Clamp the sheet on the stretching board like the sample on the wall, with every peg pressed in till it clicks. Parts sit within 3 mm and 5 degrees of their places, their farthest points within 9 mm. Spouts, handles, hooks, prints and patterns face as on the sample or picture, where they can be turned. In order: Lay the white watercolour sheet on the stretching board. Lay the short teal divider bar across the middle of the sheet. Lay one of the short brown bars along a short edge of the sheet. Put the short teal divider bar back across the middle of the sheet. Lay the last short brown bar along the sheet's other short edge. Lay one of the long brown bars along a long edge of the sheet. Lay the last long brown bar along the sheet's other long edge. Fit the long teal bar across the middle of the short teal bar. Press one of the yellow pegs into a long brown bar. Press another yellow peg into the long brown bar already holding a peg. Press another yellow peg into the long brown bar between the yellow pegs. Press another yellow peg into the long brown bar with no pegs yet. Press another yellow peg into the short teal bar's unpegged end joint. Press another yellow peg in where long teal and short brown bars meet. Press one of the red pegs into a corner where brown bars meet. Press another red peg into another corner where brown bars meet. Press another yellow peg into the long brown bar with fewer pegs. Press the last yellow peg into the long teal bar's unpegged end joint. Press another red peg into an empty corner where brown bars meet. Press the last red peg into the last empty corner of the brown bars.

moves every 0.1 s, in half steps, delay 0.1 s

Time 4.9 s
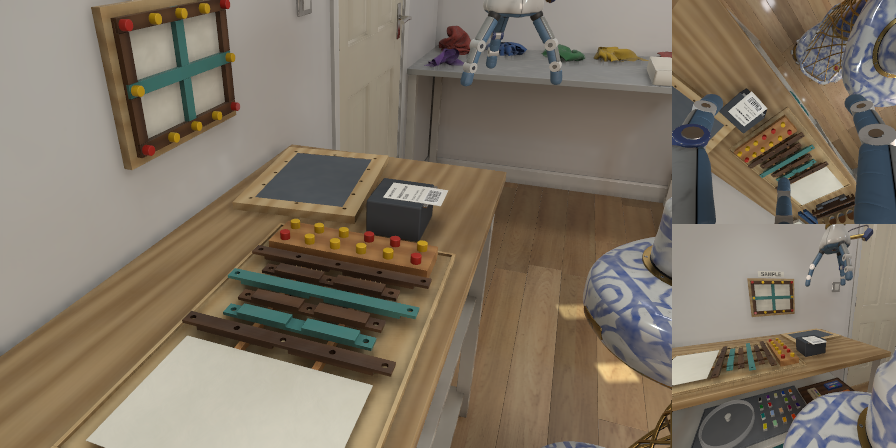C527 R569549486500600500500500400142t500418647i571541647m429541647e642488452

hold
B503498495
B510494483
B519488466
B527482451
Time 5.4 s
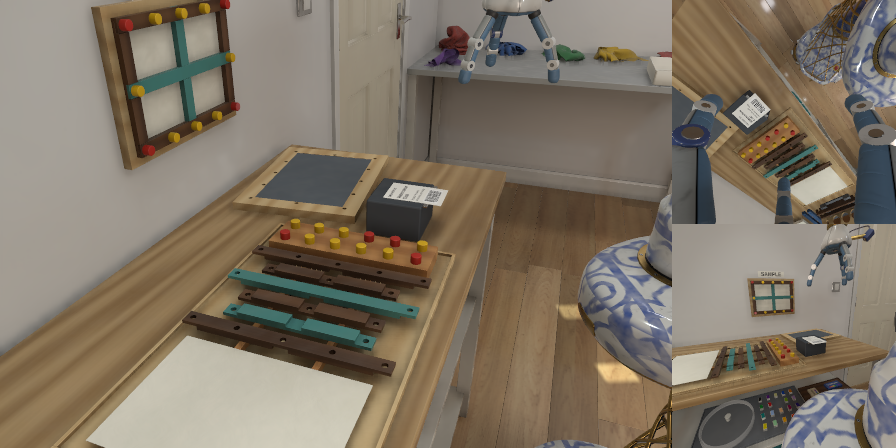C527 R568549490500600500497500400142t500418647i571541647m429541647e641488453

B533478440
B537475433
B537474431
B536475434
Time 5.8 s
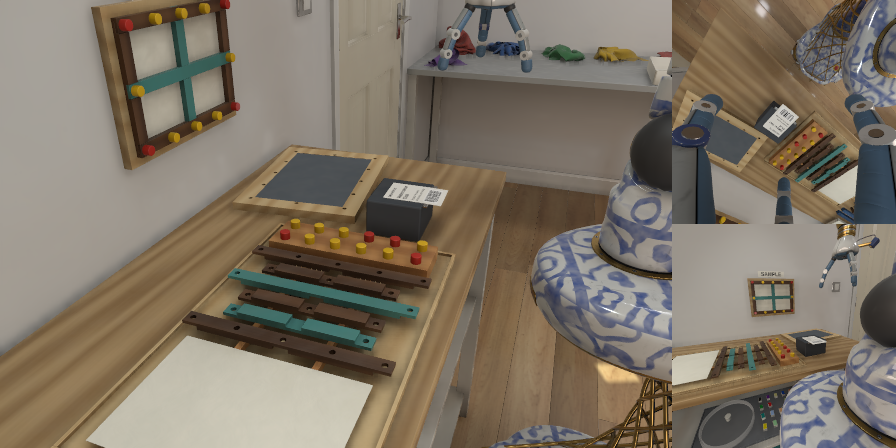C527 R566549514500600500479500402142t500418647i571541647m429541647e632488463

B532479441
B526483453
B518489468
B509494485
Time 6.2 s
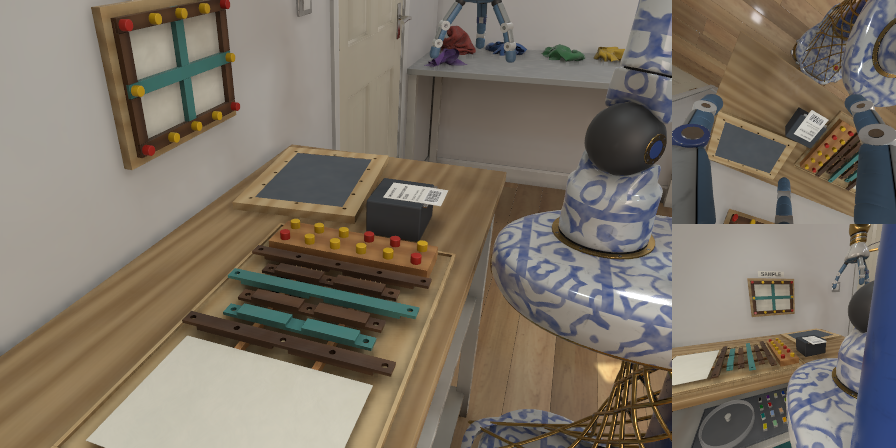C527 R568549536500600500463500407142t500418647i571541647m429541647e624488476

hold
hold
hold
hold
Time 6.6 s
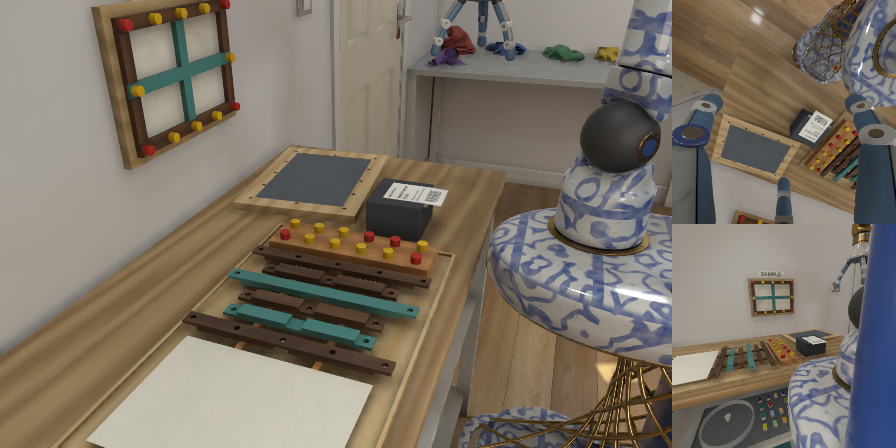C527 R568549538500600500462500407142t500418647i571541647m429541647e623488478

hold
hold
R494510510500502500500t500504500i496498500m504498500
R485524522t500510500i492495500m508495500
R474540537500504500500t500512500i490494500m510494500e471504534
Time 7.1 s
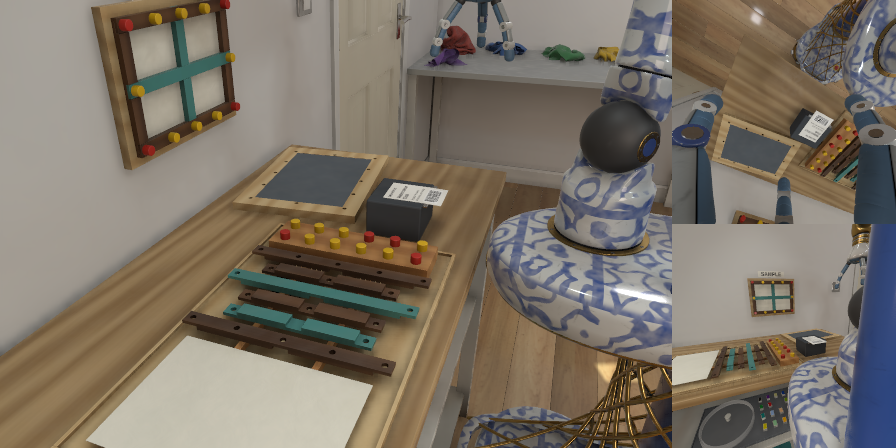C527 R568550539500600500462500408142t500419647i570540647m430540647e622488478

R468552551500506500500t500510500i491495500m509495500e491518570
R463564565500508502500t500507500i491495500m509495500
R458574570502508501500t500506500i491495500m509495500
R454578571502510500500t500505500i491495500m509495500
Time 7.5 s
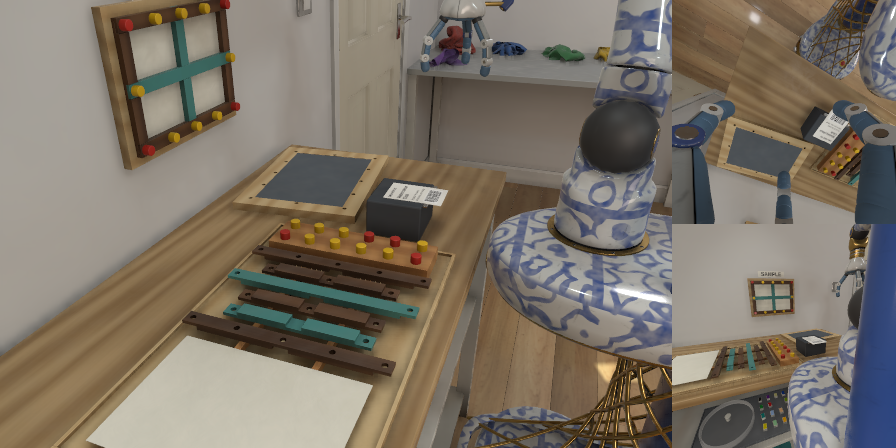C527 R562561549500600499458499409118t500432647i558534647m442534647e619491492

R454576571502510500500t500506500i491495500m509495500
R454576573502508501500t500507500i497498500m503498500
R454578573502508501500t500508500i497498500m503498500
R456578571502510501500t500502500i500500499m500500499e457560568
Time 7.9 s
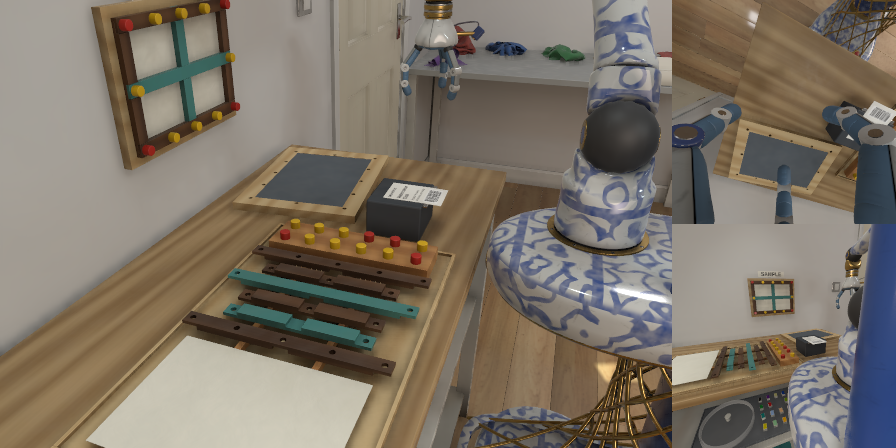C527 R552577564501600499452499412099t500440647i548528647m452528647e614503513

R456578571502510501500t500505500i486492499m514492499e452564562
R458576570502510501500t500498500i499499500m501499500e450568556
R459578568502508501500t500503499i500500501m500501500e453574551
R466576554502506501500i505503500m495503500e469574547
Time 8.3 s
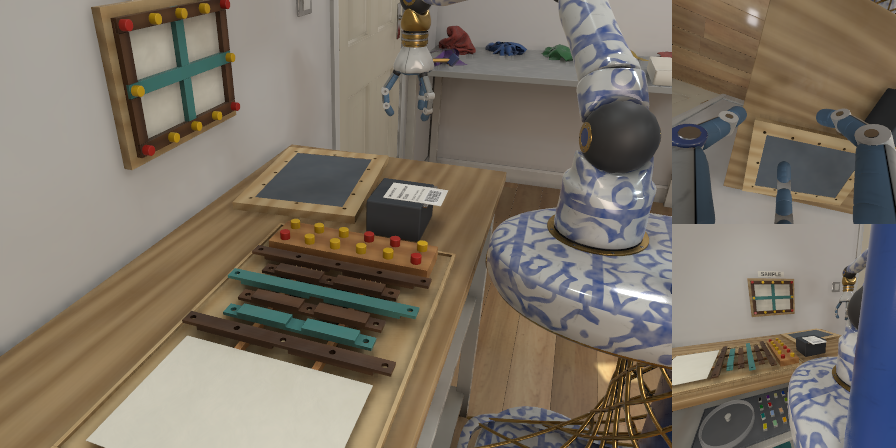C527 R543594579501600499447499415084t500445647i541524647m459524647e603518527

R477574539502506501500t500503500e481566538
R488570526m499500500
R491564515
R496552507
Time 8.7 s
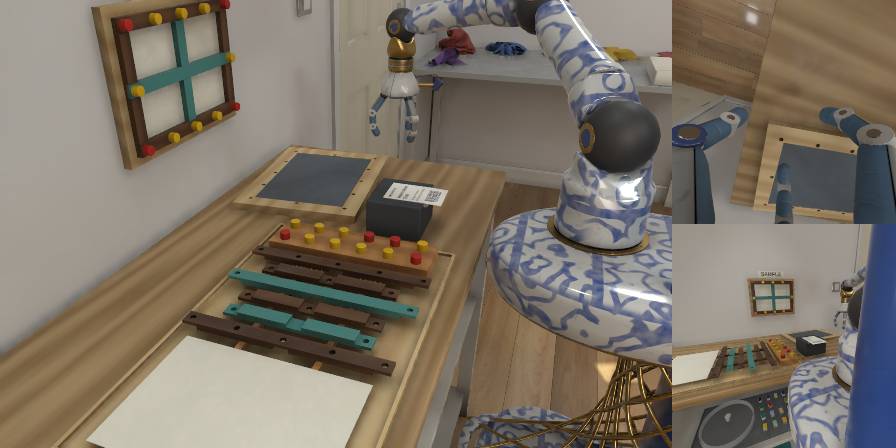C527 R537610588501600499444500417090t500447647i546526647m454527647e597532536

R500538502
R502520501
hold
hold
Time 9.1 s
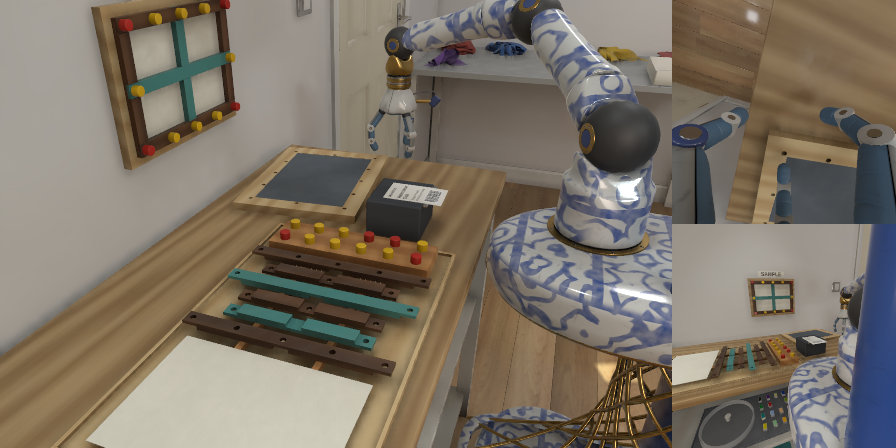C527 R537619589500600500444500417090t500447647i546527647m454526647e597536538

hold
hold
R500510498
R500520498
R500524500
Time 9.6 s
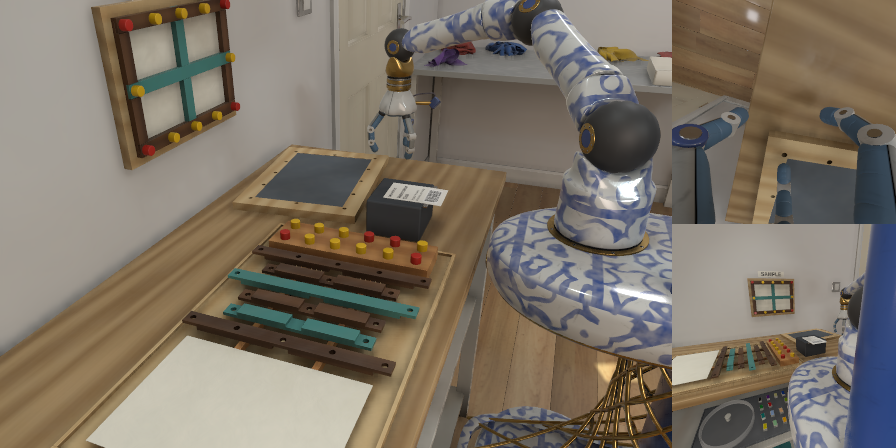C527 R537620589500600500444500417090t500447647i546527647m454526647e597536538

R500520500
R500516500
R500512500
R505508497
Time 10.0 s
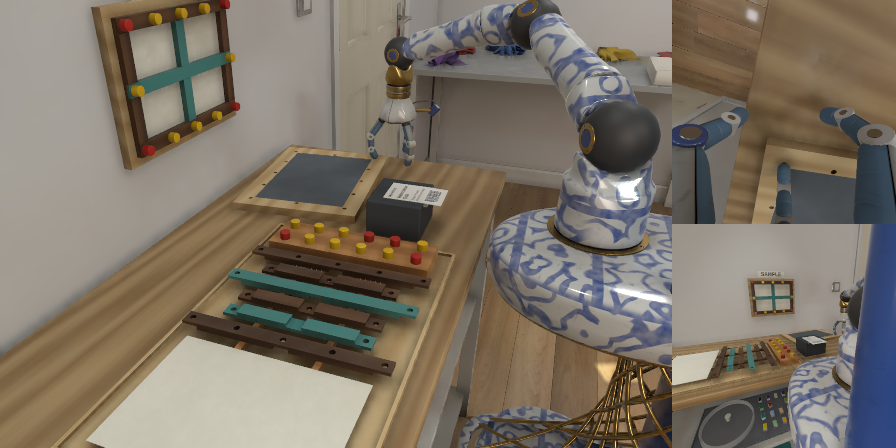C527 R537624589500600500444500417090t500447647i546527647m454526646e596538539

R512506491
R517504487
R517504487m505500501
R519502487m509500501
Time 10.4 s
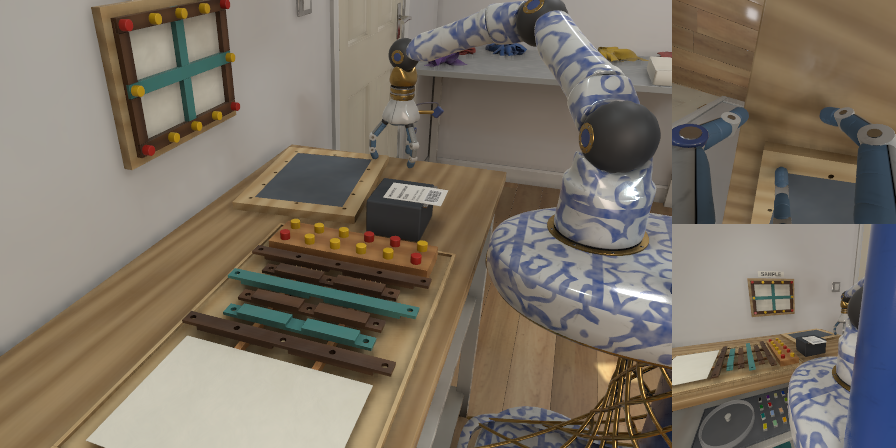C527 R539625587499600500443500418095t500447647i546527647m446527646e599537538

R519502485m512499501
R519502487m515498501
R519502487m517497500
R521502484m519497500
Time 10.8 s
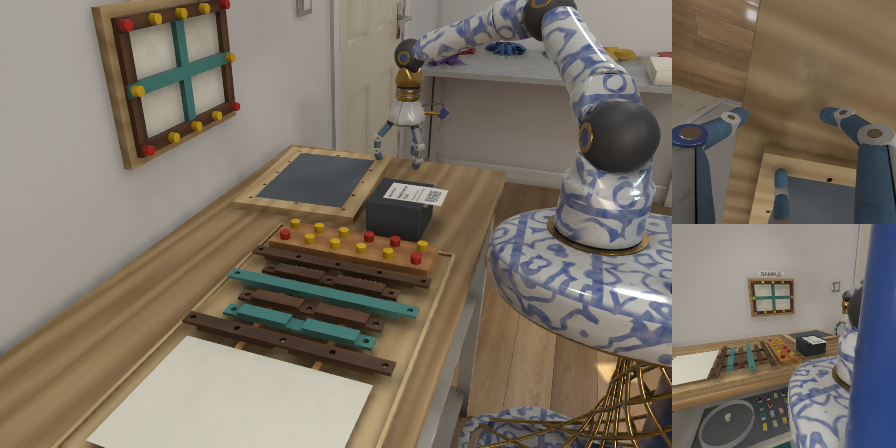C527 R542625585499600501443500418097t500447647i546527647m444528646e603535538

R521502486m521497500
R521502486m522497500
R519502487m523496499
R514504490m523496499
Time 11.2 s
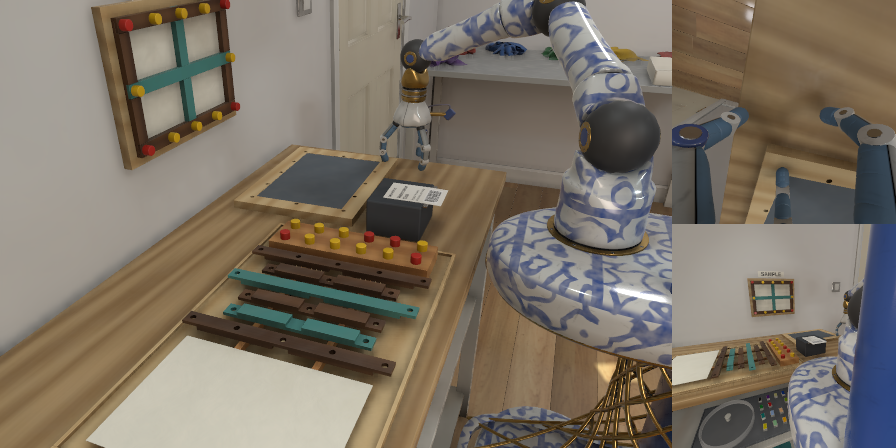C527 R546625583499600501443500418095t500447647i546527647m447529646e606532537

Rm523495499
Rm521495499
R506504499m520494499
Rm519494498
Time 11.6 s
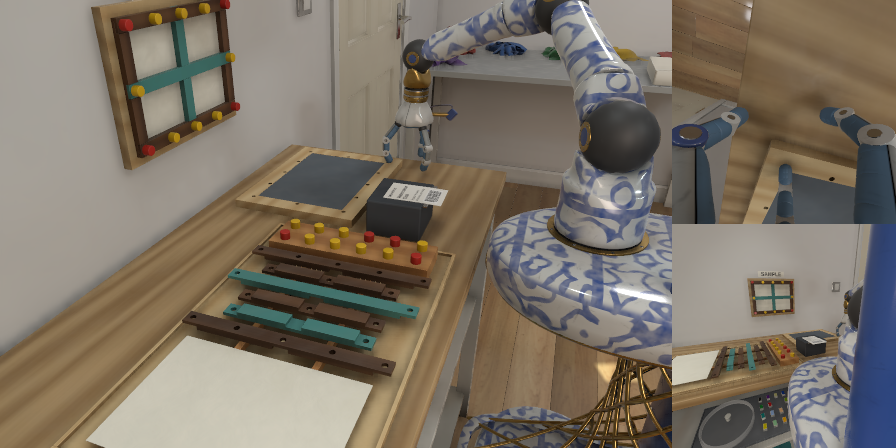C527 R546624582499600500443500418091t500447647i546527647m455529646e607531536

Rm517493498
hold
hold
Rm513493499
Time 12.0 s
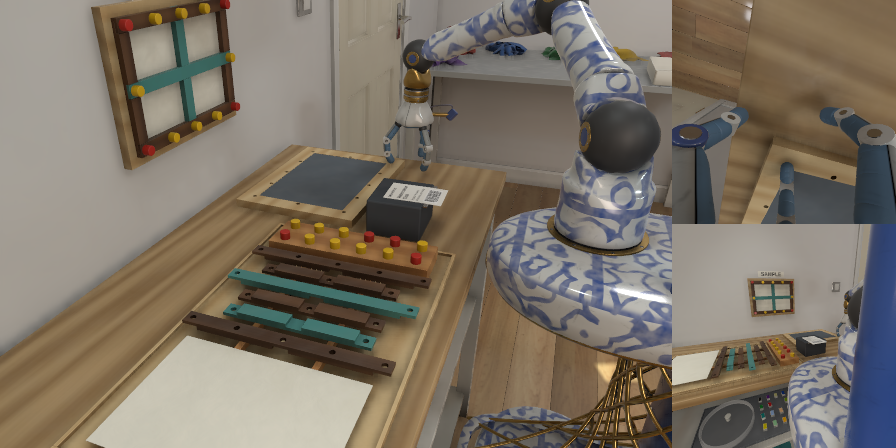C527 R546625582499600500443500418088t500447647i546527647m460529646e607532536

hold
Rm510493500
Rm508494500
Rm506494500
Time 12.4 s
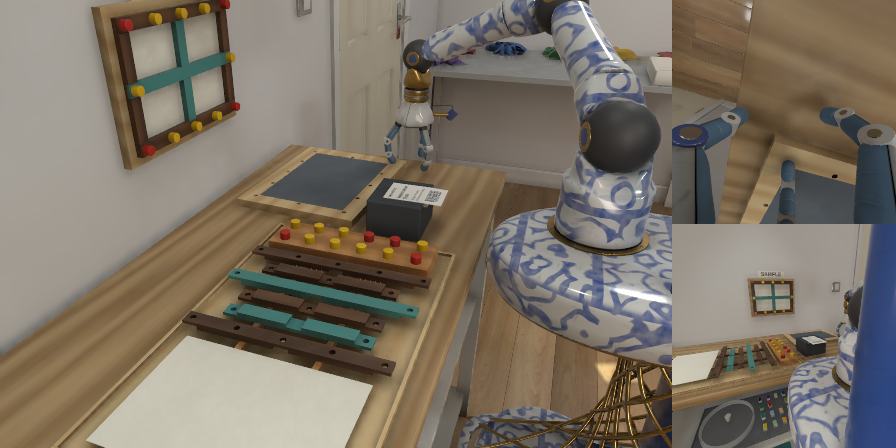C527 R546625582499600500443499418086t500447647i546527647m463528646e607532536

Rm503494500
Rm502495501
Rm500495501
Rm498495501
Rm496495501
Rm495496501
Rm493496501
Rm492496500
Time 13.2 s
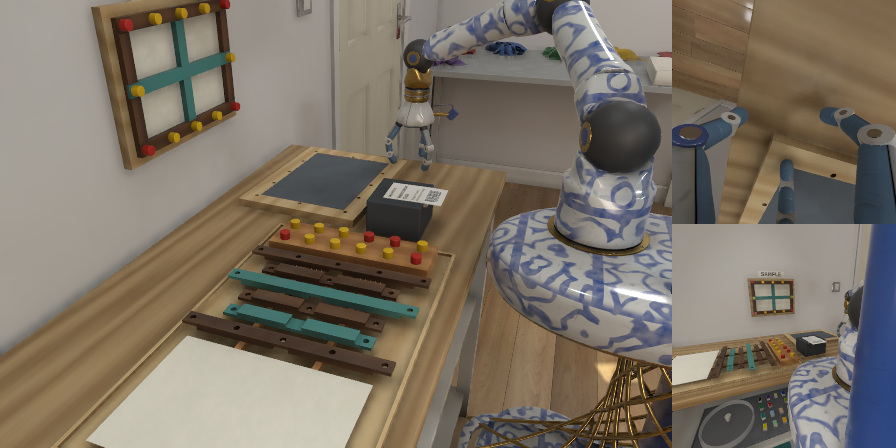C527 R547624582499600500444499417086t500447647i546527647m462526647e607531536

Rm491496500
Rm491496500
Rm492497501
Rm492498501
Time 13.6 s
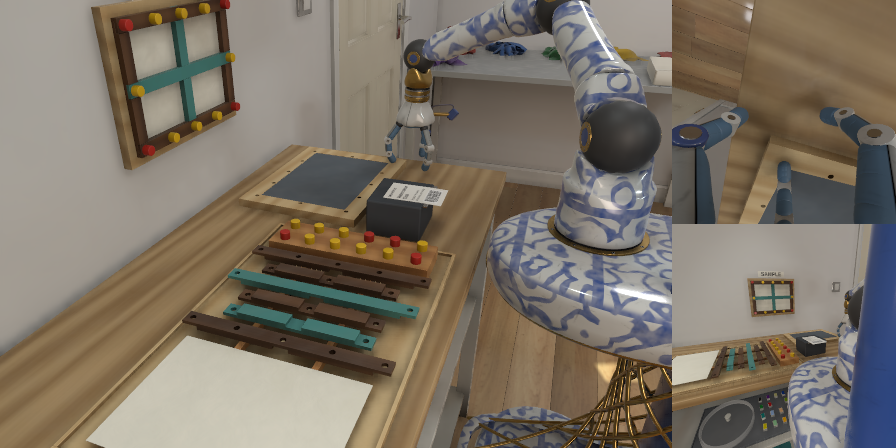C527 R547624582499600500444499417088t500447647i546527647m457524646e608531536

hold
Rm493500500
hold
Rm495501500
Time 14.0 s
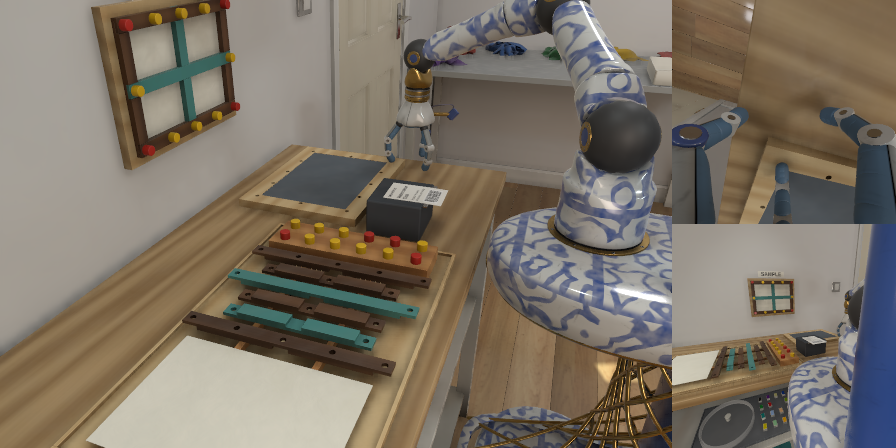C527 R547624582499600500444499417090t500447647i546527647m453524646e608531536

Rm496502501
hold
Rm498502501
Rm499503501
Rm499503500
Rm500503500
hold
Rm501503501
Rm502503501
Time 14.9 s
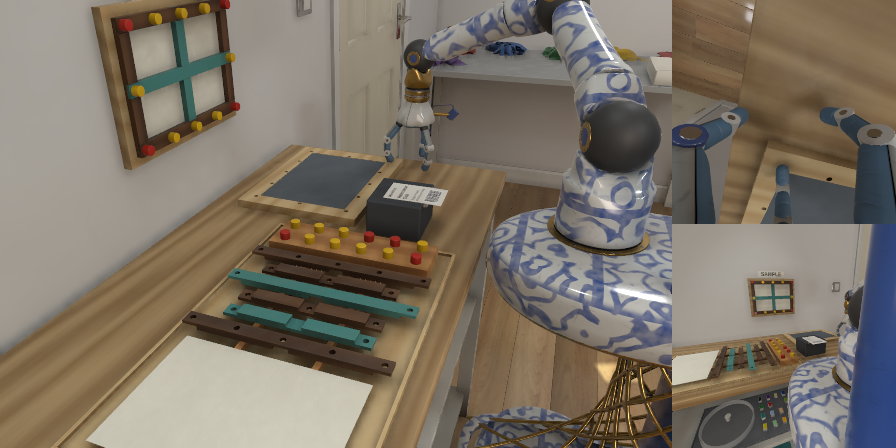C527 R547624582499600500443500418092t500447647i546527647m451526646e607531536

R500494498e491492496
R500482498m502502501
R498464499m502502500
R498450500m501499500
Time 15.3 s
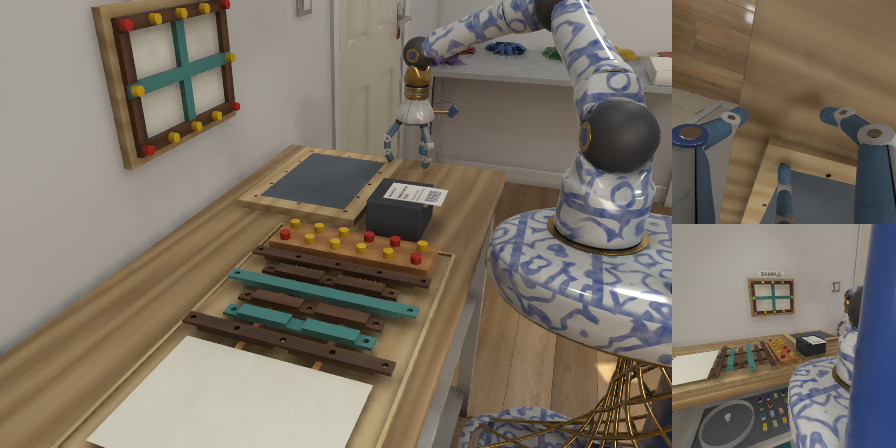C527 R547622582500600500443500418091t500447647i546527647m453528647e607530536

R499434494500498502500
R498418482502496501500t500501500i499500500m499499500
R498422453502488501500t500506500i494497500m504497500
R497438422504478499500t500511500i490494500m509494500e521434451
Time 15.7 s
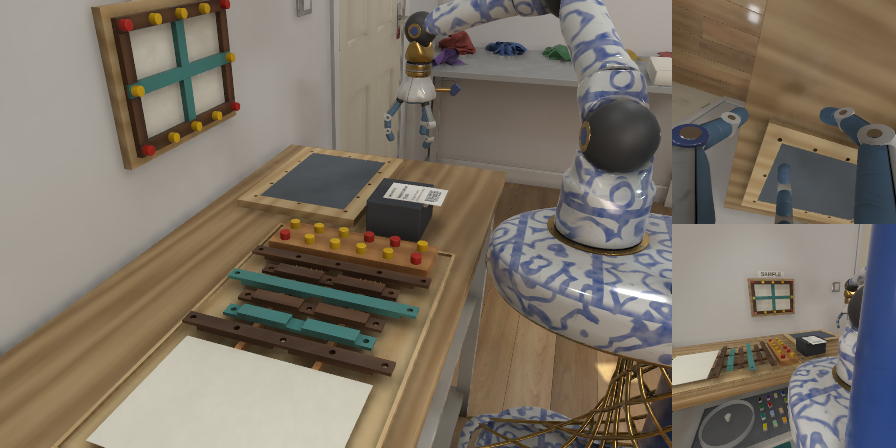C527 R546607579499600502445501416091t500447647i546527647m453527647e609523532

R498458403506472499500t500511500i490494500m509494500e521434443
R498472393506468499500t500512500i490494500m510494500e520440441
R499478391504466499500t500512500i490494500m511494500e518446442
R499478391504466499500t500513500i490494500m511494500e516448442
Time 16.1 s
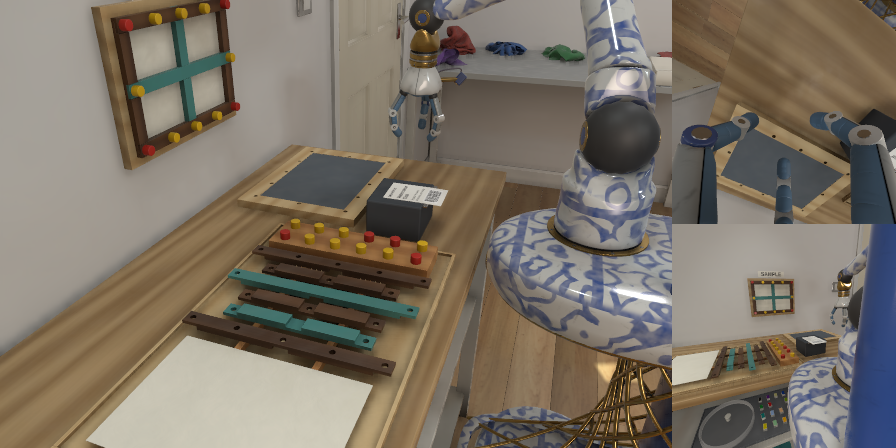C527 R546598558499600506464505407065t500461647i535520647m464521647e613509520

R499480391506468499500t500506500i491495500m511494500
R499480391506468499500t500505500i495497500m506497500
R499480389504468499500t500503499i498499499m503498499
R497482391504468499500t500501500i499499500
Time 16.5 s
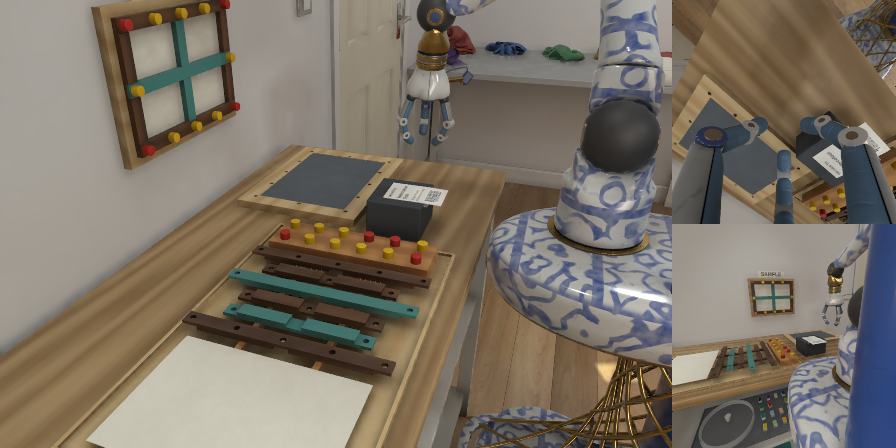C527 R545594535497599511488511401043t500471647i525515647m474515647e616498506

R496484392506468499500t500501500m501499500
R493486390506468499500
R491488389504470501500i499500500
R487490390504472501500
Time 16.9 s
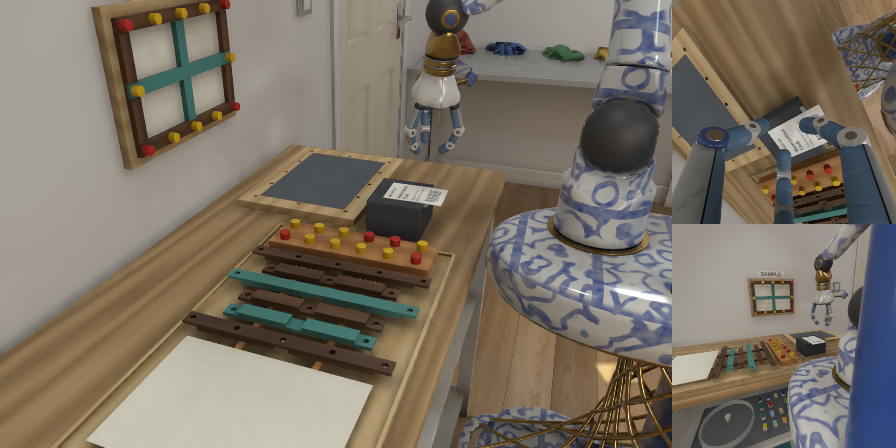C527 R544590512495599516511516402040t500472647i525514647m475514647e618492493

R485494392504472501500
R482496389505472503500
R480498389505474505500
R477500390505476505500e472492478
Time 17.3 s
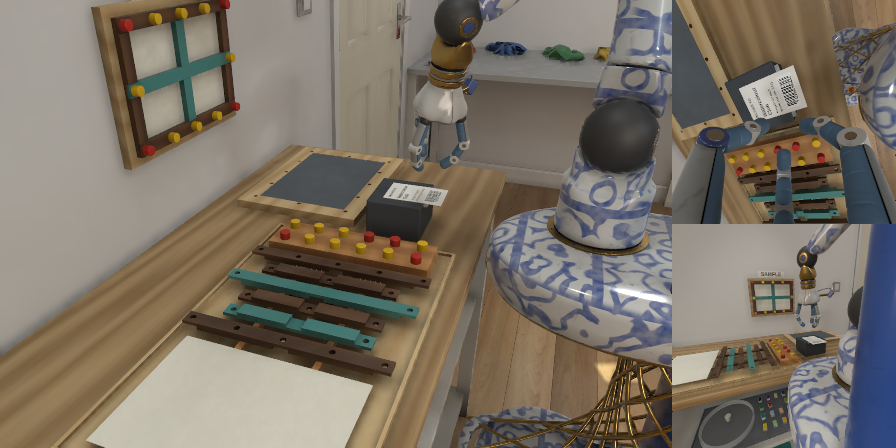C527 R541589489491598520530522407040t500473647i524514647m476514647e618489487

R473504391503476505500
R473506391503476505500
R471508392506478507500
R467510393506480507500
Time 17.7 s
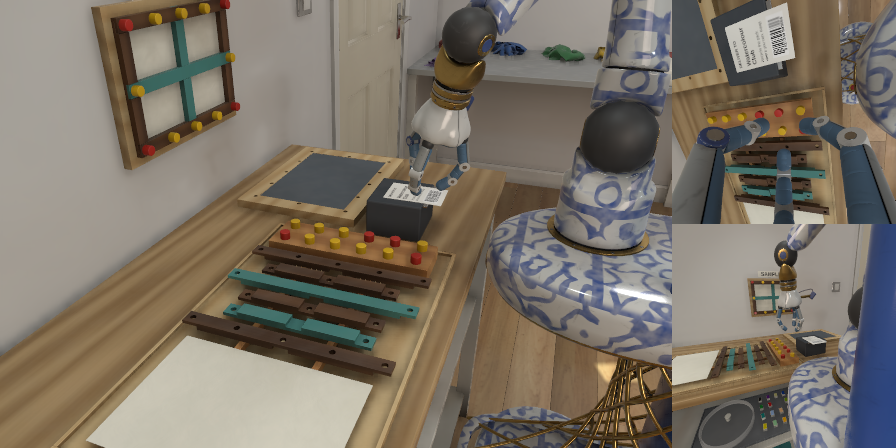C527 R535590466484596523544528415040t500473647i524514647m476514647e610487479

R467510393504480507500
R467512393504478507500
R467512393504478509500
R465512393504478509500
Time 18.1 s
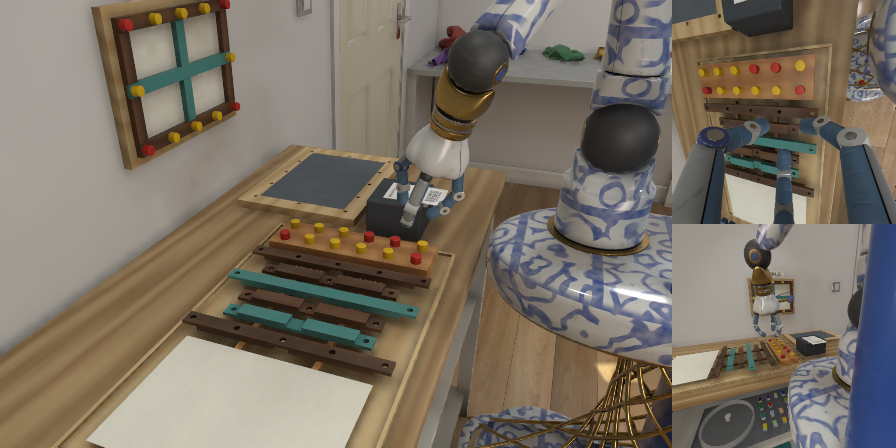C527 R528593444476594525555535424040t500473647i524514647m476514647e602485460

R467512393506478507500
R467512393506478507500e485520407
R467512393504480509500
R467512395504480509500
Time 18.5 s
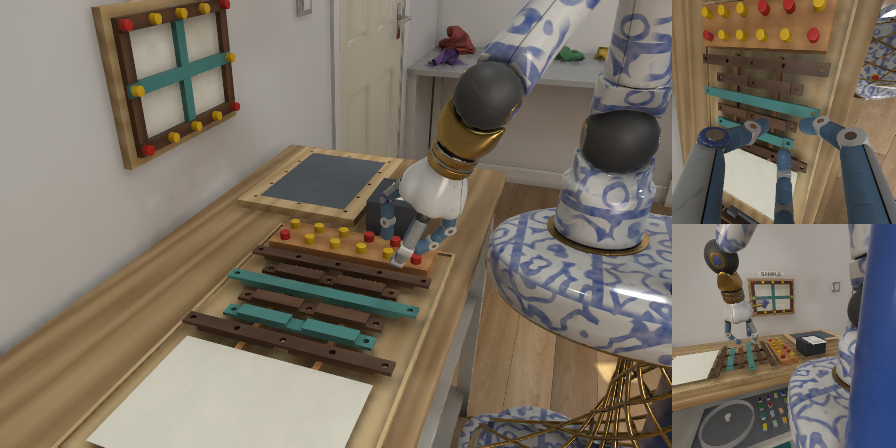C527 R520596419466590526565543437040t500473647i524514647m476514647e597490435

R465512395506478507500
R465512395506478507500
R467512395504478509500
R467512395504478509500e491544430
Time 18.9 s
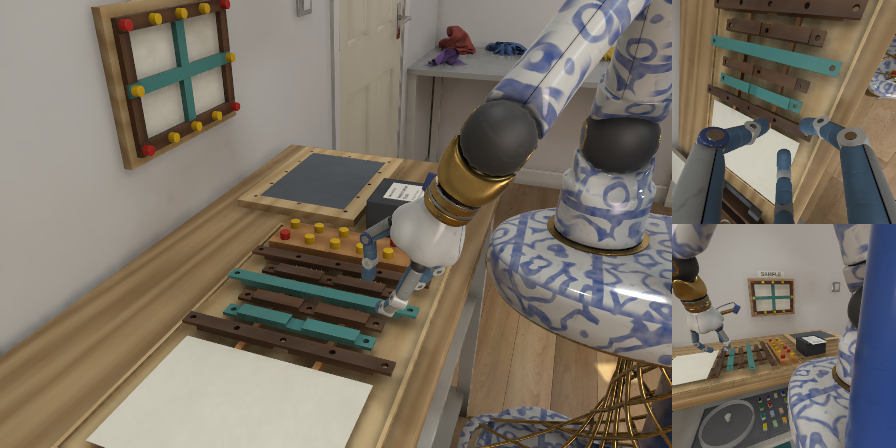C527 R512599397458587525571549450040t500473647i524514647m476514647e593497420

R465512395506480509500
R467512395506480507500
R467516403504480507500
R471524410504482507500
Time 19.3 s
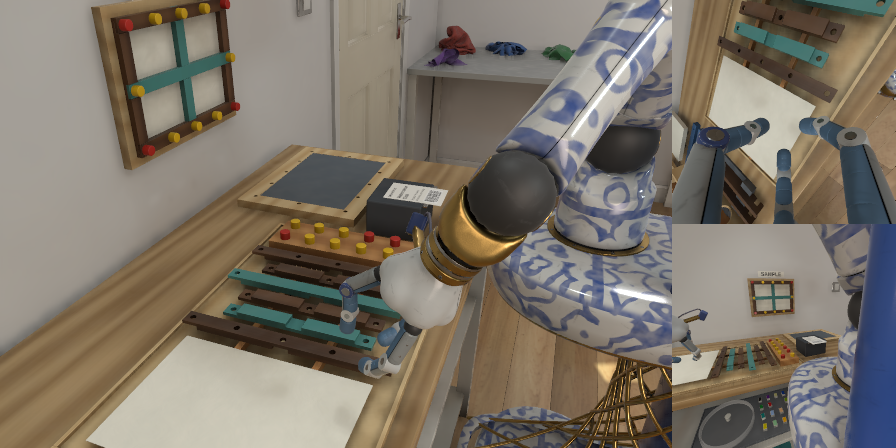C527 R505602375451584523575555463040t500473647i524514647m476514647e589508406

R479536431503486505500
R484548454501490504500
R490546476499494504500
R496538491
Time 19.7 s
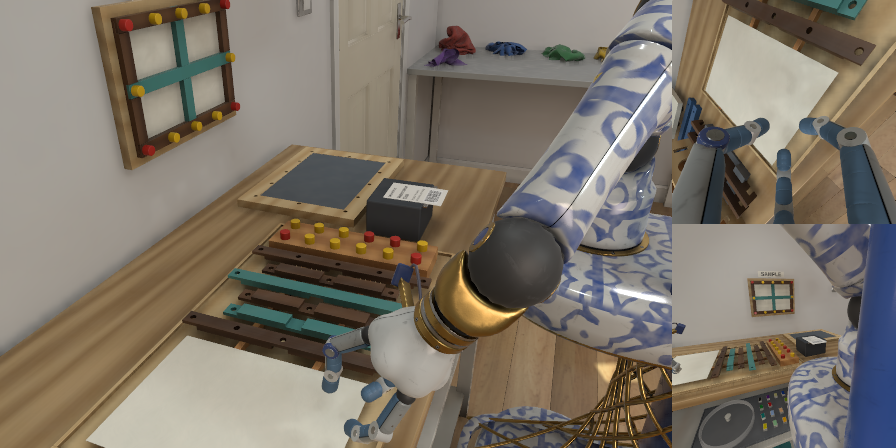C527 R502610365447582522576557469040t500473647i524514647m476514647e587516399

R499522496
R500508500
hold
hold
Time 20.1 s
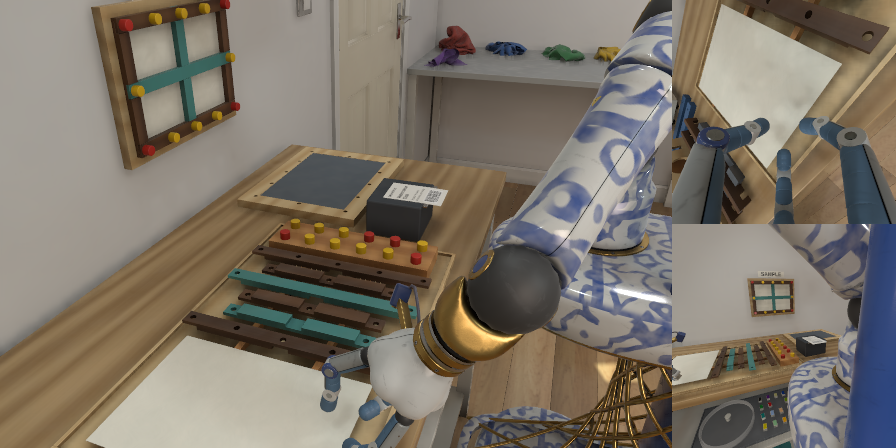C527 R501615364446582521576558470040t500473647i524514647m476514647e586520397

hold
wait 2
Re484494510
Re472490519
Re468490520
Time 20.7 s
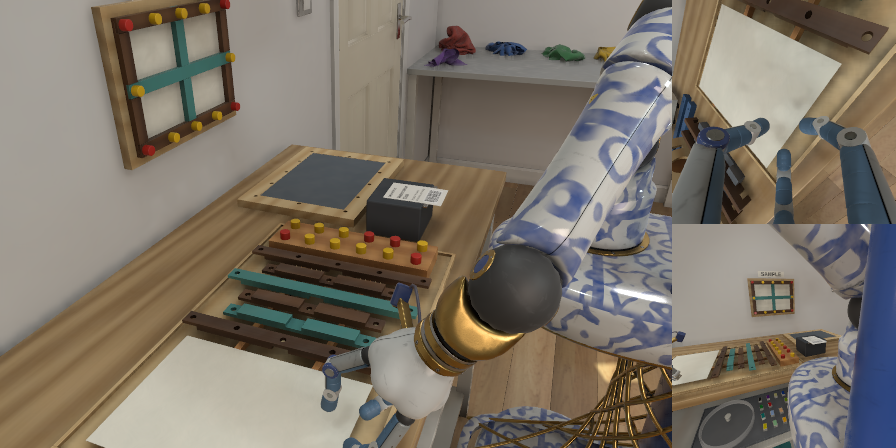C527 R501615364446581521576558470040t500473647i524514647m476514647e585519397

R498510500
R498522500
R498530500
R499528502
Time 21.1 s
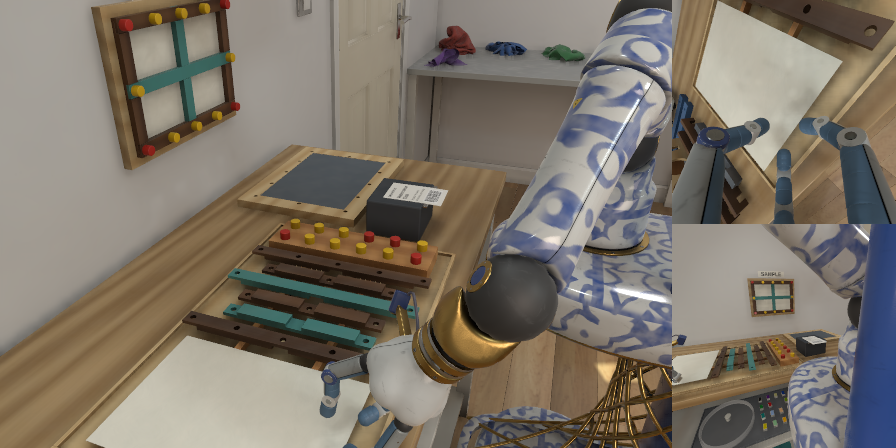C527 R501618364446582521576558470040t500473647i524514647m476514647e580519399

R500526502
R500524500
R496516501
R493506504
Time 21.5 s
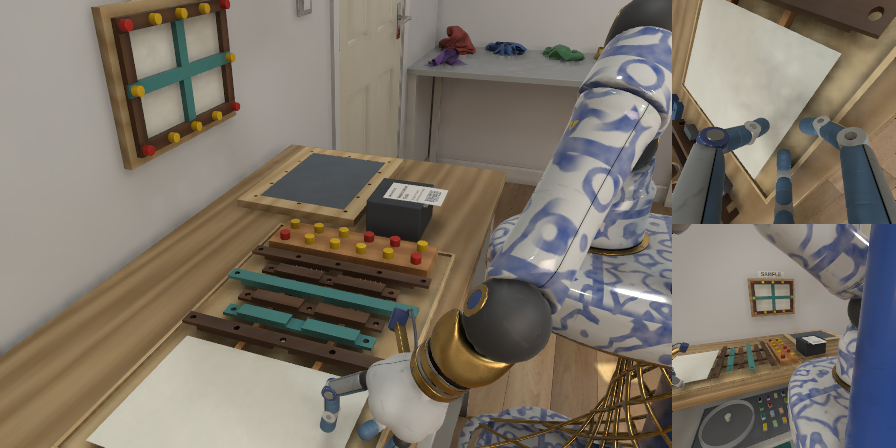C527 R501623364446582521576558470040t500473647i524514647m476514647e580522397

R493502504
R493500504500500502500
R492500502
R492500502501500504500
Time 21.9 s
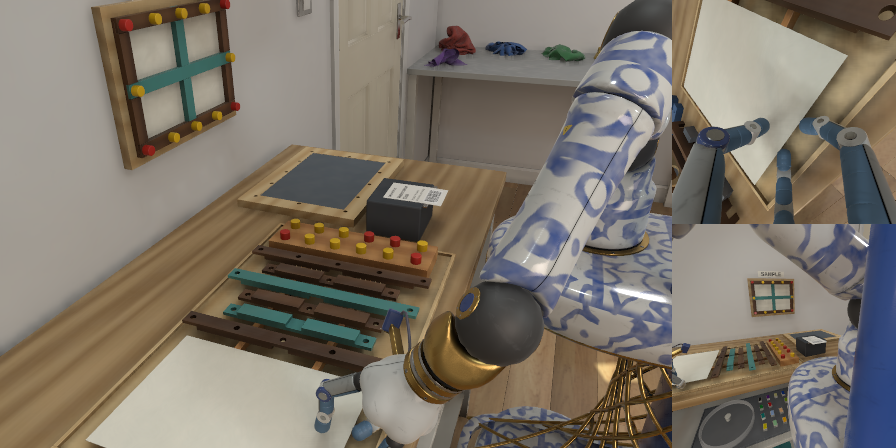C527 R499624365446581521575559470040t500473647i524514647m476514647e579523397

R495498503504500507500
R497494503505500513500
R498492500507500519500
R498490500507500521500
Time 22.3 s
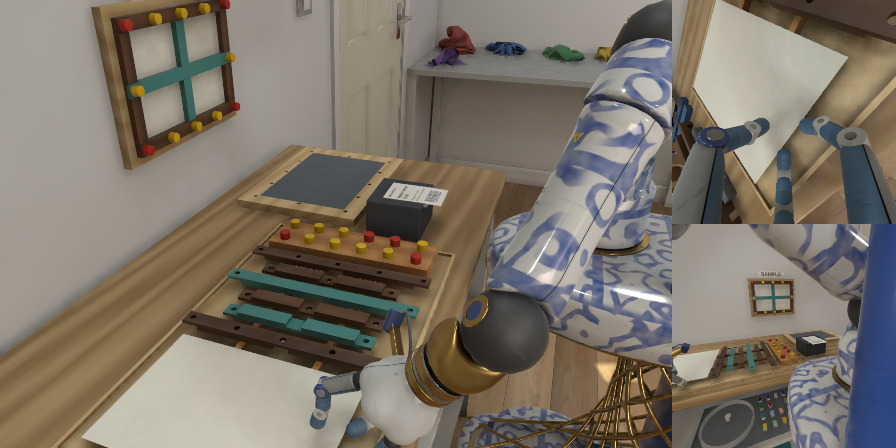C527 R498623365440576524571564472040t500473647i524514647m476514647e581524395

R498488500510500522500
R497488503510500522500
R496486501508500523500
R497484503507500521500
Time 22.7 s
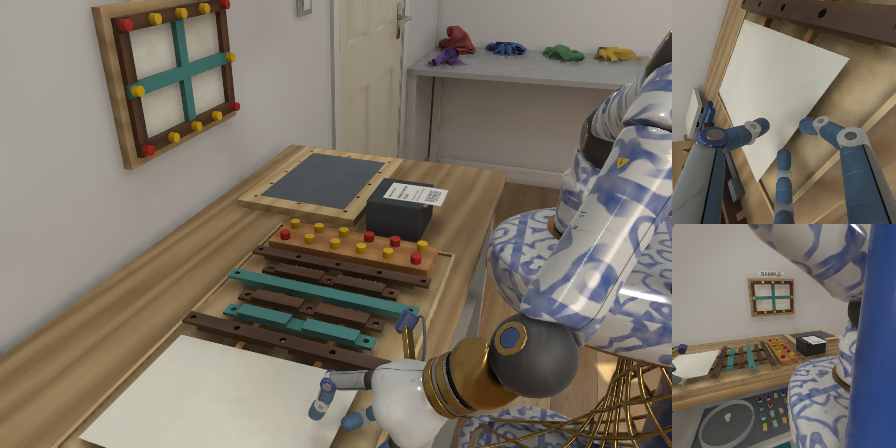C527 R497620366429564528560577476040t500473647i524514647m476514647e588528390

R496482501507500521500
R496482501509500520500
R496482501509500518500
R495482503506500517500
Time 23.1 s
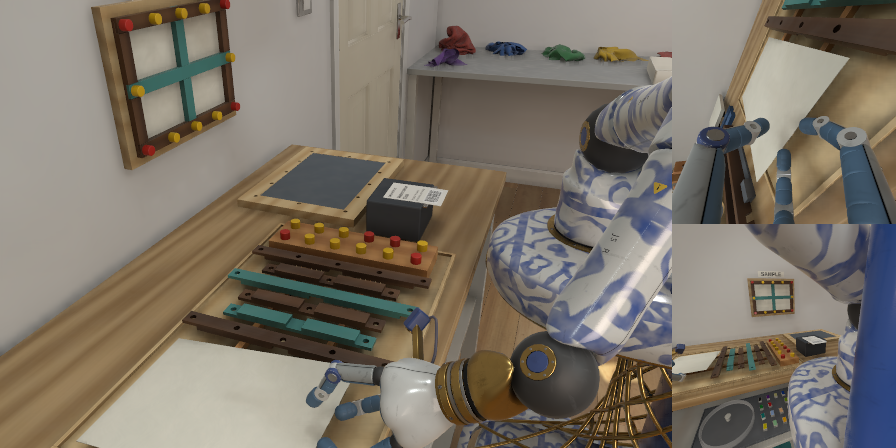C527 R496616366419550532547587482040t500473647i524514647m476514647e596533386

R493480504506500517500
R493478504506500517500
R491478504506500517500e505512495
R491478504506500515500e499508496
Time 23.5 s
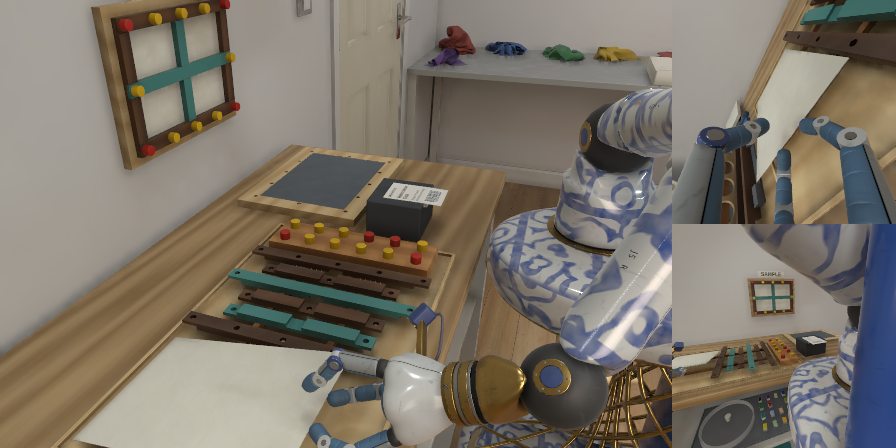C527 R494611367415540534537592485040t500473647i524514647m475514647e598535384

R491480504505500513500e501508496
R490484502505500511500
R487488505
R485492508t500502500i499499500m503499500
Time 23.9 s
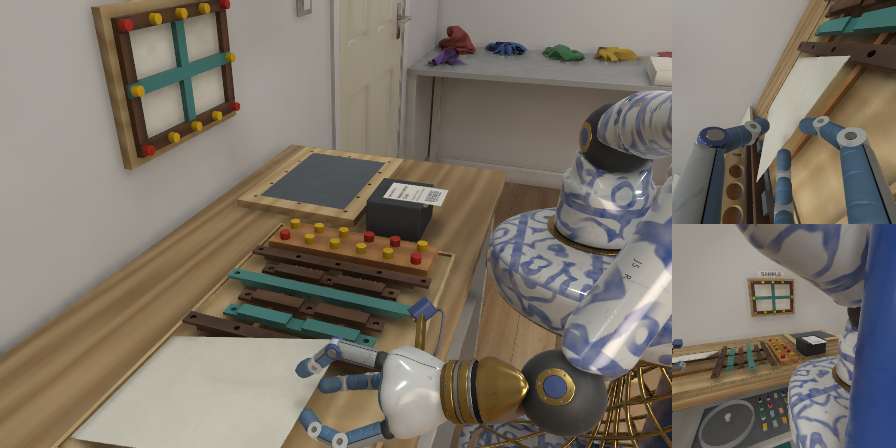C527 R492607367412531535529595489040t500473647i524514647m476514647e599537383

R484494508t500506500i496497500m505497500
R483496506500500498500m505497500
R483498506t500506500i496497500m505497500
R484500508498500499500t500506500i496497500m505497500
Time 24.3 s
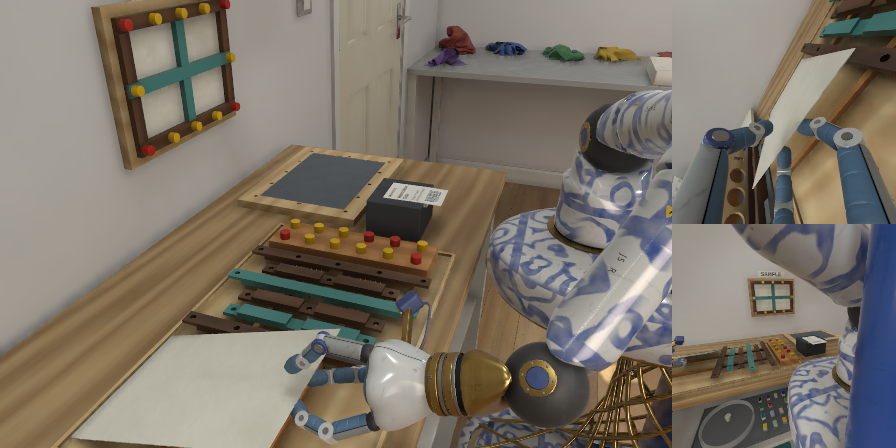C527 R488606369412532535529595488029t500479647i521512647m480512647e596536384

R487500505497500497500t500505500i496498500m505497500
R491498504t500506500i495498500m506497499
R493498504499500496500t500506500i495498500m506496499
R495496503t500505500i495497500m505497500
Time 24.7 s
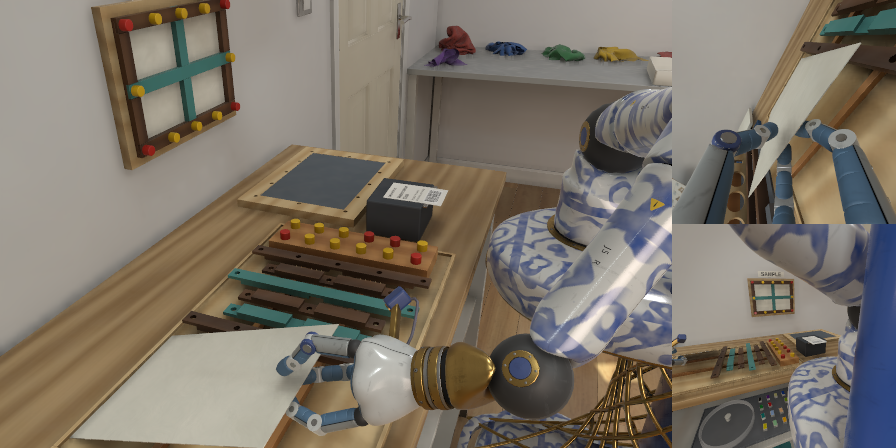C527 R485606370413534535532594487016t500486647i516509647m486508647e594535385

R496496501499500496500t500506500i495497500m504497500
R498496500499500496500t500506500i495497500m505497500
R499496502497500497500t500506500i495497500m505497500
R499494502497500497500i495497500m501499500
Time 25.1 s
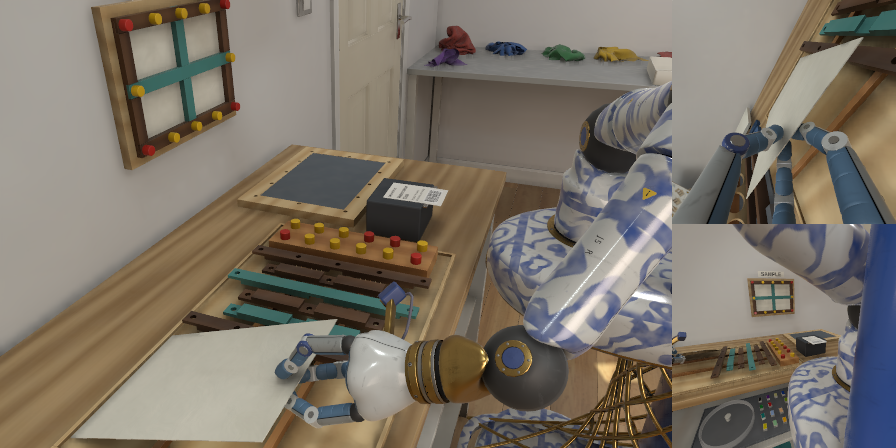C527 R485606370413536534534593487006t500491647i511507647m490506647e593534386

R499492502499500496500t500503498i497498498m503497498
R498490500t500509495i491494494m511492493
R502480500500500498500t500515491i484490488m518488487
R504468499t500517489i483488487m520487485
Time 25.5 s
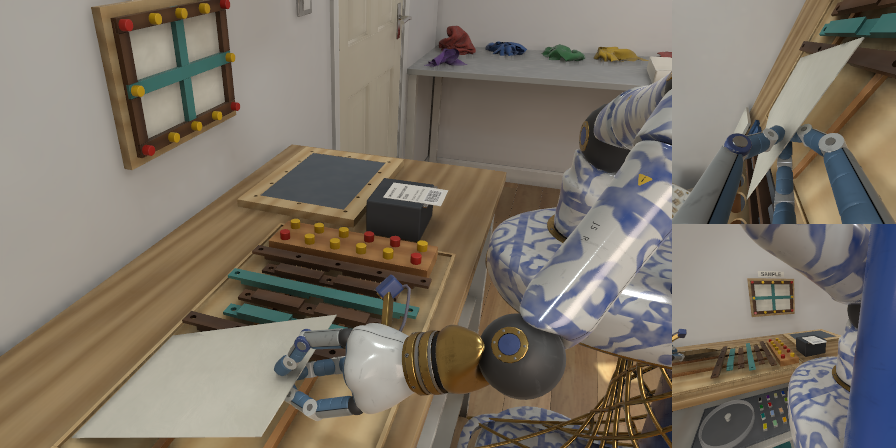C527 R485604370414538534536592486001t500493647i507506646m493505646e592532387

R506454499500500498500m517487487
R508446498500500498500t500516490i485489489
R508450498t500516491i484489488m518488487
R504462499
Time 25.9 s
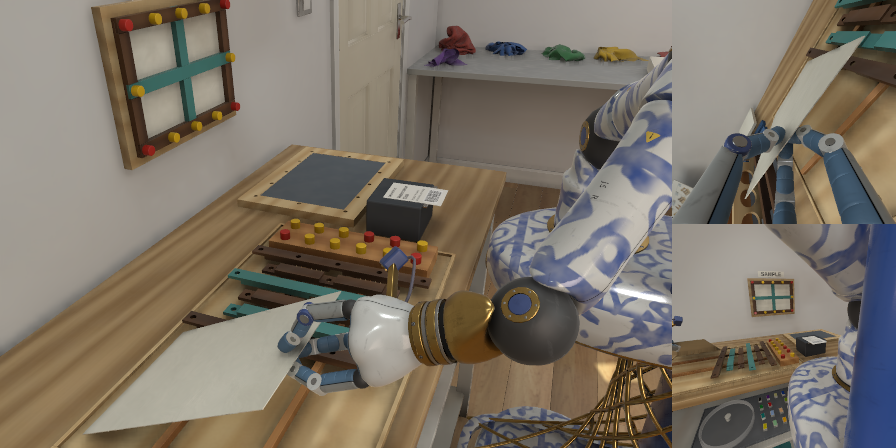C527 R486593370415540534537592485000t500494646i506505645m495505646e593524391

R502478500500500500500
hold
R500498500
hold
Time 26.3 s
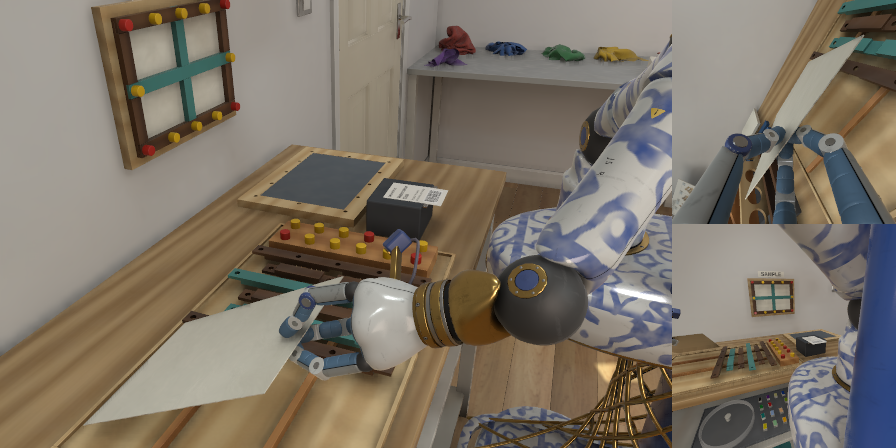C527 R487590370415540534537592485000t500494646i506505645m495505646e594522393

hold
R500488508500502500500
R499476521500506500500
R498478548500512500500
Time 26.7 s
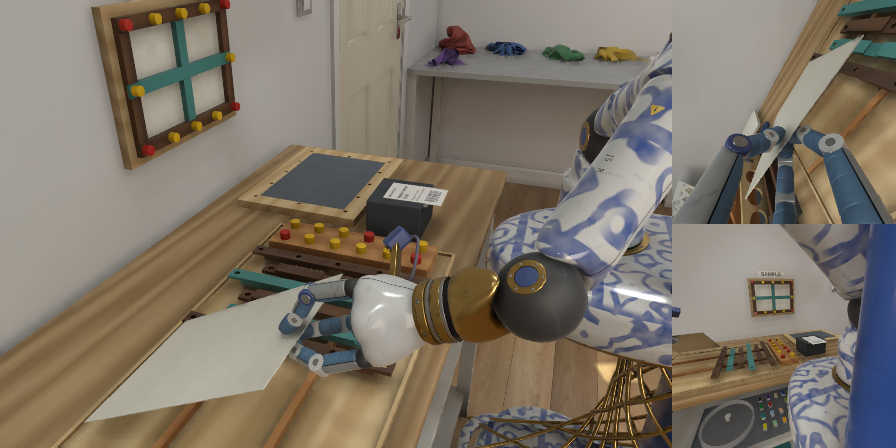C527 R487589371415540535537592485000t500494646i506505645m495505646e594521393

R496486575500518500500
R497492594500524500500
R495494604500528500500e493486512
R494496609500530500500
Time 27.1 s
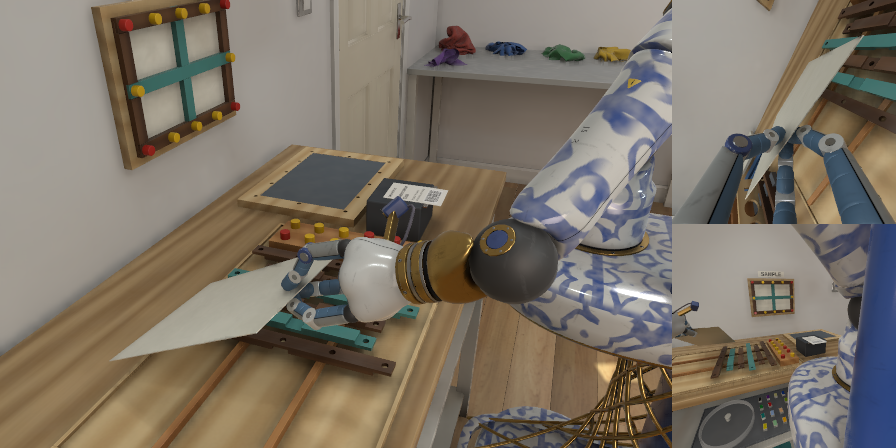C527 R486586388421540546535591479000t500494646i506505645m495505646e593517397

R496496608500530500500
R495496611500532500500
R494496609500532500500
R494496609502532500500
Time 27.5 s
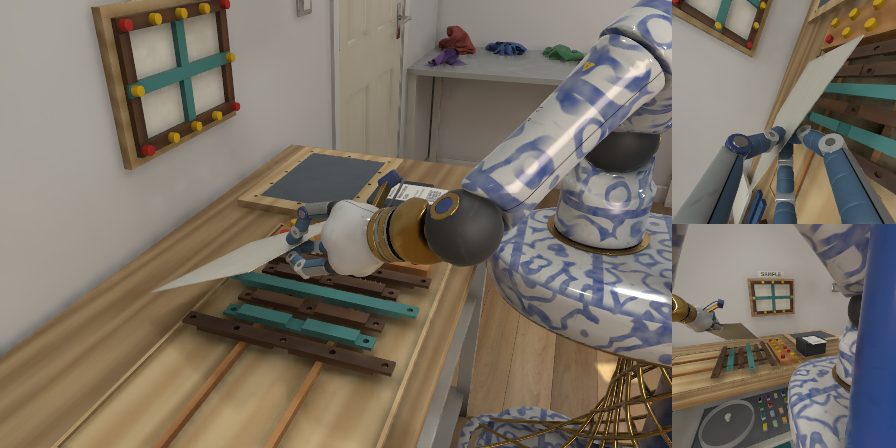C527 R485585412433541562529591472000t500494646i506505645m495505646e589514400

R494496609500532500500
R494494609500532500500e468502514
R494494609500532500500e466504513
R494496609500532500500
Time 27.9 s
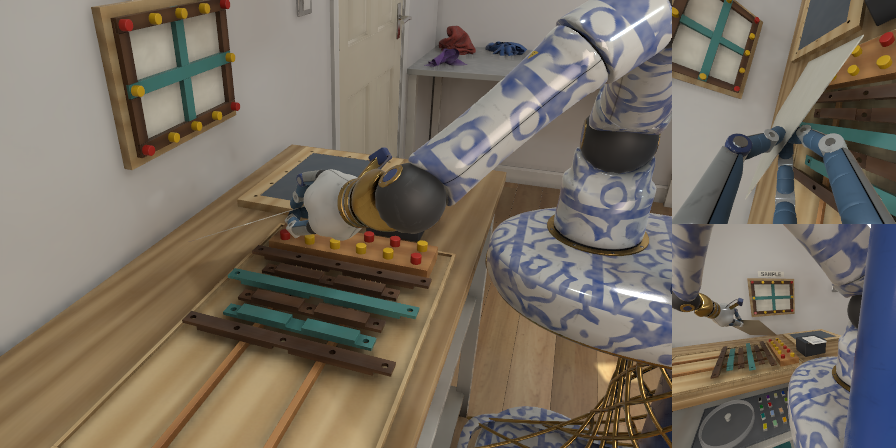C527 R485584436450541576522591466000t500494646i506505645m495505646e583513404

R493496611500532500500
R493496611500532500500
R492496609500532500500
R492496609500532500500
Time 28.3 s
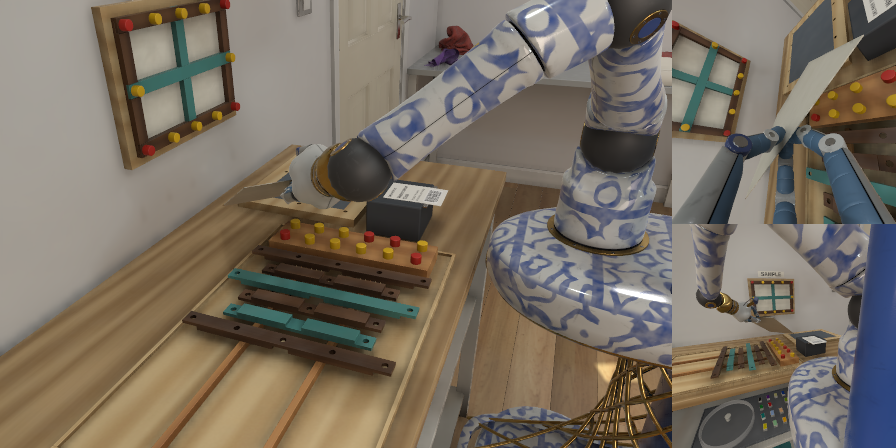C527 R484584463472541587512591461000t500494646i506505645m495505646e570514410

R492494609500532500500
R495494611500530500500e446520530
R495496611500530500500
R494496609500530500500
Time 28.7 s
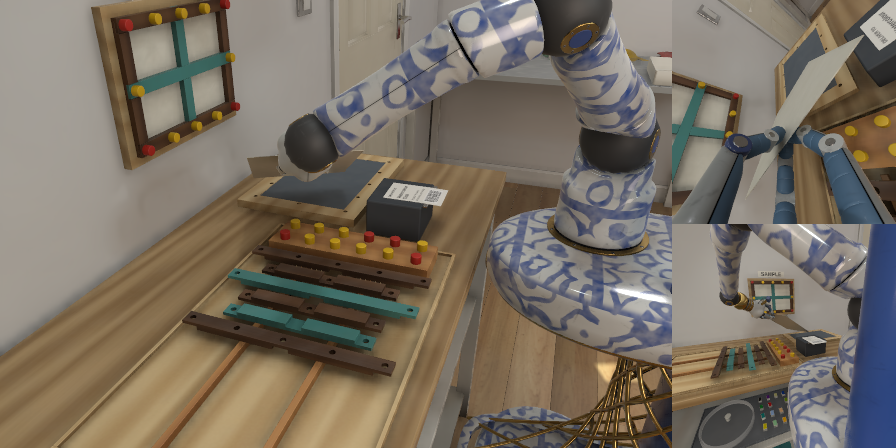C527 R483583487493541591503591459000t500494646i506505645m495505646e558518417

R493496613500530500500
R493496611500530500500
R493496611502530501500
R495496611500528502500
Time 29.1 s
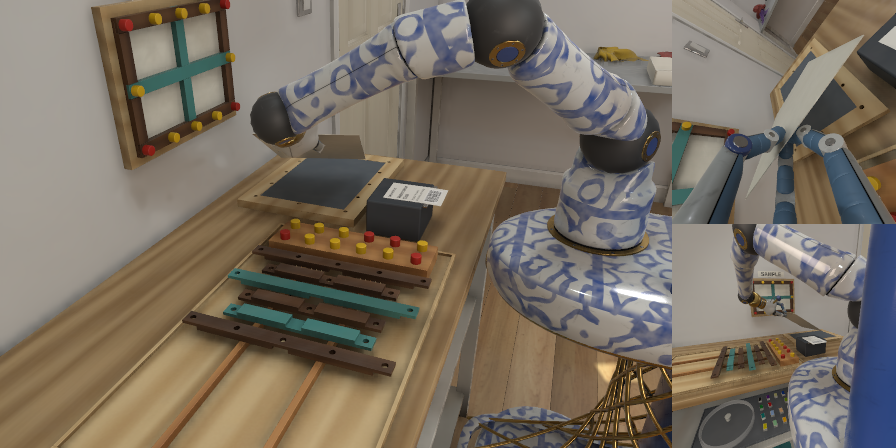C527 R483582508512541590494591459000t500494646i506505645m495505646e548522426

R495496611500526500500
R495498602500524500500
R495504588500522500500
R498516565500516500500
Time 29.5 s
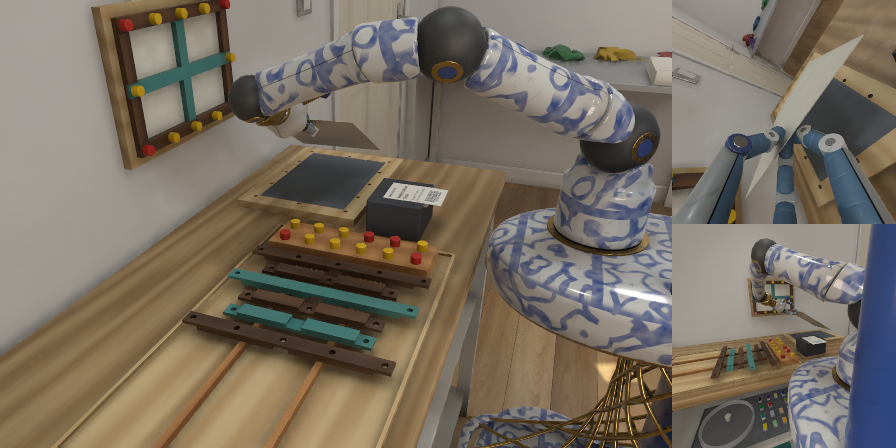C527 R482582530529542586486591461000t500494646i506505645m495505646e536531443

R498528542500508500500
R499532519502504501500
R500530508
R500518502
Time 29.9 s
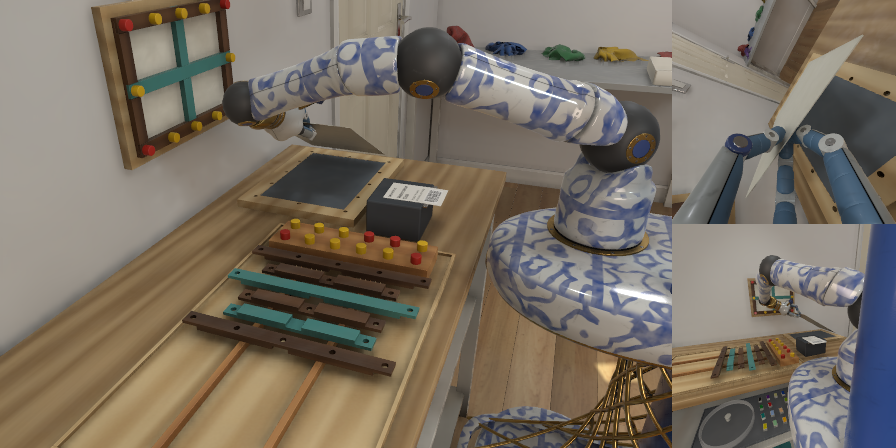C527 R482588538535541584483591462000t500494646i506505645m495505646e531538452

hold
hold
hold
hold
R500506502
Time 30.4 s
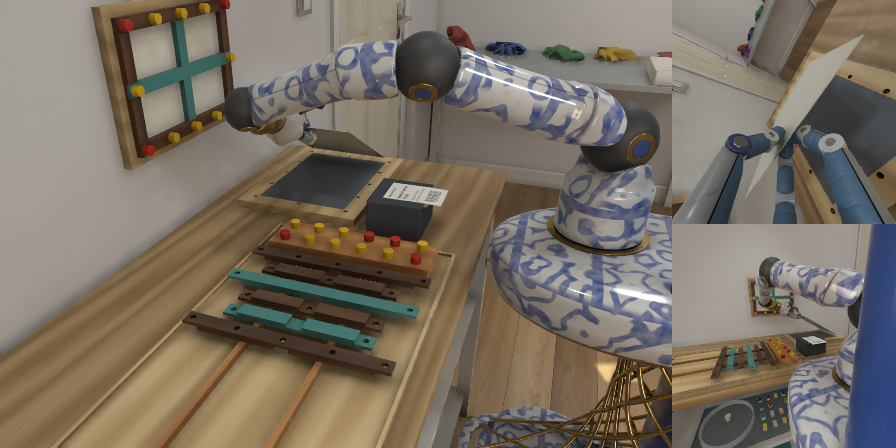C527 R482589538535541584483591462000t500494646i506505645m495505646e530539452

R500514502
R500516500
R500514500
R500512500
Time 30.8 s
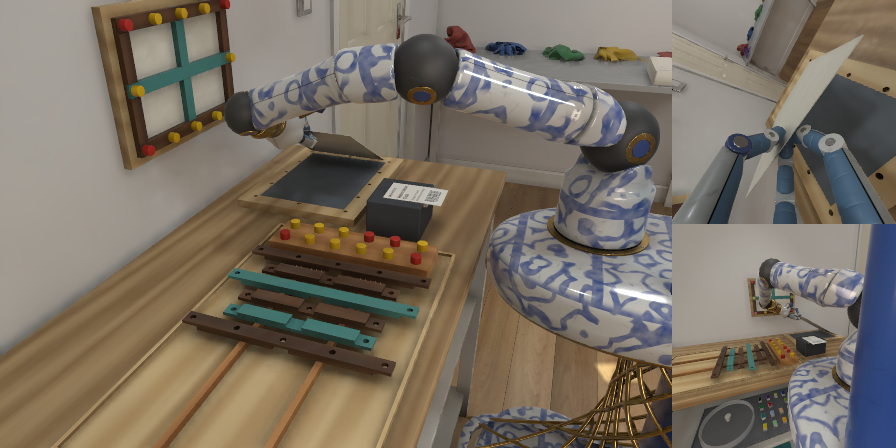C527 R482591539535541584483591462000t500494646i506505645m495505646e530541452

R500510500
hold
hold
hold
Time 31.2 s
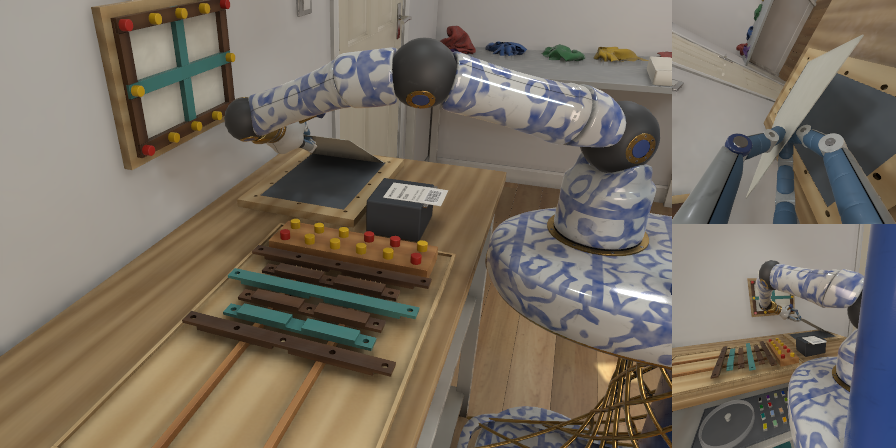C527 R482593539534541584483591462000t500494646i506505645m495505646e530542452

R497512495496500501500t500512493i488491492m513490491
R495526487492500502500t500510495i491493494m510492493
R494532485491500504500t500508496i493494496m508493495
R495532487491500504500t500507497i494495497m507494496
R495530489491500504500t500506497i495496497m505495496e497510497
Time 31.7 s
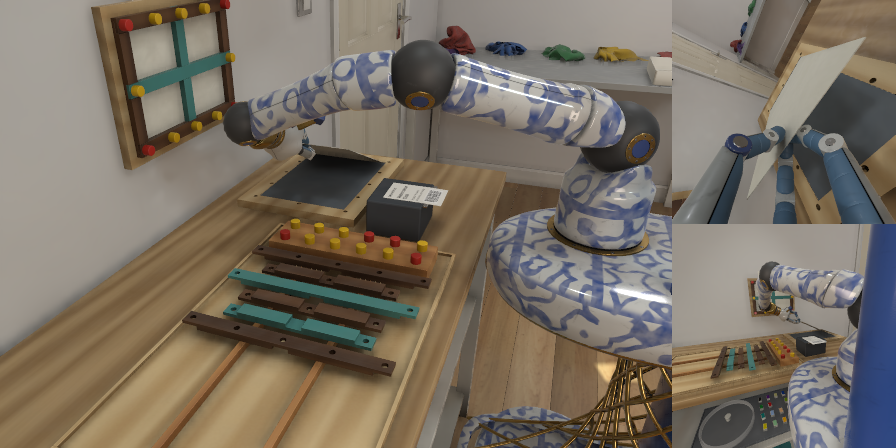C527 R481599536534546582481589458000t500493647i507506645m495506646e529543452

R495530489493500504500i496496497m505495496e497510497
R495528489492500502500t500505498m504495497e498508500
R496528491492500502500i497496498
R498528492493500504500
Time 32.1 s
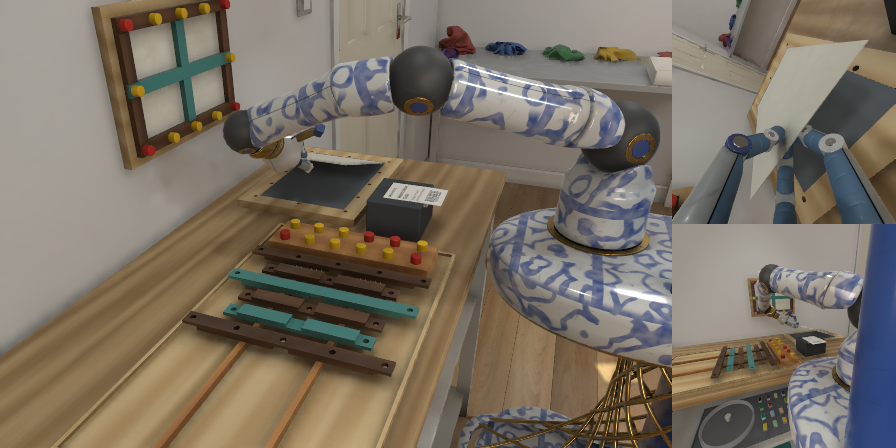C527 R480605534533551580480586454000t500493647i507506646m494506646e529545452

R498528492495500503500i498496498m503495497
R499528494496500501500t500505497
R497530495496500501500
R499528496494500501500t500504498m503495498
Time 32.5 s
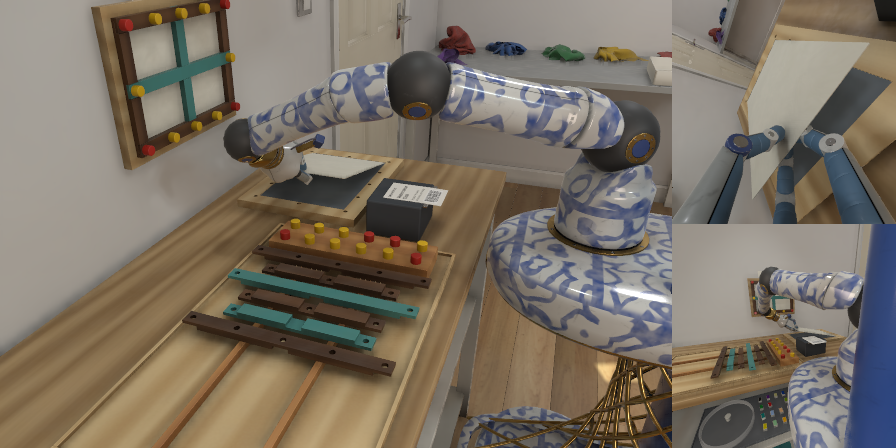C527 R479611532532554578478584450001t500493647i507506646m494506646e528547452

R499526496i498497498m503496498
R500522498495500503500t500498499i503499499m498498499
R500518500495500503500t500488500i511504501m489504500
R500512500493500504500t500481500i516507501m483507500
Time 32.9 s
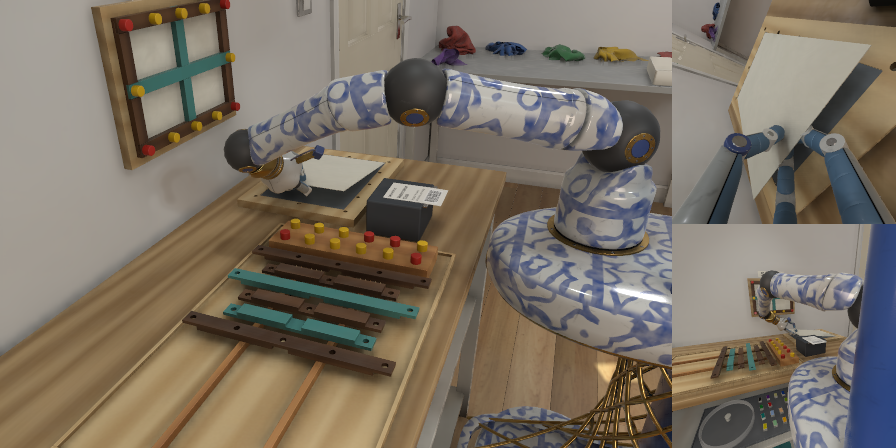C527 R479617531531557576477582448003t500491647i508507646m494507646e527549453

R500510500491500504500t500482500i515507501m482508501
R500508500491498504500m489505500
R500506502489498505500t500496499m495502500
R500504502489500505500
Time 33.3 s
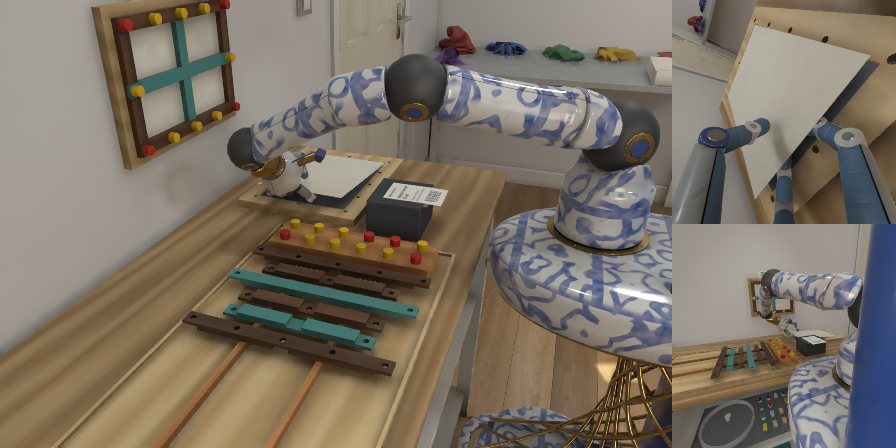C527 R479620531529562573475579443039t500472647i523513646m477514647e528547455

R503502503489500505500
R500500500489500505500
R500498498487500505500
R500498498487500505500
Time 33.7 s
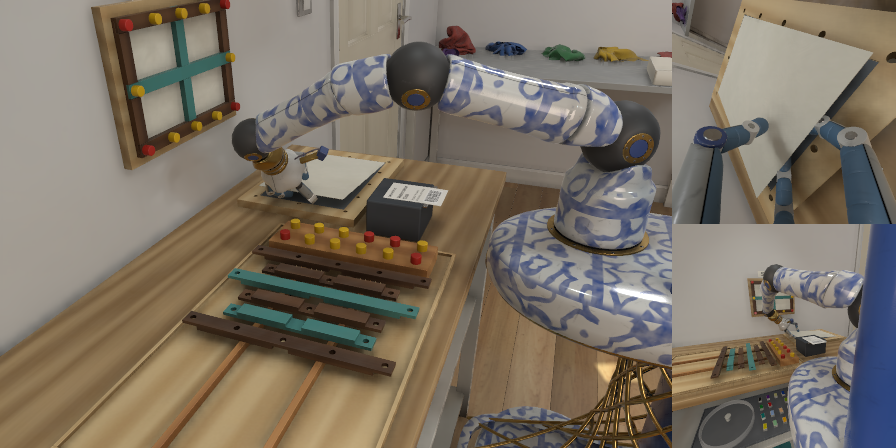C527 R479621531527570567472572436041t500471646i525514647m475514646e529542458

R500498498487500505500
R499500496489500505500
R500498498491500504500
R500498498492500502500
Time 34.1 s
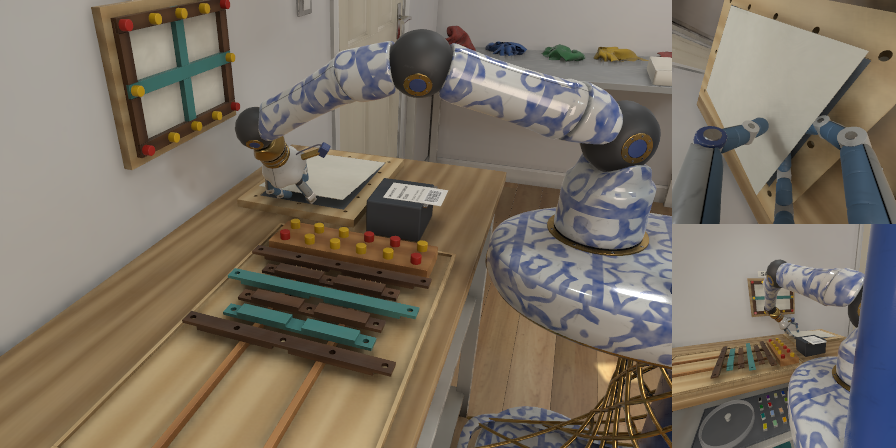C527 R478621531524575561470566431041t500471646i525514647m475514646e530540460

R500500498494500501500
R500500498496500501500
hold
hold
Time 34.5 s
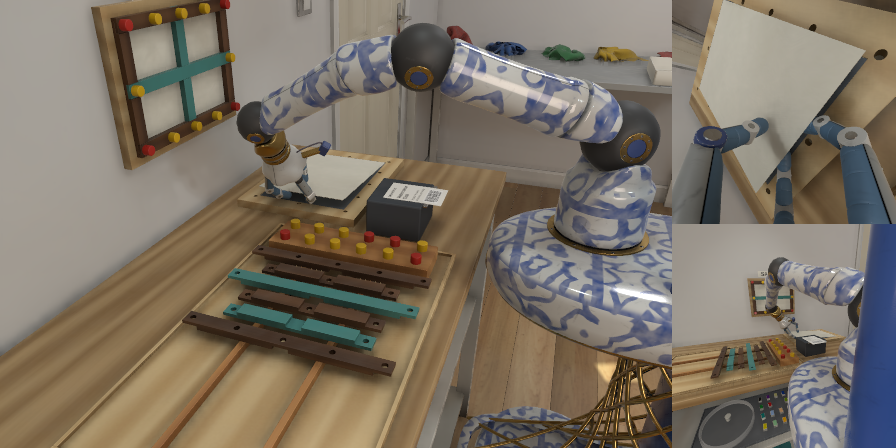C527 R478621530523578558469562428041t500471646i525514647m475514646e530538461

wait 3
R501500498
R500500494
R498498492
R498500490498500500500
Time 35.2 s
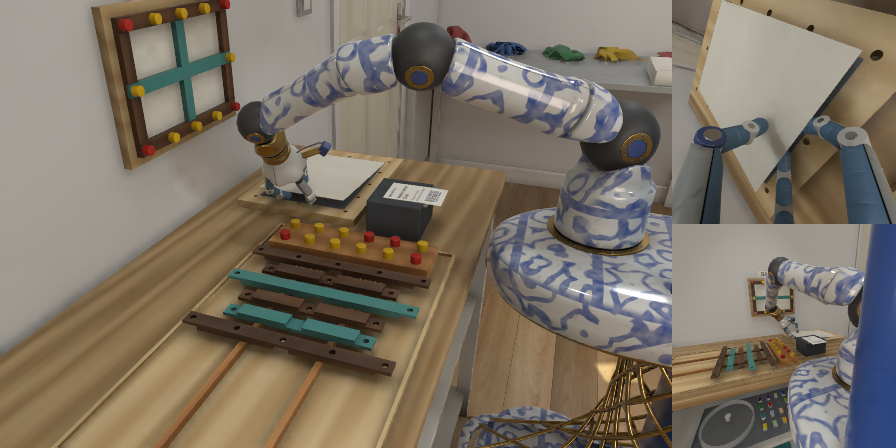C527 R478621529523578557469562428041t500471646i525514647m475514646e531538461

R498500490496500501500
R496500493495500503500
R496500493495500503500
R498500492494500501500
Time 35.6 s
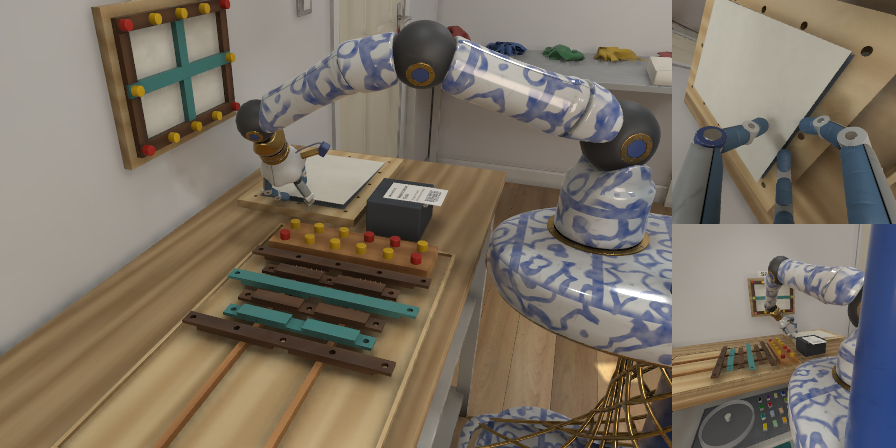C527 R477621527522581555468559426041t500471646i525514647m475514646e531537461

R499498494494500501500
R499498496495500503500
R499498496495500503500
R500496498492500502500
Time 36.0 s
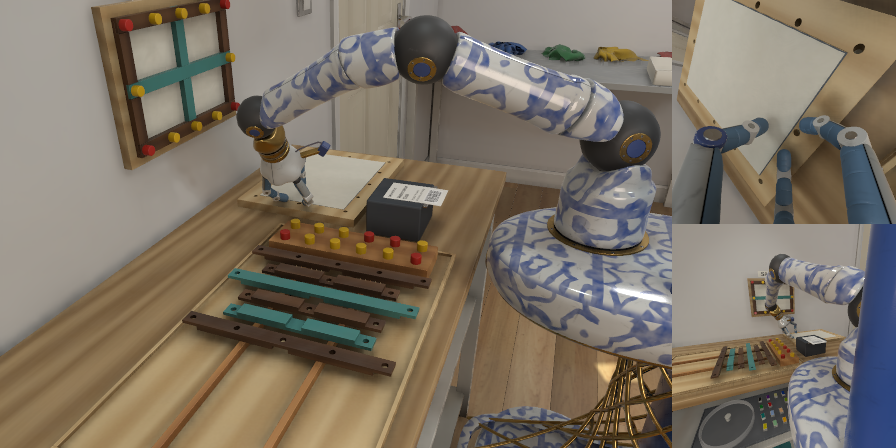C527 R477621526520583552468556424041t500471646i525514647m475514646e531536462

R498492499490500502500
R500488498489500505500
R500486500489500505500
R500490502493500504500
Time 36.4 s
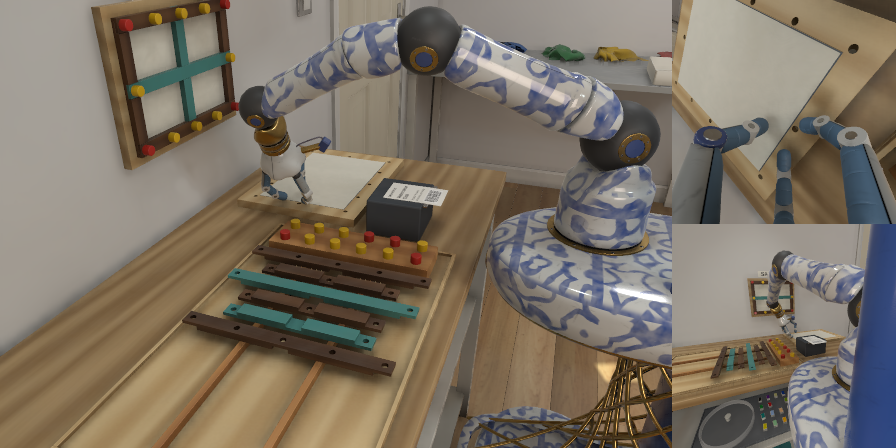C527 R477619526518587546466550420041t500471646i525514647m475514646e533533464

R500496500
hold
hold
R500486500
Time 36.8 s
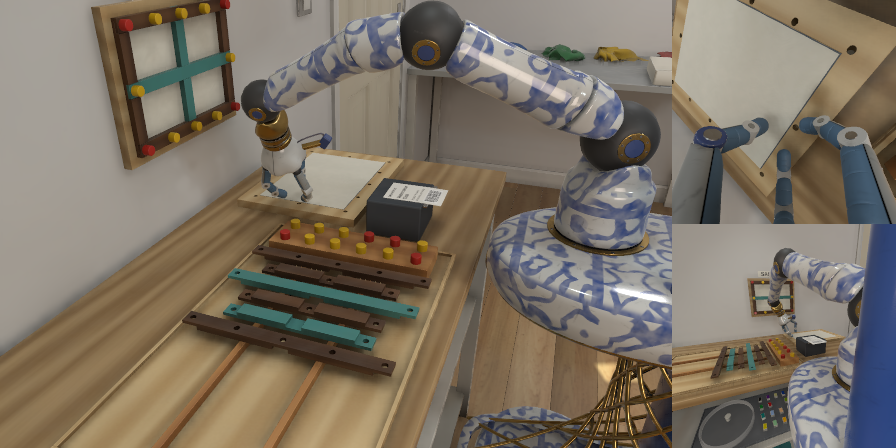C527 R477618526517588544466547419041t500471646i525514647m475514646e534531466

R501468496
R503454479496500501500
R506452457494500501500
R511466427492500502500
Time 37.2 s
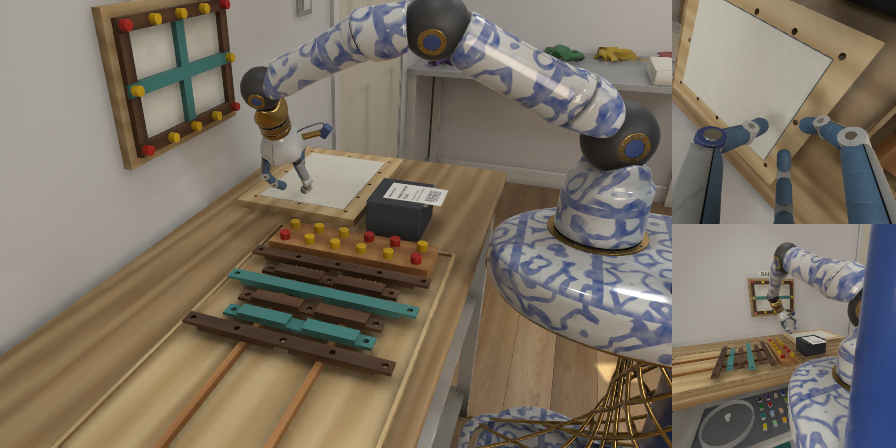C527 R477611523517589543465546418041t500471646i525514647m475514646e536528465

R513484406490500500500
R513496396488500501500e524468457
R515500395486500503500e525470459
R515498395486500503500e526472465
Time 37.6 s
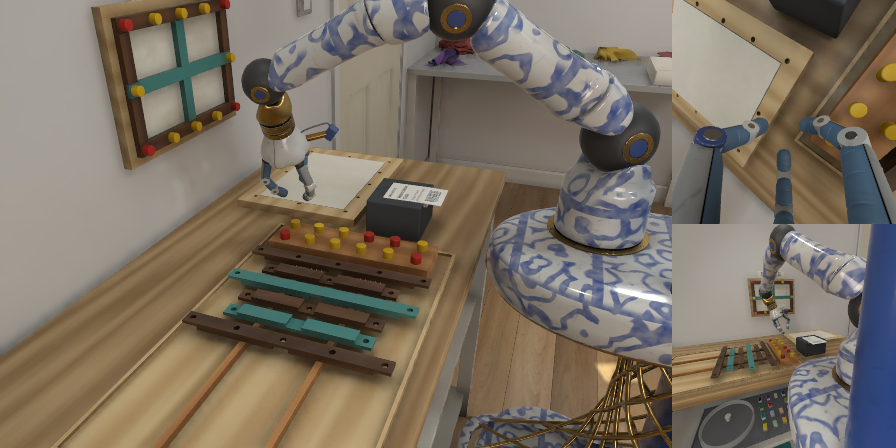C527 R479608502515592536465539415041t500471646i525514647m475514646e541519457

R513498396486500501500e523476469
R513500396486500501500e521480470
R513500396486500503500
R515500395486500503500
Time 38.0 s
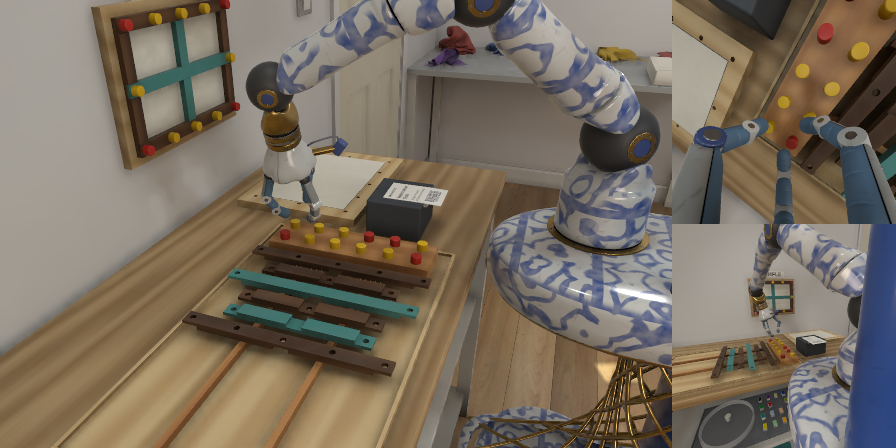C527 R483608476512596526464528411041t500471646i525514647m475514646e548513448

R515500397488500501500
R513500396486500501500
R515500395486500503500
R515498397486500503500
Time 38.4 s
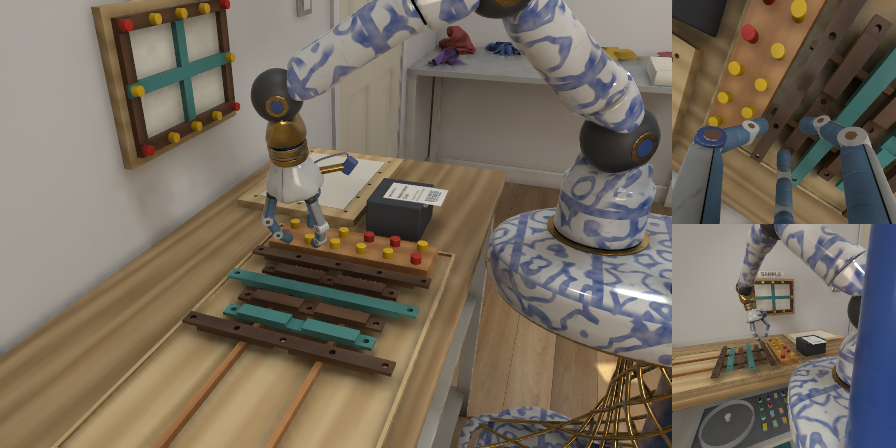C527 R485609456510598518464521409041t500471646i525514647m475514646e551510444

R513498398486500501500
R513500396486500501500
R513500396486500503500
R514502400486500503500e513500470
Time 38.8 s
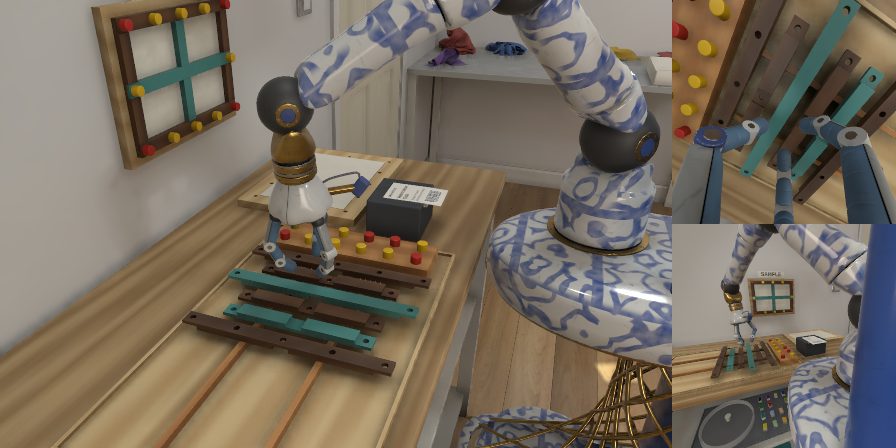C527 R488609434508599509463511408041t500471646i525514647m475514646e554509439

R513508406488500503500
R511526427490500502500
R507540453
R503542479496500501500
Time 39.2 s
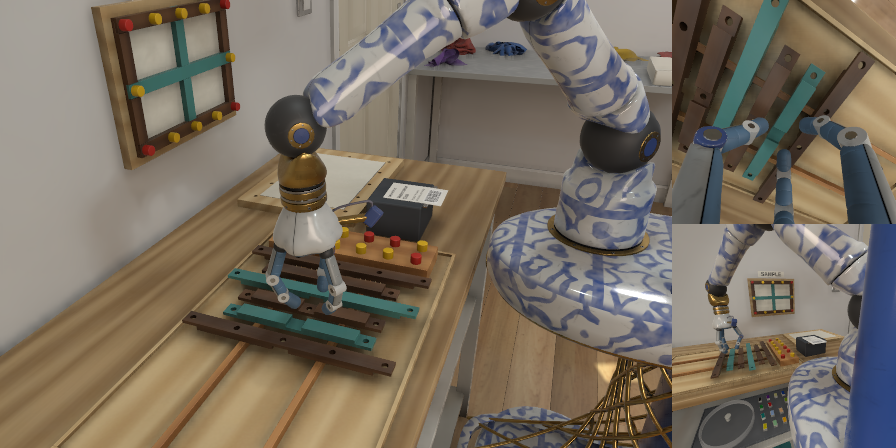C527 R490612416506600502463504407041t500471646i525514647m475514646e556510433

R500532494
R500518500
hold
hold
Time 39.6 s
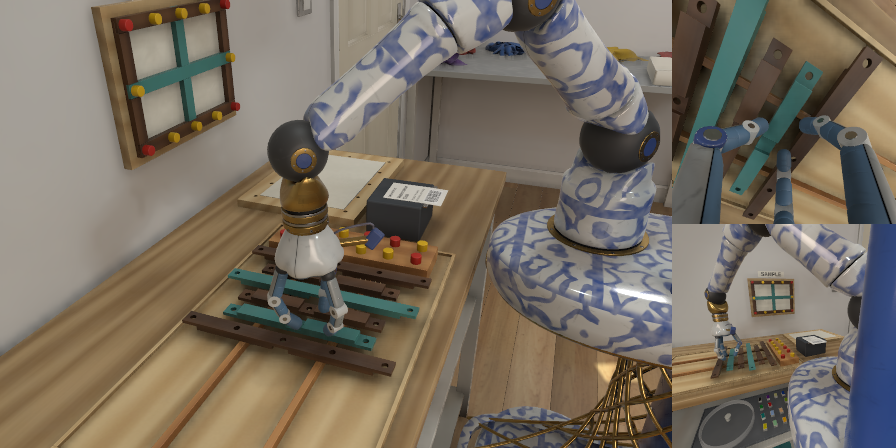C527 R490618414505600501463503407041t500471646i525514647m475514646e554513431

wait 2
R502508500
R502516500
R500518500
R500516502
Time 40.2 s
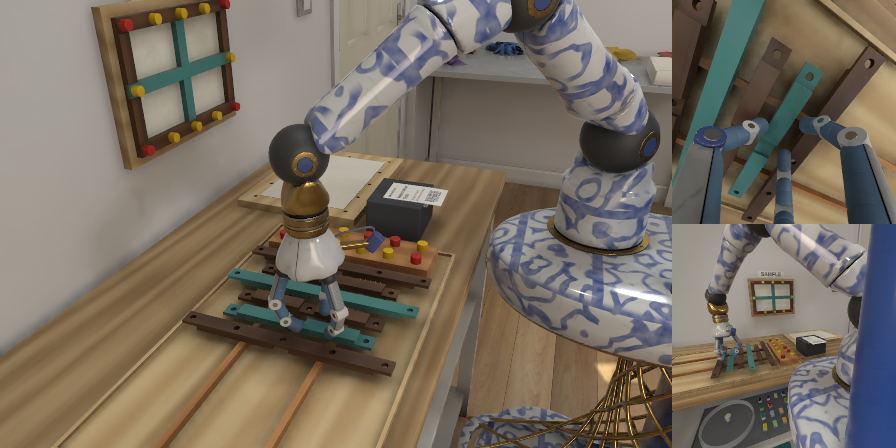C527 R490620414505600501463503407041t500471646i525514647m475514646e553513431

R500516500
R499514496
hold
R500502498
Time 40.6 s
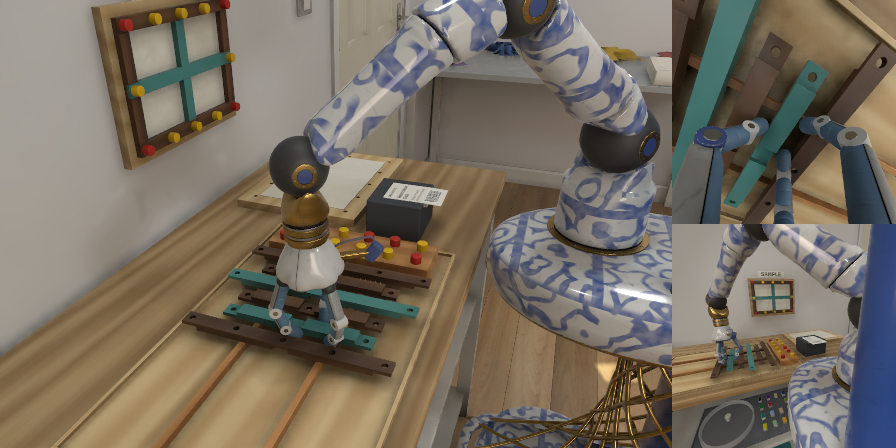C527 R490623413505600501463503407041t500471646i525514647m475514646e552515431

Rt500501500i498499500m502499500
Rt500504500i496498500m504498500
hold
Rt500504500i496498500m504498500
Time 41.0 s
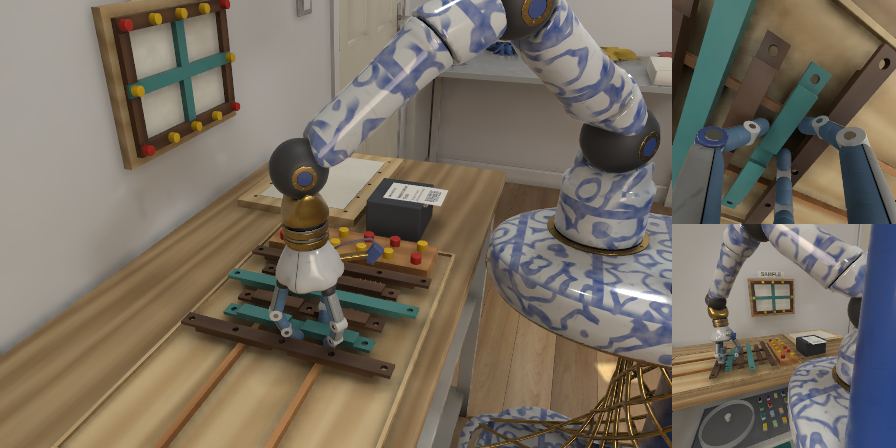C527 R490624413505600501463503407037t500473646i523513646m477513646e552515430

Rt500499500i496498500m504498500
Ri496498500m504498500
Ri495497500m500499500
Ri495497500m499500500
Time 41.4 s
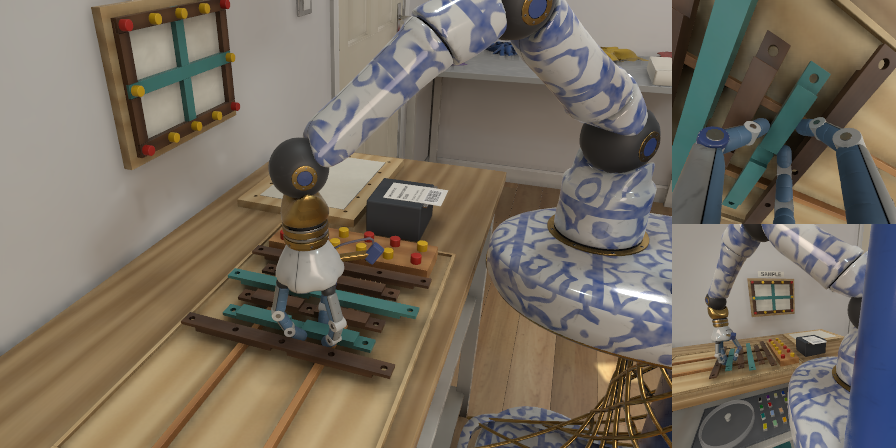C527 R490623413505600501463502407033t500473646i521512647m481511647e552515430

Ri495497500
Ri495497500
Ri495497500
Ri494497499
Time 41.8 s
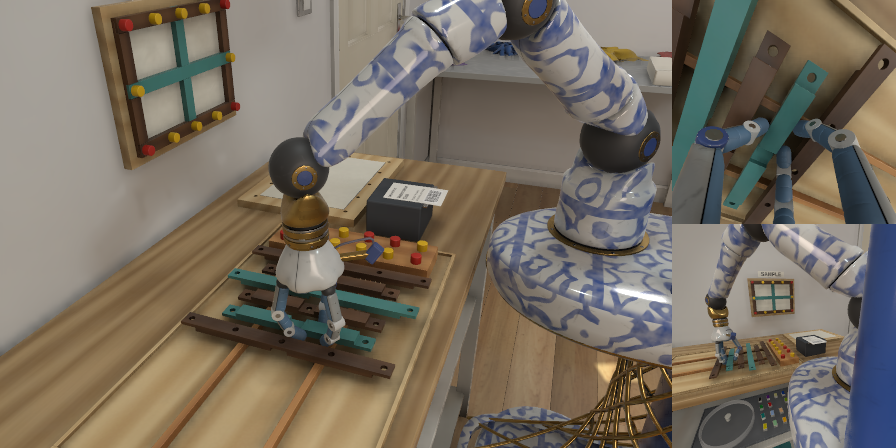C527 R490623413505600501463502407031t500472646i517510647m480511647e552515431

Rt500503499i496497497m504498498
Rt500506498i494496496m507496497
Ri497496497
Rm504497499
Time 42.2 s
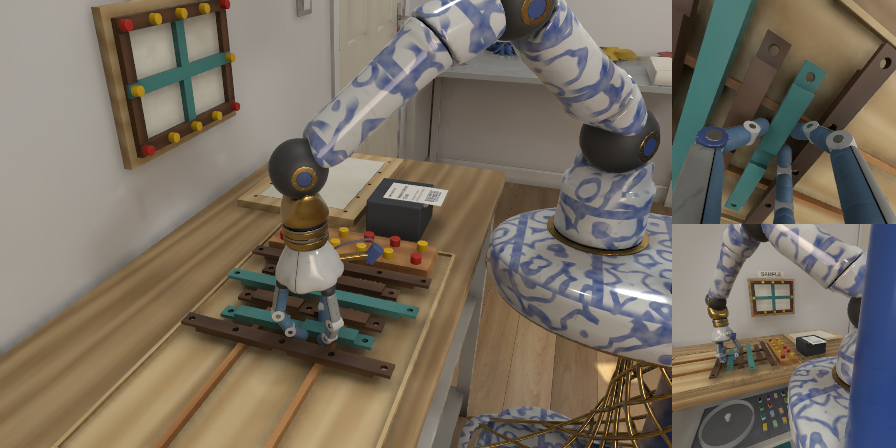C527 R490624413505600501463503407026t500473646i513509646m484510645e552515431

Ri498496499m501498500
Rm500498500
Ri499495499
R500496500
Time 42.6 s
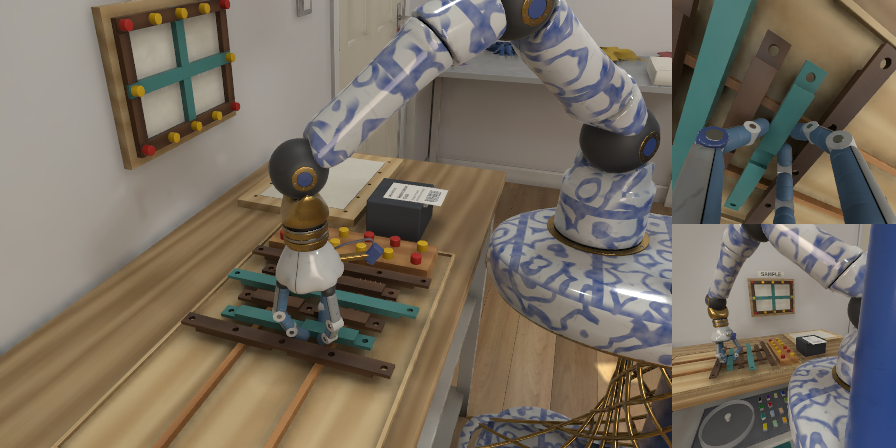C527 R490624413505600501463503407025t500473646i513509646m485510645e552515430

R500484500
R500470500
R500464500m500497500
R500468502
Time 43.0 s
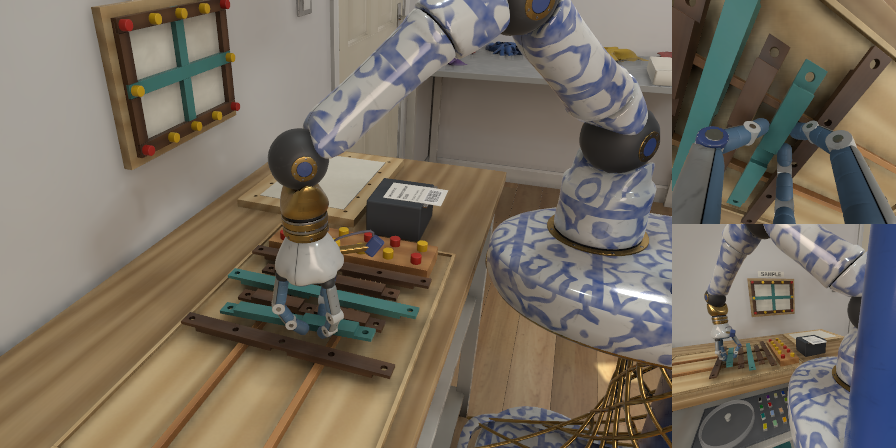C527 R490619413505600501463503407025t500473646i514508646m485510645e553514431

R500480502
hold
Ri499495499m500496499
hold
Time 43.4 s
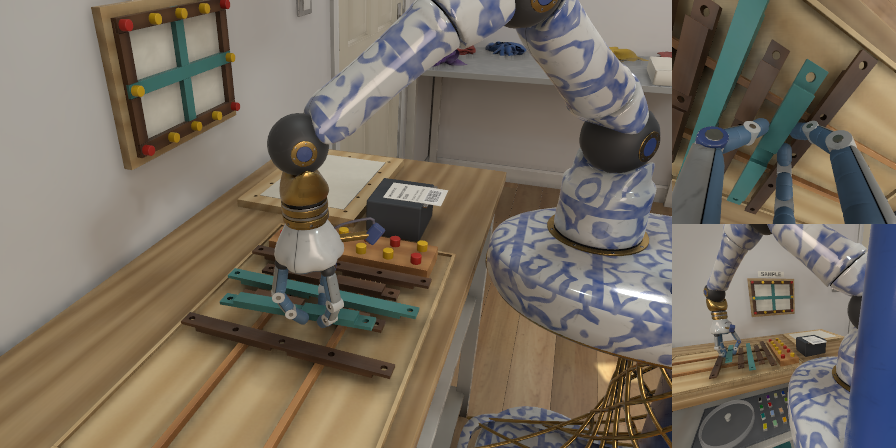C527 R490616413505600501463503407025t500473646i514508646m484509646e554512432

R500498500
R500484502
R500468508
R503456528
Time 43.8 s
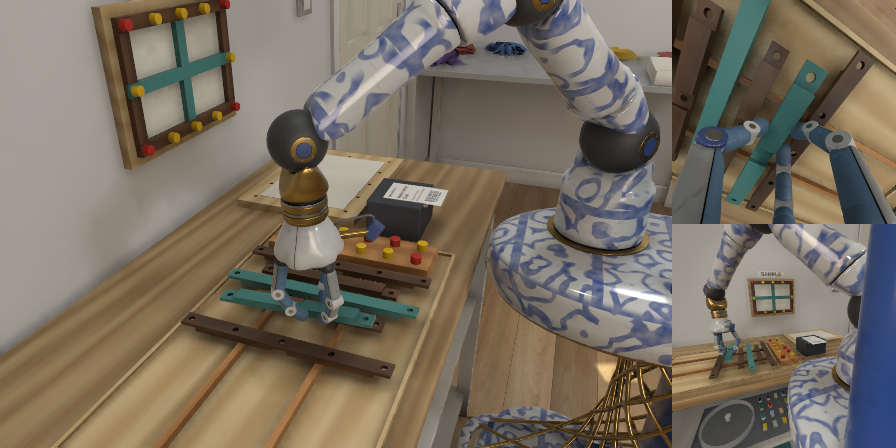C527 R490614413505600501463503407025t500472646i514508646m484509646e555511432

R503452555
R506462581
R507476601500502500500
R507482610502502501500e518476539
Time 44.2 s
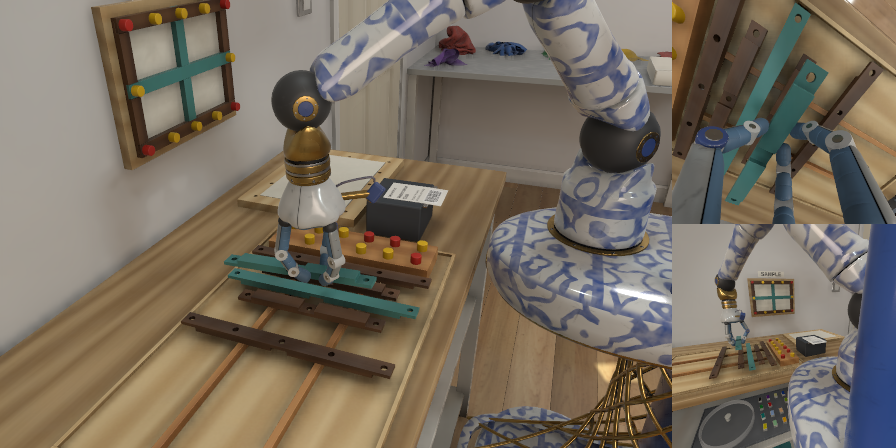C527 R491605427505600500463502407025t500472646i514508646m484509646e559505439

R507484612e515480535
R509484611e512484538
R507486612
R507490610
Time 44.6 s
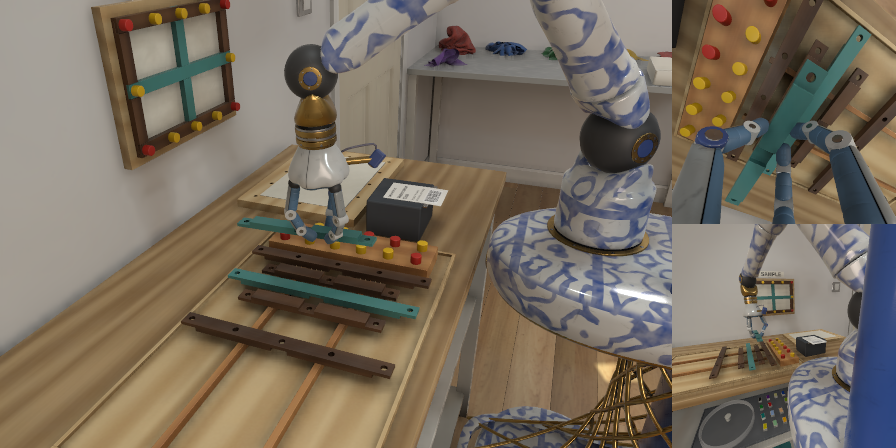C527 R493602451504600501462502407025t500472646i514508646m484509646e562501447

R507492610502502501500
R507492612
R507494612
R507496612
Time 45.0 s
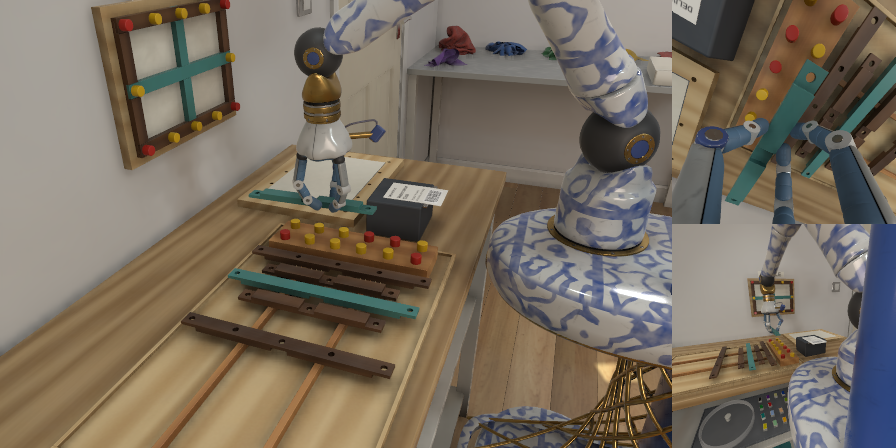C527 R495600475503600502461503408025t500472646i514508646m484509646e563499457

R507498612502502501500
R507500610
R507504610e485512537
R507506612e481516538
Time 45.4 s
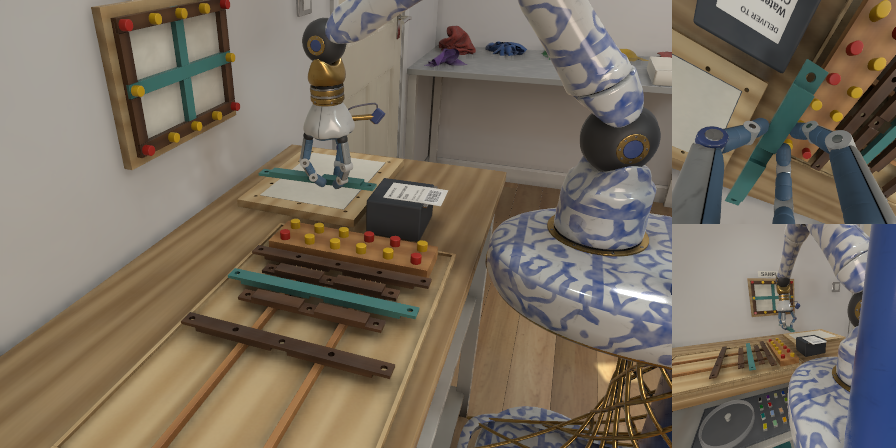C527 R497600499503600502461503408025t500472646i514508646m484509646e561500466

R507508612502502501500
R507510612
R507512610
R507514610500502502500
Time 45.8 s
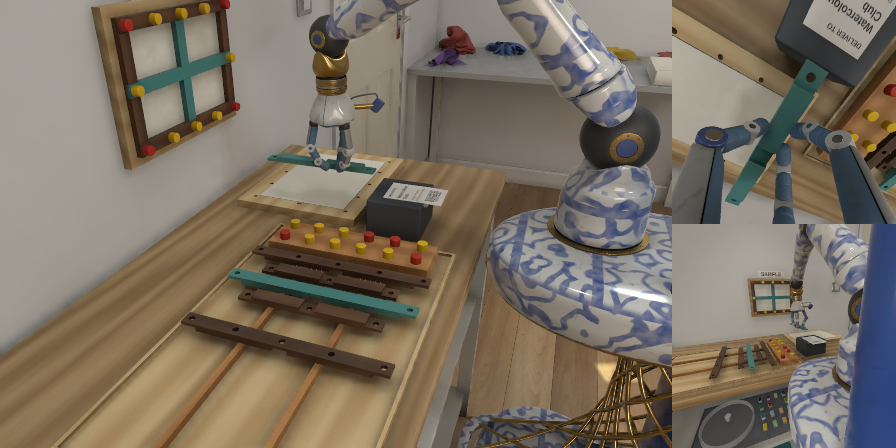C527 R498602523503600503460504408025t500472646i514508646m484509646e556505476

R507518610503502503500
R508522605
R507526595
R505538569
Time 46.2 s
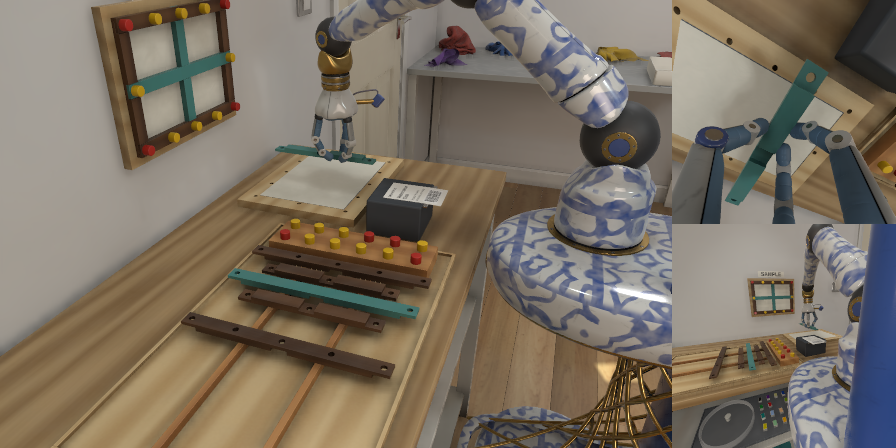C527 R500607546502600503459504409025t500472646i513508646m484509646e553513489

R502552541e484536525
R501556518e483530513
R500550506
R500536500
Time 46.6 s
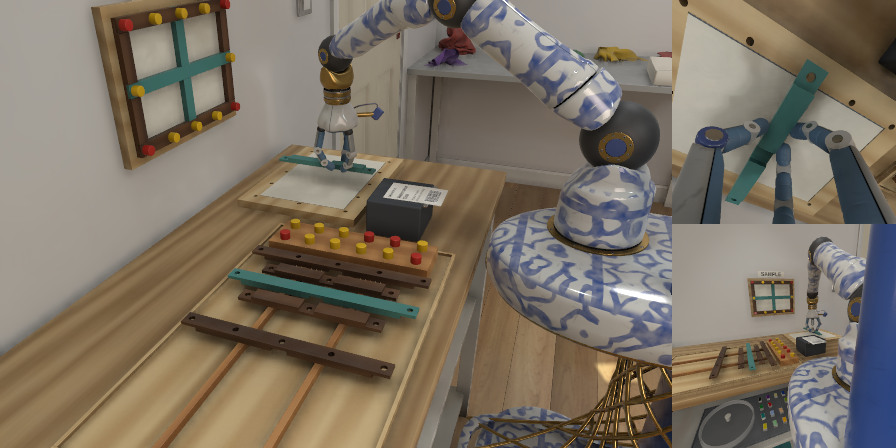C527 R501617554502600504459504409025t500472646i513508646m484509646e549521496

R501522498
R500508500500500502500
hold
hold
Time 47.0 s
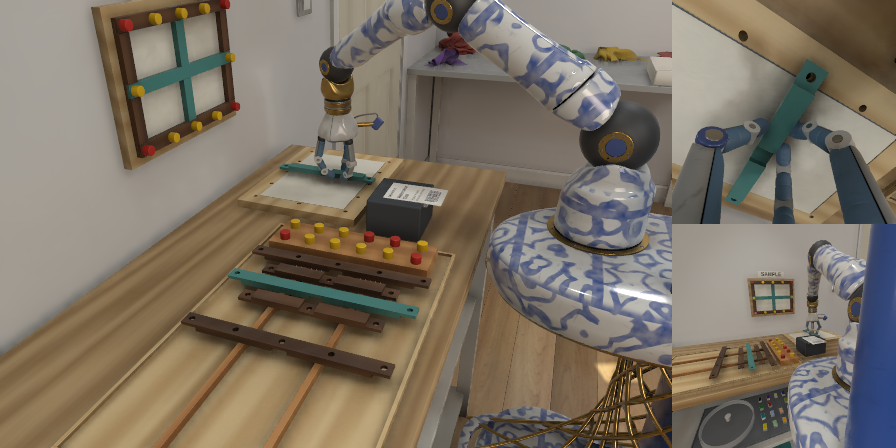C527 R501622554501600504459504409025t500472646i513508646m484509646e548523497

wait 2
R501504498
R501508498501498498500
R500508498
R498506499
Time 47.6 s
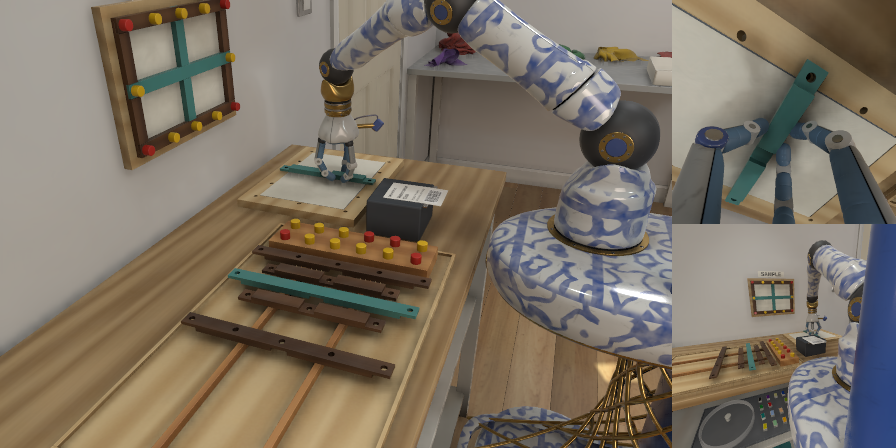C527 R501623554502600504460505408025t500472646i513508646m484509646e548523497

R500504500
Rt500505499i500497499m500498499
Rt500502500i500499500m500499500
Rt500499500i501500500m499500500
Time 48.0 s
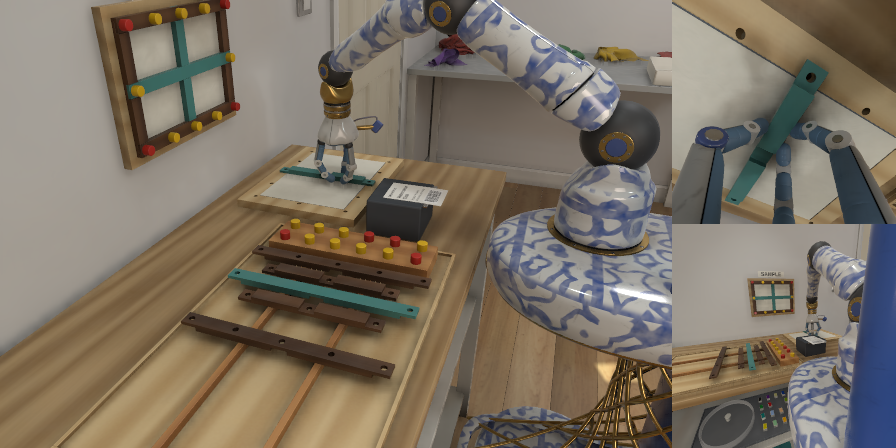C527 R501623554502600504460505408026t500472647i513508646m484509646e548524497

Ri501501500m499501500
Rt500498499i502501500m498501500
Rt500498499i503501500m497502500
Ri503501500
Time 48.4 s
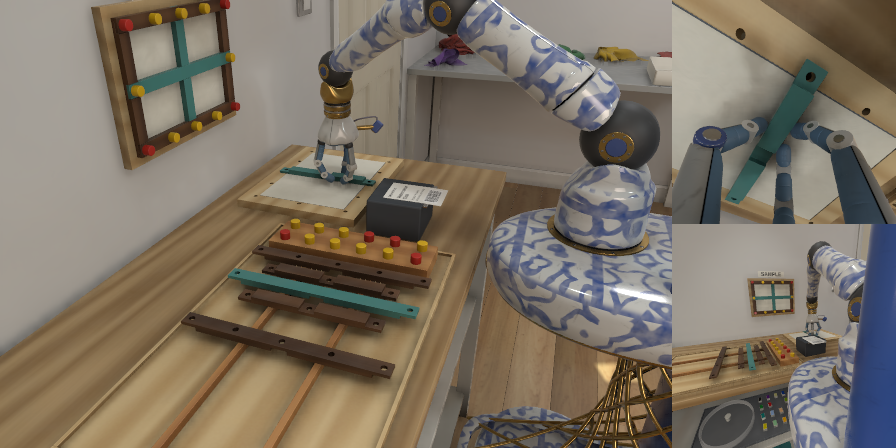C527 R501623554502600504460505408029t500470646i514509646m483510646e548524497

Rt500499500m498501500
Rt500501500
Rt500503500
Rt500504500
Rt500504500
hold
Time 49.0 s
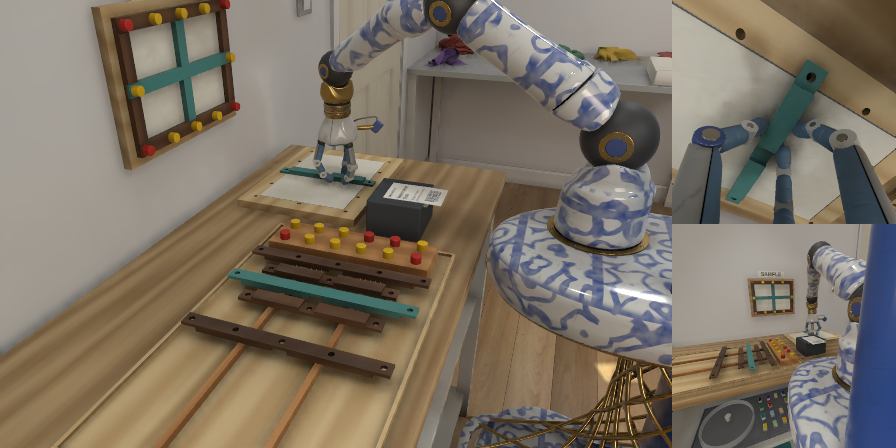C527 R501623554502600504460505408031t500471646i517510646m481511646e548524497

Rt500502500
Rt500502500
R500496500
R500486500t500502500
R500472500m500499500
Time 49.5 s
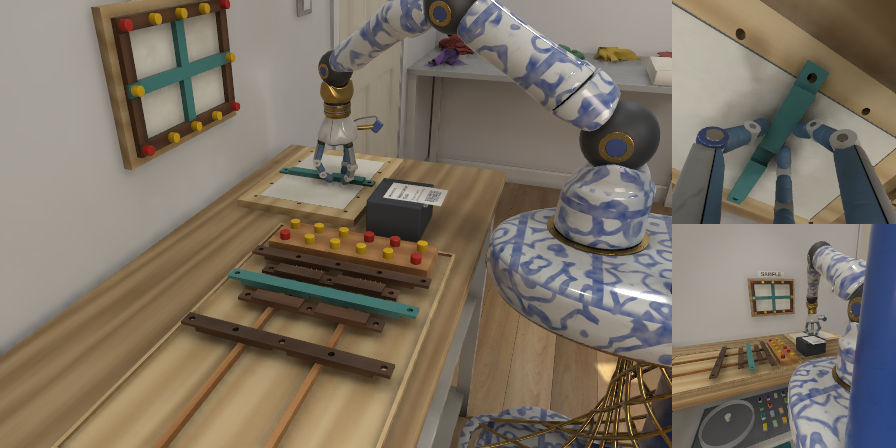C527 R501623554502600504460505408030t500473646i517510646m481511646e548524497

R500458500
R500448494
R500444469i501499500m499499500
R501448438t500501499m499500500
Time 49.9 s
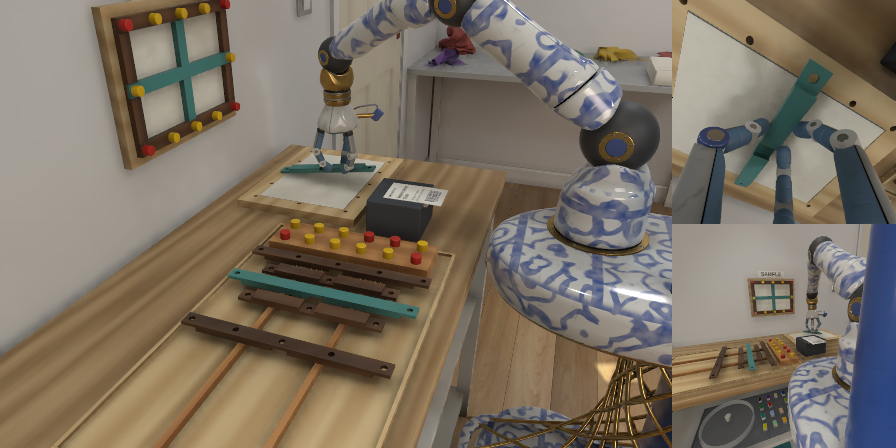C527 R501614553502600505460505409030t500473647i517511646m480511646e551518493

R502466411498500499500
R502484394t500500499i500499500
R503494388498498499500e514462433
R502494386e514466434
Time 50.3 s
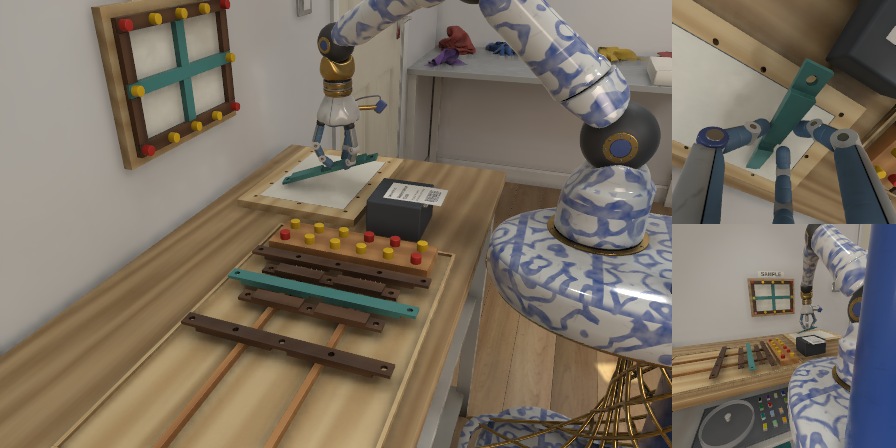C527 R501607533502600504460504408031t500473646i518510646m480511646e555508480

R502496386499498496500
R502496386
R502496386t500499500i504502500m497503500
R502498386498500499500t500499501i506504501m496503501
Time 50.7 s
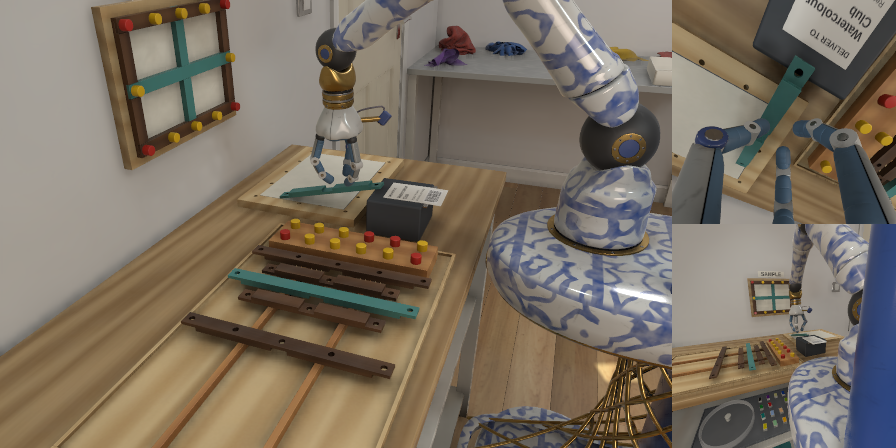C527 R501607508503600504461505408031t500473646i518510646m479511646e560501468

R503500388
R503502388498498499500t500499501
R502502386498498499500i502502500m499501500
R503504388497500497500
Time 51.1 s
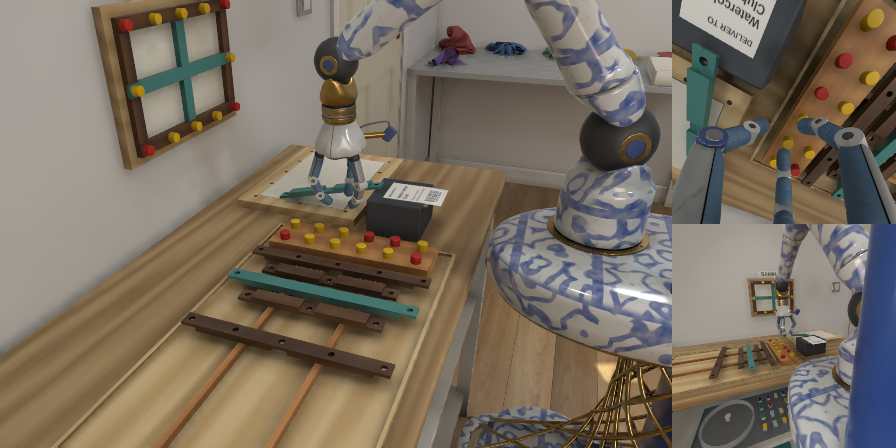C527 R502607487504600503462504408039t500472647i523513647m476513647e563499461

R503504388
R503506388498498499500e508500457
R503506390e503504456
R503510396e498506461
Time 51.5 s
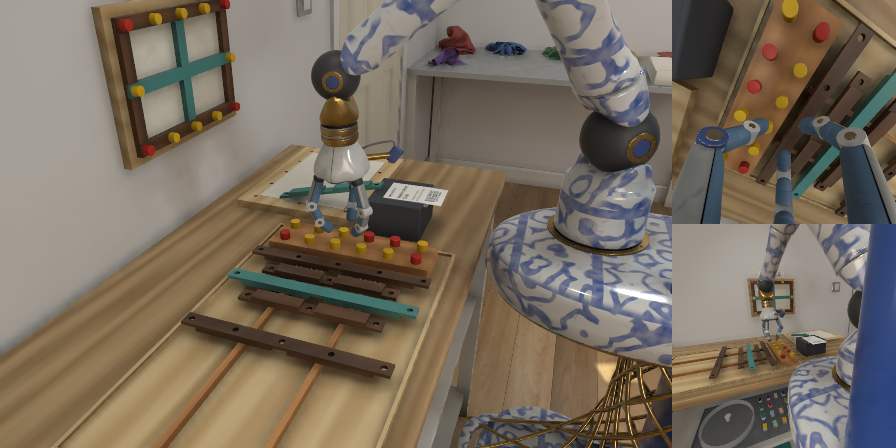C527 R502608462505600502462504408040t500472647i524514647m475514646e565498453

R500526419498500499500e488512470
R500542444e480518476
R501544471e480518485
R501534489
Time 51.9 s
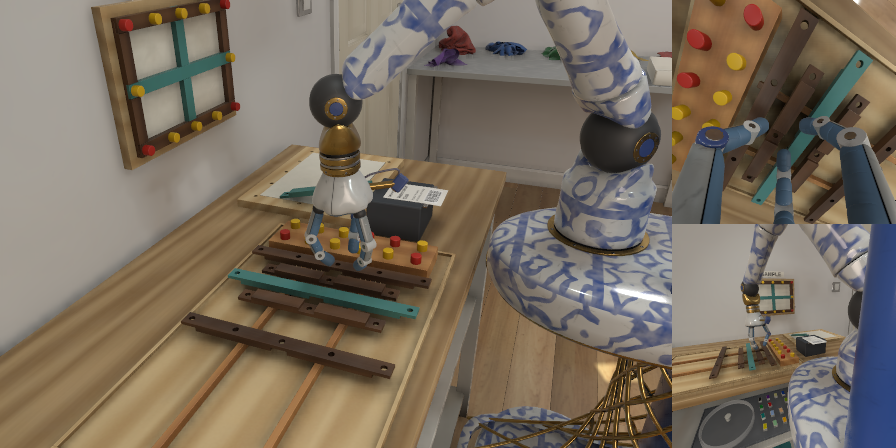C527 R502614444506600501462503407041t500472647i524515647m475514646e562501444

R502520500
hold
R500500500
hold
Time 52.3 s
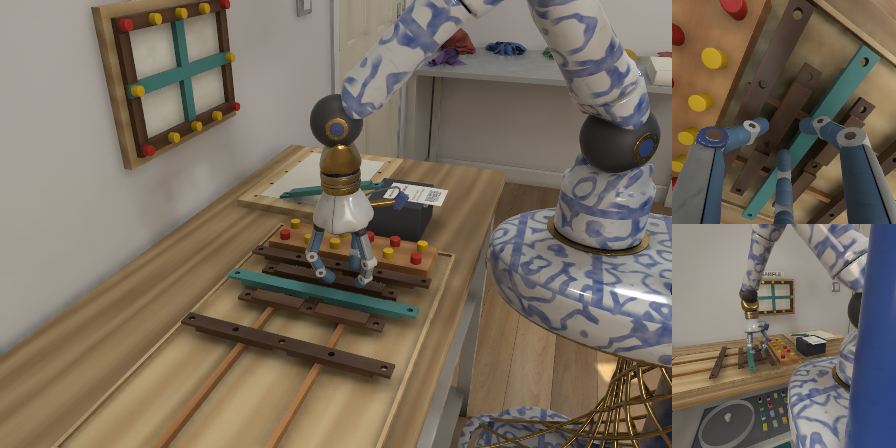C527 R502618443506600501462503407041t500472647i524515647m475514646e560502444

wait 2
R500508500
R500516500
R500518500
R500516500
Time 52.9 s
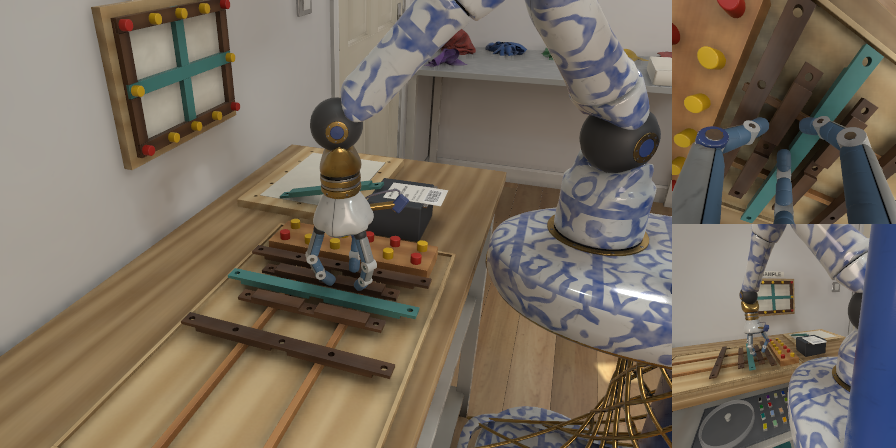C527 R502620443506600501462503407041t500472647i524515647m475514646e560503444

R500514500
R500514498
hold
R500502498
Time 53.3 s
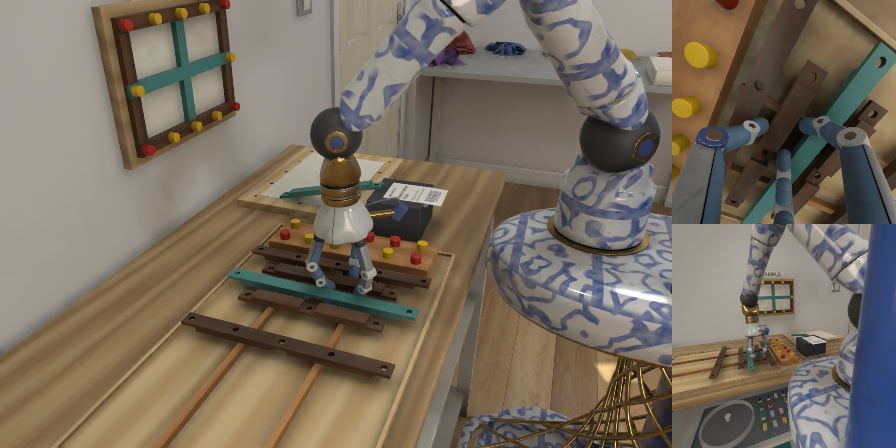C527 R502623443506600501462503407040t500472647i524515647m476514646e558504444

Rt500503500i498498500m502499500
Rt500505500i496497500m504498500
Rt500505500
Ri496498500m504498500
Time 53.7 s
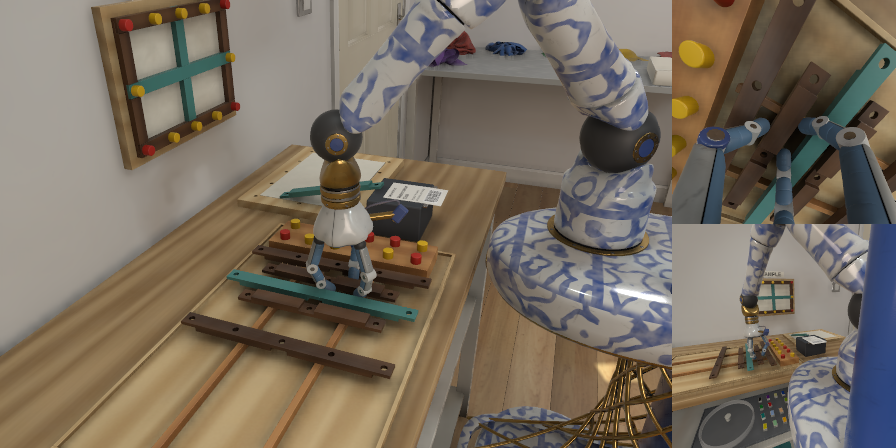C527 R502623443506600501463503407037t500474647i523513647m477513646e558505443

Rt500500499i495497500m504498500
Rm499500500
Ri495497500m499500500
Rt500501500i494496499
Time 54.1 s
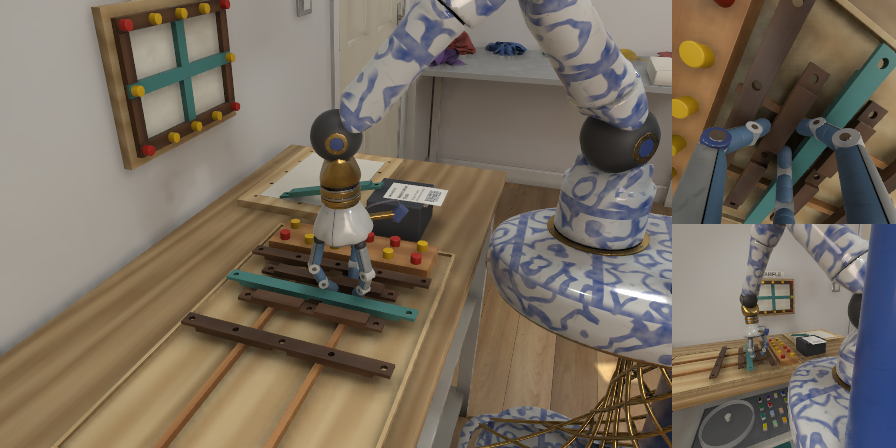C527 R502623442506600501463503407033t500474647i520512647m480512647e558505444

Rt500501500
Ri498498499m502499500
Rt500506498i496497498m506496498
Ri495496497m507496497
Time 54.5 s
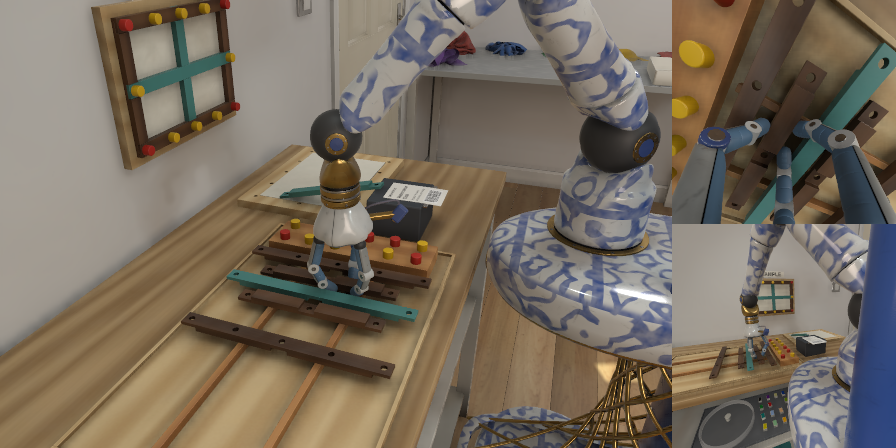C527 R502623443506600501462503407031t500473647i517510647m479512647e558505444

Rt500507498
R500500500i495495498m503497499
Ri497495498m501497499
hold
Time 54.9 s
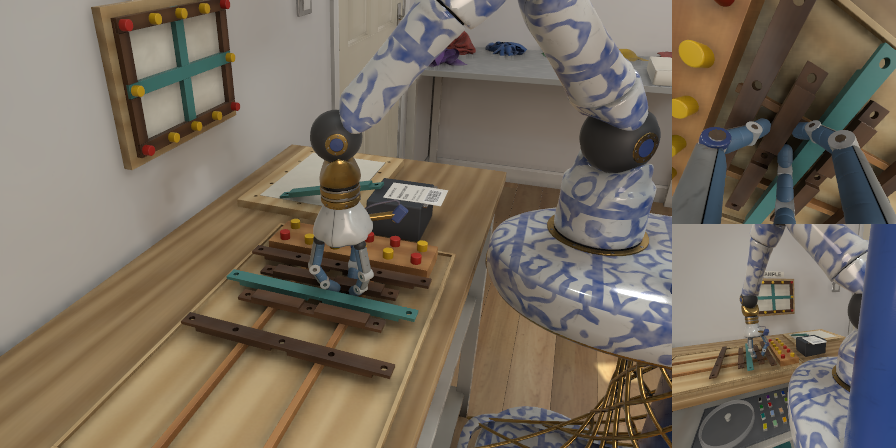C527 R502624443506600501462503407026t500474647i515510646m484511645e558505443

hold
R500484500m501496499
R500470500
R500464500i498494499m500496500
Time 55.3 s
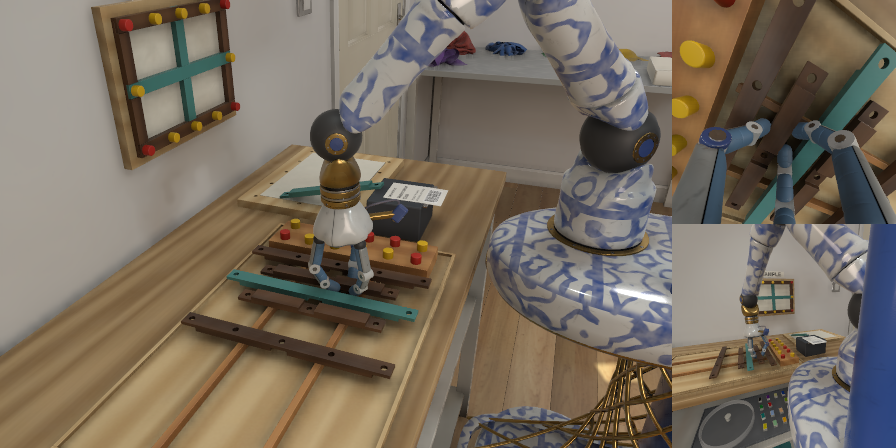C527 R502621443505600501463503407026t500474647i515510646m483511645e559503444

R500468500
R500480500
Rt500506498i495496497m504498498
hold
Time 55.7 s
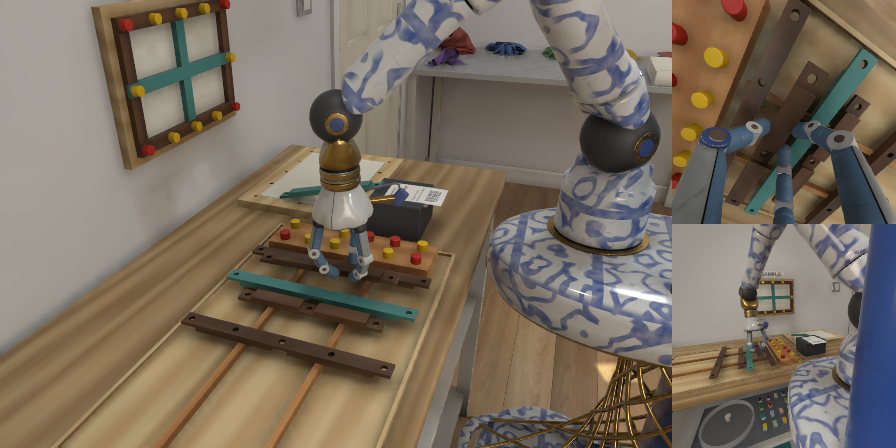C527 R502616443505600501462503407027t500474647i515510646m483510646e561502445

hold
R500482502
R500464502
R502444508
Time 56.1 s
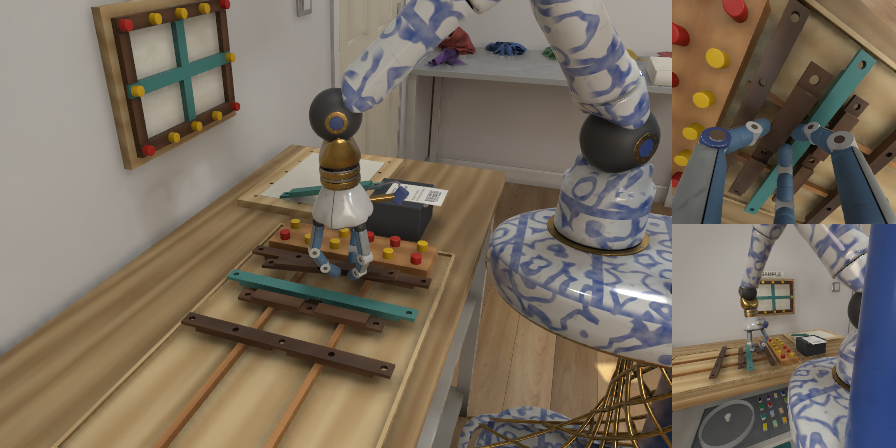C527 R502615443506600501462503407024t500474647i513510645m485510645e562501445

R501436520i498495499m501497500
R505444552
R506460583
R507472601
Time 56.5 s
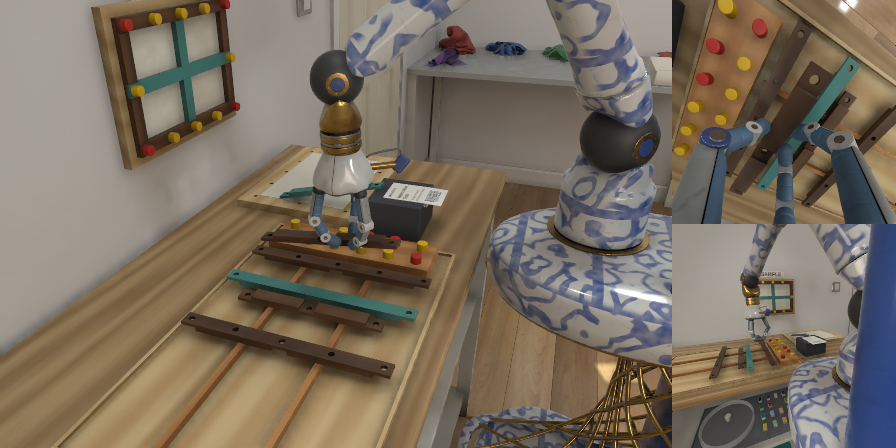C527 R503603448505600501463503407024t500474647i513510646m485510645e568496449

R508480607500500500500e512492530
R509484611e507494529
R510484613500502502500e502496532
R510486613
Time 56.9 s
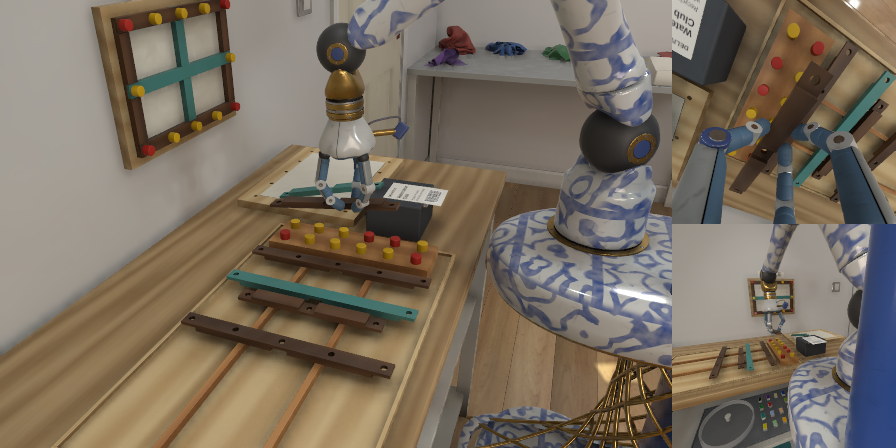C527 R505597474505600500462502407024t500474647i513510646m485510646e571494458

R510488613
R509492611i499494498m500497499
R510494613
R510494613502500501500
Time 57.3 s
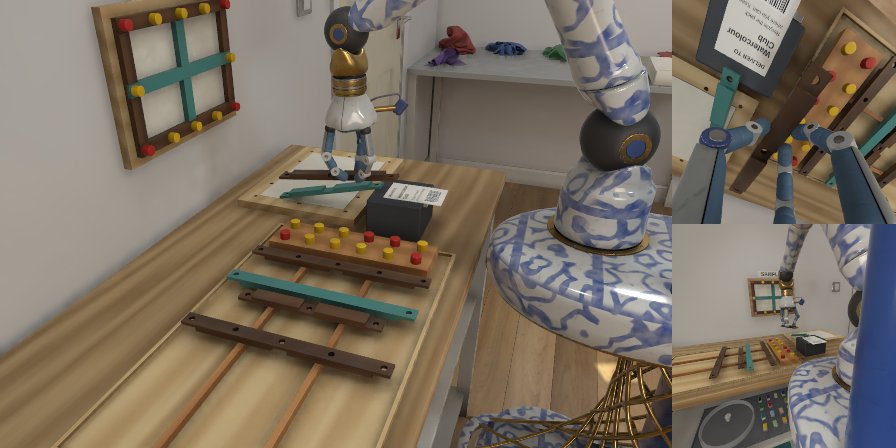C527 R507595498505600500462502408024t500474647i513510646m485510646e568495466

R509496611
R509500611i497496498m502498499
R509504611
R510506613e473530548
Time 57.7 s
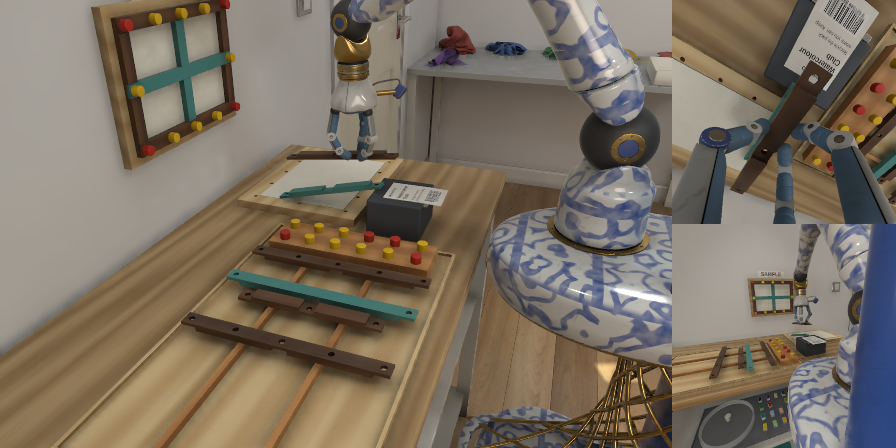C527 R509595522504600500462502408024t500474647i513510645m485510645e564500476

R510508613500500502500e472534552
R509512611
R509516611
R509520609502502501500
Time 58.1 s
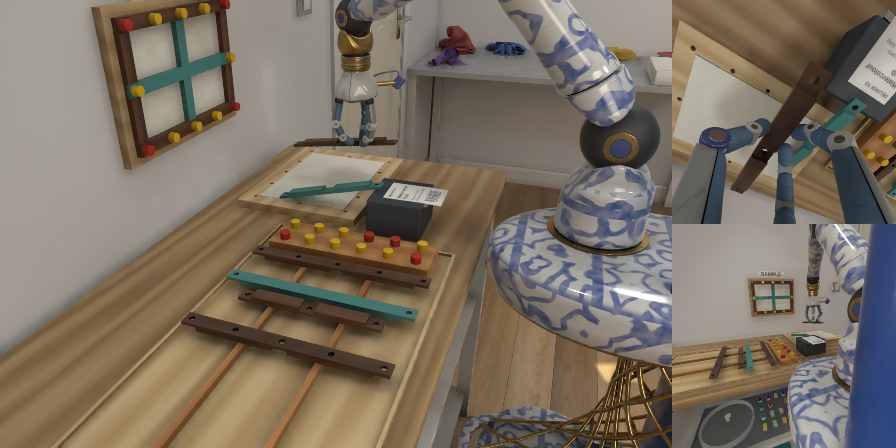C527 R511597543504600500462502408024t500474647i513510645m485510645e559506486

R509524609
R509526609
R509528609
R507528603501500504500
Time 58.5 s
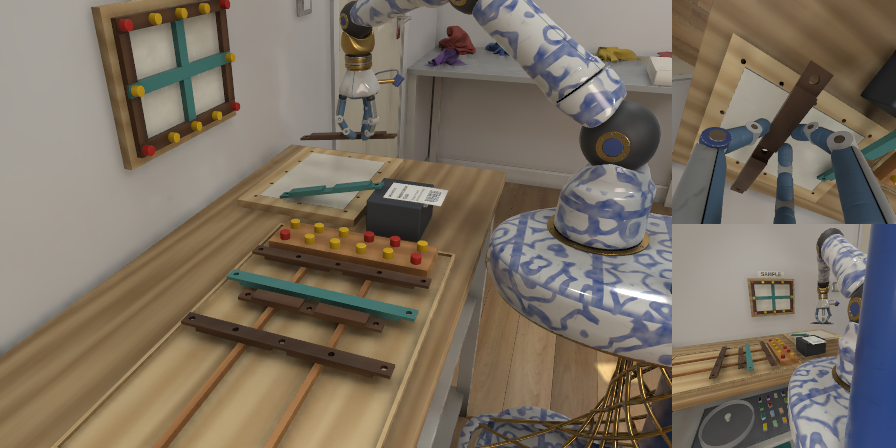C527 R514602570504600500461502408024t500474647i513510645m485510645e555522506

R507532593
R505544569
R502556543
R501558518
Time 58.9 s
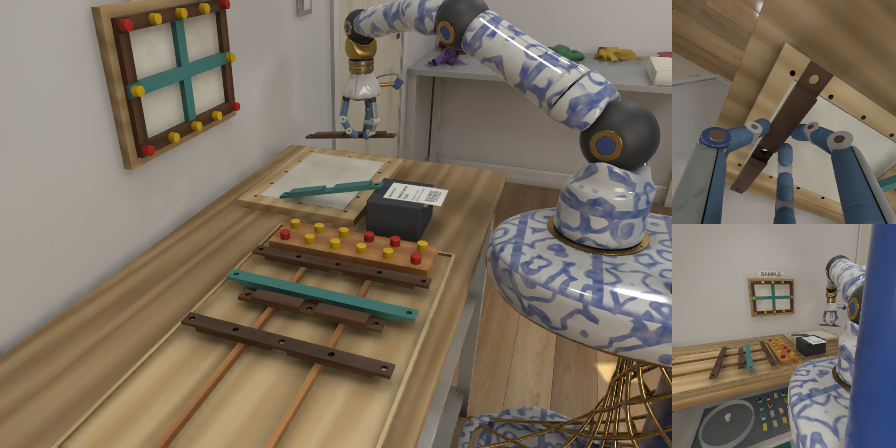C527 R515609586503600500461501408024t500474647i513510645m485510645e556536518

R499552504
R498538500
R498522500
R500508500
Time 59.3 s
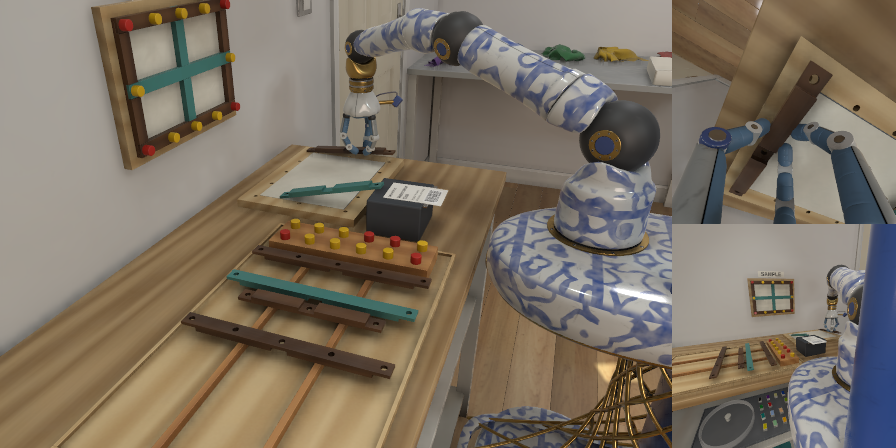C527 R515620589503600500461501408024t500474647i513510645m485510645e556542520

hold
hold
Ri498495498m500497499
hold
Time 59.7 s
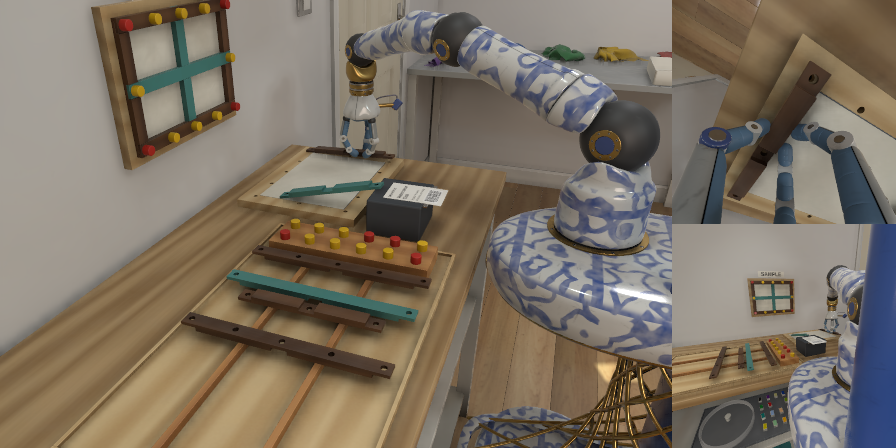C527 R515621589503600501461502408024t500474647i513510645m486510645e556542520

hold
R500504498505500503500e492484485
R500508498510500506500
R501508498509500504500
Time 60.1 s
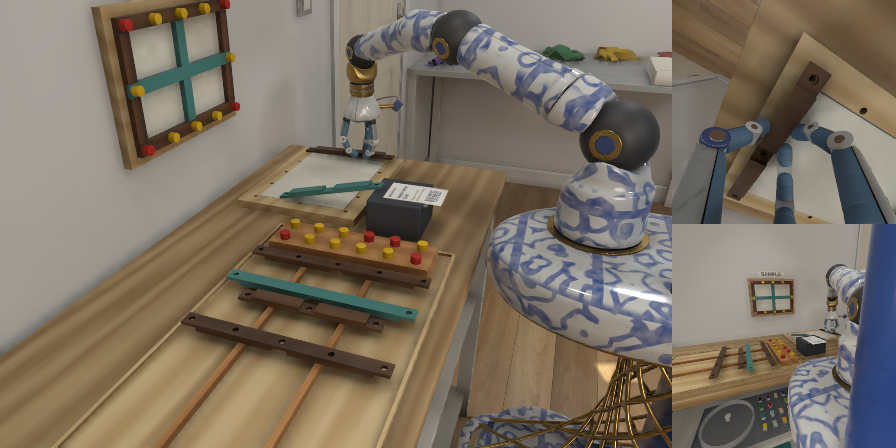C527 R515622589501600503461503408024t500474647i513510645m485510645e555541519

R502506500505500503500
R500504500
Rt500505498i499496499m500498499
Rt500502500i500499500m500499500
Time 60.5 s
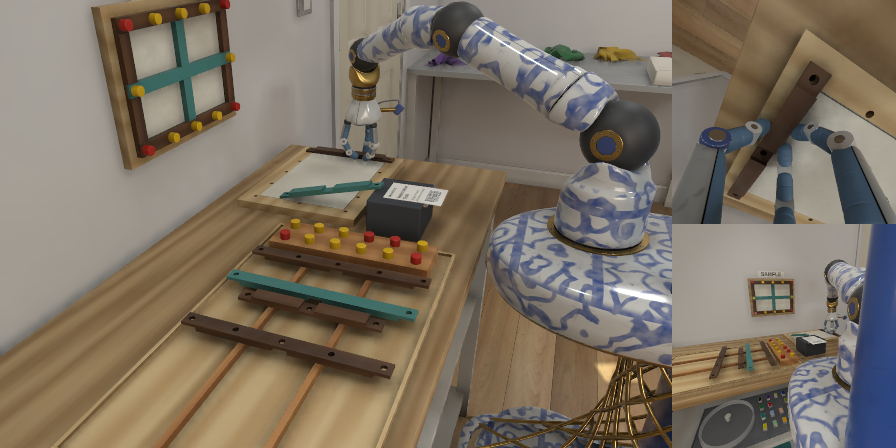C527 R515623589499600506461506408024t500474647i513510645m485510645e554537517

Rt500499500i501500500m499500500
Rt500499500i501501500m499501500
Rt500498500i502501500m498501500
Rt500498500i503501500m497502500
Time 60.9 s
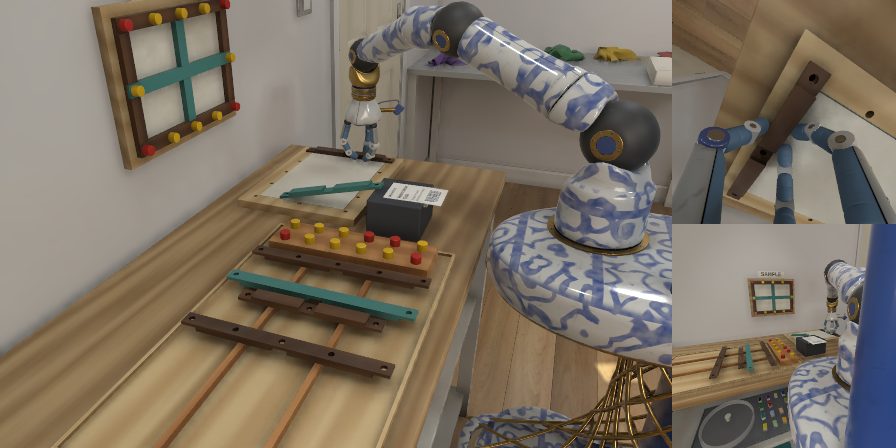C527 R515623589499600506461505408027t500472647i514511645m485511645e554537517

Rt500495499i507503500m493503500
Ri511505500m491504501
Rt500498500i510504501m492504502
Rt500501500
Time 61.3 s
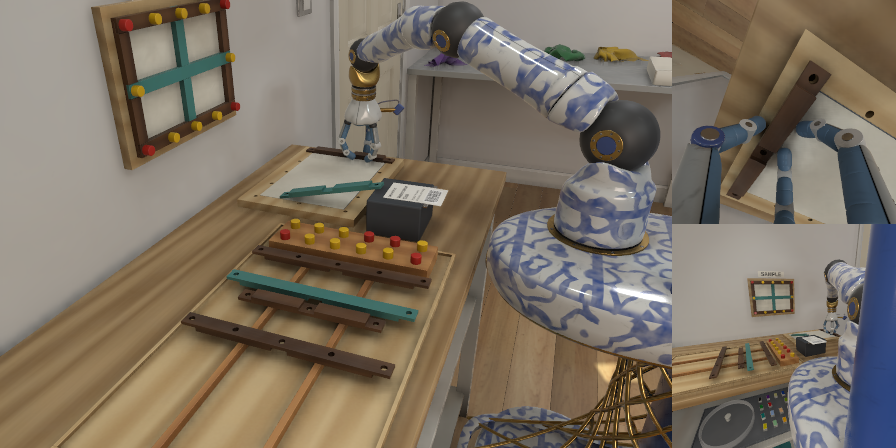C527 R515623589499600506461505408041t500467647i522514645m477514645e554537517

Rt500501500i504501501m497501501
Ri504501501
Ri504501501
Ri504501501m499500500
Ri504501501
hold
Ri504502501
R500498500
R500488500i504501502
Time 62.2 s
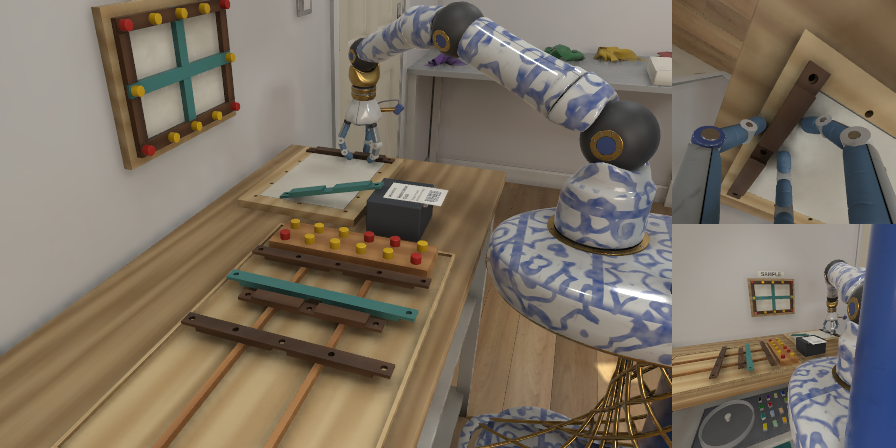C527 R515623589499600506461505408047t500468647i527515646m473515647e554537517

R500474500
R500460500i499499500
R499448496i497499499
R496442474497500497500
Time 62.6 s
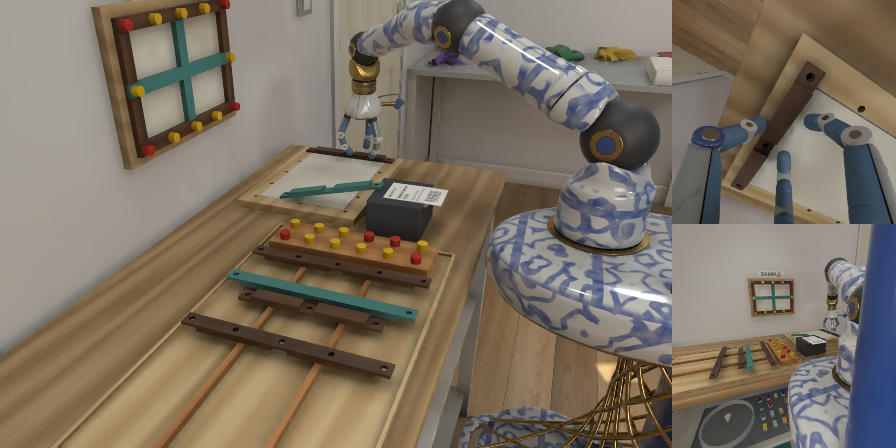C527 R515617589499600506461505408049t500468647i530516648m473515647e556534516

R489442447496500493500t500503500i496498499m502499500
R483458418493500489500t500503499i496498499m503498499
R481474400493500487500t500505499i493496498m507496498
R479484392492500485500t500501500i499500500m501500500
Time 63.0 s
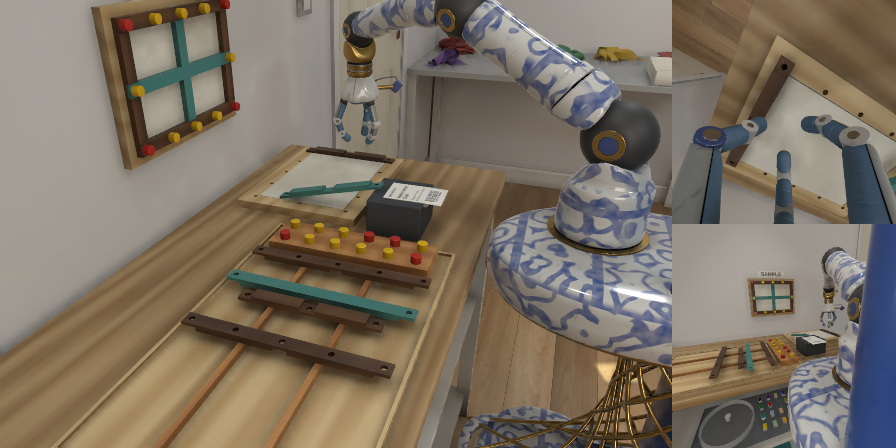C527 R513607578503600504461505408044t500470646i526515646m474515646e554526509

R477486392490500486500t500503499i496498499m504498499e479474439
R477486390490500486500t500499501i501501501m498501501
R479486390490500486500i501501501
R479486392490500486500
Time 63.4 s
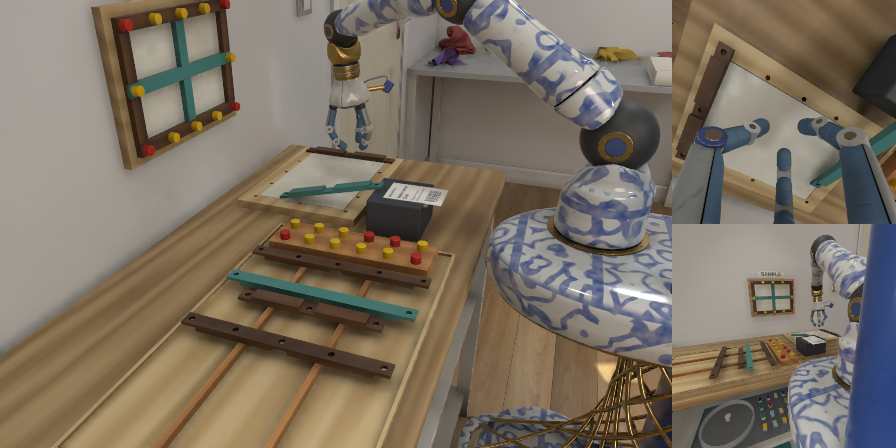C527 R509604555513599498462503408037t500473646i523513646m478513646e551519496

R477486392490500486500
R477488392490500486500
R481494400493500487500
R486514421493500489500
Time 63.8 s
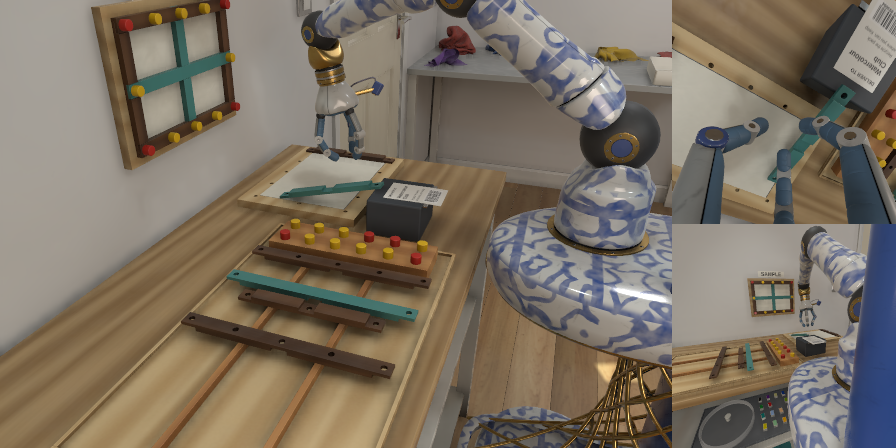C527 R504601532522597492462501408040t500471647i524514647m476514646e549515485

R488534445494500493500e480516478
R493540471
R497532488498502499500
R501518498
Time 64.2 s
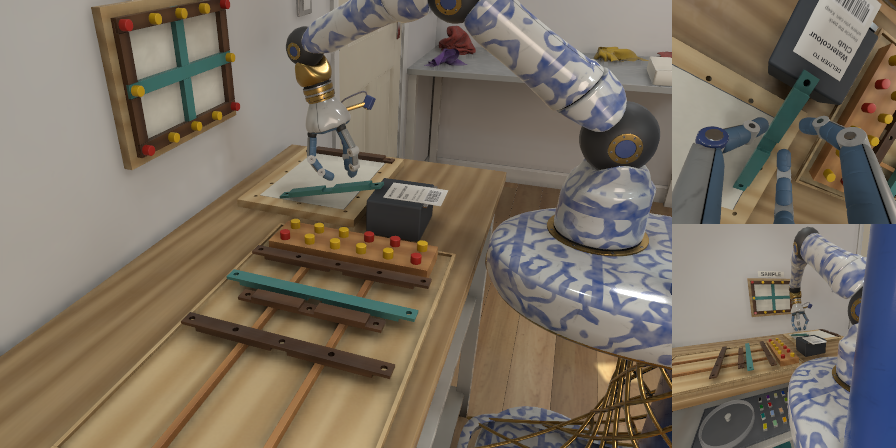C527 R502607519527596489462500408040t500471647i524514647m476514646e545518480

R500506500500500500500
R500500500
hold
hold
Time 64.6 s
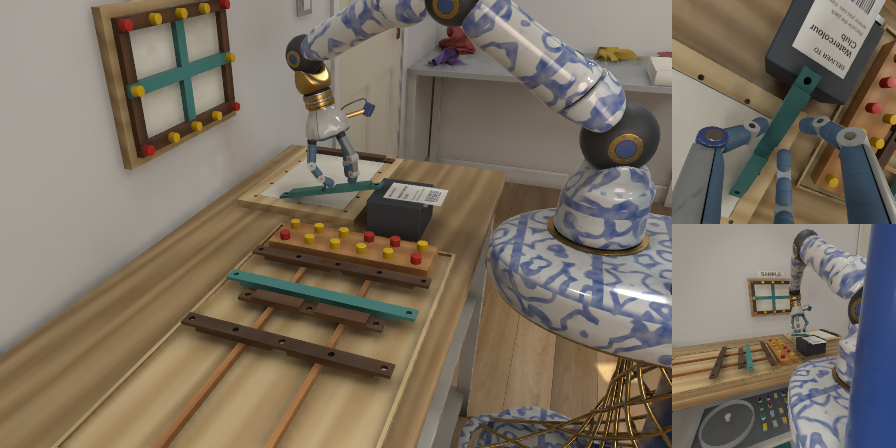C527 R502609519528595489461500408040t500471647i524514647m476514646e545518480

R500508498504500499500
R501514496508500498500
R501518496
R500516498
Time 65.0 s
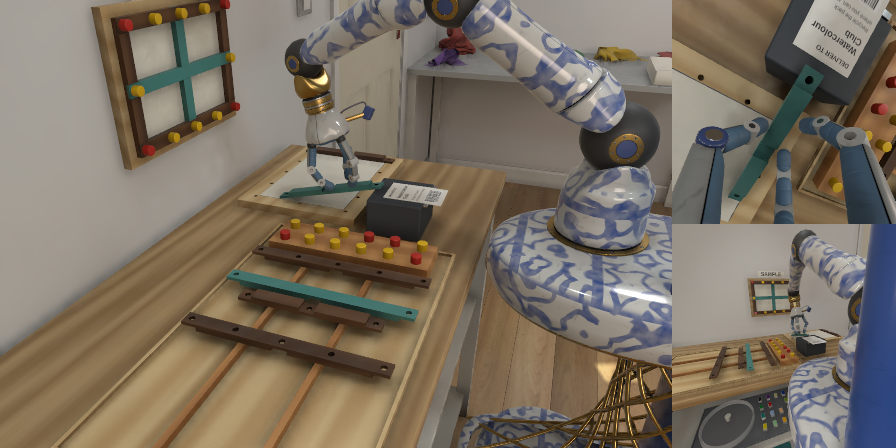C527 R502611518528596492461504408040t500471647i524514647m476514646e544518479

R500516500
R500514500
R500508500
hold
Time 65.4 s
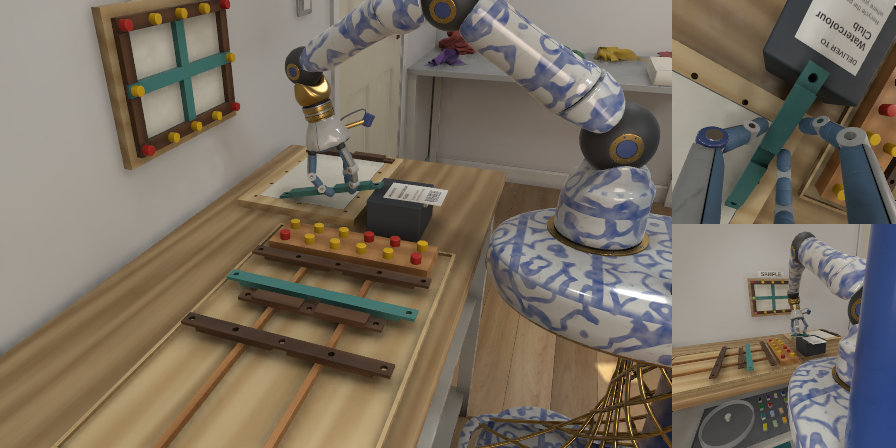C527 R502614518529595492461504408040t500471647i524514647m476514646e543520479

hold
Rt500506500i496497500m504498500
hold
Rt500506500i495497500
Rt500500499i495497499m499500500
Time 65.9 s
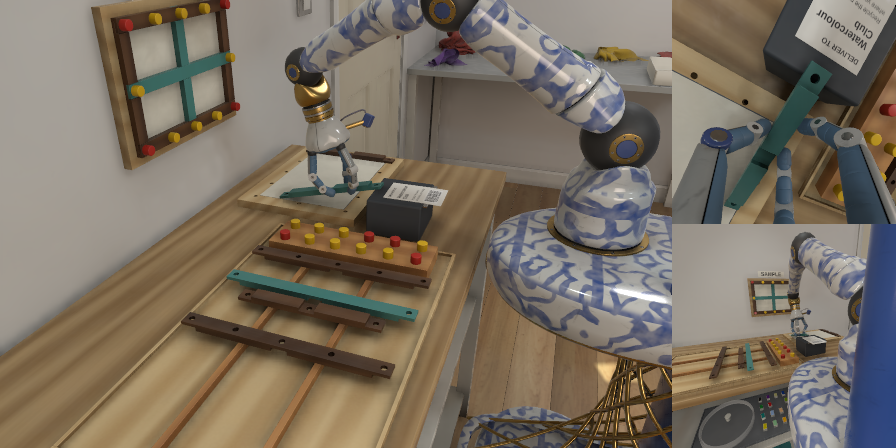C527 R502614518528596492461504408034t500475647i522513647m478513646e543520479

Rt500500499i495497499m499500500
Ri495496499
Rt500504499i498498499m502499499
Rt500508498i496496498m506496498
Rm507496498
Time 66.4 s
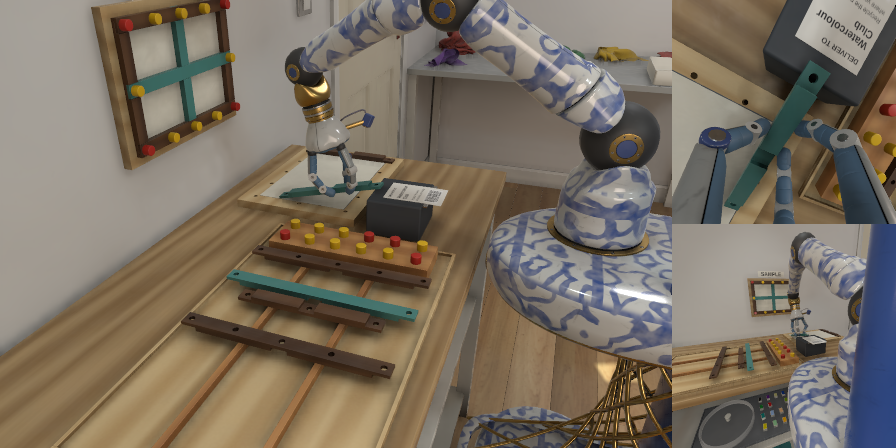C527 R502614518528596492461504408032t500474647i518511647m478513646e543520479

Ri496495498
Rt500506498i495495498m503497499
Ri495495497
Rm502497499
R500492500
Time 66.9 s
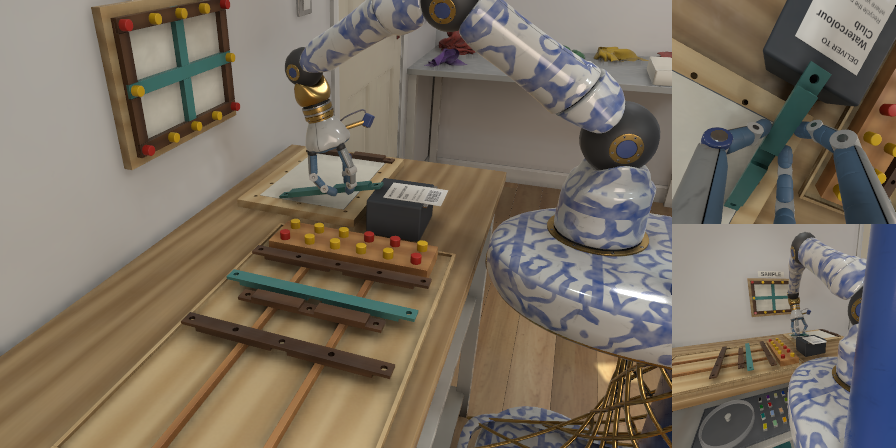C527 R502614518528596492461504408028t500476647i517512646m482512646e543520479

R500476500
R500466500
R500466500
R502474500
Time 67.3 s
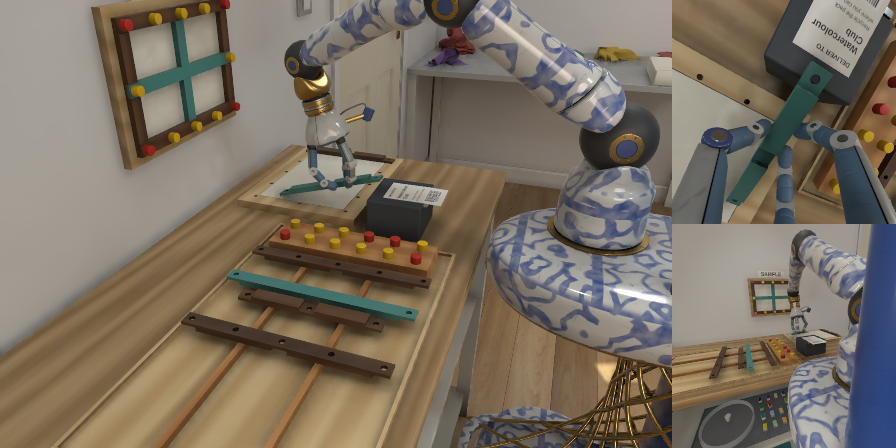C527 R502610518528596492461504408027t500476647i516511645m482512646e544518479

R502486500
hold
hold
R499494513500500502500
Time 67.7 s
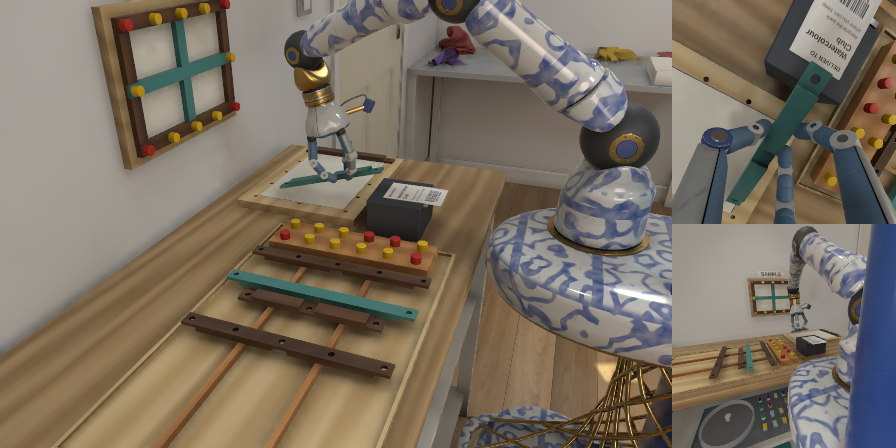C527 R502606518528596492461504408027t500476647i516511645m482512646e545517478

R499488527501500506500
R501490551505500511500
R500498572508500516500
R498504591509500520500
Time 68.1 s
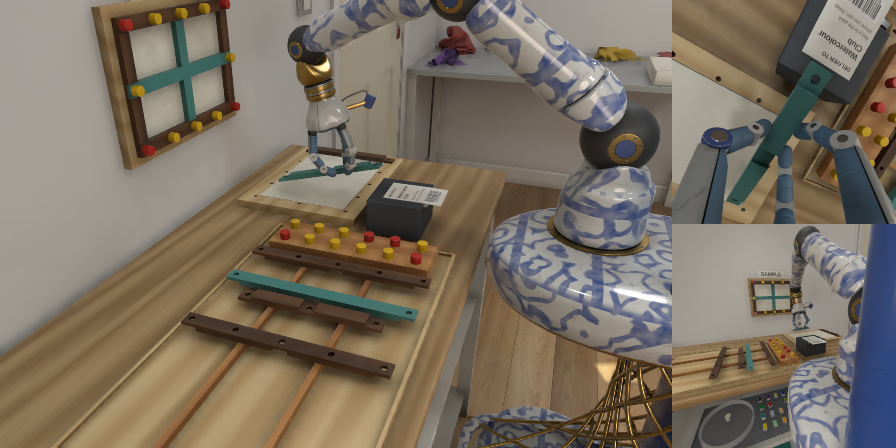C527 R502605526523597494461504408027t500476647i516511645m482512646e547516483

R499508601510500522500e510506539
R501514601510498522500e510508539
R500522591510498522500e510510541
R500536566506500517500
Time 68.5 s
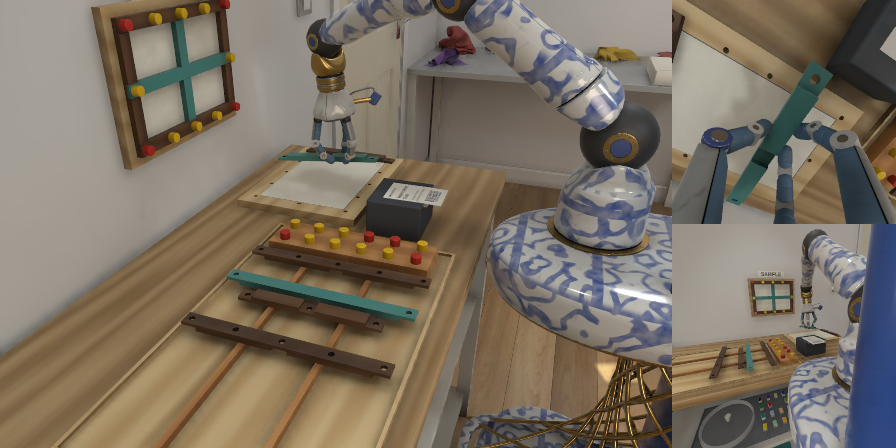C527 R501607545510600500461504408027t500476647i516511645m482512646e549518489

R500550539504500509500
R498554515503500505500
R499548504
R502534500
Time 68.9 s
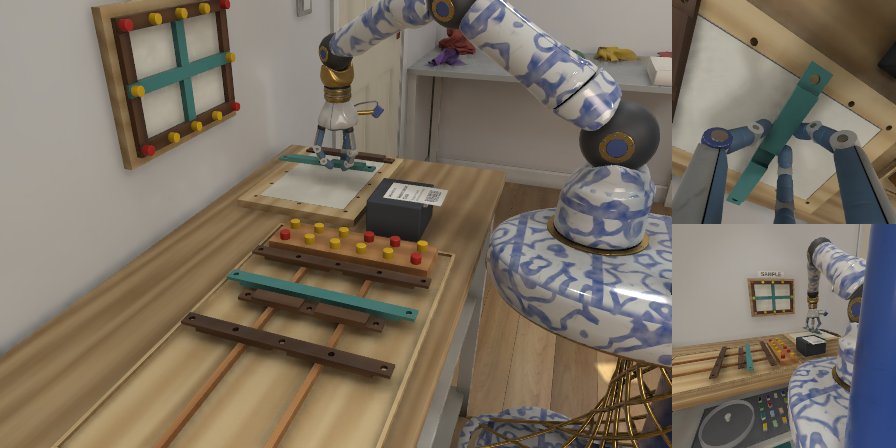C527 R501616555502600503461503408027t500476647i516511645m482512646e548522495

R500520500
R500508500
hold
hold
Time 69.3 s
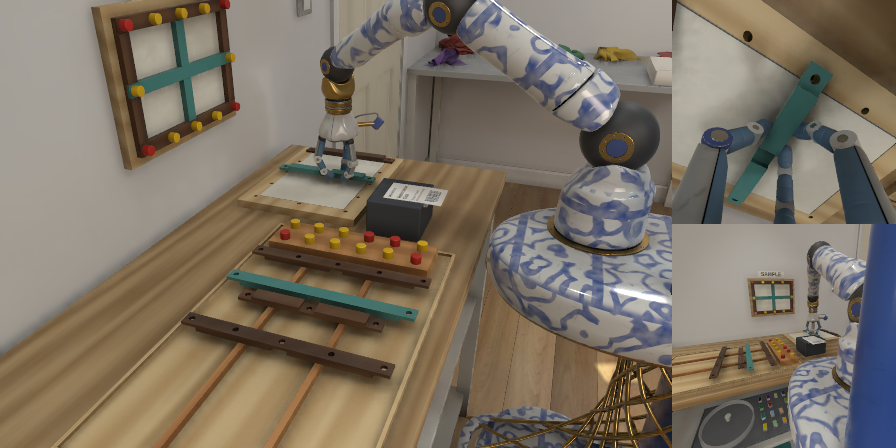C527 R501622555501600504461504408027t500476647i516511645m482512646e547524496

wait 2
R500504498502500500500
R500508498504500499500
R500508500504500499500
R500504502
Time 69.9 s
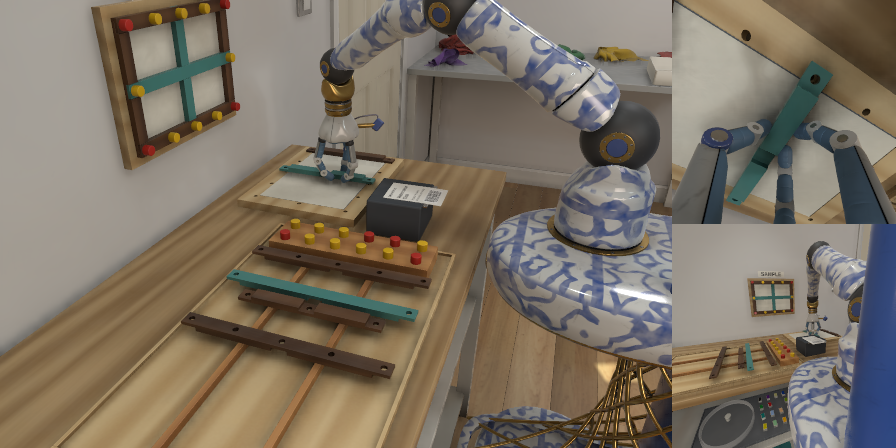C527 R501623554501600505461505408027t500476647i516511645m482512646e547524496

R502502500
Ri498496499
R500500500t500503498i501498499m499499499
Rt500497499i507502500m494502500
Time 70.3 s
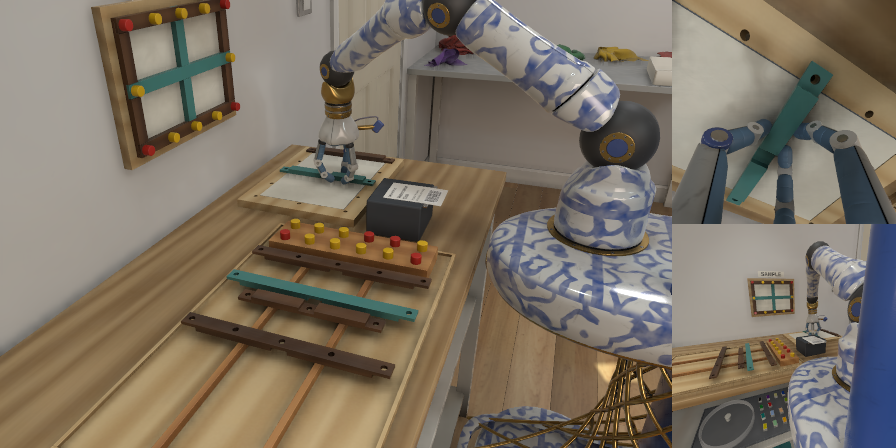C527 R501623554502600506461506408027t500476647i516511645m482512646e547524495

Rt500494500i511504501m491504501
Rt500494500i511504501m491504501
Ri510504502m492504502
R500500500i508503501m494503501
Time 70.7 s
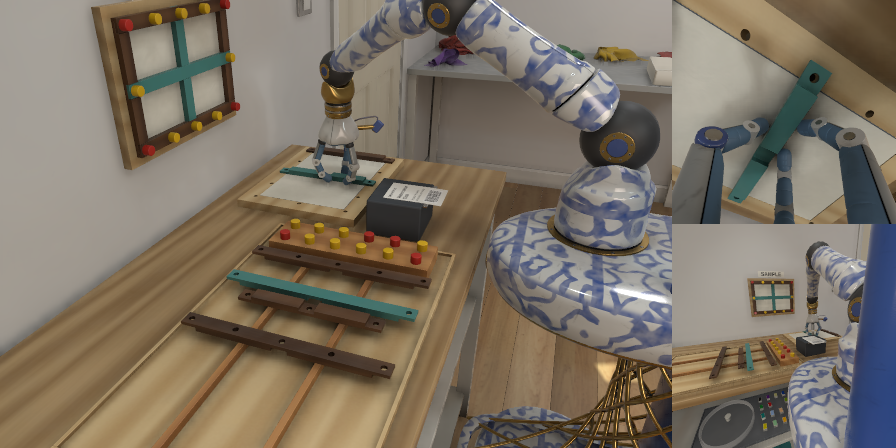C527 R501623555502600506461506408040t500470647i523514646m476514646e547524495

Ri507503501m495502501
hold
Ri504502501
Ri502502501m498500501
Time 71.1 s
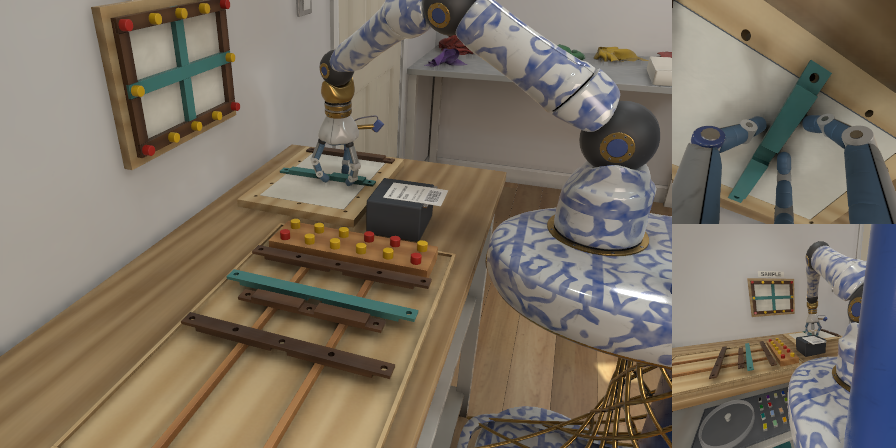C527 R501623555502600506461506408050t500469646i530516646m471517647e547524495

Ri501501501m499500501
hold
Ri500501501
Rm500499500
R500500500i499500501
R500490500m501499500
R500476500i499500501m502499500
R500458500i498499499
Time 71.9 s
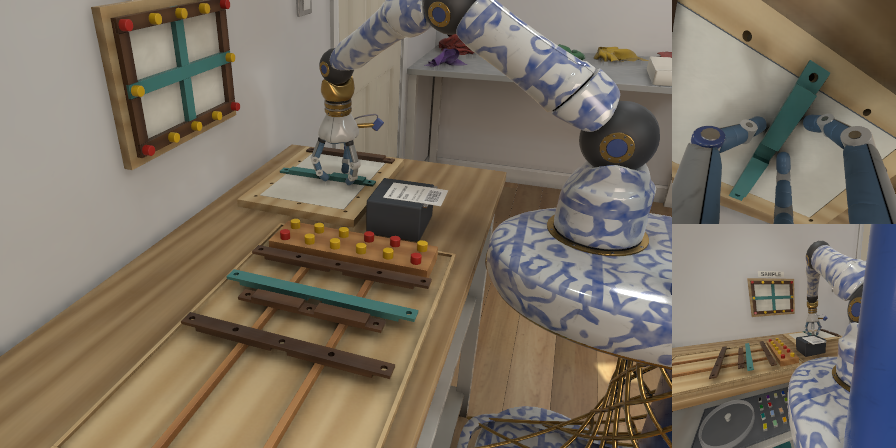C527 R501622555502600506461506408049t500469646i529517648m471516647e547523495

R500448498500502500500
R498448484500512500500
R494452467498524500500t500502500i497498500m503499500
R492468452498532500500i496498499m505498498e497480462
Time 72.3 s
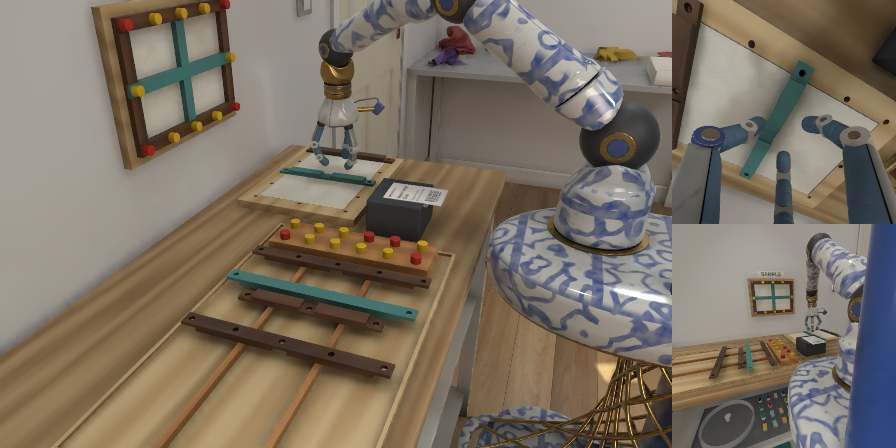C527 R501611552502600506455506411047t500469646i527516647m472515647e549519493

R492486451498536499500t500505499i493496498m508496498
R491498449500538498500t500501500i499499500m502499500
R489500449500538500500t500504499i496498499m504498499
R491500449498538500500t500499501i502501501m497502501
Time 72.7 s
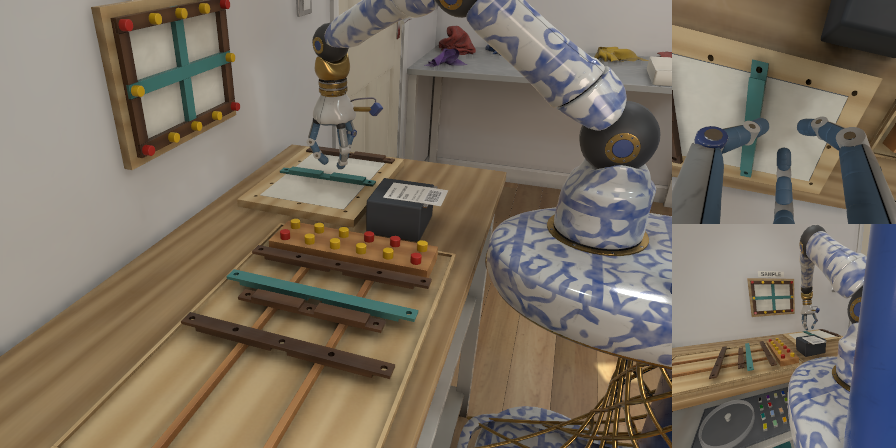C527 R498608542503600504433505426037t500472646i523513646m478513646e549515485

R491500449498540499500i502501501
R491500449498540499500
R491500449498538499500
R491498449500538500500
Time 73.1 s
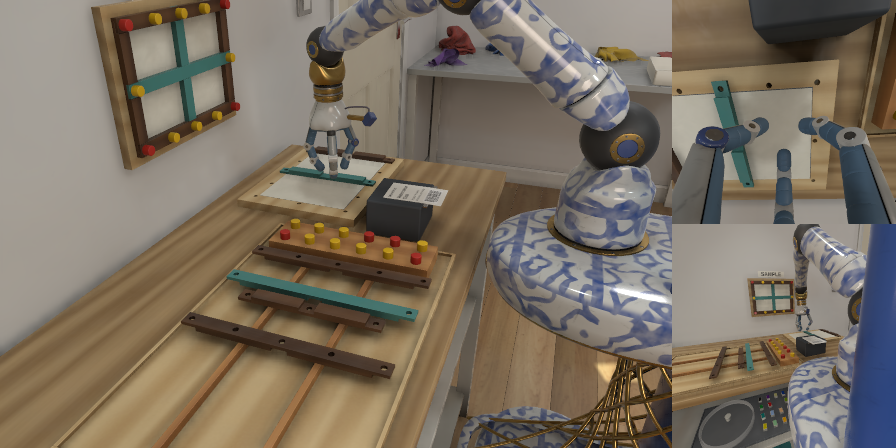C527 R496608529504600502413504452040t500471647i524514647m476514646e548513476

R491500449500538500500
R491500449498538500500
R491500449498538499500e495500464
R491500449498538500500e497500462
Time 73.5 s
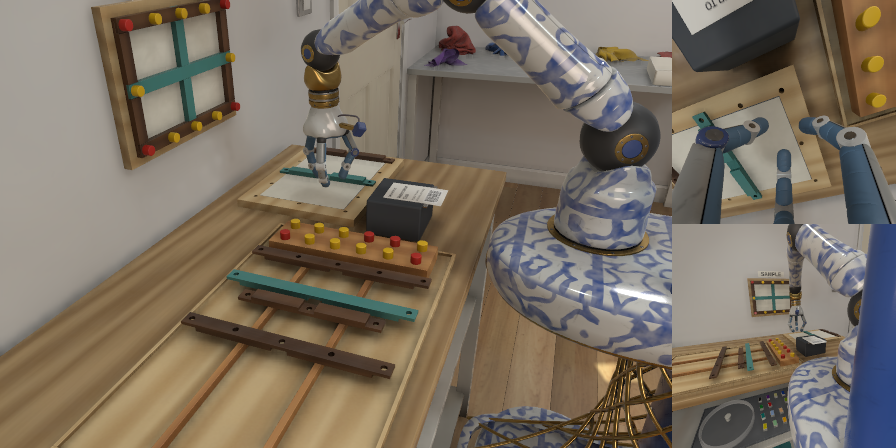C527 R494608518504600500402504478041t500471647i524514647m475514647e547512468

R491500447500538500500
R491500449500538500500
R491500449498538500500
R493500448498538500500
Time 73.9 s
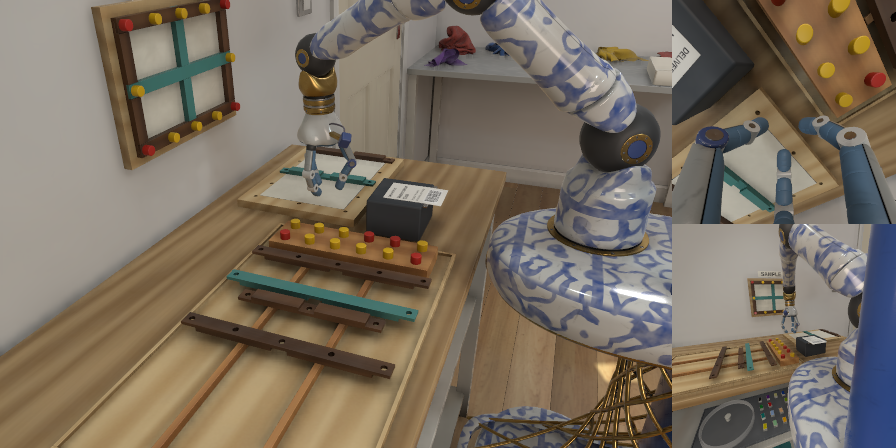C527 R492608508504600499400504504041t500471647i524514647m475514647e547512462

R491498449498538500500
R491498449498538500500
R491500449500538500500
R491500449500538500500
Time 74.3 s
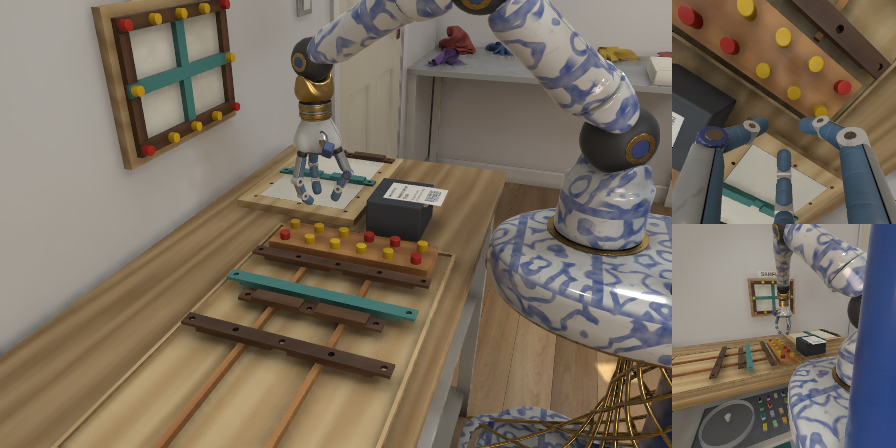C527 R490608497502600498405503532041t500471647i524514647m475514647e548511456

R491500449498538500500
R494500450498538500500
R493500448498538500500e505502462
R491500449500540500500
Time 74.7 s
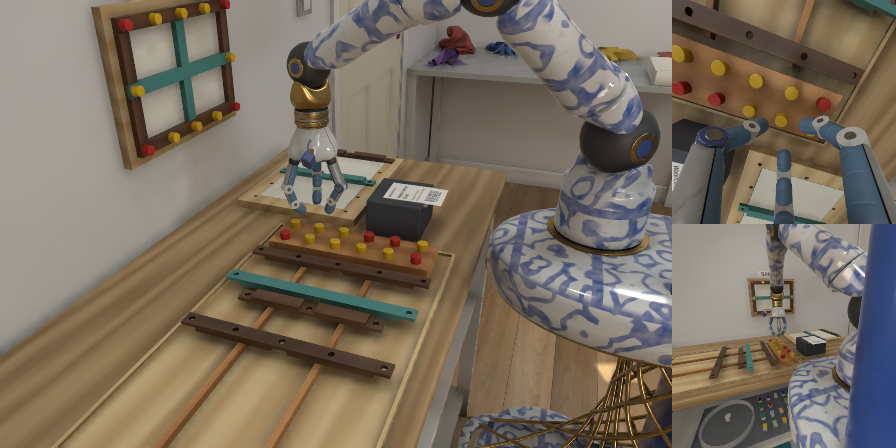C527 R489608486501600496418503557041t500471647i524514647m475514647e550511449

R491500447500540500500
R491500447498538500500
R493500448499538502500
R491500449500538502500
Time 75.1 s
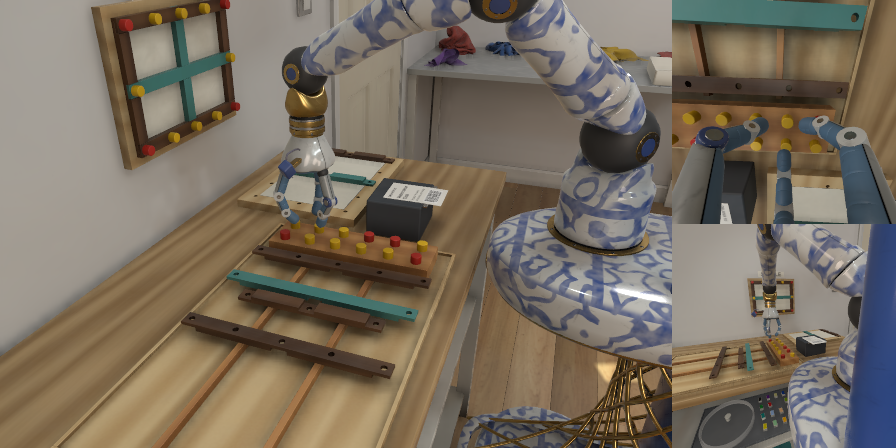C527 R486608474499600496438503579041t500471647i524514647m475514647e551511441

R491500447500538500500
R491500447500538500500
R493500448500538500500
R493498448500538502500e509512461
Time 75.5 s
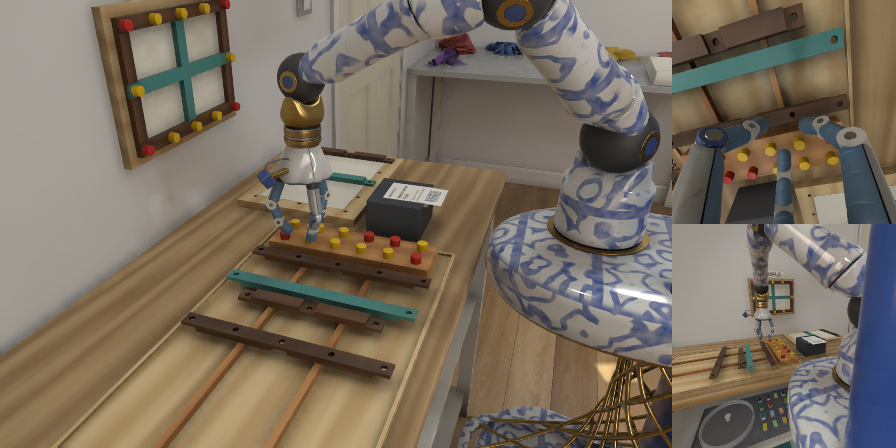C527 R484608463498600497463502593041t500471647i524514647m475514647e553512434

R491500449499538502500
R491500449500538502500
R492500451500538500500
R491500449500538500500
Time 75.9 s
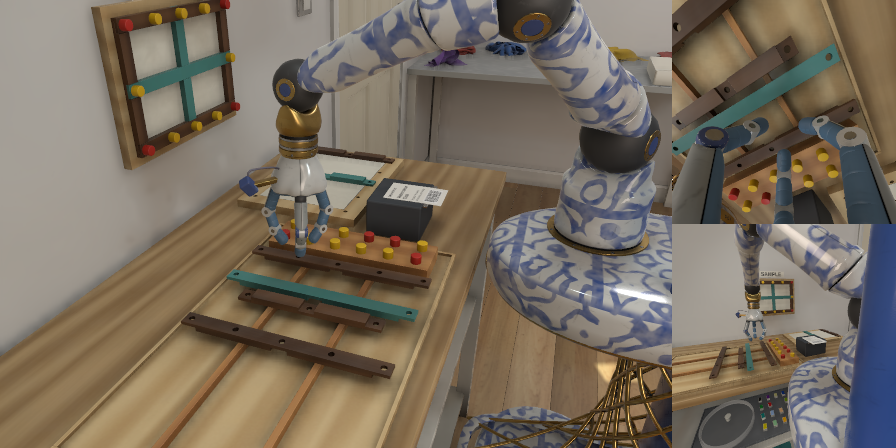C527 R482608452496600498491502600041t500471647i524514647m475514647e555515426

R491500449500538502500
R493502448500540502500
R492508451498538500500
R492524452498534500500
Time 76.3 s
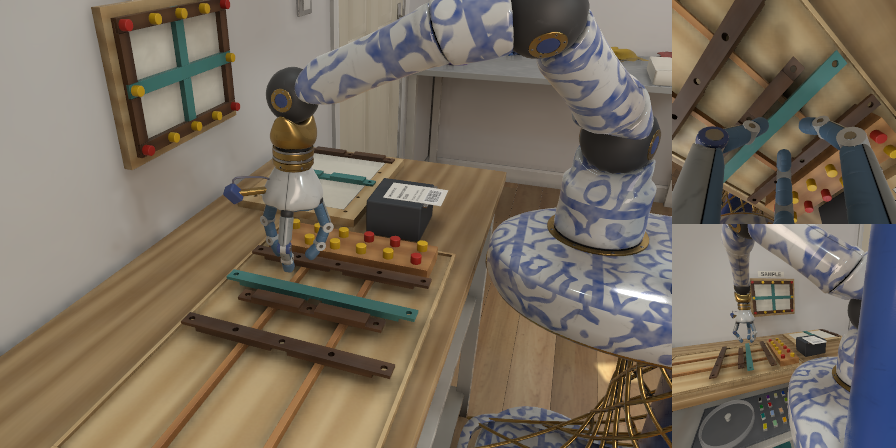C527 R480609441494600499520502598041t500471647i524514647m475514647e557518419

R494538460500528500500e498534466
R496540476500518502500
R498534490
R500520498500502500500
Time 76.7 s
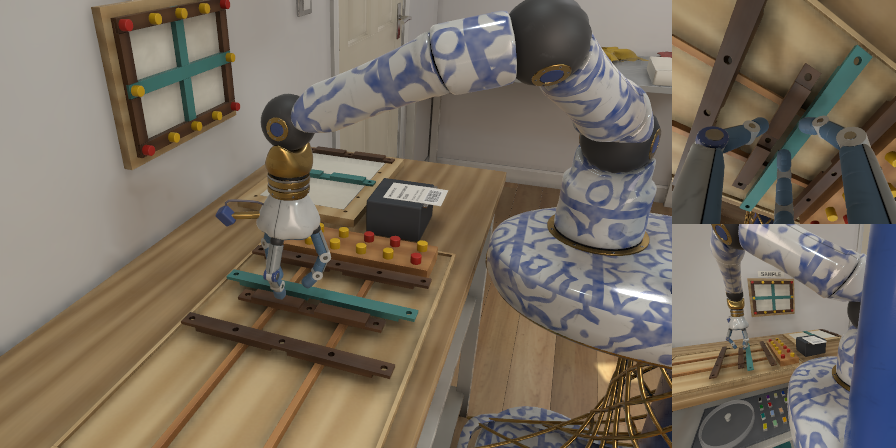C527 R479616433494600500537502593041t500471647i524514647m475514647e556524412

hold
hold
hold
hold
R500506500
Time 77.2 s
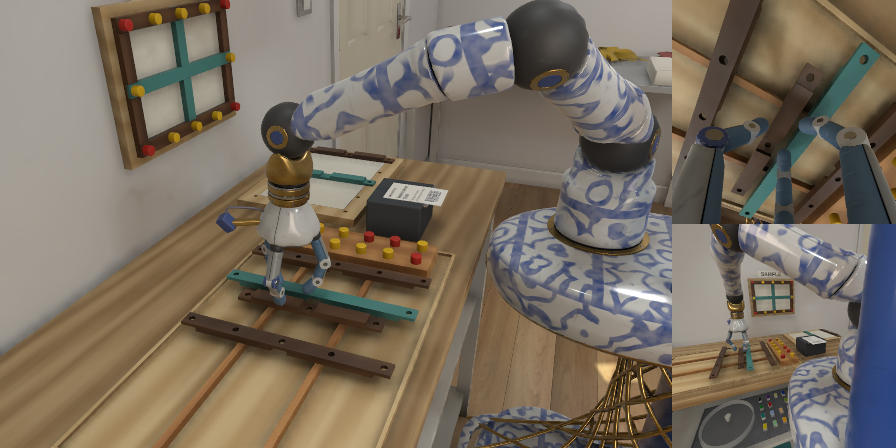C527 R479618433494600500537502593041t500471647i524514647m475514647e556525412

R500512500
R500514500
R500512500
R500510502
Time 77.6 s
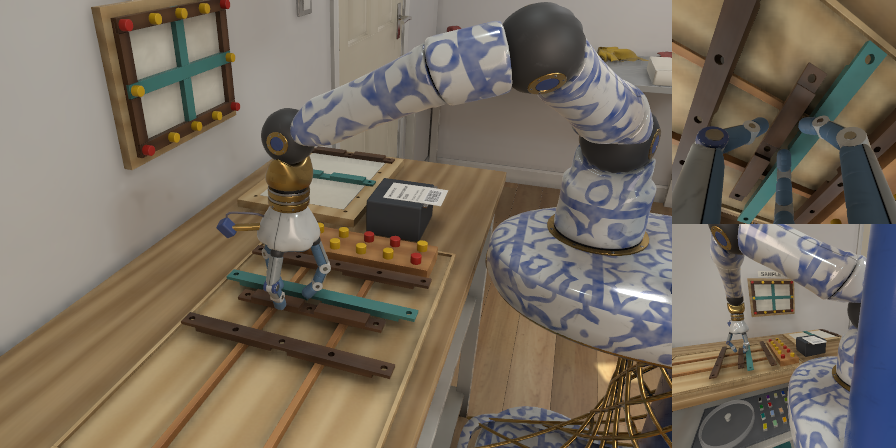C527 R479620433494600500537502593040t500471647i524514647m476513646e555527412

R501510504
R500508498
R499506494
R496506491
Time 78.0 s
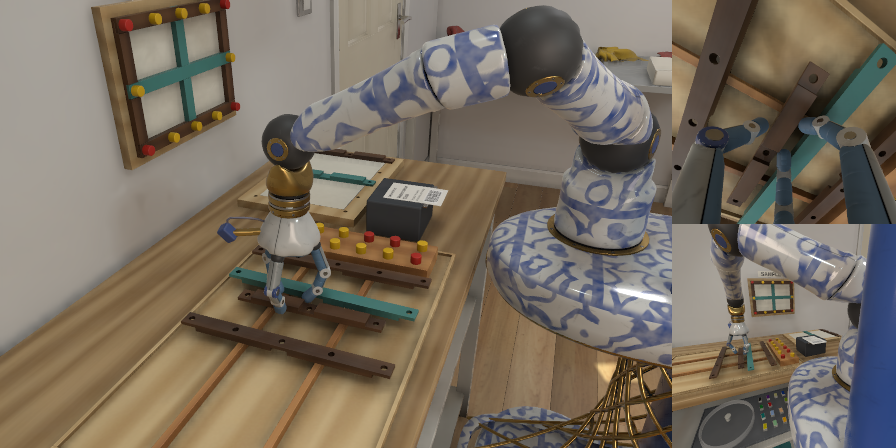C527 R479622433494600500537502593041t500471647i524514647m476514646e555527412

R496506491
hold
hold
Rt500504500i498498500m502498500
Rt500506500i496497500m504497500
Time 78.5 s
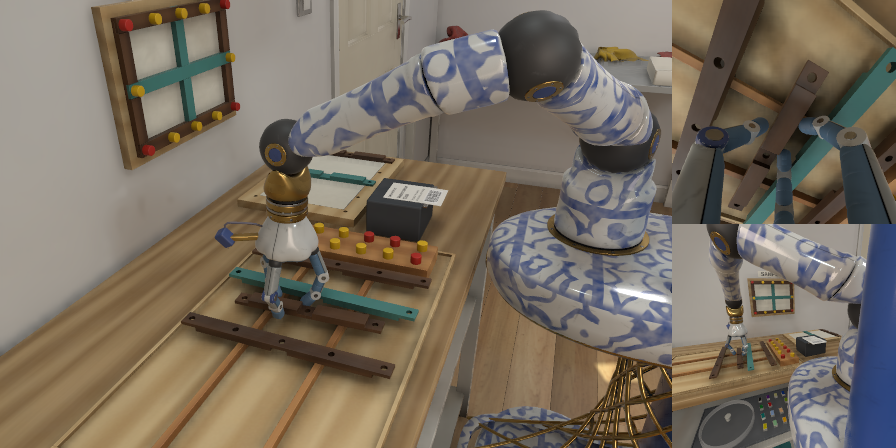C527 R478623432494600500537502593041t500471647i524514647m475514647e554528411

Ri495497500
Rt500501500i495498500m504497500
Ri499500500m505497500
Rt500500499
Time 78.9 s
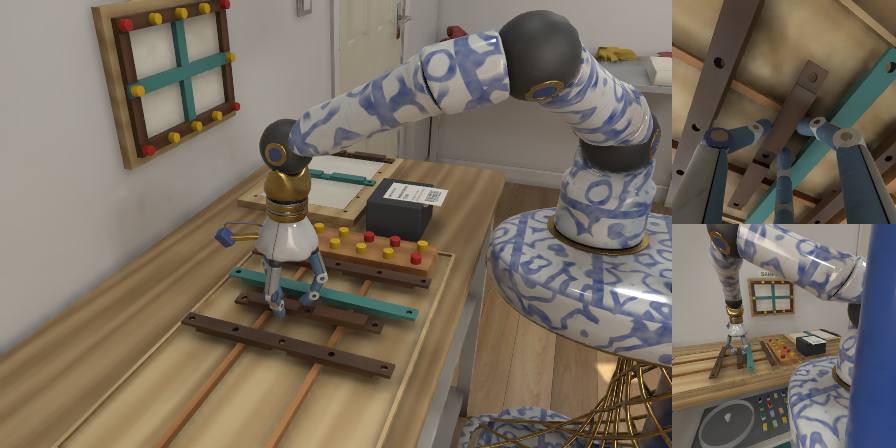C527 R478623432494600500537502593034t500475647i521512647m478513647e554528411

Rm505497499
Rm506496499
hold
Rm502498500
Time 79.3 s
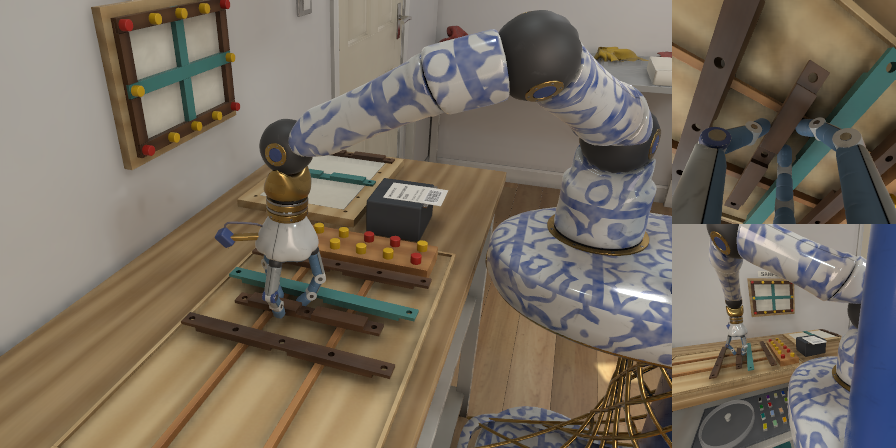C527 R478623432494600500537502593031t500474647i521512647m482511647e554528411

Rt500505498i495497498m503497498
Rt500507498i493495497m505496497
Ri494496498
Rm504495497
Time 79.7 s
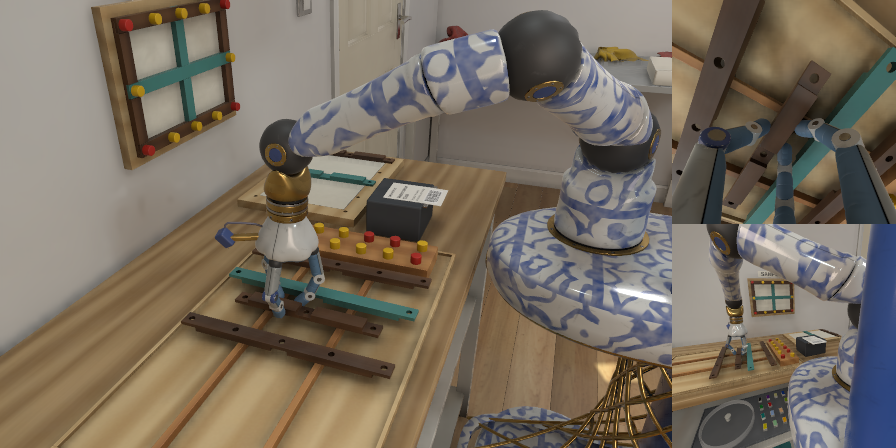C527 R478623432494600500537502593028t500474647i518511646m485510647e554528411

R500500500i499497499
hold
hold
R500484500m502494499
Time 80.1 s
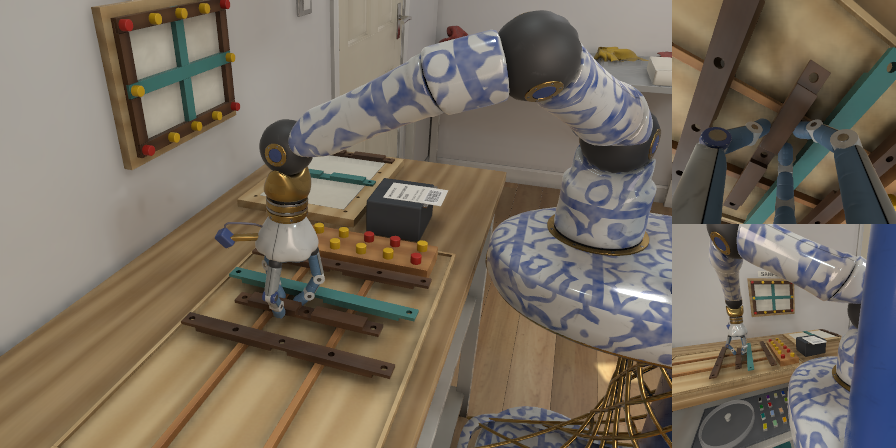C527 R478623432494600500537502593026t500474647i517511645m486510646e554528411

R500470500
R500464502i497497499m504496498
R500466502
R500480500
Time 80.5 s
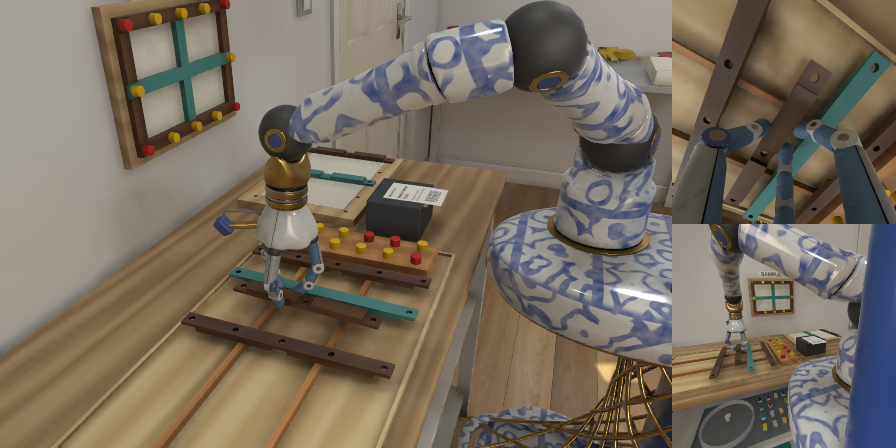C527 R478617432494600500537502593026t500474647i516510645m486510646e555526412

R500494500
hold
hold
R500484502
R500468506
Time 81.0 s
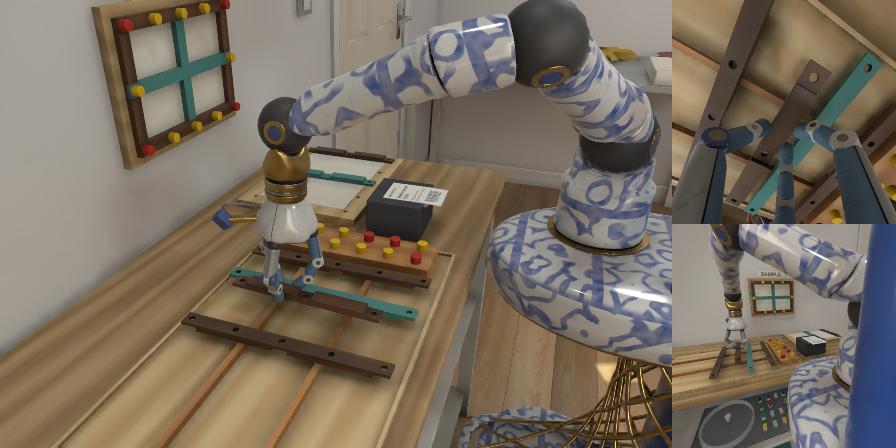C527 R478616432494600500537502593025t500474647i516510645m487510646e556525412

R498458525
R496456550e497484521
R492468576e485490531
R491484595500500498500
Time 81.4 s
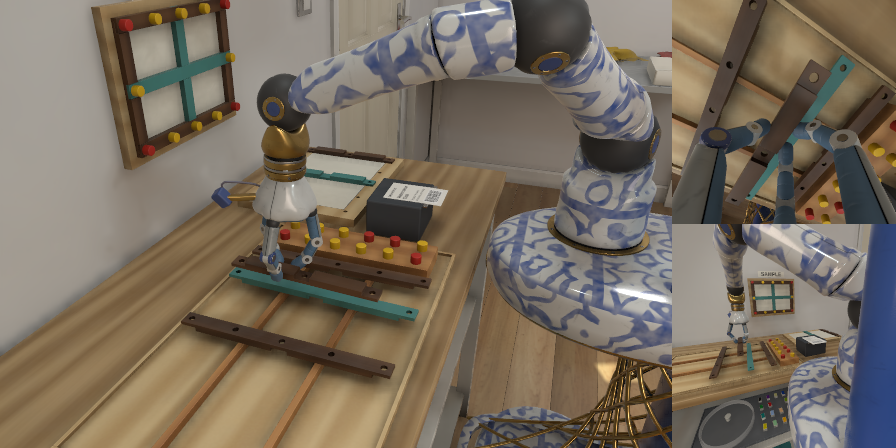C527 R478607439494600500537502593025t500474647i516510645m487510646e556521417

R491492605
R492494607
R492494607
R490496608500502500500
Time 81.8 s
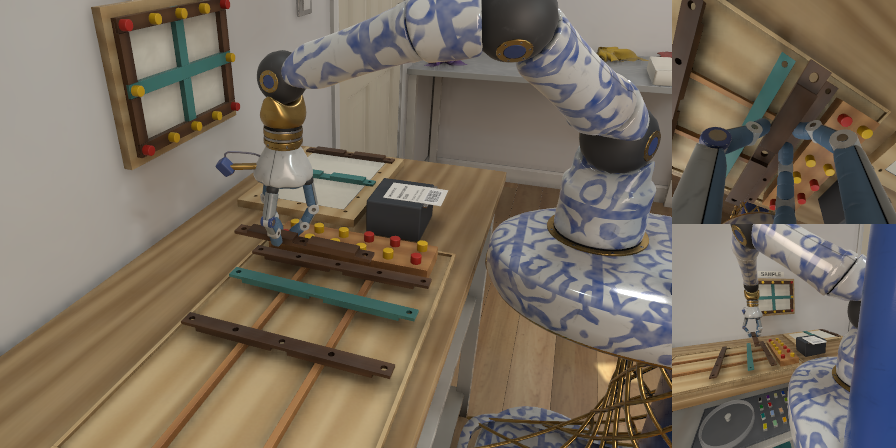C527 R476605462495600500537502593025t500474647i516510645m487510646e549520428

R489496606e464514554
R491496605500500498500
R491498605
R490500608
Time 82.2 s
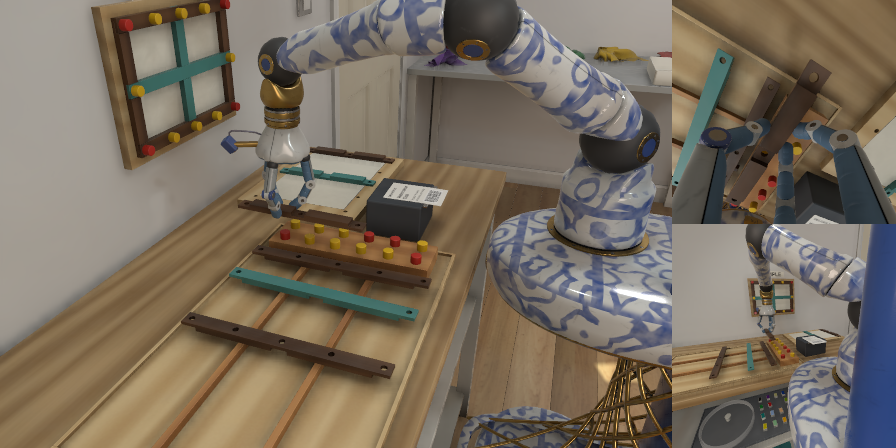C527 R474605482496600499538502593025t500474647i516510645m487510646e543522438

R489504606500502500500
R491504605
R491506605
R491506605500500500500e477538580
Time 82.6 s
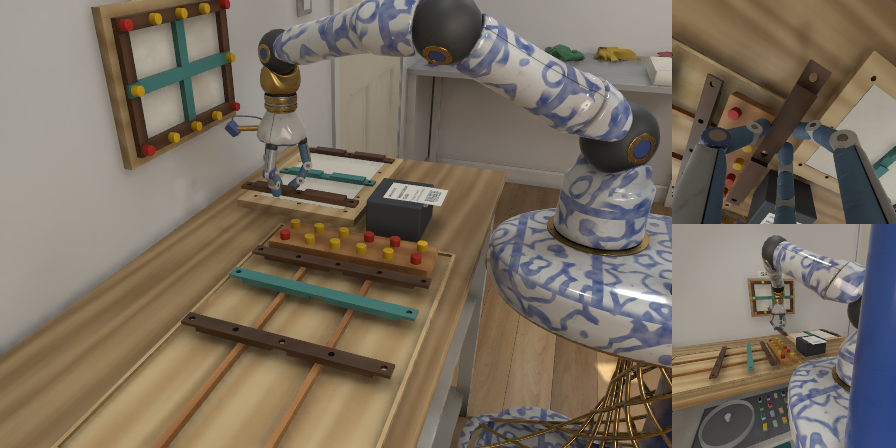C527 R472605505497600499538502592025t500474647i516510645m487510646e536527454

R492512599e481544579
R493520586e486544574
R495536561
R497550536
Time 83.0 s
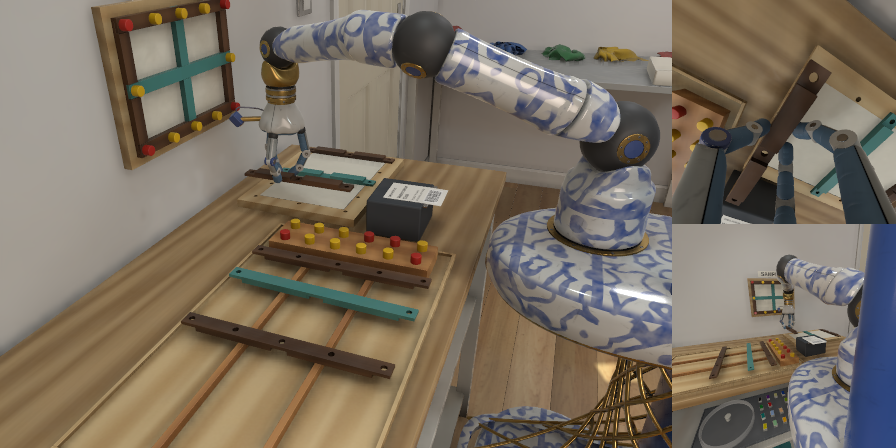C527 R471609528497600499538502592025t500474647i516510645m487510646e531539474

R498552515
R499546504
R500532498
R500520498
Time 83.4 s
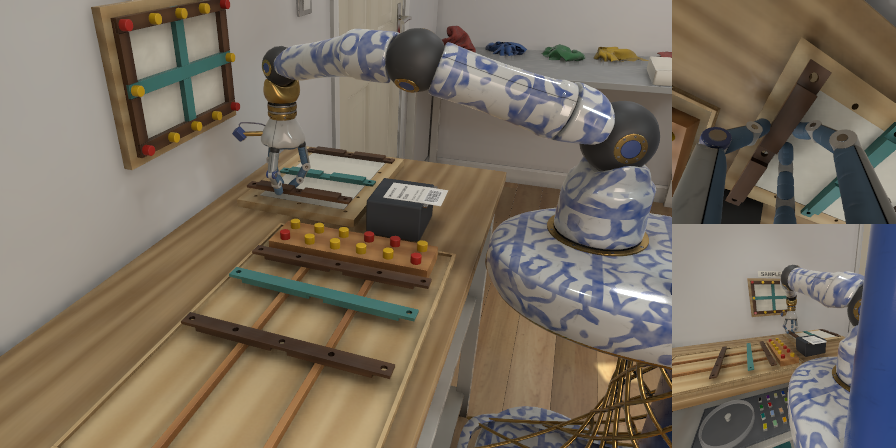C527 R470619531497600499538502592025t500474647i516510645m487510646e530543476

R502508500
hold
R500498500
hold
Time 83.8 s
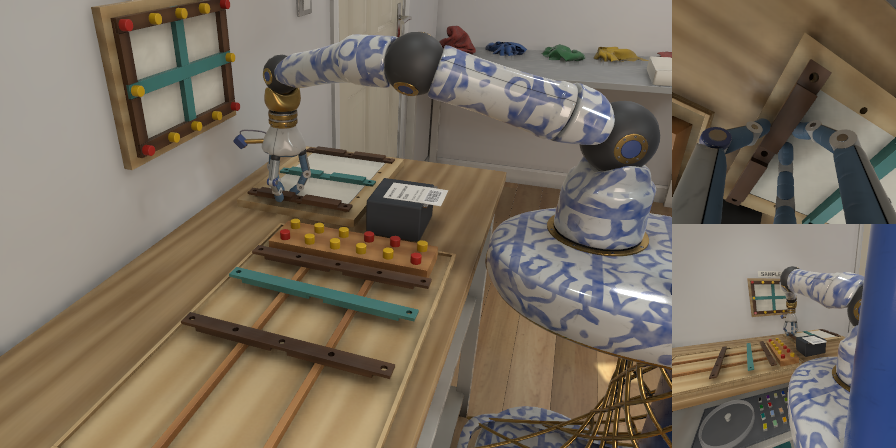C527 R470621530497600499538502592025t500474647i516510645m487510646e530543475

hold
R500504500498502499500
R500506500
R500508500
R502506500
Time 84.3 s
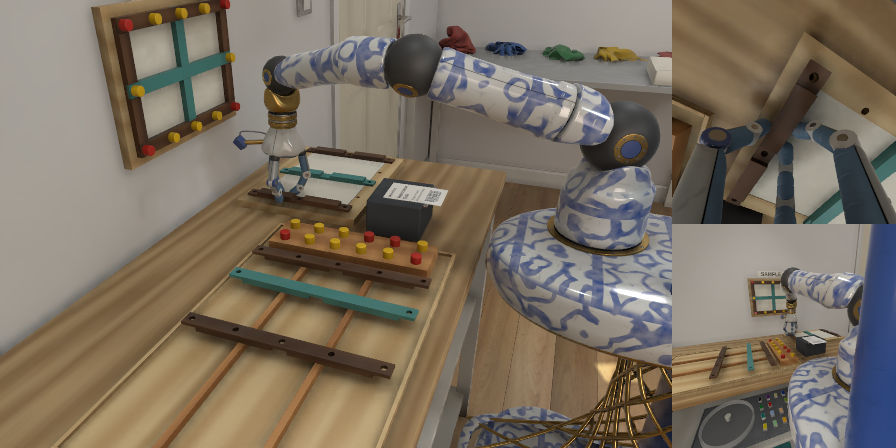C527 R470622531497600498539503592025t500474647i516510645m487510646e530544476

hold
R500500500t500505498i498498499m502497498
Rt500502500i499499500m501499500
Rt500499500i501500500m499500500
Rt500498500i502500500m498501500
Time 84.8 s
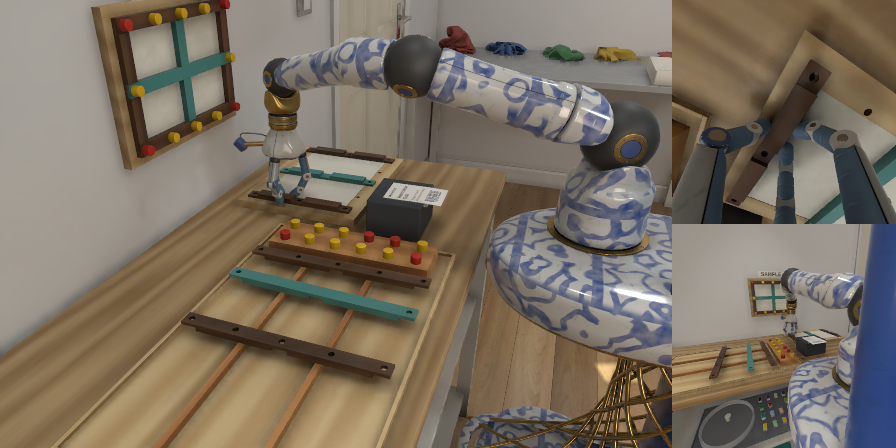C527 R470623530497600498539503592025t500474647i516511645m487511646e530545476

Rt500498500i502501500m498501500
Rt500498500i503501500m497501500
Rt500495499i506503500m493503500
Ri508504501m489505501
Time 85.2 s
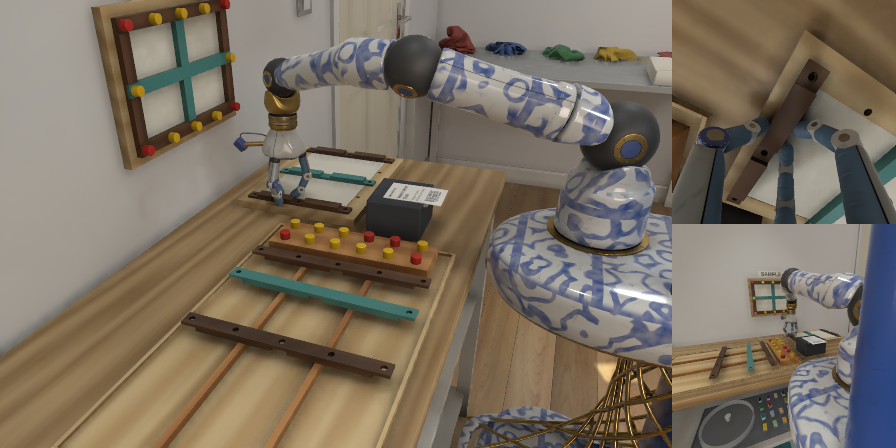C527 R470623530497600498539503592030t500471647i518512645m485512646e530545476

Rt500498500i508504501m490504501
hold
Rt500501500m495501500
Rm496500500
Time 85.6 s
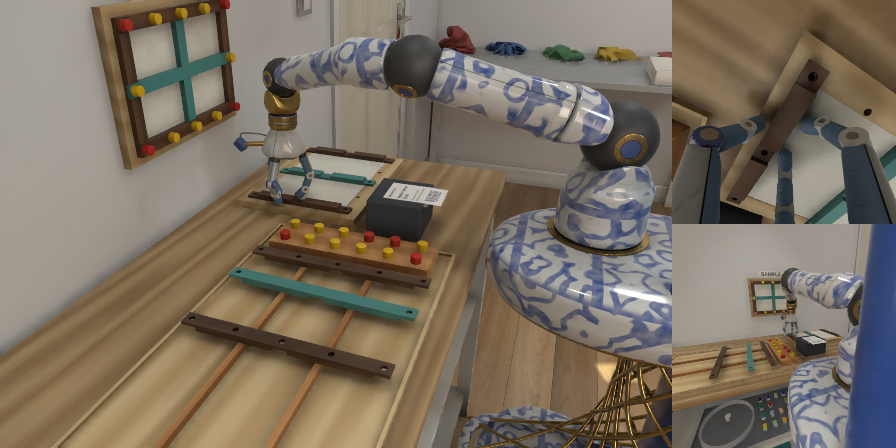C527 R470623530497600498539503592045t500468647i526516646m475516646e530545476

Rm496500500
hold
hold
R500488500m498501501
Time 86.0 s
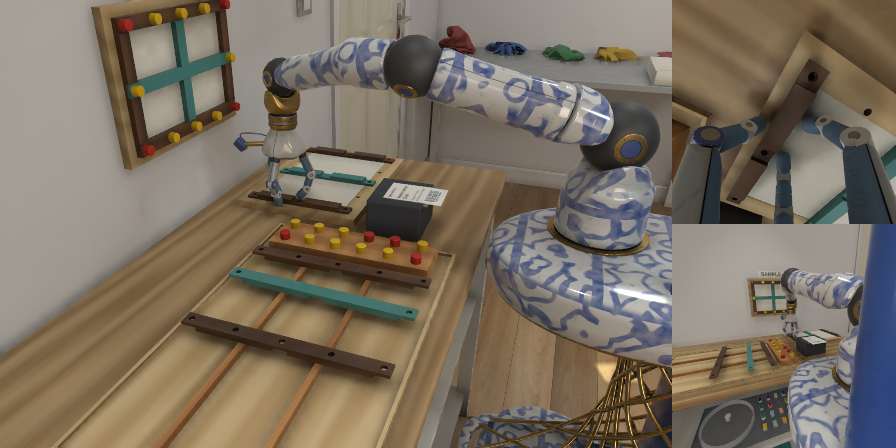C527 R470623530498600498539503592047t500469647i527516646m472515646e530545476

R500472500
R500458500m501500500
R503450495
R510446473
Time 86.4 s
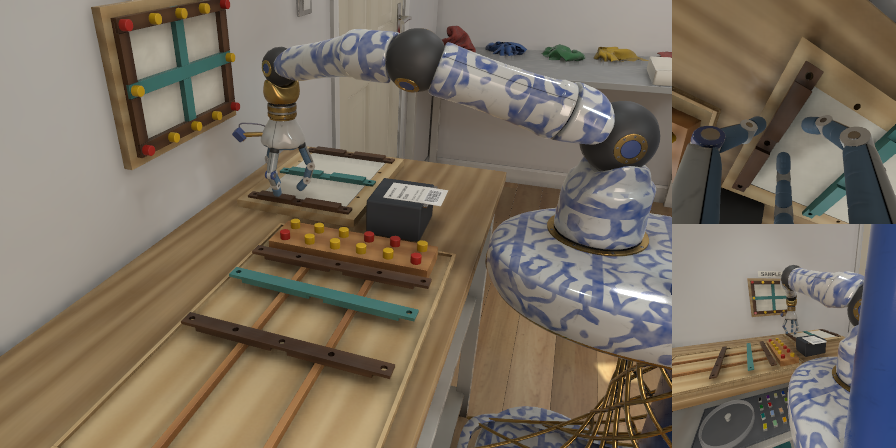C527 R470617530497600498539503592048t500469647i527516646m471516647e530542476

R519448444t500503500i498498500m503499500
R529468417500500502500t500502500e518442409
R535490401502498501500t500505498i494496498m506497498
R537498394502498501500t500501500i500499500m501500500
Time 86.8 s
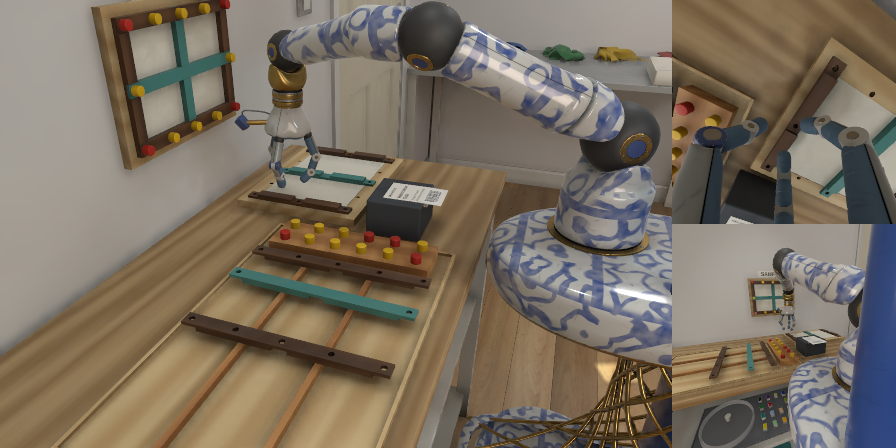C527 R475608517496600498539503592043t500471646i525515646m474515647e534531465

R537500394t500504499i496498499m504497499
R539500393500500500500t500499501i502501501m499500501
R539500393t500501500i497499500m503498500
R537500394500498500500t500498501i502501501m499501501e551468423
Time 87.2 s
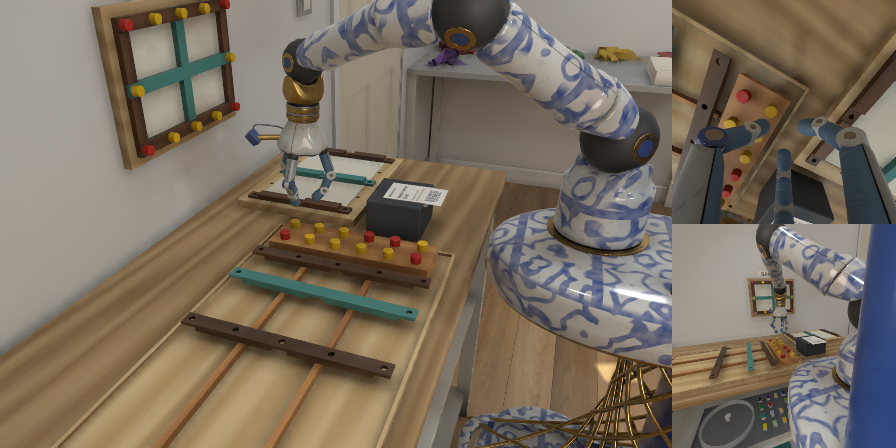C527 R483608494494600500538503592038t500473646i523513646m476513646e542520445

R535500394502498501500
R536502396
R535506402500500500500
R527522425500500500500
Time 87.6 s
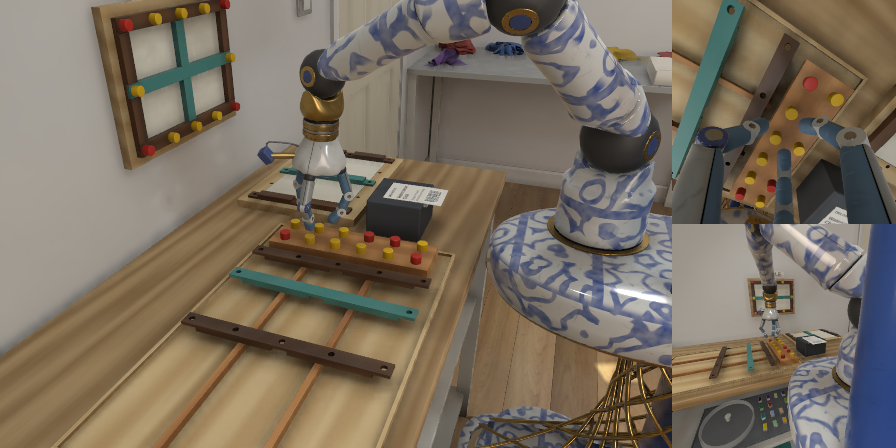C527 R490609471492600501538502593040t500472647i524514646m476514647e554513429

R518540450
R510544473
R504534491
R500518498
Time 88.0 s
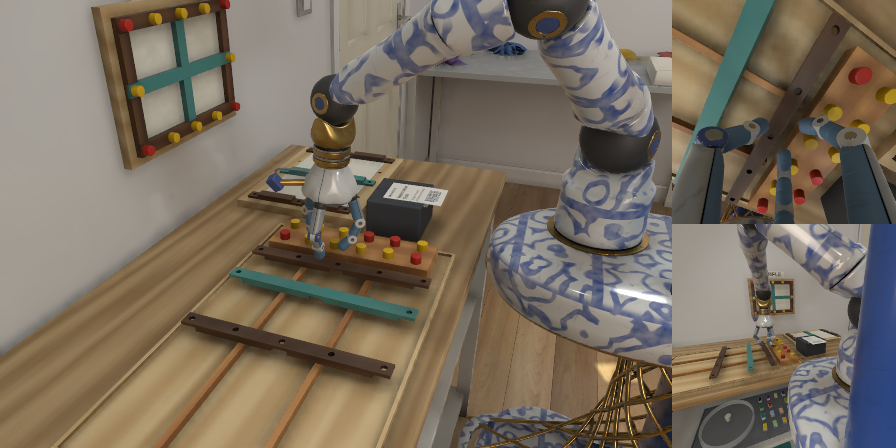C527 R494616462492600501538502593040t500472647i524514646m476514647e558513423

hold
hold
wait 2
R500508500
R500514500
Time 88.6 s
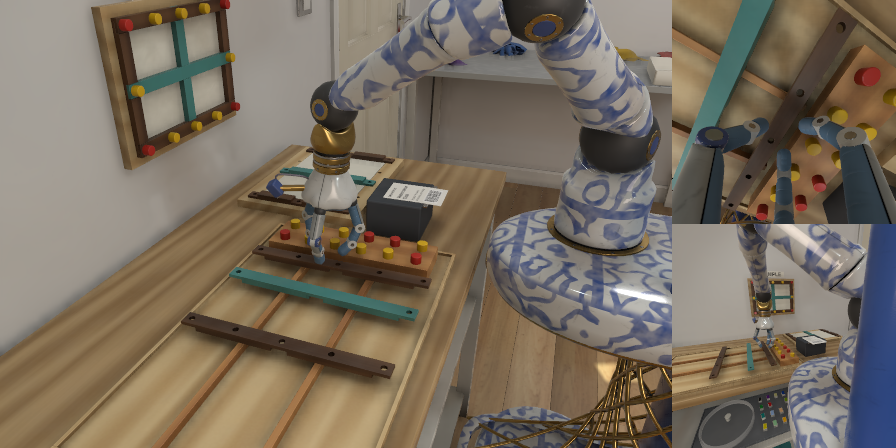C527 R494618462492600501538502593040t500472647i524514646m476514647e557514423

R500516500e495510495
R500514500e495510495
R500512498e495506495
R499510496e497504497
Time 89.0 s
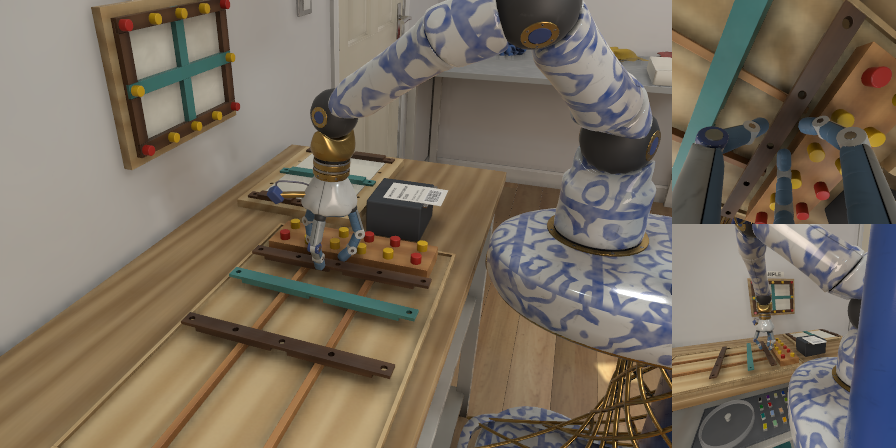C527 R494621462492600501538502593040t500472647i524514646m476514647e556516422

R499510494e497504497
R498508492e499506496
hold
hold
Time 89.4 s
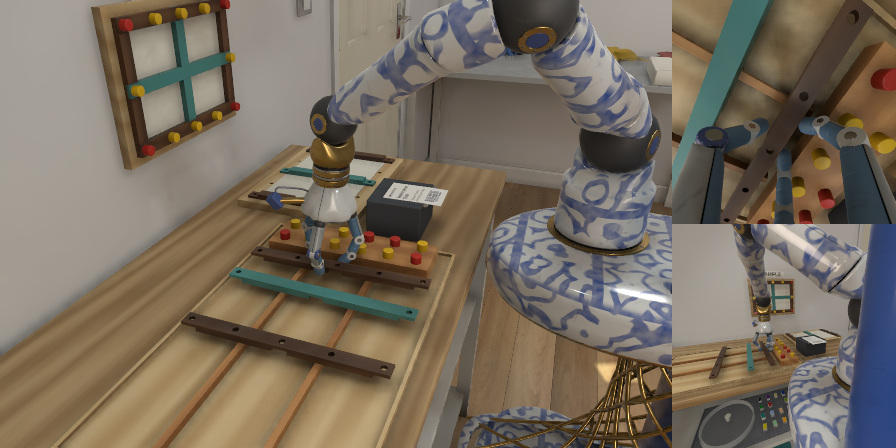C527 R493623461492600501538502593040t500472647i524514646m476514647e555517421

hold
R500500500t500505500i496498500m504497500
hold
Rt500505500i496498500m505497500
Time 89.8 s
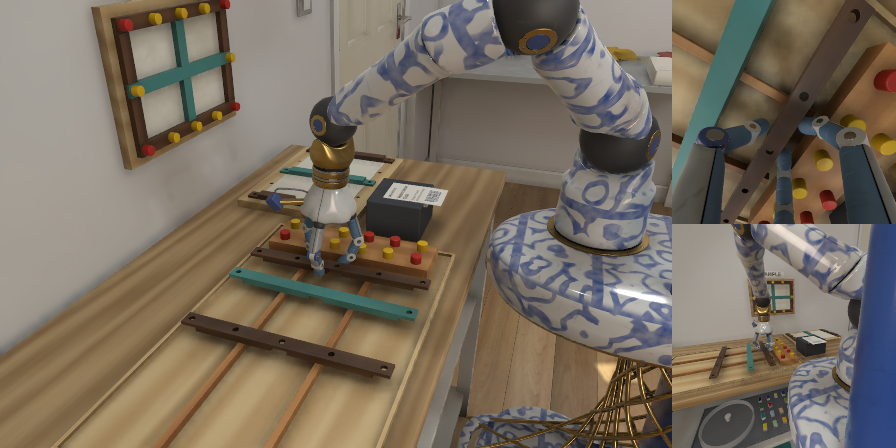C527 R493623460492600501538502593037t500474647i523513647m477513647e555518421

Rt500500499i496497500m505497500
Ri500499500m505497500
Ri501500500m506496500
Rm506496499
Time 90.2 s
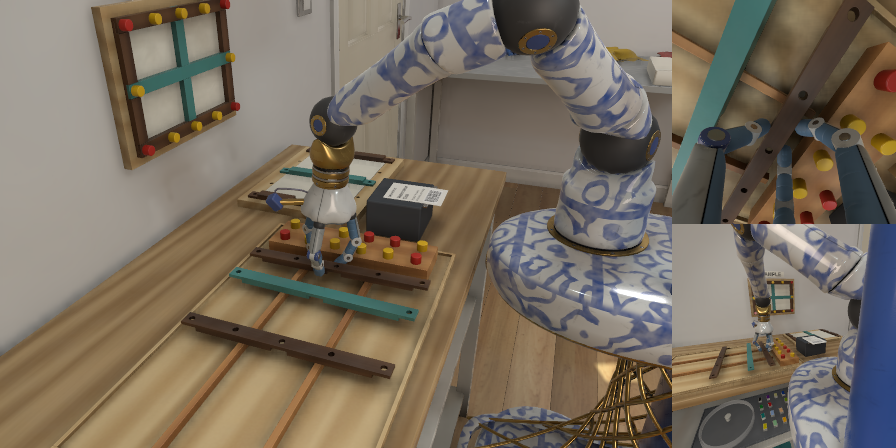C527 R493623460492600501538502593032t500473646i520512647m482512648e555518421

Rt500500501m506495499
Rt500501500i498499499m503497498
Rt500505499i494497498m505496497
Rt500507497i493496497m505496496
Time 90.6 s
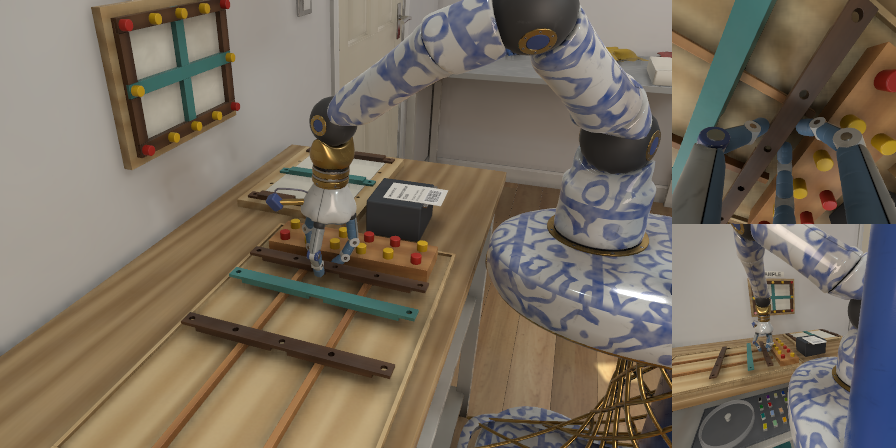C527 R493623460492600501538502593029t500473647i520511646m486509647e555518421

Ri494496498
Ri497497499m504495498
Rm503494499
Ri499497500m502494499
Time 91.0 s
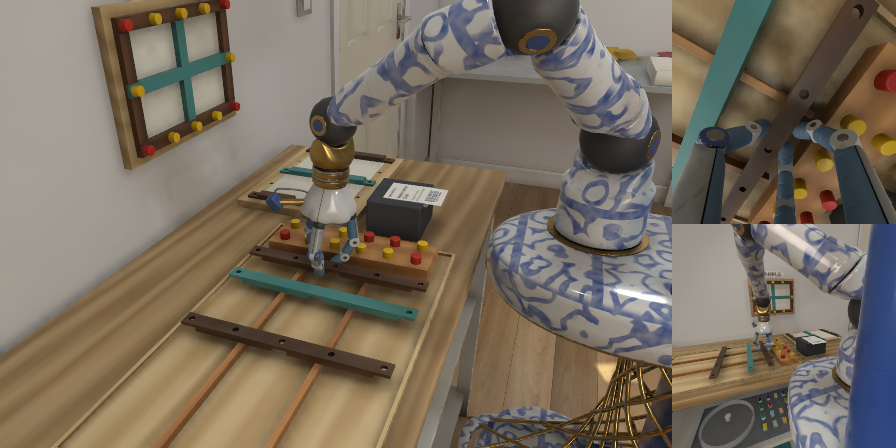C527 R493623460492600501538502593025t500474646i516510645m488510646e555518421

hold
hold
R500484500
R500468500
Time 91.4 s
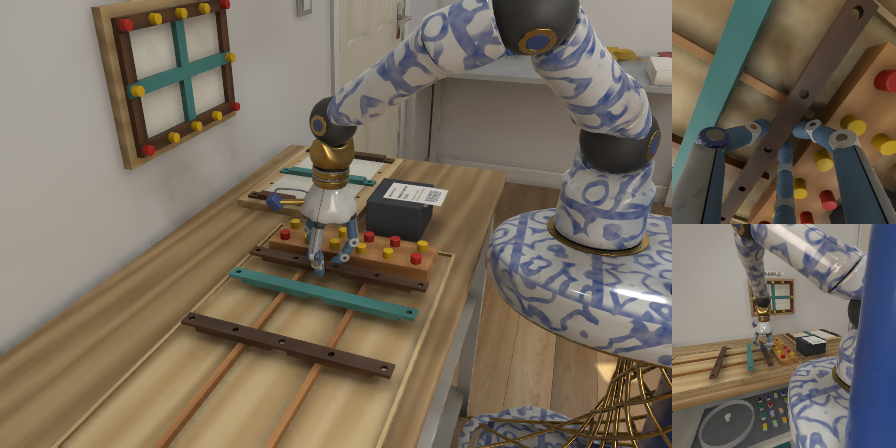C527 R493623460493600501538502593025t500473646i516510646m487509647e555518421

R500464500
R500468502i500496499m502494498
R498480500
hold
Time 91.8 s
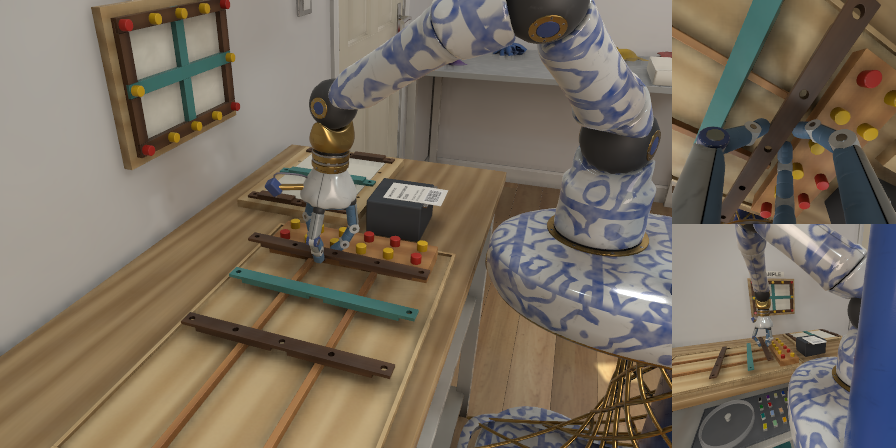C527 R493616460492600501538502593025t500473646i516509646m487509647e558514422

hold
hold
R502484501
R504466507500502500500
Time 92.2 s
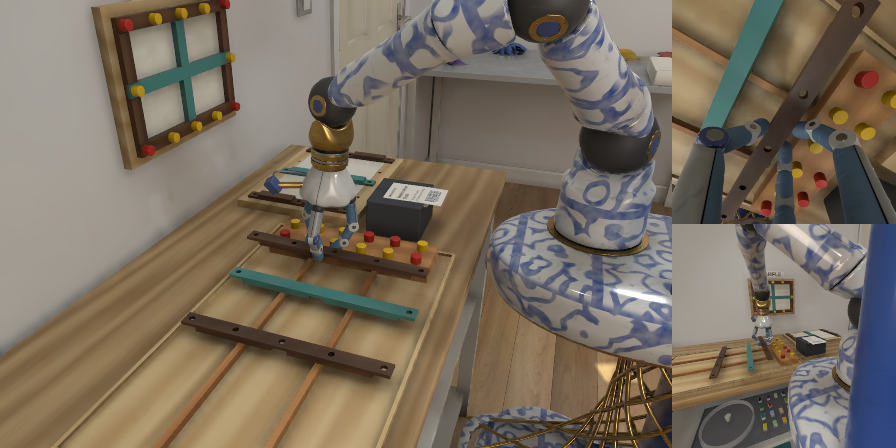C527 R493615461492600501538502593025t500473646i516509646m487509647e559514422

R508454525500512500500
R514450546500522500500
R518462562500530498500e501490512
R522476573500536498500e491498515
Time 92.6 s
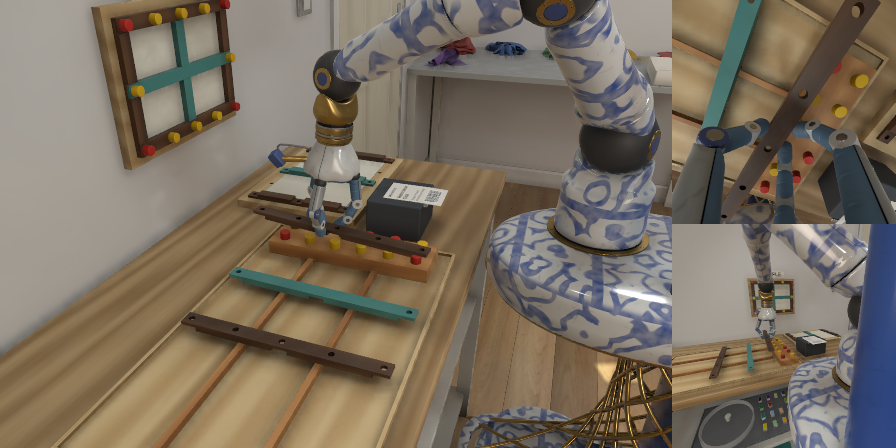C527 R496605469492600502551502586025t500473646i516509646m487509647e561510425

R523484577500538498500e486500518
R524484579500538500500
R524486579500538500500
R523488577500538498500
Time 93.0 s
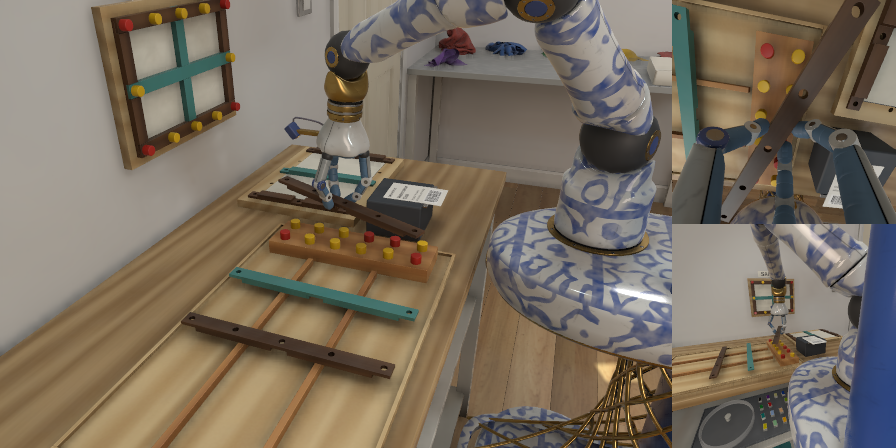C527 R500602484493600503570503571025t500473646i516509646m487509647e559510428

R523490577501538498500
R524490579502538500500
R524492579500538500500
R524494579500536500500e469516533
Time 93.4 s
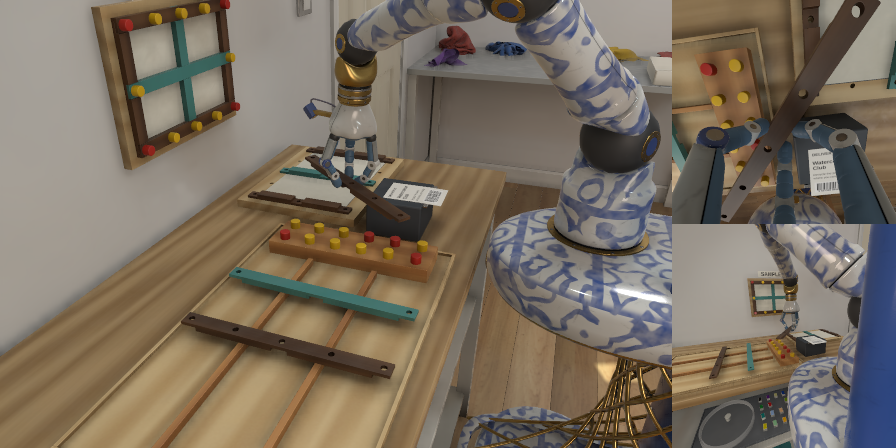C527 R506600500495600504588503548025t500473646i516509646m487509647e555510434

R523496577500536500500
R523498577500538500500
R523500577500538498500
R523500577500538498500
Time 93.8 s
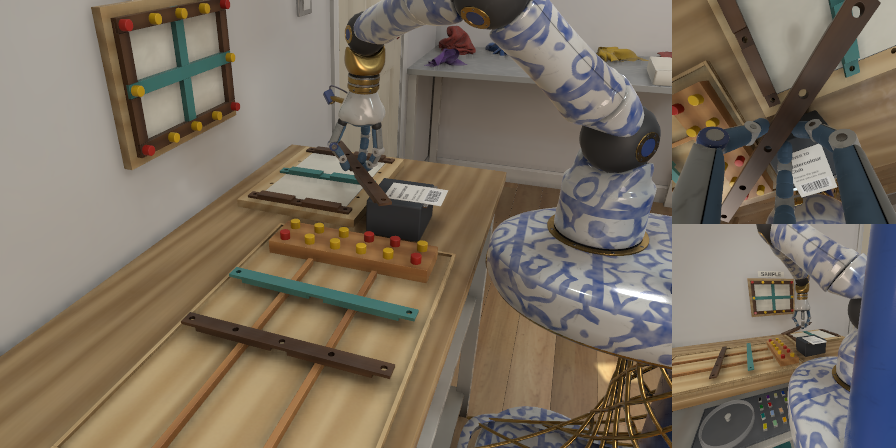C527 R511600517496600505598503522025t500473646i516509646m487509647e548513442

R523504577500538500500
R524506579502538500500
R523510577500538500500
R523516577500538500500e475532556
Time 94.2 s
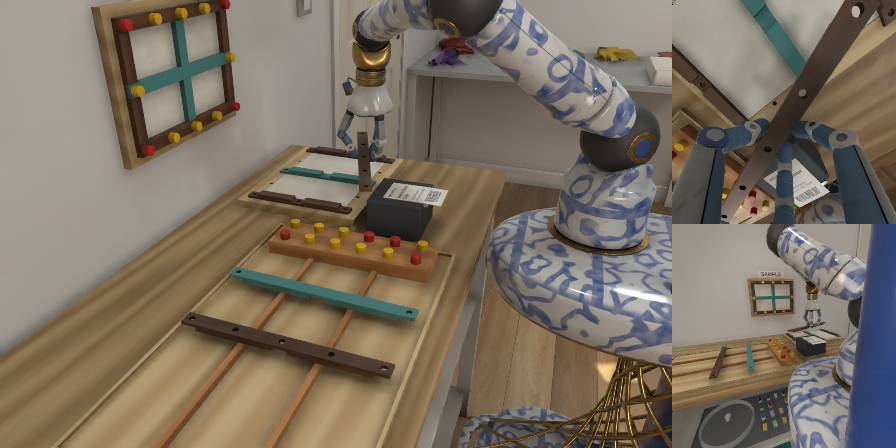C527 R517601536499600505599502490025t500473646i516509646m487509647e541519457

R524524579500536500500e473538558
R520532573502534501500
R519546557502528501500
R514554538500520500500
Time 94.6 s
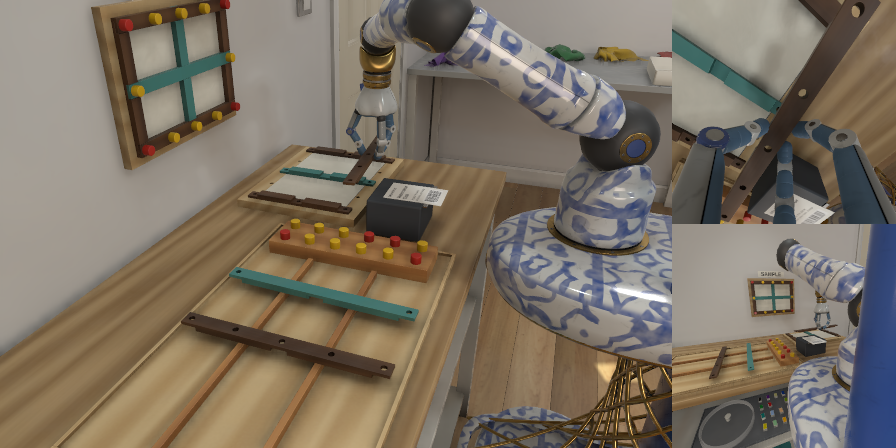C527 R522608551500600505594502466025t500473646i517509646m487509647e536527469

R505554521500510500500
R502550508
R502534500
R502520500
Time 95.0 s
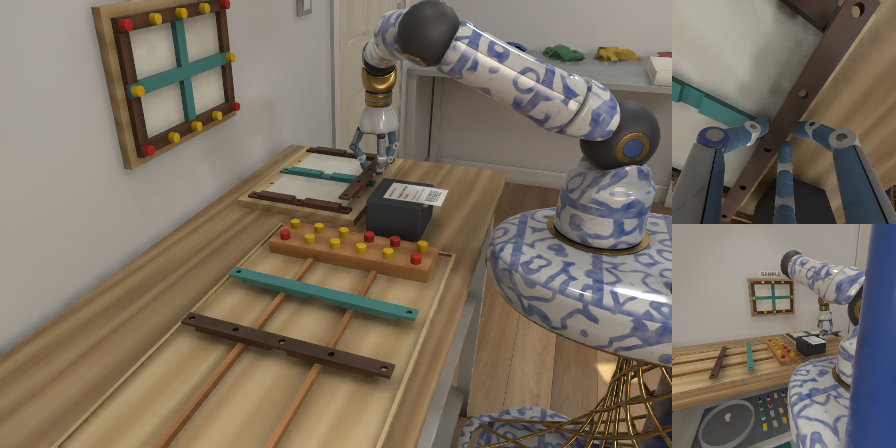C527 R522618554500600505592502461025t500473646i516509646m487509647e534532473

R500508500
hold
hold
hold
hold
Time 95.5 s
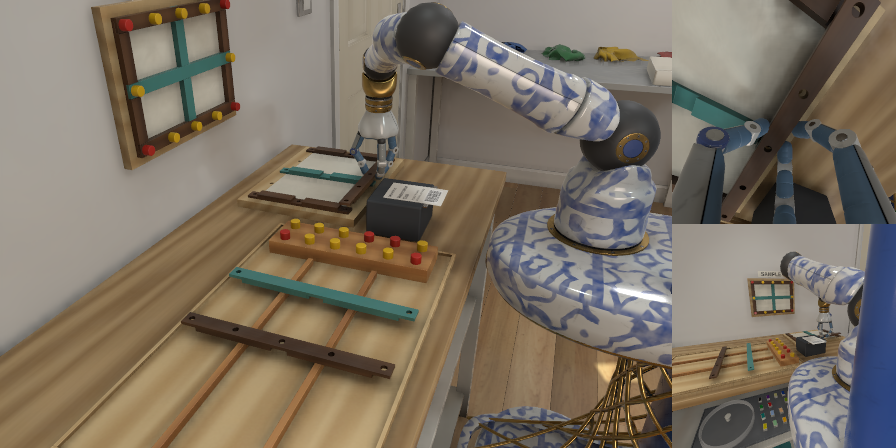C527 R522620554500600505592502462025t500473646i516509646m487509647e534533473

R500506498
R499510496498500499500
R500510498
R500506500
hold
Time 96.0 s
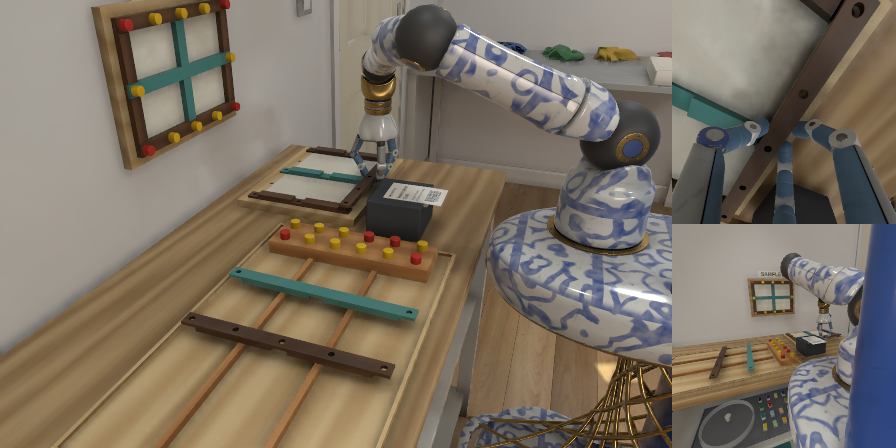C527 R522621553501600504592501462025t500473646i516509646m487509647e533534474

R500502500
R500502502
hold
R502504500
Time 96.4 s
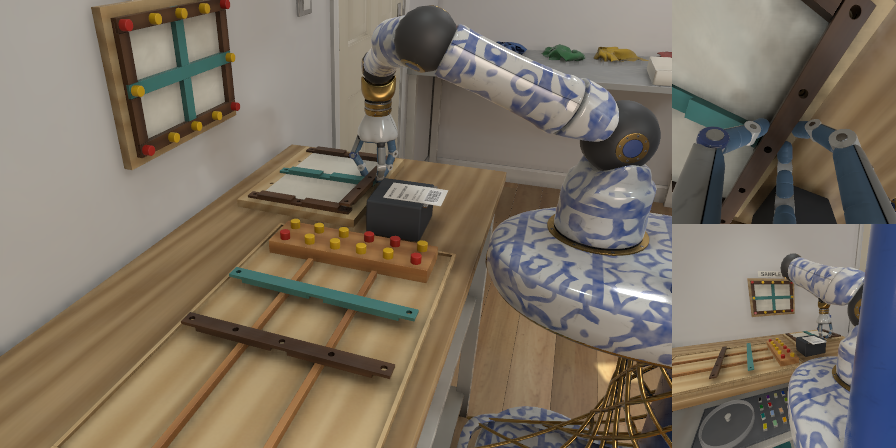C527 R522622553501600504592501462025t500473646i517509646m487509646e533534474

hold
R500504500
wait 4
R500500500
R500494500
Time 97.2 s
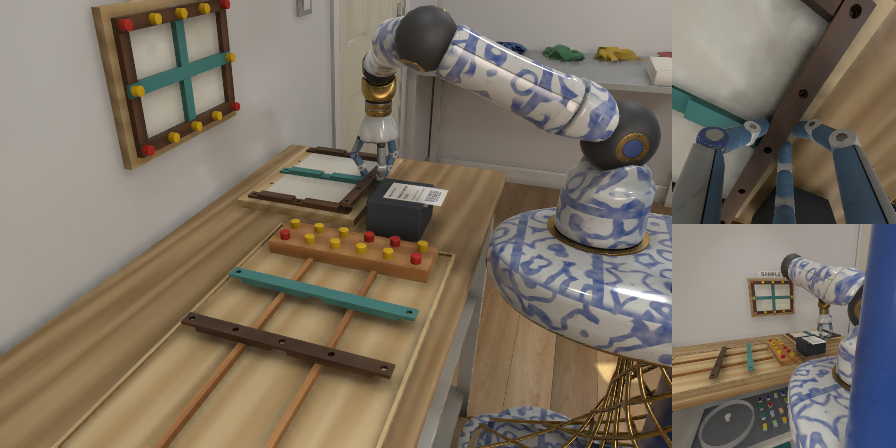C527 R522622553500600504592501462025t500473646i517509645m487508646e533534474

R500492500e499504494
R500490500i497499498m505496497
hold
hold
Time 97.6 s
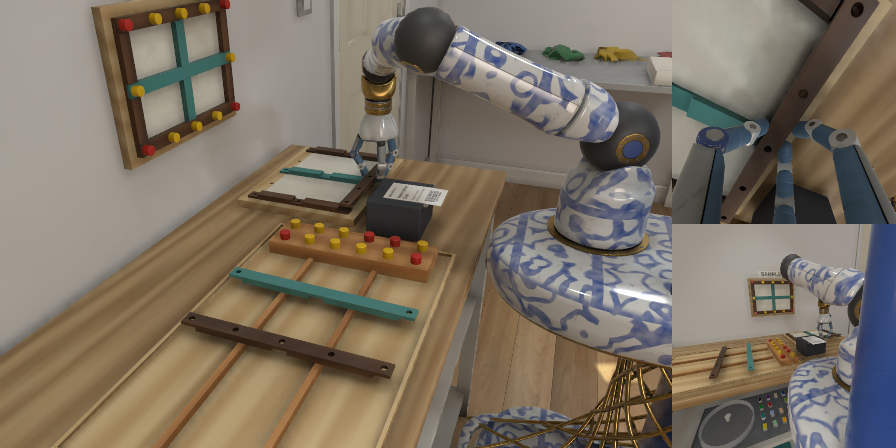C527 R522621553501600504592501462024t500473646i516509645m488509646e533534473

hold
hold
hold
R500498500495502505500
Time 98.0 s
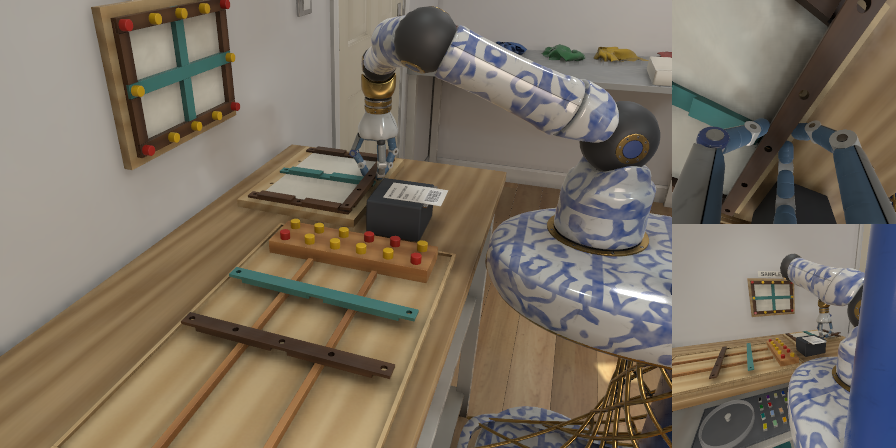C527 R522621553501600504592501462023t500473646i515510644m489509646e533534473

R500500500490502509500
R502504501492502508500
R500508502
hold
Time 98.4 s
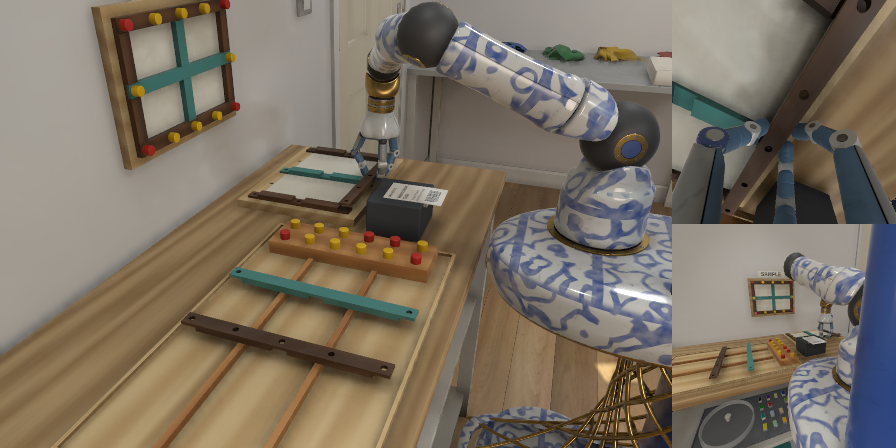C527 R522621553496600500592504460023t500473646i515510644m489509646e534533477

R501500504
R502498501502500500500
R502496500505500497500
R500496498i500498500m503494498
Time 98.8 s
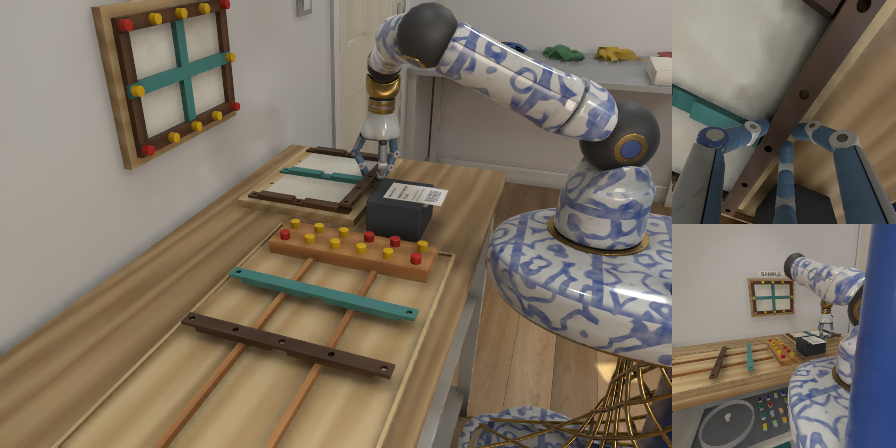C527 R522622554496600501592504460023t500473646i515510644m489509646e534533477

hold
hold
hold
hold
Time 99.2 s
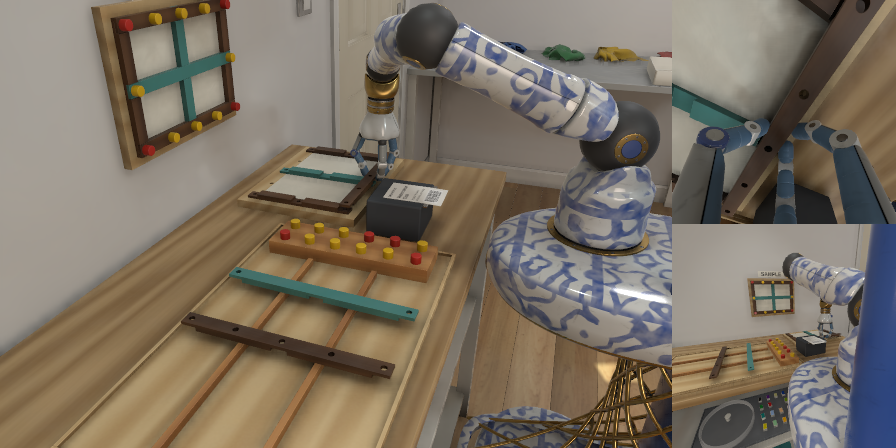C527 R522621554497600502592503460023t500473646i515510645m489509646e534533476

R500502498
R500506498499500502500
hold
R500502502
hold
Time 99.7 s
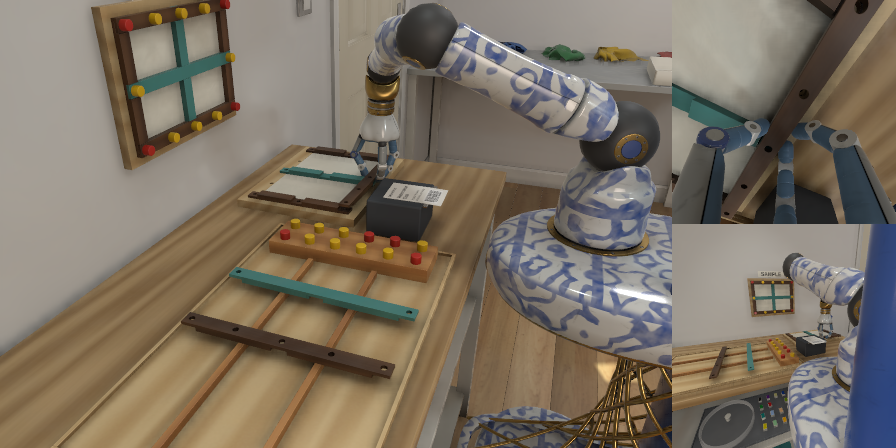C527 R522622553496600501592504460023t500473646i515510645m489509646e534533476

R502502501
R502504501
R500504500
hold
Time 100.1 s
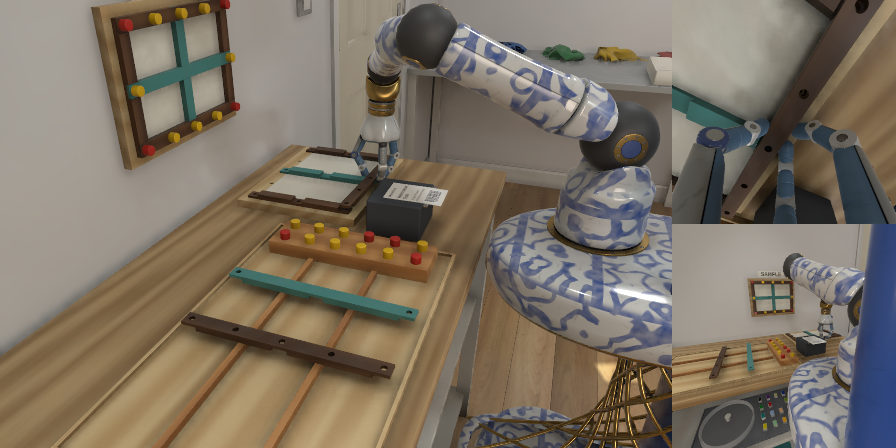C527 R522623554496600501592504460023t500473646i515510645m489509646e534533476

hold
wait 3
R498500499
R497500497502500501500
Ri499497499m501494498
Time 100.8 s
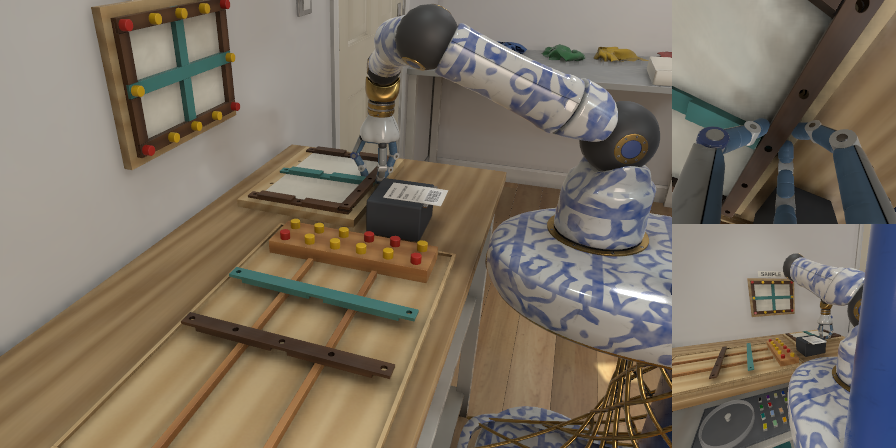C527 R522623553496600502592504460023t500473646i515510645m489509646e534533476

Rt500505499i499498500m501496499
Rt500502500i500499500m500499500
Rt500499500i501501500m500501500
Rm499501500
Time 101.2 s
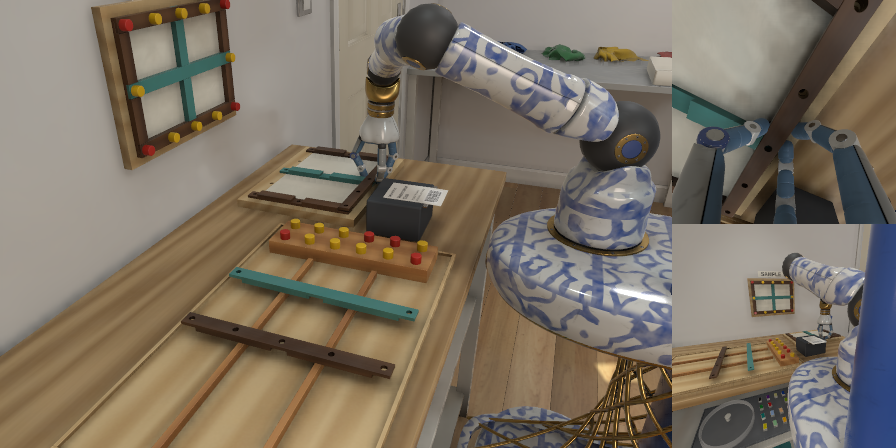C527 R522623553496600502592505460024t500473647i515509645m489509646e534533475

Rt500498499i502501500m498501500
Rt500498499i503501500m497501500
Rt500494500i507504501m492504501
Ri509505501m483507500
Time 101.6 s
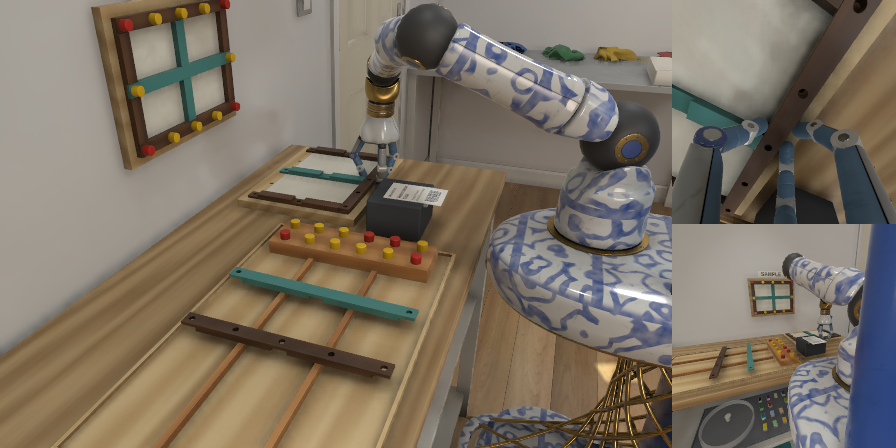C527 R522623553496600502592505460027t500470646i517510645m488510645e534533475

Rt500497500m481508500
Rt500501500i507503501m482507500
Rt500503500i506503501m487504500
Ri505502502m492502501
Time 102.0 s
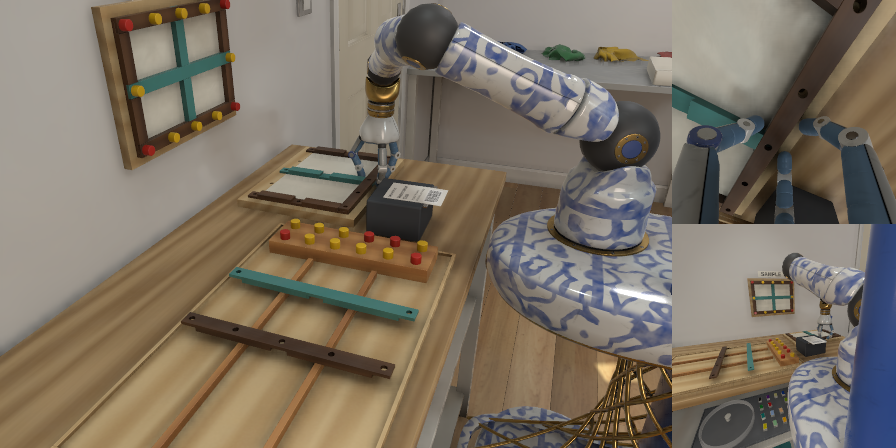C527 R522623553496600502592505460049t500467646i525515645m469518645e534533475

Ri505502502m496501501
Rm500500501
Rm502499501
Rm504498501
Rm505498501
R500500502i504502501m506497500
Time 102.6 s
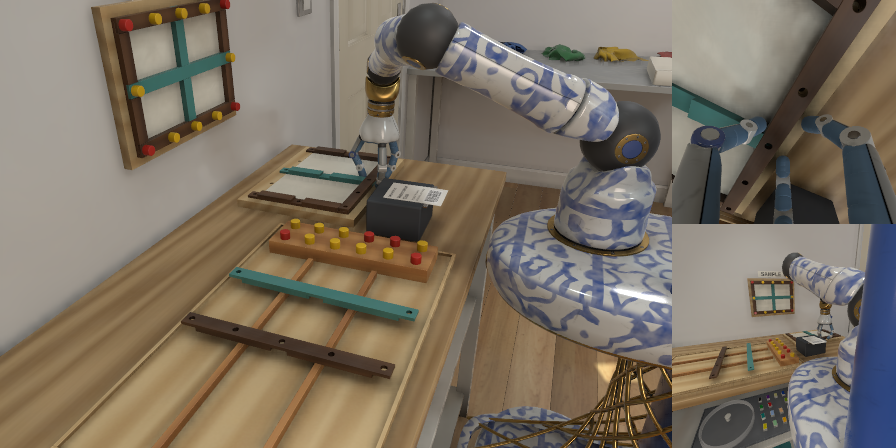C527 R522623553496600502592505460052t500469646i528515647m466518647e534533475

R500490502i503502501m507497500
R500478502m506498500
R500462500i499500500m503499500
R497450497i497499499m501500500
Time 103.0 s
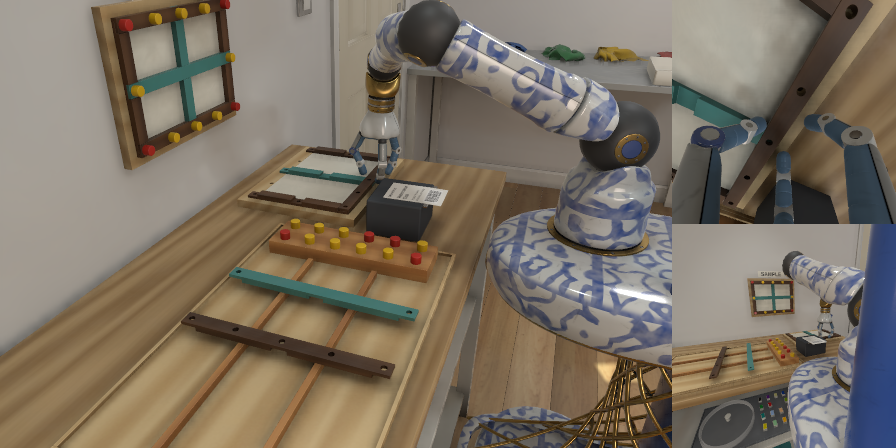C527 R522619553496600502592505460049t500469646i530517648m472516647e535532475

R492442477500494500500
R484440454500484500500t500502500i496498499m502499499e513468451
R476454428501476498500i496498499m504498499
R468472407501470498500t500505499i493496498m507496498
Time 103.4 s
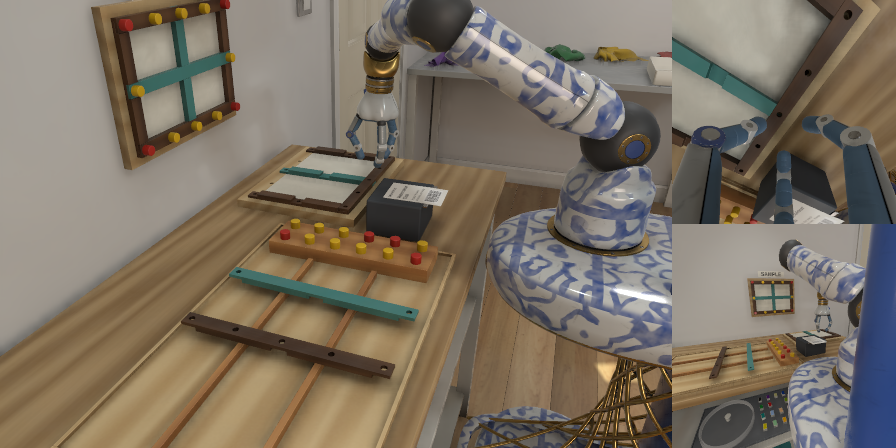C527 R520607547495600503594505467045t500470646i527516647m474515647e537526469

R466482397501468498500t500500501i499500500m501500500
R466486397500468498500t500503499i496498499m504498499
R466488399500466498500t500499501i501501501m498501501e523482426
R466490397500466498500i501500501m498501501e525486428
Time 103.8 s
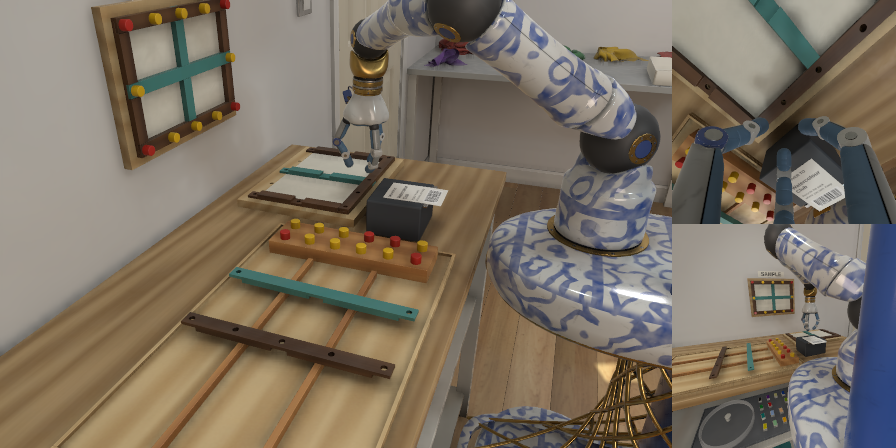C527 R512604525496600503599504491037t500472646i523514646m478513646e542519452

R465494395500468500500e528486431
R466496397500468500500
R466496399502466500500
R466498397501466498500
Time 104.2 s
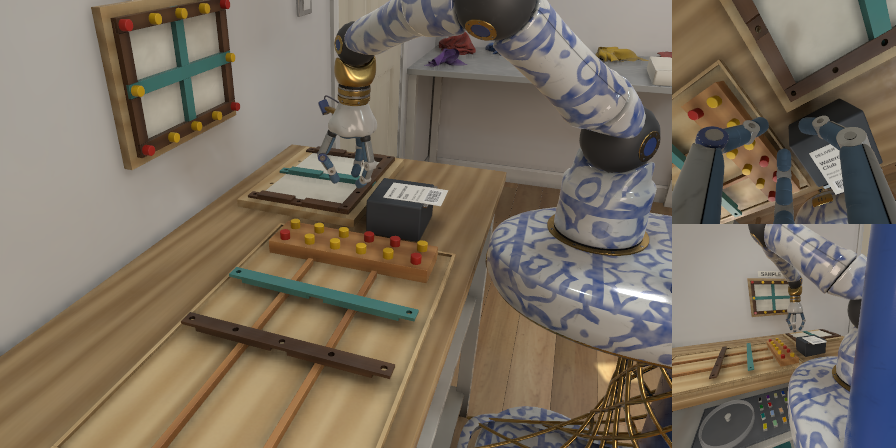C527 R504602503496600503599504516041t500471647i524514647m476514647e548516437

R465498395500466498500
R466500397500468500500e528502454
R466502397500468500500e526506454
R466502397500466500500e523508459
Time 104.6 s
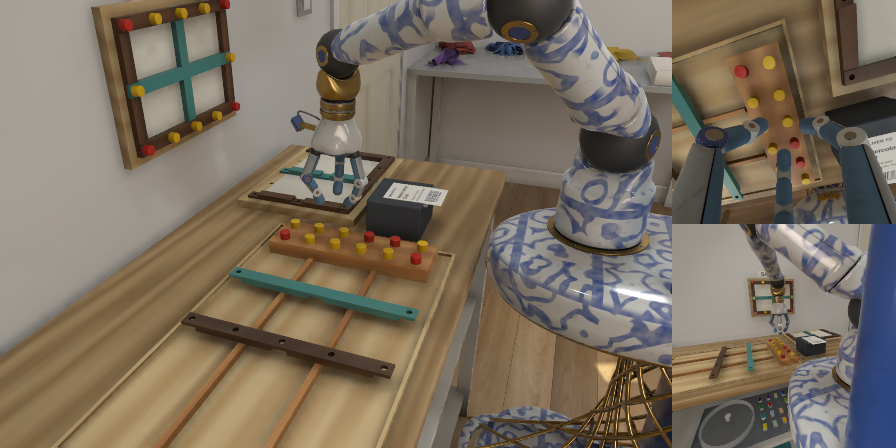C527 R497602480496600503592502540041t500471647i524514647m476514647e555515425

R466502399500466500500
R466504397500468500500
R466506397500468500500
R466508397500466502500
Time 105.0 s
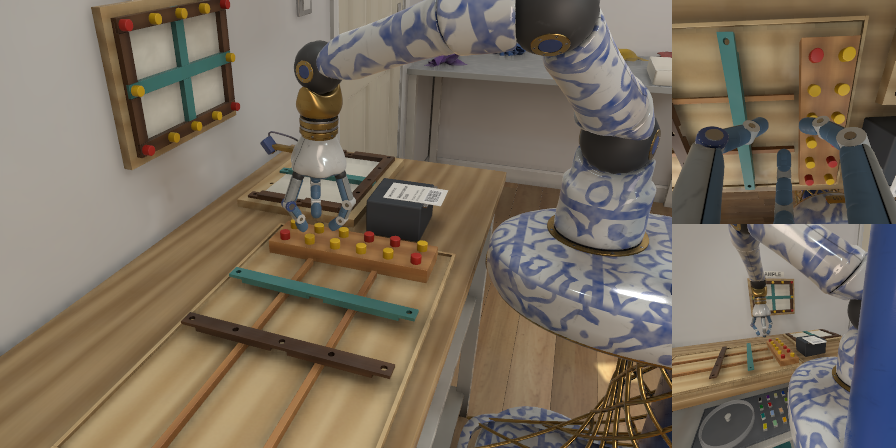C527 R488603455496600503577501563041t500471647i524514647m476514647e560518416

R466508397500466502500
R466510399500468502500e501526471
R466512399500468500500
R466514397500468502500
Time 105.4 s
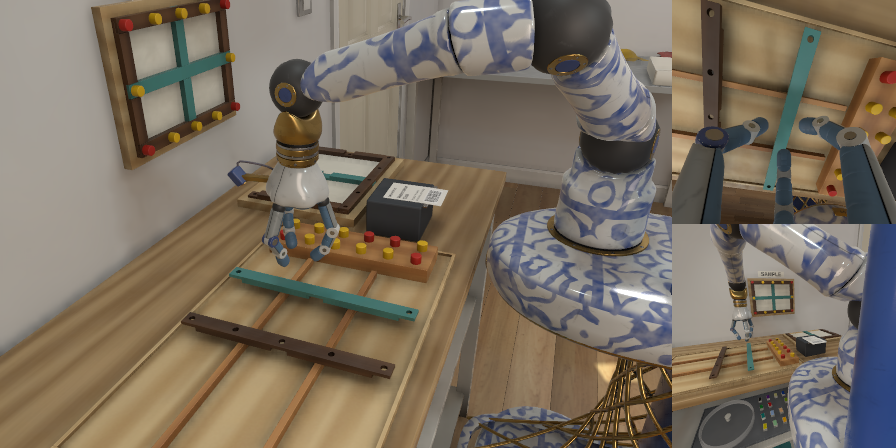C527 R481605433494600504559500581041t500471647i524514647m476514647e560523410

R467514403500468502500
R471518408500470502500
R477532432500478502500
R485546456500486500500
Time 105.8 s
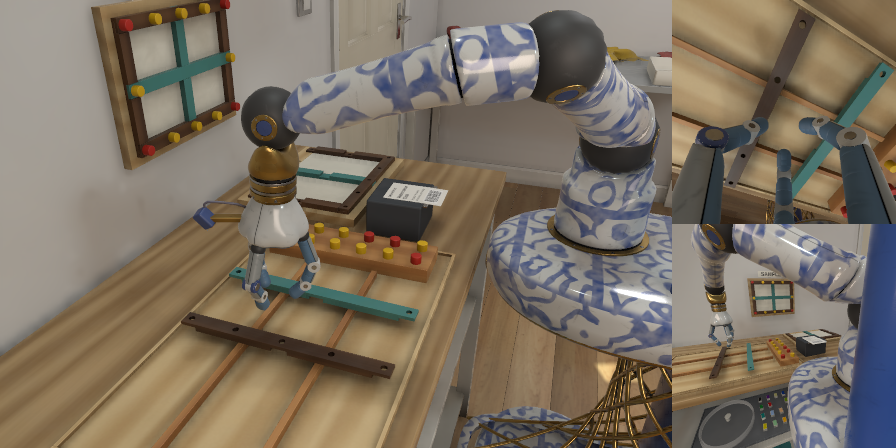C527 R475609415493600504542499591041t500471647i524514647m476514647e559528407

R491544480498492500500
R496534493
R500518500
hold
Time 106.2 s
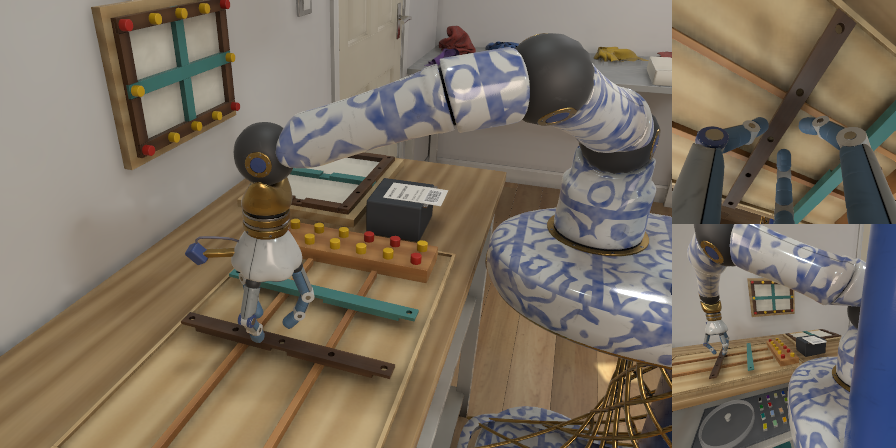C527 R473618411493600503538500593041t500471647i524514647m476514647e556534405

hold
hold
hold
R500508500e500508494
R500516502e500512492
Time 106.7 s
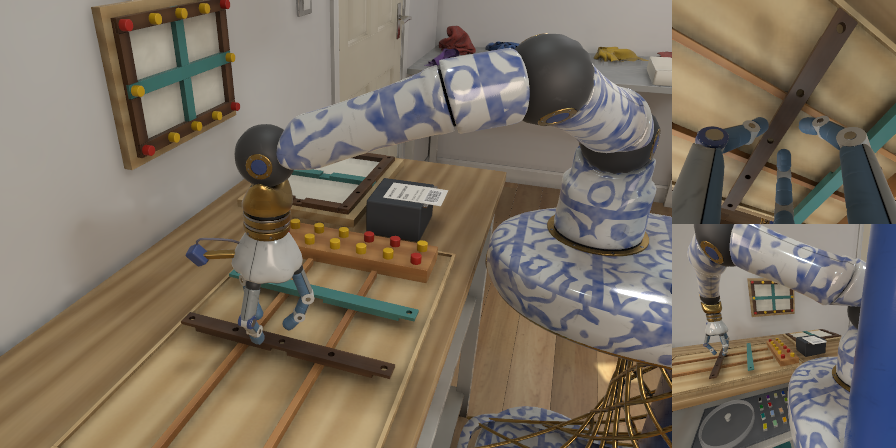C527 R473618411493600503538500593041t500471647i524514647m476514647e556533405

R500518502
R500516502
R500514502
R500514500
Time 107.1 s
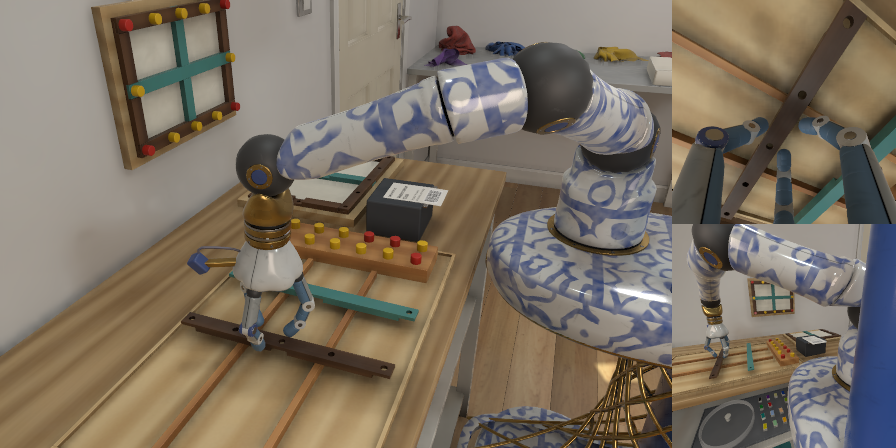C527 R473622411493600503538500593041t500471647i524514647m476514647e556536404

hold
hold
Rt500504500i497499500m502499500
Rt500506500i495498500m504497500
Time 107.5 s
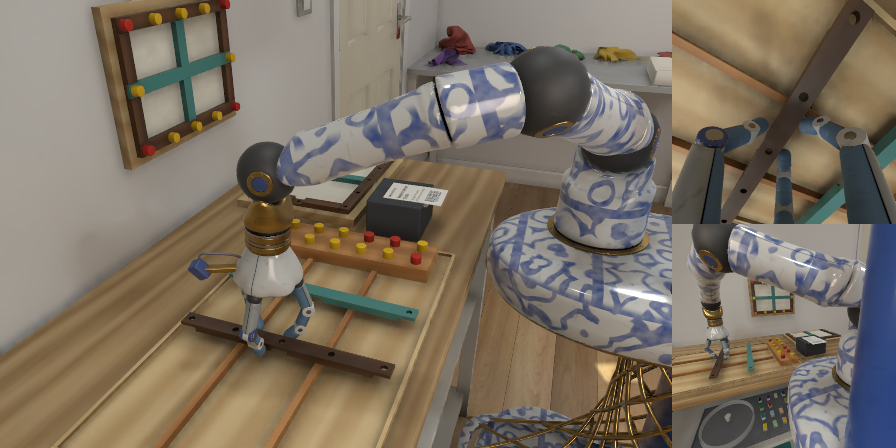C527 R473623411493600503538500593041t500471647i524514647m476514647e556536404

Rt500506500i495497500
Ri496497500m504497500
Rt500500499i495496500m500500499
Ri495496499
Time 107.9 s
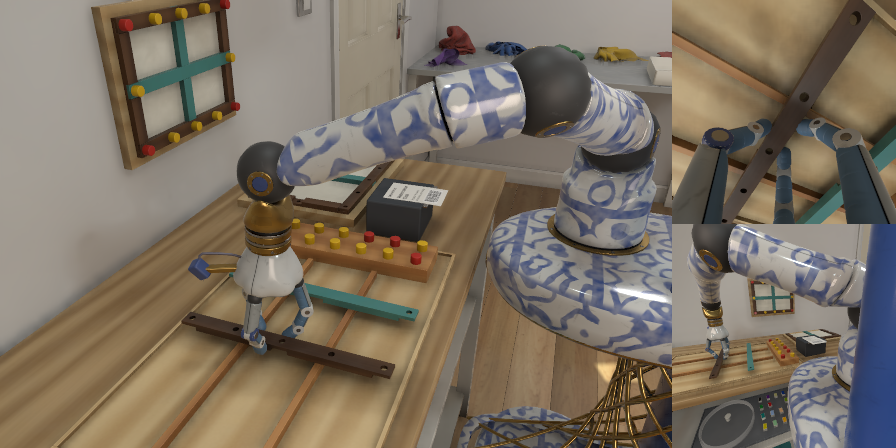C527 R473623411493600503538500593033t500475648i521513647m478513647e556536404

Ri494496499m499500500
Rt500505498i497498498m503498499
Rt500509498i495496497m507496498
hold
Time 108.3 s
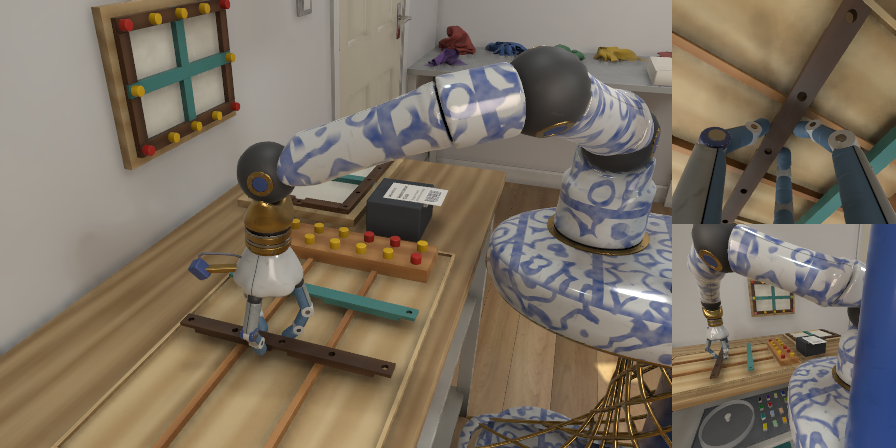C527 R473623411493600503538500593031t500474647i517511647m478512646e556536404

Rt500507498i496495498m505496498
Rt500506498i497494498m502496499
hold
hold
R500484502
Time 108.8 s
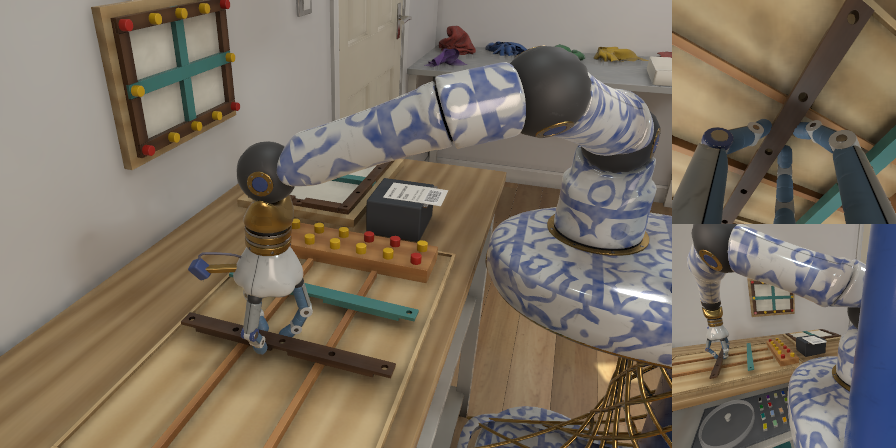C527 R473623411493600503538500593028t500476647i516511646m482512646e556536404

R500470502
R500464500
R500466500i498494498m501496499
R500480500
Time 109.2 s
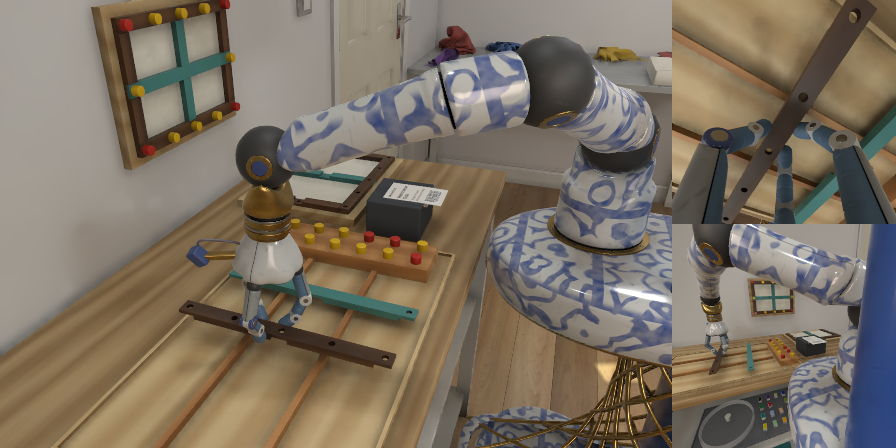C527 R473617411493600503538500593028t500475647i516511646m482512646e556534405

R500492500
hold
hold
R500490500i499494498m500495499
R500480500
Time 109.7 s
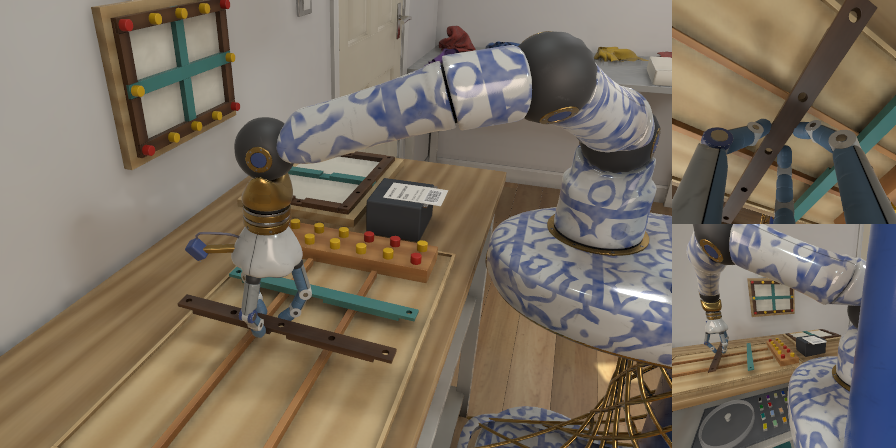C527 R473616411493600503538500593028t500475647i516511646m482511646e557533405

R500468500
R500464500
R500468500i495496498m504498498
R500476502
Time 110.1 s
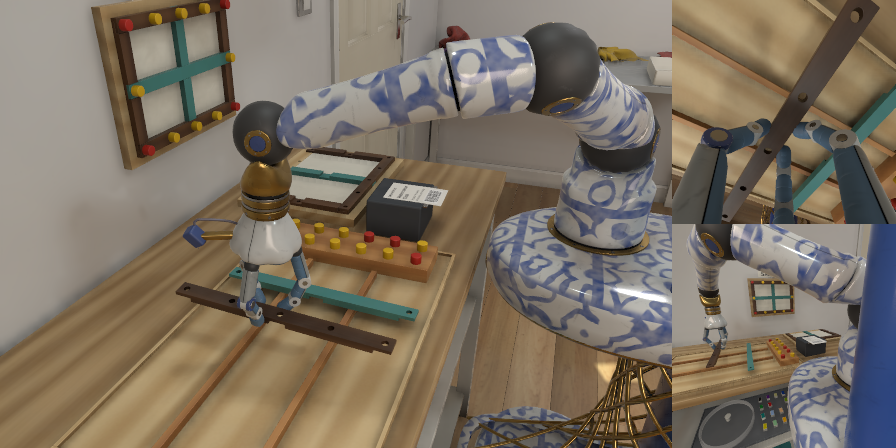C527 R473610411493600503538500593028t500475647i516510646m481511646e558530406

hold
R500496500
hold
hold
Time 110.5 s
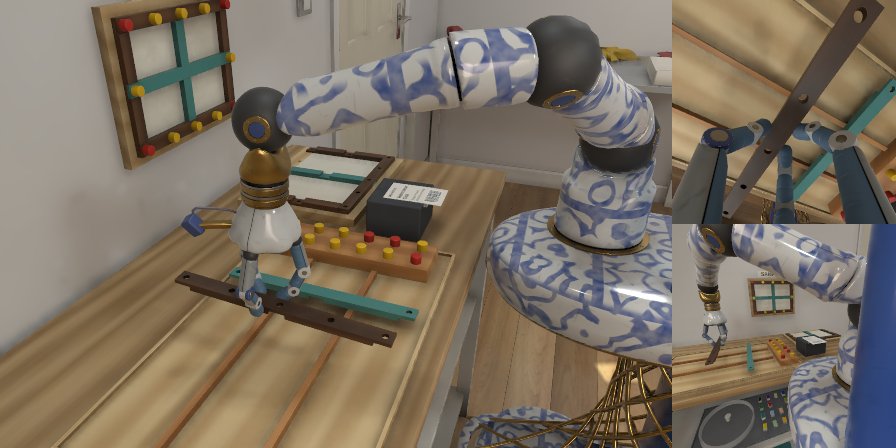C527 R473607411493600503538500593026t500475647i514511645m483511645e558529407

B500499500
B500491500
B500477500
B500463501
B500453501
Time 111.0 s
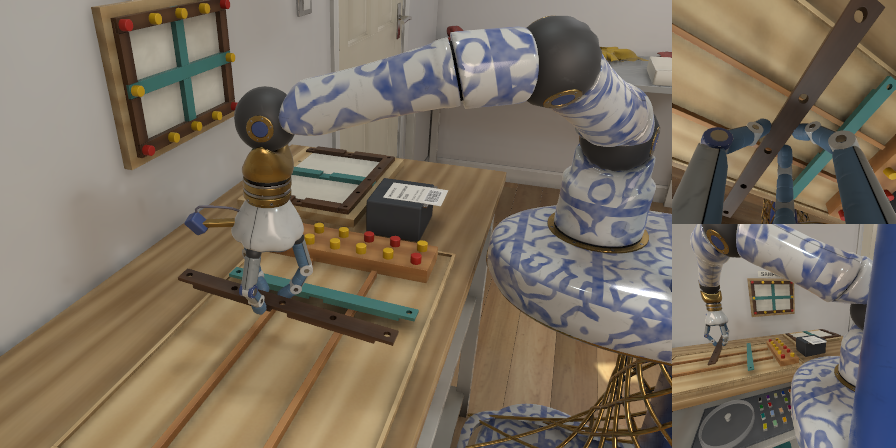C527 R475607415493600503538500593026t500475647i514511645m483511645e560529411

B500450501
Ri498495498m501497499 B500454500
B500464500
B500479500
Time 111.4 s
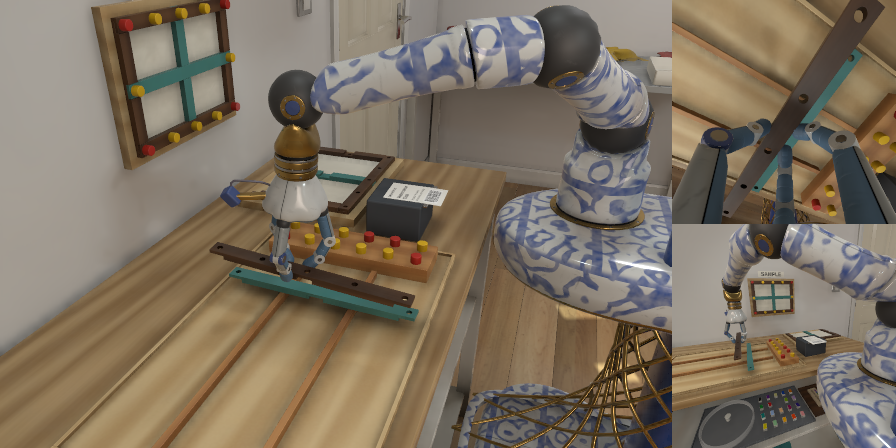C527 R483607434493600503537500593026t500475647i514511645m483511645e567529429

hold
hold
hold
hold
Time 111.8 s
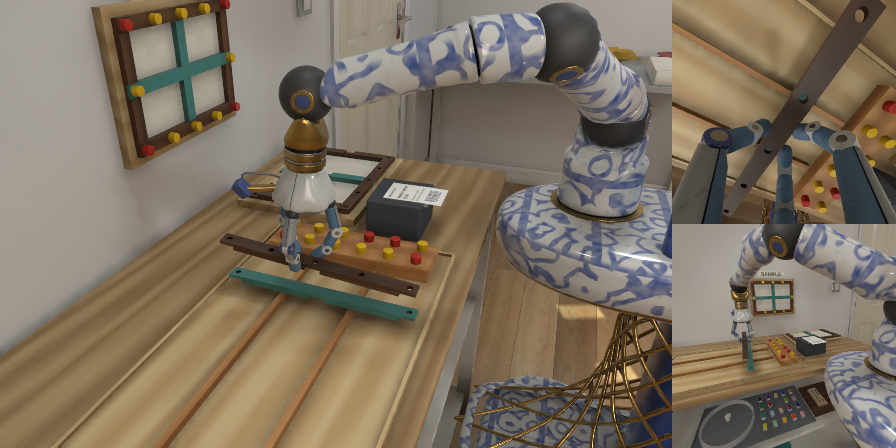C527 R484607438493600503537500593026t500475647i514511645m483511645e569529434

hold
R500500500
hold
hold
R498496515500496500500i499494499m501497500
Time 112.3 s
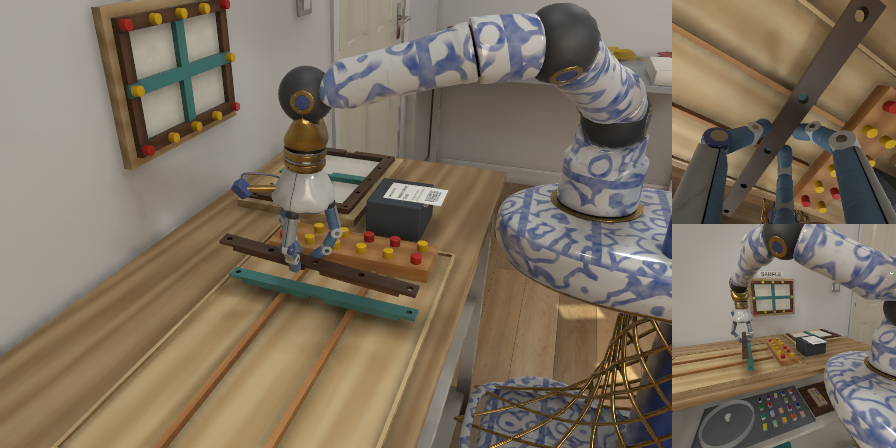C527 R484607439493600503537500593026t500475647i514511645m483511645e569529434

R496494532502488500500
R491490554502480500500
R489486571502476500500i496496498m502497498
R485484588504470499500
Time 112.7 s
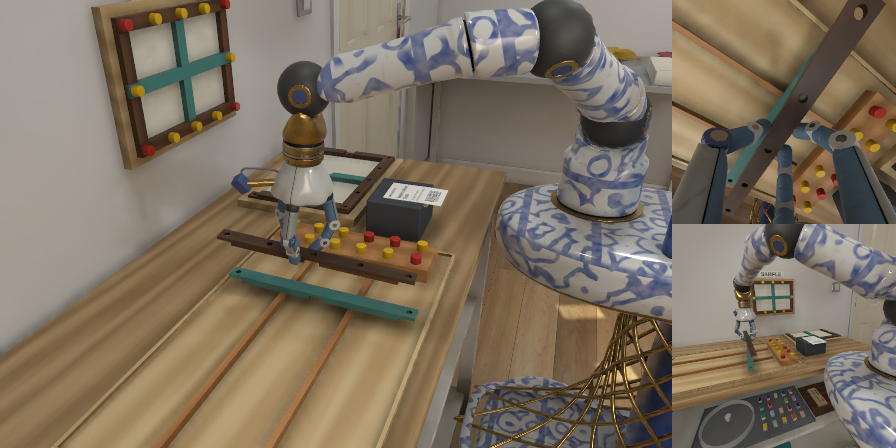C527 R483606445493600503530499595026t500475647i515510646m483511646e568527437

R483484597506466499500
R483482603506464499500
R483482603504464499500e475488548
R483484603504464499500e475492548
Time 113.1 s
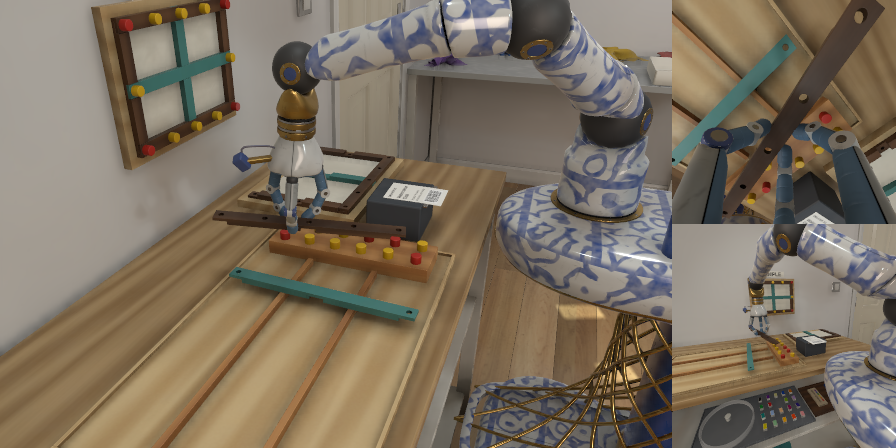C527 R479602468493600505503495600026t500475647i514511645m484511645e561523449

R483486603506464500500e474494552
R483488603506464500500e474496554
R483490603504464501500i498494498m501498499e475498556
R483494605504464501500
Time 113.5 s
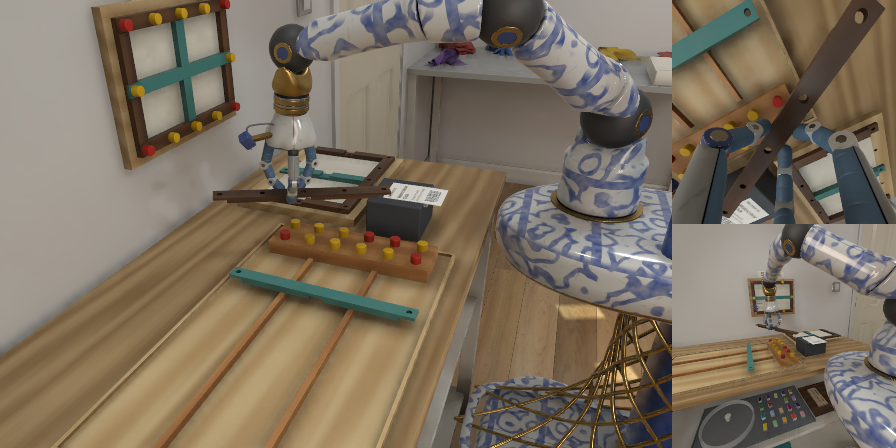C527 R476600488492599506479492597026t500475647i514511645m484511645e557522458

R483498605504464501500
R483500603505464503500
R485504603505464503500i497496498
R485508603505464503500
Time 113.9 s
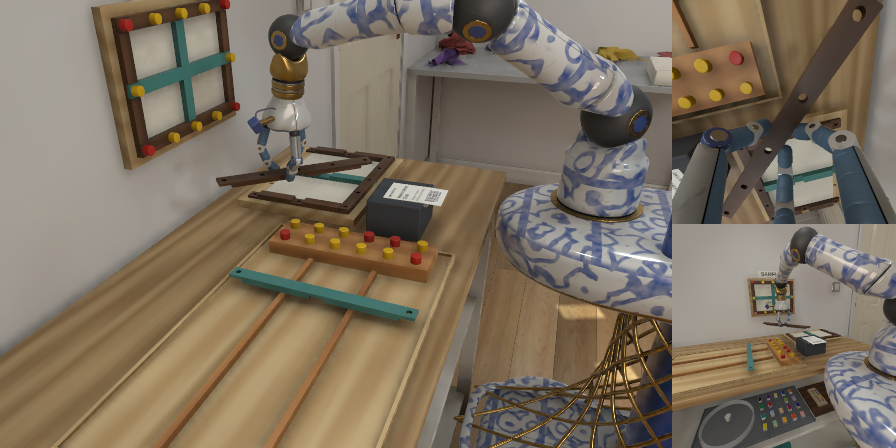C527 R473599510490599507454489588026t500475647i514511645m484511645e551522471

R485510603505464503500
R485512603503464503500
R485512603503464503500e482532575
R487514602503464503500e482540577
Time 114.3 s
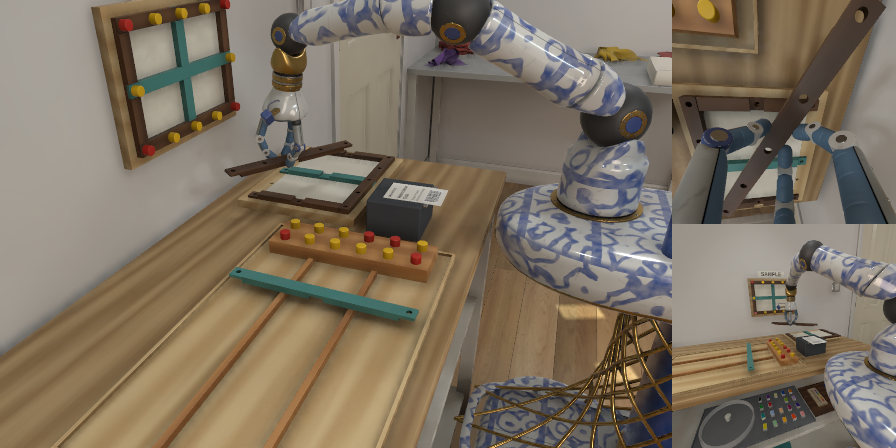C527 R469601532487599506432486572026t500475647i514511645m483511645e547526487

R486516600505464505500
R486518598503464505500
R486522592503468503500
R487534571503476503500
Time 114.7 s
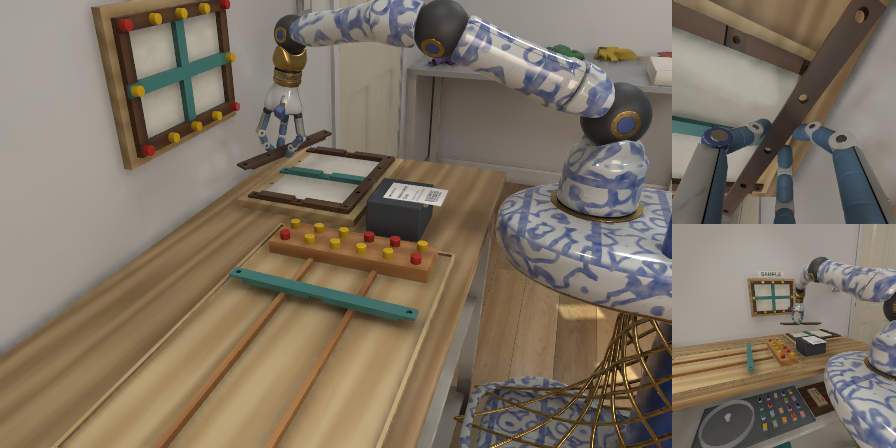C527 R466605554483598505416483551026t500475647i514511645m484511645e544536505

R491546546503486503500
R493548522500494502500
R494544510500498502500
R496532501
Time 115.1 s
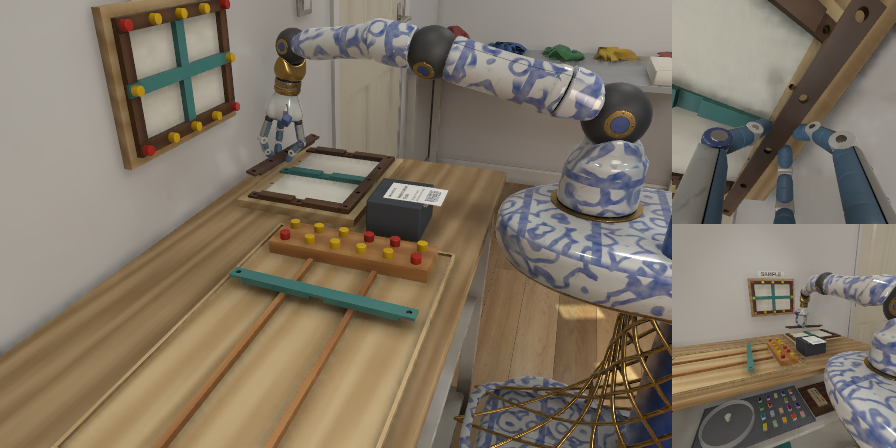C527 R464614565482598504410482540026t500475647i514511645m484511645e543548517

R500520498
R500508500
Ri498495499m502498500
hold
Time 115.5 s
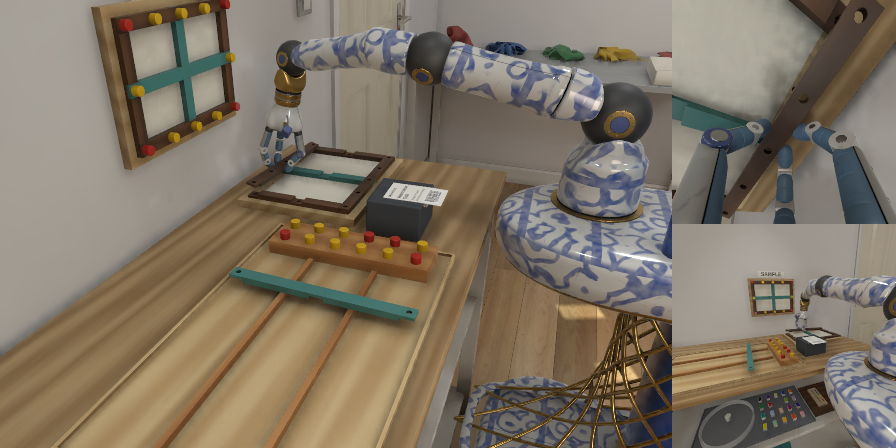C527 R464619565481598504410481539026t500475647i514511645m484511644e543550517

hold
hold
R500506500503498497500
R498510500507498496500
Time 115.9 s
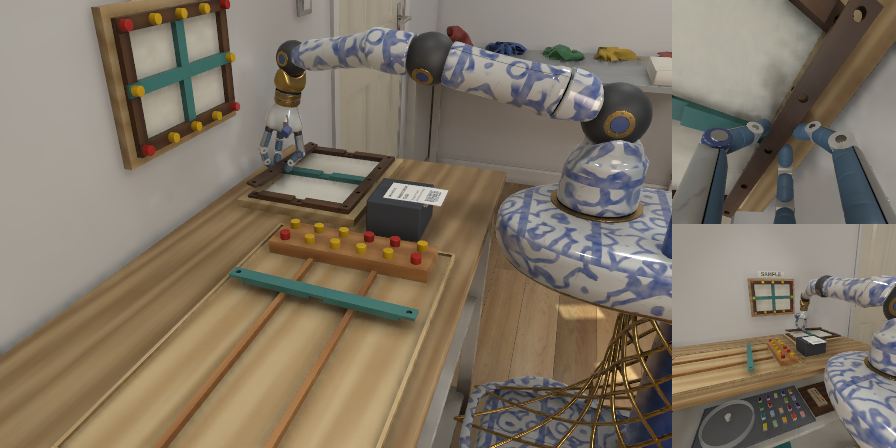C527 R464619565481598504410481539026t500475647i515511646m484511645e543550517

R498510499505498497500
R500506498
R500504498
hold
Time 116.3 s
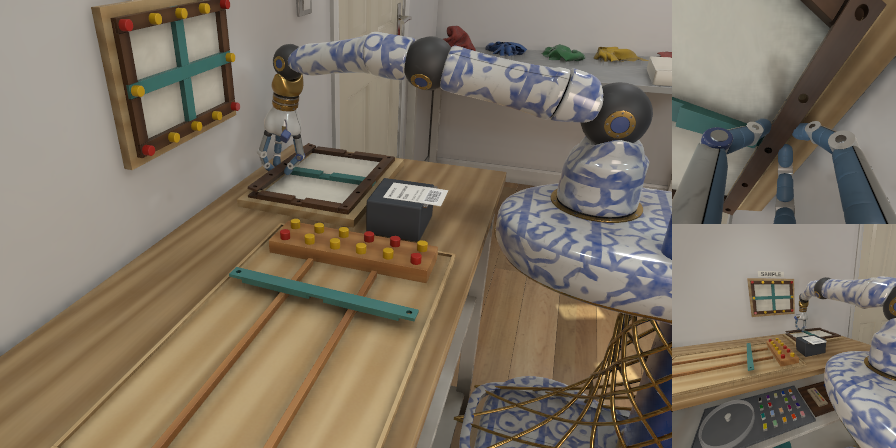C527 R463621565483598507409482537026t500475647i515511646m484511645e542552517

R500502498
R502502500
R502502500
R500500500
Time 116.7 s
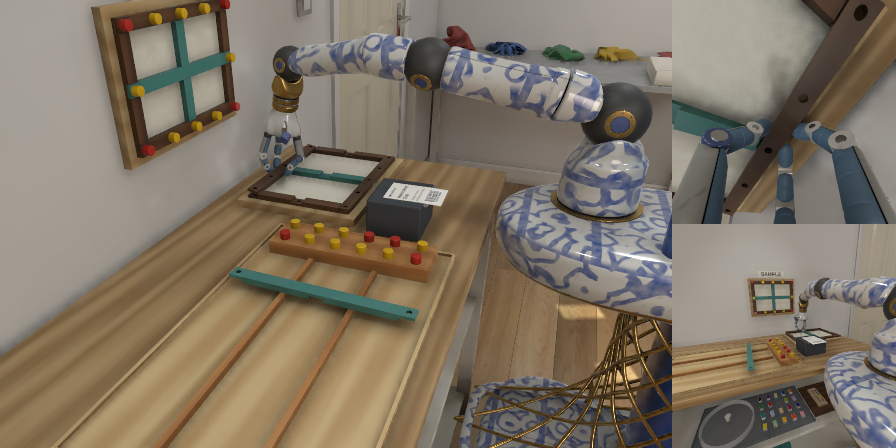C527 R463622565483598507409482537026t500475647i515511646m484511645e542552516

hold
R500500502
hold
hold
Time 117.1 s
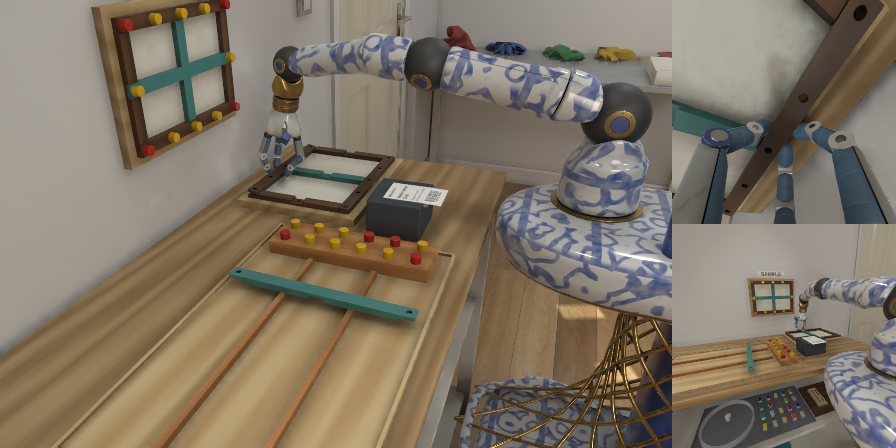C527 R463622565483598507409482537026t500475647i515511646m484511645e542552517

hold
R502498500502502500500
R504498501
hold
Ri497496498m501497499
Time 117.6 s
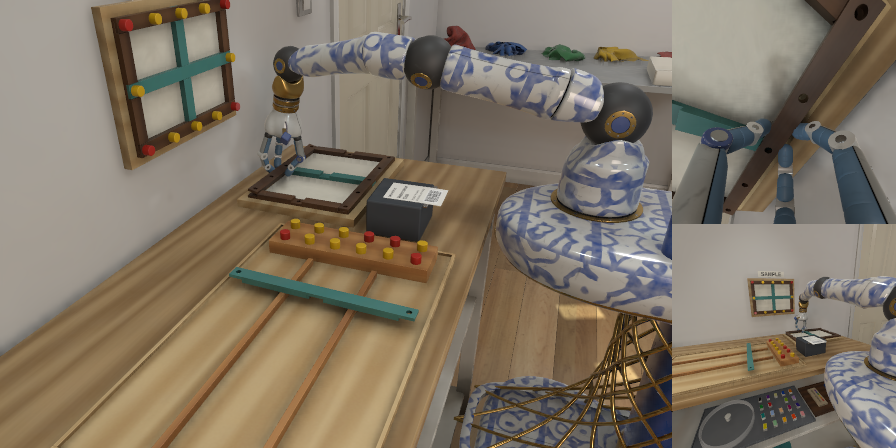C527 R464622565483598508409482538026t500475647i515511646m484511645e542551516

Rt500504498i501498499m498499500
Rt500498499i508502500m493502501
Rt500494499i512504501m489504501
Rt500494500i512504501m489504501
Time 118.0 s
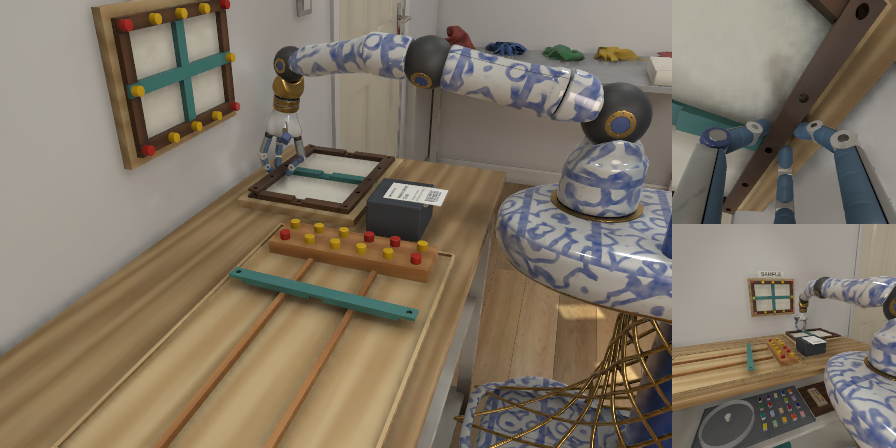C527 R464622565483598508409482538031t500474647i518512646m481512646e542551516

Rt500495500i509504501m493503501
Rt500498500i503502500m497501500
hold
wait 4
R500486500
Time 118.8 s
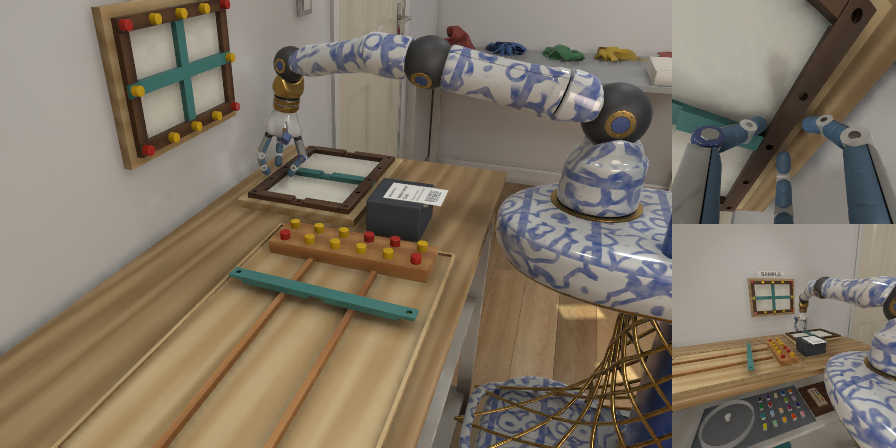C527 R464622565483598508409482538047t500468646i527516646m472515646e542551516

R500470500
R502456500
R504450493t500502500i498499500m502499500
R514452464499500494500i497498499m503499499
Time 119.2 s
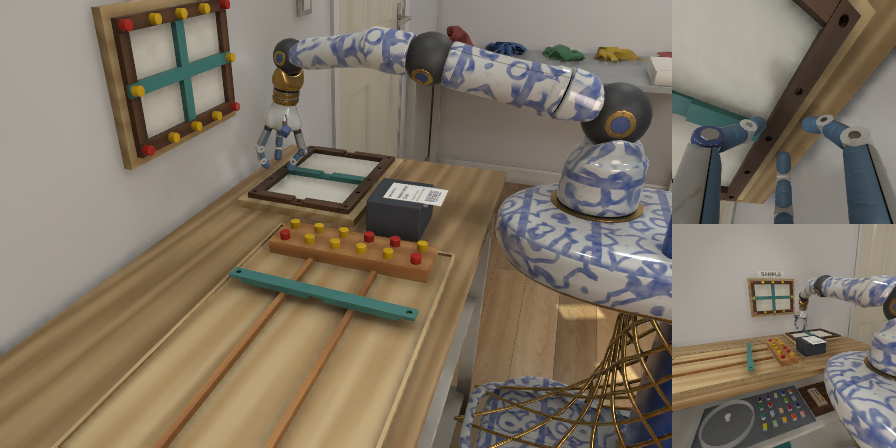C527 R464615565483598508409482538047t500468646i527516646m472515646e543547515

R520460431496500491500t500505499i494496498m506497498
R526476405495500487500t500501500i500499500m501500500
R529490396494500485500t500503499i497498499m504498499e502454419
R530498391494500485500t500500501i501501501m499501501e503464421
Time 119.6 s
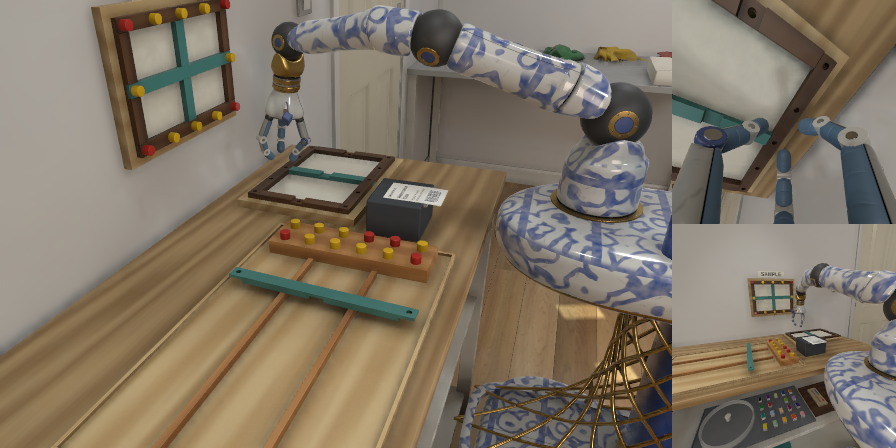C527 R468608552488599505409487539039t500472646i523513645m476514645e543538505

R530500391494500483500t500502500i498499500m502499500e509470430
R530500389494500483500t500504499i495498499m504498499e508476434
R530498389492500484500t500499500i501501501m499501501e509480438
R530500389492500484500m498501501
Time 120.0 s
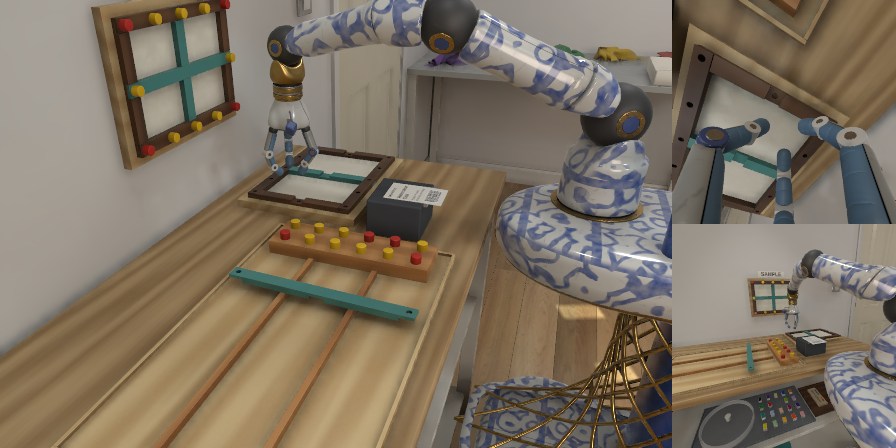C527 R474608529499600501408499539036t500474646i522513646m477513645e545530489

R530500391494502485500
R530500391494502485500
R528498392494500483500
R529498394492500484500
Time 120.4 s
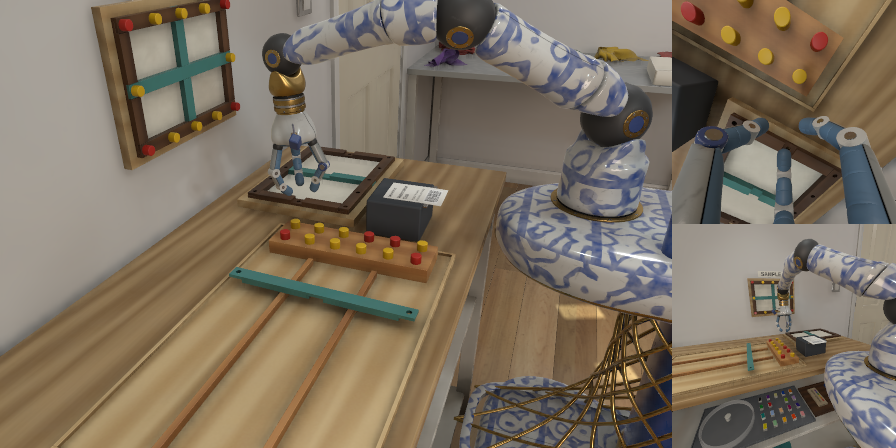C527 R482608502511599496409512540040t500472646i524514647m476514646e549526474

R528500392492500485500
R530500391492500485500
R528498392494500485500e510506456
R529498394494500485500e508510459
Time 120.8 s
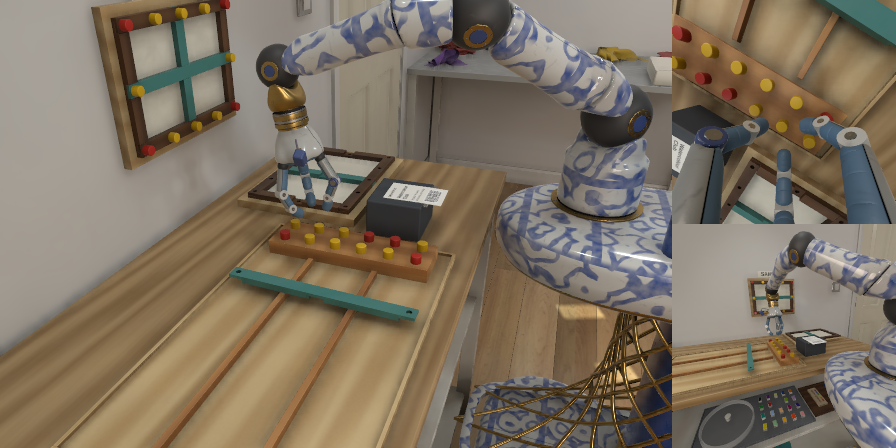C527 R488608479522597491411523539040t500472646i524514647m476514646e551525465

R530500391492500484500e507512463
R529500394492500485500
R529500394492500485500
R529502394492502485500
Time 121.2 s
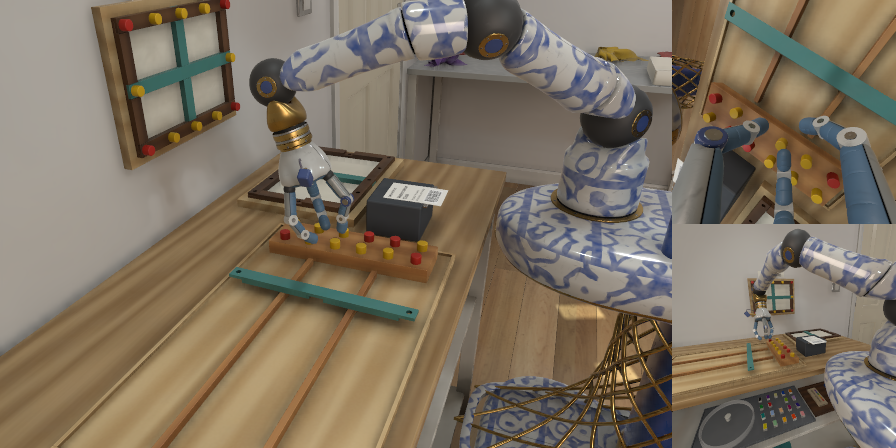C527 R494608458531594487414533538040t500472646i524514647m476514646e553527459

R527506402494502485500
R522522422495500489500
R515538445496500493500
R507540471
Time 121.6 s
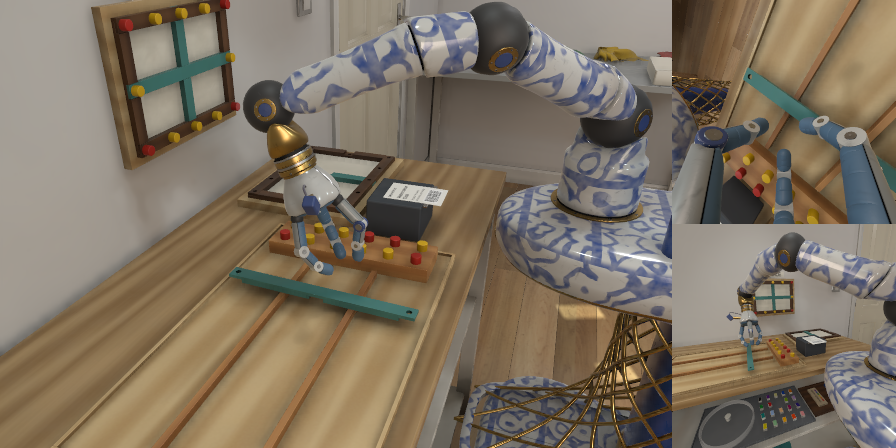C527 R500610438540590484418543537040t500472646i524514647m476514646e553531453

R503536489498500499500
R502520500
R500506502
hold
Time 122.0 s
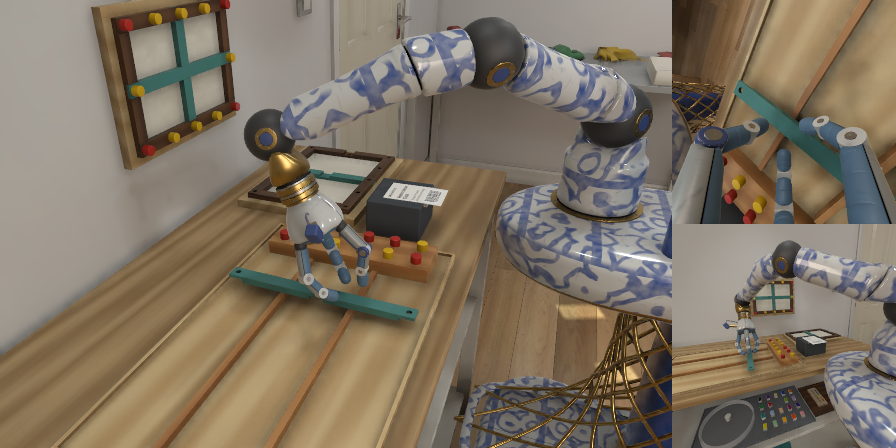C527 R501617434542589483418545536040t500472646i524514647m476514646e552535451

hold
hold
R500508500
R500516500
R500518500
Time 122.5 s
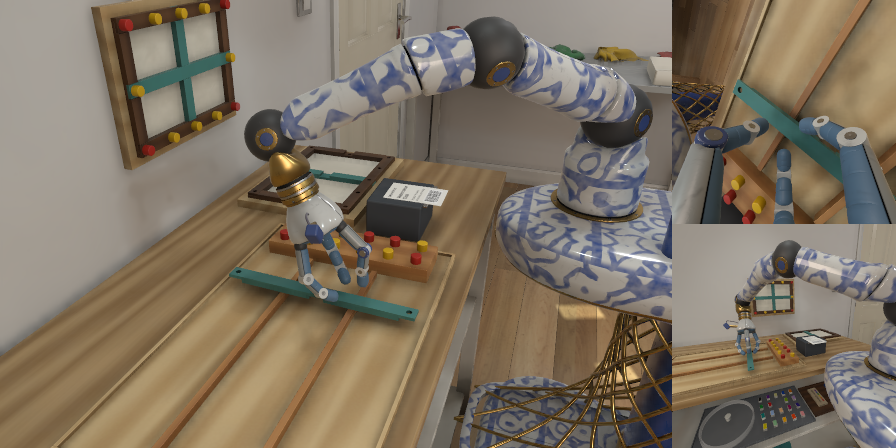C527 R501618434541589482418545536040t500472646i524514647m476514646e552536451

R500516502
R500516502
R500514500
R500508500
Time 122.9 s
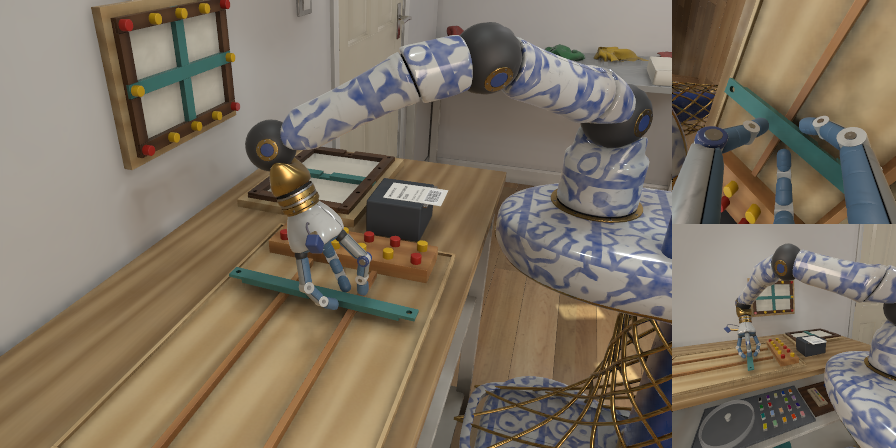C527 R501621434541589482418545536040t500472646i524514647m476514646e551537451

R500502500
hold
Rt500505500i495497500m504497500
Rt500510500i491495500m509495500
Rt500503500i496497499m504498499
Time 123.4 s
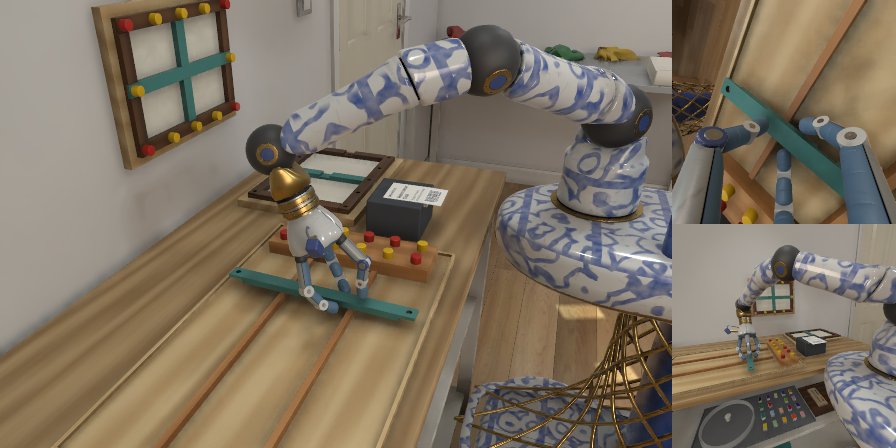C527 R501623434541589482418545536036t500474646i523513647m477513646e551538451

Rt500501500i499499500m501500500
Rt500503500i499500500m500501500
Rt500504499i495497499m504498499
Rt500507498i491495497m509495497
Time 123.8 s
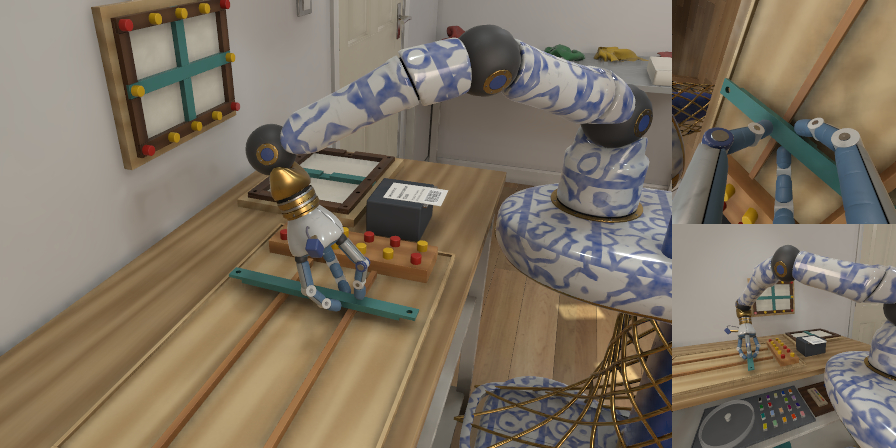C527 R501623434541589482418545536029t500478646i520511647m480512646e551538451

Rt500506497i489494495m510494495
Rm510495496
Ri491497496
hold
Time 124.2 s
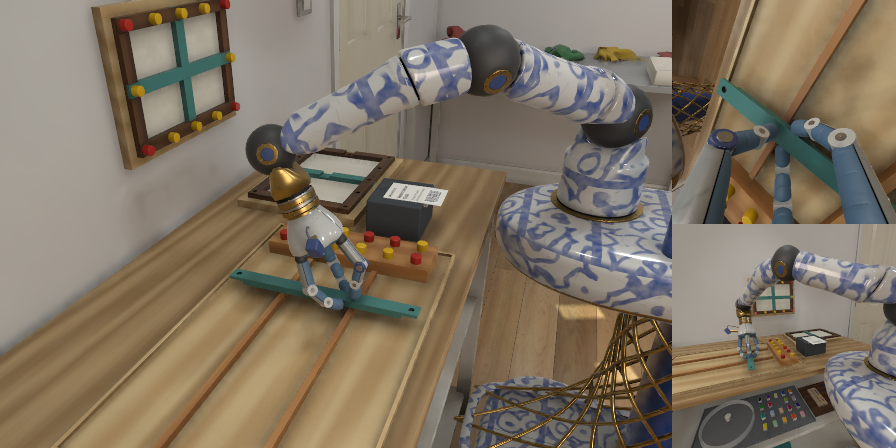C527 R501623434541589482418545536020t500485644i517508646m482508646e551538451

hold
hold
hold
R500484500e505496495
R500468500
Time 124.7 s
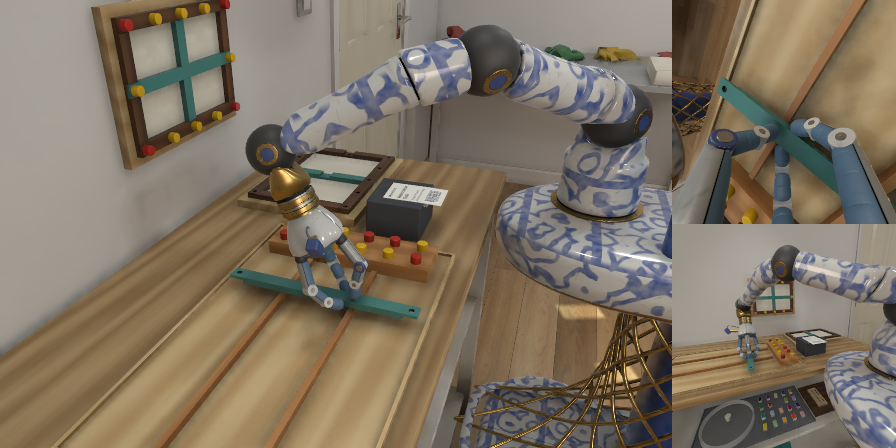C527 R501622434542589482418545536020t500485644i518507646m482508646e551538451

R500464500
R500468502
R500480500
hold
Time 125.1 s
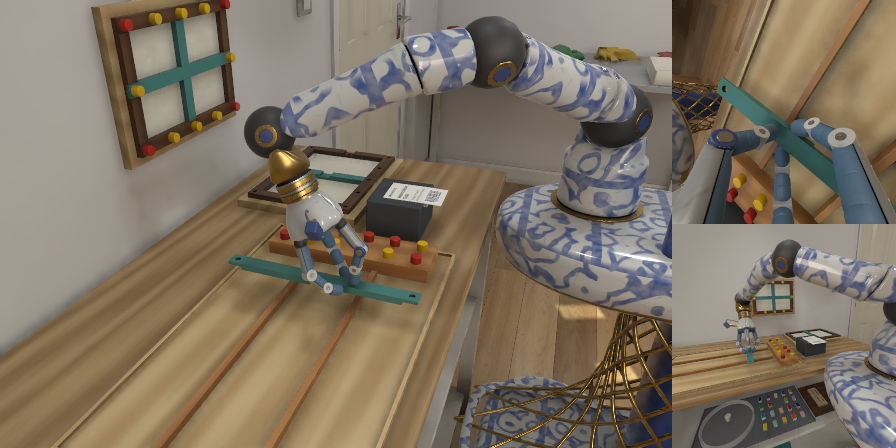C527 R501615434541589482418545536019t500485644i518507646m482508646e552535451

R500498500
hold
R500496502
R500484502
R500470506500504500500
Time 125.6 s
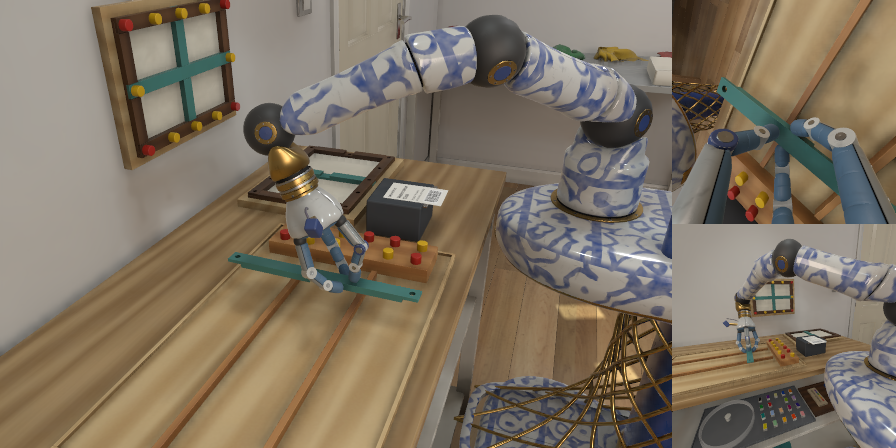C527 R501614434541589482418545536019t500485644i518507646m482508646e552534452

R497462530499512502500
R494460557499518502500
R492472582499528504500
R491490595499534504500e507464535
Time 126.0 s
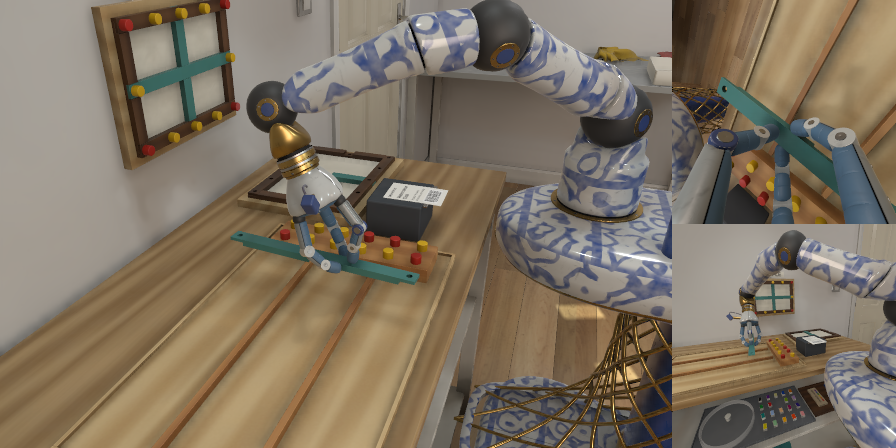C527 R500608440539590479421544542019t500485644i518507646m482508646e554528455

R492498599499536504500e503472536
R490500599499536504500e502476539
R491500597500536506500e500478541
R491500595500538506500e500482541
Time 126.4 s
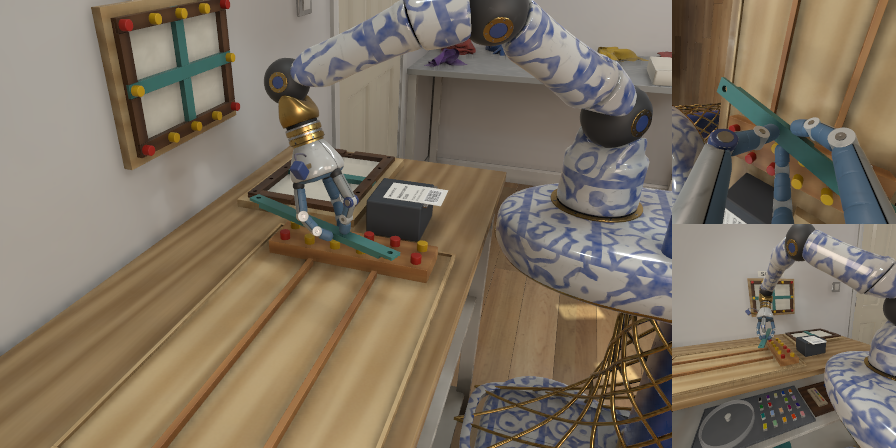C527 R498606460529590468433543561019t500485644i518507646m482508646e555522463

R490500593500538506500e498486540
R490500593497536505500e498490540
R492498593497536505500
R492500591500536506500
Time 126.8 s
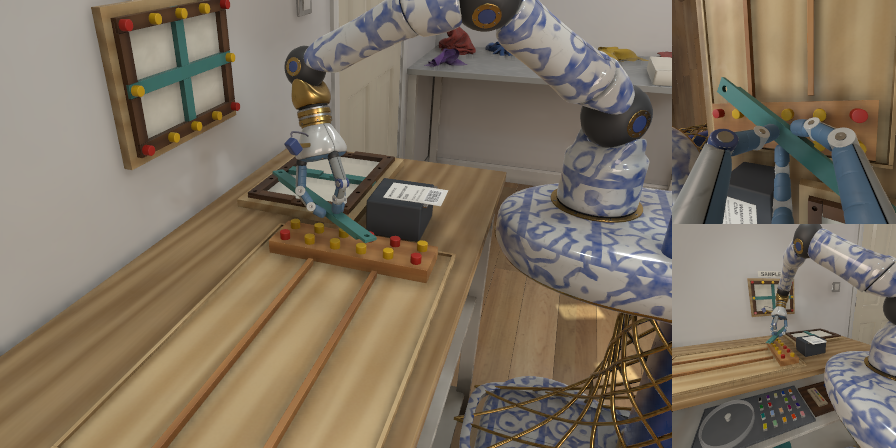C527 R496607481515591461451541577019t500485644i518507646m482508646e554519472

R492500593500536506500
R492500591500536506500
R492500591499538504500
R492500591499538504500e493506539
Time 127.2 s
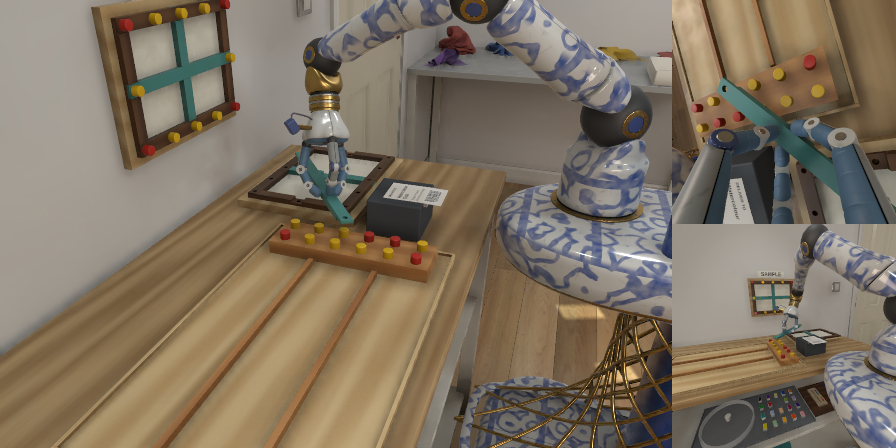C527 R494607500500591458471541587019t500485644i518507646m482508646e553517482

R490500593500538506500e493508539
R491500595500536506500e494508543
R491500595500536506500e495510545
R491500595500536506500e495512545
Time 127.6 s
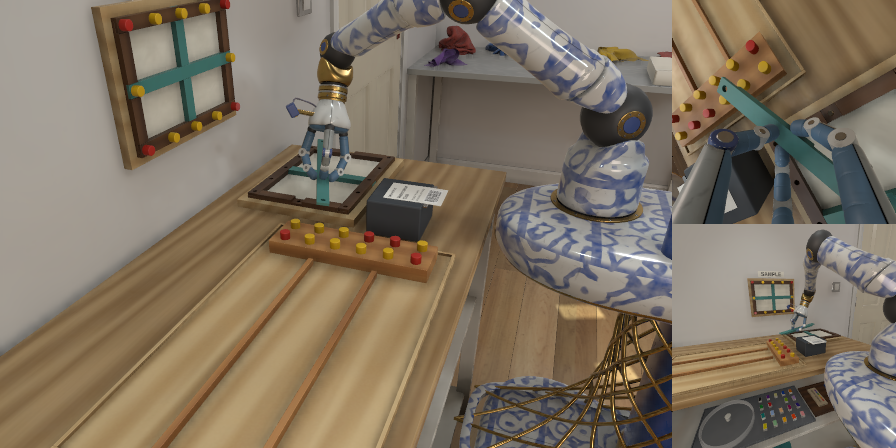C527 R491607520485590459495541591019t500485644i518507646m482507646e552519491

R493500595498538507500e495514547
R493502595498536507500
R494518582499530504500
R493534562500522502500
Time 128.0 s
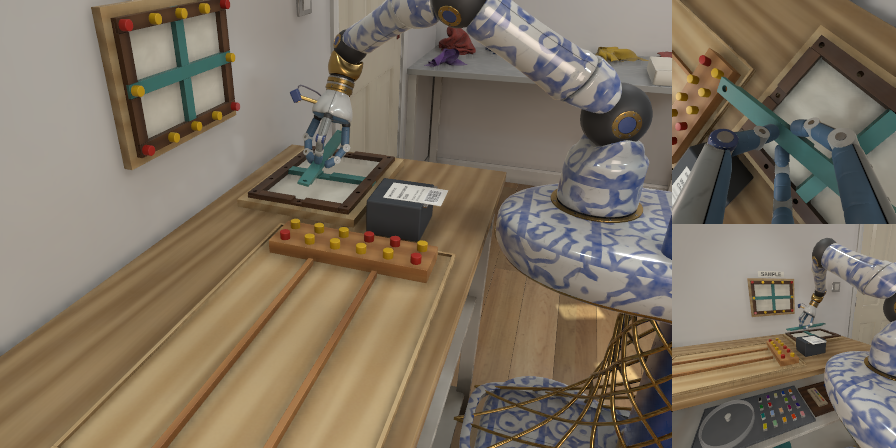C527 R489608544469588464520543588019t500485644i518507646m482507646e550524504

R496544534500514502500
R500544515
R501534504
R500520500
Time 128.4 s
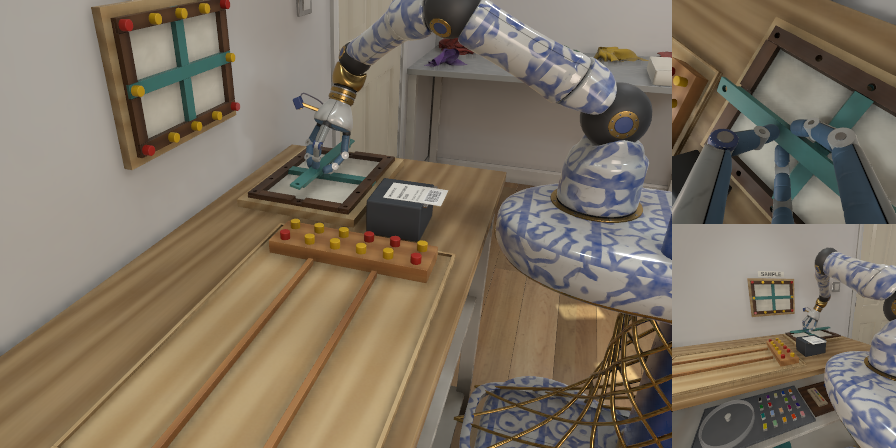C527 R488616550465587466527544586019t500485644i518507646m482507646e549528507

R500510500
hold
hold
hold
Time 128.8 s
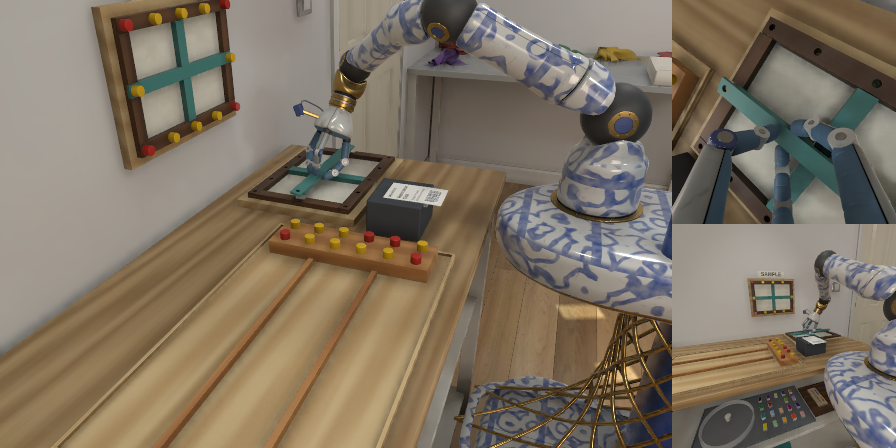C527 R488619550465588467527544586019t500485644i518507646m482507646e548529508

hold
R500506500500500498500
R500512502499500496500
R501512504499500496500
R500508502
hold
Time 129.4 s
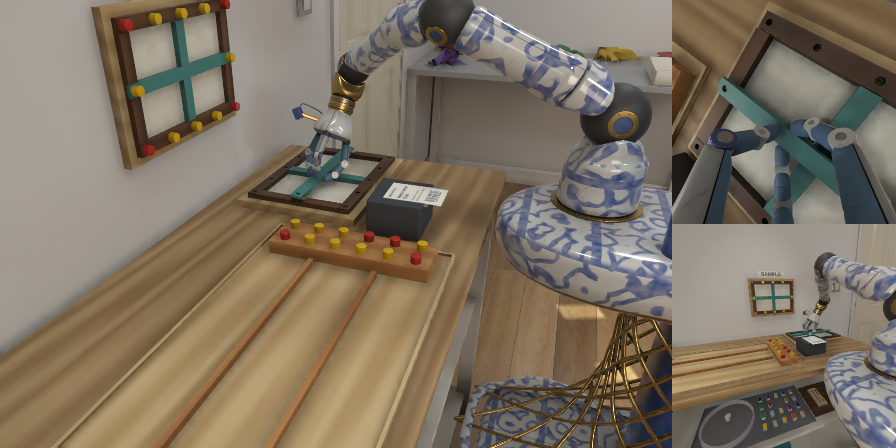C527 R488621551467588466528544586019t500485644i518507646m482507646e547531509

R500502498
R499502496
hold
R501504498
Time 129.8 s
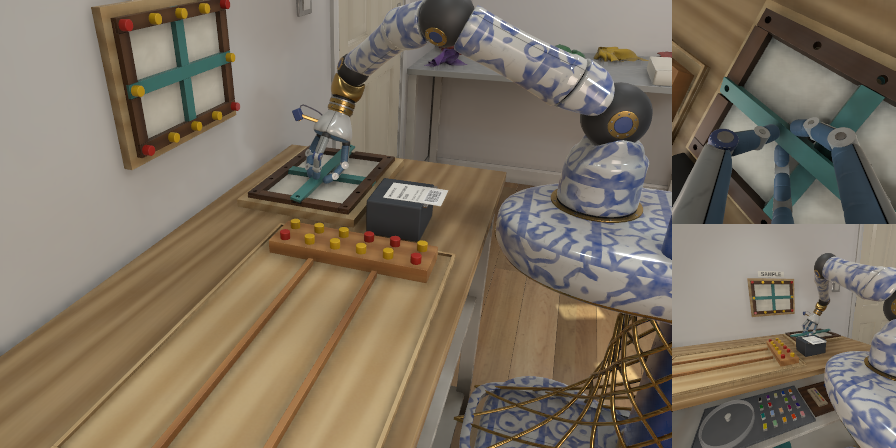C527 R488621550467588466528543586019t500486643i518507646m482507646e547531509

R504504501
R504502501497500497500
R502500500496500493500
R498502500494500485500
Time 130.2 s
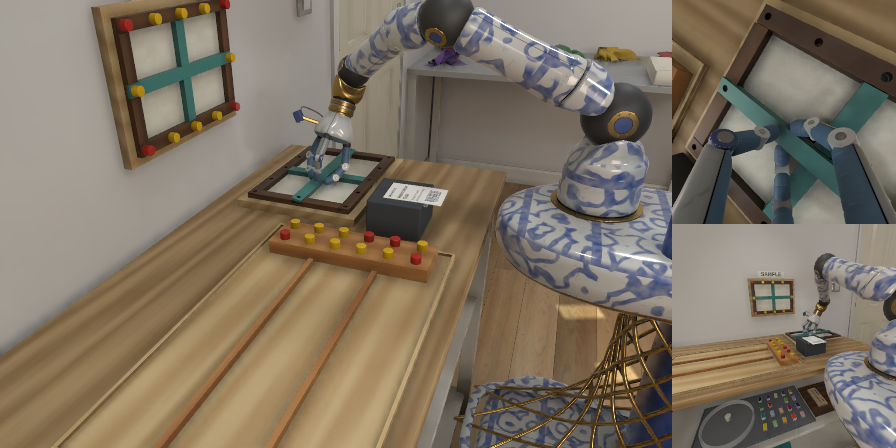C527 R489622550468588465528544585019t500486643i518507646m482507646e547531509

R497502503493500479500
R497502503490500478500
R499502502491500480500
hold
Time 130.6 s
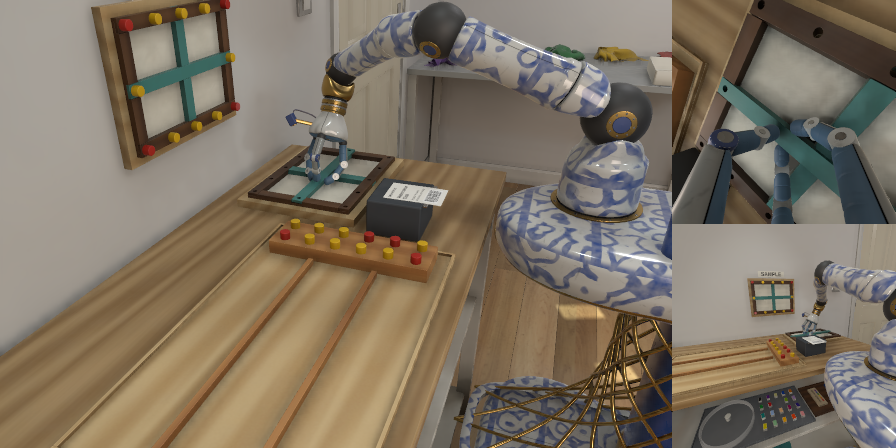C527 R489622550480590460534544583019t500486643i518507646m482507646e545538513

R500500500
R500498498500500500500
hold
R500500500
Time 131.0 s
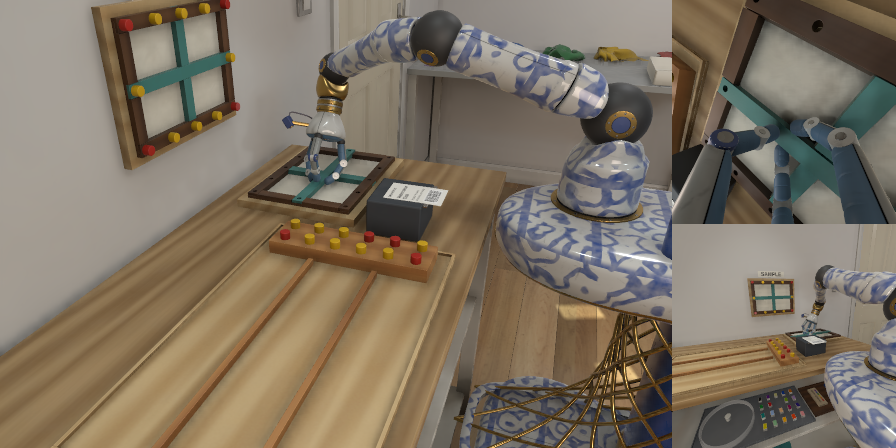C527 R488623550484590458536544582019t500486643i518507646m482507646e545540514

hold
hold
R500500500498500500500
R498502499498500499500
R498502499498500499500t500497501i495500498m505500498
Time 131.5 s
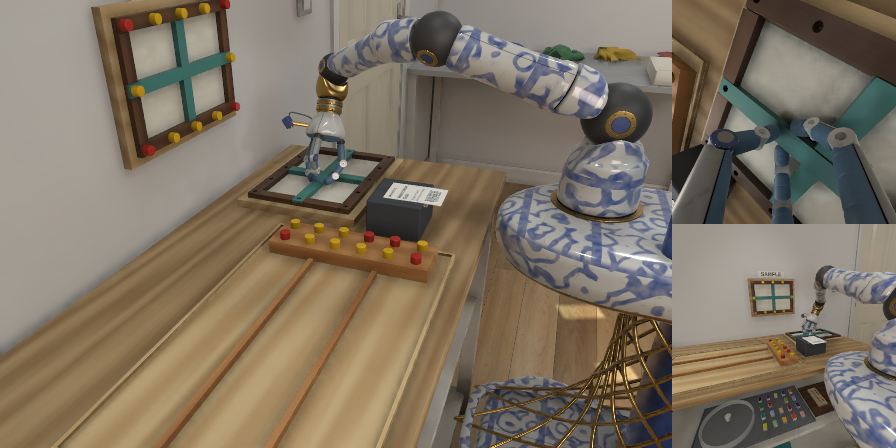C527 R488623550484589458536545582019t500486643i518507646m482507646e545541515

R498500499t500491503i501504500m499504500
R500500498t500488503i506507501m495506501
Rt500489502i507508501m494506501
Rt500494501i507508502m494506501
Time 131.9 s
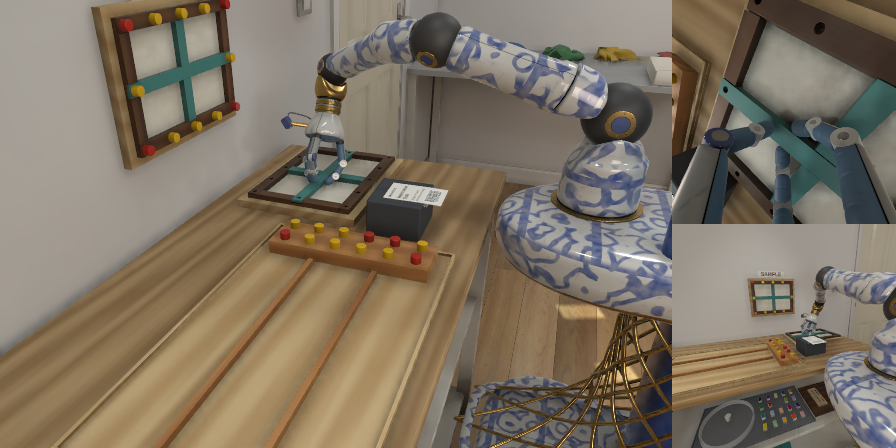C527 R488623550485589457536546581028t500476646i519509645m480510646e545541515

Ri507507502m494506501
Ri507507502m495506501
Ri507507503
Ri507507503m496505502
R500494502i506507503
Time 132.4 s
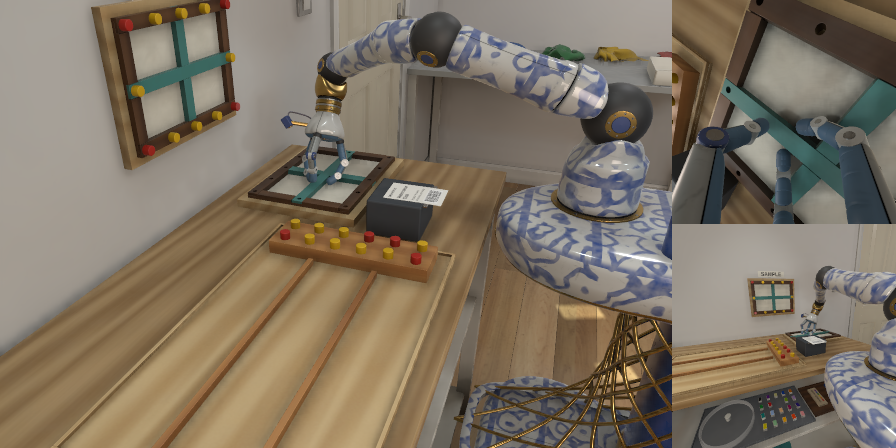C527 R488622550485589457536546581037t500472647i522512645m476513646e545541515

R500480500i506508503
R500466500i505506502m500501501e502488493
R501454498t500503500i498499500m502498500e503482489
R507446478504498499500t500505500i494494499m505495499
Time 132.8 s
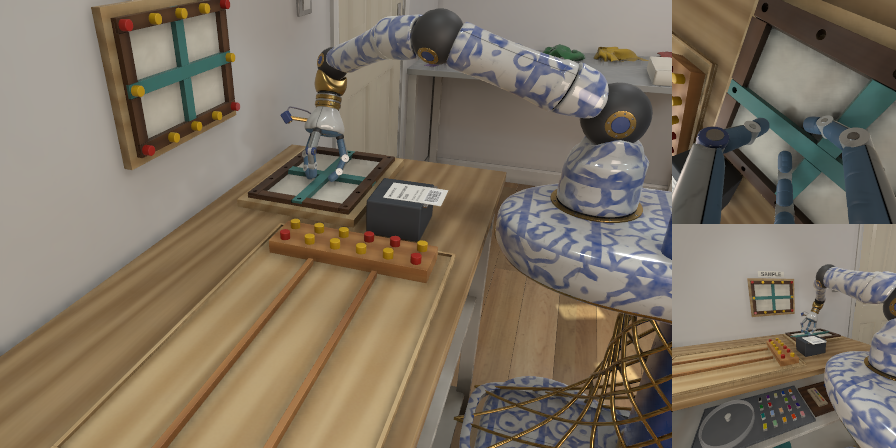C527 R488618550485589457537545581046t500472647i528519648m473517647e545539515

R517446452508496498500m506495499
R527454425510492498500i494495499
R533468409513490495500t500503499i495496498m505497498
R535476402515490494500t500501500i498498499m501499500
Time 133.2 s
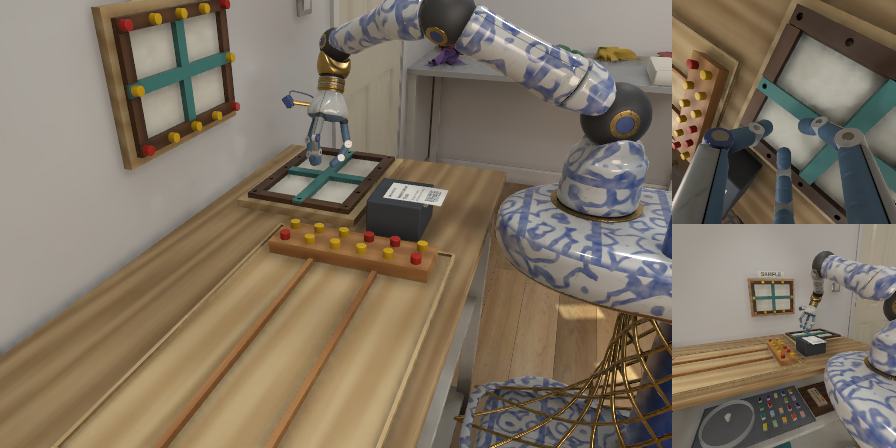C527 R491608541486591461535541584033t500477647i522513647m479512647e548528503

R537478400515490494500i499499500m501500500e536444396
R539480400515490494500m500500501
R538482398515490494500
R538488396517490494500i499500500
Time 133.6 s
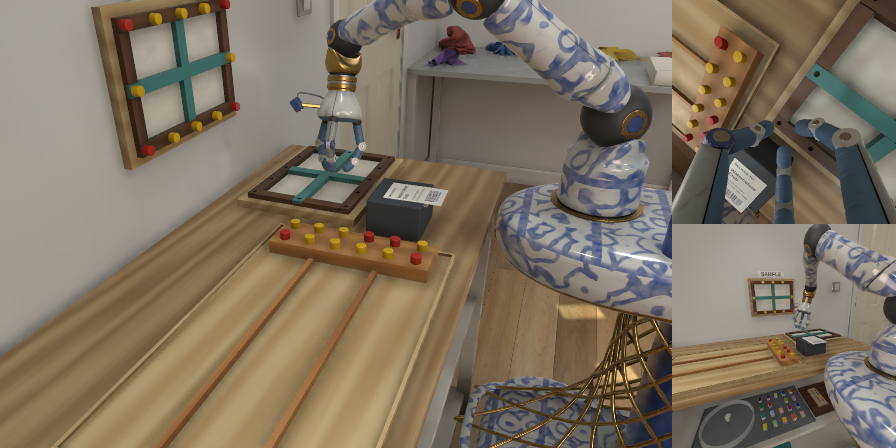C527 R499603520491595470530531590029t500478647i520511647m480511646e556515481

R538496398517490494500
R538506398516490496500e557476422
R536512398516490496500
R536516398516490496500
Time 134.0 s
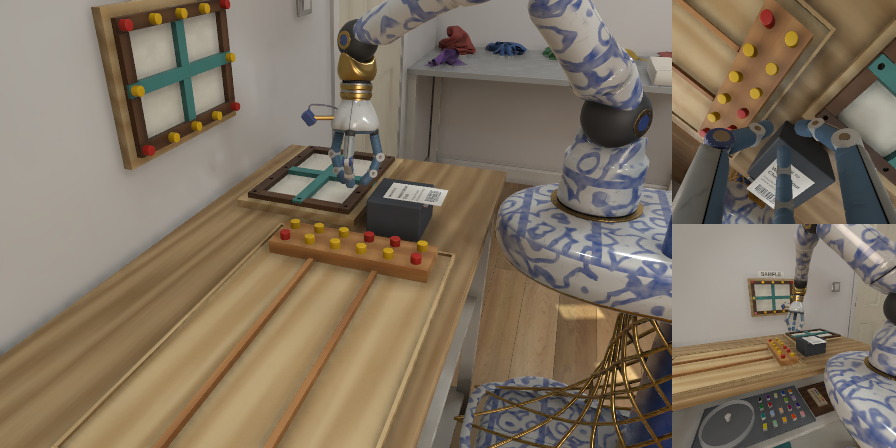C527 R507602498496598482524519595029t500478647i520512647m481511647e568507464

R536520398516490498500
R537520402514490499500
R536522406514490497500
R529526420512492497500e538514445
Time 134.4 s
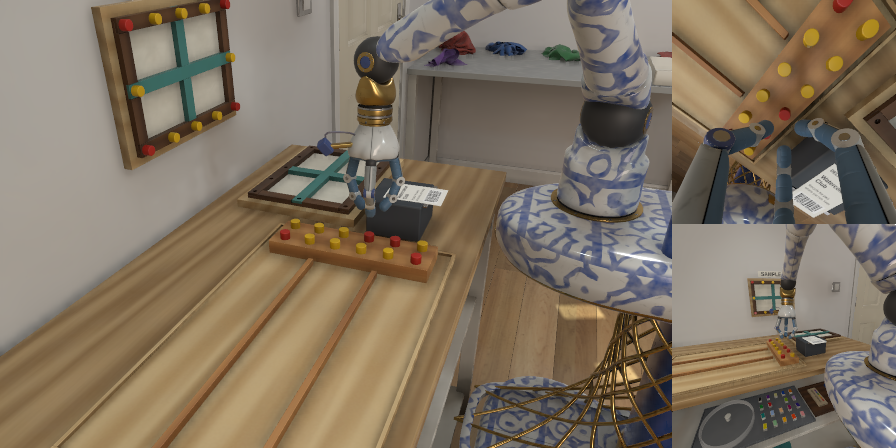C527 R516607474498600494516506599029t500478647i519512647m481511647e583505447

R522528439510494500500
R514530464
R506530484502498500500
R501518498
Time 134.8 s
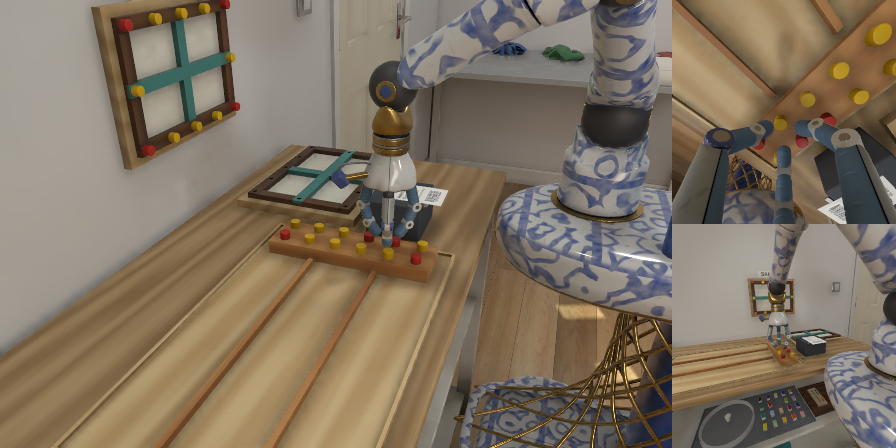C527 R520612463499600500513500599029t500478647i519512647m481511647e587508441

R500506500
hold
hold
hold
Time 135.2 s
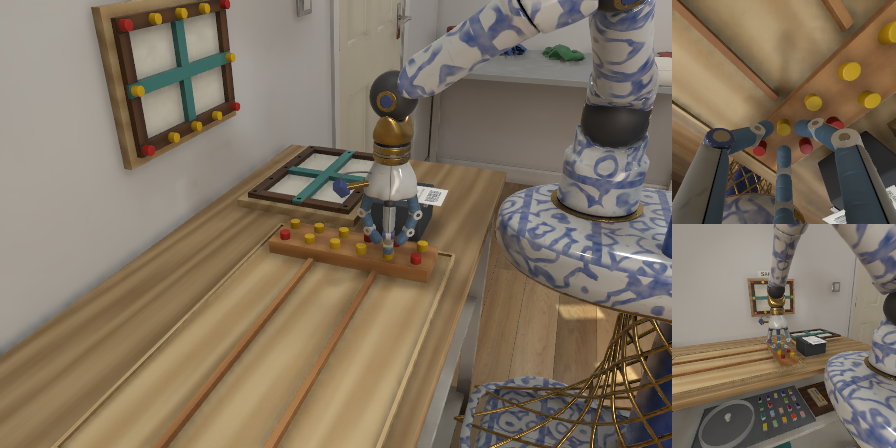C527 R520615463499600501512499599029t500478647i519512647m481511647e586509440

R500508500
R500518502
R500522502
R500520500
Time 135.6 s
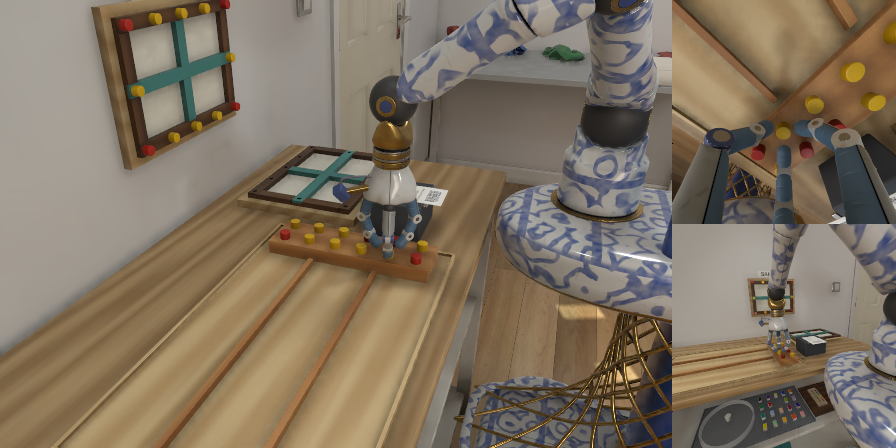C527 R520618463499600501512499599029t500478647i519512647m481511647e584510440

R500512500
hold
hold
Rt500503500i498498500m503498500
Rt500505500i496497500m505497500
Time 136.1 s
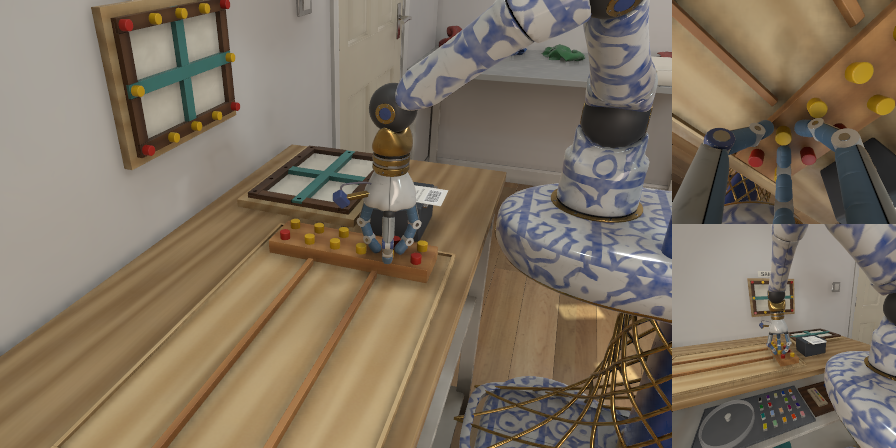C527 R520619463499600501512499599029t500478647i519511647m481511647e584510439

Rt500505500i496497500
Rt500505500i495497500m505497500
Rt500505500i495497500m505497500
Rt500505500i495498500m505497500
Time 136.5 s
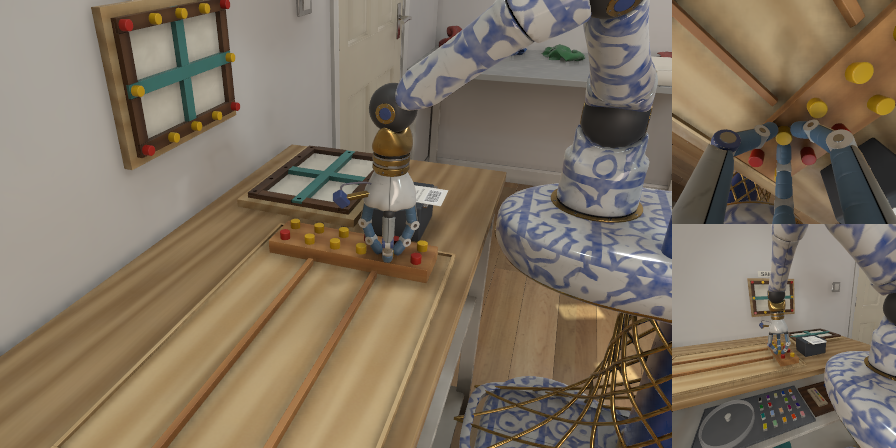C527 R520619463499600501512499599016t500484647i514508647m486508647e584510439

Rt500501499i498499499m502499499
Rt500512493i484491490m516491490
Rt500523485i472484478m529483477
Rt500530479i464480467m536479466
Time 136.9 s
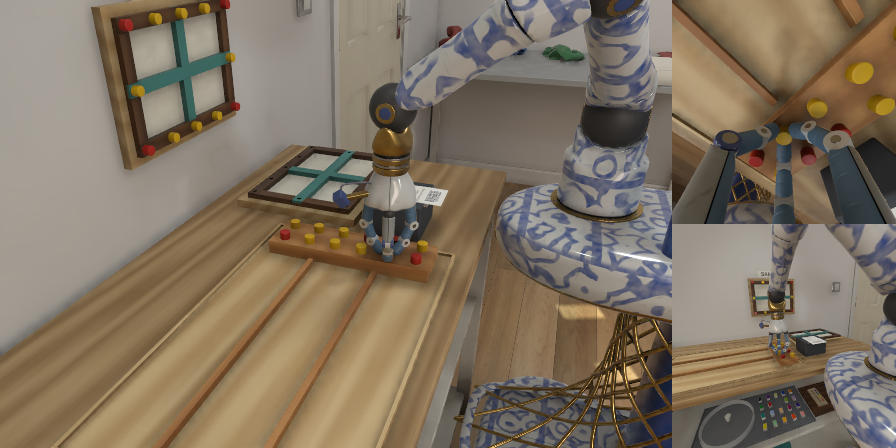C527 R520619463499600501512499599013t500486646i513507646m487508647e584510439

Rt500529480i465480469m536479467
Rt500528481m535479468
hold
hold
R500484500
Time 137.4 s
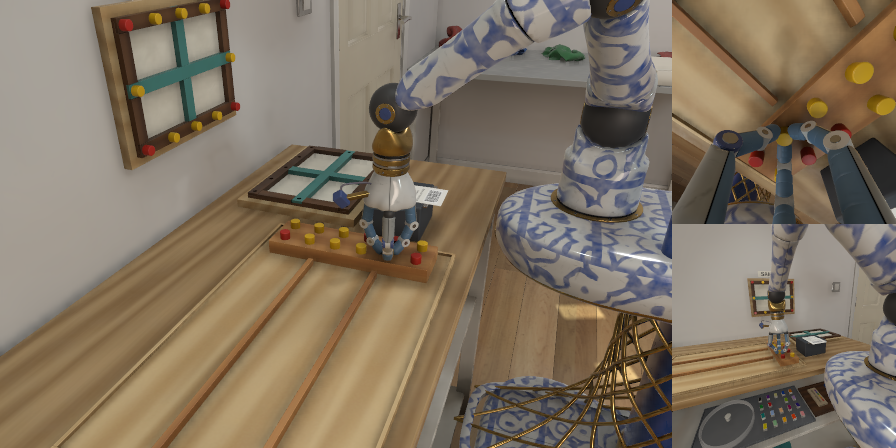C527 R520619463499600501512499599011t500487645i512507646m488508646e584510439

R500468500
R500452502
R500444506
R500442533e517478518
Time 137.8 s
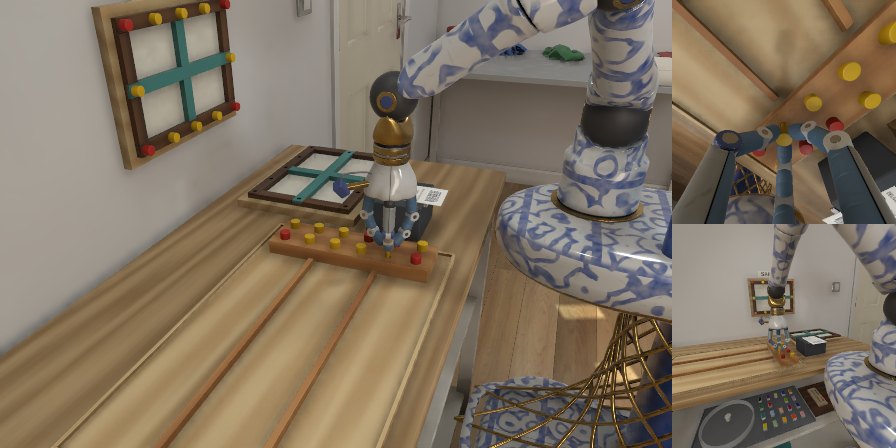C527 R520613463499600500512500599011t500487645i512507646m488508646e587508441

R502448564
R504460588
R504470600
R504474604
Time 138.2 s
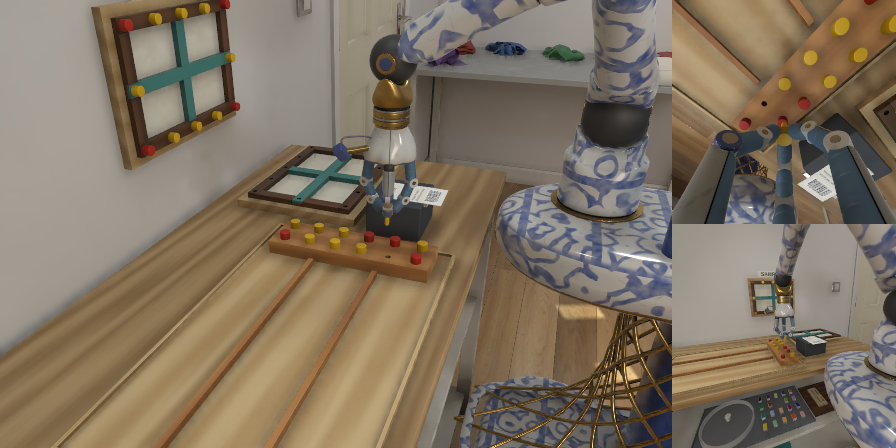C527 R521602477499600500512500599011t500487645i512507646m488508646e587501450

R504478606
R504482606e472496538
R504486606
R504492608
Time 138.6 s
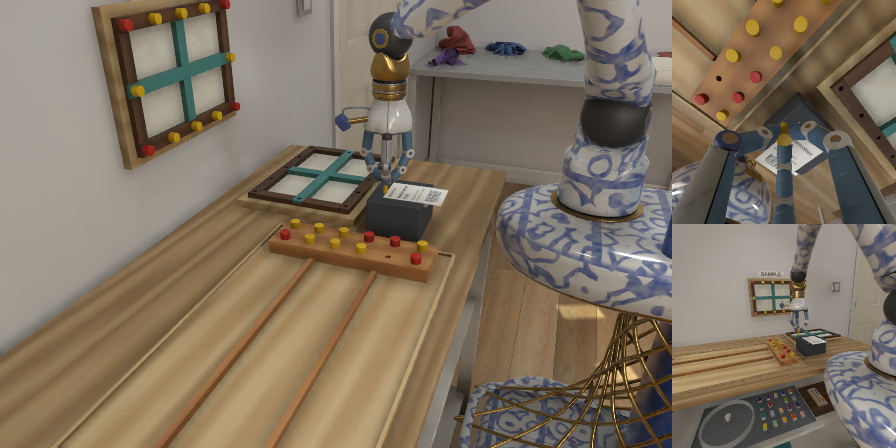C527 R522598497499600500512500599011t500487645i512507646m488508646e584499457

R504496608
R504504606
R502508607t500527482i465481470m535478467
R502514607
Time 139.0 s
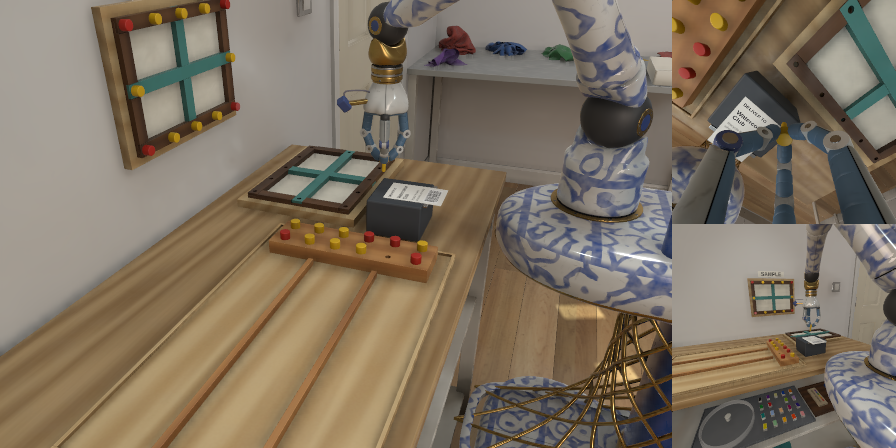C527 R523597520500600500512500599011t500487645i512507646m488508646e575500468

R504516606e450526554
R504518606
R504522606
R504522604
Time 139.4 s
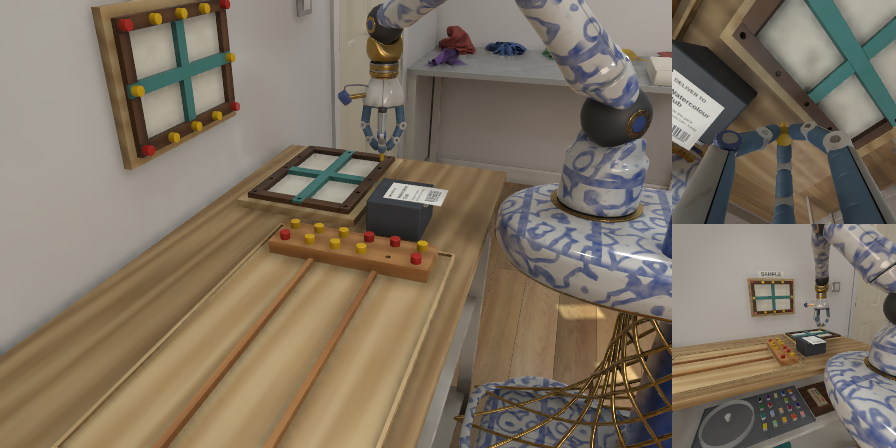C527 R524600543500600500512500599011t500487645i512507646m488507646e565506480

R503522594
R503528571
R502536549
R501536527
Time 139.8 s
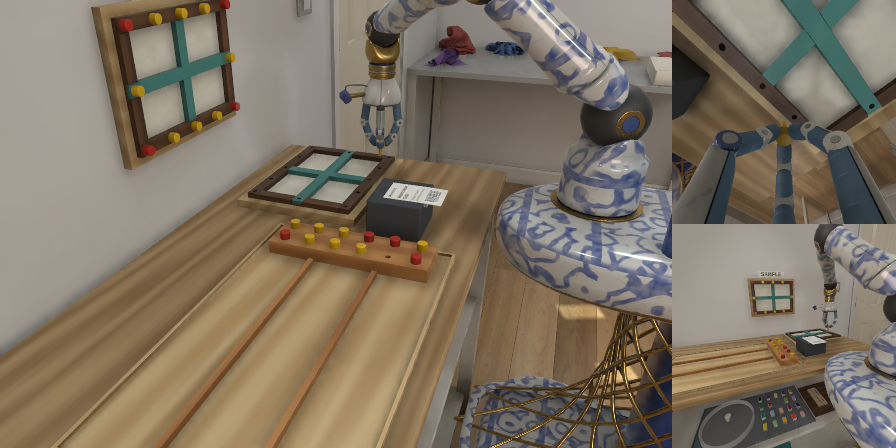C527 R525606563500600500512500599011t500487645i512507646m488507646e557513495

R500530510
R500516502
R500504500
hold
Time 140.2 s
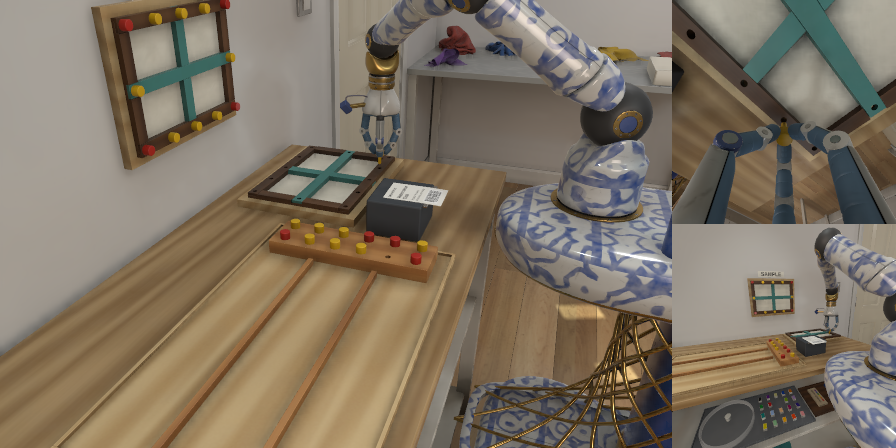C527 R525612567500600501512499599011t500487645i512507646m488507646e555516498

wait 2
R500508498501500498500
R500518498503500497500e487514491
R500520498
R500518500
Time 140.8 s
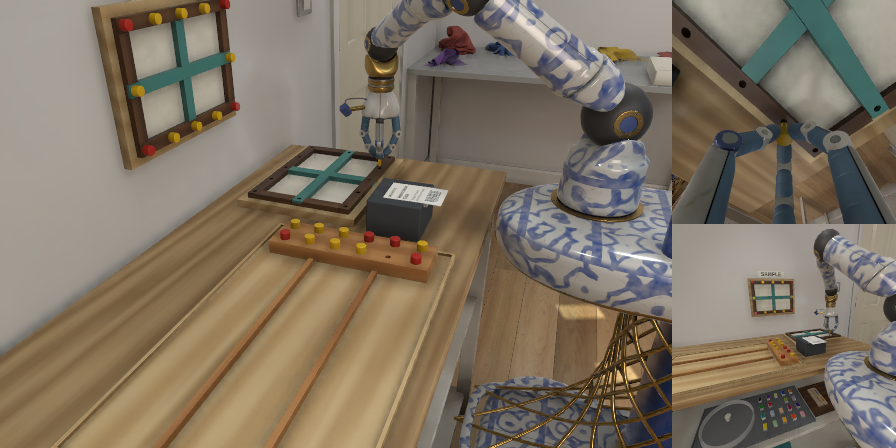C527 R525614567501600502512498599011t500487645i512507646m488507646e554517498

R500516500
R500518500
R500520500
R500524500
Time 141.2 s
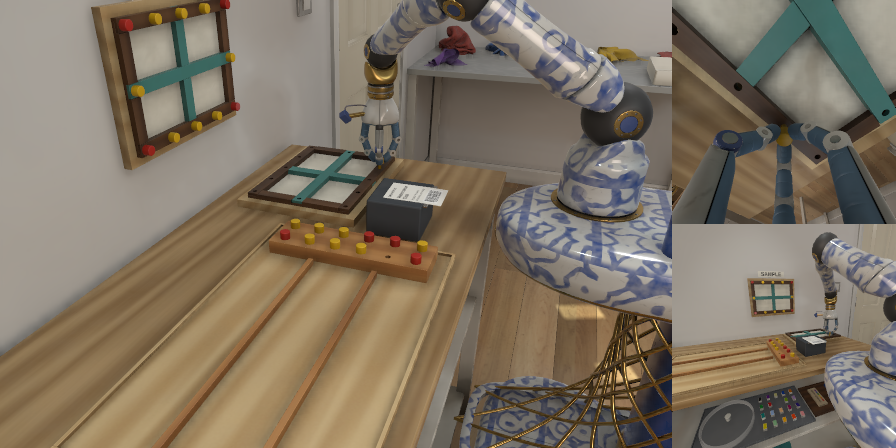C527 R525617567501600502512498599011t500487645i512507645m488507646e552519498

R500522500
R500526500
R500518500
R500516500t500528481i466480470m535480469
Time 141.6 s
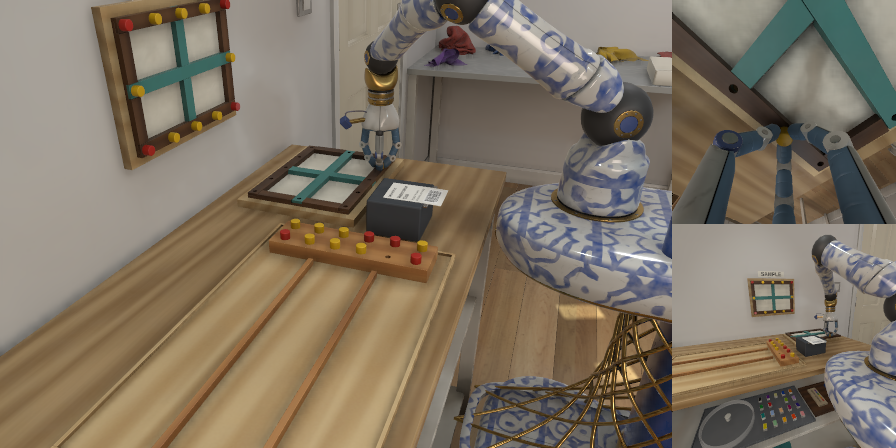C527 R525620567501600502512497599011t500487645i512507645m488507646e552520498

R498508500
R498498500
hold
R500498500500500500500
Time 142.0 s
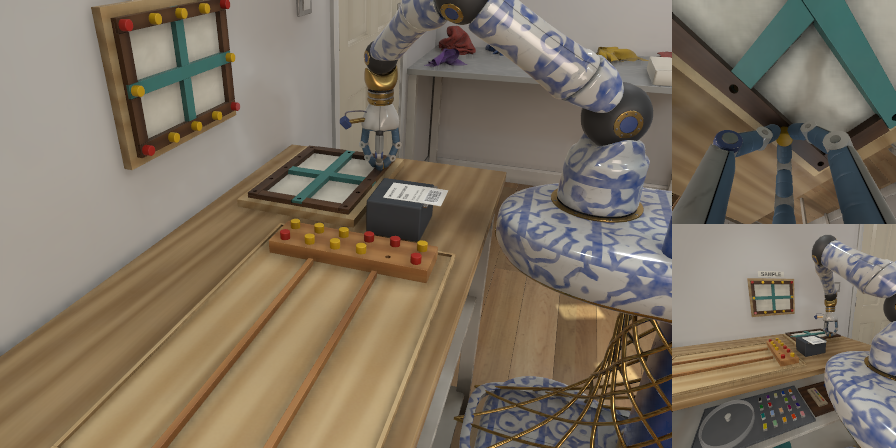C527 R525620567501600502512498599011t500487645i512507646m488507646e552520498

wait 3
Rt500522487i472485479m528483478
Rt500508496i490494494m511494494
Rt500499500i501500500m500500501
Rt500499500i501500500m499500500
Rt500499500i501501500m499501500
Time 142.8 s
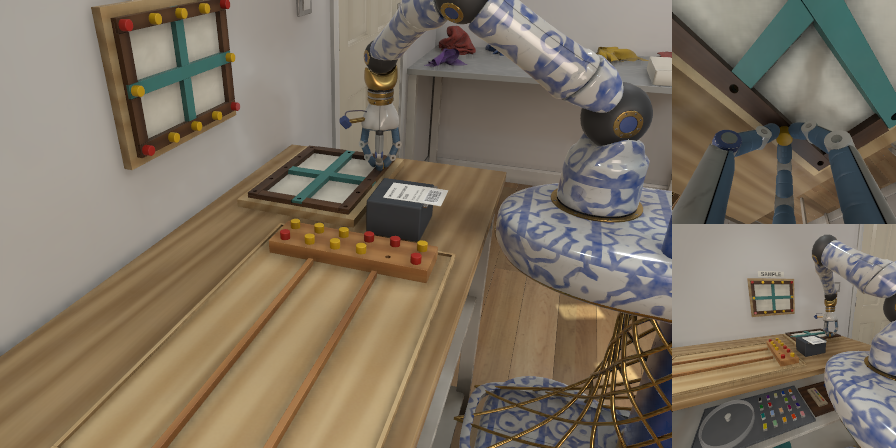C527 R525620567501600502512498599015t500485646i514507646m487508647e552520498

Rt500499499i501501499m499501499
Rt500495499i504503499m496503499
Rt500493500i505503500m495503499
Rt500495501m495502500
R500500500
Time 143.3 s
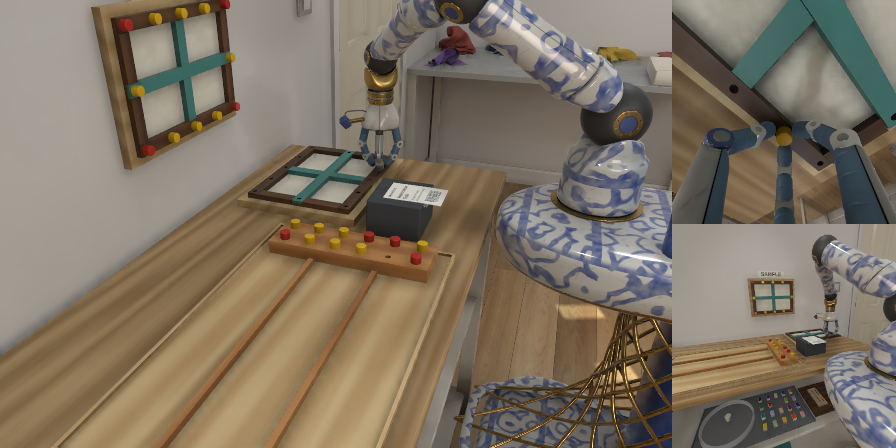C527 R525620567501600502512498599026t500479645i518510646m482511646e552520498

Rm499500501
hold
R500498500t500499501i500500501
R500486500
R500470500
R502454491
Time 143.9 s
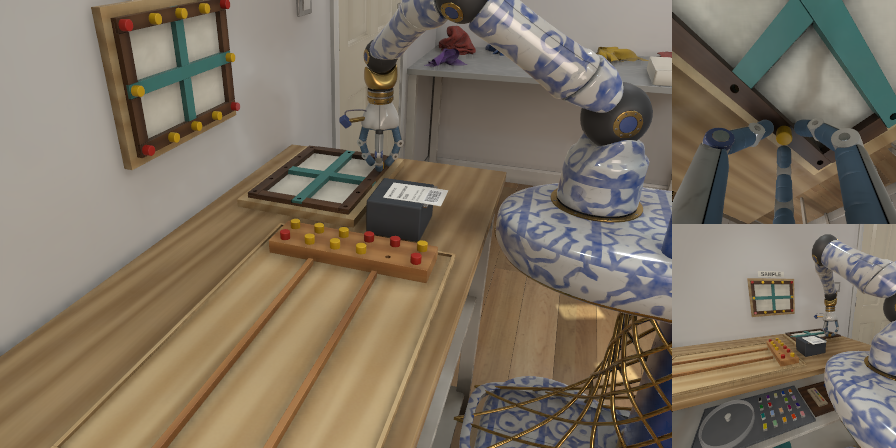C527 R525618567501600502512498599029t500477647i519511647m480511647e553518498

R503444479
R507452447e527466450
R510468415e532462430
R511476396e541458426
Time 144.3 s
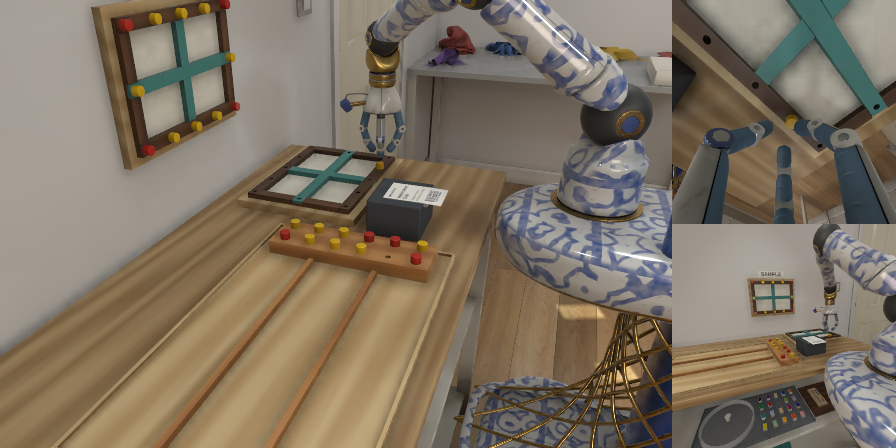C527 R525609561501600502512498599029t500477647i519511647m480511647e557513492

R512478394e548460428
R515482395e551466433
R515484395e554468437
R514488393498500500500e555472441
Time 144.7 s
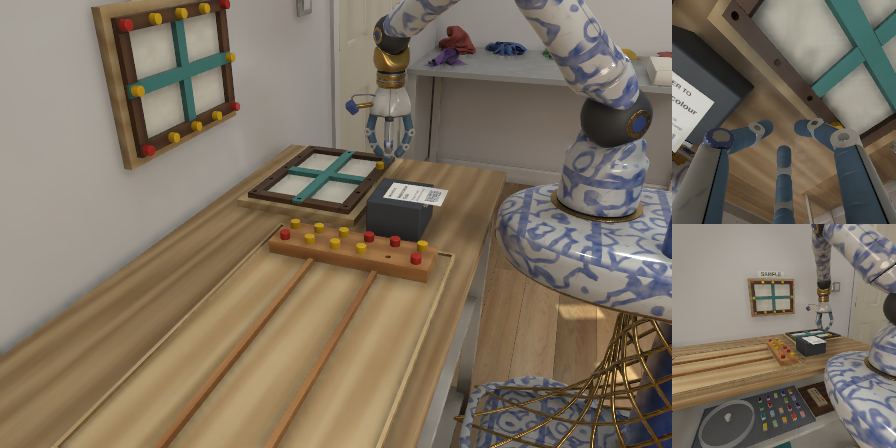C527 R528604539500600503512497599029t500477647i519511647m480511647e567504476

R512490394
R512494394
R513496396
R512500394498500499500
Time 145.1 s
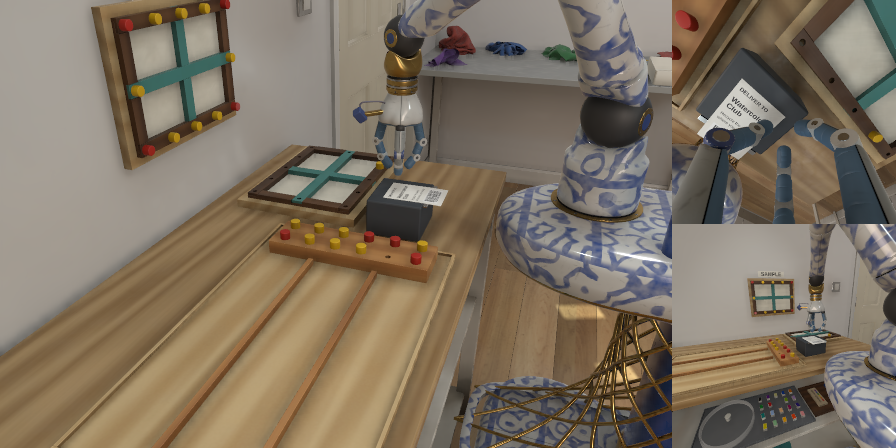C527 R530602516500600502512498599029t500477647i519511647m480511647e580498464

R512502394
R512508394e547500457
R515512395e543504456
R514520400498500500500e533508461
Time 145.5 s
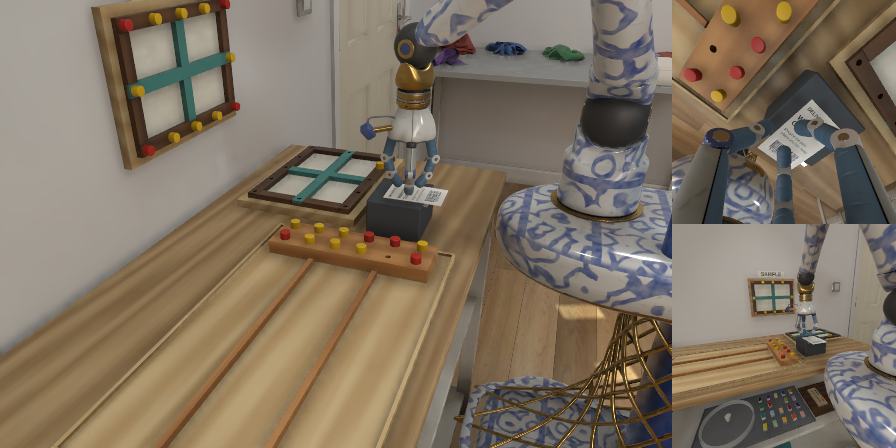C527 R533603490500600502512498599029t500477647i519511647m480511647e594497453

R512528406
R510536423
R507538445
R504536468
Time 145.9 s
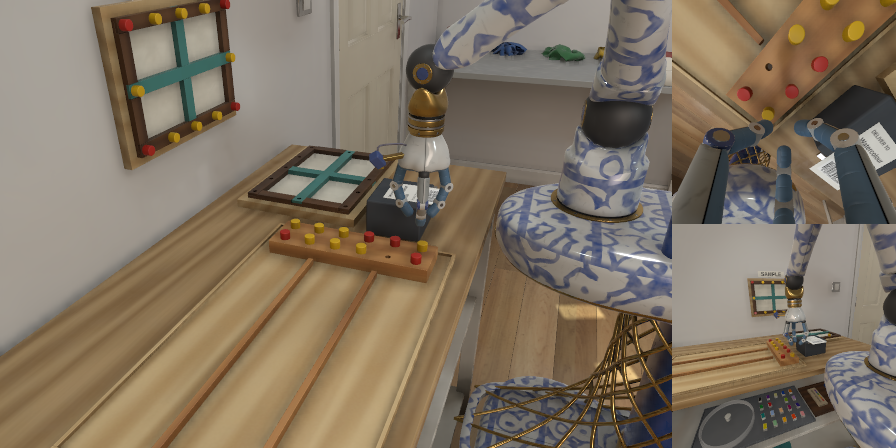C527 R535609473499600501512499599029t500477647i519511647m480511647e597499447

R501530487
R501516498
R500504500
hold
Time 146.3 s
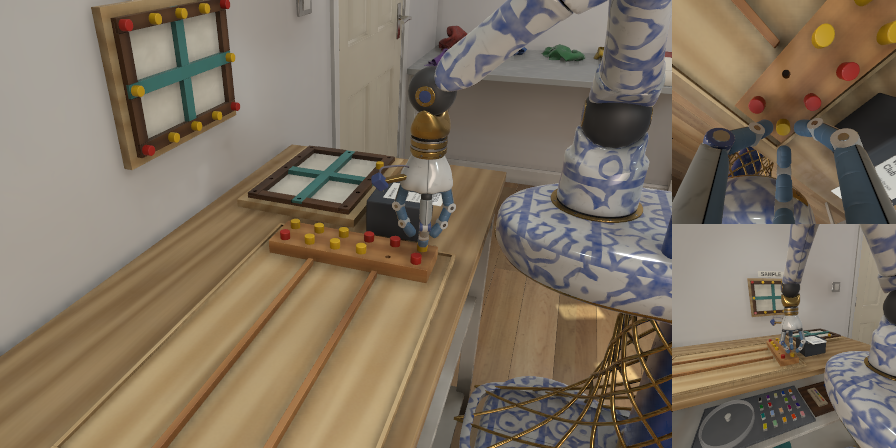C527 R536615469500600501512499599029t500477647i519511647m480511647e596501444

hold
hold
R500510500
R502518500
R502522500
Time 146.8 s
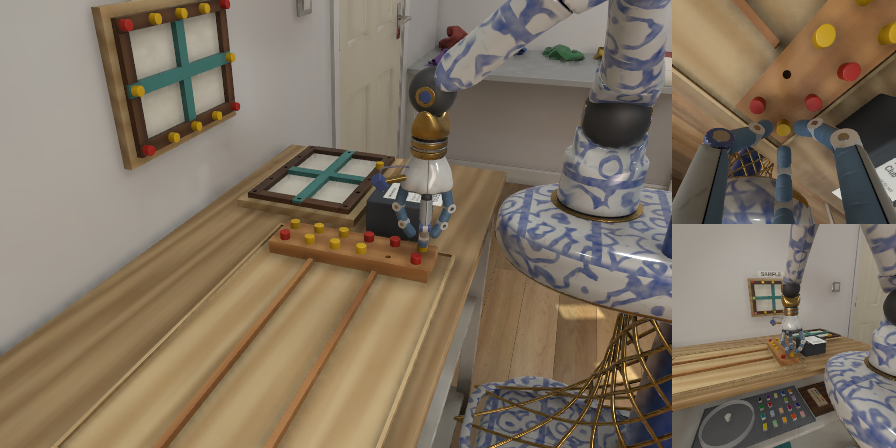C527 R536616469500600501512499599029t500477647i519511647m480511647e595502444

R500520500
hold
R500504500
hold
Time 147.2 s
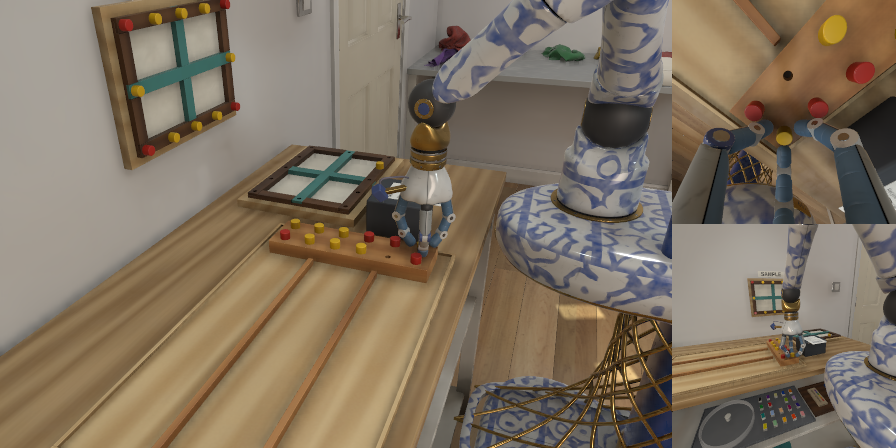C527 R536619468500600501512499599029t500477647i519511647m480511647e593503443

Rt500506500i495497500m505497500
hold
Rt500506500i495497500m505497500
Rt500506500i495497500m505497500
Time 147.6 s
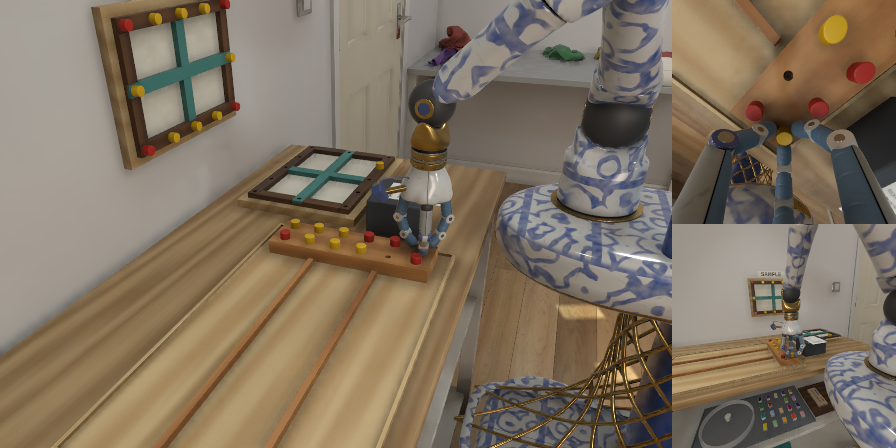C527 R536619468499600501512499599020t500482647i516509647m484509647e593503443

Rt500506500i495497500m505497500
Rt500502499i498499499m502499499
Rt500512493i484491490m516491490
Rt500523486i471484478m529484478
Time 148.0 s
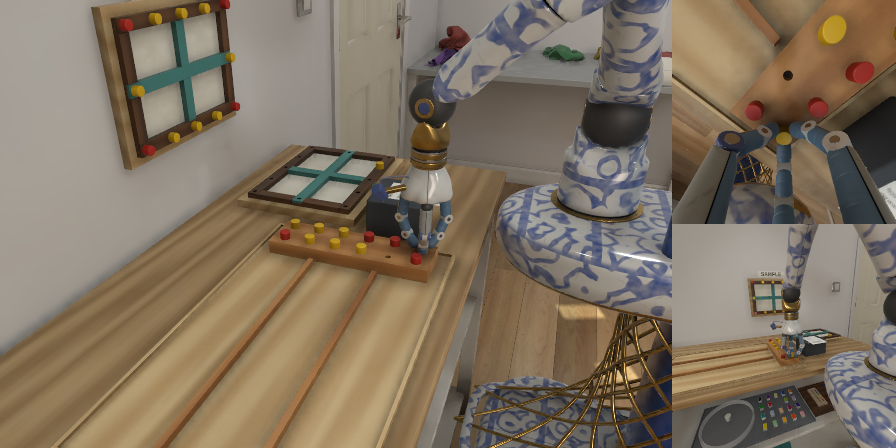C527 R536619468499600501512499599015t500485647i514508648m486508648e593503443

Rt500530479i464479467m536479467
Rt500529480i465480468m535479468
hold
hold
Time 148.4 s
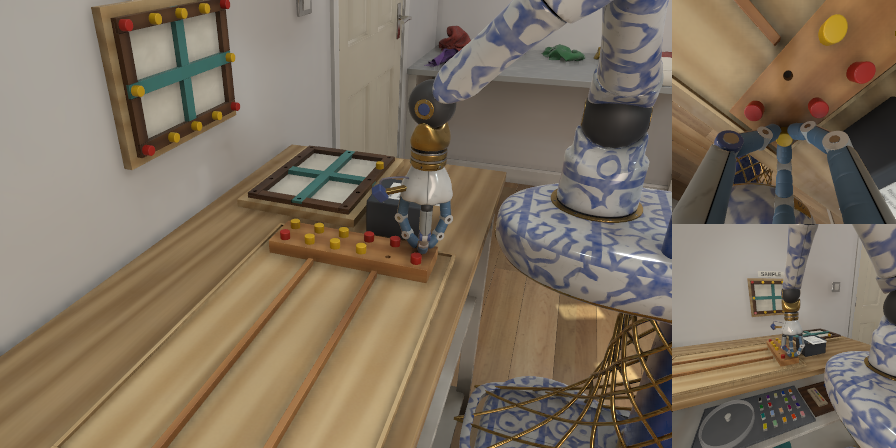C527 R536620468499600501512499599011t500487646i512507646m488508646e592503443

R500484500
R500466500
R500452500
R498442507e530482513
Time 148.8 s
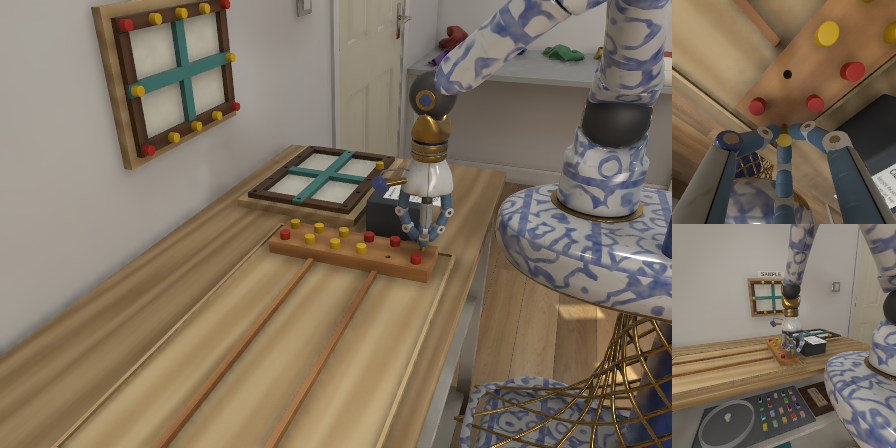C527 R536615468499600501512499599011t500487646i512507646m488508646e595502444

R487440532e515484519
R476444560
R465454581
R461464592
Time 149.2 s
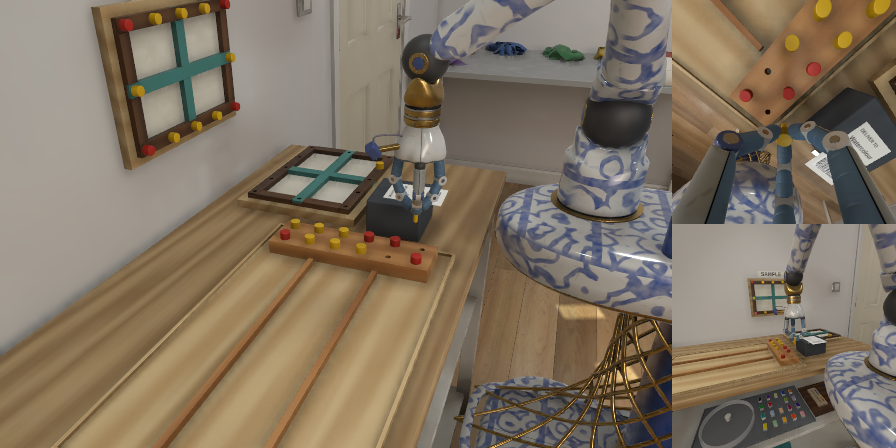C527 R532603477499600500512500599011t500487646i512507646m488508646e598498449

R461472599
R459478599
R457488599
R457498599
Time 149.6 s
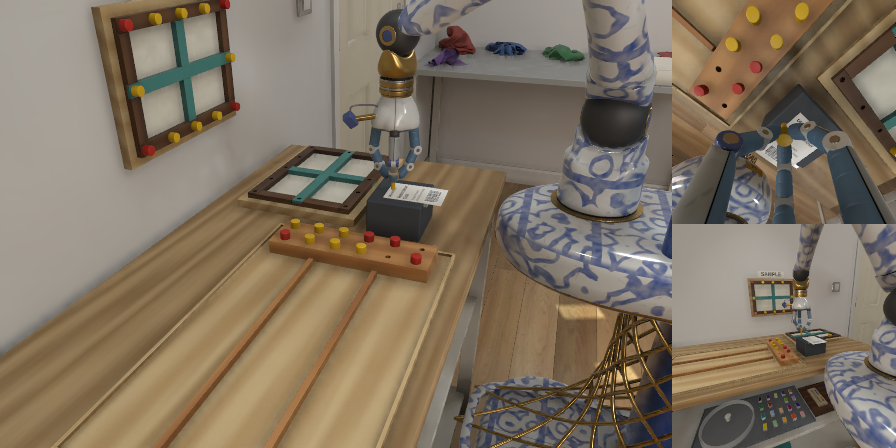C527 R524597498500600500512500599011t500487646i512507646m488508646e587498457

R459510599
R461520599
R462530594e426542541
R466536585t500527481i465481469
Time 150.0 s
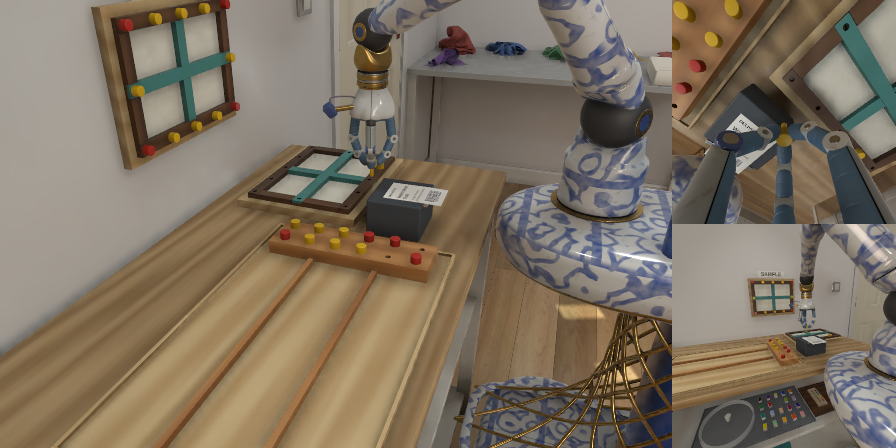C527 R515600520500600500512499599011t500487646i512507646m488508646e571504466

R472542563
R484546541
R491540521
R496532509
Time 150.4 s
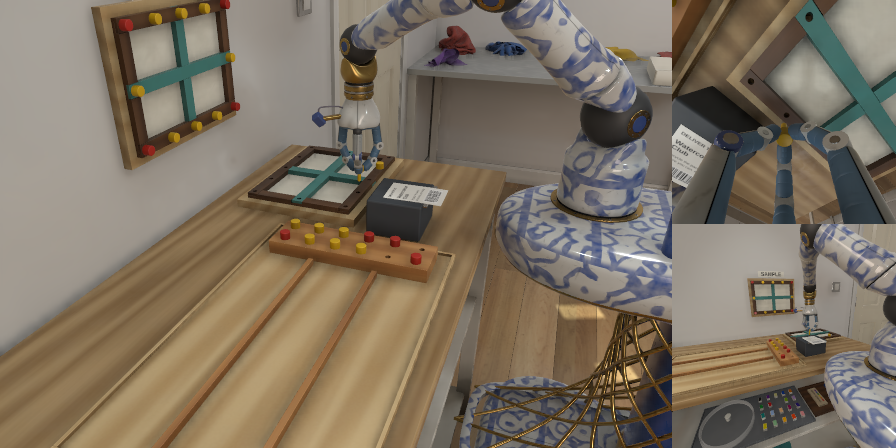C527 R510609532500600501512499599011t500488645i512507646m487508646e559512474

R500518500
hold
hold
hold
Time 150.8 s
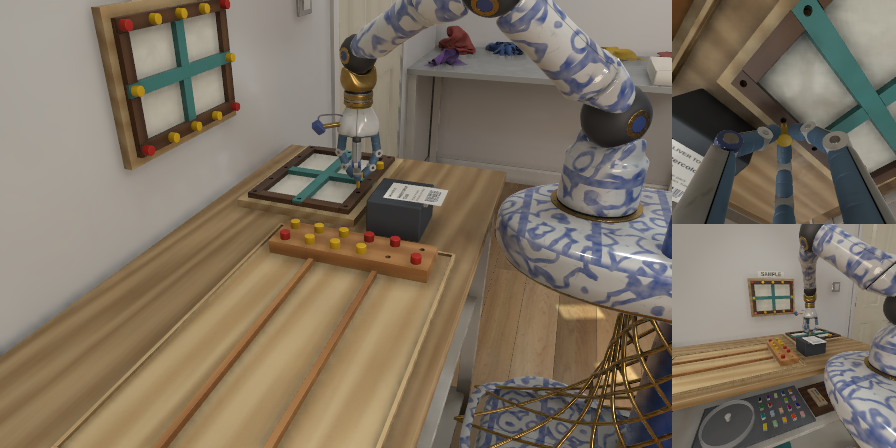C527 R510612532500600501512499599011t500488645i512507646m487508646e557514475

R500500500
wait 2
R498508499502500500500
R497516497503500497500
R498518499
R500518500t500526483m536479468
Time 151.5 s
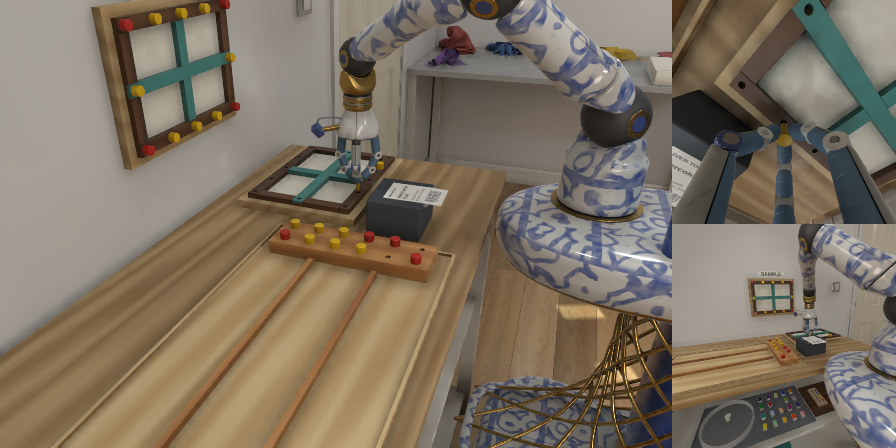C527 R510614532501600502512498599011t500488645i512507646m487508646e556515474

R500518500
R500518500
R500520500
R500524500
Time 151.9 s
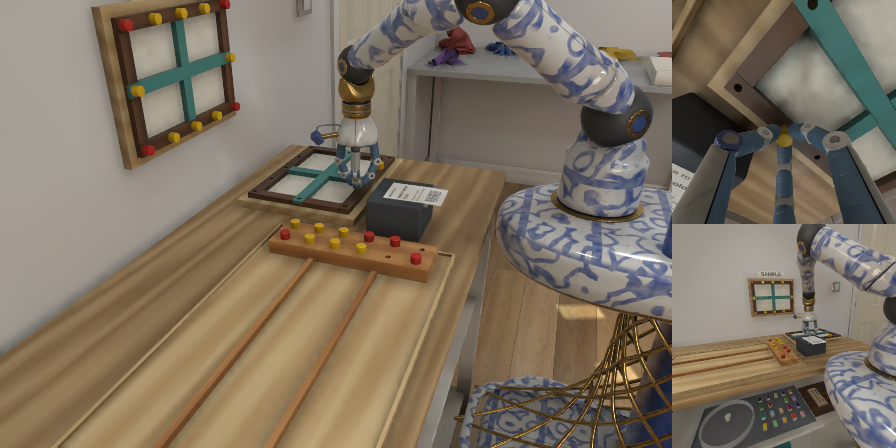C527 R510617532501600503512497599011t500488645i512507646m488508646e555517474

R500524500
R500528500
Rt500528481i466480469m535479469
hold
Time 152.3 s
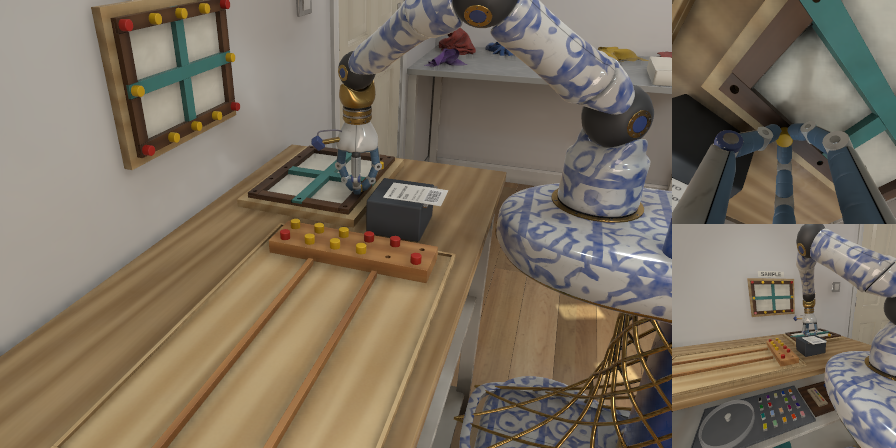C527 R510620532501600503512497599011t500488645i512507646m488508646e554518475

R500508500
R500500500
R500498500
hold
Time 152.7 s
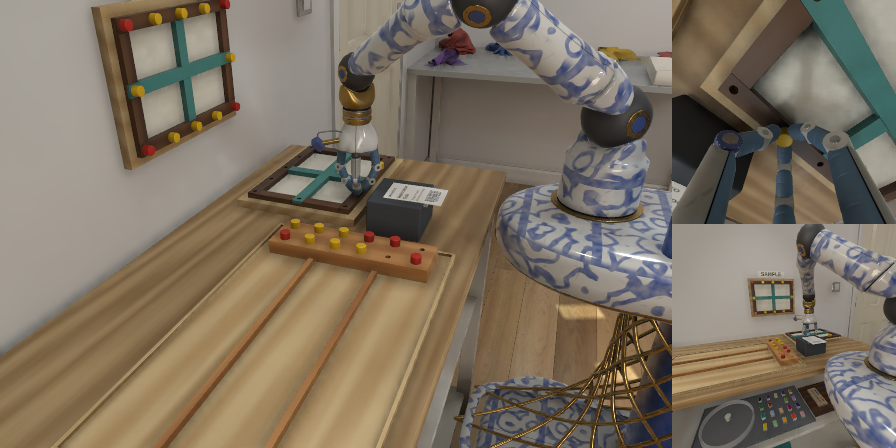C527 R510620532501600503512497599011t500487645i512507646m488508646e554518475

hold
Rt500515492i480489487m520488487
Rt500501500i499500500m501500500
Rt500499500i501500500m499500500
Rt500499500i501500500m499501500
Rt500498499i501500499m499500499
Rt500498499i502501499m499501499
Rt500494500i505503500m496502500
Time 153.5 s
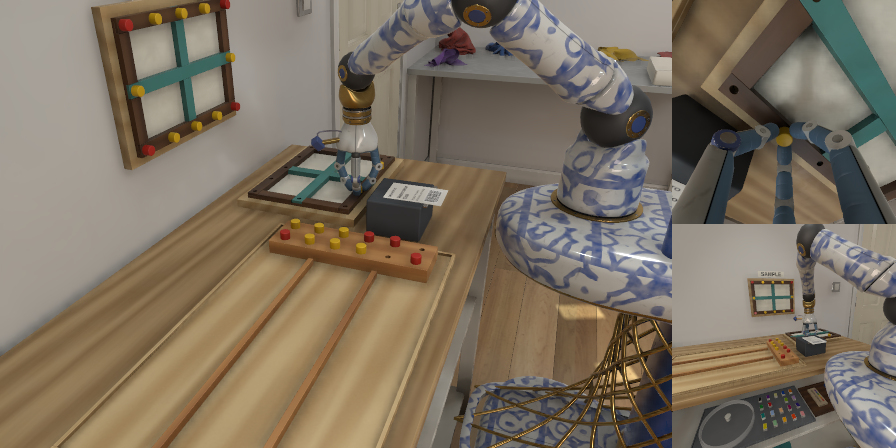C527 R510620532501600503512497599017t500484646i514508646m485509646e554518475

Ri505503500m495502500
Rt500495501i504502501m496502501
hold
Rt500498501
Rt500498501
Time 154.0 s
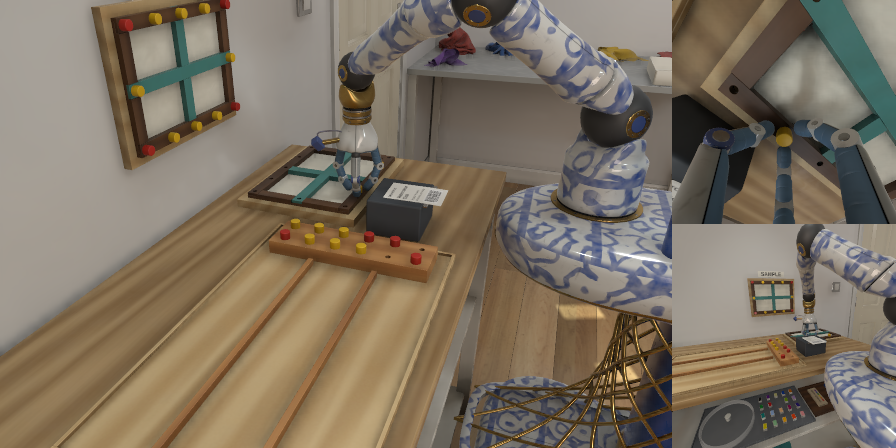C527 R510620532501600503512497599028t500479646i519511647m480512647e554518475

R500492500
R500480500t500498501
R499462496
R499446488500498500500t500501500e521480484
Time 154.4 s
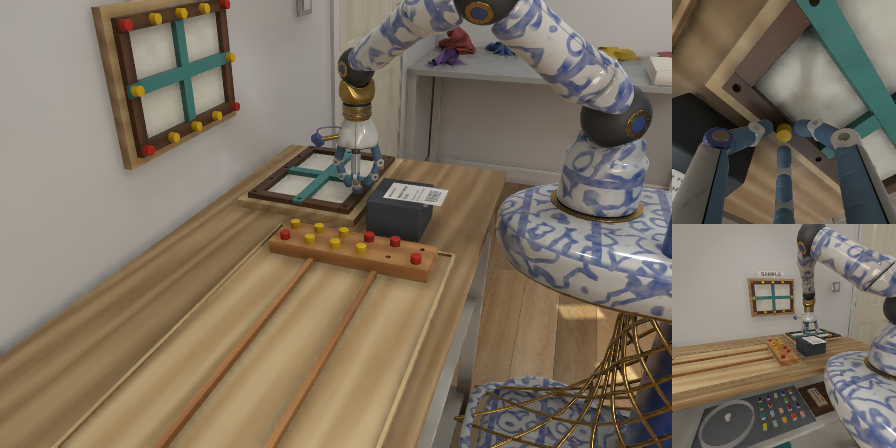C527 R510617532501600503512497599030t500477647i519511647m480512647e555517475

R499444465500492500500e530474472
R499454430500484500500e540470461
R499464405500478500500e546470453
R498470395498476499500e548474453
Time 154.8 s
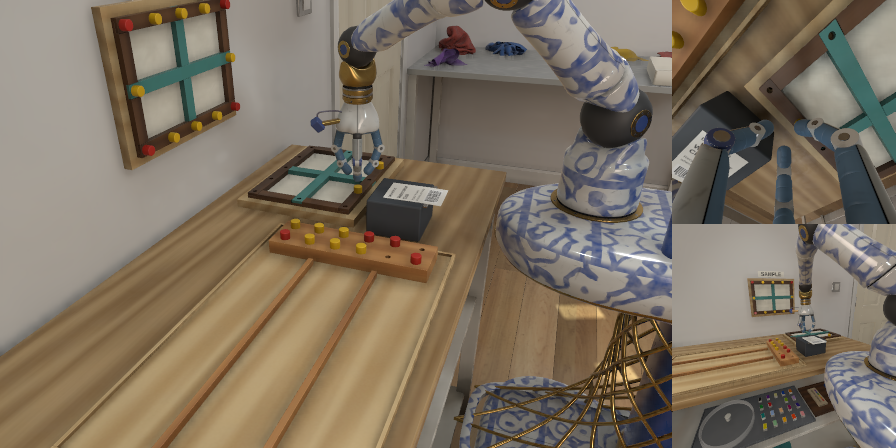C527 R510606521500600503504497600029t500478647i519511647m480512647e562511469

R500478395498476499500e545478458
R500486395498474500500e542482461
R498498393498474500500
R498512393498476499500
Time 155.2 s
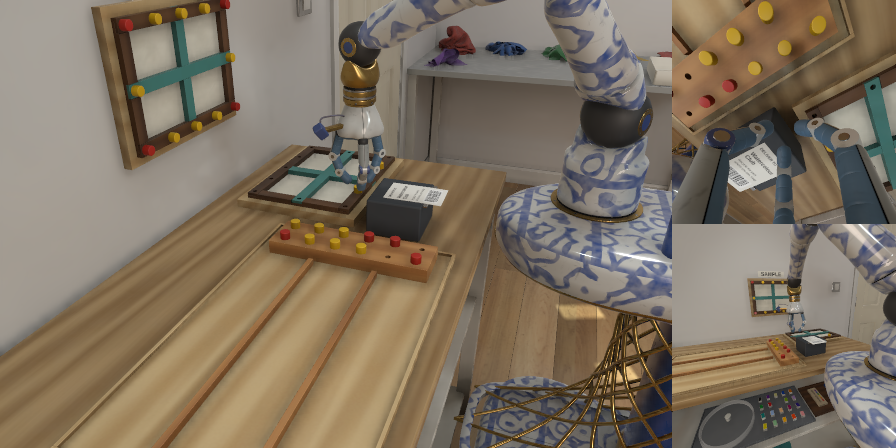C527 R509602499499600502485498599029t500478647i519511647m480512647e572506460

R498522395498476499500
R499526399498476500500
R500528409498478500500
R501532430498484500500
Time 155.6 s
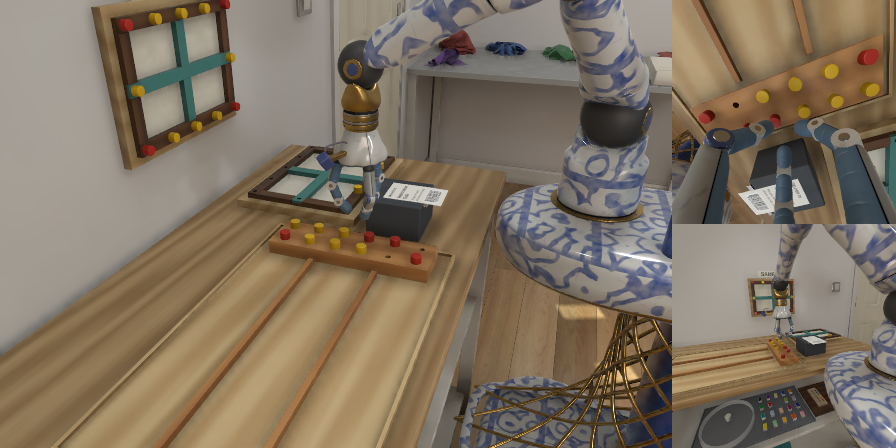C527 R509607476500600501468499595029t500478647i520511647m480512647e577506452

R498534453498490500500
R500532477
R500524492500498500500e493512489
Re496508493
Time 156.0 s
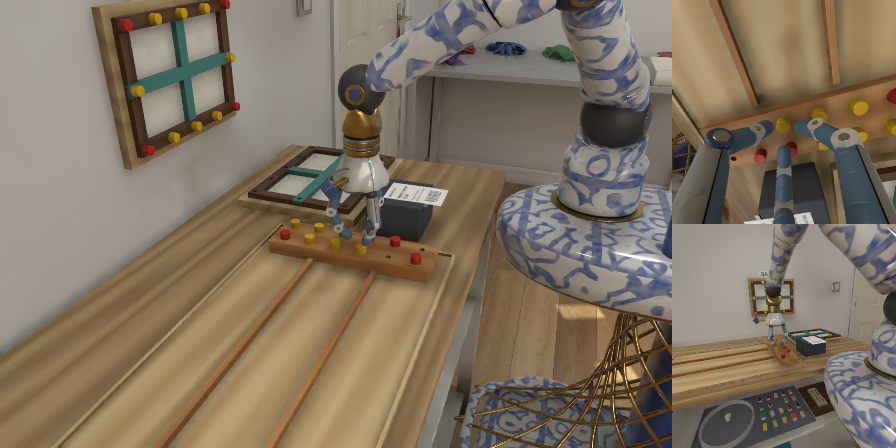C527 R508614468500600501462499592029t500478647i520511647m480512647e576509448

hold
hold
hold
hold
R500510502
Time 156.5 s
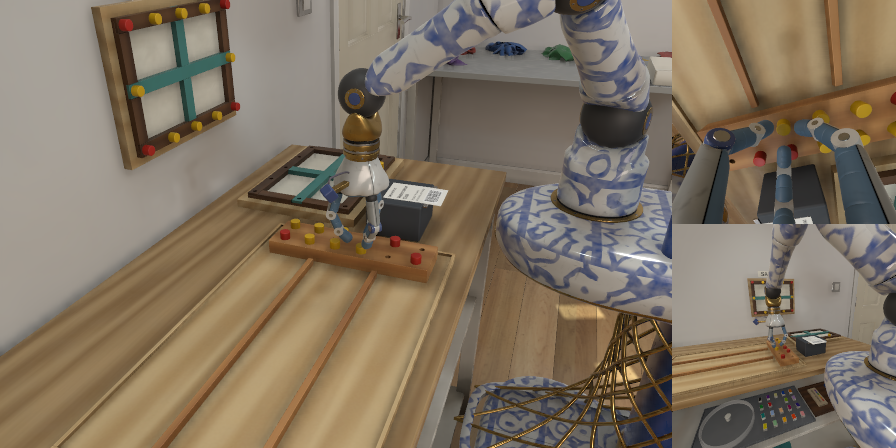C527 R508615467500600501461499592029t500478647i520511647m480512647e576510447

R502520501
R502522500
R500518500
R500512500
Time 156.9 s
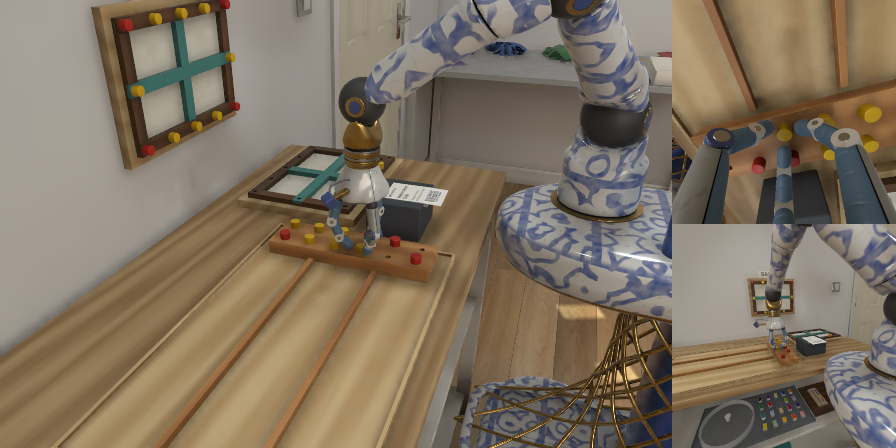C527 R509618467500600501461499592029t500478647i520511647m480512647e575511447

R500504500
hold
Rt500503500i497499500m503498500
Rt500506500i495498500m505497500
hold
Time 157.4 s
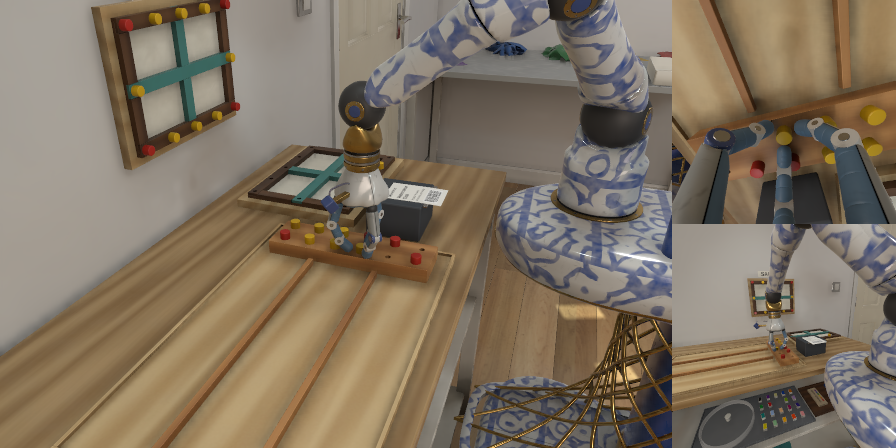C527 R509619467500600501461499592028t500479647i519511647m480511647e574512447

Rt500506500i495497500m505497500
Rt500506500i495497500m505497500
Rt500506500m505497500
Rt500506497i492495496m508495496
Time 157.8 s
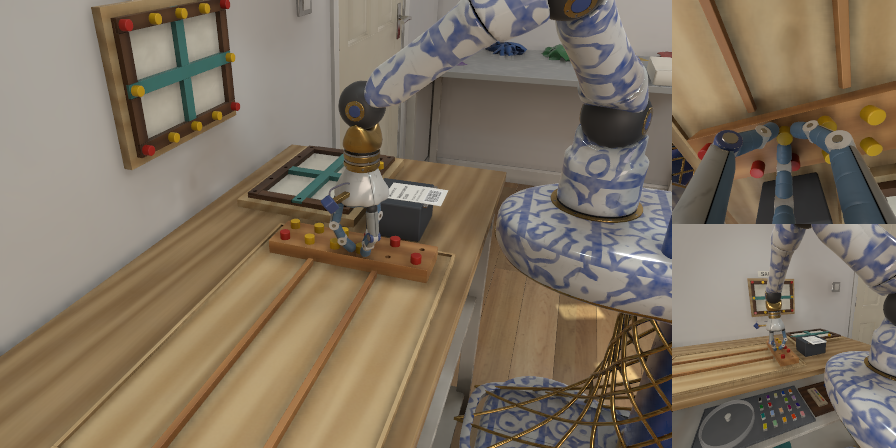C527 R509619467500600501461499592016t500486648i514509648m486508648e574512447

Rt500517489i478487484m522487484
Rt500527481i467480471m533480471
Rt500530479i464479468m535480468
Rt500529480i465480469
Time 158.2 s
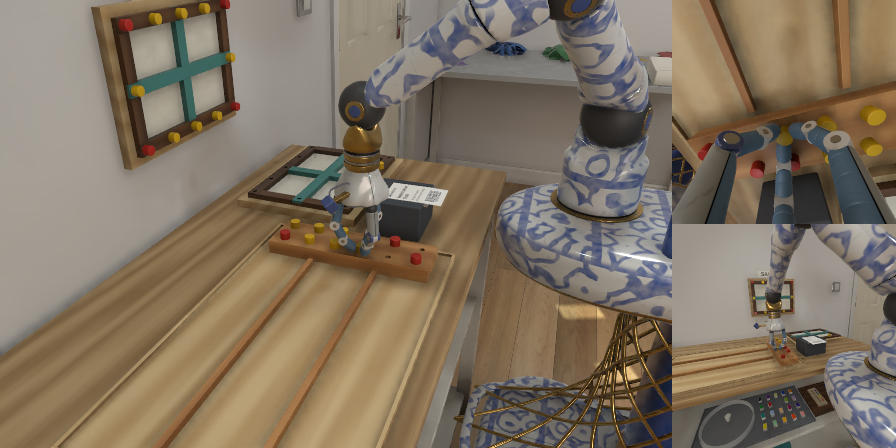C527 R509619467500600501461499592012t500487646i513507646m488507646e574512447

hold
hold
R500484500t500528481
R500466500
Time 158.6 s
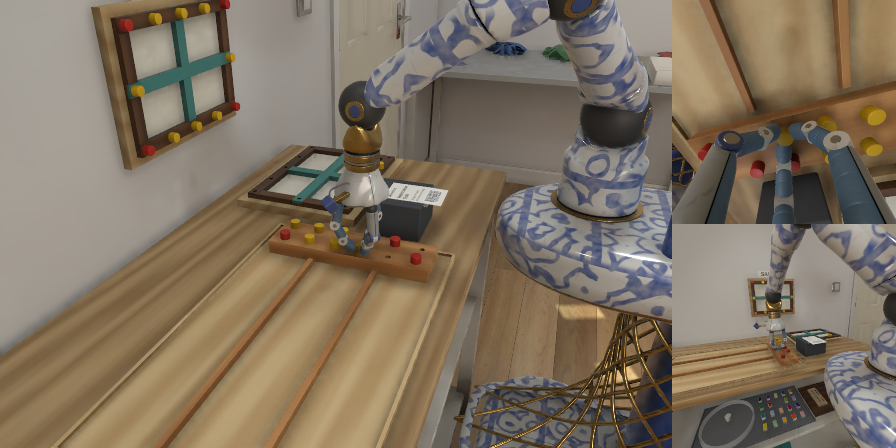C527 R509619467500600501461499592011t500488646i513508646m488507646e574512447

R500450502
R500442508
R502442534e517476518
R506448566e509476529
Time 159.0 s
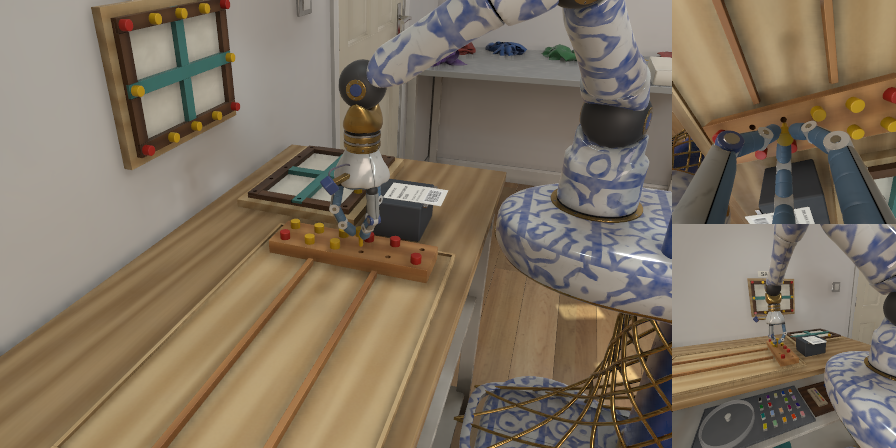C527 R509610468499600501461499592011t500488646i513508646m488507646e578508449

R509458593e502478539
R511468602
R510472607
R510476607
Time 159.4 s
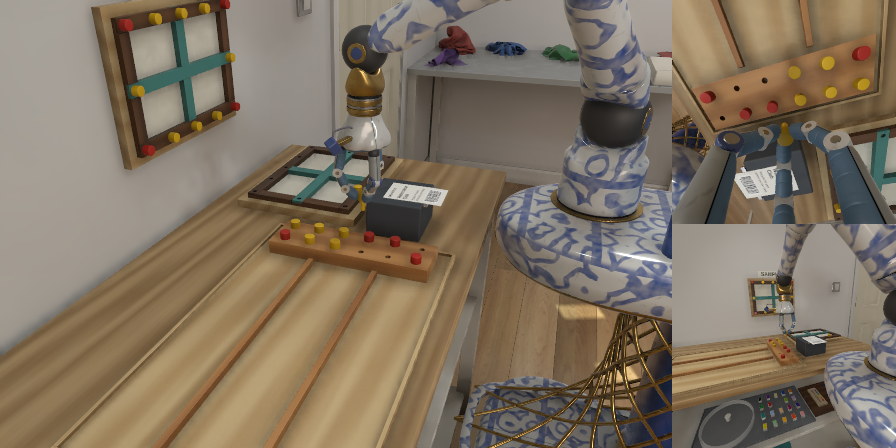C527 R511600488499600501461499592011t500488646i513508646m488507646e578502459

R510484607
R510492607
R511502609e469508541
R511512609e463514540
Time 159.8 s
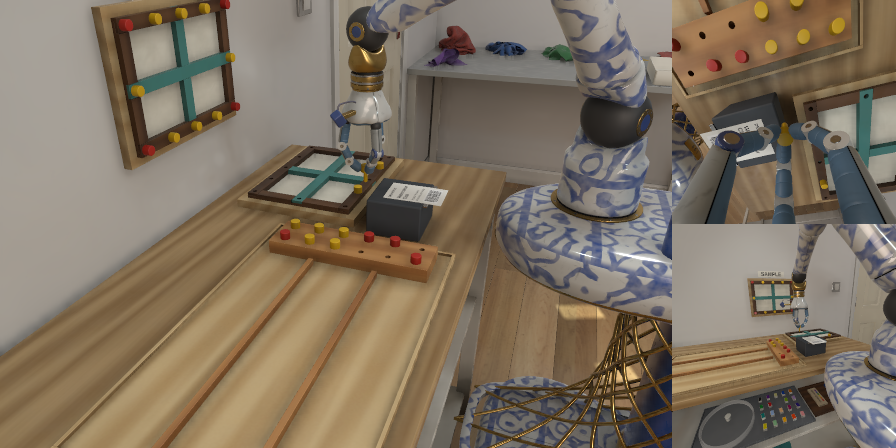C527 R513597509500600500461500592011t500488646i513508646m488507646e575501467

R510520605e460518545
R510524605
R510526605
R510528597
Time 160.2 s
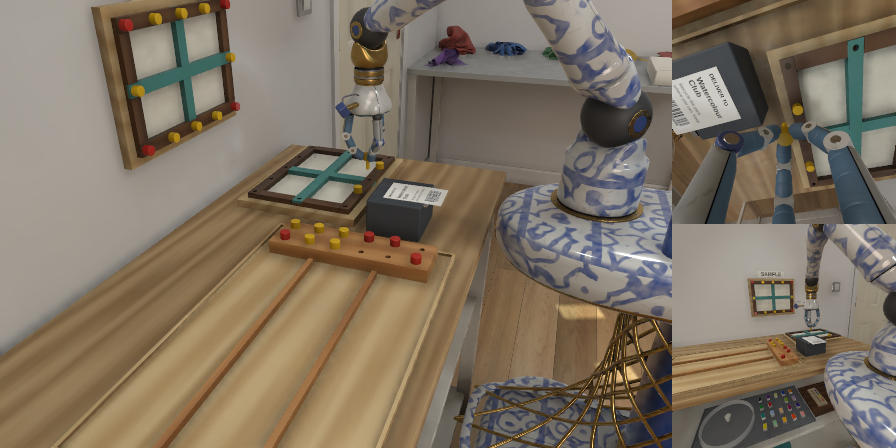C527 R515601532500600501461500592011t500488646i513508646m488507646e566505477

R508532574
R504536550
R502536526
R500532510
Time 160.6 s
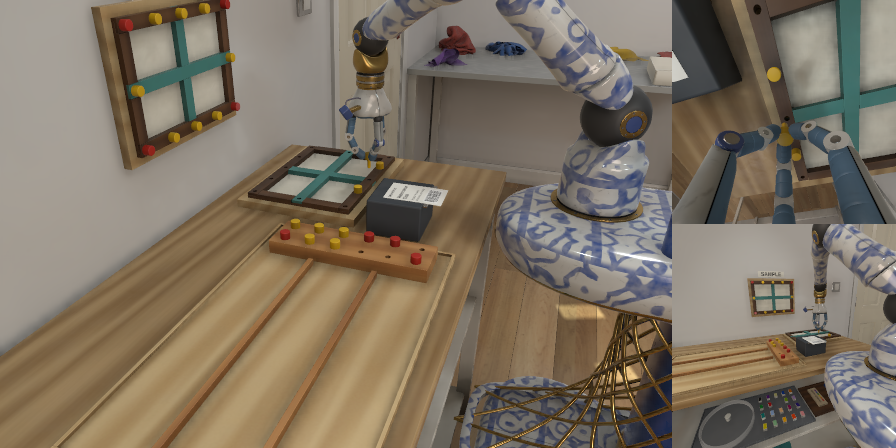C527 R517608548500600501461500592011t500488646i513508646m488507646e560510488

R500518502
Ri465480468m535482469
hold
hold
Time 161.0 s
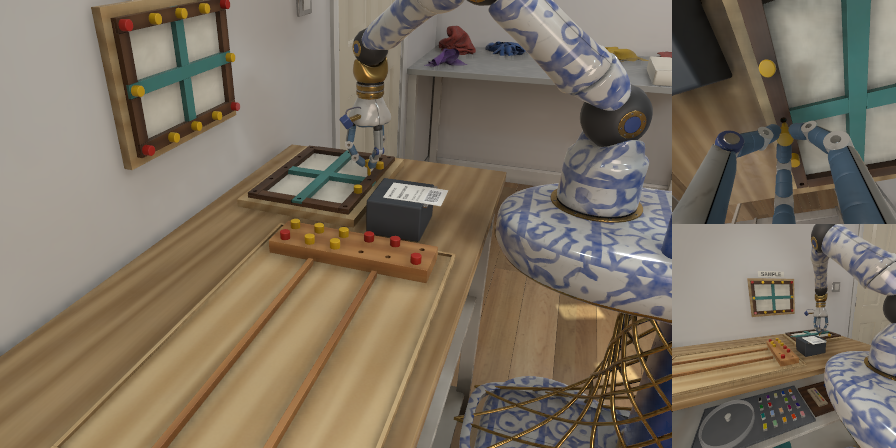C527 R517612550500600501461499592011t500488646i513508646m488507646e558512489

R500500500
hold
hold
R501508498
R501516496502500501500
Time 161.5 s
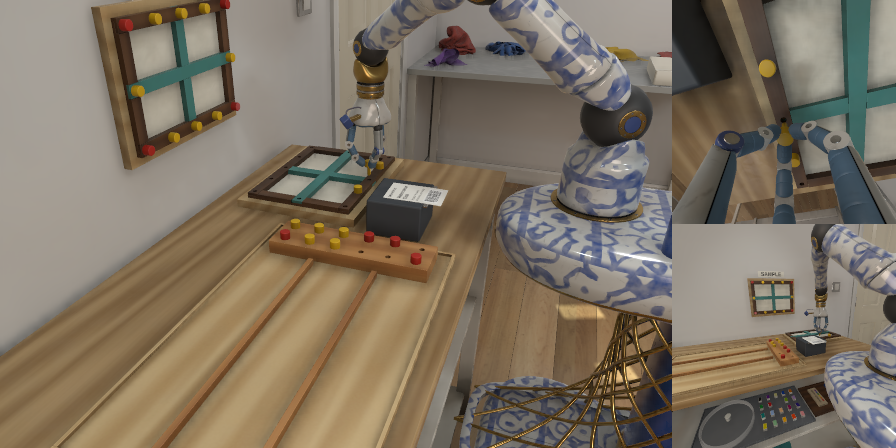C527 R517612550500600501461499592011t500488646i513508646m488507646e558512489

R500518498
R500518498500500502500
R500518500
R500518500e491512498
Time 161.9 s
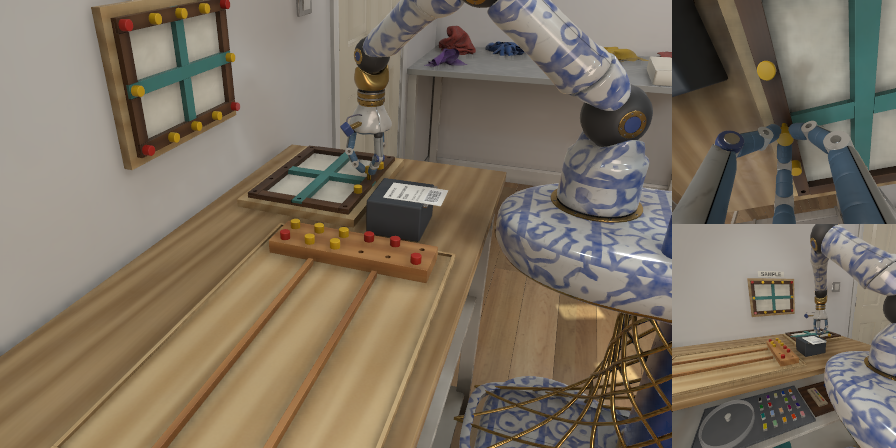C527 R517616549499600502461498592011t500488646i513508646m488507646e557512489

R500520500
R500524500
R500522500
R498526499
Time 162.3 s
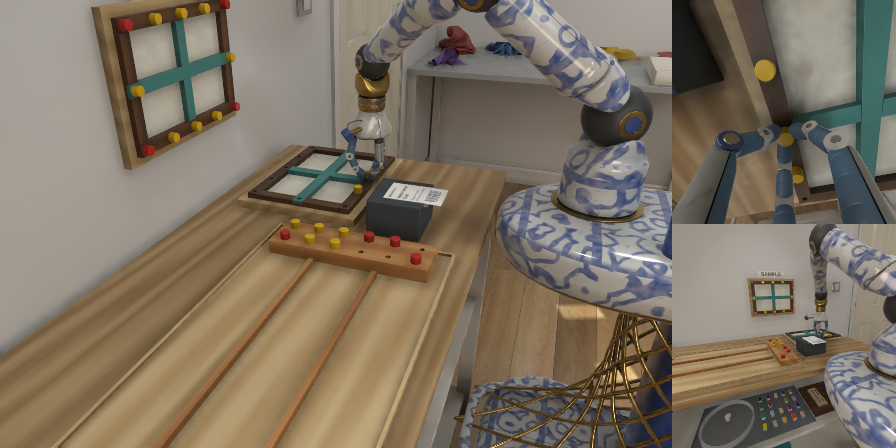C527 R518619549499600502461498592011t500488645i513508646m489508645e556514489

R498524500t500527482m534481471
R498514500t500527481i465480470m534480470
R498506500
R498498499
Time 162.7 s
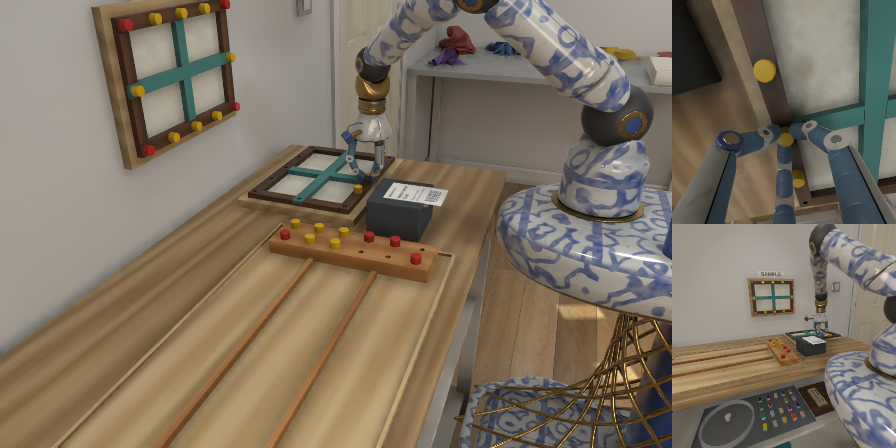C527 R518620549499600502461498592011t500488645i513507646m488508645e555515490

R498496499
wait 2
Rt500515492i480488488m519489488
R500498500t500501500i499500500m501500500
Rt500499500i501500500m499500500
Rt500499500i501501500m499500500
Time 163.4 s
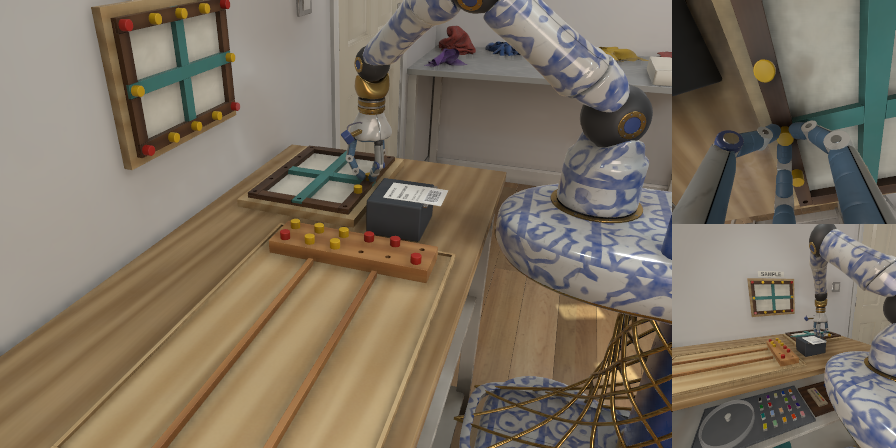C527 R518620549499600502461498592013t500487646i514508647m487508646e556515489

Rt500498499i501501499m499500499
Rt500498499i501501499m499501499
Rt500494500i505503500m495503500
Rt500494501i504502500m494503500
R500500500t500495501m496502501
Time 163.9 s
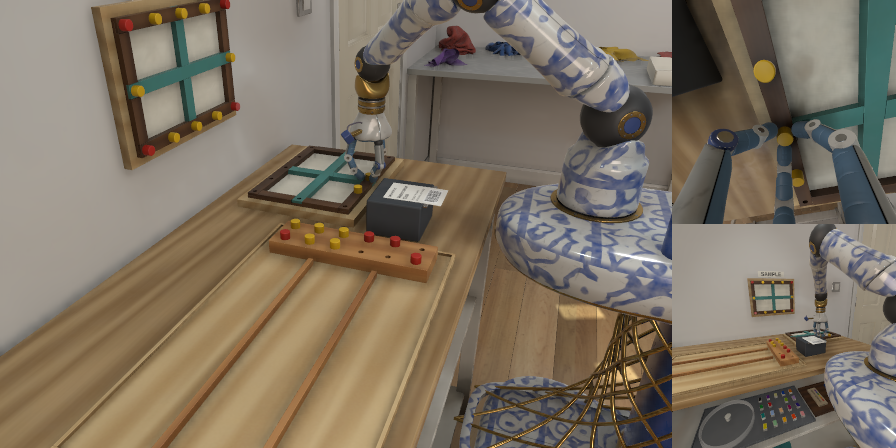C527 R518620549499600502461498592023t500481646i517510646m483510646e556515489

hold
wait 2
R500492500
R500478500
R499460494
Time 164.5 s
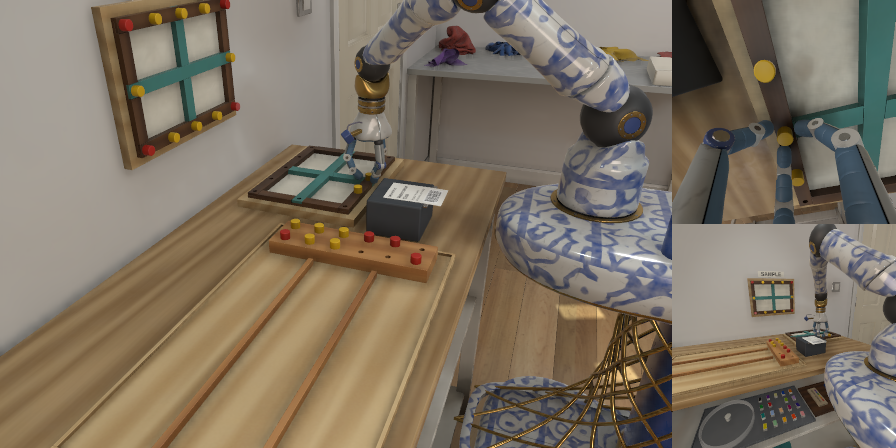C527 R518620549499600502461498592029t500478646i519511646m480511647e556514489

R497446486
R490446461500500502500
R481460426499500504500e529472450
R475472401499500504500
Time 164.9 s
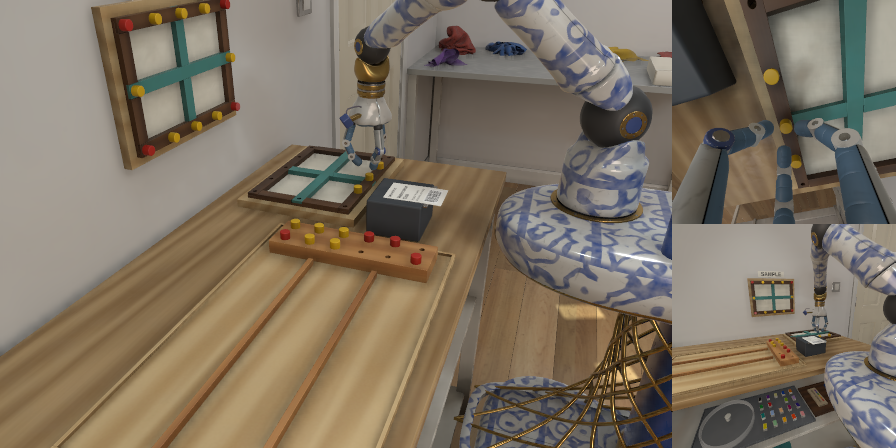C527 R516608543497600502461497592029t500478646i519511646m480512647e562508482

R474478395500500506500
R474482395500500506500
R476486395500500506500
R473492393500500506500e530494447
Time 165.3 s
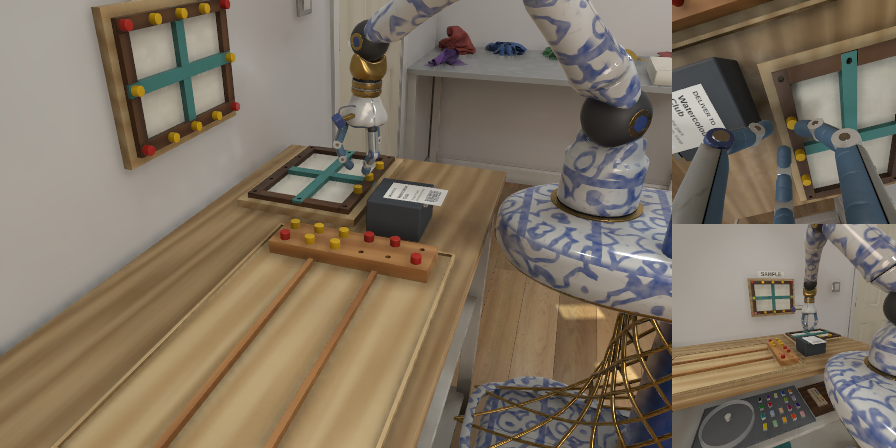C527 R511604524493600502462495592029t500478646i519511646m480512647e568504473

R473500393500500506500
R474506395500500506500
R474512395500498506500
R474516395500498506500
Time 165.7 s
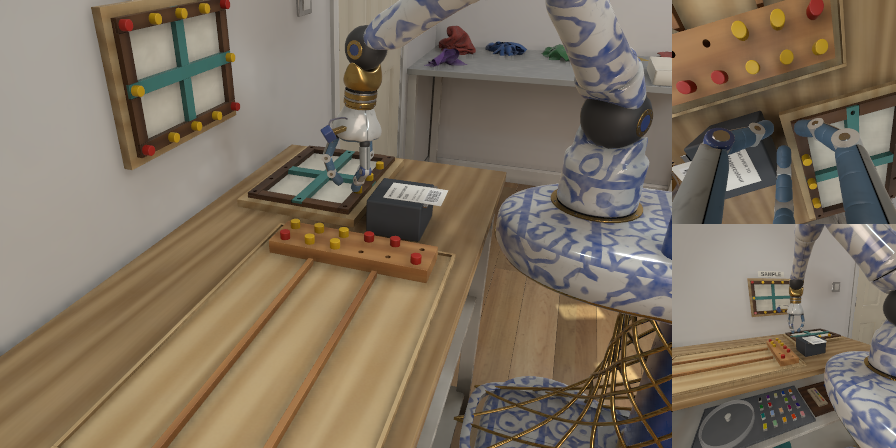C527 R505604501489599503462493592029t500478646i519511646m480512647e574503463

R476518397500500506500e510516450
R479520408500500506500
R481526424500500506500
R487530450
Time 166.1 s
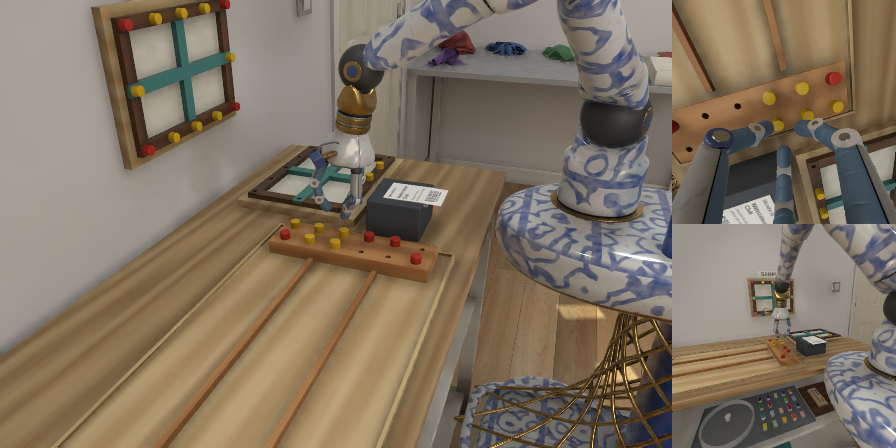C527 R499608479484599503462491592029t500478646i519511646m480512647e576507452

R494530475
R498522492
R500512500
hold
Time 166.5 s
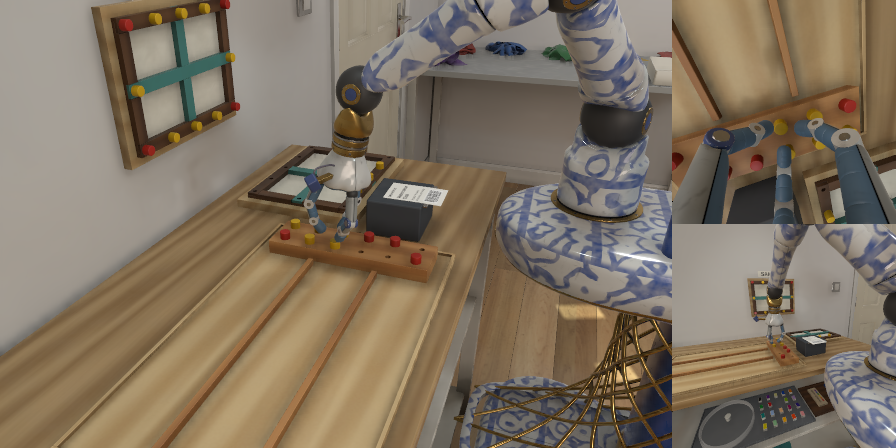C527 R497614472483598503462491592029t500478646i519511646m480512647e574510449

hold
R500498500
hold
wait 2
R500510500
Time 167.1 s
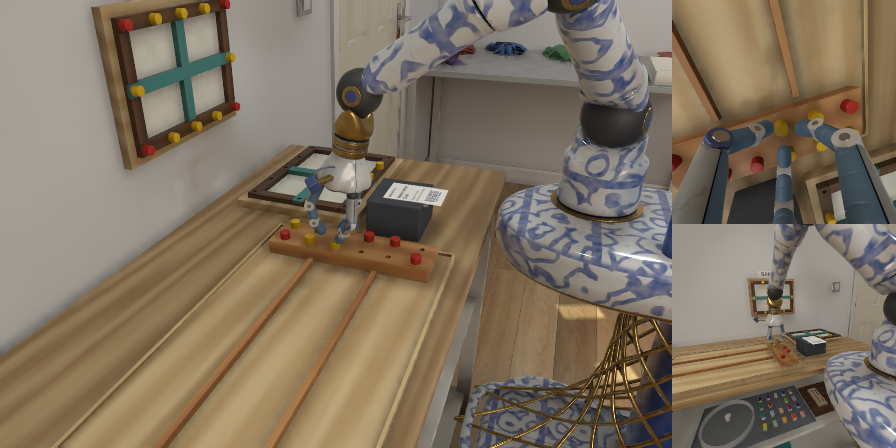C527 R497614472483598503462491592029t500478646i519511646m480512647e574510449

R500520500
R500522502
R502520500
R502512500
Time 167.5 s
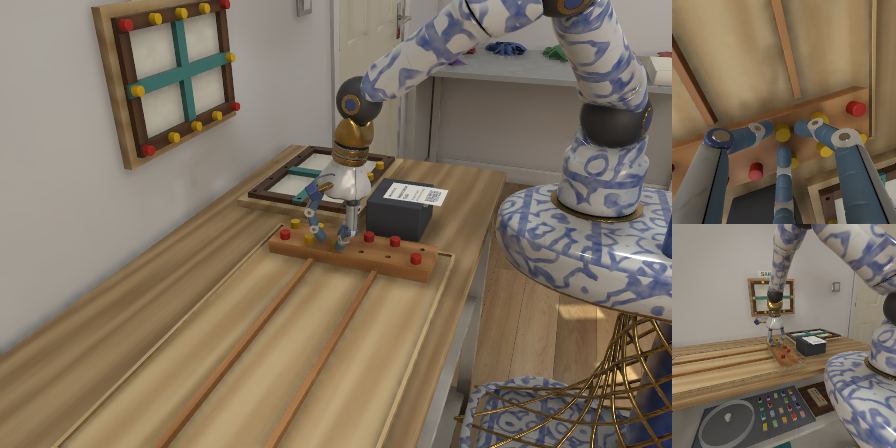C527 R497618472483598503462491592029t500478646i519511646m480512647e573511449

hold
Rt500502500i498499500m502498500
Rt500505500i496498500m504497500
hold
Rt500505500i496498500m504497500
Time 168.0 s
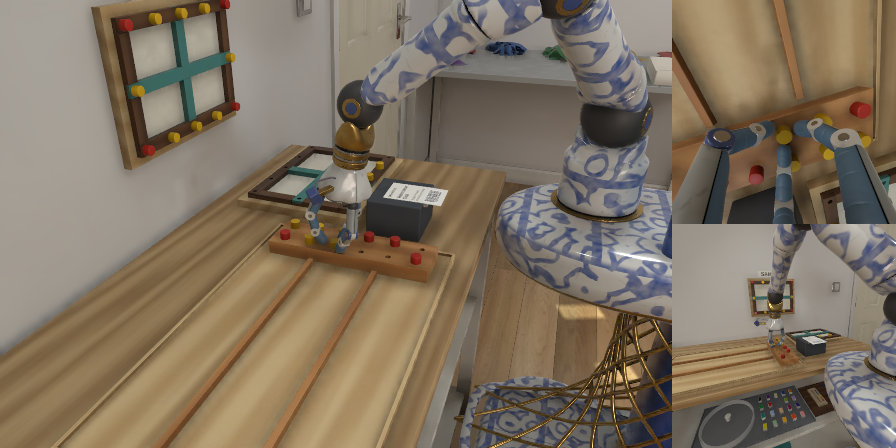C527 R497619472483598503462491592023t500481646i517510646m483510647e572512449

Rt500505500i496498500m504498500
Ri496498500m504498500
Rt500501500i500499500m501500500
Rt500503498i495497497m506497497
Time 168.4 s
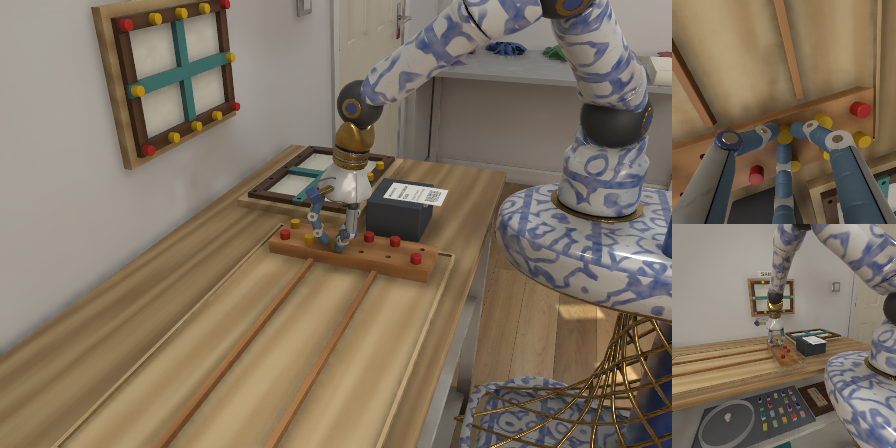C527 R497619472483598503462491592016t500485647i514509647m486508647e572512449

Rt500508496i490494494m511494494
Rt500511495i486492492m514492492
Rt500510495
Rt500508496i489494494m510494494
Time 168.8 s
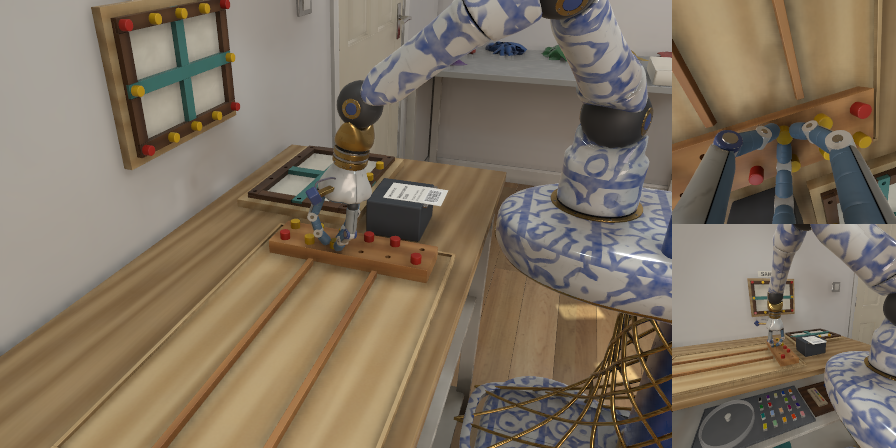C527 R497619472483598503462491592013t500486646i513508646m487507646e572512449

Rt500506497i492495496m508495496
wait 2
R500484500
R500466500
R498448500
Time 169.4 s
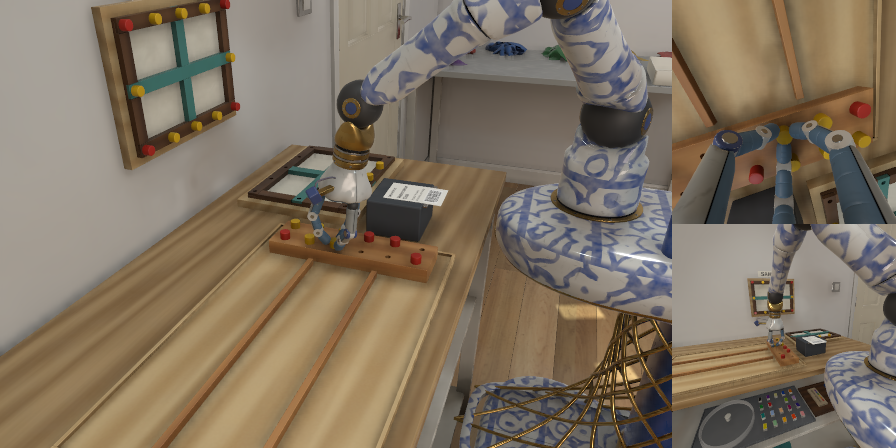C527 R497617472483598503462491592014t500486646i514508646m487507646e574510449

R496442507e519484503
R483452537
R468468570t500508496i490495495m510494494
R455484594
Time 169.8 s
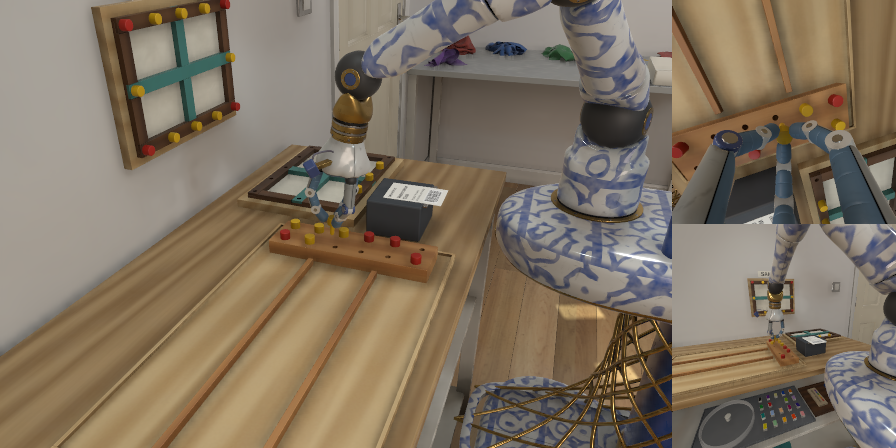C527 R496607475482598503462491592014t500486646i514508646m487507646e575508451

R453496600
R454500602t500506497i491496496m508495496
R454500604
R454500602i491495495m509494495
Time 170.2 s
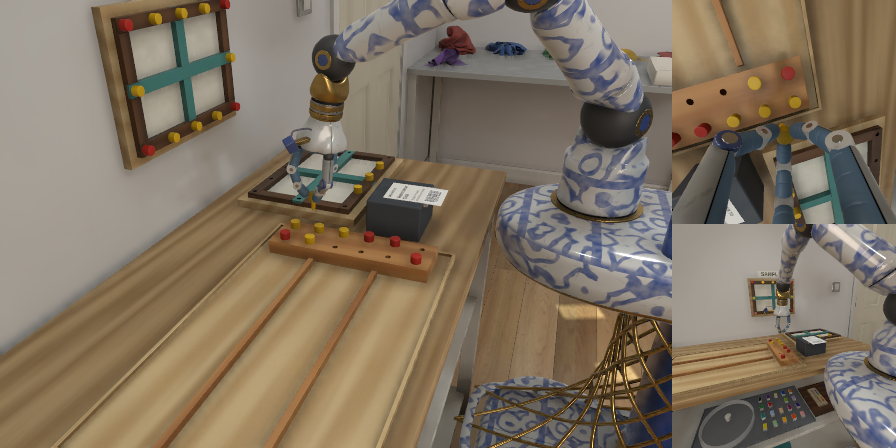C527 R486605496483599503462491592014t500486646i514508646m487507646e564512461

R454500602t500508496i490494494m510493494
R453500600t500507497i491495496m509494495e449544560
R454500602m509495495
R454500602t500508496i490495495m511494494
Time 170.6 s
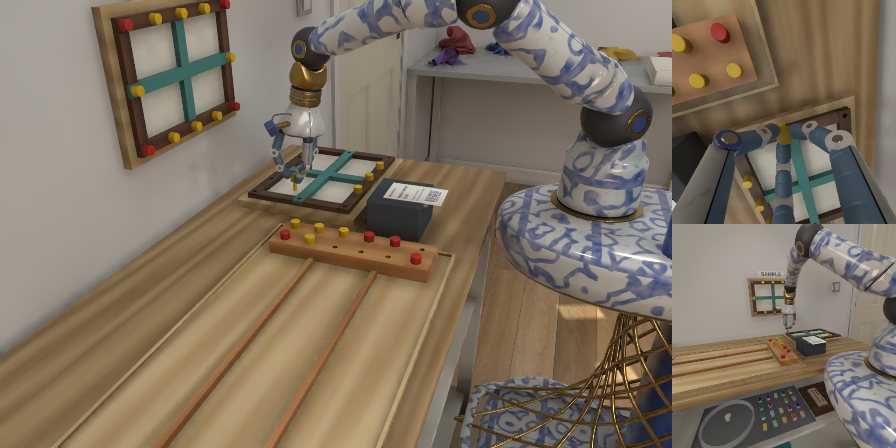C527 R476605518484599503462491592014t500486646i513508646m487507646e553520475

R455500602t500510496i489494494m512493494
R455500600t500510495i488493493m512493493
R456500596
R464512577
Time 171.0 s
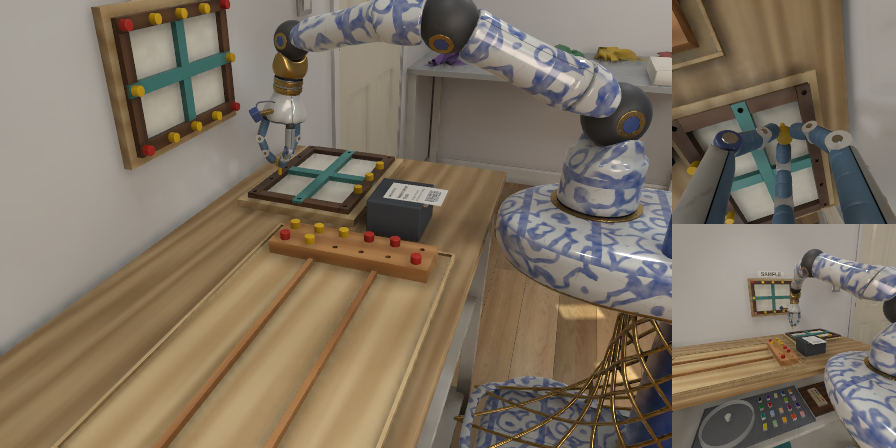C527 R467605540484599503462491592013t500486646i513508646m487507646e544532493

R473524556
R483528531
R491528513
R497518503
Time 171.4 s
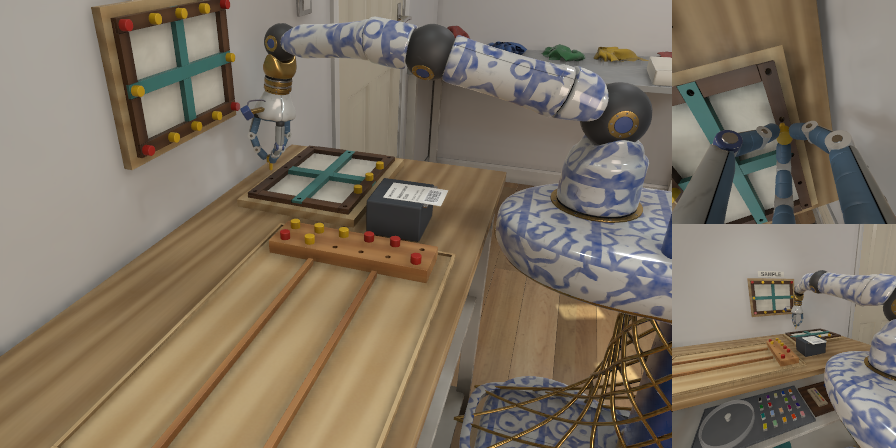C527 R461610553484599503462491592013t500486646i513508646m487507646e541546509

hold
R500500500
hold
hold
R502506500
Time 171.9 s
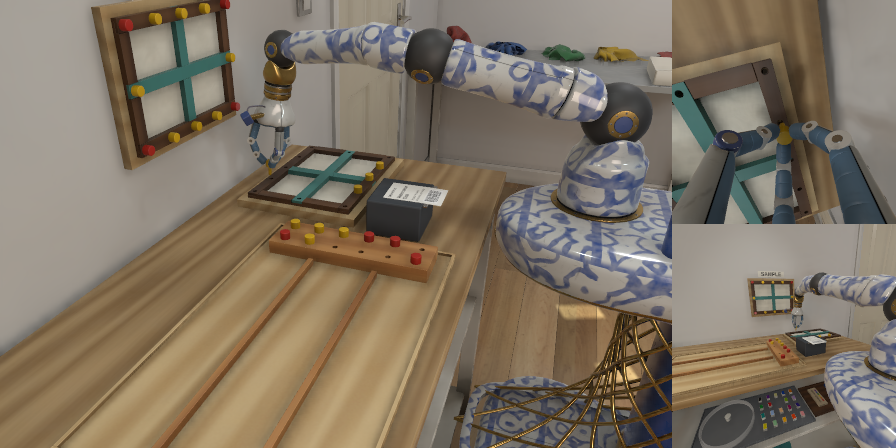C527 R460612553483599503462491592013t500486646i513508646m487507646e541547510

R502514500501500498500
R502518500
R500518500
R500514498
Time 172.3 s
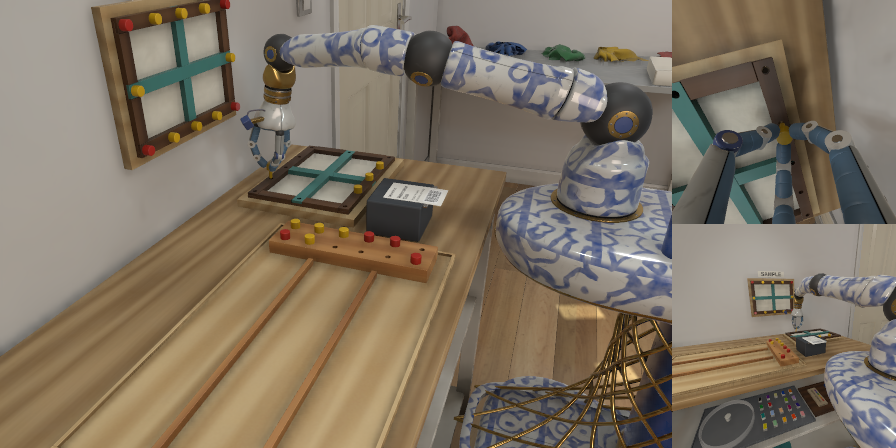C527 R461615553484599503461491592013t500486646i513508646m487507646e540549509

R500514500
hold
hold
hold
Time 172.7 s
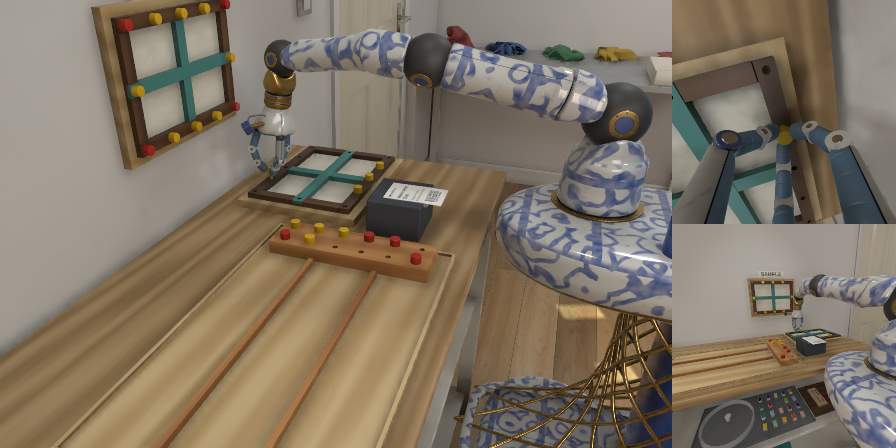C527 R461617553484599503461491592013t500486646i513508646m487507646e540549509

hold
R500508500t500513493i485491491m516491490
R500516500t500522487i474485481m526484480
R498518500t500528481i467481472m533480471
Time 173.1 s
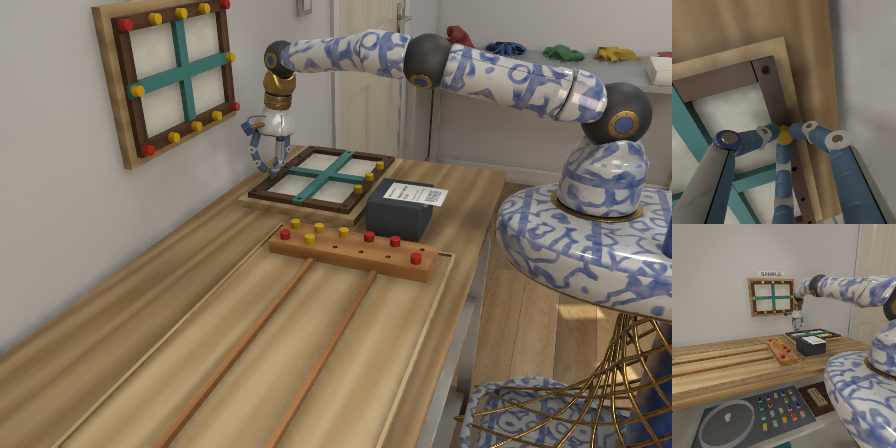C527 R461618553484599503461491592013t500486646i513508646m487507646e540549509

R499520502m533480471
R499524502m533481472
R498528500i467480472
hold
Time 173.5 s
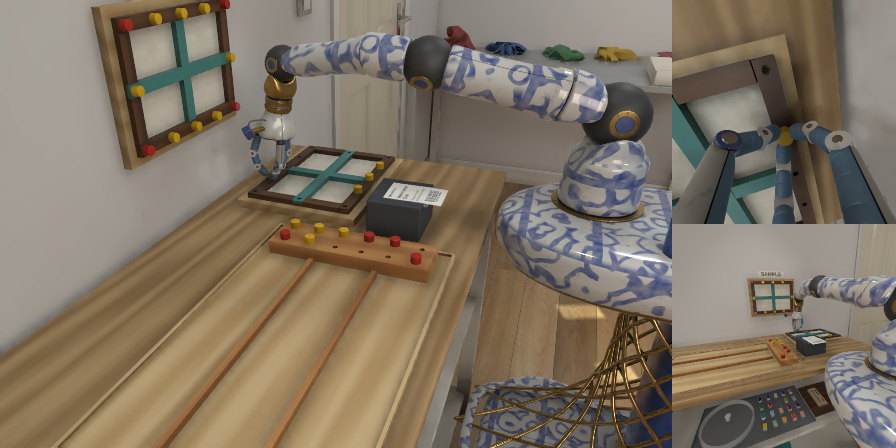C527 R461620553484599503461490592011t500487645i513508645m488507645e540551509

hold
R499512502
R499506502
R499502502
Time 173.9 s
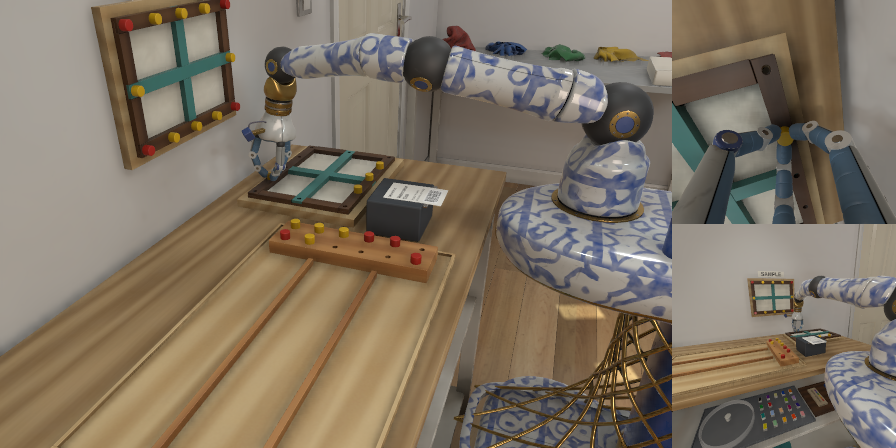C527 R461620553484599504461490592011t500488645i513508645m488507645e540551509

R500498500
R500496500
R500496500500500500500t500524484i469481474m531482474
Rt500519489i475485482m525485482
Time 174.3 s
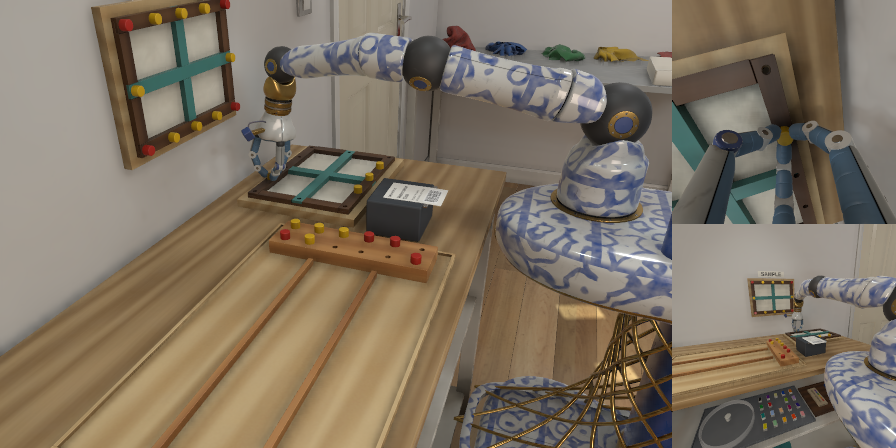C527 R461620553484599503461491592011t500488645i513508645m488507645e540550509

Rt500521487i472484479m528484479
Rt500524485i469482475m531482475
Rt500527482i466480471m534481471
Rt500521487i473484480m527485480
R500498500t500507497i490494495m510494495
Rt500499500i501500500m499500500
R500500500t500499500i501501500m499501500
R500498500t500499499i501501499m499501499
R500486500t500498499i501501499m499501499
R502472500t500497500i503502500m497502500
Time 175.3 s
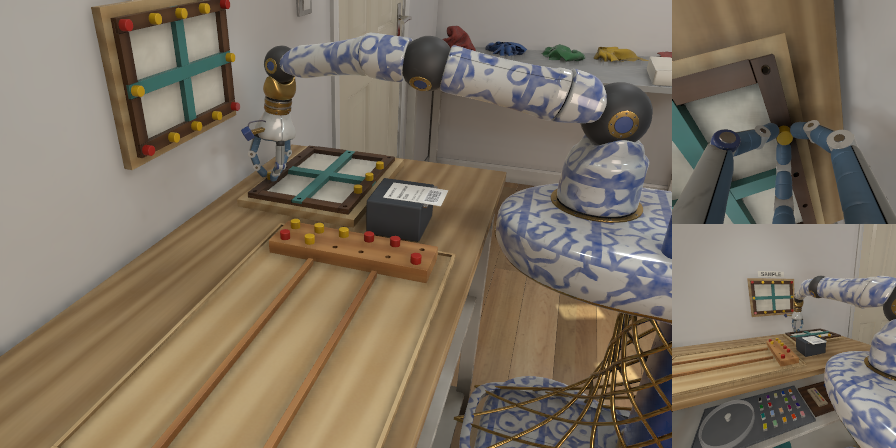C527 R461620553484599503461491592017t500485645i515509646m486508646e540550509

R506454490t500497500i502501500
R508448473t500497501i502501501m497502501
R516462442t500497501i502501501m497501501e507440428
R528484413500500500500t500497501i502501501m498501501e512430398
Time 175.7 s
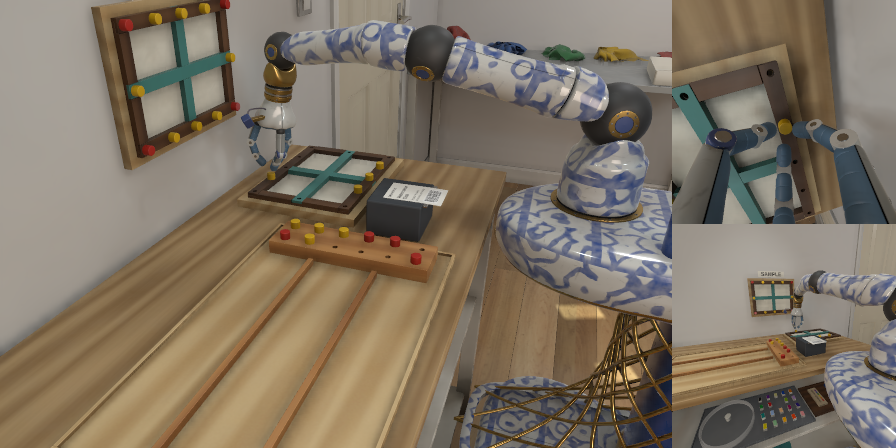C527 R461611550484599503462491592023t500481645i517510646m483510646e541544506

R534496397e523430395
R538500396500500500500m499501500e529438404
R536500398500500500500t500499500i501500500m499501500e534448413
R536498396500500500500e536456421
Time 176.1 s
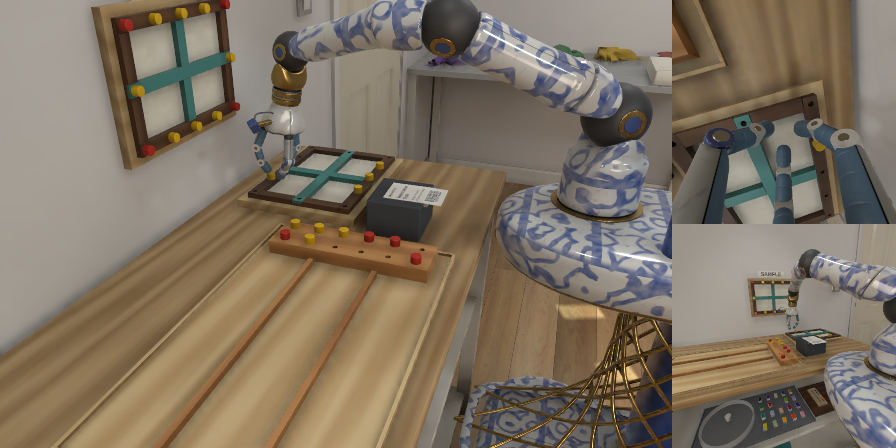C527 R468609530483598503462490592027t500479646i518511646m481511646e545529485

R536498396e539460426
R536498396500500500500e541464432
R534500399e542470436
R534500399498500500500e543476440
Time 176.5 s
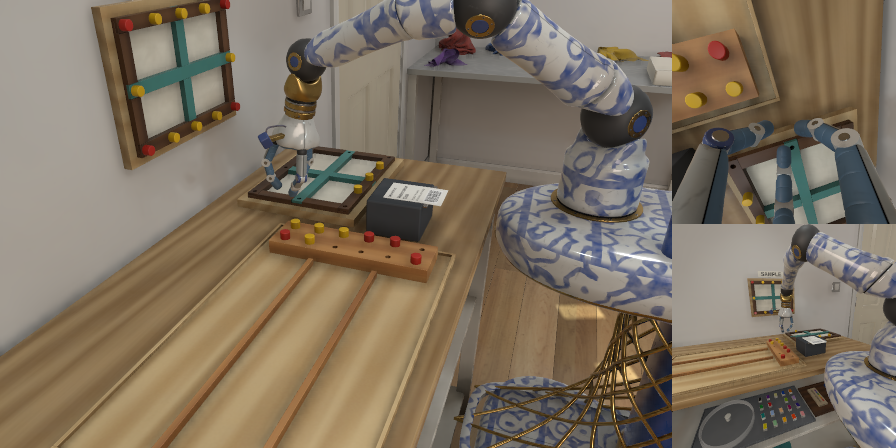C527 R475609508482598504462489592028t500478646i519511646m481511646e554520468

R534498399
R533500401
R529506417500500500500
R521514437
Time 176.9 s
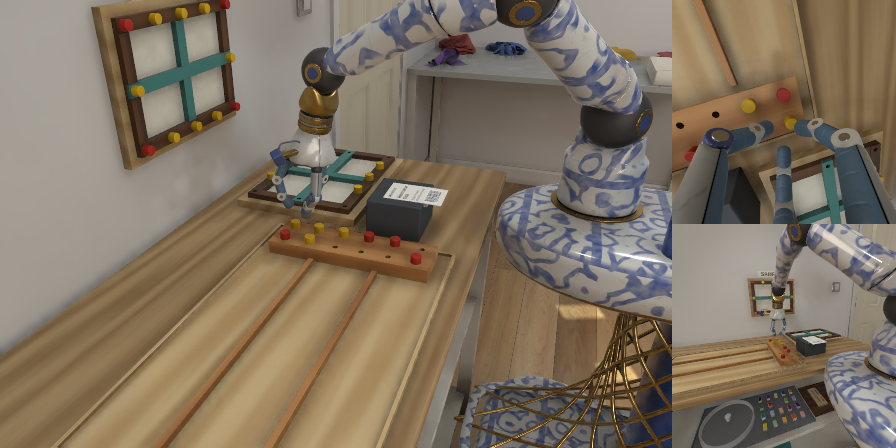C527 R483609486481598503462490592028t500478646i519511646m480511646e564515456

R513522462
R504526484
R501518496
hold
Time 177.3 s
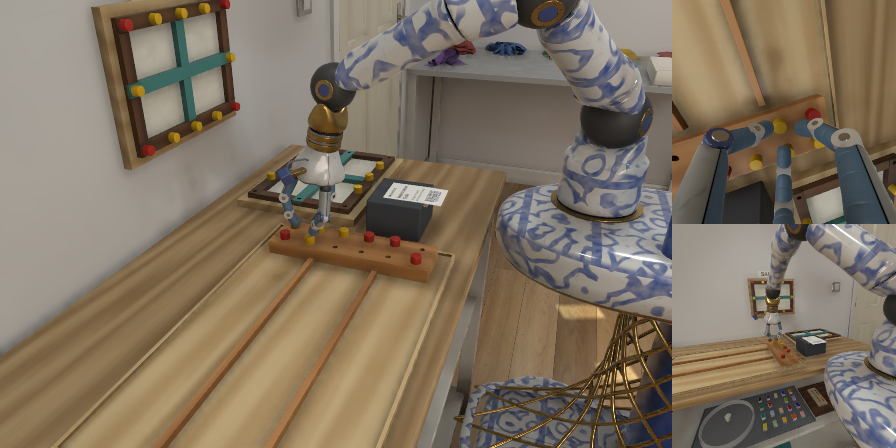C527 R485614477481598503462490592028t500478646i519511646m480511646e566515451

hold
hold
hold
R502510500
R502520500
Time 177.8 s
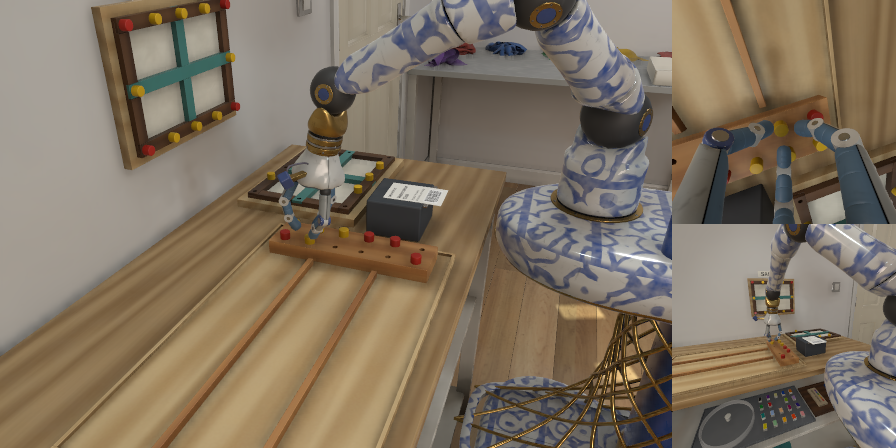C527 R485614477481598503462490592028t500478646i519511646m480511646e566515451

R500522500
R500520500
R500512500
hold
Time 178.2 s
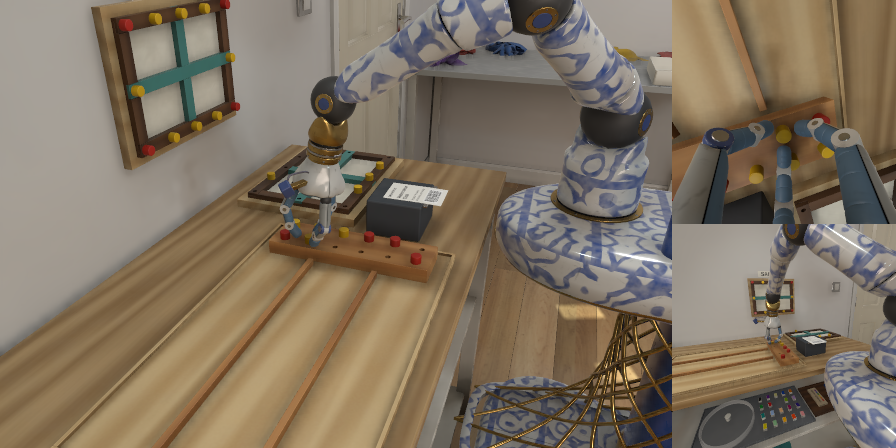C527 R486619476481598503462490592028t500478646i519511646m481511646e565517451

Rt500501500i498499500m502499500
Rt500504500i496498500m504498500
hold
Ri496498500m504498500
Rt500503500i496498500m504498500
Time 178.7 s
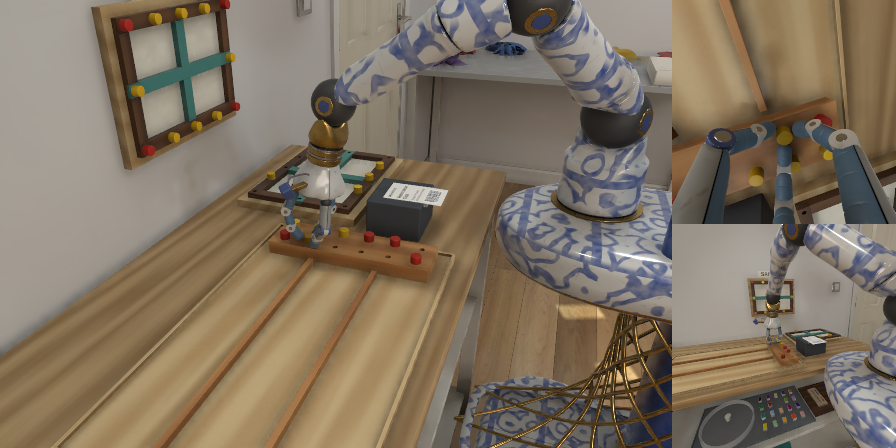C527 R486619476481598503462490592022t500481646i516510646m483510646e565517451

Rt500503500i496498500m503498500
Rt500503501i496497500m504498500
Rt500504501i500500499m499500500
Rt500501499i496498498m504498498
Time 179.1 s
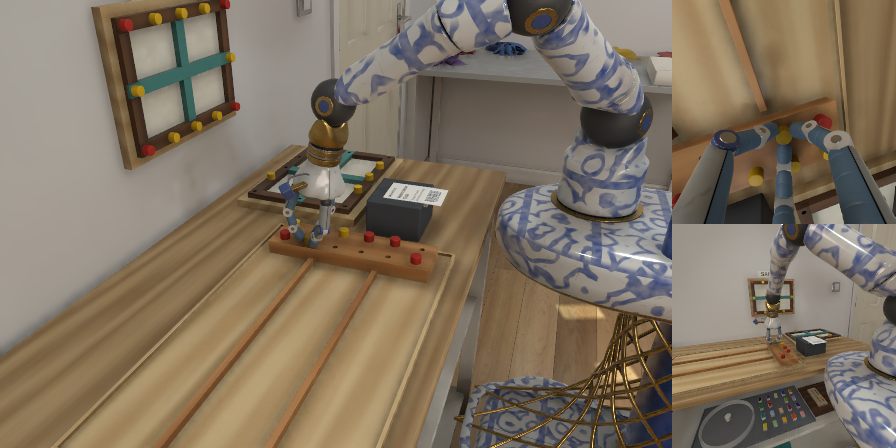C527 R486619476481598503462490592016t500484647i514508647m486508647e565517451

Rt500505497i490495495m509495495
Rt500508495i485491492m514491492
Rt500509495
Ri487493493m513493493
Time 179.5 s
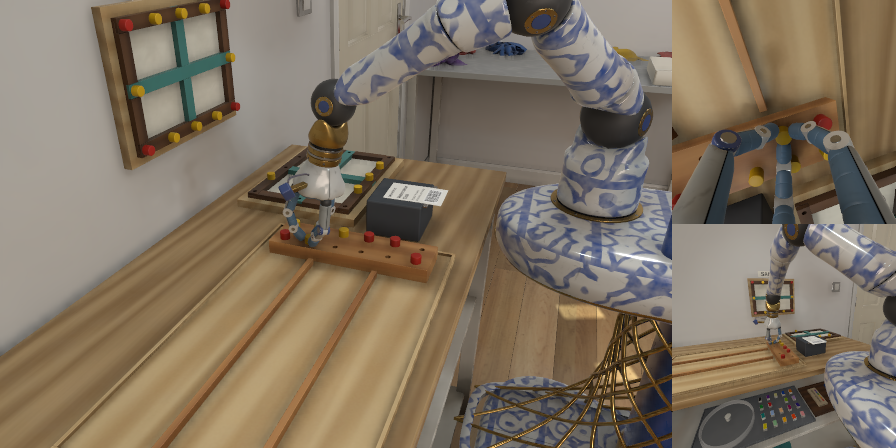C527 R486619476481598503462490592014t500485646i512507646m487507646e565517451

hold
hold
R500484500
R500468500
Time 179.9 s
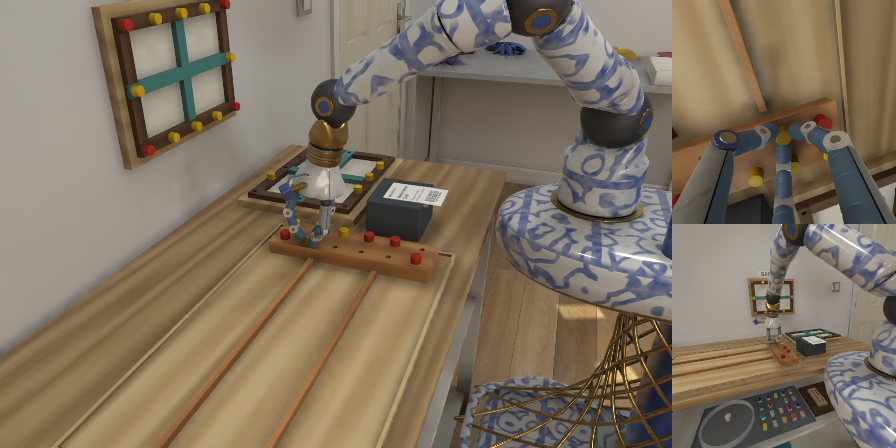C527 R486618476481598503462490592013t500485646i512507646m487507646e565517451

R500452500
R500444506e517482502
R495450536e503486514
R486464567
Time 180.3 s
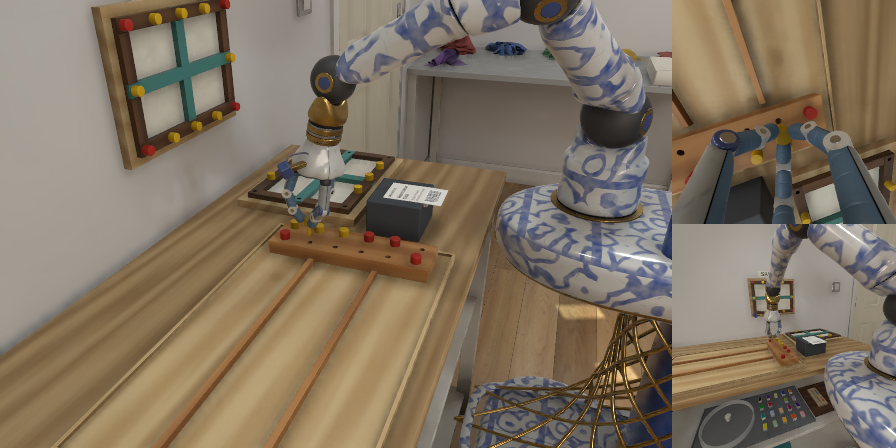C527 R486609478480598503462490592013t500485646i512507646m487507646e568514452

R480482594
R479494604
R479500604
R479500606
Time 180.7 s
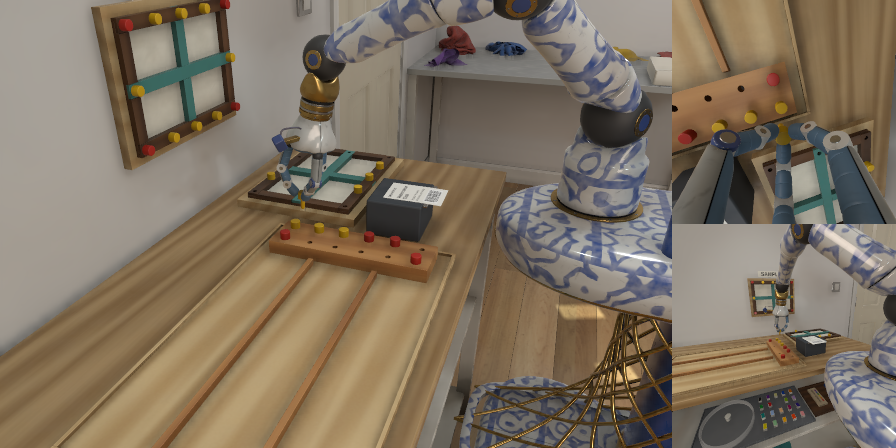C527 R481605500481598503462490592013t500485646i512507646m487507646e561514464

R479500606
R479500606e463526557
R479500606
R479500606
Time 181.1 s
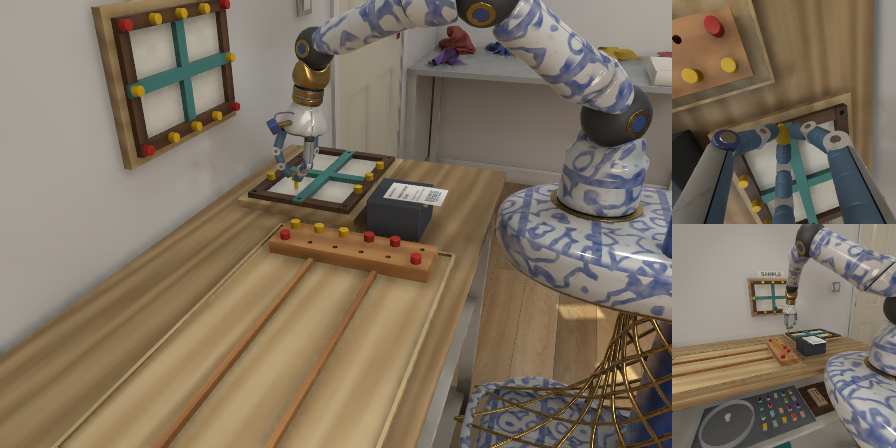C527 R477605520481598503462490592013t500485646i512507646m487507646e554518474

R480500608
R479500606
R481500606
R481500606
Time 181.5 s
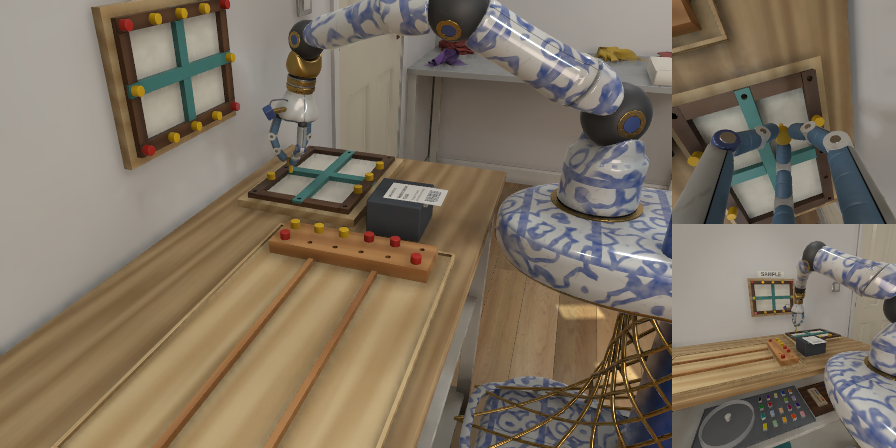C527 R473605543482598503462490592013t500485646i512507646m487507646e548525490

R480500602
R479502598
R485512578
R489524556
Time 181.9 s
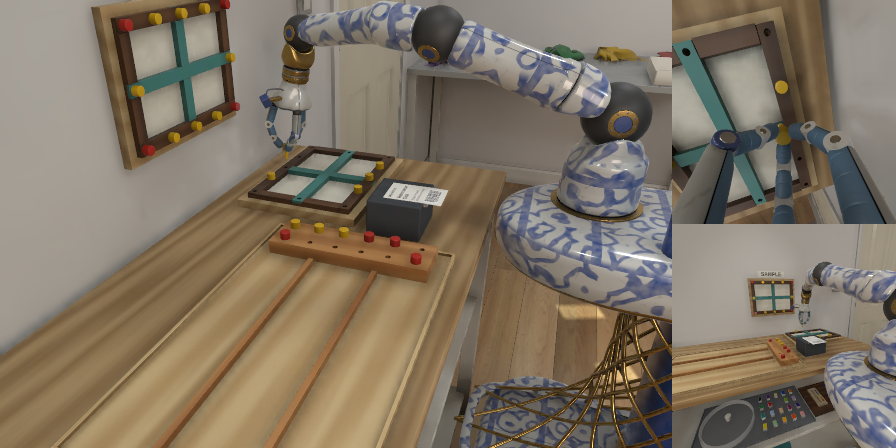C527 R469606565482598503462490592013t500485646i512507646m487507646e544538510

R493528531
R495528514
R497516503
hold
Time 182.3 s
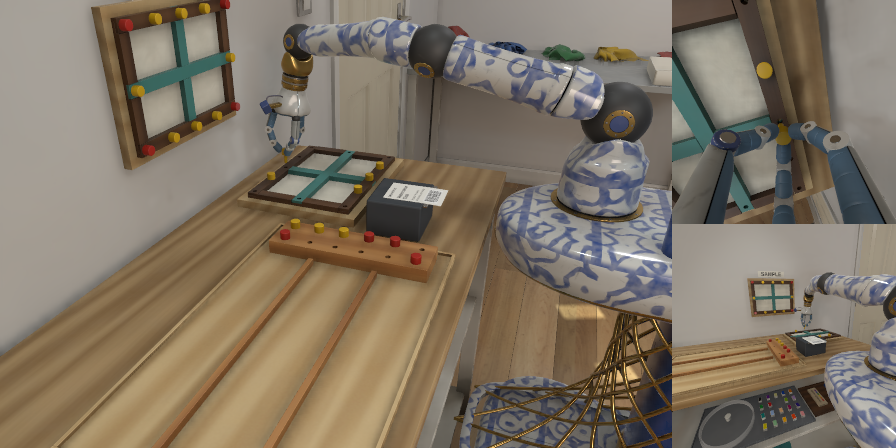C527 R468612570481598503462490592013t500485646i512507646m487507646e544547519

R500500498
hold
hold
hold
R500506502500500498500i488492493m514494493
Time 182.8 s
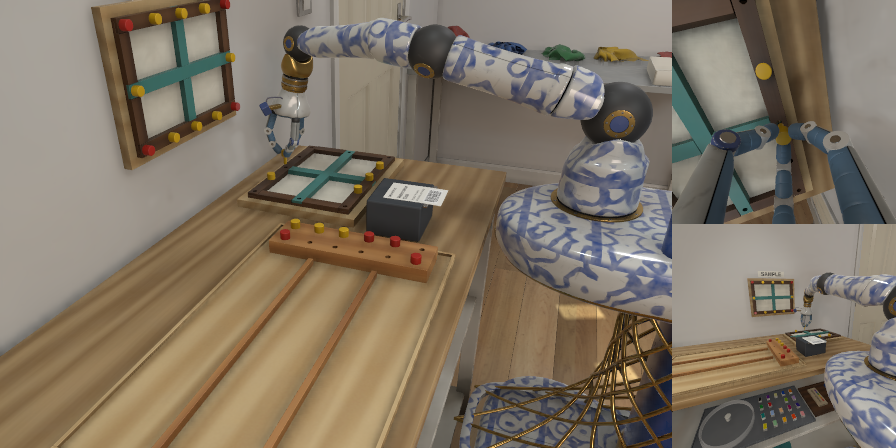C527 R468612570481598503462490592013t500485646i512507646m487507646e544547519

R500514502499500496500
R500518500
R500516498
R502514500
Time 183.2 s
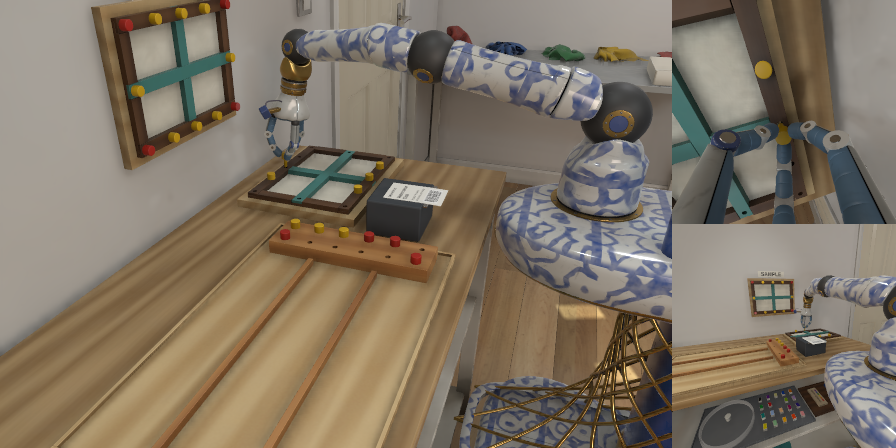C527 R468615570483598503462491592013t500485646i513506646m488507646e544550520

R500514502
R500508500
hold
hold
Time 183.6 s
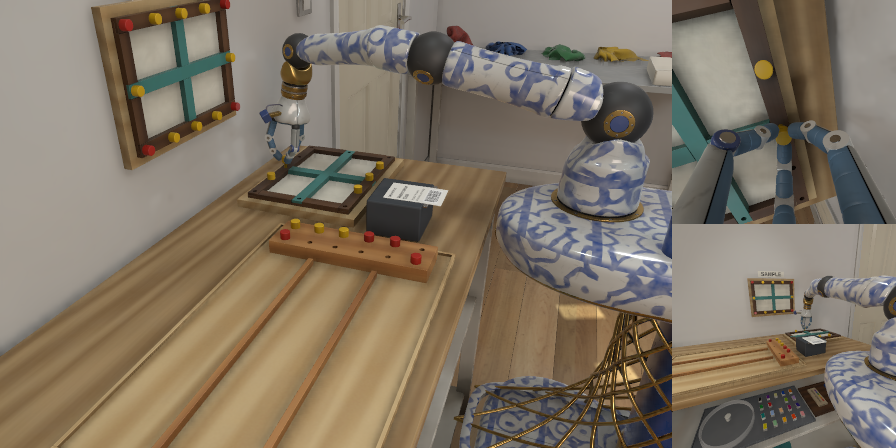C527 R468617570483598503461491592013t500485645i513506646m488508646e544550520

R500496500t500509496i487494494m512493494
R500486500
R500478500501500498500
R500476500
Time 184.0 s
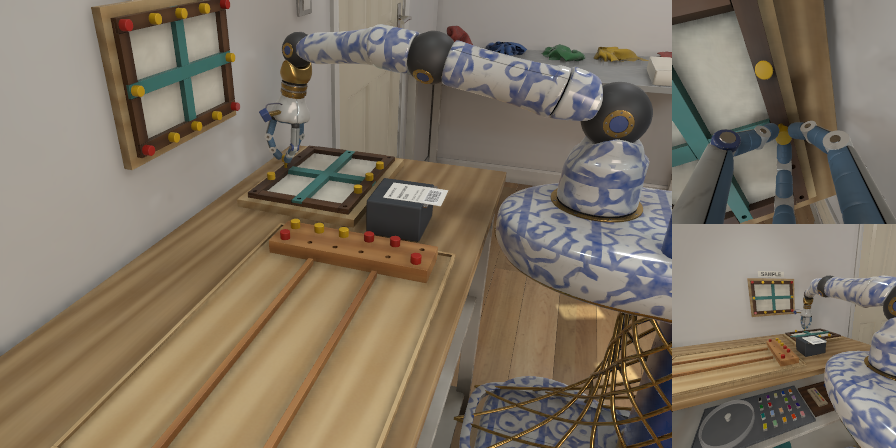C527 R468615570483599503462491592013t500485646i513507646m487507646e544550520

R502484500
hold
R500498500
hold
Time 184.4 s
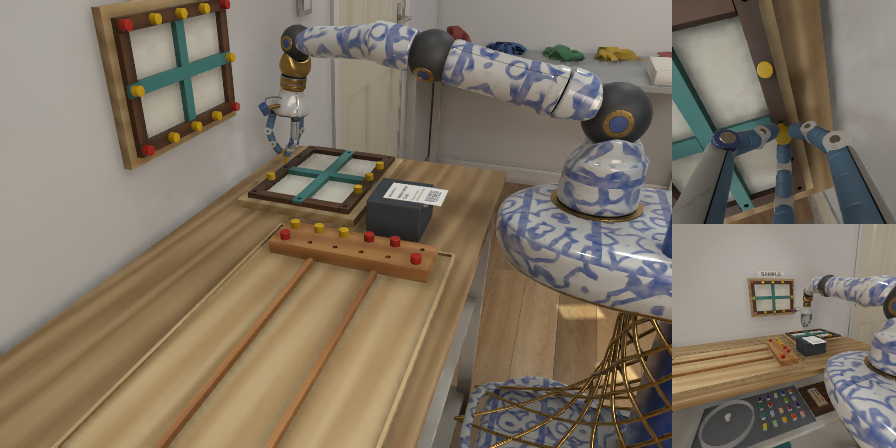C527 R468612570484599503461491592013t500485646i513507647m487507646e544549521

hold
hold
R500508500
R498516500
R498518500
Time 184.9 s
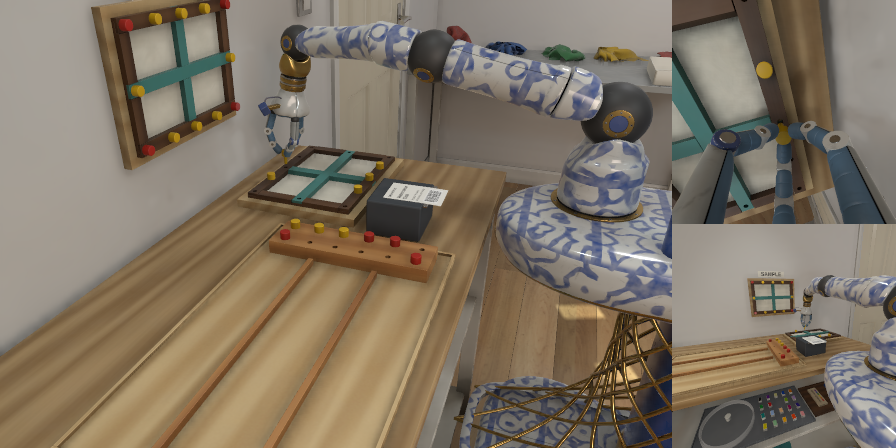C527 R468613570484599503461491592013t500485646i513507647m487507646e544550521

R500516502
R500516500
R500514500
hold
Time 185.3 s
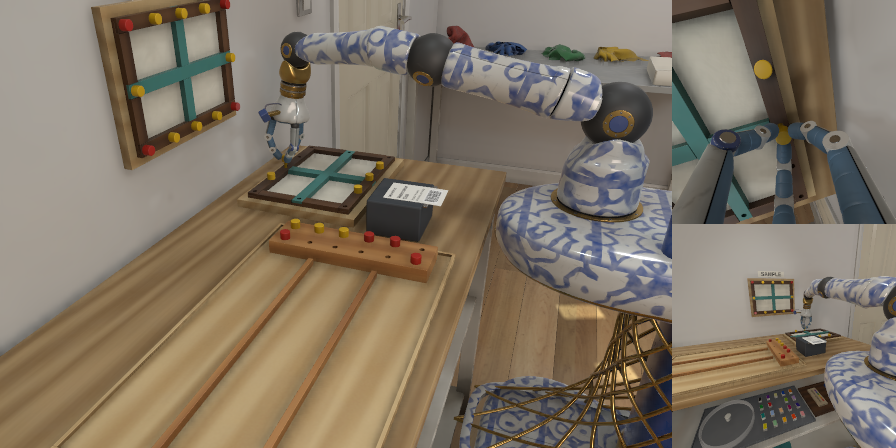C527 R468616570484599503461491592013t500485646i513507646m487507646e544551521

R500508500500500498500
hold
hold
R500496500
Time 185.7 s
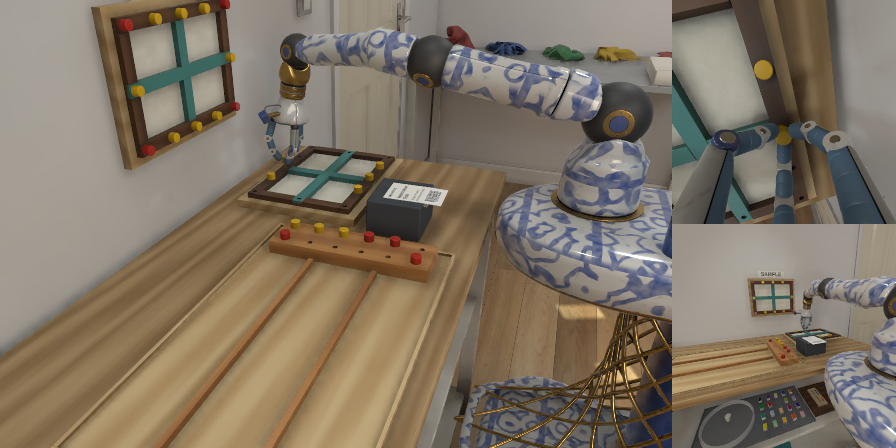C527 R468617570484599503461491592013t500485645i513507646m488508646e544552521

R500484500502500500500
R500478500502500501500
R502476500
R502486500
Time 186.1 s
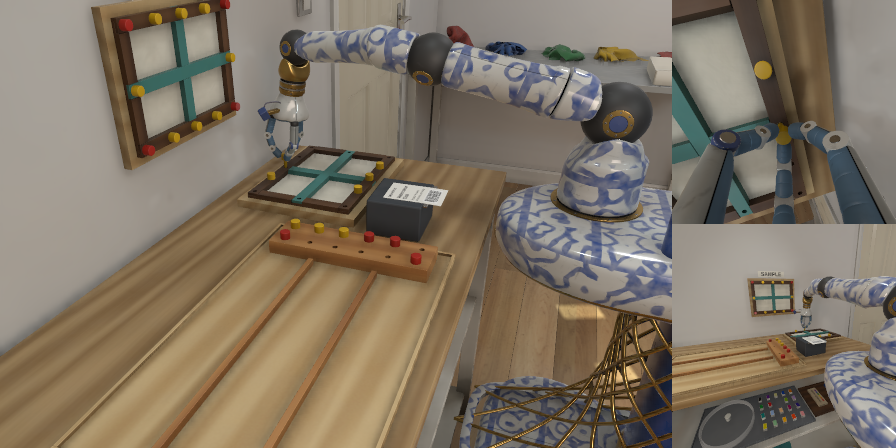C527 R468614570484599504461490592013t500485646i513507647m487507646e544550520

R500494500
Ri487494493m512492493
hold
hold
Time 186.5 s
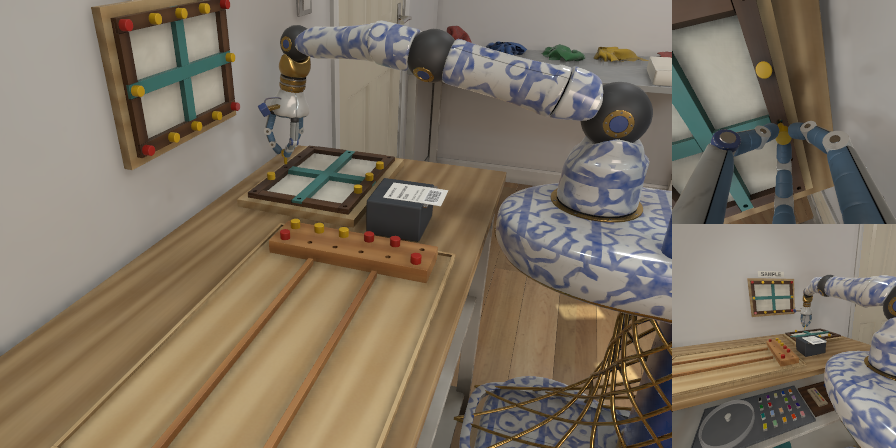C527 R468612570484599504461490592013t500485646i513507647m487507646e544549520

R500506500t500506497i492496495m508495495
R500514500500500498500i492496496
R500518500
R500518502
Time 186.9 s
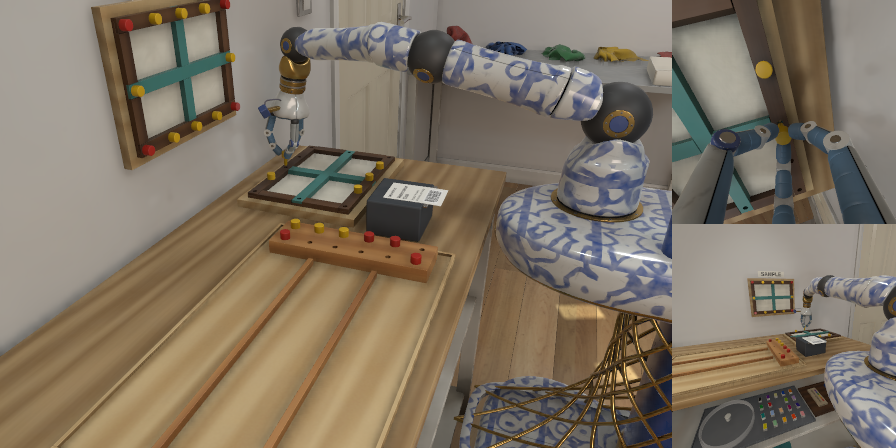C527 R468614570484599504461490592014t500485646i513507646m487507646e544550521

R500514500
R500512500
R500510500
Rt500508497i490494495m511494495
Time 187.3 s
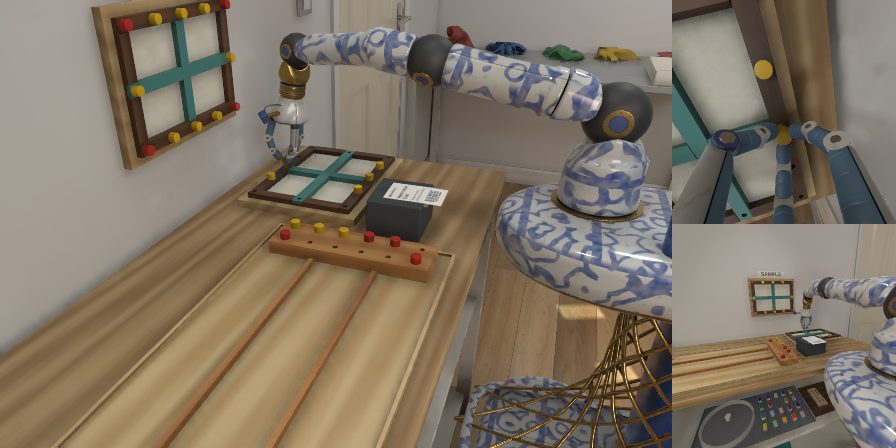C527 R468617570484599504461490592014t500485645i513507646m487507646e544552521

Rt500509496i488494494m512493494
hold
Ri488493493
R500496502
R502486501
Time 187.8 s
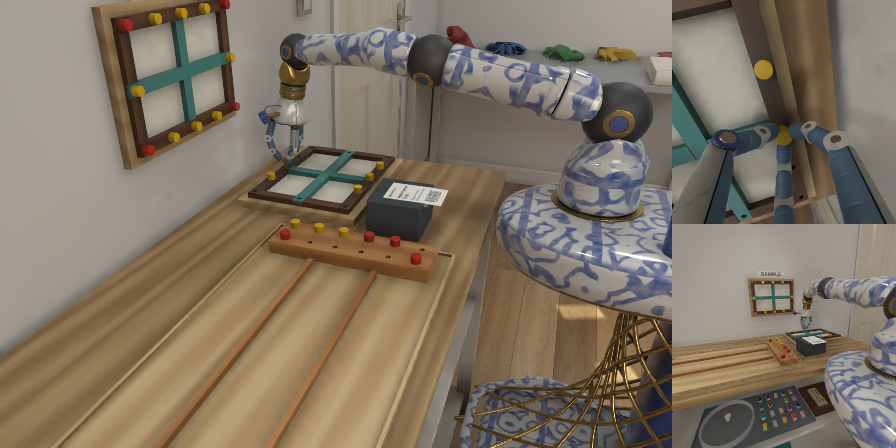C527 R468617570484599504461490592013t500485645i512507646m487507646e544552521

R502478500
R501476498
R500486500
R500494502500500502500
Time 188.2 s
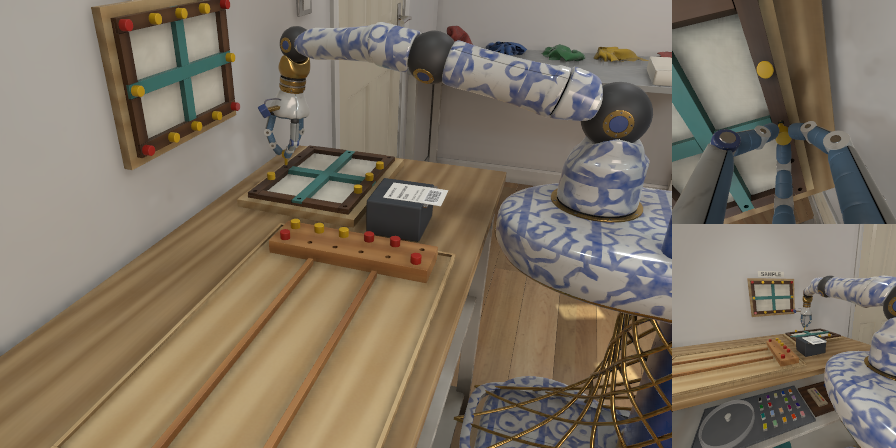C527 R468613570485599504461490592013t500485645i512507646m487507646e544550521

R500498500
hold
hold
hold
R500508500
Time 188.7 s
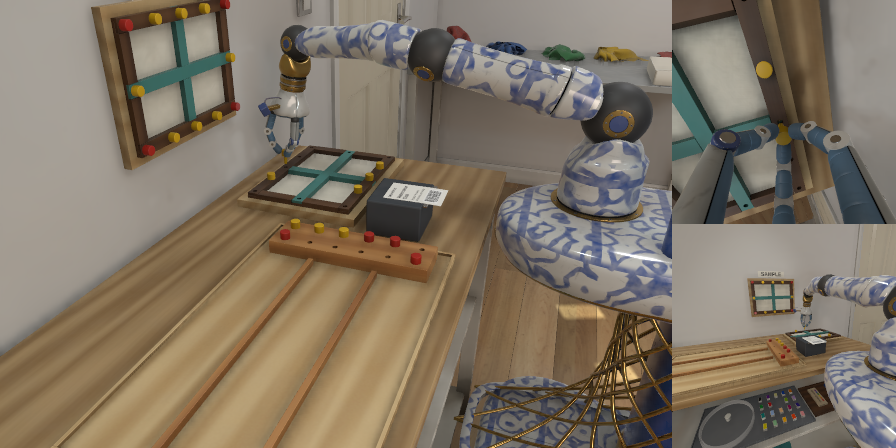C527 R468612570484599504461490592013t500485645i512507646m487507646e544549520

R500518502498500499500
R500520502
R500516502
R500514498
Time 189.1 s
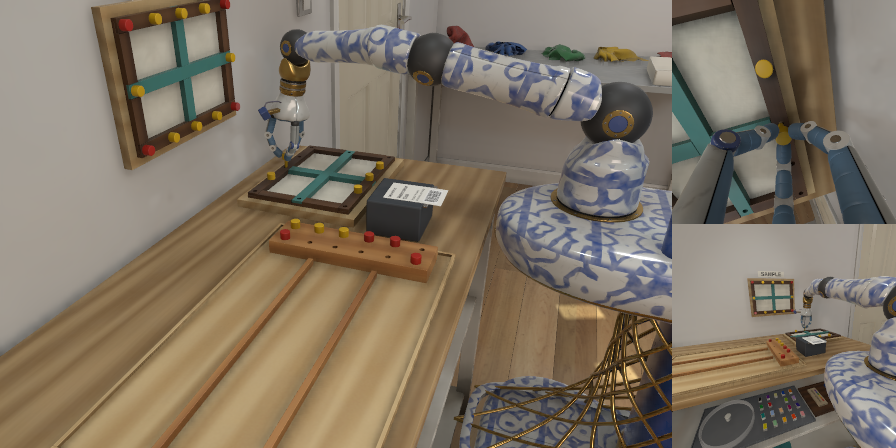C527 R468615571485599503461491592013t500485645i512507646m487507646e544551522

R500514500
R500512500
hold
hold
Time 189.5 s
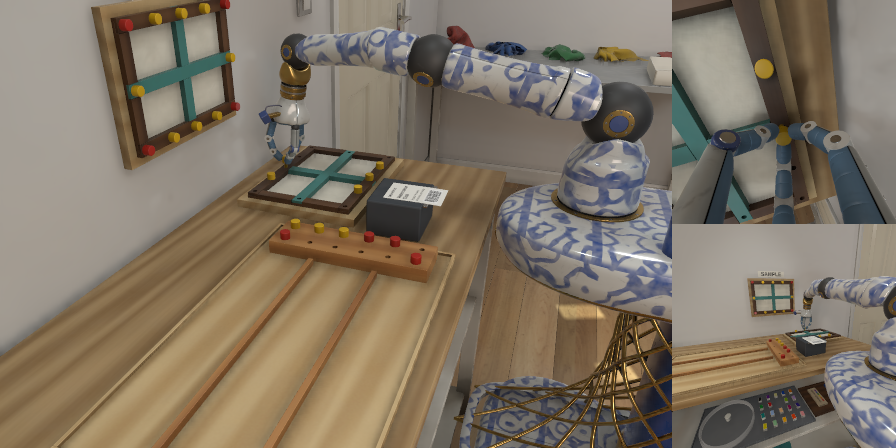C527 R468617570484599503461491592013t500485645i512507646m487507646e544552521

hold
R500498502e500504498
R500488502e500500494
R500480500500500502500e499488494
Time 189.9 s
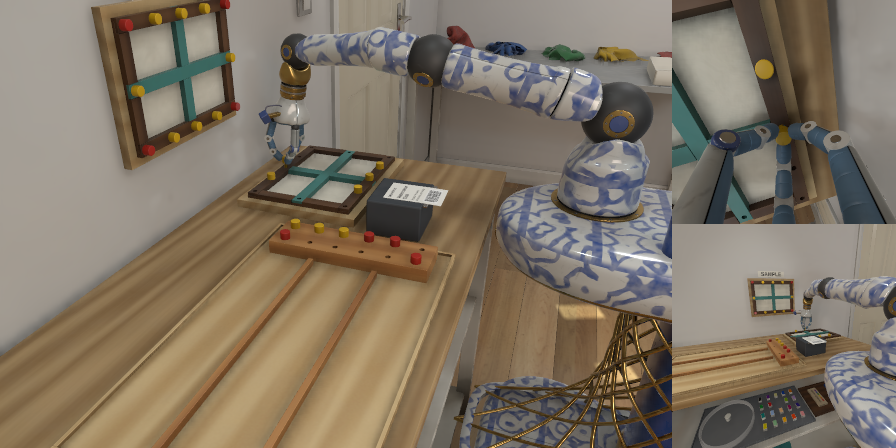C527 R468617570484599503461491592013t500485645i512507646m487507646e544552521

R500476500
R500484500i489494494m513493493
R500494500
hold
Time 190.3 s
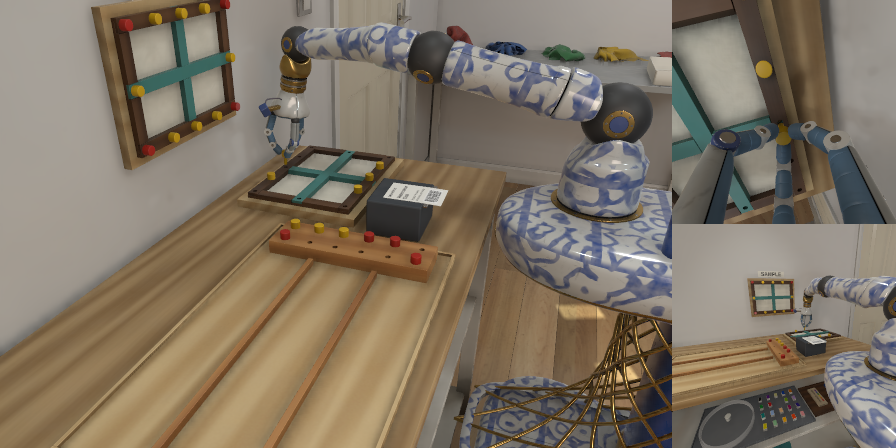C527 R468613571483599503461490592013t500485645i512507646m487507646e544550520

hold
hold
R500508500
R500514500501500498500
R500516500
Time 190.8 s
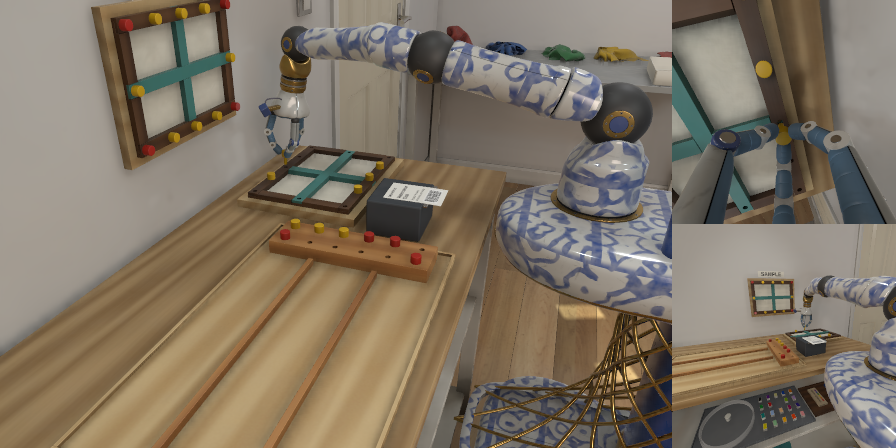C527 R468613571483599503461490592013t500485645i512507646m487507646e544550520

R500516500
R500514500
R500514500
hold
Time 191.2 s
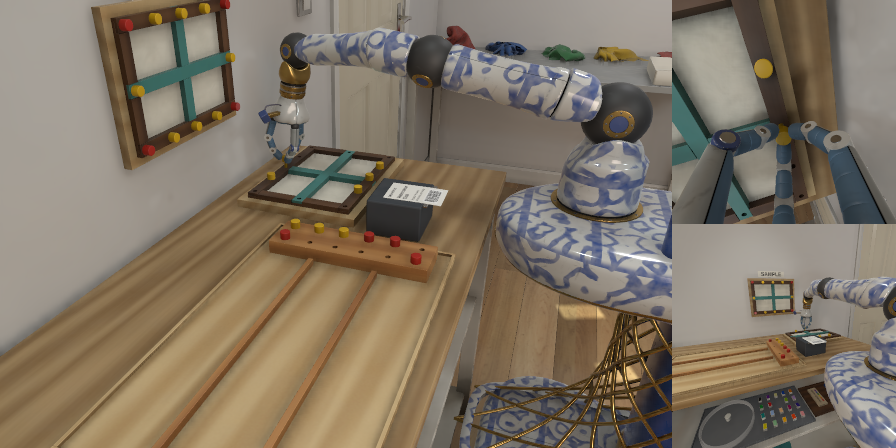C527 R468616571484599504461490592013t500485645i512507646m487507646e544552520

R500508500498500499500
hold
hold
R500496502
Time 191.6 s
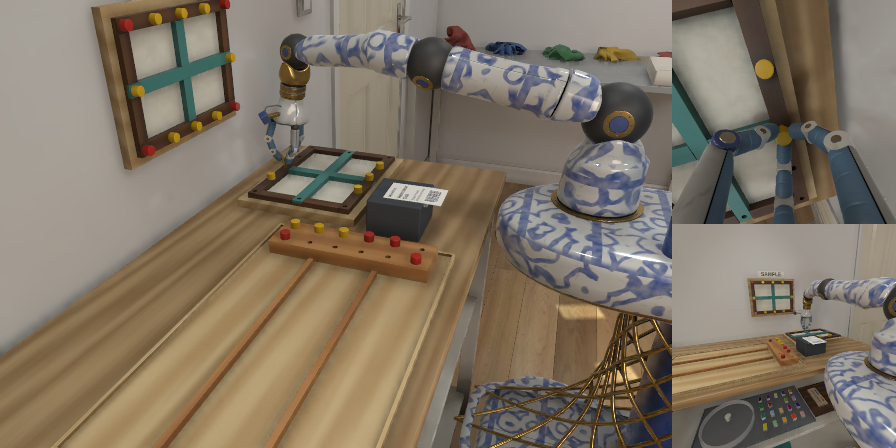C527 R468617570485599503461491592013t500485645i513507646m487507646e544553521

R500486502502500500500
R502480500502500501500
R501476498t499507497i493496497m508495496
R500484500
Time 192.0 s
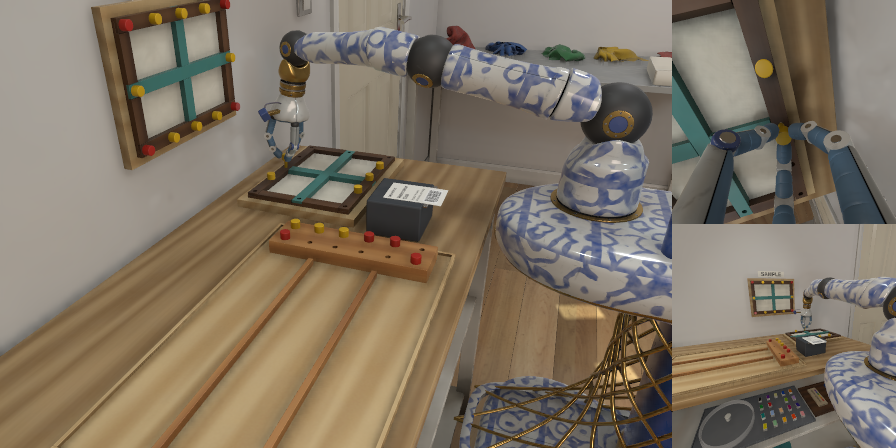C527 R468615571484599504461490592013t500485645i513507646m487507646e544551520

hold
hold
hold
hold
R500506500
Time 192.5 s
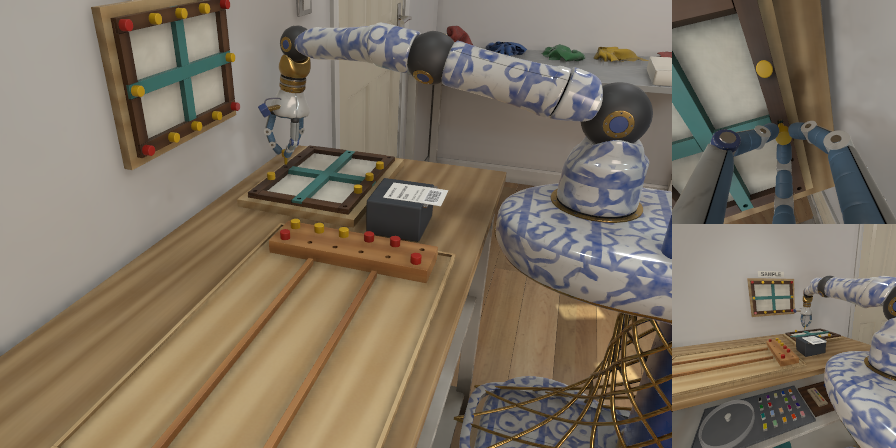C527 R468613571484599504461490592014t500485646i513507646m487508646e544550520

R500514500
R500518500
R500516500
R500514500
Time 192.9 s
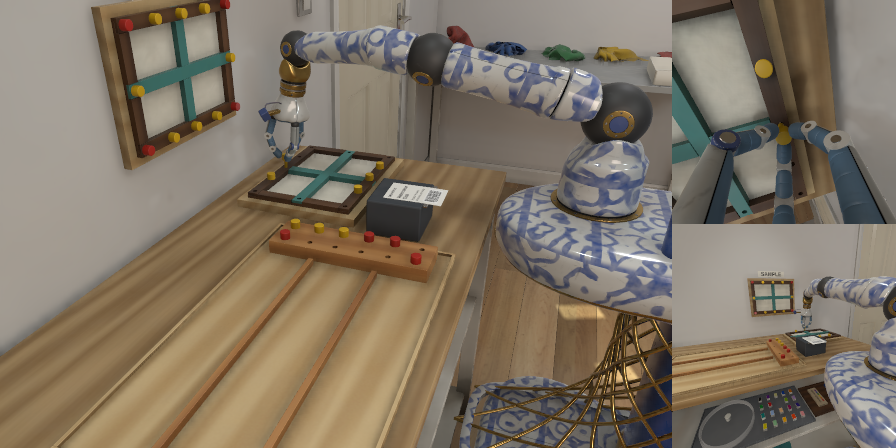C527 R468616571484599504461490592014t500485646i513507646m487508646e544551520

R500512500500500498500
R500510500i492495496m509494495
Rt499508496i490495495m510494494
Rt499509496i489494495m512493494
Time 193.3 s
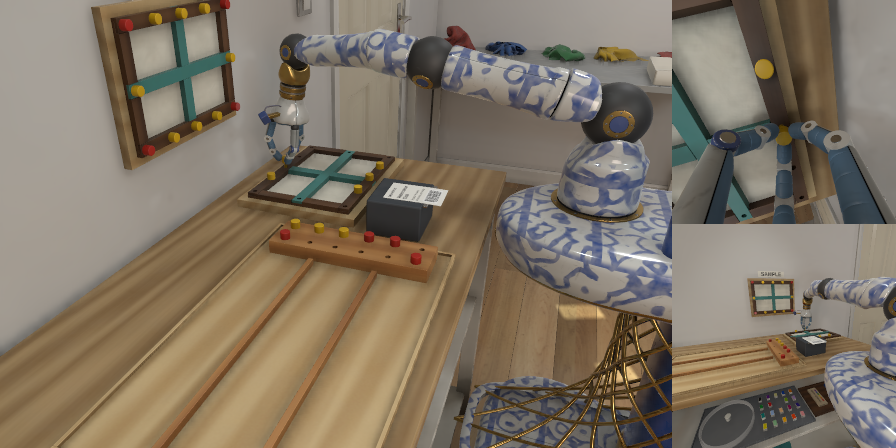C527 R468617570485599504461490592014t500485645i513507646m488508646e544553521

Rt499510495i488494494m512493493
Rt499513494i484491492m515490491
R500504500504500499500t499521487i474485481m526484480
R500504498507500496500t499528481i466481472m533480471
R500506498
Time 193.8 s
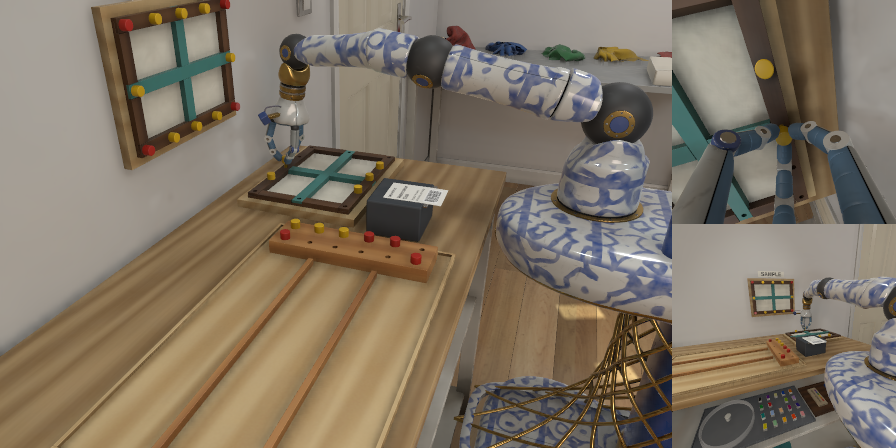C527 R468617570486599506461489591012t500486645i512507646m488508645e543552519

R500508498m533480471
R500510500i467480472
R500512500
hold
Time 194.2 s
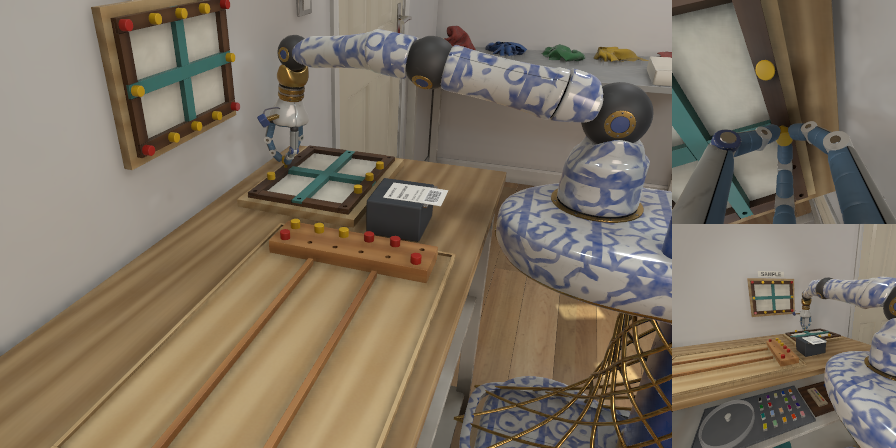C527 R468618570486599507461488591011t500487644i512507646m489508645e543552519

hold
hold
R500510500
R500518500
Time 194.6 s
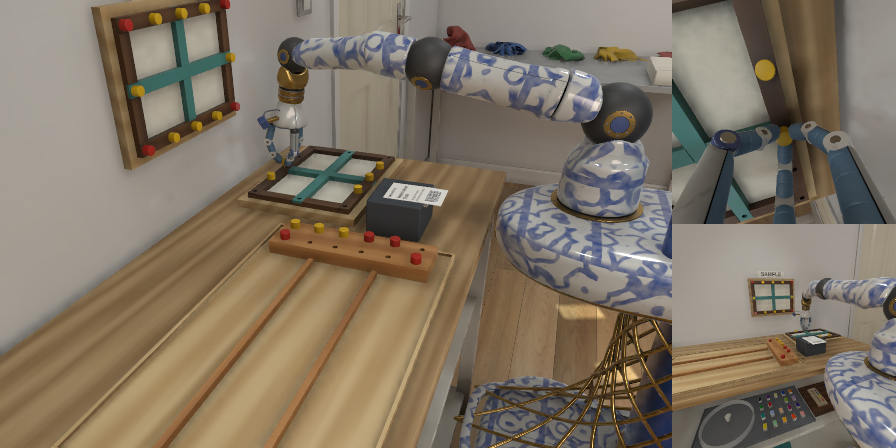C527 R468618570486599507461488591011t500487644i512507646m489508645e543552519

R500524500
R499528502
R499528502t500525484i466480470
R500524502
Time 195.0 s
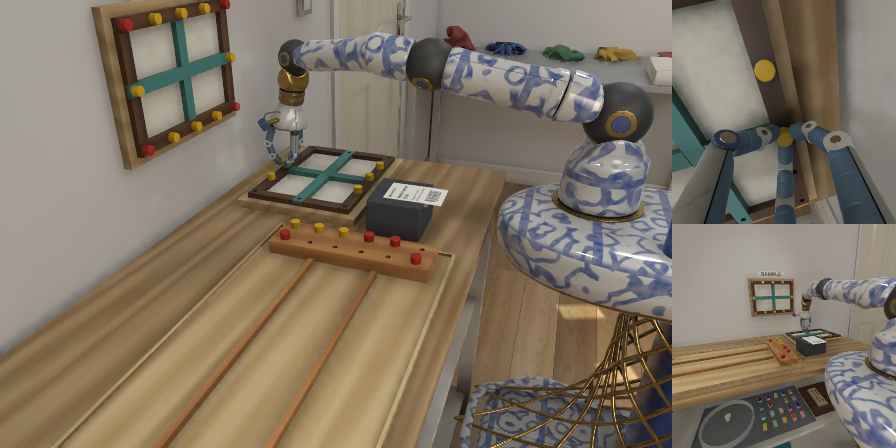C527 R468620570486599507461488591011t500487644i512507646m489509645e543553519

R500508500
R500498500
hold
R502498500
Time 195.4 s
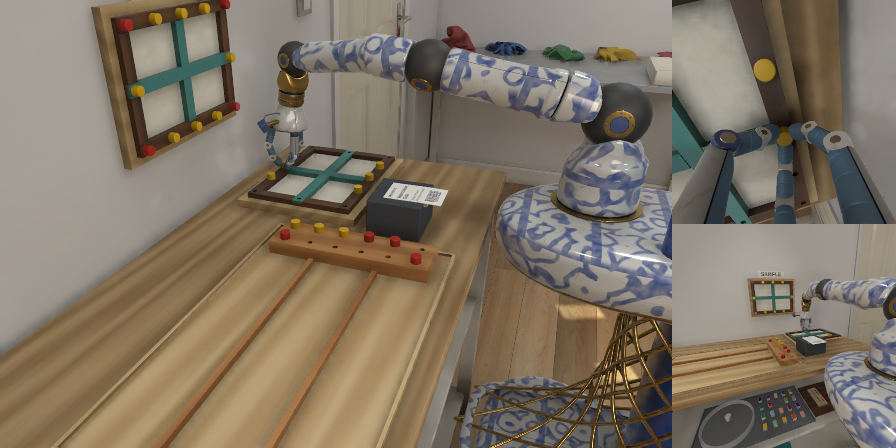C527 R468620570487599507461488591011t500487644i512507646m489508645e543553519

hold
R500498500
hold
hold
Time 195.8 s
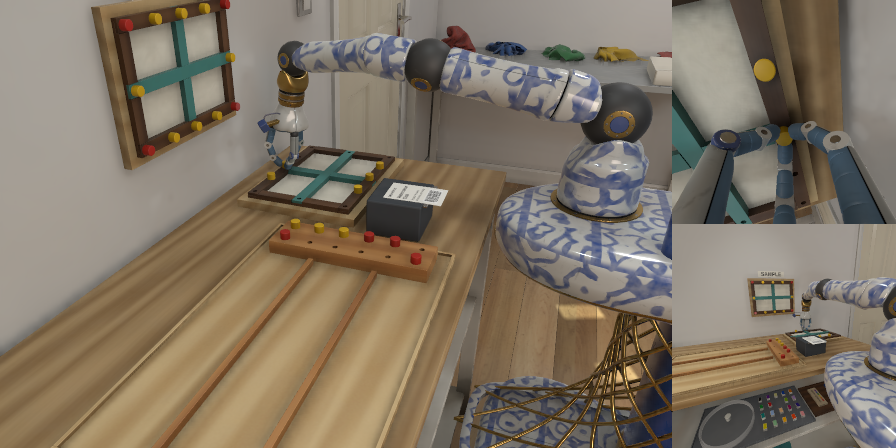C527 R468620570487599507461488591011t500487644i512507646m489508645e543553519

Rt500520488i472484479m526484480
Rt500507497i490494495m510494495
Rt500499500i501500500m500500501
Rt500499500m499500500
Rt500499499i501501499m499501499
Rt500498499i501501499m499501499
Rt500497499i502501499m498501499
Rt500497500i502501500
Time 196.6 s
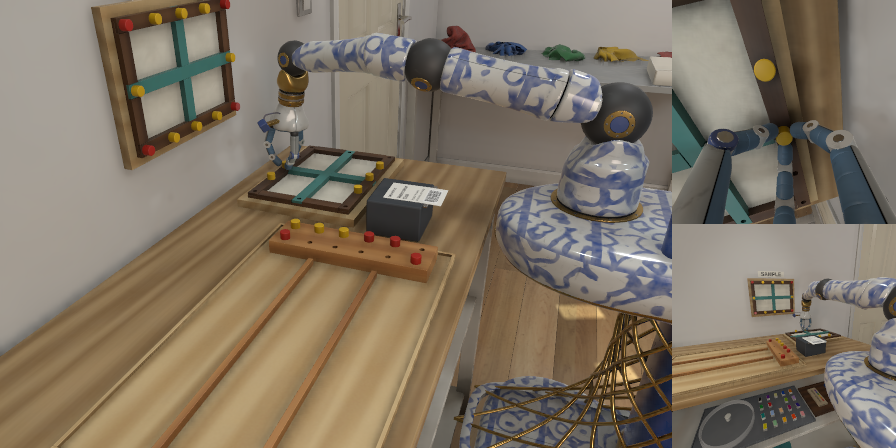C527 R468620570487599507461488591018t500483644i515509646m486510645e543553519

Rt500499500
Rt500499502i503502501m497501501
R500498500t500498502m497501501
R500486500t500497502m497501501
R502472500
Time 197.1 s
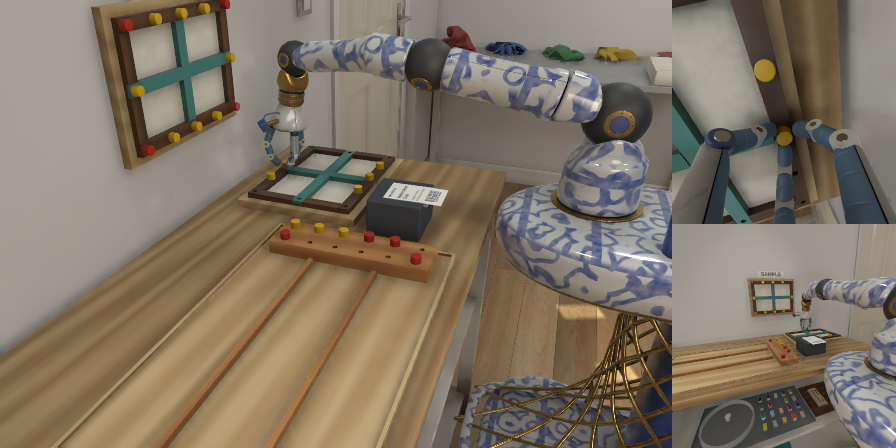C527 R468620570486599507461488591023t500481645i518510646m483511646e543553519

R510454489500498500500
R516446473500492500500t500499500i501500500
R524460440501480498500m499500500e499426422
R533484411500470494500
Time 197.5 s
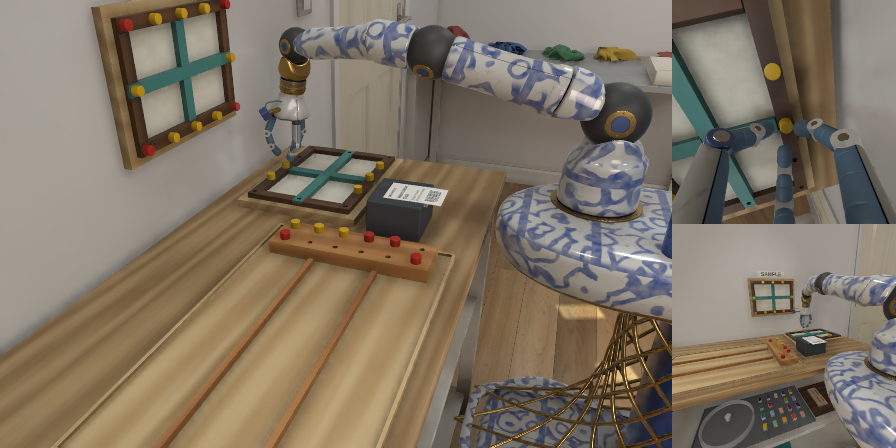C527 R469611567486599507459488590027t500479646i519511646m482511646e543545514

R538496398500466494500
R540500395500466494500
R540500395500464492500
R538500396500464492500
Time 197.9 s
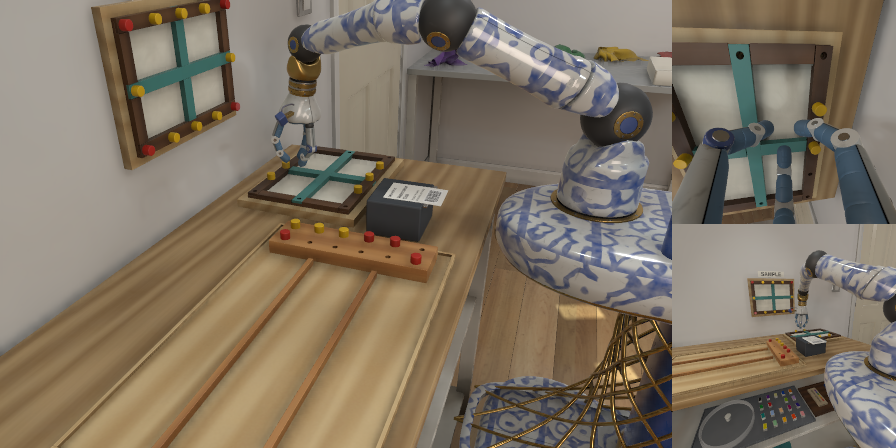C527 R478609545488599504436489576028t500478646i519511646m481511646e548526491

R538500396500464494500
R540500395500464494500e533460434
R540498395500462492500
R538500398500462492500
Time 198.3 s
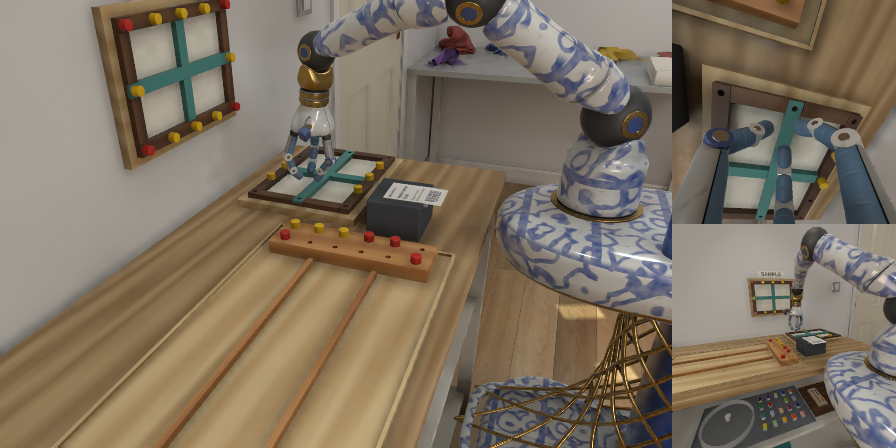C527 R485609525491600502420491559028t500478646i519511646m481511646e553518480

R538500398500464494500
R538498398500466494500
R538498398500466492500
R537500402500466492500
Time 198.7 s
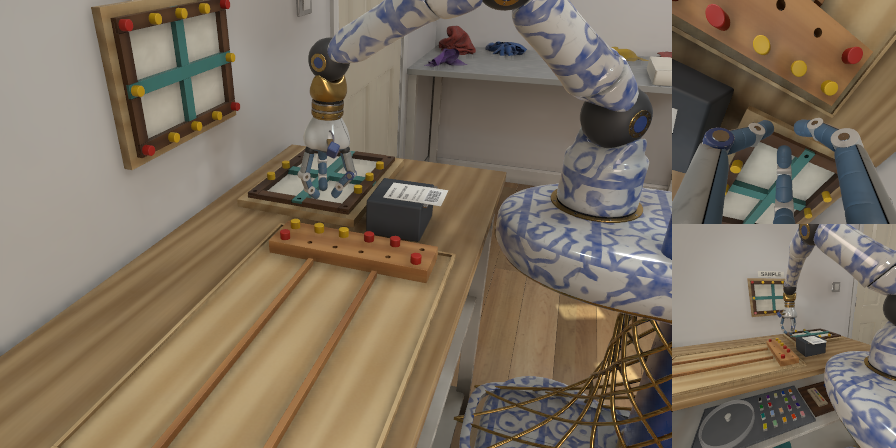C527 R495609500495600501406495532028t500478646i519511646m481511646e564509468

R530508416500472494500
R523514436499478496500
R515522461500486498500e503504481
R508526483
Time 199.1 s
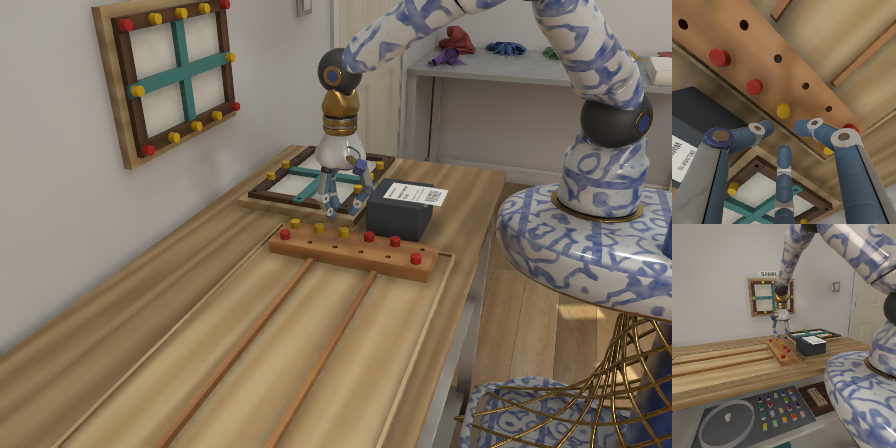C527 R501612484499600501401499513028t500478646i519511646m481511646e568508462

R503518495
R500506500
hold
hold
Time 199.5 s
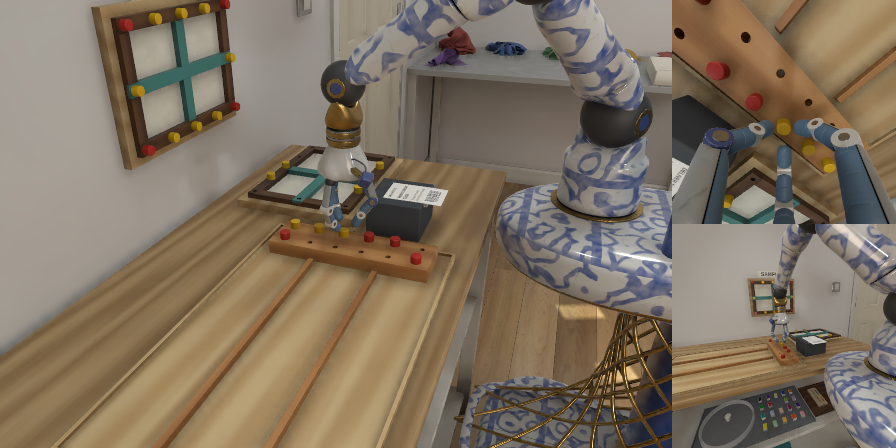C527 R501615483499600501401499512028t500478646i519511646m481511646e568508462

hold
R500510500
R500518500
R500522500
R500520500
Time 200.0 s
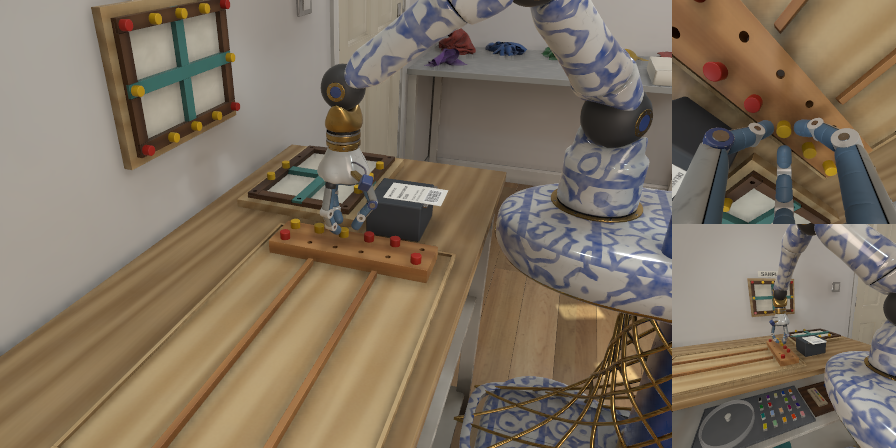C527 R501617483499600501401499513028t500478646i519511646m481511646e567509462

hold
hold
R500500502
Rt500504500i496498500m503498500
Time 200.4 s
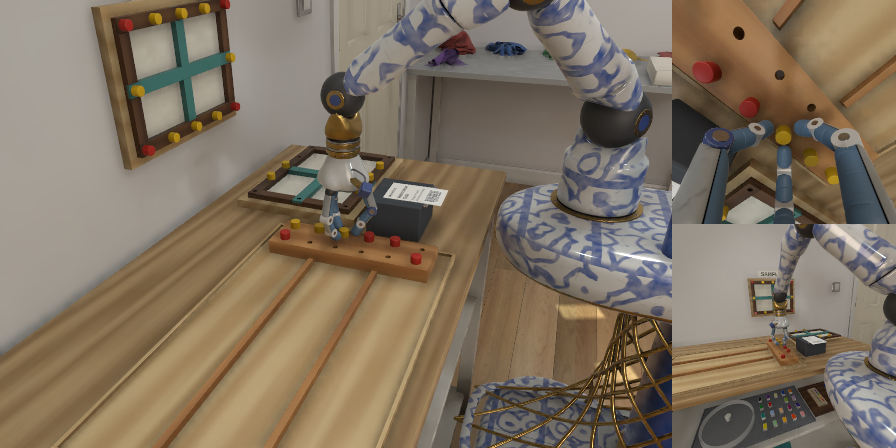C527 R501619483499600501401499512028t500478646i519511646m481511646e566510461

R500500500
Rt500504500i496498500
Rt500504500i496498500m503498500
Rt500504500i496498500m503498500
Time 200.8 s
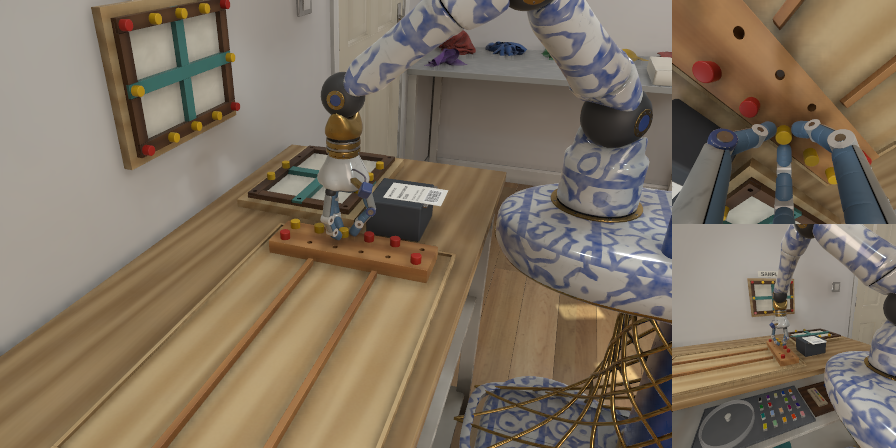C527 R501619483499600501401499512020t500482646i516509647m484510646e565510461

Rt500504500i496498500
Rt500500501i499500500m503498500
Rt500505498i492495496m506496497
Rt500517491i478487486m520488487
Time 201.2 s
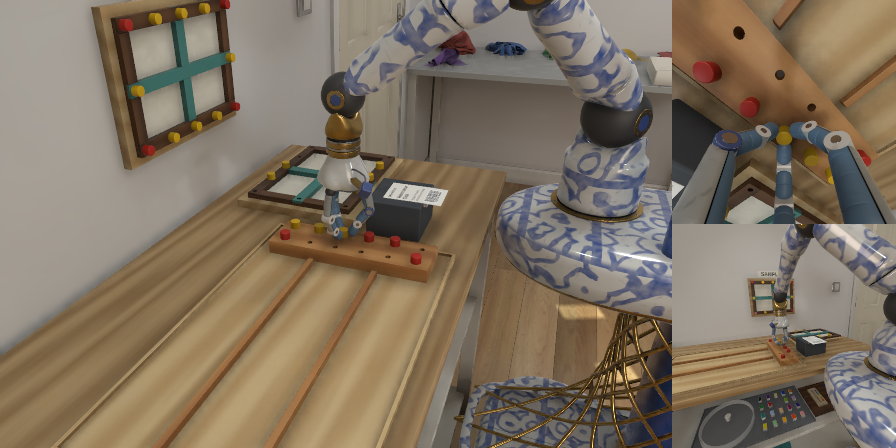C527 R501619483499600501401499512016t500484647i514508647m486508647e566510461

Rt500527482i468481473m531482475
Rt500521487i474485481m525486482
hold
Rm525486482
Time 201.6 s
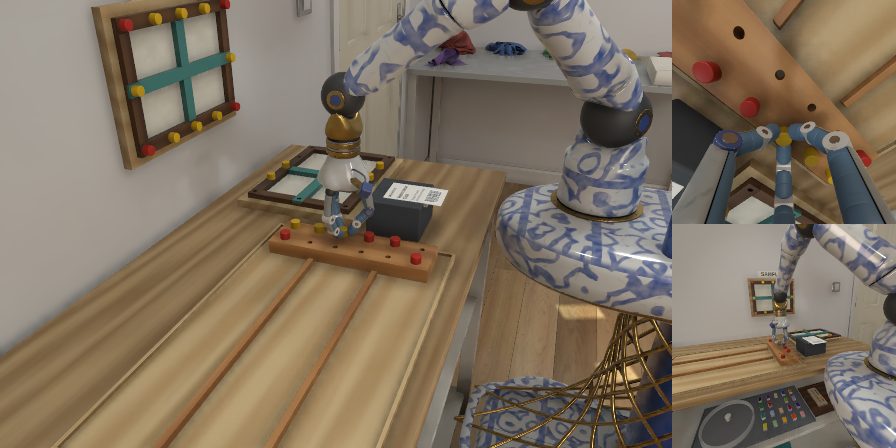C527 R501619483499600501401499512012t500487645i511507646m487507645e565510461

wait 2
R500484500
R500468500
R500452500
R497446505500498500500
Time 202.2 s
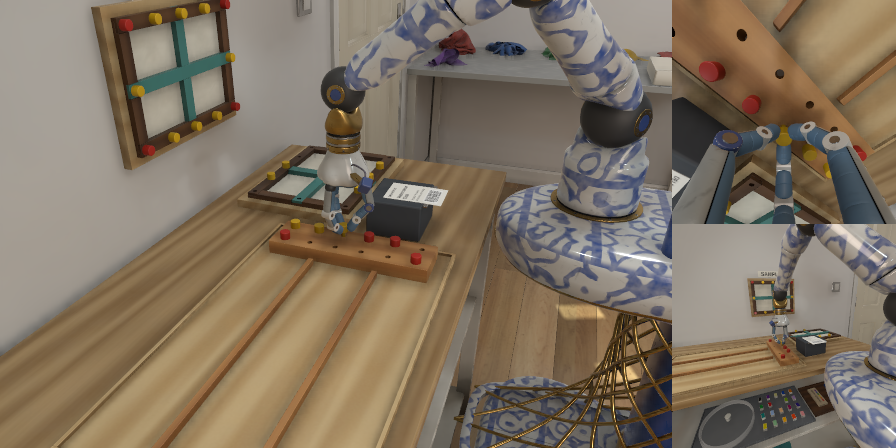C527 R501616483499600501401499513012t500487645i511507646m487507645e567509462

R483450531500490500500
R466462562500480500500
R455482582500470498500e461520541
R451494591500466500500e450532546
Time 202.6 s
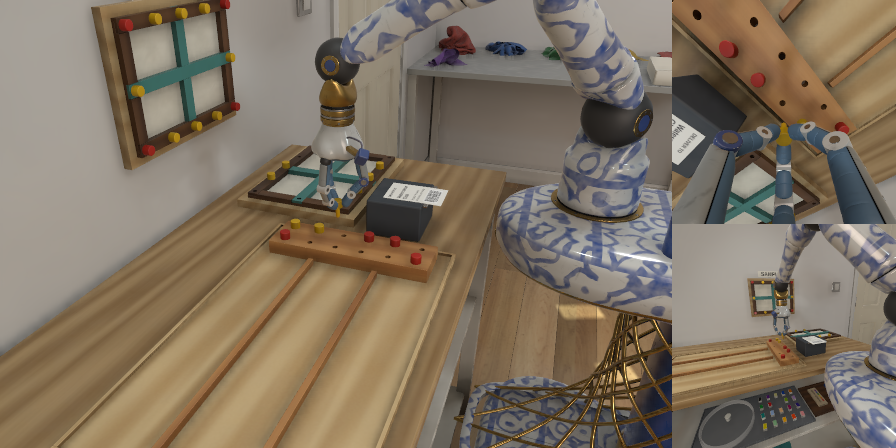C527 R496605491499600500400499502012t500487645i511507646m487507645e565508469

R447500594500466500500t500522486i472483477m529484478
R448500596500468500500t500525484i469481474m531483475
R449500593500468502500t500527482i467480470m534481471
R454502588500470502500
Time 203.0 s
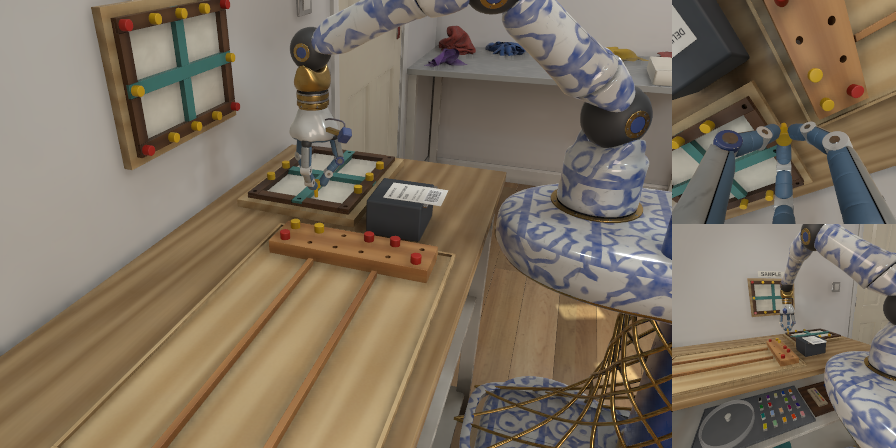C527 R485605511500600500403500477012t500487645i511507646m487507645e554517481

R464514569500476502500
R473526548500482502500t500525484i469481473m532482474
R484530527500490502500t500526483i468481472m532482473
R494528510t500525484i469481473m532482474
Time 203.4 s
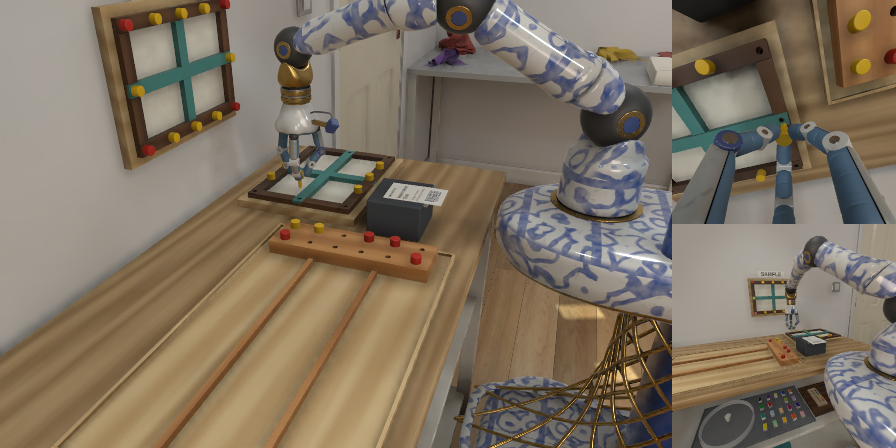C527 R479608524500600500407500462011t500487645i511507646m487507645e549523489

R499516502t500520489i475485481m526486482
R500506500t500519489m525486482
hold
hold
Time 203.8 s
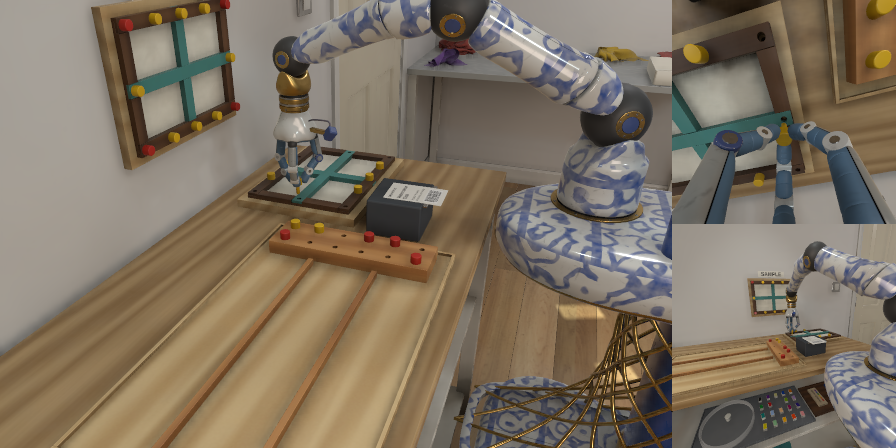C527 R478612526500600500408500461012t500487646i512507646m487507645e548525491

hold
R501508498
R501516498
R501518498
R500518500
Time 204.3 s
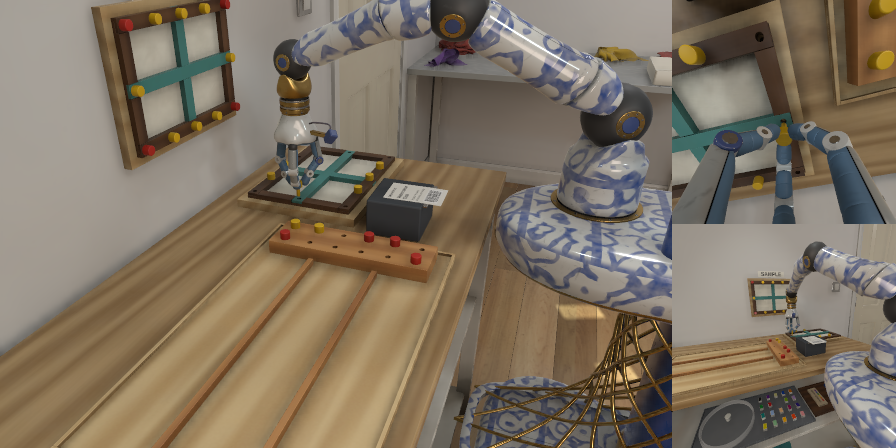C527 R478614525499600500408500461012t500487646i512507646m487507645e547526490

R500516500
R500516502
R502520500t500521487i474484479m527485480
R500528500t500524485i471482476m530483477
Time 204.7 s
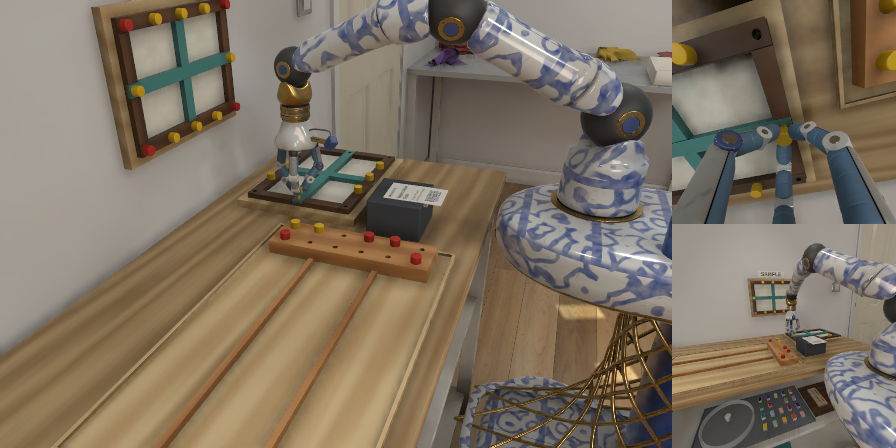C527 R478617525499600500408499461012t500487646i511507646m487507645e547527490

R500526500t500526483i468481472m532482473
R500528500t500527482i467480471m534481471
Ri466481470
Rm533481472
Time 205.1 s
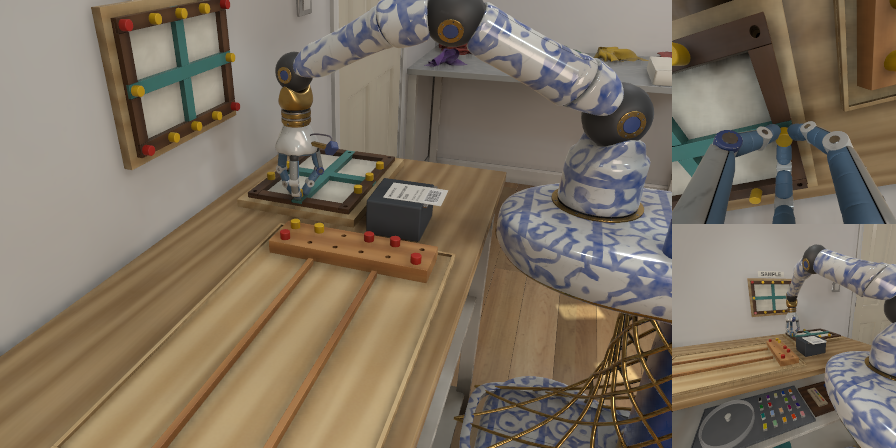C527 R478620525499600500408499461011t500487645i511507645m487507645e546528491

R500504500
R500496500
R500496500
R500496500
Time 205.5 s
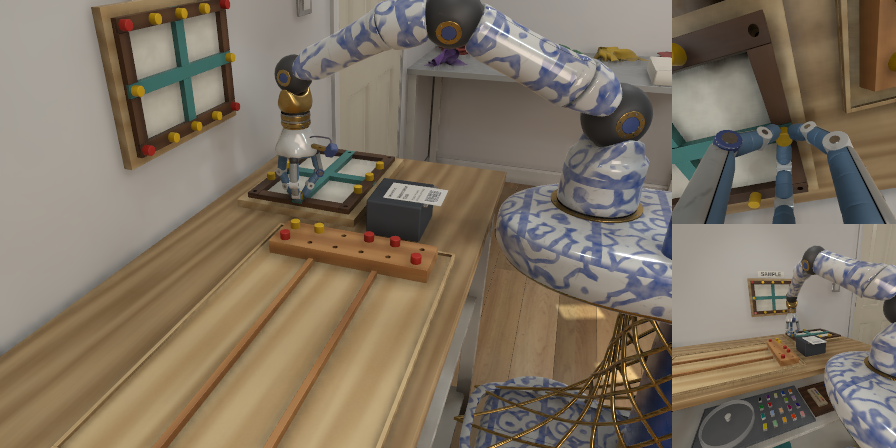C527 R478620525499600500408500461011t500487645i511507645m487507645e546528491

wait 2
Rt500515492i481489487m519489488
R500498500t500501500i499500500m501500500
Rt500499500i501500500m499500500
R500496500t500499500i501501500m499501500
R500486500t500499499i501501499m499501499
R502472500t500498499i501501499m499501499e505490495
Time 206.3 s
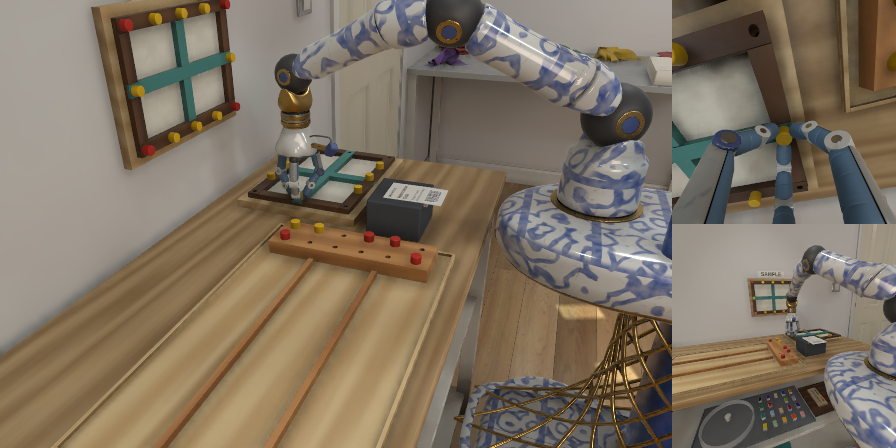C527 R478620525499600500408500461016t500484646i514508646m485508646e546528491

R505454495t500495500i505503500m496502500e510482489
R513446484
R533454461t500496501m497502501
R552468435
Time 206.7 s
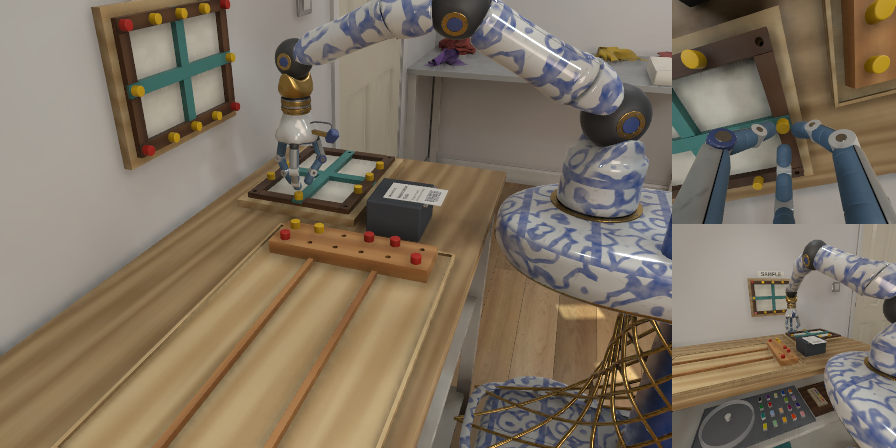C527 R479611524499600500408499461024t500480646i517510646m482510646e549523489

R562476420
R566482419t500499500
R566484419i501500500
R566486417e559456456
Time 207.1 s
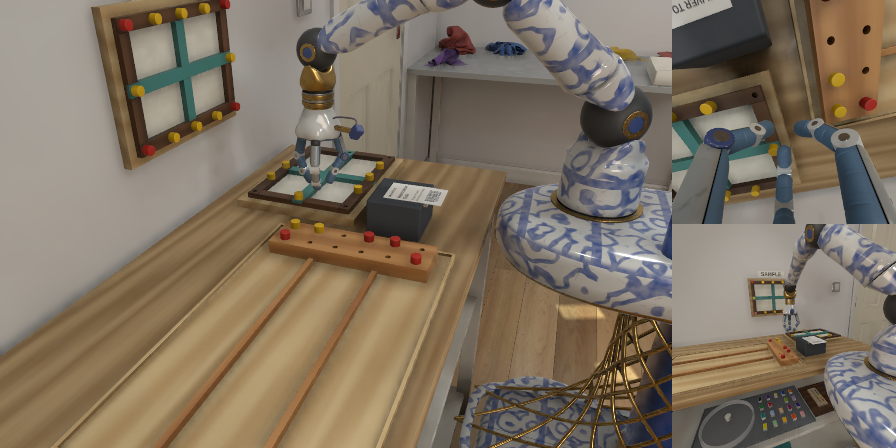C527 R491606508498600500408499461027t500478646i519511646m481511646e561510479

R568490417e560460458
R566496419
R566502419
R566508417
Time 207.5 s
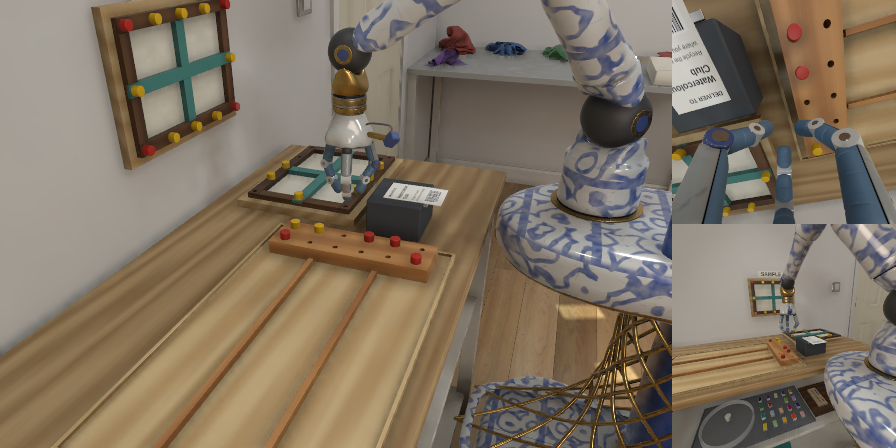C527 R506604491498600500408499461028t500478646i520511646m481511646e574500471

R566512417
R564514420
R565514422
R562516427
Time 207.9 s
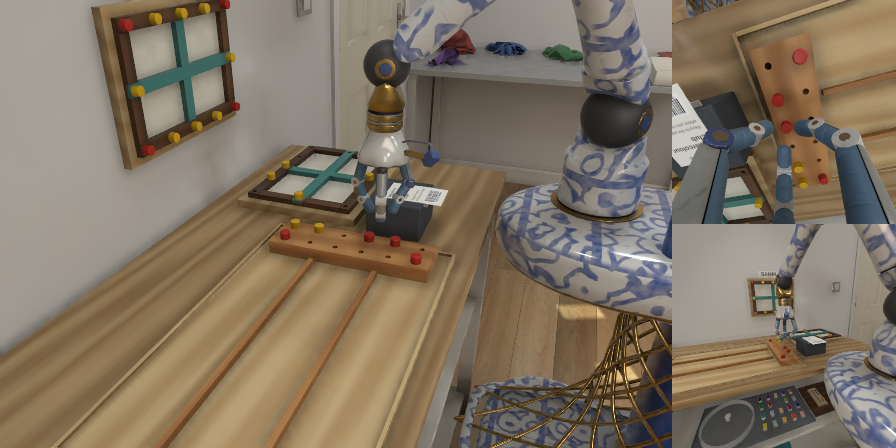C527 R520606473499600500408499461028t500478646i520511646m481511646e586495467

R550522438500500498500
R538526453
R522530474e499508478
R509526487
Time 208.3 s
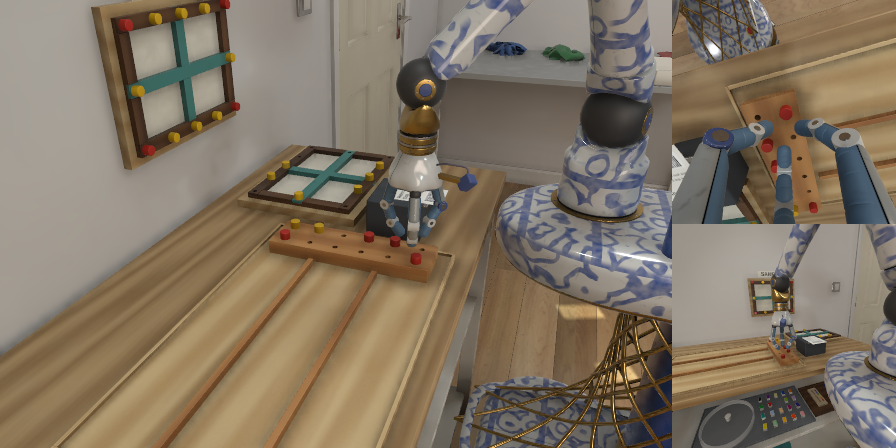C527 R531611460499600500408499461028t500478646i520511646m481511646e591494464

R501516498
R500506500
hold
hold
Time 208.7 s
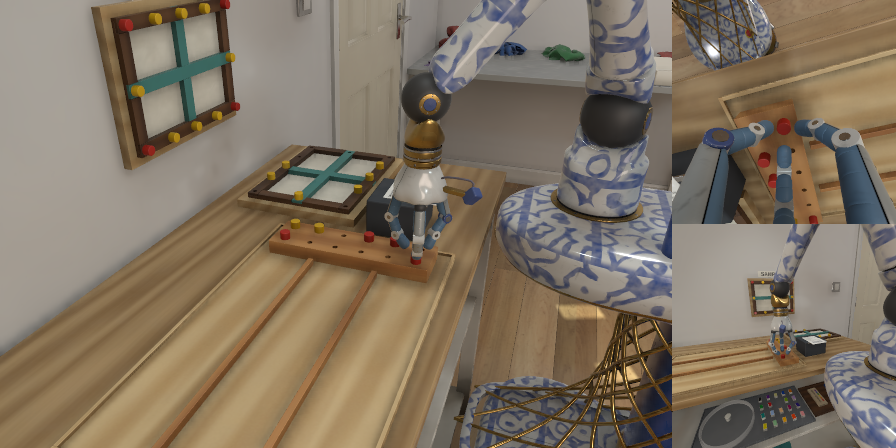C527 R532615458499600500408500461028t500478646i520511646m481511646e590495461

hold
R500508502
R502518501
R502522501
R500520500
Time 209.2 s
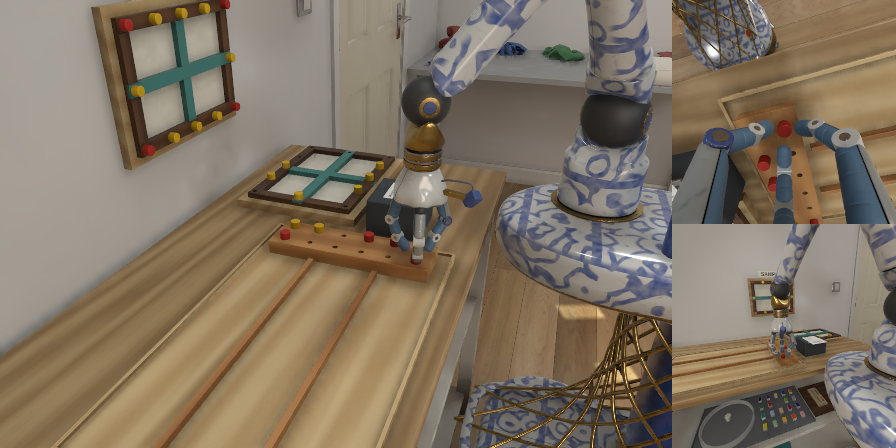C527 R532617458500600500408500461028t500478646i520511646m481511646e589496461

R500512500
R500504500
hold
Rt500502500i498499500m501499500
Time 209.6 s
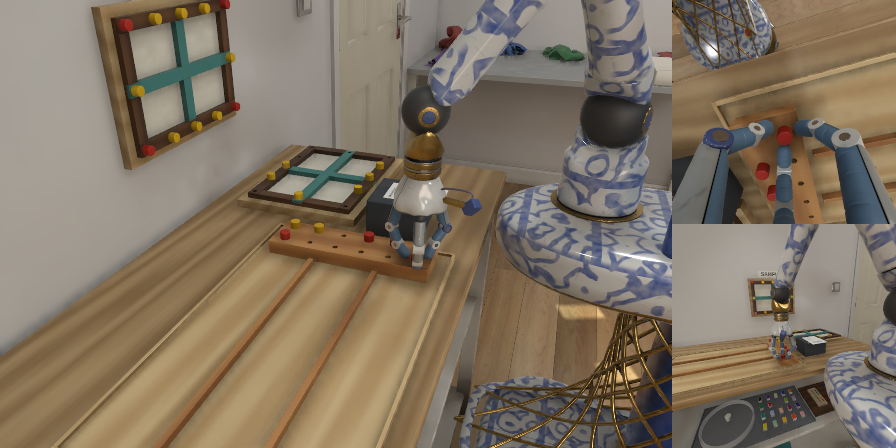C527 R532620458499600500408500461028t500478646i520511646m481511646e587497460

Rt500504500i496498500m503498500
hold
Rt500504500i496498500m503498500
Rt500504500i496498500m503498500
Rt500504500i496498500m503498500
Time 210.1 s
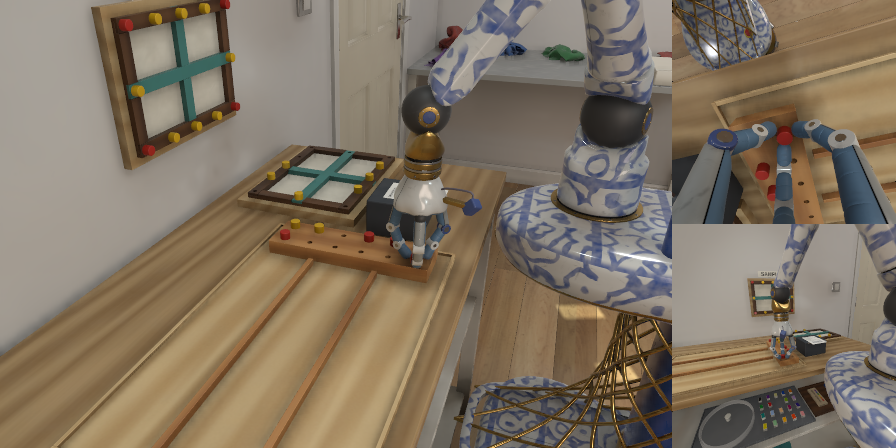C527 R532620458499600500408500461021t500482646i516509646m484509646e587497460

Rt500504500i496498500m503498500
Rt500499500i499500500m501500500
Rt500511494i485491491m514492491
Rt500522487i473484479m527484480
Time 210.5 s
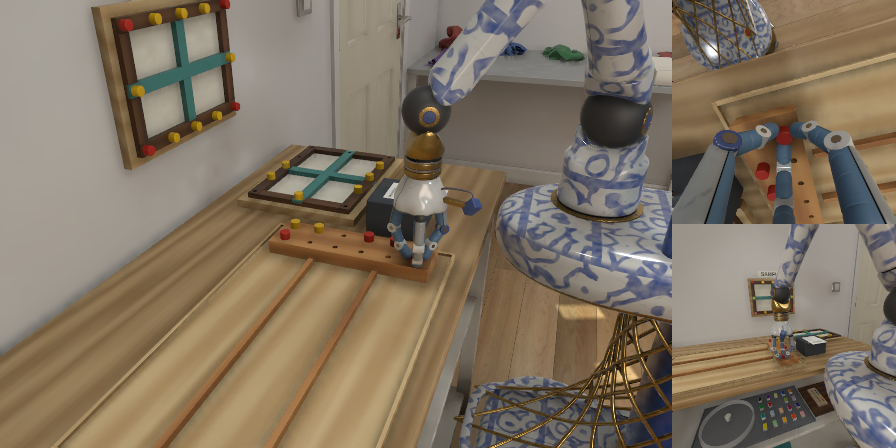C527 R532619458499600500408500461015t500485646i513508647m486508646e587497460

Rt500529480i465480468m535480469
Rt500528481i466481470m533481471
Ri467481471
Rt500526482
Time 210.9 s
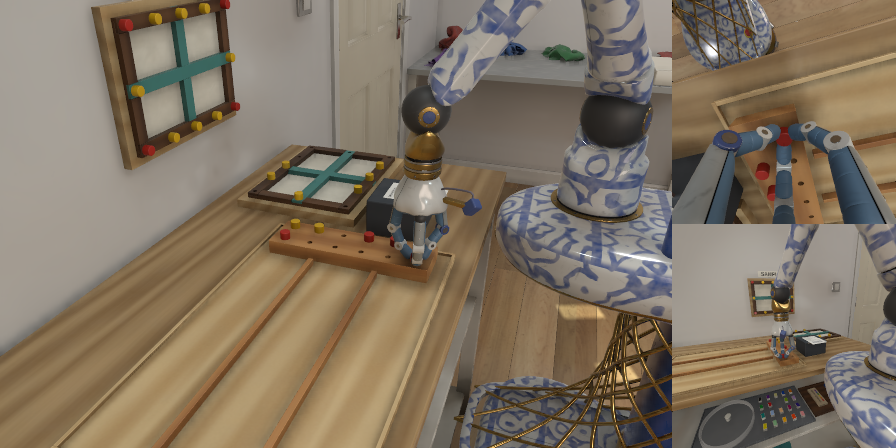C527 R532620458499600500408500461011t500487645i512507645m487507645e587497460

hold
R500496500
R500484500
R500470500
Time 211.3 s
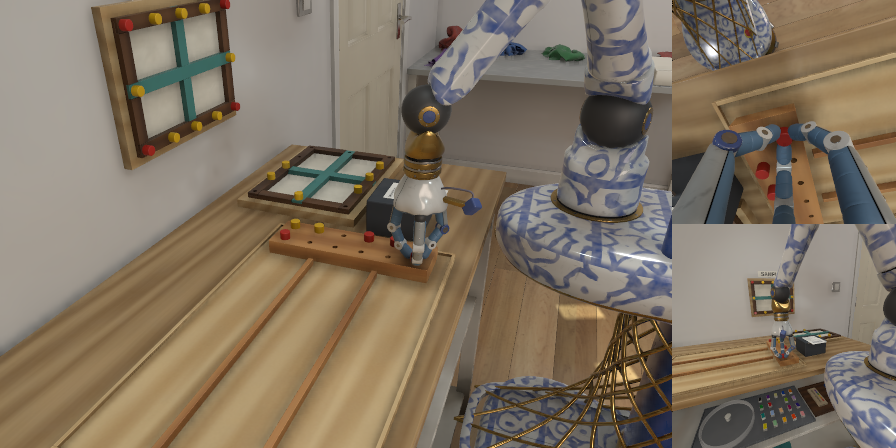C527 R532619458500600500408500461011t500487645i512507645m487507645e587496460

R500456500
R499446502
R488442526500496500500
R475442550500494500500
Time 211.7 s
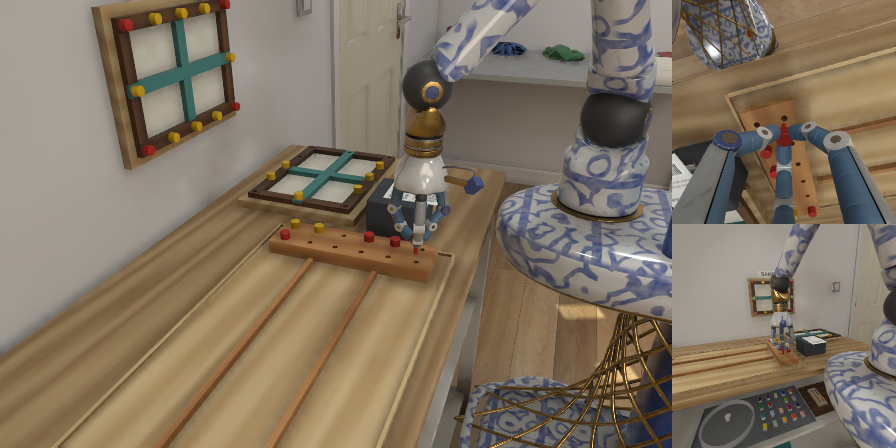C527 R532609459499600500408499461011t500487645i512507645m487507645e593493464

R462452571500492500500
R455464583501488498500
R452472588502488500500
R453478590500488500500
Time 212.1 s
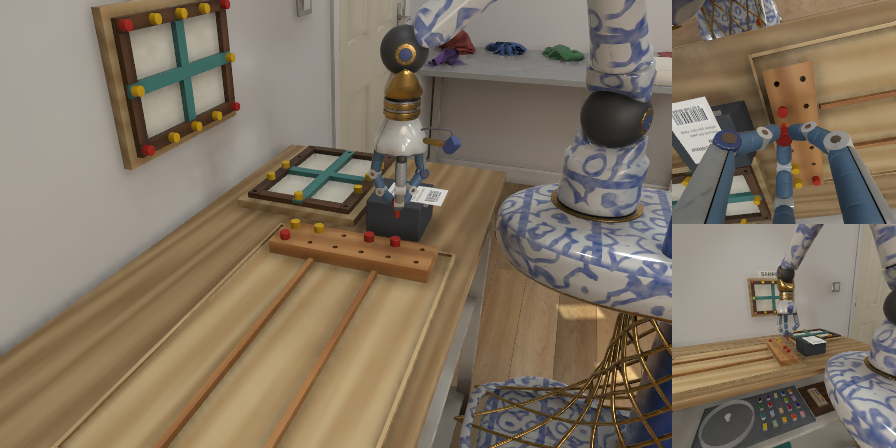C527 R523599475500600500411500454011t500487645i512507645m487507645e592491470

R453486590500488500500e457516511
R451498593502488500500e449522509
R451512591502488501500e442526515
R453522590500488502500e439530521
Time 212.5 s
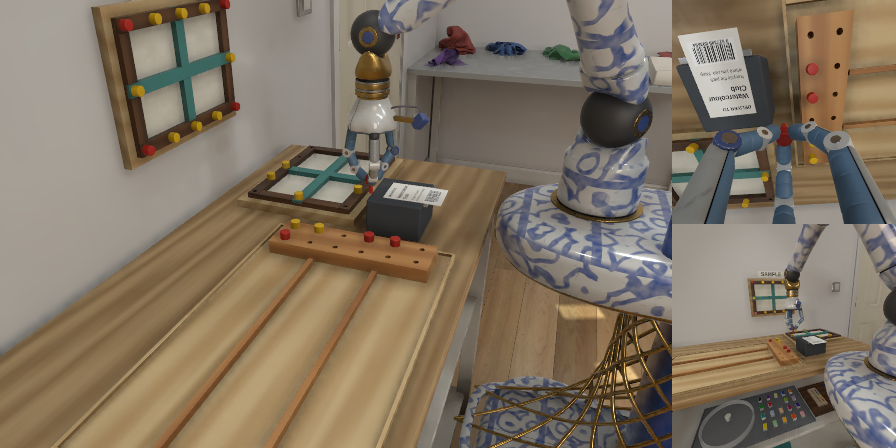C527 R513597494500600500416500446011t500487645i512507645m487507645e583495474

R457530583500488502500
R463536573500490502500
R472542554500494502500
R482544535500496500500
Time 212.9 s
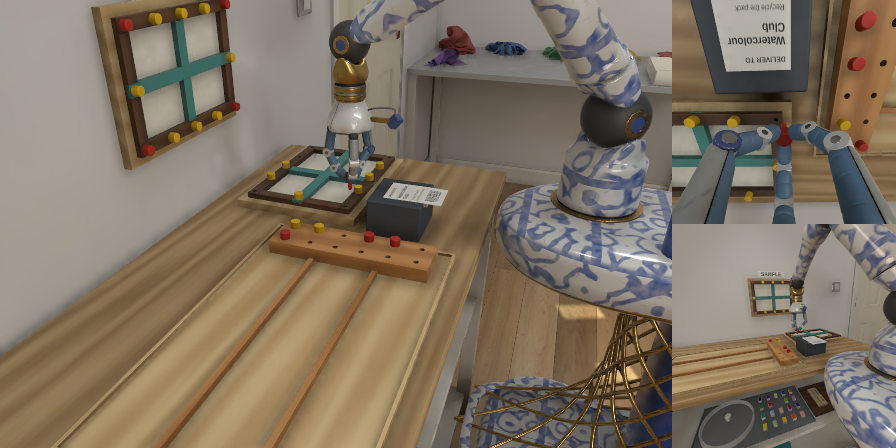C527 R505604512500600500420500440011t500487645i512507645m487507645e570502479

R490538517
R496530507
R500516502
hold
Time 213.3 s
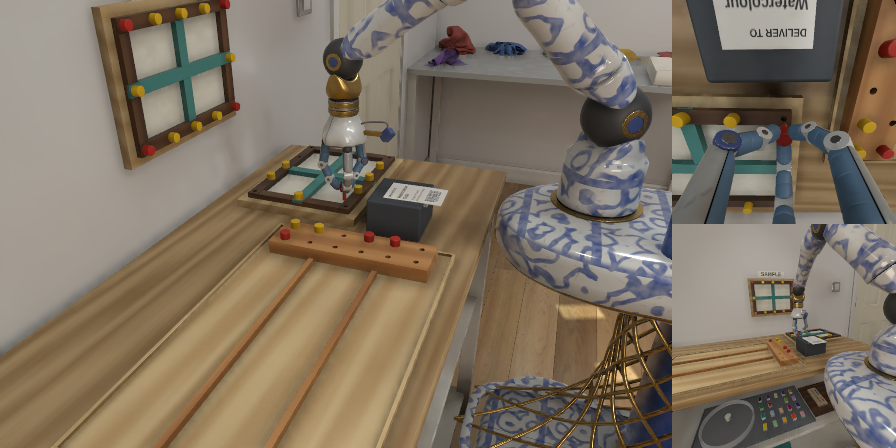C527 R503612515500600500421500439011t500487645i512507645m487507645e563507482

R500500500
hold
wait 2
R502508500
R504516499
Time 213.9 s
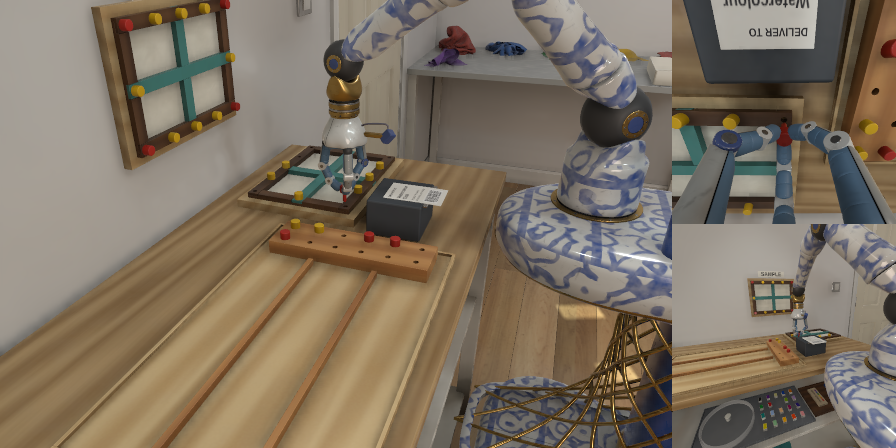C527 R503613515500600500421500439011t500487645i512507645m487507645e563507482

R502518500
R500516500
R500516500
R500518500
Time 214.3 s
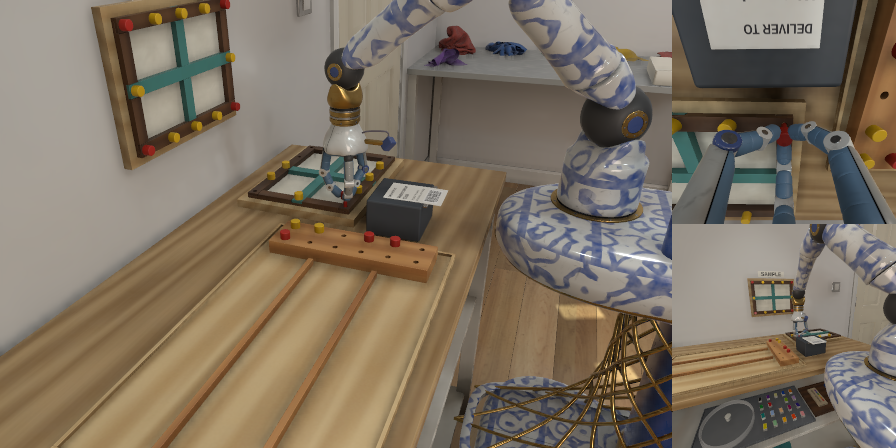C527 R503616515500600500421500439011t500487645i512507645m487507645e562508482

R502520500
R502524500t500525484m533480471
R500524500
R500526500
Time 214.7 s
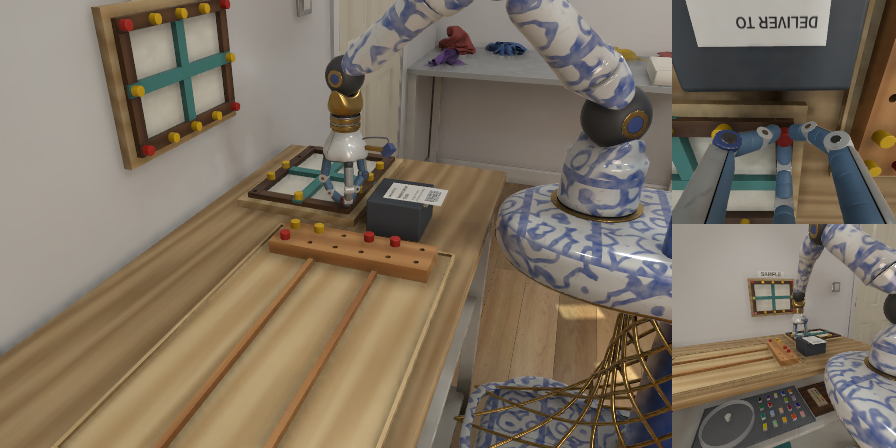C527 R503619515500600500421500439011t500487644i512507645m487507645e561509482

R500524500t500526483m533481472
R500512500
R500504500
R500496500
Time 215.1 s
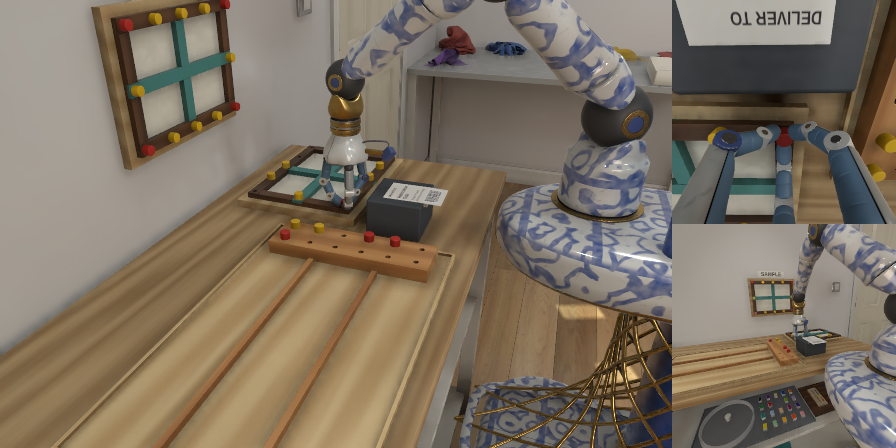C527 R503621515500600500421500439011t500487645i512507645m487507645e560510482

R500494500
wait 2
R500496500t500514492i481489488m519489488
R500498500t500501500i499500500m501500500
Rt500499500i501500500m499500500
R500496500t500499500i501501500m499501500
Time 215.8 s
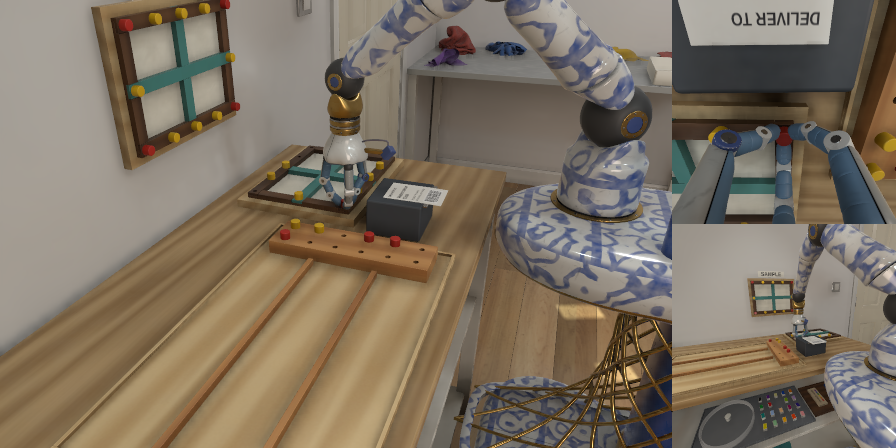C527 R503620515500600500421500439013t500486645i512507646m487507645e560510482

R500486500t500499499i501500499m499501499
R500470500t500498499i501501499m499501499e512490491
R494454493500502502500t500497499i502501499m498501499
R485448481502504501500t500496501i504502501m497502501
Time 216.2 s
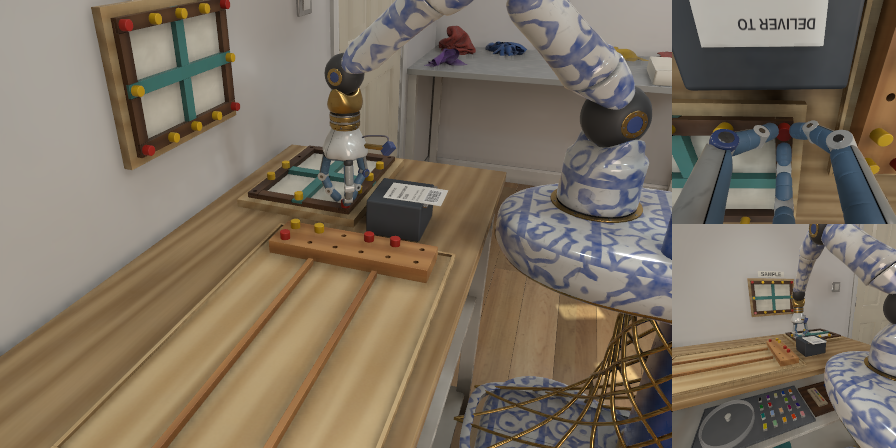C527 R503617515500600500421500439017t500484645i514508645m485509645e562508482

R464462455503508505500t500496501i504502501
R443484430507514511500m497501501
R432496418507518513500t500498501i502501501m498501501
R432498418507518513500i502501501
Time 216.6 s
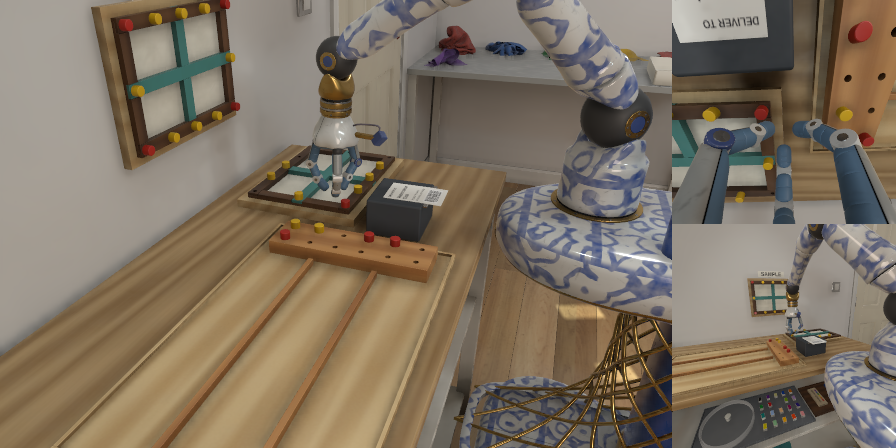C527 R495609506496600503417498444025t500479646i518510646m482510646e564507476

R432500418507518513500t500499501e485532442
R435502421505516513500e485536442
R446508431505514511500
R458514449504512509500
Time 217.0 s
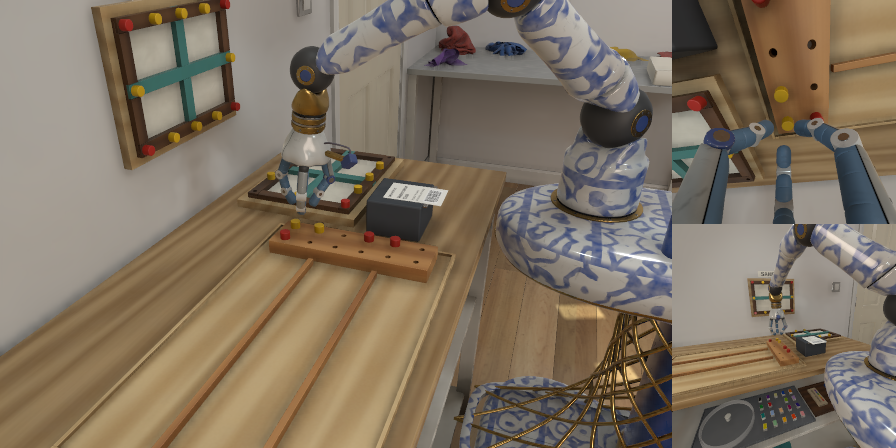C527 R480609489488599509411493455028t500478647i519511647m481511646e560514464

R474522469
R488526486501502504500
R497516497
hold
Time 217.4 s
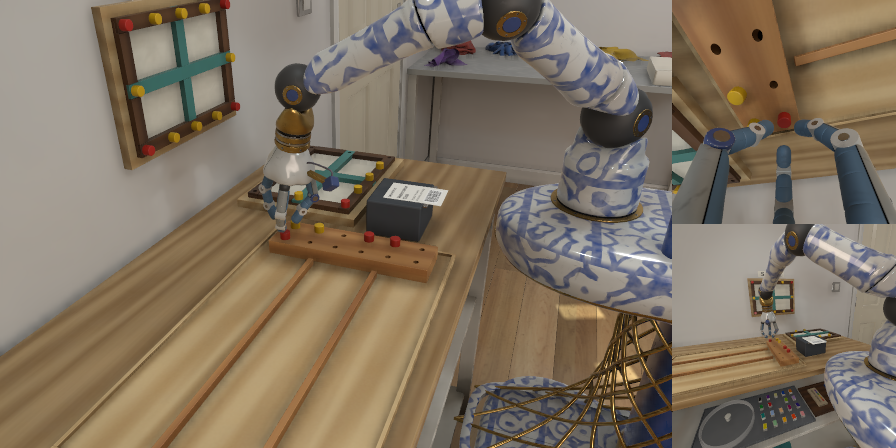C527 R474613481484598513409490460028t500478647i519511647m481511646e558520459

hold
hold
hold
R500510502
R500520502
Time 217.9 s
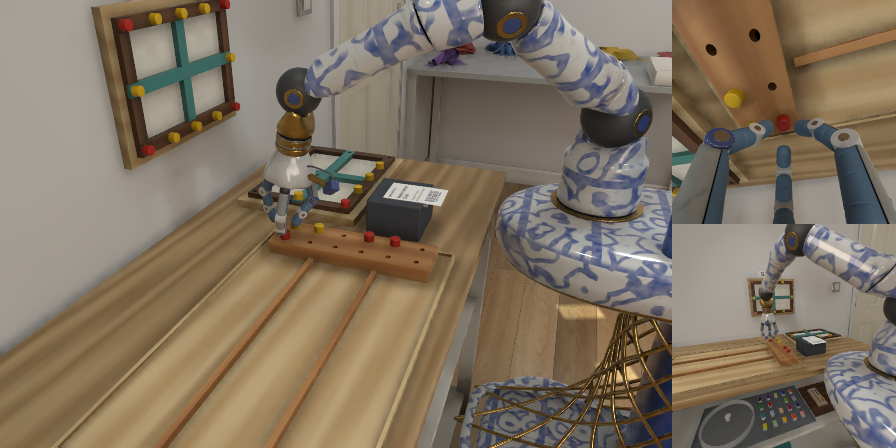C527 R474614481484598513409490460028t500478647i519511647m481511646e558520459

R500524500
R500520500
R502512500
hold
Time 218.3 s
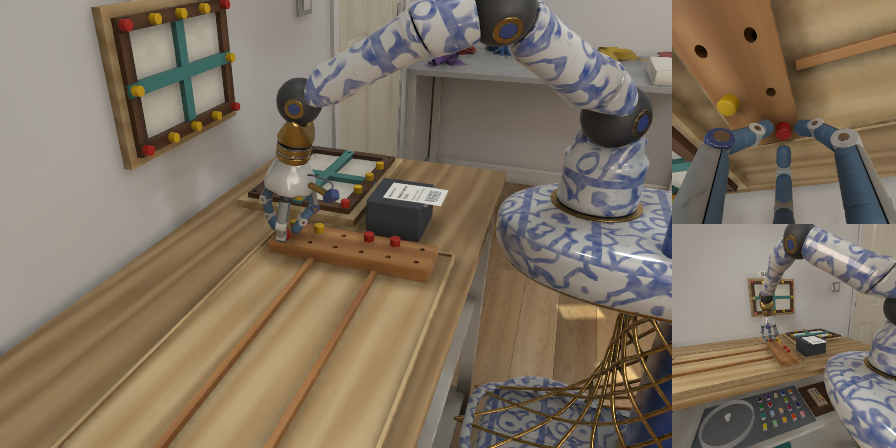C527 R474618481484598513409490460028t500478647i519511647m481511646e556522459

hold
Rt500503500i497498500m502499500
Rt500505500i495497500m504498500
Rt500505500
Rt500505500i495497500m504498500
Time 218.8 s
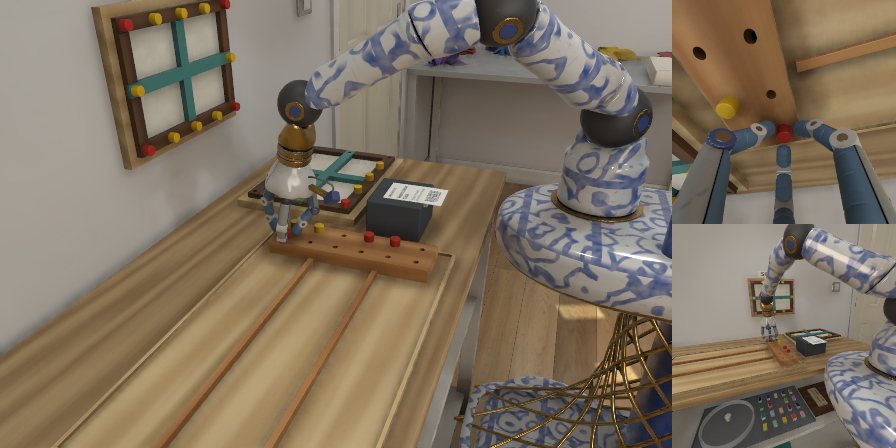C527 R474619481484598513409490460024t500481647i517510647m482510646e556522459

Rt500505500i495497500m504498500
Rt500505500i495497500m504498500
Rt500502499i497498498m503498499
Rt500506497i492495495m508495496
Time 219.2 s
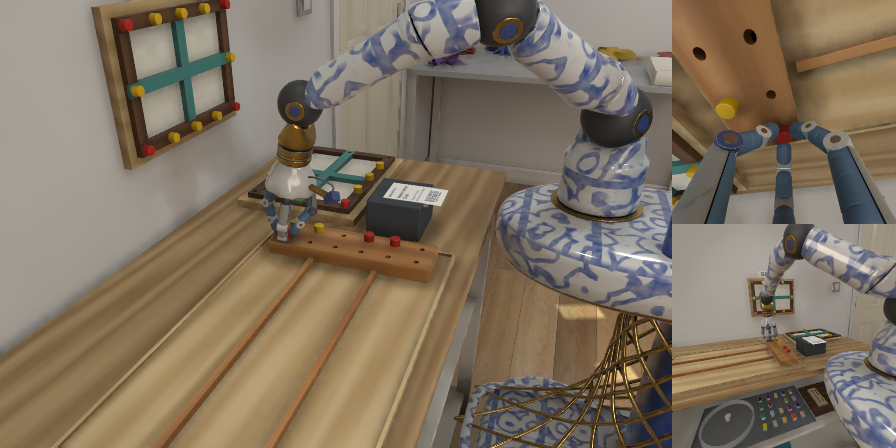C527 R474619481484598513409490460015t500485647i513508648m485509647e556522459

Rt500510494i487492491m513493492
Ri486492492m514492492
hold
Rt500510495
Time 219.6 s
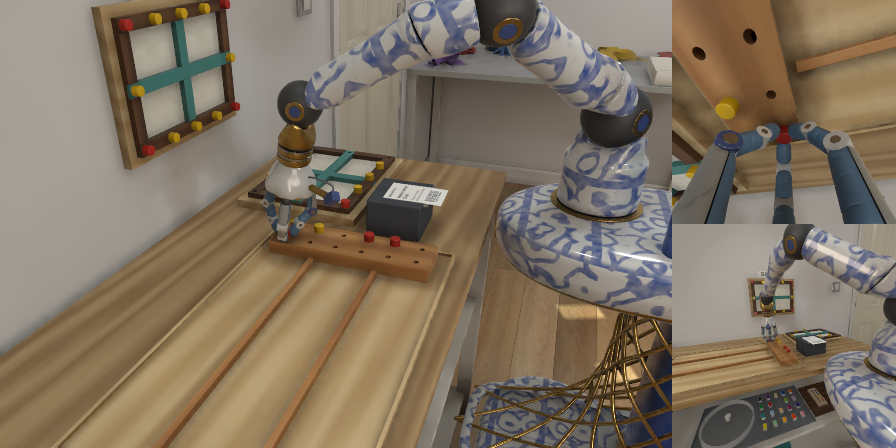C527 R474619481484598513409490460013t500486646i512507646m486508646e556522459

hold
hold
R500484502
R500468502
R500454500
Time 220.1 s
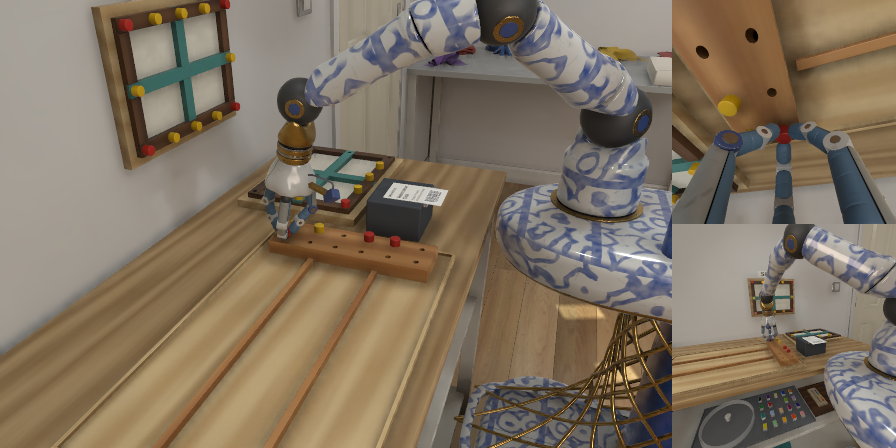C527 R474616481484598513409490460013t500486646i512507646m486508646e557521459

R497446505
R487450530
R476460560
R467480583
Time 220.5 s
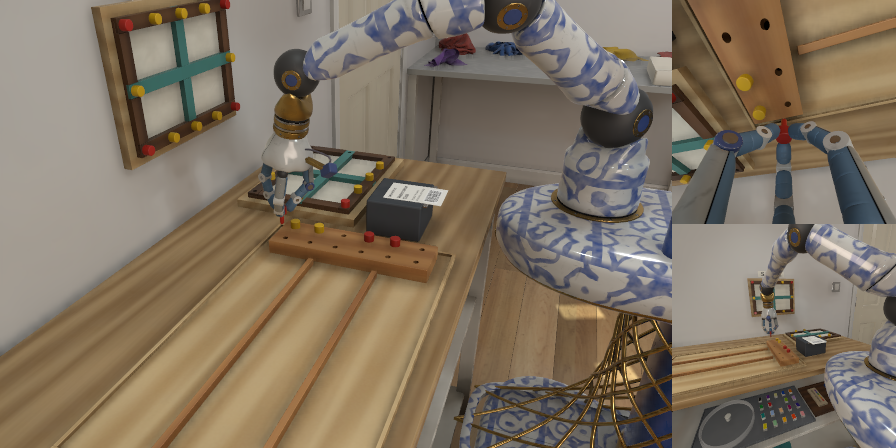C527 R472606488484598513409490460013t500486646i512507646m486508646e557518464

R464494594
R463500598e462534553
R463502600
R461500600
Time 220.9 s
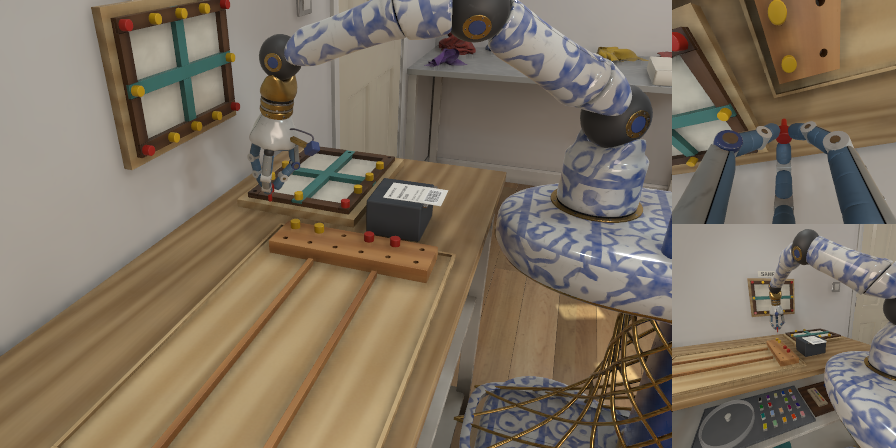C527 R465605506484598513409490460013t500486646i512507646m486508646e551523472

R461500599
R464500596
R467502589
R472512571
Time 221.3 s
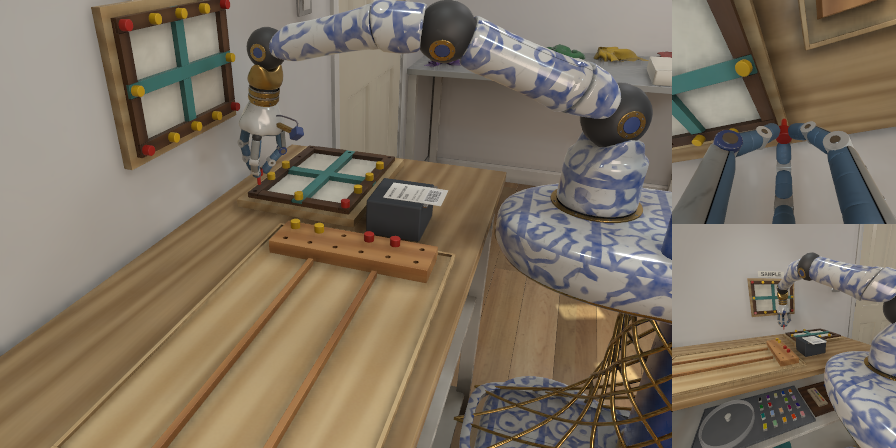C527 R457605526484598513409491460013t500486646i512507646m486508646e543533488

R480526550
R488530528
R495528512
R496516501
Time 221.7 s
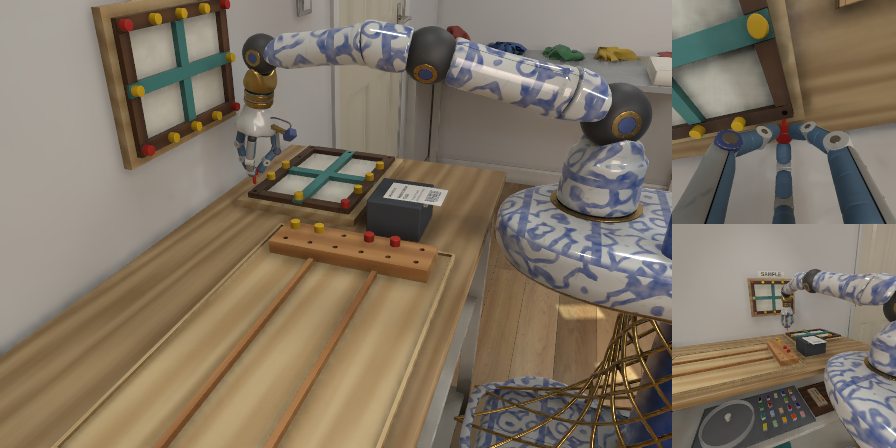C527 R453611536484598513409491460013t500486646i512507646m486508646e539545499

hold
hold
hold
hold
R502508500500500498500
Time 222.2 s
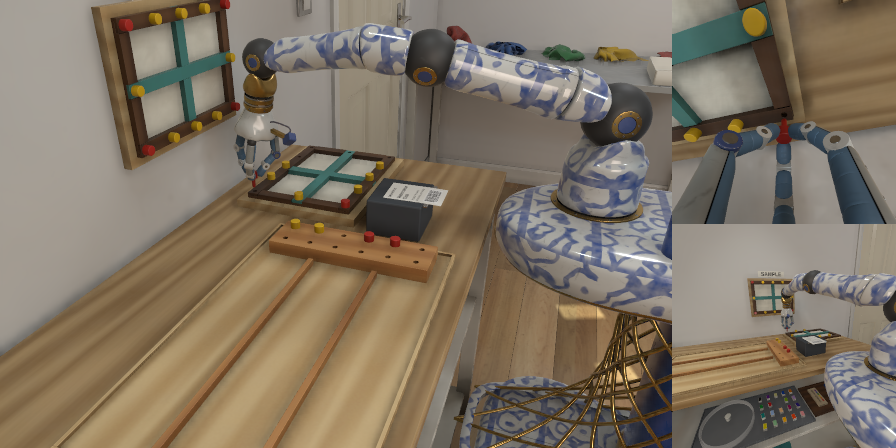C527 R453612536484598513409490460013t500486646i512507646m486508646e539546499

R502514500i488492493
R502518500500500498500
R502516500
R500514500
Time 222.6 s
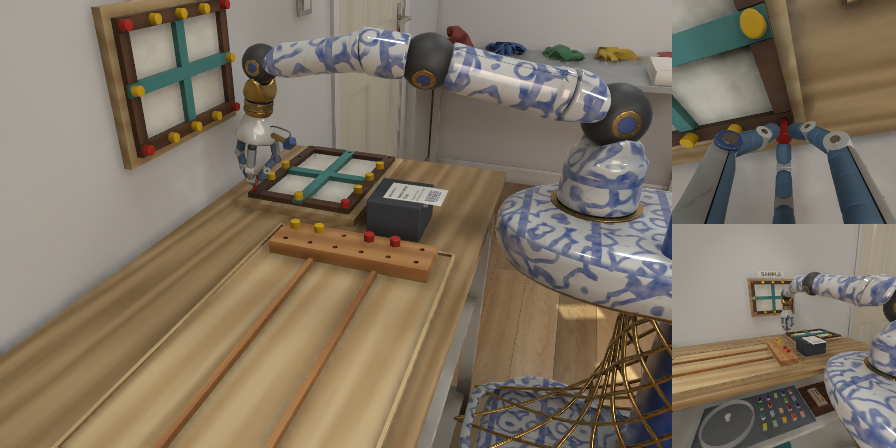C527 R453615535485598512409491460013t500486646i512507646m486508646e539547500

R500512500
R500508500
hold
hold
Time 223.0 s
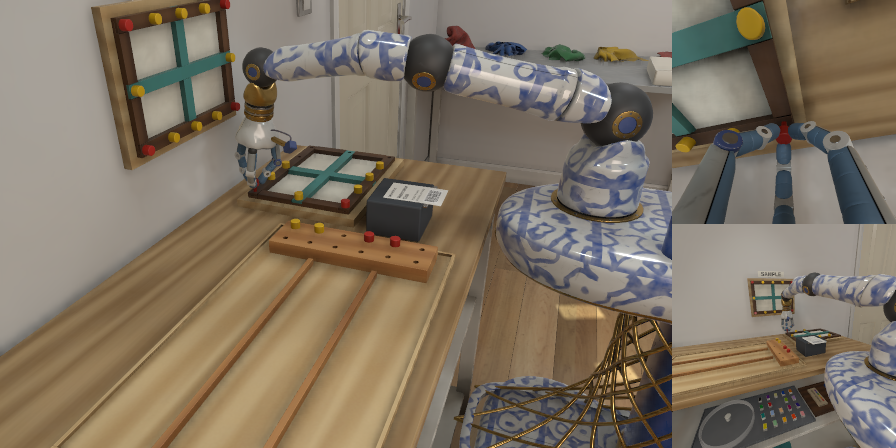C527 R453616535485598512409491460013t500486646i512507646m486508646e539548500

R500510500t500513493i484490490m517491489
R500512500t500522487i473484480m528485479
Rt500528481i466480471m534481470
R499506502i466480470m534480470
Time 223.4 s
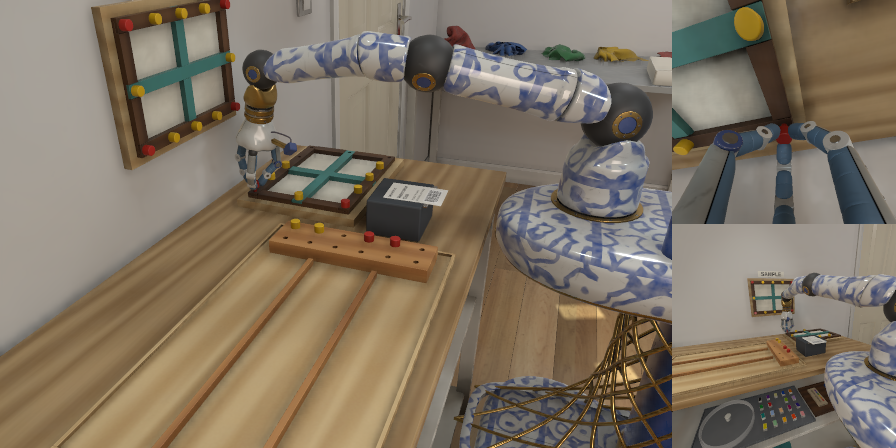C527 R453618535485598512409491460012t500487646i512507646m487508645e539548499

hold
hold
hold
R499510502
R499520502
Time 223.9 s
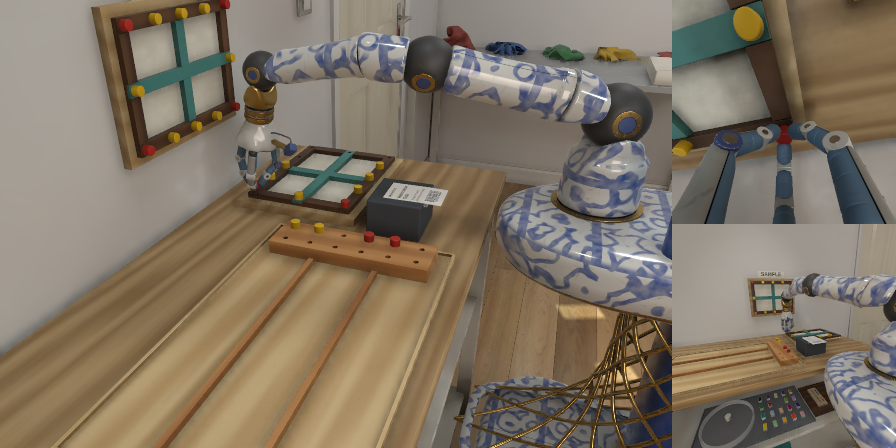C527 R453618535485598512409491460011t500487645i512507646m487508645e539549500

R499526502
R497530503
R497528503
hold
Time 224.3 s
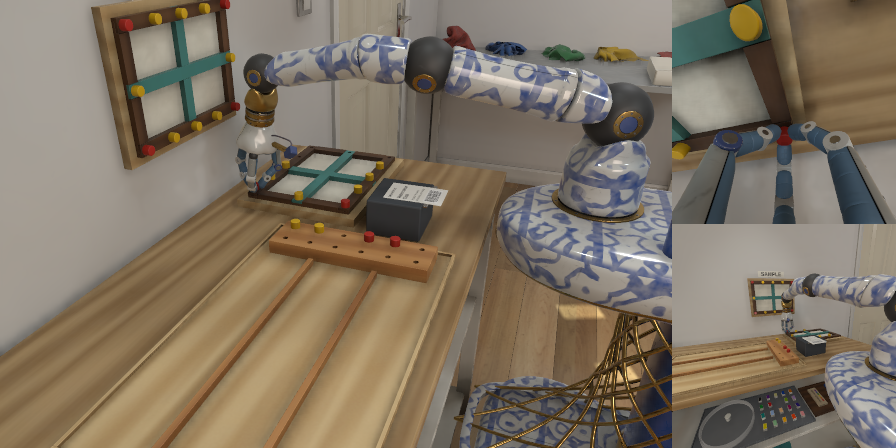C527 R453620535485598512409491460011t500488645i511507645m487508645e538550500

R499512502
R499506502
R499500502
R500496502
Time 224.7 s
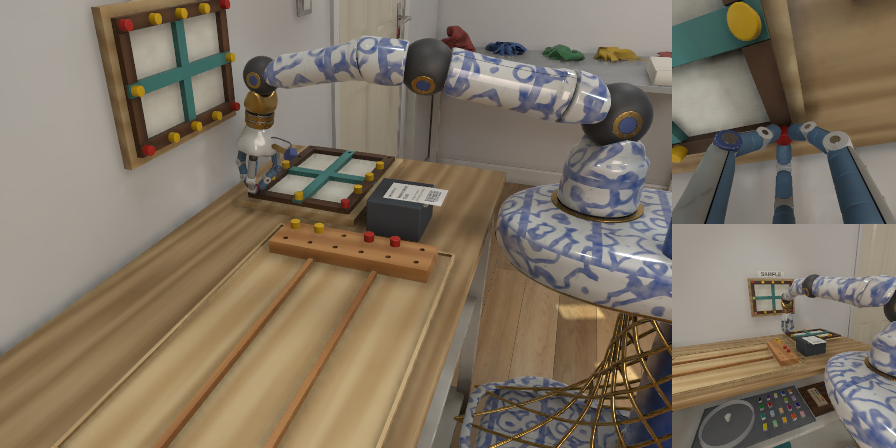C527 R453620535485598512409491460011t500487645i511507645m487508645e538550500

R500494500
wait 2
R500496500t500515492i481489487m519489488
R500498500t500501500i499500500m501500500
Rt500499500i501500500m499500500
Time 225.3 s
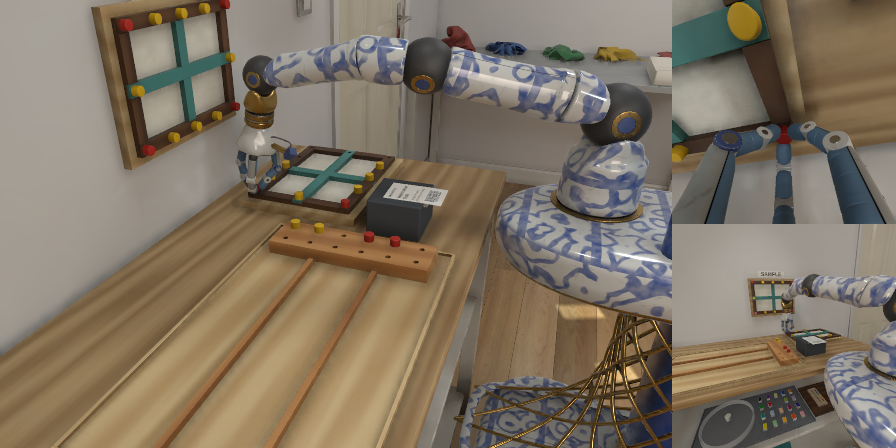C527 R453620535485598512409491460012t500487645i512507645m487508645e538549499

R500496500t500499500i501501500m499501500
R500488502t500499499i501501499m499501499
R502474500t500498499i501501499m499501499
R505458495t500495500i505503500m497502500
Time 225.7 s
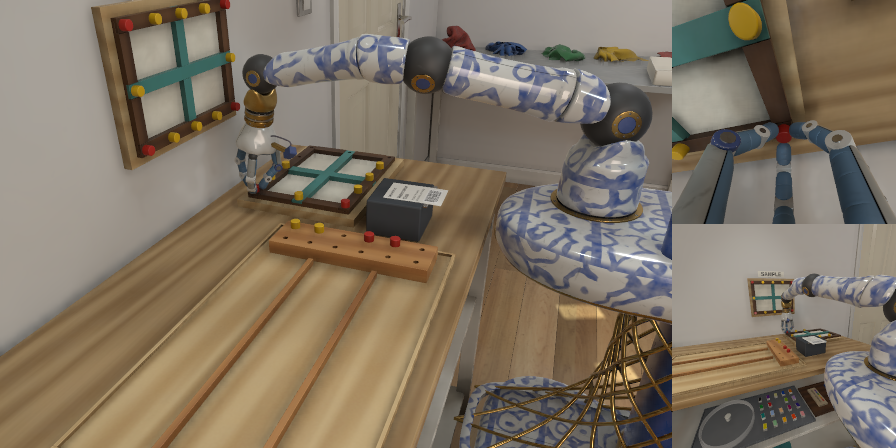C527 R453619535485598512409491460017t500484646i514508646m485509646e539549499

R511450485m497502501
R527462458t500496501m497502501
R540480430e527420419
R548492414t500498501e533424411
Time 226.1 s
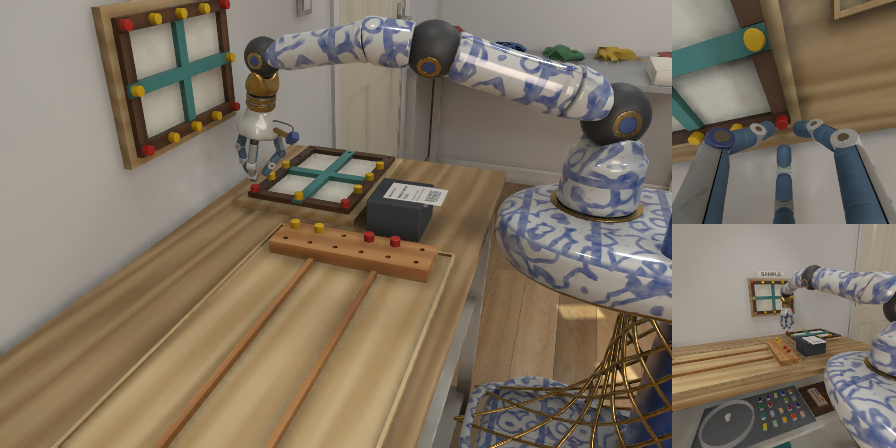C527 R456610531485598512409491460026t500479646i518511646m482510646e541539494

R550496411e538434420
R552498413500500500500e542442430
R550500413
R550500413
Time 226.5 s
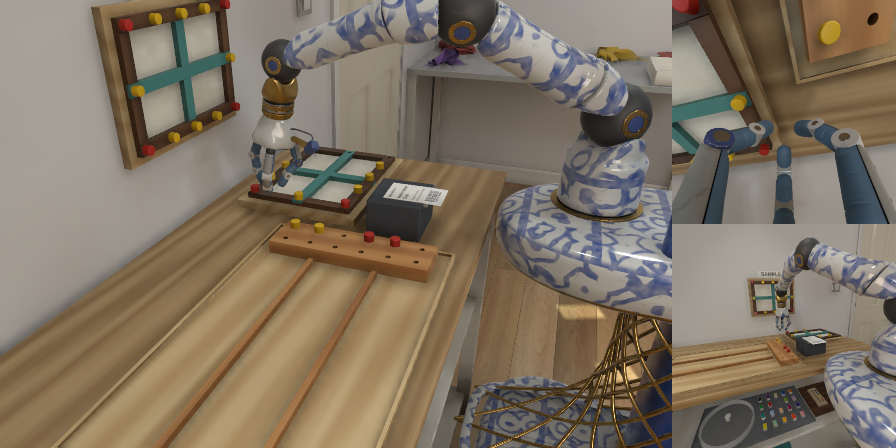C527 R466609513484598512409490460028t500478647i519511646m481511646e549524477

R545500418
R539508433500502500500
R529516450
R518522473
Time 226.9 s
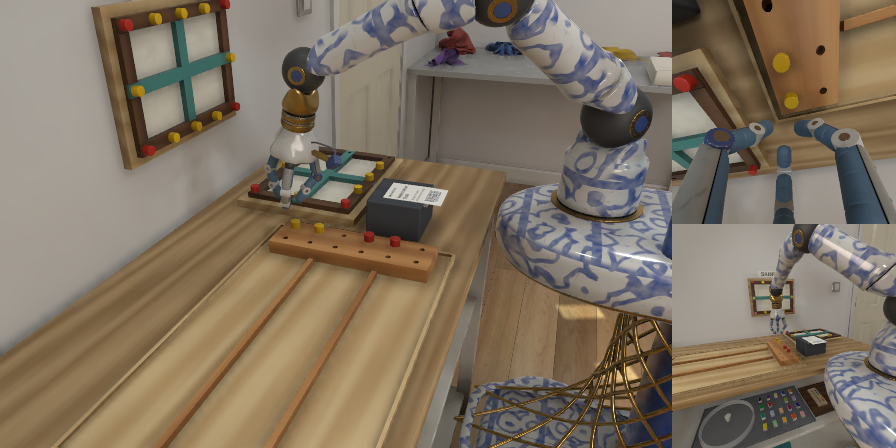C527 R476610496483598513409489460028t500478647i519511646m481511646e558516466

R508524490
R501516498
hold
hold
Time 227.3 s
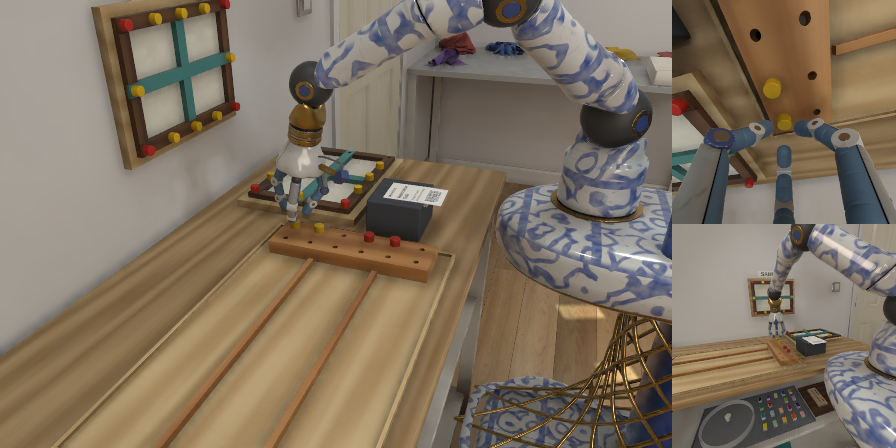C527 R478614492483598513409490460028t500478647i519511646m481511646e559516464

hold
R500500500
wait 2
R500510500
R502520500
R502522500
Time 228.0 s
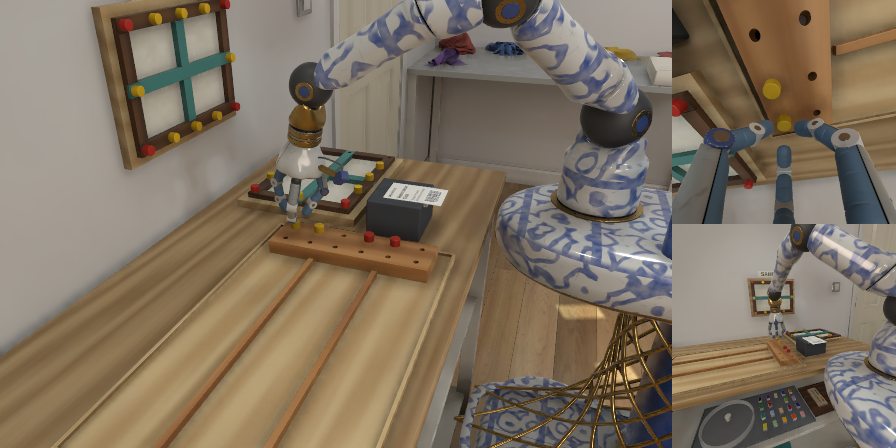C527 R478615492484598513409490460028t500478647i519511646m481511646e558517464

R500518500
R500512500
hold
hold
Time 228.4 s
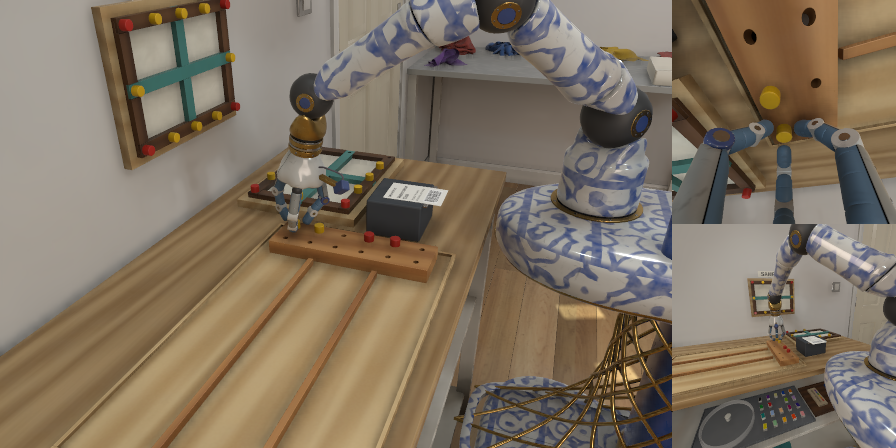C527 R478619492484598513409490460028t500478647i519511646m481511646e557518464

Rt500503500i498499500m502499500
Rt500505500i497498500m504498500
Rt500505500i497498500
Rt500505500i496498500m504498500
Rt500505500i496498500m504497500
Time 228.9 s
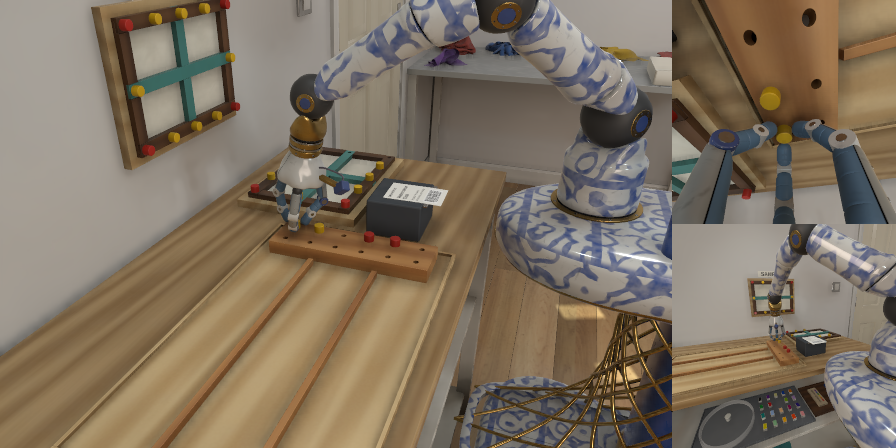C527 R478619492484598513409490460020t500483647i516509646m484509646e557518464

Rt500505500m504497500
Rt500501500i496498500m500499500
Rt500504498i496497498m505497497
Rt500508496i491494495m510494494
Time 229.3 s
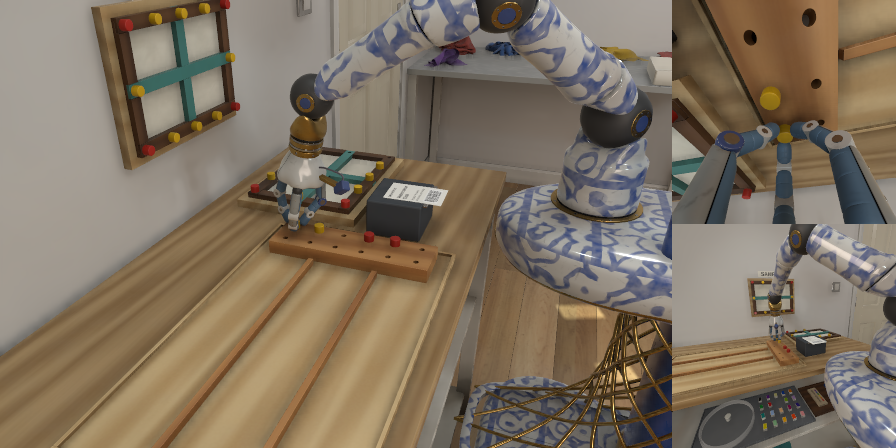C527 R478619492484598513409490460016t500485647i514508647m485508647e557518464

Rt500510495i489493493m513493493
Rt500508496i492495495m510495495
hold
hold
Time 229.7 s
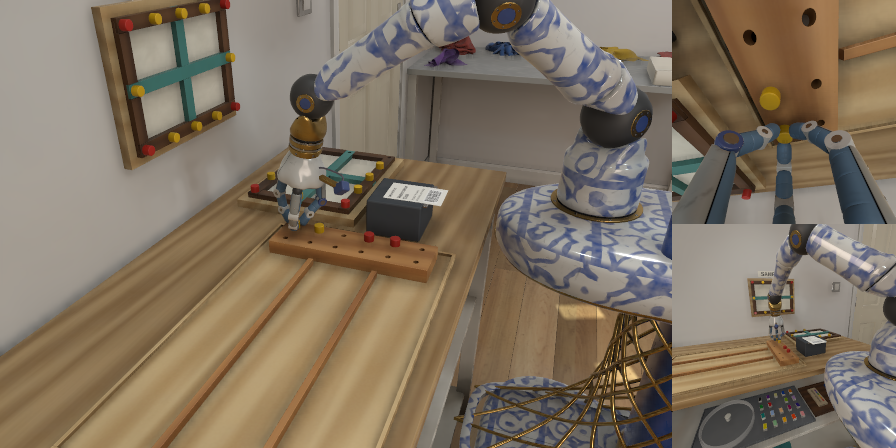C527 R478619492484598513409490460014t500486646i513508646m487508646e557518464

R500484500t500507497
R500466500e509490496
R500452500
R500446500
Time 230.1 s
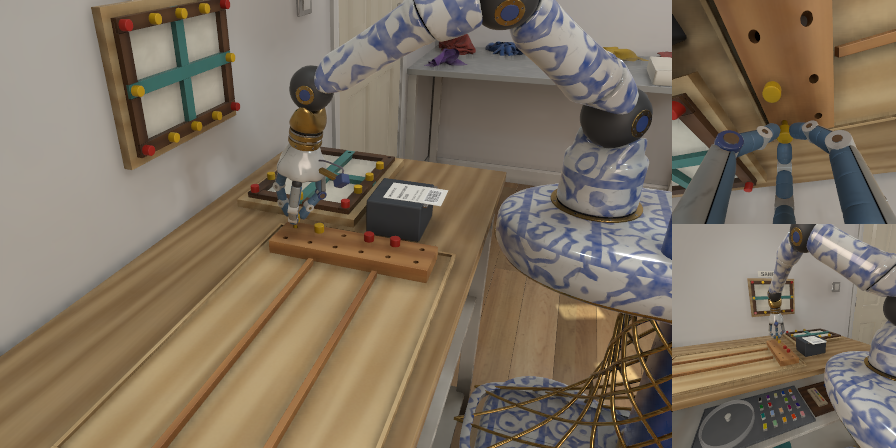C527 R478614492484598513409490460014t500486646i514508646m487508646e558517463

R500450502
R500462500
R500480500
hold
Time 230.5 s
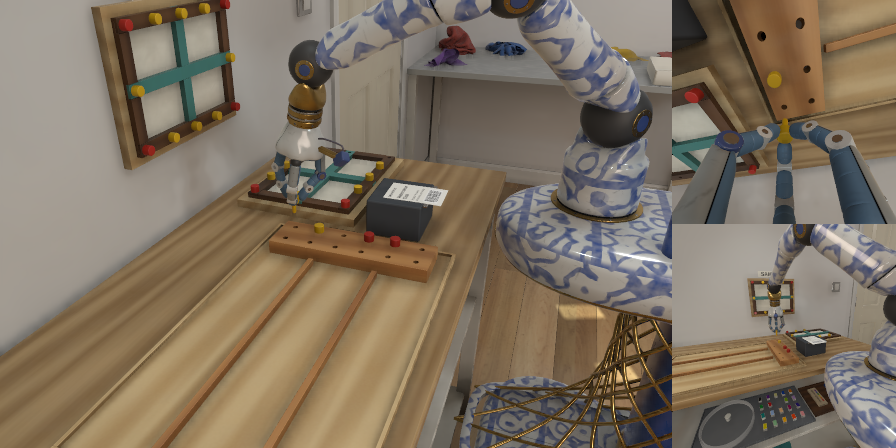C527 R478605492483598513409490460014t500486646i514508646m487508646e562513464

hold
Ri491496496m508494496
B500499500
B500491500
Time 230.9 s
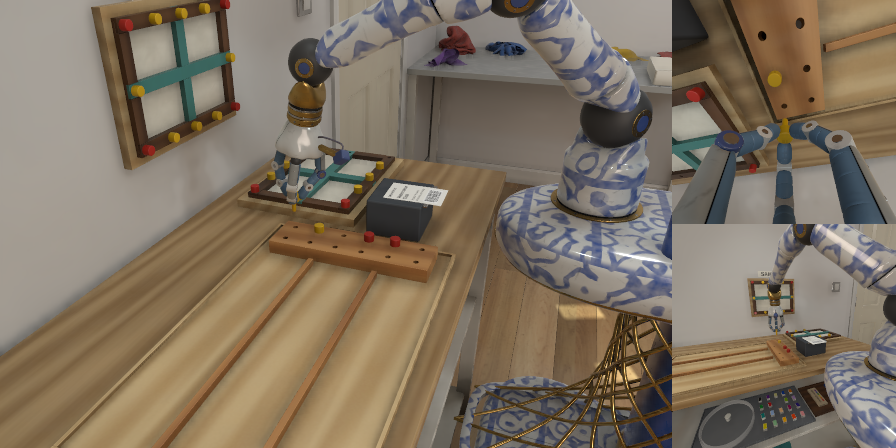C527 R478605492484598513409490460014t500486646i513508646m487508646e562513464

B500477500
R501498504 B500463499
B500456499
B500455499
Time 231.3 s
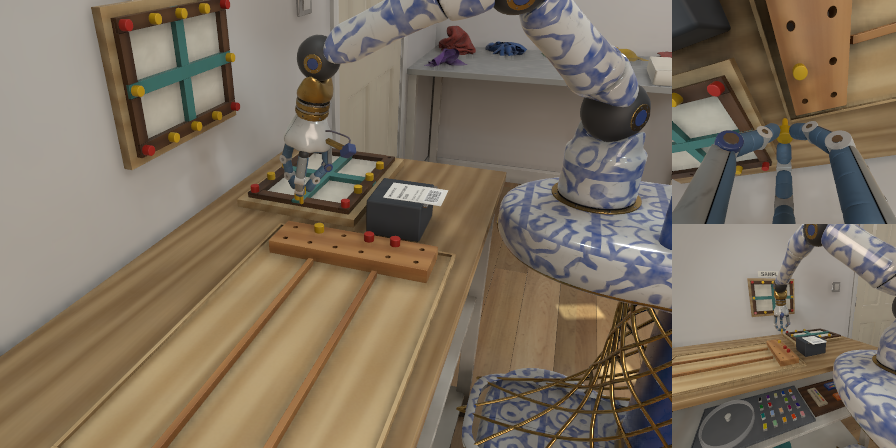C527 R482605502484598513409490461014t500486646i513508646m486508646e565513472

B500462500
B500475500
hold
hold
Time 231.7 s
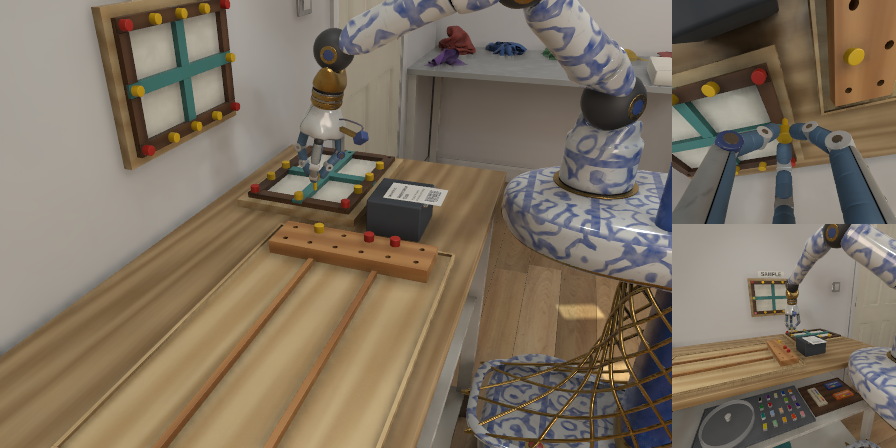C527 R488605516484598512409490461014t500486646i513508646m486508646e571513488

hold
hold
Ri492495496m510495495
hold
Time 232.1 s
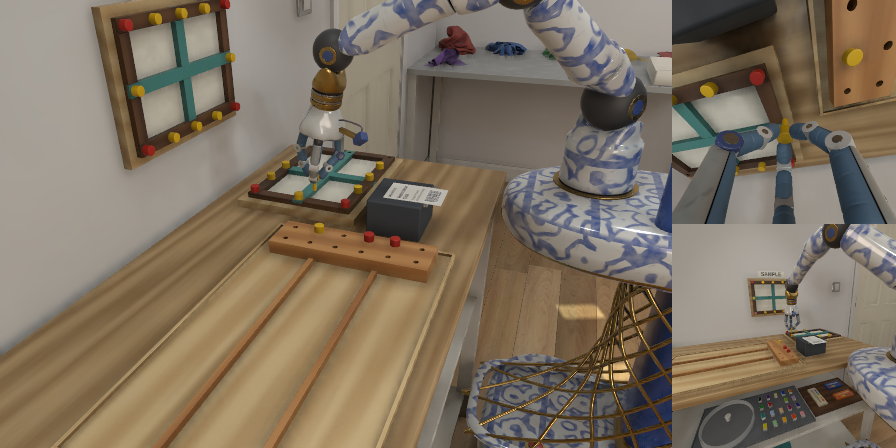C527 R487605515484598513409490461014t500486646i513508646m486508646e571513487

R500500500
hold
hold
R498500515
R494500533
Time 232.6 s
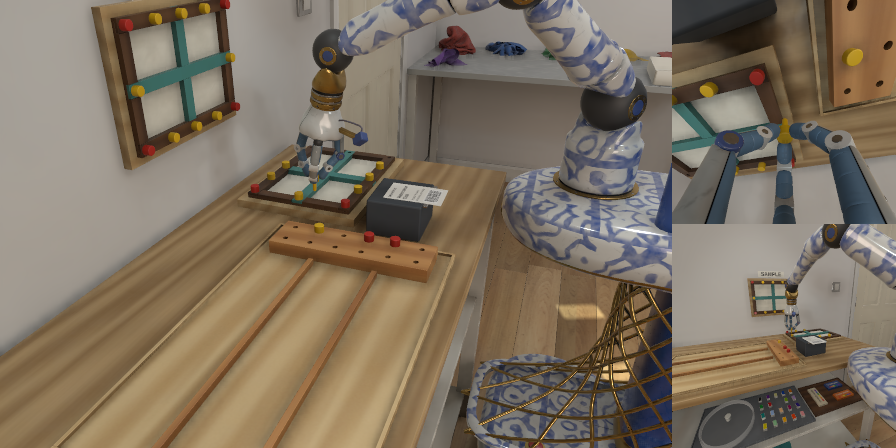C527 R487605515484598513409490461014t500486646i513508646m487508646e571513487

R491500554
R488500569
R485500586
R482500599
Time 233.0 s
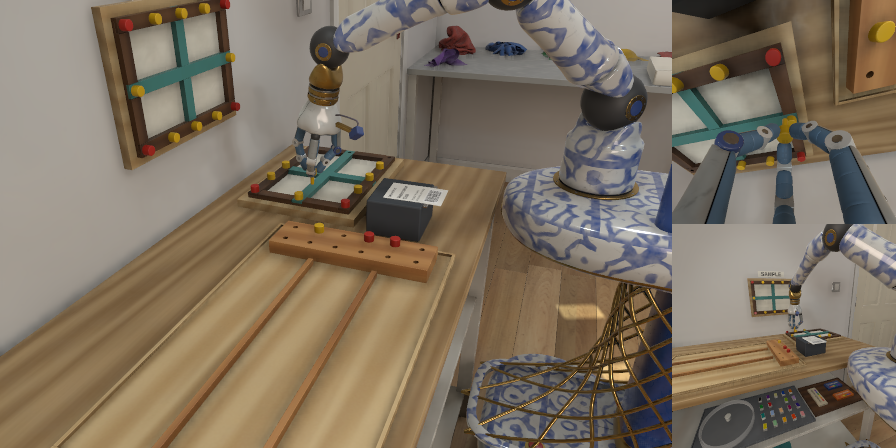C527 R486605526484598513409490461014t500486646i513508646m487508646e568514493

R481500606
R483500605
R483498603e471532559
R481500604e472538561
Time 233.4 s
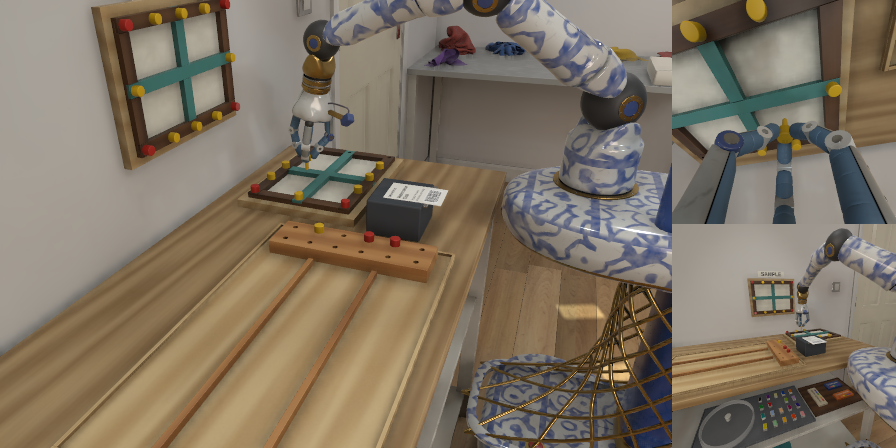C527 R482605547484598512409490461014t500486646i513508646m487508646e562519506

R481500604e473540566
R481500606
R482500601500498502500
R484504593t500508496i490494495m510493494
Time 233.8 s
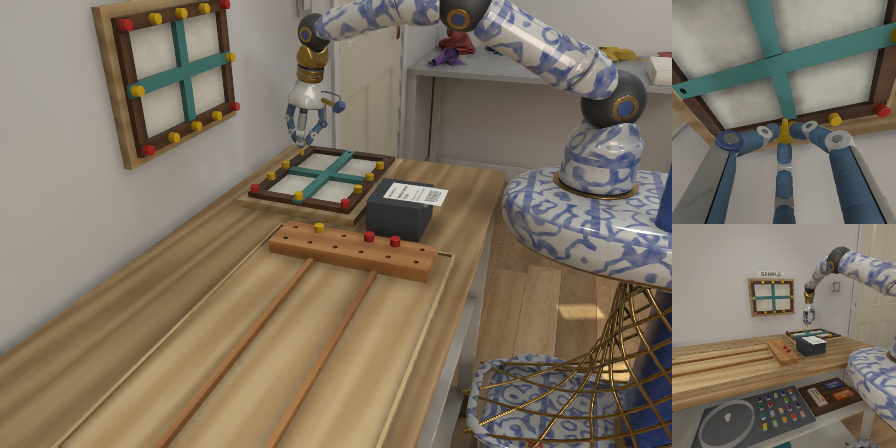C527 R477605572484598512409491460014t500486646i513508646m487508646e555531525

R488514575t500507496i492495495m509494495
R491524554t500508496i491494495m510493495
R493528529t500507497i492495496m509495496
R497528511
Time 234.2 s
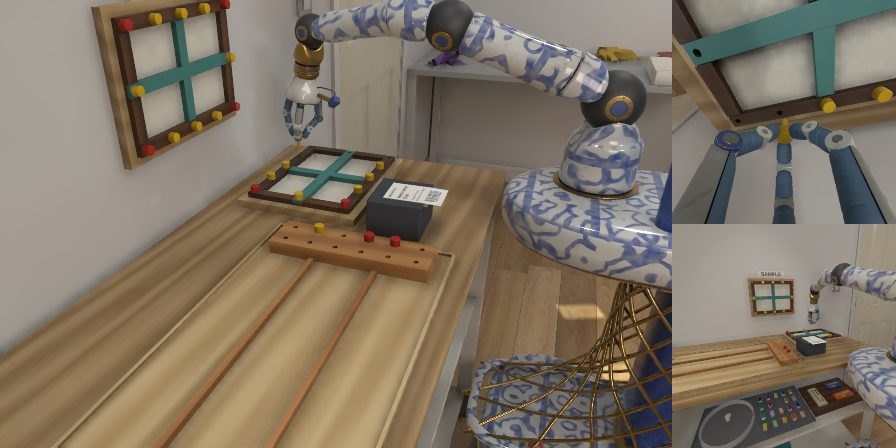C527 R475609587484598512409490460014t500486646i513508646m487508646e553541535

R499518502i492496496
hold
hold
hold
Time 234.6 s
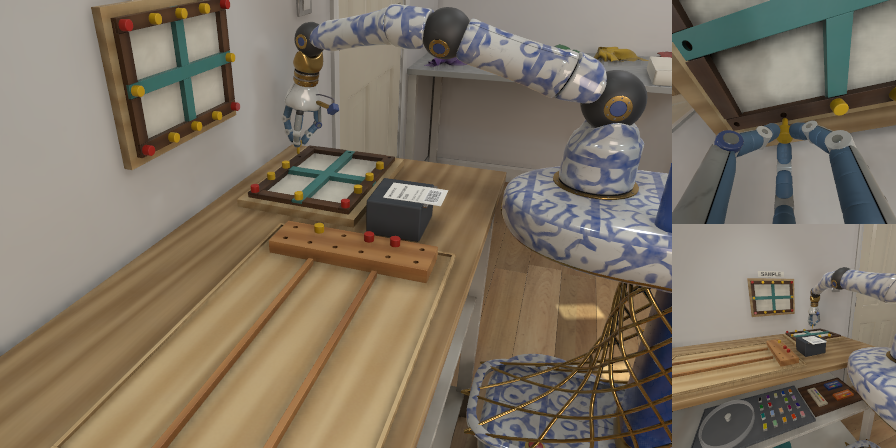C527 R475612588484598513409490460014t500486646i513508646m487508646e553542536

hold
R502506501
R502514501500500498500
R502518500
R500518500
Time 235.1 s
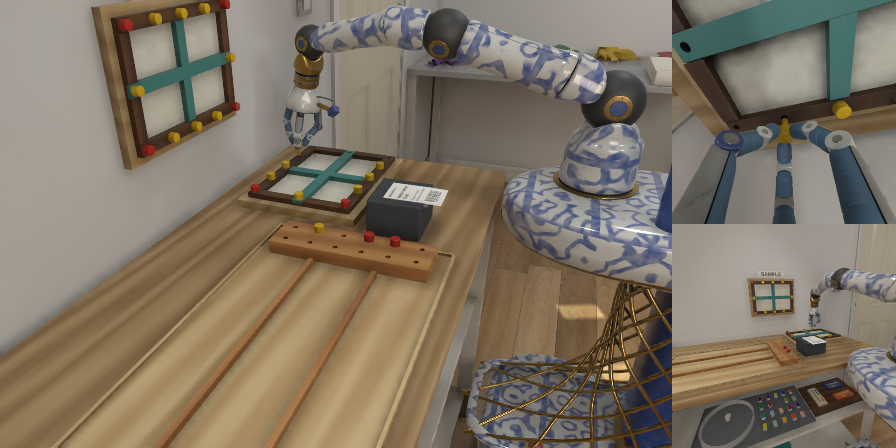C527 R475614588485598512409491460014t500486646i513508646m487508646e553542536

R500514500
R500512500
Rt500508496i491495495m510494494
Rt500509496i490494495m511493494
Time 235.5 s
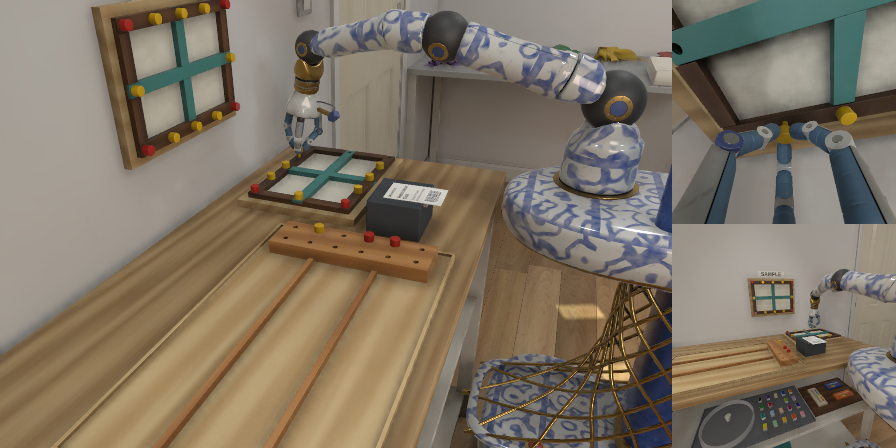C527 R475617588484598512409491460014t500486646i513508646m487508646e552543536

R500504500t500510495i489493494m513492493
Ri488493494
Rt500513493i484491491m517490490
R500508500t500522487i474485481m527484480
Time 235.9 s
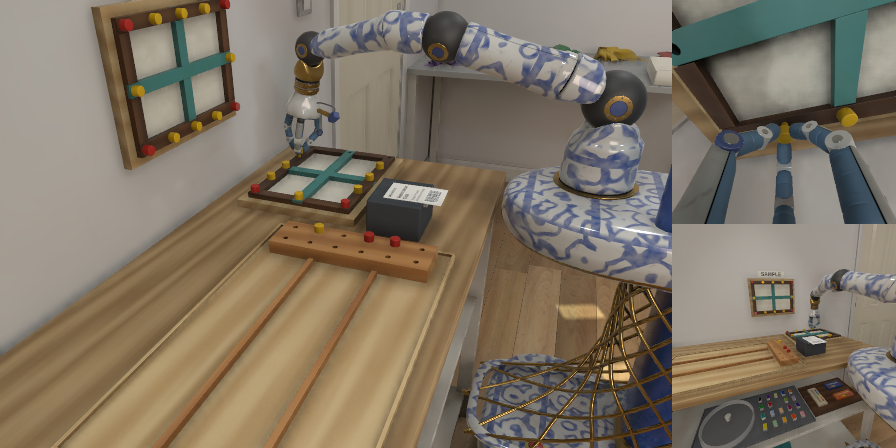C527 R475617588485598512409491460013t500487646i513508646m487508646e552543536

R500516500t500528481i467481472m534480470
R498520500i467481471
R498522500i467481472m534480470
R498526500
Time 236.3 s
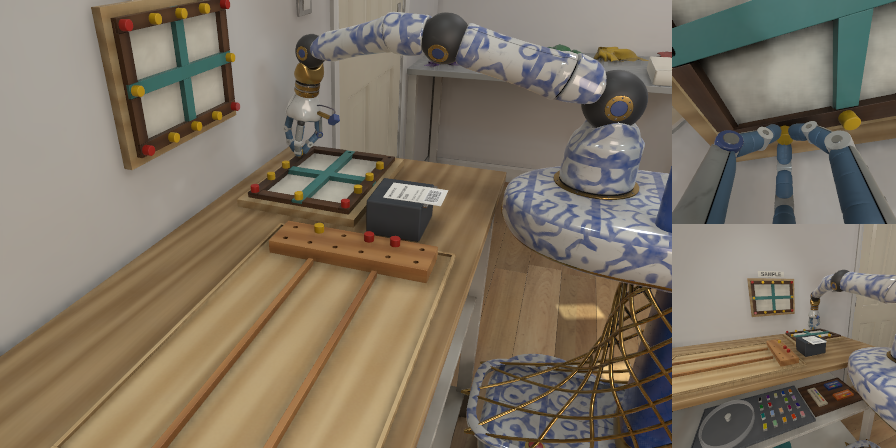C527 R475619588484598513409491460011t500488645i512508645m487508646e552544536

R498528500i468481473
hold
hold
R498512500
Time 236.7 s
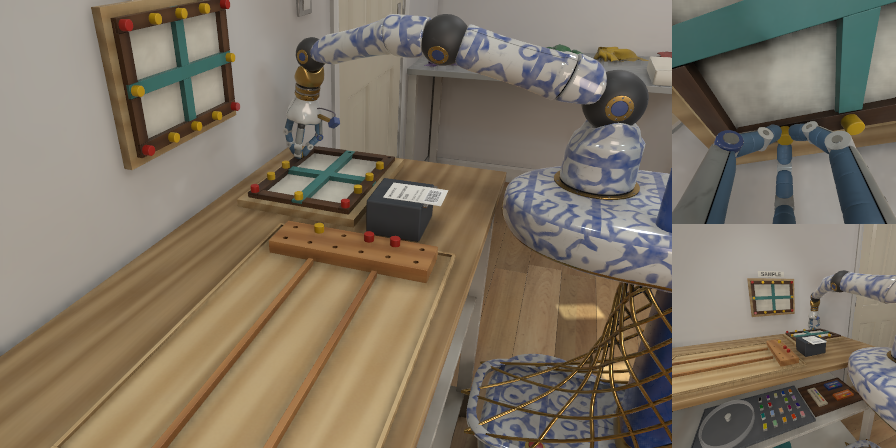C527 R475620588484598513409491460011t500488645i512508645m487508646e552545536

R498506500
R498502500
R500498500
R500496500
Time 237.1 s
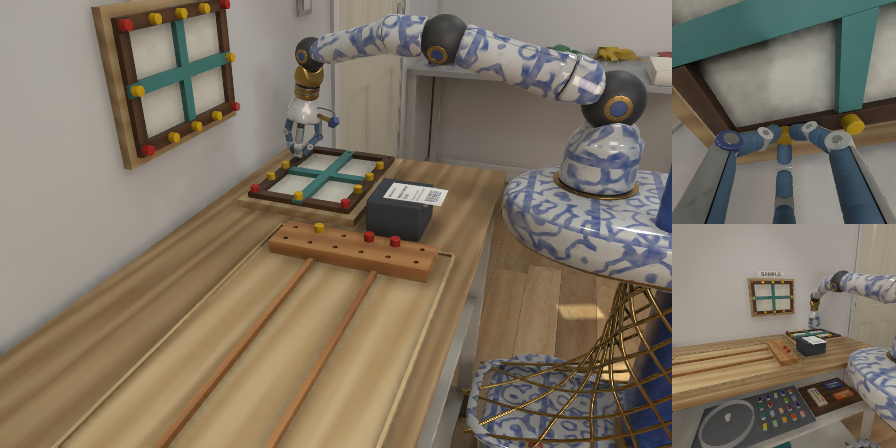C527 R475620588485598512409491460011t500488645i512508645m487508646e552545536

Rt500525484i470482475m532481473
Rt500521488i475485482m527484480
Rt500523485i471483477m530482476
Rt500526482i469481473m533480472
Rt500524484i471483477m530482476
Rt500520488i476486483m525485482
R500498500t500507497i491495496m509495496
Rt500499500i501500500m499500500
R500500500t500499500m499501500
Rt500499499i501501499m499501499
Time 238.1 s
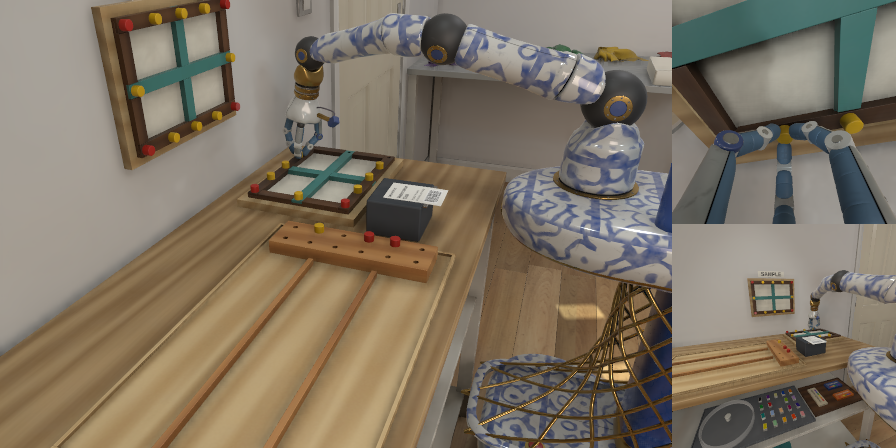C527 R475620588485598512409491460015t500486646i514508646m486509647e552544536

Rt500498499i501501499m499501499
Rt500494500i504502500m496502500
Rt500493501i506503501m495502501
Ri504502501m497502501
hold
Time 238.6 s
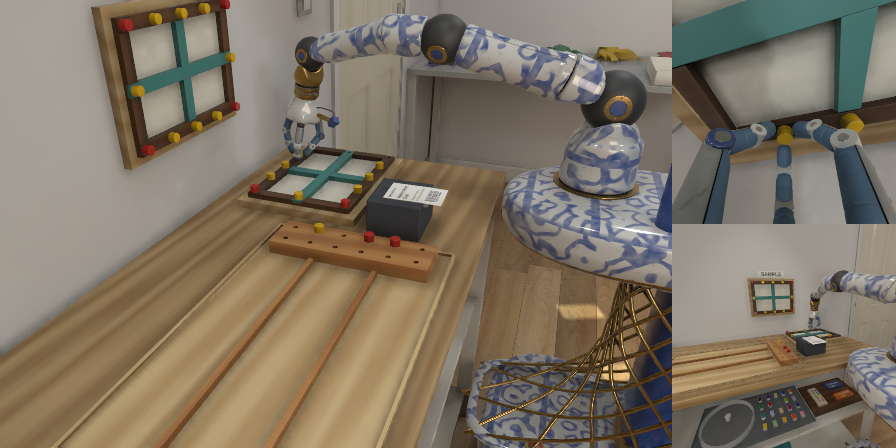C527 R475620588485598512409491460027t500478646i518511646m481511647e552545536

Ri502501501
hold
R500498500i502501502
R500486500i503501502
R500472500
R502456491i501500500
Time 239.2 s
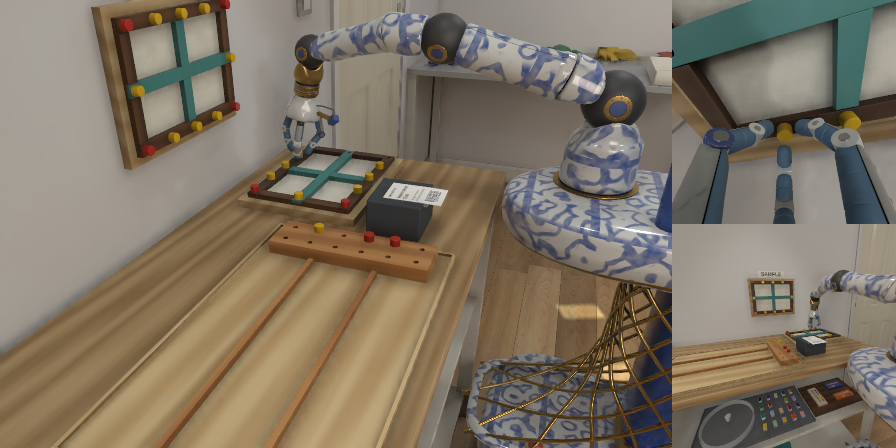C527 R475618588485598512409491460029t500478646i520512647m481512647e552544536

R504448474500500498500i499500499
R508462442497500497500
R513484412497500495500e505452431
R515496395497500495500e507452420
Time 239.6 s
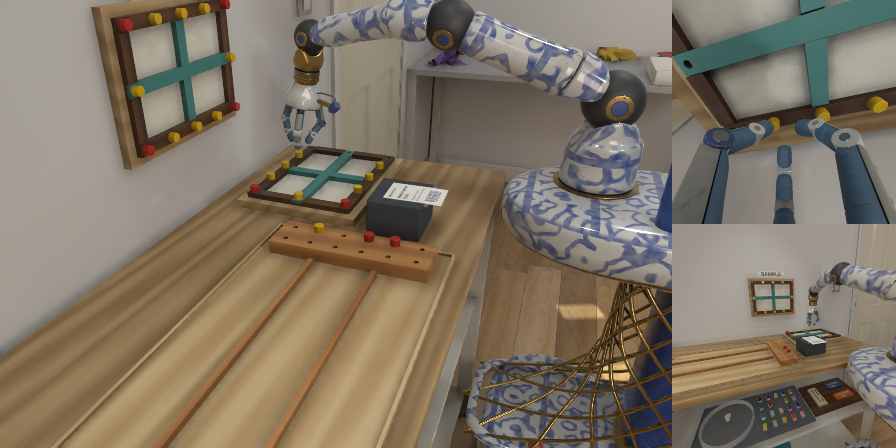C527 R476610579486598511409491460029t500478646i520512647m481512647e553537531

R516498393497500495500e510458425
R517500395497500495500
R515500395497500495500
R514498393497500495500
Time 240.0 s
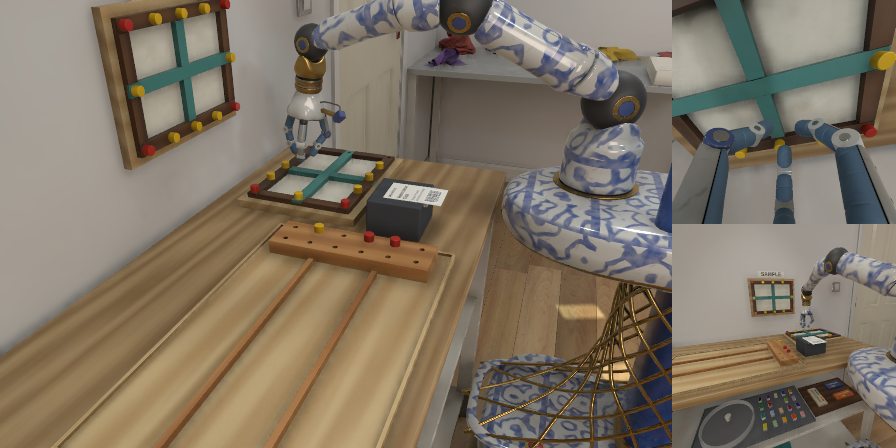C527 R480610556489599509409493460029t500478646i519512646m481512647e556527515

R515498395494500493500
R515500395494500493500
R515500395497500495500
R517500395497500495500e515490445
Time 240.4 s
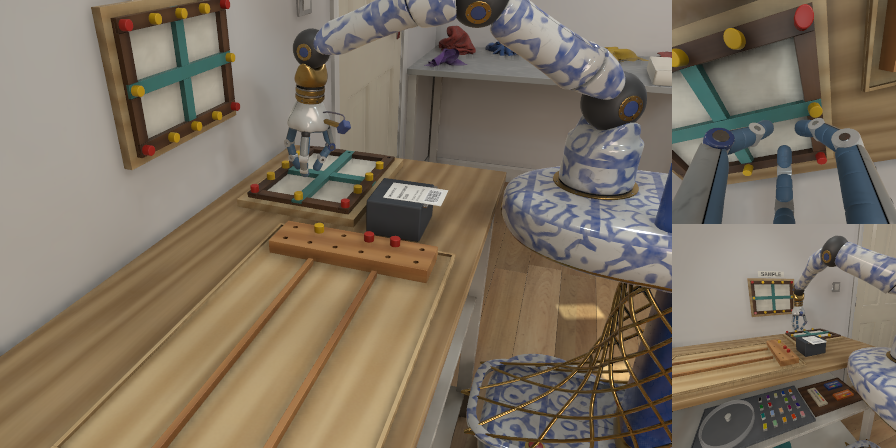C527 R483610533492600506408495460029t500478646i519512646m481512647e559522503

R517498395497500495500e515494447
R515500395495500495500e515496453
R515500395495500495500
R515500397497500495500
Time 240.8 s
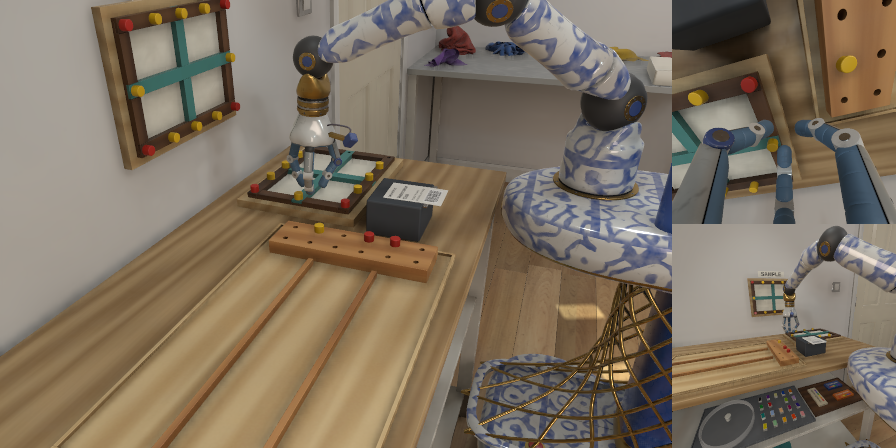C527 R486610511496600503408497461029t500478646i519512646m481512647e563520492

R514500402497500495500
R512506417497500495500
R509516436497500497500
R507524461
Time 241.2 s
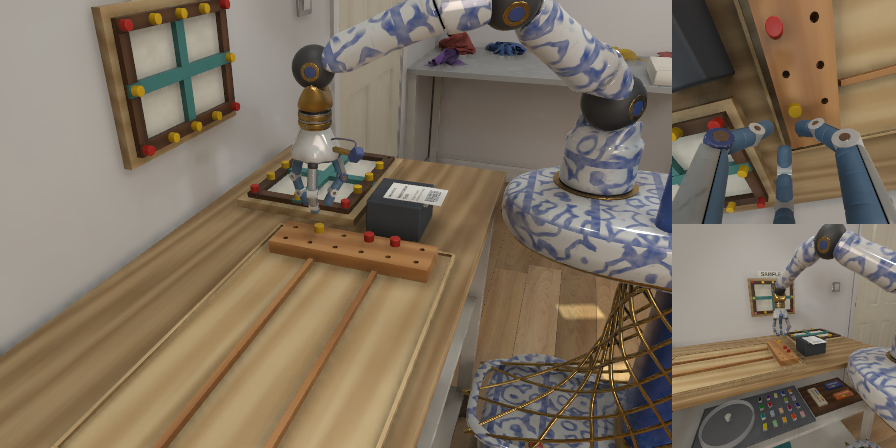C527 R489611491499600502408500461029t500478646i519512646m481512647e566520484

R504526483498500499500
R501516498
hold
hold
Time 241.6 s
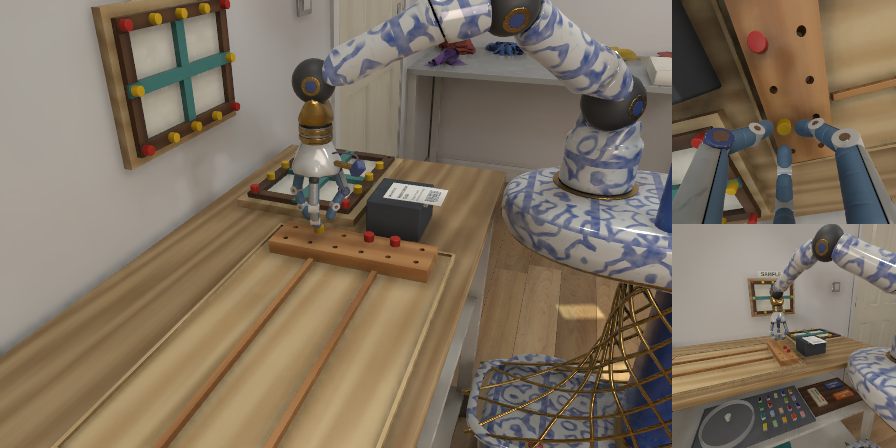C527 R489615487500600501408500461029t500478646i519512646m481512647e565522482

R500500500
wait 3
R500508502
R500518502
R500522500
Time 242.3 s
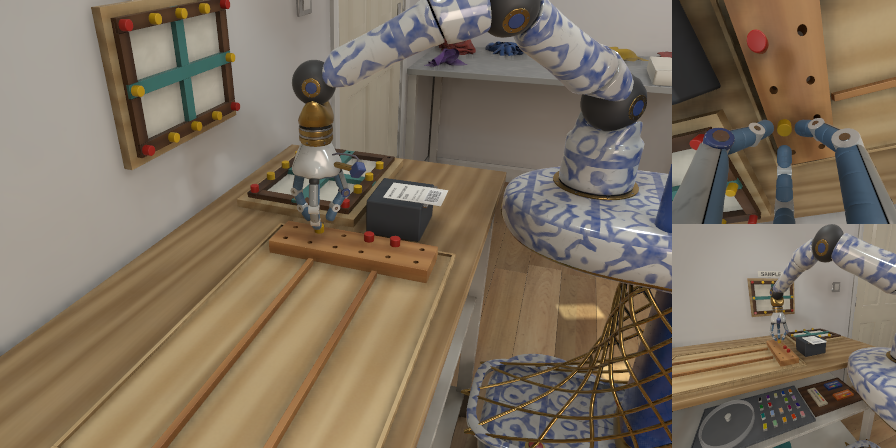C527 R489616487500600501408500461029t500478646i519512646m481512647e565523482

R501520498
R502512500
hold
hold
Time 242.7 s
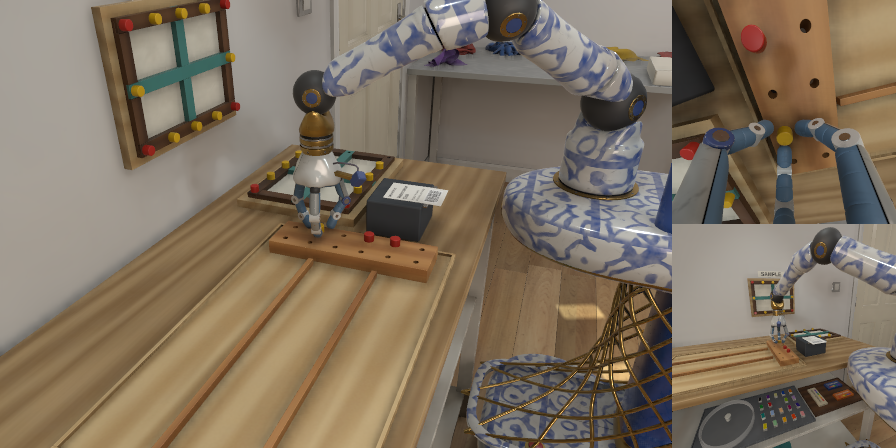C527 R490620487500600501408500461029t500478646i519512646m481512647e564524481

Rt500503500i498499500m502498500
Rt500505500i496497500m504497500
Rm504497500
Rt500505500i496497500m504497500
Rt500505500i496498500m505497500
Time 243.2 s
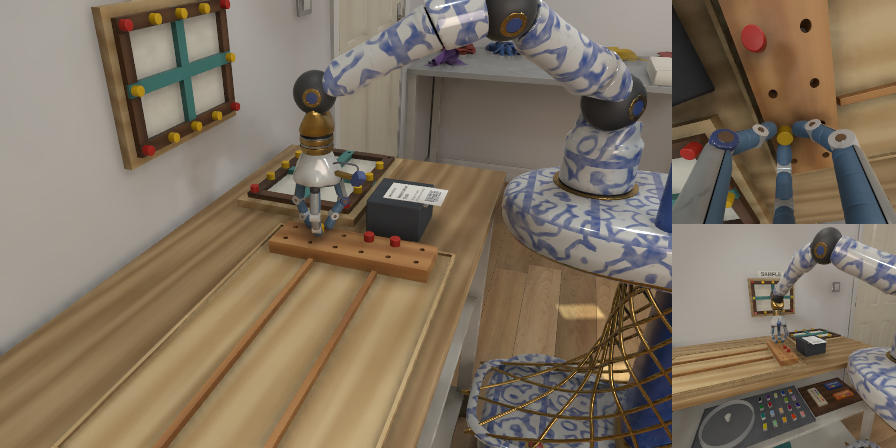C527 R490620487500600501408500461020t500482646i516509647m484509647e564524481

Rt500505500i496498500m505497500
Rt500500499i499500499m502499499
Rt500511494i485491491m515491490
Rt500522486i472484479m528484478
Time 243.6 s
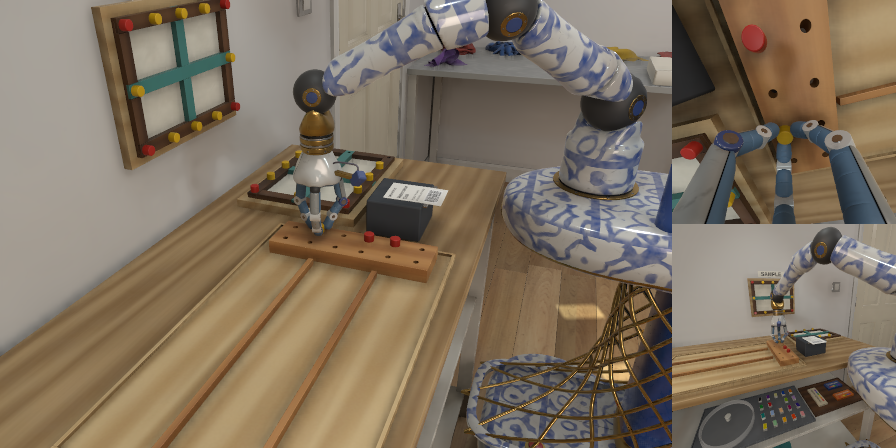C527 R490619487500600501408500461016t500485647i515508647m487508647e564524481

Rt500529480i464480469m535480468
Ri465481470m534481470
Rt500527482m533481471
hold
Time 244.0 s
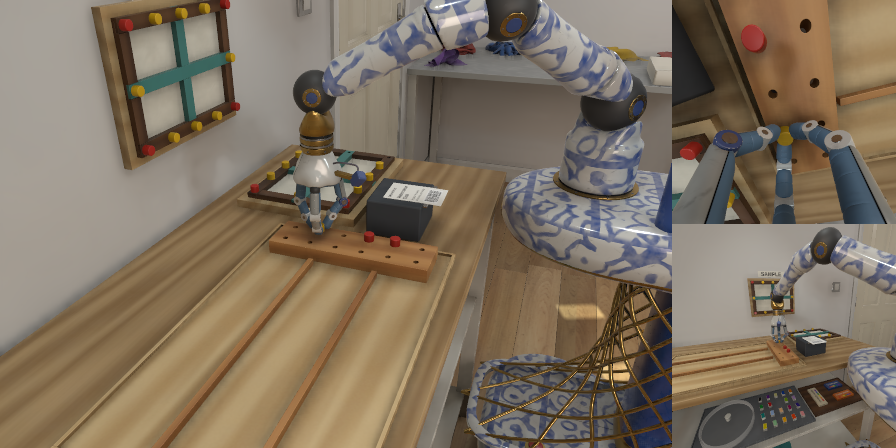C527 R490620487500600501408500461011t500487645i513507646m489507645e564524481

hold
R500484500
R500466500e509490496
R500450500
R500446506
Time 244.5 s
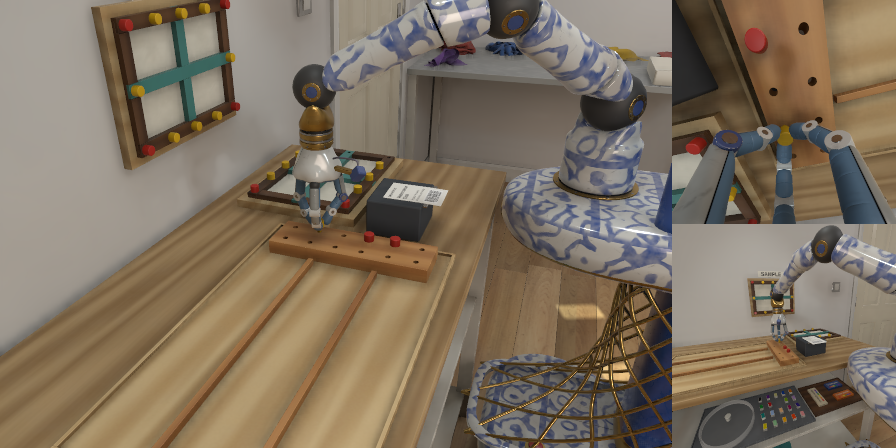C527 R490616487500600500408500461011t500487645i513507646m489507645e565523481

R505452538
R512464573
R514480597
R516494605
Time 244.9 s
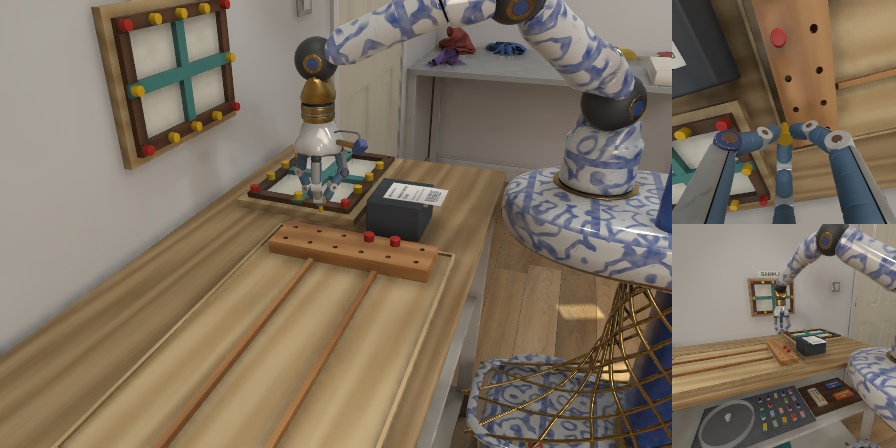C527 R491606495500600500408500461011t500487645i513507646m489507645e568517485

R517500607e496488540
R517500607e495492538
R517500607
R517500607
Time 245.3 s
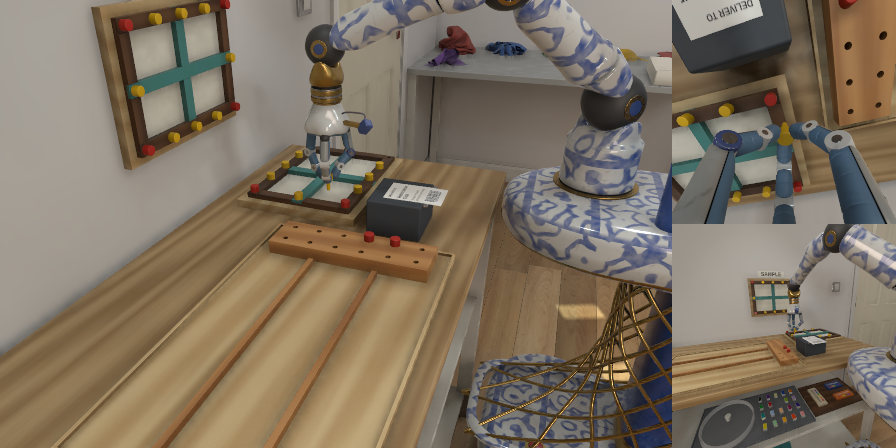C527 R495606521500600500408500461011t500487645i513507646m489507645e567514497

R517500609
R517500607
R517498607
R517498607e487512549
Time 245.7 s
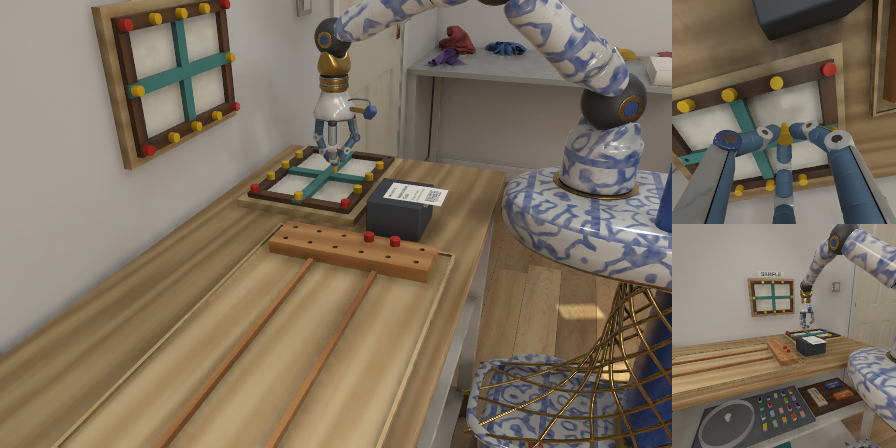C527 R498606541500600500408500461011t500487645i513507646m489507645e566514506

R517500607
R517500607
R517500609
R517500607
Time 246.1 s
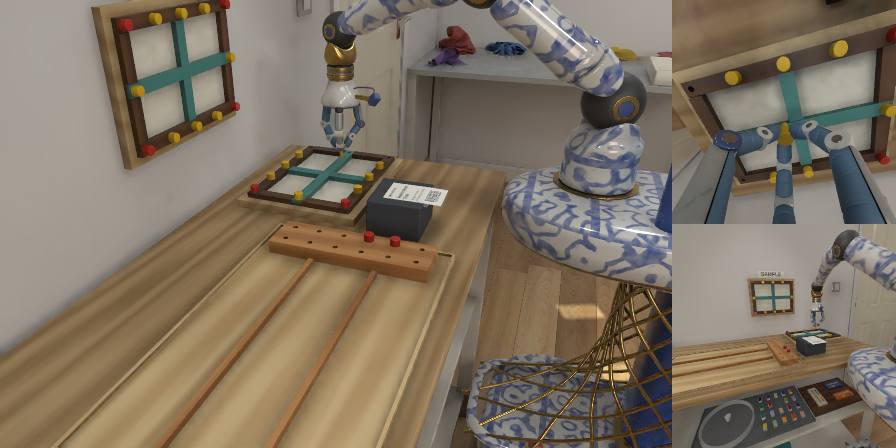C527 R502605564500600500408500461011t500487645i513508646m489507645e563516518

R516500603
R515502599t500526483i465480469
R512512581
R508524558e490530533
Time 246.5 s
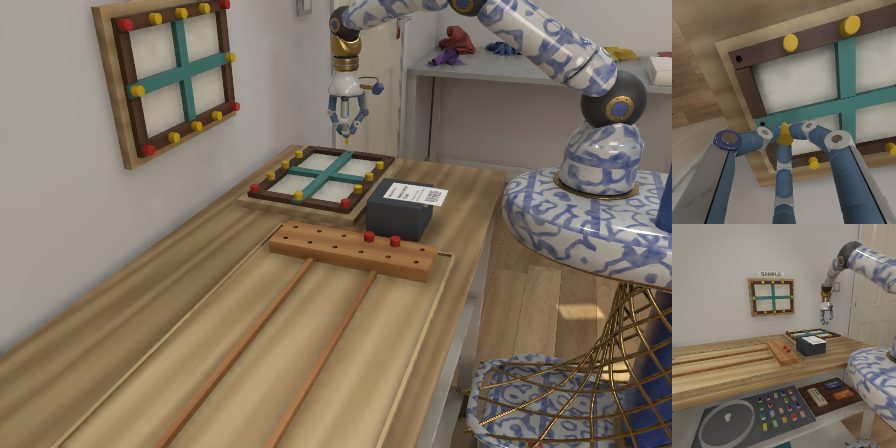C527 R506606587501600500408501461011t500487645i513507646m489507645e562522532

R506530532
R503530512
R501518504
hold
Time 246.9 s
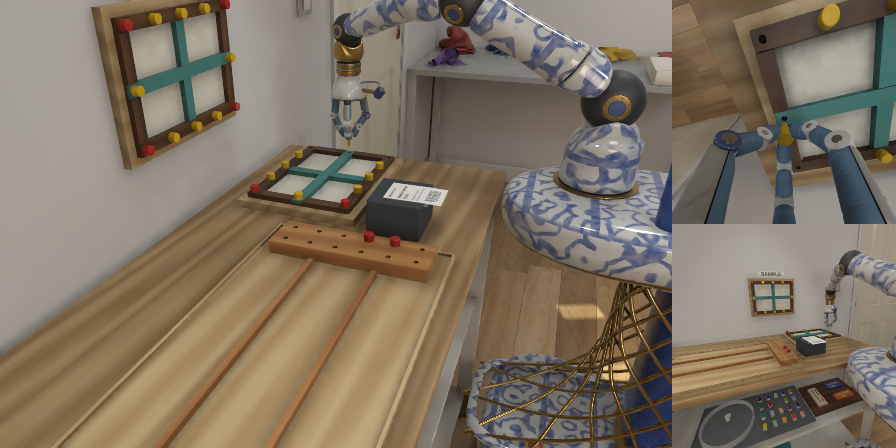C527 R507611595500600500408501461011t500487645i513507645m489507645e560527537

hold
hold
hold
R500508500
R502516500499500502500
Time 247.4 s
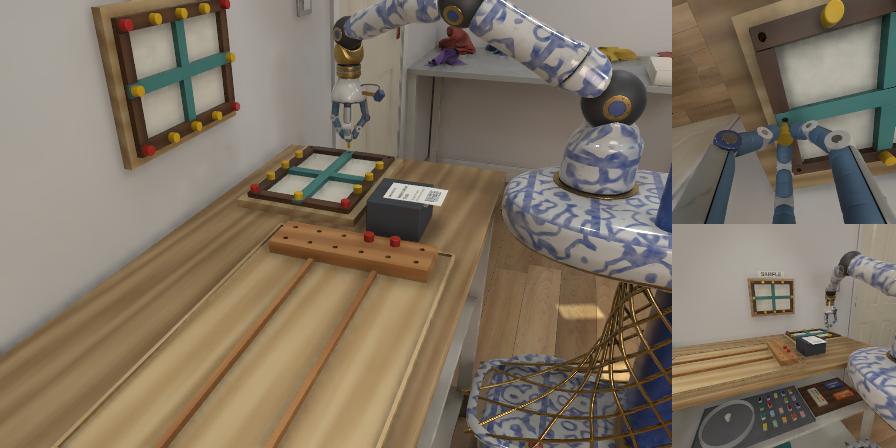C527 R507612595500600501408501461011t500487645i513507645m489507645e560527537

R502520501
R500518502
R500518498
R500518498
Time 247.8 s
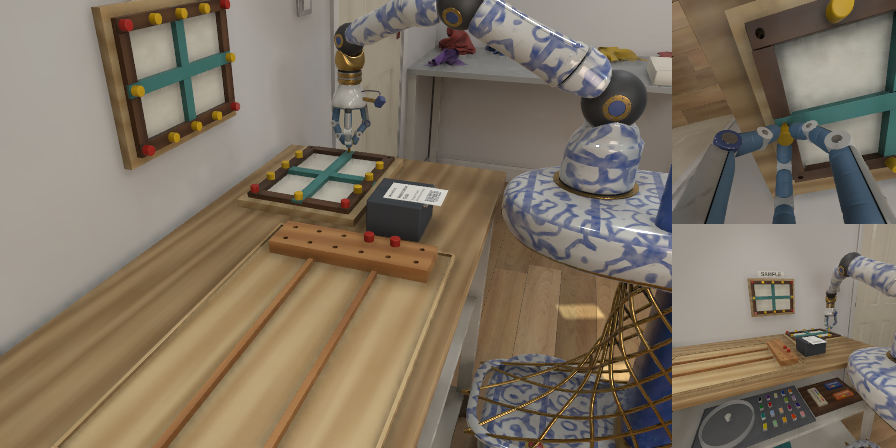C527 R507617595499600500408499461011t500487645i513507645m489507645e560528538

R501520498
R500524500
R500522500
R500526500
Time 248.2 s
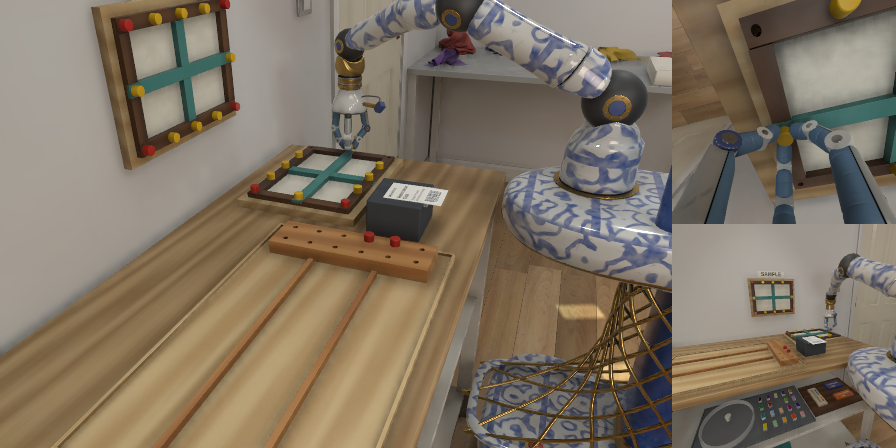C527 R507620595499600500408499461011t500487645i513507645m489507645e559530538

R500524500
R502514500t500527482i466481471
R500506500
R500498500
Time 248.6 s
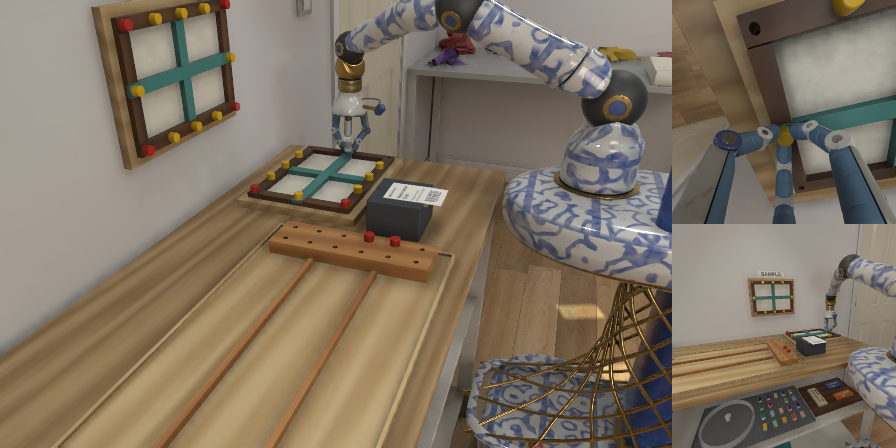C527 R507621595499600500408499461011t500487645i513508645m489507645e559530538

R502496500
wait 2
Rt500514492i481489488m519489488
R500498500t500500499i499500500m501500500
Rt500499500i501500500m499500500
Rt500499500i501501500m499501500
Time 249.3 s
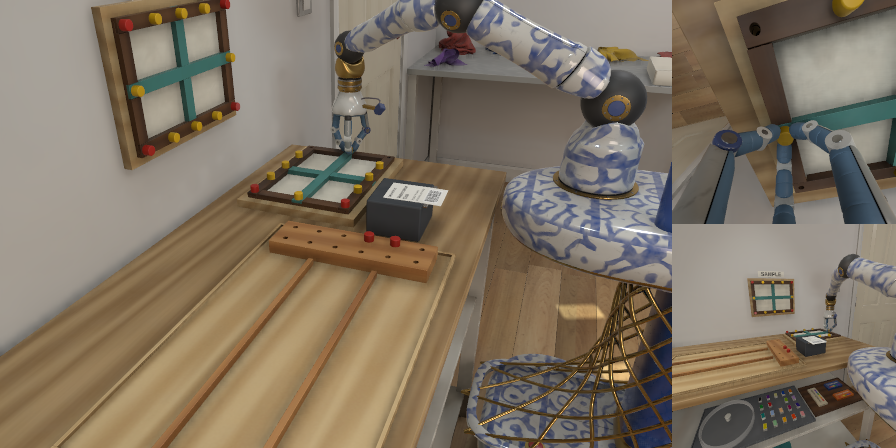C527 R507620595499600500408499461014t500486645i514508646m487507646e559530538

Rt500499499i501501499m499501499
Rt500498499i501501499m498501499
Rt500497500i503502500m497502500
Ri502501500m498501500
Rt500497501m497501501
Rt500497501i501501501m497501501
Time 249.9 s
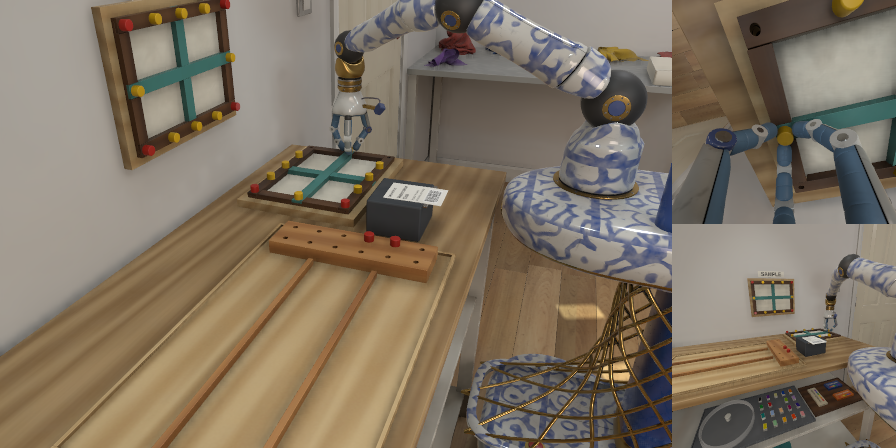C527 R507620595499600500408499461022t500482645i518510646m484510646e559530538

Rt500497501i501501501
Rm498501501
R500492500i501500500
R500480500m498501500
R501462496t500499501m499501500
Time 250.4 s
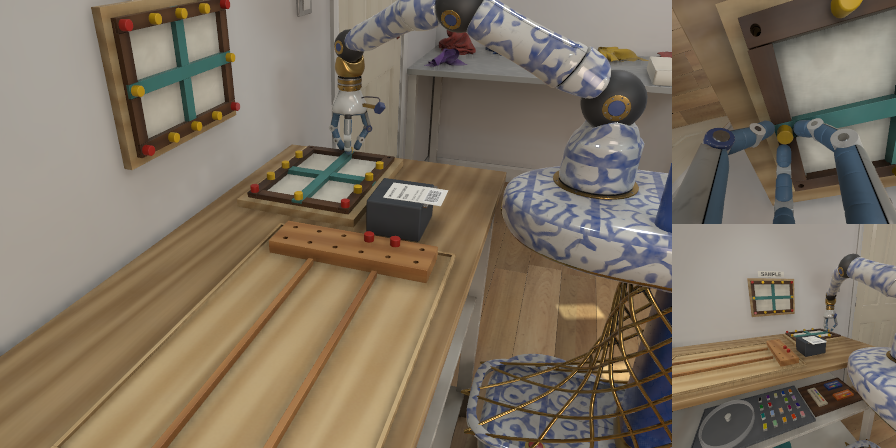C527 R507619595499600500408499461027t500479646i519511646m481511647e559530538

R503446487
R507446463
R511462427e516450440
R512476402e518448425
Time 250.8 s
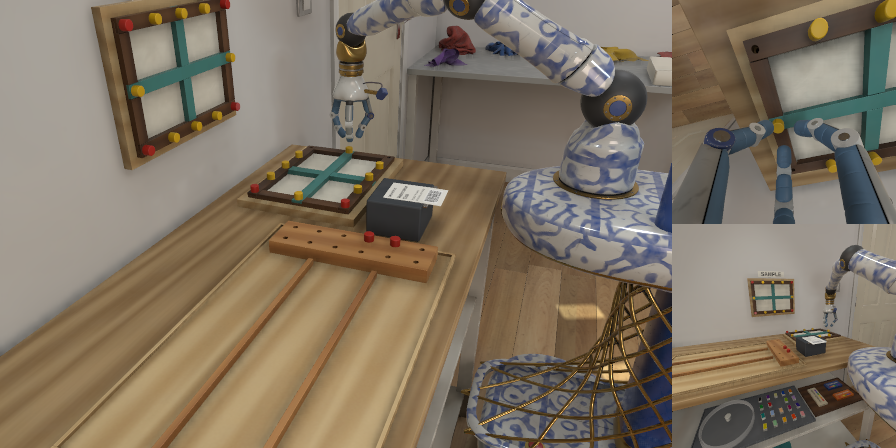C527 R508609589499600500408499461028t500478647i519511646m481511646e562523535

R514480393
R517482395
R517484395
R516486393
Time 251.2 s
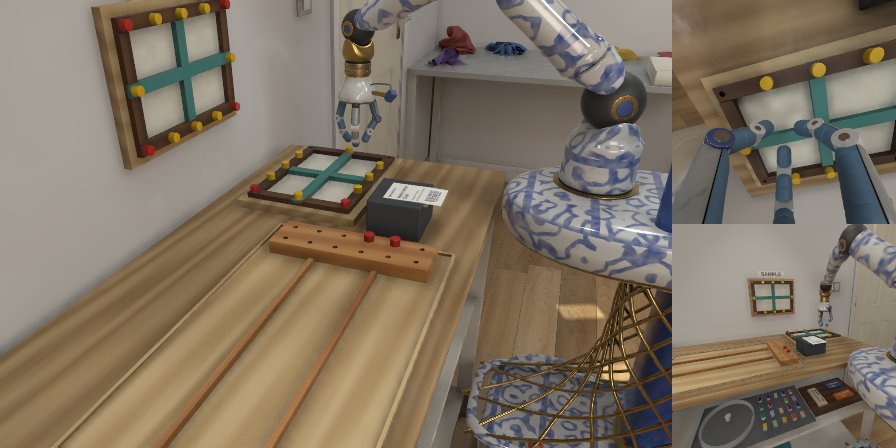C527 R511605567498600500408499461028t500478647i519511646m481511646e568512519

R516488393500500498500
R516490393e535472442
R516492393
R516494393
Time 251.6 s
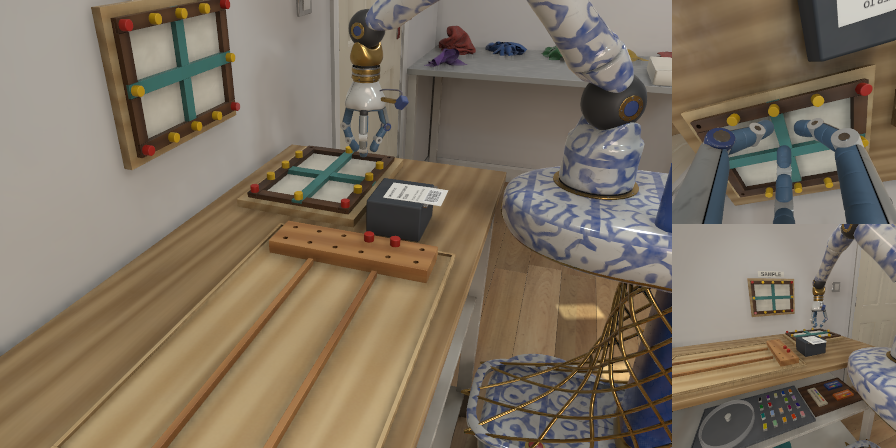C527 R514603544499600500408499461028t500478647i519511646m481511646e576504507

R515494395
R514496393
R514498393
R516500393500500498500e529492458
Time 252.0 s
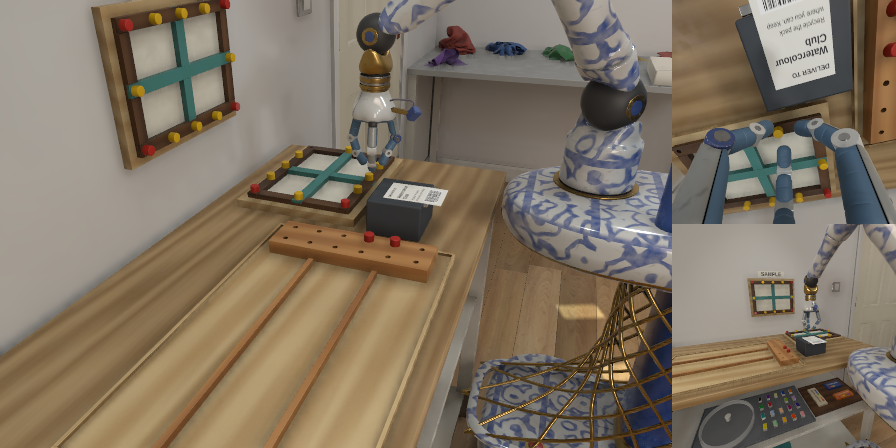C527 R517602521499600500408499461028t500478647i519511646m481511646e584499497

R517504395e525496459
R516506393e523498461
R517510395
R515516395
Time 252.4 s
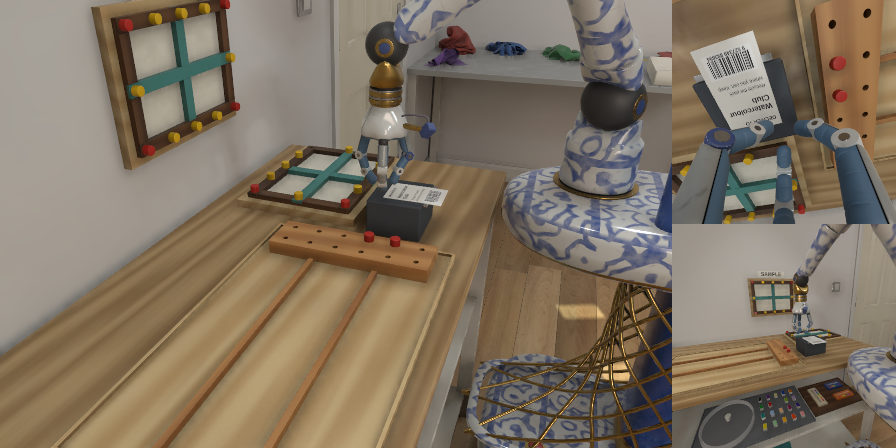C527 R521603498499600501408500461028t500478647i519511646m481511646e590498489

R514524400
R513530412
R510534434
R508536457
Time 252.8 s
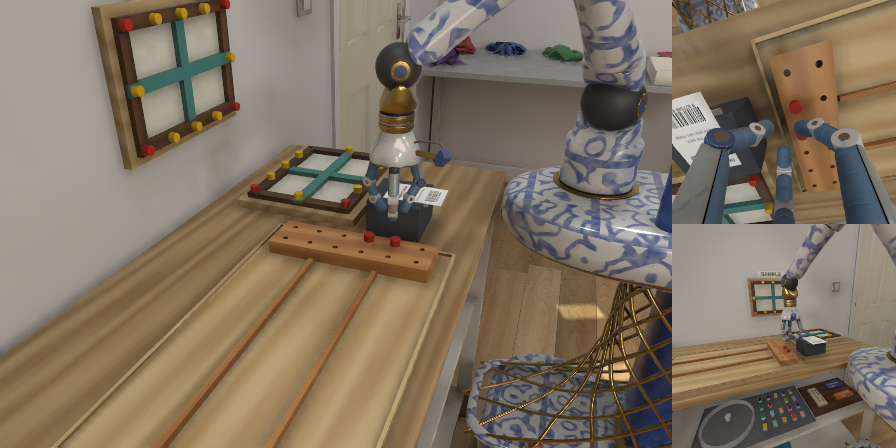C527 R524608477500600501408500461028t500478647i519511646m481511646e592500481

R503534479
R502526493
hold
hold
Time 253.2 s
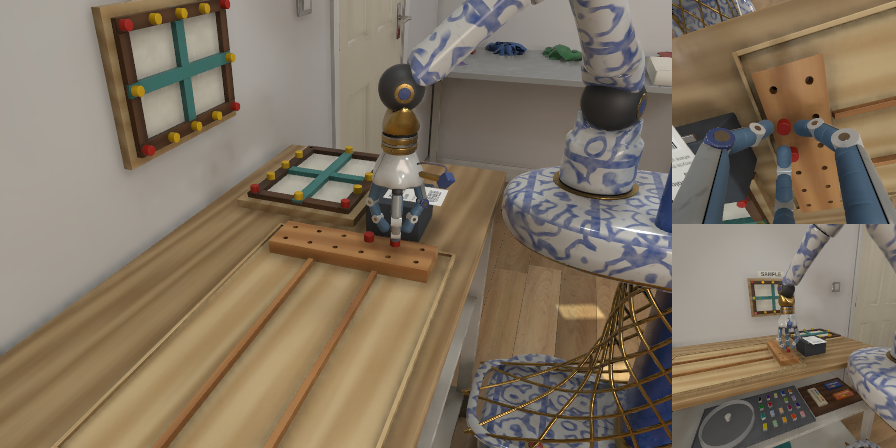C527 R524615473500600500408500461028t500478647i519511646m481511646e589503477

hold
hold
hold
R500510500
R499518502
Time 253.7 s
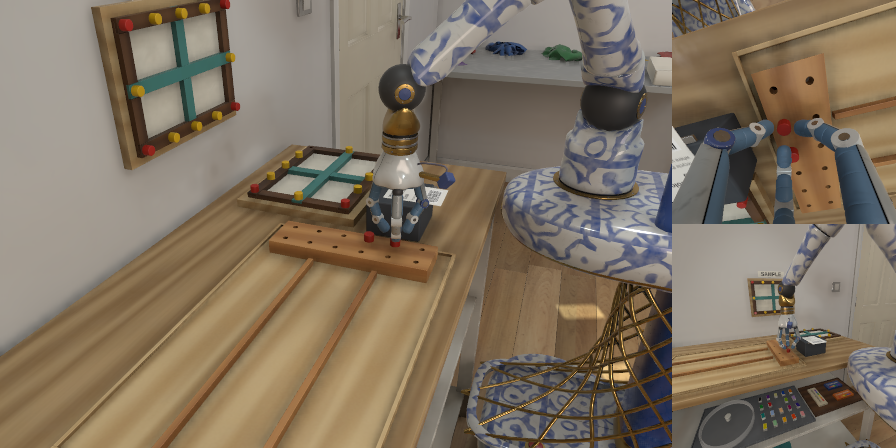C527 R524615473499600500408500461028t500478647i519511646m481511646e589503477

R499522502
R500520500e493510489
R502512500
hold
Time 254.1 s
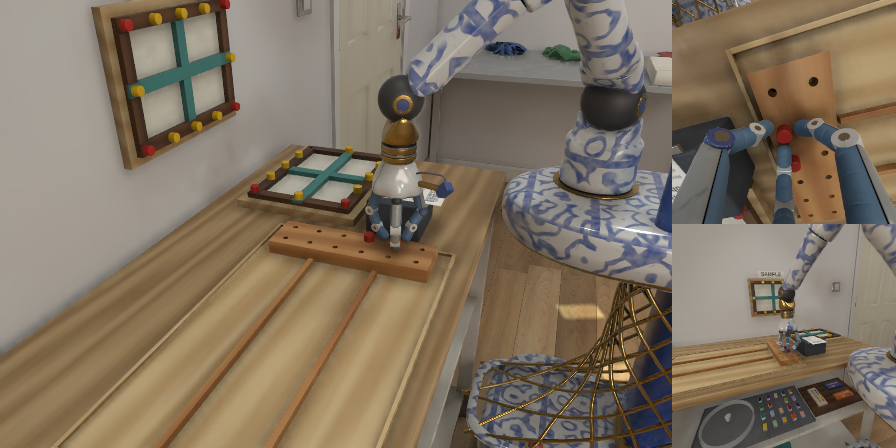C527 R524619473500600500408500461028t500478647i519511646m481511646e587505476

hold
Rt500503500i498499500m502499500
Rt500506500i496498500m504498500
hold
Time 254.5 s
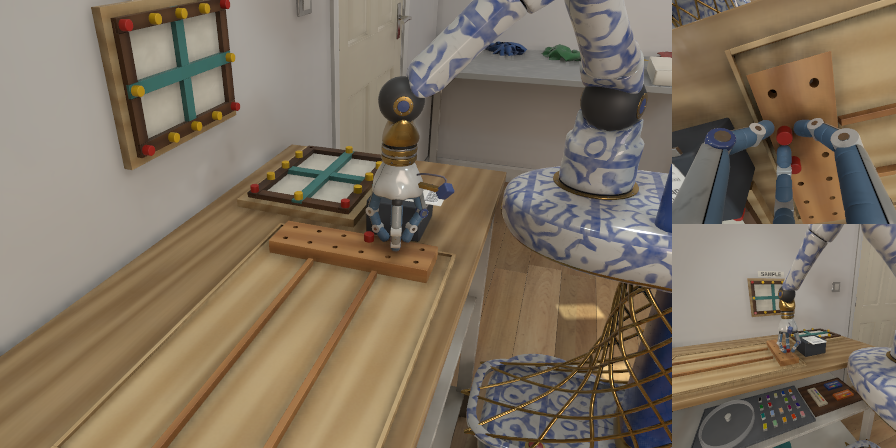C527 R524620473499600500408500461026t500479647i519510646m481511647e587505475

Rt500506500i496498500m504497500
Rt500506500i496498500m504497500
Rt500506500i496498500m504497500
Rt500502499i499499499m502499499
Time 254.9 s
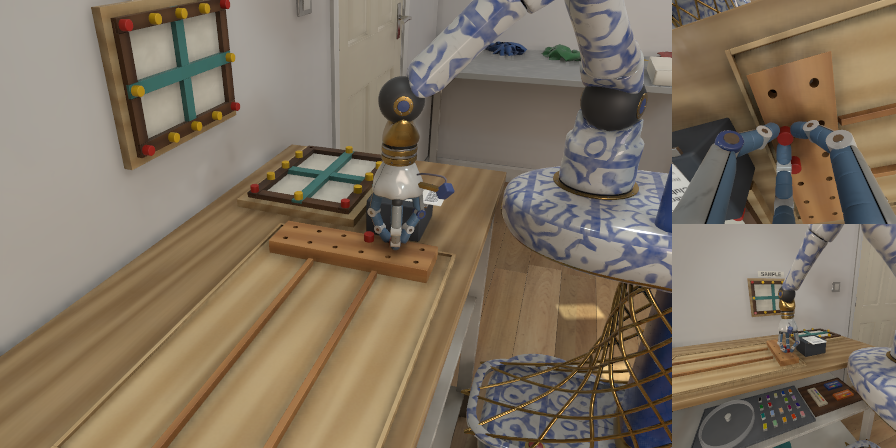C527 R524620473500600500408500461016t500486647i515509647m485508647e587505475

Rt500512493i485491491m516491491
Rt500523485i472483479m528484478
Rt500530479i465479469m535479468
Rt500528480i465480470
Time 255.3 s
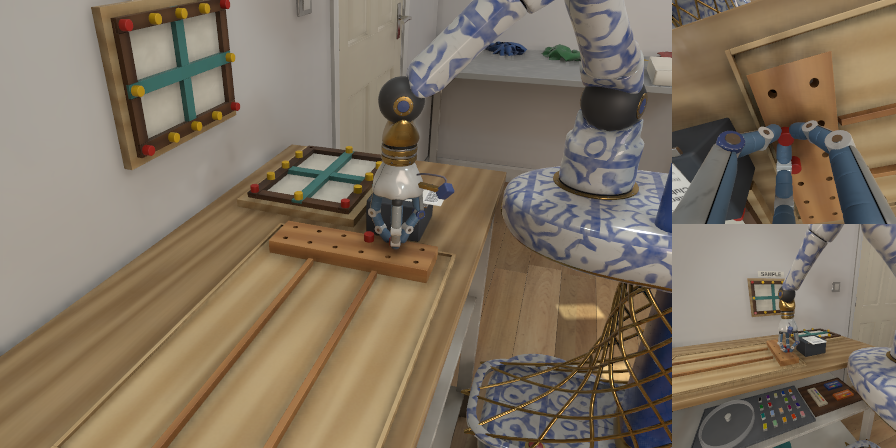C527 R524620473500600500408500461012t500488646i513507646m487508646e587505475

Rm534481470
Rt500527481
hold
hold
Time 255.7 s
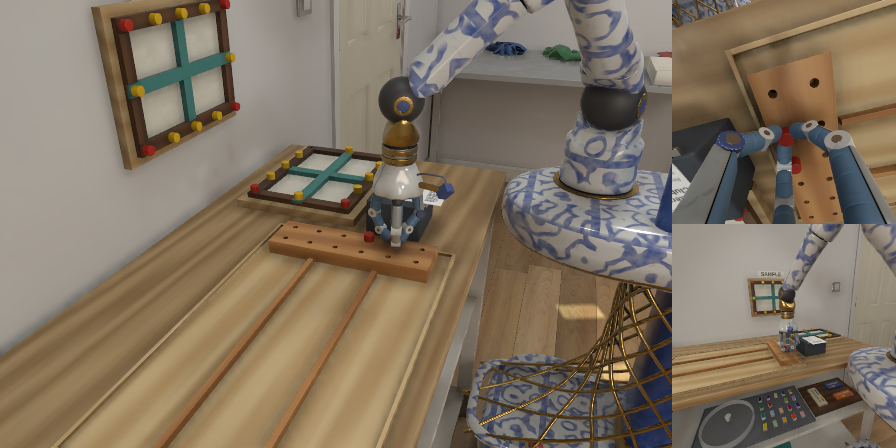C527 R524620473500600500408500461011t500489645i513507646m487508645e587505475

R498484500
R498466500
R500448500
R500436506
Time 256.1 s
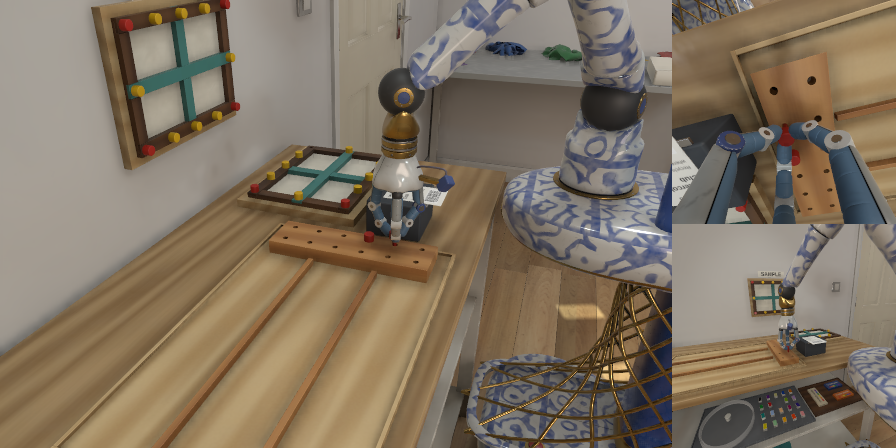C527 R524615474500600500408500461011t500489645i513507646m487508645e589504476

R501436537
R503440571
R507452595
R508464605e513480542
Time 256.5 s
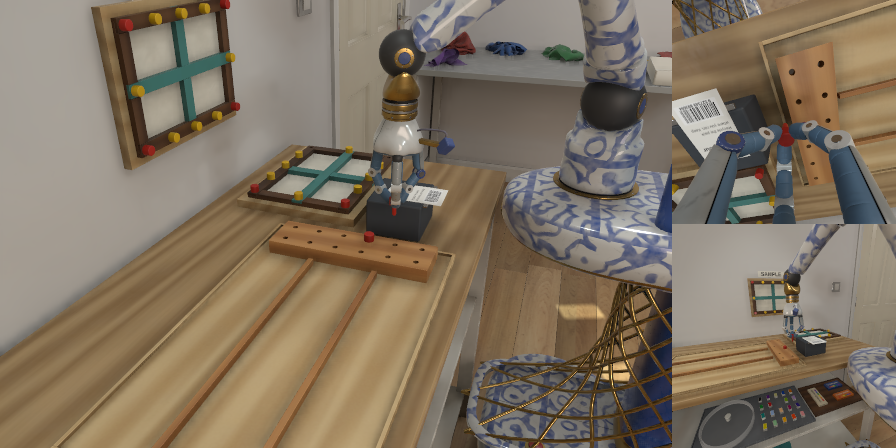C527 R525602484499600500408499461011t500489645i513507646m487508645e594497483

R507476610
R505484612t500526482i465481470
R506490614
R506494614
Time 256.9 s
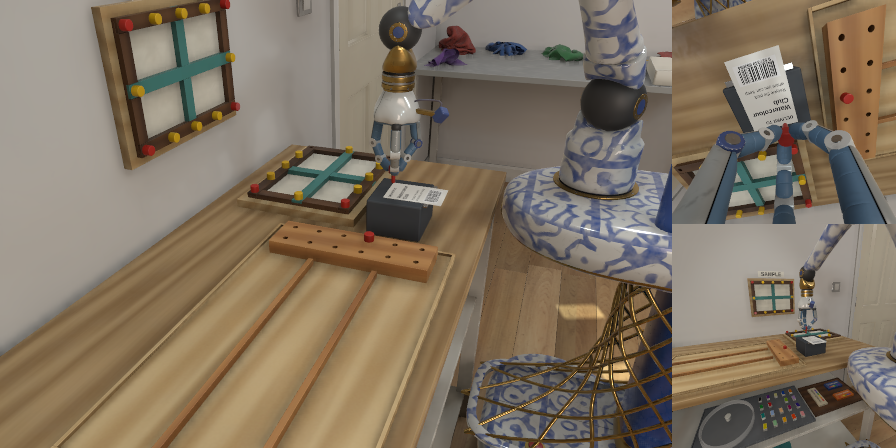C527 R527597507499600500408499461011t500489645i513507646m487508645e596494493

R507500612
R508504613
R506506614e471510526
R506508614
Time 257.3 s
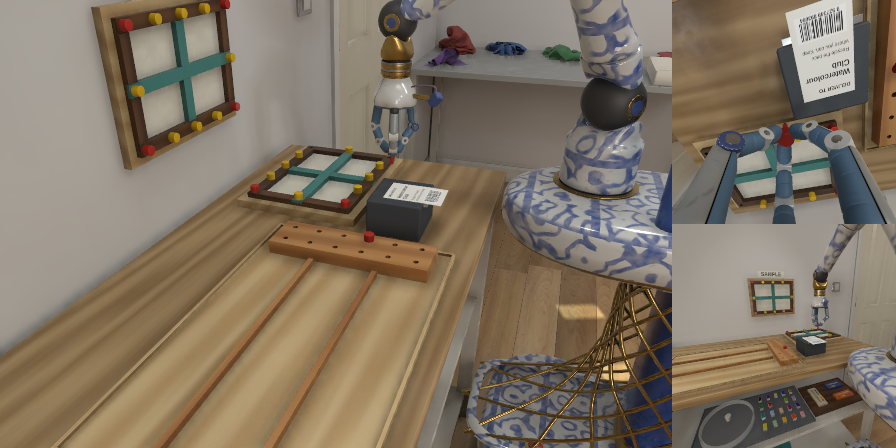C527 R528597532500600500408500461011t500489645i513508646m487508645e593493501

R505512610
R507514612
R507518612
R505520610
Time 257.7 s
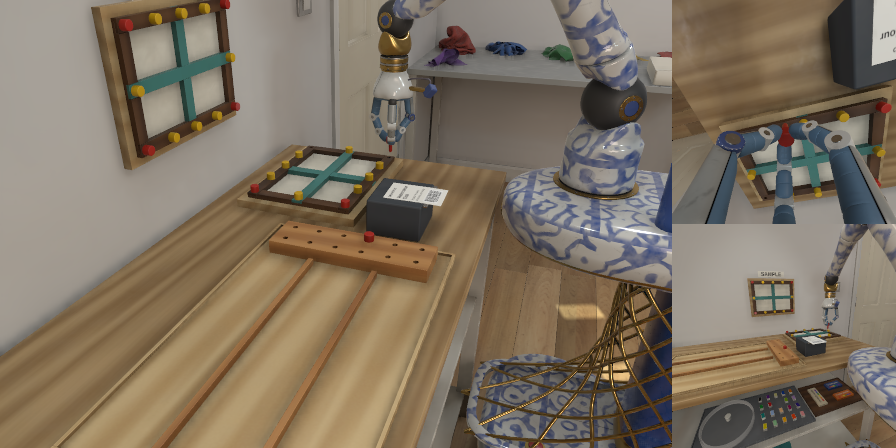C527 R530600559500600500408500461011t500489645i513508646m487508645e583498512

R506522608i465482469e458532548
R507522601
R504528581
R504534557
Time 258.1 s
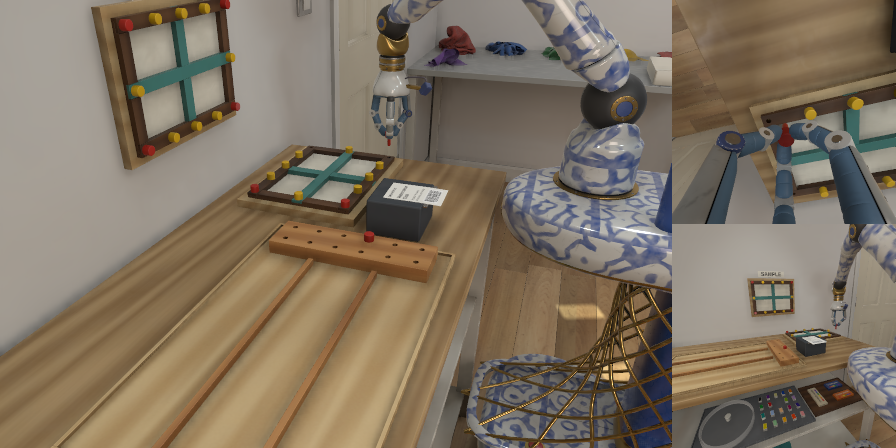C527 R531605578500600500408500461011t500489645i513508645m487507645e576504520

R501536531
R501532512
R501520504
hold
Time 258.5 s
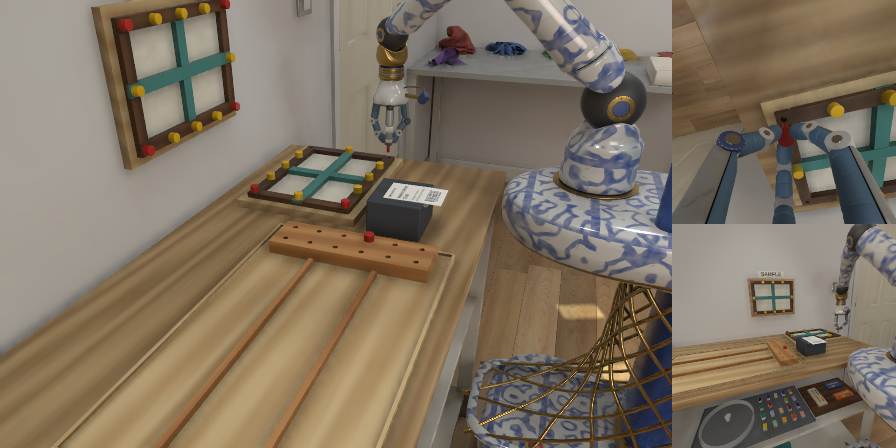C527 R532612584500600500408500461011t500489645i513508645m487507645e572509526

hold
R500498498
hold
hold
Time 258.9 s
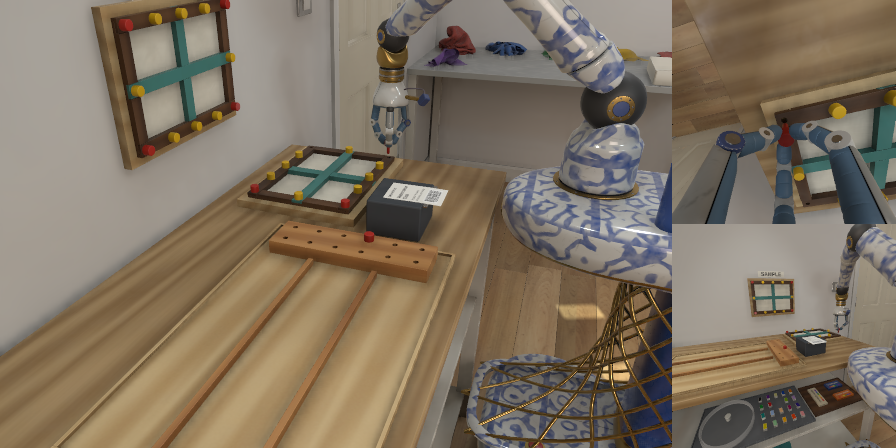C527 R532612584500600500408500461011t500489645i513508645m487507645e572509526

hold
R502508500498500500500t500526483i465482469m535482470
R504516501
R504518501498500500500
R502518500
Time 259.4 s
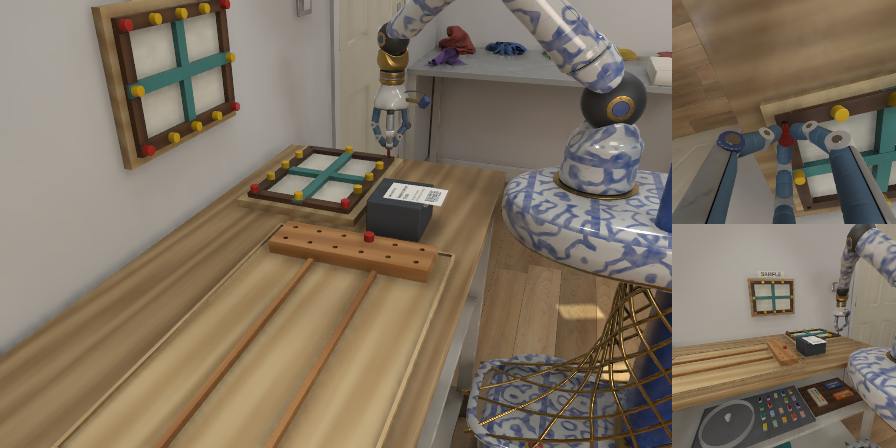C527 R532615584500600499408500461011t500489645i513508645m487508645e572509527

R502518500
R502518500
R500520500
R500526498
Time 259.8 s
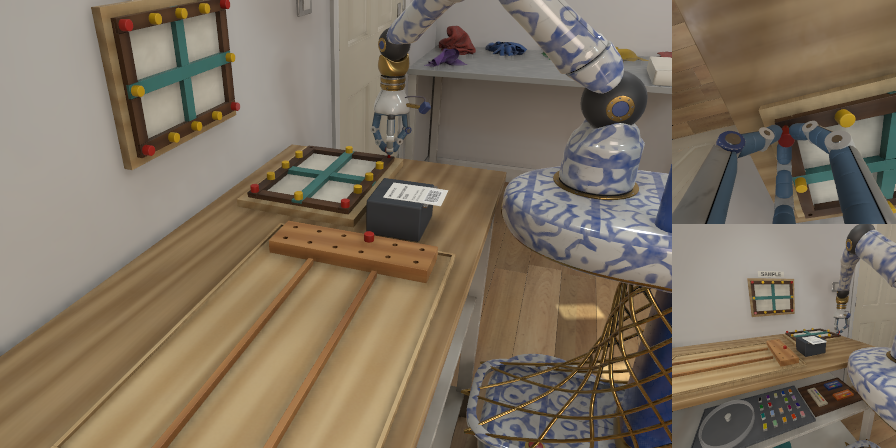C527 R532618584499600499408499461011t500489645i513508645m487508645e570511528

R500524498
R501526498
R500526498t500527481i467480472m534480471
R500516498
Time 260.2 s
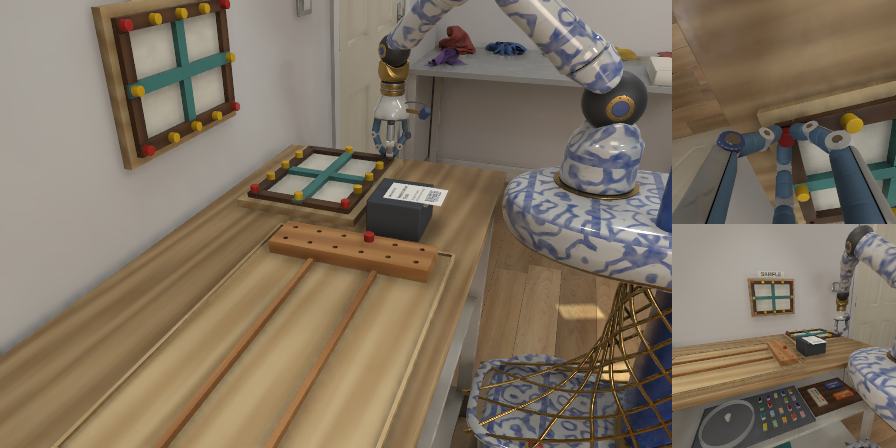C527 R533621585499600500408499461011t500490645i513508645m487508645e570512529

R500506498
R500498498
R501496498
hold
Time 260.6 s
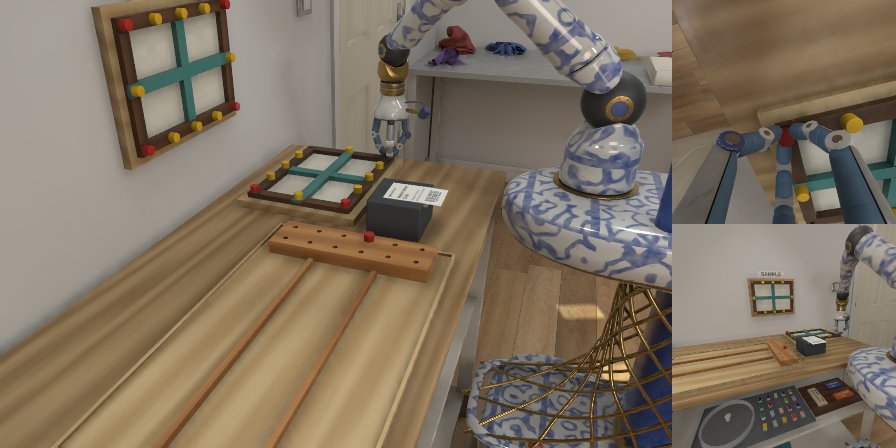C527 R533620584500600499408499461011t500489645i513508645m487507645e570512529

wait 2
R500498498t500514492i481489488m519489488
R500498500t500499500i499500500m501500500
Ri501500500m499500500
Rt500499500i501501500m499501500
Rt500499499i501501499m499501499
Rt500498499i501501499m499501499
Rt500492500i505503500m496503500
R500500500m495503501
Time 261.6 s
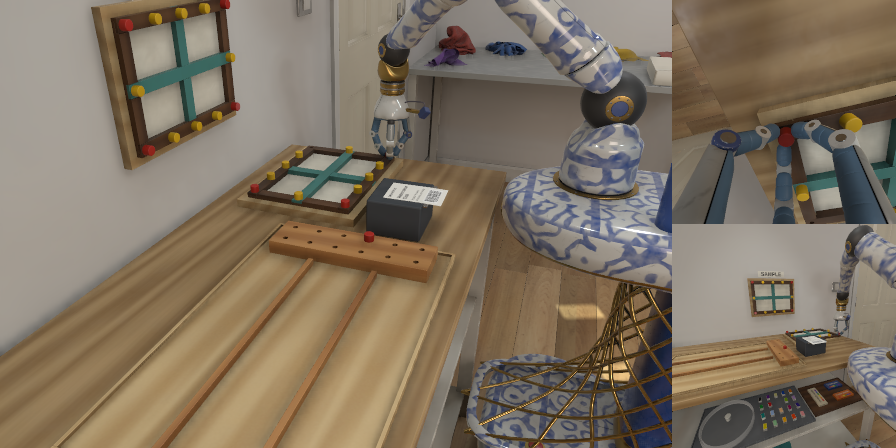C527 R533620584500600499408499461018t500485645i516509645m484509645e570511529

Rt500494501i504502501m497502501
Ri501500501
Rt500499501
hold
R500492500
R500480500m499500501e504494491
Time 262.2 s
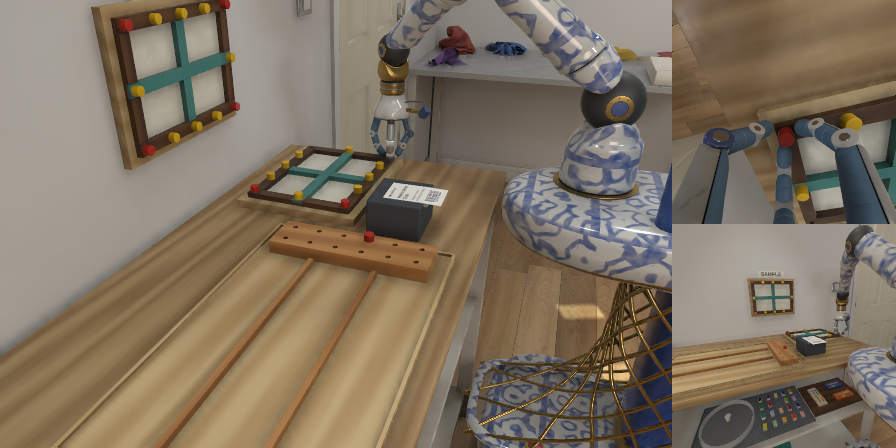C527 R533620584500600499408499461029t500478647i520511647m481511646e570511529

R499462496e510486483
R497446488e519476479
R495446464502500501500e525468467
R489460431503500503500e530464449
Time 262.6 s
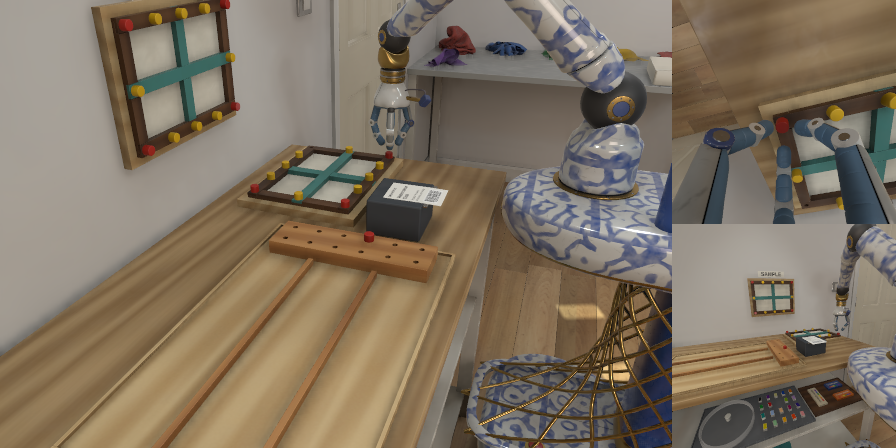C527 R532611583499600500408499461029t500478647i519511647m480511647e572508526

R484474405503500503500e532466440
R482478397503500503500e534470440
R482480397503500503500
R482484395503500503500
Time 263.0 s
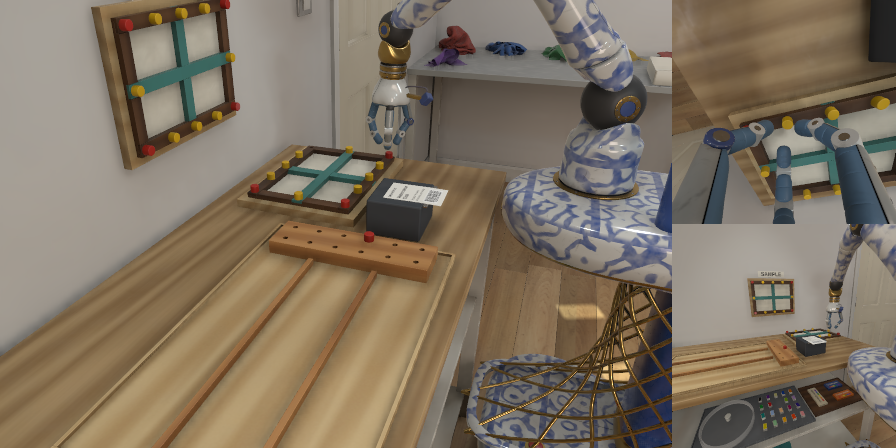C527 R528605563496600502408497461029t500478647i519511647m480511647e579501514

R482486397503500503500
R482488397503500503500
R482490395503500503500
R482492395503500503500e523494453
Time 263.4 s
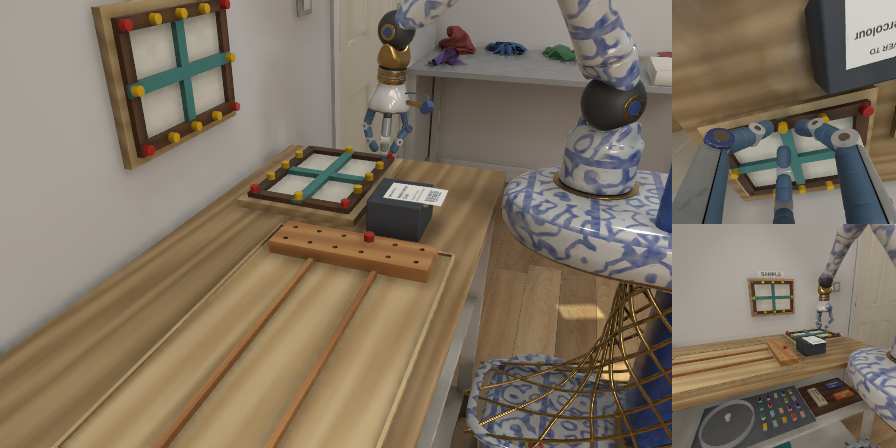C527 R524602540493600505408496461029t500478647i519511647m480511647e587496503

R482494395503500503500e521496453
R482498395501500506500e518500456
R482500395501500506500
R484502395503500503500
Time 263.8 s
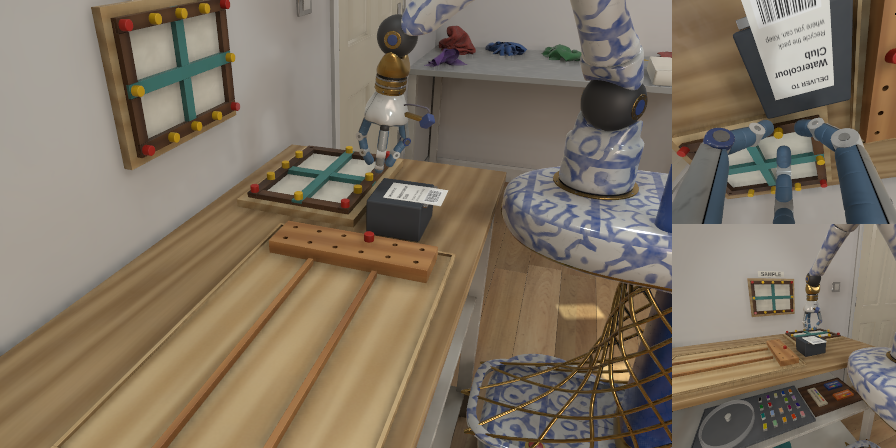C527 R520602518489599508408493461029t500478647i519511647m480511647e592495494

R482504397503500503500
R482508397503498505500
R482516397503498505500
R483524401501500504500e496528443
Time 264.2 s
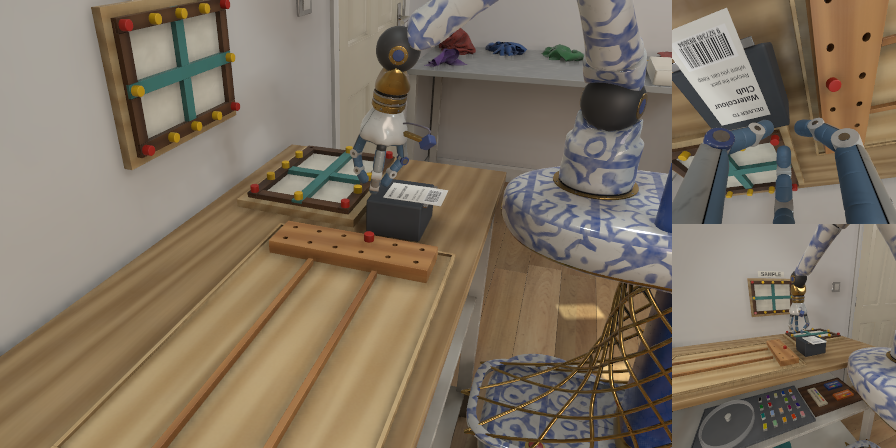C527 R516603495486598511409492460029t500478647i519511647m480511647e594498484

R485532417501500504500
R490538436501500504500
R494538460
R497534480
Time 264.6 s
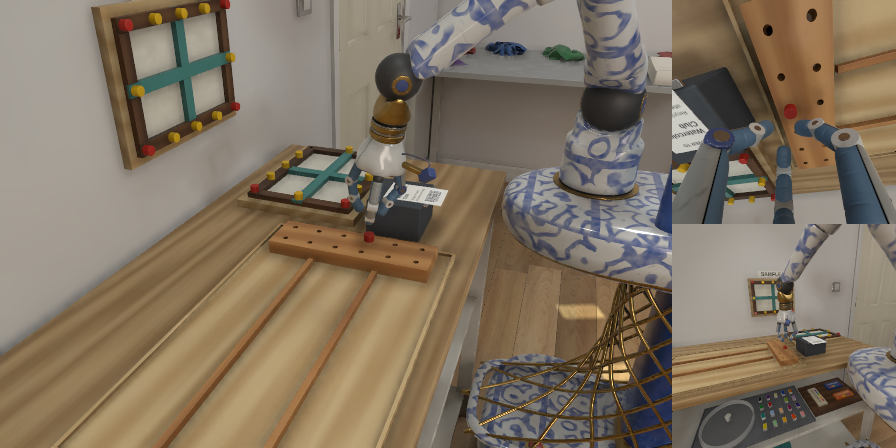C527 R513610479484598513409490461029t500478647i519511647m480511647e592504472

R499524494
hold
hold
hold
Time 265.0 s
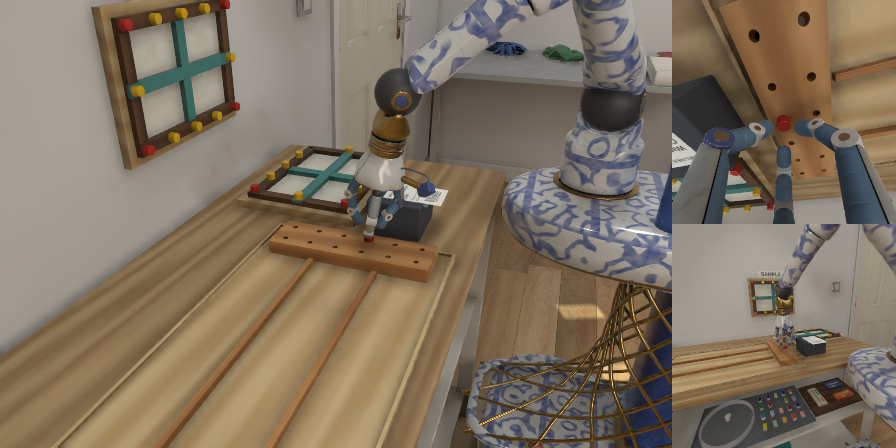C527 R513614478484598512409490461029t500478647i519511647m480511647e590507470

hold
hold
R500510500
R500520502
R500524502
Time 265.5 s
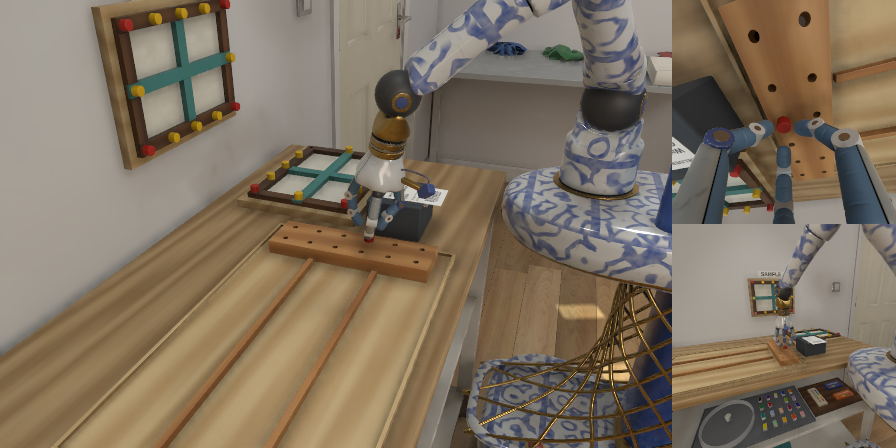C527 R513616478484598512409490460029t500478647i519511647m480511647e589507470

R500520500
R500512500
hold
Rt500502500i498499500m504498499
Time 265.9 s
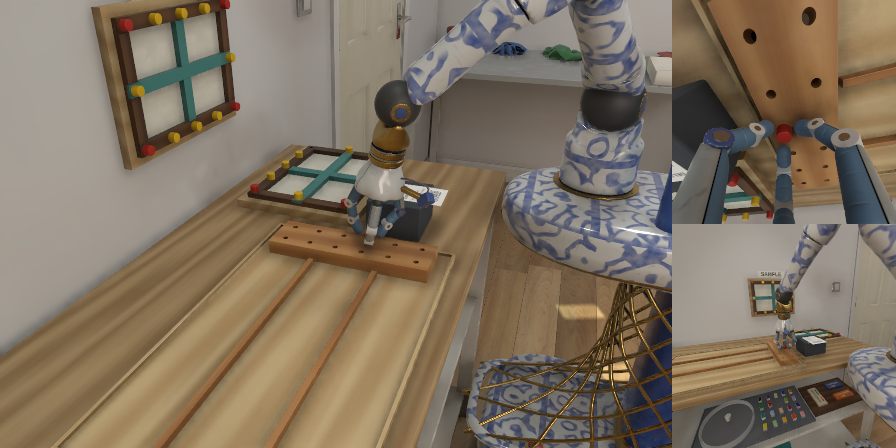C527 R513619478484598512409490460029t500478646i519511647m480511647e588508470

Rt500505500i496498500m506497499
hold
Rt500505500i496497500m504498500
Rt500504500i496497500m504498500
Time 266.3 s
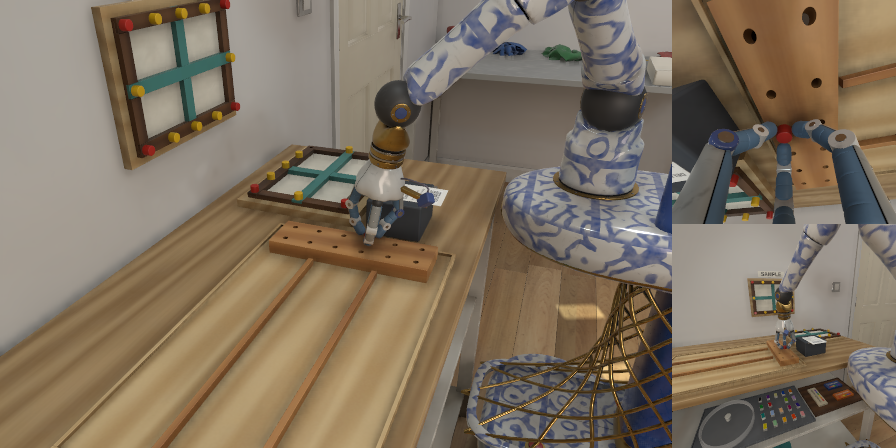C527 R513619478484598512409490460020t500483646i516510647m485509646e588508470

Rt500504500i496497500m504498500
Rt500501500i499499500m501499500
Rt500504498i494497497m506496497
Rt500508496i489494494m511493494
Rt500511495i486492492m514492492
Rt500510495i487492492
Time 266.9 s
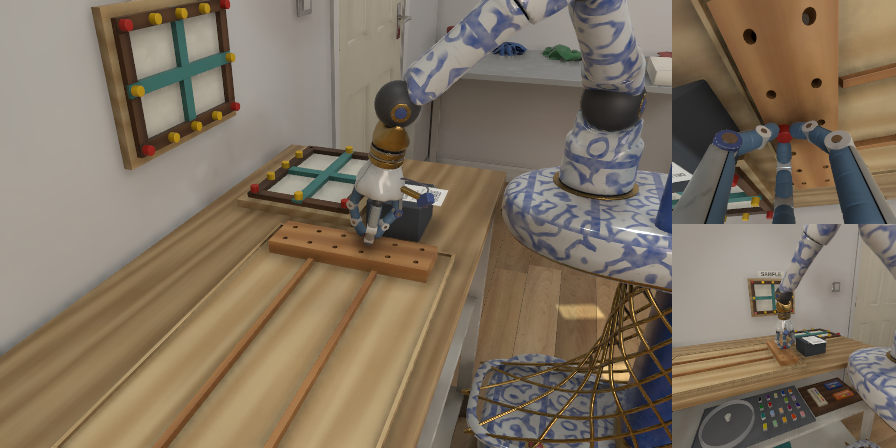C527 R513619478484598512409490460014t500485646i513508646m487508647e588508470

hold
hold
R500484500i488493493
R500468500
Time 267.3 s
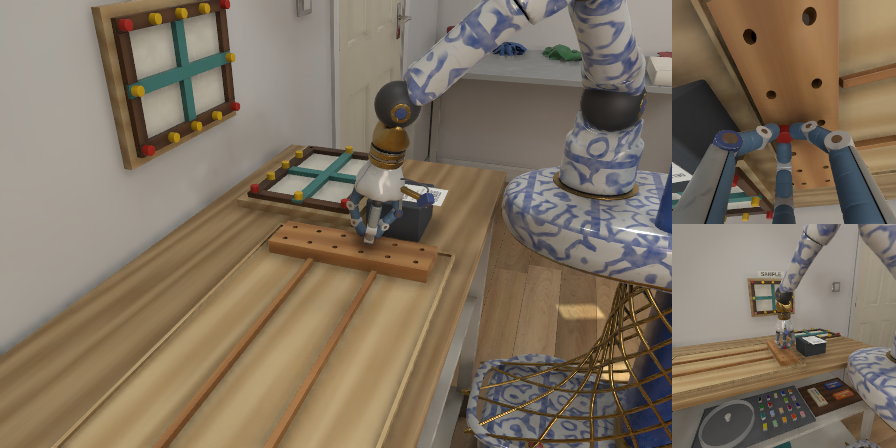C527 R513619478484598512409490460013t500486646i513508646m487507646e588508470

R500452500
R500442506
R492442535
R484450566
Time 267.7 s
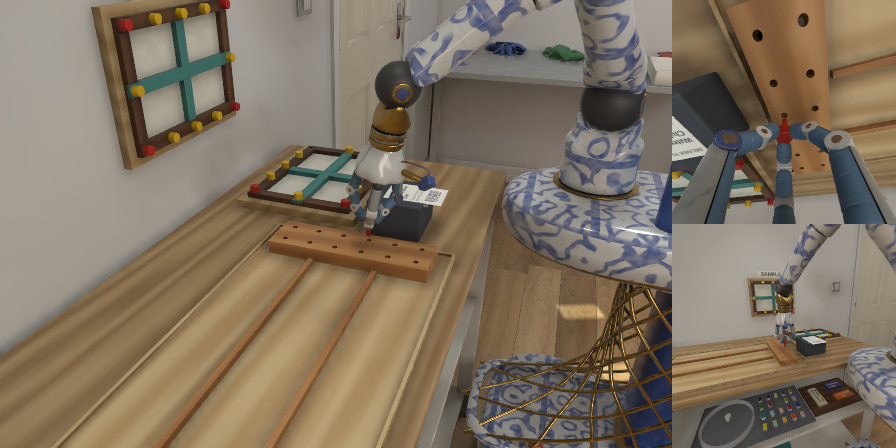C527 R513610478484598512409490460013t500486646i513508646m487507646e592504472

R477464588e488488534
R475476599
R472486604
R473490606
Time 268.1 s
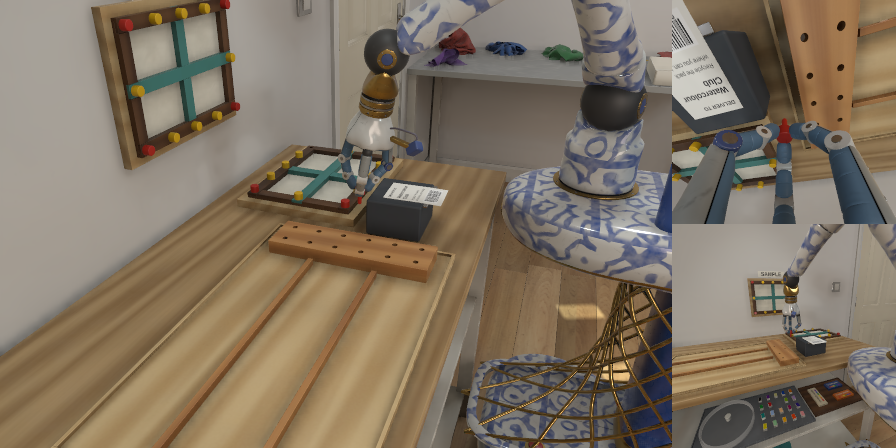C527 R509602495484598512409490460013t500486646i513508646m487507646e590501480

R475494605
R475496605
R473498606
R473498606
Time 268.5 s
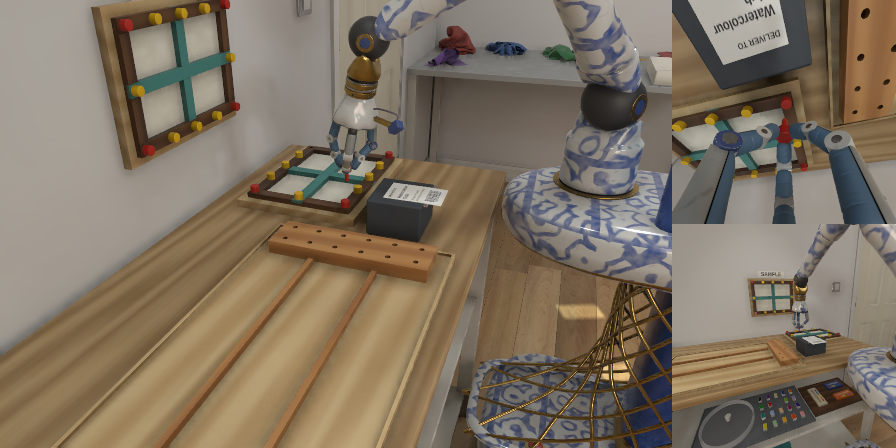C527 R503600518484598512409490461013t500486646i513508646m487507646e583502490

R475500605e461520541
R475500605
R475502605
R473504608
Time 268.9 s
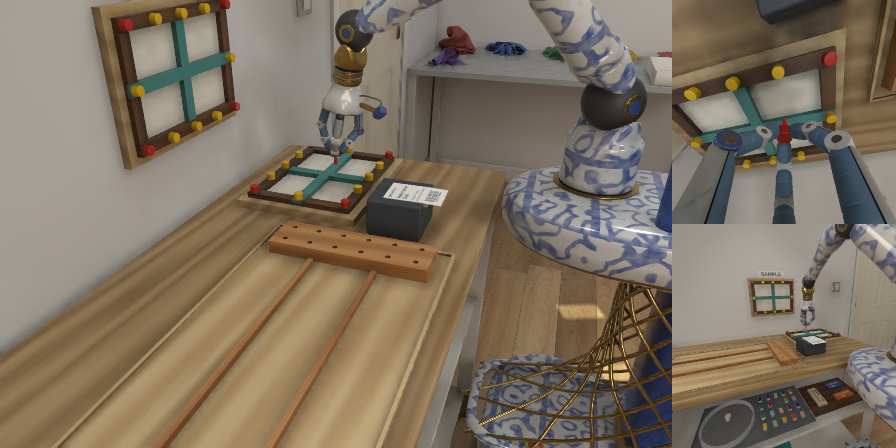C527 R498600541485598512409490460013t500486646i513508646m487507646e574506500

R475504605
R474506603
R474508603
R475508605
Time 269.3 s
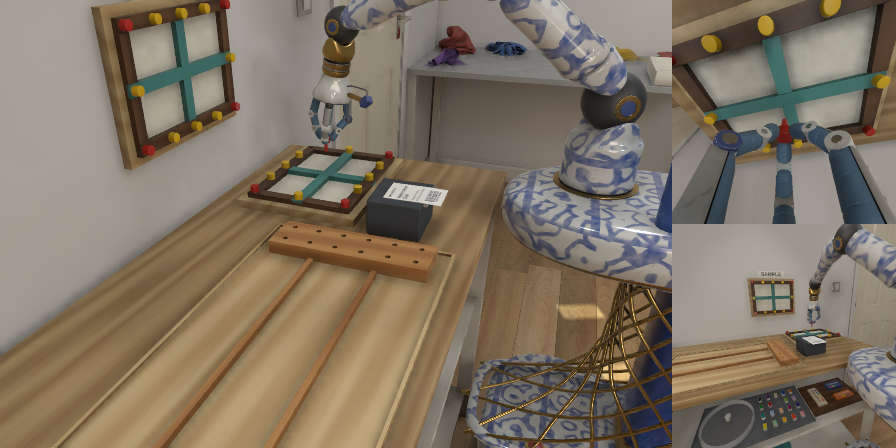C527 R492601564485598512409491460013t500486646i513508646m487507646e566513513

R475508605
R475510605
R474512603
R477512597
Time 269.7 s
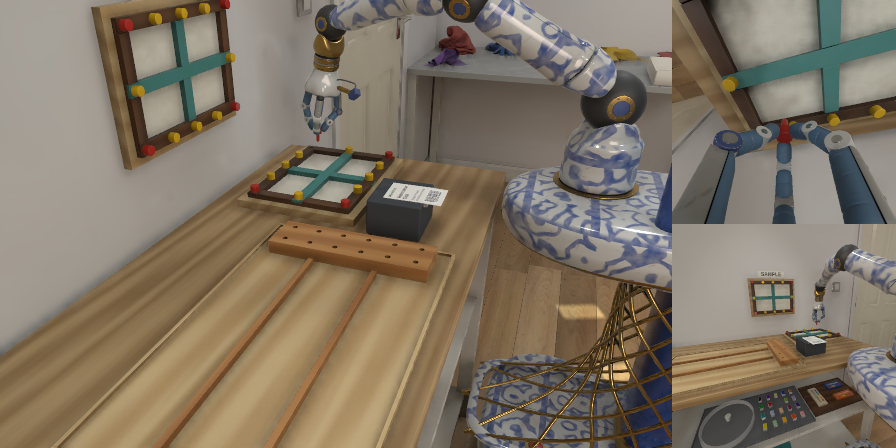C527 R487603587485598512409491460013t500486646i513508646m487507646e559525530

R482520577
R485530553
R489532530
R493530512
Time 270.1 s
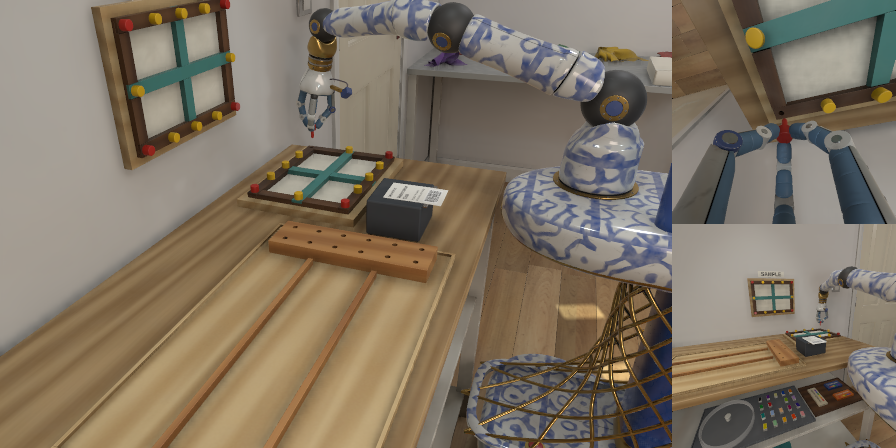C527 R483608603485598512409491460013t500486646i513508646m487507646e557542546

R497518503
Ri489492493
hold
hold
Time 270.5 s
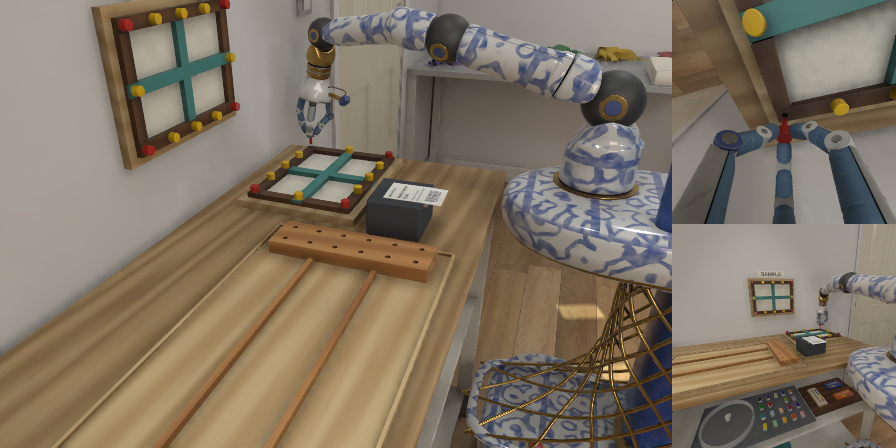C527 R482612605484598512409491460013t500486646i513508646m488507646e556546548

hold
R500506500500500498500
R502514500497500497500
R502518500
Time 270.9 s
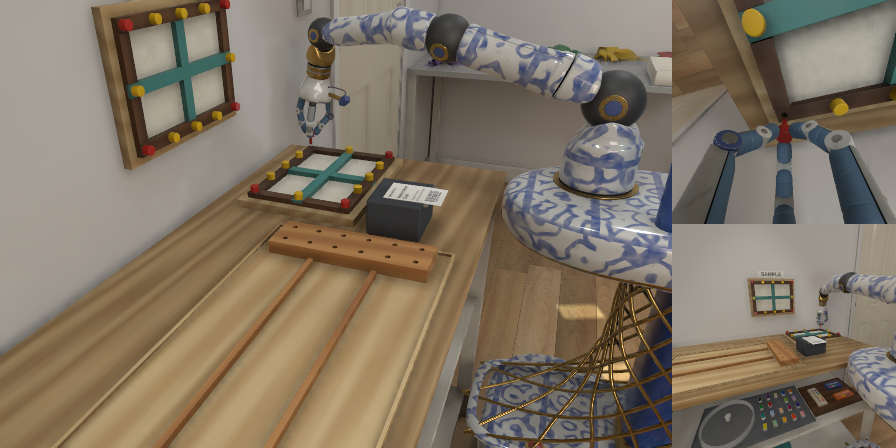C527 R482612605485598512409491460013t500486646i514507646m488508646e556547548

R500516500
R500514500
R500514500
Ri488493494m511492493
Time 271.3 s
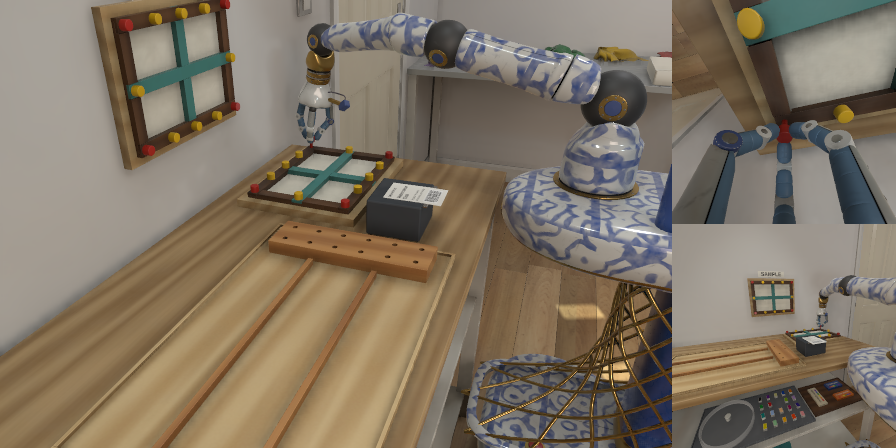C527 R482616605486598511409491460013t500486646i514507646m488507646e556549549

R500506500
hold
hold
R500510500t500517491i479488487m520487486
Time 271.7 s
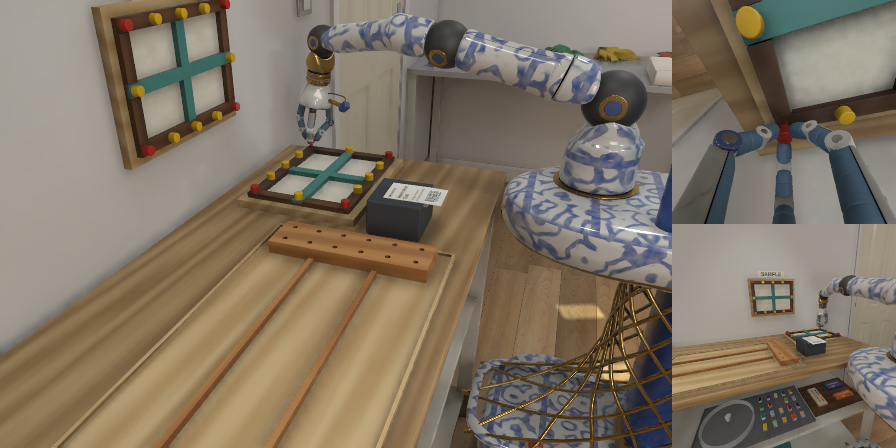C527 R482616605486598511409491460013t500486646i514507646m488507646e556549549

R500514500t500526483i468482475m531481474
Rt500528481i466481472m533480471
Rt500528481i467481471
hold
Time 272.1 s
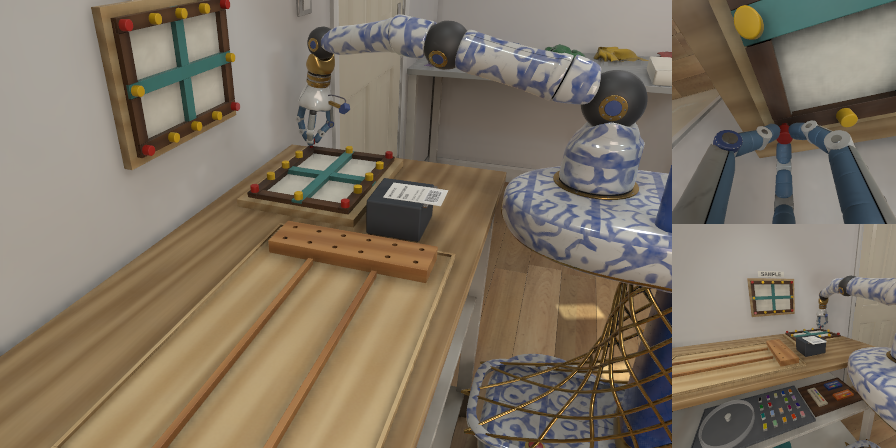C527 R482618605486598511409491460012t500487645i513507646m488507645e556550549

Ri467480471
hold
hold
R500512500
R500520500
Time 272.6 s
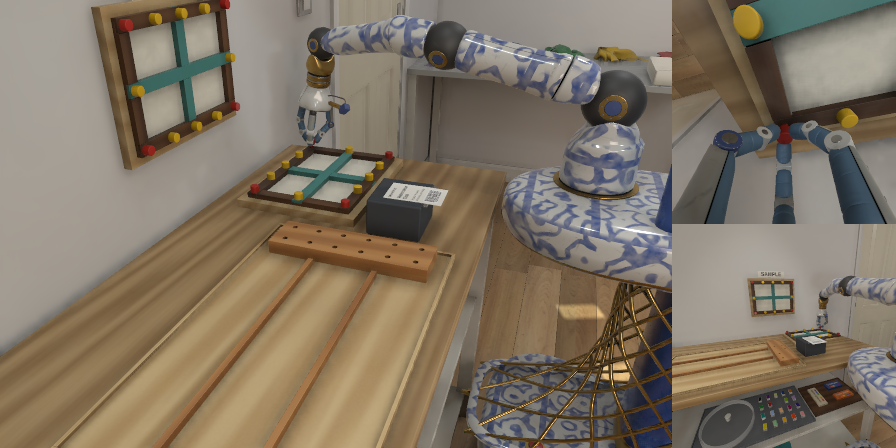C527 R482618605486598511409491460011t500487645i513507645m488507645e556550549

R498524500
R499528502
R499528502
hold
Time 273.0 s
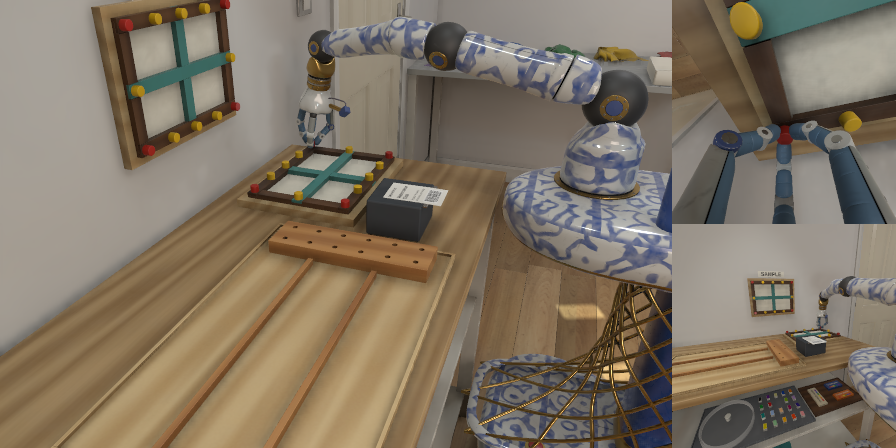C527 R482620605486598511409491460011t500487645i513508645m488507645e556550549

R500512500
R500506500
R500500500
R500496500
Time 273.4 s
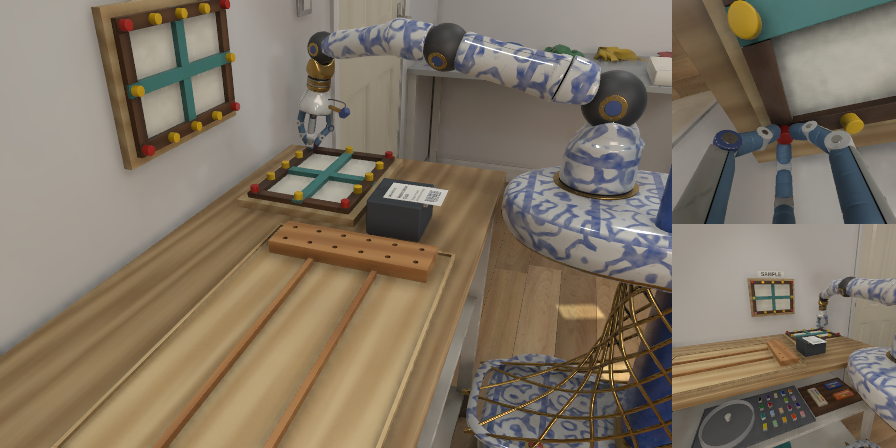C527 R482620605486598511409491460011t500487645i512508645m488507645e555551549

R500496500
R500496500
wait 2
Rt500514492i481489488m519489488
R500498500t500501500i499500500m501500500
Rt500499500i501500500m499500500
R500498500t500499500i501501500m499501500
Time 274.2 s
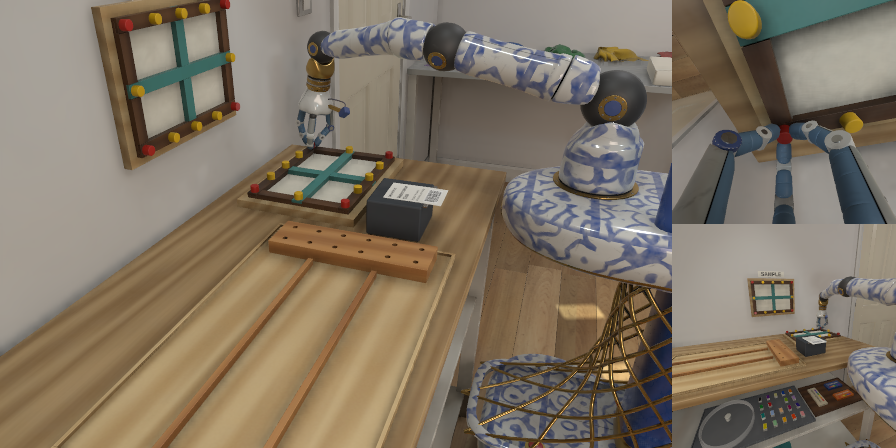C527 R482620605486598511409491460014t500485646i514508646m487508646e556550549

R500486500t500499499i501501499m499500499
R502472500t500502499i498499499m501499499
R502452500t500496500i503502500m496502500
R506438499t500488501i509505501m490506501
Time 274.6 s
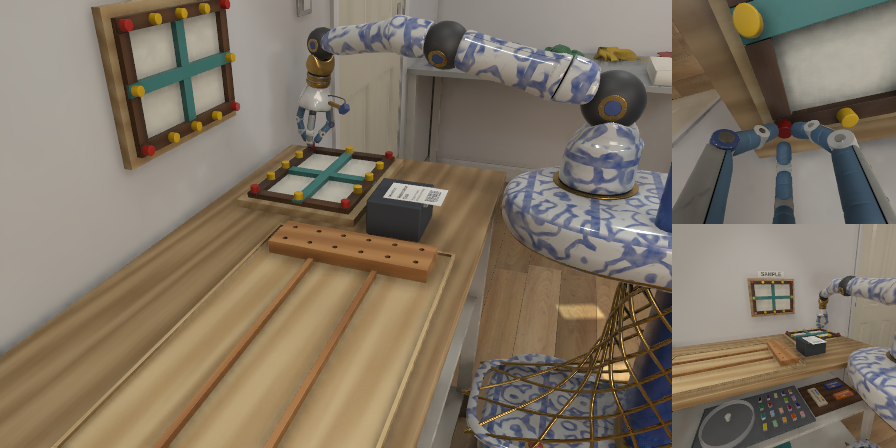C527 R482617605486598511409491460016t500484645i515509646m486508645e556549549

R525430492t500482501i515508501m485509501e507436471
R550430479t500480501i517510501m482510501
R571438470t500483500i515509500m484509500
R584450466500500498500i510506500
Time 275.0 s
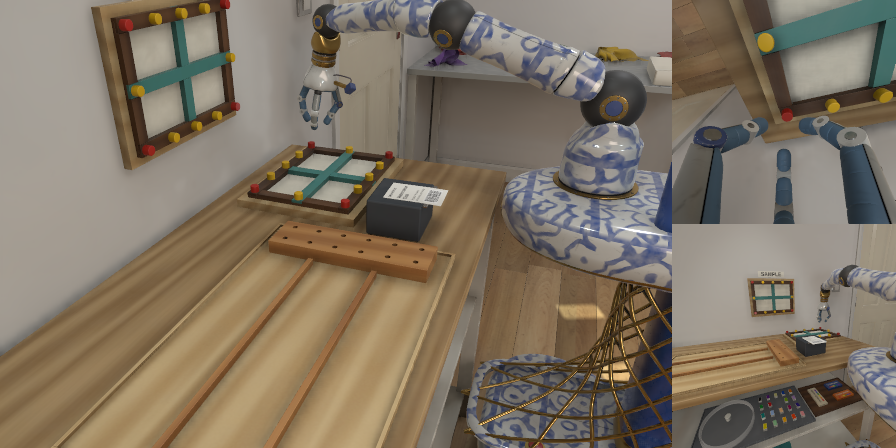C527 R487603603485598511409491460047t500468646i527515647m473515646e558535543

R590456463t500495500
R588456464
R577462468
R566468475e543450465
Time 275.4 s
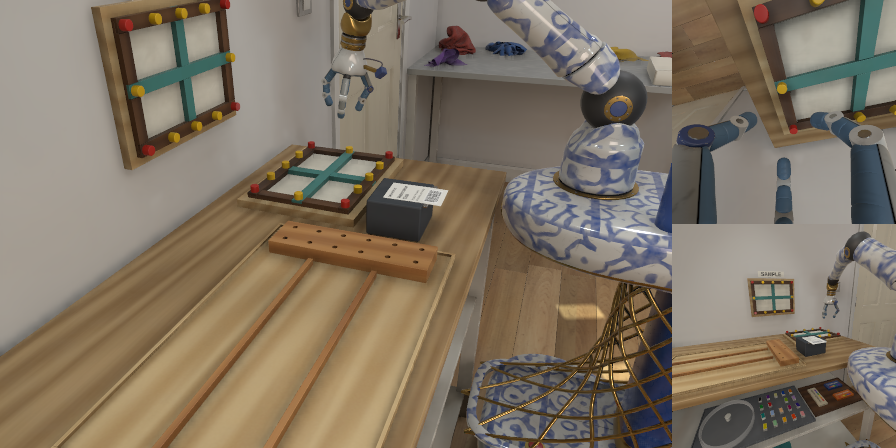C527 R506593595485598511409490461069t500457646i536521647m463521646e569513531

R547478482
R530484486
R515492494
hold
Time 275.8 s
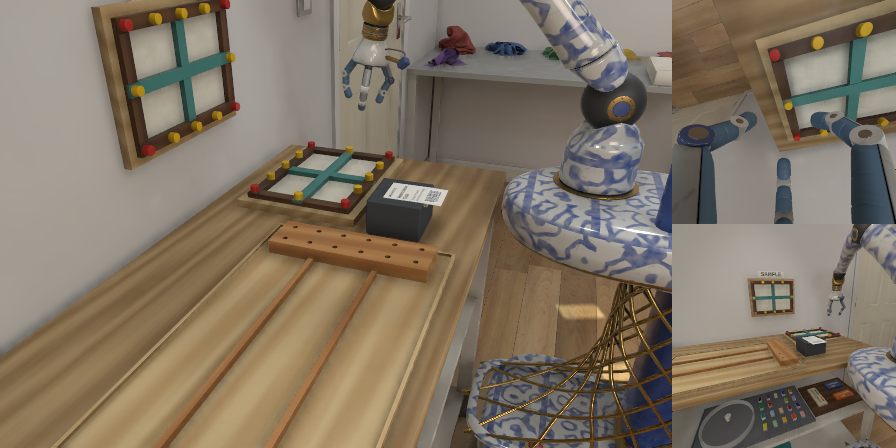C527 R516587591485598511409491461069t500457646i537521647m463521646e577504525

hold
hold
hold
hold
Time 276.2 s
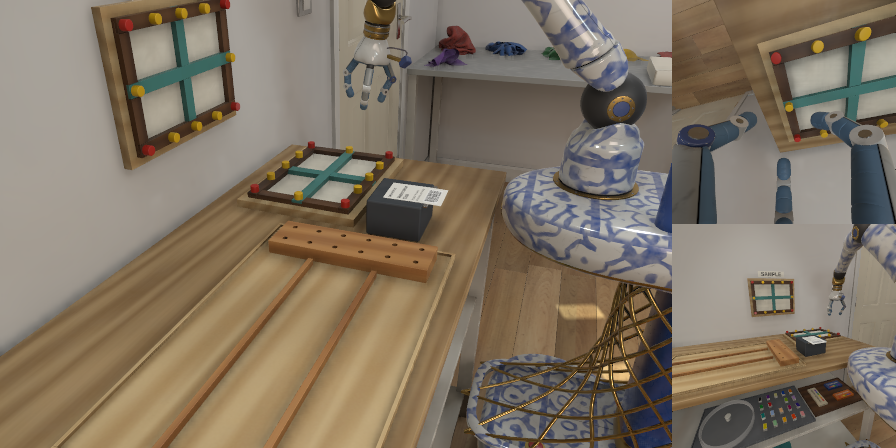C527 R517587591486598511408491461069t500457646i537521647m463521646e577504525

hold
hold
hold
hold
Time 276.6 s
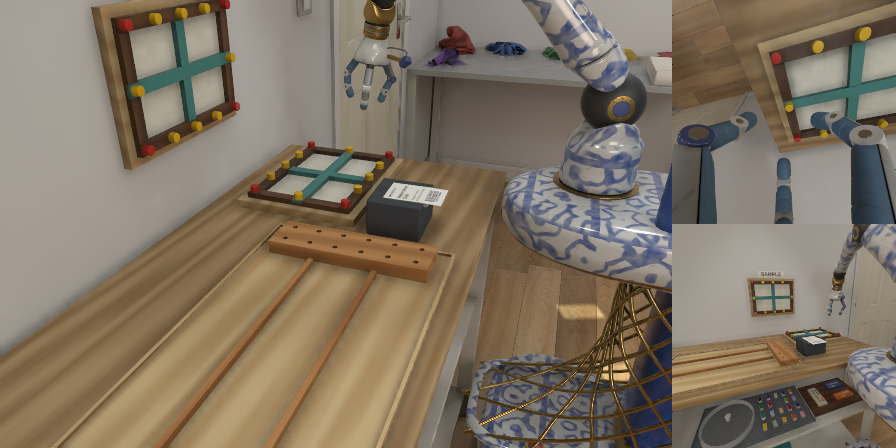C527 R517587591486598511408491461069t500457646i537521647m463521646e577504525

hold
hold
hold
hold
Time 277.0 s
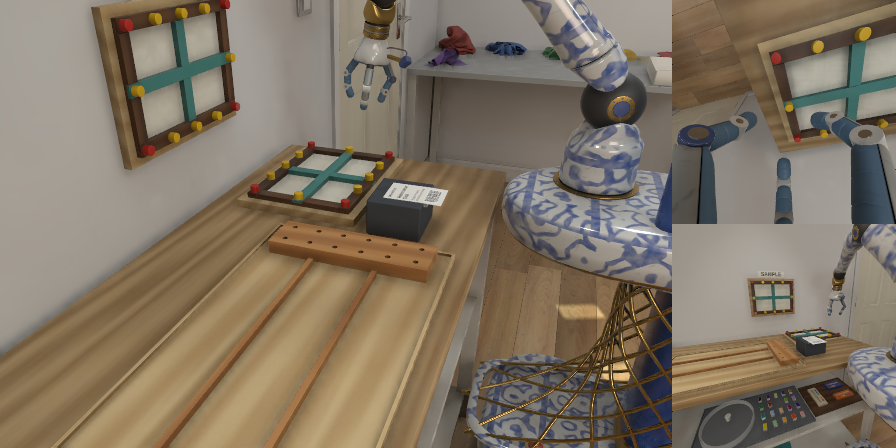C527 R517587591486598511408491461069t500457646i537521647m463521646e577504525

done
